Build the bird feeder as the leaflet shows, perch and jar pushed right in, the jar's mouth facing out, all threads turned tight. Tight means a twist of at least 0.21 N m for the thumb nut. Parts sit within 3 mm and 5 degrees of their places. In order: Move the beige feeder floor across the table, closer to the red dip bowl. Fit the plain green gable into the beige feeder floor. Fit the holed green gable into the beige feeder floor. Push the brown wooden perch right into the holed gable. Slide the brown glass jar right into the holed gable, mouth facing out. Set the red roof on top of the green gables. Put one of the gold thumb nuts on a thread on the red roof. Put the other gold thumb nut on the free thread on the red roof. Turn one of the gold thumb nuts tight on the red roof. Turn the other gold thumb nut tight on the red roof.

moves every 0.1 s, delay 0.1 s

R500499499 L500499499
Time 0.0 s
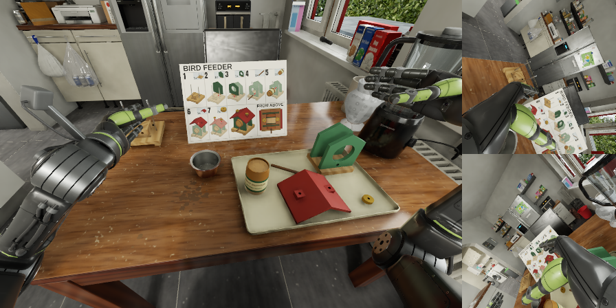C541 R571532339403506525525499597096t515488623i521606624m504606625r487607622l472604602e588601288 L450551352557498582577468445096t515512623i521394624m504394625r487393622l472396602e392597281 E502541

hold
Li501500500r500511501l500502501
Li502500500m501500500r500542494l502524507
Li502500500m502500500r502563467l506554496
Lr503551448l507561468
Ll505539455
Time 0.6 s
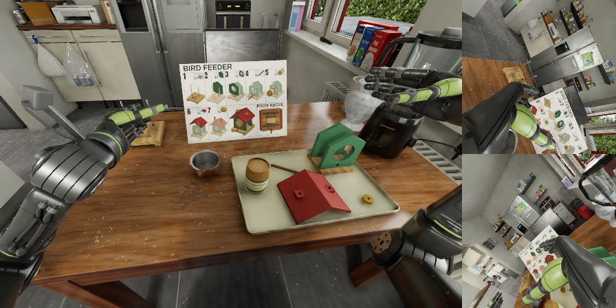C541 R571532339403506525525499597096t515488623i521606624m504606625r487607622l472604602e588601288 L450551352558498582577468445096t515512623i523395624m505394625r488437614l474423609e392597281 E502541

Ll501511465
Ll500499484
Lt500499500i501501500m500501500r500499495l500499494
L498501501499499501500t500488501i501515501m500512500l501500497
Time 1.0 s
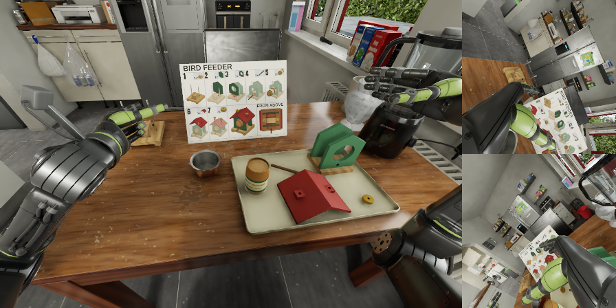C541 R571532339403506525525499597096t515488623i521606624m504606625r487607622l472604602e588601288 L450551352558498582577468445096t515512623i523395624m506394625r490460570l478461562e392597281 E502541

L494503505497498502500i500515501
L488508512494496504500t500486501i500513500m500512500r500500499
L482514520490493506500t500493500m500510500
L476519528486491508500t500494500i500504500m500505500
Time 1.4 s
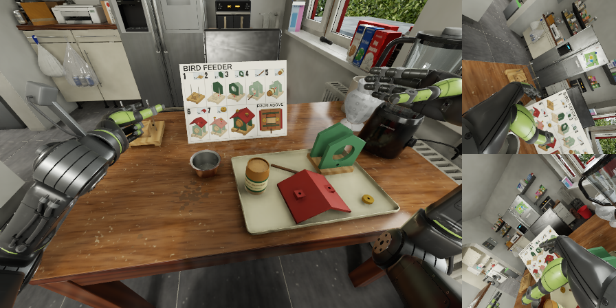C541 R571532339403506525525499597096t515488623i521606624m504606625r487607622l472604602e588601288 L447553355555504584580468449077t515500624i524410625m506406625r490459566l479461560e392596282 E502541

L472522533483489510500t500496500m500505500
L470524535482488511500t500492500i500505500r500500499l500500499e502485516
L469524536483488511500t500499500i500501500m500501500e505484517
L469524536483488512500t500501500m501501500r499500500e509486519
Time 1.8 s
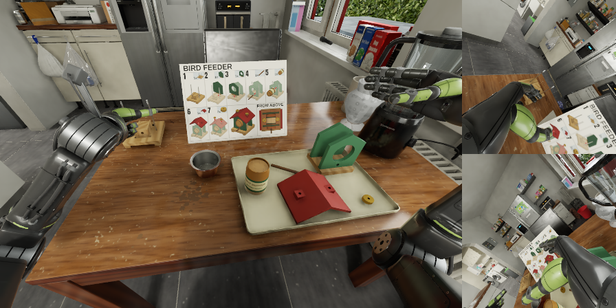C541 R571532339403506525525499597096t515488623i521606624m504606625r487607622l472604602e588601288 L435564369539531587591470470064t515493624i524414625m506413625r490460566l479461560e393591287 E502541

L470524536482488512500t500502500i500498500r500500501e513486521
L471525537482488511500e517486523
L471525537482488511500e520485524
L472525536483488511500e523484525
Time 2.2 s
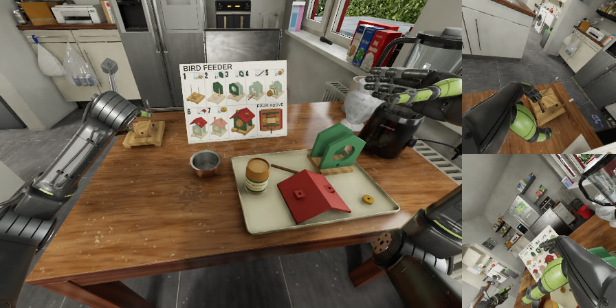C541 R571532339403506525525499597096t515488623i521606624m504606625r487607622l472604602e588601287 L419578387514561578599483496064t515493624i524414625m507414625r490460566l479461559e400583298 E502541

L473524535485489510500
L478524530488491508500
L485522523492494506500
L492517515496497504500
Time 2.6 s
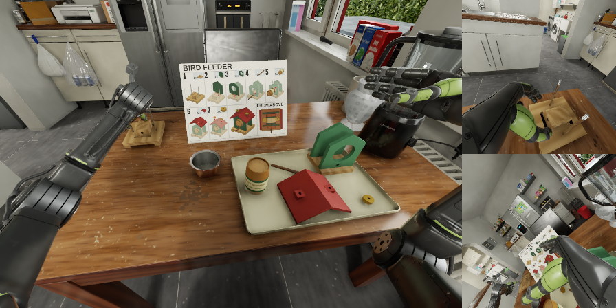C541 R571532339403506525525499597096t515488623i521606624m504606625r487607622l472604602e588601287 L409588399496576564599496511064t515493624i524414625m507414625r490460567l479461559e408578306 E502541

L496512508
L499506504500500500500
L500502501
hold
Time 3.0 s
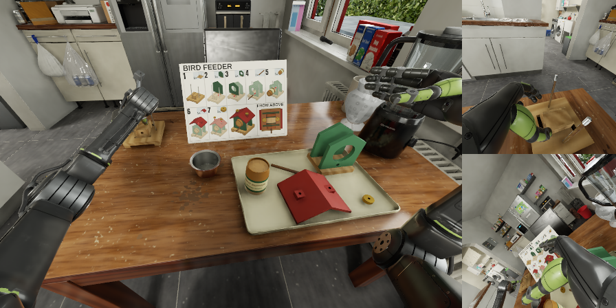C541 R571532339403506525525499597096t515488623i521606624m504606625r487607622l472604602e588601287 L406594404491579561599500514064t515493624i524414625m507414625r490460567l479461559e413577308 E502541

hold
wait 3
L500498498
L500497498
hold
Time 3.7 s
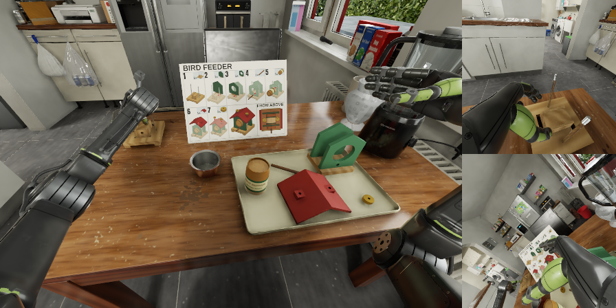C541 R571532339403506525525499597096t515488623i521606624m504606625r487607622l472604602e588601287 L406594404491579561599500514064t515493624i524414625m507414625r490460567l479461559e413577308 E502541

hold
hold
L501502500
L502505502
L504510504
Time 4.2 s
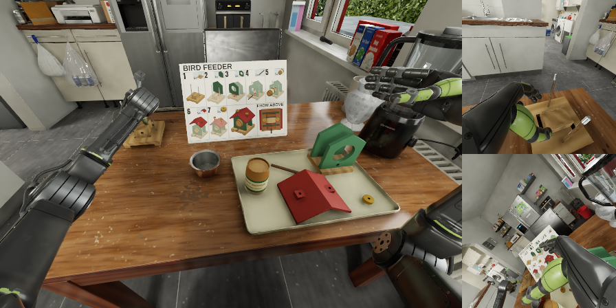C541 R571532339403506525525499597096t515488623i521606624m504606625r487607622l472604602e588601287 L406595404491579561599500514064t515493624i524414625m507414625r490460567l479461559e413577308 E502541

L505513506
L504515506
L501514506500499500500
L500512505
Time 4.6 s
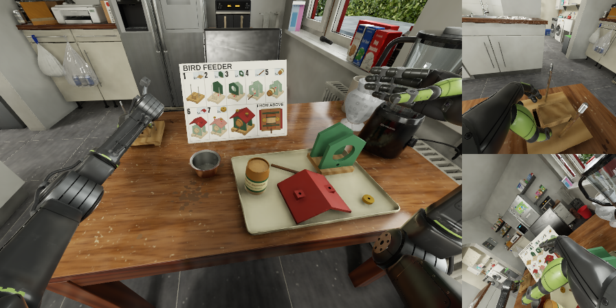C541 R571532339403506525525499597096t515488623i521606624m504606625r487607622l472604602e588601287 L408601407491579561599500514064t515493624i524414625m507414625r490460567l479461559e416579309 E502541

L499510504t500495500i500505500m500505500
L499508503
L500504502t500495500i500505500m500505500
L500501500t500496500i500505500m500505500
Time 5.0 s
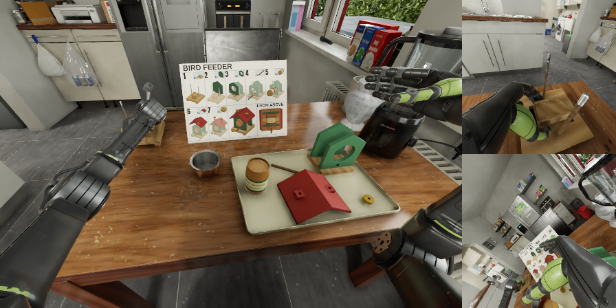C541 R571532339403506525525499597096t515488623i521606624m504606625r487607622l472604602e588601287 L408605409491579561599500515055t515489624i524418625m507418625r490460567l479461559e419579310 E502541

Lt500496500i500505500m500505500
L499499499t500496500i500505500m500505500
Lt500496500i500505500m500505500
Lt500496500i500505500m499500500
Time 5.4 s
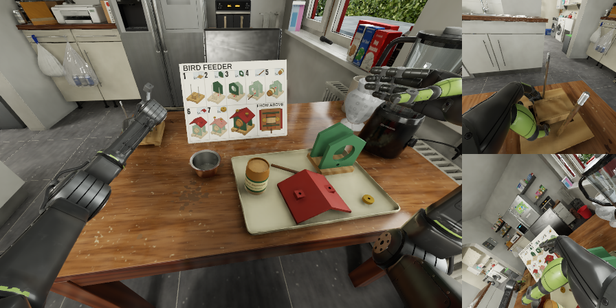C541 R571532339403506525525499597096t515488623i521606624m504606625r487607622l472604602e588601287 L408606409491579561599500515046t515485624i524423625m507423626r490460567l479461559e420579310 E502541

Lt500494499i500503500m499503499r500500499
Lt501480496i499509498m499510497r500500497l500499498
Lt503467491i498516497m500517495l501500497
Lt503464489i498518496m500518494r500500497l501500497
Lt504463488i498519495m499520493r500500497l501500498
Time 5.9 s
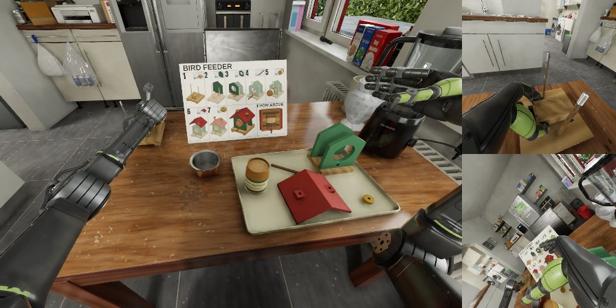C541 R571532339403506525525499597096t515488623i521606624m504606625r487607622l472604602e588601287 L408606409491579561599500515042t515482624i524425625m507425625r490460564l479461557e420579310 E502541

Li498519495r500500497l500500498
L500497499r500500497l500500498
L500494499r500500497l500500498
L500489497
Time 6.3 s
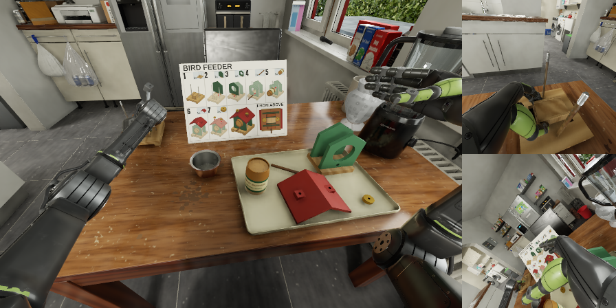C541 R571532339403506525525499597096t515488623i521606624m504606625r487607622l472604602e588601287 L408605409491579561599500515042t515482624i523425625m506425625r491460560l479461554e420579310 E502541

L501485494500501500500m500519494r500499497l500499498
L501482488
L502482482501502500500e481501492
L504483474501503500500r499499499l500499499
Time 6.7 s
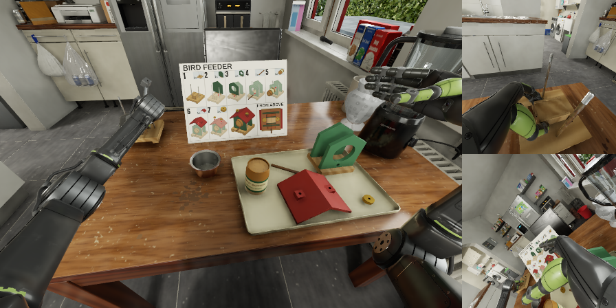C541 R571532339403506525525499597096t515488623i521606624m504606625r487607622l472604602e588601287 L408599405492579561599500513042t515482624i523425625m506425625r491459557l479460552e414579308 E502541

L505486468500504500500
L505491464500504500500
L505494463500504500500t503463488r500499499l500499499
L505495467500504500500
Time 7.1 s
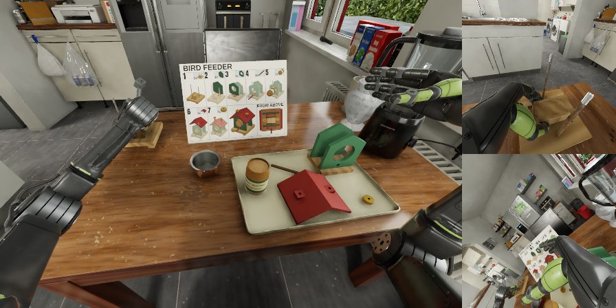C541 R571532339403506525525499597096t515488623i521606624m504606625r487607622l472604602e588601287 L411596391495579561600500507042t515482624i523425625m506425625r490458557l478459551e404584300 E502541

L505495472500504500500
L504496481
L502497489
Le496498498
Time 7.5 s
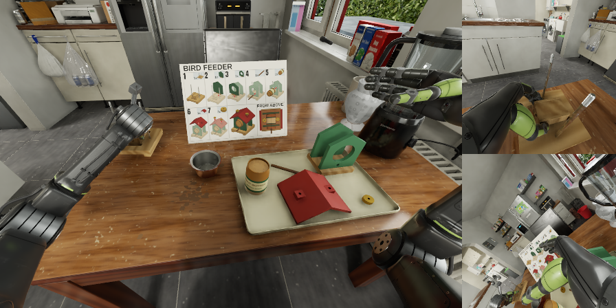C541 R571532339403506525525499597096t515488623i521606624m504606625r487607622l472604602e588601287 L413595383498579561600500503042t514482624i523425625m506425625r490458556l478458551e400586296 E502541

hold
hold
hold
R500497498 L500497499
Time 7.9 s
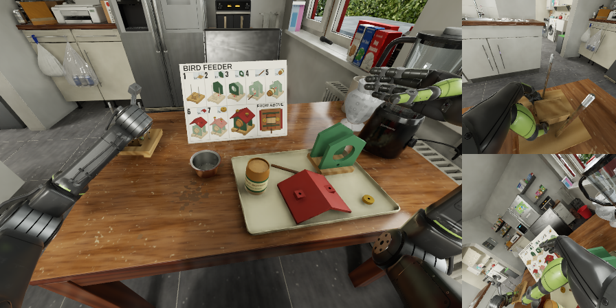C541 R571532339403506525525499597096t515488623i521606624m504606625r487607622l472604602e588601287 L413595382498579561600500504042t514482624i523425625m506425625r490458556l478458551e399585296 E502541

R500494498e500495500 L500493499e499495500
R500489499e499490500 L500487499e499489499
R500483499e499484500 L500481498501501500500e499484499
R500479499e500480500 L500477498e500481500
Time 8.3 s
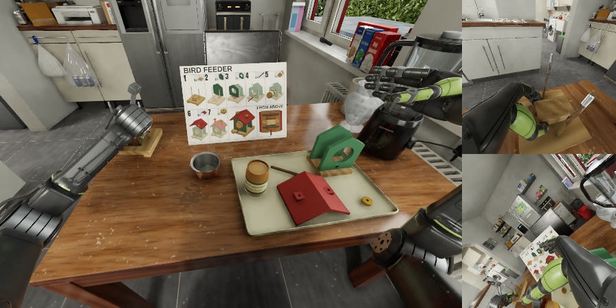C541 R571532339403506525525499597096t515488623i521606624m504606625r487607622l472604602e588601288 L413594382498579561600500503042t514482624i523425625m506425625r490458556l478458551e398585296 E502542

R500475499e502477501 L500474499e501478501
R500473499e502476502 L500473499e501477502
R501476498e501478501 L500475499e501478501
R501479498e499480500 L500477499e501479501
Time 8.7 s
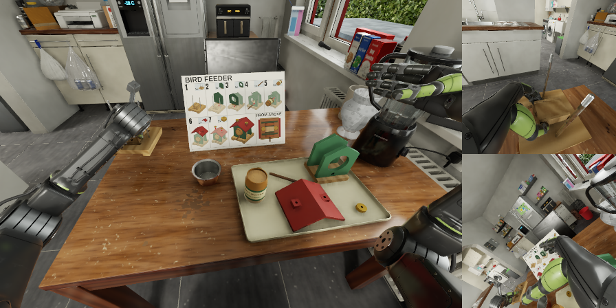C541 R571530339403505525525499597096t515488623i521606624m504606625r487607622l472604602e589599288 L412593382498579561600500503042t514482624i523425625m506425625r490458556l478458551e398585296 E502541

R500479498e499480500 L500478499t505463488r500499500e501479501
R500478499e500480500 L500477498e501479501
R500478499e500479500 L500476498e501479501
R500479499e499480500 L500477499e501479501
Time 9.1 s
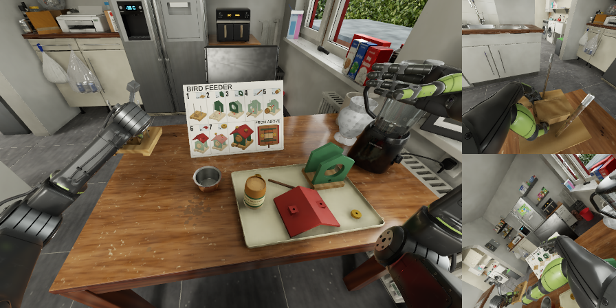C541 R571530339403506525525499597096t515488623i521606624m504606625r487607622l472604602e588600288 L412593382498579561600500503042t514482624i523425625m506425625r490457556l478458551e399586296 E502541

R500479498e499480500 L501478499e501479501
R500478498e500480500 L501477498e501479501
R500479498e500480499 L500478498e500479500
R500478499e500479500 L500477499e500478501
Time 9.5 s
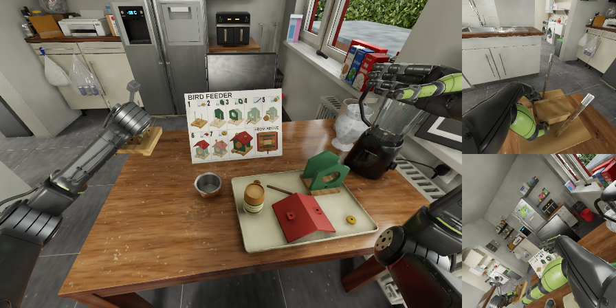C541 R571530338403506525525499597096t515488623i521606624m504606625r487607622l472604602e588599288 L413593382498579562600500503042t514482624i523425625m506425625r490457556l478458551e398585296 E502541

R500478499e500479500 L500477499e501479501
R500478499e500479500 L500477498e501479501
R500479498e499480500 L500478498e501479501
R500479498e499480500 L500478498e501479501
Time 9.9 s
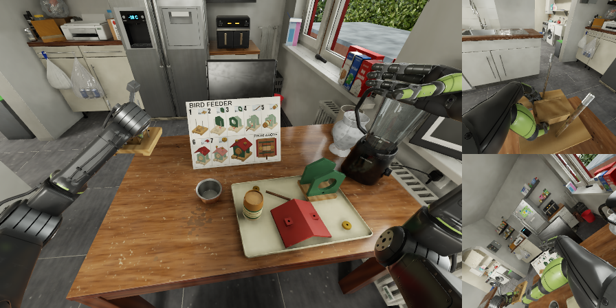C541 R571530338403506525525499597096t515488623i521606624m504606625r487607622l472604602e588599288 L413593382498579561600500503042t514482624i523425625m506425625r490457556l478458551e398585295 E502541

R500479498e499480500 L500478499e501479501
R501481498e499482499 L500480499e501480500
R501485498e497485497 L500483498e501482499
R500490499e497490498 L500489498e501488499
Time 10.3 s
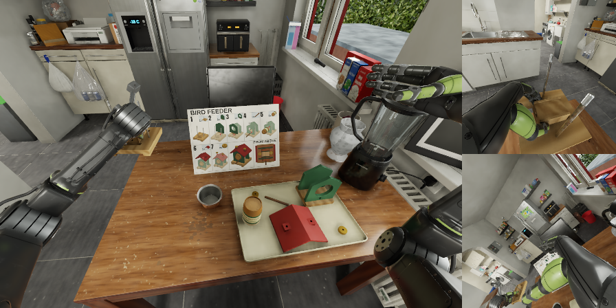C541 R571532338403506525525499597096t515488623i521606624m504606625r487607622l472604602e588601287 L412594382498579561600500503042t514482624i523425625m506425625r490457556l478458551e398585295 E502541

L500494498e501495501
Le500499501
hold
hold
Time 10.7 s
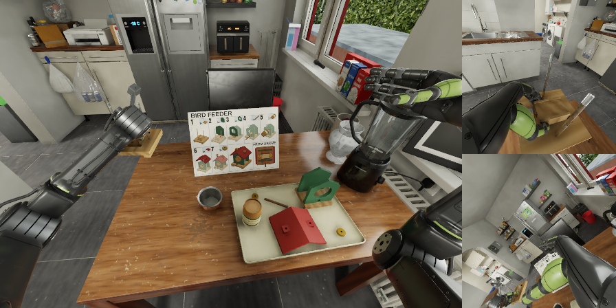C541 R571532338403506525525499597096t515488623i521606624m504606625r487607622l472604602e588601287 L412595382498579562600500503042t514482624i523425625m506425625r490457556l478458551e398586295 E502541

hold
E498500
E485503
E459509
E426515
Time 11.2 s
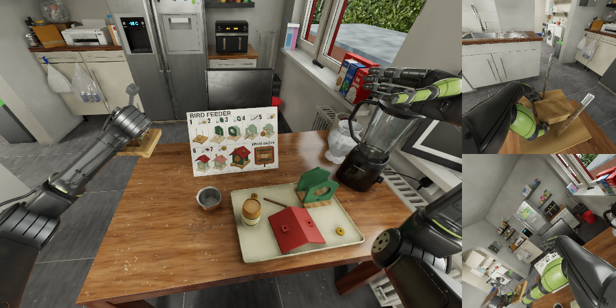C541 R567532341402506521521499598096t515488623i521606624m504606625r487607622l472604602e586601290 L408595379496579561600500506042t514482624i523425625m506425625r490457556l478458551e396585292 E501542

E394522
E370527
R501498498 E355530
E351531
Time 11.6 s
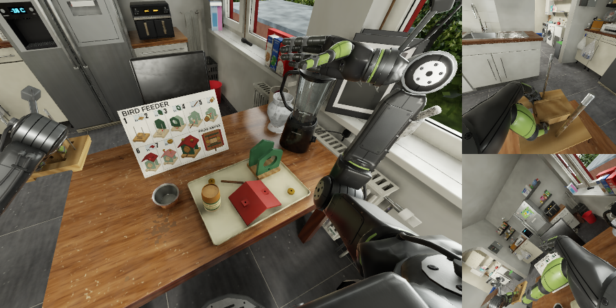C546 R523531359401506484484499599096t515488623i521606624m504606625r487607622l472604602e559599319 L360593336474579556591500542042t514482624i523425625m506425625r490457556l478458551e381584251 E479546

E359529
R501499499 E378525
E406519
E441512
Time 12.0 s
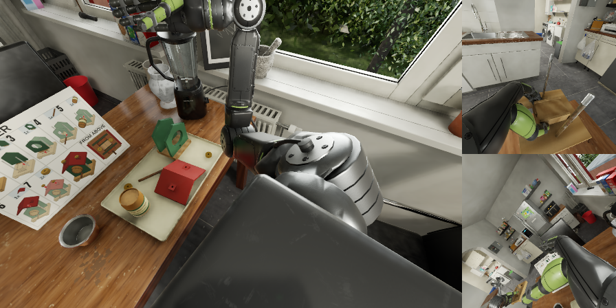C553 R445529352429506430430499571096t515488623i521606624m504606625r487607622l472604602e498597340 L326591239446579530550500587042t514482624i523425625m506425625r490457556l478458551e393582182 E444554

hold
hold
hold
hold
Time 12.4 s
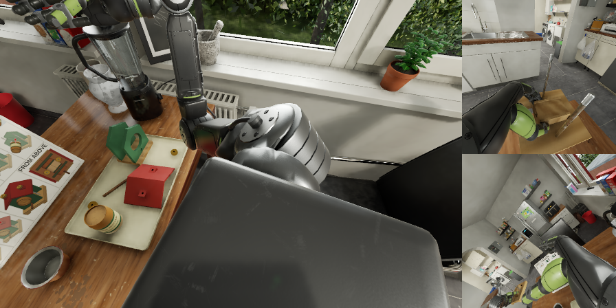C555 R423528339444506417417499556096t515488623i521606624m504606625r487607622l472604602e477597338 L329591205441579519531500595042t514482624i523425625m506425625r490457556l478458551e405581162 E432556

hold
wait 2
B500493498
B500480493
B500467488
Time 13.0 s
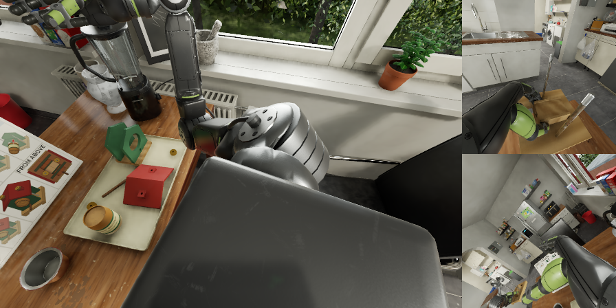C555 R422528339445506417417499555096t515488623i521606624m504606625r487607622l472604602e478597341 L329591205442579519531500595042t514482624i523425625m506425625r490457556l478458551e407581165 E432556

B499460486
B499462487
L502497500 B500473491
B500488496
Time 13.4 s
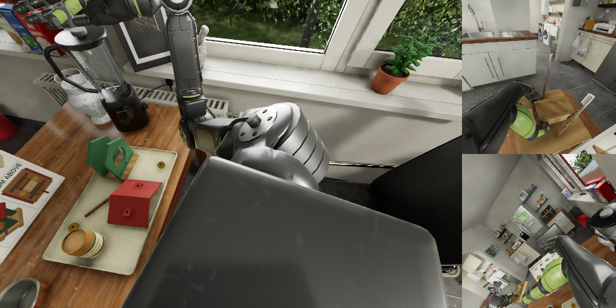C556 R423528340445505417417500556096t515488623i521606624m504606625r487607622l472604602e476597337 L329590205441579518531501595042t514482624i523425625m506425625r490457556l478458551e405581161 E432556

hold
B500501500
B500499500
B500497499
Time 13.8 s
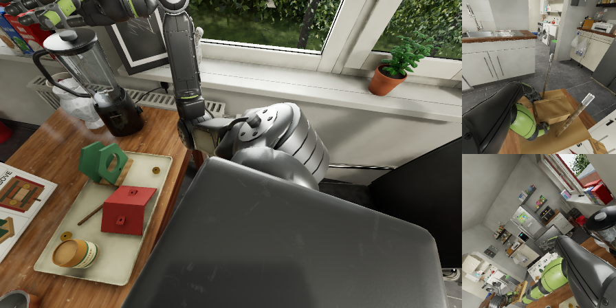C555 R422528338445506417417499555096t515488623i521606624m504606625r487607622l472604602e476597338 L328591203442579519530500595042t514482624i523425625m506425625r490457556l478458551e406581162 E432556

B500495498
B500493497
B500493498
B500493498
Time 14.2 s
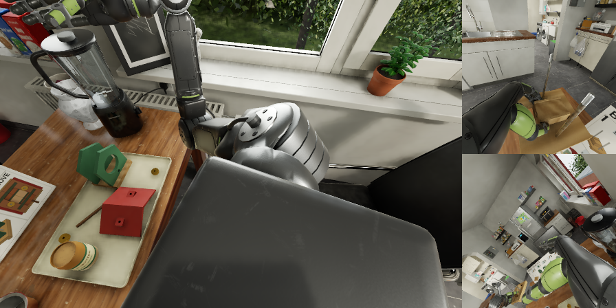C556 R422528339445505417417499555096t515488623i521606624m504606625r487607622l472604602e476597338 L329590204441579519531500595042t514482624i523425625m506425625r490457556l478458551e406581162 E432556

B500492498
B500491497
B500491497
B500490496
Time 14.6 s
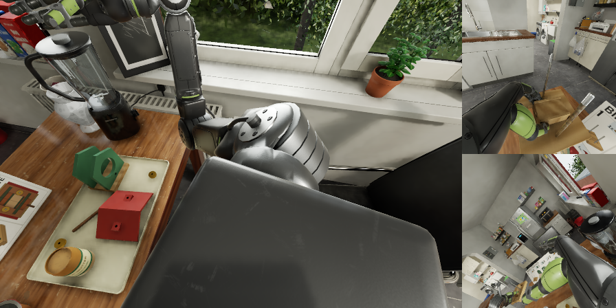C555 R422528339445506417417499555096t515488623i521606624m504606625r487607622l472604602e477597338 L329591204441579519531500595042t514482624i523425625m506425625r490457556l478458551e406581162 E432556

B500490496
B500490496
B500489497
B500489497
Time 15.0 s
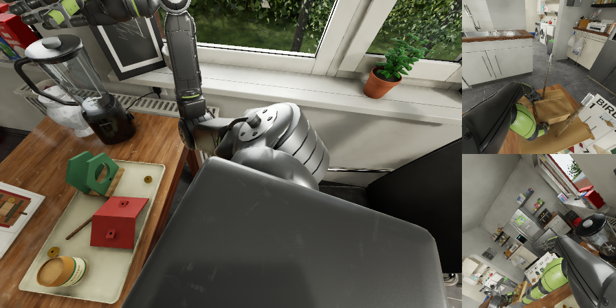C556 R422528339445506417417499555096t515488623i521606624m504606625r487607622l472604602e476597338 L329590204441579519531500595042t514482624i523425625m506425625r490457556l478458551e406581162 E432556

B500489496
Lt506463488i498520495m500518495 B500490496
B500490496
B500490497
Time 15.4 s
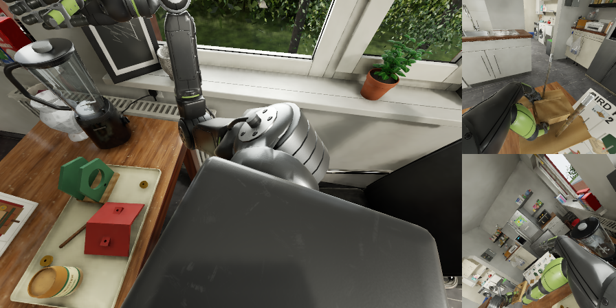C556 R422528339445506417417499555096t515488623i521606624m504606625r487607622l472604602e476597338 L329590204441579519531500595042t515482624i523425625m506425625r490457556l478458551e406581162 E432556

B500490497
B500491497
B500491497
B500492497
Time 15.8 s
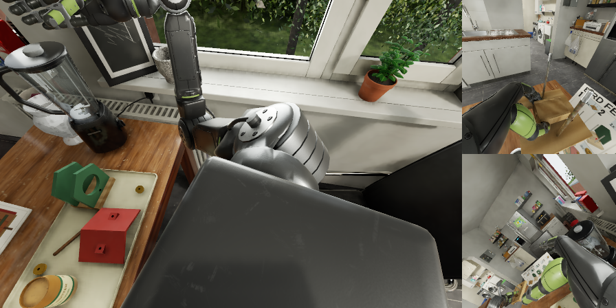C556 R422528339445506417417499555096t515488623i521606624m504606625r487607622l472604602e476597338 L329590204441579519531500595042t516482624i523425625m506425625r490457556l478458551e406581162 E432556

Lt503463488i499520495 B500493497
B500494498
B500495499
B500496499
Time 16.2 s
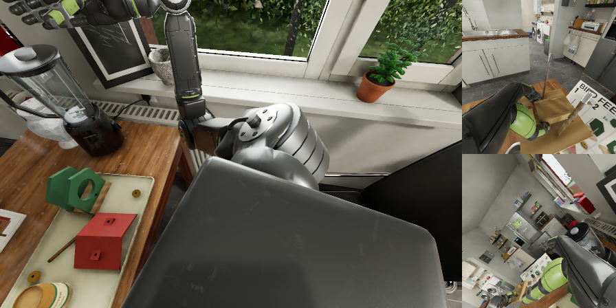C556 R422528339445506417417499555096t515488623i521606624m504606625r487607622l472604602e476597338 L329590204441579519531500595042t515482624i523425625m506425625r490457556l478458551e406581162 E432556

B500496498
hold
B500499500
hold
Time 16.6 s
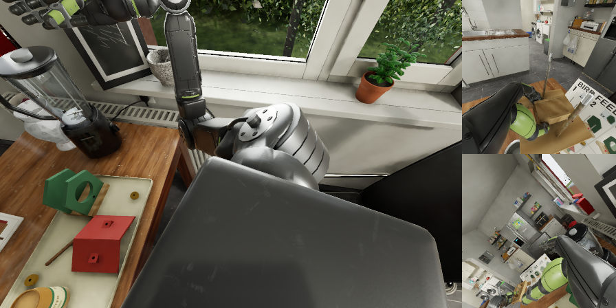C556 R422528339445506417417499555096t515488623i521606624m504606625r487607622l472604602e476597338 L329590204441579519531500595042t515482624i523426625m506425625r490457556l478458551e406581162 E432556

hold
B500499499
hold
B500498499
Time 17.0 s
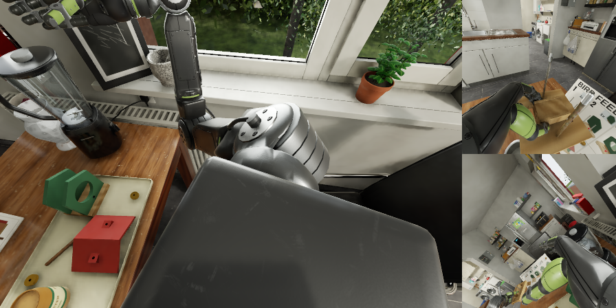C555 R422528339445506417417499555096t515488623i521606624m504606625r487607622l472604602e476597338 L329591204441579519531500595042t515482624i523425625m506425625r490457556l478458551e406581162 E432556

hold
B500498500
B500498500
B500497499
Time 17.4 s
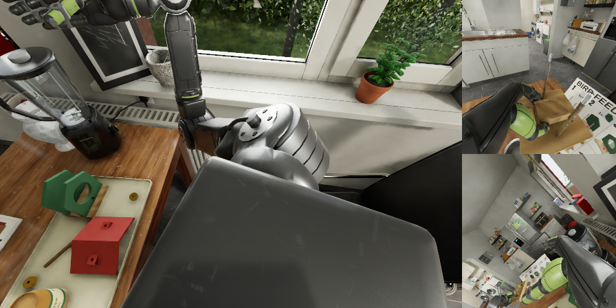C556 R422528339445506417417499555096t515488623i521606624m504606625r487607622l472604602e476597338 L329590204441579519531500595042t515482624i523426625m506425625r490457556l478458551e406581162 E432556

B500497499
B500496499
B500496499
B500496498
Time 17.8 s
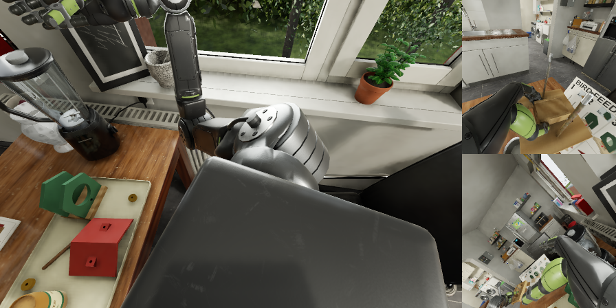C555 R422528339445506417417499555096t515488623i521606624m504606625r487607622l472604602e476597338 L329590204441579519531500595042t515482624i523425625m506425625r490457556l478458551e406581162 E432556

B500496498
B500496498
B500495499
B500495499
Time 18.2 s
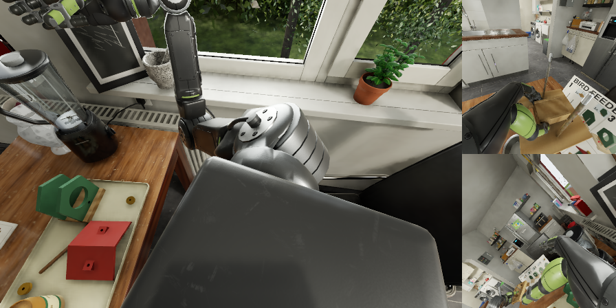C556 R422528339445506417417499555096t515488623i521606624m504606625r487607622l472604602e476597338 L329590204441579519531500595042t515482624i523426625m506425625r490457556l478458551e406581162 E432556

B500495498
B500495498
B500495498
B500495498
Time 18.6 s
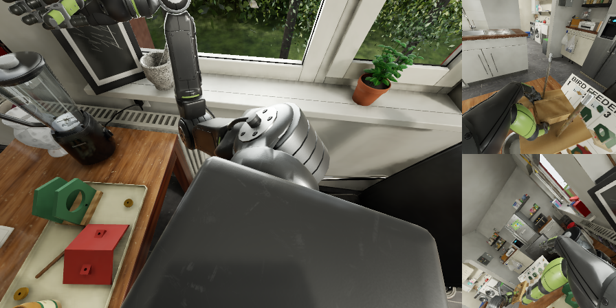C556 R422528339445506417417499555096t515488623i521606624m504606625r487607622l472604602e476597338 L329590204441579519531500595042t515482624i523426625m506425625r490457556l478458551e406581162 E432556

B500495498
B500500500
hold
hold
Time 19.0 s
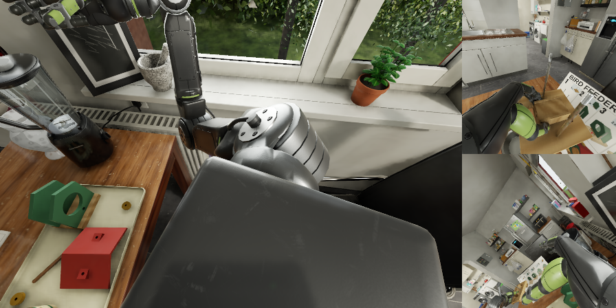C556 R422528339445505417417499555096t515488623i521606624m504606625r487607622l472604602e476597337 L329590204441579519531500595042t515482624i523426625m506425625r490457556l478458551e406581161 E432556

hold
hold
hold
hold
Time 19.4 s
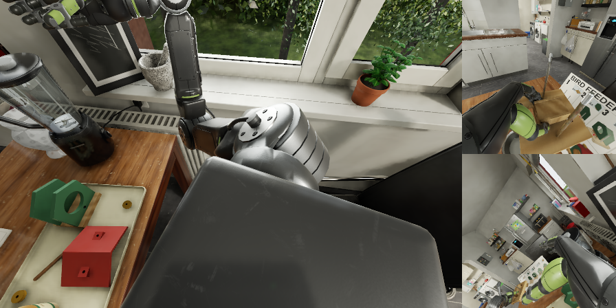C556 R422528339445506417417499555096t515488623i521606624m504606625r487607622l472604602e476597338 L329590204441579519531500595042t515482624i523426625m506425625r490457556l478458551e406581162 E432556

hold
hold
hold
hold
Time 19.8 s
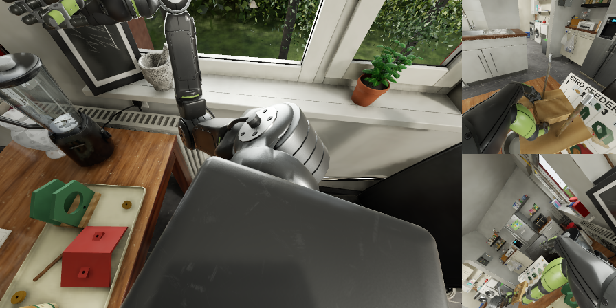C555 R422528339445506417417499555096t515488623i521606624m504606625r487607622l472604602e476597338 L329590204441579519531500595042t515482624i523426625m506425625r490457556l478458551e406581162 E432556

hold
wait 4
B500501500
B500503501
B500505502
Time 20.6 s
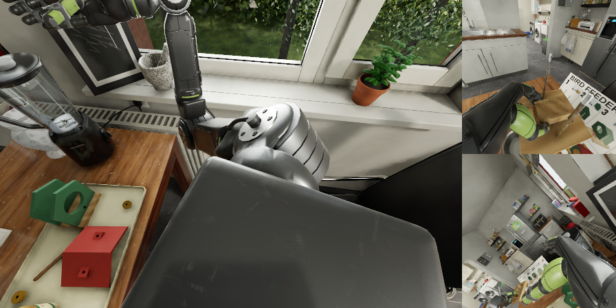C556 R422528339445505417417499555096t515488623i521606624m504606625r487607622l472604602e476597338 L329590204441579519531500595042t515482624i523426625m506425625r490457556l478458551e406581161 E432556

Lt503463488 B500505502
B500500500
E507499
E526498
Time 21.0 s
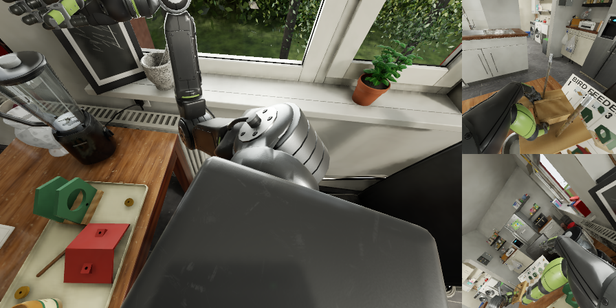C555 R423528340444506417417499556096t515488623i521606624m504606625r487607622l472604602e477597339 L329591205442579519531500595042t514482624i523426625m506425625r490457556l478458551e406581163 E432556

E554495
E585493
E614490
E637488
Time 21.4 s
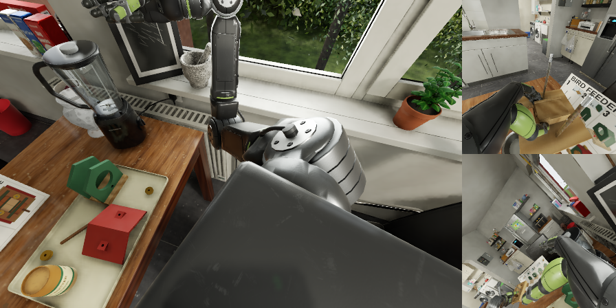C554 R458528357422506438438499578096t515488623i521606624m504606625r487607622l472604602e509597339 L327591258450579536559500581042t514482624i523426625m506425625r490457556l478458551e387582194 E450554

E653487
E661486
E662486
E654487
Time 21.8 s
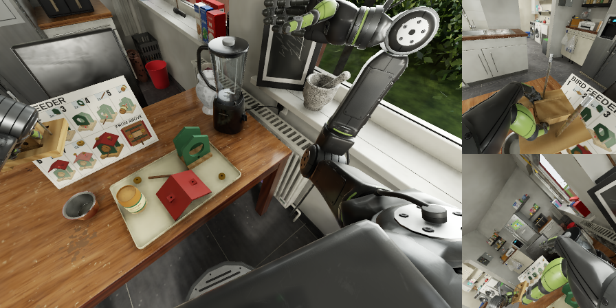C551 R533529358400506492492499600096t515488623i521606624m504606625r487607622l472604602e565598315 L369592348479579558594500535042t514482624i523426625m506425625r490457556l478458551e383582262 E484552

E638488
E615490
E586493
E553496
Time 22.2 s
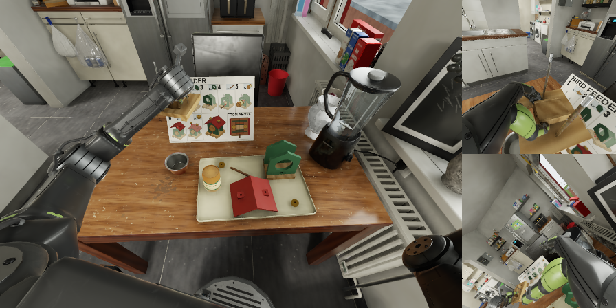C548 R599530313415506552552499585096t515488623i521606624m504606625r487607622l472604602e600599259 L461592402517579559596500473042t514482624i523426625m506425625r490457556l478458551e421583323 E520548

hold
hold
hold
hold
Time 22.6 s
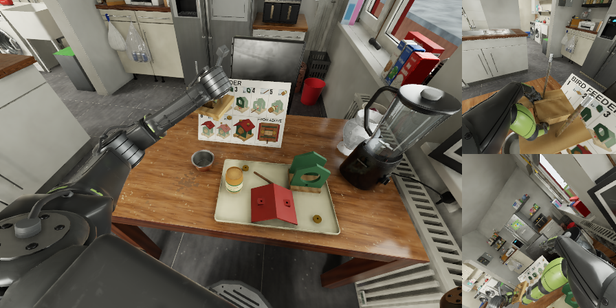C548 R606530304420506560560499580096t515488623i521606624m504606625r487607622l472604602e602599250 L476593405522579558593500464042t514482624i523426625m506425625r490457556l478458551e430583330 E525548

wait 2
L495501497
L490505495501499500500t505463488
L480511491501498500500
L471516489501498499500
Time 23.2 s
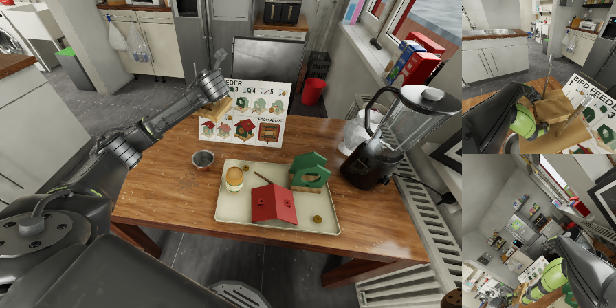C548 R606530304420506560560499580096t515488623i521606624m504606625r487607622l472604602e602599250 L472596403521579558594501465042t514482624i524426625m506425625r490457556l478458551e425585328 E525548

L464522486501497499500
L460525485501497499500
L459527484501497499500e462500476
L459526484501497499500e463495476
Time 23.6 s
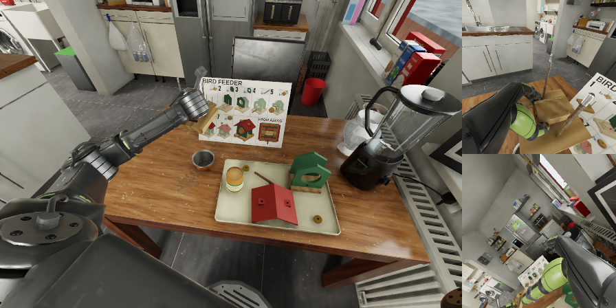C548 R606530304420506560560499580096t515488623i521606624m504606625r487607622l472604602e602599250 L458605398520578560595500469042t514482624i523426625m506425625r490457556l478458551e414588321 E525548

L459526484501497500500e465493475
L459526484501496500500e467490476
L459526483501496499500
L459526483501497499500
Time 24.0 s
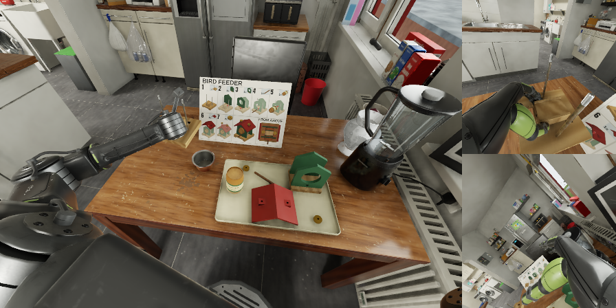C548 R606530304420506560560499580096t515488623i521606624m504606625r487607622l472604602e602599250 L440618392517577562596500474042t514482624i523426625m506425625r490457556l478458551e398584310 E525548

L459526484501497500500
L460526484501496500500
L460526484501496500500
L461526484501497499500
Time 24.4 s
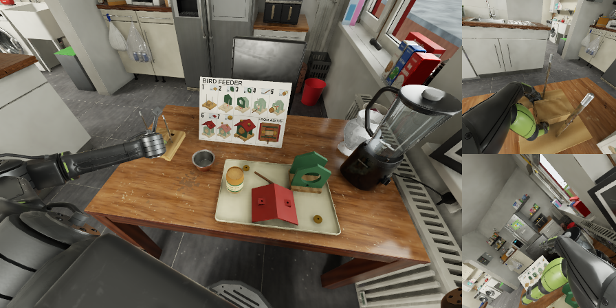C548 R606530304420506560560499580096t515488623i521606624m504606625r487607622l472604602e603599250 L422630386515575564598499478042t514482624i523426625m506425625r490457556l478458551e387576301 E525548

L465525485501497499500
L471524487
L481523491500498500500
L490522495
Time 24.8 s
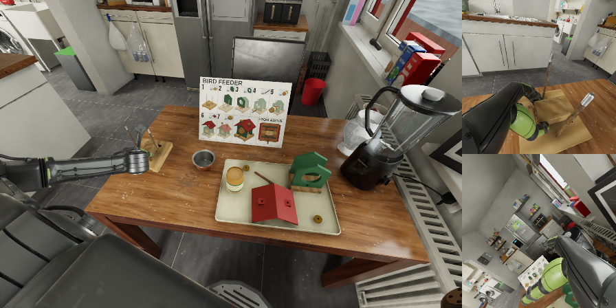C548 R606530304420506560560499580096t515488623i521606624m504606625r487607622l472604602e603599250 L408643380513575565598498482042t514482624i523426625m506425625r490457556l478458551e383569297 E525548

L497520497
L499516498
L500510498
L501505499
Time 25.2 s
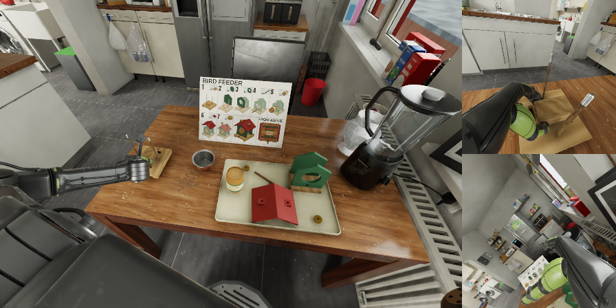C548 R606530304420506560560499580096t515488623i521606624m504606625r487607622l472604602e603599250 L406651380513575565598498482042t514482624i523426625m506425625r490457556l478458551e384575296 E525548

hold
hold
Lt506463488
hold
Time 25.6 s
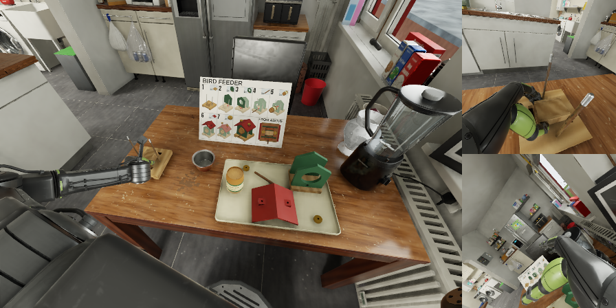C548 R606530304420506560560499580096t515488623i521606624m504606625r487607622l472604602e603599250 L407652380513575565598498482042t514482624i523426625m506425625r490457556l478458551e384577295 E525548

L500497498501500500500
hold
L500498499e501505497
L501499499e501508496
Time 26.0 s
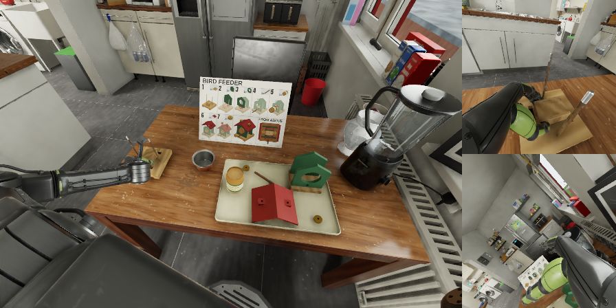C548 R606530304420506560560499580096t515488623i521606624m504606625r487607622l472604602e603599250 L407652380513574565598498482042t516482624i523426625m506425625r490457556l478458551e384578295 E525548

L500501498e501508496
L500502498e502508497
L500502499e502509496
L501502499e502509496
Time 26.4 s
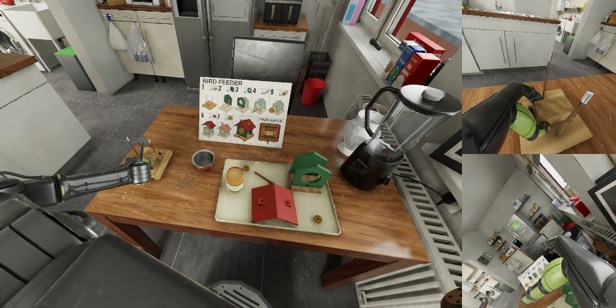C548 R606530304420506560560499580096t515488623i521606624m504606625r487607622l472604602e603599250 L406654380513575565598498482042t516482624i523426625m506425625r490457556l478458551e385581293 E525548

L501503498e502509496
L500503498e502508496
L500498499500500500500
L500497499
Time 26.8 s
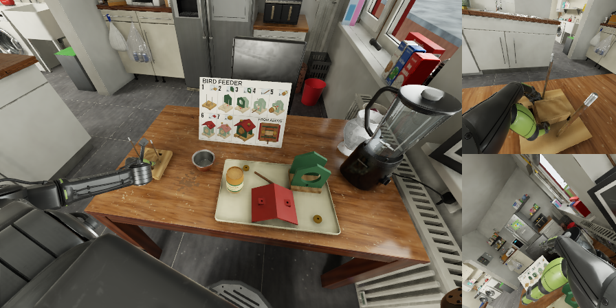C548 R606530304420506560560499580096t515488623i521606624m504606625r487607622l472604602e602599250 L406654380512575565598499482042t516482624i524426625m507426625r490457556l478458551e385583292 E525548

hold
Lt503462487m499517495
hold
hold
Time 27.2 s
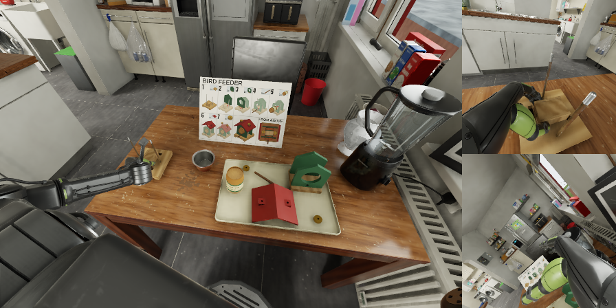C548 R606530304420506560560499580096t515488623i521606624m504606625r487607622l472604602e603599250 L406654380512575565598499482041t515482624i523426625m506426625r490457556l478458551e385583292 E525548

L500499498t503468491i498517496m500515496
Lt502486498i499507499m500506499
Lt500501500i500499500m500499500
Lt500503500i500497500m500497500
Lt500504500i500495500m500495500
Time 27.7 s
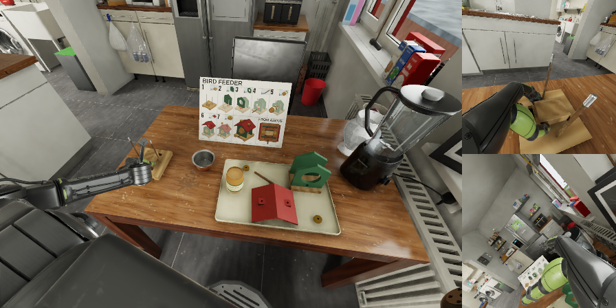C548 R606530304420506560560499580096t515488623i521606624m504606625r487607622l472604602e602599250 L406654380512575566598499482046t515485625i523424625m507424625r490457556l478458551e385583292 E525548

Lt500511499i500488500m500488500r500502503l500501503
Lt500509500i500491500m500487500r500503504
Lt500504500i500495500m499489500r500502506l501502506
Lm499493499l500501503
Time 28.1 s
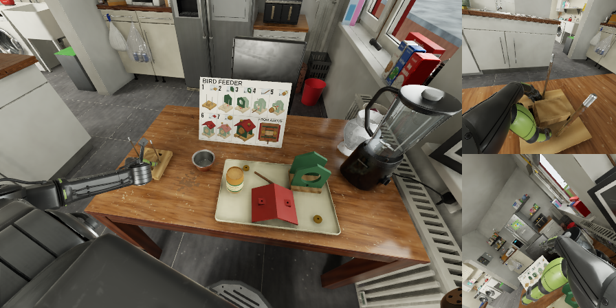C548 R606530304420506560560499580096t515488623i521606624m504606625r487607622l472604602e602599250 L406654380513574566598499482066t515494624i523414625m507411625r490460560l478460554e385583292 E525548

Li500501500m499497499l501502503
Lt500499500r500500502l501501503
Lm500501500r500500502
Lm500502501r500500502
Lr500500502l500500501
Lm500503501
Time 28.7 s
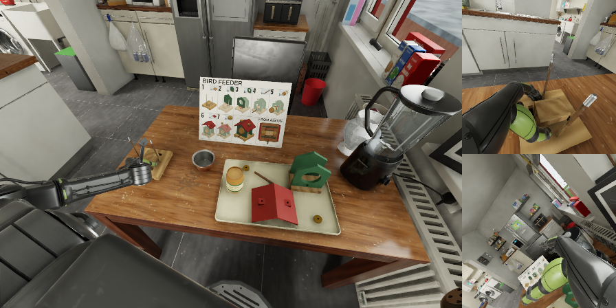C548 R606530304420506560560499580096t515488623i521606624m504606625r487607622l472604602e602599250 L406654380512574566598499482065t515492624i523415625m506409625r490460565l479461559e385583292 E525548

L501498499m500504501l500500501
L501496498
L499492496m500503500
L498486492m500502500e493490495
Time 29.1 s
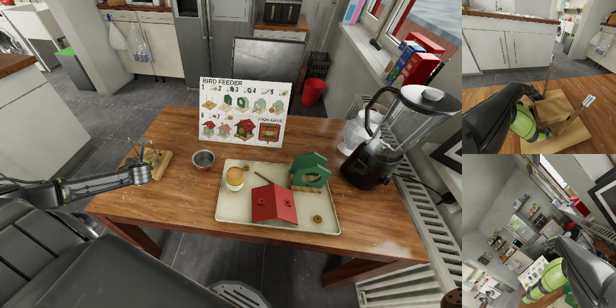C548 R606530304420506560560499580096t515488623i521606624m504606625r487607622l472604602e602599250 L407653380513575565598499482063t515492624i523415625m506413626r490460566l479461560e385583292 E525548

L499479488e491487492
L503474484500501500500e489482491
L511472483500504500500t500491500i500509500m500509500e490484489
L525475483500507500500t500488500i500512500m500512500e495500486
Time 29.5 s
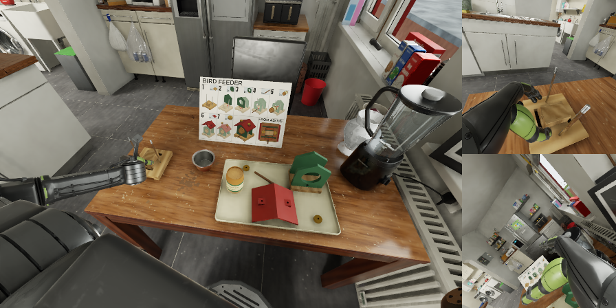C548 R606530304420506560560499580096t515488623i521606624m504606625r487607622l472604602e603599250 L407644374514575565598499481062t515492624i523415625m506415626r490460566l479461560e381576289 E525548

L538479486500510501500t500489500i500512500m500513500e502520483
L549484489500513501500t500491500i500505500m500506499e510539481
L557486492500514501500t500497500i500504500m500504500e515539492
L560488493500515501500t500497500m500502500
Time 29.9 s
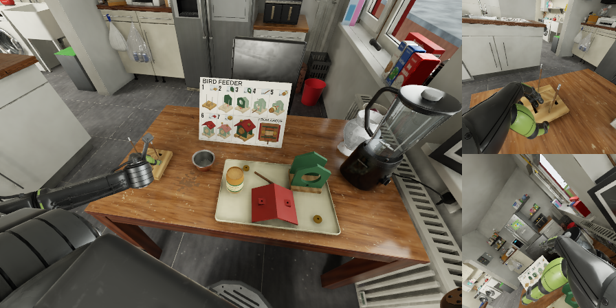C548 R606530304420506560560499580096t515488623i521606624m504606625r487607622l472604602e602599251 L429636368525576561593500463035t515479625i523428626m506428625r490460566l479461560e383587282 E525548

L561488495500516501500t501497499i500503499m500503499
L560489496500516501500t500498500i500501500m500501500
L560488497500515501500e524523519
L560487497499515501500e527521521
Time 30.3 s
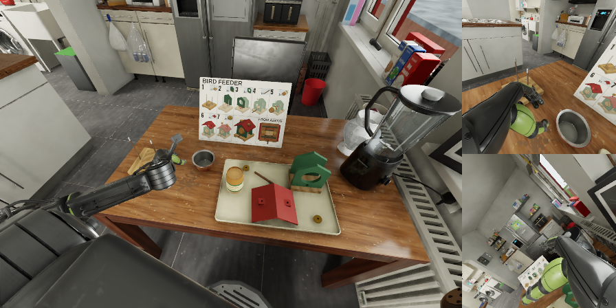C548 R606530304420506560560499580096t515488623i521606624m504606625r487607622l472604602e602599250 L452632367535576554583501445031t515476624i523430625m506430625r490460566l479461560e390595286 E525548

L560487498499516501500e531521521
L560488500500516500500e533520521
L559489501500516500500e535517522
L559488501499516501500e537514523
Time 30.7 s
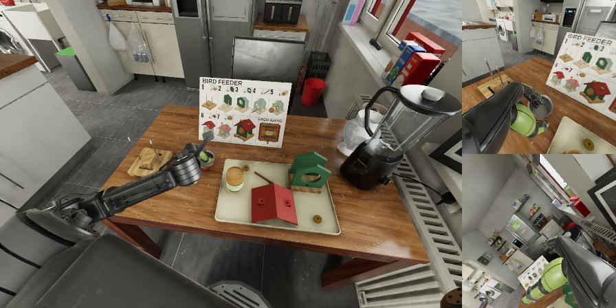C548 R606530304420506560560499580096t515488623i521606624m504606625r487607622l472604602e602599250 L482627366546578543566502425031t515476625i523430626m506430626r490460566l479461560e407606298 E525548

L560487502499517501500e539510523
L560487503500517500500e540507523
L559488503500516500500e540503523
L559488503499516501500
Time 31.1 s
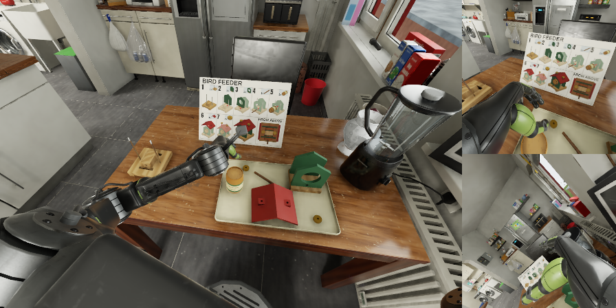C548 R606530304420506560560499580096t515488623i521606624m504606625r487607622l472604602e602599250 L505623367553579531549502413031t515476625i523430626m506430626r490460566l479461560e420609306 E525548

L559487504499517501500
L559488504500517501500
L559488505500517501500e541489520
L559488506499517500500e541485519
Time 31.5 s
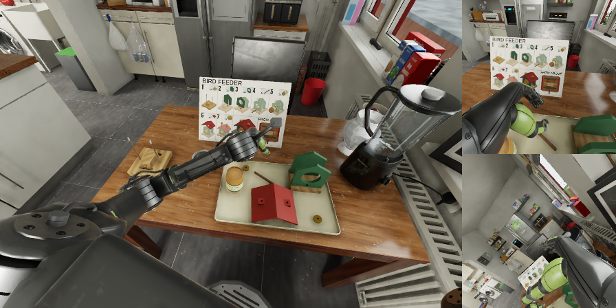C548 R606530304420506560560499580096t515488623i521606624m504606625r487607622l472604602e602599250 L531618368557581516525502403031t515476625i523430626m506430626r490460566l479461560e439608315 E525548

L558489506499517500500e542483516
L557491506500517501500e542482513
L552494506500515501500e540483510
L542501504499511500500e531483508
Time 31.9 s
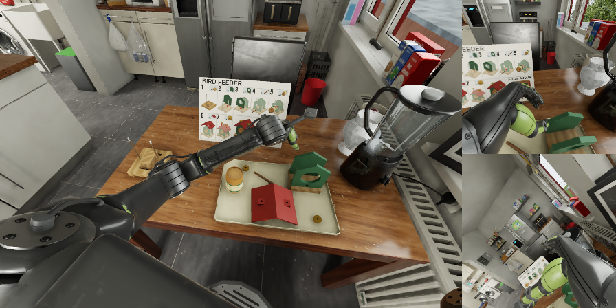C548 R606530304420505560560499580096t515488623i521606624m504606625r487607622l472604602e602599250 L560614371557582499497501400031t515476625i523430626m506430626r490460566l479461560e462599323 E525548

L530506502499507499500e522488504
L516508501500504499500
L506509500
hold
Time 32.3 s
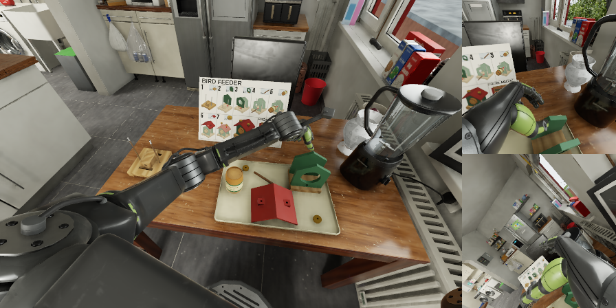C548 R606530304420505560560499580096t515488623i521606624m504606625r487607622l472604602e602599250 L569617371557582494489500401031t515476625i523430626m506430626r490460566l479461560e468596324 E525548

L499501500
hold
hold
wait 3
L497499500
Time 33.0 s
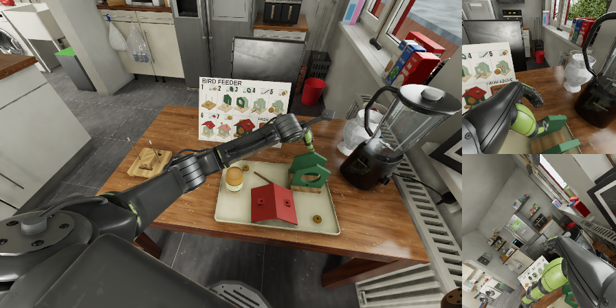C548 R606530304420505560560499580096t515488623i521606624m504606625r487607622l472604602e602599250 L569618371558582494490500401031t515476625i523430626m506430626r490460566l479461560e468597323 E525548

hold
hold
hold
L499502498
L501506497
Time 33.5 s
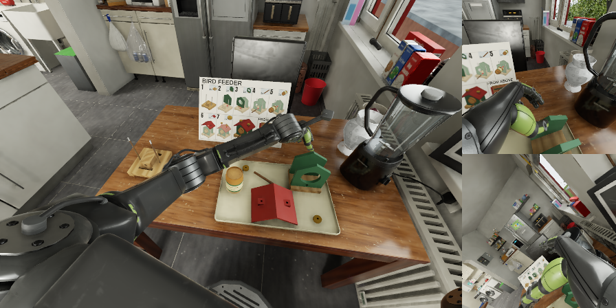C548 R606530304420505560560499580096t515488623i521606624m504606625r487607622l472604602e602599250 L569618371558582494490500401031t515476625i523430626m506430626r490460566l479461560e468597323 E525548

L503513496500500501500
L504518496
L505519496500501500500
L505517496
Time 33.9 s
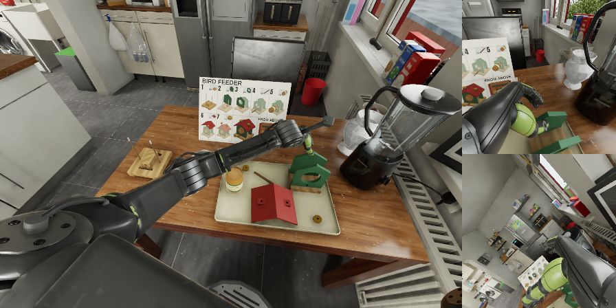C548 R606530304420505560560499580096t515488623i521606624m504606625r487607622l472604602e602599250 L571624370557582494490500401031t515476625i523430626m506430626r490460566l479461560e469599322 E525548

L505515498
L504513499t500495500i500505500m500506500
L503508499
L501505499t500495500i500506500m500506500
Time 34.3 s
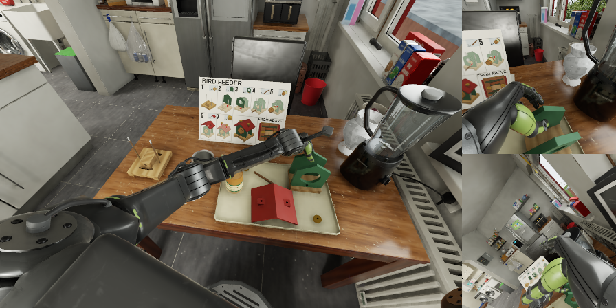C548 R606530304420505560560499580096t515488623i521606624m504606625r487607622l472604602e602599250 L573631369557582493489500401026t515474625i523432626m506433626r490460566l479461560e472601319 E525548

Lt500495500i500506500m500506500
L499500499t500495500i500506500m500506500
Lt500495500i500506500m500506500
Lt500495500i500506500m500506500
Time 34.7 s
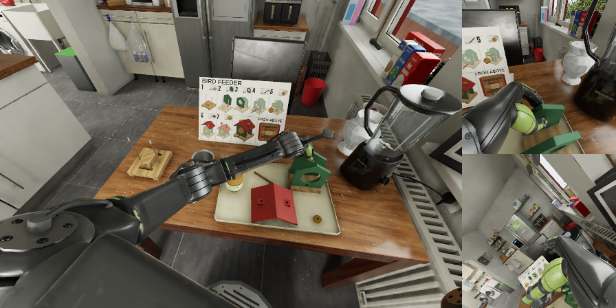C548 R606530304420505560560499580096t515488623i521606624m504606625r487607622l472604602e602599250 L574632369557582494489500401013t515468625i523440626m506440626r490460566l479461560e472601319 E525548

Lt500495500i500506500m500506500
Lt500500499i500507500m500501499
Lt501492497i499504498m500504497l500500499
Lt501484495i499506497m499507496r500500497l500500498
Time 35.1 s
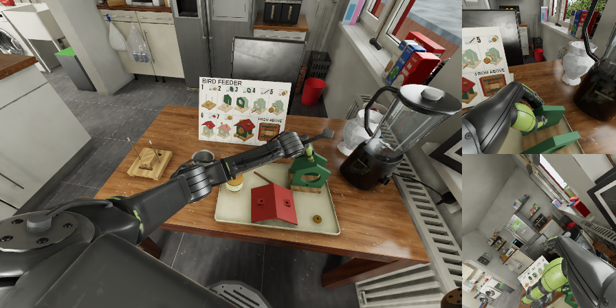C548 R606530304420505560560499580096t515488623i521606624m504606625r487607622l472604602e602599250 L574632369557582494489500401009t515469625i524445627m506443626r490460566l479461560e472601319 E525548

Lt502477492i498507496m499509496l501500497
Lr500500497
Lt502480493i498509496r500500497l501499497
L498496500r500500497
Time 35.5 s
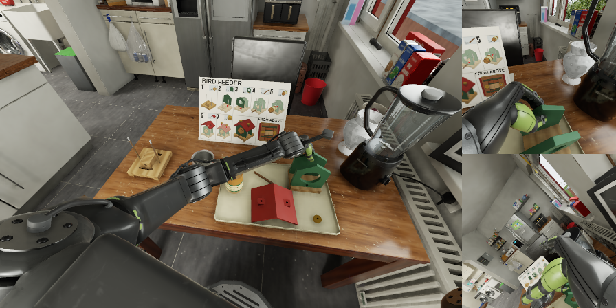C548 R606530304420505560560499580096t515488623i521606624m504606625r487607622l472604602e602599250 L574632369557582494489500401007t515466624i524444626m506444626r490460563l479461557e472601319 E525548

L498493500r500500497l500500498
L498487500r500500497l500500498
L497482500e499492507
L491476503499499501500r500499497l500499498
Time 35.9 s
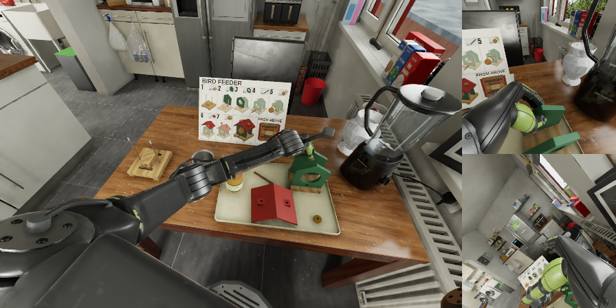C548 R606530304420505560560499580096t515488623i521606624m504606625r487607622l472604602e602599250 L574629369557582494489500401007t515466624i524444625m506444626r490460559l479461554e472599320 E525548

L483474508497499503500
L473475513495499505500
L463478518493499506500r499499499l500499499
L456481519492498506500
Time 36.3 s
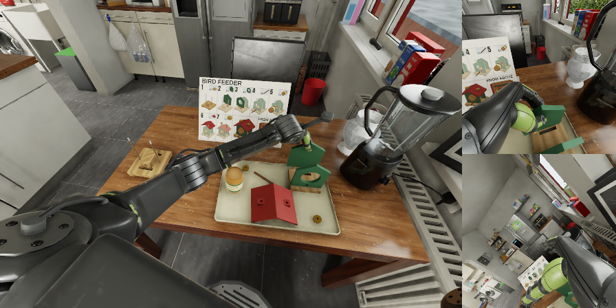C548 R606530304420505560560499580096t515488623i521606624m504606625r487607622l472604602e601599250 L567620373553584491491496401007t515466624i524444625m506444626r491459557l479460552e468596324 E525548

L453484518492498506500
L451486516491499505500r500498499l500499499e473486512
L450486515492500504500
L449487514492500503500
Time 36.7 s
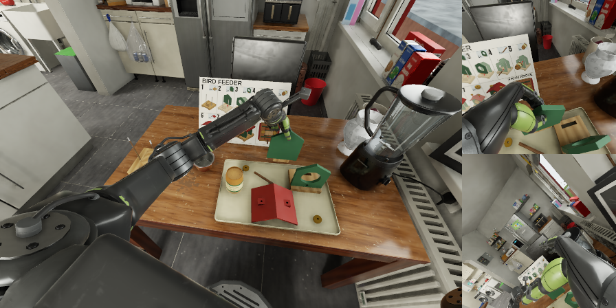C548 R606530304420505560560499580096t515488623i521606624m504606625r487607622l472604602e602599250 L545613381546587481494481402007t515466624i524444625m506444626r490457556l478458551e454589330 E525548

L448488512493500503500
L448488511494500502500
L448489510494500501500
L447491509494500500500
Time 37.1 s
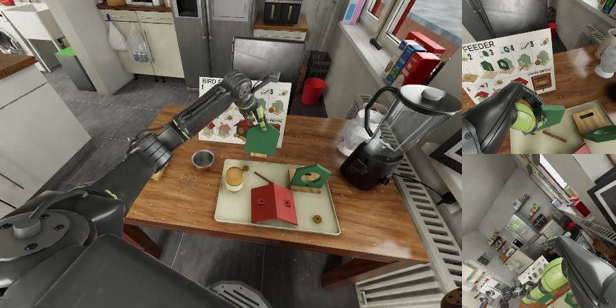C548 R606530304420505560560499580096t515488623i521606624m504606625r487607622l472604602e602599250 L525609385543586473495472404007t515466624i524444625m506444626r490457556l478458551e445587331 E525548

L447492508495500499500
L447493508497500498500
L448493508498500498500
L447494508499501498500e468493492
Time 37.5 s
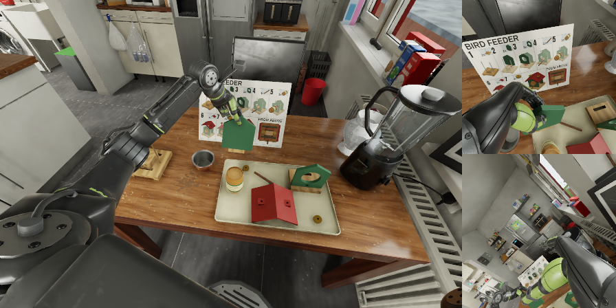C548 R606530304420506560560499580096t515488623i521606624m504606625r487607622l472604602e602599250 L500605390545583467495466406007t515466624i524444625m506444626r490457556l478458551e427584329 E525548

L447494508499501497500e468491491
L447496507500501497500
L447497507502501497500
L447499507503501496500
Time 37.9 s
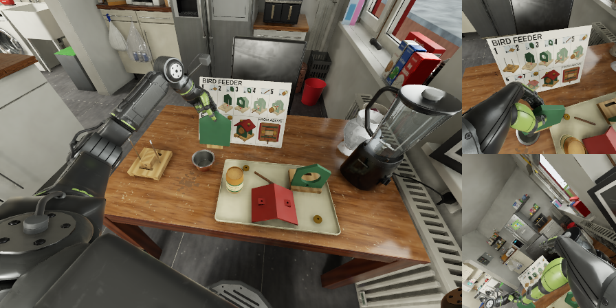C548 R606530304420506560560499580096t515488623i521606624m504606625r487607622l472604602e602599250 L477603393548581466492466406007t515466624i524444625m506444626r490457556l478458551e413581324 E525548

L447500506504501496500
L447501506505501497500
L447503505506501497500
L448505504506501497500
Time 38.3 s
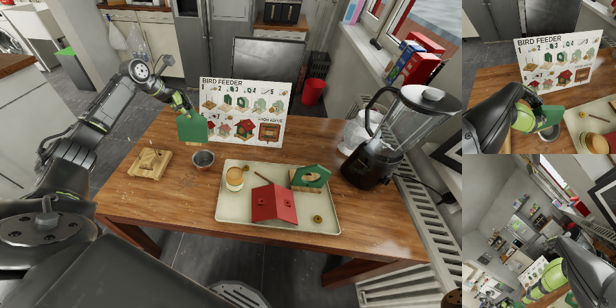C548 R606530304420506560560499580096t515488623i521606624m504606625r487607622l472604602e602599250 L454604397552580471489472405007t515466624i524444625m506444626r490457556l478458551e402579317 E525548

L448507503507501497500t503480493i498510496
L448508502508501498500
L449510501509501498500
L450512500510501499500
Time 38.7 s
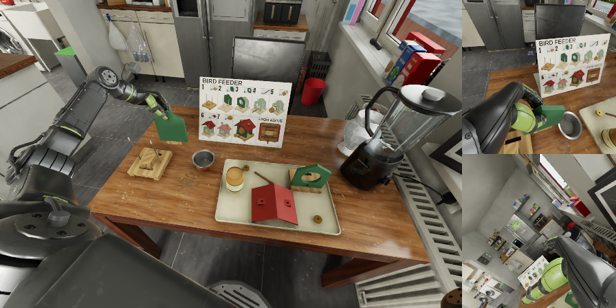C548 R606530304420506560560499580096t515488623i521606624m504606625r487607622l472604602e603599250 L432608399555581479486484402007t515466624i524444625m506444626r490457556l478458551e396579311 E525548

L452514499510501499500
L460517498508501499500
L469519498506501500500
L482520498504501500500
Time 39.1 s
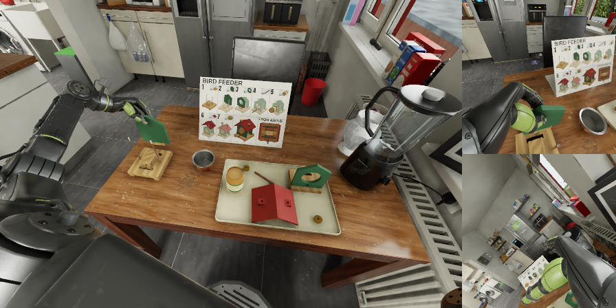C548 R606530304420506560560499580096t515488623i521606624m504606625r487607622l472604602e603599250 L413615400557582489484497401007t515466624i524444625m506444626r490457556l478458551e395580308 E525548

L492518498
L497514498
L500509498
L501504498501500501500
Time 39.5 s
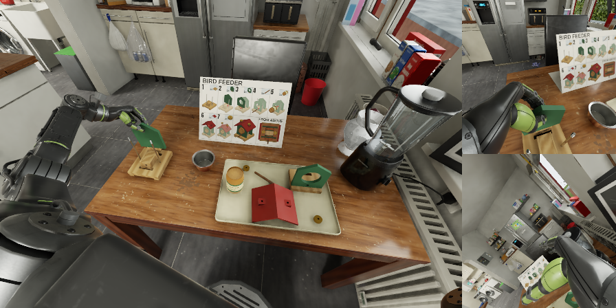C548 R606530304420506560560499580096t515488623i521606624m504606625r487607622l472604602e603599250 L409622400557582490484500401007t515466624i524444625m506444626r490457556l478458551e396582309 E525548

hold
hold
hold
hold
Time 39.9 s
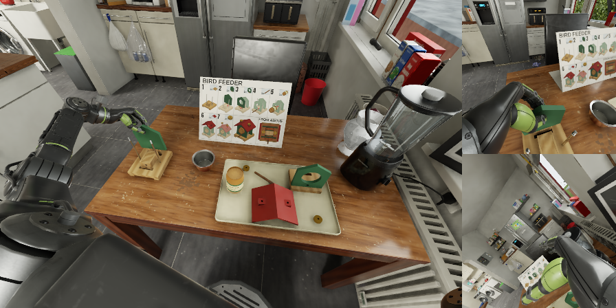C548 R606530304420506560560499580096t515488623i521606624m504606625r487607622l472604602e603599250 L409624400556582491484500401007t515466624i524444625m506444626r490457556l478458551e396583308 E525548

hold
hold
L502497498
L503497498
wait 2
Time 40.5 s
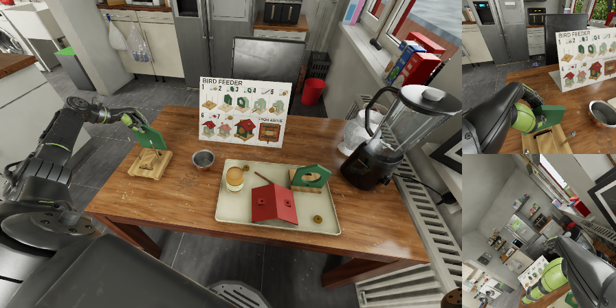C548 R606530304420506560560499580096t515488623i521606624m504606625r487607622l472604602e603599250 L409624399556582491484500401007t515466624i524444625m506444626r490457556l478458551e396583308 E525548

L500498498
L501499496
L501500494499500501500t504480493i497511496
L501500493499500502500
L501500493499500503500
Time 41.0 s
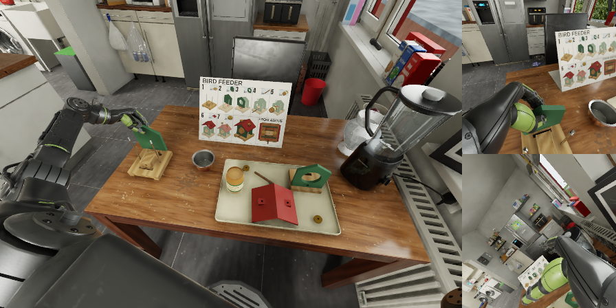C548 R606530304420506560560499580096t515488623i521606624m504606625r487607622l472604602e603599250 L409624398555583490484499401007t515466624i524444625m506444626r490457556l478458551e395584306 E525548

L501500495
hold
hold
hold
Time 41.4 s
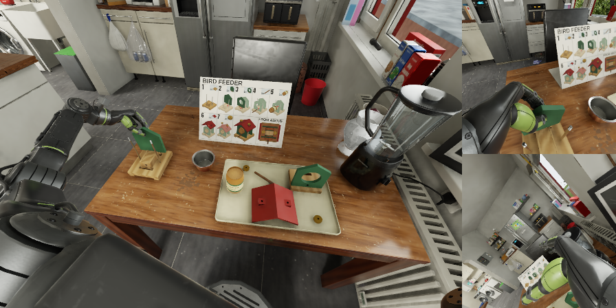C548 R606530304420506560560499580096t515488623i521606624m504606625r487607622l472604602e603599250 L409625397553584490484498401007t515466624i524444626m506444626r490457556l478458551e394583305 E525548

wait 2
L501499499500501500500
L501500499
L501502499499501500500
L500503499499501500500
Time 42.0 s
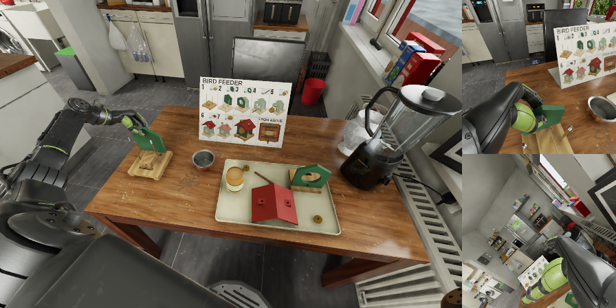C548 R606530304420506560560499580096t515488623i521606624m504606625r487607622l472604602e603599250 L410625397553584489483498402007t515466624i524444626m506444626r490457556l478458551e395584306 E525548

L500503499
L500503499
L500503499
L501503498
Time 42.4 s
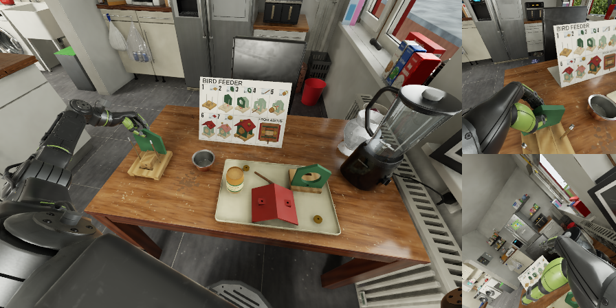C548 R606530304420506560560499580096t515488623i521606624m504606625r487607622l472604602e603599250 L409627397554584488482497402007t515466624i524444626m506444626r490457556l478458551e396584307 E525548

L501503498
L500503498
L500504499
L501504499
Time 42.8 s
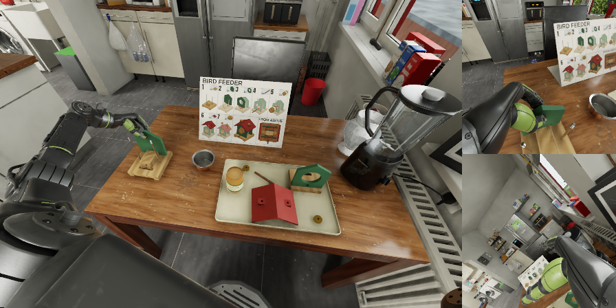C548 R606530304420506560560499580096t515488623i521606624m504606625r487607622l472604602e603599250 L409630397554584488482497402007t515466624i524444626m506444626r490457556l478458551e397585308 E525548

L501502498
L500500498
hold
hold
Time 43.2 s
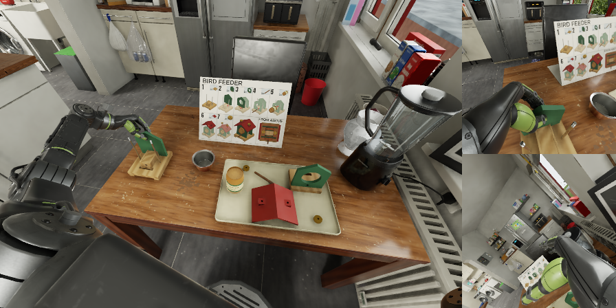C548 R606530304420506560560499580096t515488623i521606624m504606625r487607622l472604602e602599250 L409631398554584488482497402007t515466624i524444626m506444626r490457556l478458551e397585308 E525548

hold
L501501499t501490497i499506498m500504498
Lt499500500i500501500m500501500
Lt500502500i500498500m500498500
Lt500504500i500496500m500496500
Lt500509499i501489499m500488499r500501502l500501501
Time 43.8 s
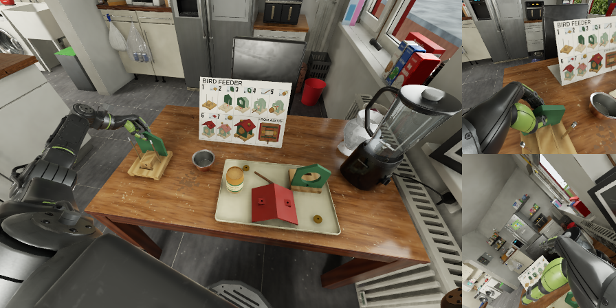C548 R606530304420506560560499580096t515488623i521606624m504606625r487607622l472604602e603599250 L409631398553584488482497402010t515468625i524444626m506443626r490457556l478458551e397585308 E525548

L500498498i500489500r500504504l501503503
Lt500503500i499493500m500494500r500501505l500501504
Li499498500r500501503l500501503
Lr500500506l501501506
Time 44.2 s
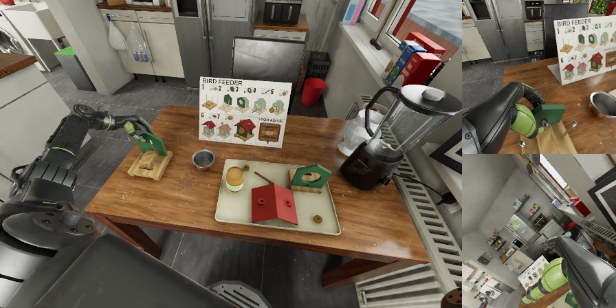C548 R606530304420506560560499580096t515488623i521606624m504606625r487607622l472604602e603599250 L409632397553584488482497402028t515476624i524433625m506432625r490459559l478460553e397586308 E525548

Lr500501505
Lr500501504
Lr500500502
hold
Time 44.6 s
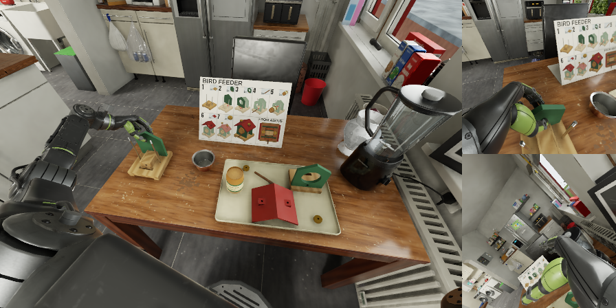C548 R606530304420506560560499580096t515488623i521606624m504606625r487607622l472604602e603599250 L409632397553584488482497402026t515474624i524433625m506433625r490460566l479461559e397586308 E525548

L500497499
L500494499
L498489499
L497481499
L501475498e491489497
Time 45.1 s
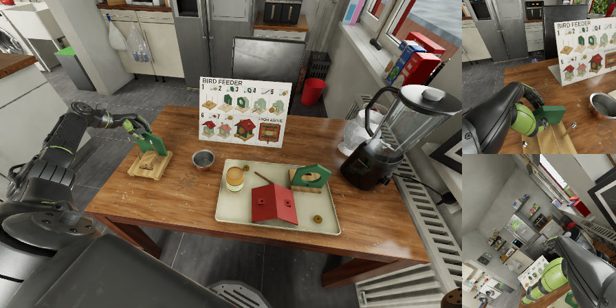C548 R606530304420506560560499580096t515488623i521606624m504606625r487607622l472604602e603599250 L408627397553584488482497402026t515474624i524433625m506433625r490460566l479461559e396584308 E525548

L510472494
L522473488t500503500i500497500m500497500
L537478483501499499500
L548484479
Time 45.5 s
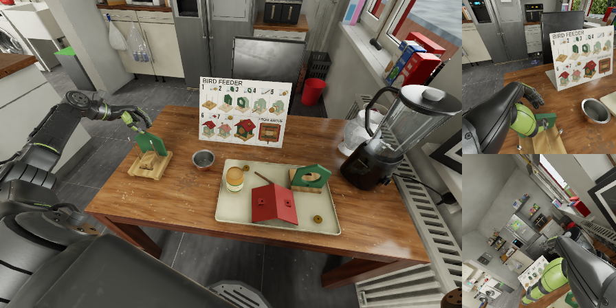C548 R606530304420506560560499580096t515488623i521606624m504606625r487607622l472604602e603599250 L418617394553584489483498402030t515476624i524431625m506431625r490460566l479461559e389580300 E525548

L553489476
L555492476500500499500
L557495476500499499500
L557497477500499499500e497497497
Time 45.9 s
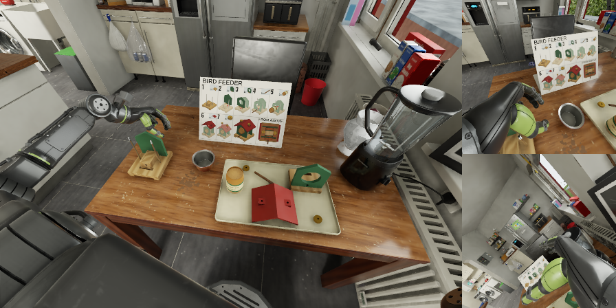C548 R606530304420506560560499580096t515488623i521606624m504606625r487607622l472604602e603599250 L441614384554584489484498401032t515477624i524430625m506430625r490460566l479461559e385580294 E525548

L557498478e501498503
L557499479500499499500
L558498481
L558499482
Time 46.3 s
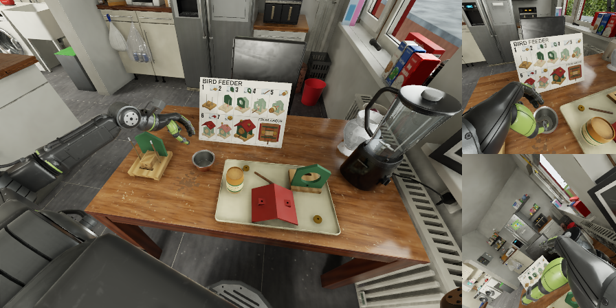C548 R606530304420506560560499580096t515488623i521606624m504606625r487607622l472604602e602599250 L466615376554583490485498401032t515477624i524430625m506430625r490460566l479461559e387581297 E525548

L558498483501499498500
L558498484
L558497485
L559497486
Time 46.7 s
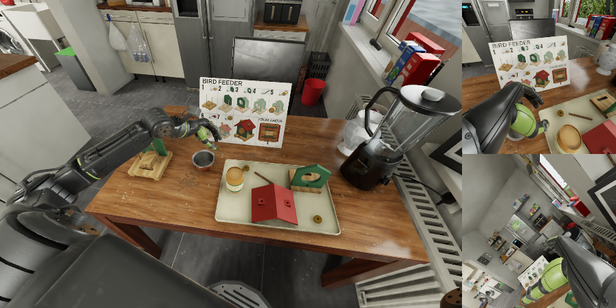C548 R606530304420506560560499580096t515488623i521606624m504606625r487607622l472604602e602599250 L491614369556583491486499401032t515477624i524430625m506430625r490460566l479461559e401595305 E525548

L559497487500499500500
L559497487
L558496488
L558497489501499499500
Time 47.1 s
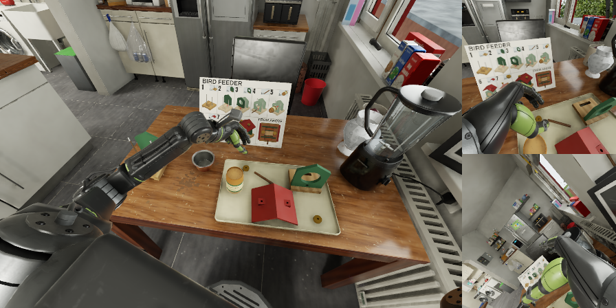C548 R606530304420506560560499580096t515488623i521606624m504606625r487607622l472604602e602599250 L517614364556583491487499401032t515477624i524430625m506430625r490460566l479461559e423605313 E525548

L558497489
L558498488
L558498488
L557501488500499499500
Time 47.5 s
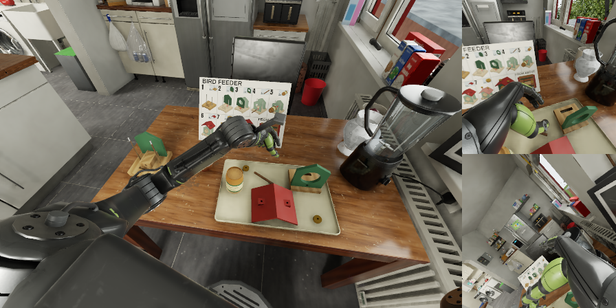C548 R606530304420506560560499580096t515488623i521606624m504606625r487607622l472604602e602599250 L542613359556582492487499401032t515477624i524430625m506430625r490460566l479461559e447608316 E525548

L554503488e549499499
L546507488501499500500e540498497
L536511491501499500500e531500495
L524512494e520502494
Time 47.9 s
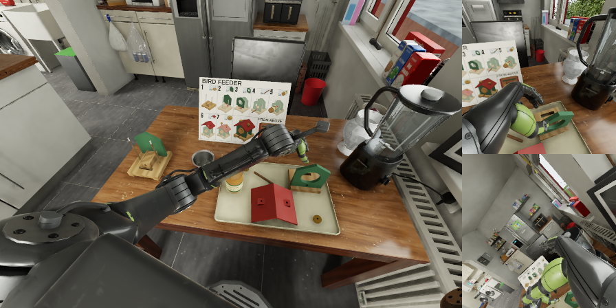C548 R606530304420505560560499580096t515488623i521606624m504606625r487607622l472604602e601599250 L563616355556582494489500401032t515477624i524430625m506430625r490460566l479461559e465608314 E525548

L512511497e510502495
L504507498
L500503499
hold
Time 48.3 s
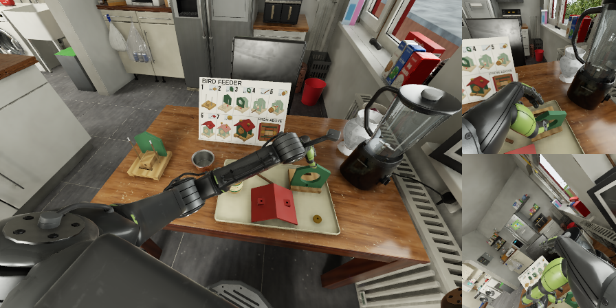C548 R606530304420506560560499580096t515488623i521606624m504606625r487607622l472604602e602599250 L567620354557582494489500401032t515477624i524430625m506430625r490460566l479461559e467609313 E525548

L499499500
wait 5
L497499500
L496499500
hold
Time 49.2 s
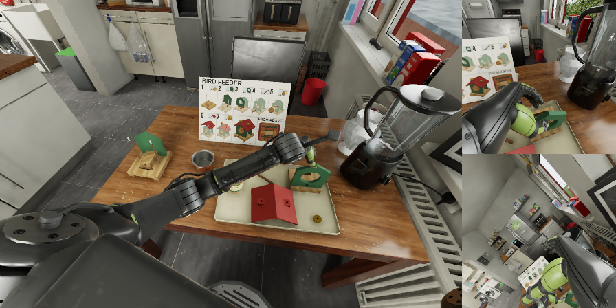C548 R606530304420505560560499580096t515488623i521606624m504606625r487607622l472604602e602599250 L567620354557582494489500401032t515477624i524430625m506430625r490460566l479461559e467609313 E525548

hold
hold
L501502500
L503506500
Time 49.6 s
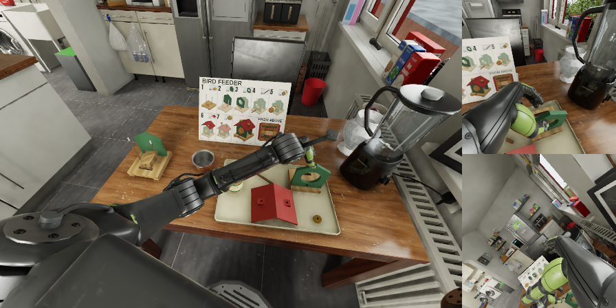C548 R606530304420505560560499580096t515488623i521606624m504606625r487607622l472604602e602599250 L567620354557582494489500401032t515477624i524430625m506430625r490460566l479461559e467609313 E525548

L505510499
L506514499500499499500
L506515499
L505514499
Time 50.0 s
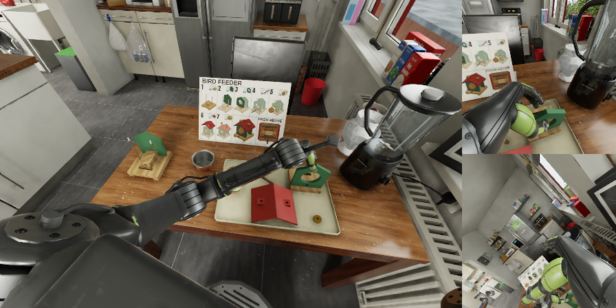C548 R606530304420505560560499580096t515488623i521606624m504606625r487607622l472604602e602599250 L570627354557582494490500401032t515477624i524430625m506430625r490460566l479461559e469610311 E525548

L505511499
L504510499t500494500i500504500m500505500
L502508499
L501505499t500494500i500504500m500505500
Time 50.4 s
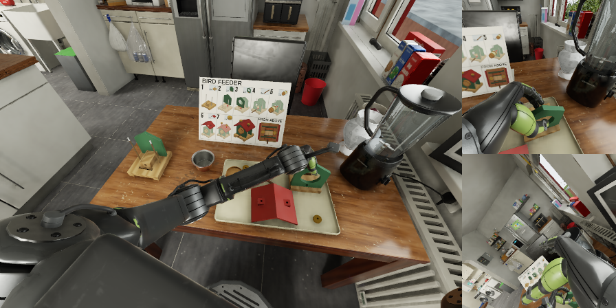C548 R606530304420505560560499580096t515488623i521606624m504606625r487607622l472604602e602599250 L572631354557582494490500401027t515474625i524432625m506432625r490460566l479461559e470611309 E525548

Lt500495500i500505500m500505500
Lt500496500m500505500
Lt500496500i500505500m500505500
Lt500495500i500505500m500505500
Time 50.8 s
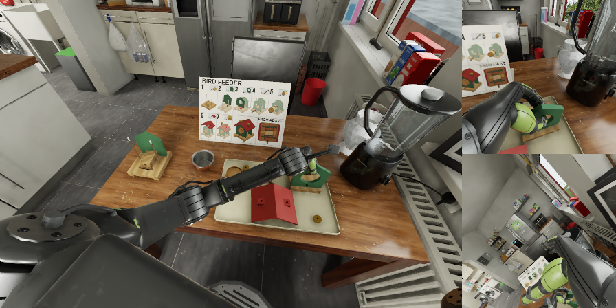C548 R606530304420505560560499580096t515488623i521606624m504606625r487607622l472604602e602599250 L572632354557582494490500401015t515468625i524437625m506438625r490460566l479461559e471611309 E525548

Lt500495500i500505500m500505500
Lt500495500i500505500m500503500
Lt500500499i500505500m500500499
Lt500494498i500502499m500504498
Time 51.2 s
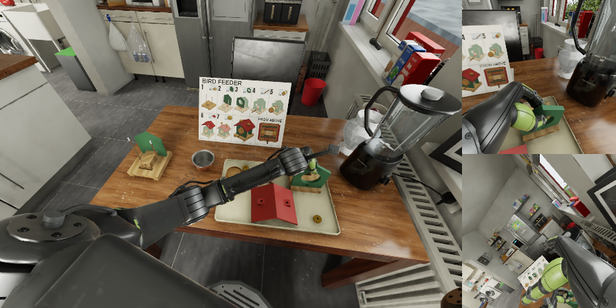C548 R606530304420505560560499580096t515488623i521606624m504606625r487607622l472604602e602599250 L572632354557582494490500401009t515466625i524442626m506441626r490460566l479461559e471611309 E525548

Lt501486496i499504498m500507497r500500498l500499498
Lt502479493i498507497m499509496r500500497l501500497
Lt502479493i498508497m499509496l501500497
L499497500i498509497m499510496r500500497l501500497
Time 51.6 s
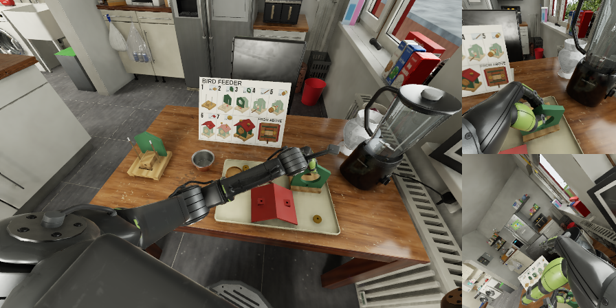C548 R606530304420505560560499580096t515488623i521606624m504606625r487607622l472604602e602599250 L572632354557582494490500401007t515464625i524442625m506442625r490460564l479461557e471611309 E525548

L499494500t502481493r500500497
L498487499l500500498
L497480499r500500497l500500498
L490474500e495493510
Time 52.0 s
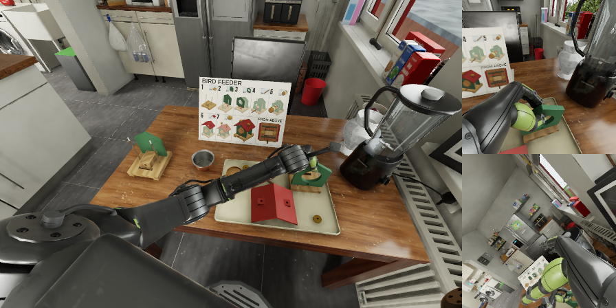C548 R606530304420505560560499580096t515488623i521606624m504606625r487607622l472604602e602599250 L572628354557582494490500401007t515464625i523442626m506442626r490460560l479461554e471610310 E525548

L482470501m499510495r500499497l500499498
L471469502500501500500
L462470503e470493516
L454473503500501500500r499499498l500499499e463492515
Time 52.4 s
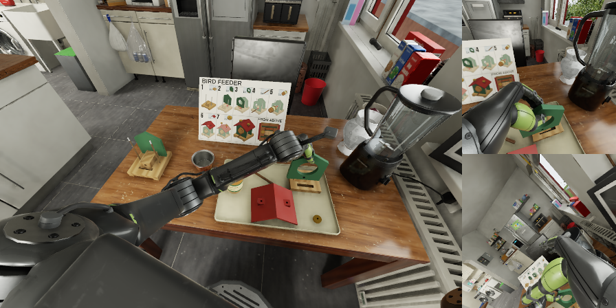C548 R606530304420505560560499580096t515488623i521606624m504606625r487607622l472604602e601599250 L561615355557582494489500401007t515464625i523442626m506442625r490459558l479460552e462608315 E525548

L450476503e461494510
L449479503500501500500e459496506
L448481503r500498499l500499499
L448483503
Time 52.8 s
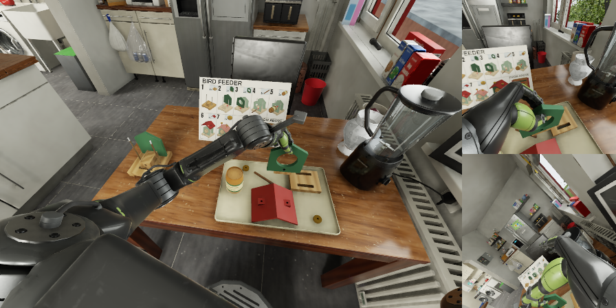C548 R606530304420505560560499580096t515488623i521606624m504606625r487607622l472604602e602599250 L540606356558582494489501401007t515464625i523442626m506442625r490458556l478459551e444606318 E525548

L447485503499501500500
L446488503
L445489503500501501500
L446491503e448483489
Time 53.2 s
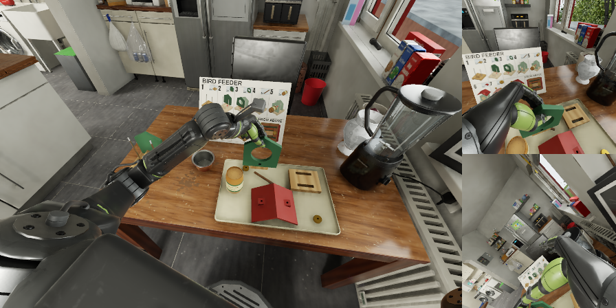C548 R606530304420506560560499580096t515488623i521606624m504606625r487607622l472604602e602599250 L517600358557582493488500401007t515464625i523442626m506442625r490457556l478458550e424602316 E525548

L446492503500501500500
L446494504
L446497503500501500500
L446499503
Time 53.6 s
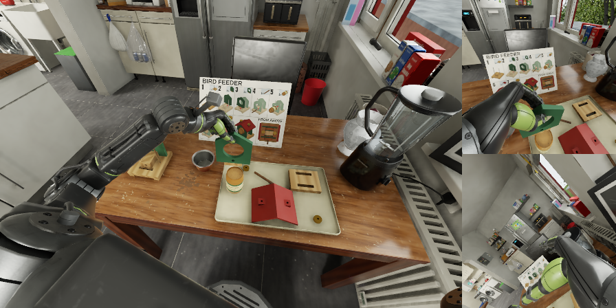C548 R606530304420506560560499580096t515488623i521606624m504606625r487607622l472604602e602599250 L497598360557582493487500401007t515464625i523442626m506442625r490457556l478458550e407596310 E525548

L446500503499501500500e456472468
L446501504e465479466
L447502504500501500500e477493465
L447505505t501481493i499510496
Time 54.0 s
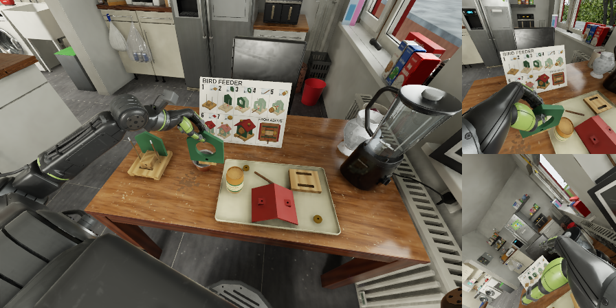C548 R606530304420506560560499580096t515488623i521606624m504606625r487607622l472604602e602599250 L471599362557582491485500401007t515464625i523442626m505443625r490457556l478458550e386585292 E525548

L446508505
L446509506500500501500
L447510506
L448513506500501501500
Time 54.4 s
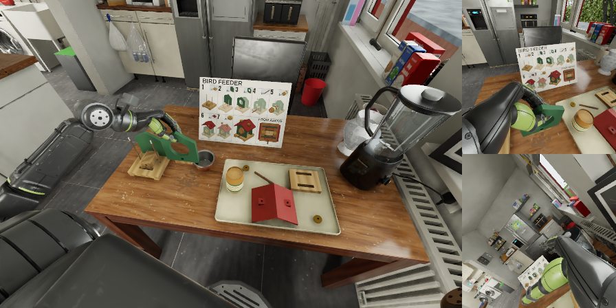C548 R606530304420506560560499580096t515488623i521606624m504606625r487607622l472604602e602599250 L451602364557582491484500401006t515464625i524443625m506442625r490457556l478458550e384589282 E525548

L449514507
L449514509
L450515509
L451515510500501500500
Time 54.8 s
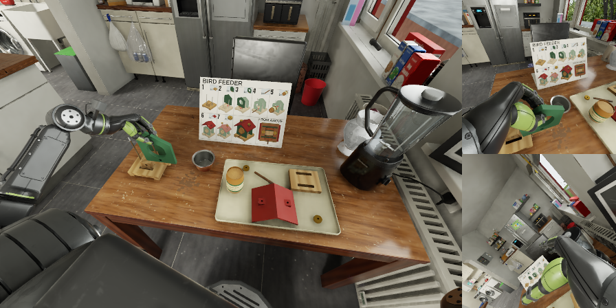C548 R606530304420506560560499580096t515488623i521606624m504606625r487607622l472604602e603599250 L428609368557582491484500401006t515464625i524443625m506442625r490457556l478458550e385592277 E525548

L453515511
L460516510
L469518507
L480519504500500501500
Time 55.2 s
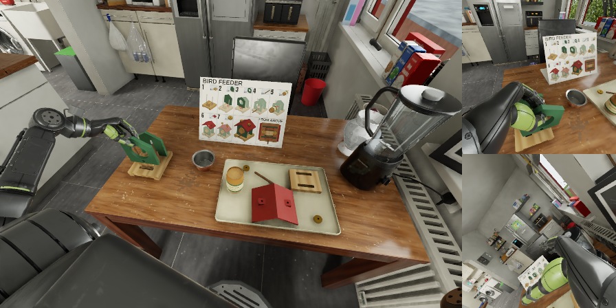C548 R606530304420506560560499580096t515488623i521606624m504606625r487607622l472604602e603599250 L409616373557581490482500402006t515464625i524443625m506442625r490457556l478458550e386592280 E525548

L490519501
L497515500
L500510499
L501504499
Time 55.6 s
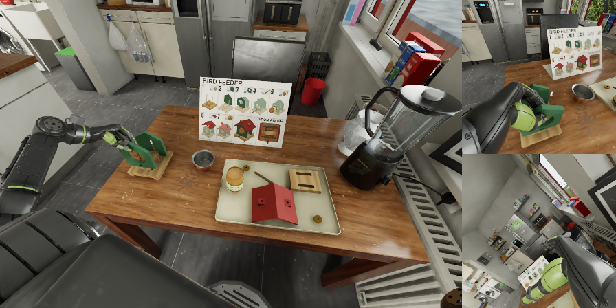C548 R606530304420506560560499580096t515488623i521606624m504606625r487607622l472604602e603599250 L405624374557582490482500402006t515464625i524443625m506442625r490457556l478458550e387593282 E525548

hold
hold
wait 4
L502498498
hold
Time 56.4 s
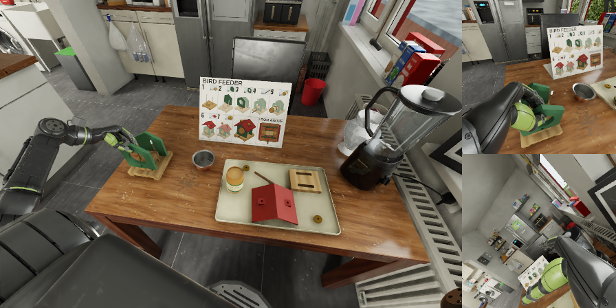C548 R606530304420506560560499580096t515488623i521606624m504606625r487607622l472604602e603599250 L405625374557582490482500402006t515464625i524443625m506442625r490457556l478458550e387593282 E525548

hold
hold
L501498501
L501497503501501500500
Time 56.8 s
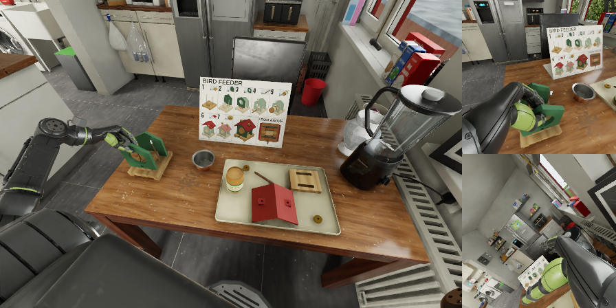C548 R606530304420506560560499580096t515488623i521606624m504606625r487607622l472604602e603599250 L406625374557582490482500402006t515464625i524443625m506442625r490457556l478458550e387593282 E525548

L501497504
L501497503
hold
L501498499
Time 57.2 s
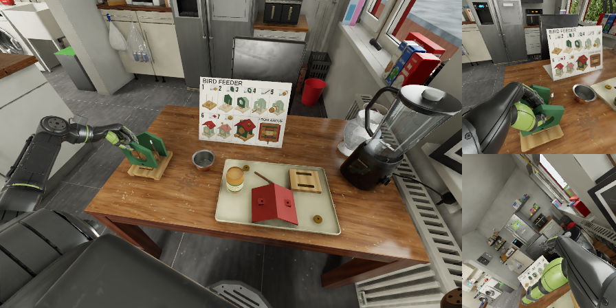C548 R606530304420506560560499580096t515488623i521606624m504606625r487607622l472604602e603599250 L406624376557582490482501402006t515464625i524443625m506442625r490457556l478458550e388593284 E525548

hold
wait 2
L500499500
L500500500e498497501
L500501500i497510496
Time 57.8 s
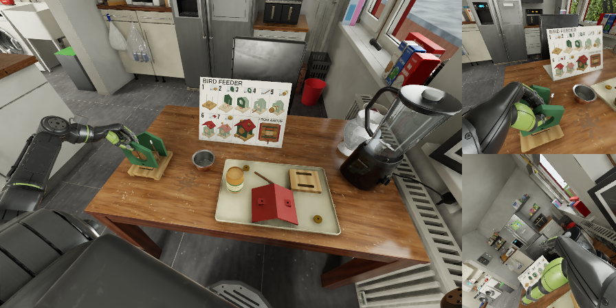C548 R606530304420506560560499580096t515488623i521606624m504606625r487607622l472604602e603599250 L406625376557582490482501402006t515464625i524443625m506442625r490457556l478458550e388593284 E525548

L500502499500500501500
L500502499
L500503499
L500504499
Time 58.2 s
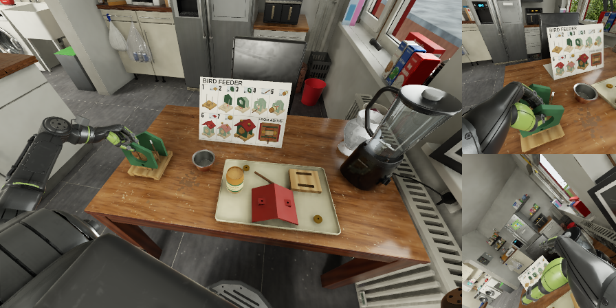C548 R606530304420506560560499580096t515488623i521606624m504606625r487607622l472604602e603599250 L406626376556582490482500402006t515464625i523442625m505443625r490457556l478458550e387592284 E525548

L501504499
L500505498
L500499499500500500500
hold
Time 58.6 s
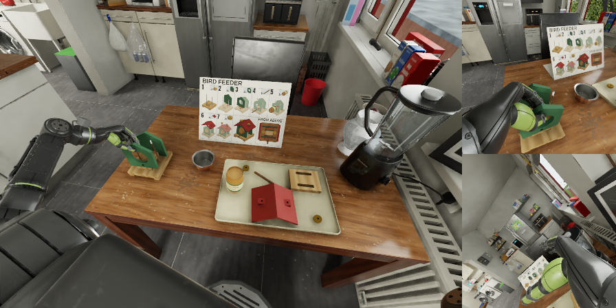C548 R606530304420506560560499580096t515488623i521606624m504606625r487607622l472604602e602599251 L405627377556582490482501402006t516464625i523442625m506443625r490457556l478458550e387593285 E525548

L500499499
hold
hold
Lt500481493m500509496
hold
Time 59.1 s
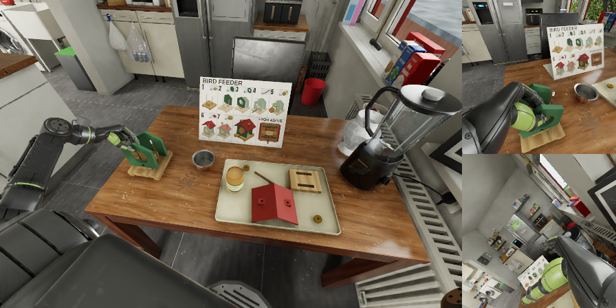C548 R606530304420506560560499580096t515488623i521606624m504606625r487607622l472604602e603599250 L406627377556582490482501402006t515464625i523442625m505443625r490457556l478458550e388593285 E525548

L500498498
L500496498
L500494498
L500493499
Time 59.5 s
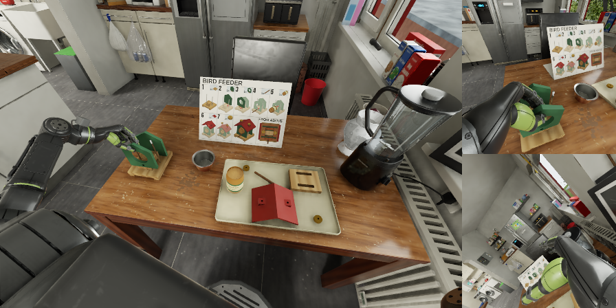C548 R606530304420506560560499580096t515488623i521606624m504606625r487607622l472604602e603599250 L406626376556582490482501402006t515464625i523442625m506443625r490457556l478458550e387592284 E525548

L501494499
hold
hold
hold
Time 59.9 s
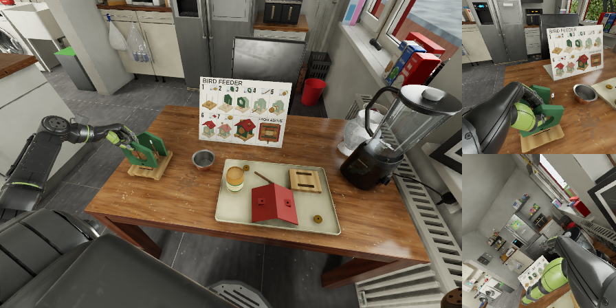C548 R606530304420506560560499580096t515488623i521606624m504606625r487607622l472604602e603599250 L406625376556582490482501402006t515464625i523442625m506443625r490457556l478458550e387592284 E525548

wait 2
L500499499500501500500
L500500498
L500502498501501500500
L500503499
L500504499
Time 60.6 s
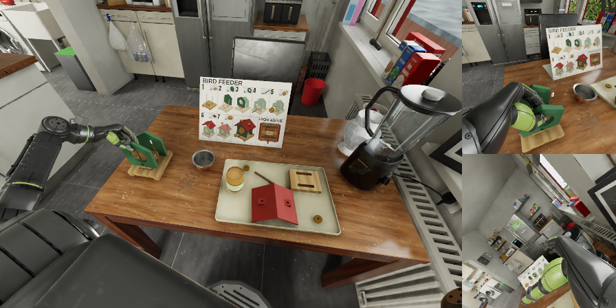C548 R606530304420506560560499580096t515488623i521606624m504606625r487607622l472604602e603599250 L406626376556582490480501402006t515464625i523442625m506443625r490457556l478458550e387592284 E525548

L501504499
L501504498
L500504498
L500504499
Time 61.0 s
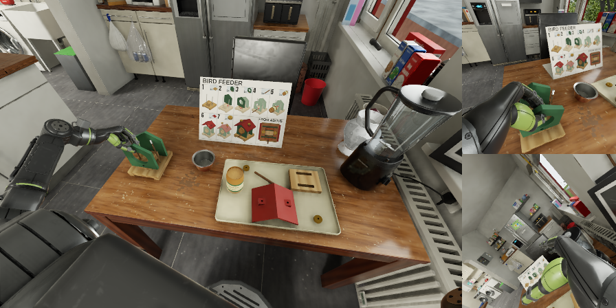C548 R606530304420506560560499580096t515488623i521606624m504606625r487607622l472604602e603599250 L406628376556582490480502402006t515464625i523442625m506442625r490457556l478458550e388593285 E525548

L500504499
L501503499
L501501499
L500500498
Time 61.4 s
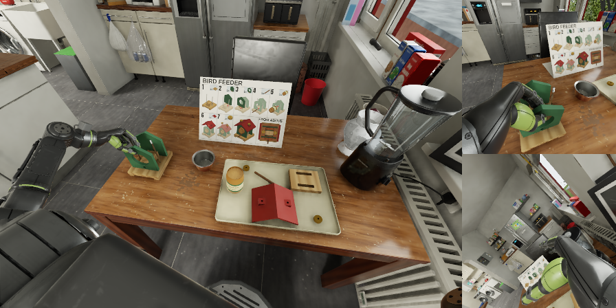C548 R606530304420506560560499580096t515488623i521606624m504606625r487607622l472604602e603599250 L406630377556582490480502402006t515464625i523442625m506443625r490457556l478458550e389594285 E525548

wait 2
Lt499482493
Lt500491497i499505498m500504498
Lt500501500i500499500m500499500
Lt500502500i500497500m500497500
Lt500504500i500496500m500496500
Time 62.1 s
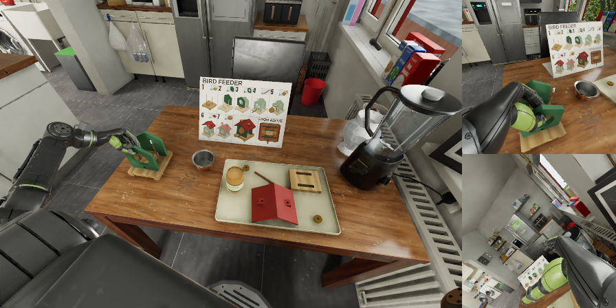C548 R606530304420506560560499580096t515488623i521606624m504606625r487607622l472604602e603599250 L405630377556582490480502402009t515466625i523441625m506441625r490457556l478458550e389594285 E525548

L501500499t500509500i500490500m500491500r500502502l500501502
Li500493500r500501504l500501503
Lt500505500i501496500m500495500r500502507l501502506
Ll501501503
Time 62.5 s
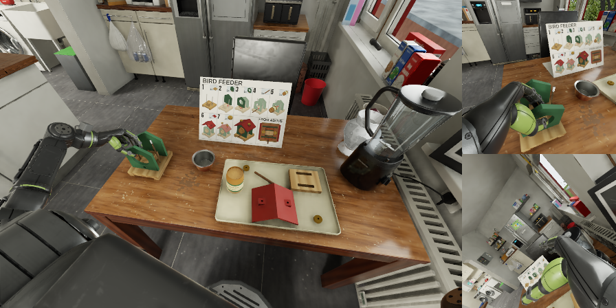C548 R606530304420506560560499580096t515488623i521606624m504606625r487607622l472604602e603599250 L406631376556582490480501402026t515474625i523433625m506432625r490458560l478460554e389594285 E525548

Lr500500504l500500502
Lr500500502l500500502
L500497499r500500502
L499495499
L498490499r500500502l500500502
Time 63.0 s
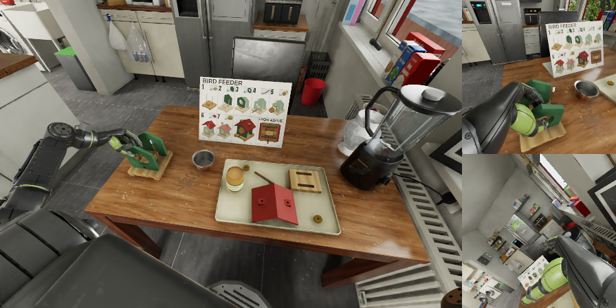C548 R606530304420506560560499580096t515488623i521606624m504606625r487607622l472604602e603599250 L405630376556582490480501402026t515474625i524433625m506432625r490459564l478460557e389594285 E525548

L496485499r500501501
L495480500r500501501
L494478500l501501501
L495481500
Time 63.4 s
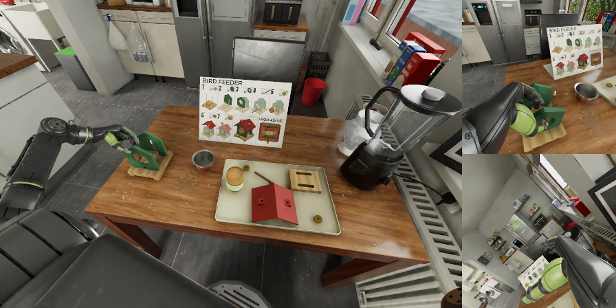C548 R606530304420506560560499580096t515488623i521606624m504606625r487607622l472604602e603599250 L403624377556582490480502402026t515474625i524433625m506432625r490460566l478460559e387591286 E525548

L497486500
L498491499
hold
hold
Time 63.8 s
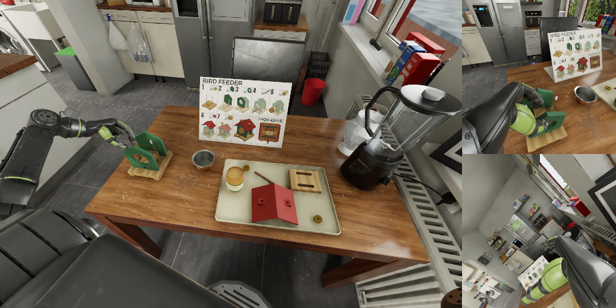C548 R606530304420506560560499580096t515488623i521606624m504606625r487607622l472604602e603599250 L402619377556582490480501402026t515474625i524433625m506432625r490460566l479461560e386589286 E525548

hold
Lt500501500i500497501m500501499
Lt500510501i499487502m499511492
Lt500523502i496474502m499522475
Lt501530500i496469499m500521461
Lt500528497i493475496m501511465
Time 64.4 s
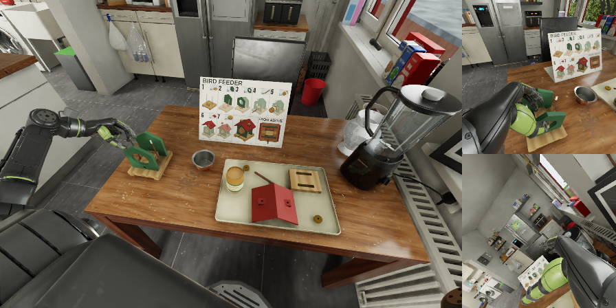C548 R606530304420506560560499580096t515488623i521606624m504606625r487607622l472604602e603599250 L402619377556582490480501402037t515484626i523419628m505445615r490460566l479461560e386589286 E525548

Li494487496m501504477
Li496495498
Lm500501494
Lt500499500i500501500m500499496
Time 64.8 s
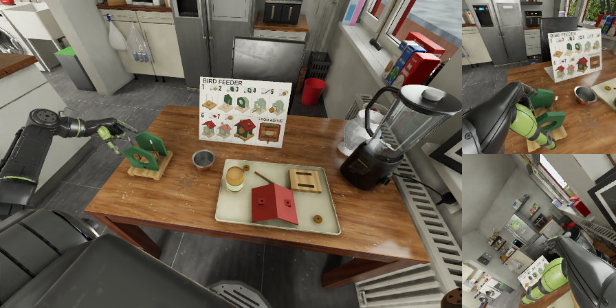C548 R606530304420506560560499580096t515488623i521606624m504606625r487607622l472604602e603599250 L402619377556582490480502402070t515512623i515395624m506458577r490460566l479461560e386589286 E525548

L504496499499500500500t500485501i500511502
L509493500t500484500
L520487501497501502500t500486496i500515496
L532481501495502503500t500490490i500512492
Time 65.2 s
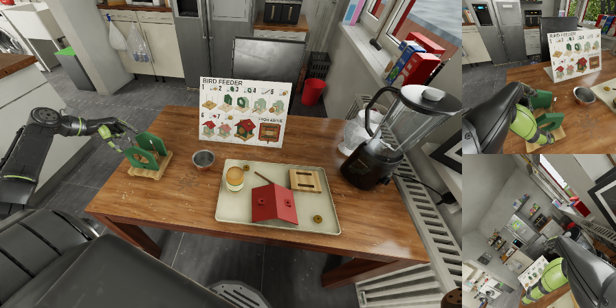C548 R606530304420506560560499580096t515488623i521606624m504606625r487607622l472604602e603599250 L405618377556582489480500402052t515497624i515405626m506456574r490460566l479461560e386588287 E525548

L543479503494502504500t501489484i500513484e495482511
L552480504493503505500t501490487i501511486
L556484505493504506500t501488492i501510491
L555491506494504506500t501489497i501510497
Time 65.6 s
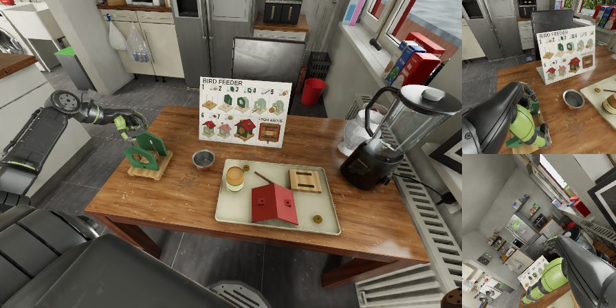C548 R606530304420506560560499580096t515488623i521606624m504606625r487607622l472604602e603599250 L421611379550584480477490403031t516485610i516422611m506456574r490460566l479461560e384582291 E525548

L553497506495505505500t501490499i501508500
L551503505497505505500t500499499i500502499l500500499
L552507506499506505500i501504500l500499500
L556511507500507506500t500501500i500502499l500499500
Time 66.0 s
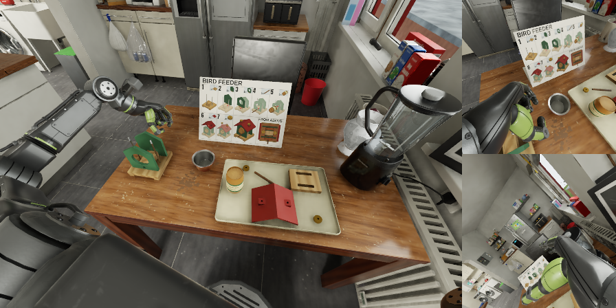C548 R606530304420506560560499580096t515488623i521606624m504606625r487607622l472604602e602599250 L446611381540586469471479407016t517475606i517431608m506456574r490460566l479461559e392578306 E525548

L558514507501508507500t500500499i501507498m500500499r500500499l500500499
L558518506502508506500t500497500i500502500m500500501r500499500l500501500
L557520505504508506500i500500501m500500501r500500501
L556522503506509506500t500495499i500502499m500500499r500500499l501500500
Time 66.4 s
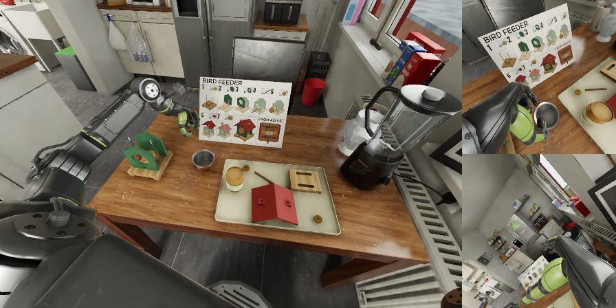C548 R606530304420506560560499580096t515488623i521606624m504606625r487607622l472604602e602599250 L470618384527590466462477410014t517475606i518435607m506457574r490460566l479461559e409587318 E525548

L555524501507509506500t501497500i500500501m500499500r499500500l500500501
L554526499508509505500t500498499i500503499m500500499r500500499l500499500
L553527496509509505500t501501501i500499501m500500501r500500501
L551529491511509504500t500500501
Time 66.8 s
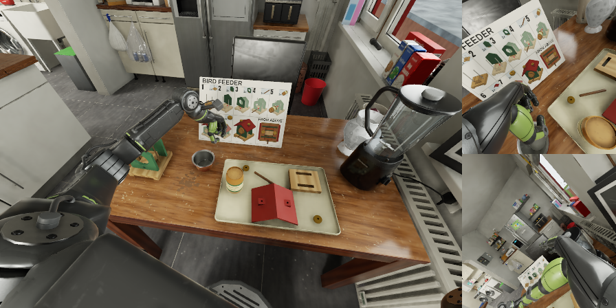C548 R606530304420506560560499580096t515488623i521606624m504606625r487607622l472604602e602599250 L493630385515595472451482415010t517471606i518436607m506456573r490460566l478461559e425594323 E525548

L549530486512509504500
L545531480513508503500l500501500
L540531478512508502500
L531530478510506502500
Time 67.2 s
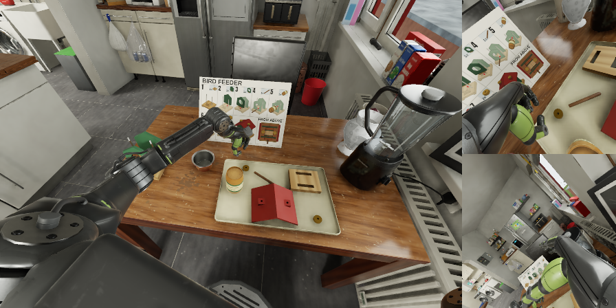C548 R606530304420506560560499580096t515488623i521606624m504606625r487607622l472604602e602599250 L513644380506599488441494420010t517471607i518435608m506457574r490460566l478461559e436602320 E525548

L522527482507504501500
L513520488504502500500
L506512493
L502505497
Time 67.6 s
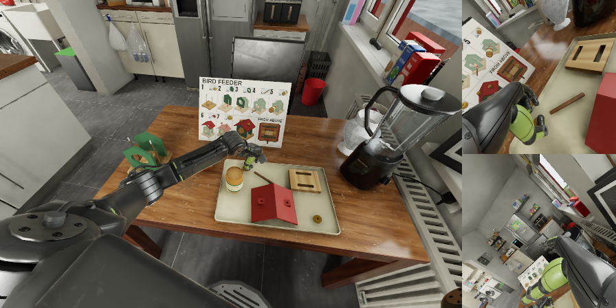C548 R606530304420506560560499580096t515488623i521606624m504606625r487607622l472604602e602599250 L522654374504600496437499423010t517471607i518435608m506457574r490460566l478461559e439606317 E525548

L500501499
hold
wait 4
L498500500
hold
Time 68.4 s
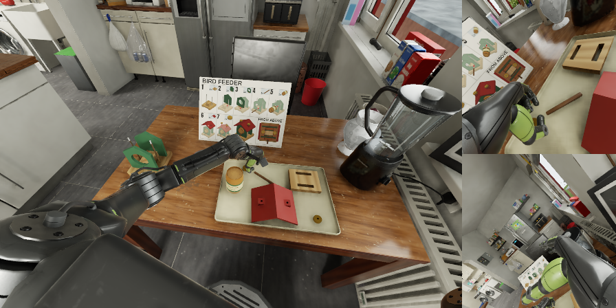C548 R606530304420506560560499580096t515488623i521606624m504606625r487607622l472604602e602599250 L523655373504600496437500423010t517471607i518435608m506457574r490460566l478461559e440607316 E525548

hold
hold
L500501499
L502505498501501500500
L504511497
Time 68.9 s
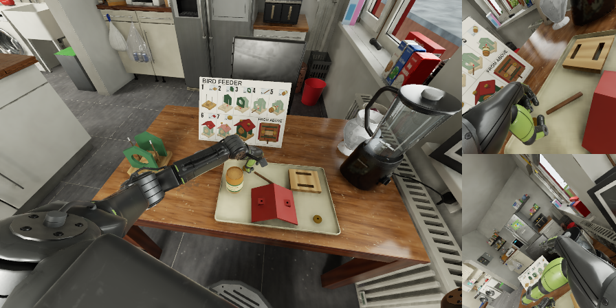C548 R606530304420506560560499580096t515488623i521606624m504606625r487607622l472604602e602599250 L523657373504600496436500423010t517471607i518435608m506457574r490460566l478461559e440607316 E525548

L505515497
L505515497
L505513496
L505512495
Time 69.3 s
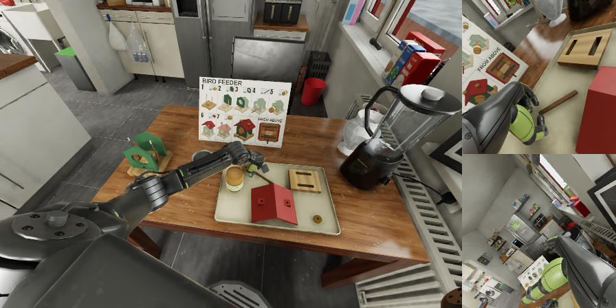C548 R606530304420506560560499580096t515488623i521606624m504606625r487607622l472604602e602599250 L525663372504600497436500423010t517471607i518435608m506457574r490460566l478461559e442609315 E525548

L504511495
L503508496
L501505498
hold
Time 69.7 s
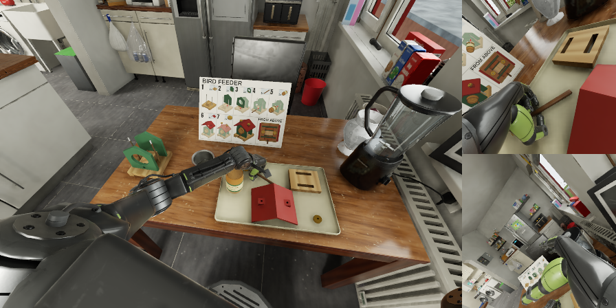C548 R606530304420506560560499580096t515488623i521606624m504606625r487607622l472604602e602599250 L527666371504600497436501423010t517471606i518435607m506457574r490460566l478461559e445610314 E525548

L499504498
hold
Lt501500501i499500501
hold
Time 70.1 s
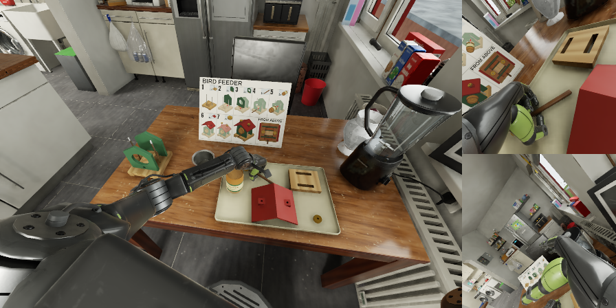C548 R606530304420505560560499580096t515488623i521606624m504606625r487607622l472604602e602599250 L527666371504600497436501423010t517471606i518435607m506457574r490460566l478461559e445610314 E525548

L499503498
L499502498
L499501498t502501501
hold
L498501499i499499501
hold
Li499498501
Lt500495501i501504501
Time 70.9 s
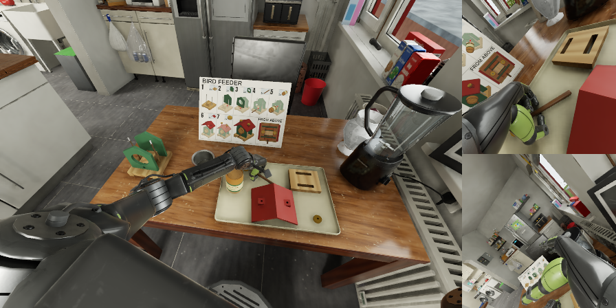C548 R606530304420505560560499580096t515488623i521606624m504606625r487607622l472604602e602599250 L527666371504600497436500423010t518471606i518435608m506457574r490460566l478461559e445610314 E525548

Lt499495500i500505500
L498501499i501505500
Li500505500
Lt500499500i501505500
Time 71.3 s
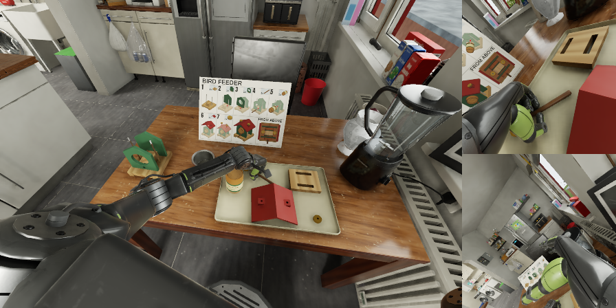C548 R606530304420505560560499580096t515488623i521606624m504606625r487607622l472604602e602599250 L527666371504600497436500423003t518466606i518441608m506457574r490460566l478461559e445610314 E525548

Lt500499500i501505500
Lt500497500i501505500
Lt500501500i500501500
Lt500498498i500502498m500500498r500500498l501499499
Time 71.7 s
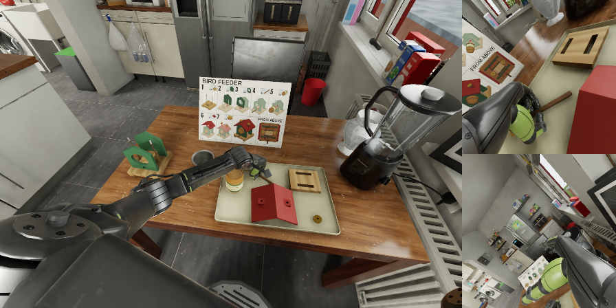C548 R606530304420505560560499580096t515488623i521606624m504606625r487607622l472604602e602599250 L527666371504600497436501423000t517466607i519444608m506457574r490460566l478461559e445610314 E525548

Lt500497497i500503497m500500497r500500497l501499497
L498501499m500500497
Lt501496499i501504499m500500497r500500497l501500497
Lm500500497r500500497
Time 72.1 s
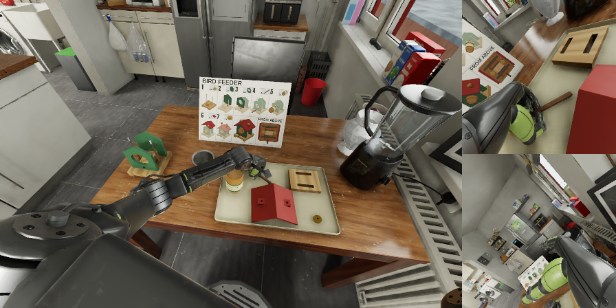C548 R606530304420505560560499580096t515488623i521606624m504606625r487607622l472604602e602599250 L527666371504600497436500423000t517465605i519445607m506456571r490460564l479460557e445610313 E525548

Lm500500497l500500498
Lm500500497r500500497l500500498
hold
L499498499m500500497r500499497l500499498
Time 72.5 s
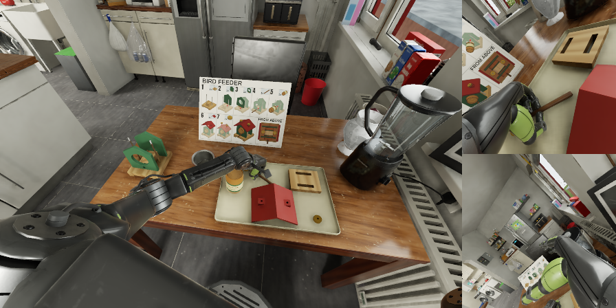C548 R606530304420506560560499580096t515488623i521606624m504606625r487607622l472604602e602599250 L527666371504600497436500423000t518465606i519445607m506456567r490460560l479460554e445610313 E525548

L499495499
L499489499t500495498i500504498m500500497r500499498l500499498
L498481500500499500500
L495471503500496500500i500505498m500499498r500499498l500499499
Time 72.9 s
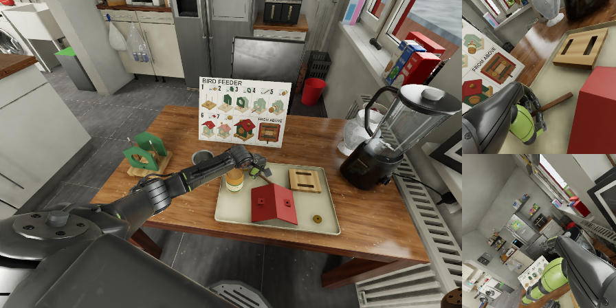C548 R606530304420505560560499580096t515488623i521606624m504606625r487607622l472604602e602599250 L527664371504600497436500423000t518465606i519445608m506456564r490459558l478459552e444610314 E525548

L491464506500492499500
L484460509500486500500
L477460509500481500500r499498499
L469462506500478500500
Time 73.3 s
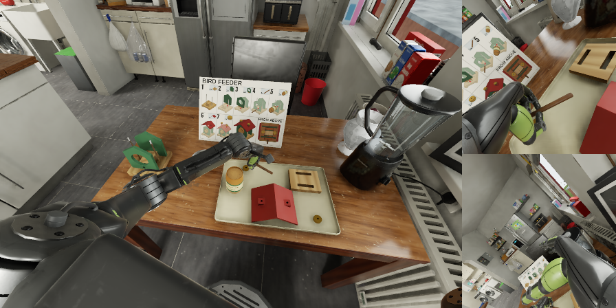C548 R606530304420505560560499580096t515488623i521606624m504606625r487607622l472604602e602599250 L520646374505600498453501412000t517465606i519445608m506455563r490458556l478458551e440607316 E525548

L463466501500477500500
L458470495500476500500
L455475490499476500500
L452482486499476501500e476498493
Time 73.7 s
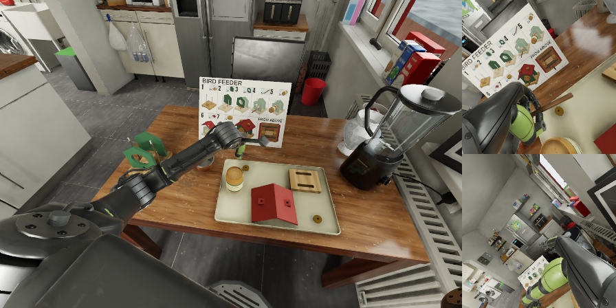C548 R606530304420505560560499580096t515488623i521606624m504606625r487607622l472604602e602599250 L503633373506600500486501401000t517465606i519445608m506455563r490457556l478458551e432607314 E525548

L451487482499477501500
L451491479499478500500
L451494478499478500500
L451498476499479501500
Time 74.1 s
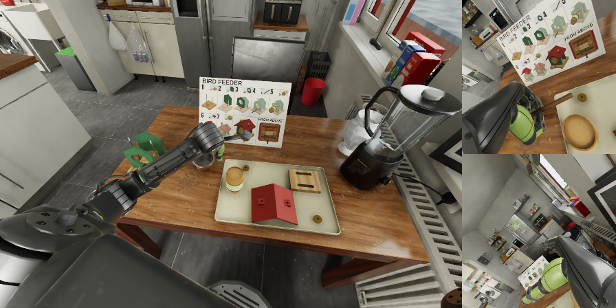C548 R606530304420506560560499580096t515488623i521606624m504606625r487607622l472604602e602599250 L483629365506600502520501402000t517465606i519445608m506455563r490457556l478458551e420607308 E525548

L451502476499480501500
L451505476499480501500
L451506476499480501500e471496476
L452509477499480501500e471494474
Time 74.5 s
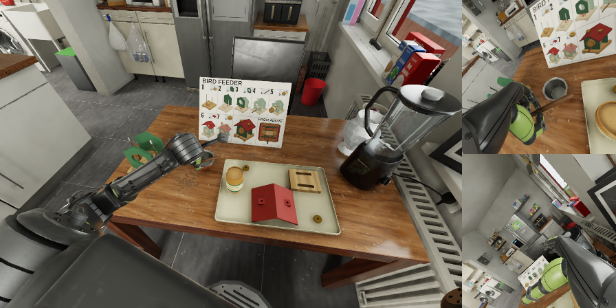C548 R606530304420506560560499580096t515488623i521606624m504606625r487607622l472604602e602599250 L464630356505600503545500411000t517465606i519445608m506455563r490457556l478458551e410607300 E525548

L452511477499480500500e473494472
L451513479499479500500e474493469
L451514480499479501500
L452516483500480501500
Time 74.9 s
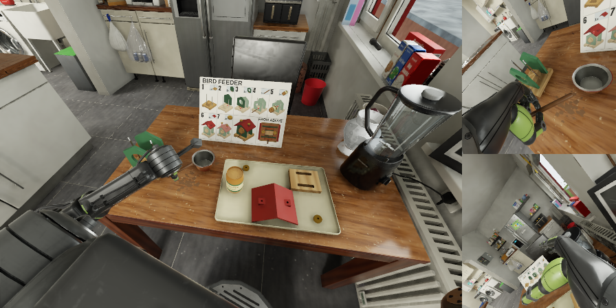C548 R606530304420506560560499580096t515488623i521606624m504606625r487607622l472604602e602599250 L441635347504600504572500431000t517465606i519445608m506455563r490457556l478458551e396603284 E525548

L452518485500480501500
L451518488499479501500
L451519492499478500500
L451520497500478500500e497500482
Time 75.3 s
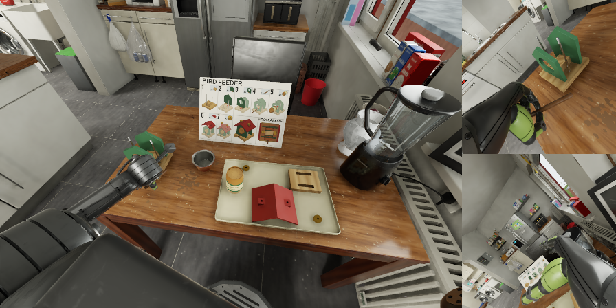C548 R606530304420506560560499580096t515488623i521606624m504606625r487607622l472604602e602599251 L423642342503600504588500453000t517465606i519445608m506455563r490457556l478458551e391602274 E525548

L454519502500479501500
L462518507500482501500
L471517512500486501500
L483515515500492501500
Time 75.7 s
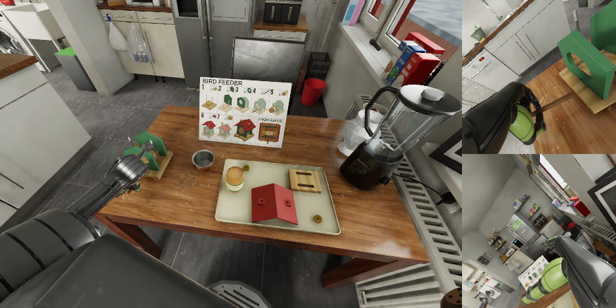C548 R606530304420506560560499580096t515488623i521606624m504606625r487607622l472604602e603599251 L405651344502600505598499480000t517465606i519445608m506455563r490457556l478458551e392604269 E525548

L494512515500496500500
L500509512
L501505508
L501501504501500501500
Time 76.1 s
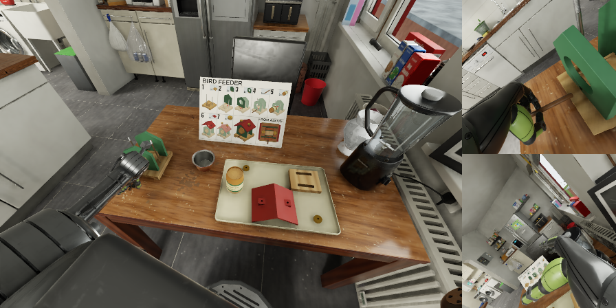C548 R606530304420506560560499580096t515488623i521606624m504606625r487607622l472604602e602599250 L402656350501600505599499486000t517465606i519445608m506455563r490457556l478458551e395606273 E525548

Lt502496499i501505497
hold
hold
hold
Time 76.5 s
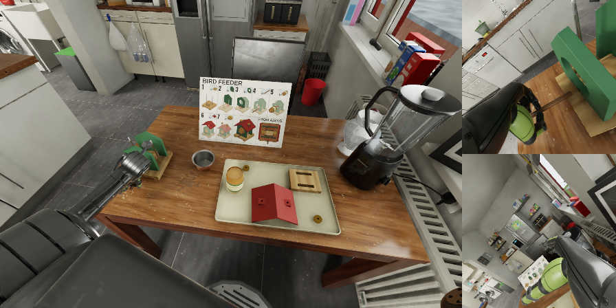C548 R606530304420506560560499580096t515488623i521606624m504606625r487607622l472604602e602599250 L402657351500600505599500486000t518465607i519446608m506455563r490457556l478458551e395606275 E525548

L500499499
hold
L501499498
hold
hold
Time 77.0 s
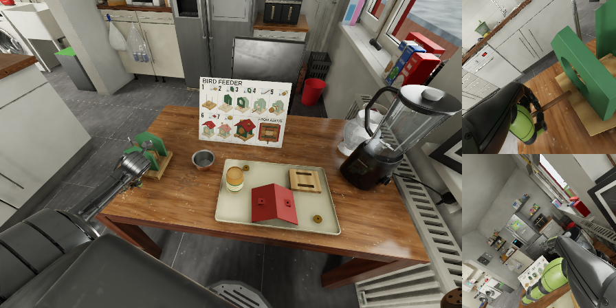C548 R606530304420506560560499580096t515488623i521606624m504606625r487607622l472604602e602599250 L402657351500600505599500486000t519465607i519446608m506455563r490457556l478458551e395607274 E525548

hold
L500500501501502499500
L499501503502504499500
L498502504503505500500t500495498i501504498e494495497
L499502504504505500500
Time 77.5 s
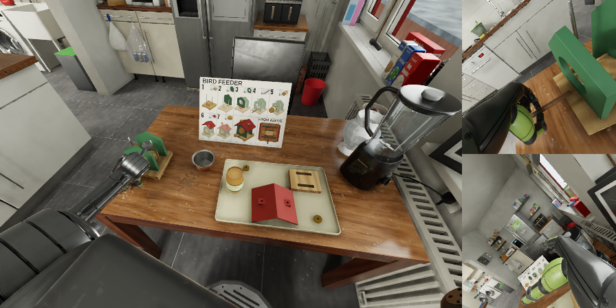C548 R606530304420506560560499580096t515488623i521606624m504606625r487607622l472604602e602599250 L402657352502600507598500482000t519465607i519446608m506455563r490457556l478458551e395606274 E525548

L500501502503504499500
hold
hold
hold
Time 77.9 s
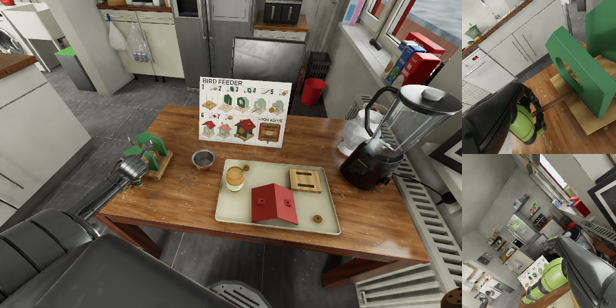C548 R606530304420506560560499580096t515488623i521606624m504606625r487607622l472604602e602599250 L402658353503599510598500478000t518465607i519445608m506455563r490457556l478458551e393605273 E525548

hold
L499499500500498500500
L499498500499497501500
L500498500498497501500
L500498501499497500500
hold
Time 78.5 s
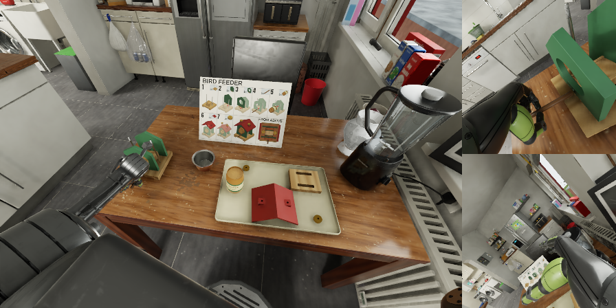C548 R606530304420506560560499580096t515488623i521606624m504606625r487607622l472604602e603599250 L401658354501600509598500481000t518465607i519445608m506455563r490457556l478458551e394605274 E525548

hold
hold
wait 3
L500499499
L500499499499500500500
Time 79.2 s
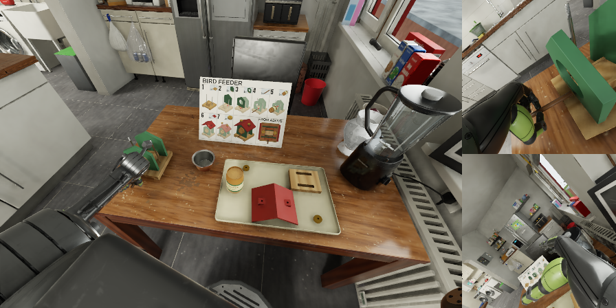C548 R606530304420506560560499580096t515488623i521606624m504606625r487607622l472604602e602599250 L401658354502600509599500483000t518465607i519445608m506455563r490457556l478458551e395606275 E525548

hold
L500499500
L501499501
L501499503
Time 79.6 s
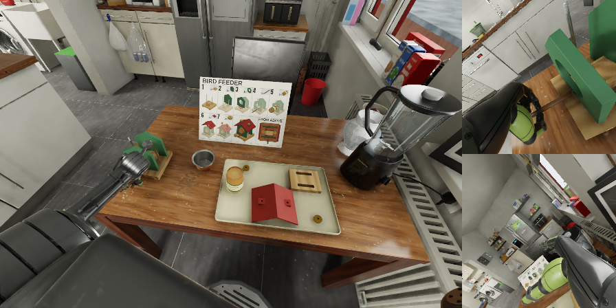C548 R606530304420506560560499580096t515488623i521606624m504606625r487607622l472604602e602599250 L401658354502600507599500483000t518465607i519445608m506455563r490457556l478458551e395606275 E525548

L501499504
L501498504
L501498504
L501499503
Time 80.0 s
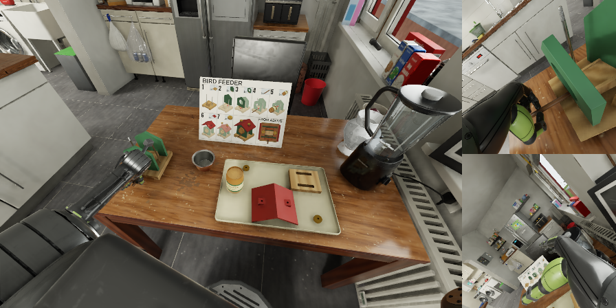C548 R606530304420506560560499580096t515488623i521606624m504606625r487607622l472604602e602599250 L402658356502600508599500483000t518465607i519445608m506455563r490457556l478458551e396606277 E525548

hold
hold
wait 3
L500499500
L500499501499500500500
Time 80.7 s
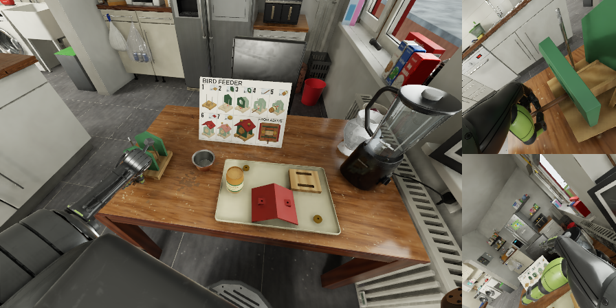C548 R606530304420506560560499580096t515488623i521606624m504606625r487607622l472604602e602599250 L402658357502600508599500483000t518465607i519445608m506455563r490457556l478458551e396606278 E525548

L501498503
L501498504
L501498504
L501498504500500501500
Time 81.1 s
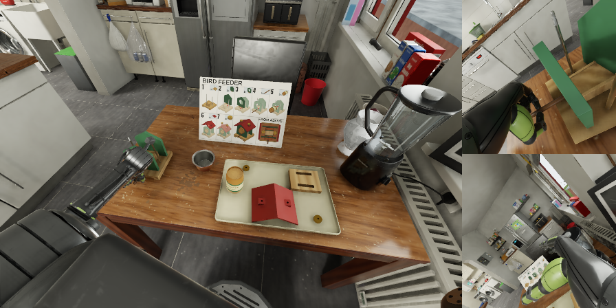C548 R606530304420506560560499580096t515488623i521606624m504606625r487607622l472604602e602599250 L402658358502600506599499483000t518465607i519445608m506455563r490457556l478458551e397606279 E525548

L501499504
L501499504
L501499505
L501499505
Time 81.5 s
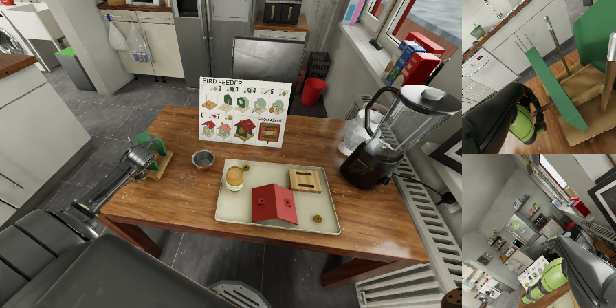C548 R606530304420506560560499580096t515488623i521606624m504606625r487607622l472604602e602599250 L403658361501600506599500483000t518465607i519445608m506455563r490457556l478458551e398607282 E525548

L501499504
L501499504
L501499504
L501499504
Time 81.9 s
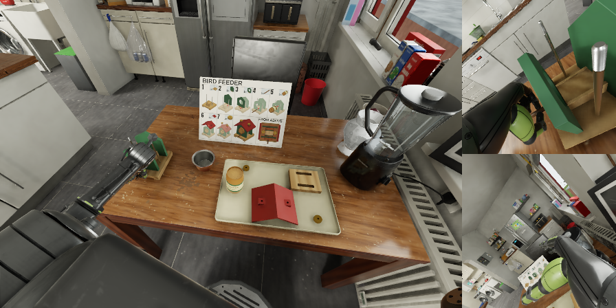C548 R606530304420506560560499580096t515488623i521606624m504606625r487607622l472604602e602599250 L403658363501600506599500483000t518465607i519445608m506455563r490457556l478458551e399607284 E525548

L501499504
L501498505
L501498505
L501499504
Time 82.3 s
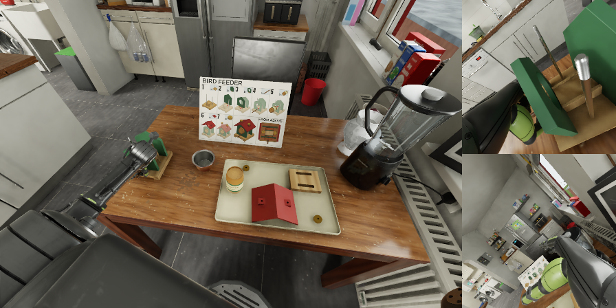C548 R606530304420506560560499580096t515488623i521606624m504606625r487607622l472604602e602599250 L403658365501600506599500483000t518465607i519445608m506455563r490457556l478458551e400607286 E525548

L501499503
L501499503
hold
hold
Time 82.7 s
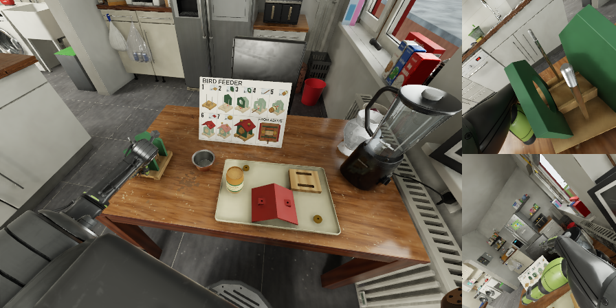C548 R606530304420506560560499580096t515488623i521606624m504606625r487607622l472604602e602599250 L404658367501600506599500483000t518465607i519445608m506455563r490457556l478458551e401607287 E525548

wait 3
Lt500495497
hold
hold
Lt500497499i500502499
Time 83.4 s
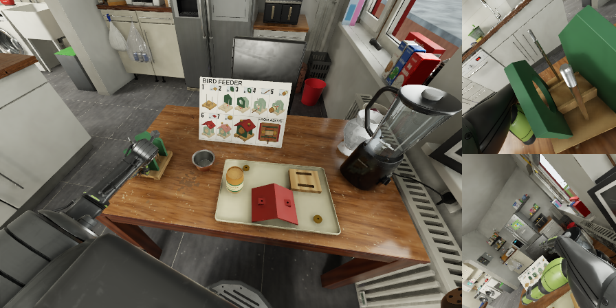C548 R606530304420506560560499580096t515488623i521606624m504606625r487607622l472604602e602599250 L404658367501600506599500483000t518465606i519445608m506455563r490457556l478458551e401607287 E525548

Lt500500501i500501500
Lt500503500i500498500
Lt500505501i500496500
Lt500508499i499490499m500501503r500501502l500501501
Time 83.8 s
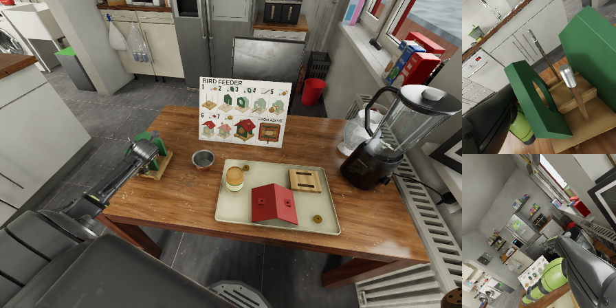C548 R606530304420506560560499580096t515488623i521606624m504606625r487607622l472604602e602599250 L404658367501600506599500483002t517467607i519444608m506455563r490457556l478458551e401607287 E525548

Lt500505500m500501506r501504503l500500503
Lt500501500i499495500r500501505l500501503
Lm500500506r500501503l501503504
Lm500500506r500499505l501502505
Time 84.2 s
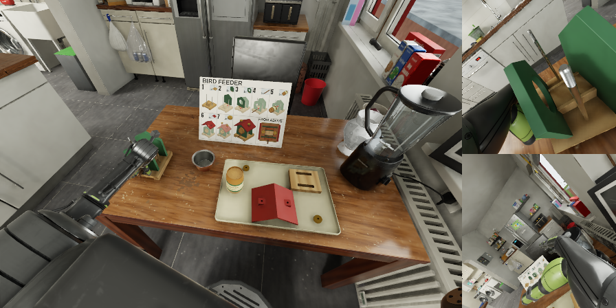C548 R606530304420506560560499580096t515488623i521606624m504606625r487607622l472604602e602599250 L404658367501600506599500483010t517471607i518435608m506457569r490459560l478460555e401607287 E525548

Lr500501505
Ll500499503
Lr500500502l500500502
Lr500500501
Lr500500501
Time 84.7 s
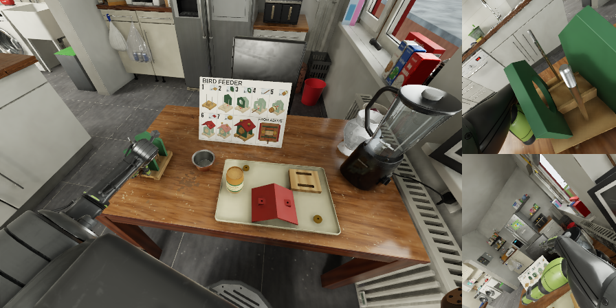C548 R606530304420506560560499580096t515488623i521606624m504606625r487607622l472604602e602599250 L404658367501600506599500483010t517471607i518435608m506457574r490460566l478461560e401607287 E525548

L500498497
L499496492
L498493488
L498489484e489494490
L498482482
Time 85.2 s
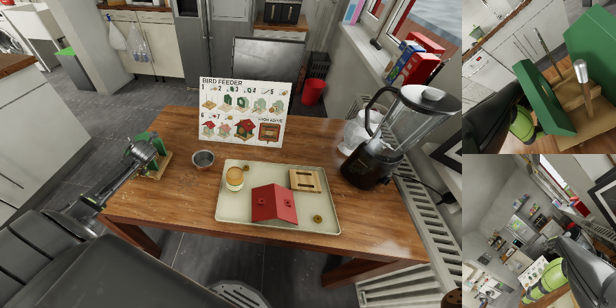C548 R606530304420506560560499580096t515488623i521606624m504606625r487607622l472604602e602599250 L403656364501600507599500483010t517471607i518435608m506457574r490460566l478461560e398606284 E525548

L502478482499504500500
L511476485497510501500
L521479488495516502500
L531484491494522503500
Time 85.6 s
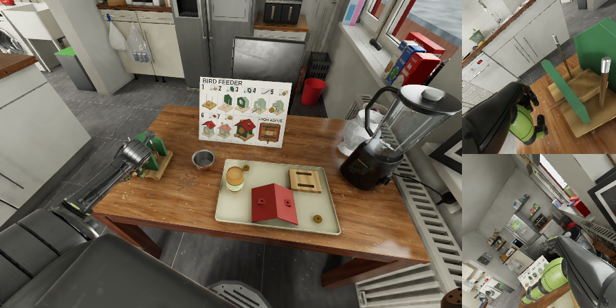C548 R606530304420506560560499580096t515488623i521606624m504606625r487607622l472604602e603599250 L406647357500600504596501473010t517471607i518435608m506457574r490460566l478461560e394602281 E525548

L538488492493527503500e494489509
L541489494493529504500e495489513
L541490494493530505500e499491515
L542490494494530505500e502494516
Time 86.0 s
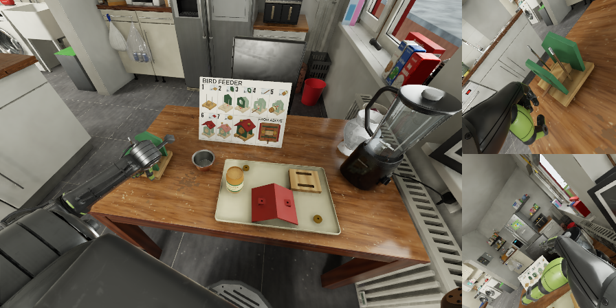C548 R606530304420506560560499580096t515488623i521606624m504606625r487607622l472604602e602599250 L420643354495600496581502442010t517471607i518435608m506457574r490460566l478461560e392599284 E525548

L542490494495529505500e504496516
L542491494496529506500
L542491495497530506500
L542491494498530507500
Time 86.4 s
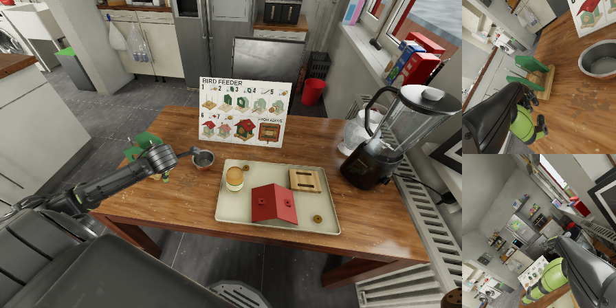C548 R606530304420506560560499580096t515488623i521606624m504606625r487607622l472604602e602599250 L440639352481598493543502410010t517471607i518435608m506457574r490460566l478461560e395598293 E525548

L542492493499530507500
L542492493500529508500
L541493493501529508500
L541494493502529508500
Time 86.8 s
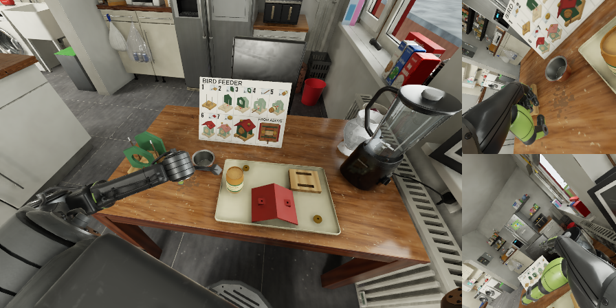C548 R606530304420506560560499580096t515488623i521606624m504606625r487607622l472604602e602599250 L455636350469595501505503400010t517471607i518435608m506457574r490460566l478461560e400600298 E525548

L541494492503529509500
L540494492504529510500
L540495492506528510500
L539495492507528509500
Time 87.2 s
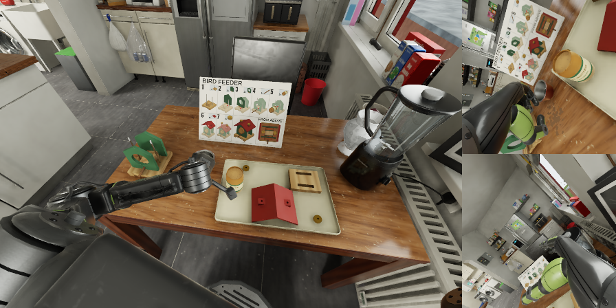C548 R606530304420506560560499580096t515488623i521606624m504606625r487607622l472604602e602599250 L475633347459588524456504410010t517471607i518435608m506457574r490460566l478461560e410604305 E525548

L539495493508528510500
L539495493509527510500e518501513
L538496493510526510500
L535496494510525510500
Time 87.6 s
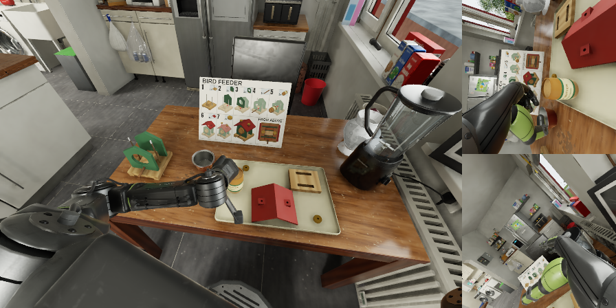C548 R606530304420506560560499580096t515488623i521606624m504606625r487607622l472604602e602599250 L493631346461577551423504436010t517471607i518435608m506457574r490460566l478461560e418605310 E525548

L529499497509521508500
L520504501508516505500
L510508504505510503500
L502508505
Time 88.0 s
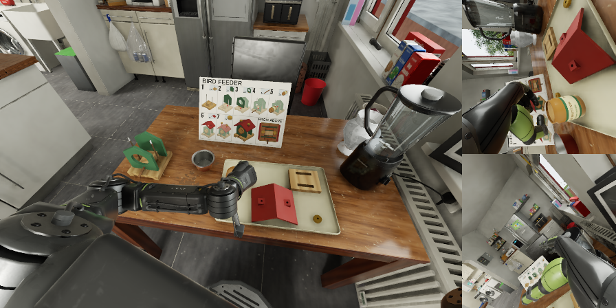C548 R606530304420505560560499580096t515488623i521606624m504606625r487607622l472604602e602599250 L504631346470565570408500461010t517471607i518435608m506457574r490460566l478461560e421605312 E525548

L499506504501501500500
hold
hold
hold
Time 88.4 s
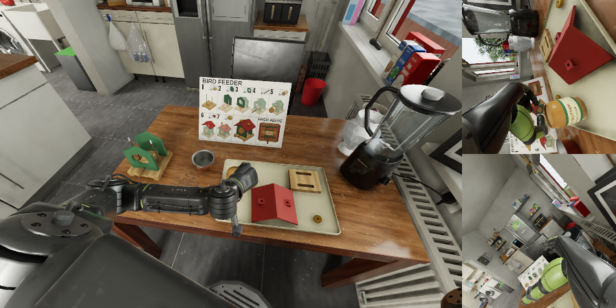C548 R606530304420506560560499580096t515488623i521606624m504606625r487607622l472604602e602599250 L505634347471564571407500462010t517471607i518435608m506457574r490460566l478461560e420605311 E525548

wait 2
Lt500500501i500499502m500500501
Lt501507509i499491511m499499510
Lt501519516i500477517m498486535
Lt499532515i504465513m499463547
Lt498529508i505471504m501442538
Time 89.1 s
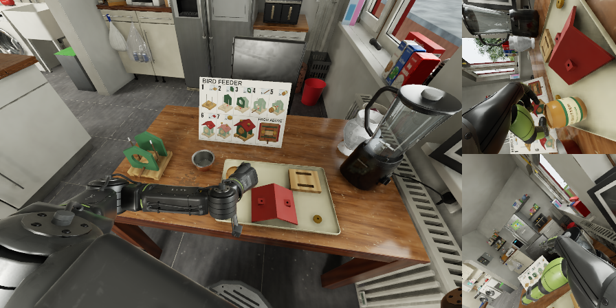C548 R606530304420506560560499580096t515488623i521606624m504606625r487607622l472604602e602599250 L505634347471564571407500462023t518478616i517424620m505456588r490460566l478461560e420605311 E525548

Lt498523501i506484499m502456517
Lt498511499m501474502
Lt499506499i502498500m500489499
hold
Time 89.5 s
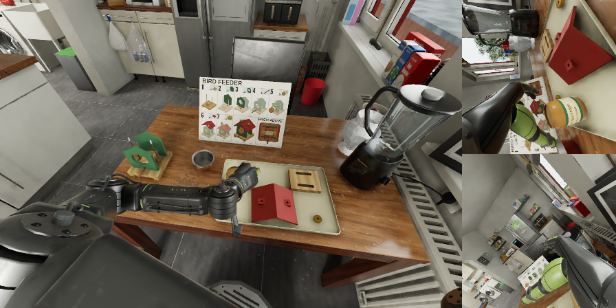C548 R606530304420506560560499580096t515488623i521606624m504606625r487607622l472604602e602599250 L505634347471564571407500462096t516510623i523395624m506400626r490460566l478461560e420605311 E525548

hold
L499502502t500496501i500505501m500505500
L498505504
L496510507500501500500t499492501i500506501m500505500
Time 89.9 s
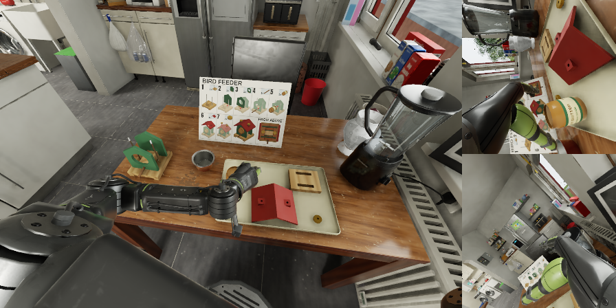C548 R606530304420506560560499580096t515488623i521606624m504606625r487607622l472604602e602599250 L505634348472564571407500462096t516511623i524396625m506395625r490460566l478461560e420605311 E525548

L495513510t499495501i500502500
L495514510t500486502i500506501m500506500r500500498l501500498
L495513509t500495501i500502500m500503500r500500499l501500500
L496512508t500488501i500506501m500507500r500500498l500499498
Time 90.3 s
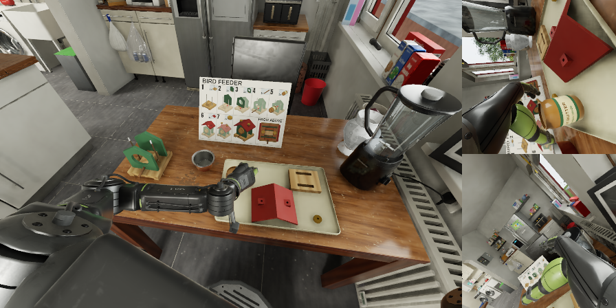C548 R606530304420506560560499580096t515488623i521606624m504606625r487607622l472604602e602599250 L503640352472564571407500463081t515500625i524403626m506403625r490460565l479461559e418604310 E525548

L497510506500500500500t500502500i500501500m500502500r500500501l500500501
L497507504t500489500i500506501m500508500r500500499l500500499
L498504503t500504498i500501499m500505500r500500502l500500501
Li500501499m500505500r500500501
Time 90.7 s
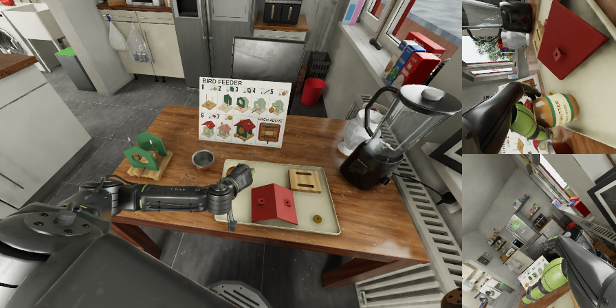C548 R606530304420506560560499580096t515488623i521606624m504606625r487607622l472604602e602599250 L502644355472564571407500463069t515493626i523408627m506409625r490460565l479461559e417604310 E525548

Lt500510499i500500499m500505500
Li500504500m500505500
Li500505500m500505500
Li500505500m501500500
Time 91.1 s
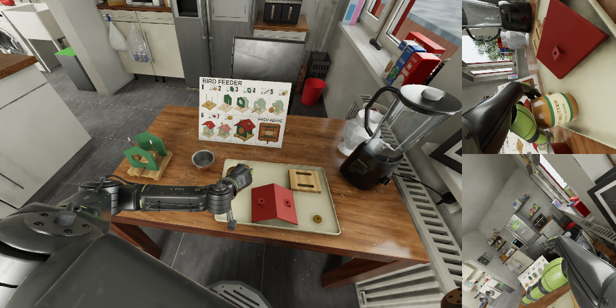C548 R606530304420506560560499580096t515488623i521606624m504606625r487607622l472604602e602599250 L502645355472564571407500463075t515502625i523410626m506414625r490460566l478461559e417604310 E525548

Li500504500
Lt500501500i500505500m500499500
hold
Lt501489501i500505500m500506499r500500499
Lt501473501i499511500m500512498r500500497l501500498
Lt502461497i499518498m500518496
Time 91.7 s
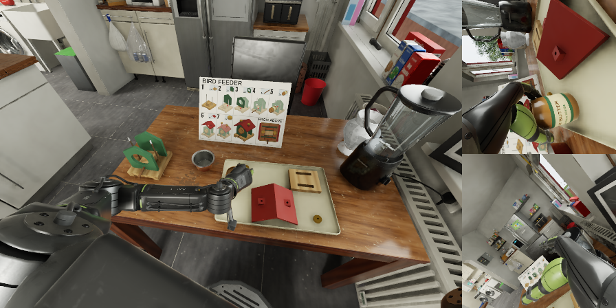C548 R606530304420506560560499580096t515488623i521606624m504606625r487607622l472604602e602599250 L502645355472564571407500463063t515495626i524417626m506418625r490460565l479461559e417604310 E525548

Lt502466497r500500497l501500497
L499499499t502465495i499519497m499518496r500500497
Ll501500498
Lr500500497l500500498
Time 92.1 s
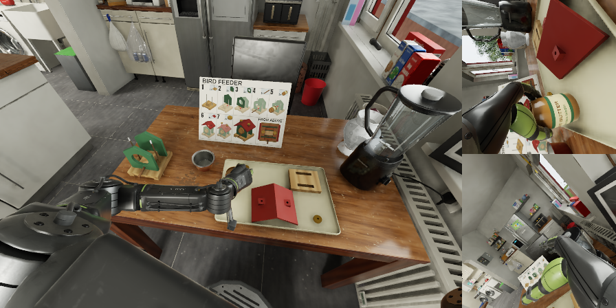C548 R606530304420506560560499580096t515488623i521606624m504606625r487607622l472604602e602599250 L502645355472564571407500463060t515494626i524418626m506419625r490460561l479461556e417604310 E525548

L498499499l500500498
hold
Lm500518496r500499498l500499498
L499498500
L499496500
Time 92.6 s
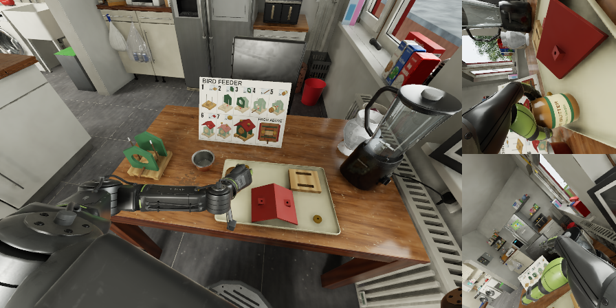C548 R606530304420506560560499580096t515488623i521606624m504606625r487607622l472604602e602599250 L501645355472564571407500463060t515494626i524418625m506419625r490460558l479460553e417604310 E525548

L499491500r499499498l500499498
L500483499e500494507
L501474499500499498500
L502465499498497494500r500498499
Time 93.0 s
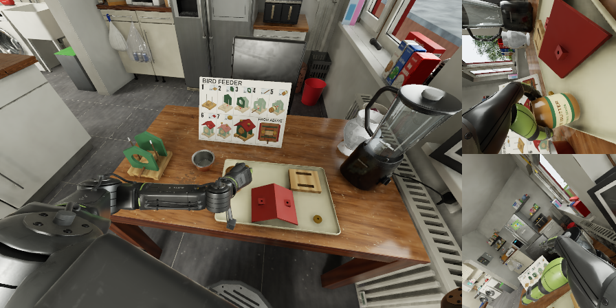C548 R606530304420506560560499580096t515488623i521606624m504606625r487607622l472604602e602599250 L501642355472564571407500463060t517494626i524418626m506419625r490459556l478459551e417603311 E525548

L504459499496494490500
L505457499494491486500
L504458499493490483500
L502460500493488481500e504496505
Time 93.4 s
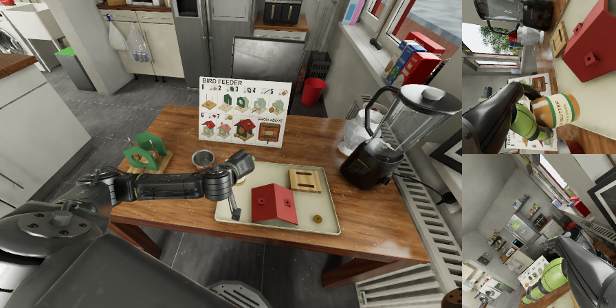C548 R606530304420506560560499580096t515488623i521606624m504606625r487607622l472604602e602599250 L503626355476572565411510455060t517494626i524418626m506419625r490457556l478459551e417600314 E525548

L500464501493487480500e504497504
L499466502493487480500t499465494
L496470503492486481500
L493473504492486481500
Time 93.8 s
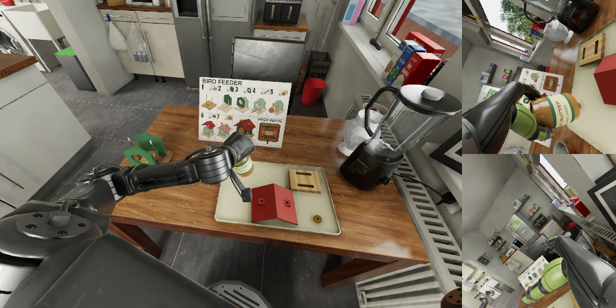C548 R606530304420506560560499580096t515488623i521606624m504606625r487607622l472604602e602599250 L504610355490585551430530435060t516494625i524419625m506419625r490457556l478459551e419600315 E525548

L490477504493485481500
L487480505494485481500
L484483506494485482500
L481486506493484482500t503464495i498517497
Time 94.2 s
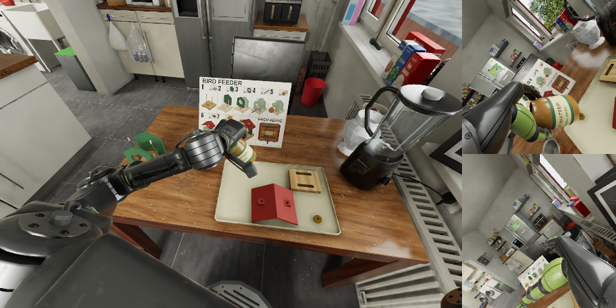C548 R606530304420506560560499580096t515488623i521606624m504606625r487607622l472604602e602599250 L500602357505591541456539419060t514495625i524419626m506419625r490457556l478459551e417601313 E525548

L479488506494483483500e491502493
L477491506494483483500
L473493506495483483500
L469496505495482484500t505464495
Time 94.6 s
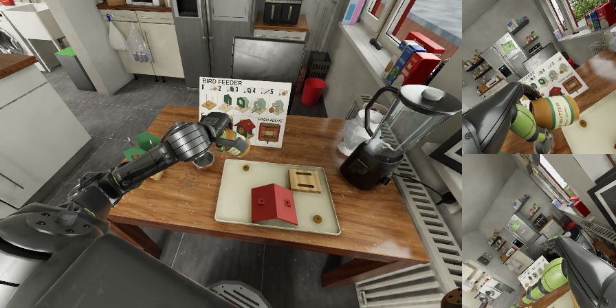C548 R606530304420506560560499580096t515488623i521606624m504606625r487607622l472604602e602599250 L493598360518592535484538409060t513495625i524419625m506419625r490457556l478459551e414602310 E525548

L467498504495481484500
L465499504496481484500
L461501503497481485500
L458503501497480486500
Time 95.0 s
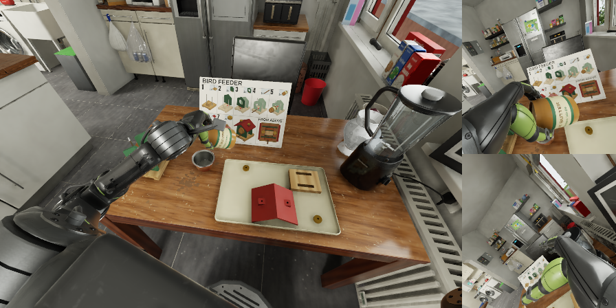C548 R606530304420506560560499580096t515488623i521606624m504606625r487607622l472604602e602599250 L477598363532588536523530407060t514495625i524419625m506420625r490457556l478459551e406605298 E525548

L455506499497479486500e484506468
L453508497498479487500
L451510494499479488500
L450512492500479489500
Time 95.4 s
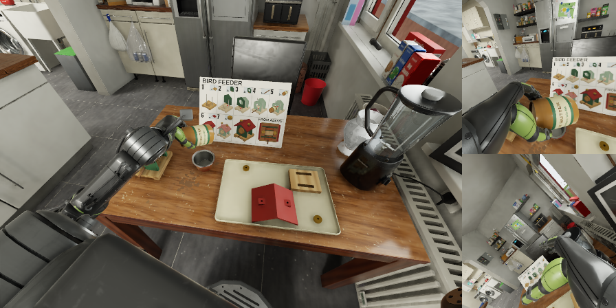C548 R606530304420506560560499580096t515488623i521606624m504606625r487607622l472604602e602599250 L460601363537583542551520417060t514495625i524419625m506420625r490457556l478459551e401607287 E525548

L450513490501479490500
L451514488501480491500e503511454
L451516486501480492500e505508454
L451517484502481493500e509507454
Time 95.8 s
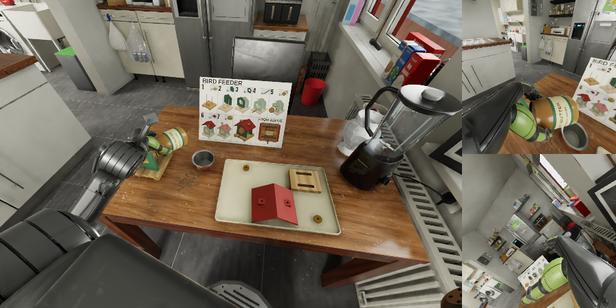C548 R606530304420506560560499580096t515488623i521606624m504606625r487607622l472604602e602599250 L436608359534577555579509439060t514495625i524419625m506420625r490457556l478459551e401613261 E525548

L453517482502481494500e512507455
L454518480503482495500e515505458
L456518480503483496500e517503460
L458520479503484497500e519502463
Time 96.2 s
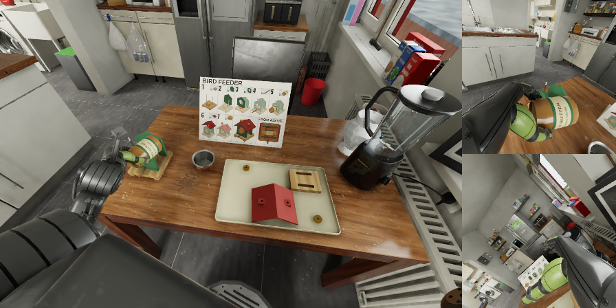C548 R606530304420506560560499580096t515488623i521606624m504606625r487607622l472604602e603599250 L418615354526572564592503460060t514495625i523419625m506420625r490457556l478459551e405615247 E525548

L465524481503486497500e521503468
L474530485503490498500e521504475
L485533493502494499500e514502484
L495534501501497500500e503499494
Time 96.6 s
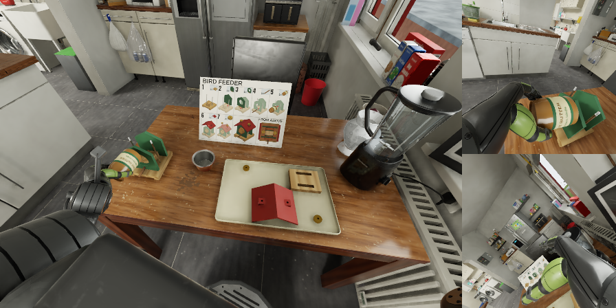C548 R606530304420506560560499580096t515488623i521606624m504606625r487607622l472604602e603599251 L401628346514569571598500480060t514495625i523419625m506419625r490457556l478459551e414616232 E525548

L500529507t505464495e502502503
L502522512e505507509
L503514513e505508512
L503507510e503505510
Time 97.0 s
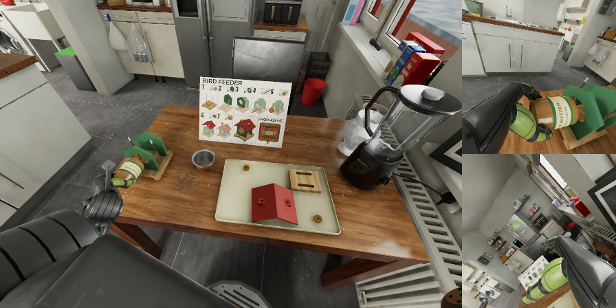C548 R606530304420506560560499580096t515488623i521606624m504606625r487607622l472604602e603599251 L401640349513569571598500482060t515495625i523419625m506420625r490457556l478459551e415617234 E525548

L501502505
L500500501
hold
hold
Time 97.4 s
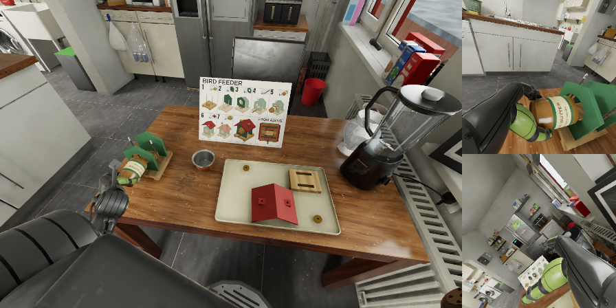C548 R606530304420506560560499580096t515488623i521606624m504606625r487607622l472604602e602599250 L401643352513569571598500482060t515495625i523419625m506420625r490457556l478459551e416619237 E525548

hold
L501497499501500499500
hold
L500498499
hold
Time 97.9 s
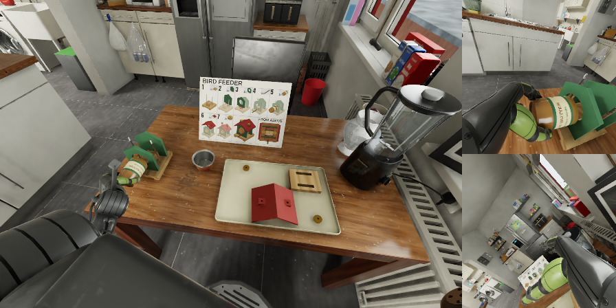C548 R606530304420506560560499580096t515488623i521606624m504606625r487607622l472604602e602599250 L401643352514568572598500482060t515495625i523419625m506420625r490457556l478459551e416619237 E525548

L500498499501500500500
L500498500502500500500
L500499502504500500500
L499500503505500499500
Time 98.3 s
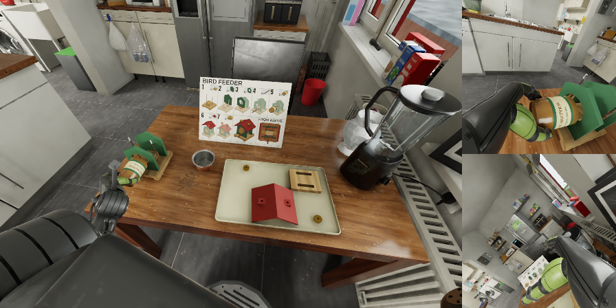C548 R606530304420506560560499580096t515488623i521606624m504606625r487607622l472604602e602599251 L401643353513567573598500482060t515495625i523419625m506420625r490457556l478459551e417619237 E525548

L499500503504499499500
L500499504
L501498505
L501498504
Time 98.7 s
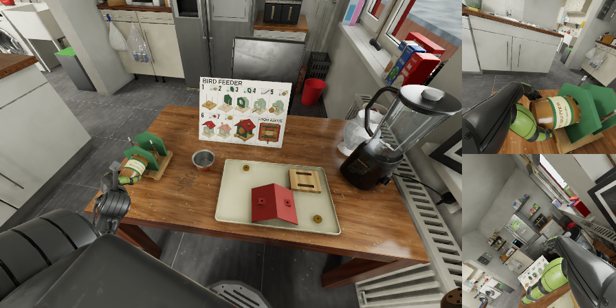C548 R606530304420506560560499580096t515488623i521606624m504606625r487607622l472604602e602599251 L401644355513564575598500483060t515495625i523419625m506420625r490457556l478459551e419620238 E525548

L501498504
L501498504
L501498504
L501497504
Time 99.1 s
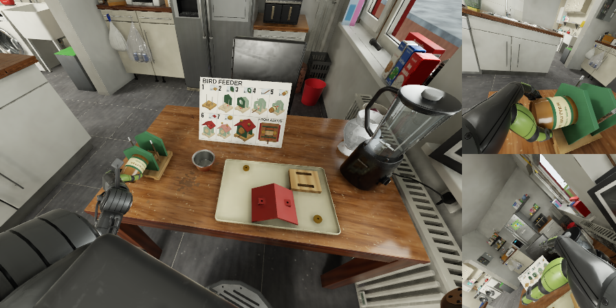C548 R606530304420506560560499580096t515488623i521606624m504606625r487607622l472604602e602599250 L401644357513564575598500483060t515495625i523419625m506420625r490457556l478459551e419621240 E525548

L501497504
L501498504
L501498504
L501498504
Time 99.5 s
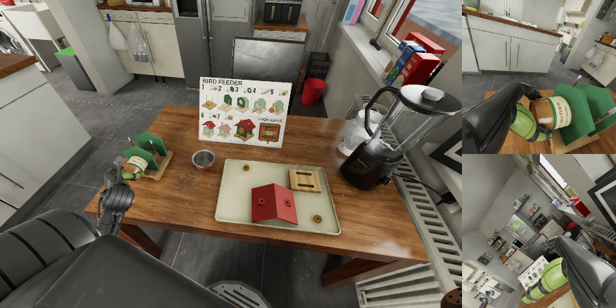C548 R606530304420506560560499580096t515488623i521606624m504606625r487607622l472604602e602599250 L402644360513564575598500483060t515495625i523419625m506420625r490457556l478459551e419622242 E525548

L501498505e496500505
L501497505e496500506
L501497504
L502498504
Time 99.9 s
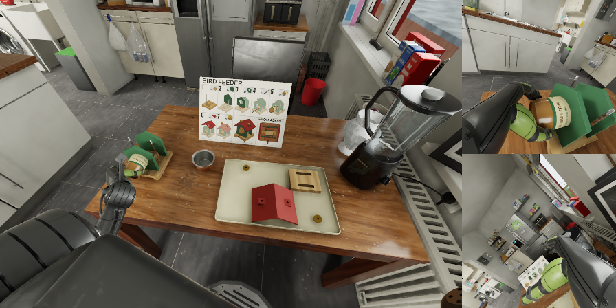C548 R606530304420506560560499580096t515488623i521606624m504606625r487607622l472604602e603599250 L402643362513564575598500483060t515495625i523419625m506420625r490457556l478459551e418622245 E525548

L502498504
L501498504
L501498504
L501497504
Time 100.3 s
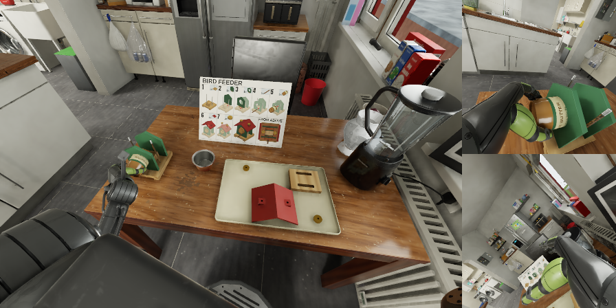C548 R606530304420506560560499580096t515488623i521606624m504606625r487607622l472604602e602599250 L403644365513564575598500483060t515495625i523419625m506420625r490457556l478459551e419623248 E525548

L501497504
L500498504
L501498504
L501498504
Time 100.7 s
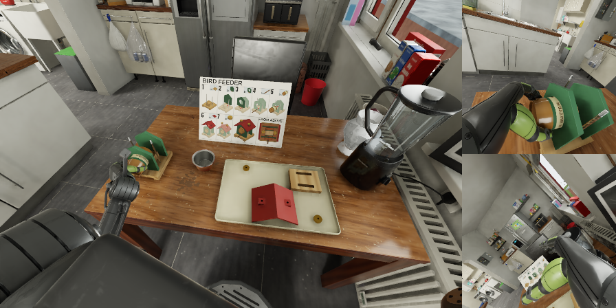C548 R606530304420506560560499580096t515488623i521606624m504606625r487607622l472604602e603599250 L403644367513564575598500483060t515495625i523419625m506420625r490457556l478459551e419623250 E525548

L501498504
L501497504
L501497504
L501498503
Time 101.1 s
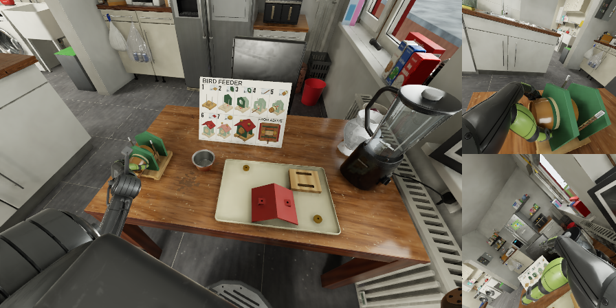C548 R606530304420506560560499580096t515488623i521606624m504606625r487607622l472604602e602599250 L404643369513564575598500483060t515495625i523419625m506420625r490457556l478459551e420624253 E525548

L501498501
hold
L500498499
hold
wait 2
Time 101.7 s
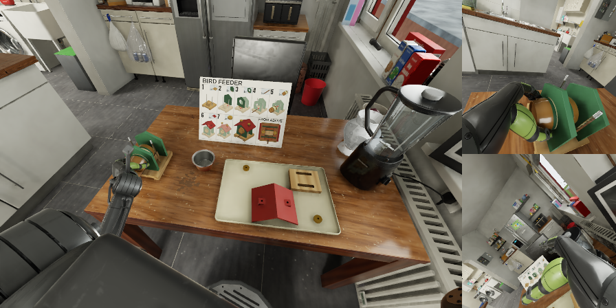C548 R606530304420506560560499580096t515488623i521606624m504606625r487607622l472604602e602599250 L404644370513564575598500483060t515495625i523419625m506420625r490457556l478459551e420624253 E525548

hold
hold
L501498499
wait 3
Lt502481499i499509499m500509498
Lt500501500i500501500m500501500
Lt500502500i500498500m500498500
Lt500504500i500496500m500496500
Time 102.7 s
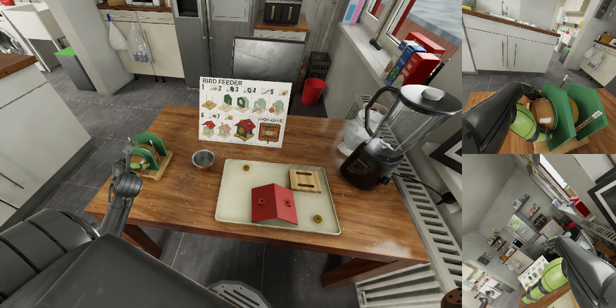C548 R606530304420506560560499580096t515488623i521606624m504606625r487607622l472604602e603599250 L404643370513564576598500483064t515497625i523418626m506418625r490457556l478459551e420624253 E525548

Lt500506500i500488500m500488500r500501502l500501501
L500500499t500507500m500487500r500503503l501503503
Lt500502500i500493500m500492501r500502506l501502505
Lt500497499m500498500r500501504
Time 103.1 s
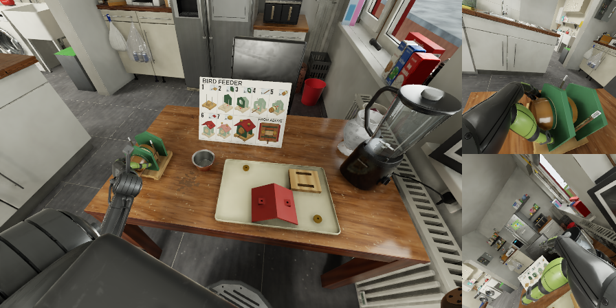C548 R606530304420506560560499580096t515488623i521606624m504606625r487607622l472604602e602599251 L404643370513564576598500483083t515504625i523406626m506406625r490460559l479461554e420624253 E525548

hold
Li500501500r500500502l500500502
hold
Lr500500502l500500502
L499499497r500500502
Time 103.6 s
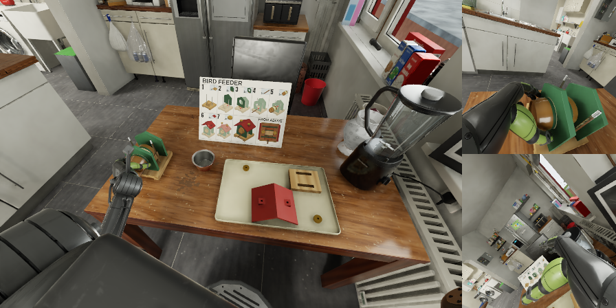C548 R606530304420506560560499580096t515488623i521606624m504606625r487607622l472604602e602599251 L404643370513564576598500483078t515500624i523407626m506406625r490459563l478461557e420624253 E525548

L498499493r500500502l501500502
L498499488499500500500r500500502
L497499484498499499500l500500501e494495487
L498498483495497498500t500494500i500504499m500505500
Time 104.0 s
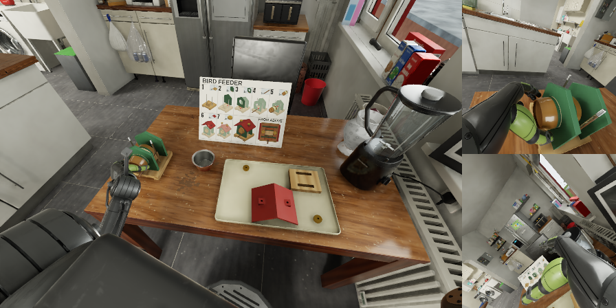C548 R606530304420506560560499580096t515488623i521606624m504606625r487607622l472604602e602599251 L404644367513565575599500483078t515500624i523407626m506406625r490459565l479461559e420624251 E525548

L499499485490495497500i500504499
L500500489488494496500i500505500m500505500
L501499492489495496500t500492501i500503501m500503500
L501499495492497498500t500499500i500501500
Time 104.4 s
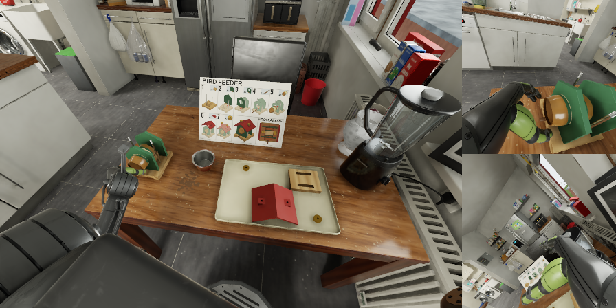C548 R606530304420506560560499580096t515488623i521606624m504606625r487607622l472604602e602599251 L403644361511574566599493491067t515494624i523412625m506411625r490459565l478461559e418623251 E525548

hold
L500499499t500503500
hold
Lt500495500i500506500m500505500
Lt500495500
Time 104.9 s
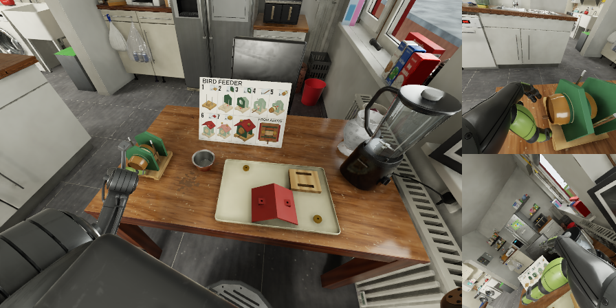C548 R606530304420506560560499580096t515488623i521606624m504606625r487607622l472604602e602599251 L404644360511577563599492493066t515494624i523412625m506413625r490459565l478461559e418623253 E525548

Lt500495500i500506500m501505500
Lt500496500i500505500m501505500
Lt500496500m500505500
Lt500501500i500500501m499500500
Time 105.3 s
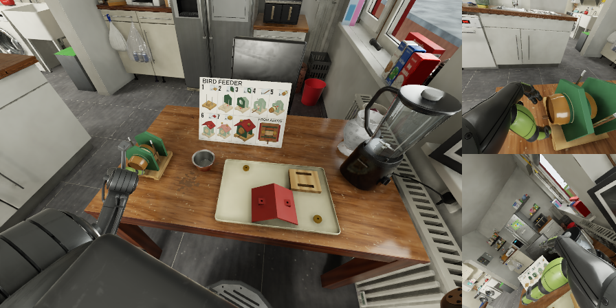C548 R606530304420506560560499580096t515488623i521606624m504606625r487607622l472604602e602599251 L403644360511577563599492493052t515487624i523420625m507420625r490459565l478461559e418623253 E525548

Lt500493499i500504500m500503499
Lt500498500i500501500m500501500
Lt501492500i500504500m500504500
Lt500501500i500499500m500500501
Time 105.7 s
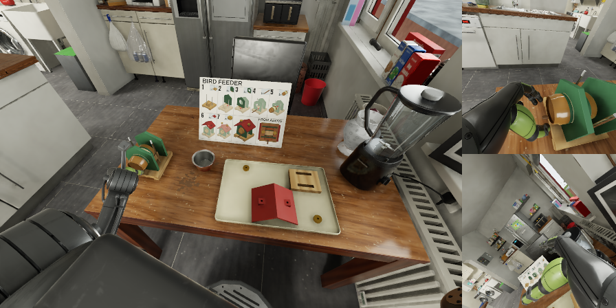C548 R606530304420506560560499580096t515488623i521606624m504606625r487607622l472604602e602599251 L403644360511577563599492493045t515483624i523423625m506422625r490459565l478461559e418623253 E525548

hold
Lt500503500
hold
hold
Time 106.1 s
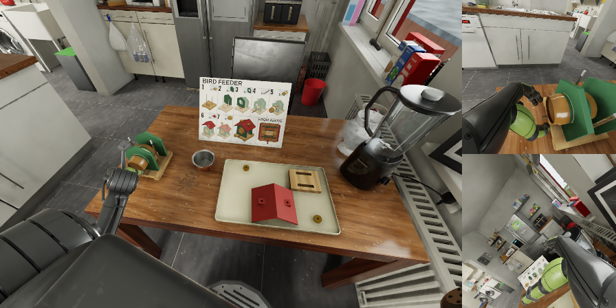C548 R606530304420506560560499580096t515488623i521606624m504606625r487607622l472604602e602599251 L403644360511577563599492493046t515484624i523422625m506422626r490459565l478461559e418623253 E525548

L500499501
L500500503
L501500506500499499500
L501499508
L501499509
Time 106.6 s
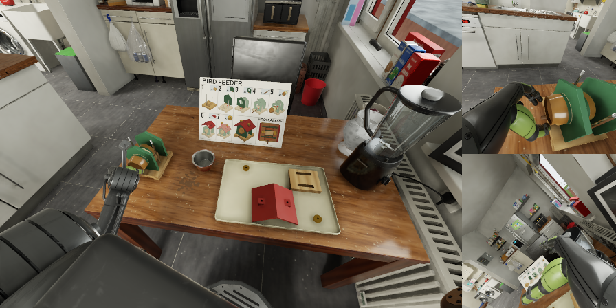C548 R606530304420506560560499580096t515488623i521606624m504606625r487607622l472604602e602599251 L404644362511577563599491494047t515484624i523422625m506422626r490459565l478461559e419624256 E525548

L501499508
L501500508
L501500508i501500500
L501500507
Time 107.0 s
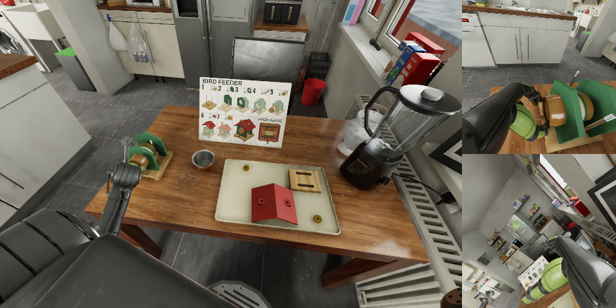C548 R606530304420506560560499580096t515488623i521606624m504606625r487607622l472604602e602599251 L404644366511577563599491494047t514484624i523422625m506422626r490459565l478461559e419624260 E525548

L501500505e498500506
L501500503e497499504
L500499502
L500499501
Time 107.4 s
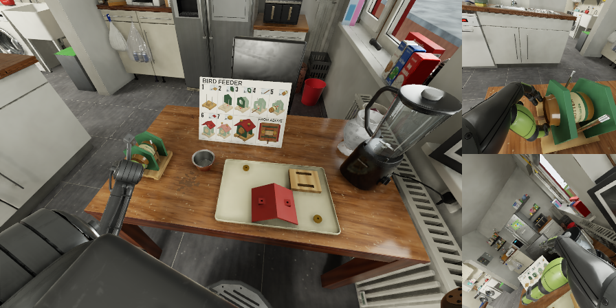C548 R606530304420506560560499580096t515488623i521606624m504606625r487607622l472604602e602599251 L405644367511577563599491494047t515484624i524422625m506422626r490459565l478461559e419624261 E525548

hold
Lt501499501i500500501
hold
hold
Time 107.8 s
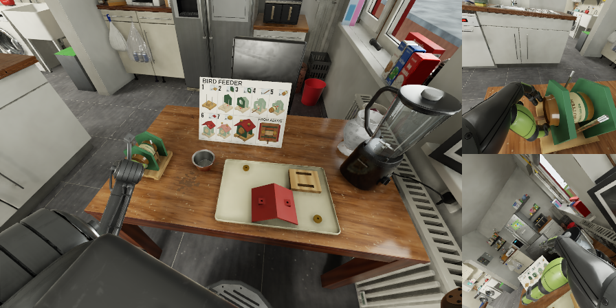C548 R606530304420506560560499580096t515488623i521606624m504606625r487607622l472604602e602599251 L405644368511577563599491494047t515484625i524422626m506422626r490459565l478461559e419624261 E525548

Lt501500500
hold
hold
Lt501500500i499500499
hold
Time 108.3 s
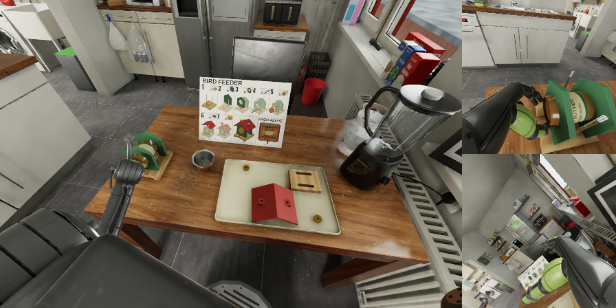C548 R606530304420506560560499580096t515488623i521606624m504606625r487607622l472604602e602599251 L405644368511577563599491494047t515484625i524422626m506422626r490459565l478461559e419624261 E525548

L499500500i500500499
hold
Lt501500499
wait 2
R497503500501499497500 L499499497
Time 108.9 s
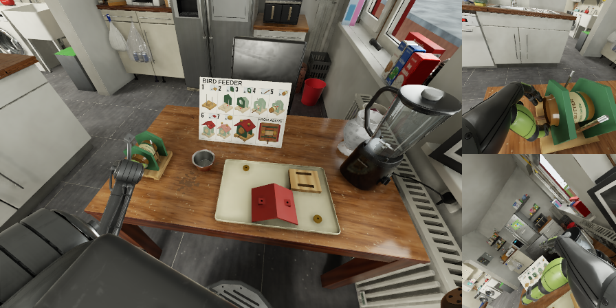C548 R606530304420506560560499580096t515488623i521606624m504606625r487607622l472604602e602599251 L405644368511577563599491494047t515485624i524422625m506422626r490459565l478461559e419624261 E525548

R493509501503497494500 L499498493
R487519504505493489500 L498493487t500499500
R482527506508490484500 L497487483
R477534509510488479500 L497481482499503500500t499500501
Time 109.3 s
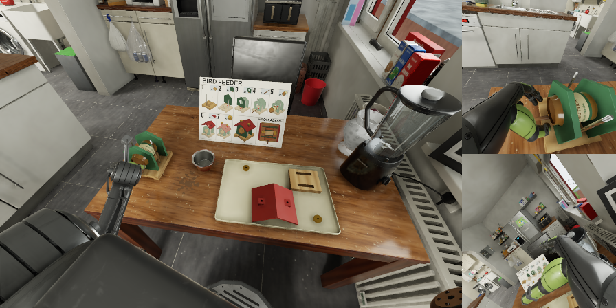C548 R601538306416515553551484585096t515488623i521606624m504606625r487607622l472604602e598604250 L404642363511577563599491494046t516484624i524422625m506422626r490459565l478461559e418624257 E525548

R474539510511486476500 L497476483497506501500
R472541510511485476500e479517498 L499476487493512501500t499500500e473485494
R472541510511486476500e480514499 L501479491491519501500
R471540510511486475500e485512495 L503482496490524502500
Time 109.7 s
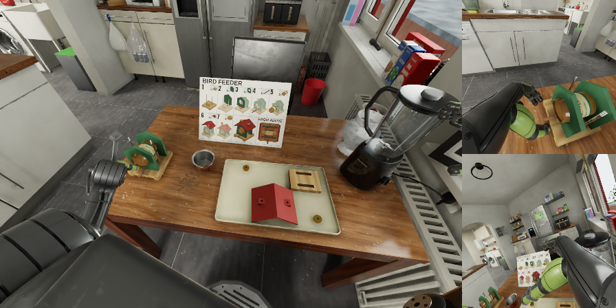C548 R589557311416537539521457588096t515488623i521606624m504606625r487607622l472604602e589612248 L404633357520582553597491477047t515484624i524422625m506422626r490459565l478461559e408618254 E525548

R471540510511485475500e495510486 L505484498489528503500
R472541510512485475500e497509486 L505485499490529503500
R473541509512486475500 L506486499492530502500
R472541509511486475500 L506486500495530502500
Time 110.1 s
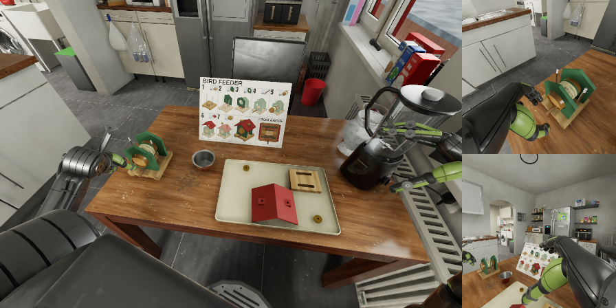C548 R579574314425559530488442581096t515488623i521606624m504606625r487607622l472604602e587615244 L406628356533589531583489445047t515484624i524422625m506422626r490459565l478461559e397609256 E525548

R472541509511486475500 L506487500497531502500
R471541509512486476500e500504490 L507488500499531502500
R471541509512486476500e502503490 L507488501501531502500
R472542508511486476500 L508488501504530503500
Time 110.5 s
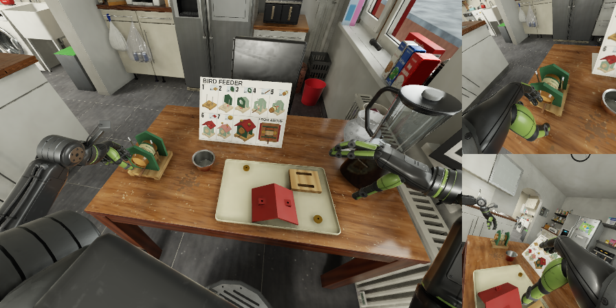C548 R565595319447580528445443561096t515488623i521606624m504606625r487607622l472604602e585618240 L410622356540591508544489411047t515484624i524422625m506422626r490459565l478461559e387598257 E525548

R471542508511486476500 L508488502507530503500
R471542508512486475500 L508489502509529502500
R470542508512485475500 L509490503512528502500
R471542508512485476500 L509491503514527503500
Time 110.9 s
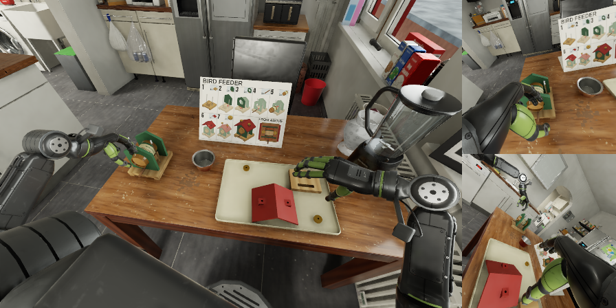C548 R555612323470590532419458541096t515488623i521606624m504606625r487607622l472604602e583619239 L413618357539592503507500400047t515484624i524422625m506422626r490459565l478461559e385595258 E525548

R471542508512486476500 L509491504516526503500
R472542508511487477500 L509492504519525503500
R474541507510488479500e499501500 L509493504521523503500
R480537507508490483500e501500500 L510493504523521503500
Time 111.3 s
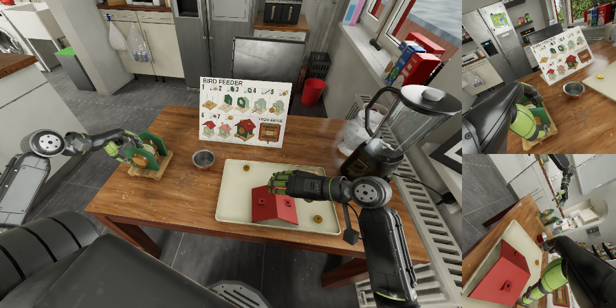C548 R543631327494590543402486517096t515488623i521606624m504606625r487607622l472604602e579621239 L417615359537592512469524408047t515484624i524422625m506422626r490459565l478461559e386596260 E525548

R487532507506493488500 L510493505524519503500
R494522505504496494500 L509494504523515503500
R498514503 L508495503521512502500
R500506502 L506495501515508502500
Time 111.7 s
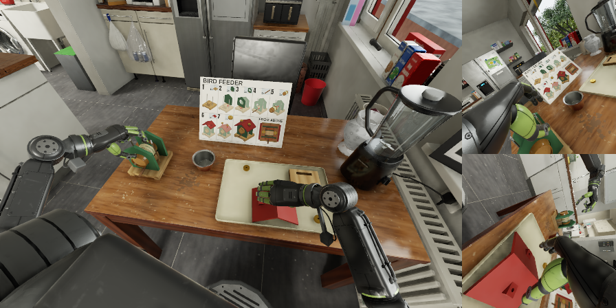C548 R538643330504587550400501507096t515488623i521606624m504606625r487607622l472604602e579621239 L421612362539586533446550432047t515484624i524422625m506422626r490459565l478461559e392604261 E525548

L504497500509504501500
L502498500504502501500
hold
hold
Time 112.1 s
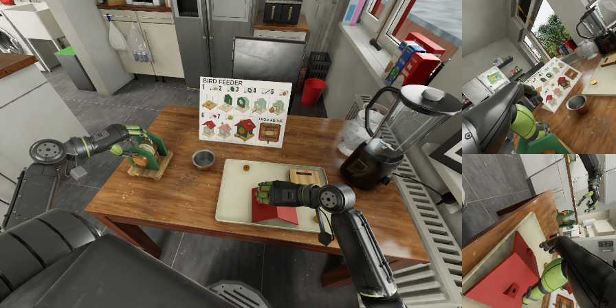C548 R538644331504587550400500507096t515488623i521606624m504606625r487607622l472604602e578621239 L422611363540582540442557442047t515484624i524422625m506422626r490459565l478461559e395607261 E525548

hold
hold
hold
R501498498 L501498498
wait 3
Rt500499500i500502500
Rt500493497i500508496m500504498r500502499
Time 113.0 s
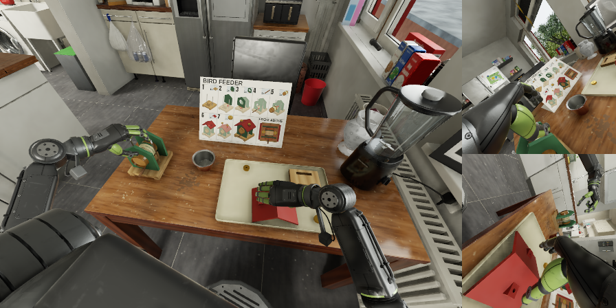C548 R538644331504587550400500507096t515488623i521606624m504606625r487607622l472604602e578621239 L422611363540582540442557442047t515484624i524422625m506422626r490459565l478461559e395607261 E525548

R501499499t500485492i500516491m500512493r500509495l500505497
Rt501480487i500521486m500518488r500513492l499509494 L501498499
Rt500483487i500519485m500518486r500520486l498516486
Rm500512490l498516484
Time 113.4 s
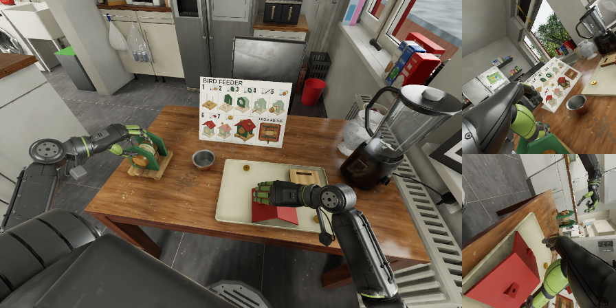C548 R538644331504587550400500507096t516472614i521622615m504621616r487617616l471610598e579621239 L422611363540582540442557442047t515484624i524422625m506422626r490459565l478461559e395607261 E525548

Rm500507494r500509492
Rt500498497r500504496
hold
R501501499t500505505i500495504m500495504r500495504l501498502
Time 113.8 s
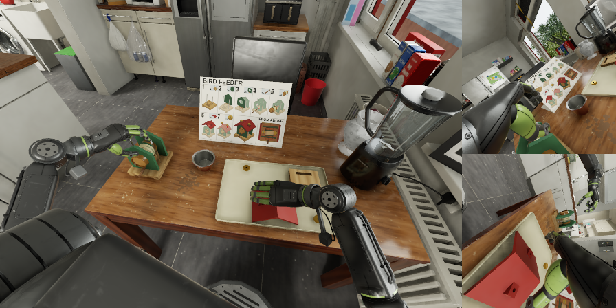C548 R538644331504587550400500507096t515464606i521630607m504630608r487630605l470622587e579621239 L422611363540582540442557442047t515484624i524422625m506422626r490459565l478461559e395607261 E525548

R502505499t500505505r500495504
R503510500i500495504m500495504r500495504
R504515501i500499500m500501500r500498502
R504517502t500504502i500498501m500499500
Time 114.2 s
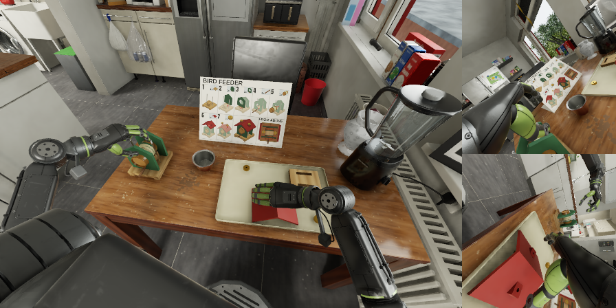C548 R539647331503587550400500507096t515468611i521624611m504625612r487625609l472618592e579622238 L422611363540582540442557442047t515484624i524422625m506422626r490459565l478461559e395607261 E525548

R503517503t500501501i500501500m500501500l499502498
R501515504t500503501i500498501m500498501
R500513504t500507504i500495503m500496502
R500510503t500503502i500496504m500495504r500495504l501495505e502498503
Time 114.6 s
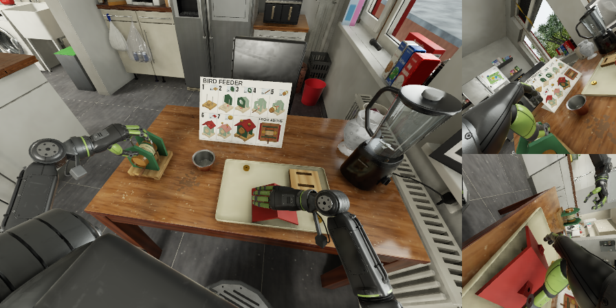C548 R540656333504587550400500507096t515472613i521622612m504624613r487624610l471619591e577622238 L422611363540582540442557442047t515484624i524422625m506422626r490459565l478461559e395607261 E525548

R501507502t500500501i500498503
Rt500498500i500497503m500497504r500495504l501495505
R500500500t500500501i500494504m500496503r500495504l500495504
Rt500503502i500494504m500495504r500494504l500496503
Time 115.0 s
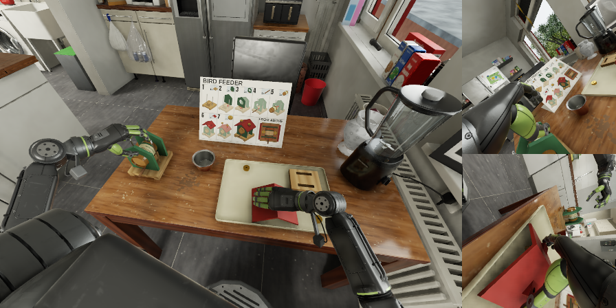C548 R540658334504587550400500507096t515473615i521619616m504620617r488619614l472612597e578622239 L422611363540582540442557442047t515484624i524422625m506422626r490459565l478461559e395607261 E525548

Rt500504502i500494504m500494504r500494504l500496503
R501500499t500505502i500499500m500495503r500494503l500492505
Rt500504502i500501499m500494503r500494503
Rt500499499m500495503r500494503
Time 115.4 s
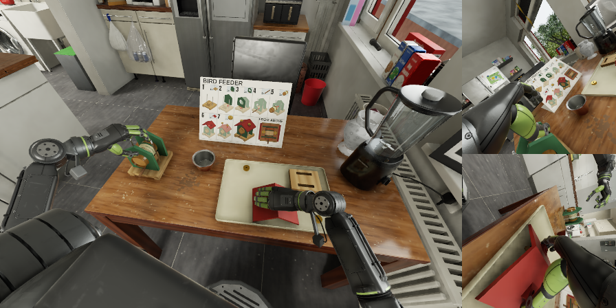C548 R540658334504587550400500507096t515478617i521615619m504613622r488612619l472605602e578622239 L422611363540582540442557442047t515484624i524422625m506422626r490459565l478461559e395607261 E525548

Rm500495503r500495502l500499501
Rt500502501i500499501m500499500r500499500l500504498
Rt500511504i500495502m500498499r500501499
Rt500517506i500492503m500497499
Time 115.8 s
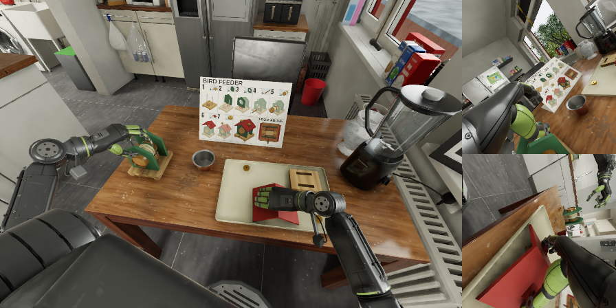C548 R540658334504587550400500507096t515479618i521615619m504611623r488607621l472605602e578622239 L422611363540582540442557442047t515484624i524422625m506422626r490459565l478461559e395607261 E525548

R501498499t500516505i500491503m500493501
R500496499t500512504m500490502
R500491499t500509502i499490503
R500484499i499490504
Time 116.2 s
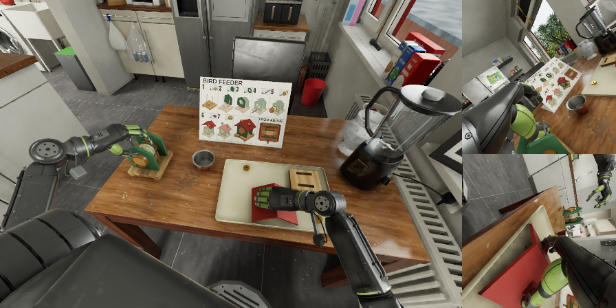C548 R540657333504587550400500507096t516484621i521614619m504612622r488608620l472606601e578621239 L422611363540582540442557442047t515484624i524422625m506422626r490459565l478461559e395607261 E525548

R501476499
R501467499
R501458499t497508502m501488502
R500451499
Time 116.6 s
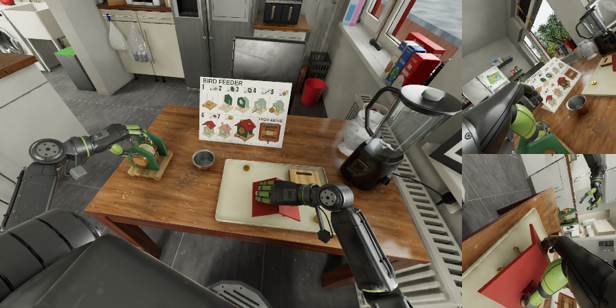C548 R540646334504587550400500507096t517485621i521615619m503613622r488608620l472606601e580620241 L422611363540582540442557442047t515484624i524422625m506422626r490459565l478461559e395607261 E525548

R500448499t496507501i500489504e505489518
R500447499e503488521
R500450499
R501455499
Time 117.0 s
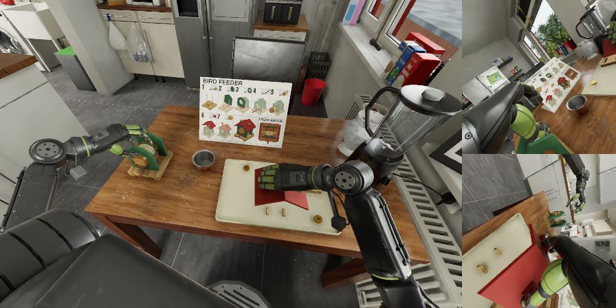C548 R540621334504587550400500507096t516484620i522614619m504612623r488608620l472606601e584614250 L422611363540582540442557442047t515484624i524422625m506422626r490459565l478461559e395607261 E525548

R501464499
R500476499
R500487499e506492507
hold
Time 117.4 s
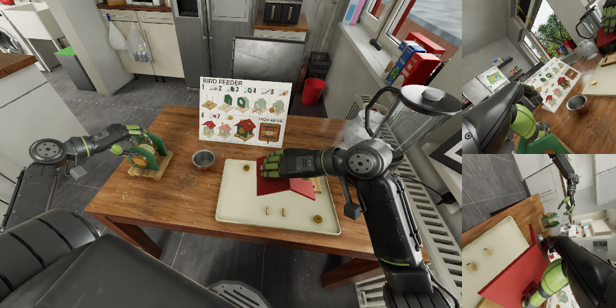C548 R539611334503587550400500507096t516484620i522614619m504612623r488608620l472606601e585610255 L422611363540582540442557442047t515484624i524422625m506422626r490459565l478461559e395607261 E525548

R501498498
hold
Rt498507501m501487502
B500502503
B501507512
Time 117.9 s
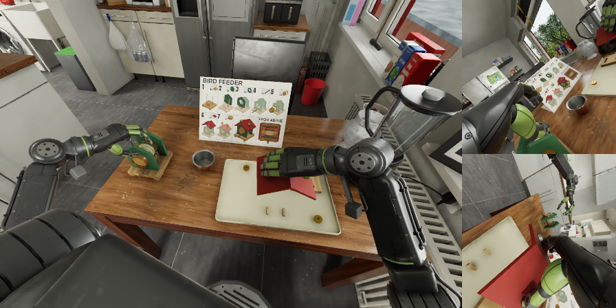C548 R540610334504587550400500507096t516484620i522614619m504612623r488608620l472606601e586609255 L422611363540582540442557442047t515484624i524422625m506422626r490459565l478461559e395607261 E525548

B502514524
B503521537
B503527549
B503533559
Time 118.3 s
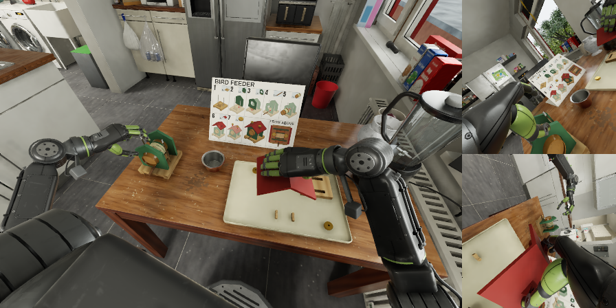C547 R539610334503587550400500507096t516484620i522614619m504612623r488608620l472606601e585609256 L421611363540582540441557442047t515484624i524422625m506422626r490459565l478461559e394607262 E525548

B504537566
B504541571
Rt498507502i498489504 B504542575
B503543576
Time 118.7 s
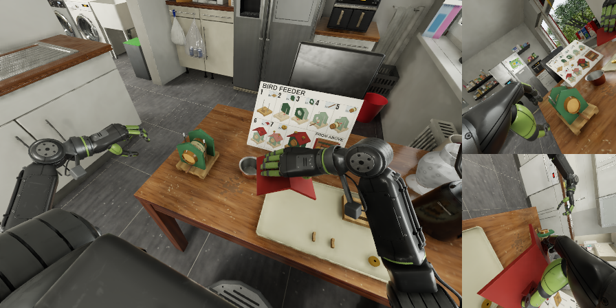C548 R539610333503587550400500507096t516484620i522614619m504612623r488608620l472606601e583609259 L422611363540582540442557442047t515484624i524422625m506422626r490459565l478461559e392607259 E525548

B503542575
L501498497501500500500 B504540571
B504537565
B503533557
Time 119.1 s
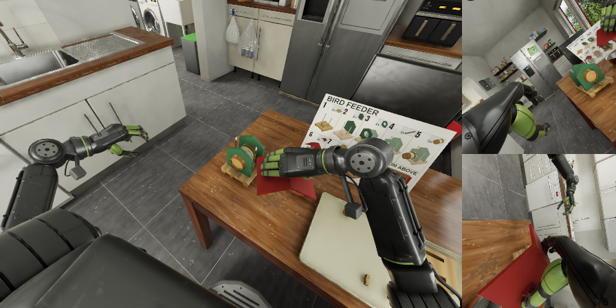C548 R540610333504587550400500507096t515483620i521613620m504611623r488608620l472606601e585609258 L422611363540582540442557442047t515484624i524422625m506422626r490459565l478461559e394608259 E525548

B503527548
B502520537
R502498498 B502513524
B501506511
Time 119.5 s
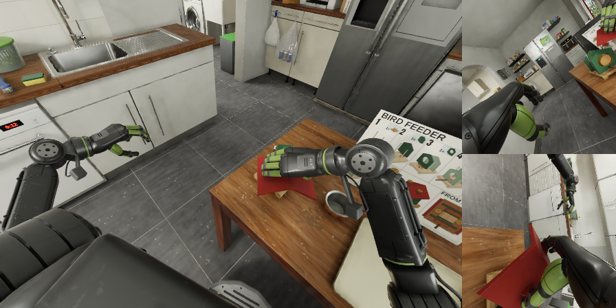C548 R540610333504587550400500507096t515483620i521613620m504611623r488608620l472606601e588609254 L423611363540582540442557442047t515484624i524422625m506422626r490459565l478461559e396608260 E525548

hold
hold
hold
hold
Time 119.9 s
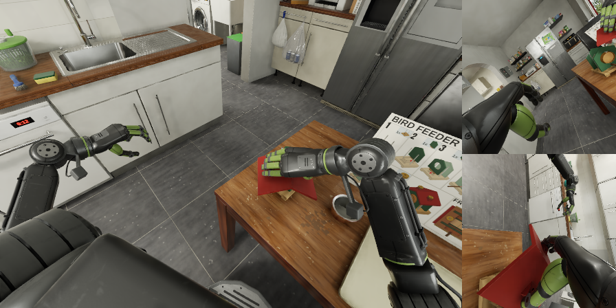C548 R540610333503587550400500507096t516483620i521613620m504611623r488608620l472606601e586609255 L422611363540582541442557442047t515484624i524422625m506422626r490459565l478461559e395608261 E525548

hold
hold
hold
hold
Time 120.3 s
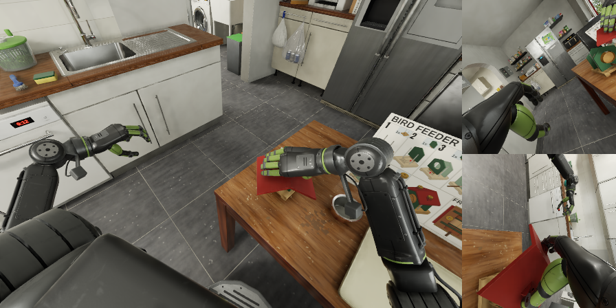C548 R540610334504587550400500507096t516483620i521613620m504611623r488608620l472606601e587609255 L422611363540582540442557442047t515484624i524422625m506422626r490459565l478461559e395608261 E525548

E495500
E476499
E445498
E411497
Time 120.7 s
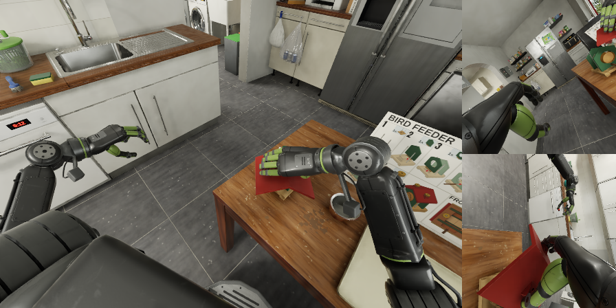C547 R534610336501587550400500502096t516483620i521613620m504611623r488608620l472606601e585609260 L415611359538582543445557439047t515484624i524422625m506422626r490459565l478461559e394608256 E522548

E382496
E365495
E361495
E372495
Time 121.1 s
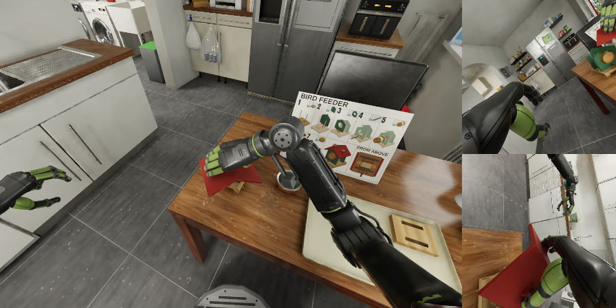C546 R481610340477587544411500454096t516483620i521613620m504611623r488608620l472606601e562609298 L366611304513582556480557420047t515484624i524422625m506422626r490459565l478461559e396608203 E494547

E395496
E430498
hold
hold
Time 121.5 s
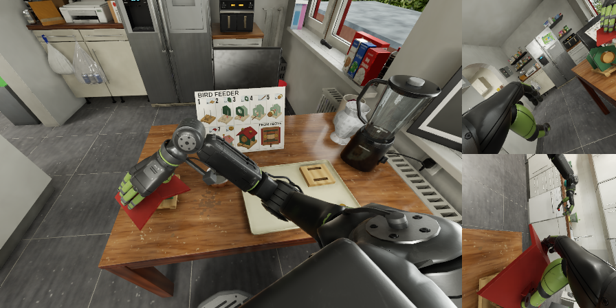C546 R438610323461587531439500421096t516483620i521613620m504611623r488608620l472606601e529610318 L348612241489582556516557419047t515484624i524422625m506422626r490459565l478461559e418608162 E469546

hold
hold
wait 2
R501499500
R499499503500502500500
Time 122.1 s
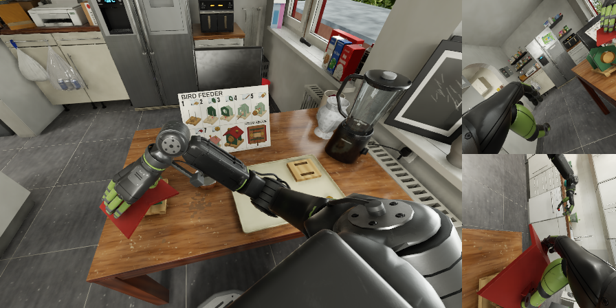C546 R435610321460587529441500419096t516483620i521613620m504611623r488608620l472606601e526610319 L348612237487582556518557420047t515484624i524422625m506422626r490459565l478461559e420608160 E467546

R497499506500506500500
R493499513500511500500
R489500519500515500500e496495504
R486500524500519501500e496491508
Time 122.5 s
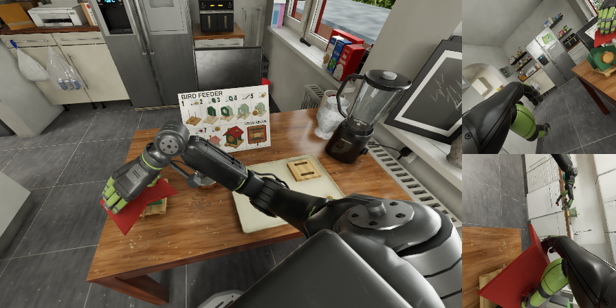C546 R433611324463587533434500425096t516483620i521613620m504611623r488608620l472606601e525609319 L348612237487582556518557420047t515484624i524422625m506422626r490459565l478461559e420608160 E467546

R485500528500522501500e495489510
R484500529500523500500e492488509
R483500529500523500500e489486509
R483500528501522501500e487486508
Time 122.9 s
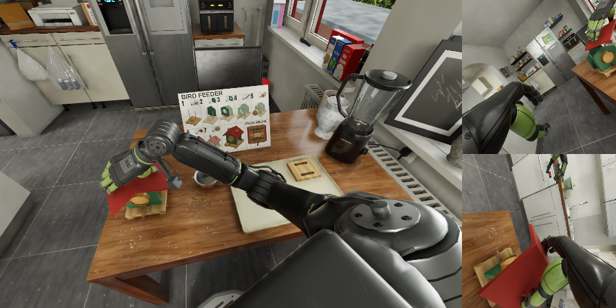C546 R427612336475587542414500449096t516483620i521613620m504611623r488608620l472606601e523605323 L348612237487582556518557420047t515484624i524422625m506422626r490459565l478461559e420608160 E467546

R484502527501521501500e485490502
R488506522500517501500
R491510516500513501500
R496514509501508500500
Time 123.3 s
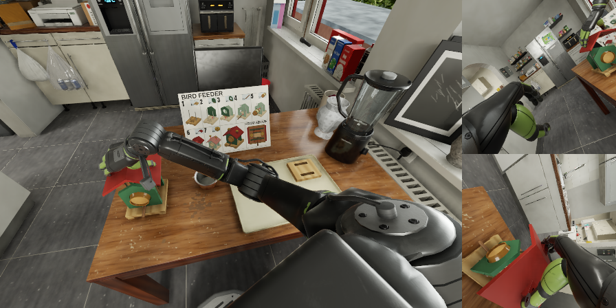C546 R420614348488587548403500477096t516483620i521613620m504611623r488608620l472606601e517600324 L348612237487582556518557420047t515484624i524422625m506422626r490459565l478461559e421608160 E467546

R499515503
R501513500
R502508500
hold
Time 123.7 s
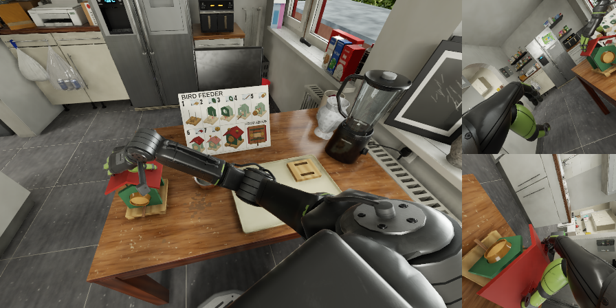C546 R419620350492587549401500484096t516483620i521613620m504611623r488608620l472606601e516602322 L348612237487582556518557420047t515484624i524422625m506422626r490459565l478461559e421608160 E467546

hold
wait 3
R501499500
R500499499i499488504m500489502
R498500499499499500500
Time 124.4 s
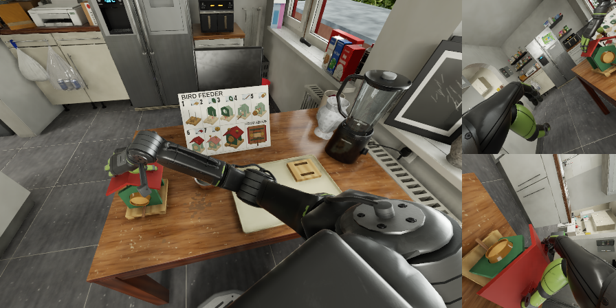C546 R419621351492586550401500484096t516483620i521613620m504611623r488608620l472606601e516603322 L348612237487582556518557420047t515484624i524422625m506422626r490459565l478461559e421608160 E467546

R497500499
R497501500500499499500
R499501499
R500502499500499500500
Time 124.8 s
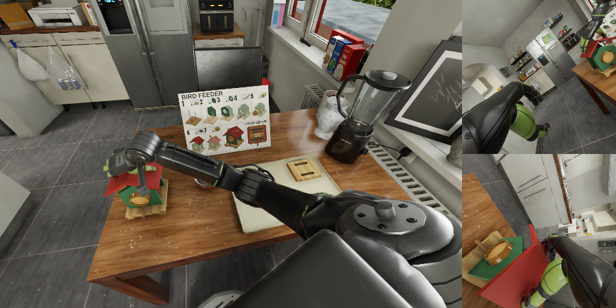C546 R417622350492587549402501482096t516483620i521613620m503611623r488608620l472606601e515602322 L348612237487582556518557420047t515484624i524422625m506422626r490459565l478461559e421608160 E467546

R501504499
R502504500
R502505500
R501504500
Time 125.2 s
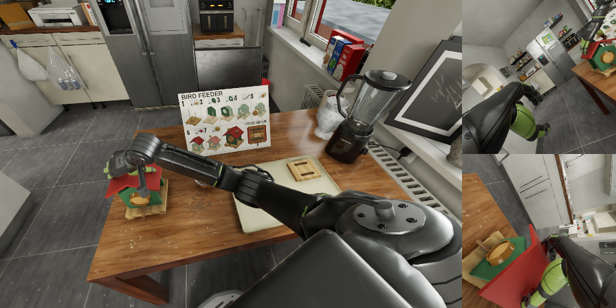C546 R417624350492587549402501482096t515483620i521613620m503611623r488608620l472606601e515603321 L348612237487582556518557420047t515484624i524422625m506422626r490459565l478461559e421608160 E467546

R501504500
R501503499
R502504499
R501504500
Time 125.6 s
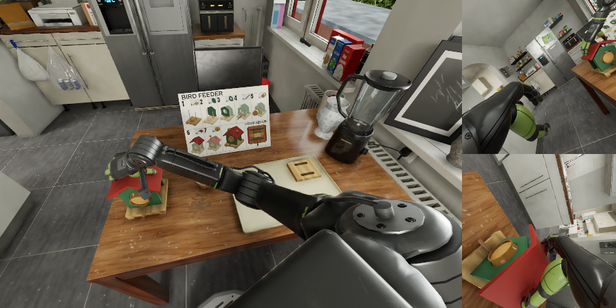C546 R417627350492587549402501481096t516483620i521613620m503611623r488608620l472606601e515604321 L348612237487582556518557420047t515484624i524422625m506422626r490459565l478461559e421608160 E467546

R501504500
R501504499
R501505500
R501503500
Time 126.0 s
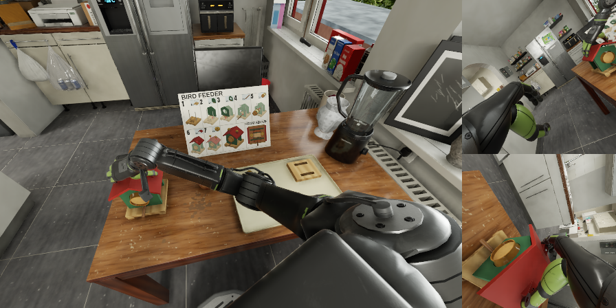C546 R417629350492587549402501482096t516483620i521613620m503611623r488608620l472606601e516604320 L348612237487582556518557420047t515484624i524422625m506422626r490459565l478461559e421608160 E467546

R501503500
R501503500
R501502500
R501501500
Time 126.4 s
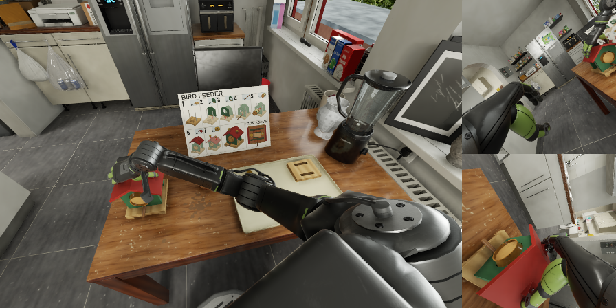C546 R417631350492587549402501481096t516483620i521613620m503611623r488608620l472606601e516605320 L348612237487582556518557420047t515484624i524422625m506422626r490459565l478461559e421608160 E467546

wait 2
R501501500t499504501i500494502m501495501
Rt501500500i501500500m501500500
Rt500498499i500502499m500502499r500502499l500502498
Rt500496498i500504497m500504497r500505497l500504497
Rt500492494i499509493m500506494r500508495l500512490
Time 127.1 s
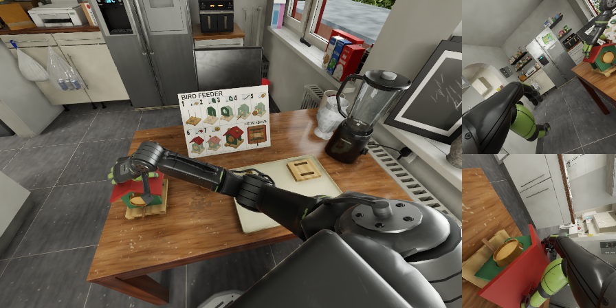C546 R417631350492587549402501481096t515480619i521615619m504613623r488609620l472606601e516605320 L348612237487582556518557420047t515484624i524422625m506422626r490459565l478461559e421608160 E467546

Rt500491493i500509493m500509493r500509495
Rt500495496i500504498r500509495
Ri500499501m500503498r500506496l499504497
R502497499l499503498
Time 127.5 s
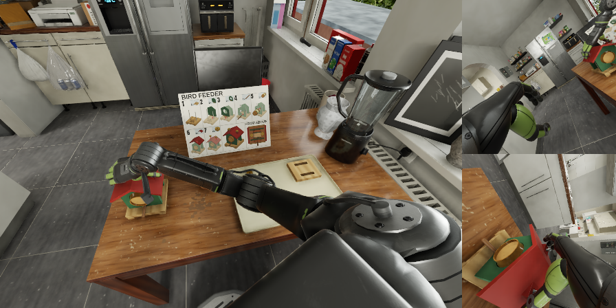C546 R417632350492587549402501481096t515472614i521622613m504622615r487621613l472616593e516605320 L348612237487582556518557420047t515484624i524422625m506422626r490459565l478461559e421608160 E467546

R502496499
R502491498
R502485496l500501499
R502481495
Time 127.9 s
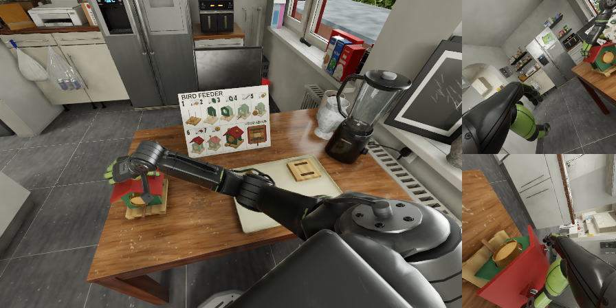C546 R417629350492587549402501481096t515473614i521621614m504621615r487622612l472617593e516605320 L348612237487582556518557420047t515484624i524422625m506422626r490459565l478461559e421608160 E467546

R502479495
R502480495
R502485496
R502491498
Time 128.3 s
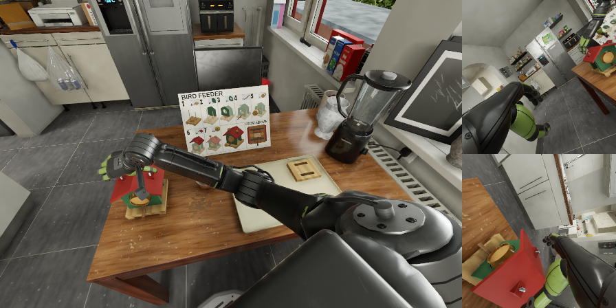C546 R417621347492587549402501481096t515473614i521621614m504621615r487622612l472617592e515603321 L348612237487582556518557420047t515484624i524422625m506422626r490459565l478461559e421608160 E467546

hold
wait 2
Rt500500501i500499501
Rt500503503i501496504m501498502r500491503l500499501
Rt501508506i502492507m502493506r500459505l501480512
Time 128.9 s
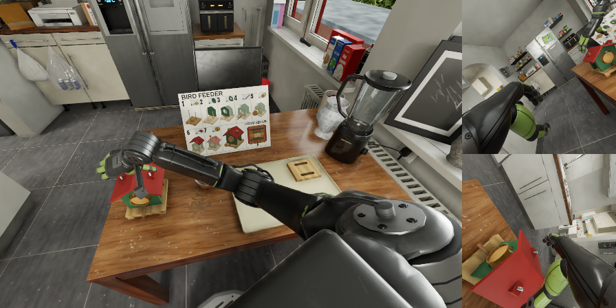C546 R417620347492587549402501482096t515473615i521620615m504621616r488620613l472617592e515602322 L348612237487582556518557420047t515484624i524422625m506422626r490459565l478461559e421608160 E467546

Rt501512507i503487508m502488508r501426480l504443510
Rt501512506i502489506m502487507r502432456l507426482
Ri501492504r501464454l506446455
Rt499504502r501491473l502479461
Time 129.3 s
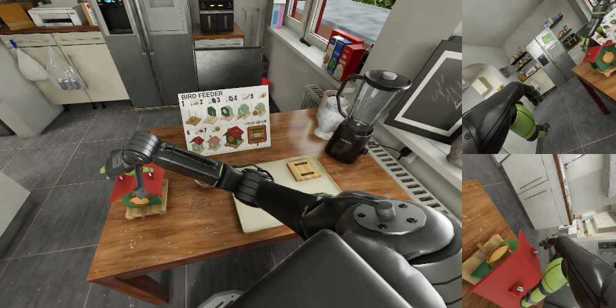C546 R417620347492587549402501482096t516485622i524608623m506609624r489543584l477547591e515602322 L348612237487582556518557420047t515484624i524422625m506422626r490459565l478461559e421608160 E467546

Rm500499501r501499494l500499480
Rr501500498l500500495
R504497500t500512501i500486501m500487500r500500497
R508493502499500500500t500515502m500488500l501500499
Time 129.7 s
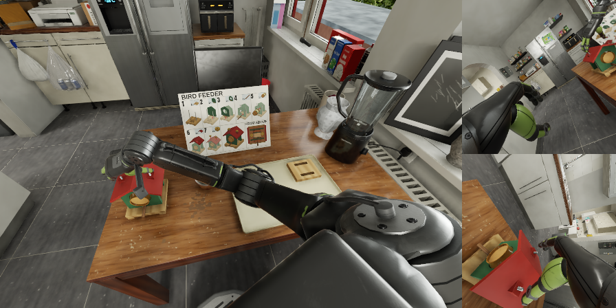C546 R418620347492587549402501481096t515489623i524602625m506604625r490541568l478539560e515602322 L348612237487582556518557420047t515484624i524422625m506422626r490459565l478461559e421608160 E467546

R518489505497500500500t500514501i500488500m500488500
R530485509495499499500i500489499m500488500e521494515
R541485512494498498500t499504498i500488500m500488500e530493518
R550486515493498498500t499510499i500487500m500488500
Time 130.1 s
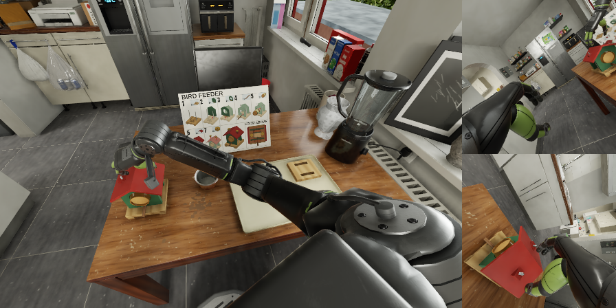C546 R427615350492589544402501481069t515504625i524586625m506588625r490540566l479539560e520601325 L348612237487582556518557420047t515484624i524422625m506422626r490459565l478461559e421608160 E467546

R555493516492499498500t500512500i500489500m500488500
R556501517492499498500t500512500i500495500m500490500
R556508517492498498500t500509500i500496500m500495500
R555513518492498498500t500503500m500497500
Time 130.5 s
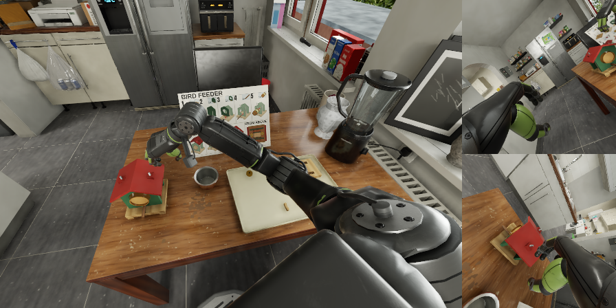C546 R452614357493594533403501478042t515518624i524574625m506574625r490540566l479539560e543600330 L348612237487582556518557420047t515484624i524422625m506422626r490459565l478461559e420608160 E467546

R554516518492498498500t500503500m500499500
R554517518493499498500i500499500m500498500
R553518518493499498500t501508499i500496499m500496499r500500498l500500498
R553520519493499498500t500502500i500499500m500499500r500500499l500500499
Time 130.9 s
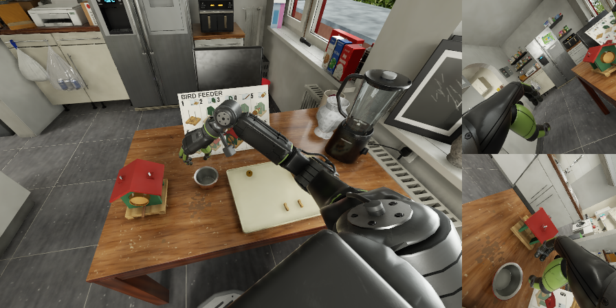C546 R475622365495597522403501476035t515521624i524572625m506572625r490540566l479539559e561599328 L348612237487582556518557420047t515484624i524422625m506422626r490459565l478461559e420608160 E467546

R552520519493498498500t500499500i500501500m500501500r501500500l500500501
R552520519493498498500r500500501l500500501
R551521520493499498500
R550522521493499498500
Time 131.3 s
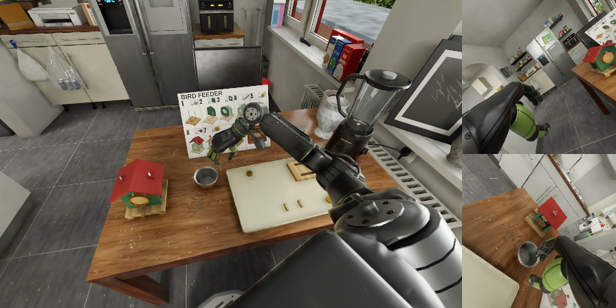C546 R495630372497599513404500473036t515521624i524572625m506572625r490540566l478539560e570597325 L348612237487582556518557420047t515484624i524422625m506422626r490459565l478461559e420608160 E467546

R548522520493499498500
R546524518493498498500
R537525515495499498500
R527524512497499498500
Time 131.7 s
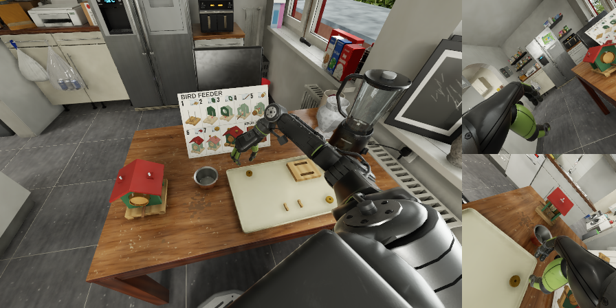C546 R517642380499600501404499471037t515521624i524573625m506572625r490540566l478539560e574595325 L348611237487582556518557420047t515484624i524422625m506422626r490459565l478461559e420608160 E467546

R516520507498499499500
R506514503
R501508500
hold
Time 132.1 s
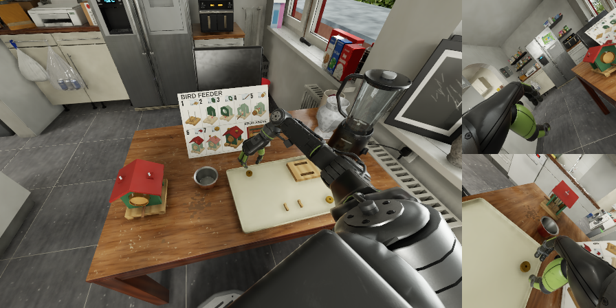C546 R521649382499600499404499470037t515521624i524573625m506572625r490540566l478539560e572596325 L348612237487582556518557420047t515484624i524422625m506422626r490459565l478461559e420608160 E467546

R501500499
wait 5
R500499499
hold
hold
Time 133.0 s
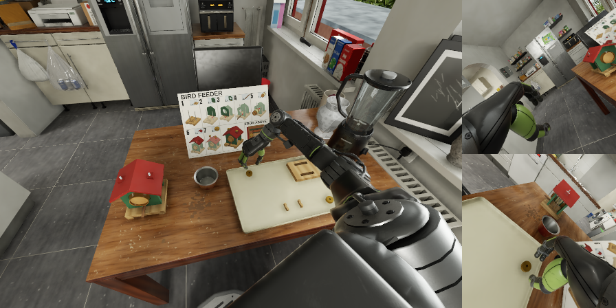C546 R521649382500600500404500471037t515521624i524573625m506572625r490540566l478539560e573596325 L348612237487582556518557420047t515484624i524422625m506422626r490459565l478461559e420608160 E467546

R500499500
hold
R500500499
R500502498
R499506497
R498511495
R497516494
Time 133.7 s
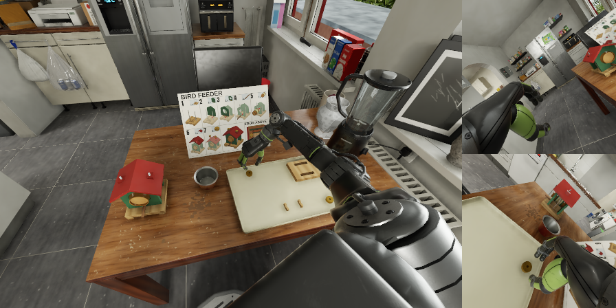C546 R521651381500600500404500471037t515521624i524573625m506572625r490540566l478539560e572596325 L348612237487582556518557420047t515484624i524422625m506422626r490459565l478461559e420608160 E467546

R498517495
R499516497
R500513499
R500512499
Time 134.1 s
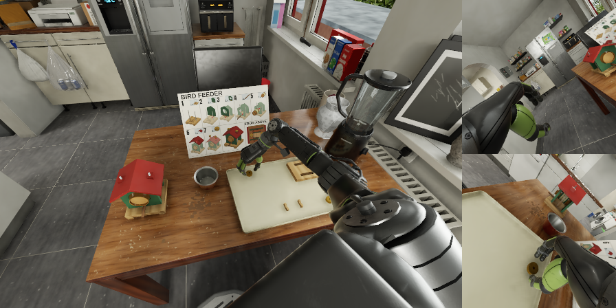C546 R520658380500600499404500470037t515521624i524573625m506572625r490540566l478539560e571599324 L348612237487582556518557420047t515484624i524422625m506422626r490459565l478461559e420608160 E467546

R500509499
R500506500
R501503500
R501503500
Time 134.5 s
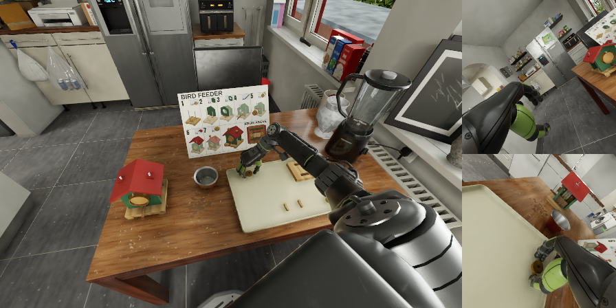C546 R519662380500600500404500471037t516520624i524573625m506572625r490540566l478539560e569600324 L348612237487582556518557420047t515484624i524422625m506422626r490459565l478461559e420608160 E467546

hold
hold
R501503499500500500500
Rt499500501
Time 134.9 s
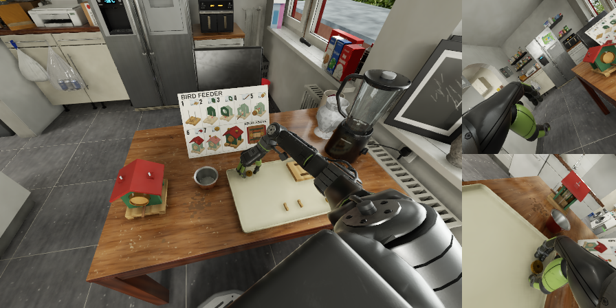C545 R520662380500600500404500471037t516521624i524572625m506572625r490540566l478539560e569600324 L348612237487582556518557420047t515484624i524422625m506422626r490459565l478461559e420608160 E467546

hold
R501502500i500501501
R501499500
R501496500t499500500
R501496500
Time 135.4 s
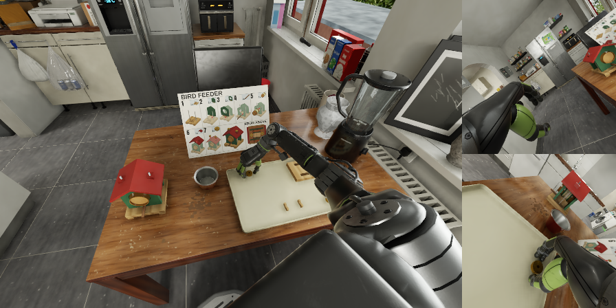C546 R520662380500600500404500471037t515521625i524573626m506572625r490540566l478539560e570600323 L348612237487582556518557420047t515484624i524422625m506422626r490459565l478461559e420608160 E467546

Ri500499499
R500498499
Rt500506500i500494500m500496501
Ri500496500m500496500
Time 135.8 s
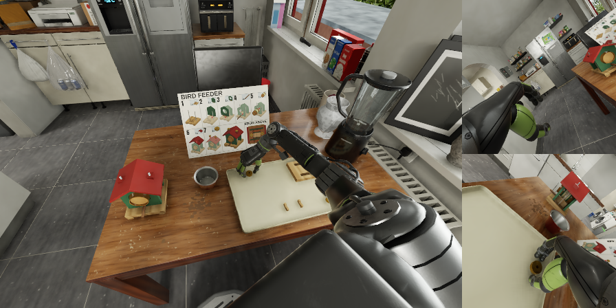C546 R519661380500600500404500471035t515522625i524571625m506572625r490540566l478539560e570600323 L348612237487582556518557420047t515484624i524422625m506422626r490459565l478461559e420608160 E467546

Rt500506500i500496500m500495500
Rt500506500i500495500m500494500
Rt500505500m500495500
Rt500505500i500495500m500495500
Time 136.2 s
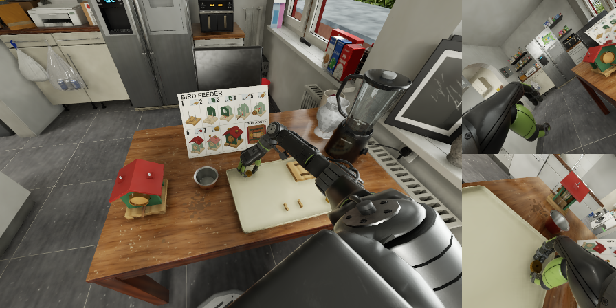C546 R519661380500600500404500471022t515528625i524565626m506566626r490540566l478539560e570600323 L348612237487582556518557420047t515484624i524422625m506422626r490459565l478461559e420608160 E467546

Rt500500499i500494500m500500499
Rt500503499i500499500m500498499
Rt501510497i499498499m500496498r500500499l501500499
Rt502516496i499496498m500493498r500500497l501500497
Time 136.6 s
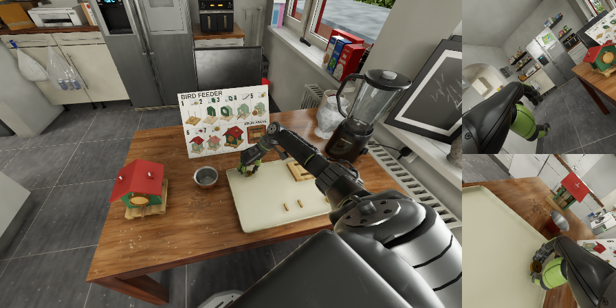C546 R519661380500600500404500471022t515528625i524563626m506565625r490540566l478539560e570600323 L348612237487582556518557420047t515484624i524422625m506422626r490459565l478461559e420608160 E467546

Ri499495498
Rt501513497i499494498r500500497l501500497
Rr500500497l501500498
Rl501500498
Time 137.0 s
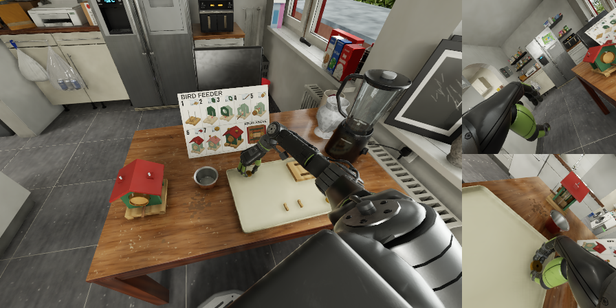C546 R520661380500600500404500471020t515530625i524563625m507565626r490540562l479539556e570600323 L348612237487582556518557420047t515484624i524422625m506422626r490459565l478461559e420608160 E467546

Rr500500497l500500498
hold
Rr500501497l500500498
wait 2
Rt500512497r500501498l500501499
hold
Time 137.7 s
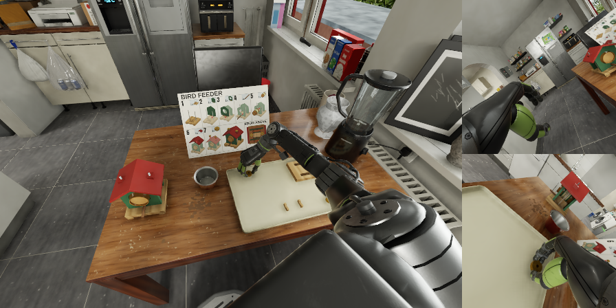C546 R519661380500600500404500471020t515530625i524563625m507565626r490541558l479539553e570600323 L348612237487582556518557420047t515484624i524422625m506422626r490459565l478461559e420608160 E467546

hold
R501497499r499501499l500501499
R501494499
R500488500
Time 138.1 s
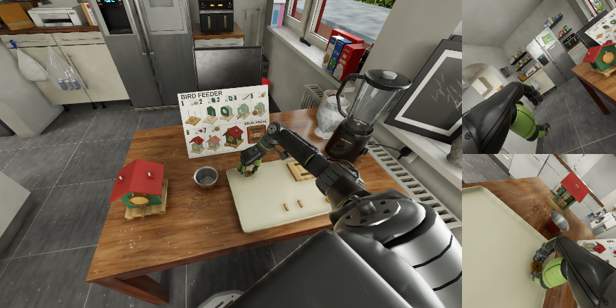C546 R520660379500600500404500471020t515530625i523563625m507565626r490542556l478541551e570600323 L348612237487582556518557420047t515484624i524422625m506422626r490459565l478461559e420608160 E467546

R498482499500501500500
R492476497500503500500
R484473494500505500500
R473473491500509500500
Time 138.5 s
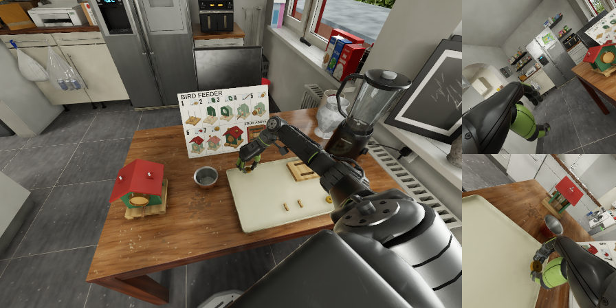C546 R517652379500600500404500473020t515530625i523563625m507565626r490542556l478541551e572599323 L348612237487582556518557420047t515484624i524422625m506422626r490459565l478461559e420608160 E467546

R463475488500512500500
R457476486500513501500
R454477486500514501500
R454478486500515500500
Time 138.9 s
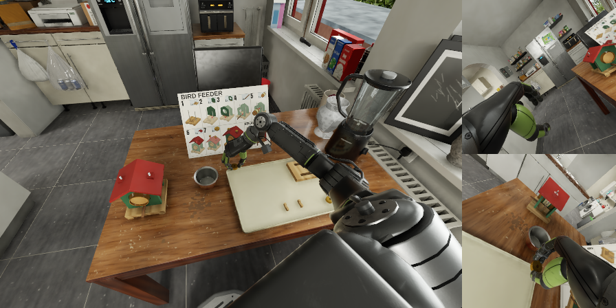C546 R501642374500600500400500491020t515530625i523563625m507565626r490542556l478541551e572600323 L348612237487582556518557420047t515484624i524422625m506422626r490459565l478461559e420608160 E467546

R454478485500515500500
R454478485500515501500
R453477485500515501500
R454478485500515500500
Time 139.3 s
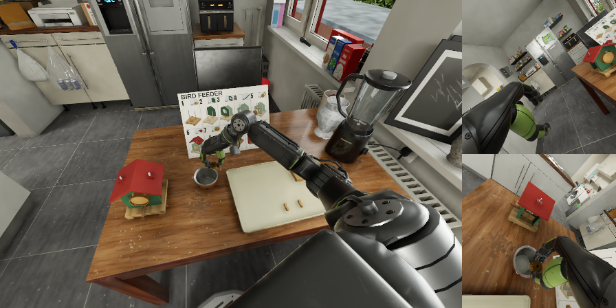C546 R480633368500600500401500513020t515530625i523563625m507565626r490542556l478541551e564602324 L348612237487582556518557420047t515484624i524422625m506422626r490459565l478461559e420608160 E467546

R454478486500515500500
R454478486500515501500
R455477485500515501500
R455477485500515500500
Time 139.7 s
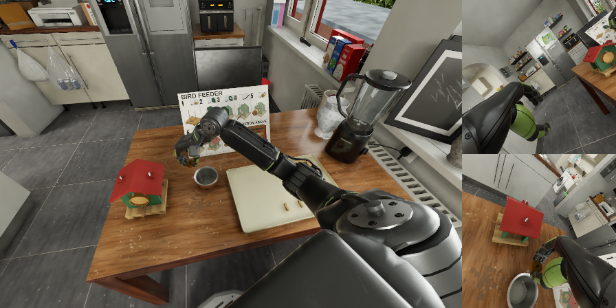C546 R457622361500600500407500538020t515530625i523563625m507565626r490542556l478541551e544603327 L348612237487582555518557420047t515484624i524422625m506422626r490459565l478461559e420608160 E467546

R454478485500515500500
R455478486500514501500t500513496m499492497r500501500l500501500
R457480486500514501500t501515496
R464486488500512500500t501516496m499491497e463486499
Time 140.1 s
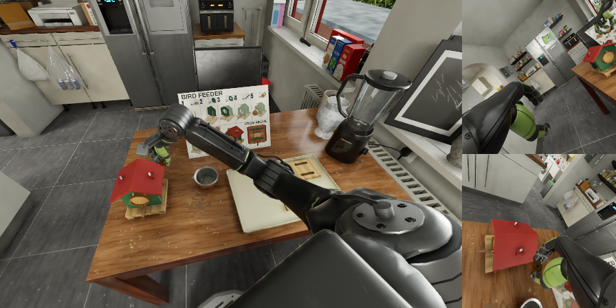C546 R437613355500600500418500557019t515530625i523563625m506565626r490543556l478542551e523600327 L348612237487582555518557420047t515484624i524422625m506422626r490459565l478461559e420608160 E467546

R472494491500509500500t501517495i499493498e474487500
R483504495500506500500e486495498
R492512497500503501500m500490496
R498513498
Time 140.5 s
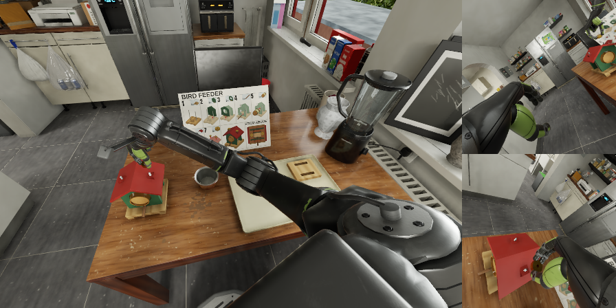C546 R428614353501600500424501565019t515530625i523563625m506565626r490543556l478542551e516596327 L348612237487582556518557420047t515484624i524422625m506422626r490459565l478461559e421608160 E467546

R501509499
R502504500501500500500
hold
hold
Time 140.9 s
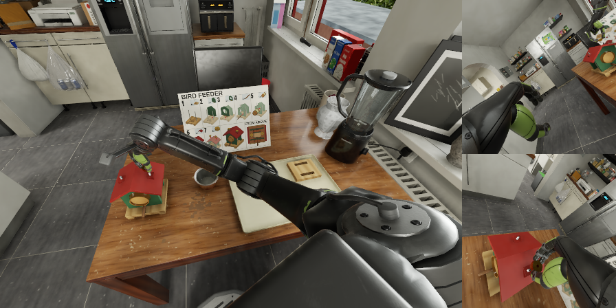C546 R428618353500600500424500565019t515530625i523563625m506565626r490543556l478542551e516599326 L348612237487582556518557420047t515484624i524422625m506422626r490459565l478461559e421608160 E467546

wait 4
R502499500
hold
hold
hold
R502499499
R502500499
R502502498501500499500
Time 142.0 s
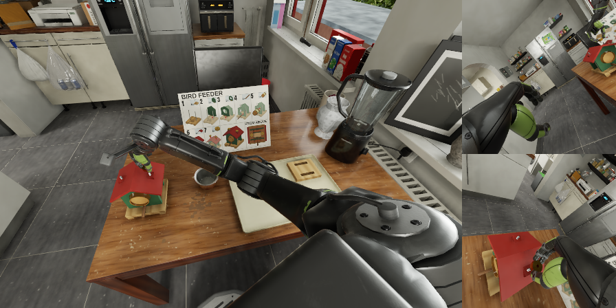C546 R428618353500600500424500565019t515530625i523563625m506565626r490543556l478542551e517599326 L348612237487582556518557420047t515484624i524422625m506422626r490459565l478461559e421608160 E467546

R502504498502500498500
R502504498502500498500
R502504498
R501504498501500499500
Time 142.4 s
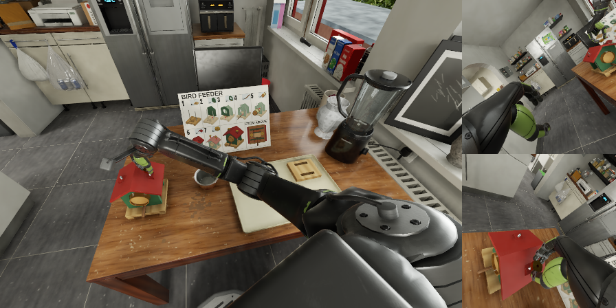C546 R429620352503600503424500565019t515530625i523563625m506565626r490543556l478542551e517599325 L348612237487582556518557420047t515484624i524422625m506422626r490459565l478461559e421608160 E467546

R501504499
R501504500
R502505500
R502504500
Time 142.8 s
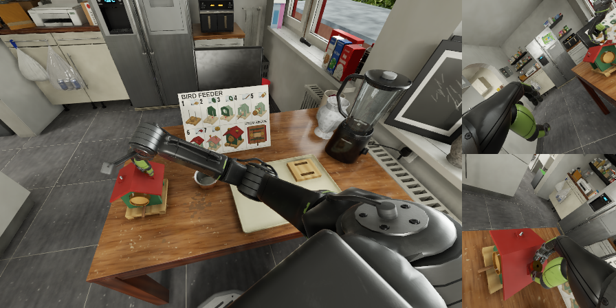C546 R429623352503600503424500565019t515530625i523563625m506565626r490543556l478542551e517600324 L348612237487582556518557420047t515484624i524422625m506422626r490459565l478461559e421608160 E467546

R502502500
R502501500
Rt499516495
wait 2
Rt500508498i500496499m500495498
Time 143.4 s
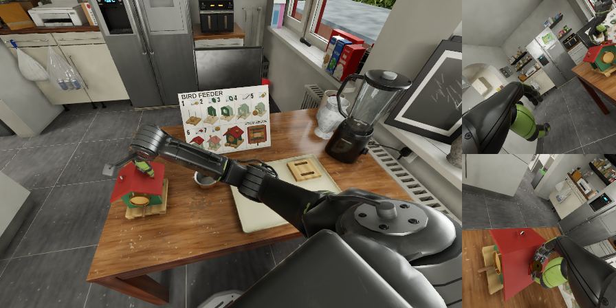C546 R429623352503600503424500565020t515530625i524564626m506566626r490543556l478542551e517601324 L348612237487582556518557420047t515484624i524422625m506422626r490459565l478461559e421608160 E467546

Rt501500500i500500501m500499500
Rt500498500i500502500m500502500
Rt500496500i500504500m500504500
Rt499493499i500507499m500506499r500499502l500499501
Ri500507500r500500504l501497503
R501499499t500497500m500501500r500499503l501499503
Ri500504500r500498506l501499505
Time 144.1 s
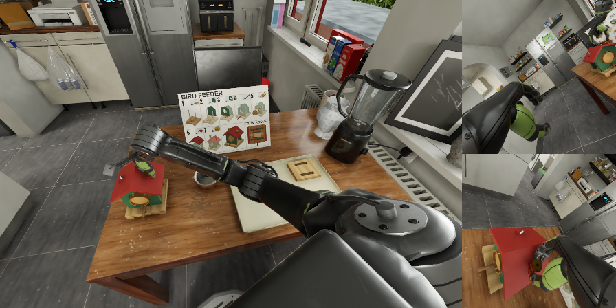C546 R429624352504600503424501565032t515524624i524569625m506571625r490542558l478541552e517601324 L348612237487582556518557420047t515484624i524422625m506422626r490459565l478461559e421608160 E467546

Rr500498505l501499504
Rr500499505l500500503
Ri500503501r500500502l500500502
Rr500500502l500500502
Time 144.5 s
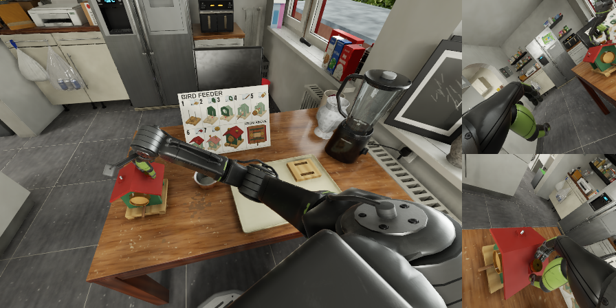C546 R429624352503600503424500565033t515523625i523571625m506571625r490540564l478539557e517601324 L348612237487582556518557420047t515484624i524422625m506422626r490459565l478461559e420608160 E467546

hold
R501498500
R501495500
R501489499i501503501
R502482499i501499500
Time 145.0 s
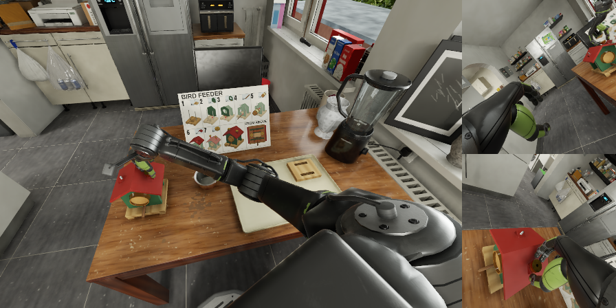C546 R429622352503600503424500565034t515523625i523574626m506571625r490540566l478539559e517600324 L348612237487582556518557420047t515484624i524422625m506422626r490459565l478461559e420608160 E467546

R509478499i500497500
R520480499500498500500
R534487499500497500500t500498500i500500499m500502500
R548497498499496500500
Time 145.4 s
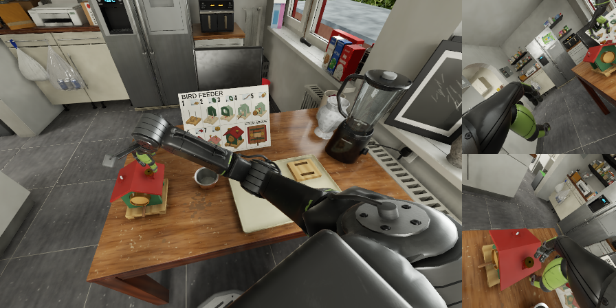C546 R437614351503600504423500563033t515523625i524571626m506571625r490540566l478539559e523599327 L348612237487582556518557420047t515484624i524422625m506422626r490459565l478461559e421608160 E467546

R557505498499496500500
R560509498499495500500
R561510498499495500500
R562510498499495500500
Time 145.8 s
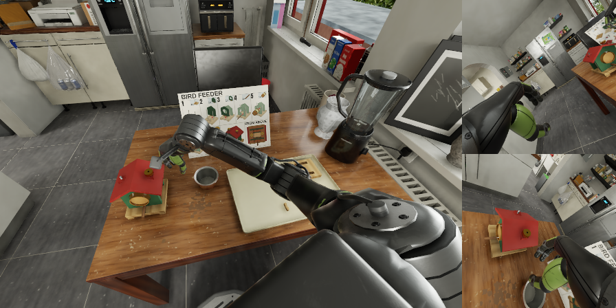C546 R461617350502600503419500558036t515521625i524572625m506572625r490540566l478539559e547604326 L348612237487582556518557420047t515484624i524422625m506422626r490459565l478461559e420608160 E467546

R562511498499495500500e569495489
R562511498499495500500
R562510498499495500500
R562511498499495500500
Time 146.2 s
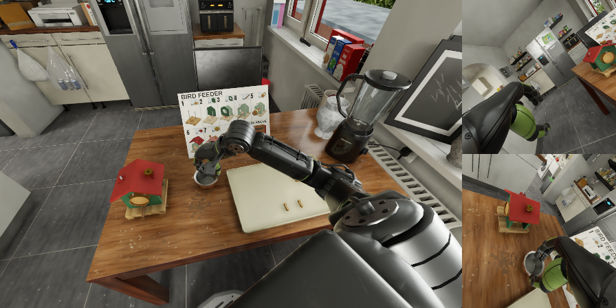C546 R484622350502600503415500553037t515521625i524572625m506572625r490540566l478539559e569602322 L348612237487582556518557420047t515484624i524422625m506422626r490459565l478461559e420608160 E467546

R558510498499495500500
R552509498499496500500
R547508498499496500500
R539507499500497500500e536445486
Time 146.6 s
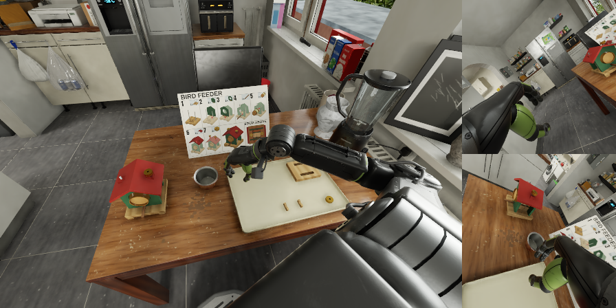C546 R510626349501600502411500546037t515521625i524572625m506572625r490540566l478539559e602581310 L348611237487582556518557420047t515484624i524422625m506422626r490459565l478461559e420608160 E467546

R530505499500497500500e522466486
R526505499499497500500e513499478
R528506499499498499500e511517470
R536507499499498499500e511520463
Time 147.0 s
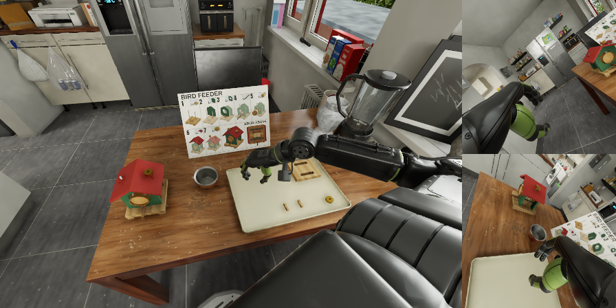C546 R521628348500600502409500542037t515521625i524573625m506572625r490540566l478539559e609574304 L348612237487582556518557420047t515484624i524422625m506422626r490459565l478461559e420608160 E467546

R549508499500496500500
R559510499500495500500
R562511499499495499500
R561511499499495499500
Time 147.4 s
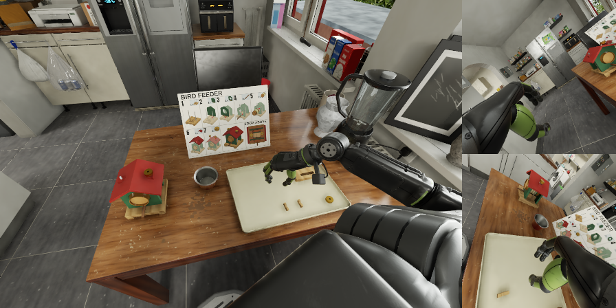C545 R547632348500600501407500536037t515521625i524573625m506572625r490540566l478539559e613583281 L348611237487582556518557420047t515484624i524422625m506422626r490459565l478461559e419608160 E467546

R560511500499495499500e498514470
R560511500499495499500e495515478
R560511499499495500500e498507486
R559512499499495500500
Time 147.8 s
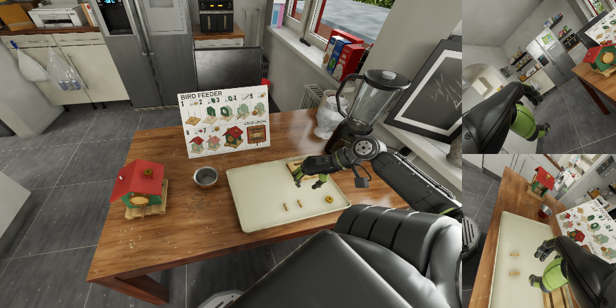C545 R573637346499600501404499530037t515521625i524573625m506572625r490540566l478539559e612588270 L348611237487582556518557420047t515484624i524422625m506422626r490459565l478461559e420608160 E467546

R557512499499495499500
R548514500499496499500
R536517501499497499500
R523517501500497499500
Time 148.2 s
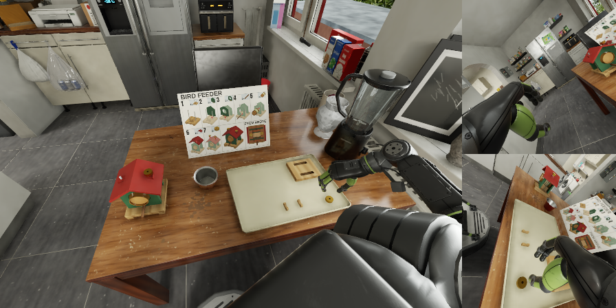C545 R594643346499600500403499524037t515521625i524573625m506572625r490540566l478539559e612588271 L347611237487582556518557420047t515484624i524422625m506422626r490459565l478461559e419608160 E467546

R510514500
R502509501
R500504501
hold
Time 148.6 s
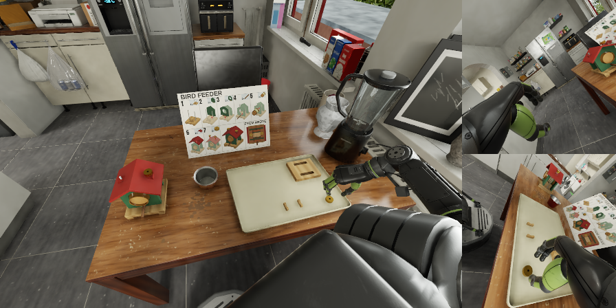C545 R597648346500600500403500522037t515521625i524573625m506572625r490540566l478539559e612589272 L348611237487582556518557420047t515484624i524422625m506422626r490459565l478461559e419608160 E467546

hold
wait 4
R497500501
hold
hold
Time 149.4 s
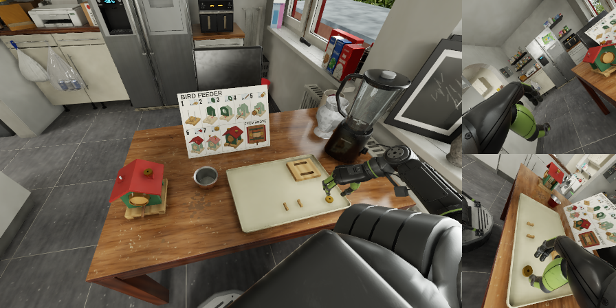C545 R597648346500600500403500522037t515521625i524573625m506572625r490540566l478539559e612589272 L348611237487582556518557420047t515484624i524422625m506422626r490459565l478461559e419608160 E467546

hold
R499503501
R499507502499500500500
R499511503
R499515503
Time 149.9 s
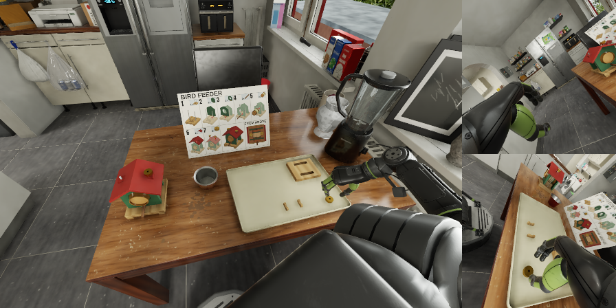C545 R596649346500600500403500522037t515521625i524573625m506572625r490540566l478539559e611589273 L348611237487582556518557420047t515484624i524422625m506422626r490459565l478461559e419608160 E467546

R499517502
R499516501
R499514500
R499512500t500506500i500497501m500495500e498501502
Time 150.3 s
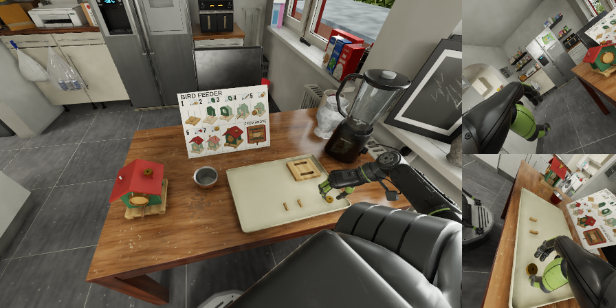C545 R596657347500600499403500522037t515521625i524573625m506572625r490540566l478539559e609593275 L348611237487582556518557420047t515484624i524422625m506422626r490459565l478461559e419608160 E467546

R499509501
R499504501t500506500i500496500m500495500
R500502500t500500499i500494500m500495500
R500500500t500499500i500494500m500495500
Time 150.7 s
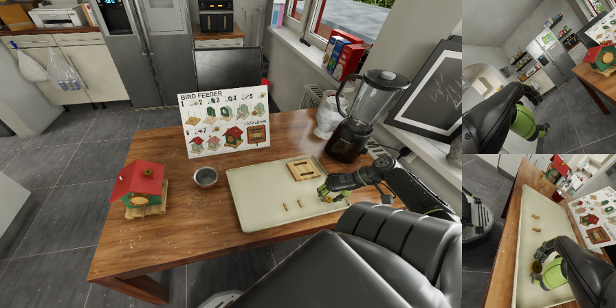C545 R596661347500600499403500522027t515526625i524570626m506568625r490540566l478539559e609593276 L348612237487582556518557420047t515484624i524422625m506422626r490459565l478461559e419608160 E467546

Ri500495500m500495500
Ri500494500m500499500
Ri500494500
Ri500494500
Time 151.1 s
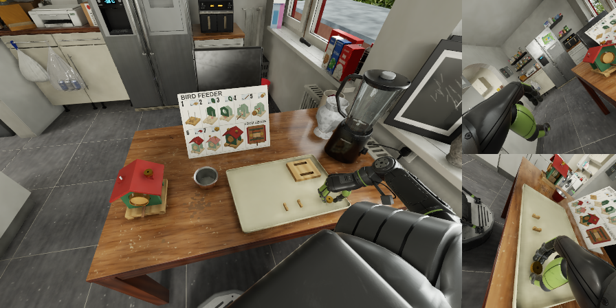C545 R596661347500600499403500522024t515525625i524563626m506563626r490540566l478539559e609593276 L348612237487582556518557420047t515484624i524422625m506422626r490459565l478461559e420608160 E467546

hold
Rt501507499i499498499m500497499r500500499
Rt501510498i499497498m500495498r500500497l501500497
hold
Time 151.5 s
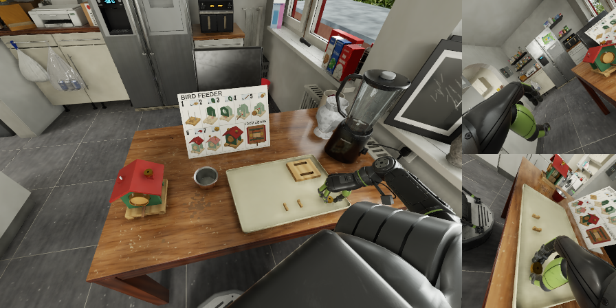C545 R596661347500600499403500522021t515525625i524558626m506563626r490540566l478539559e609593276 L348612237487582556518557420047t515484624i524422625m506422626r490459565l478461559e420608160 E467546

Rt501510497i499495498m500495498r500500497
R499498501t501511497r500500497l501501498
R499494501l501501498
R499488500r500500497l500500498
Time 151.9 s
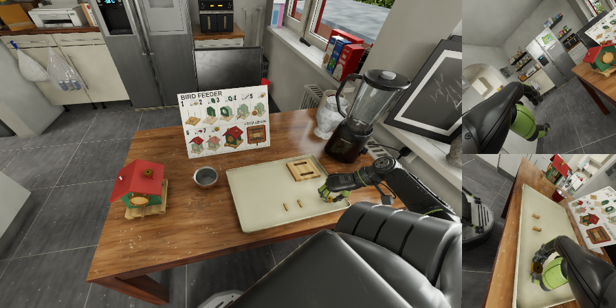C545 R596661347500600499403500522019t515527624i524559625m506563625r490540562l479540556e609593276 L348612237487582556518557420047t515484624i524422625m506422626r490459565l478461559e419608160 E467546

R497482500499501500500m500494498l500500498
R490477500497502501500r500501497l500500498
R482474500495504502500
R471475500492506503500t500511498r500501498l500501498
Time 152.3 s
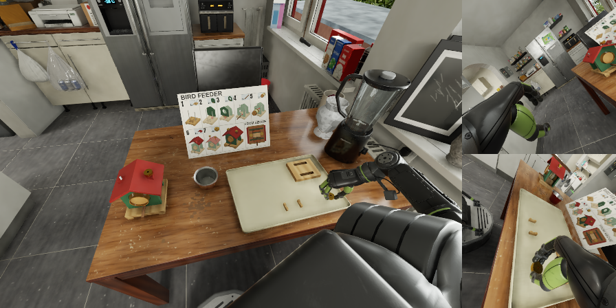C545 R594654347499600498403500524019t515527624i524559625m506563625r490540559l479540553e610591274 L347612237487582556518557420047t515484624i524422625m506422626r490459565l478461559e419608160 E467546

R461477500490507504500
R454479500488508504500
R451481500487508504500r500501499l500501499e502494513
R450483500487507504500t501513496i499494498m499493497e501493517
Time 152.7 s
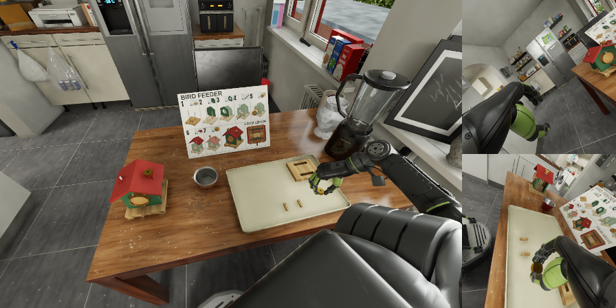C545 R576643346493598482406499535019t515527624i524559625m506563625r490541557l478541552e611588278 L348612237487582556518557420047t515484624i524422625m506422626r490459565l478461559e419608160 E467546

R450484500487506504500t501515496i499493498m499492497r500501499e499495520
R449484501487506504500r499501499e497495523
R449485500487505504500i498493498e496494526
R449486500488504503500
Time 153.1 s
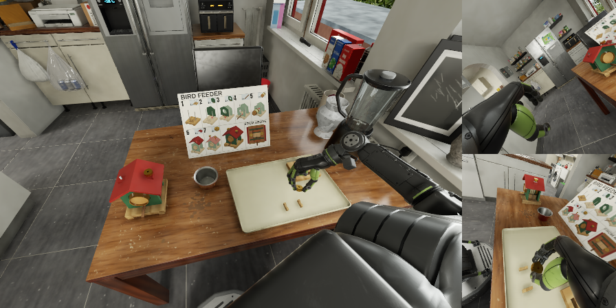C545 R554636345485592464410502543018t515528624i524558625m506563625r490542556l478542551e611585288 L348611237487582556518557420047t515484624i524422625m506422626r490459565l478461559e420608160 E467546

R449487501489503502500
R448487501490502501500
R448487501491501500500
R450488501493500500500
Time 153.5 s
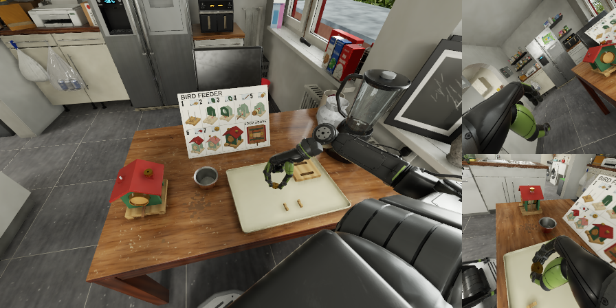C546 R531630345482585450411508545018t514528624i524558625m506563625r489543556l478542551e606581303 L348611237487582556518557420047t515484624i524422625m506422626r490459565l478461559e420608160 E467546

R452489501494500500500e475515527
R451489501495500499500e468526524
R448488501496499498500t501513497i499494498
R447488501498499497500t502514496
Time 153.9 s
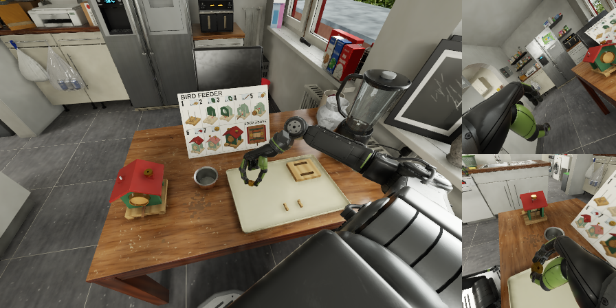C546 R513626345484580443411513544018t514528624i524558625m506563625r489543556l478542551e597586312 L348612237487582555518557420047t515484624i524422625m506422626r490459565l478461559e420608160 E467546

R447488500499499496500t502515496i499493498
R447488500500499495500r500501500
R447488500501499495500t501515496
R448488500503499495500
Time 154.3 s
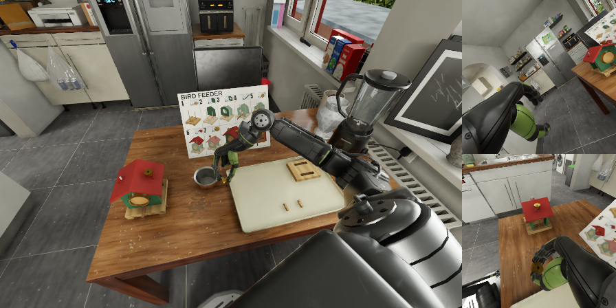C546 R490622345490579440411520541018t515528624i524558626m506563625r489543556l478542551e578594323 L348612237487582555518557420047t515484624i524422625m506422626r490459565l478461559e420608160 E467546

R448488500505500495500
R448489500507501495500
R448489500508501495500
R448489500509501496500
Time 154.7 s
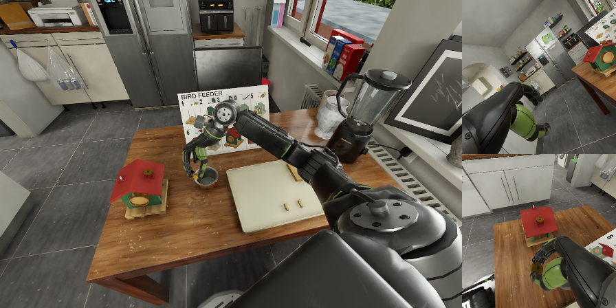C546 R464617345498584446413526543018t514528624i524558626m506563625r490543556l478542551e550594334 L348612237487582555518557420047t515484624i524422625m506422626r490459565l478461559e420608160 E467546

R448489500511502496500
R449489500512503496500
R449490500513504497500
R449491500515505498500
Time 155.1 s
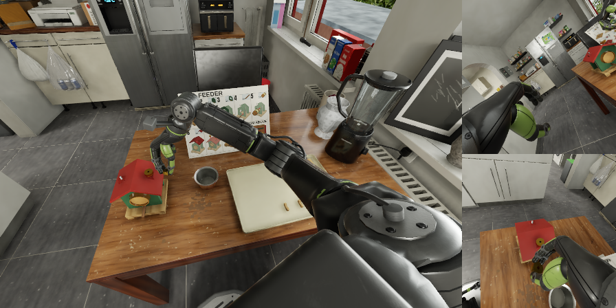C546 R442613346503592460416524549018t514528624i524558626m506563625r490543556l478542551e527588336 L348612236487582555518557420047t515484624i524422625m506422626r490459565l478461559e420608160 E467546

R449492500516505499500
R449493501517505501500
R451494502517505501500
R457499502515505502500
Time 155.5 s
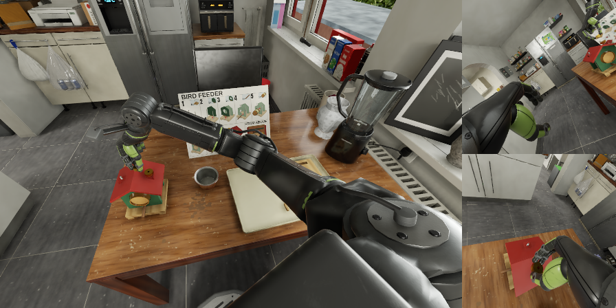C546 R422610347503598479420515558018t514528624i524558626m506563625r490543556l478542551e512583333 L348612237487582556518557420047t515484624i524422625m506422626r490459565l478461559e421608160 E467546

R466505501513505503500
R479512501509503502500
R490516501505501501500
R498516501502501501500t501513497i499494498
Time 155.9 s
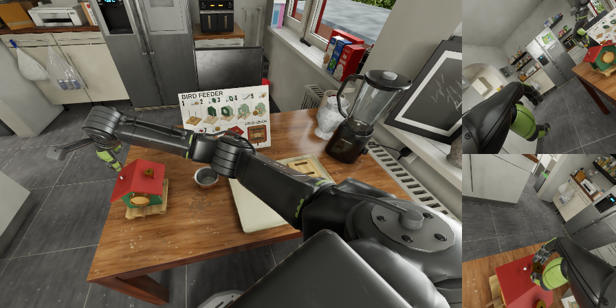C546 R406612349501600498424502565018t514528624i524558626m506563625r490543556l478542551e500579328 L348612237487582556518557420047t515484624i524422625m506422626r490459565l478461559e421608160 E467546

R501511500t501510497i499496498m500494497
R501506500
hold
hold
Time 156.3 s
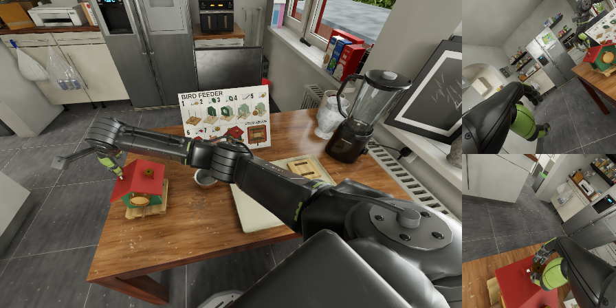C546 R405618349500600499425501566018t514527624i524558625m506562625r490543556l478542551e499582326 L348612237487582556518557420047t515484624i524422625m506422626r490459565l478461559e421608160 E467546

hold
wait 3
R503498499
R504498499
hold
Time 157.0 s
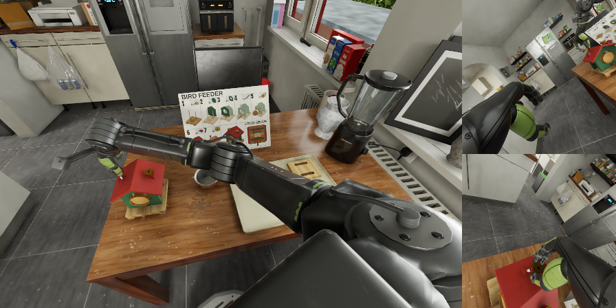C546 R405618349500600499424500565018t514527624i524558625m506562625r490543556l478542551e500582326 L348612237487582556518557420047t515484624i524422625m506422626r490459565l478461559e421608160 E467546

hold
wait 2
R501499498
R501501497501500500500
R501503496
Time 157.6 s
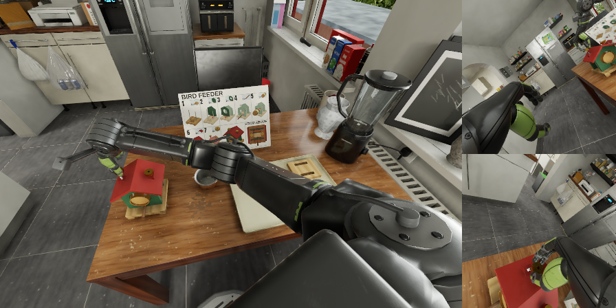C546 R405618349500600500424500566018t514527624i524558625m506562625r490543556l478542551e500582326 L348612237487582556518557420047t515484624i524422625m506422626r490459565l478461559e421608160 E467546

R500503497501500500500
R500504498
R501504498501500500500
R501504499
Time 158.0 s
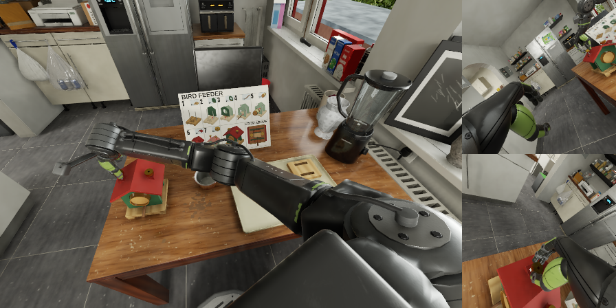C546 R405620348501600501424500566018t514527624i524558625m506562625r490543556l478542551e500583326 L348612237487582556518557420047t515484624i524422625m506422626r490459565l478461559e421608160 E467546

R501504499
R502505499
R502504499
R502505500t501512497m500494498
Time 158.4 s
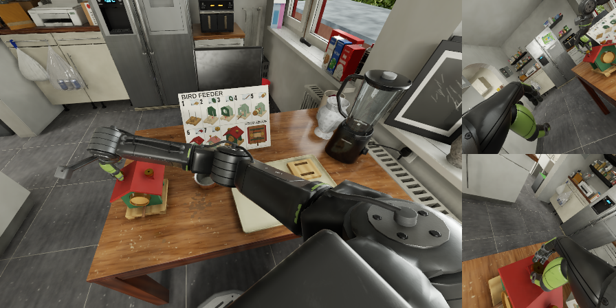C546 R405622348500600502424499565018t514527624i524558625m506562624r490543556l478542551e500584325 L348612237487582556518557420047t515484624i524422625m506422626r490459565l478461559e421608160 E467546

R502499500t501515497i499494499m500493498
hold
Rt501513497i499493498m500491497
hold
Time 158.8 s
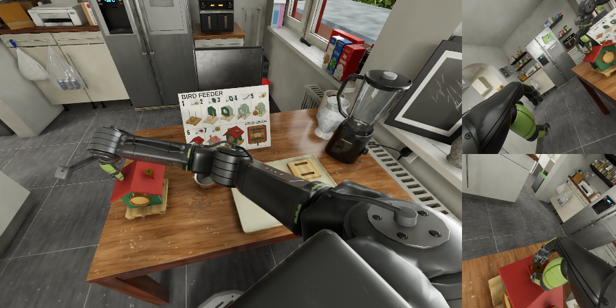C546 R405622348501600501424499565018t514528624i524559626m506563625r490543556l478542551e500584325 L348612237487582556518557420047t515484624i524422625m506422626r490459565l478461559e421608160 E467546

hold
hold
R502495499t501514496m500490496
R502493499
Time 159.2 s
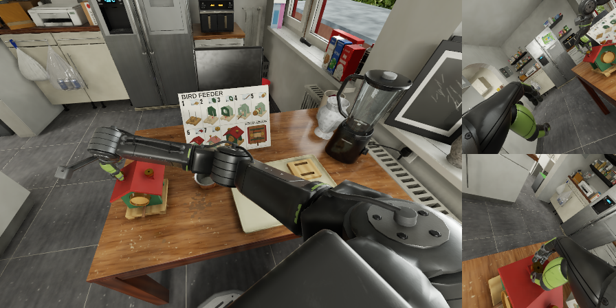C546 R405622348501600502424499566018t514528624i524559626m506563625r490543556l478542551e500584325 L348612237487582556518557420047t515484624i524422625m506422626r490459565l478461559e421608160 E467546

R502491499
R501491500t501512497i499495498m499492497
R501494500t501510497i499496498m499493497
hold
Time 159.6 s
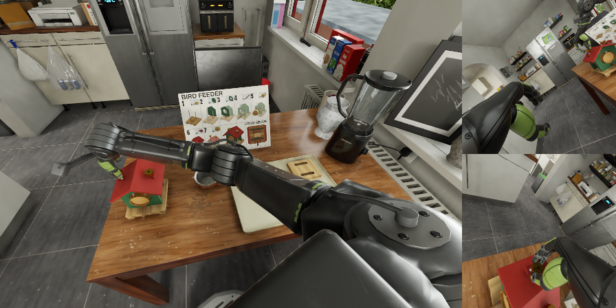C546 R405619348500600502424499565018t514528624i524558625m506563625r490543556l478542551e499583326 L348612237487582556518557420047t515484624i524422625m506422626r490459565l478461559e421608160 E467546

Ri499496499
hold
hold
hold
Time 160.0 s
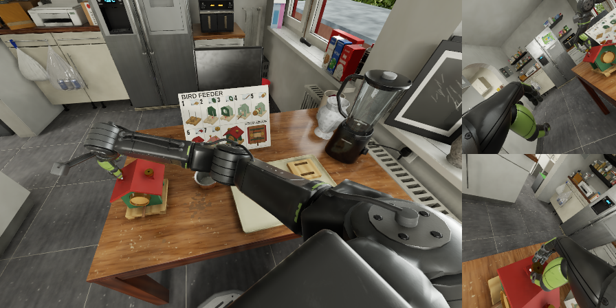C546 R405619348501600501424499566018t514527624i524558625m506563625r490543556l478542551e499583326 L348612237487582556518557420047t515484624i524422625m506422626r490459565l478461559e421608160 E467546

R501500500
R501501501
R500502501501500499500
R500503500
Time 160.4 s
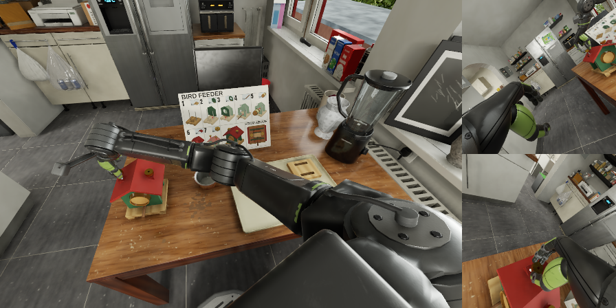C546 R405620348501600502424500566018t514527624i524558625m506563625r490543556l478542551e499583325 L348612237487582556518557420047t515484624i524422625m506422626r490459565l478461559e421608160 E467546

R501503499
R502504500
R502503500
R501503500
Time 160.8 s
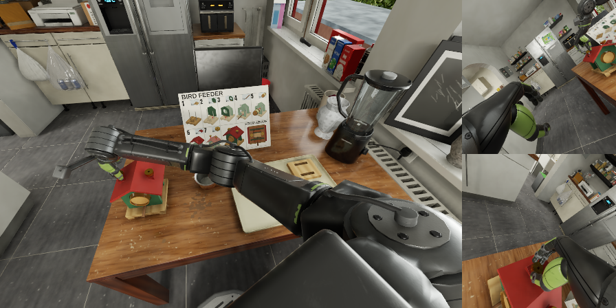C546 R404622348502600502424500566018t514527624i524558625m506562625r490543556l478542551e499584325 L348612237487582556518557420047t515484624i524422625m506422626r490459565l478461559e421608160 E467546

R501503500
R501503500
R502502500
hold
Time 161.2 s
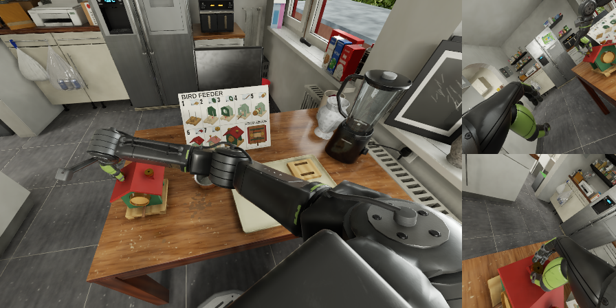C546 R404624348502600502424500566018t514527624i524558625m506562625r490543556l478542551e499584324 L348612237487582556518557420047t515484624i524422625m506422626r490459565l478461559e421608160 E467546

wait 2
Rt501508498i499497499m500495498
Rt500503500i500499500m500498500
Rt500499500i500501500m500501500
Rt500497500i500503500m500503500
Rt500495500i500505500m500505500
Rt500494500i500513500m500507500r500498503l501498502
Rt501498500i500510500m500505500r500499503l500499502
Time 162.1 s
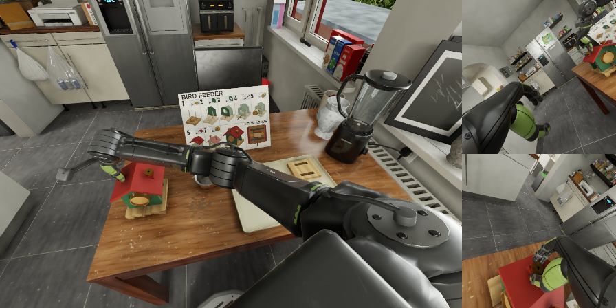C546 R405624348502600502424500566027t514523624i524562625m506566625r490543556l478542551e499585324 L348612237487582556518557420047t515484624i524422625m506422626r490459565l478461559e421608160 E467546

R501499499t501501500i500506500r500498506l501498506
Rr500499504l500499503
Rt500502500l501498503
Rr500500502l501499503
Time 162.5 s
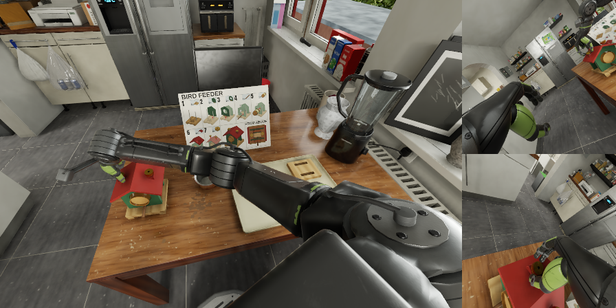C546 R404624348502600502424500566033t515522624i524571626m506570625r490541562l478540556e499585324 L348612237487582556518557420047t515484624i524422625m506422626r490459565l478461559e421608160 E467546

Rr500500502
Rr500500502
Rr500500502
R501496500l500501501
R501492500
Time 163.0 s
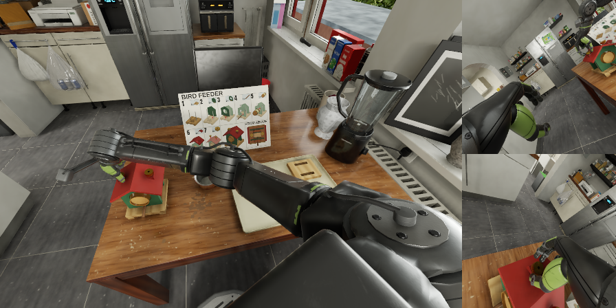C546 R404624348502600502424500566032t515523624i524571626m506570625r490541565l479539559e499585324 L348612237487582556518557420047t515484624i524422625m506422626r490459565l478461559e421608160 E467546

R502485499
R502479496501499500500
R503479488504496499500
R504483477508493498500
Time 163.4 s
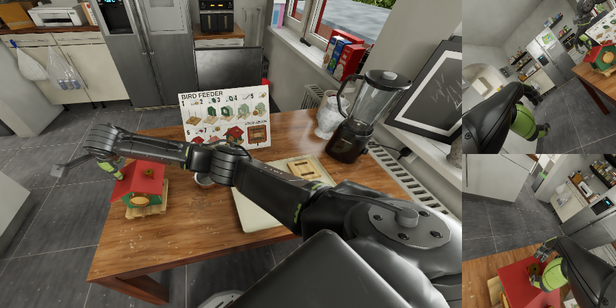C546 R404617347502600504424499565032t515523624i524571626m506570625r490541565l479539559e499582326 L348612237487582556518557420047t515484624i524422625m506422626r490459565l478461559e421608160 E467546

R506492465514489496500
R508502457518485495500e502505499
R510513455520482494500e503507498
R512520459521481493500e503509497
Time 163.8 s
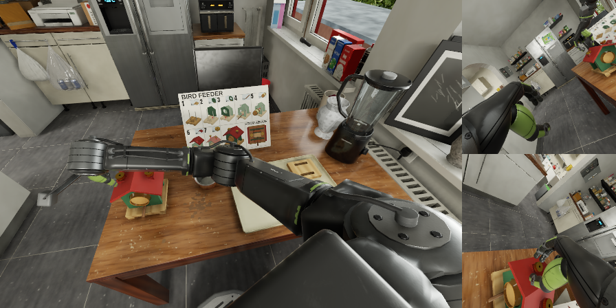C546 R406615334504597523414492551032t515523624i524571626m506570625r490541565l479539559e500584326 L348612237487582556518557420047t515484624i524422625m506422626r490459565l478461559e421608160 E467546

R514526465521481493500e505511497
R516531472521481494500e507512498
R517536481521481494500e510511500
R519539489521481494500e512510502
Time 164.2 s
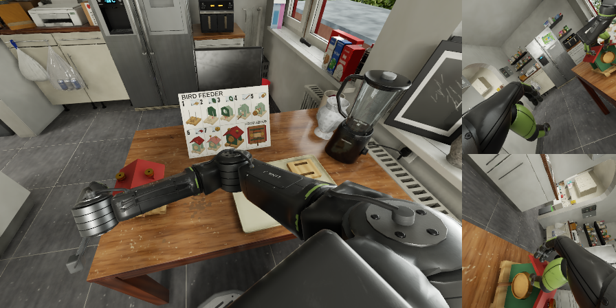C545 R412626320502584554403489521032t515523624i524571626m506570625r490541565l479539559e503589325 L348612237487582556518557420047t515484624i524422625m506422626r490459565l478461559e421608160 E467546

R520541499520482494500
R519540508518484495500
R515535515514488496500
R510528518510491497500
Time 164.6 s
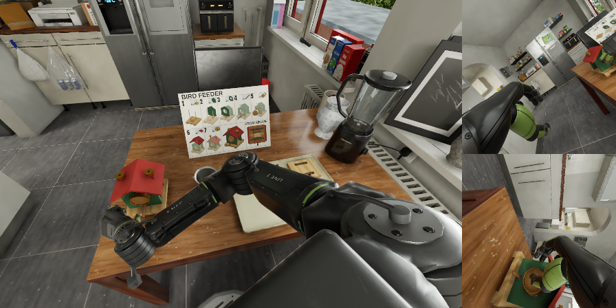C545 R419644321490562578401497490032t515523624i524571626m506570625r490541566l479539559e511594327 L348612237487582556518557420047t515484624i524422625m506422626r490459565l478461559e421608160 E467546

R505517515505495498500
R502508511
R501503505e499497501
hold
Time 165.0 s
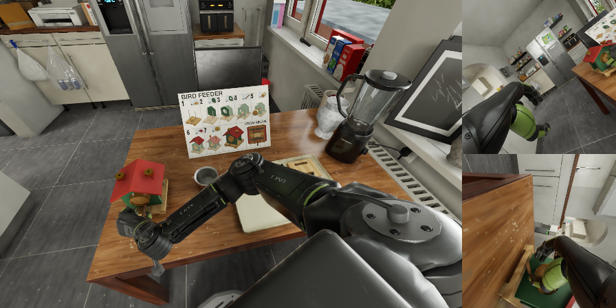C546 R421651327487557581401500484032t515523624i524571626m506570625r490541566l479539559e513594327 L348612237487582556518557420047t515484624i524422625m506422626r490459565l478461559e421608160 E467546

hold
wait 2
Rt500499500i499502500m500499500
Rt500492502i498510502m500492496
Rt500479502i496522502m499481479
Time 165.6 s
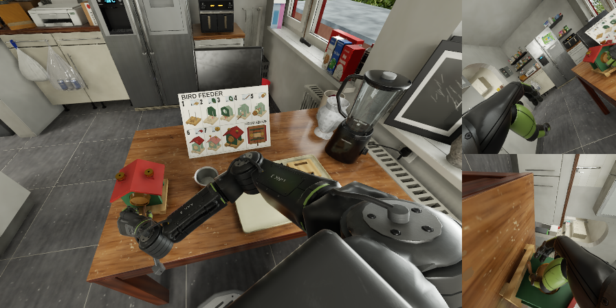C546 R421651327487558581401500484033t515523624i524572626m506570625r490541566l479539559e513594328 L348612237487582556518557420047t515484624i524422625m506422626r490459565l478461559e421608160 E467546

Rt500472500i495526500m500475460
Rt500473497i494524496m501483458
Ri495514496m501495475
Rm500498491
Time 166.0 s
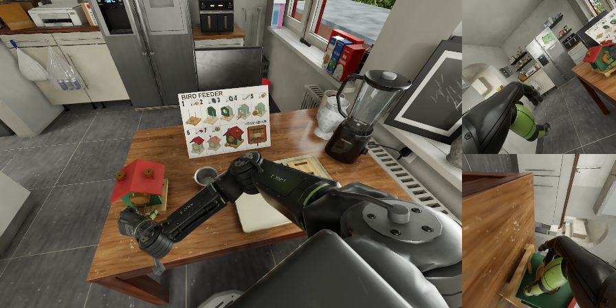C546 R421651327487558581401500484066t515492624i517602625m506544582r490541566l479539559e513594328 L348612237487582556518557420047t515484624i524422625m506422626r490459565l478461559e421608160 E467546

Rm500500495
hold
R500500501
R500501504
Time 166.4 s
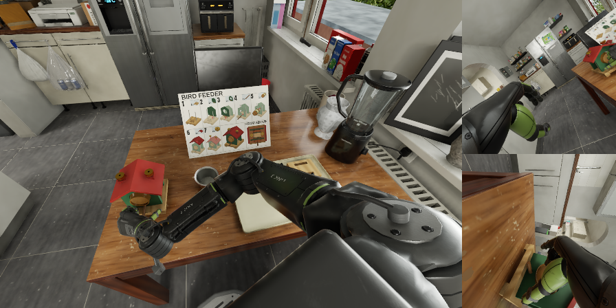C546 R421651327487558581401500484072t515488623i515606624m506544575r490541566l479539559e513594328 L348612237487582556518557420047t515484624i524422625m506422626r490459565l478461559e421608160 E467546

R500503506
R500506509501500501500
R499507510
R500507510
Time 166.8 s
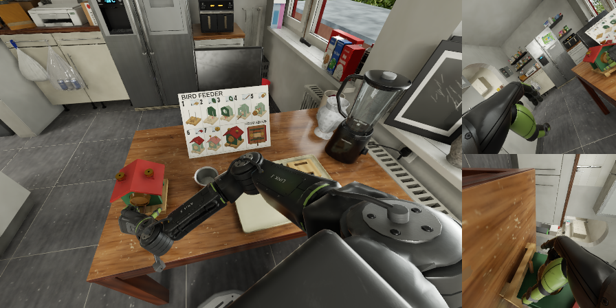C546 R420654330487557581401500484072t515488623i515606624m506544574r490541566l479539559e513595327 L348612237487582556518557420047t515484624i524422625m506422626r490459565l478461559e421608160 E467546

R500506507
R500505504
hold
hold
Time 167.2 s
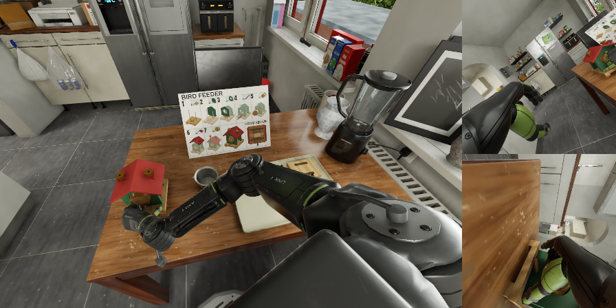C546 R420656333487557581401500484072t515488623i515606624m506544574r490541566l479539559e513595327 L348612237487582556518557420047t515484624i524422625m506422626r490459565l478461559e421608160 E467546

hold
R501501500
R501504500
R501505499
R501505500
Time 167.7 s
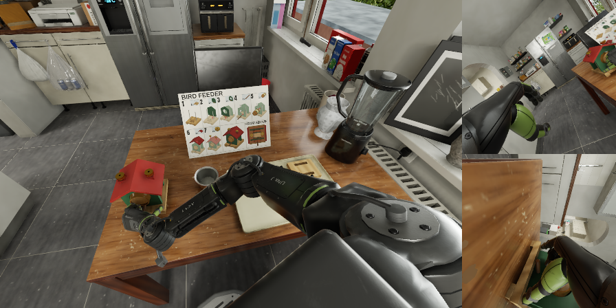C546 R419658333487557581401500484072t515488623i515606624m506544574r490541566l479539559e513596326 L348612237487582556518557420047t515484624i524422625m506422626r490459565l478461559e421608160 E467546

R502506500
R502507500t503501500
R502508501
R502509501t506501501
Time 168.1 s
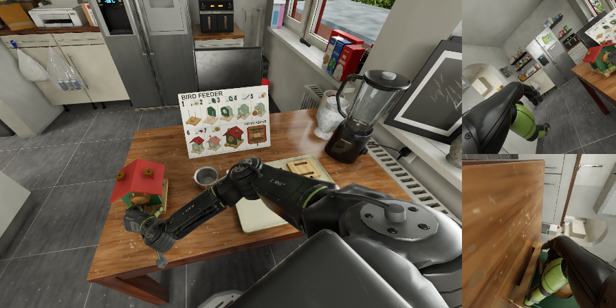C545 R419659333486556582401499484073t510487622i512606623m506544574r490541566l479539559e513597326 L348612237487582556518557420047t515484624i524422625m506422626r490459565l478461559e420608161 E467546

R502509501t508502502i505500501
R502510502t510503502i506500501
Rt512503502i507500501
Rt513503502i508500501
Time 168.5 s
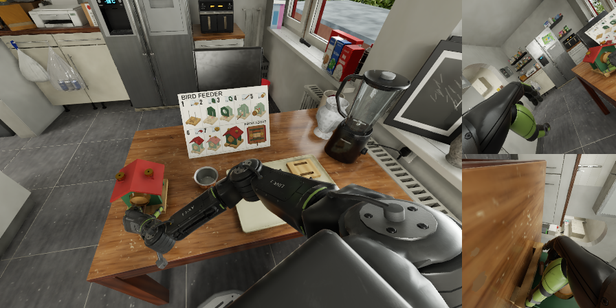C545 R419659333486556582401499484074t508486622i511605623m506544574r490541566l479539559e512598325 L348612237487582556518557420047t515484624i524422625m506422626r490459565l478461559e420608161 E467546

Rt515504502i509500501
R503510502t516504502i510500501
Rt517505502i511500501
Rt518505502i511500501 L501499504500500498500t500495500i500504500m500505499
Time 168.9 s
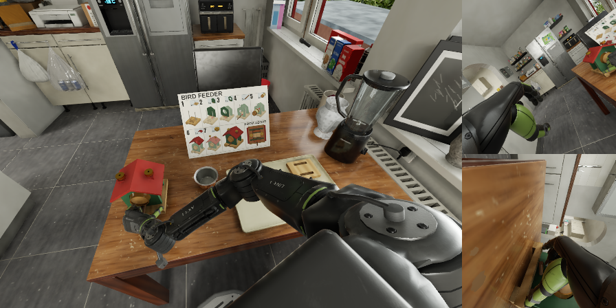C545 R418659333486555582401499484074t510486622i512606623m506544574r490541566l479539559e512598326 L348612237487582556518557420047t515484624i524422625m506422626r490459565l478461559e420608161 E467546

R503512501t518505502i511500501 L502499508500501495500
R503513501t518506502 L505499516499502490500i500504500m500504500
Rt519506502i511499501 L508499524499502483500t500497500i500501500m500501500
Rt520506502 L511500533498503477500t501489498i499505500m500505499r500500498l501499498
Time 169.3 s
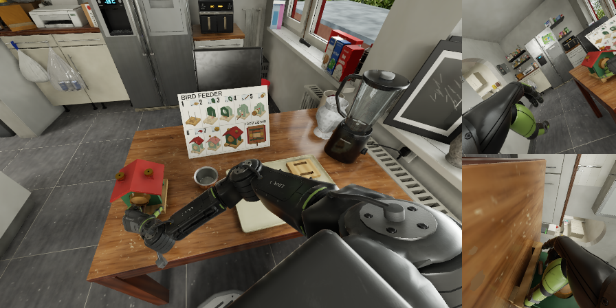C545 R418659334486555582401498484074t511486622i513606623m506544574r490541566l479539559e512598326 L351611243501583555525554419037t515479624i524427625m506427625r490459565l478461559e415606162 E467546

Rt520507502i512499501 L514500540497505473500t500497500i500501500m500502500r500500501l501500500
R503513501 L516499545494506471500t501491498i500505499m500505499r500500499l500500499
R503513501 L518499548492507471500t499506501i500499500m500498501r500500501l500500501
R503513501t518508502i511497501 L519499549489507474500r500500501l500500501
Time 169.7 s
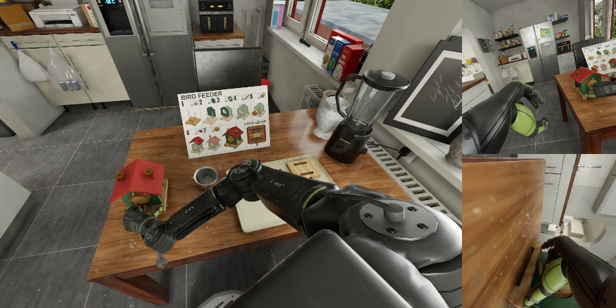C545 R418659334486555582401498484074t512486622i514606623m506544574r490541566l479539559e512598326 L358611258535580548536537414026t516472623i524430624m506431624r490459565l479461559e404601165 E467546

Ri511495502 L520500549487506478500
R503512500t517509503i511494503 L520499549485506481500
Rt516510503i511492504 L520499549483505485500
Rt515510503i510490504 L521499550482505488500e481503558
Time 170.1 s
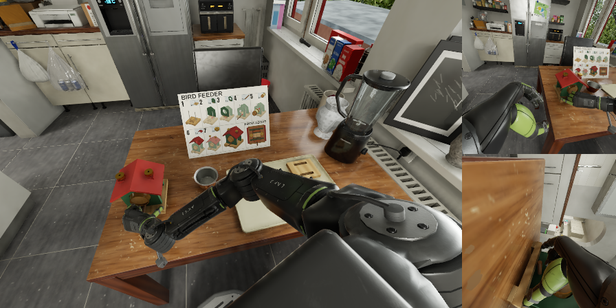C545 R418658333485555582401498484074t513486622i515605624m506544574r490541566l479539559e512597326 L369611279566571524533502406035t515479624i523428625m506428625r490460566l479461560e385592184 E467546

Ri510489504 L524499553479503493500e486505566
Ri510489503 L527498558476501497500
R504512500i510489503 L528496558476498503500
Rt514511503 L529496557476495509500
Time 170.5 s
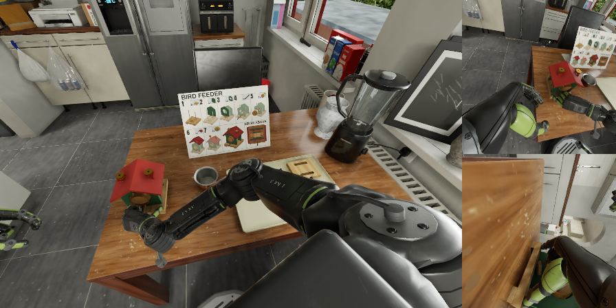C545 R418658333485555582401498483073t513486622i516604624m506544574r490541566l479539559e513597325 L380611301570571499531468411035t515479624i523428625m506428625r490460566l479461560e381591213 E467546

Ri509489503 L529496555479491515500
Ri509488503 L529496553482488519500e507479560
Rt513510503 L528497548486486521500
Ri509487504 L526496544490484523500
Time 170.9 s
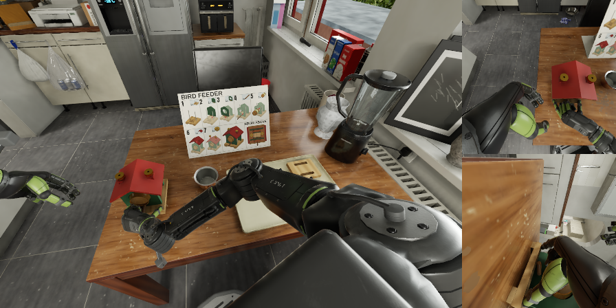C546 R418658333485555582401498483073t513485622i516604624m506544574r490541566l479539559e512597325 L391610323552585487555456429035t515479624i523428625m506428625r490460566l479461560e384582240 E467546

Rt513509503 L525497541495483524500
Rt512509502i508488503 L524497538499482525500
Rt512508502 L522499534502483524500
L521501531504484523500
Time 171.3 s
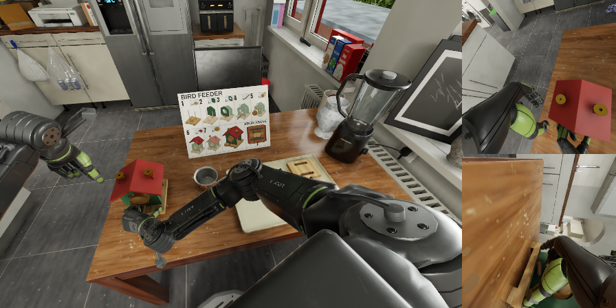C546 R418658333485555582401497483073t513485622i516603624m506544574r490541566l479539559e512597325 L400609340521598493583479449036t515479624i523428625m506428625r490460566l479461560e394577258 E467546

Rt511507502 L517506524504487518500
L512510517504491513500
Rt510506501 L506512509503495508500
Rt509506501 L502512503
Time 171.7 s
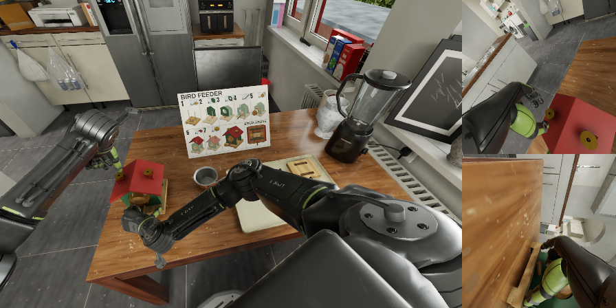C546 R418658333485555582401497484073t513486622i516604624m506544574r490541566l479539559e512597325 L404613348501600499592499461036t515479624i523428625m506428625r490460566l479461560e402577266 E467546

L500508500
Rt506505501 L500504499500500500500
Rt503505501
Rt507504501
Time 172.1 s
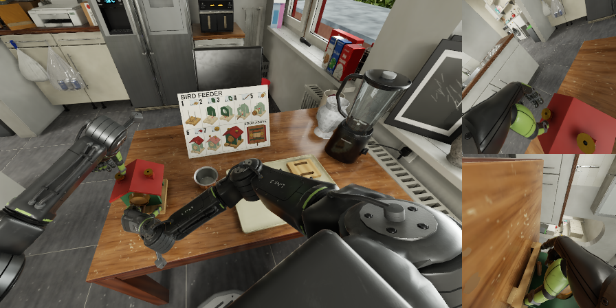C546 R418658333485556582401497483071t511488622i516603624m506544574r490541566l479539559e512597325 L405615348499600500592501461036t515479624i523428625m506428625r490460566l479461560e404579266 E467546

Rt503504501 L500499500
Rt508503501
R505512501
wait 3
L499500500
Rt509503501 L499501500
hold
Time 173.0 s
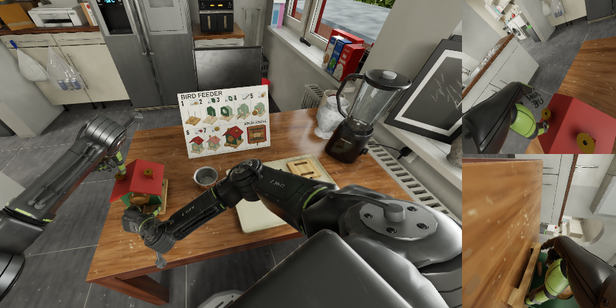C546 R418658333484556582401496483069t510489622i515603624m506544574r490541566l479539559e512598325 L405615348500600500592500461036t515479624i523428625m506428625r490460566l479461560e404579266 E467546

hold
Rt504503501
Rt507503501
Rt508502501
R505512501
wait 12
L499502499500499500500t500499500i500499500
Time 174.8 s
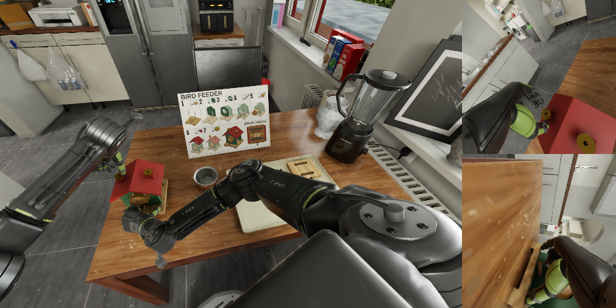C546 R418658333484556581402496483069t510489622i515603624m506544574r490541566l479539559e513598325 L405616348500600500592500461036t515479624i523428625m506428625r490460566l479461560e404579266 E467546

L498506499i500501500
L497510499500499500500
L496511498500499500500i500499500
L497511499t501495499i500501500m500503499r500500499l500500499e499502498
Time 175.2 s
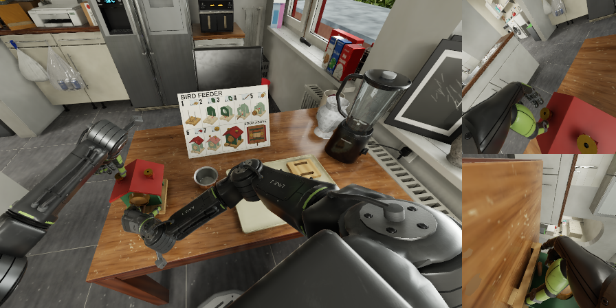C546 R418658333484556581402496483069t510489622i515603624m506544574r490541566l479539559e512598325 L404619348500600500593500462034t515478624i523429625m506428625r490460566l479461560e404580266 E467546

L499510500t501500500i500499500m500501500r500501500l501500500
L500507500t501495499i500502500m500503499r500500499l500500499
L500505499t501490498i500505499m500505498r500500497l500500498
Ri510488503 L500502500t501487497i500507499m500506498l500500497
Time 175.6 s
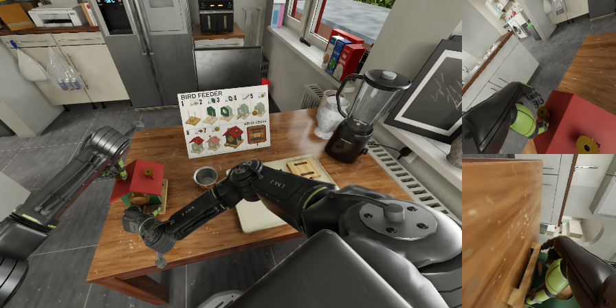C546 R418658333484556581402496483069t510489622i515603624m506544574r490541566l479539559e513598325 L403623348500600500593500463030t516475624i523429625m506431625r490460565l479461559e404581265 E467546

L500501500t499504501i500500501m500498501r500500501l500500501
Li500501501m500501502
Lt500501500i500498500m500499501
Lt501489498i500504499m500505499r500500499l500499499
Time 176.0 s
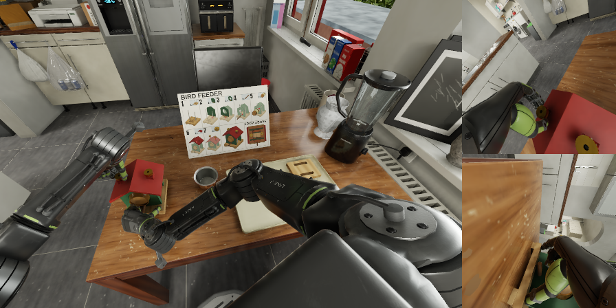C546 R417658333484556582402496483069t510489622i515603624m506544574r490541566l479539559e512598325 L403624348500600500593500463027t515475624i523432625m506433625r490460565l479461559e404582265 E467546

Lt502481495i499508498m500507497r500500497l501500497
Lt501481495m500508497l501499497
Lt501482495i499507498r500500497
Lm500507498r500500497l501500498
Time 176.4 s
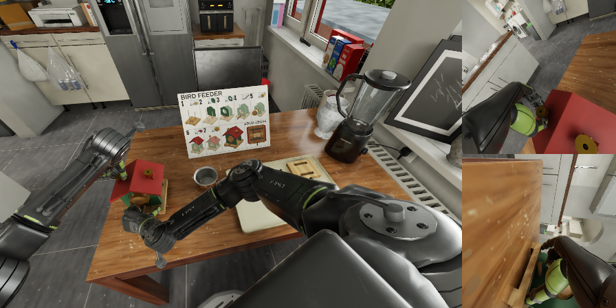C546 R417658333484556581402496483069t510489622i515603624m506544574r490541566l479539559e512598325 L403624348500600500593500463020t516471623i523435625m506436624r490460563l479460557e404582265 E467546

Ll500500498
Lr500500497l500500498
Ll500500498
Lm499507497r500499497l500499498
hold
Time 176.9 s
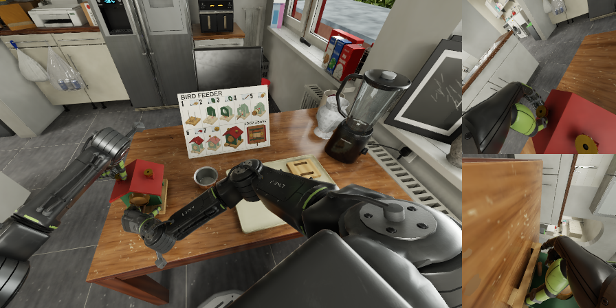C546 R417658333484556581402496483069t510489622i515603624m506544574r490541566l479539559e512598325 L403624348500600500593500463020t516471624i523435624m506436624r490459558l479460553e404582265 E467546

hold
Lr499499499l500499498
hold
hold
Lr500499499
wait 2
L499499500500522500500
L499499500500545500500
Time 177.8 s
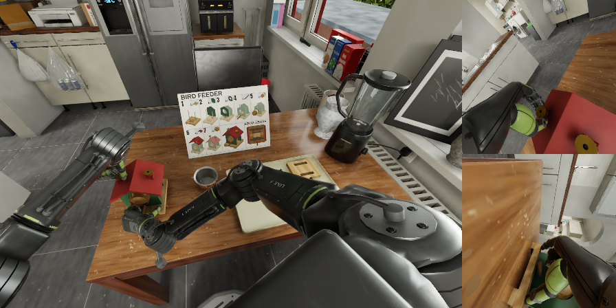C546 R417658333484556581402496483069t510489622i515603624m506544574r490541566l479539559e512598325 L404624348500600500591500459020t515471624i523435624m506436624r490458556l478458551e401582263 E467546

L499499499500555500500e465496466
L499499499501555500500
L499499500501552499500
L500499500501547499500e485489486
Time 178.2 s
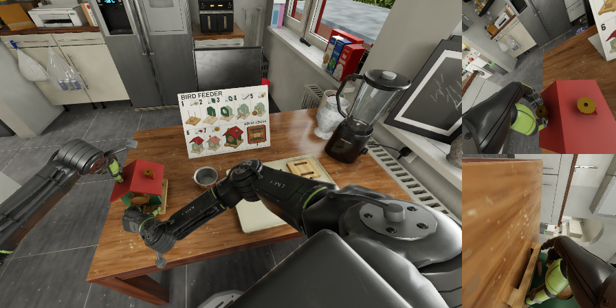C545 R418658333484556582402496483069t510489622i515602624m506544574r490541566l479539559e513598325 L403624348500600499535500406020t516470624i523435624m506436624r490458556l478458551e390580251 E467546

L500499500501544500500
L500499500501543500500
L500498500500541500500t499486496m500506498r500499500
L501498500501529500500t500494498i500503499m500503499
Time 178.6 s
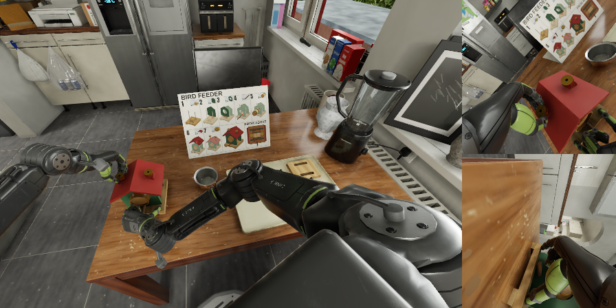C546 R418659333484556582402496483069t510489622i515602624m506544574r490541566l479539559e513598325 L403624348500600500479499402020t516470624i523434624m506435624r490458556l478458551e388578250 E467546

L501499500501512499500t500501500i500499500m500499500r500501500
L501499500500490499500t500503500i500497500m500498500r500501500e499505496
L501499500499470500500t500503500m500497500e499514489
L501499500500459500500i500498500e506526491
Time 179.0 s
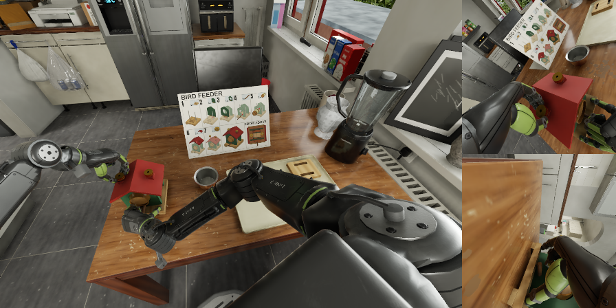C546 R418659332484556582402496483069t510489622i515602624m506544574r490541566l479539559e513598325 L403624348500600500467500406024t516472624i523432625m506433625r490458556l478458551e389580251 E467546

L501499500500453500500e517533498
L501500501500448500500t500502500
L500500501500445500500t499502500m500499500r500502503l500501501
L500499501500445500500t499497501i500503501m501504501r500502510l501503509
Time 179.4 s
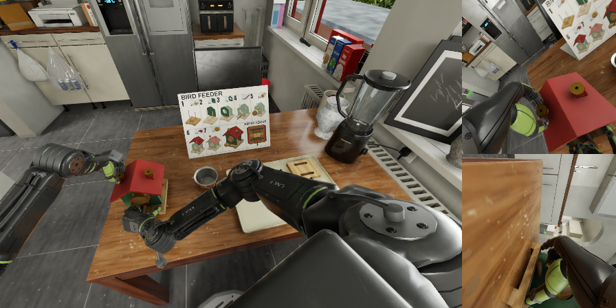C545 R418659333484556582402496483069t510489622i515602624m506544574r490541566l479539559e513598325 L403624348500600500538500407028t516474624i523431625m506432625r490458556l478458551e397590253 E467546

L501499501499445500500t499497501m501504501
L501500500499449501500i500504500m500504500
L502500500499468501500t500499500m500501500
L501500501499493501500t502493498i500502499m500502499r500499500l500499500
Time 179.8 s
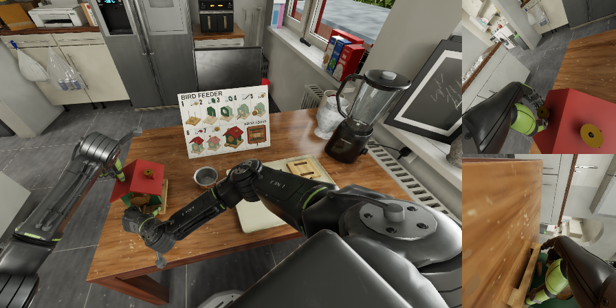C546 R417659333484556582402496483069t510489622i515602624m506544574r490541566l479539559e512598325 L403624348501600501588500453024t514474625i523434625m506435626r490460566l479461559e407590262 E467546

L500500500499523500500t502486496i500505499m500505498r500500497l500499498
L500500499500545500500t502487497i500504499l501500497e468502472
L499499499500554500500t502487497i499504499m500505498r500500497l501500497
L500499500500556500500t501486496i499506498m500505498r500500497
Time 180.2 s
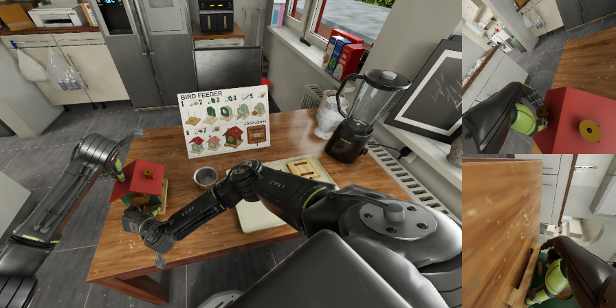C546 R417658333484556582402496483069t510489622i515603624m506544574r490541566l479539559e512598325 L403624348500600500568500426020t516471624i524435625m506437625r490460563l479461557e399590255 E467546

L500499500500554500500t500485496i499507498m500506498r500500497l500500498
L501499500501552500500t499482494i499509497m499508497r500500497l500500498e482487488
L501499500501549500500r500500497l500500498
L500499500500546499500l500499498
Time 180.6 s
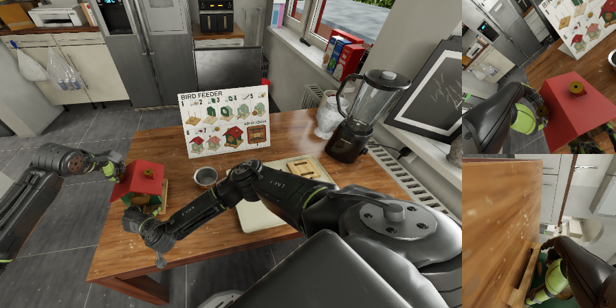C546 R418658333484556582402496483069t510489622i515602624m506544574r490541566l479539559e513598325 L403624348499600499496499400019t515470624i524435625m506437625r490460560l479461554e392586250 E467546

L501498500500537499500t500491498i499505499m500504499r500500499l500500499
L501498500501521499500t500499500i500501500m501501500r500500501l500500501
L501499499501499500500t500503500i500498500m501498500e501504500
L501499499500475500500t500504500i500496500m500496500e503517491
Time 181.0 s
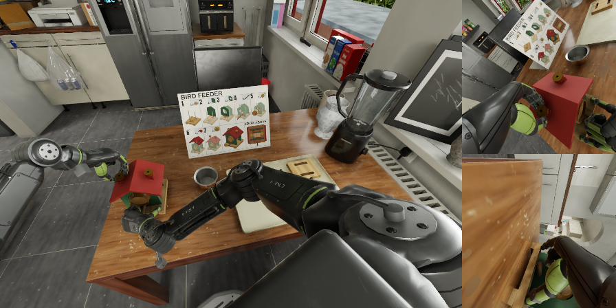C546 R418658332484556581402496483069t510489622i515602624m506544574r490541566l479539559e513598324 L403624348500600500455500411020t515471624i523434625m506436625r491460559l479460553e393583253 E467546

L501499499500460499500t500504500
Ri511489503 L500500500500454499500
L500500501500452500500i500501500m500499499
L502500501500450500500m500498500r500500501
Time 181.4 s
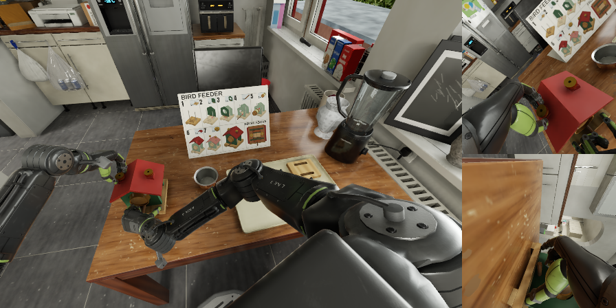C545 R418658333484555582402496483069t510489622i515602624m506544574r490541566l479539559e513598325 L403624348500600500504500400028t515475624i524430625m506432625r491460560l479460554e394589250 E467546

L502499501500447500500t500497500m501502500r500500506l500501505
L501499501499445500500t500495500i500504500m501504500
L500500501499445500500m500504500l500500504
L501500500499460501500t500501500i500504500m500504500
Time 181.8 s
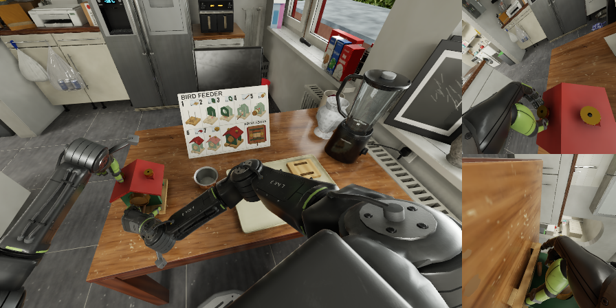C546 R418658333484556582402496483069t510489622i515602624m506544574r490541566l479539559e513598325 L403624348501600500573500432025t515473624i524432625m507434625r491460565l479461558e404593258 E467546

L501499500499482501500t501498499i500499500m500499500
L500500500499511500500t502492498i500501499m500502499r500500499l500500499
L500500500500538500500t502484496i499505499m500504498r500500497l501500497e474504477
L499500499500552500500t502484496i499506499m499506498
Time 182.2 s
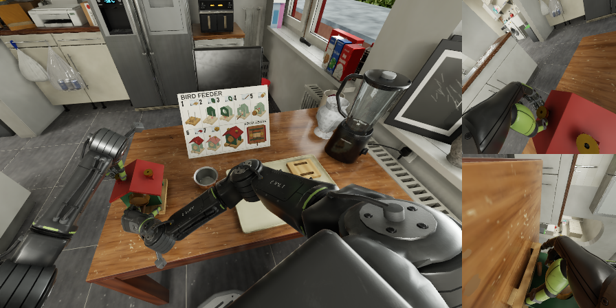C546 R417658332484556582401496483069t510489622i516603624m506544574r490541566l479539559e512598324 L403624348500600500585500448021t515472624i524435625m506436624r491460565l478461559e405592260 E467546

Ri510488503 L499500499500556500500t501483495i499507498m500506498r500500497l501499497
L499500499500554500500t501482494i499508497m500507497r500500497l501499498
L500500500500552500500i499509497l500500498
R506513501 L500500500501551500500t500483495r499500497l500500498e485485494
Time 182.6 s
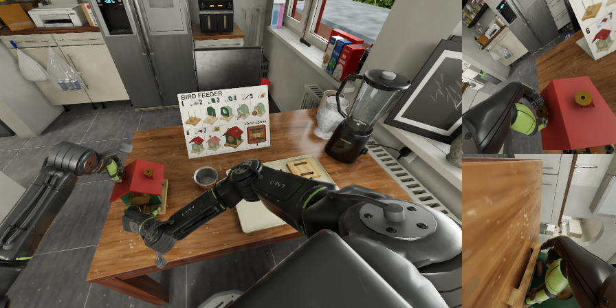C546 R418658333484556582402496483069t510489622i515602624m506544574r490541566l479539559e513598325 L403624348500600499522499403019t516469624i523434625m506436624r491460561l479460555e395590251 E467546

L500499500501549499500l500500498
L500499500501543499500t500488496i499507498m500505498r500500498
L501499500501527499500t500497499i500502499m500502499r501500501l500500501
L501499500500506500500t500502500i500499500m500499500
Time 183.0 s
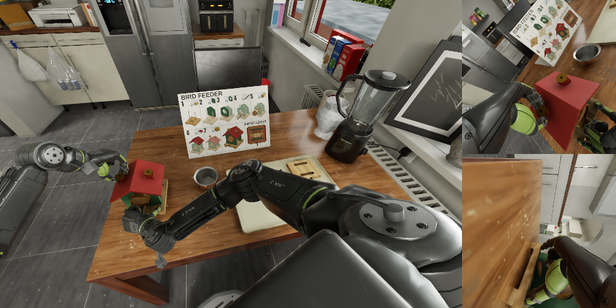C546 R418659333484555582402496483069t510489622i515602624m506544574r490541566l479539559e513598325 L403624348500600500462500407019t516469624i524434625m507436624r490460559l479460553e394586253 E467546

L500499499500482500500t500503500i500497500m500497500
L500500499500463500500t500503500i500497500m500497500
L501500499500455500500
L501499501500453499500i500499500
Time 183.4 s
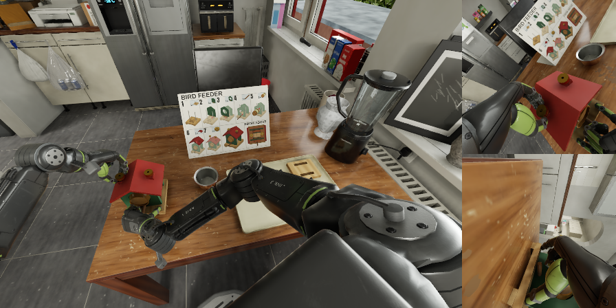C546 R418659333484555582402496483069t510489622i515602624m506544574r490541566l479539559e513598325 L403624347500600500490500401026t516473624i524431625m507432625r491460560l479460555e393588250 E467546

L501500501500450499500i500501500
L501500501500447500500t500501500m500499500r500500501
L501500501500445500500t499497501i500503501m500504501r499500506l500501505
L500499501499444500500i500503501
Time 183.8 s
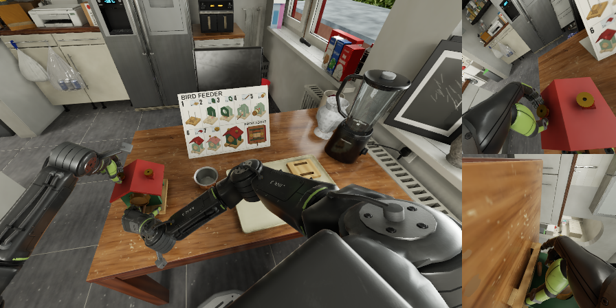C545 R418659333484555582402496483069t510489622i515602624m506544574r490541566l479539559e513598325 L403624348501600500561500421027t516474624i524432625m507432625r491460561l479460555e402592257 E467546

L500499501499454500500i500504500
L501499500499475501500t501498499i500501499m500500499r500499501
L500500500499492501500t502492498i499503499m500502499r500499499l500500499
Lt502486496i499505499m499505498r500500497l501500497
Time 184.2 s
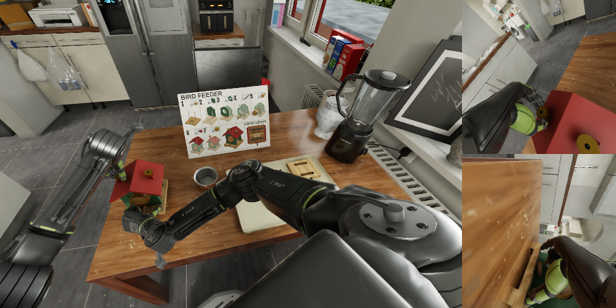C546 R417659332484556582401496483069t510489622i515603624m506544574r490541566l479539559e512598324 L403624348500600500593500463022t514473625i524435625m507436625r490460566l479461560e410590264 E467546

Lt502486496i499505499r500500497
Lt503484495i499505498m500505498r500500497l501499497
Lt503483495i499506498m500505498r500500497l501499497
Lt503481495i499508498m500506498r500500497
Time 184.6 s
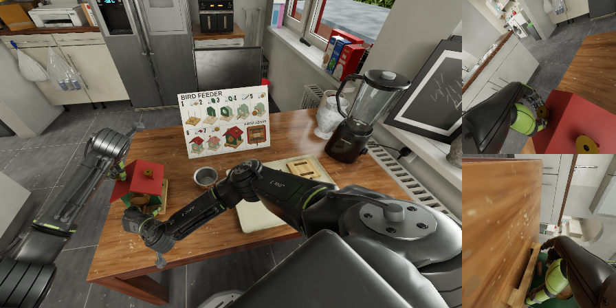C546 R417659333484555582402496483069t510489622i515603624m506544574r490541566l479539559e512598325 L403624348500600500593500463019t514471624i523436625m506438624r490460563l479461556e410590265 E467546

Lt503481494r500500497l500500498
Lr500500497l500500498
Lt503482495i499507498m500505498l500500498
Lt503483495r500499498l500499498
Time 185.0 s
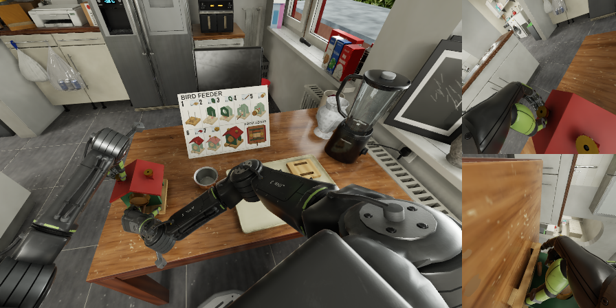C546 R417659333484555582402496483069t510489622i515603624m506544574r490541566l479539559e512598325 L403624348500600500593500463018t514471624i523436625m506438624r490460558l479460552e410590265 E467546

Lt503484495i499506498m500504498
Lr499499498
Lt503485495r499499499l500499499
Lt503484495
Ri509488503
Lt503482495i499507498m500505498r500498499
Lt503481494
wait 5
L499499500500523500500
L499499500500546500500
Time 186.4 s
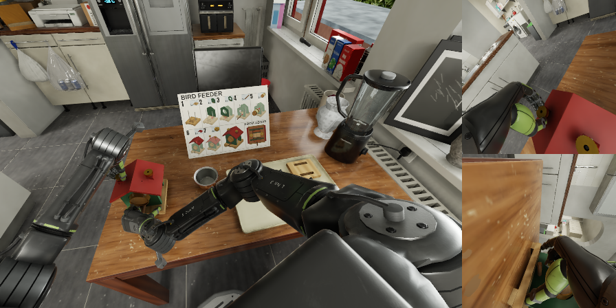C546 R417659333484555582402496483069t510489622i515603624m506544574r490541566l479539559e512598325 L403624348500600500593500463018t514471624i523436625m506438624r490457556l478458551e410590265 E467546

L499499500500555500500
L500499500500556499500e469495473
L501499500500554499500
L501499500501552500500t501483495i499509497
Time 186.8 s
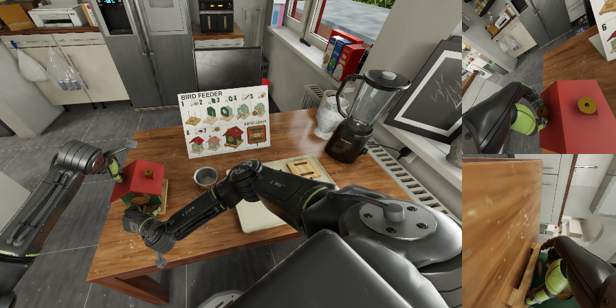C545 R418658333484555582402496483069t510489622i515602624m506544574r490541566l479539559e513598325 L403624348500600499535499406018t515470624i523435625m506438624r490457556l478458551e396590252 E467546

L501499500501550499500e488485497
L501499500500548499500
Ri510489503 L501499500501539499500t501491498i499506499m500504499
L501499499501522499500t501500500i500501500m500501500
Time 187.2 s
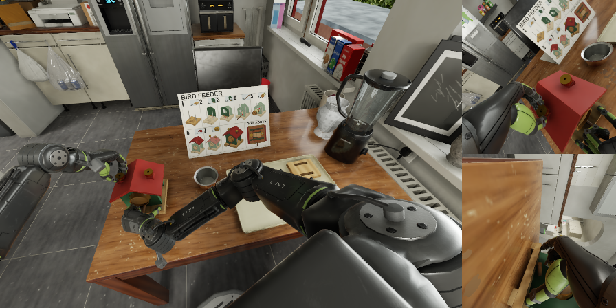C546 R418658332484556582402496483070t510489622i515602624m506544574r490541566l479539559e513598325 L403624348499600499465499406018t514469624i523434625m506437624r490457556l478458551e393584253 E467546

L502499499500500500500t501502500i500498500m500498500
L501500499500475500500t500504500i500496500m500496500e498510490
L501500499500459499500t500504500i500496500
L501500499500454499500
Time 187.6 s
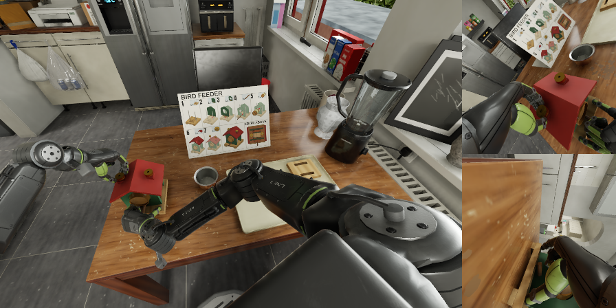C546 R418658332484556582402496483069t510489622i515602624m506544574r490541566l479539559e513598324 L403624347499600500470499405023t514472624i523432625m506434625r490457556l478458551e393586251 E467546

L501500500500453500500i500501500
L501500501500450500500m500500499
L501499502500446500500t501498500m500502500r500502507l500502505
L501499501500444500500t501496500i500504500m500504500r500503510l501503509
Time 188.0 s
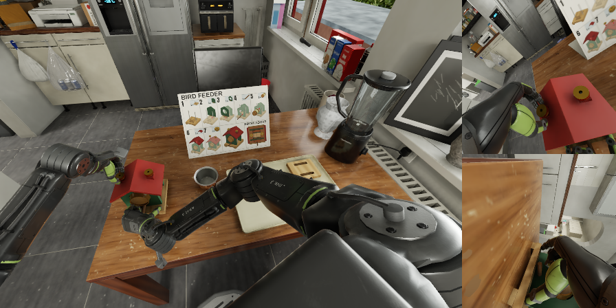C545 R418659333484555582402496483069t510489622i515602624m506544574r490541566l479539559e513598325 L403624348500600500549500413028t514475624i523431625m506432624r490457556l478459551e399591255 E467546

L501499501499445500500i500504500m500503501
L501499501499460500500t500501500i500504500m500503500
L501500500499482501500t501499500i501500500m500499500
L500500499499511501500t501492498i500502499m500502499r500500499l500499499e490499493
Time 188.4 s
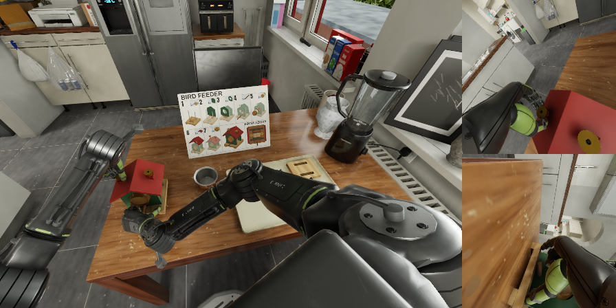C546 R417659333484556582402496483069t510489622i515603624m506544574r490541566l479539559e512598324 L403624348501600501591500459023t514473624i523435625m506436625r490460566l479462559e409591264 E467546

L500500499500538500500t502487497i499504499m500504498r500500497l501500497
L499499499500552500500
L500499499500556500500t500488496i499506498m500505498r500500497l501500497
L500499500500554500500t499486496i499508498r500500497
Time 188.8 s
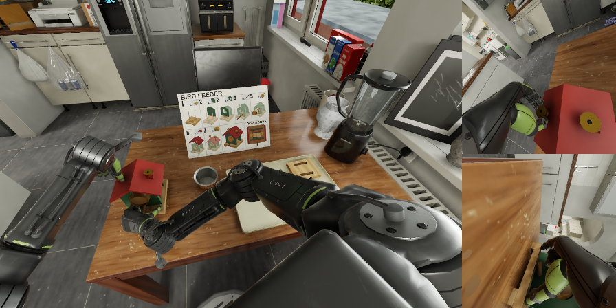C546 R418658333484556582401496483069t510489622i515603624m506544574r490541566l479539559e512598325 L403624348500600500566500425020t516471624i523434625m506437624r490460563l479461557e401591256 E467546

L500499500500551500500t499485495i499509497m499507497l500500497
Ri511488503 L501499500501549499500t500484495i499510497r500500497l500500498e485485493
L500499499501547499500i499511497m500508497l500500498
L500499499501543500500t501487497i499508498m500507498
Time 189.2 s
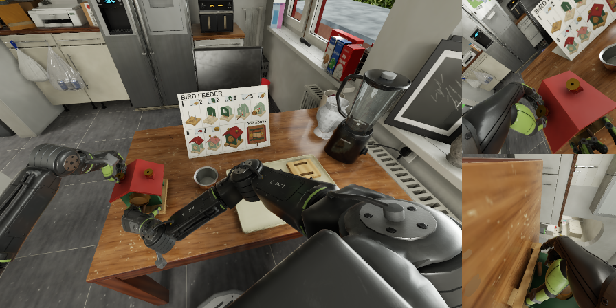C546 R418658333484556582402496483069t510489622i515602624m506544574r490541566l479539559e513598325 L403624348500600499487499401019t515469623i523435625m506437624r490460560l479461554e392586251 E467546

L500499500501529500500t500495499i499503499m500503499r500500501
L501499500500511499500t500501500i500499500m500499500l500500501
L501499499500488499500t500503500i500497500m500497500
L500499499500468500500t500503500i500497500m500497500e497511488
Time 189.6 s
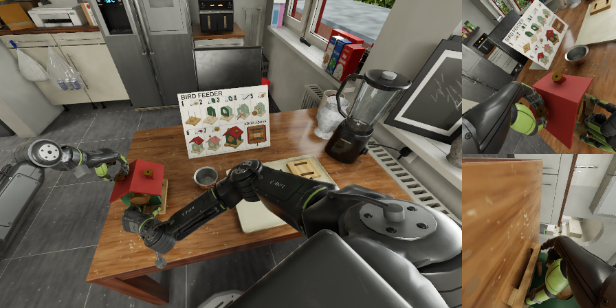C546 R418658332484556582402496483069t510489622i515602624m506544574r490541566l479539559e513598324 L403624348500600500458500409022t515471624i523433625m506435625r490460560l479461554e393584252 E467546

L500500499500457500500
L501500500500453499500
L501499501500451499500i500501500
L501499501500449500500
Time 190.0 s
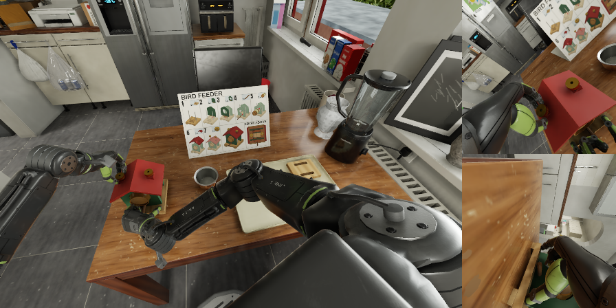C545 R418658333484555582402496483069t510489622i515602624m506544574r490541566l479539559e513598325 L403624347500600500511500401027t515473624i523430625m506432625r490460560l479461554e393588250 E467546

L501500501500446500500t500497500i500504500m500504500r500500506l500500505
L501500501499445500500i500504500
L501500501499449500500t500500501i500504500m500504500e532494533
L501499501499468501500t501497500i500501500m501500500
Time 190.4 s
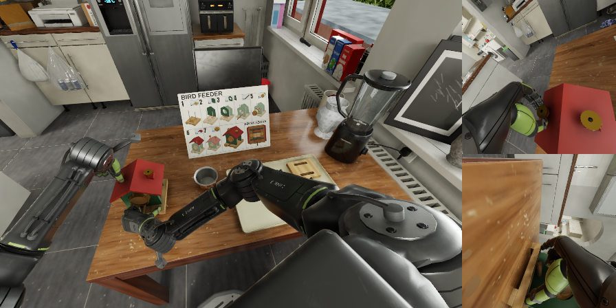C545 R418658333484555582402496483069t510489622i515602624m506544574r490541566l479539559e513598325 L403624348501600500578500438023t514473624i523433625m506435625r490460565l478461558e404591259 E467546

L500499500499493501500t502489497i500503499m500503499r500499498l501499499
L499500500499523500500t503482494i499507497m500506497r500500497l501500497
L499500499500545500500t502485495i499506498r500500497l501500497
L499499499500554500500t502484495i499507498r500500497l500500498
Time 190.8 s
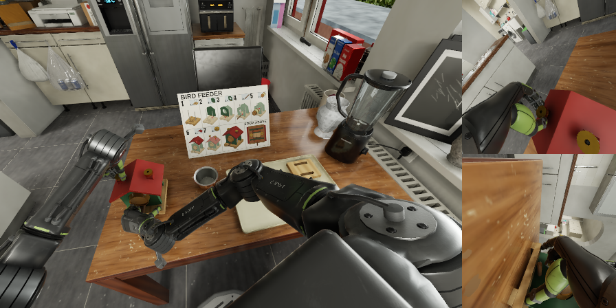C546 R417658333484556582401496483069t510489622i515603624m506544574r490541566l479539559e512598325 L403624348500600500581500441019t515471624i523435625m506437624r490460564l479461557e402591258 E467546

L500499500500555500500t501484495i499508498r500500497l500500498e471494473
L500499500500554500500t500483495i499510498m500507498r500500497l500500498
L501499500501552499500r500500497l501499498
L501499500501549499500t500484495r500500497l501499498e489486497
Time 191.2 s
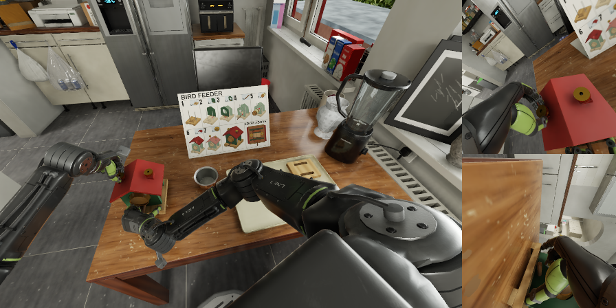C546 R418658333484555582402496483069t510489622i515602624m506544574r490541566l479539559e513598325 L403624348499600499524499403019t516469623i524434625m506437624r490460561l479461555e394588251 E467546

L501499500500546500500
L501499500500537500500t501491497i499506498m500505498r500500499l500500499
L501499499501521499500t500499500i500501500m500501500r500500501l500501501
L501499499500499499500t500502500i500498500m500498500e502504499
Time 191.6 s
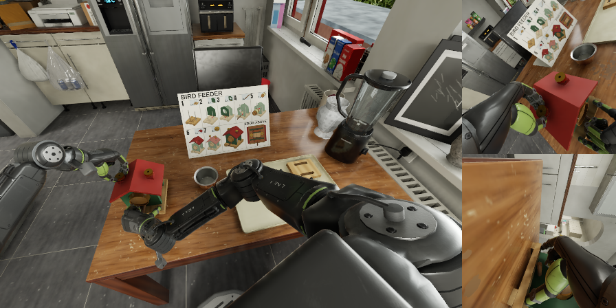C546 R418658332484556582402496483070t510489622i515602624m506544574r490541566l479539559e513598325 L403624348499600500460499408019t515469624i524435625m507436625r491460558l479460553e393583253 E467546

L501500499500475499500t500504500i500496500m500496500l500500501e503517492
L501500499500460499500t501504500i500496500
L500499500500454500500m500498500
L500499501500452500500i500499500
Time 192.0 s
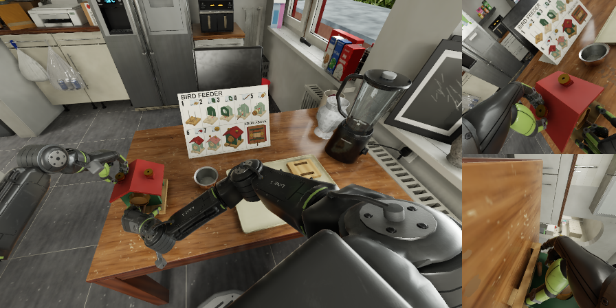C546 R418658333484555582401496483069t510489622i515602624m506544574r490541566l479539559e513598325 L403624347500600500495500400028t515474624i524430625m507432625r491460560l479460554e394589250 E467546

L501500501500449500500
L502500501500447500500t500499501i500503500m500502500r499500506l500501506
L501499501500445500500t500497501i500505500m500505500
L501499501499445500500t500496500i500505500
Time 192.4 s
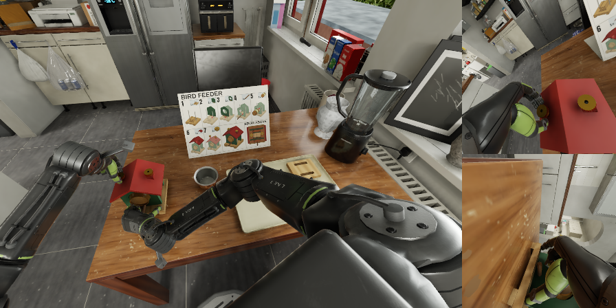C546 R418658333484555582402496483069t510489622i515602624m506544574r490541566l479539559e513598325 L403624348501600500566500424027t515474624i524431625m507433625r490460563l479461557e403592258 E467546

L501499500499460500500t500495500i500505500m500504500
L501500500499481501500t501495499i499501500m500500499
Lt501489497i499504498m499503498r500499498l501499498
Lt502482494i499507497m499506497r500500497
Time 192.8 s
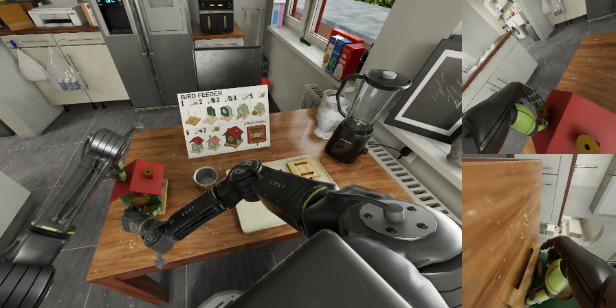C546 R417658333484556582401496483069t510489622i515602624m506544574r490541566l479539559e512598324 L403624348500600500593500463021t514472625i524435626m507436625r490460566l478461560e410591265 E467546

Lt503482494l501500497
Lt503482494i499508498r500500497l501500498
Lm500505498r500500497l500500498
L499499500500505500500l500500498
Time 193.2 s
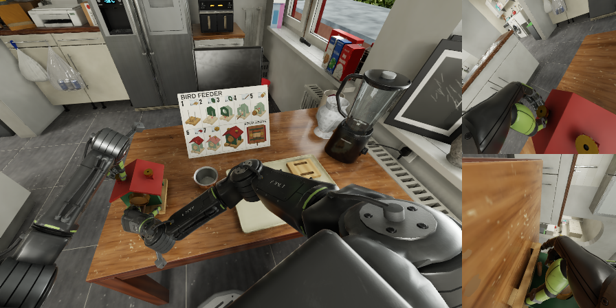C546 R417658333484555582401496483069t510489622i515602624m506544574r490541566l479539559e512598325 L403624348500600500593500463018t514470624i524436625m506438624r490460562l479460556e411591265 E467546

L499499501500525500500r500500497l500500498
L499499501500545500500l500499498
L499499500500555500500e466500468
L500499500500556500500r500499498l500499498
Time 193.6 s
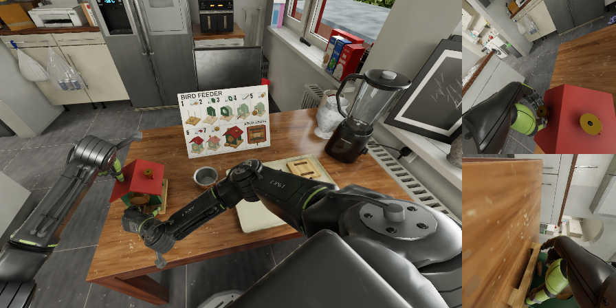C545 R418658333484555582401496483069t510489622i515602624m506544574r490541566l479539559e512598325 L403624348500600499560500420018t515470624i524435625m506438624r490460559l478460554e401592256 E467546

L501499500501554499500
L501499500501552499500
L501499500501550500500t501484495i498510497r500499498l500499498e488484498
L501499500500548500500
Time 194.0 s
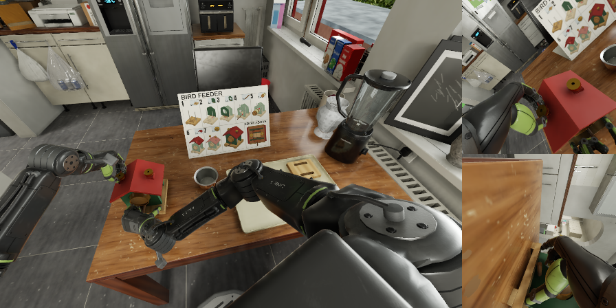C546 R418659333484555582402496483070t510489622i515602624m506544574r490541566l479539559e513598325 L403624348499600499487499401018t515469623i524434625m506437624r490459557l478459552e393587251 E467546

L501499500501537499500t500492498i499505499m500503499r500499500l500500499
L502499499501520499500t500501500i501500500m500501500r500501501l500501501
L502499499500497499500t500502500i501498500m500498500
L501499499500473499500t501504500i500496500m500496500e498511490
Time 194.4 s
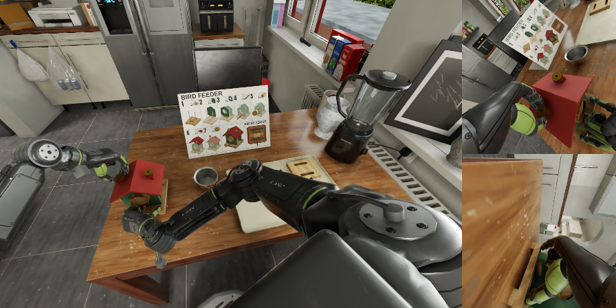C546 R418659332484555582402496483070t510489622i515602624m506544574r490541566l479539559e513598324 L403624348500600500456500410021t515470624i524433625m506436625r490459557l478459551e394585253 E467546

L501500499500459500500t501503500i500496500
L501500500500454500500i500498500
L501499501500452500500
L501499501500449500500t500501500r500500501l501500501
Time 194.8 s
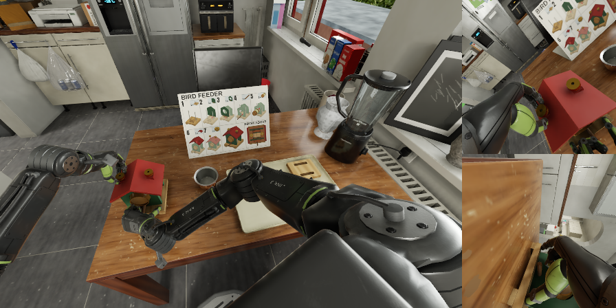C545 R418659333484555582401496483069t510489622i515602624m506544574r490541566l479539559e513598325 L403624348500600500514500401027t515474624i524430625m506432624r490459557l478459552e394589250 E467546

L501500501500447500500t500498501i500504500m500502501r500500509l501502508
L501500501500445500500t500497501i500505500m500503501
L501499501500446500500i500505500m500504501
L501498501499462500500t500499500i500501500m501500500r500500502
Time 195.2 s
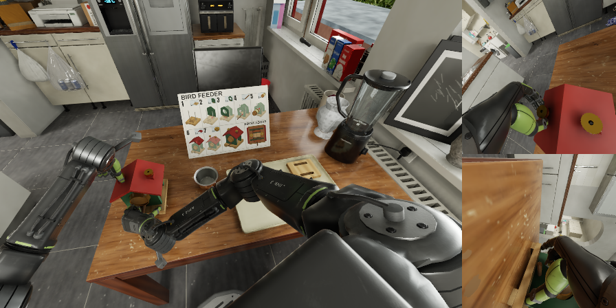C546 R418659333484555582401496483069t510489622i515602624m506544574r490541566l479539559e512598325 L403624348501600501586500449023t515473625i524434625m506435625r490460566l479461559e407592261 E467546

L501499500t501492498i499502499m500502499r500500499l500499499
L500500500499514501500t502485495i499506498m500505497r500500497l501500497e488499492
L499500500500540501500t502480493i499508497m499508496l501499497
L499499499500553500500t502481494i499508498m500506497r500500497
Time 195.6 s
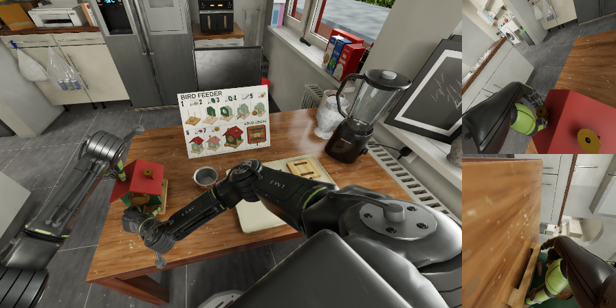C546 R417658333484556582401496483069t510489622i515602624m506544574r490541566l479539559e512598324 L403624348500600500584500446020t515471624i523435625m506437624r490460564l479461558e408591262 E467546

L500499499500555500500t502481494i499509498m500506498r500500497l501500497
L500499500500553500500l500500498
L500499500501551500500t501483495r500500497l500500498
L501499500501549499500i498511497m500507498r500500497l500500498e485484494
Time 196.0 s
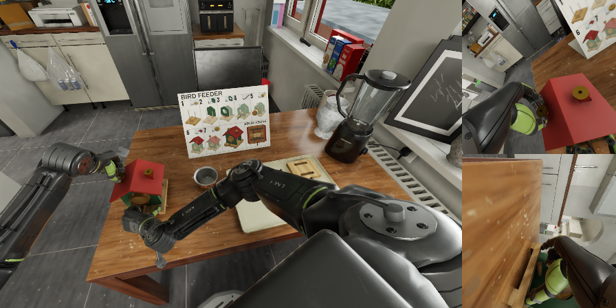C546 R418658333484555582402496483069t510489622i515602624m506544574r490541566l479539559e513598325 L403624348499600499521499402018t515469624i524434625m506437624r490460561l479461555e396590252 E467546

L501499500500547499500
L501499500500543500500t501487496i499508498m500506498l500500499
L501499500501528499500t500496499i500503499m500502499r500500501l500500501
L501499499501508499500t500501500i500499500m500499500
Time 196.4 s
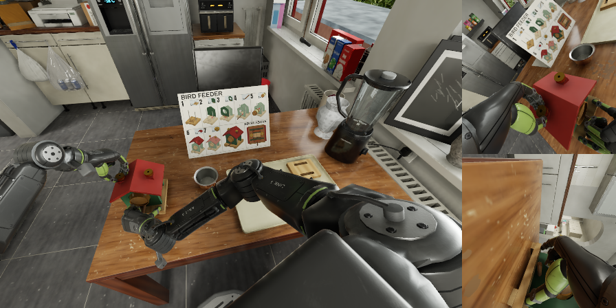C546 R418658332484556582402496483070t510489622i515602624m506544574r490541566l479539559e513598324 L403624348500600500456500410019t515470624i524434625m506436625r490460559l479460553e393584253 E467546

L501500499500484500500t500503500i500497500m500497500
L501500499499465500500t501504500i500495500m500496500e497511488
L501499500500455500500
L500499500500452500500i500499500
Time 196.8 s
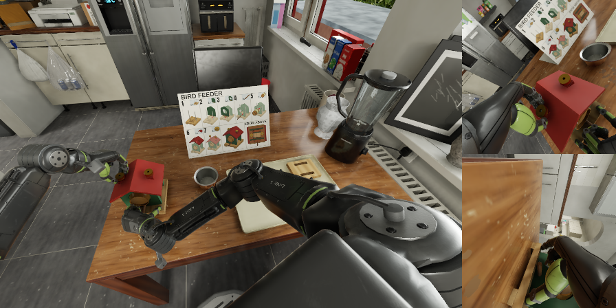C546 R418658333484555582401496483069t510489622i515602624m506544574r490541566l479539559e513598325 L403624347500600499497499400028t515474624i524429625m506432625r490460560l479460554e393587250 E467546

L501499501500451499500t500501500
L501500501500448500500t500502500i500501500m500499500r500500502l500500502
L501500501500446500500t500496500i500505500m500504500r500500506l500500506
L501500501500445500500
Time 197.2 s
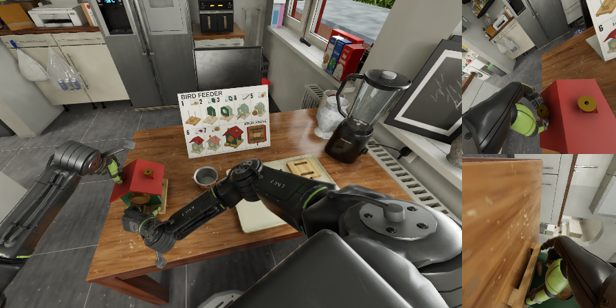C546 R418658333484555582401496483069t510489622i515602624m506544574r490541566l479539559e513598325 L403624348501600500567500426028t515474624i524431625m506432625r491460562l479461556e400591256 E467546

L501500501499452500500i500505500
L501499500499472501500t500499500i500501500m500499500
L500499500499499501500t501493498i499503499m500502499r500500499l500500499
L500500500499528500500t502485496i499506498m500505498r500500497l501500497e480501483
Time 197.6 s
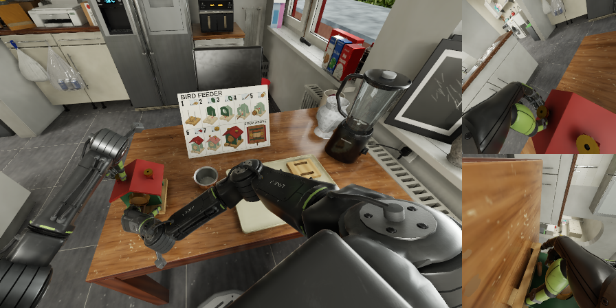C546 R417658332484556582401496483069t510489622i515602624m506544574r490541566l479539559e512598324 L403624347500600500592500461023t514473624i524435625m506435625r490460566l478461560e409590264 E467546

L500500500500548500500t503481494i499508497m500508497
L500499499500555500500m500506498r500500497l501500497
Ri510489503 L500499499500555500500t502482494i499510497m500506498r500500497l500500498
L500499500500553500500t501483495l500500498
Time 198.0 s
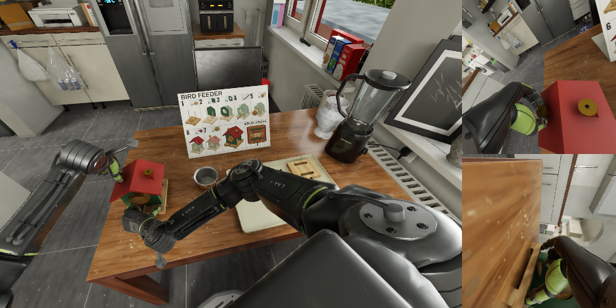C545 R418658333484555582401496483069t510489622i515602624m506544574r490541566l479539559e513598325 L403624348500600499547499412019t516470623i524434625m506437624r491460562l479460556e399591255 E467546

L501499500501551499500m499507497r499500497l500500498e482484490
L501499500501549499500l500499498
L500499499500546499500t501484495l500500498
L501499500500534499500t501493498i499505499m500503499l501500500
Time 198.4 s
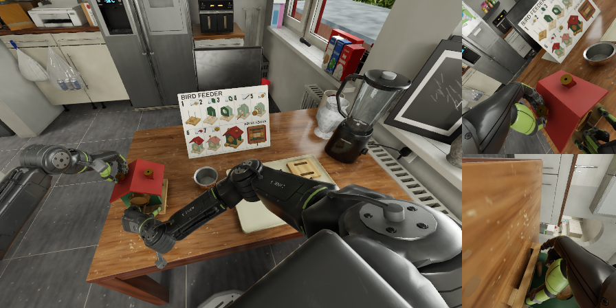C546 R418658333484555582402496483069t510489622i515602624m506544574r490541566l479539559e513598325 L403624348499600499468499405018t515469623i524434625m505437624r490460559l478460554e392584252 E467546

L501499500501517499500t500501500i500501500m501500500r501500501l500500501
L502499499500494500500t500503500i500498500m501498500l500500501e502508497
L501500499500471500500t500504500i500496500m500496500e503518490
L500500499500458499500m500497500
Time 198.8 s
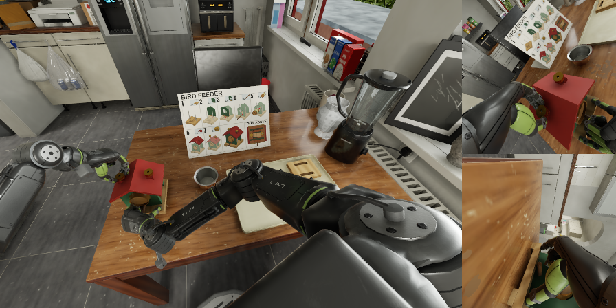C546 R418658332484555582401496483069t510489622i515602624m506544574r490541566l479539559e513598325 L403624348500600500465499406023t514472624i524433625m506434625r491460560l478460554e393584253 E467546

L500499500500453499500i500497500m500498500
L501500501500452500500i500501500
L501500501500449500500i500501500
L501499501500446500500t500497501i500504500m500503501r499500506l501501505
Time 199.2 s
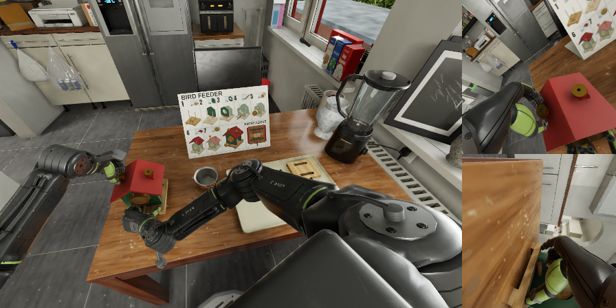C545 R418659333484555582401496483069t510489622i515602624m506544574r490541566l479539559e513598325 L403625348501600500543500410027t515474624i524431625m506432625r491460560l478460554e398592252 E467546

L501499501499445500500i500504500
L501500501499447500500t500496500i500505500m500504500
L501499501499464501500t501499500i499500500m500501500l500500501
L501499500499484501500t502492498i499502499m500503499r500499500
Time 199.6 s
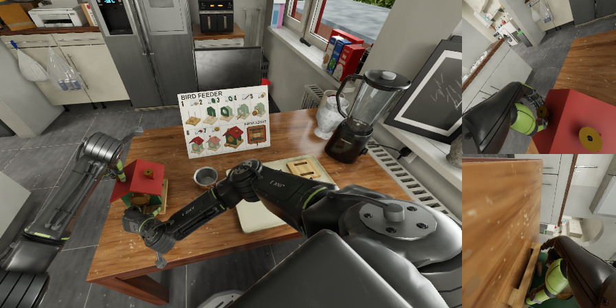C546 R417659333484555582401496483069t510489622i515602624m506544574r490541566l479539559e512598324 L403624348500600500592500460022t513472625i524435625m506435625r490460566l479461559e410592264 E467546

Lt503485495i499505498m500506497r500500497l500500498
Lt503479494i499508498m500508497l501500497
Lt503481494i499508498r500500497
Lt503481494i499509498r500500497l501499497
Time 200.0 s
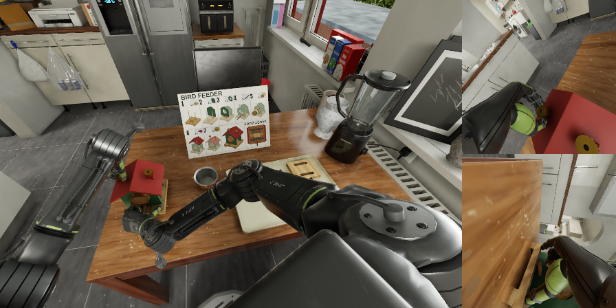C546 R417659333484555582401496483069t510489622i515602624m506544574r490541566l479539559e512598325 L403624348500600500593500463018t514470624i524435625m506438624r490460563l479461557e411592265 E467546

Lr500500497
Ll500500498
Lr500499497l500500498
Lt503482495i499508498l500500498
hold
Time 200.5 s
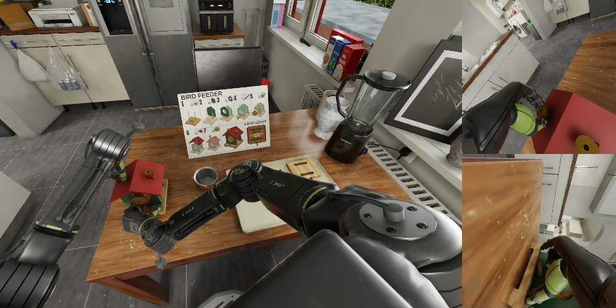C546 R417659333484555582401496483069t510489622i515603624m506544574r490541566l479539559e512598325 L403624347500600500593500463018t514470624i524436625m506438624r490460560l479460554e411592265 E467546

Lt503483495i499507498m499505498r500499498l500499498
Lt503484495m499504498
Lt503486496i498506498
Lm500503499r499499499l500499499
Li499506498
Lt503485496r499498499
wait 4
L499500501500523500500
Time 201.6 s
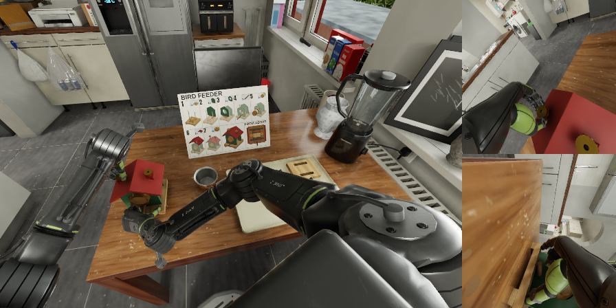C546 R417659333484555582401496483069t510489622i515603624m506544574r490541566l479539559e512598325 L403624348500600500593500463018t514470624i524435625m506438624r489457556l478458551e411592265 E467546

L499500501500546500500e467505471
L499499500500555500500
L500499500500556500500
L501500500500555500500
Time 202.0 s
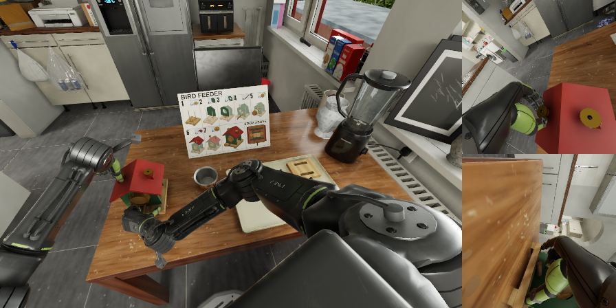C545 R418658333484555582401496483069t510489622i515603624m506544574r490541566l479539559e512598325 L403624348500600499562500421018t515470624i524435625m506438624r489457556l478458551e401592256 E467546

L501500500501553499500t500487496i499508498
L501500500501550499500e487484497
L501500500501548499500
L501499500501539499500t501493498i499505499m500503499
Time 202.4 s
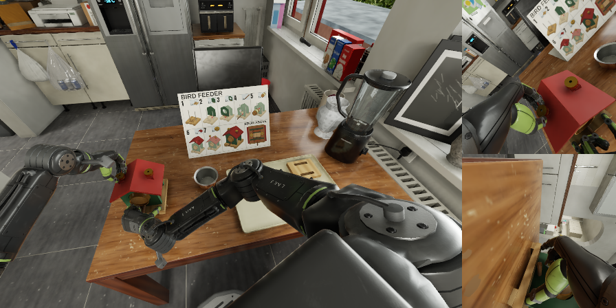C546 R418658333484556582401496483069t510489622i515602624m506544574r490541566l479539559e513598325 L403624348499600499480499402018t514469624i524434625m506437625r489457556l478458551e393586252 E467546

L502499500501522500500t501500500i500501500m500501500
L502499499500499500500t501502500i500498500m500498500
L501500499499475499500t501504500i500496500m500496500e498510490
L501500499500460499500t501504500i500495500m500495500
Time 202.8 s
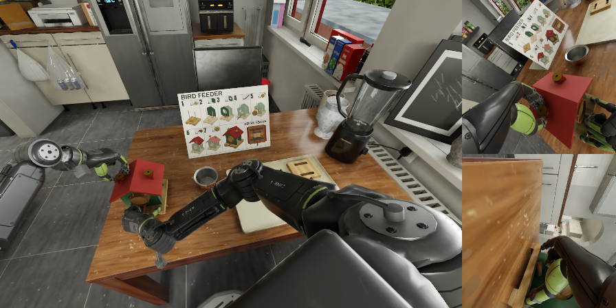C546 R418658332484556582401496483069t510489622i515602624m506544574r490541566l479539559e513598324 L403624348500600500463500407022t514471624i524433625m506435625r489457556l478458551e394586252 E467546

L501499500500454500500i500497500
L501499501500452500500i500501500
Ri511489503 L501500501500450500500t500502500i500501500r500501502l500501501
L501500501500447500500t500498500i500502500m501502500r500502507l501502506
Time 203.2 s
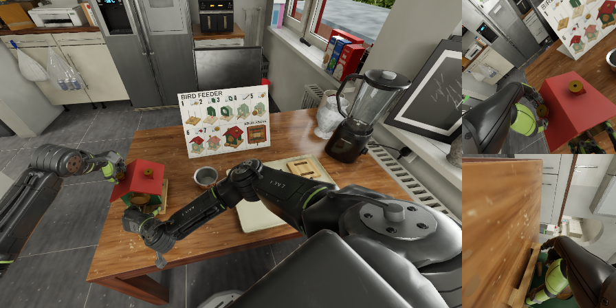C545 R418658333484555582401496483069t510489622i515602624m506544574r490541566l479539559e513598325 L403624348500600500522500402029t515474624i524429625m506431625r489457556l478458551e395590251 E467546

L501499501500445500500t500495500i500505500m501504500r501503510l501502509
L501499501499445500500t501496500m500504500
L501499501499460501500t500501500i500505500m500505500
L501499500499482501500t501496499i500501500m500501500
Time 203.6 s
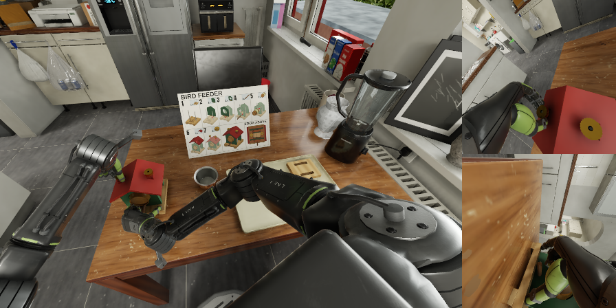C546 R418658333484555582401496483069t510489622i515602624m506544574r490541566l479539559e512598325 L403624348501600500585499448023t514473624i524434625m507434625r490460565l479461559e407592261 E467546

L499500499499511501500t502488497i499504498m500503498r500499498l500500498
L499500500500538500500t503481495i499507498m499506497r500500497e473503476
L499500499500552500500t502481494i499508497m499507497l501500497
L500499499500555500500t502481494i499509498r500500497l501499497
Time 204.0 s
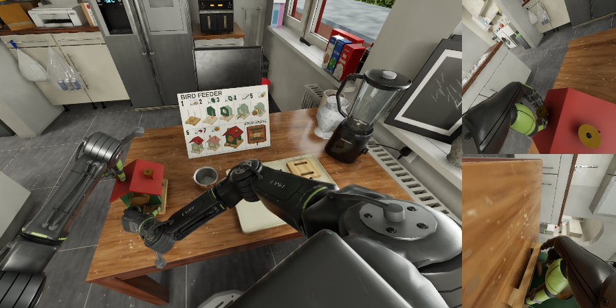C546 R417658333484556582401496484069t510489622i515603624m506544574r490541566l479539559e512598325 L403624348500600500573500432019t515470624i524435625m506437624r491460564l479461558e401592256 E467546

L500499500500554500500t501482494i498510497m500506498r500500497
L500499500501551500500i498511497m500507498l500500498
L500499500501549499500r499500497l500500498e485485493
L500499500500547499500l500500498
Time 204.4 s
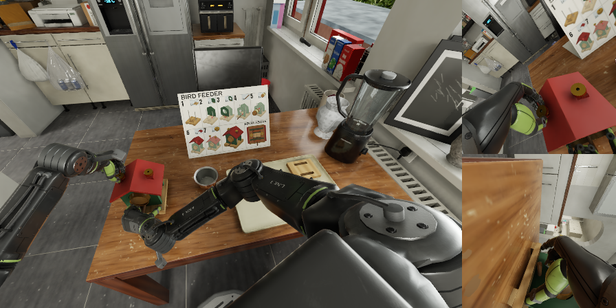C546 R418658333484555582401496483069t510489622i515602624m506544574r490541566l479539559e513598325 L403624348499600499505499400018t515469623i524434625m506437624r491460561l479460555e393588250 E467546

L500499500500543500500t500487497i499509498m500506498r500500498
L501499500501529500500t500495499i500504499m500502499r500500501l501500500
L501500499501511499500t500501500i500499500m500499500l500500501
L501500499500487499500t500503500i500497500m500497500r500500502
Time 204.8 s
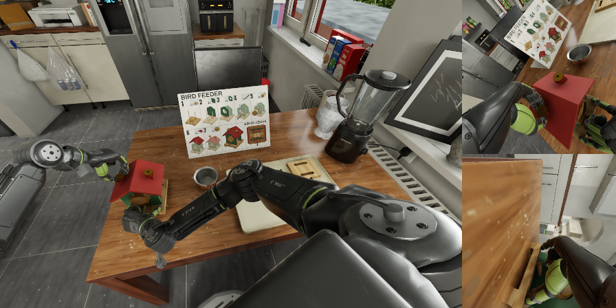C546 R418658332484555582401496483069t510489622i515602624m506544574r490541566l479539559e513598324 L403624348499600500455500411019t514470624i524434625m506436625r490460559l479460554e394584253 E467546

L501500499500466499500t500504500i500495500m500496500l500500501
L501500499500455500500
L500499500500452500500i500499500e507512499
L501499501500451500500
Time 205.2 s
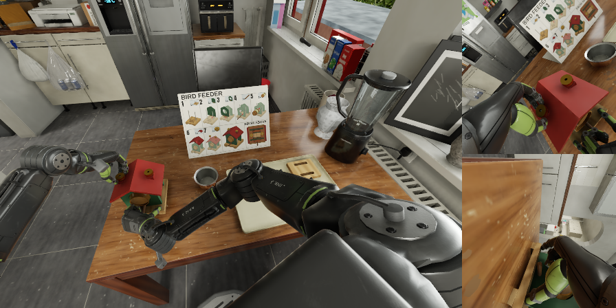C545 R418658333484555582401496483069t510489622i515602624m506544574r490541566l479539559e513598325 L403624347500600500504500400028t514474624i524429625m506432625r490460561l479460555e394589250 E467546

L501500502500448500500t501501500m500499500r500500501l500500501
L501500502500446500500t501496500i500505500m501504500r500500505l500501505
L501499501500445500500
L500499500499451500500i500505500e531494532
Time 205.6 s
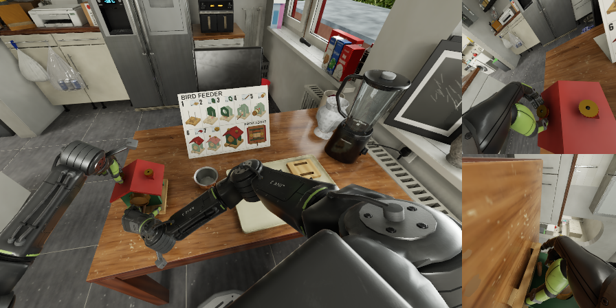C546 R418659333484555582401496483069t510489622i515602624m506544574r490541566l479539559e512598325 L403625348500600501573500432025t515473624i524433625m506433625r490460564l478461558e405592259 E467546

L500499500499470500500t500499500i500501500m500499500
L500499500499496501500t501491498i499503499m500502499r500500499l501500498
L500500500499525500500t503484496i499506498m499505498r500500497
L500500500500546500500t503481494i499508497m499507497l501500497
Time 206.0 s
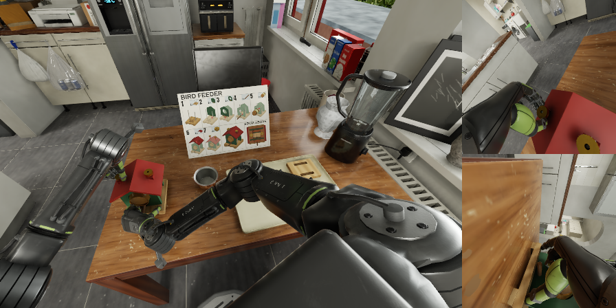C546 R417658333484556582401496483069t510489622i515603624m506544574r490541566l479539559e512598324 L403624347500600500591500459022t514472624i524435625m506435625r490460565l479461559e408590264 E467546

L499500500500554500500t502481494i499510497m500507498r500500497l501500497e467499469
L500500500500555500500r500500497
L500499500500553500500i498511497r500500497l500500498
L501499500500550499500r500500497l500500498
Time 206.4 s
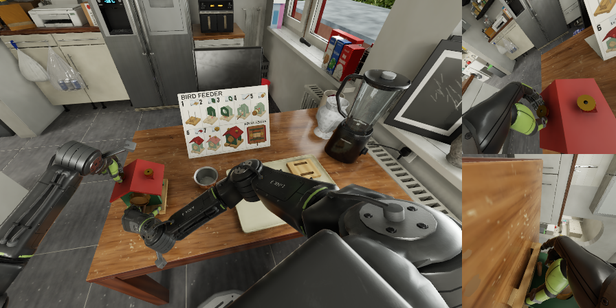C545 R418658333484555582401496483069t510489622i515602624m506544574r490541566l479539559e513598325 L403624348500600499541500409018t514470624i524435625m506437624r491460562l479461556e397590253 E467546

L501499500500547499500r500500497l500500498e489484498
L501499500501546499500
L501499499501537499500t501491498i499506499m500504499r500500499
Ri510489503 L501499499501521499500t500499500i500501500m500501500r500500501l500500501
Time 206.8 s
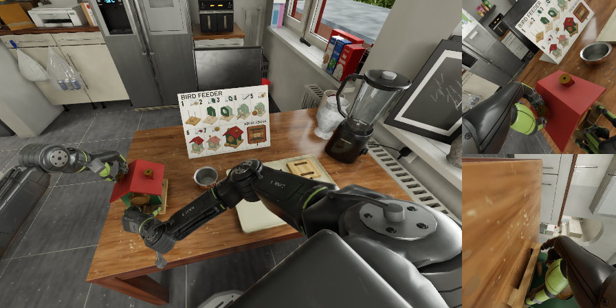C546 R418658333484555582401496483069t510489622i515602624m506544574r490541566l479539559e513598325 L403624348500600500465500406018t514469624i523434625m506437624r491460558l479461553e393584253 E467546

L501500499500500500500t500502500i500498500m500498500
L501500499499477500500t500504500i500496500m500496500e499510491
L501500499499461499500t500504500i500496500
L501500500500455499500m500498500
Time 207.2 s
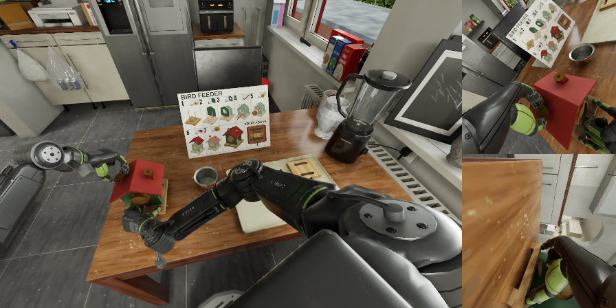C546 R418658333484555582401496483069t510489622i515602624m506544574r490541566l479539559e513598325 L403624347500600499476499403025t514472624i523431625m506433625r491460559l479461554e393587250 E467546

L501500501500453500500i500500499
L501500501500450500500i500501500
L501499501500447500500t501499500r500500504l500500504
L501499501500445500500t501495500i500504500m500504500r499499507l500500505
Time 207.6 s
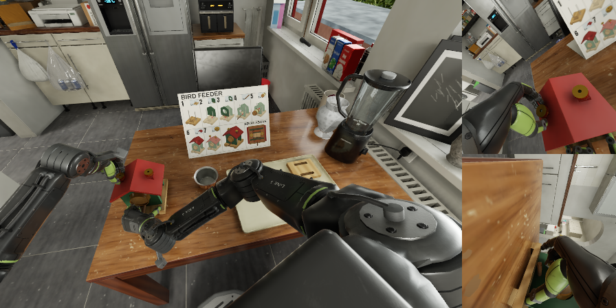C545 R418658333484555582401496483069t510489622i515602624m506544574r490541566l479539559e513598325 L403624348500600500538500407028t514474624i523430625m506432625r491460559l479461554e396590252 E467546

L500500501499444500500t501496500i500505500
L500499500499458500500t501501500i500505500m500504500
L501499500499479501500t501499500i500499500m500499500
Lt502493498i500501499m500501499r500500499
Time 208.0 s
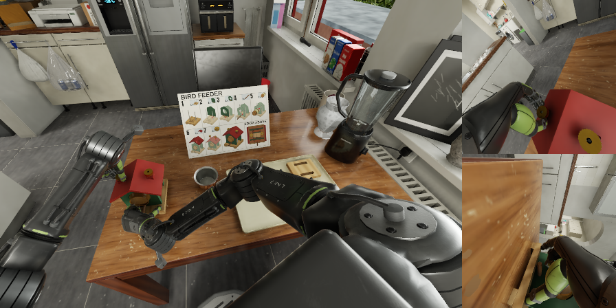C546 R417658333484556582401496483069t510489622i515602624m506544574r490541566l479539559e512598324 L403624347500600501592500461023t514473624i524435626m506436625r490460566l478461559e409590264 E467546

Lt502485496i499505498m500505498r500500497l501500498
Lt503479494i499509498m499508497
L500500500500500500500i499508498r500500497l501500497
Li499508498r500500497
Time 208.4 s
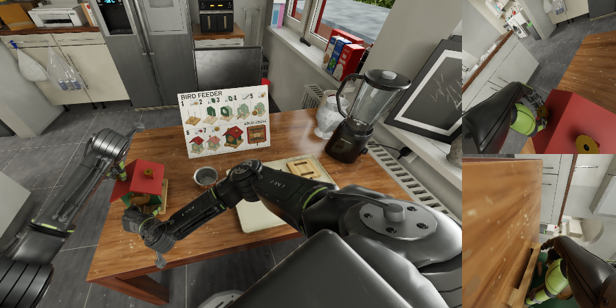C546 R417658333484555582401496483069t510489622i515602624m506544574r490541566l479539559e512598325 L403624348500600500593500463019t514470624i523435625m506438624r490460564l479461558e409590265 E467546

Lm500506498l501500498
L499500501500504500500r500500497l500500498e495497498
L499500501500523500500l500500498e481500485
L499500501500544500500r500499497l500500498
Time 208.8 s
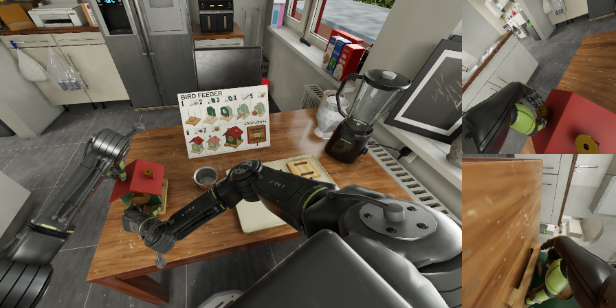C546 R417658333484555582401496483069t510489622i515603624m506544574r490541566l479539559e512598325 L403624348500600500592500461018t514470624i523435625m506438624r490460561l479461555e409590264 E467546

L499500500500554500500
L500500500500555500500r500499498l500499498
L501500500500554500500
L501500500500552499500t502483495i499509497r500499498e481486488
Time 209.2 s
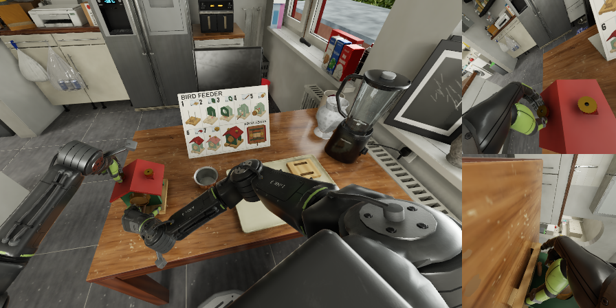C545 R418658333484555582401496483069t510489622i515602624m506544574r490541566l479539559e513598325 L403624348499600499544500410018t515470624i523435625m506438624r490459558l479460553e397590253 E467546

Ri511489503 L501500500500549499500
L501500500501547499500t502484495i499510497l500499499
L502500500501539499500t501491498i499506499m500504499
L502499499501522499500t500499500i500501500m500501500l500500501
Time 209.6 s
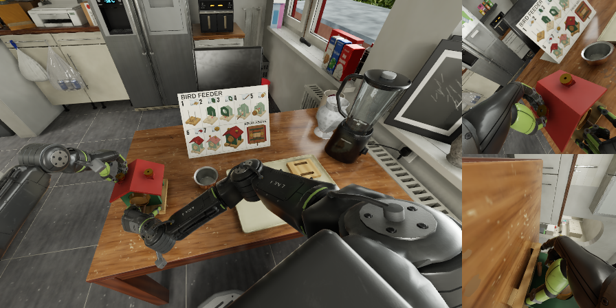C546 R418658333484555582401496483069t510489622i515602624m506544574r490541566l479539559e513598325 L403624348500600500466500406018t515469624i524434625m506437624r490458556l478459551e393583253 E467546

L502500499500501500500t500502500i500498500m500499500r500500501l500501501
L502500499499478500500t500504500i500497500m500497500e503515492
L502500499500461499500t500504500i500496500m500496500
L501500499500453499500
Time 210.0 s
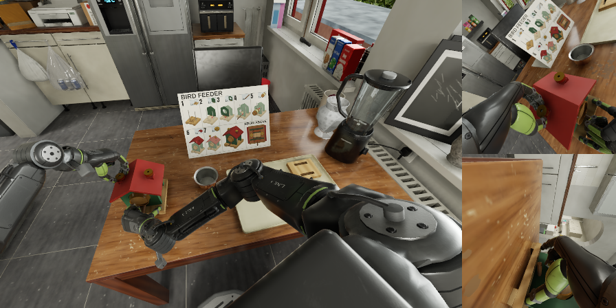C546 R418658333484555582401496483069t510489622i515602624m506544574r490541566l479539559e513598325 L403624348500600499476499403024t514472624i523432625m506434625r490458557l478460552e393588250 E467546

L500500500500452500500i500499500m500499499
L501499501500450500500i500501500m500500499
L501500501500447500500t501499500m500500501r500501504l501501504
L501499501500445501500t501495500i500505500m500503501r500502509l501501508
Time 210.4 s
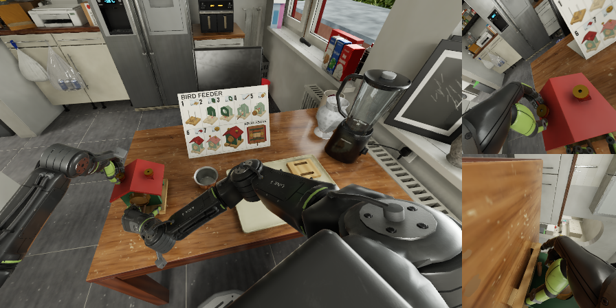C545 R418658333484555582401496483069t510489622i515602624m506544574r490541566l479539559e513598325 L403624348501600500538499407028t514474624i524430625m506432624r490458557l478460552e397591252 E467546

L501499501500445501500i500505500l501501507
L501499501500458501500t500499500i500505500m500505500
L500499501499479501500t501497499i500501499m500501499
L500499500499508500500t503489497i499504498m500504498r500499498l500499498
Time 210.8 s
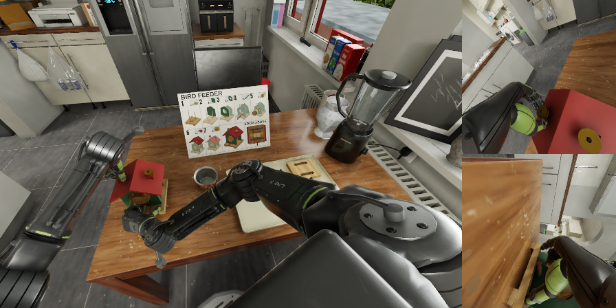C546 R417658333484555582401496483069t510489622i515602624m506544574r490541566l479539559e512598325 L403624348500600500592500461021t513472624i524435625m506436625r490460566l479461560e410591264 E467546

L500500500500535500500t504482495i499507498m500506497r500500497l501500497
L499500499500551500500t503481494i499508498m500507497l501500497e467502469
L500499500500556500500t502481494i499509498m500506498r500500497l501500497
L500499500500555500500r500500497
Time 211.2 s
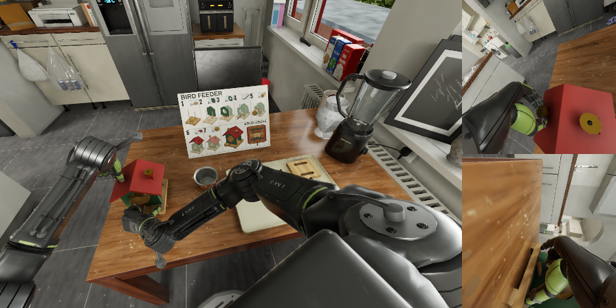C545 R418659333484555582401496483069t510489622i515602624m506544574r490541566l479539559e512598325 L403625348500600499559499420018t515470624i524435625m506438624r490460563l479461557e399592254 E467546

L501499500501553500500t501482495r500500497l500500498
L501500500501550499500t501483495i499511497m500507498r500500497l500500498e484486493
L501500500500548499500
L501499500500544500500t501487496i499508498m500506498
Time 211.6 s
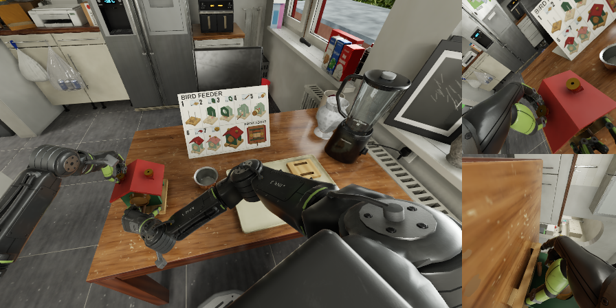C546 R418658333484555582401496483069t510489622i515602624m506544574r490541566l479539559e513598325 L403624348500600500496499400018t514469624i524434625m506437624r491460560l479461554e393588250 E467546

L501499500501529499500t501496499i499503499m500502499r500500501
L501500499501509499500t500501500i499499500m500499500l500500501
L501500499500484500500t500503500i500496500m500497500
L501500499499465500500t500504500i500495500m500496500e498512488
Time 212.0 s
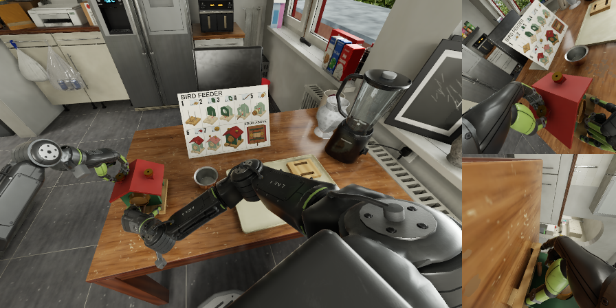C546 R418658332484556582401496483069t510489622i515602624m506544574r490541566l479539559e513598325 L403624348500600500459500409021t513470624i523433625m506435625r491460560l479461554e393585252 E467546

L501500499500456500500
L500500500500452500500i500499500m500498500
L500500501500450499500i500501500
Ri510489503 L501499502500448499500t501502500m500499500r500500501l500500501
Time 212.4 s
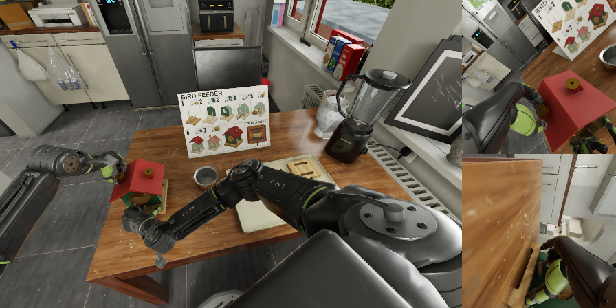C545 R418658333484555582401496483069t510489622i515602624m506544574r490541566l479539559e513598325 L403624347500600500524500403028t513474624i523429625m506432625r491460560l479461555e396590251 E467546

L501499501500446500500t502496500i500504500m500504500r499500506l500500505
L501499501499445500500i500504500
L501499500499452500500i500504500m500504500
L501499500499472501500t501502500i500504500m500503500
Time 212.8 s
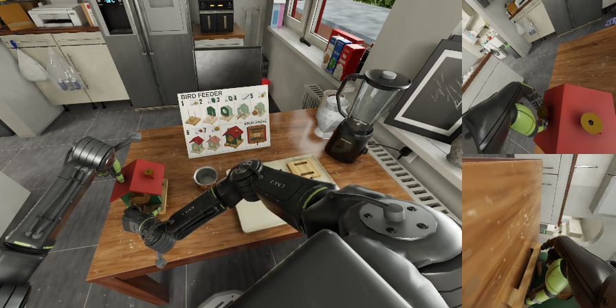C546 R418658333484555582401496483069t510489622i515602624m506544574r490541566l479539559e512598325 L403624348501600500586499449023t514473624i523433625m506435625r490460566l479461559e408591263 E467546

L500500500499499501500t501497500i500501500m500501500e500496502
L500500501499528500500t502490498i500503499m500503499r500499498l500500498e479500483
L500500500500547500500t502483495i499506498m500506497r500500497
L500500499500555500500t502480494i499508498m500507497l501500497
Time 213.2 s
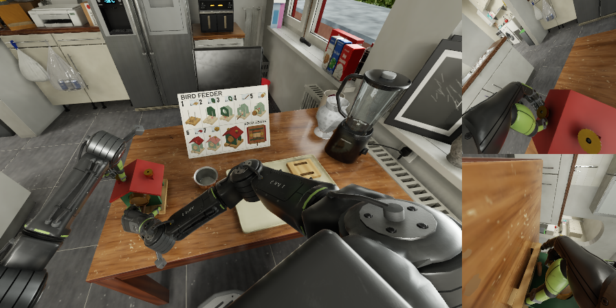C546 R417658333484556582401496483069t510489622i515602624m506544574r490541566l479539559e512598324 L403624348500600500584500446021t515472624i524435625m506437625r490460566l478461559e406591261 E467546

L500500499500555500500i499510497m500508497r500500497
L500500500500552500500r500500497l501499498
L501500500501550500500t501483495i498511497l501499498e484487490
L501500499501547499500r500500497l500500498
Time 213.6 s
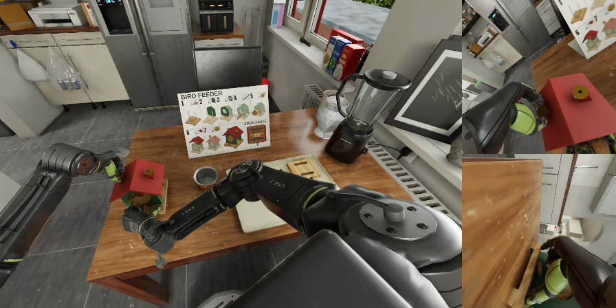C546 R418658333484555582401496483069t510489622i515602624m506544574r490541566l479539559e513598325 L403624348499600499511499401019t515470624i524435625m507437625r490460561l479460556e393588250 E467546

L500500499500545499500l500500498
L501499499500536499500t500492498i499506499m500505499r500500499l500500499
L501500499500519499500t500501500i501501500m500501500r500500501l500500501
L501500499500497500500t500502500i501498500m500498500
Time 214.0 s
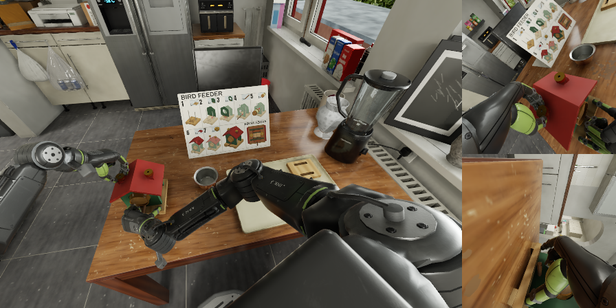C546 R418658332484555582402496483069t510489622i515602624m506544574r490541566l479539559e513598324 L403624348500600500459500409019t515469624i523434625m507436625r490460559l478460554e393584253 E467546

L501500499499474500500t500504500i501496500m500496500
L501500499499460499500t500504500i500495500r500500501
L501500499500455499500m500498499
Ri511489503 L501500500500453500500i500500499
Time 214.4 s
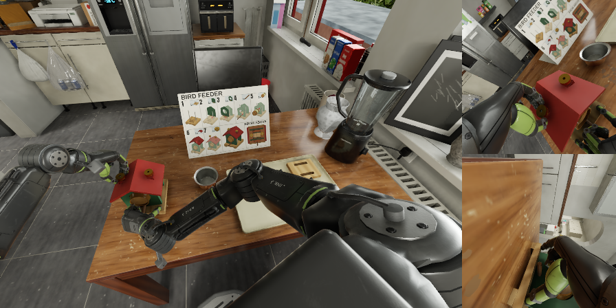C546 R418658333484555582401496483069t510489622i515602624m506544574r490541566l479539559e513598325 L403624348500600499487499401027t514473624i524431625m507433625r490460561l478460555e392586250 E467546

L501500502500450500500i500501500
L501500502500447500500t501498500i500502500m500501500r500500504l501501505
L501499501500445500500t501495501i499504501m500503501r500500505
L500499500499445500500t501496500i499505500
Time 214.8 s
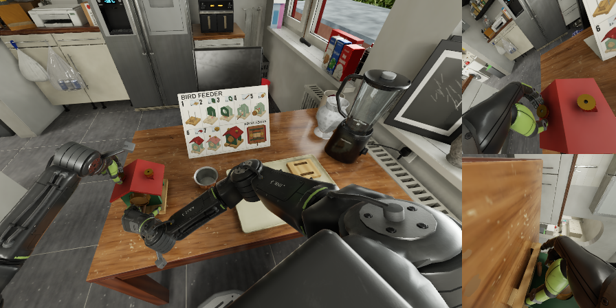C545 R418658333484555582401496483069t510489622i515602624m506544574r490541566l479539559e513598325 L403625348500600500557500418028t514475624i524430625m507432624r490460562l478460556e398590255 E467546

L501499500499460500500t500501500i500505500m500504500l500500501
L501500501499481501500t501496499i500501500m500501500
Lt502489497i500504498m499503498r500499498l500500498
L500500500500499500500t503481495i499507497m499506497r500500497l501500497
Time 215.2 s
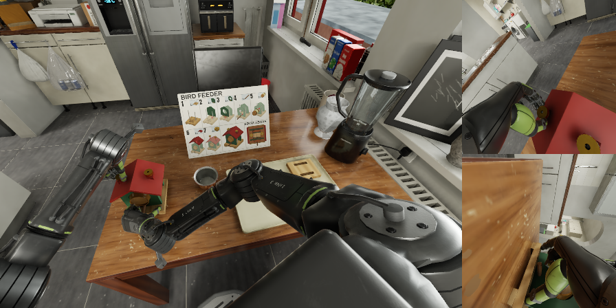C546 R417658333484555582401496483069t510489622i515602624m506544574r490541566l479539559e512598324 L403624348500600500593500463022t513473624i524435626m507436625r490460566l479461560e409590265 E467546

L500500500t504479494i499508497m499507497r500500497
Li499509498r500500497l501499497
Lr500500497
Lr500500497l500500498
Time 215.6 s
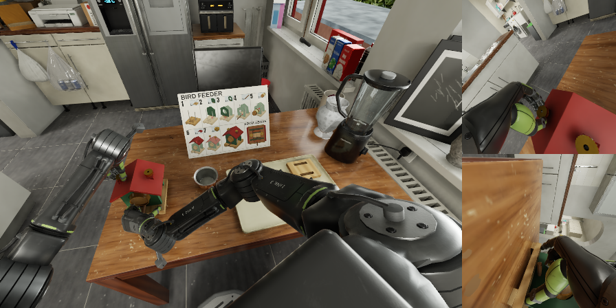C546 R417658333484555582401496483069t510489622i515602624m506544574r490541566l479539559e512598325 L403624348500600500593500463018t513470624i524436625m506438624r490460563l479461557e409590265 E467546

Lt503481494i498509497r500500497l500500498
Lt503482494l500500498
Lm500504499r500499497l500499498
hold
hold
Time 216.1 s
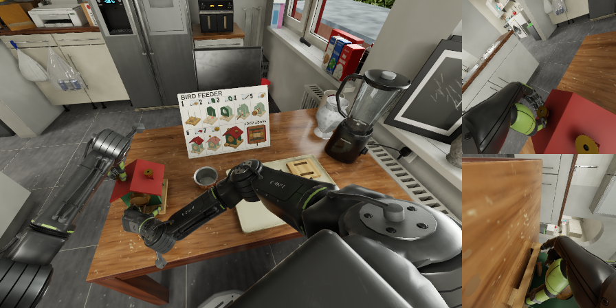C546 R417658333484555582401496483069t510489622i515602624m506544574r490541566l479539559e512598325 L403624348500600500593501463018t513470624i523436625m506438624r490459557l479459552e409590265 E467546

Lr499499499l500499499
hold
hold
Lr500499499l500499499
Ri510489503
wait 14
L499500501499523500500
L499500501499546500500
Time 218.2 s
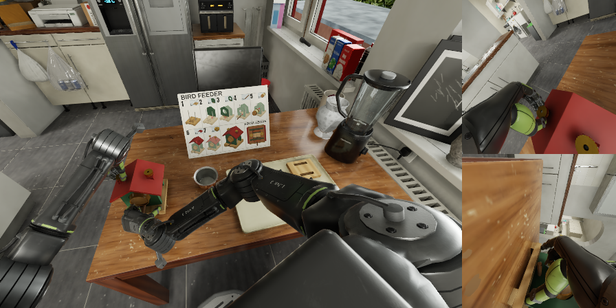C546 R417658333484556582401496483069t510489622i515602624m506544574r490541566l479539559e512598324 L403624348500600500587500452018t513470624i523436625m505438624r490458556l478458551e407590262 E467546

L499500500500555500500e465500467
L500500499500556499500
L500499500500555499500
L501500500500553499500m500506497r500499500
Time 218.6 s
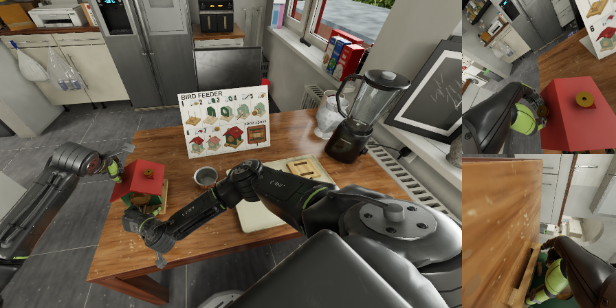C545 R418659333484555582401496483069t510489622i515602624m506544574r490541566l479539559e513598325 L403625348499600499535499406018t514469624i523434625m506438624r490458556l478458551e397590253 E467546

L501500500501549499500e488486497
L501499500501546499500
L501499499501539499500t501490498i499507499m500504499
L502499500501523499500t500498500i500501500m500501500
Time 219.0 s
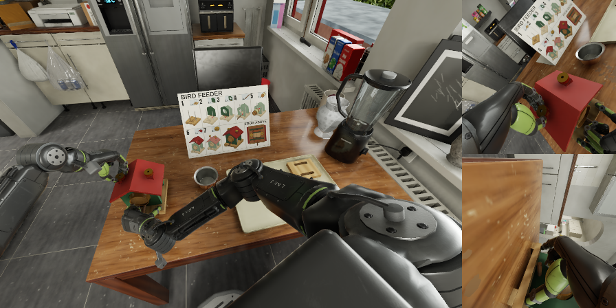C546 R418658333484555582401496483069t510489622i515602625m506544574r490541566l479539559e513598325 L403624348500600500466499406018t514469623i523434625m505438624r490457556l478458551e392584251 E467546

L503500499500502500500t500502500i500499500m500498500
L503500499499478500500t500504500i500496500m500496500e504516492
Ri511489503 L502500499500461499500i500495500m500496500
L501500500500454499500t500503500i500496500
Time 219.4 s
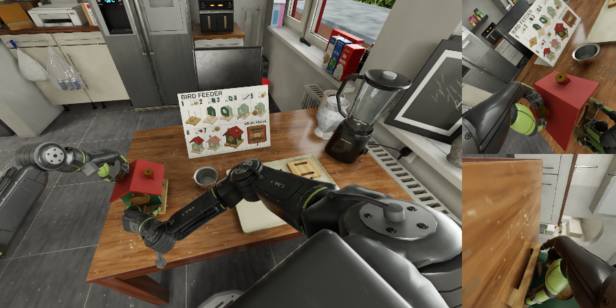C546 R418658333484555582401496483069t510489622i515602625m506544574r490541566l479539559e513598325 L404624348500600500484500401025t513473624i523431625m505433624r490457556l478458551e394588251 E467546

L500500501500452500500i500499500
L501499501500450500500i500501500
L501500501500447500500t502500500m501499501r500502505l501502504
L501500501500445500500t502496501i500504500m501503501r500503510l501503509
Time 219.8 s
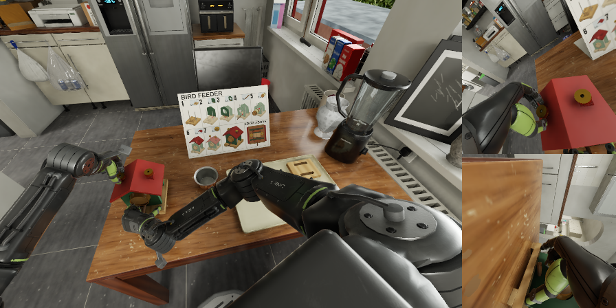C545 R418658333484555582401496483069t510489622i515602625m506544574r490541566l479539559e513598325 L403625348500600500556500417028t513474624i523430625m506432625r490458557l478458552e400592254 E467546

L501499501499445500500i500504500r500502509
L501499500499458500500t501501500i500504500m500505500
L501500500499479501500i500504500
L500501500499508501500t503493498i500502499m500502499
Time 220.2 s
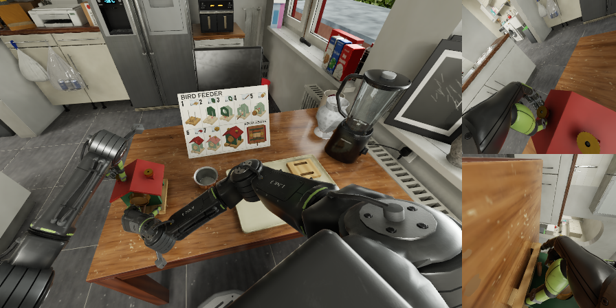C546 R417658333484555582401496483069t510489622i515602624m506544574r490541566l479539559e512598325 L403624348500600500592500462022t513473624i523435625m506437625r490460566l479461560e410591264 E467546

L500501500499536500500t503485497i500504499m500505498r500500497l500500497
L500500499500551500500t503478494i499507498m500508497l501500497e467503469
L500500500500555500500t501480494i499508498m500507497r500500497
L500500500500554500500i499510497m499508496r500500497l501499497
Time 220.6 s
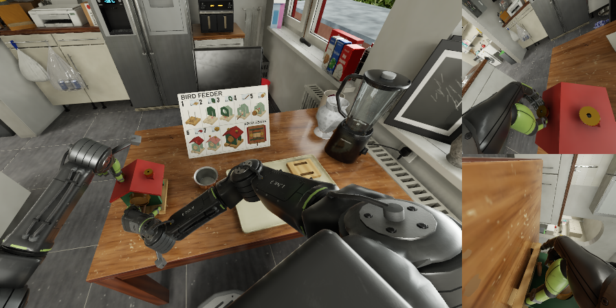C545 R418658333484555582401496483069t510489622i515602625m506544574r490541566l479539559e513598325 L403625348499600499550500414019t516470624i524434625m506437625r490460563l479461557e399592254 E467546

L501500500500552499500t500482494
L501500500500551499500t499483495m500508497r500500497e485485494
L501499500501549499500t499483495i498510497r500500497l500500498
L501499500501544499500t499487496i498508498m501507498r500500498
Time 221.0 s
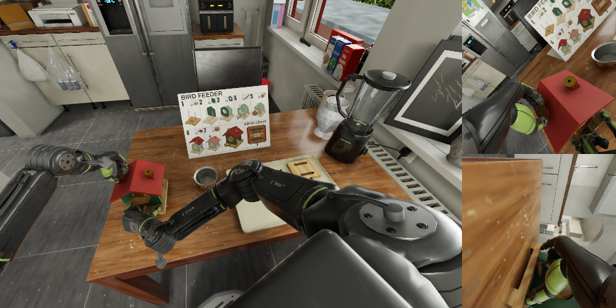C546 R418659333484555582401496483069t510489622i515602625m506544574r490541566l479539559e513598325 L403625348499600499478499403018t516469624i524434625m506437625r490460560l479460554e393587251 E467546

L501499500501528499500t500496499i499503499m500503499r500500501l501500500
L502500500500509499500t498501500i500499500m499499500l500500501
L503500499499485500500t497503500i501497500m499496500
L503500499499465500500t497504500i501496500m500495500l500500501e498512488
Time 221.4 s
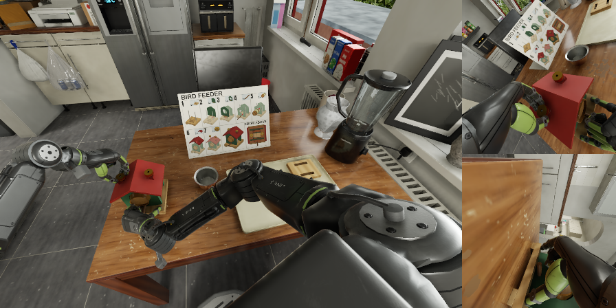C546 R418658333484555582401496483069t510488622i515602625m506544574r490541566l479539559e513598324 L403624348499600500464500407022t517471624i524433625m505436625r490460561l479460554e394585252 E467546

L502500499500455499500
L501500501500452499500i500497500
L500500501500450500500t500501500i499500500m500499500
L501500501500448500500t499502500m501498500r500500502l500500502
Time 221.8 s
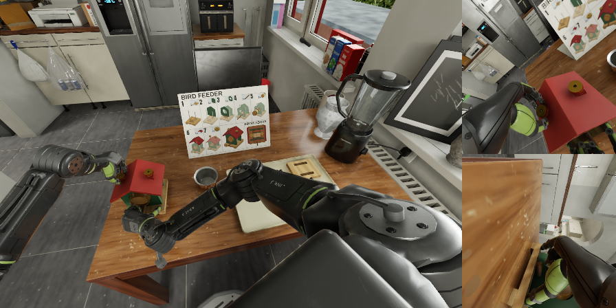C545 R418658333484555582401496483069t510489622i515602625m506544574r490541566l479539559e513598325 L404625348500600500532499405028t516474624i524429625m505432625r490460561l479460555e396591252 E467546

L501499501500445500500t499496500i499504500m501504500r500500505l500501505
L500498501500444500500i500504500m501504500l500501504
L500498501499452501500i500504500
Ri510489503 L501499501499472501500t501501500i500504500m500503500
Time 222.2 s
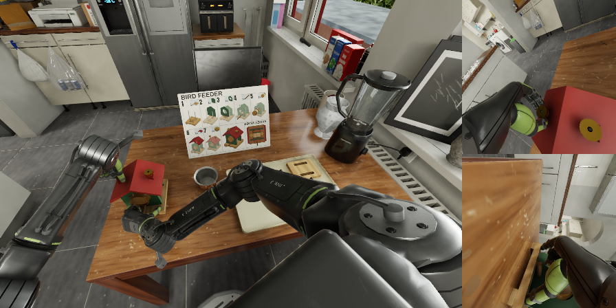C546 R417658333484555582401496483069t510489622i515602625m506544574r490541566l479539559e512598325 L403625348501600500589499454023t513472624i524434625m506435625r490460566l479461559e408592263 E467546

L501500501500489501500t502498500i499500500m501500500
L500500500t504490498i499503499m500503499r500500499l500500499
Lt505482495i499506498m500506497r500500497l501500497
Lt506479494i499508498m499508497
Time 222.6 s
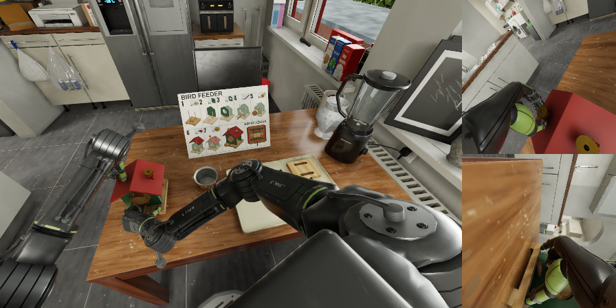C545 R418658333484555582401496483069t510489622i515602625m506544574r490541566l479539559e512598325 L404625348500600500593500463020t512471624i523434625m506436625r490460564l479461558e411591265 E467546

Lt506481494i499508498r500500497
Lt506481494i499509497m500508497r500500497l500500498
L500499501500514500500m500508497l500500498e488500492
L500499502500536500500r500500497l500499498
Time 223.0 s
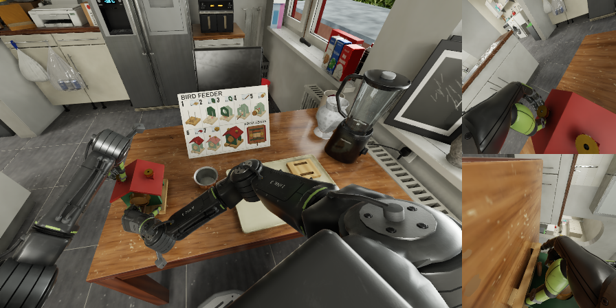C546 R417658333484555582401496483069t510489622i515602625m506544574r490541566l479539559e512598325 L403625347500600500590500456018t513470624i523435625m506438624r491460561l479461555e408591263 E467546

L500499501500551500500i499509498r500500497l501499498
L501499501500556499500
L502499502500555499500t498481494m500505498r500499498l500499498
L503499502501551500500t495483494i499511497m500504498e480489485
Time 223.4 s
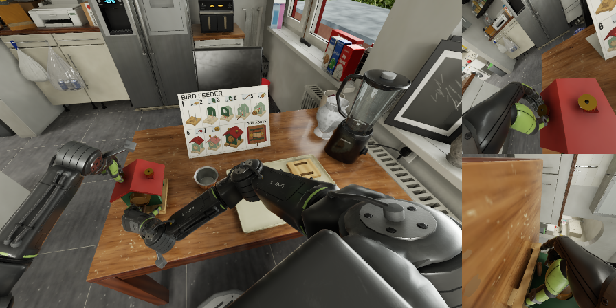C545 R418658333484555582401496483070t510488621i515601625m506544574r490541566l479539559e513598325 L403625348500600499533499405017t519469624i523433625m506440624r491460558l479460553e397591252 E467546

L503499501501549500500t493484495m500503499
L504499501500547499500t493485495r499499499l500499499
Ri511490503 L504499501500544499500t494488496i500510497m501502499
R506512501 L505499500501531499500t497495499i500504499m501500500
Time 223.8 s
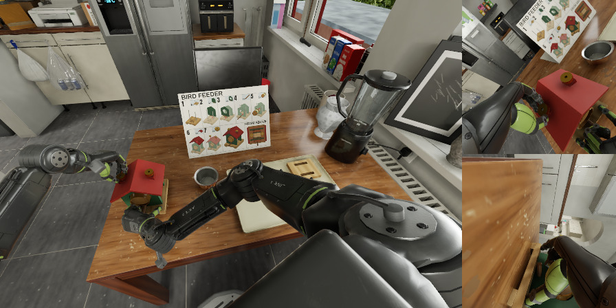C546 R418658333484555582401496483070t510488621i515601625m506544574r490541566l479539559e513598325 L403625348499600500466499406017t517468624i524431626m505441624r490459557l479458552e394585252 E467546

L506499499500514499500t502501500i499500500m500499500r501501501l500501501
L506498498499490499500t505505500i499498500m500495500
Rt508504502 L506499498499468499500t504506500i500496500m500493500
L505499499499457500500t501508500i500494500m501488501r500500502l500500502
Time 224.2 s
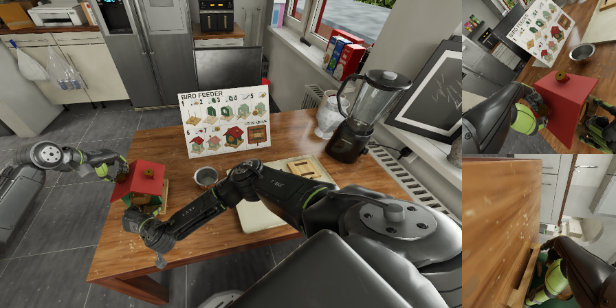C546 R418658332484555582401496483070t510488622i515601625m506544574r490541566l479539559e513598325 L403624348500600500476500403023t518472624i523429626m505438624r491460558l478459552e393586251 E467546

L503500500499454500500t498507501i500497500m501488502r499501502l500500502
L502500500500452500500t497504501i500501500m501489502r499499505l501501505
Rt508503501 L500501500500450500500m500497501r499500504
L499500501500449500500t498500500m500502500r500501503l500501504
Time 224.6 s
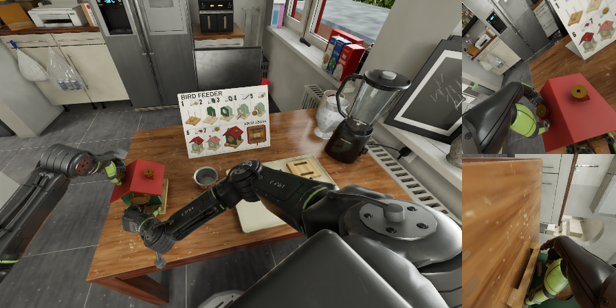C546 R418658333485555582401496484069t510488622i515602625m506544574r490541566l479539559e512598325 L404624348500600500535500406037t516478624i523427626m506425626r490460562l479460556e395589251 E467546

L499500501499448500500r500501503
L501500501499457501500t499498500i500501500m500501500r500500503l500501502
L503500503500476501500t501492499i500504499m500502499r500499501l501500500
L502501503500491501500t503487497i500507498m500505498r500499498l501500497
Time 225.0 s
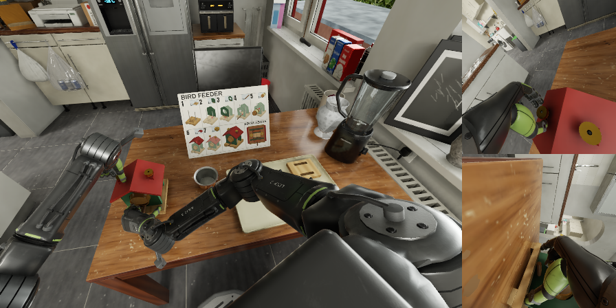C546 R418658333485555582401496484069t510489622i515602625m506544574r490541566l479539559e512598325 L404624348501600500584499446032t512476624i523429626m506428625r490460565l478461559e405591261 E467546

Ri510489503 L500502502t504482495i499510497m500509497r500500497l501500497
L500501501500498501500t504483495i499508498r500500497l501500497
Rt507502501 Lm500505499r500500497l501500498
Rt508503501 Lt505484496i500506499m500505499r500500497l500500498
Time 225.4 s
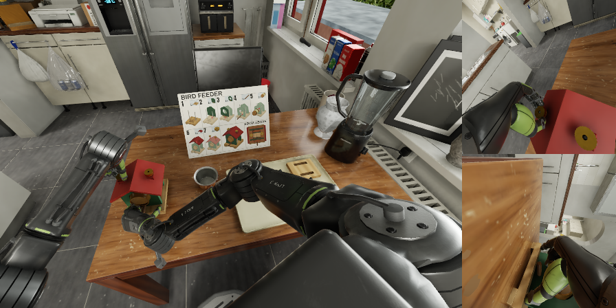C545 R418658333485555582401496484069t510489622i515602625m506544574r490541566l479539559e512598325 L405625349500600500586500449020t512470623i523435624m506433624r490460562l479461556e408590263 E467546

Lr500500497l500500498
Lr500500497l500500498
Lt505483495i499506499m500506498l500499498
L499501501500506500500t506478492i498509498m500509497r500499498
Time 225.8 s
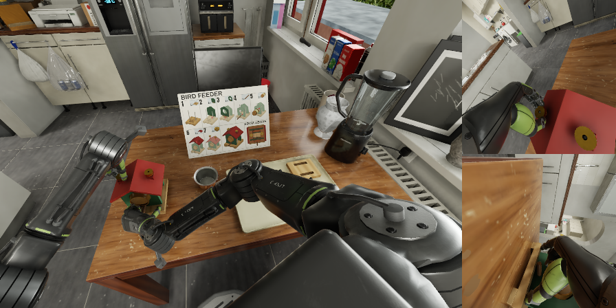C545 R418658333485555582401496484068t510490622i515602625m506544574r490541566l479539559e512598325 L405624349500600500586500450020t512469623i524436624m506433624r490460558l479460553e408590263 E467546

L499501501500514500500t506477491l500499499
L499500500500518500500t506475491i499511497m500511496l500499499
Rt509502501 L500500501500519500500t504475491r499499499
L500500501500515500500i499512496l500499499
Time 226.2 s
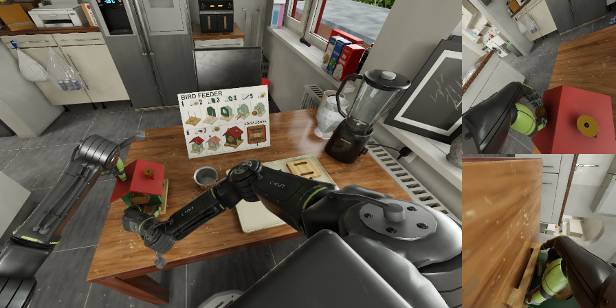C545 R418658333485555582401496484068t510490622i515602625m506544574r490541566l479539559e512598325 L404625349500600499574500433019t515469623i524436625m506434624r490459557l479459552e404591260 E467546

L500500501501510500500t501475491i498510497r500499499
L500500501501507500500
Rt509502500 L500500501500506500500
L500500501500506500500t499476491r499498499
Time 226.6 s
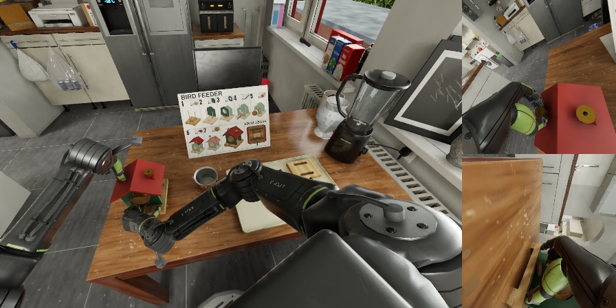C545 R418658333485555582401496484068t510490622i515602625m506544574r490541566l479539559e512598325 L405625349500600500562500421017t516468623i523437625m506434624r490458556l478458551e401592257 E467546

L500500501500507500500
Rt508503501 L500501500500511500500e492497494
L500500500500516500500t498477491
L500500500500518500500
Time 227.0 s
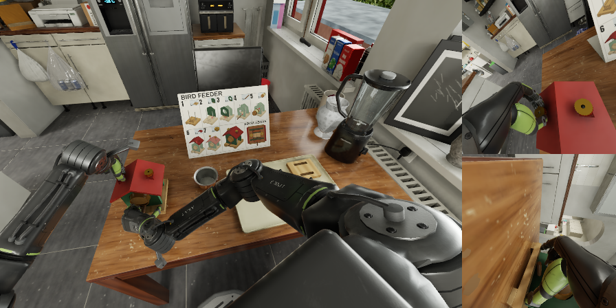C545 R418658333485555582401496484068t510490622i515602625m506544574r490541566l479539559e512598325 L405625348500600500548500412017t517467623i523437625m506434624r489457556l478458551e398591254 E467546

L500500500500519500500t496477491
Rt509503501 L500500500500516500500
L499500500500510500500t494478491
L499500500501507500500
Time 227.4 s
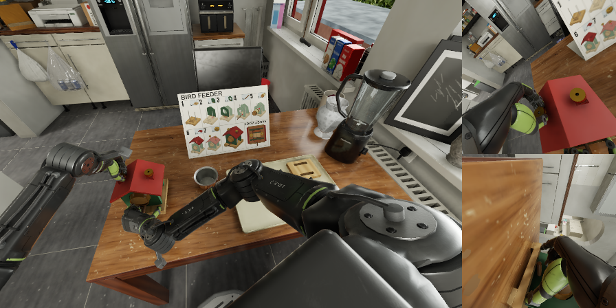C545 R418658333485555582401496484068t510490622i515602625m506544574r490541566l479539559e512598325 L405625348500600500528500404015t519467623i523438624m506434624r489457556l478458551e396590252 E467546

L499500499500507500500t492478491i499508497m500511496
L499500499500507500500
L500500500500499500500t490479491
hold
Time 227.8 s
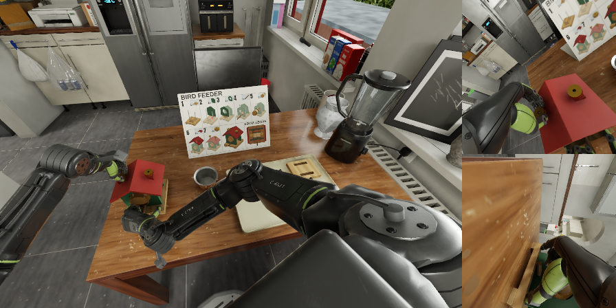C546 R418658333485555582401496484068t510490622i515602625m506544574r490541566l479539559e512598325 L405625348500600500522500402014t519466623i523439624m505434624r489457556l478458551e395590251 E467546

L500500500500499500500
Rt510502501 Lt489479491i499506498m501513496
hold
Ri509489503
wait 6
Rt511502501
hold
hold
hold
hold
Li500505498m501514494
hold
hold
Rt511501501
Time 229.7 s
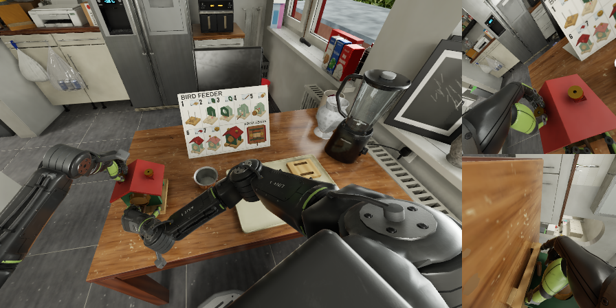C546 R417658333485555582401497484068t511490623i515602625m506544574r490541566l479539559e512598325 L405625348500600500524500403014t518466623i524440623m505433624r489457556l478458551e395590251 E467546

hold
Rt511501500 Li499503500
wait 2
Rt508502501
Rt507503501
Rt506503501
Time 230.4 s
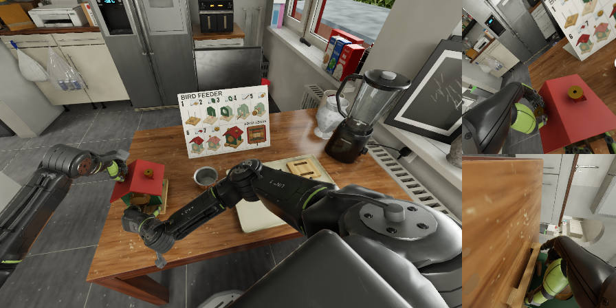C546 R417658333484555582401497483068t511490622i515602625m506544574r490541566l479539559e512598325 L405625348500600500524500403014t518466623i524440624m505433624r489457556l478458551e395590251 E467546

Rt508503501
hold
Rt509502501
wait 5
Rt509501500
hold
hold
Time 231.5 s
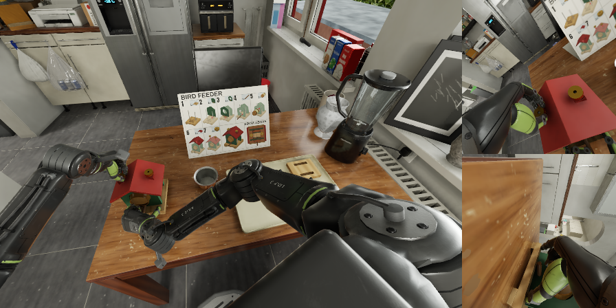C546 R418658333485555582401496484067t510491622i515602625m506544574r490541566l479539559e512598325 L405625348500600500524500403014t518466623i524440624m505433624r489457556l478458551e395590251 E467546

hold
hold
hold
Rt509501501
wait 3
L498500501500495500500
L498501502499488500500
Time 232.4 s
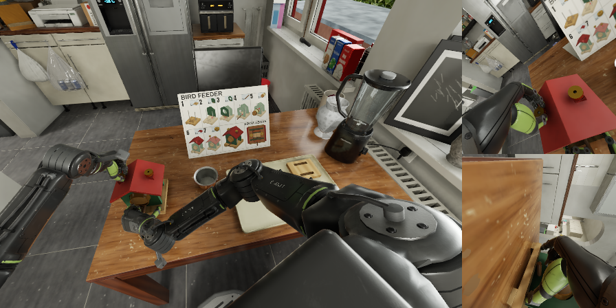C545 R418658333484555582401496484068t510490622i515602625m506544574r490541566l479539559e512598325 L405625348500600500527500404014t518466623i524440624m505433624r489457556l478458551e395590251 E467546

L497501502499485500500
Rt510501501 L497501502500486500500t495485494i500502499m500510496
L497501501500492500500t498494498i500500499m500504499
R505513500 Lt502500500i500498500m500499500
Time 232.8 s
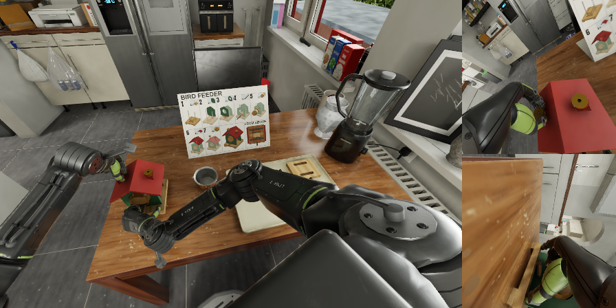C545 R417658333484555582401496484067t510491622i515602625m506544574r490541566l479539559e512598325 L405625349500600500543500410015t515467623i524441624m506433624r489457556l478458551e397591253 E467546

L495500499500498500500t502502500i500495501m500497500
L493500498500495500500t501504500i500494501m500495500
L494500498499484500500t499508500i500490501m500493500r500502504l500501504
L498500500499471500500t497508500i499491501m500498501r500501503l500501503
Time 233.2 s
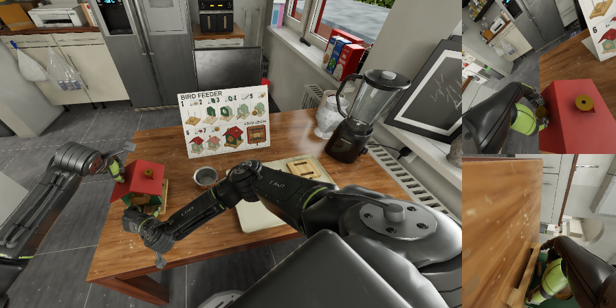C546 R418658333484555582401496484067t510491623i515602625m506544574r490541566l479539559e512598325 L403625348501600500554499416028t517473624i525433625m506428624r489457557l478459552e399591254 E467546

L501499501500465500500i499493501r500502507l501502506
L501499501500466501500t498500501i499500501m501504501r500502507l501502506
L502500502500478501500t500497500i500502500m501500500l501501505
L503501504500491500500t502489499i500506499m500503499r500500501l500500501
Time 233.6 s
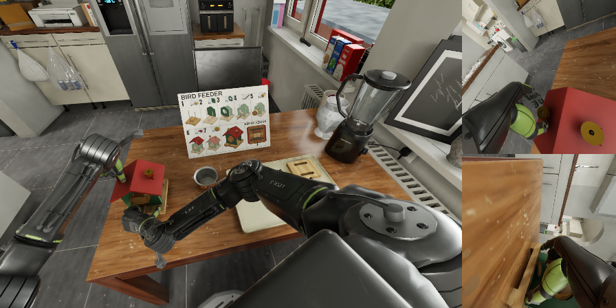C546 R418658333484555582401496484067t510491623i515602625m506544574r490541566l479539559e512598325 L403624348500600500584500446033t513477624i523428626m506429626r490460564l479461558e405591260 E467546

Lt504481495i499510497m500508497r500500497l501500498
Lt505473491i499514496m499512495l501500497
Li499511497m500510496r500500497l501499497
Lt506475492i499510498m500507498r500500497
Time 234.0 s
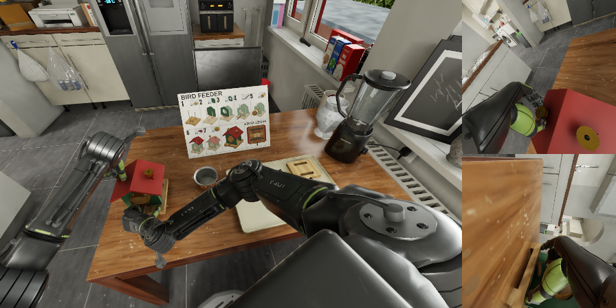C545 R417658333484555582401496484067t510491623i515602625m506544574r490541566l479539559e512598325 L404625349500600499586499449019t512470623i524436624m506436623r490460562l479461556e408591263 E467546

Ll501499498
Lt506475491r500499497l500500498
Li498510497l500500498
L500500502500503500500r500499497l500500498
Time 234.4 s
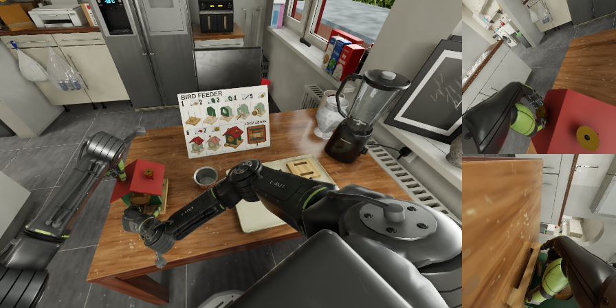C545 R417658333484555582401496484067t510491623i515602625m506544574r490541566l479539559e512598325 L404625349500600500586500449019t512470623i524436625m506436623r490459559l479460554e408591263 E467546

L500500502500511500500l500499498e490498494
L500500502500518500500
L500500502501521500500
L501500502501521500500t503475491i499511496r500499499l500499499
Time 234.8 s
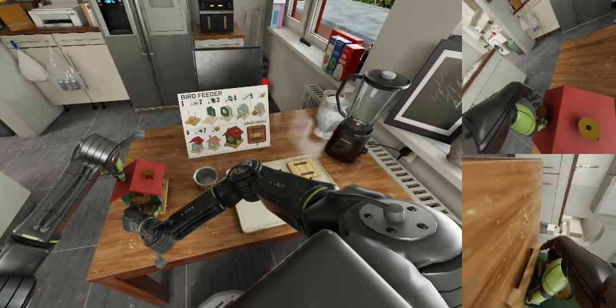C545 R417658333484555582401497484067t510491623i515602625m506544574r490541566l479539559e512598325 L404625349500600499576500435019t515470624i523435625m506436623r490459557l478459552e404591261 E467546

L502500502501521500500
L502500502500521500500t499475491m500505498r500498499
L503500502500521500500
L503500503501519499500t495477491i499513496
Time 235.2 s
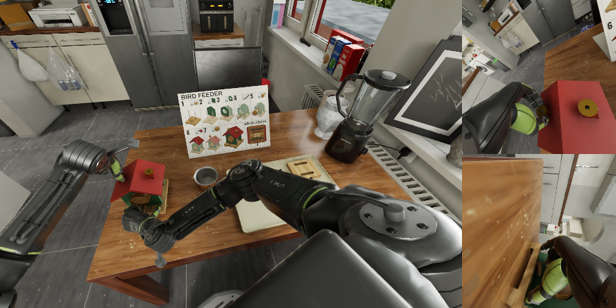C545 R418658333484555582401496484067t510491623i515602625m506544574r490541566l479539559e512598325 L404625348499600499551500414018t520469624i523434625m505437623r490457556l478458551e399591255 E467546

L500500501500497500500t493477491
Lt491477491m501503499
Rt510501500 L501500502
Lt491477491m501505498
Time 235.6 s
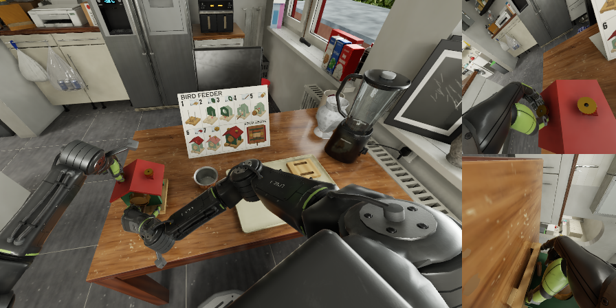C545 R417658333484555582401496484067t510491623i515602625m506544574r490541566l479539559e512598325 L403625348499600499554499416018t519469624i524434625m505437623r490457556l478458551e399591255 E467546

hold
Rt509501501 Lt490478491
Rt509501501 L501500502500503500500
L502500503501507499500
L503500504501511499500t490477490
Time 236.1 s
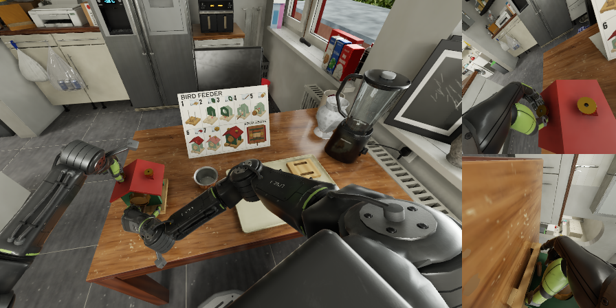C545 R417658333484555582401496484068t510490622i515602625m506544574r490541566l479539559e512598325 L404625348499600499554499416018t517469624i524434625m505437623r490457556l478458551e399591255 E467546

L504500504501513499500
L504500504501513499500
L504500503501513499500
L504500503501512499500
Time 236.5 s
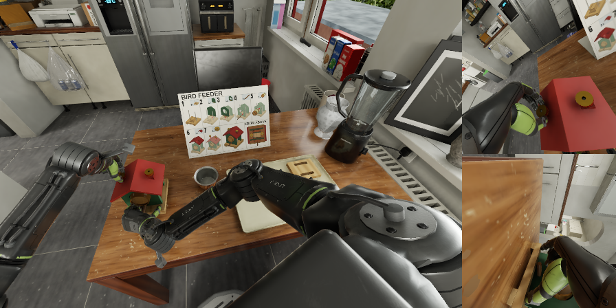C545 R418658333484555582401496484068t510490622i515601625m506544574r490541566l479539559e513598325 L404625348500600499541500409018t516469624i524435625m505437623r490457556l478458551e398591253 E467546

hold
Lt490477490m502504499
hold
hold
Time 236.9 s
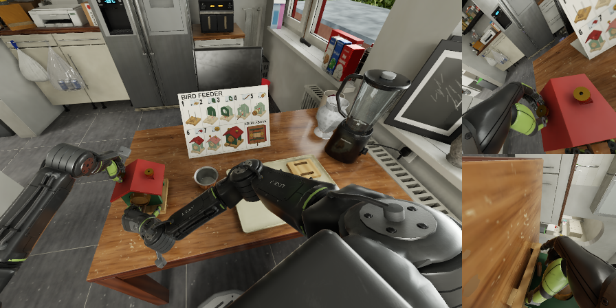C545 R418658333484555582401496484068t510490622i515601625m506544574r490541566l479539559e513598325 L404625348500600500533500406018t516469624i524434625m505437623r490457556l478458551e397591252 E467546

Rt510501501
hold
hold
hold
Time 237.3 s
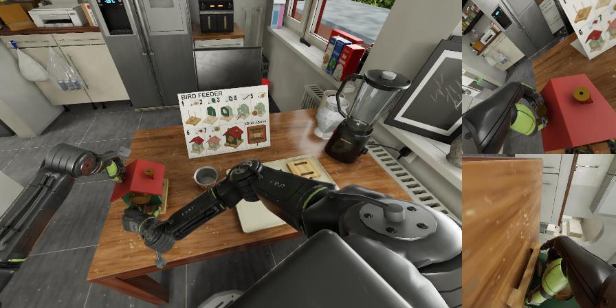C545 R418658333484555582401496484068t510490622i515601625m506544574r490541566l479539559e513598325 L404625348500600500533500406017t511468623i524435625m505437623r490457556l478458551e396591252 E467546

Lt501483494i498513495m501503499
Lt515483495i498513496m500507497
L507499501500491499500
L507500501500474499500t513488497
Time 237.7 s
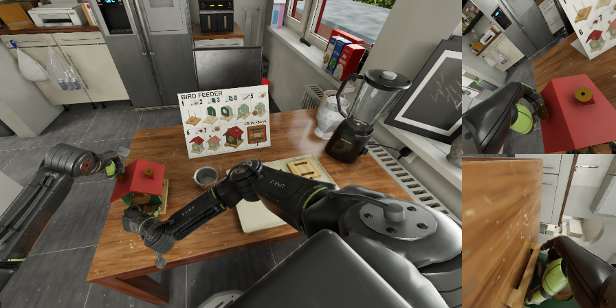C546 R418658333484555582401496484067t510490623i515601625m506544574r490541566l479539559e513598325 L403625348500600500534500406001t502455617i524437624m506441622r490457556l478458551e397591252 E467546

L508500502500474499500t511493499i497510498m499504499r500500501l500500501
L507502501500487500500t508508504i498502499m500498501r500502504l501501504
Lt507521507i500494500m500491502r500502508l501502506
L507502501499501499500t507526508i501491501m500490503r500502508l501502506
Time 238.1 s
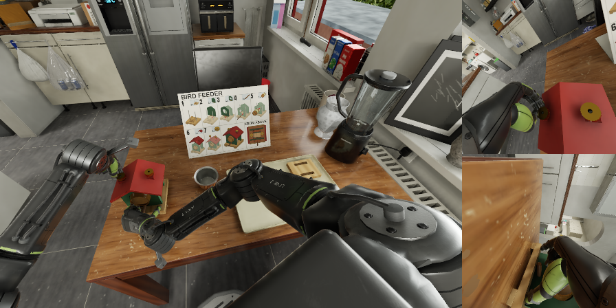C546 R418658333484555582401496484067t510490623i515601625m506544574r490541566l479539559e513598325 L403624349499600501559501419000t504450616i523438625m506440623r490457557l478459552e401592255 E467546

Lt509530508i501491501m500492502
Lt512531508i500496501r500501503l500501503
Ri510490502 Lt517530506
Rt509501500i510490503 Lt517523503i500501500
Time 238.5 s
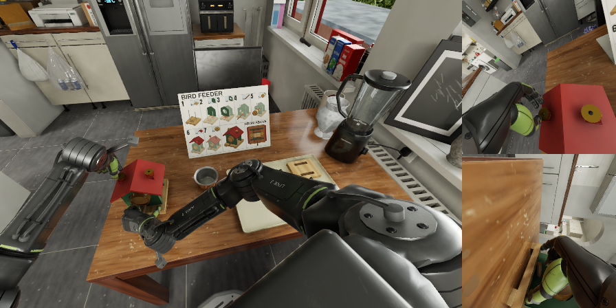C545 R418658333484555582401496484067t510490623i515601625m506544574r490541566l479539559e512598325 L404624349500600500559500419032t510477624i524429625m506430625r490460566l479461559e401592256 E467546

Rt509501500 Lt507503501
Lt506500501
Rt507502501 Lt505498500
Lt505498500
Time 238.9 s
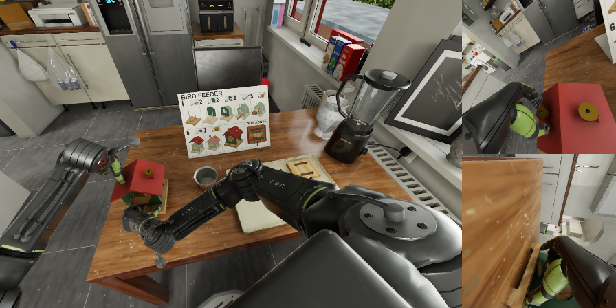C545 R418658333484555582401496484068t510490622i515601625m506544574r490541566l479539559e513598325 L404624349500600500559500419038t515483625i524430625m506430625r490460566l478461560e401591256 E467546

Rt509502501 Lt505497500
Lt505496500
Ri510491502 Lt505496500
Rt509502501 Lt505495500
Lt505495499
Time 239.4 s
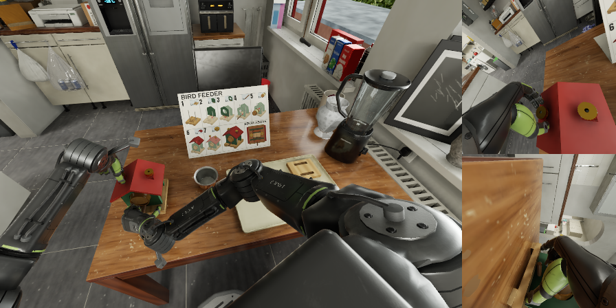C545 R418658333485555582401496484067t510490622i515602625m506544574r490541566l479539559e512598325 L404624349500600499559499419035t515480625i524430625m506430625r490460566l478461560e401592256 E467546

hold
Ri510489503 Lt504496499
hold
Rt510502501 Lt503499500
Ri511489503
Lt502500501
Rt510501500
Lt502501501
hold
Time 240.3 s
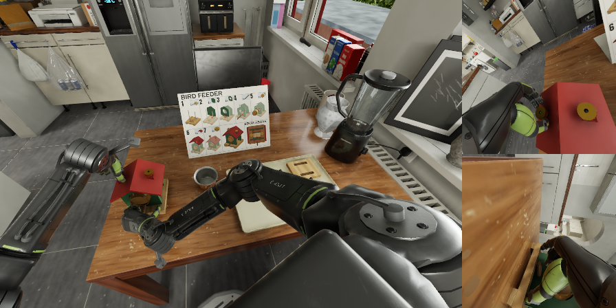C545 R418658333485555582401496484067t510491622i515602625m506544574r490541566l479539559e512598325 L404624349500600500559500419030t516475624i524430625m506430625r490460566l478461560e401592256 E467546

Rt509502501 Lt501501500
Lt501502500
Lm500499500
L501500500t501505500i500498500m500498500
L501498500
L502492500t501506501
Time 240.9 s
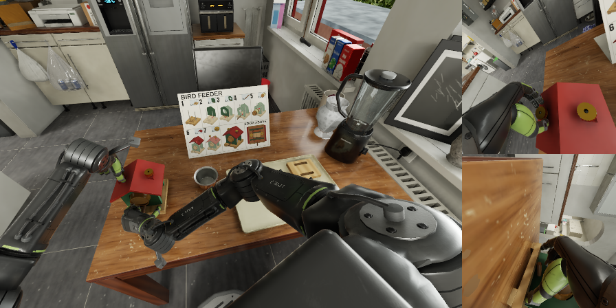C546 R418658333485555582401496484068t510490622i515602625m506544574r490541566l479539559e512598325 L404624349500600500559499419034t516477624i524428625m506428625r490460566l478461560e401592256 E467546

L504485500501499500500
L511480502501497500500t499500500e501491508
L521478503500495500500
L533480505500492500500t498498500
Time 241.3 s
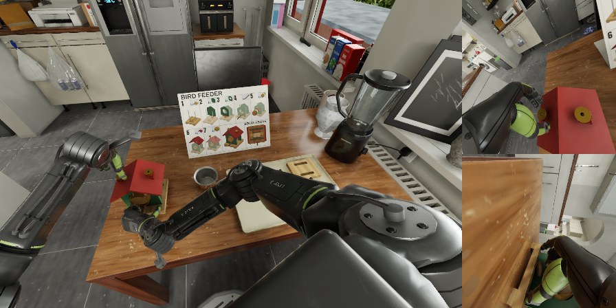C546 R418658333485555582401496484067t510490622i515602625m506544574r490541566l479539559e512598325 L408618349500600501561500421038t516481625i524428625m506428625r490460566l478461560e401590258 E467546

Rt510502501 L542486506500489500500
Ri510489503 L541494506500490501500
L532503505500492501500
L518509503500495500500
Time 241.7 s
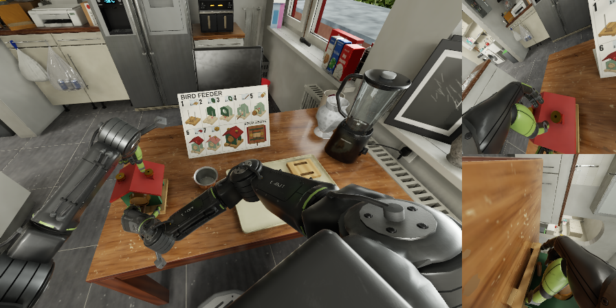C546 R417658333485555582401496484067t510491622i515602625m506544574r490541566l479539559e512598324 L424613351500600501572501430036t515479625i524428625m506428625r490460566l478461560e410588266 E467546

L507510501
L501507500
L500503500
L500501500
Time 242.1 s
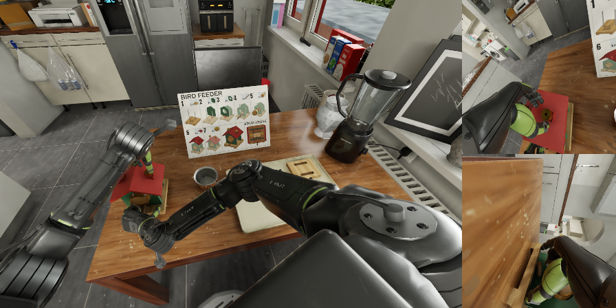C546 R418658333485555582401496484067t510491623i515602625m506544574r490541566l479539559e512598325 L427617352500600501574501433036t515479625i524428625m506428625r490460566l478461560e414589268 E467546

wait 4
Rt510501501
Rt511501501 L499499499
hold
Rt511501500
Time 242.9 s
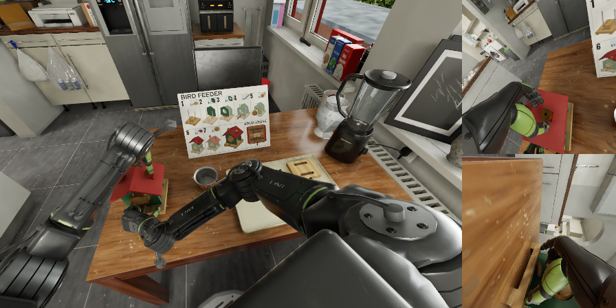C546 R417658333484555582401496484067t510490623i515601625m506544574r490541566l479539559e512598324 L427617352500600501574501432036t515479625i524428625m506428625r490460566l478461560e414590268 E467546

hold
hold
Rt510501501
Rt506502501
Rt507502501
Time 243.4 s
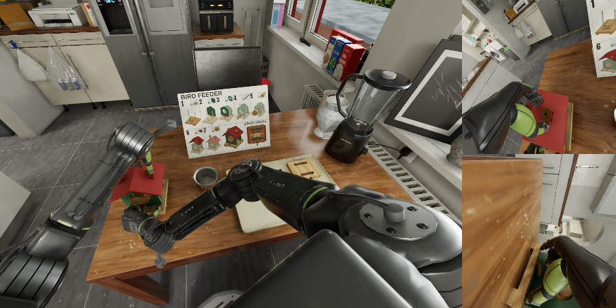C546 R417658333484555582401496483068t510490622i515602625m506544574r490541566l479539559e512598325 L427617352500600501574501432036t515479625i524428625m506428625r490460566l478461560e414590268 E467546

Rt508502501
hold
Rt509501500
hold
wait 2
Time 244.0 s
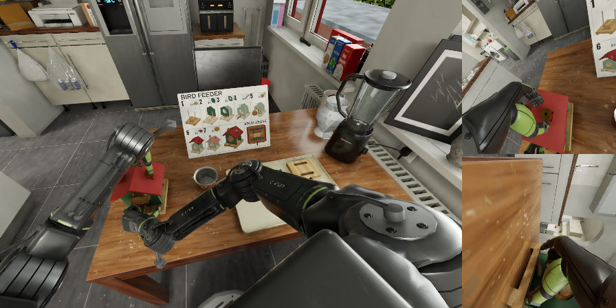C546 R417658333484555582401496484068t510490622i515602625m506544574r490541566l479539559e512598324 L427617352500600501574501432036t515479625i524428625m506428625r490460566l478461560e414590268 E467546

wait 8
Rt510501501
hold
hold
hold
L499502500499499500500t500499500i500501500m500501500
L499505499
L499508499
L498510499t500498500
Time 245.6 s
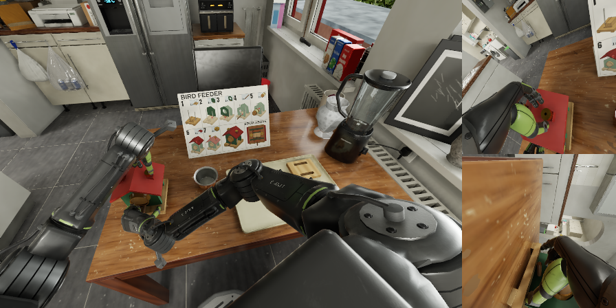C546 R417658333484555582401496484068t510490622i515602625m506544574r490541566l479539559e512598324 L427619352500600500574500433035t515479625i524429625m506429625r490460566l478461560e414590268 E467546

L498509499i500501500m500501500
Rt511501501 L499508499500500499500
L500507499
L500505500
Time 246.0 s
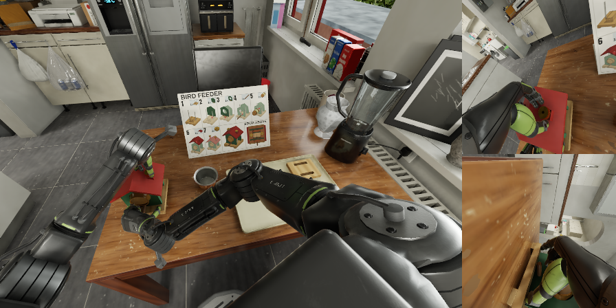C546 R417658333484555582401496484068t510490622i515602625m506544574r490541566l479539559e512598325 L427623352500600500574500433032t515477625i524429625m506430625r490460566l478461560e415592266 E467546

L500502500
hold
Lt500493499i500505500m500505500
hold
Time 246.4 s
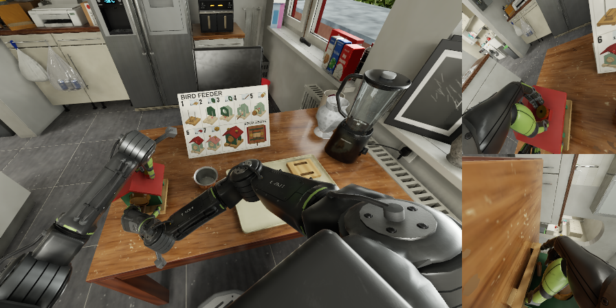C546 R417658333484555582401496484067t510490622i515602625m506544574r490541566l479539559e512598325 L427624352500600500574500433030t515476625i524430625m506431625r490460566l478461560e415592266 E467546

Li500505500m500505500
Lt500499500i500501500m500500499
Lt501493498i499503499m500502499r500500499l501500499
Lt501485496i499507498m500505498r500500497l501500497
Lt502481494i499509497m500508497
Rt511501501 Lr500500497l501500497
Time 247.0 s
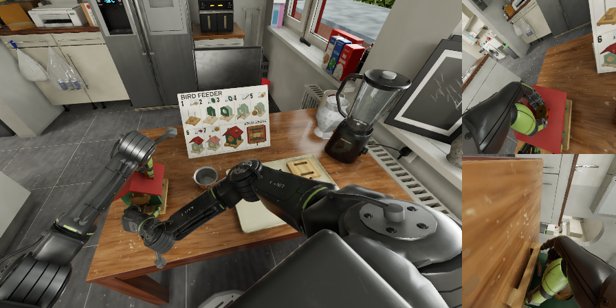C546 R417658333484555582401496484067t510490622i515602625m506544574r490541566l479539559e512598325 L427624352501600500574499433019t515470624i524435625m506437624r490460564l479461558e415592266 E467546

Lt502482494i498510497m500507497r500500497l501500497
Lr500500497
Lm499507498r500500497l500500498
Lr500500497l500500498
L500499500500509500500
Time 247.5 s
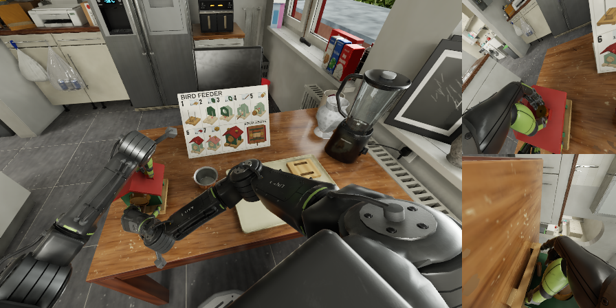C546 R417658333484555582401496484067t510491623i515602625m506544574r490541566l479539559e512598325 L427624352501600500574499433018t515470624i523435625m506438624r491460560l479461554e415592266 E467546

L500499500500530500500e477498486
L499499500500547500500r499499499l500499499
L500499499500554500500
R506513500t511501500 L500499499501555500500
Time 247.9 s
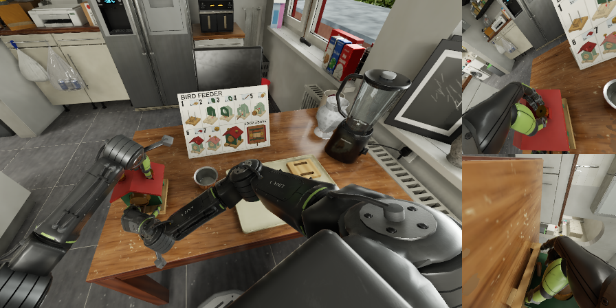C546 R417658333484555582401497484067t511491623i515601625m506544574r490541566l479539559e512598325 L427624352500600499543499410018t515470624i523435625m505438624r490460558l479461553e407592261 E467546

L500499499501552499500r500499499l500499499
Rt510501500 L501499499500549499500e486479501
Rt509502501 L501500499500547499500e491472510
Rt510502501 L501499499500545499500t501483495i499511497r500499499l500499499
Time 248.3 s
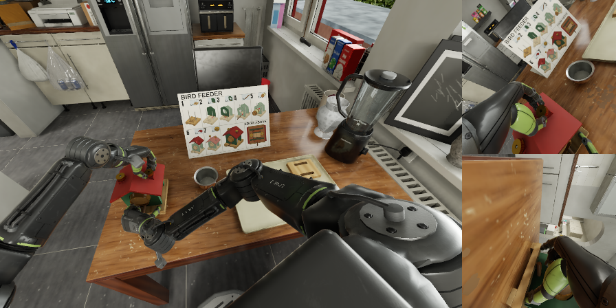C546 R418658333484555582401497483067t510490622i515601625m506544574r490541566l479539559e512598325 L427624352499600499467499405018t515469623i523434625m505437625r490459557l478459552e399586258 E467546

Rt507503501 L501499499500535499500t500492498i500506499m500504499l500499500
Rt508502501 L501499499500519499500t500501500i500501500m500501500r500501500l500500501
L501499498500497500500t500502500i500498500m500498500r500501501l500501501
Rt509502501 L501500498499474500500t500504500i499496500m500496500
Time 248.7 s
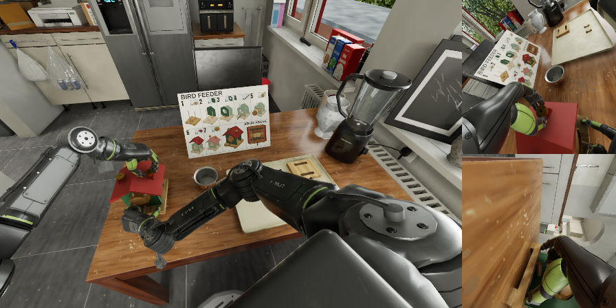C546 R418658332485555582401496484067t510491622i515602625m506544574r490541566l479539559e512598324 L427623352500600500427500432021t514471624i523434626m505437625r490459557l478459552e400580263 E467546

L500500498499460500500i500496500m500496500
L500500499500456500500i500498500
Rt509501500 L501500500500456500500
L501500501500454499500i500501500m500500499
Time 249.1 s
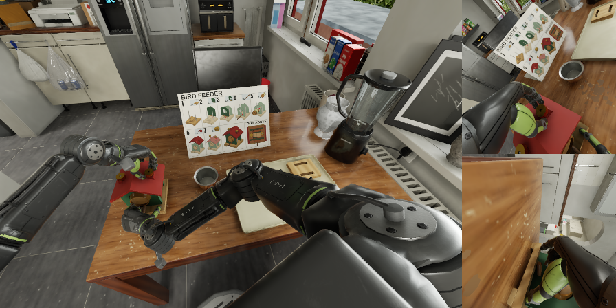C546 R418658333485555582401496484067t510491623i515602625m506544574r490541566l479539559e512598325 L427624351500600499468499405028t514474624i523430626m505432625r490460557l478460552e397582258 E467546

L501500501500450499500
Rt509502501 L501499501500447500500t501496501i500505500m501504501r500500509l501501508
L501499500499446500500t501497501i500505500m501503501
L501500500499454501500t500496501i500505500m501504501l501501506
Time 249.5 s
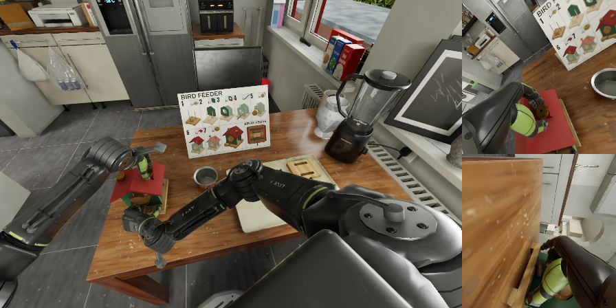C546 R418658333484555582401496484068t510490622i515602625m506544574r490541566l479539559e512598325 L427624352501600500548500412024t515473624i523433626m506434625r490460562l478461556e405586264 E467546

L501500500499474501500t500497499i500502499m500501499
L500500500499502501500t501489497i500504499m500503498r500500498l500500498
L499500499500531500500t503484495i499507498m500506497r500500497
L499499499500548500500t503483495i499507498l501500497
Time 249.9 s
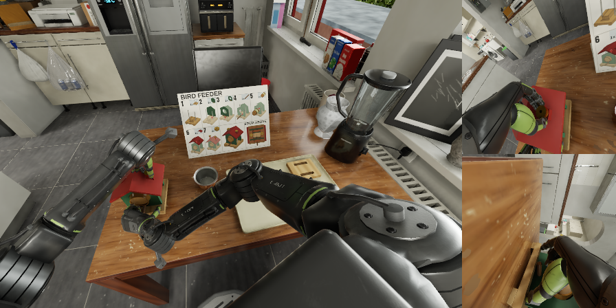C546 R417658333485555582401496484067t510491622i515602625m506544574r490541566l479539559e512598324 L427624352500600500570500429021t514471625i524434625m506436625r490460566l479461559e409587266 E467546

L499499499500553500500t502483494i499508497m500506497r500500497l501499497e471493479
L500499500500552500500t501482494i499511497m499508497r500500497e475485485
L501499500500548499500t501482494r500500497l500500498e479475493
L501499499500545499500i498512497r500500497l500500498e484469500
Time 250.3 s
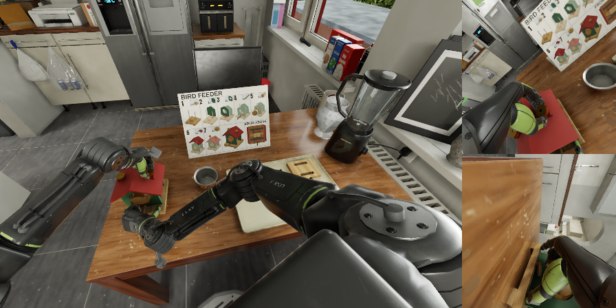C546 R418658333485555582401496484067t510491622i515602625m506544574r490541566l479539559e512598325 L427624352499600499504499400019t516469624i524434625m506436624r490460562l479460555e398584258 E467546

Rt510501501 L501499499500542499500l500500498
L500499499500540499500r500499497l500499498e507492511
L500499499500538499500t502486496i499510498m500507498
L501499499500527499500t501495498i500504499m500503499r499500500l501500500
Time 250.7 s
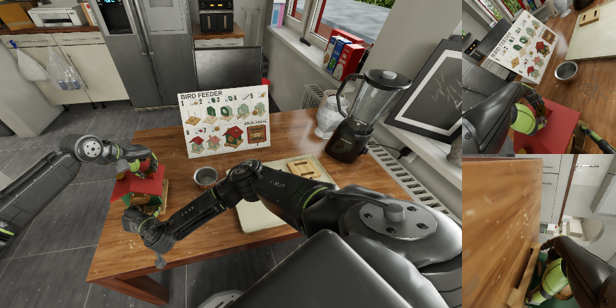C546 R418658332485555582401496484067t510491622i515602625m506544574r490541566l479539559e512598324 L427624352499600499439499421018t515468624i523434625m506436625r490459558l479460553e397575262 E467546

L501499499500511499500t500501500i500499500m500499500r500501502l500501501
Rt510501500 L501499499500489500500t500503500i500497500m500497500
L501499498500471500500t500504500i500495500m500495500
L501499498500462499500
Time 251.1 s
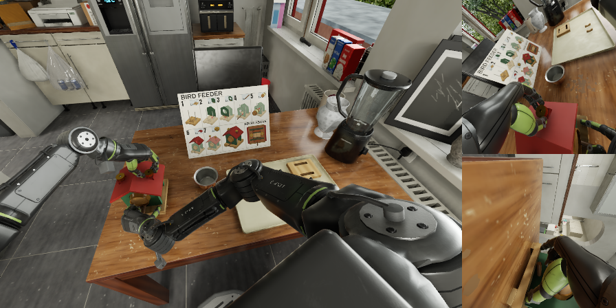C546 R418658332485555582401496484067t510491623i515602625m506544574r490541566l479539559e512598324 L427624351499600500437499423024t514471624i524432626m506433625r490460559l478460553e395575260 E467546

Rt508501501 L501500500500459499500i500499500e496514489
L501499501500458499500e506523495
Rt509501501 L501500501499455500500t500502500r500500502l500500503
L500499501499451500500t501502500r500499503
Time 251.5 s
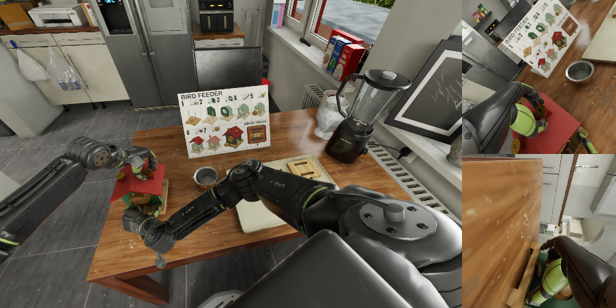C546 R418658333484555582401496484067t510490622i515601625m506544574r490541566l479539559e513598325 L427624351501600500484500401029t514474624i524429626m506430625r490460559l478460553e395580258 E467546

L500500501500447500500t501497501i500506500m501504501r500500506l501500506
L500500500500445500500
L501500500499454501500i500506499m500505500
L501500500499475501500t500498499i500503499m500502499
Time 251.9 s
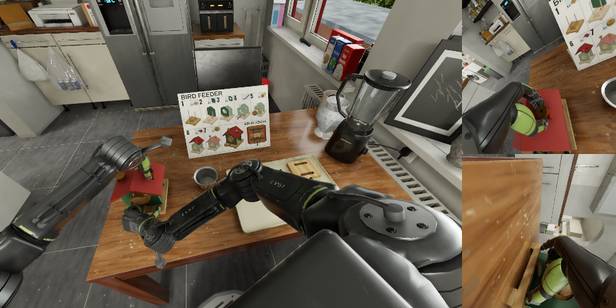C546 R418658333484555582401496484067t510491622i515602625m506544574r490541566l479539559e512598325 L427624352501600501557500418024t515473625i524433626m506433626r491460565l479461559e404584264 E467546

L500500499499502500500t501490497i499505498m500504498r500499499l500500498
L499500499499530500500t502483495i499508498m500506497r500500497
L499500499499548500500t502481494i499509498m500507497l500500497e470495478
L500499499500553500500t502481494i499510497m499507497r499500497l501500497
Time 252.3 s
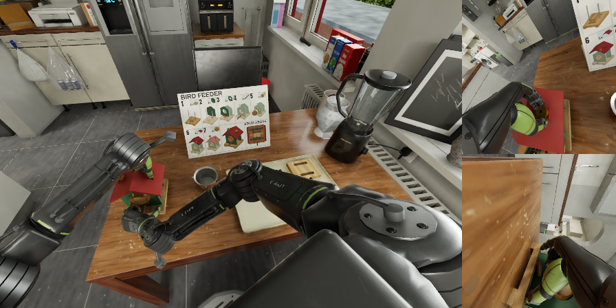C546 R418658333485555582401496484067t510491622i515602625m506544574r490541566l479539559e512598324 L427624352500600499550499414019t515470624i524435625m506437624r491460564l479461558e401583262 E467546

L500499499500552500500i498511497m499507497r500500497e477488484
L500499499501548499500i498512497r500500497l500500498e483484492
L501500499500544499500r500500497l500500498e490480500
L500499499500542499500e498484506
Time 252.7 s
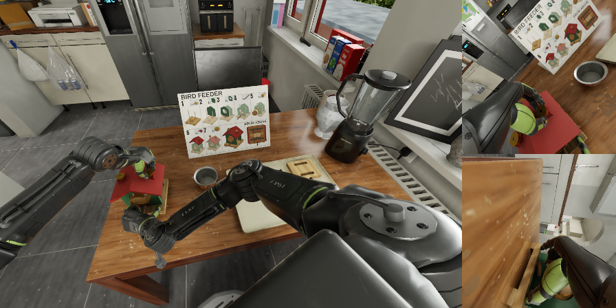C546 R418658333484555582401496484067t510491622i515602625m506544574r490541566l479539559e512598324 L427624352500600500479500402019t515469624i524434626m505437624r491460561l479460555e394577258 E467546

L500499499500541500500r500499497l500499498
L500500499500538500500t501487496i499510497m500506498l500500498
L501500499500526499500t500495499i499504499m500502499r499500500l501500500
Rt510501500 L501500499500510499500t500501500i500499500m500499500r500501502l500500501
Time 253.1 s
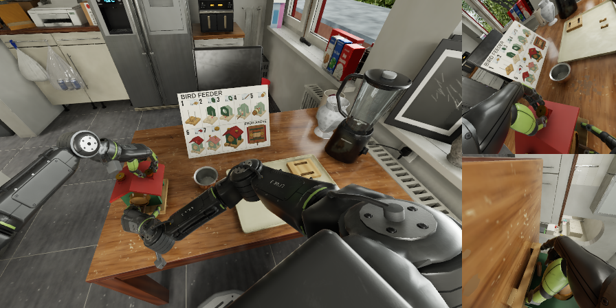C546 R418658332485555582401496484067t510491622i515602625m506544574r490541566l479539559e512598324 L427623352499600500433499426019t515469624i524434626m505436624r491459558l479460553e397575262 E467546

L500499498499489500500t500503500i500497500m500497500l500500502
L500500499499471500500t500504500i500495500m500495500
Rt509501501 L501500499500462500500
L501499499500459500500i500497500m500498500e496513489
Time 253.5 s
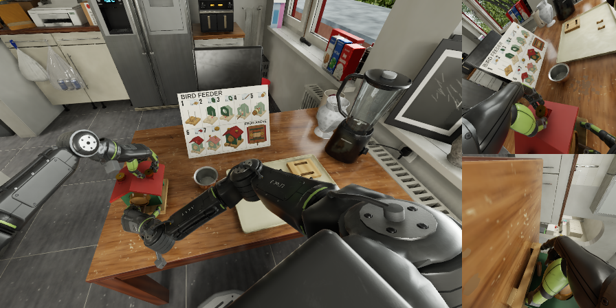C546 R418658333484555582401496484068t510490622i515602625m506544574r490541566l479539559e512598325 L427624351500600499448499415027t515473624i524430626m505432624r491460560l478460554e394575259 E467546

L501498500500458499500t500502500r500500502l500500502e506523494
L500500501500455499500
L500500501500452500500r500500502
L501500501499449501500t500496501i500507500m501503501r499499505l501501504
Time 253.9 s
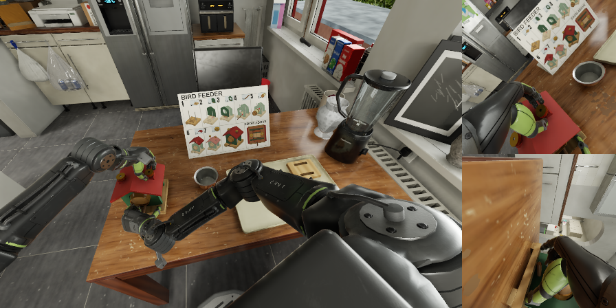C546 R418658333484555582401496484067t510490622i515601625m506544574r490541566l479539559e512598325 L427624351501600499501499400030t515475624i524429626m505431624r491460561l478460556e396582258 E467546

L501500501499447500500
L500500501500453500500t500496500i500507499m501504500
Rt510501500 L500500500499472501500i499503499m500501499r500500501
L500500499499490501500t502490497i499505498m500503498r500500499l500500499
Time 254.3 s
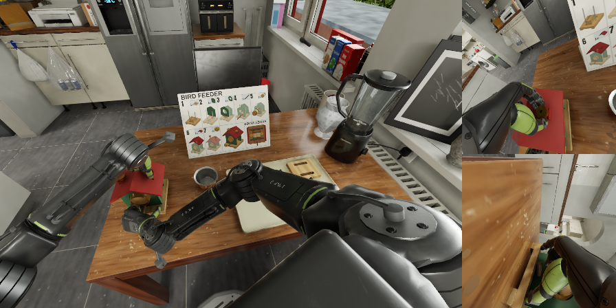C546 R417658333484555582401496484067t510491622i515602625m506544574r490541566l479539559e512598324 L427624352501600501571500430023t514473625i524435626m507434625r490460566l479461560e408584267 E467546

Lt503482495i499507498m499506498r500500497l500500497
Lt503479493i499510497m499508497l501500497
Lt503481494m500506498r500500497
Lt503483495r500500497l501499497
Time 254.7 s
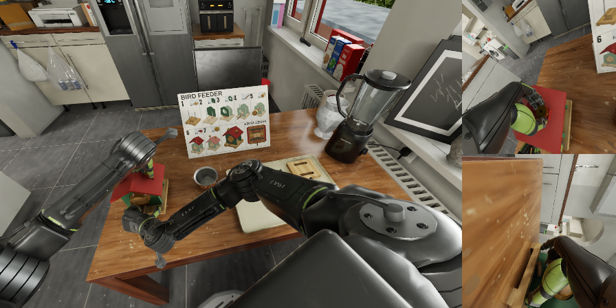C546 R418658333484555582401496484068t510490622i515602625m506544574r490541566l479539559e512598325 L427624352500600500574500433018t514470624i524435625m506437624r490460564l479461558e409585267 E467546

Lt503482494
Lt503481494i498511497r500500497l500500498
Lt503483495i498509498m500504499r500499497l500500498
Lt503481494i498510497m500505498l500500498
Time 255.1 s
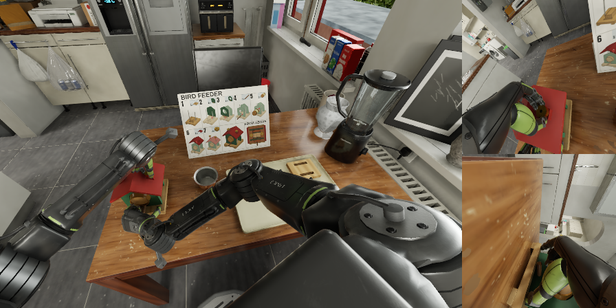C546 R418658333484555582401496484068t510490622i515602625m506544574r490541566l479539559e512598325 L427624352500600500574500433018t514470624i524436625m506437624r490460560l479461555e409584267 E467546

Lr500499497l500499498
Lt503482494i498510497r500499498l500499498
Rt510501501 Lt503486496i498508498m499503499r500499498
Lt503487496r500499499l500499499
Lt503488497i499507499m500502500r500499499l500499499
Li499507498r499499499
Lt503488497
Lt502489497i499506498m500502499
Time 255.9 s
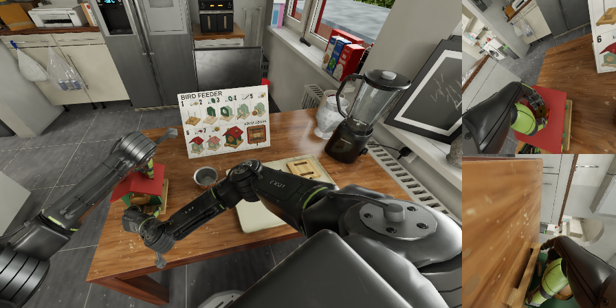C546 R418658333484555582401496484067t510491622i515602625m506544574r490541566l479539559e512598325 L427624352500600500574500433019t514471624i524436625m506437624r490457556l478458551e409584267 E467546

Lr500499500
Lt502490497
Lt502489497
hold
Rt511501501 L500499500500501500500
L500499500500518500500e485497491
L500500500500540500500t502488497
L500499499500552499500t502486496i499508498m500503499
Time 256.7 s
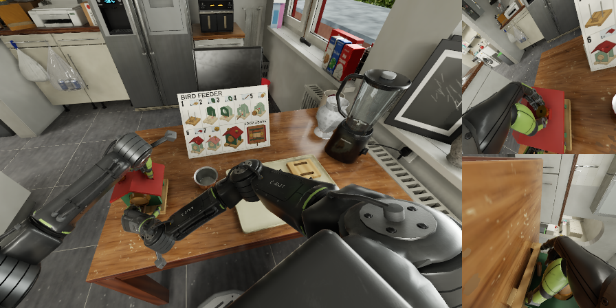C546 R417658333485555582401496484067t510491622i515602625m506544574r490541566l479539559e512598325 L427624352500600499552500415019t515471624i524435625m506437624r490457556l478458551e403583264 E467546

L500499499500554499500t502484495m500504498
L501500499501550500500t502484495i498511497m500505498e480487488
L501500499501546499500m500506498e485481495
L501500499500544499500e492479502
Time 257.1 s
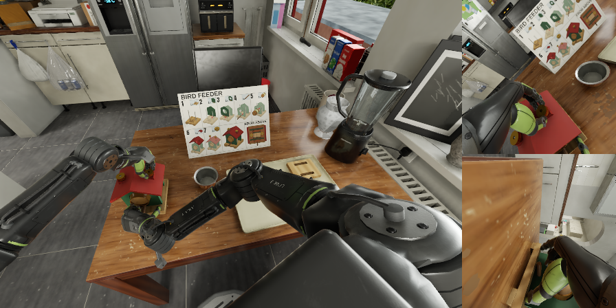C546 R418658333484555582401497484067t511491622i515601625m506544574r490541566l479539559e512598325 L427624352500600499481499402018t515469624i524434626m506437624r490457556l478458551e394578258 E467546

L501499499500542499500
L501499499500540500500
L501500499500534500500t501491497i499507498m500504498
L501499498500520499500t500499500i500501500m500501500
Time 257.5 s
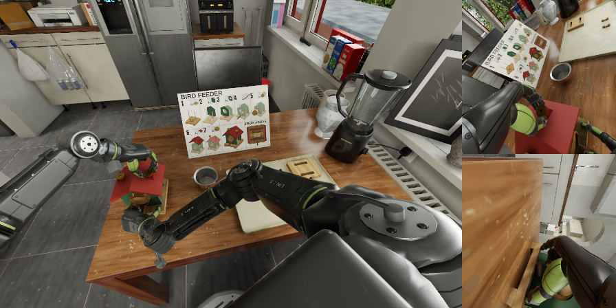C546 R418658332485555582401497484067t511491622i515602625m506544574r490541566l479539559e512598324 L427624352500600500431500428019t515469624i524434626m506437624r490457556l478458551e398575263 E467546

L501499498500502499500t500502500i500498500m500498500
L501500498499481500500t500504500i500496500m500496500
L501500498499467500500t500504500i500496500m500496500
L501500499500461500500m500497500e489505486
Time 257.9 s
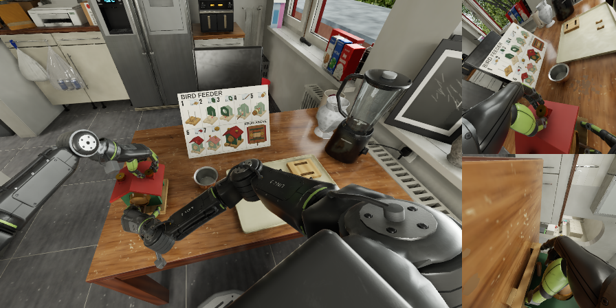C546 R418658333485555582401497484067t511491622i515602625m506544574r490541566l479539559e512598324 L426624351500600499441499419025t515472624i524431626m506433624r490457556l478458551e397575262 E467546

L501499500500459500500e500518491
L501499500500457499500
L501500501500454500500
L501500501500451500500t500498500i500505499m500501501r500503507l501502508
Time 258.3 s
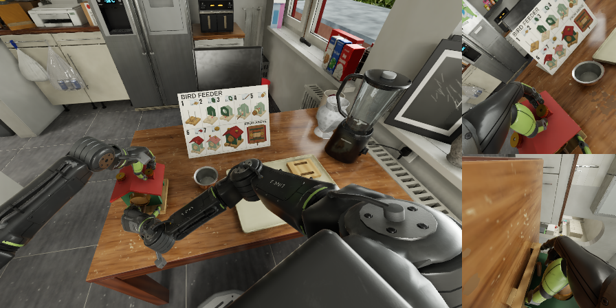C546 R418658333485555582401497484067t511491622i515601625m506544574r490541566l479539559e512598325 L426623351500600500508500400029t515474624i524429626m506431624r490457556l478458551e396581259 E467546

L502500501499448500500t500496500i500507499m500503501r500503510l501503509
L501500500499447500500i500507499m500504500
L501500500499461501500t500501500i500501500m500505500
L500500500499482501500t501496499i499501499m500502499
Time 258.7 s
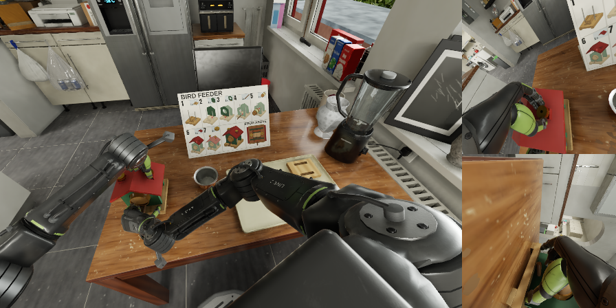C546 R418658333484555582401497484067t511491622i515602625m506544574r490541566l479539559e512598325 L427623352501600500567499426023t514472624i524435625m506434625r490460565l479461559e405583265 E467546

L500500499499511500500t502488497i499505498m500504498r500500498l500499498
Ri509489503 L500500499500537500500t503482495i499508498m500505497r500500497l501500497
L500499499500551500500t502483495i499508498m500505498l501499497
L500499499500554500500t502483495i499509498m500506498r500500497l501499497e473492479
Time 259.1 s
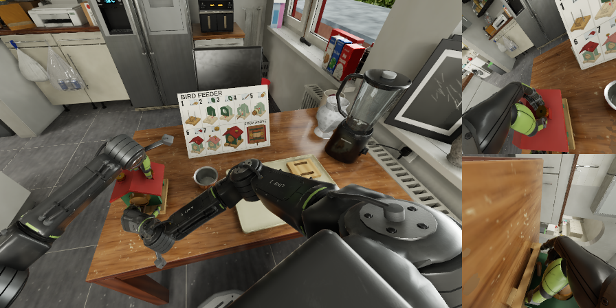C546 R418658333485555582401497484067t511491622i515602625m506544574r490541566l479539559e512598325 L427624352500600499536499407019t515470624i524434625m506437624r490460563l479461557e400583261 E467546

L500499499501551500500t501484495r500500497e478486486
L501499499501547499500t501484495i499511497m499507498l500500498e485483493
L501500499500544499500i498512497r500499497l500500498e492480501
L501499499500542499500l500500498
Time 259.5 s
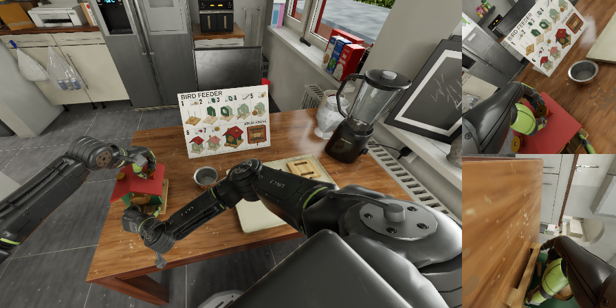C546 R418658333485555582401497484067t511490622i515601625m506544574r490541566l479539559e512598325 L427624352500600499467499406018t514469623i524434625m506436624r490460560l479460554e394576258 E467546

L500499499500540500500
L500500499500535499500t501490497i499508498m500505498r500500499
L500500499500522499500t500498499i500502499m500501499r500500501l500500501
L500500499500505500500t500502500i500498500m500498500
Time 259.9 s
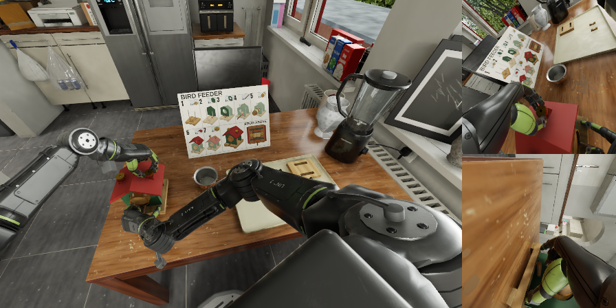C546 R418658332485555582401497484067t511491622i515601625m506544574r490541566l479539559e512598324 L427624352500600500429500430019t514469624i523434625m505436625r490459558l479460553e398575262 E467546

L501499498500483500500t500503500i500496500m500496500r500500501e489498491
L500500498500468500500t500504500i500496500m500496500
L500500499500461500500e489506486
L501499500500459499500i500499500e500519491
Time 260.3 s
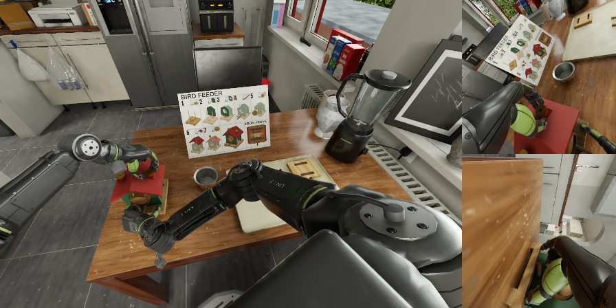C546 R418658333485555582401497484067t511491622i515601625m506544574r490541566l479539559e512598325 L427624351499600499459499409028t514473624i524429625m505431625r490459559l478460554e394576259 E467546

L501499501500457499500e507521496
L501499501500454500500i500501500
L501500501500452500500t501501501m501500501r500501504l501501504
L501500501499449500500t501497501i500505500m501503501r500501507l501501506
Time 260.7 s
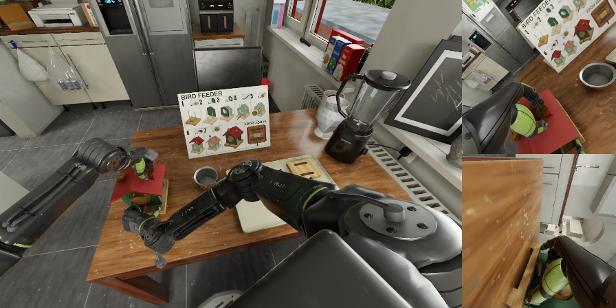C546 R418658333485555582401497484067t511491622i515601625m506544574r490541566l479539559e512598325 L427624351500600500516500401028t514474624i524430625m505431625r490459560l478460554e396582258 E467546

L500500500499446500500m501504501
L501499500499458501500t501495500i500505500m500505500l500500502
L501500500499479501500t501499500i500501500m500501500
L500500500499508501500t501492498i500503499m500503498r500499499l500500499e493497496
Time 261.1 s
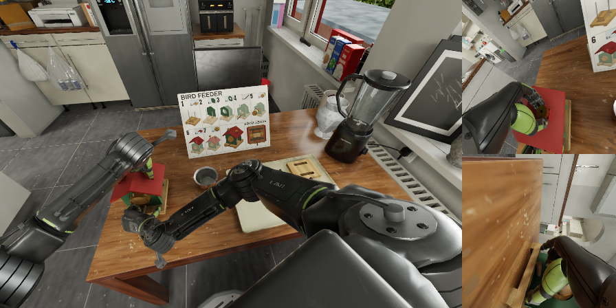C546 R417658333485555582401497484067t511491622i515602625m506544574r490541566l479539559e512598324 L427624352500600500572500431022t514472625i524434626m506436625r490460566l479461560e407584266 E467546

L499500499499535500500t502484495i499506498m500506497r500500497l500500497
L499500499500550500500t502480493i499509497m499508496l501500497
L499500499500554500500t501482494m499507497r500500497
L500499499500552499500t501482494i499511497m500508497r500500497l501499497e478487485
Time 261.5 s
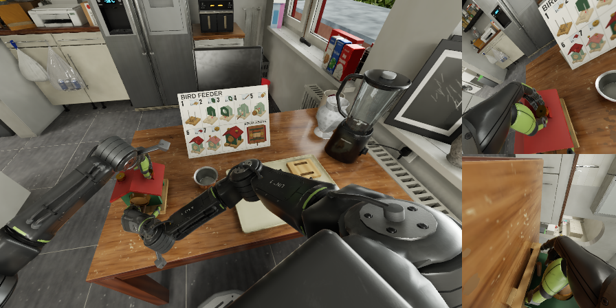C545 R418658333485555582401497484067t511491622i515601625m506544574r490541566l479539559e512598325 L427624352499600499519499402018t516469624i524434625m506437624r490460563l479461557e398583260 E467546

L500499500501547499500t500483495r500500497e484482493
L501499500501544499500r500500497l500500498e490478500
L501499499500542499500i498511497r500500497l500500498
L500499499500540499500
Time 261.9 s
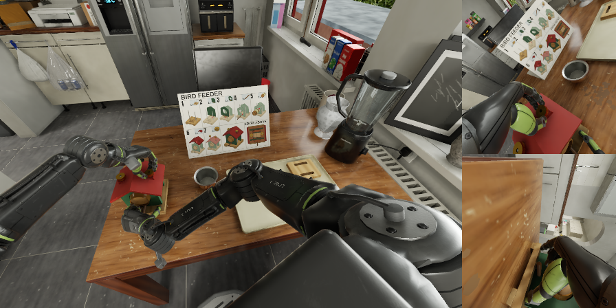C546 R418658333485555582401497484067t511491622i515601625m506544574r490541566l479539559e512598325 L427624352500600499461499408018t514469624i524434625m507436624r490460560l479460554e394576258 E467546

L500499499500537499500t501488497i498508498m499506498
L501499499500523500500t500497499i500502499m500502499r500500501l500500501
L501499499500506500500t500501500i501499500m500499500
L500500498500485500500t500503500i501497500m501497500
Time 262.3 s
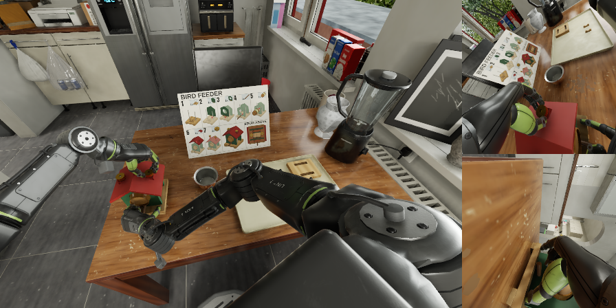C546 R418658332485555582401497484067t511491622i515601625m506544574r490541566l479539559e512598324 L427624352500600499427499432020t514470624i524434625m506436625r491460559l479460553e399575263 E467546

L500500498500469500500t500504500i500496500m500496500
L501500499500462499500e487503485
L501499500500459499500i500499500e498516490
L501499500500457500500e506520496
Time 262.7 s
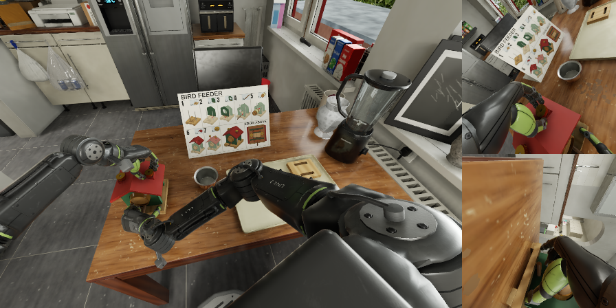C546 R418658333485555582401497484067t511491622i515601625m506544574r490541566l479539559e512598325 L427624351500600499464499407028t514473624i525430625m506431625r491460560l479460554e394576259 E467546

L500499501500455500500
L500499501500452500500t500501500r500500501l500500501
L501500501499449500500t501496500i499505500m500504500r500500506l500501506
L501500501499446500500
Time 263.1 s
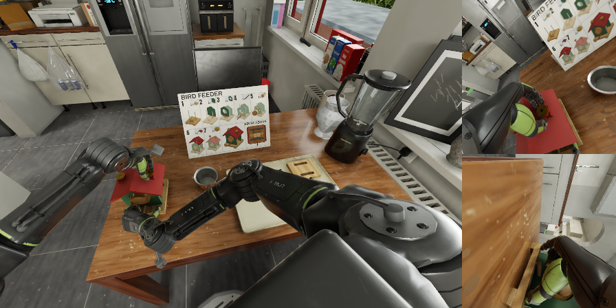C546 R418658333485555582401497484067t511491622i515601625m506544574r490541566l479539559e512598325 L426624352501600500532500405028t514474624i525430625m506431625r491460560l478460555e398582259 E467546

L501500500500456501500i499505500m500504500
L501500500500477501500t501500500i499500500m500499500
L500500500499492500500t502493498i499503499m500502499r499499499l500500499
Lt502485496i499506498m500505498r500500497l501500497
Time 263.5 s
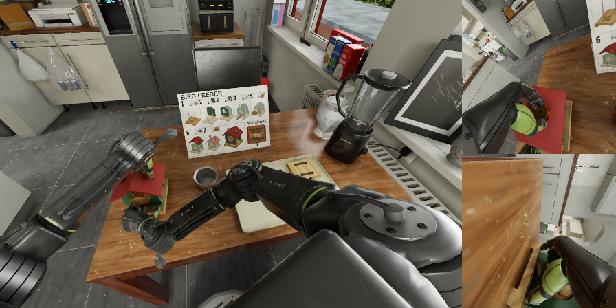C546 R417658333485555582401497484067t511491622i515601625m506544574r490541566l479539559e512598325 L427624352500600500574500433023t514472624i523435625m506434625r490460565l478461560e409584267 E467546

Lt502490498i500504499m500504499
Lt502489497i500505499r500500497l501499497
Lt502487496i499506498m500503499r500500497l501499497
L500500500500503500500t503484495i499507498m500504498
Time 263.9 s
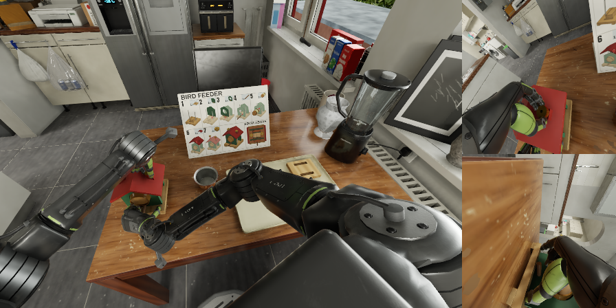C546 R418658333485555582401497484067t511491622i515601625m506544574r490541566l479539559e512598325 L427624352500600500574500433019t514471624i524435625m506437624r490460562l479461556e409584268 E467546

L500500500500521500500t503483495i499508498m499505498r500500497l500500498e483497490
L499500500500542500500l500500498
L500499500500552500500t503482494i499510497m500506498r500499497l500500498
L500499500500554500500l500499498
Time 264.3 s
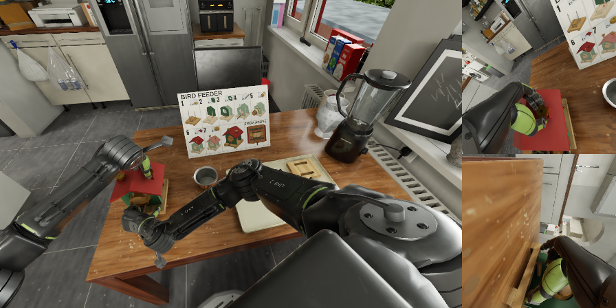C545 R418658333485555582401497484067t511491622i515601625m506544574r490541566l479539559e512598325 L427624352500600499533499405018t515469624i524435625m506438624r491460559l479460553e400583261 E467546

L501500500500551499500t502482495i498511497e481487487
Ri509490503 L501500499501546499500t502483495r499499499l500499499e486481496
L501500499501543499500e493480503
L501500499500541499500
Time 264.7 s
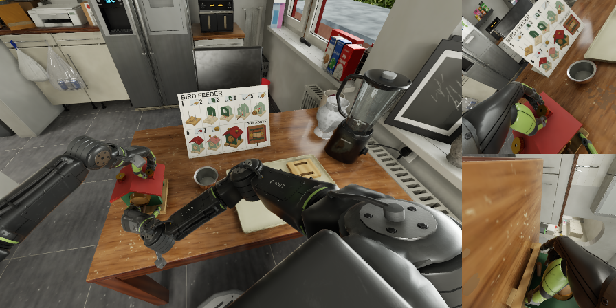C546 R418658333485555582401497484067t511490622i515601625m506544574r490541566l479539559e512598325 L426624352500600500471500404018t515469624i523434625m506437624r490459557l479459552e394578258 E467546

L501500499500540500500t502484495r500499499l500499499
L501500499500534500500t501491498i499507499m500504499
L501500498500519499500t500499500i500501500m500501500r500501500l500501500
L501500498500500499500t500502500i500498500m500498500r500501501l500501501
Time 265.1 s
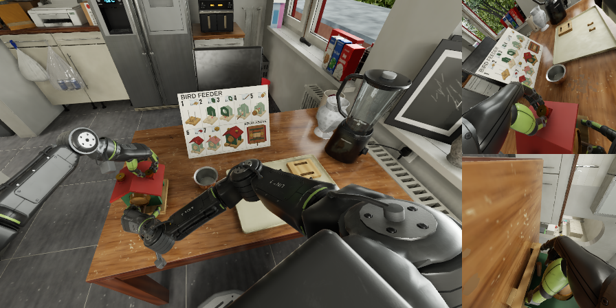C546 R418658332485555582401497484067t511491622i515601625m506544574r490541566l479539559e512598324 L426624352500600500427500432019t514469624i523434626m506436625r490458556l478458551e399575263 E467546

L501500498499479500500t500504500i500496500m500496500
L501500498499466500500t500504500i500496500m500496500
Rt510501500 L501500498500461500500e489505486
L501500500500459500500i500499500e501519491
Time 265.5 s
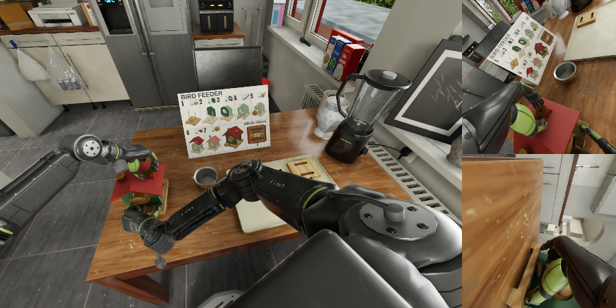C546 R418658333485555582401497484067t511491622i515601625m506544574r490541566l479539559e512598325 L427624351500600499461499408028t514473624i524429626m506431625r490459557l478459552e394576259 E467546

L501500501500457499500m500500499
L501500501500454499500t501501500
Rt510501501 L500500500500451500500t501497501i500505500m500502501r500501509l501502508
L500500500499448501500t501496500i500507499
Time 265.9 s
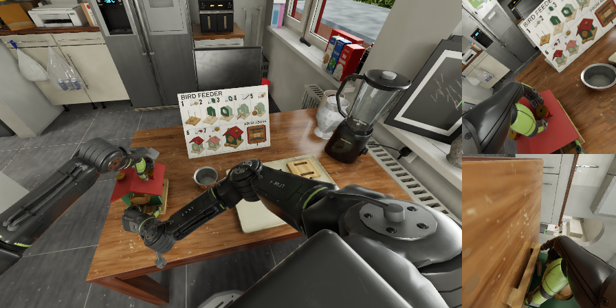C546 R418658333485555582401497484067t511490622i515601625m506544574r490541566l479539559e512598325 L427624352501600500519500402029t514474624i524429626m506431624r490459557l478459552e396581259 E467546

L501499501499447501500t500495500i500507499m500503501
Ri510491502 L501500500499462501500t500499500i500502500m500505500
Lt502492498i500502499m500502499l500500499
L499500499499514500500t503485496i499506499m500504498r500500497l501500498
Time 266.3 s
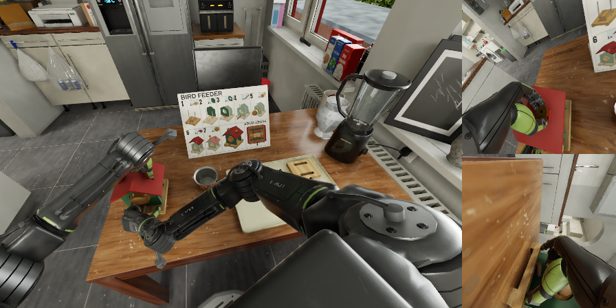C546 R417658333485555582401497484067t511491622i515602625m506544574r490541566l479539559e512598324 L426624351500600500573500431021t514472625i524435625m506436625r490460566l479461560e408584267 E467546

Ri509490503 L499500500500539500500t503484495i499507498m500504498l501500497
Ri509489503 L499500499500551500500r500500497e469495477
L500500499500554500500t502484495i499508497r500500497l501500497
L500499500500551499500t502483495i499510497m499505498r500500497e480487487
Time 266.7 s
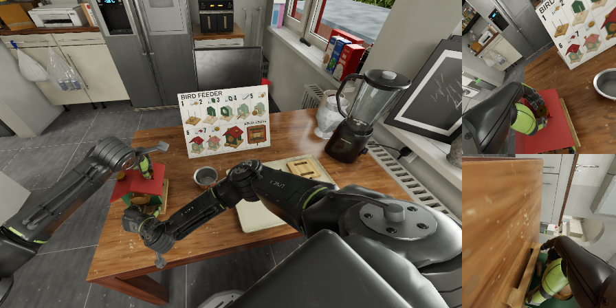C545 R418658333485555582401497484067t510491622i515601625m506544574r490541566l479539559e512598325 L427624352500600499525499403019t515469624i524434626m506436624r490460563l479461557e400583261 E467546

L501499500501546499500i498512497m499506498r500500497l500500498e486482495
L501500500501543499500m500506497r500500497l500500498e492479501
L501499499500542499500l500500498
L501499499500540500500t502484495r500499498l500499498
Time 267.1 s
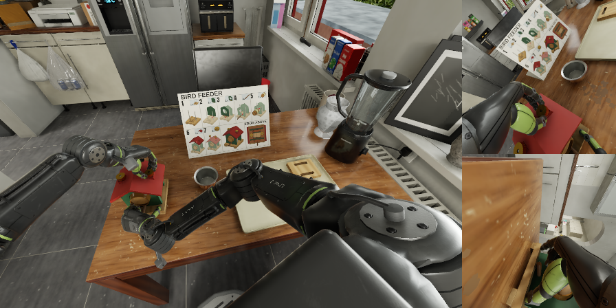C546 R418658333484555582401497484067t511490622i515601625m506544574r490541566l479539559e513598325 L427624352500600499451499413018t515468624i523433626m506436624r490460559l479461554e394575260 E467546

L501500499500534500500t501491497i499507498m500504499
L501500499500520499500t500499500i500501500m500501500r500500501l500500501
L501500499500502499500t500502500i500498500m500499500
L501500498499481500500t500504500i500496500m500497500
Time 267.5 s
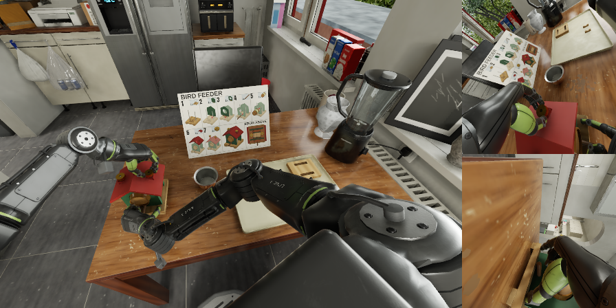C546 R418658332485555582401497484067t511490622i515601625m506544574r490541566l479539559e512598324 L427624352500600500427500432020t515470624i523433626m506436625r490460559l479461553e398575263 E467546

L501500498499467500500t501504500i500495500m500495500
L501500499500461500500i500497500e489505486
L501499500500459500500i500499500e500518491
L500499500500457499500t500502500r500500501l500500501
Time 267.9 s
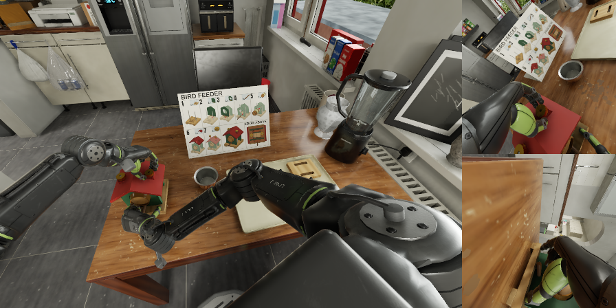C546 R418658333485555582401497484067t511490622i515601625m506544574r490541566l479539559e512598325 L427624351500600499474499403029t515473624i523428626m506430625r491460559l479461554e394579258 E467546

L500500501500454500500t500503500i500501500r500500503l500500503
L500500501500451500500t500499501i500504500m500501501r500499506l500500506
L501500501499448500500t500496501i500507500m500504501
L501499501499446500500t500496500
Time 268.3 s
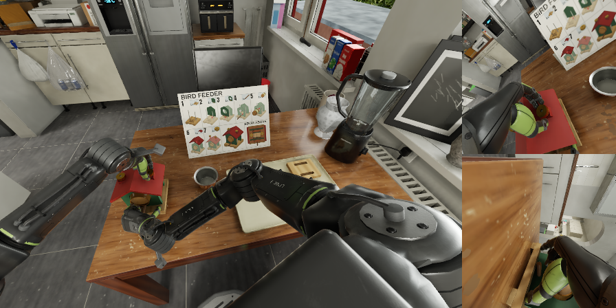C546 R418658333484555582401497484067t511490622i515601625m506544574r490541566l479539559e512598325 L427624352501600500536500407028t515474625i523431626m506431625r491460564l479461558e398582260 E467546

L500500500499460501500t500495500i500505500m500505500
Rt511501501 L500500499499482501500t501494498i500503499m500501499
L499500499499511501500t502486496i499506498m500504498r499500498l500500497
L499500499500537500500t502484495i499507497m500504497r499500497l501500497
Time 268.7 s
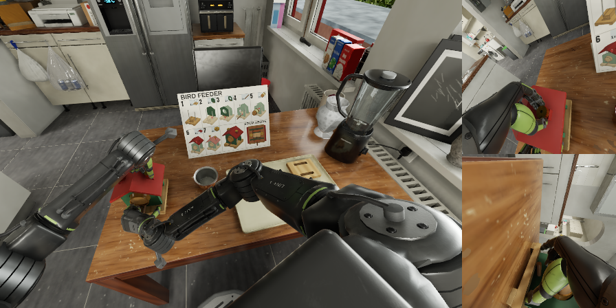C546 R417658333485555582401497484067t511490622i515601625m506544574r490541566l479539559e512598324 L427624352500600500572499430021t514472625i524435626m506436625r490459566l478461560e408583267 E467546

L499500499500551500500t501487496m500503499
L500500499500554500500t501484495i499509497m500504498r500500497l501499497e473492480
L500499500500551499500t501482494i499511497m499506498r500500497e479486487
L500499500501547499500i498512497e485483493
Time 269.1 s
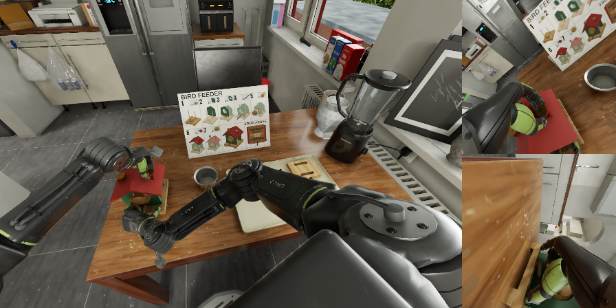C546 R418658333484555582401497484067t511491623i515601625m506544574r490541566l479539559e512598325 L427624352500600499507499400019t515469624i524434625m506436624r490459562l479460556e398582260 E467546

L501499499501544499500r500499497l500500498e492480502
L500499499500542499500t502483495m500506498l500500498
Rt510501500 L500499500500540500500
L500499499501535500500t501489497i499509497m500504498r500500499
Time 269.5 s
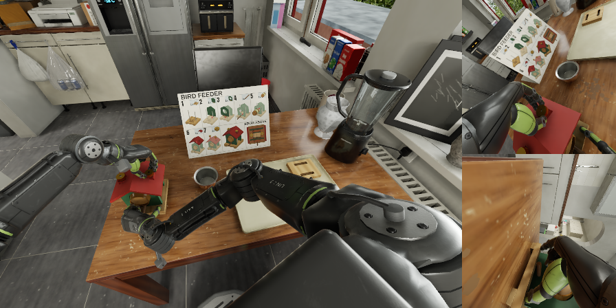C546 R418658333484555582401497484067t511491623i515601625m506544574r490541566l479539559e512598325 L427624352500600499446499416018t515468624i523434626m506436624r490459559l479460553e394575259 E467546

L501499499500522499500t500498499i500502499m500501499r500500501l500500501
Rt508502501 L501500499500504499500t500502500i500498500m500499500
Rt507501501 L500500499500483500500t500504500i500496500m500497500r500500501e489497491
L500500498500468500500t500504500i500496500m500496500
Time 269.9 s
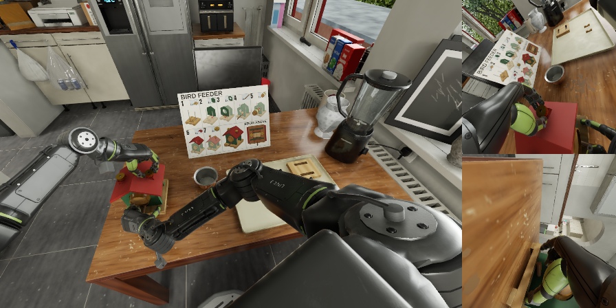C546 R418658332484555582401496484067t510490622i515601625m506544574r490541566l479539559e512598324 L427624352500600500435500424022t514470624i523432626m506434624r490459559l478460554e397575262 E467546

Rt508501501 L501500498500461499500e489507486
Rt509501500 L501500500500459499500e500520490
L500499501500457500500e507521497
Rt509501500 L501499501500454500500
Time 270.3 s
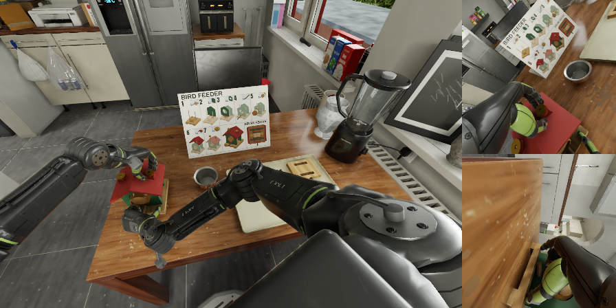C546 R418658333484555582401496484067t510490622i515601625m506544574r490541566l479539559e513598325 L427624351500600499489499401028t514474624i523429625m506431624r490459559l478460554e395580258 E467546

Rt508502501 L501499501500451500500t501500501i500501500m501499501r500501505l501501504
L501499501499449500500t501496501i500505500m501502501r500501507l501501506
Rt509502501 L501499501499447500500m500503501
L501500500499458501500t500496500i500505500m500504501l500500502
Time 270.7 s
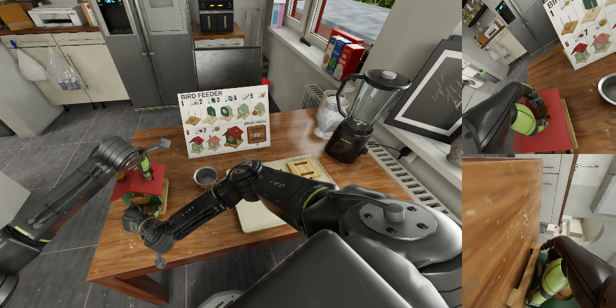C546 R418658333484555582401496484067t510490622i515601625m506544574r490541566l479539559e512598325 L427624352501600500560499420024t515472625i523433625m507433625r490460566l479461559e405584265 E467546

Rt509502501 L500500500499479501500t500500499i500505500m500504501
Lt501494498i500502499m500501499e504496505
L499500499500499500500t502486496i499504498m500503498r500500497l500500498
Lt503479494i499507497m499505497l501500497
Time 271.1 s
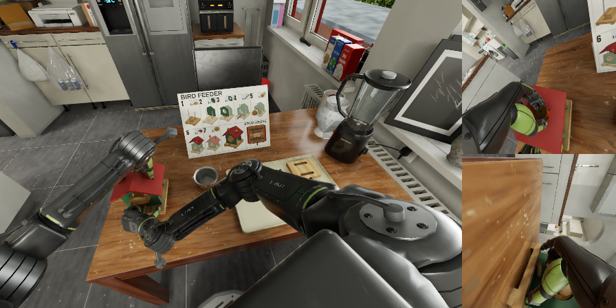C546 R418658333485555582401496484067t510491622i515602625m506544574r490541566l479539559e512598324 L427624352500600500574499433021t514472624i524435625m506436625r490460566l479461560e408583268 E467546

Lt503481495r500500497
Lt503481494i499509498m500506498r500500497l501499497
Rt510501501 Lr500500497
Ri510489503 Lr500500497l500500498
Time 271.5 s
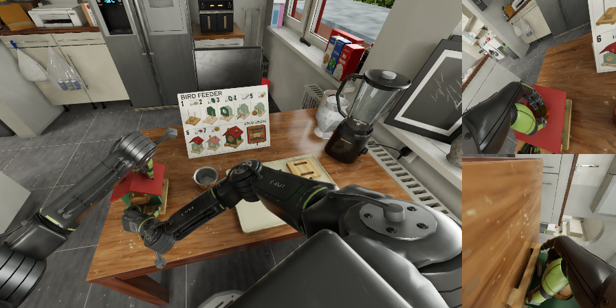C546 R418658333485555582401496484067t510491622i515602625m506544574r490541566l479539559e512598325 L427624351500600500574500433018t514469624i524435625m506437624r490460562l479460556e408583268 E467546

Lr500500497l500500498
Ll500500498
Lt503482494m499504498r500499497l500499498
hold
Rt510500500 Lt503483495m500504498l500499498
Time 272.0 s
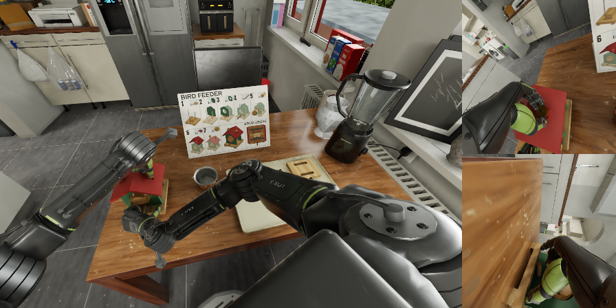C546 R418658333485555582401497484067t510491623i515602625m506544574r490541566l479539559e512598325 L427624351500600500574500433018t514469624i524435625m506437624r490459557l479459552e408583268 E467546

Lr499499499
Ll500499499
Rt508501500 Lr500499499
Lr500498499
hold
hold
Rt509501501 Lt503484495i499508497
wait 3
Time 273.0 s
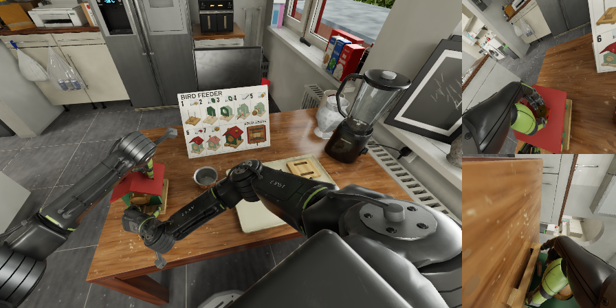C546 R418658333485555582401496484067t510491622i515602625m506544574r490541566l479539559e512598325 L427624351500600500574500433018t514469624i524435625m507437624r490457556l478458551e408583268 E467546

Lt503482494i498509498m500505498
Lt503481494
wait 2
Lt503482494
Rt510501501 L499500501500510500500
L499500501500532500500t503483495m499504499
L499500500500549500500
L500500500500554500500i499508498e472493478
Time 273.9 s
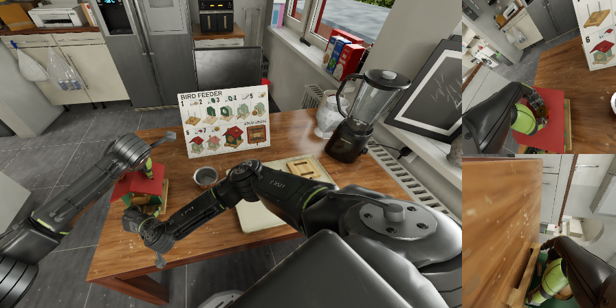C546 R417658333485555582401496484067t510491622i515602625m506544574r490541566l479539559e512598325 L426624352500600500559499419018t514470624i523435625m506437624r490457556l478458551e404584264 E467546

L500500500500552500500t502484495e477487485
L501500500501548500500t501486495i499509497e484485492
L501500499501545499500t501487496m501503498e490481500
L501500499500543499500
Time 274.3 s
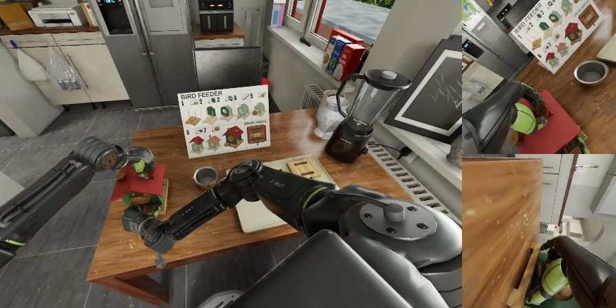C546 R418658333484555582401496484067t510491622i515601625m506544574r490541566l479539559e512598325 L427624352499600499487499401018t515469624i524434625m506437624r490457556l478458551e395579258 E467546

L500500500500540499500t502485496i498511497m500506498
L501499499500538499500t502487496i499509497m500505498
Rt510501500 L502499499500526500500t501495499i500503500m500502500
Lt500501500i500499500m500499500e505496506
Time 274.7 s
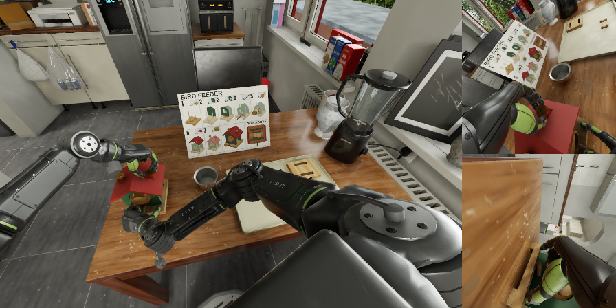C546 R418658332485555582401496484067t510491622i515601625m506544574r490541566l479539559e512598324 L427624352500600500430500429018t514468624i524434625m506436624r490457556l478458551e399575263 E467546

L502499498500489500500t500503500i500497500m500497500
L501500498500471499500t500504500i500495500m500495500
L501500498500462499500e486504484
Rt509501501 L501500499500459500500t501503500i500499500e496514489
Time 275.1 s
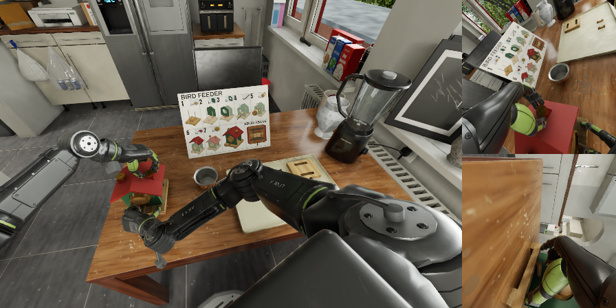C546 R418658333484555582401496484067t511490622i515601625m506544574r490541566l479539559e512598325 L427624351500600499448499414026t513472624i524430625m506432624r490457556l478458551e394575259 E467546

L501499501500458500500i500501500e505521495
L500499501500456500500
L500499501500453500500t500502500m500501500r500501502l500501501
L501500501500449500500t501497501i500505500m500503501r500503510l501503509
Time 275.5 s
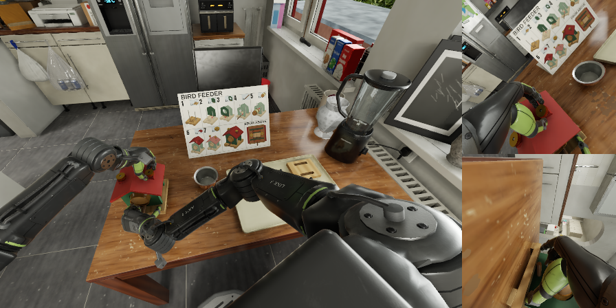C546 R418658333484555582401496484067t510490622i515601625m506544574r490541566l479539559e512598325 L427624351500600499501499400028t514474624i524430625m506430624r490457556l478458551e396581258 E467546

L501500501500446500500m500503501
Rt510501501 L501499500499453501500i500505500m500504500
L500500499499473501500t501500500i500504500m500505500
L500500500499499500500t501493498i499503499m500502499l500499499
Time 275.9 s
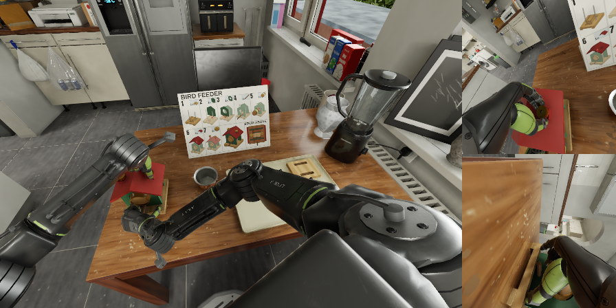C546 R417658333484555582401496484067t510490622i515601625m506544574r490541566l479539559e512598324 L427624351500600500571500430023t514472625i524434626m506434625r490460566l479461560e408584267 E467546

L500500500499528500500t502485496i499506498m500504498r500500497l500500498e480496487
L500500499500547500500t502480493i498508497m500505497l501500497
L500499499500553500500t502481494m500506498r500500497l501500497
L500499499501552500500t501481494i499511497m500507498r500500497e477489483
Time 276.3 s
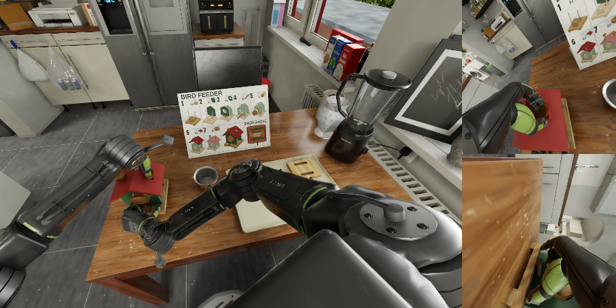C546 R418658333485555582401497484067t511491623i515601625m506544574r490541566l479539559e512598325 L427624352500600499534499406019t515469624i524434625m506436624r490460563l479461557e399582260 E467546

L500499500501548499500t501483495i499512497r500500497l501500497
Rt510501500 L501499500500545499500m500508497r500500497e491484498
L501499499500543499500r500500497l500500498e496480506
L500499499501541500500t502484495i498511497r500499497l500500498
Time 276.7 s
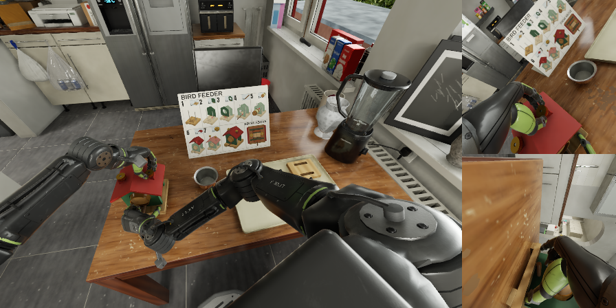C546 R418658333484555582401496484067t510490622i515601625m506544574r490541566l479539559e513598325 L427624352500600499465499406018t514469624i524434625m506436625r490460560l480461554e394575259 E467546

Rt508501501 L500499499500539500500t502487496i498509497m499506497r500500498
Rt508501501 L501499499500527499500t500495499i499504499m500503499r500500501l501500500
L501499499500512499500t500501500i500499500m500499500l500500501
L501500499500491500500t500503500i501497500m501497500
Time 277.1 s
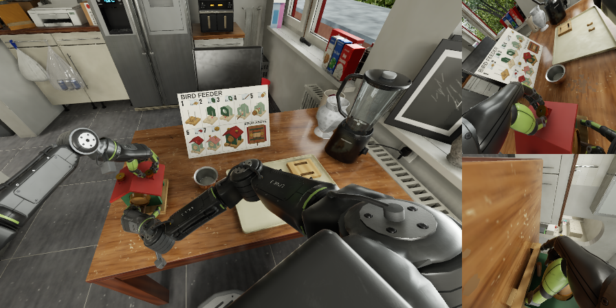C546 R418658332484555582401496484067t510490622i515601625m506544574r490541566l479539559e512598324 L427624351500600500427500432019t515469624i524434625m506435625r490460559l479461553e398575263 E467546

L501500499499472500500t500505500i501496500m500495500l500500501
Rt509501500 L501500498499463499500t501507500i500496500m500494500r500500502l500500502
L501500499500460499500t501508500i499498500e494512488
L501499500500458500500m500499501r500500502e504522493
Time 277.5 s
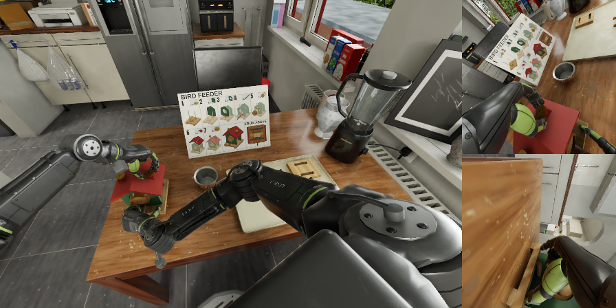C546 R418658333484555582401496484067t510490622i515601625m506544574r490541566l479539559e513598325 L427624351500600499459499409030t515475624i524429626m506429625r490460560l479461555e394576258 E467546

Ri509490503 L500499501500455500500t500501501r500500502l500500502
L500499501500452500500t501499500m500501500r500500502
L500500501500450500500t501495500i500505500m500506500r500500504l500500504
L501500501499447500500t500494500
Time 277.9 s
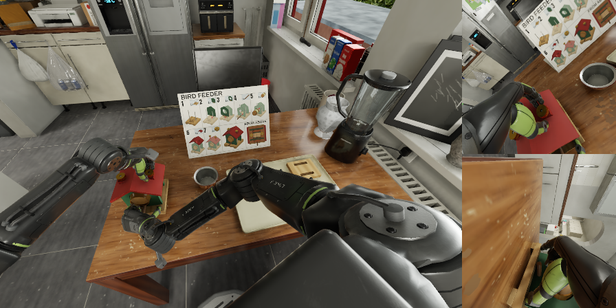C546 R418658333484555582401496484067t510490622i515601625m506544574r490541566l479539559e512598325 L427624351501600500517499402033t515478624i523429626m506429626r490460563l478461557e397581259 E467546

L500499501499451501500t500496500i500506500m500505500
L500500500499470501500t500496500i500505500m500504500
L500500499499496501500t500499500i500501500m500501500
L500500499499525501500t501492498i500504499m500504499r500500499l501500499e482497488
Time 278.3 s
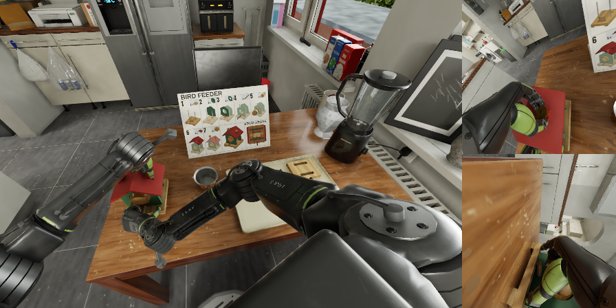C546 R417658333484555582401496484067t510491622i515601625m506544574r490541566l479539559e512598324 L427624352501600500573500431022t515473624i524435626m506436625r490460566l478461560e407584267 E467546

Rt509501501 L500501499500546500500t502484495i499507497m499506497r500500497l501500497
L500500498500553499500t502481494i499510496m499508496
L500499499500553500500t501483495r500500497l501500497e477490482
L500499499500549500500t501483495i498513497m500509497r500500497l501500497
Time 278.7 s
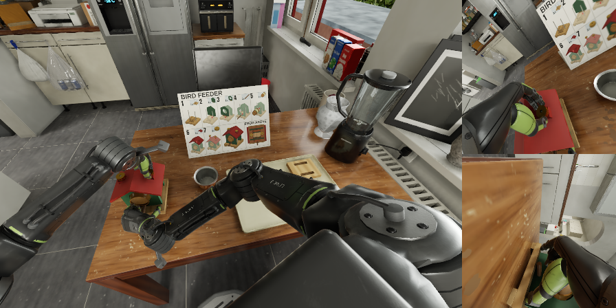C546 R418658333484555582401496484067t510490622i515601625m506544574r490541566l479539559e513598325 L427624352500600499517499401018t516469623i524434625m506437625r491460563l479461557e396581259 E467546

L501499499500545499500e490484497
L501499499501542499500t500484495r500500497l500500498e494480504
Rt510501501 L500500499501541499500t501484495r500500497l500500498
L500500499500540499500t501487496i499510497m500508497
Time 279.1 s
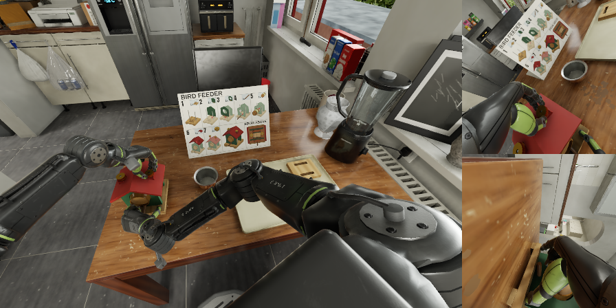C546 R418658332484555582401496484067t510490622i515601625m506544574r490541566l479539559e513598324 L427624352499600500453500412018t515469624i524435626m506437625r491460560l479461554e395575260 E467546

Ri510491503 L500499499500529499500t501494499i499505499m500504499r499500500
Ri510491502 L500500499500513500500t500501500i500499500m500499500r500500502l500500501
L500500498499493500500t500502500i500497500m500497500
Ri510492502 L500500498499474500500t500504500i500495500m500495500
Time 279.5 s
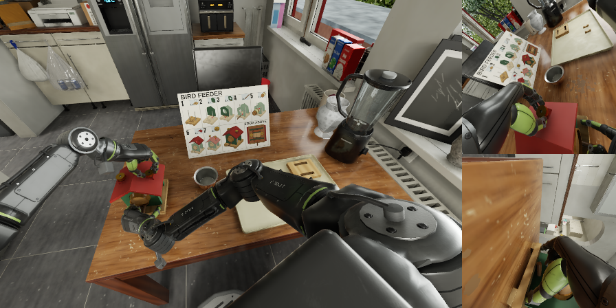C546 R418658332485555582401496484067t510491622i515601625m506544574r490541566l479539559e512598324 L427624352500600500428500431021t515471624i524434626m506436625r491461560l479461554e397575263 E467546

L500500499500463500500t501506500i500495499m500494499r500500502l500500502
Ri510491503 L501500499500460499500t501507501i500497500r499499504l501501502e493510488
Ri510490503 L501500500500459499500t501507501i500499500m500498500l500500502e503521493
L501500501500456500500t500502500i500501500r499499503l500500502
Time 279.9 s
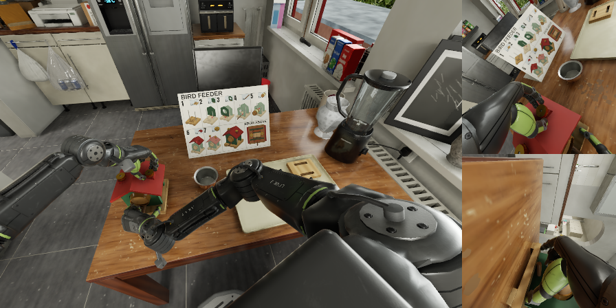C546 R418658333485555582401497484067t510491622i515601625m506544574r490541566l479539559e512598325 L427624351500600500466500406031t515476624i524429625m506430625r491460562l479461556e394576258 E467546

L501499501500452500500t500499500r500500502l500500502
L500498501500450500500t500494500i500506500m500505500r500500502l500500503
L500499501499447500500t500495500
L501500501499450500500t500495500i500506500m500505500
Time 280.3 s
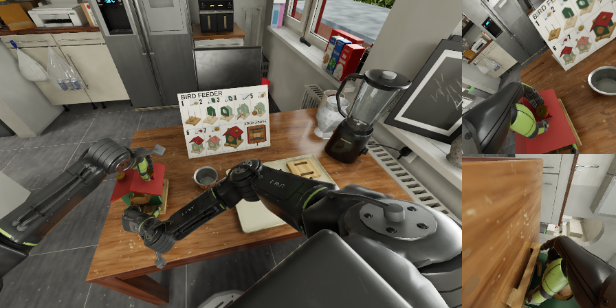C546 R418658333485555582401497484067t510491622i515601625m506544574r490541566l479539559e512598325 L427624352501600500543500410028t515475624i524432626m506432625r490460566l479461559e402583263 E467546

L501500500499468501500t500496500i500504499m500504500
L500500499499488501500t500499500i500501499
L499500499499497500500t501493498i499505499m500502499r500500499l501500499
Lt501486496i498508498m500505498r500500497l501500497
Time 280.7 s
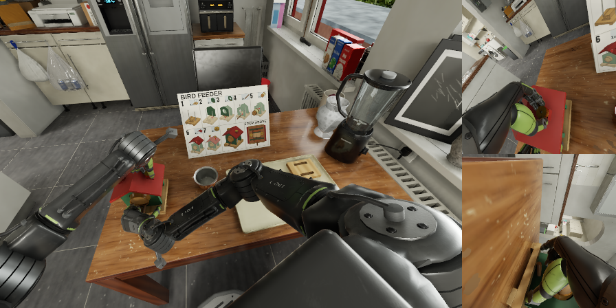C546 R417658333485555582401497484067t510491622i515601625m506544574r490541566l479539559e512598324 L427624351500600500574500432022t515473625i524435625m506436625r490460566l478461560e408583267 E467546

Lt502481494i498511497m500507497
Lr500500497l501500497
Lt502485496m500505498r500500497l501499497
Rt511501501 L499500499500513500500t502487497i499509498m500504499
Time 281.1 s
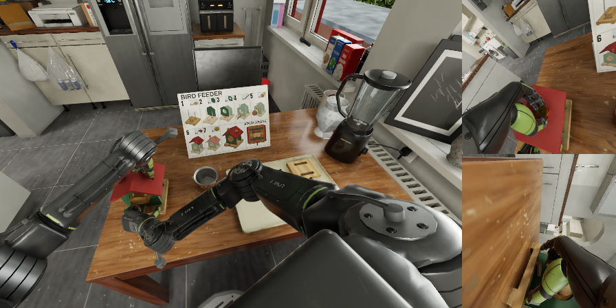C546 R418658333485555582401497484067t510491622i515601625m506544574r490541566l479539559e512598325 L427624352500600499574499433019t515471624i524436625m506438624r490460562l479461556e408583268 E467546

L500500499500535500500r500500497l500500498
L500500499500549500500t501486496r500499497l500500498e469495477
L500500499500553500500l500500498
L500500499501552499500e478488485
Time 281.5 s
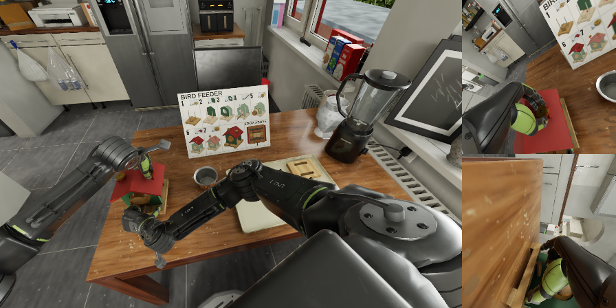C546 R418658333485555582401497484067t511491623i515601625m506544574r490541566l479539559e512598325 L427624352499600499520499402019t516470624i525435626m506437625r490459559l479460553e398581260 E467546

L501500499501547499500t501488497r500499498l500499499
L501500499500544499500t501490497i498508497m500504498l500499499e492485498
Rt510501500 L501500499500542499500t501491498i498508498e498482507
L500500499500541499500i498509498r499499499l500499499
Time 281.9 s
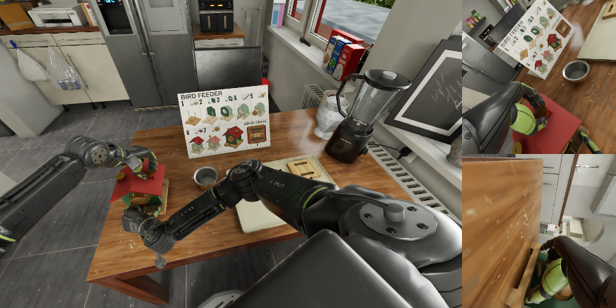C546 R418658333485555582401497484067t511491623i515601625m506544574r490541566l479539559e512598325 L427624352500600499455499411019t515470624i524435626m506436625r490458557l479459552e394575259 E467546

L500500499500537500500t501493498i499507498m500504499
Rt509501501 L501500499500524499500t500498499i500503499m500501499r500499500
Rt508502501 L500500498500508499500t500501500i500499500m500499500r501501500l500501501
L500500498500487500500t500503500i500497500m500497500
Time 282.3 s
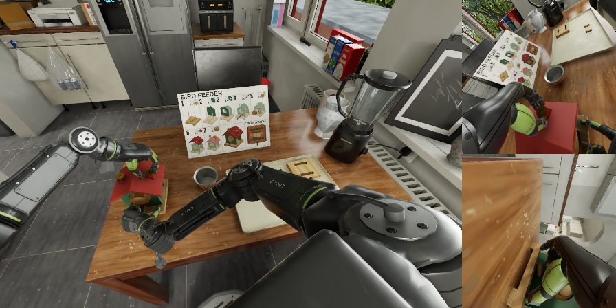C546 R418658332484555582401496484067t510490622i515601625m506544574r490541566l479539559e512598324 L427624352500600500427500432021t515471624i524434626m506436625r490458557l478459551e398574263 E467546

L501500498499469500500t500505500i500495500m500495500
L501501498499460500500t500506500i500495499m500495500r500501504l501501502e489508485
L501500499500458500500t500505500i500497499m500495500l501501505e499520489
L500499501501457499500m500498501r499499505
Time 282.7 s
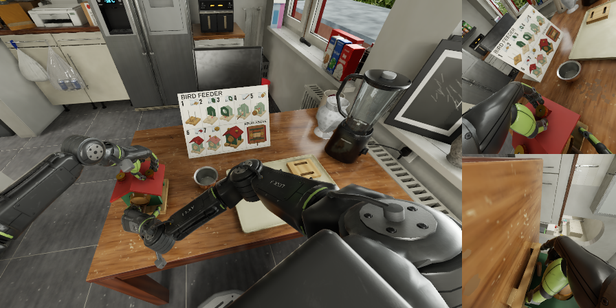C546 R418658333485555582401496484067t510491623i515601625m506544574r490541566l479539559e512598325 L427624351500600499472499404032t515476624i524429625m506429625r491459560l479460554e394578258 E467546

L500499501500455500500i500501500r499500505
L501500501499452500500t500500501m500501500r500501504l500500502
L501500501500449500500t500496500i500504500m500506499r500501504l500500503
L500499501500446500500t500496500i500504500
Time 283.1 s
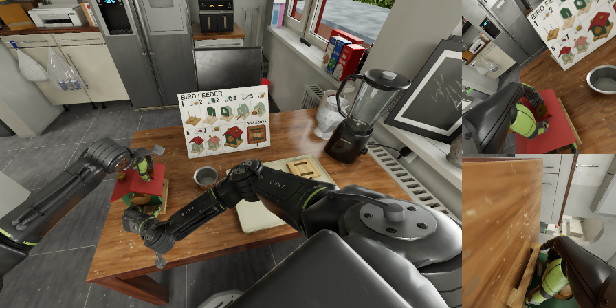C546 R418658333485555582401496484067t510491623i515601625m506544574r490541566l479539559e512598325 L427624352501600500541499409031t515477624i524430625m506430625r490460565l479461558e400582262 E467546

L500500500499456501500t500495500i500504500m500505500
L500501500499477501500t500496500i500504500m500504500
L500500499499505501500i500504500
L499500499499533500500i499500500m500501500
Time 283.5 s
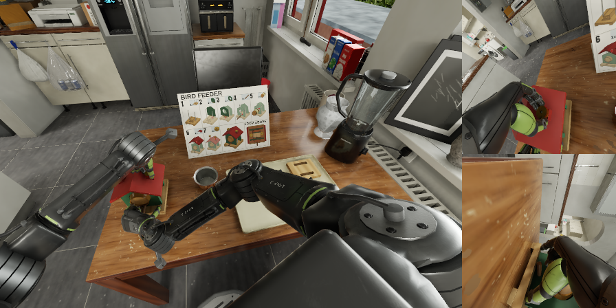C546 R417658333485555582401496484067t510491623i515602625m506544574r490541566l479539559e512598324 L427624351500600500569500428022t515473624i524435625m506436625r490460566l479461560e406583266 E467546

L500500499500550500500t501490497i499503499m500503498r500500497l500500498e469495477
L500500499500554500500t502483495i499508498m500506497l501500497
L501500499500552499500t501482494i499510497m500507497r500500497e478488485
L501499500501547499500i498512496m500508497r500500497l501499497
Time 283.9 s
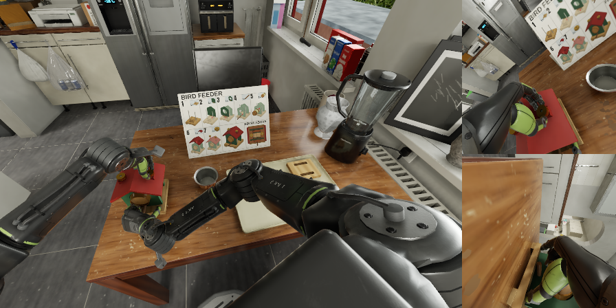C546 R418658333485555582401496484067t510491623i515601625m506544574r490541566l479539559e512598325 L427624352499600499502499400019t515469623i524433625m506437624r490460563l479461557e396580259 E467546

R505512501 L501499499501544499500t501484495m499509497r500500497e492485500
L501499499500542499500r500500497l500500498e498482507
Ri510490503 L501499499500541499500i499512497r500500497l500500498
Rt509501501 L501499499500538499500t502488497i499509498m500506498
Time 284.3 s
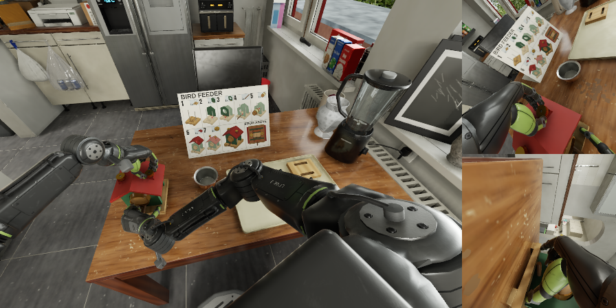C546 R418658332485555582401496484067t510491623i515601625m506544574r490541566l479539559e512598324 L427624352500600499449499414018t514469623i523434625m505437624r490460560l479460555e394575259 E467546

L501499499500525499500t500496499i500503499m500502499r500500501l500499500
Rt509501500 L501499498500508500500t499501500i500499500m500499500l500500501
Rt509501500 L501500498500486500500t499503500i500497500m500496500
L501500498500469499500t499504500i500497500m501496500
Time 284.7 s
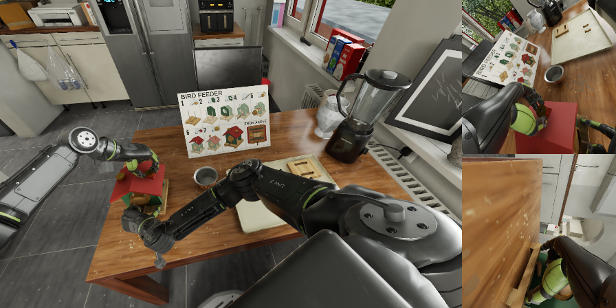C546 R418658332484555582401496484067t510491622i515601625m506544574r490541566l479539559e512598324 L427624351500600500429500429021t515470624i524432625m505436625r490460561l479460554e398574263 E467546

Rt508502501i510491502 L501500498499461499500e489507485
L501500499500458500500i499500500e499518490
Rt508502501 L501499501500457500500i500501500
L500499501500455500500i500501500
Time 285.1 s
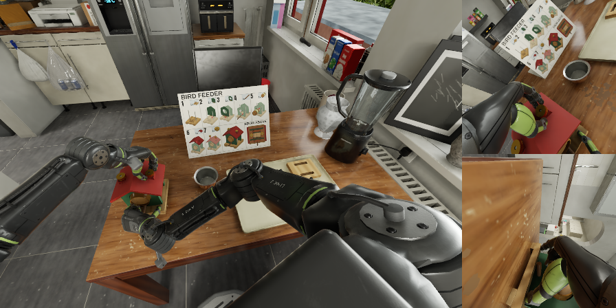C546 R418658333484555582401496484067t510491622i515601625m506544574r490541566l479539559e513598325 L427624351500600499488499401027t514473624i523430625m506432625r490460561l479460554e395580258 E467546

Ri510490503 L500499501500452500500
L501500501500449500500t501497501i500505500m500504500r500500505l500501505
L501500501499446500500
L500500500499456500500i500505500m500504501
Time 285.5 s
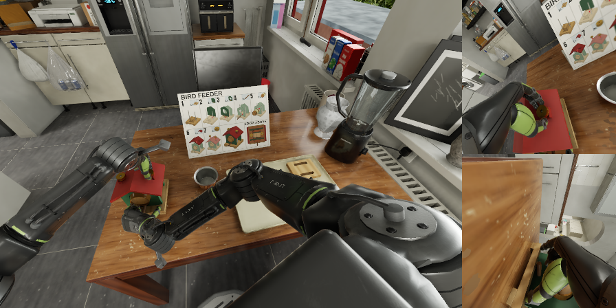C546 R418658333485555582401496484067t510491622i515601625m506544574r490541566l479539559e512598325 L427624352501600500550500413024t514473624i523433625m506434625r490460564l478461557e400582262 E467546

Rt509502501 L500500500499477501500t501496499i500501499m500499500
L500500499499505501500t501489497i500504499m500503499r500499498l501500499
Ri509489503 L499501499500533500500t502482494i499507498m500506497r500500497l501500497
L499500499500549500500t502484495
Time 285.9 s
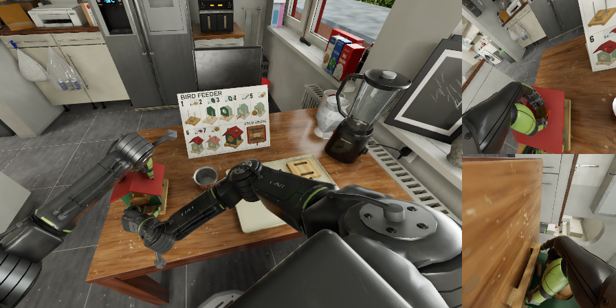C546 R417658333485555582401496484067t511491623i516602625m506544574r490541566l479539559e512598324 L427624351500600499564499423021t515471624i524435625m506435625r490460565l479461559e407583266 E467546

L499500499500554500500t500483495i499507498m500507497r500500497l501500497e472492479
Rt509501501 L500500500500552500500i499509497r500500497e477486485
Rt509501500 L500499499501548499500t498484495l500500498
L501500499501544499500m500508497r500500497l500500498e492485500
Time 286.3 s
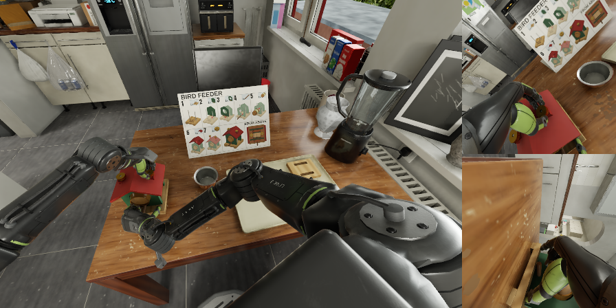C546 R418658333484555582401496484067t510491623i515601625m506544574r490541566l479539559e512598325 L427624352499600499493499400019t517469624i524435625m506436624r491460561l479461555e396580259 E467546

L500500499500542499500e498481507
L500499499500541500500r500499497l500499498
Rt508501501 L500499500500538500500t499488496i499507498m500507497
L500499499500525499500t500496499i499502499m500502499r500500501l501500500
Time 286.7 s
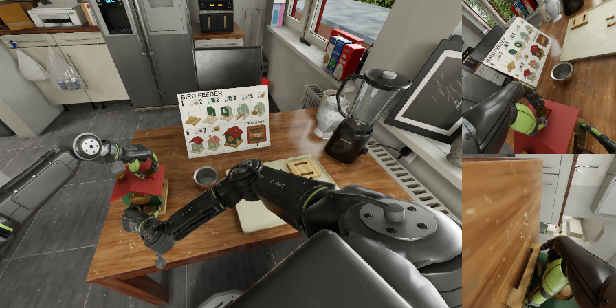C546 R418658332484555582401496484067t511490622i515601625m506544574r490541566l479539559e512598325 L427624351499600499437499422019t516469624i524435625m506435625r491459558l479460553e395574261 E467546

L500499499500508499500t500501500i500499500m500499500l500501501
L500500499500486500500t500503500i500497500m500497500
L501500499500468500500t499504500i500497500m500497500
L501500498500461499500e488509484
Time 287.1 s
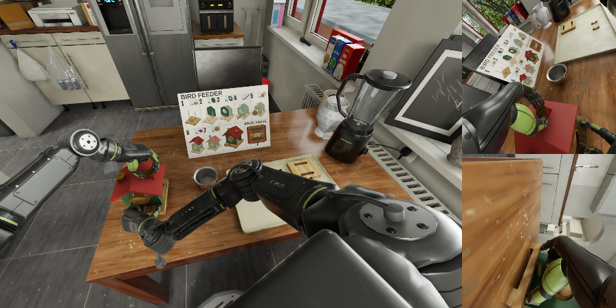C546 R418658332484555582401496484067t510491622i515601625m506544574r490541566l479539559e512598324 L427624351499600499438499421023t516471624i524432625m506432625r491460559l479461554e397574262 E467546

L501499499500459499500t500503500e499520489
Rt509501500 L500499501500457500500
L500499502500454500500i500501500
L501499501500452500500t500502500i500500501r500500502l500500503
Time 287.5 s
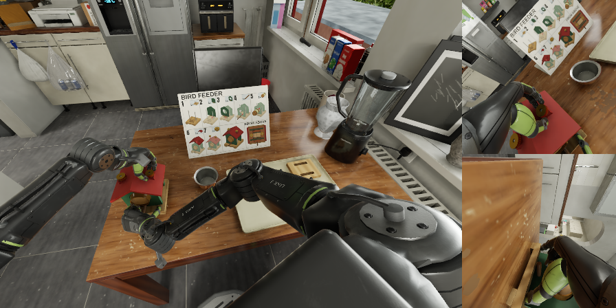C546 R418658333484555582401496484067t511490622i515601625m506544574r490541566l479539559e513598325 L427625351500600499496499400028t516474624i524430625m506431625r491460559l479461554e395580258 E467546

L501499501500449500500t499497501i500504501m500504501r499500507l500500506
L501499501499446501500t499497501i500505500
Rt508501501 L500500500499456501500i499506499m500504500
L500501500499477501500t500498499i499503499m500500499r500500501
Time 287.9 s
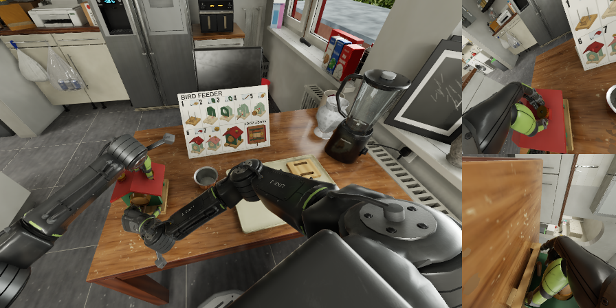C546 R418658333484555582401496483067t511490622i515601625m506544574r490541566l479539559e512598325 L427624352501600500565499424024t515473625i524434626m506434625r490460566l478461559e404583265 E467546

L499501499t501492498i499504499m500502499r500500499l501500499
L499500499500499500500t502484495i499507498m500505498r500500497l501500497
Lt502481494i499509497m499508497
Rt509501501 Lr500500497l501500497
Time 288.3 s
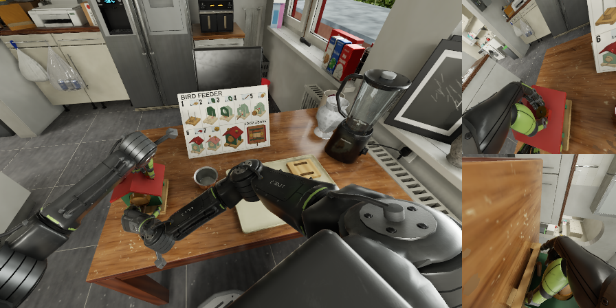C546 R417658333484555582401496484067t510490622i515601625m506544574r490541566l479539559e512598325 L427624352501600500574500433019t515471624i524436625m506436624r490460563l479461557e408583267 E467546

Lt502482494i498510497m500508497r500500497l501499497
Lm500507498
Lr500500497l500500498
Lr500499497l500500498
hold
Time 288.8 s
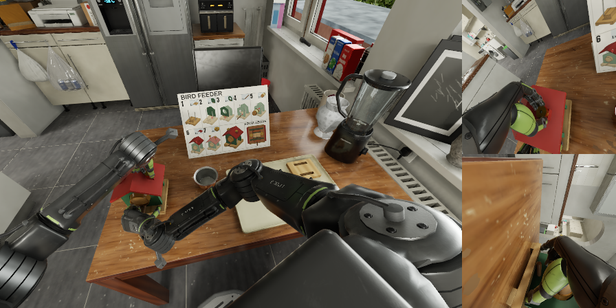C546 R417658333484555582401496484067t510491622i515601625m506544574r490541566l479539559e512598325 L427624352500600500574500433019t515471624i524436625m506436624r490460560l479460554e408583267 E467546

hold
Lt501482494r500499498l500499499
hold
hold
Lr500499499l500499499
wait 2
Rt509501500
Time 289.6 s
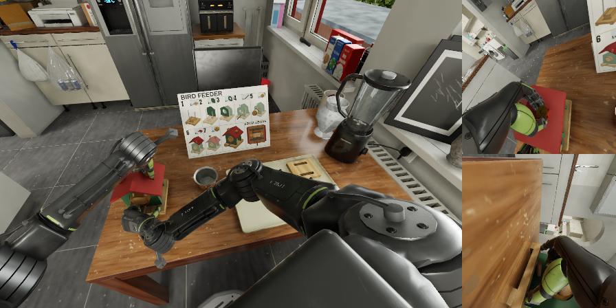C546 R417658333484555582401496484067t511491622i515601625m506544574r490541566l479539559e512598325 L427624352500600500574500433019t515471624i524436625m506436624r490458556l478458551e408583267 E467546

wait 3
R505513500
hold
Rt509501501
hold
hold
L499500499499523500500
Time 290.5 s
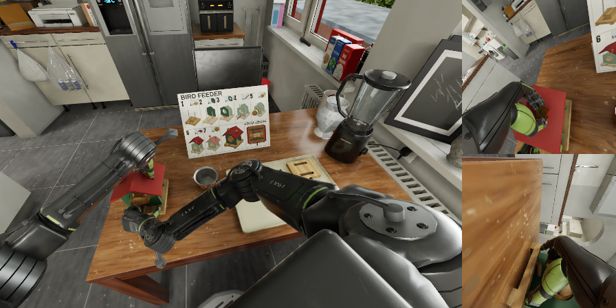C546 R417658333484555582401496484067t510491622i515601625m506544574r490541566l479539559e512598324 L427624352500600500574500433019t515471624i524436625m506436624r490458556l478458551e408583267 E467546

L499500499500546500500e469496478
L499500498500553500500t499484495i499509498m500506498r499499499
L499500499500553500500t499482495m500507498
L500500499500550499500i499511497e482488488
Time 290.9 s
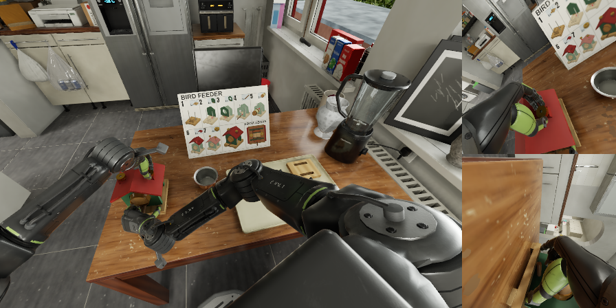C546 R418658333484555582401496484067t510491622i515601625m506544574r490541566l479539559e512598325 L427625352499600499511499401019t516470624i524436625m506436625r490457556l478458551e397581259 E467546

L500500499501546499500t498483495m500507497e487484495
L500500499501543499500t498484495e494483503
L500500499500541499500t499486495i498510497
L499500499500540500500
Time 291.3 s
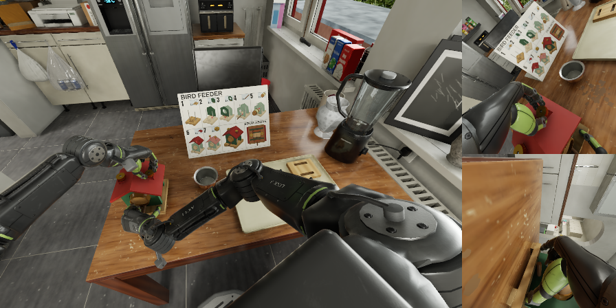C546 R418658333484555582401496484067t510491622i515601625m506544574r490541566l479539559e512598325 L427624352500600499449499414019t515470624i525436625m506435625r490457556l478458551e395575260 E467546

Rt510501501 L500500499500532499500t499493498i499505499m500504499
L500500499500518499500t500500501i501500500m500501500
L500500499500497500500t500502500i500498500m500498500e497497499
Ri509490502 L500500499500476500500t499504500i500496500m500496500
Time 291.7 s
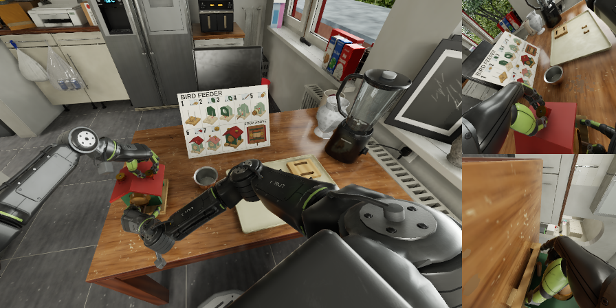C546 R417658332484555582401496484067t510491622i515601625m506544574r490541566l479539559e512598324 L427624352500600500427500432020t516471624i525435626m506435625r490457556l478458551e399575264 E467546

L500501499499464500500t499505500i500495500m500495500e486503484
L501501499500460499500m500497500e494516486
L501500500500458500500t500504501m500499500e502521491
L500499501500456500500t500503500m500501500
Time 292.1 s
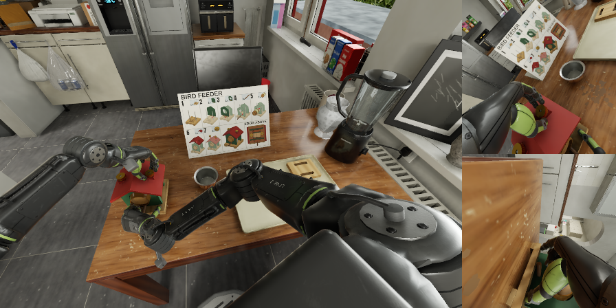C546 R418658333484555582401496484067t511491623i515601625m506544574r490541566l479539559e512598325 L427625351500600499471499404029t515474624i525430626m506430625r490457556l478458551e394577258 E467546

L501498501500453500500r500500501l500500501
Rt510501500 L501499501500450500500t500495500i499507500m501504500r501503510l501503509
L501500501500448500500t500496500m501504500
L501500500499449501500t500496500m500504500
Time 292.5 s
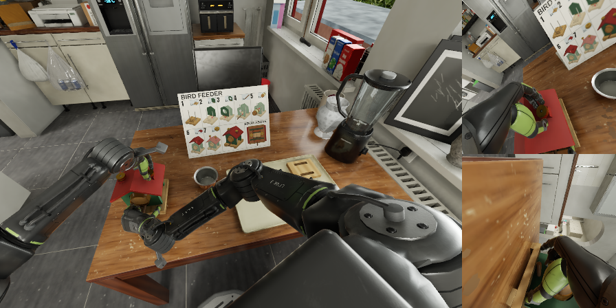C546 R418658333484555582401496484067t510491622i515601625m506544574r490541566l479539559e512598325 L427624352501600500541500409026t515474624i525433626m506433625r490459561l479461556e399582261 E467546

Rt509502501 L500500500499466501500t500501500m500501500
L500500500499490501500t502493499i499505499m500501500l500499499
L499500499499520500500t502485496i498508497m500504498r500500497l500500497e485496491
L499500498500543500500t503479494i498510497m499507498l501500497
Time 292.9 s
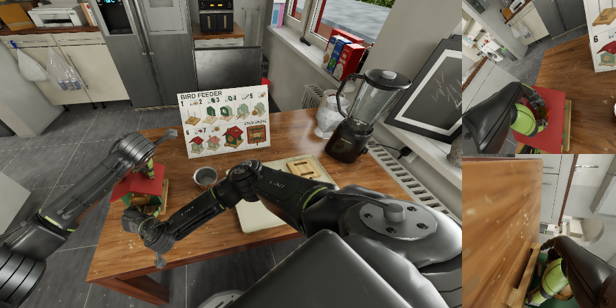C546 R417658332484555582401496484067t510491622i515601625m506544574r490541566l479539559e512598324 L427624352500600500569500428021t515472624i524437626m506435625r491460566l479461559e408584267 E467546

L499500498500552500500t501481494m499507497l501500497
L499500499500553500500t499481494i499512496r500500497l501499497e475491481
L500500500501550500500t497483494m500507497e481486488
L500500499501546499500r499500497l500500498
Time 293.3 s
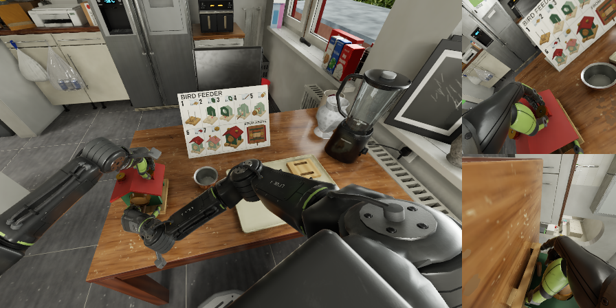C546 R418658333484555582401496484067t510491622i515601625m506544574r490541566l479539559e512598325 L427624352500600499502499400019t518470624i524436626m505436624r491460562l479460555e397581259 E467546

L500499499500544499500r499500497l500500498e495483502
L500499500500542499500
L500499500500540500500t496483495r500499498l500499498
L501499499500532499500t498492498i499507498m500503499r500499500l500500499
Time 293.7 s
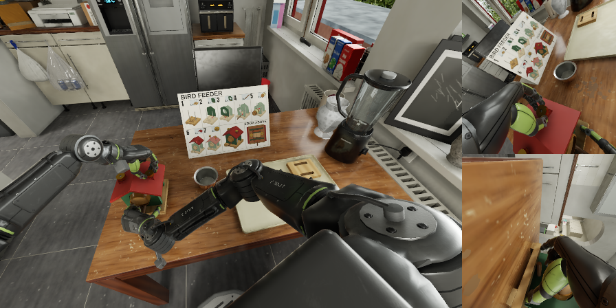C546 R418658332485555582401496484067t510491622i515601625m506544574r490541566l479539559e512598324 L427624352499600499437499422018t517469623i524434626m505438624r490460558l479460553e397575262 E467546

L502499498500518499500t501501500i500501500m500499500r500500501l500500501
L502499498500498500500t500503500i500499500m500496500e497497498
L501500498500477500500t500505500i500497500m500495500e486497488
L501500498500464499500m500496500e485504484
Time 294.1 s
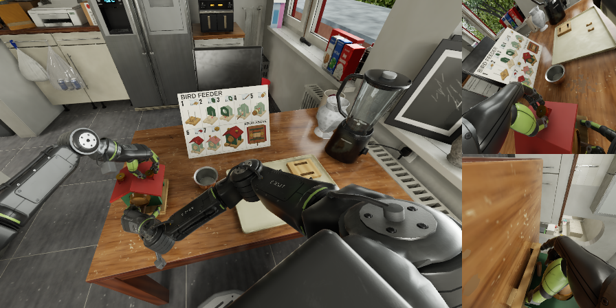C546 R418658332485555582401496484067t510491622i515601625m506544574r490541566l479539559e512598324 L427624351499600499433499426023t518471624i525433626m505435624r490460559l478460553e398575263 E467546

L501500499500460499500e494516486
Ri509490503 L501499501500458500500e503520493
L500498501500456500500
L501499501500453500500i500499499
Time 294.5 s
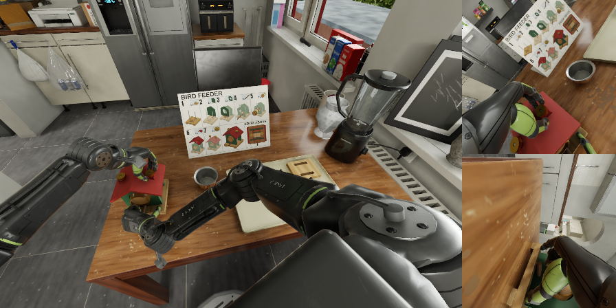C546 R418658333485555582401496484067t510491622i515601625m506544574r490541566l479539559e512598325 L427625351500600499487499401028t518474624i525430626m505431624r490460559l478460554e395580258 E467546

L500500501500451500500t497497500i499507499m501502501r500500507l500501506
Rt510501501 L501500501500448500500t497497501
L501499501499449501500i499505500m501503501
L500500500499466501500t500502500i500499500m500504500
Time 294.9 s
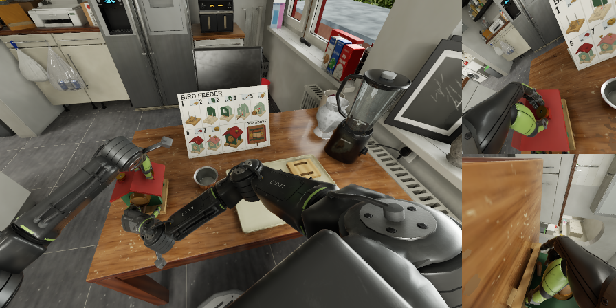C546 R418658333484555582401496484067t510491623i515601625m506544574r490541566l479539559e512598325 L427624352501600500565500424023t515473625i524435625m506434625r490460566l478461559e406584266 E467546

L499500499499486501500t501497499i500502499m500500501
Rt510501500 Lt501489497i499506498m500502499r500499498l501500498
Lm500502499r500500497
Lt501488497i499507499m500504498r500500497l501499497
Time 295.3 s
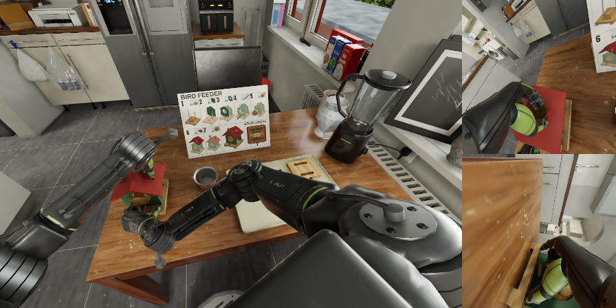C546 R418658333484555582401496484067t510491622i515601625m506544574r490541566l479539559e512598325 L427624352500600500574500432021t515471624i524435625m506436624r490460564l479461558e408584268 E467546

Rt508501501 Lt501488497r500500497
Rt508501501 Li499508498r500500497l501500498
L499500500500512500500t501487497m500504499r500500497l500500498e489497494
L500500500500534500500r500500497l500500498
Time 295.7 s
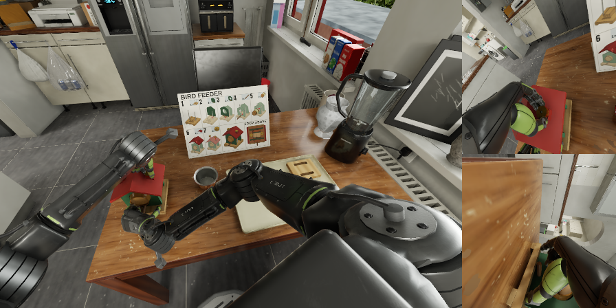C546 R417658333484555582401496484067t510491622i515601625m506544574r490541566l479539559e512598324 L427624352500600500569500427020t516471624i524436625m506437624r490460561l479460555e407583267 E467546

Rt509501500 L500500499500549500500t500486496i498508498l500500498
L500500499500554499500t498484495i498510497r500499497l500499498
L502500500501552499500t494482494i498513496m500504498l500499498e478488485
L502500500501548499500t491483494l500499498
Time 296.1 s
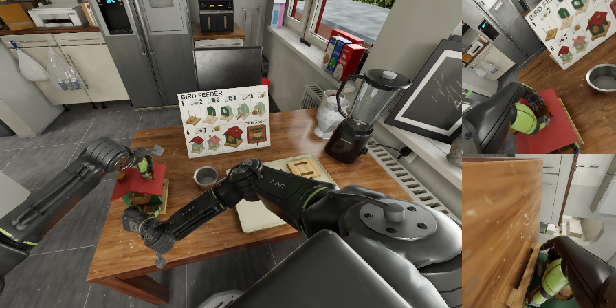C546 R418658333484555582401496484067t510490622i515601625m506544574r490541566l479539559e513598325 L427624352500600499501499400018t522469624i524435625m506437624r490459558l479459553e396580259 E467546

L500500499500544500500t491484495m500507497r500499499e492483500
L500500499500542499500t489485495l500499499e499483506
L498499500500541499500i499510497m501506498r499499499
L498499500501538500500t491490497i499508498m501505499
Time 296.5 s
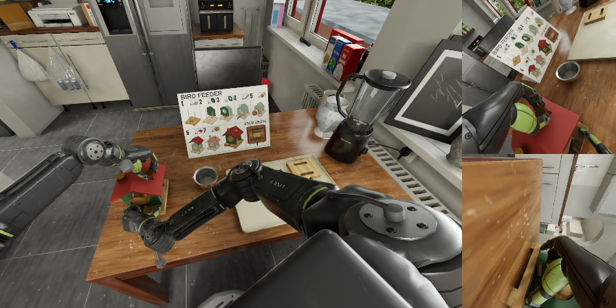C546 R418658333484555582401496484067t510491622i515601625m506544574r490541566l479539559e512598325 L427625352500600499443499418016t524468623i524437625m505436624r490458557l478458551e396575261 E467546

L499500500501525500500t496496499i499503499m500502499r500501500
L497499501500508500500t500501500i500497501m499500500r501501501l500501500
L497499501500486500500t499504500i500495500m499497499
L497500500500469500500t498506500i500494500m500495500
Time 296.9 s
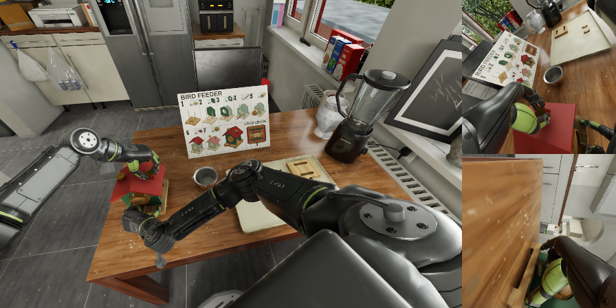C546 R417658333484555582401496484067t510491622i515601625m506544574r490541566l479539559e512598324 L427624352500600500429500430018t525469624i524436625m505435625r491459557l478459551e398575264 E467546

Ri510490503 L499500499500462500500t494507500i500493499m501493500r500500503l500500503e487505485
L501499499500460500500t493506501i500494500m501495501r499501504l501501503e494509490
Rt510501501 L501499500500459499500t494504501m501498501r499501507l501501506
L501499500500457499500t496502501i500499501
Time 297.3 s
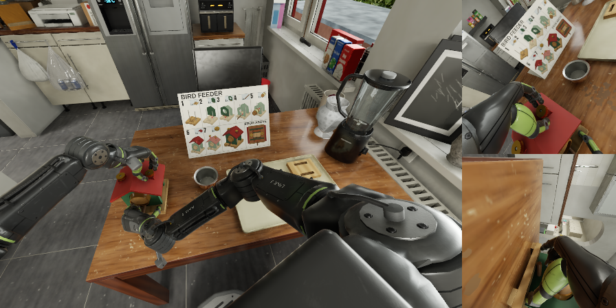C546 R418658333484555582401496484067t510491622i515601625m506544574r490541566l479539559e512598325 L427624351500600500485500401034t517477624i524428625m506428625r490460562l479460555e394577258 E467546

L501500500499455500500t498501500i500501500r500499503l500501504
L501500501499452500500r500500502l500500502
L501500501500451500500t499498500i500504500m500503500l500500502
L501501501500465501500t500495499i499502500m500502499r500500501
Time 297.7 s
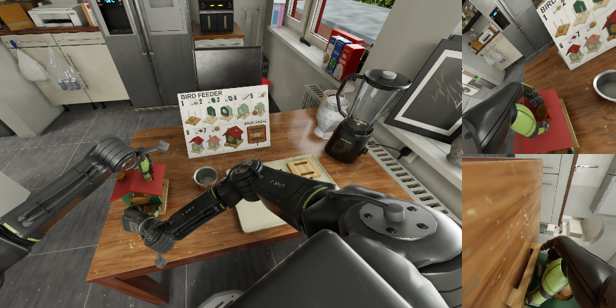C546 R418658333484555582401496484067t510491622i515601625m506544574r490541566l479539559e512598325 L427624352501600500552500415033t515477624i524429625m506429625r490460566l478461559e401580264 E467546

L502502501499485501500t500489498i499504499m500504499r500499498l501500498
L501501501499496500500t501484496i499507498m500507498r500500497
Rt510501501 Lt501482495i499508498m500508498r500500497
Lr500500497l500500498
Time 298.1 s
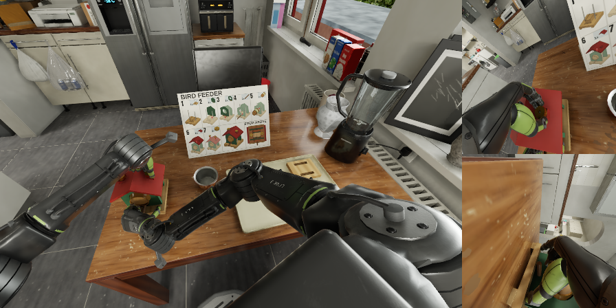C546 R418658333484555582401496484067t510491622i515601625m506544574r490541566l479539559e512598325 L428624352501600500563500423020t516470623i523435624m506434624r490460563l479461557e405581266 E467546

Lt501484495i500505499m500507498r500500497l500500498
Rt511501501 Ll501500498
Lt501484495i500506499m499508498r500500497l501499498
Lt501483495l500499498
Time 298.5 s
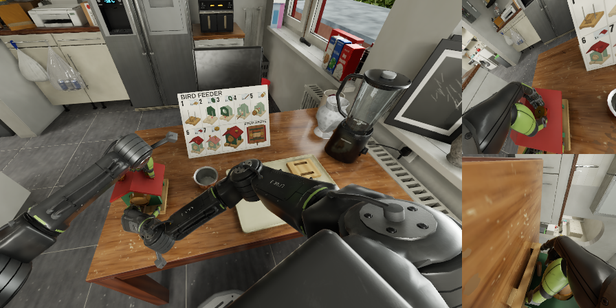C546 R418658333484555582401496484067t510491622i515601625m506544574r490541566l479539559e512598325 L428624352500600500563500423019t516469623i524436624m506434624r490460560l479460555e405581266 E467546

L499500500500502500500t501478493i499508498m499510497r500499497l500500498
L499500500500510500500t502475491i498509497m500511495l500500498
L499500500500517500500l500499498e488496492
L499500500500520500500t501474490i498511497m500513495r500499499
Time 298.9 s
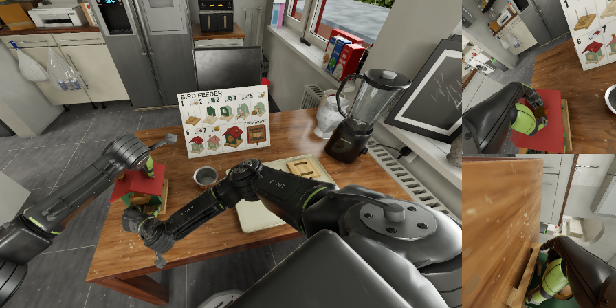C546 R417658333485555582401497484066t511491623i515601625m506544574r490541566l479539559e512598325 L428624352500600500556500417018t517469624i523436624m506435624r490459558l479460552e403581266 E467546

L500500500500520500500t499474490m500512496
L501500499500520500500t497474490m500511496r499499499l500499499
L501500499500520500500
L501500500500521499500t493476490i499513496r499499499
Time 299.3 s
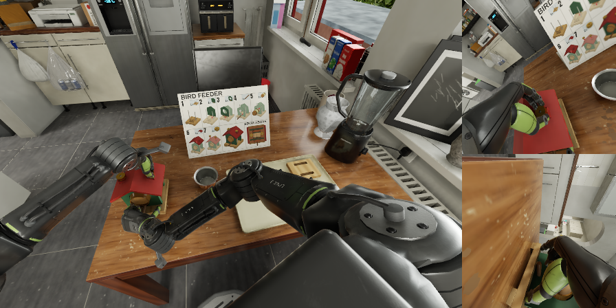C546 R418658333484555582401497484066t511491623i515601625m506544574r490541566l479539559e512598325 L428625352500600500530500405017t522467623i523435625m505436624r490458556l478458551e399580262 E467546

L501500500500519499500
L502500500500514500500t491476491r500499500
Rt510501500 L501500501500494500500
Lt490476490r500499500
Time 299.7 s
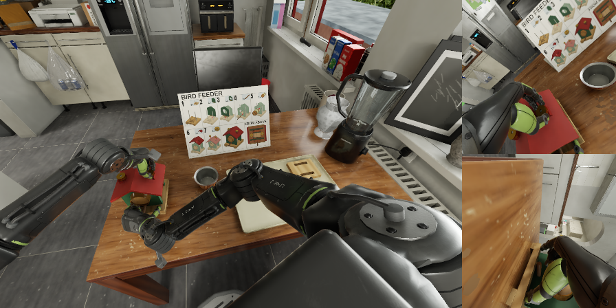C545 R418658333484555582401497483067t511491623i515601625m506544574r490541566l479539559e513598325 L427625352500600499514499401017t521468624i524435625m505437624r490457556l478458551e396579260 E467546

hold
Rt509502501
hold
hold
L502499501500505500500
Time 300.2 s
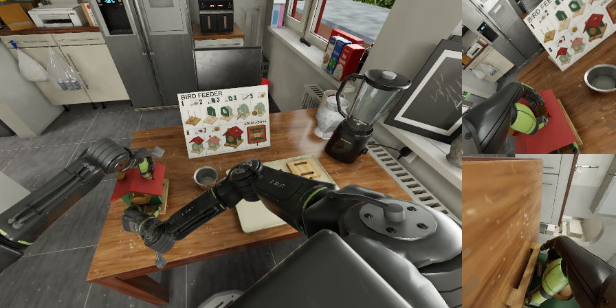C545 R418658333484555582401496484067t510491622i515601625m506544574r490541566l479539559e512598325 L427625352500600500518500402017t518468624i524435625m505437624r490457556l478458551e397579260 E467546

L504499501500510500500t492475490
L504499501501513500500
L504499501501514499500
L504499501500510499500
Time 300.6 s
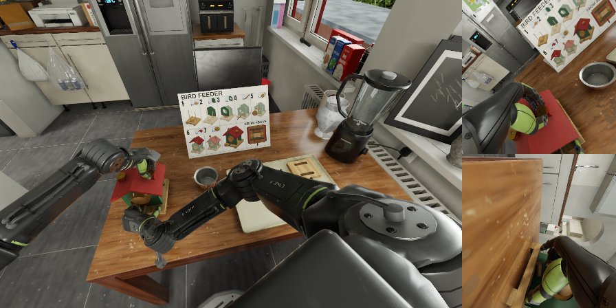C545 R418658333484555582401496484067t510491622i515601625m506544574r490541566l479539559e513598325 L427625352500600500503500400017t518468624i524435625m505437624r490457556l478458551e395579259 E467546

L505499501500505500500
hold
Lt491475489
hold
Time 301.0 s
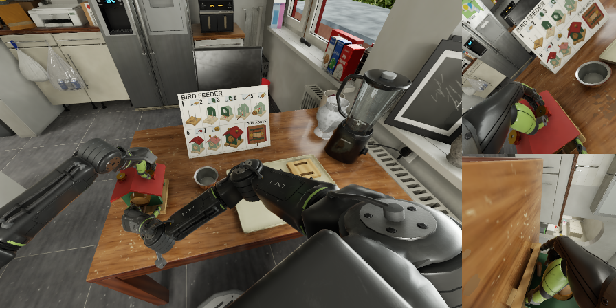C545 R418658333484555582401496484067t510491622i515601625m506544574r490541566l479539559e513598325 L428625352500600500499500400017t516468624i523437625m505435625r490457556l478458551e395579259 E467546

hold
Li499509497
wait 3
Rt510501501 L500500500499483500500
Ri511490503 L500499500499469499500t496481493i499507498m500509497
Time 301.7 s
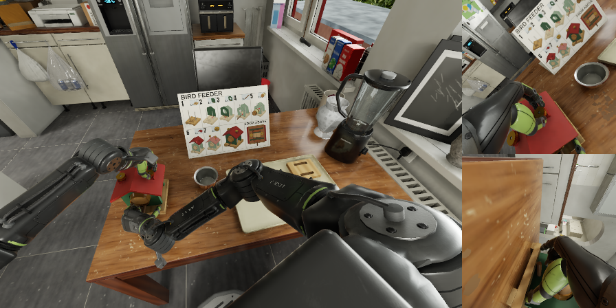C545 R418658333485555582401496484066t510491623i515601625m506544574r490541566l479539559e512598325 L428625352500600500502500400017t514468624i524438624m505435625r490457556l478458551e396579259 E467546

L500499501500477500500t500494498i499502499m500504499
Rt510501500 L499499500500491501500t504502500i500498500m500501499
Lt505504500i500495500m500499499
Ri510491502 Lt503505500i500494500m499497499
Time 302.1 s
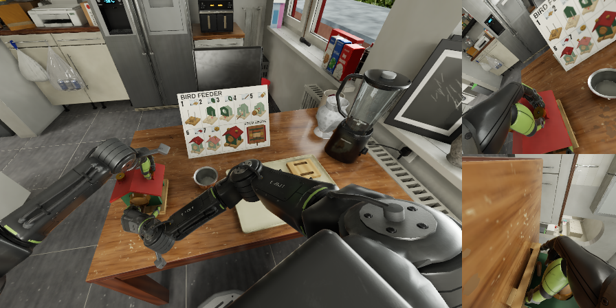C546 R417658333485555582401496484066t510491623i516601625m506544574r490541566l479539559e512598324 L428624352500600500529500404019t510470623i524438624m506432625r490457556l478458551e398580261 E467546

Rt508501500 Lt502507501i500493501m500496500r500502503l500502504
Lt501505501i500496501m500496501r500503504l500501503
Lt501502501i500498501m501500501r500502506l501502506
Li500499500l501500503
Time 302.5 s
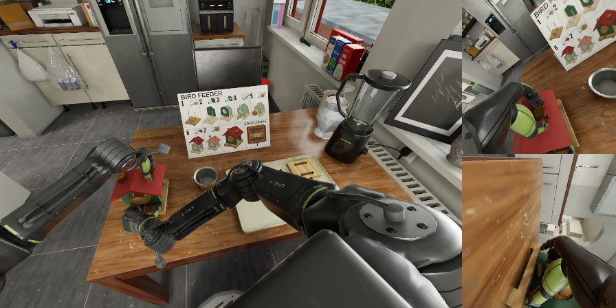C546 R418658333484555582401496484067t510491622i515601625m506544574r490541566l479539559e512598325 L428624352500600500529500404033t514477624i524431625m505428625r490459559l478459554e398580261 E467546

Ri510490503 Ll500500503
Rt509501501 Lr500500502l500500502
L500500500r500500502
Lr500500502
Lr500500502l501500501
hold
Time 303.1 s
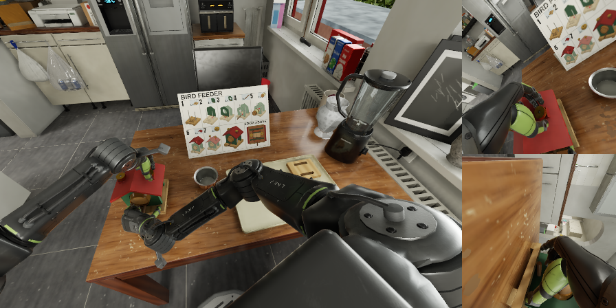C546 R418658333484555582401496484067t510491622i515601625m506544574r490541566l479539559e512598325 L428625352500600500529500404032t515476625i524430625m506429625r490460565l478460558e398580261 E467546

Ll500501501
Ll500501501
hold
Rt510501501
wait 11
Rt510501500
hold
hold
Rt510501501
Ri509490503
hold
hold
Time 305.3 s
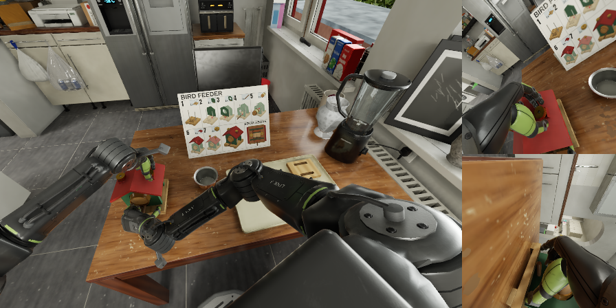C546 R418658333484555582401496484067t510491622i515601625m506544574r490541566l479539559e512598325 L428625352500600500529500404032t515476625i524430625m506429625r490460566l478461560e398580261 E467546

hold
Ri509491502
hold
Ri509492502
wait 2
Ri509491503
Ri509490503
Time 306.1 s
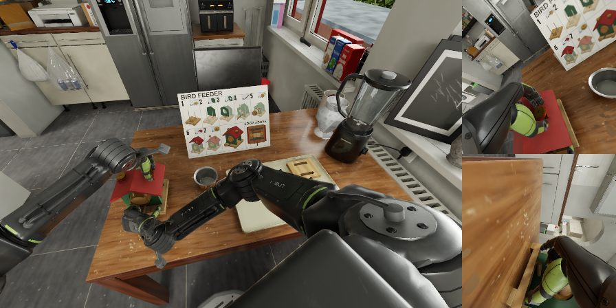C546 R418658333484555582401496484067t511491622i515601625m506544574r490541566l479539559e512598325 L428625352500600500529500404032t515476625i524430625m506429625r490460566l478461560e398580261 E467546

hold
Rt511500500
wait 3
Rt510501501i509491502
hold
hold
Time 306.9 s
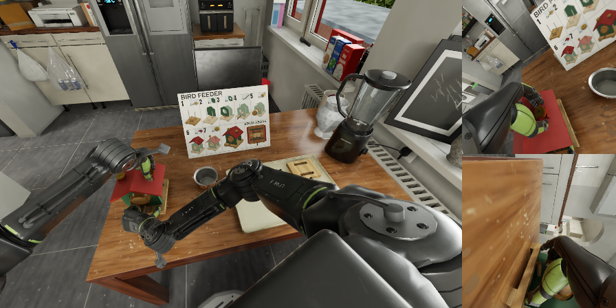C546 R418658333484555582401496483067t511490622i515601625m506544574r490541566l479539559e512598325 L428625352500600500529500404032t515476625i524430625m506429625r490460566l478461560e398580261 E467546

hold
Ri509490503
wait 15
Rt511501501
hold
hold
hold
hold
hold
hold
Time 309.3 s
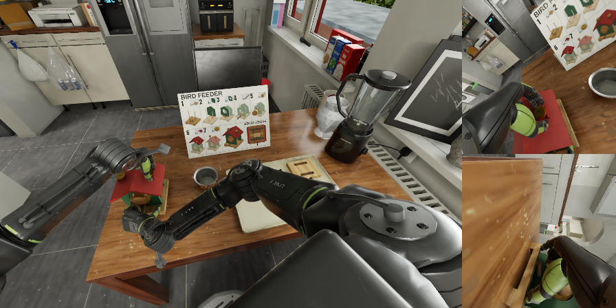C546 R418658333484555582401497483066t511491623i515601625m506544574r490541566l479539559e512598325 L428625352500600500529500404032t515476625i524430625m506429625r490460566l478461560e398580261 E467546

hold
hold
hold
Rt510500500
hold
hold
Rt509501500
Rt508501500
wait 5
Rt509501501
hold
hold
hold
hold
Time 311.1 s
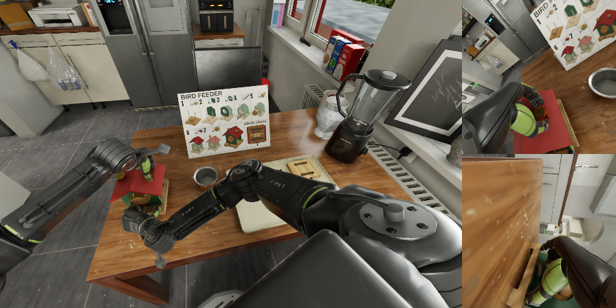C546 R418658333484555582401496484067t510491622i515601625m506544574r490541566l479539559e512598325 L428625352500600500529500404032t515476625i524430625m506429625r490460566l478461560e398580261 E467546

hold
hold
hold
Rt510501501
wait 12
Rt510501500
hold
hold
Rt510501501
hold
hold
hold
hold
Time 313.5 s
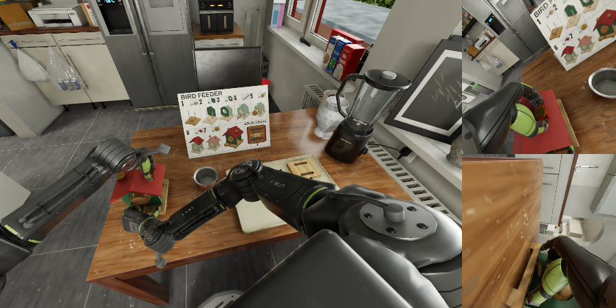C546 R418658333484555582401496484067t510491622i515601625m506544574r490541566l479539559e512598325 L428625352500600500529500404032t515476625i524430625m506429625r490460566l478461560e398580261 E467546

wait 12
Rt511501500
hold
hold
Rt510501501
hold
hold
hold
hold
hold
hold
hold
Ri510491502
hold
hold
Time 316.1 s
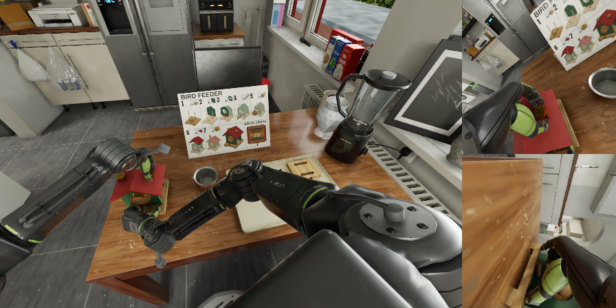C546 R418658333484555582401496484067t511491622i515601625m506544574r490541566l479539559e512598325 L428625352500600500529500404032t515476625i524430625m506429625r490460566l478461560e398580261 E467546

hold
hold
hold
hold
Rt511501501
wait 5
Ri509490503
hold
hold
hold
Rt510500500
hold
hold
Rt509501500
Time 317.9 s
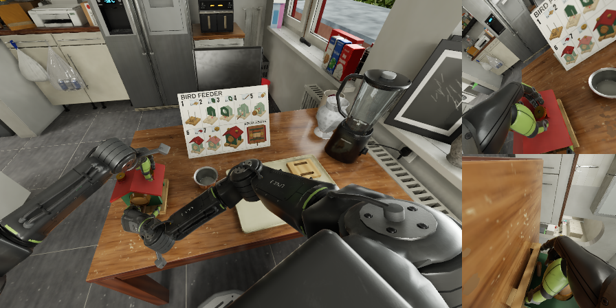C546 R418658333484555582401496483067t510491622i515601625m506544574r490541566l479539559e512598325 L428625352500600500529500404032t515476625i524430625m506429625r490460566l478461560e398580261 E467546

Rt509502501
Rt508502501
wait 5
Rt509501501
hold
hold
Rt509501500
hold
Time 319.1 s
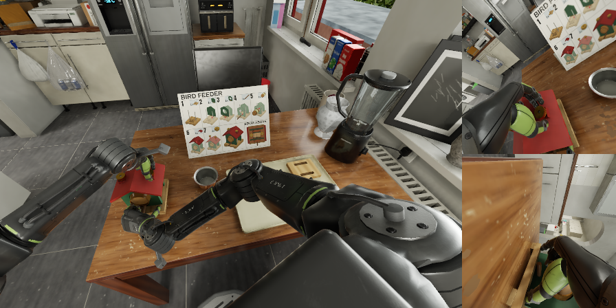C546 R418658333484555582401496484066t510491623i515601625m506544574r490541566l479539559e512598325 L428625352500600500529500404032t515476625i524430625m506429625r490460566l478461560e398580261 E467546

hold
Rt508501500
Rt509501501
hold
Rt509501501
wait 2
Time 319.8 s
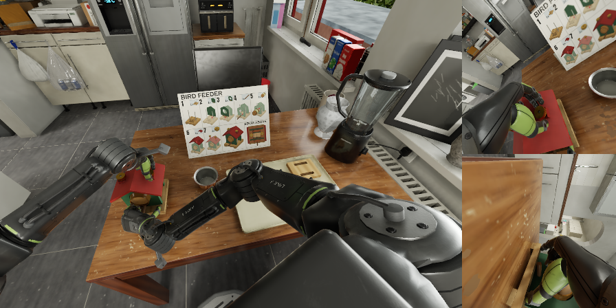C546 R418658333484555582401496484067t510491622i515601625m506544574r490541566l479539559e512598325 L428625352500600500529500404032t515476625i524430625m506429625r490460566l478461560e398580261 E467546

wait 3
Ri510490503
hold
hold
Ri510491502
hold
Rt510501500
Rt510501501
hold
Ri510490503
hold
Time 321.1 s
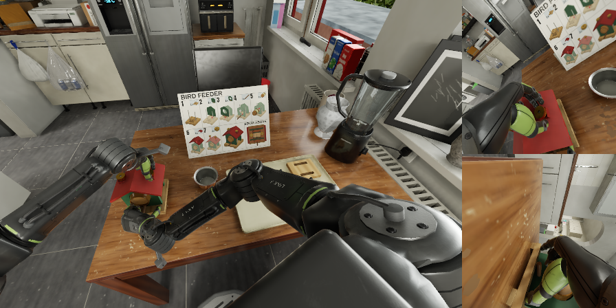C546 R418658333484555582401496484067t510491622i515601625m506544574r490541566l479539559e512598325 L428625352500600500529500404032t515476625i524430625m506429625r490460566l478461560e398580261 E467546

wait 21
Ri509490502
hold
hold
hold
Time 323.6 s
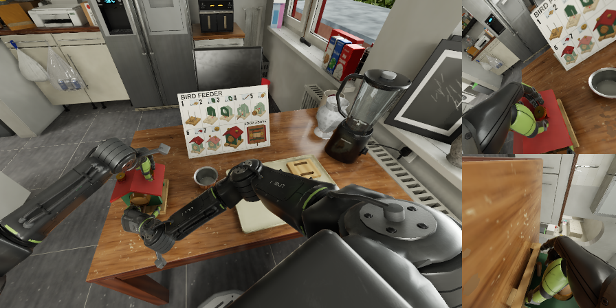C546 R418658333484555582401496484067t510491623i515601625m506544574r490541566l479539559e512598325 L428625352500600500529500404032t515476625i524430625m506429625r490460566l478461560e398580261 E467546

hold
R506511500 L500497500t500502500i500498501m500498500
R506509499 L500494500
R506504497i509490503 L500488499i500498500e496492500
R506499494 L499482496
R506491487 L498476489
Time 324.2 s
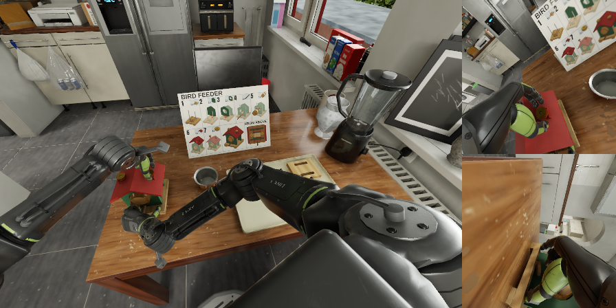C546 R419657332485556582401497484065t514492623i518600625m506544574r490541566l479539559e513597325 L428621351500600500529500404035t514478625i524428625m506428625r490460566l478461560e397577261 E467546

R505483482 L497471482
R504476477t498498500i501498500 L495468474
R501471474t496497500i494510498 L493468469
R496469472t496497500i492513497e486491499 L492471469
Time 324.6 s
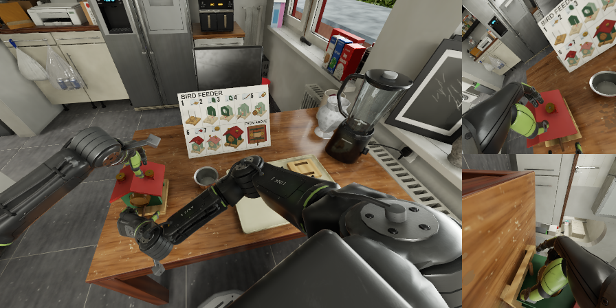C546 R420651325486557581401499484062t519491623i524592627m506544574r490541566l479539559e513596325 L427611344500600500529500404036t514478625i524427625m506428625r490460566l478461560e393574256 E467546

R491469472i494511497e480490496 L493476473
R484469473i497504498 L495482481
R480469473 L498489488
R479471476 L500495494
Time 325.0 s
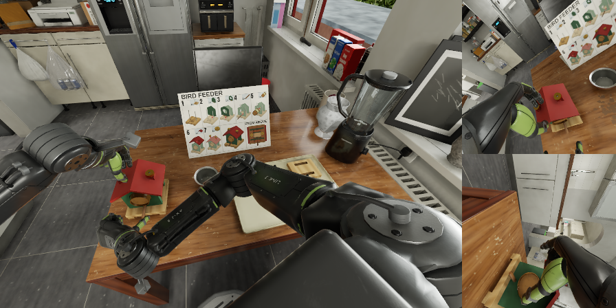C546 R416638314486557581401499484071t516488623i516605624m506544574r490541566l479539559e506592324 L424600333500600500529500404036t514478625i524427625m506428625r490460566l478461560e386570250 E467546

R482475479i499501500e481502483 L501498498
R487482485e490508485
R493489491e495508490
R498494496e498504496
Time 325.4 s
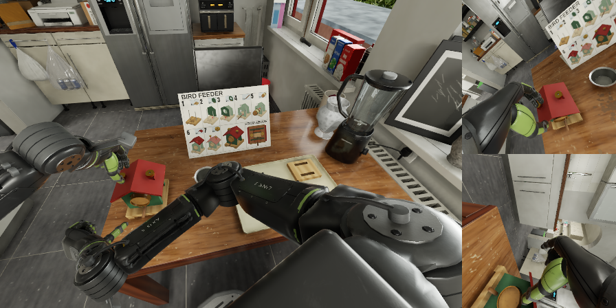C546 R408628304487557581401500484072t515488623i515606624m506544574r490541566l479539559e497594317 L424599332500600500529500404036t514478625i524427625m506428625r490460566l478461560e386570249 E467546

hold
hold
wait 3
R501500500 L503499500
hold
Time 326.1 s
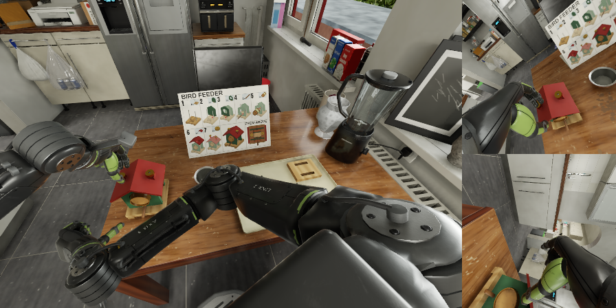C546 R407626304487557581401500484072t515488623i515606624m506544574r490541566l479539559e497594316 L424599332500600500529500404036t514478625i524427625m506428625r490460566l478461560e386570250 E467546

hold
hold
L499498499t501512500i500489500m500489500
L495497500t501524500i500477500m500477500e497495497
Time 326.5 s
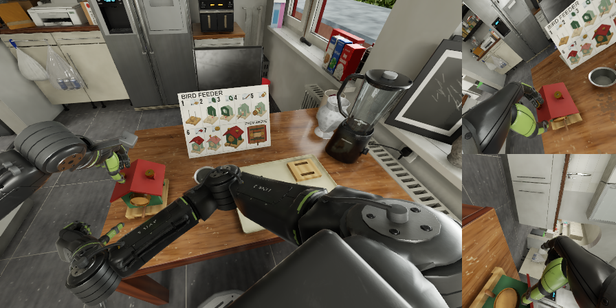C546 R407627304487557581401500484072t515488623i515606624m506544574r490541566l479539559e497594316 L424599332500600500529500404036t514479625i524427625m506427625r490460566l478461560e386570250 E467546

L489495501t501531499i500469499m500469500
L484494502t500523498
L480493503m500488499
L477492504
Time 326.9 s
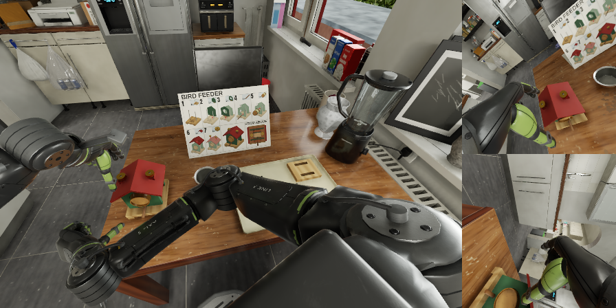C546 R407627304487557581401500484072t515488623i515606624m506544574r490541566l479539559e497594316 L418598333500600500529500404096t515510624i524395624m506396626r490460566l478461560e384568248 E467546

L477492504
L476492503t500501500
L476492503
L477492503
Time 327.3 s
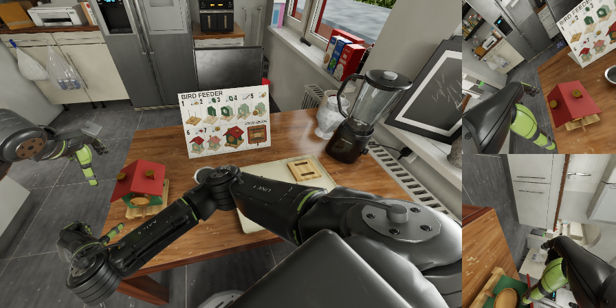C546 R407627304487557581401500484072t515488623i515606624m506544574r490541566l479539559e497594316 L407595334500600500529500404096t515512623i524394624m506394625r490460566l478461560e382566245 E467546

L479493503
L482493503
L488495502
L493497501
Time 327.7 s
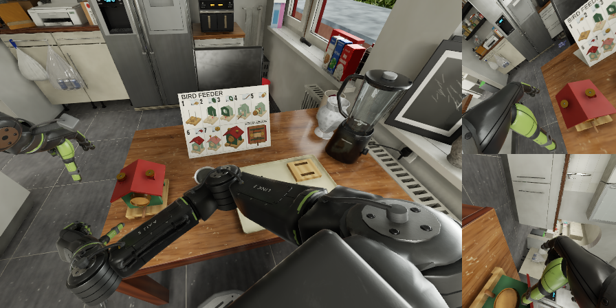C546 R407627304487557581401500484072t515488623i515606624m506544574r490541566l479539559e497594316 L397592336500600500529500404096t515512623i524394624m506394625r490460566l478461560e381565243 E467546

L498498500
hold
hold
hold
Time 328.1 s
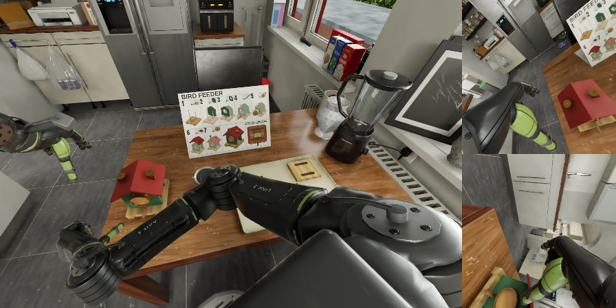C546 R407627304487557581401500484072t515488623i515606624m506544574r490541566l479539559e497594316 L396592336500600500529500404096t515512623i524394624m506394625r490460566l478461560e381564243 E467546

hold
hold
hold
hold
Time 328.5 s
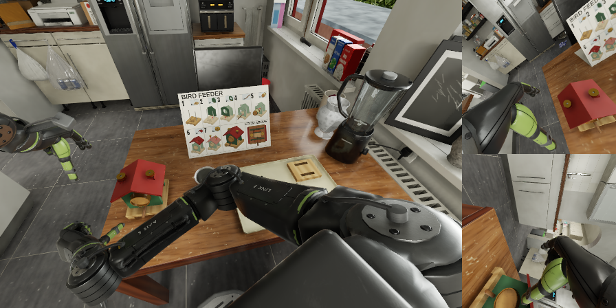C546 R407627304487557581401500484072t515488623i515606624m506544574r490541566l479539559e497594316 L396592336500600500529500404096t515512623i524394624m506394625r490460566l478461560e381564243 E467546

hold
hold
hold
hold
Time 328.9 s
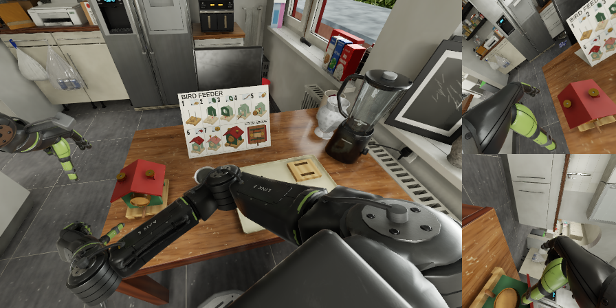C546 R407627304487557581401500484072t515488623i515606624m506544574r490541566l479539559e497594316 L396592336500600500529500404096t515512623i524394624m506394625r490460566l478461560e381564243 E467546

done
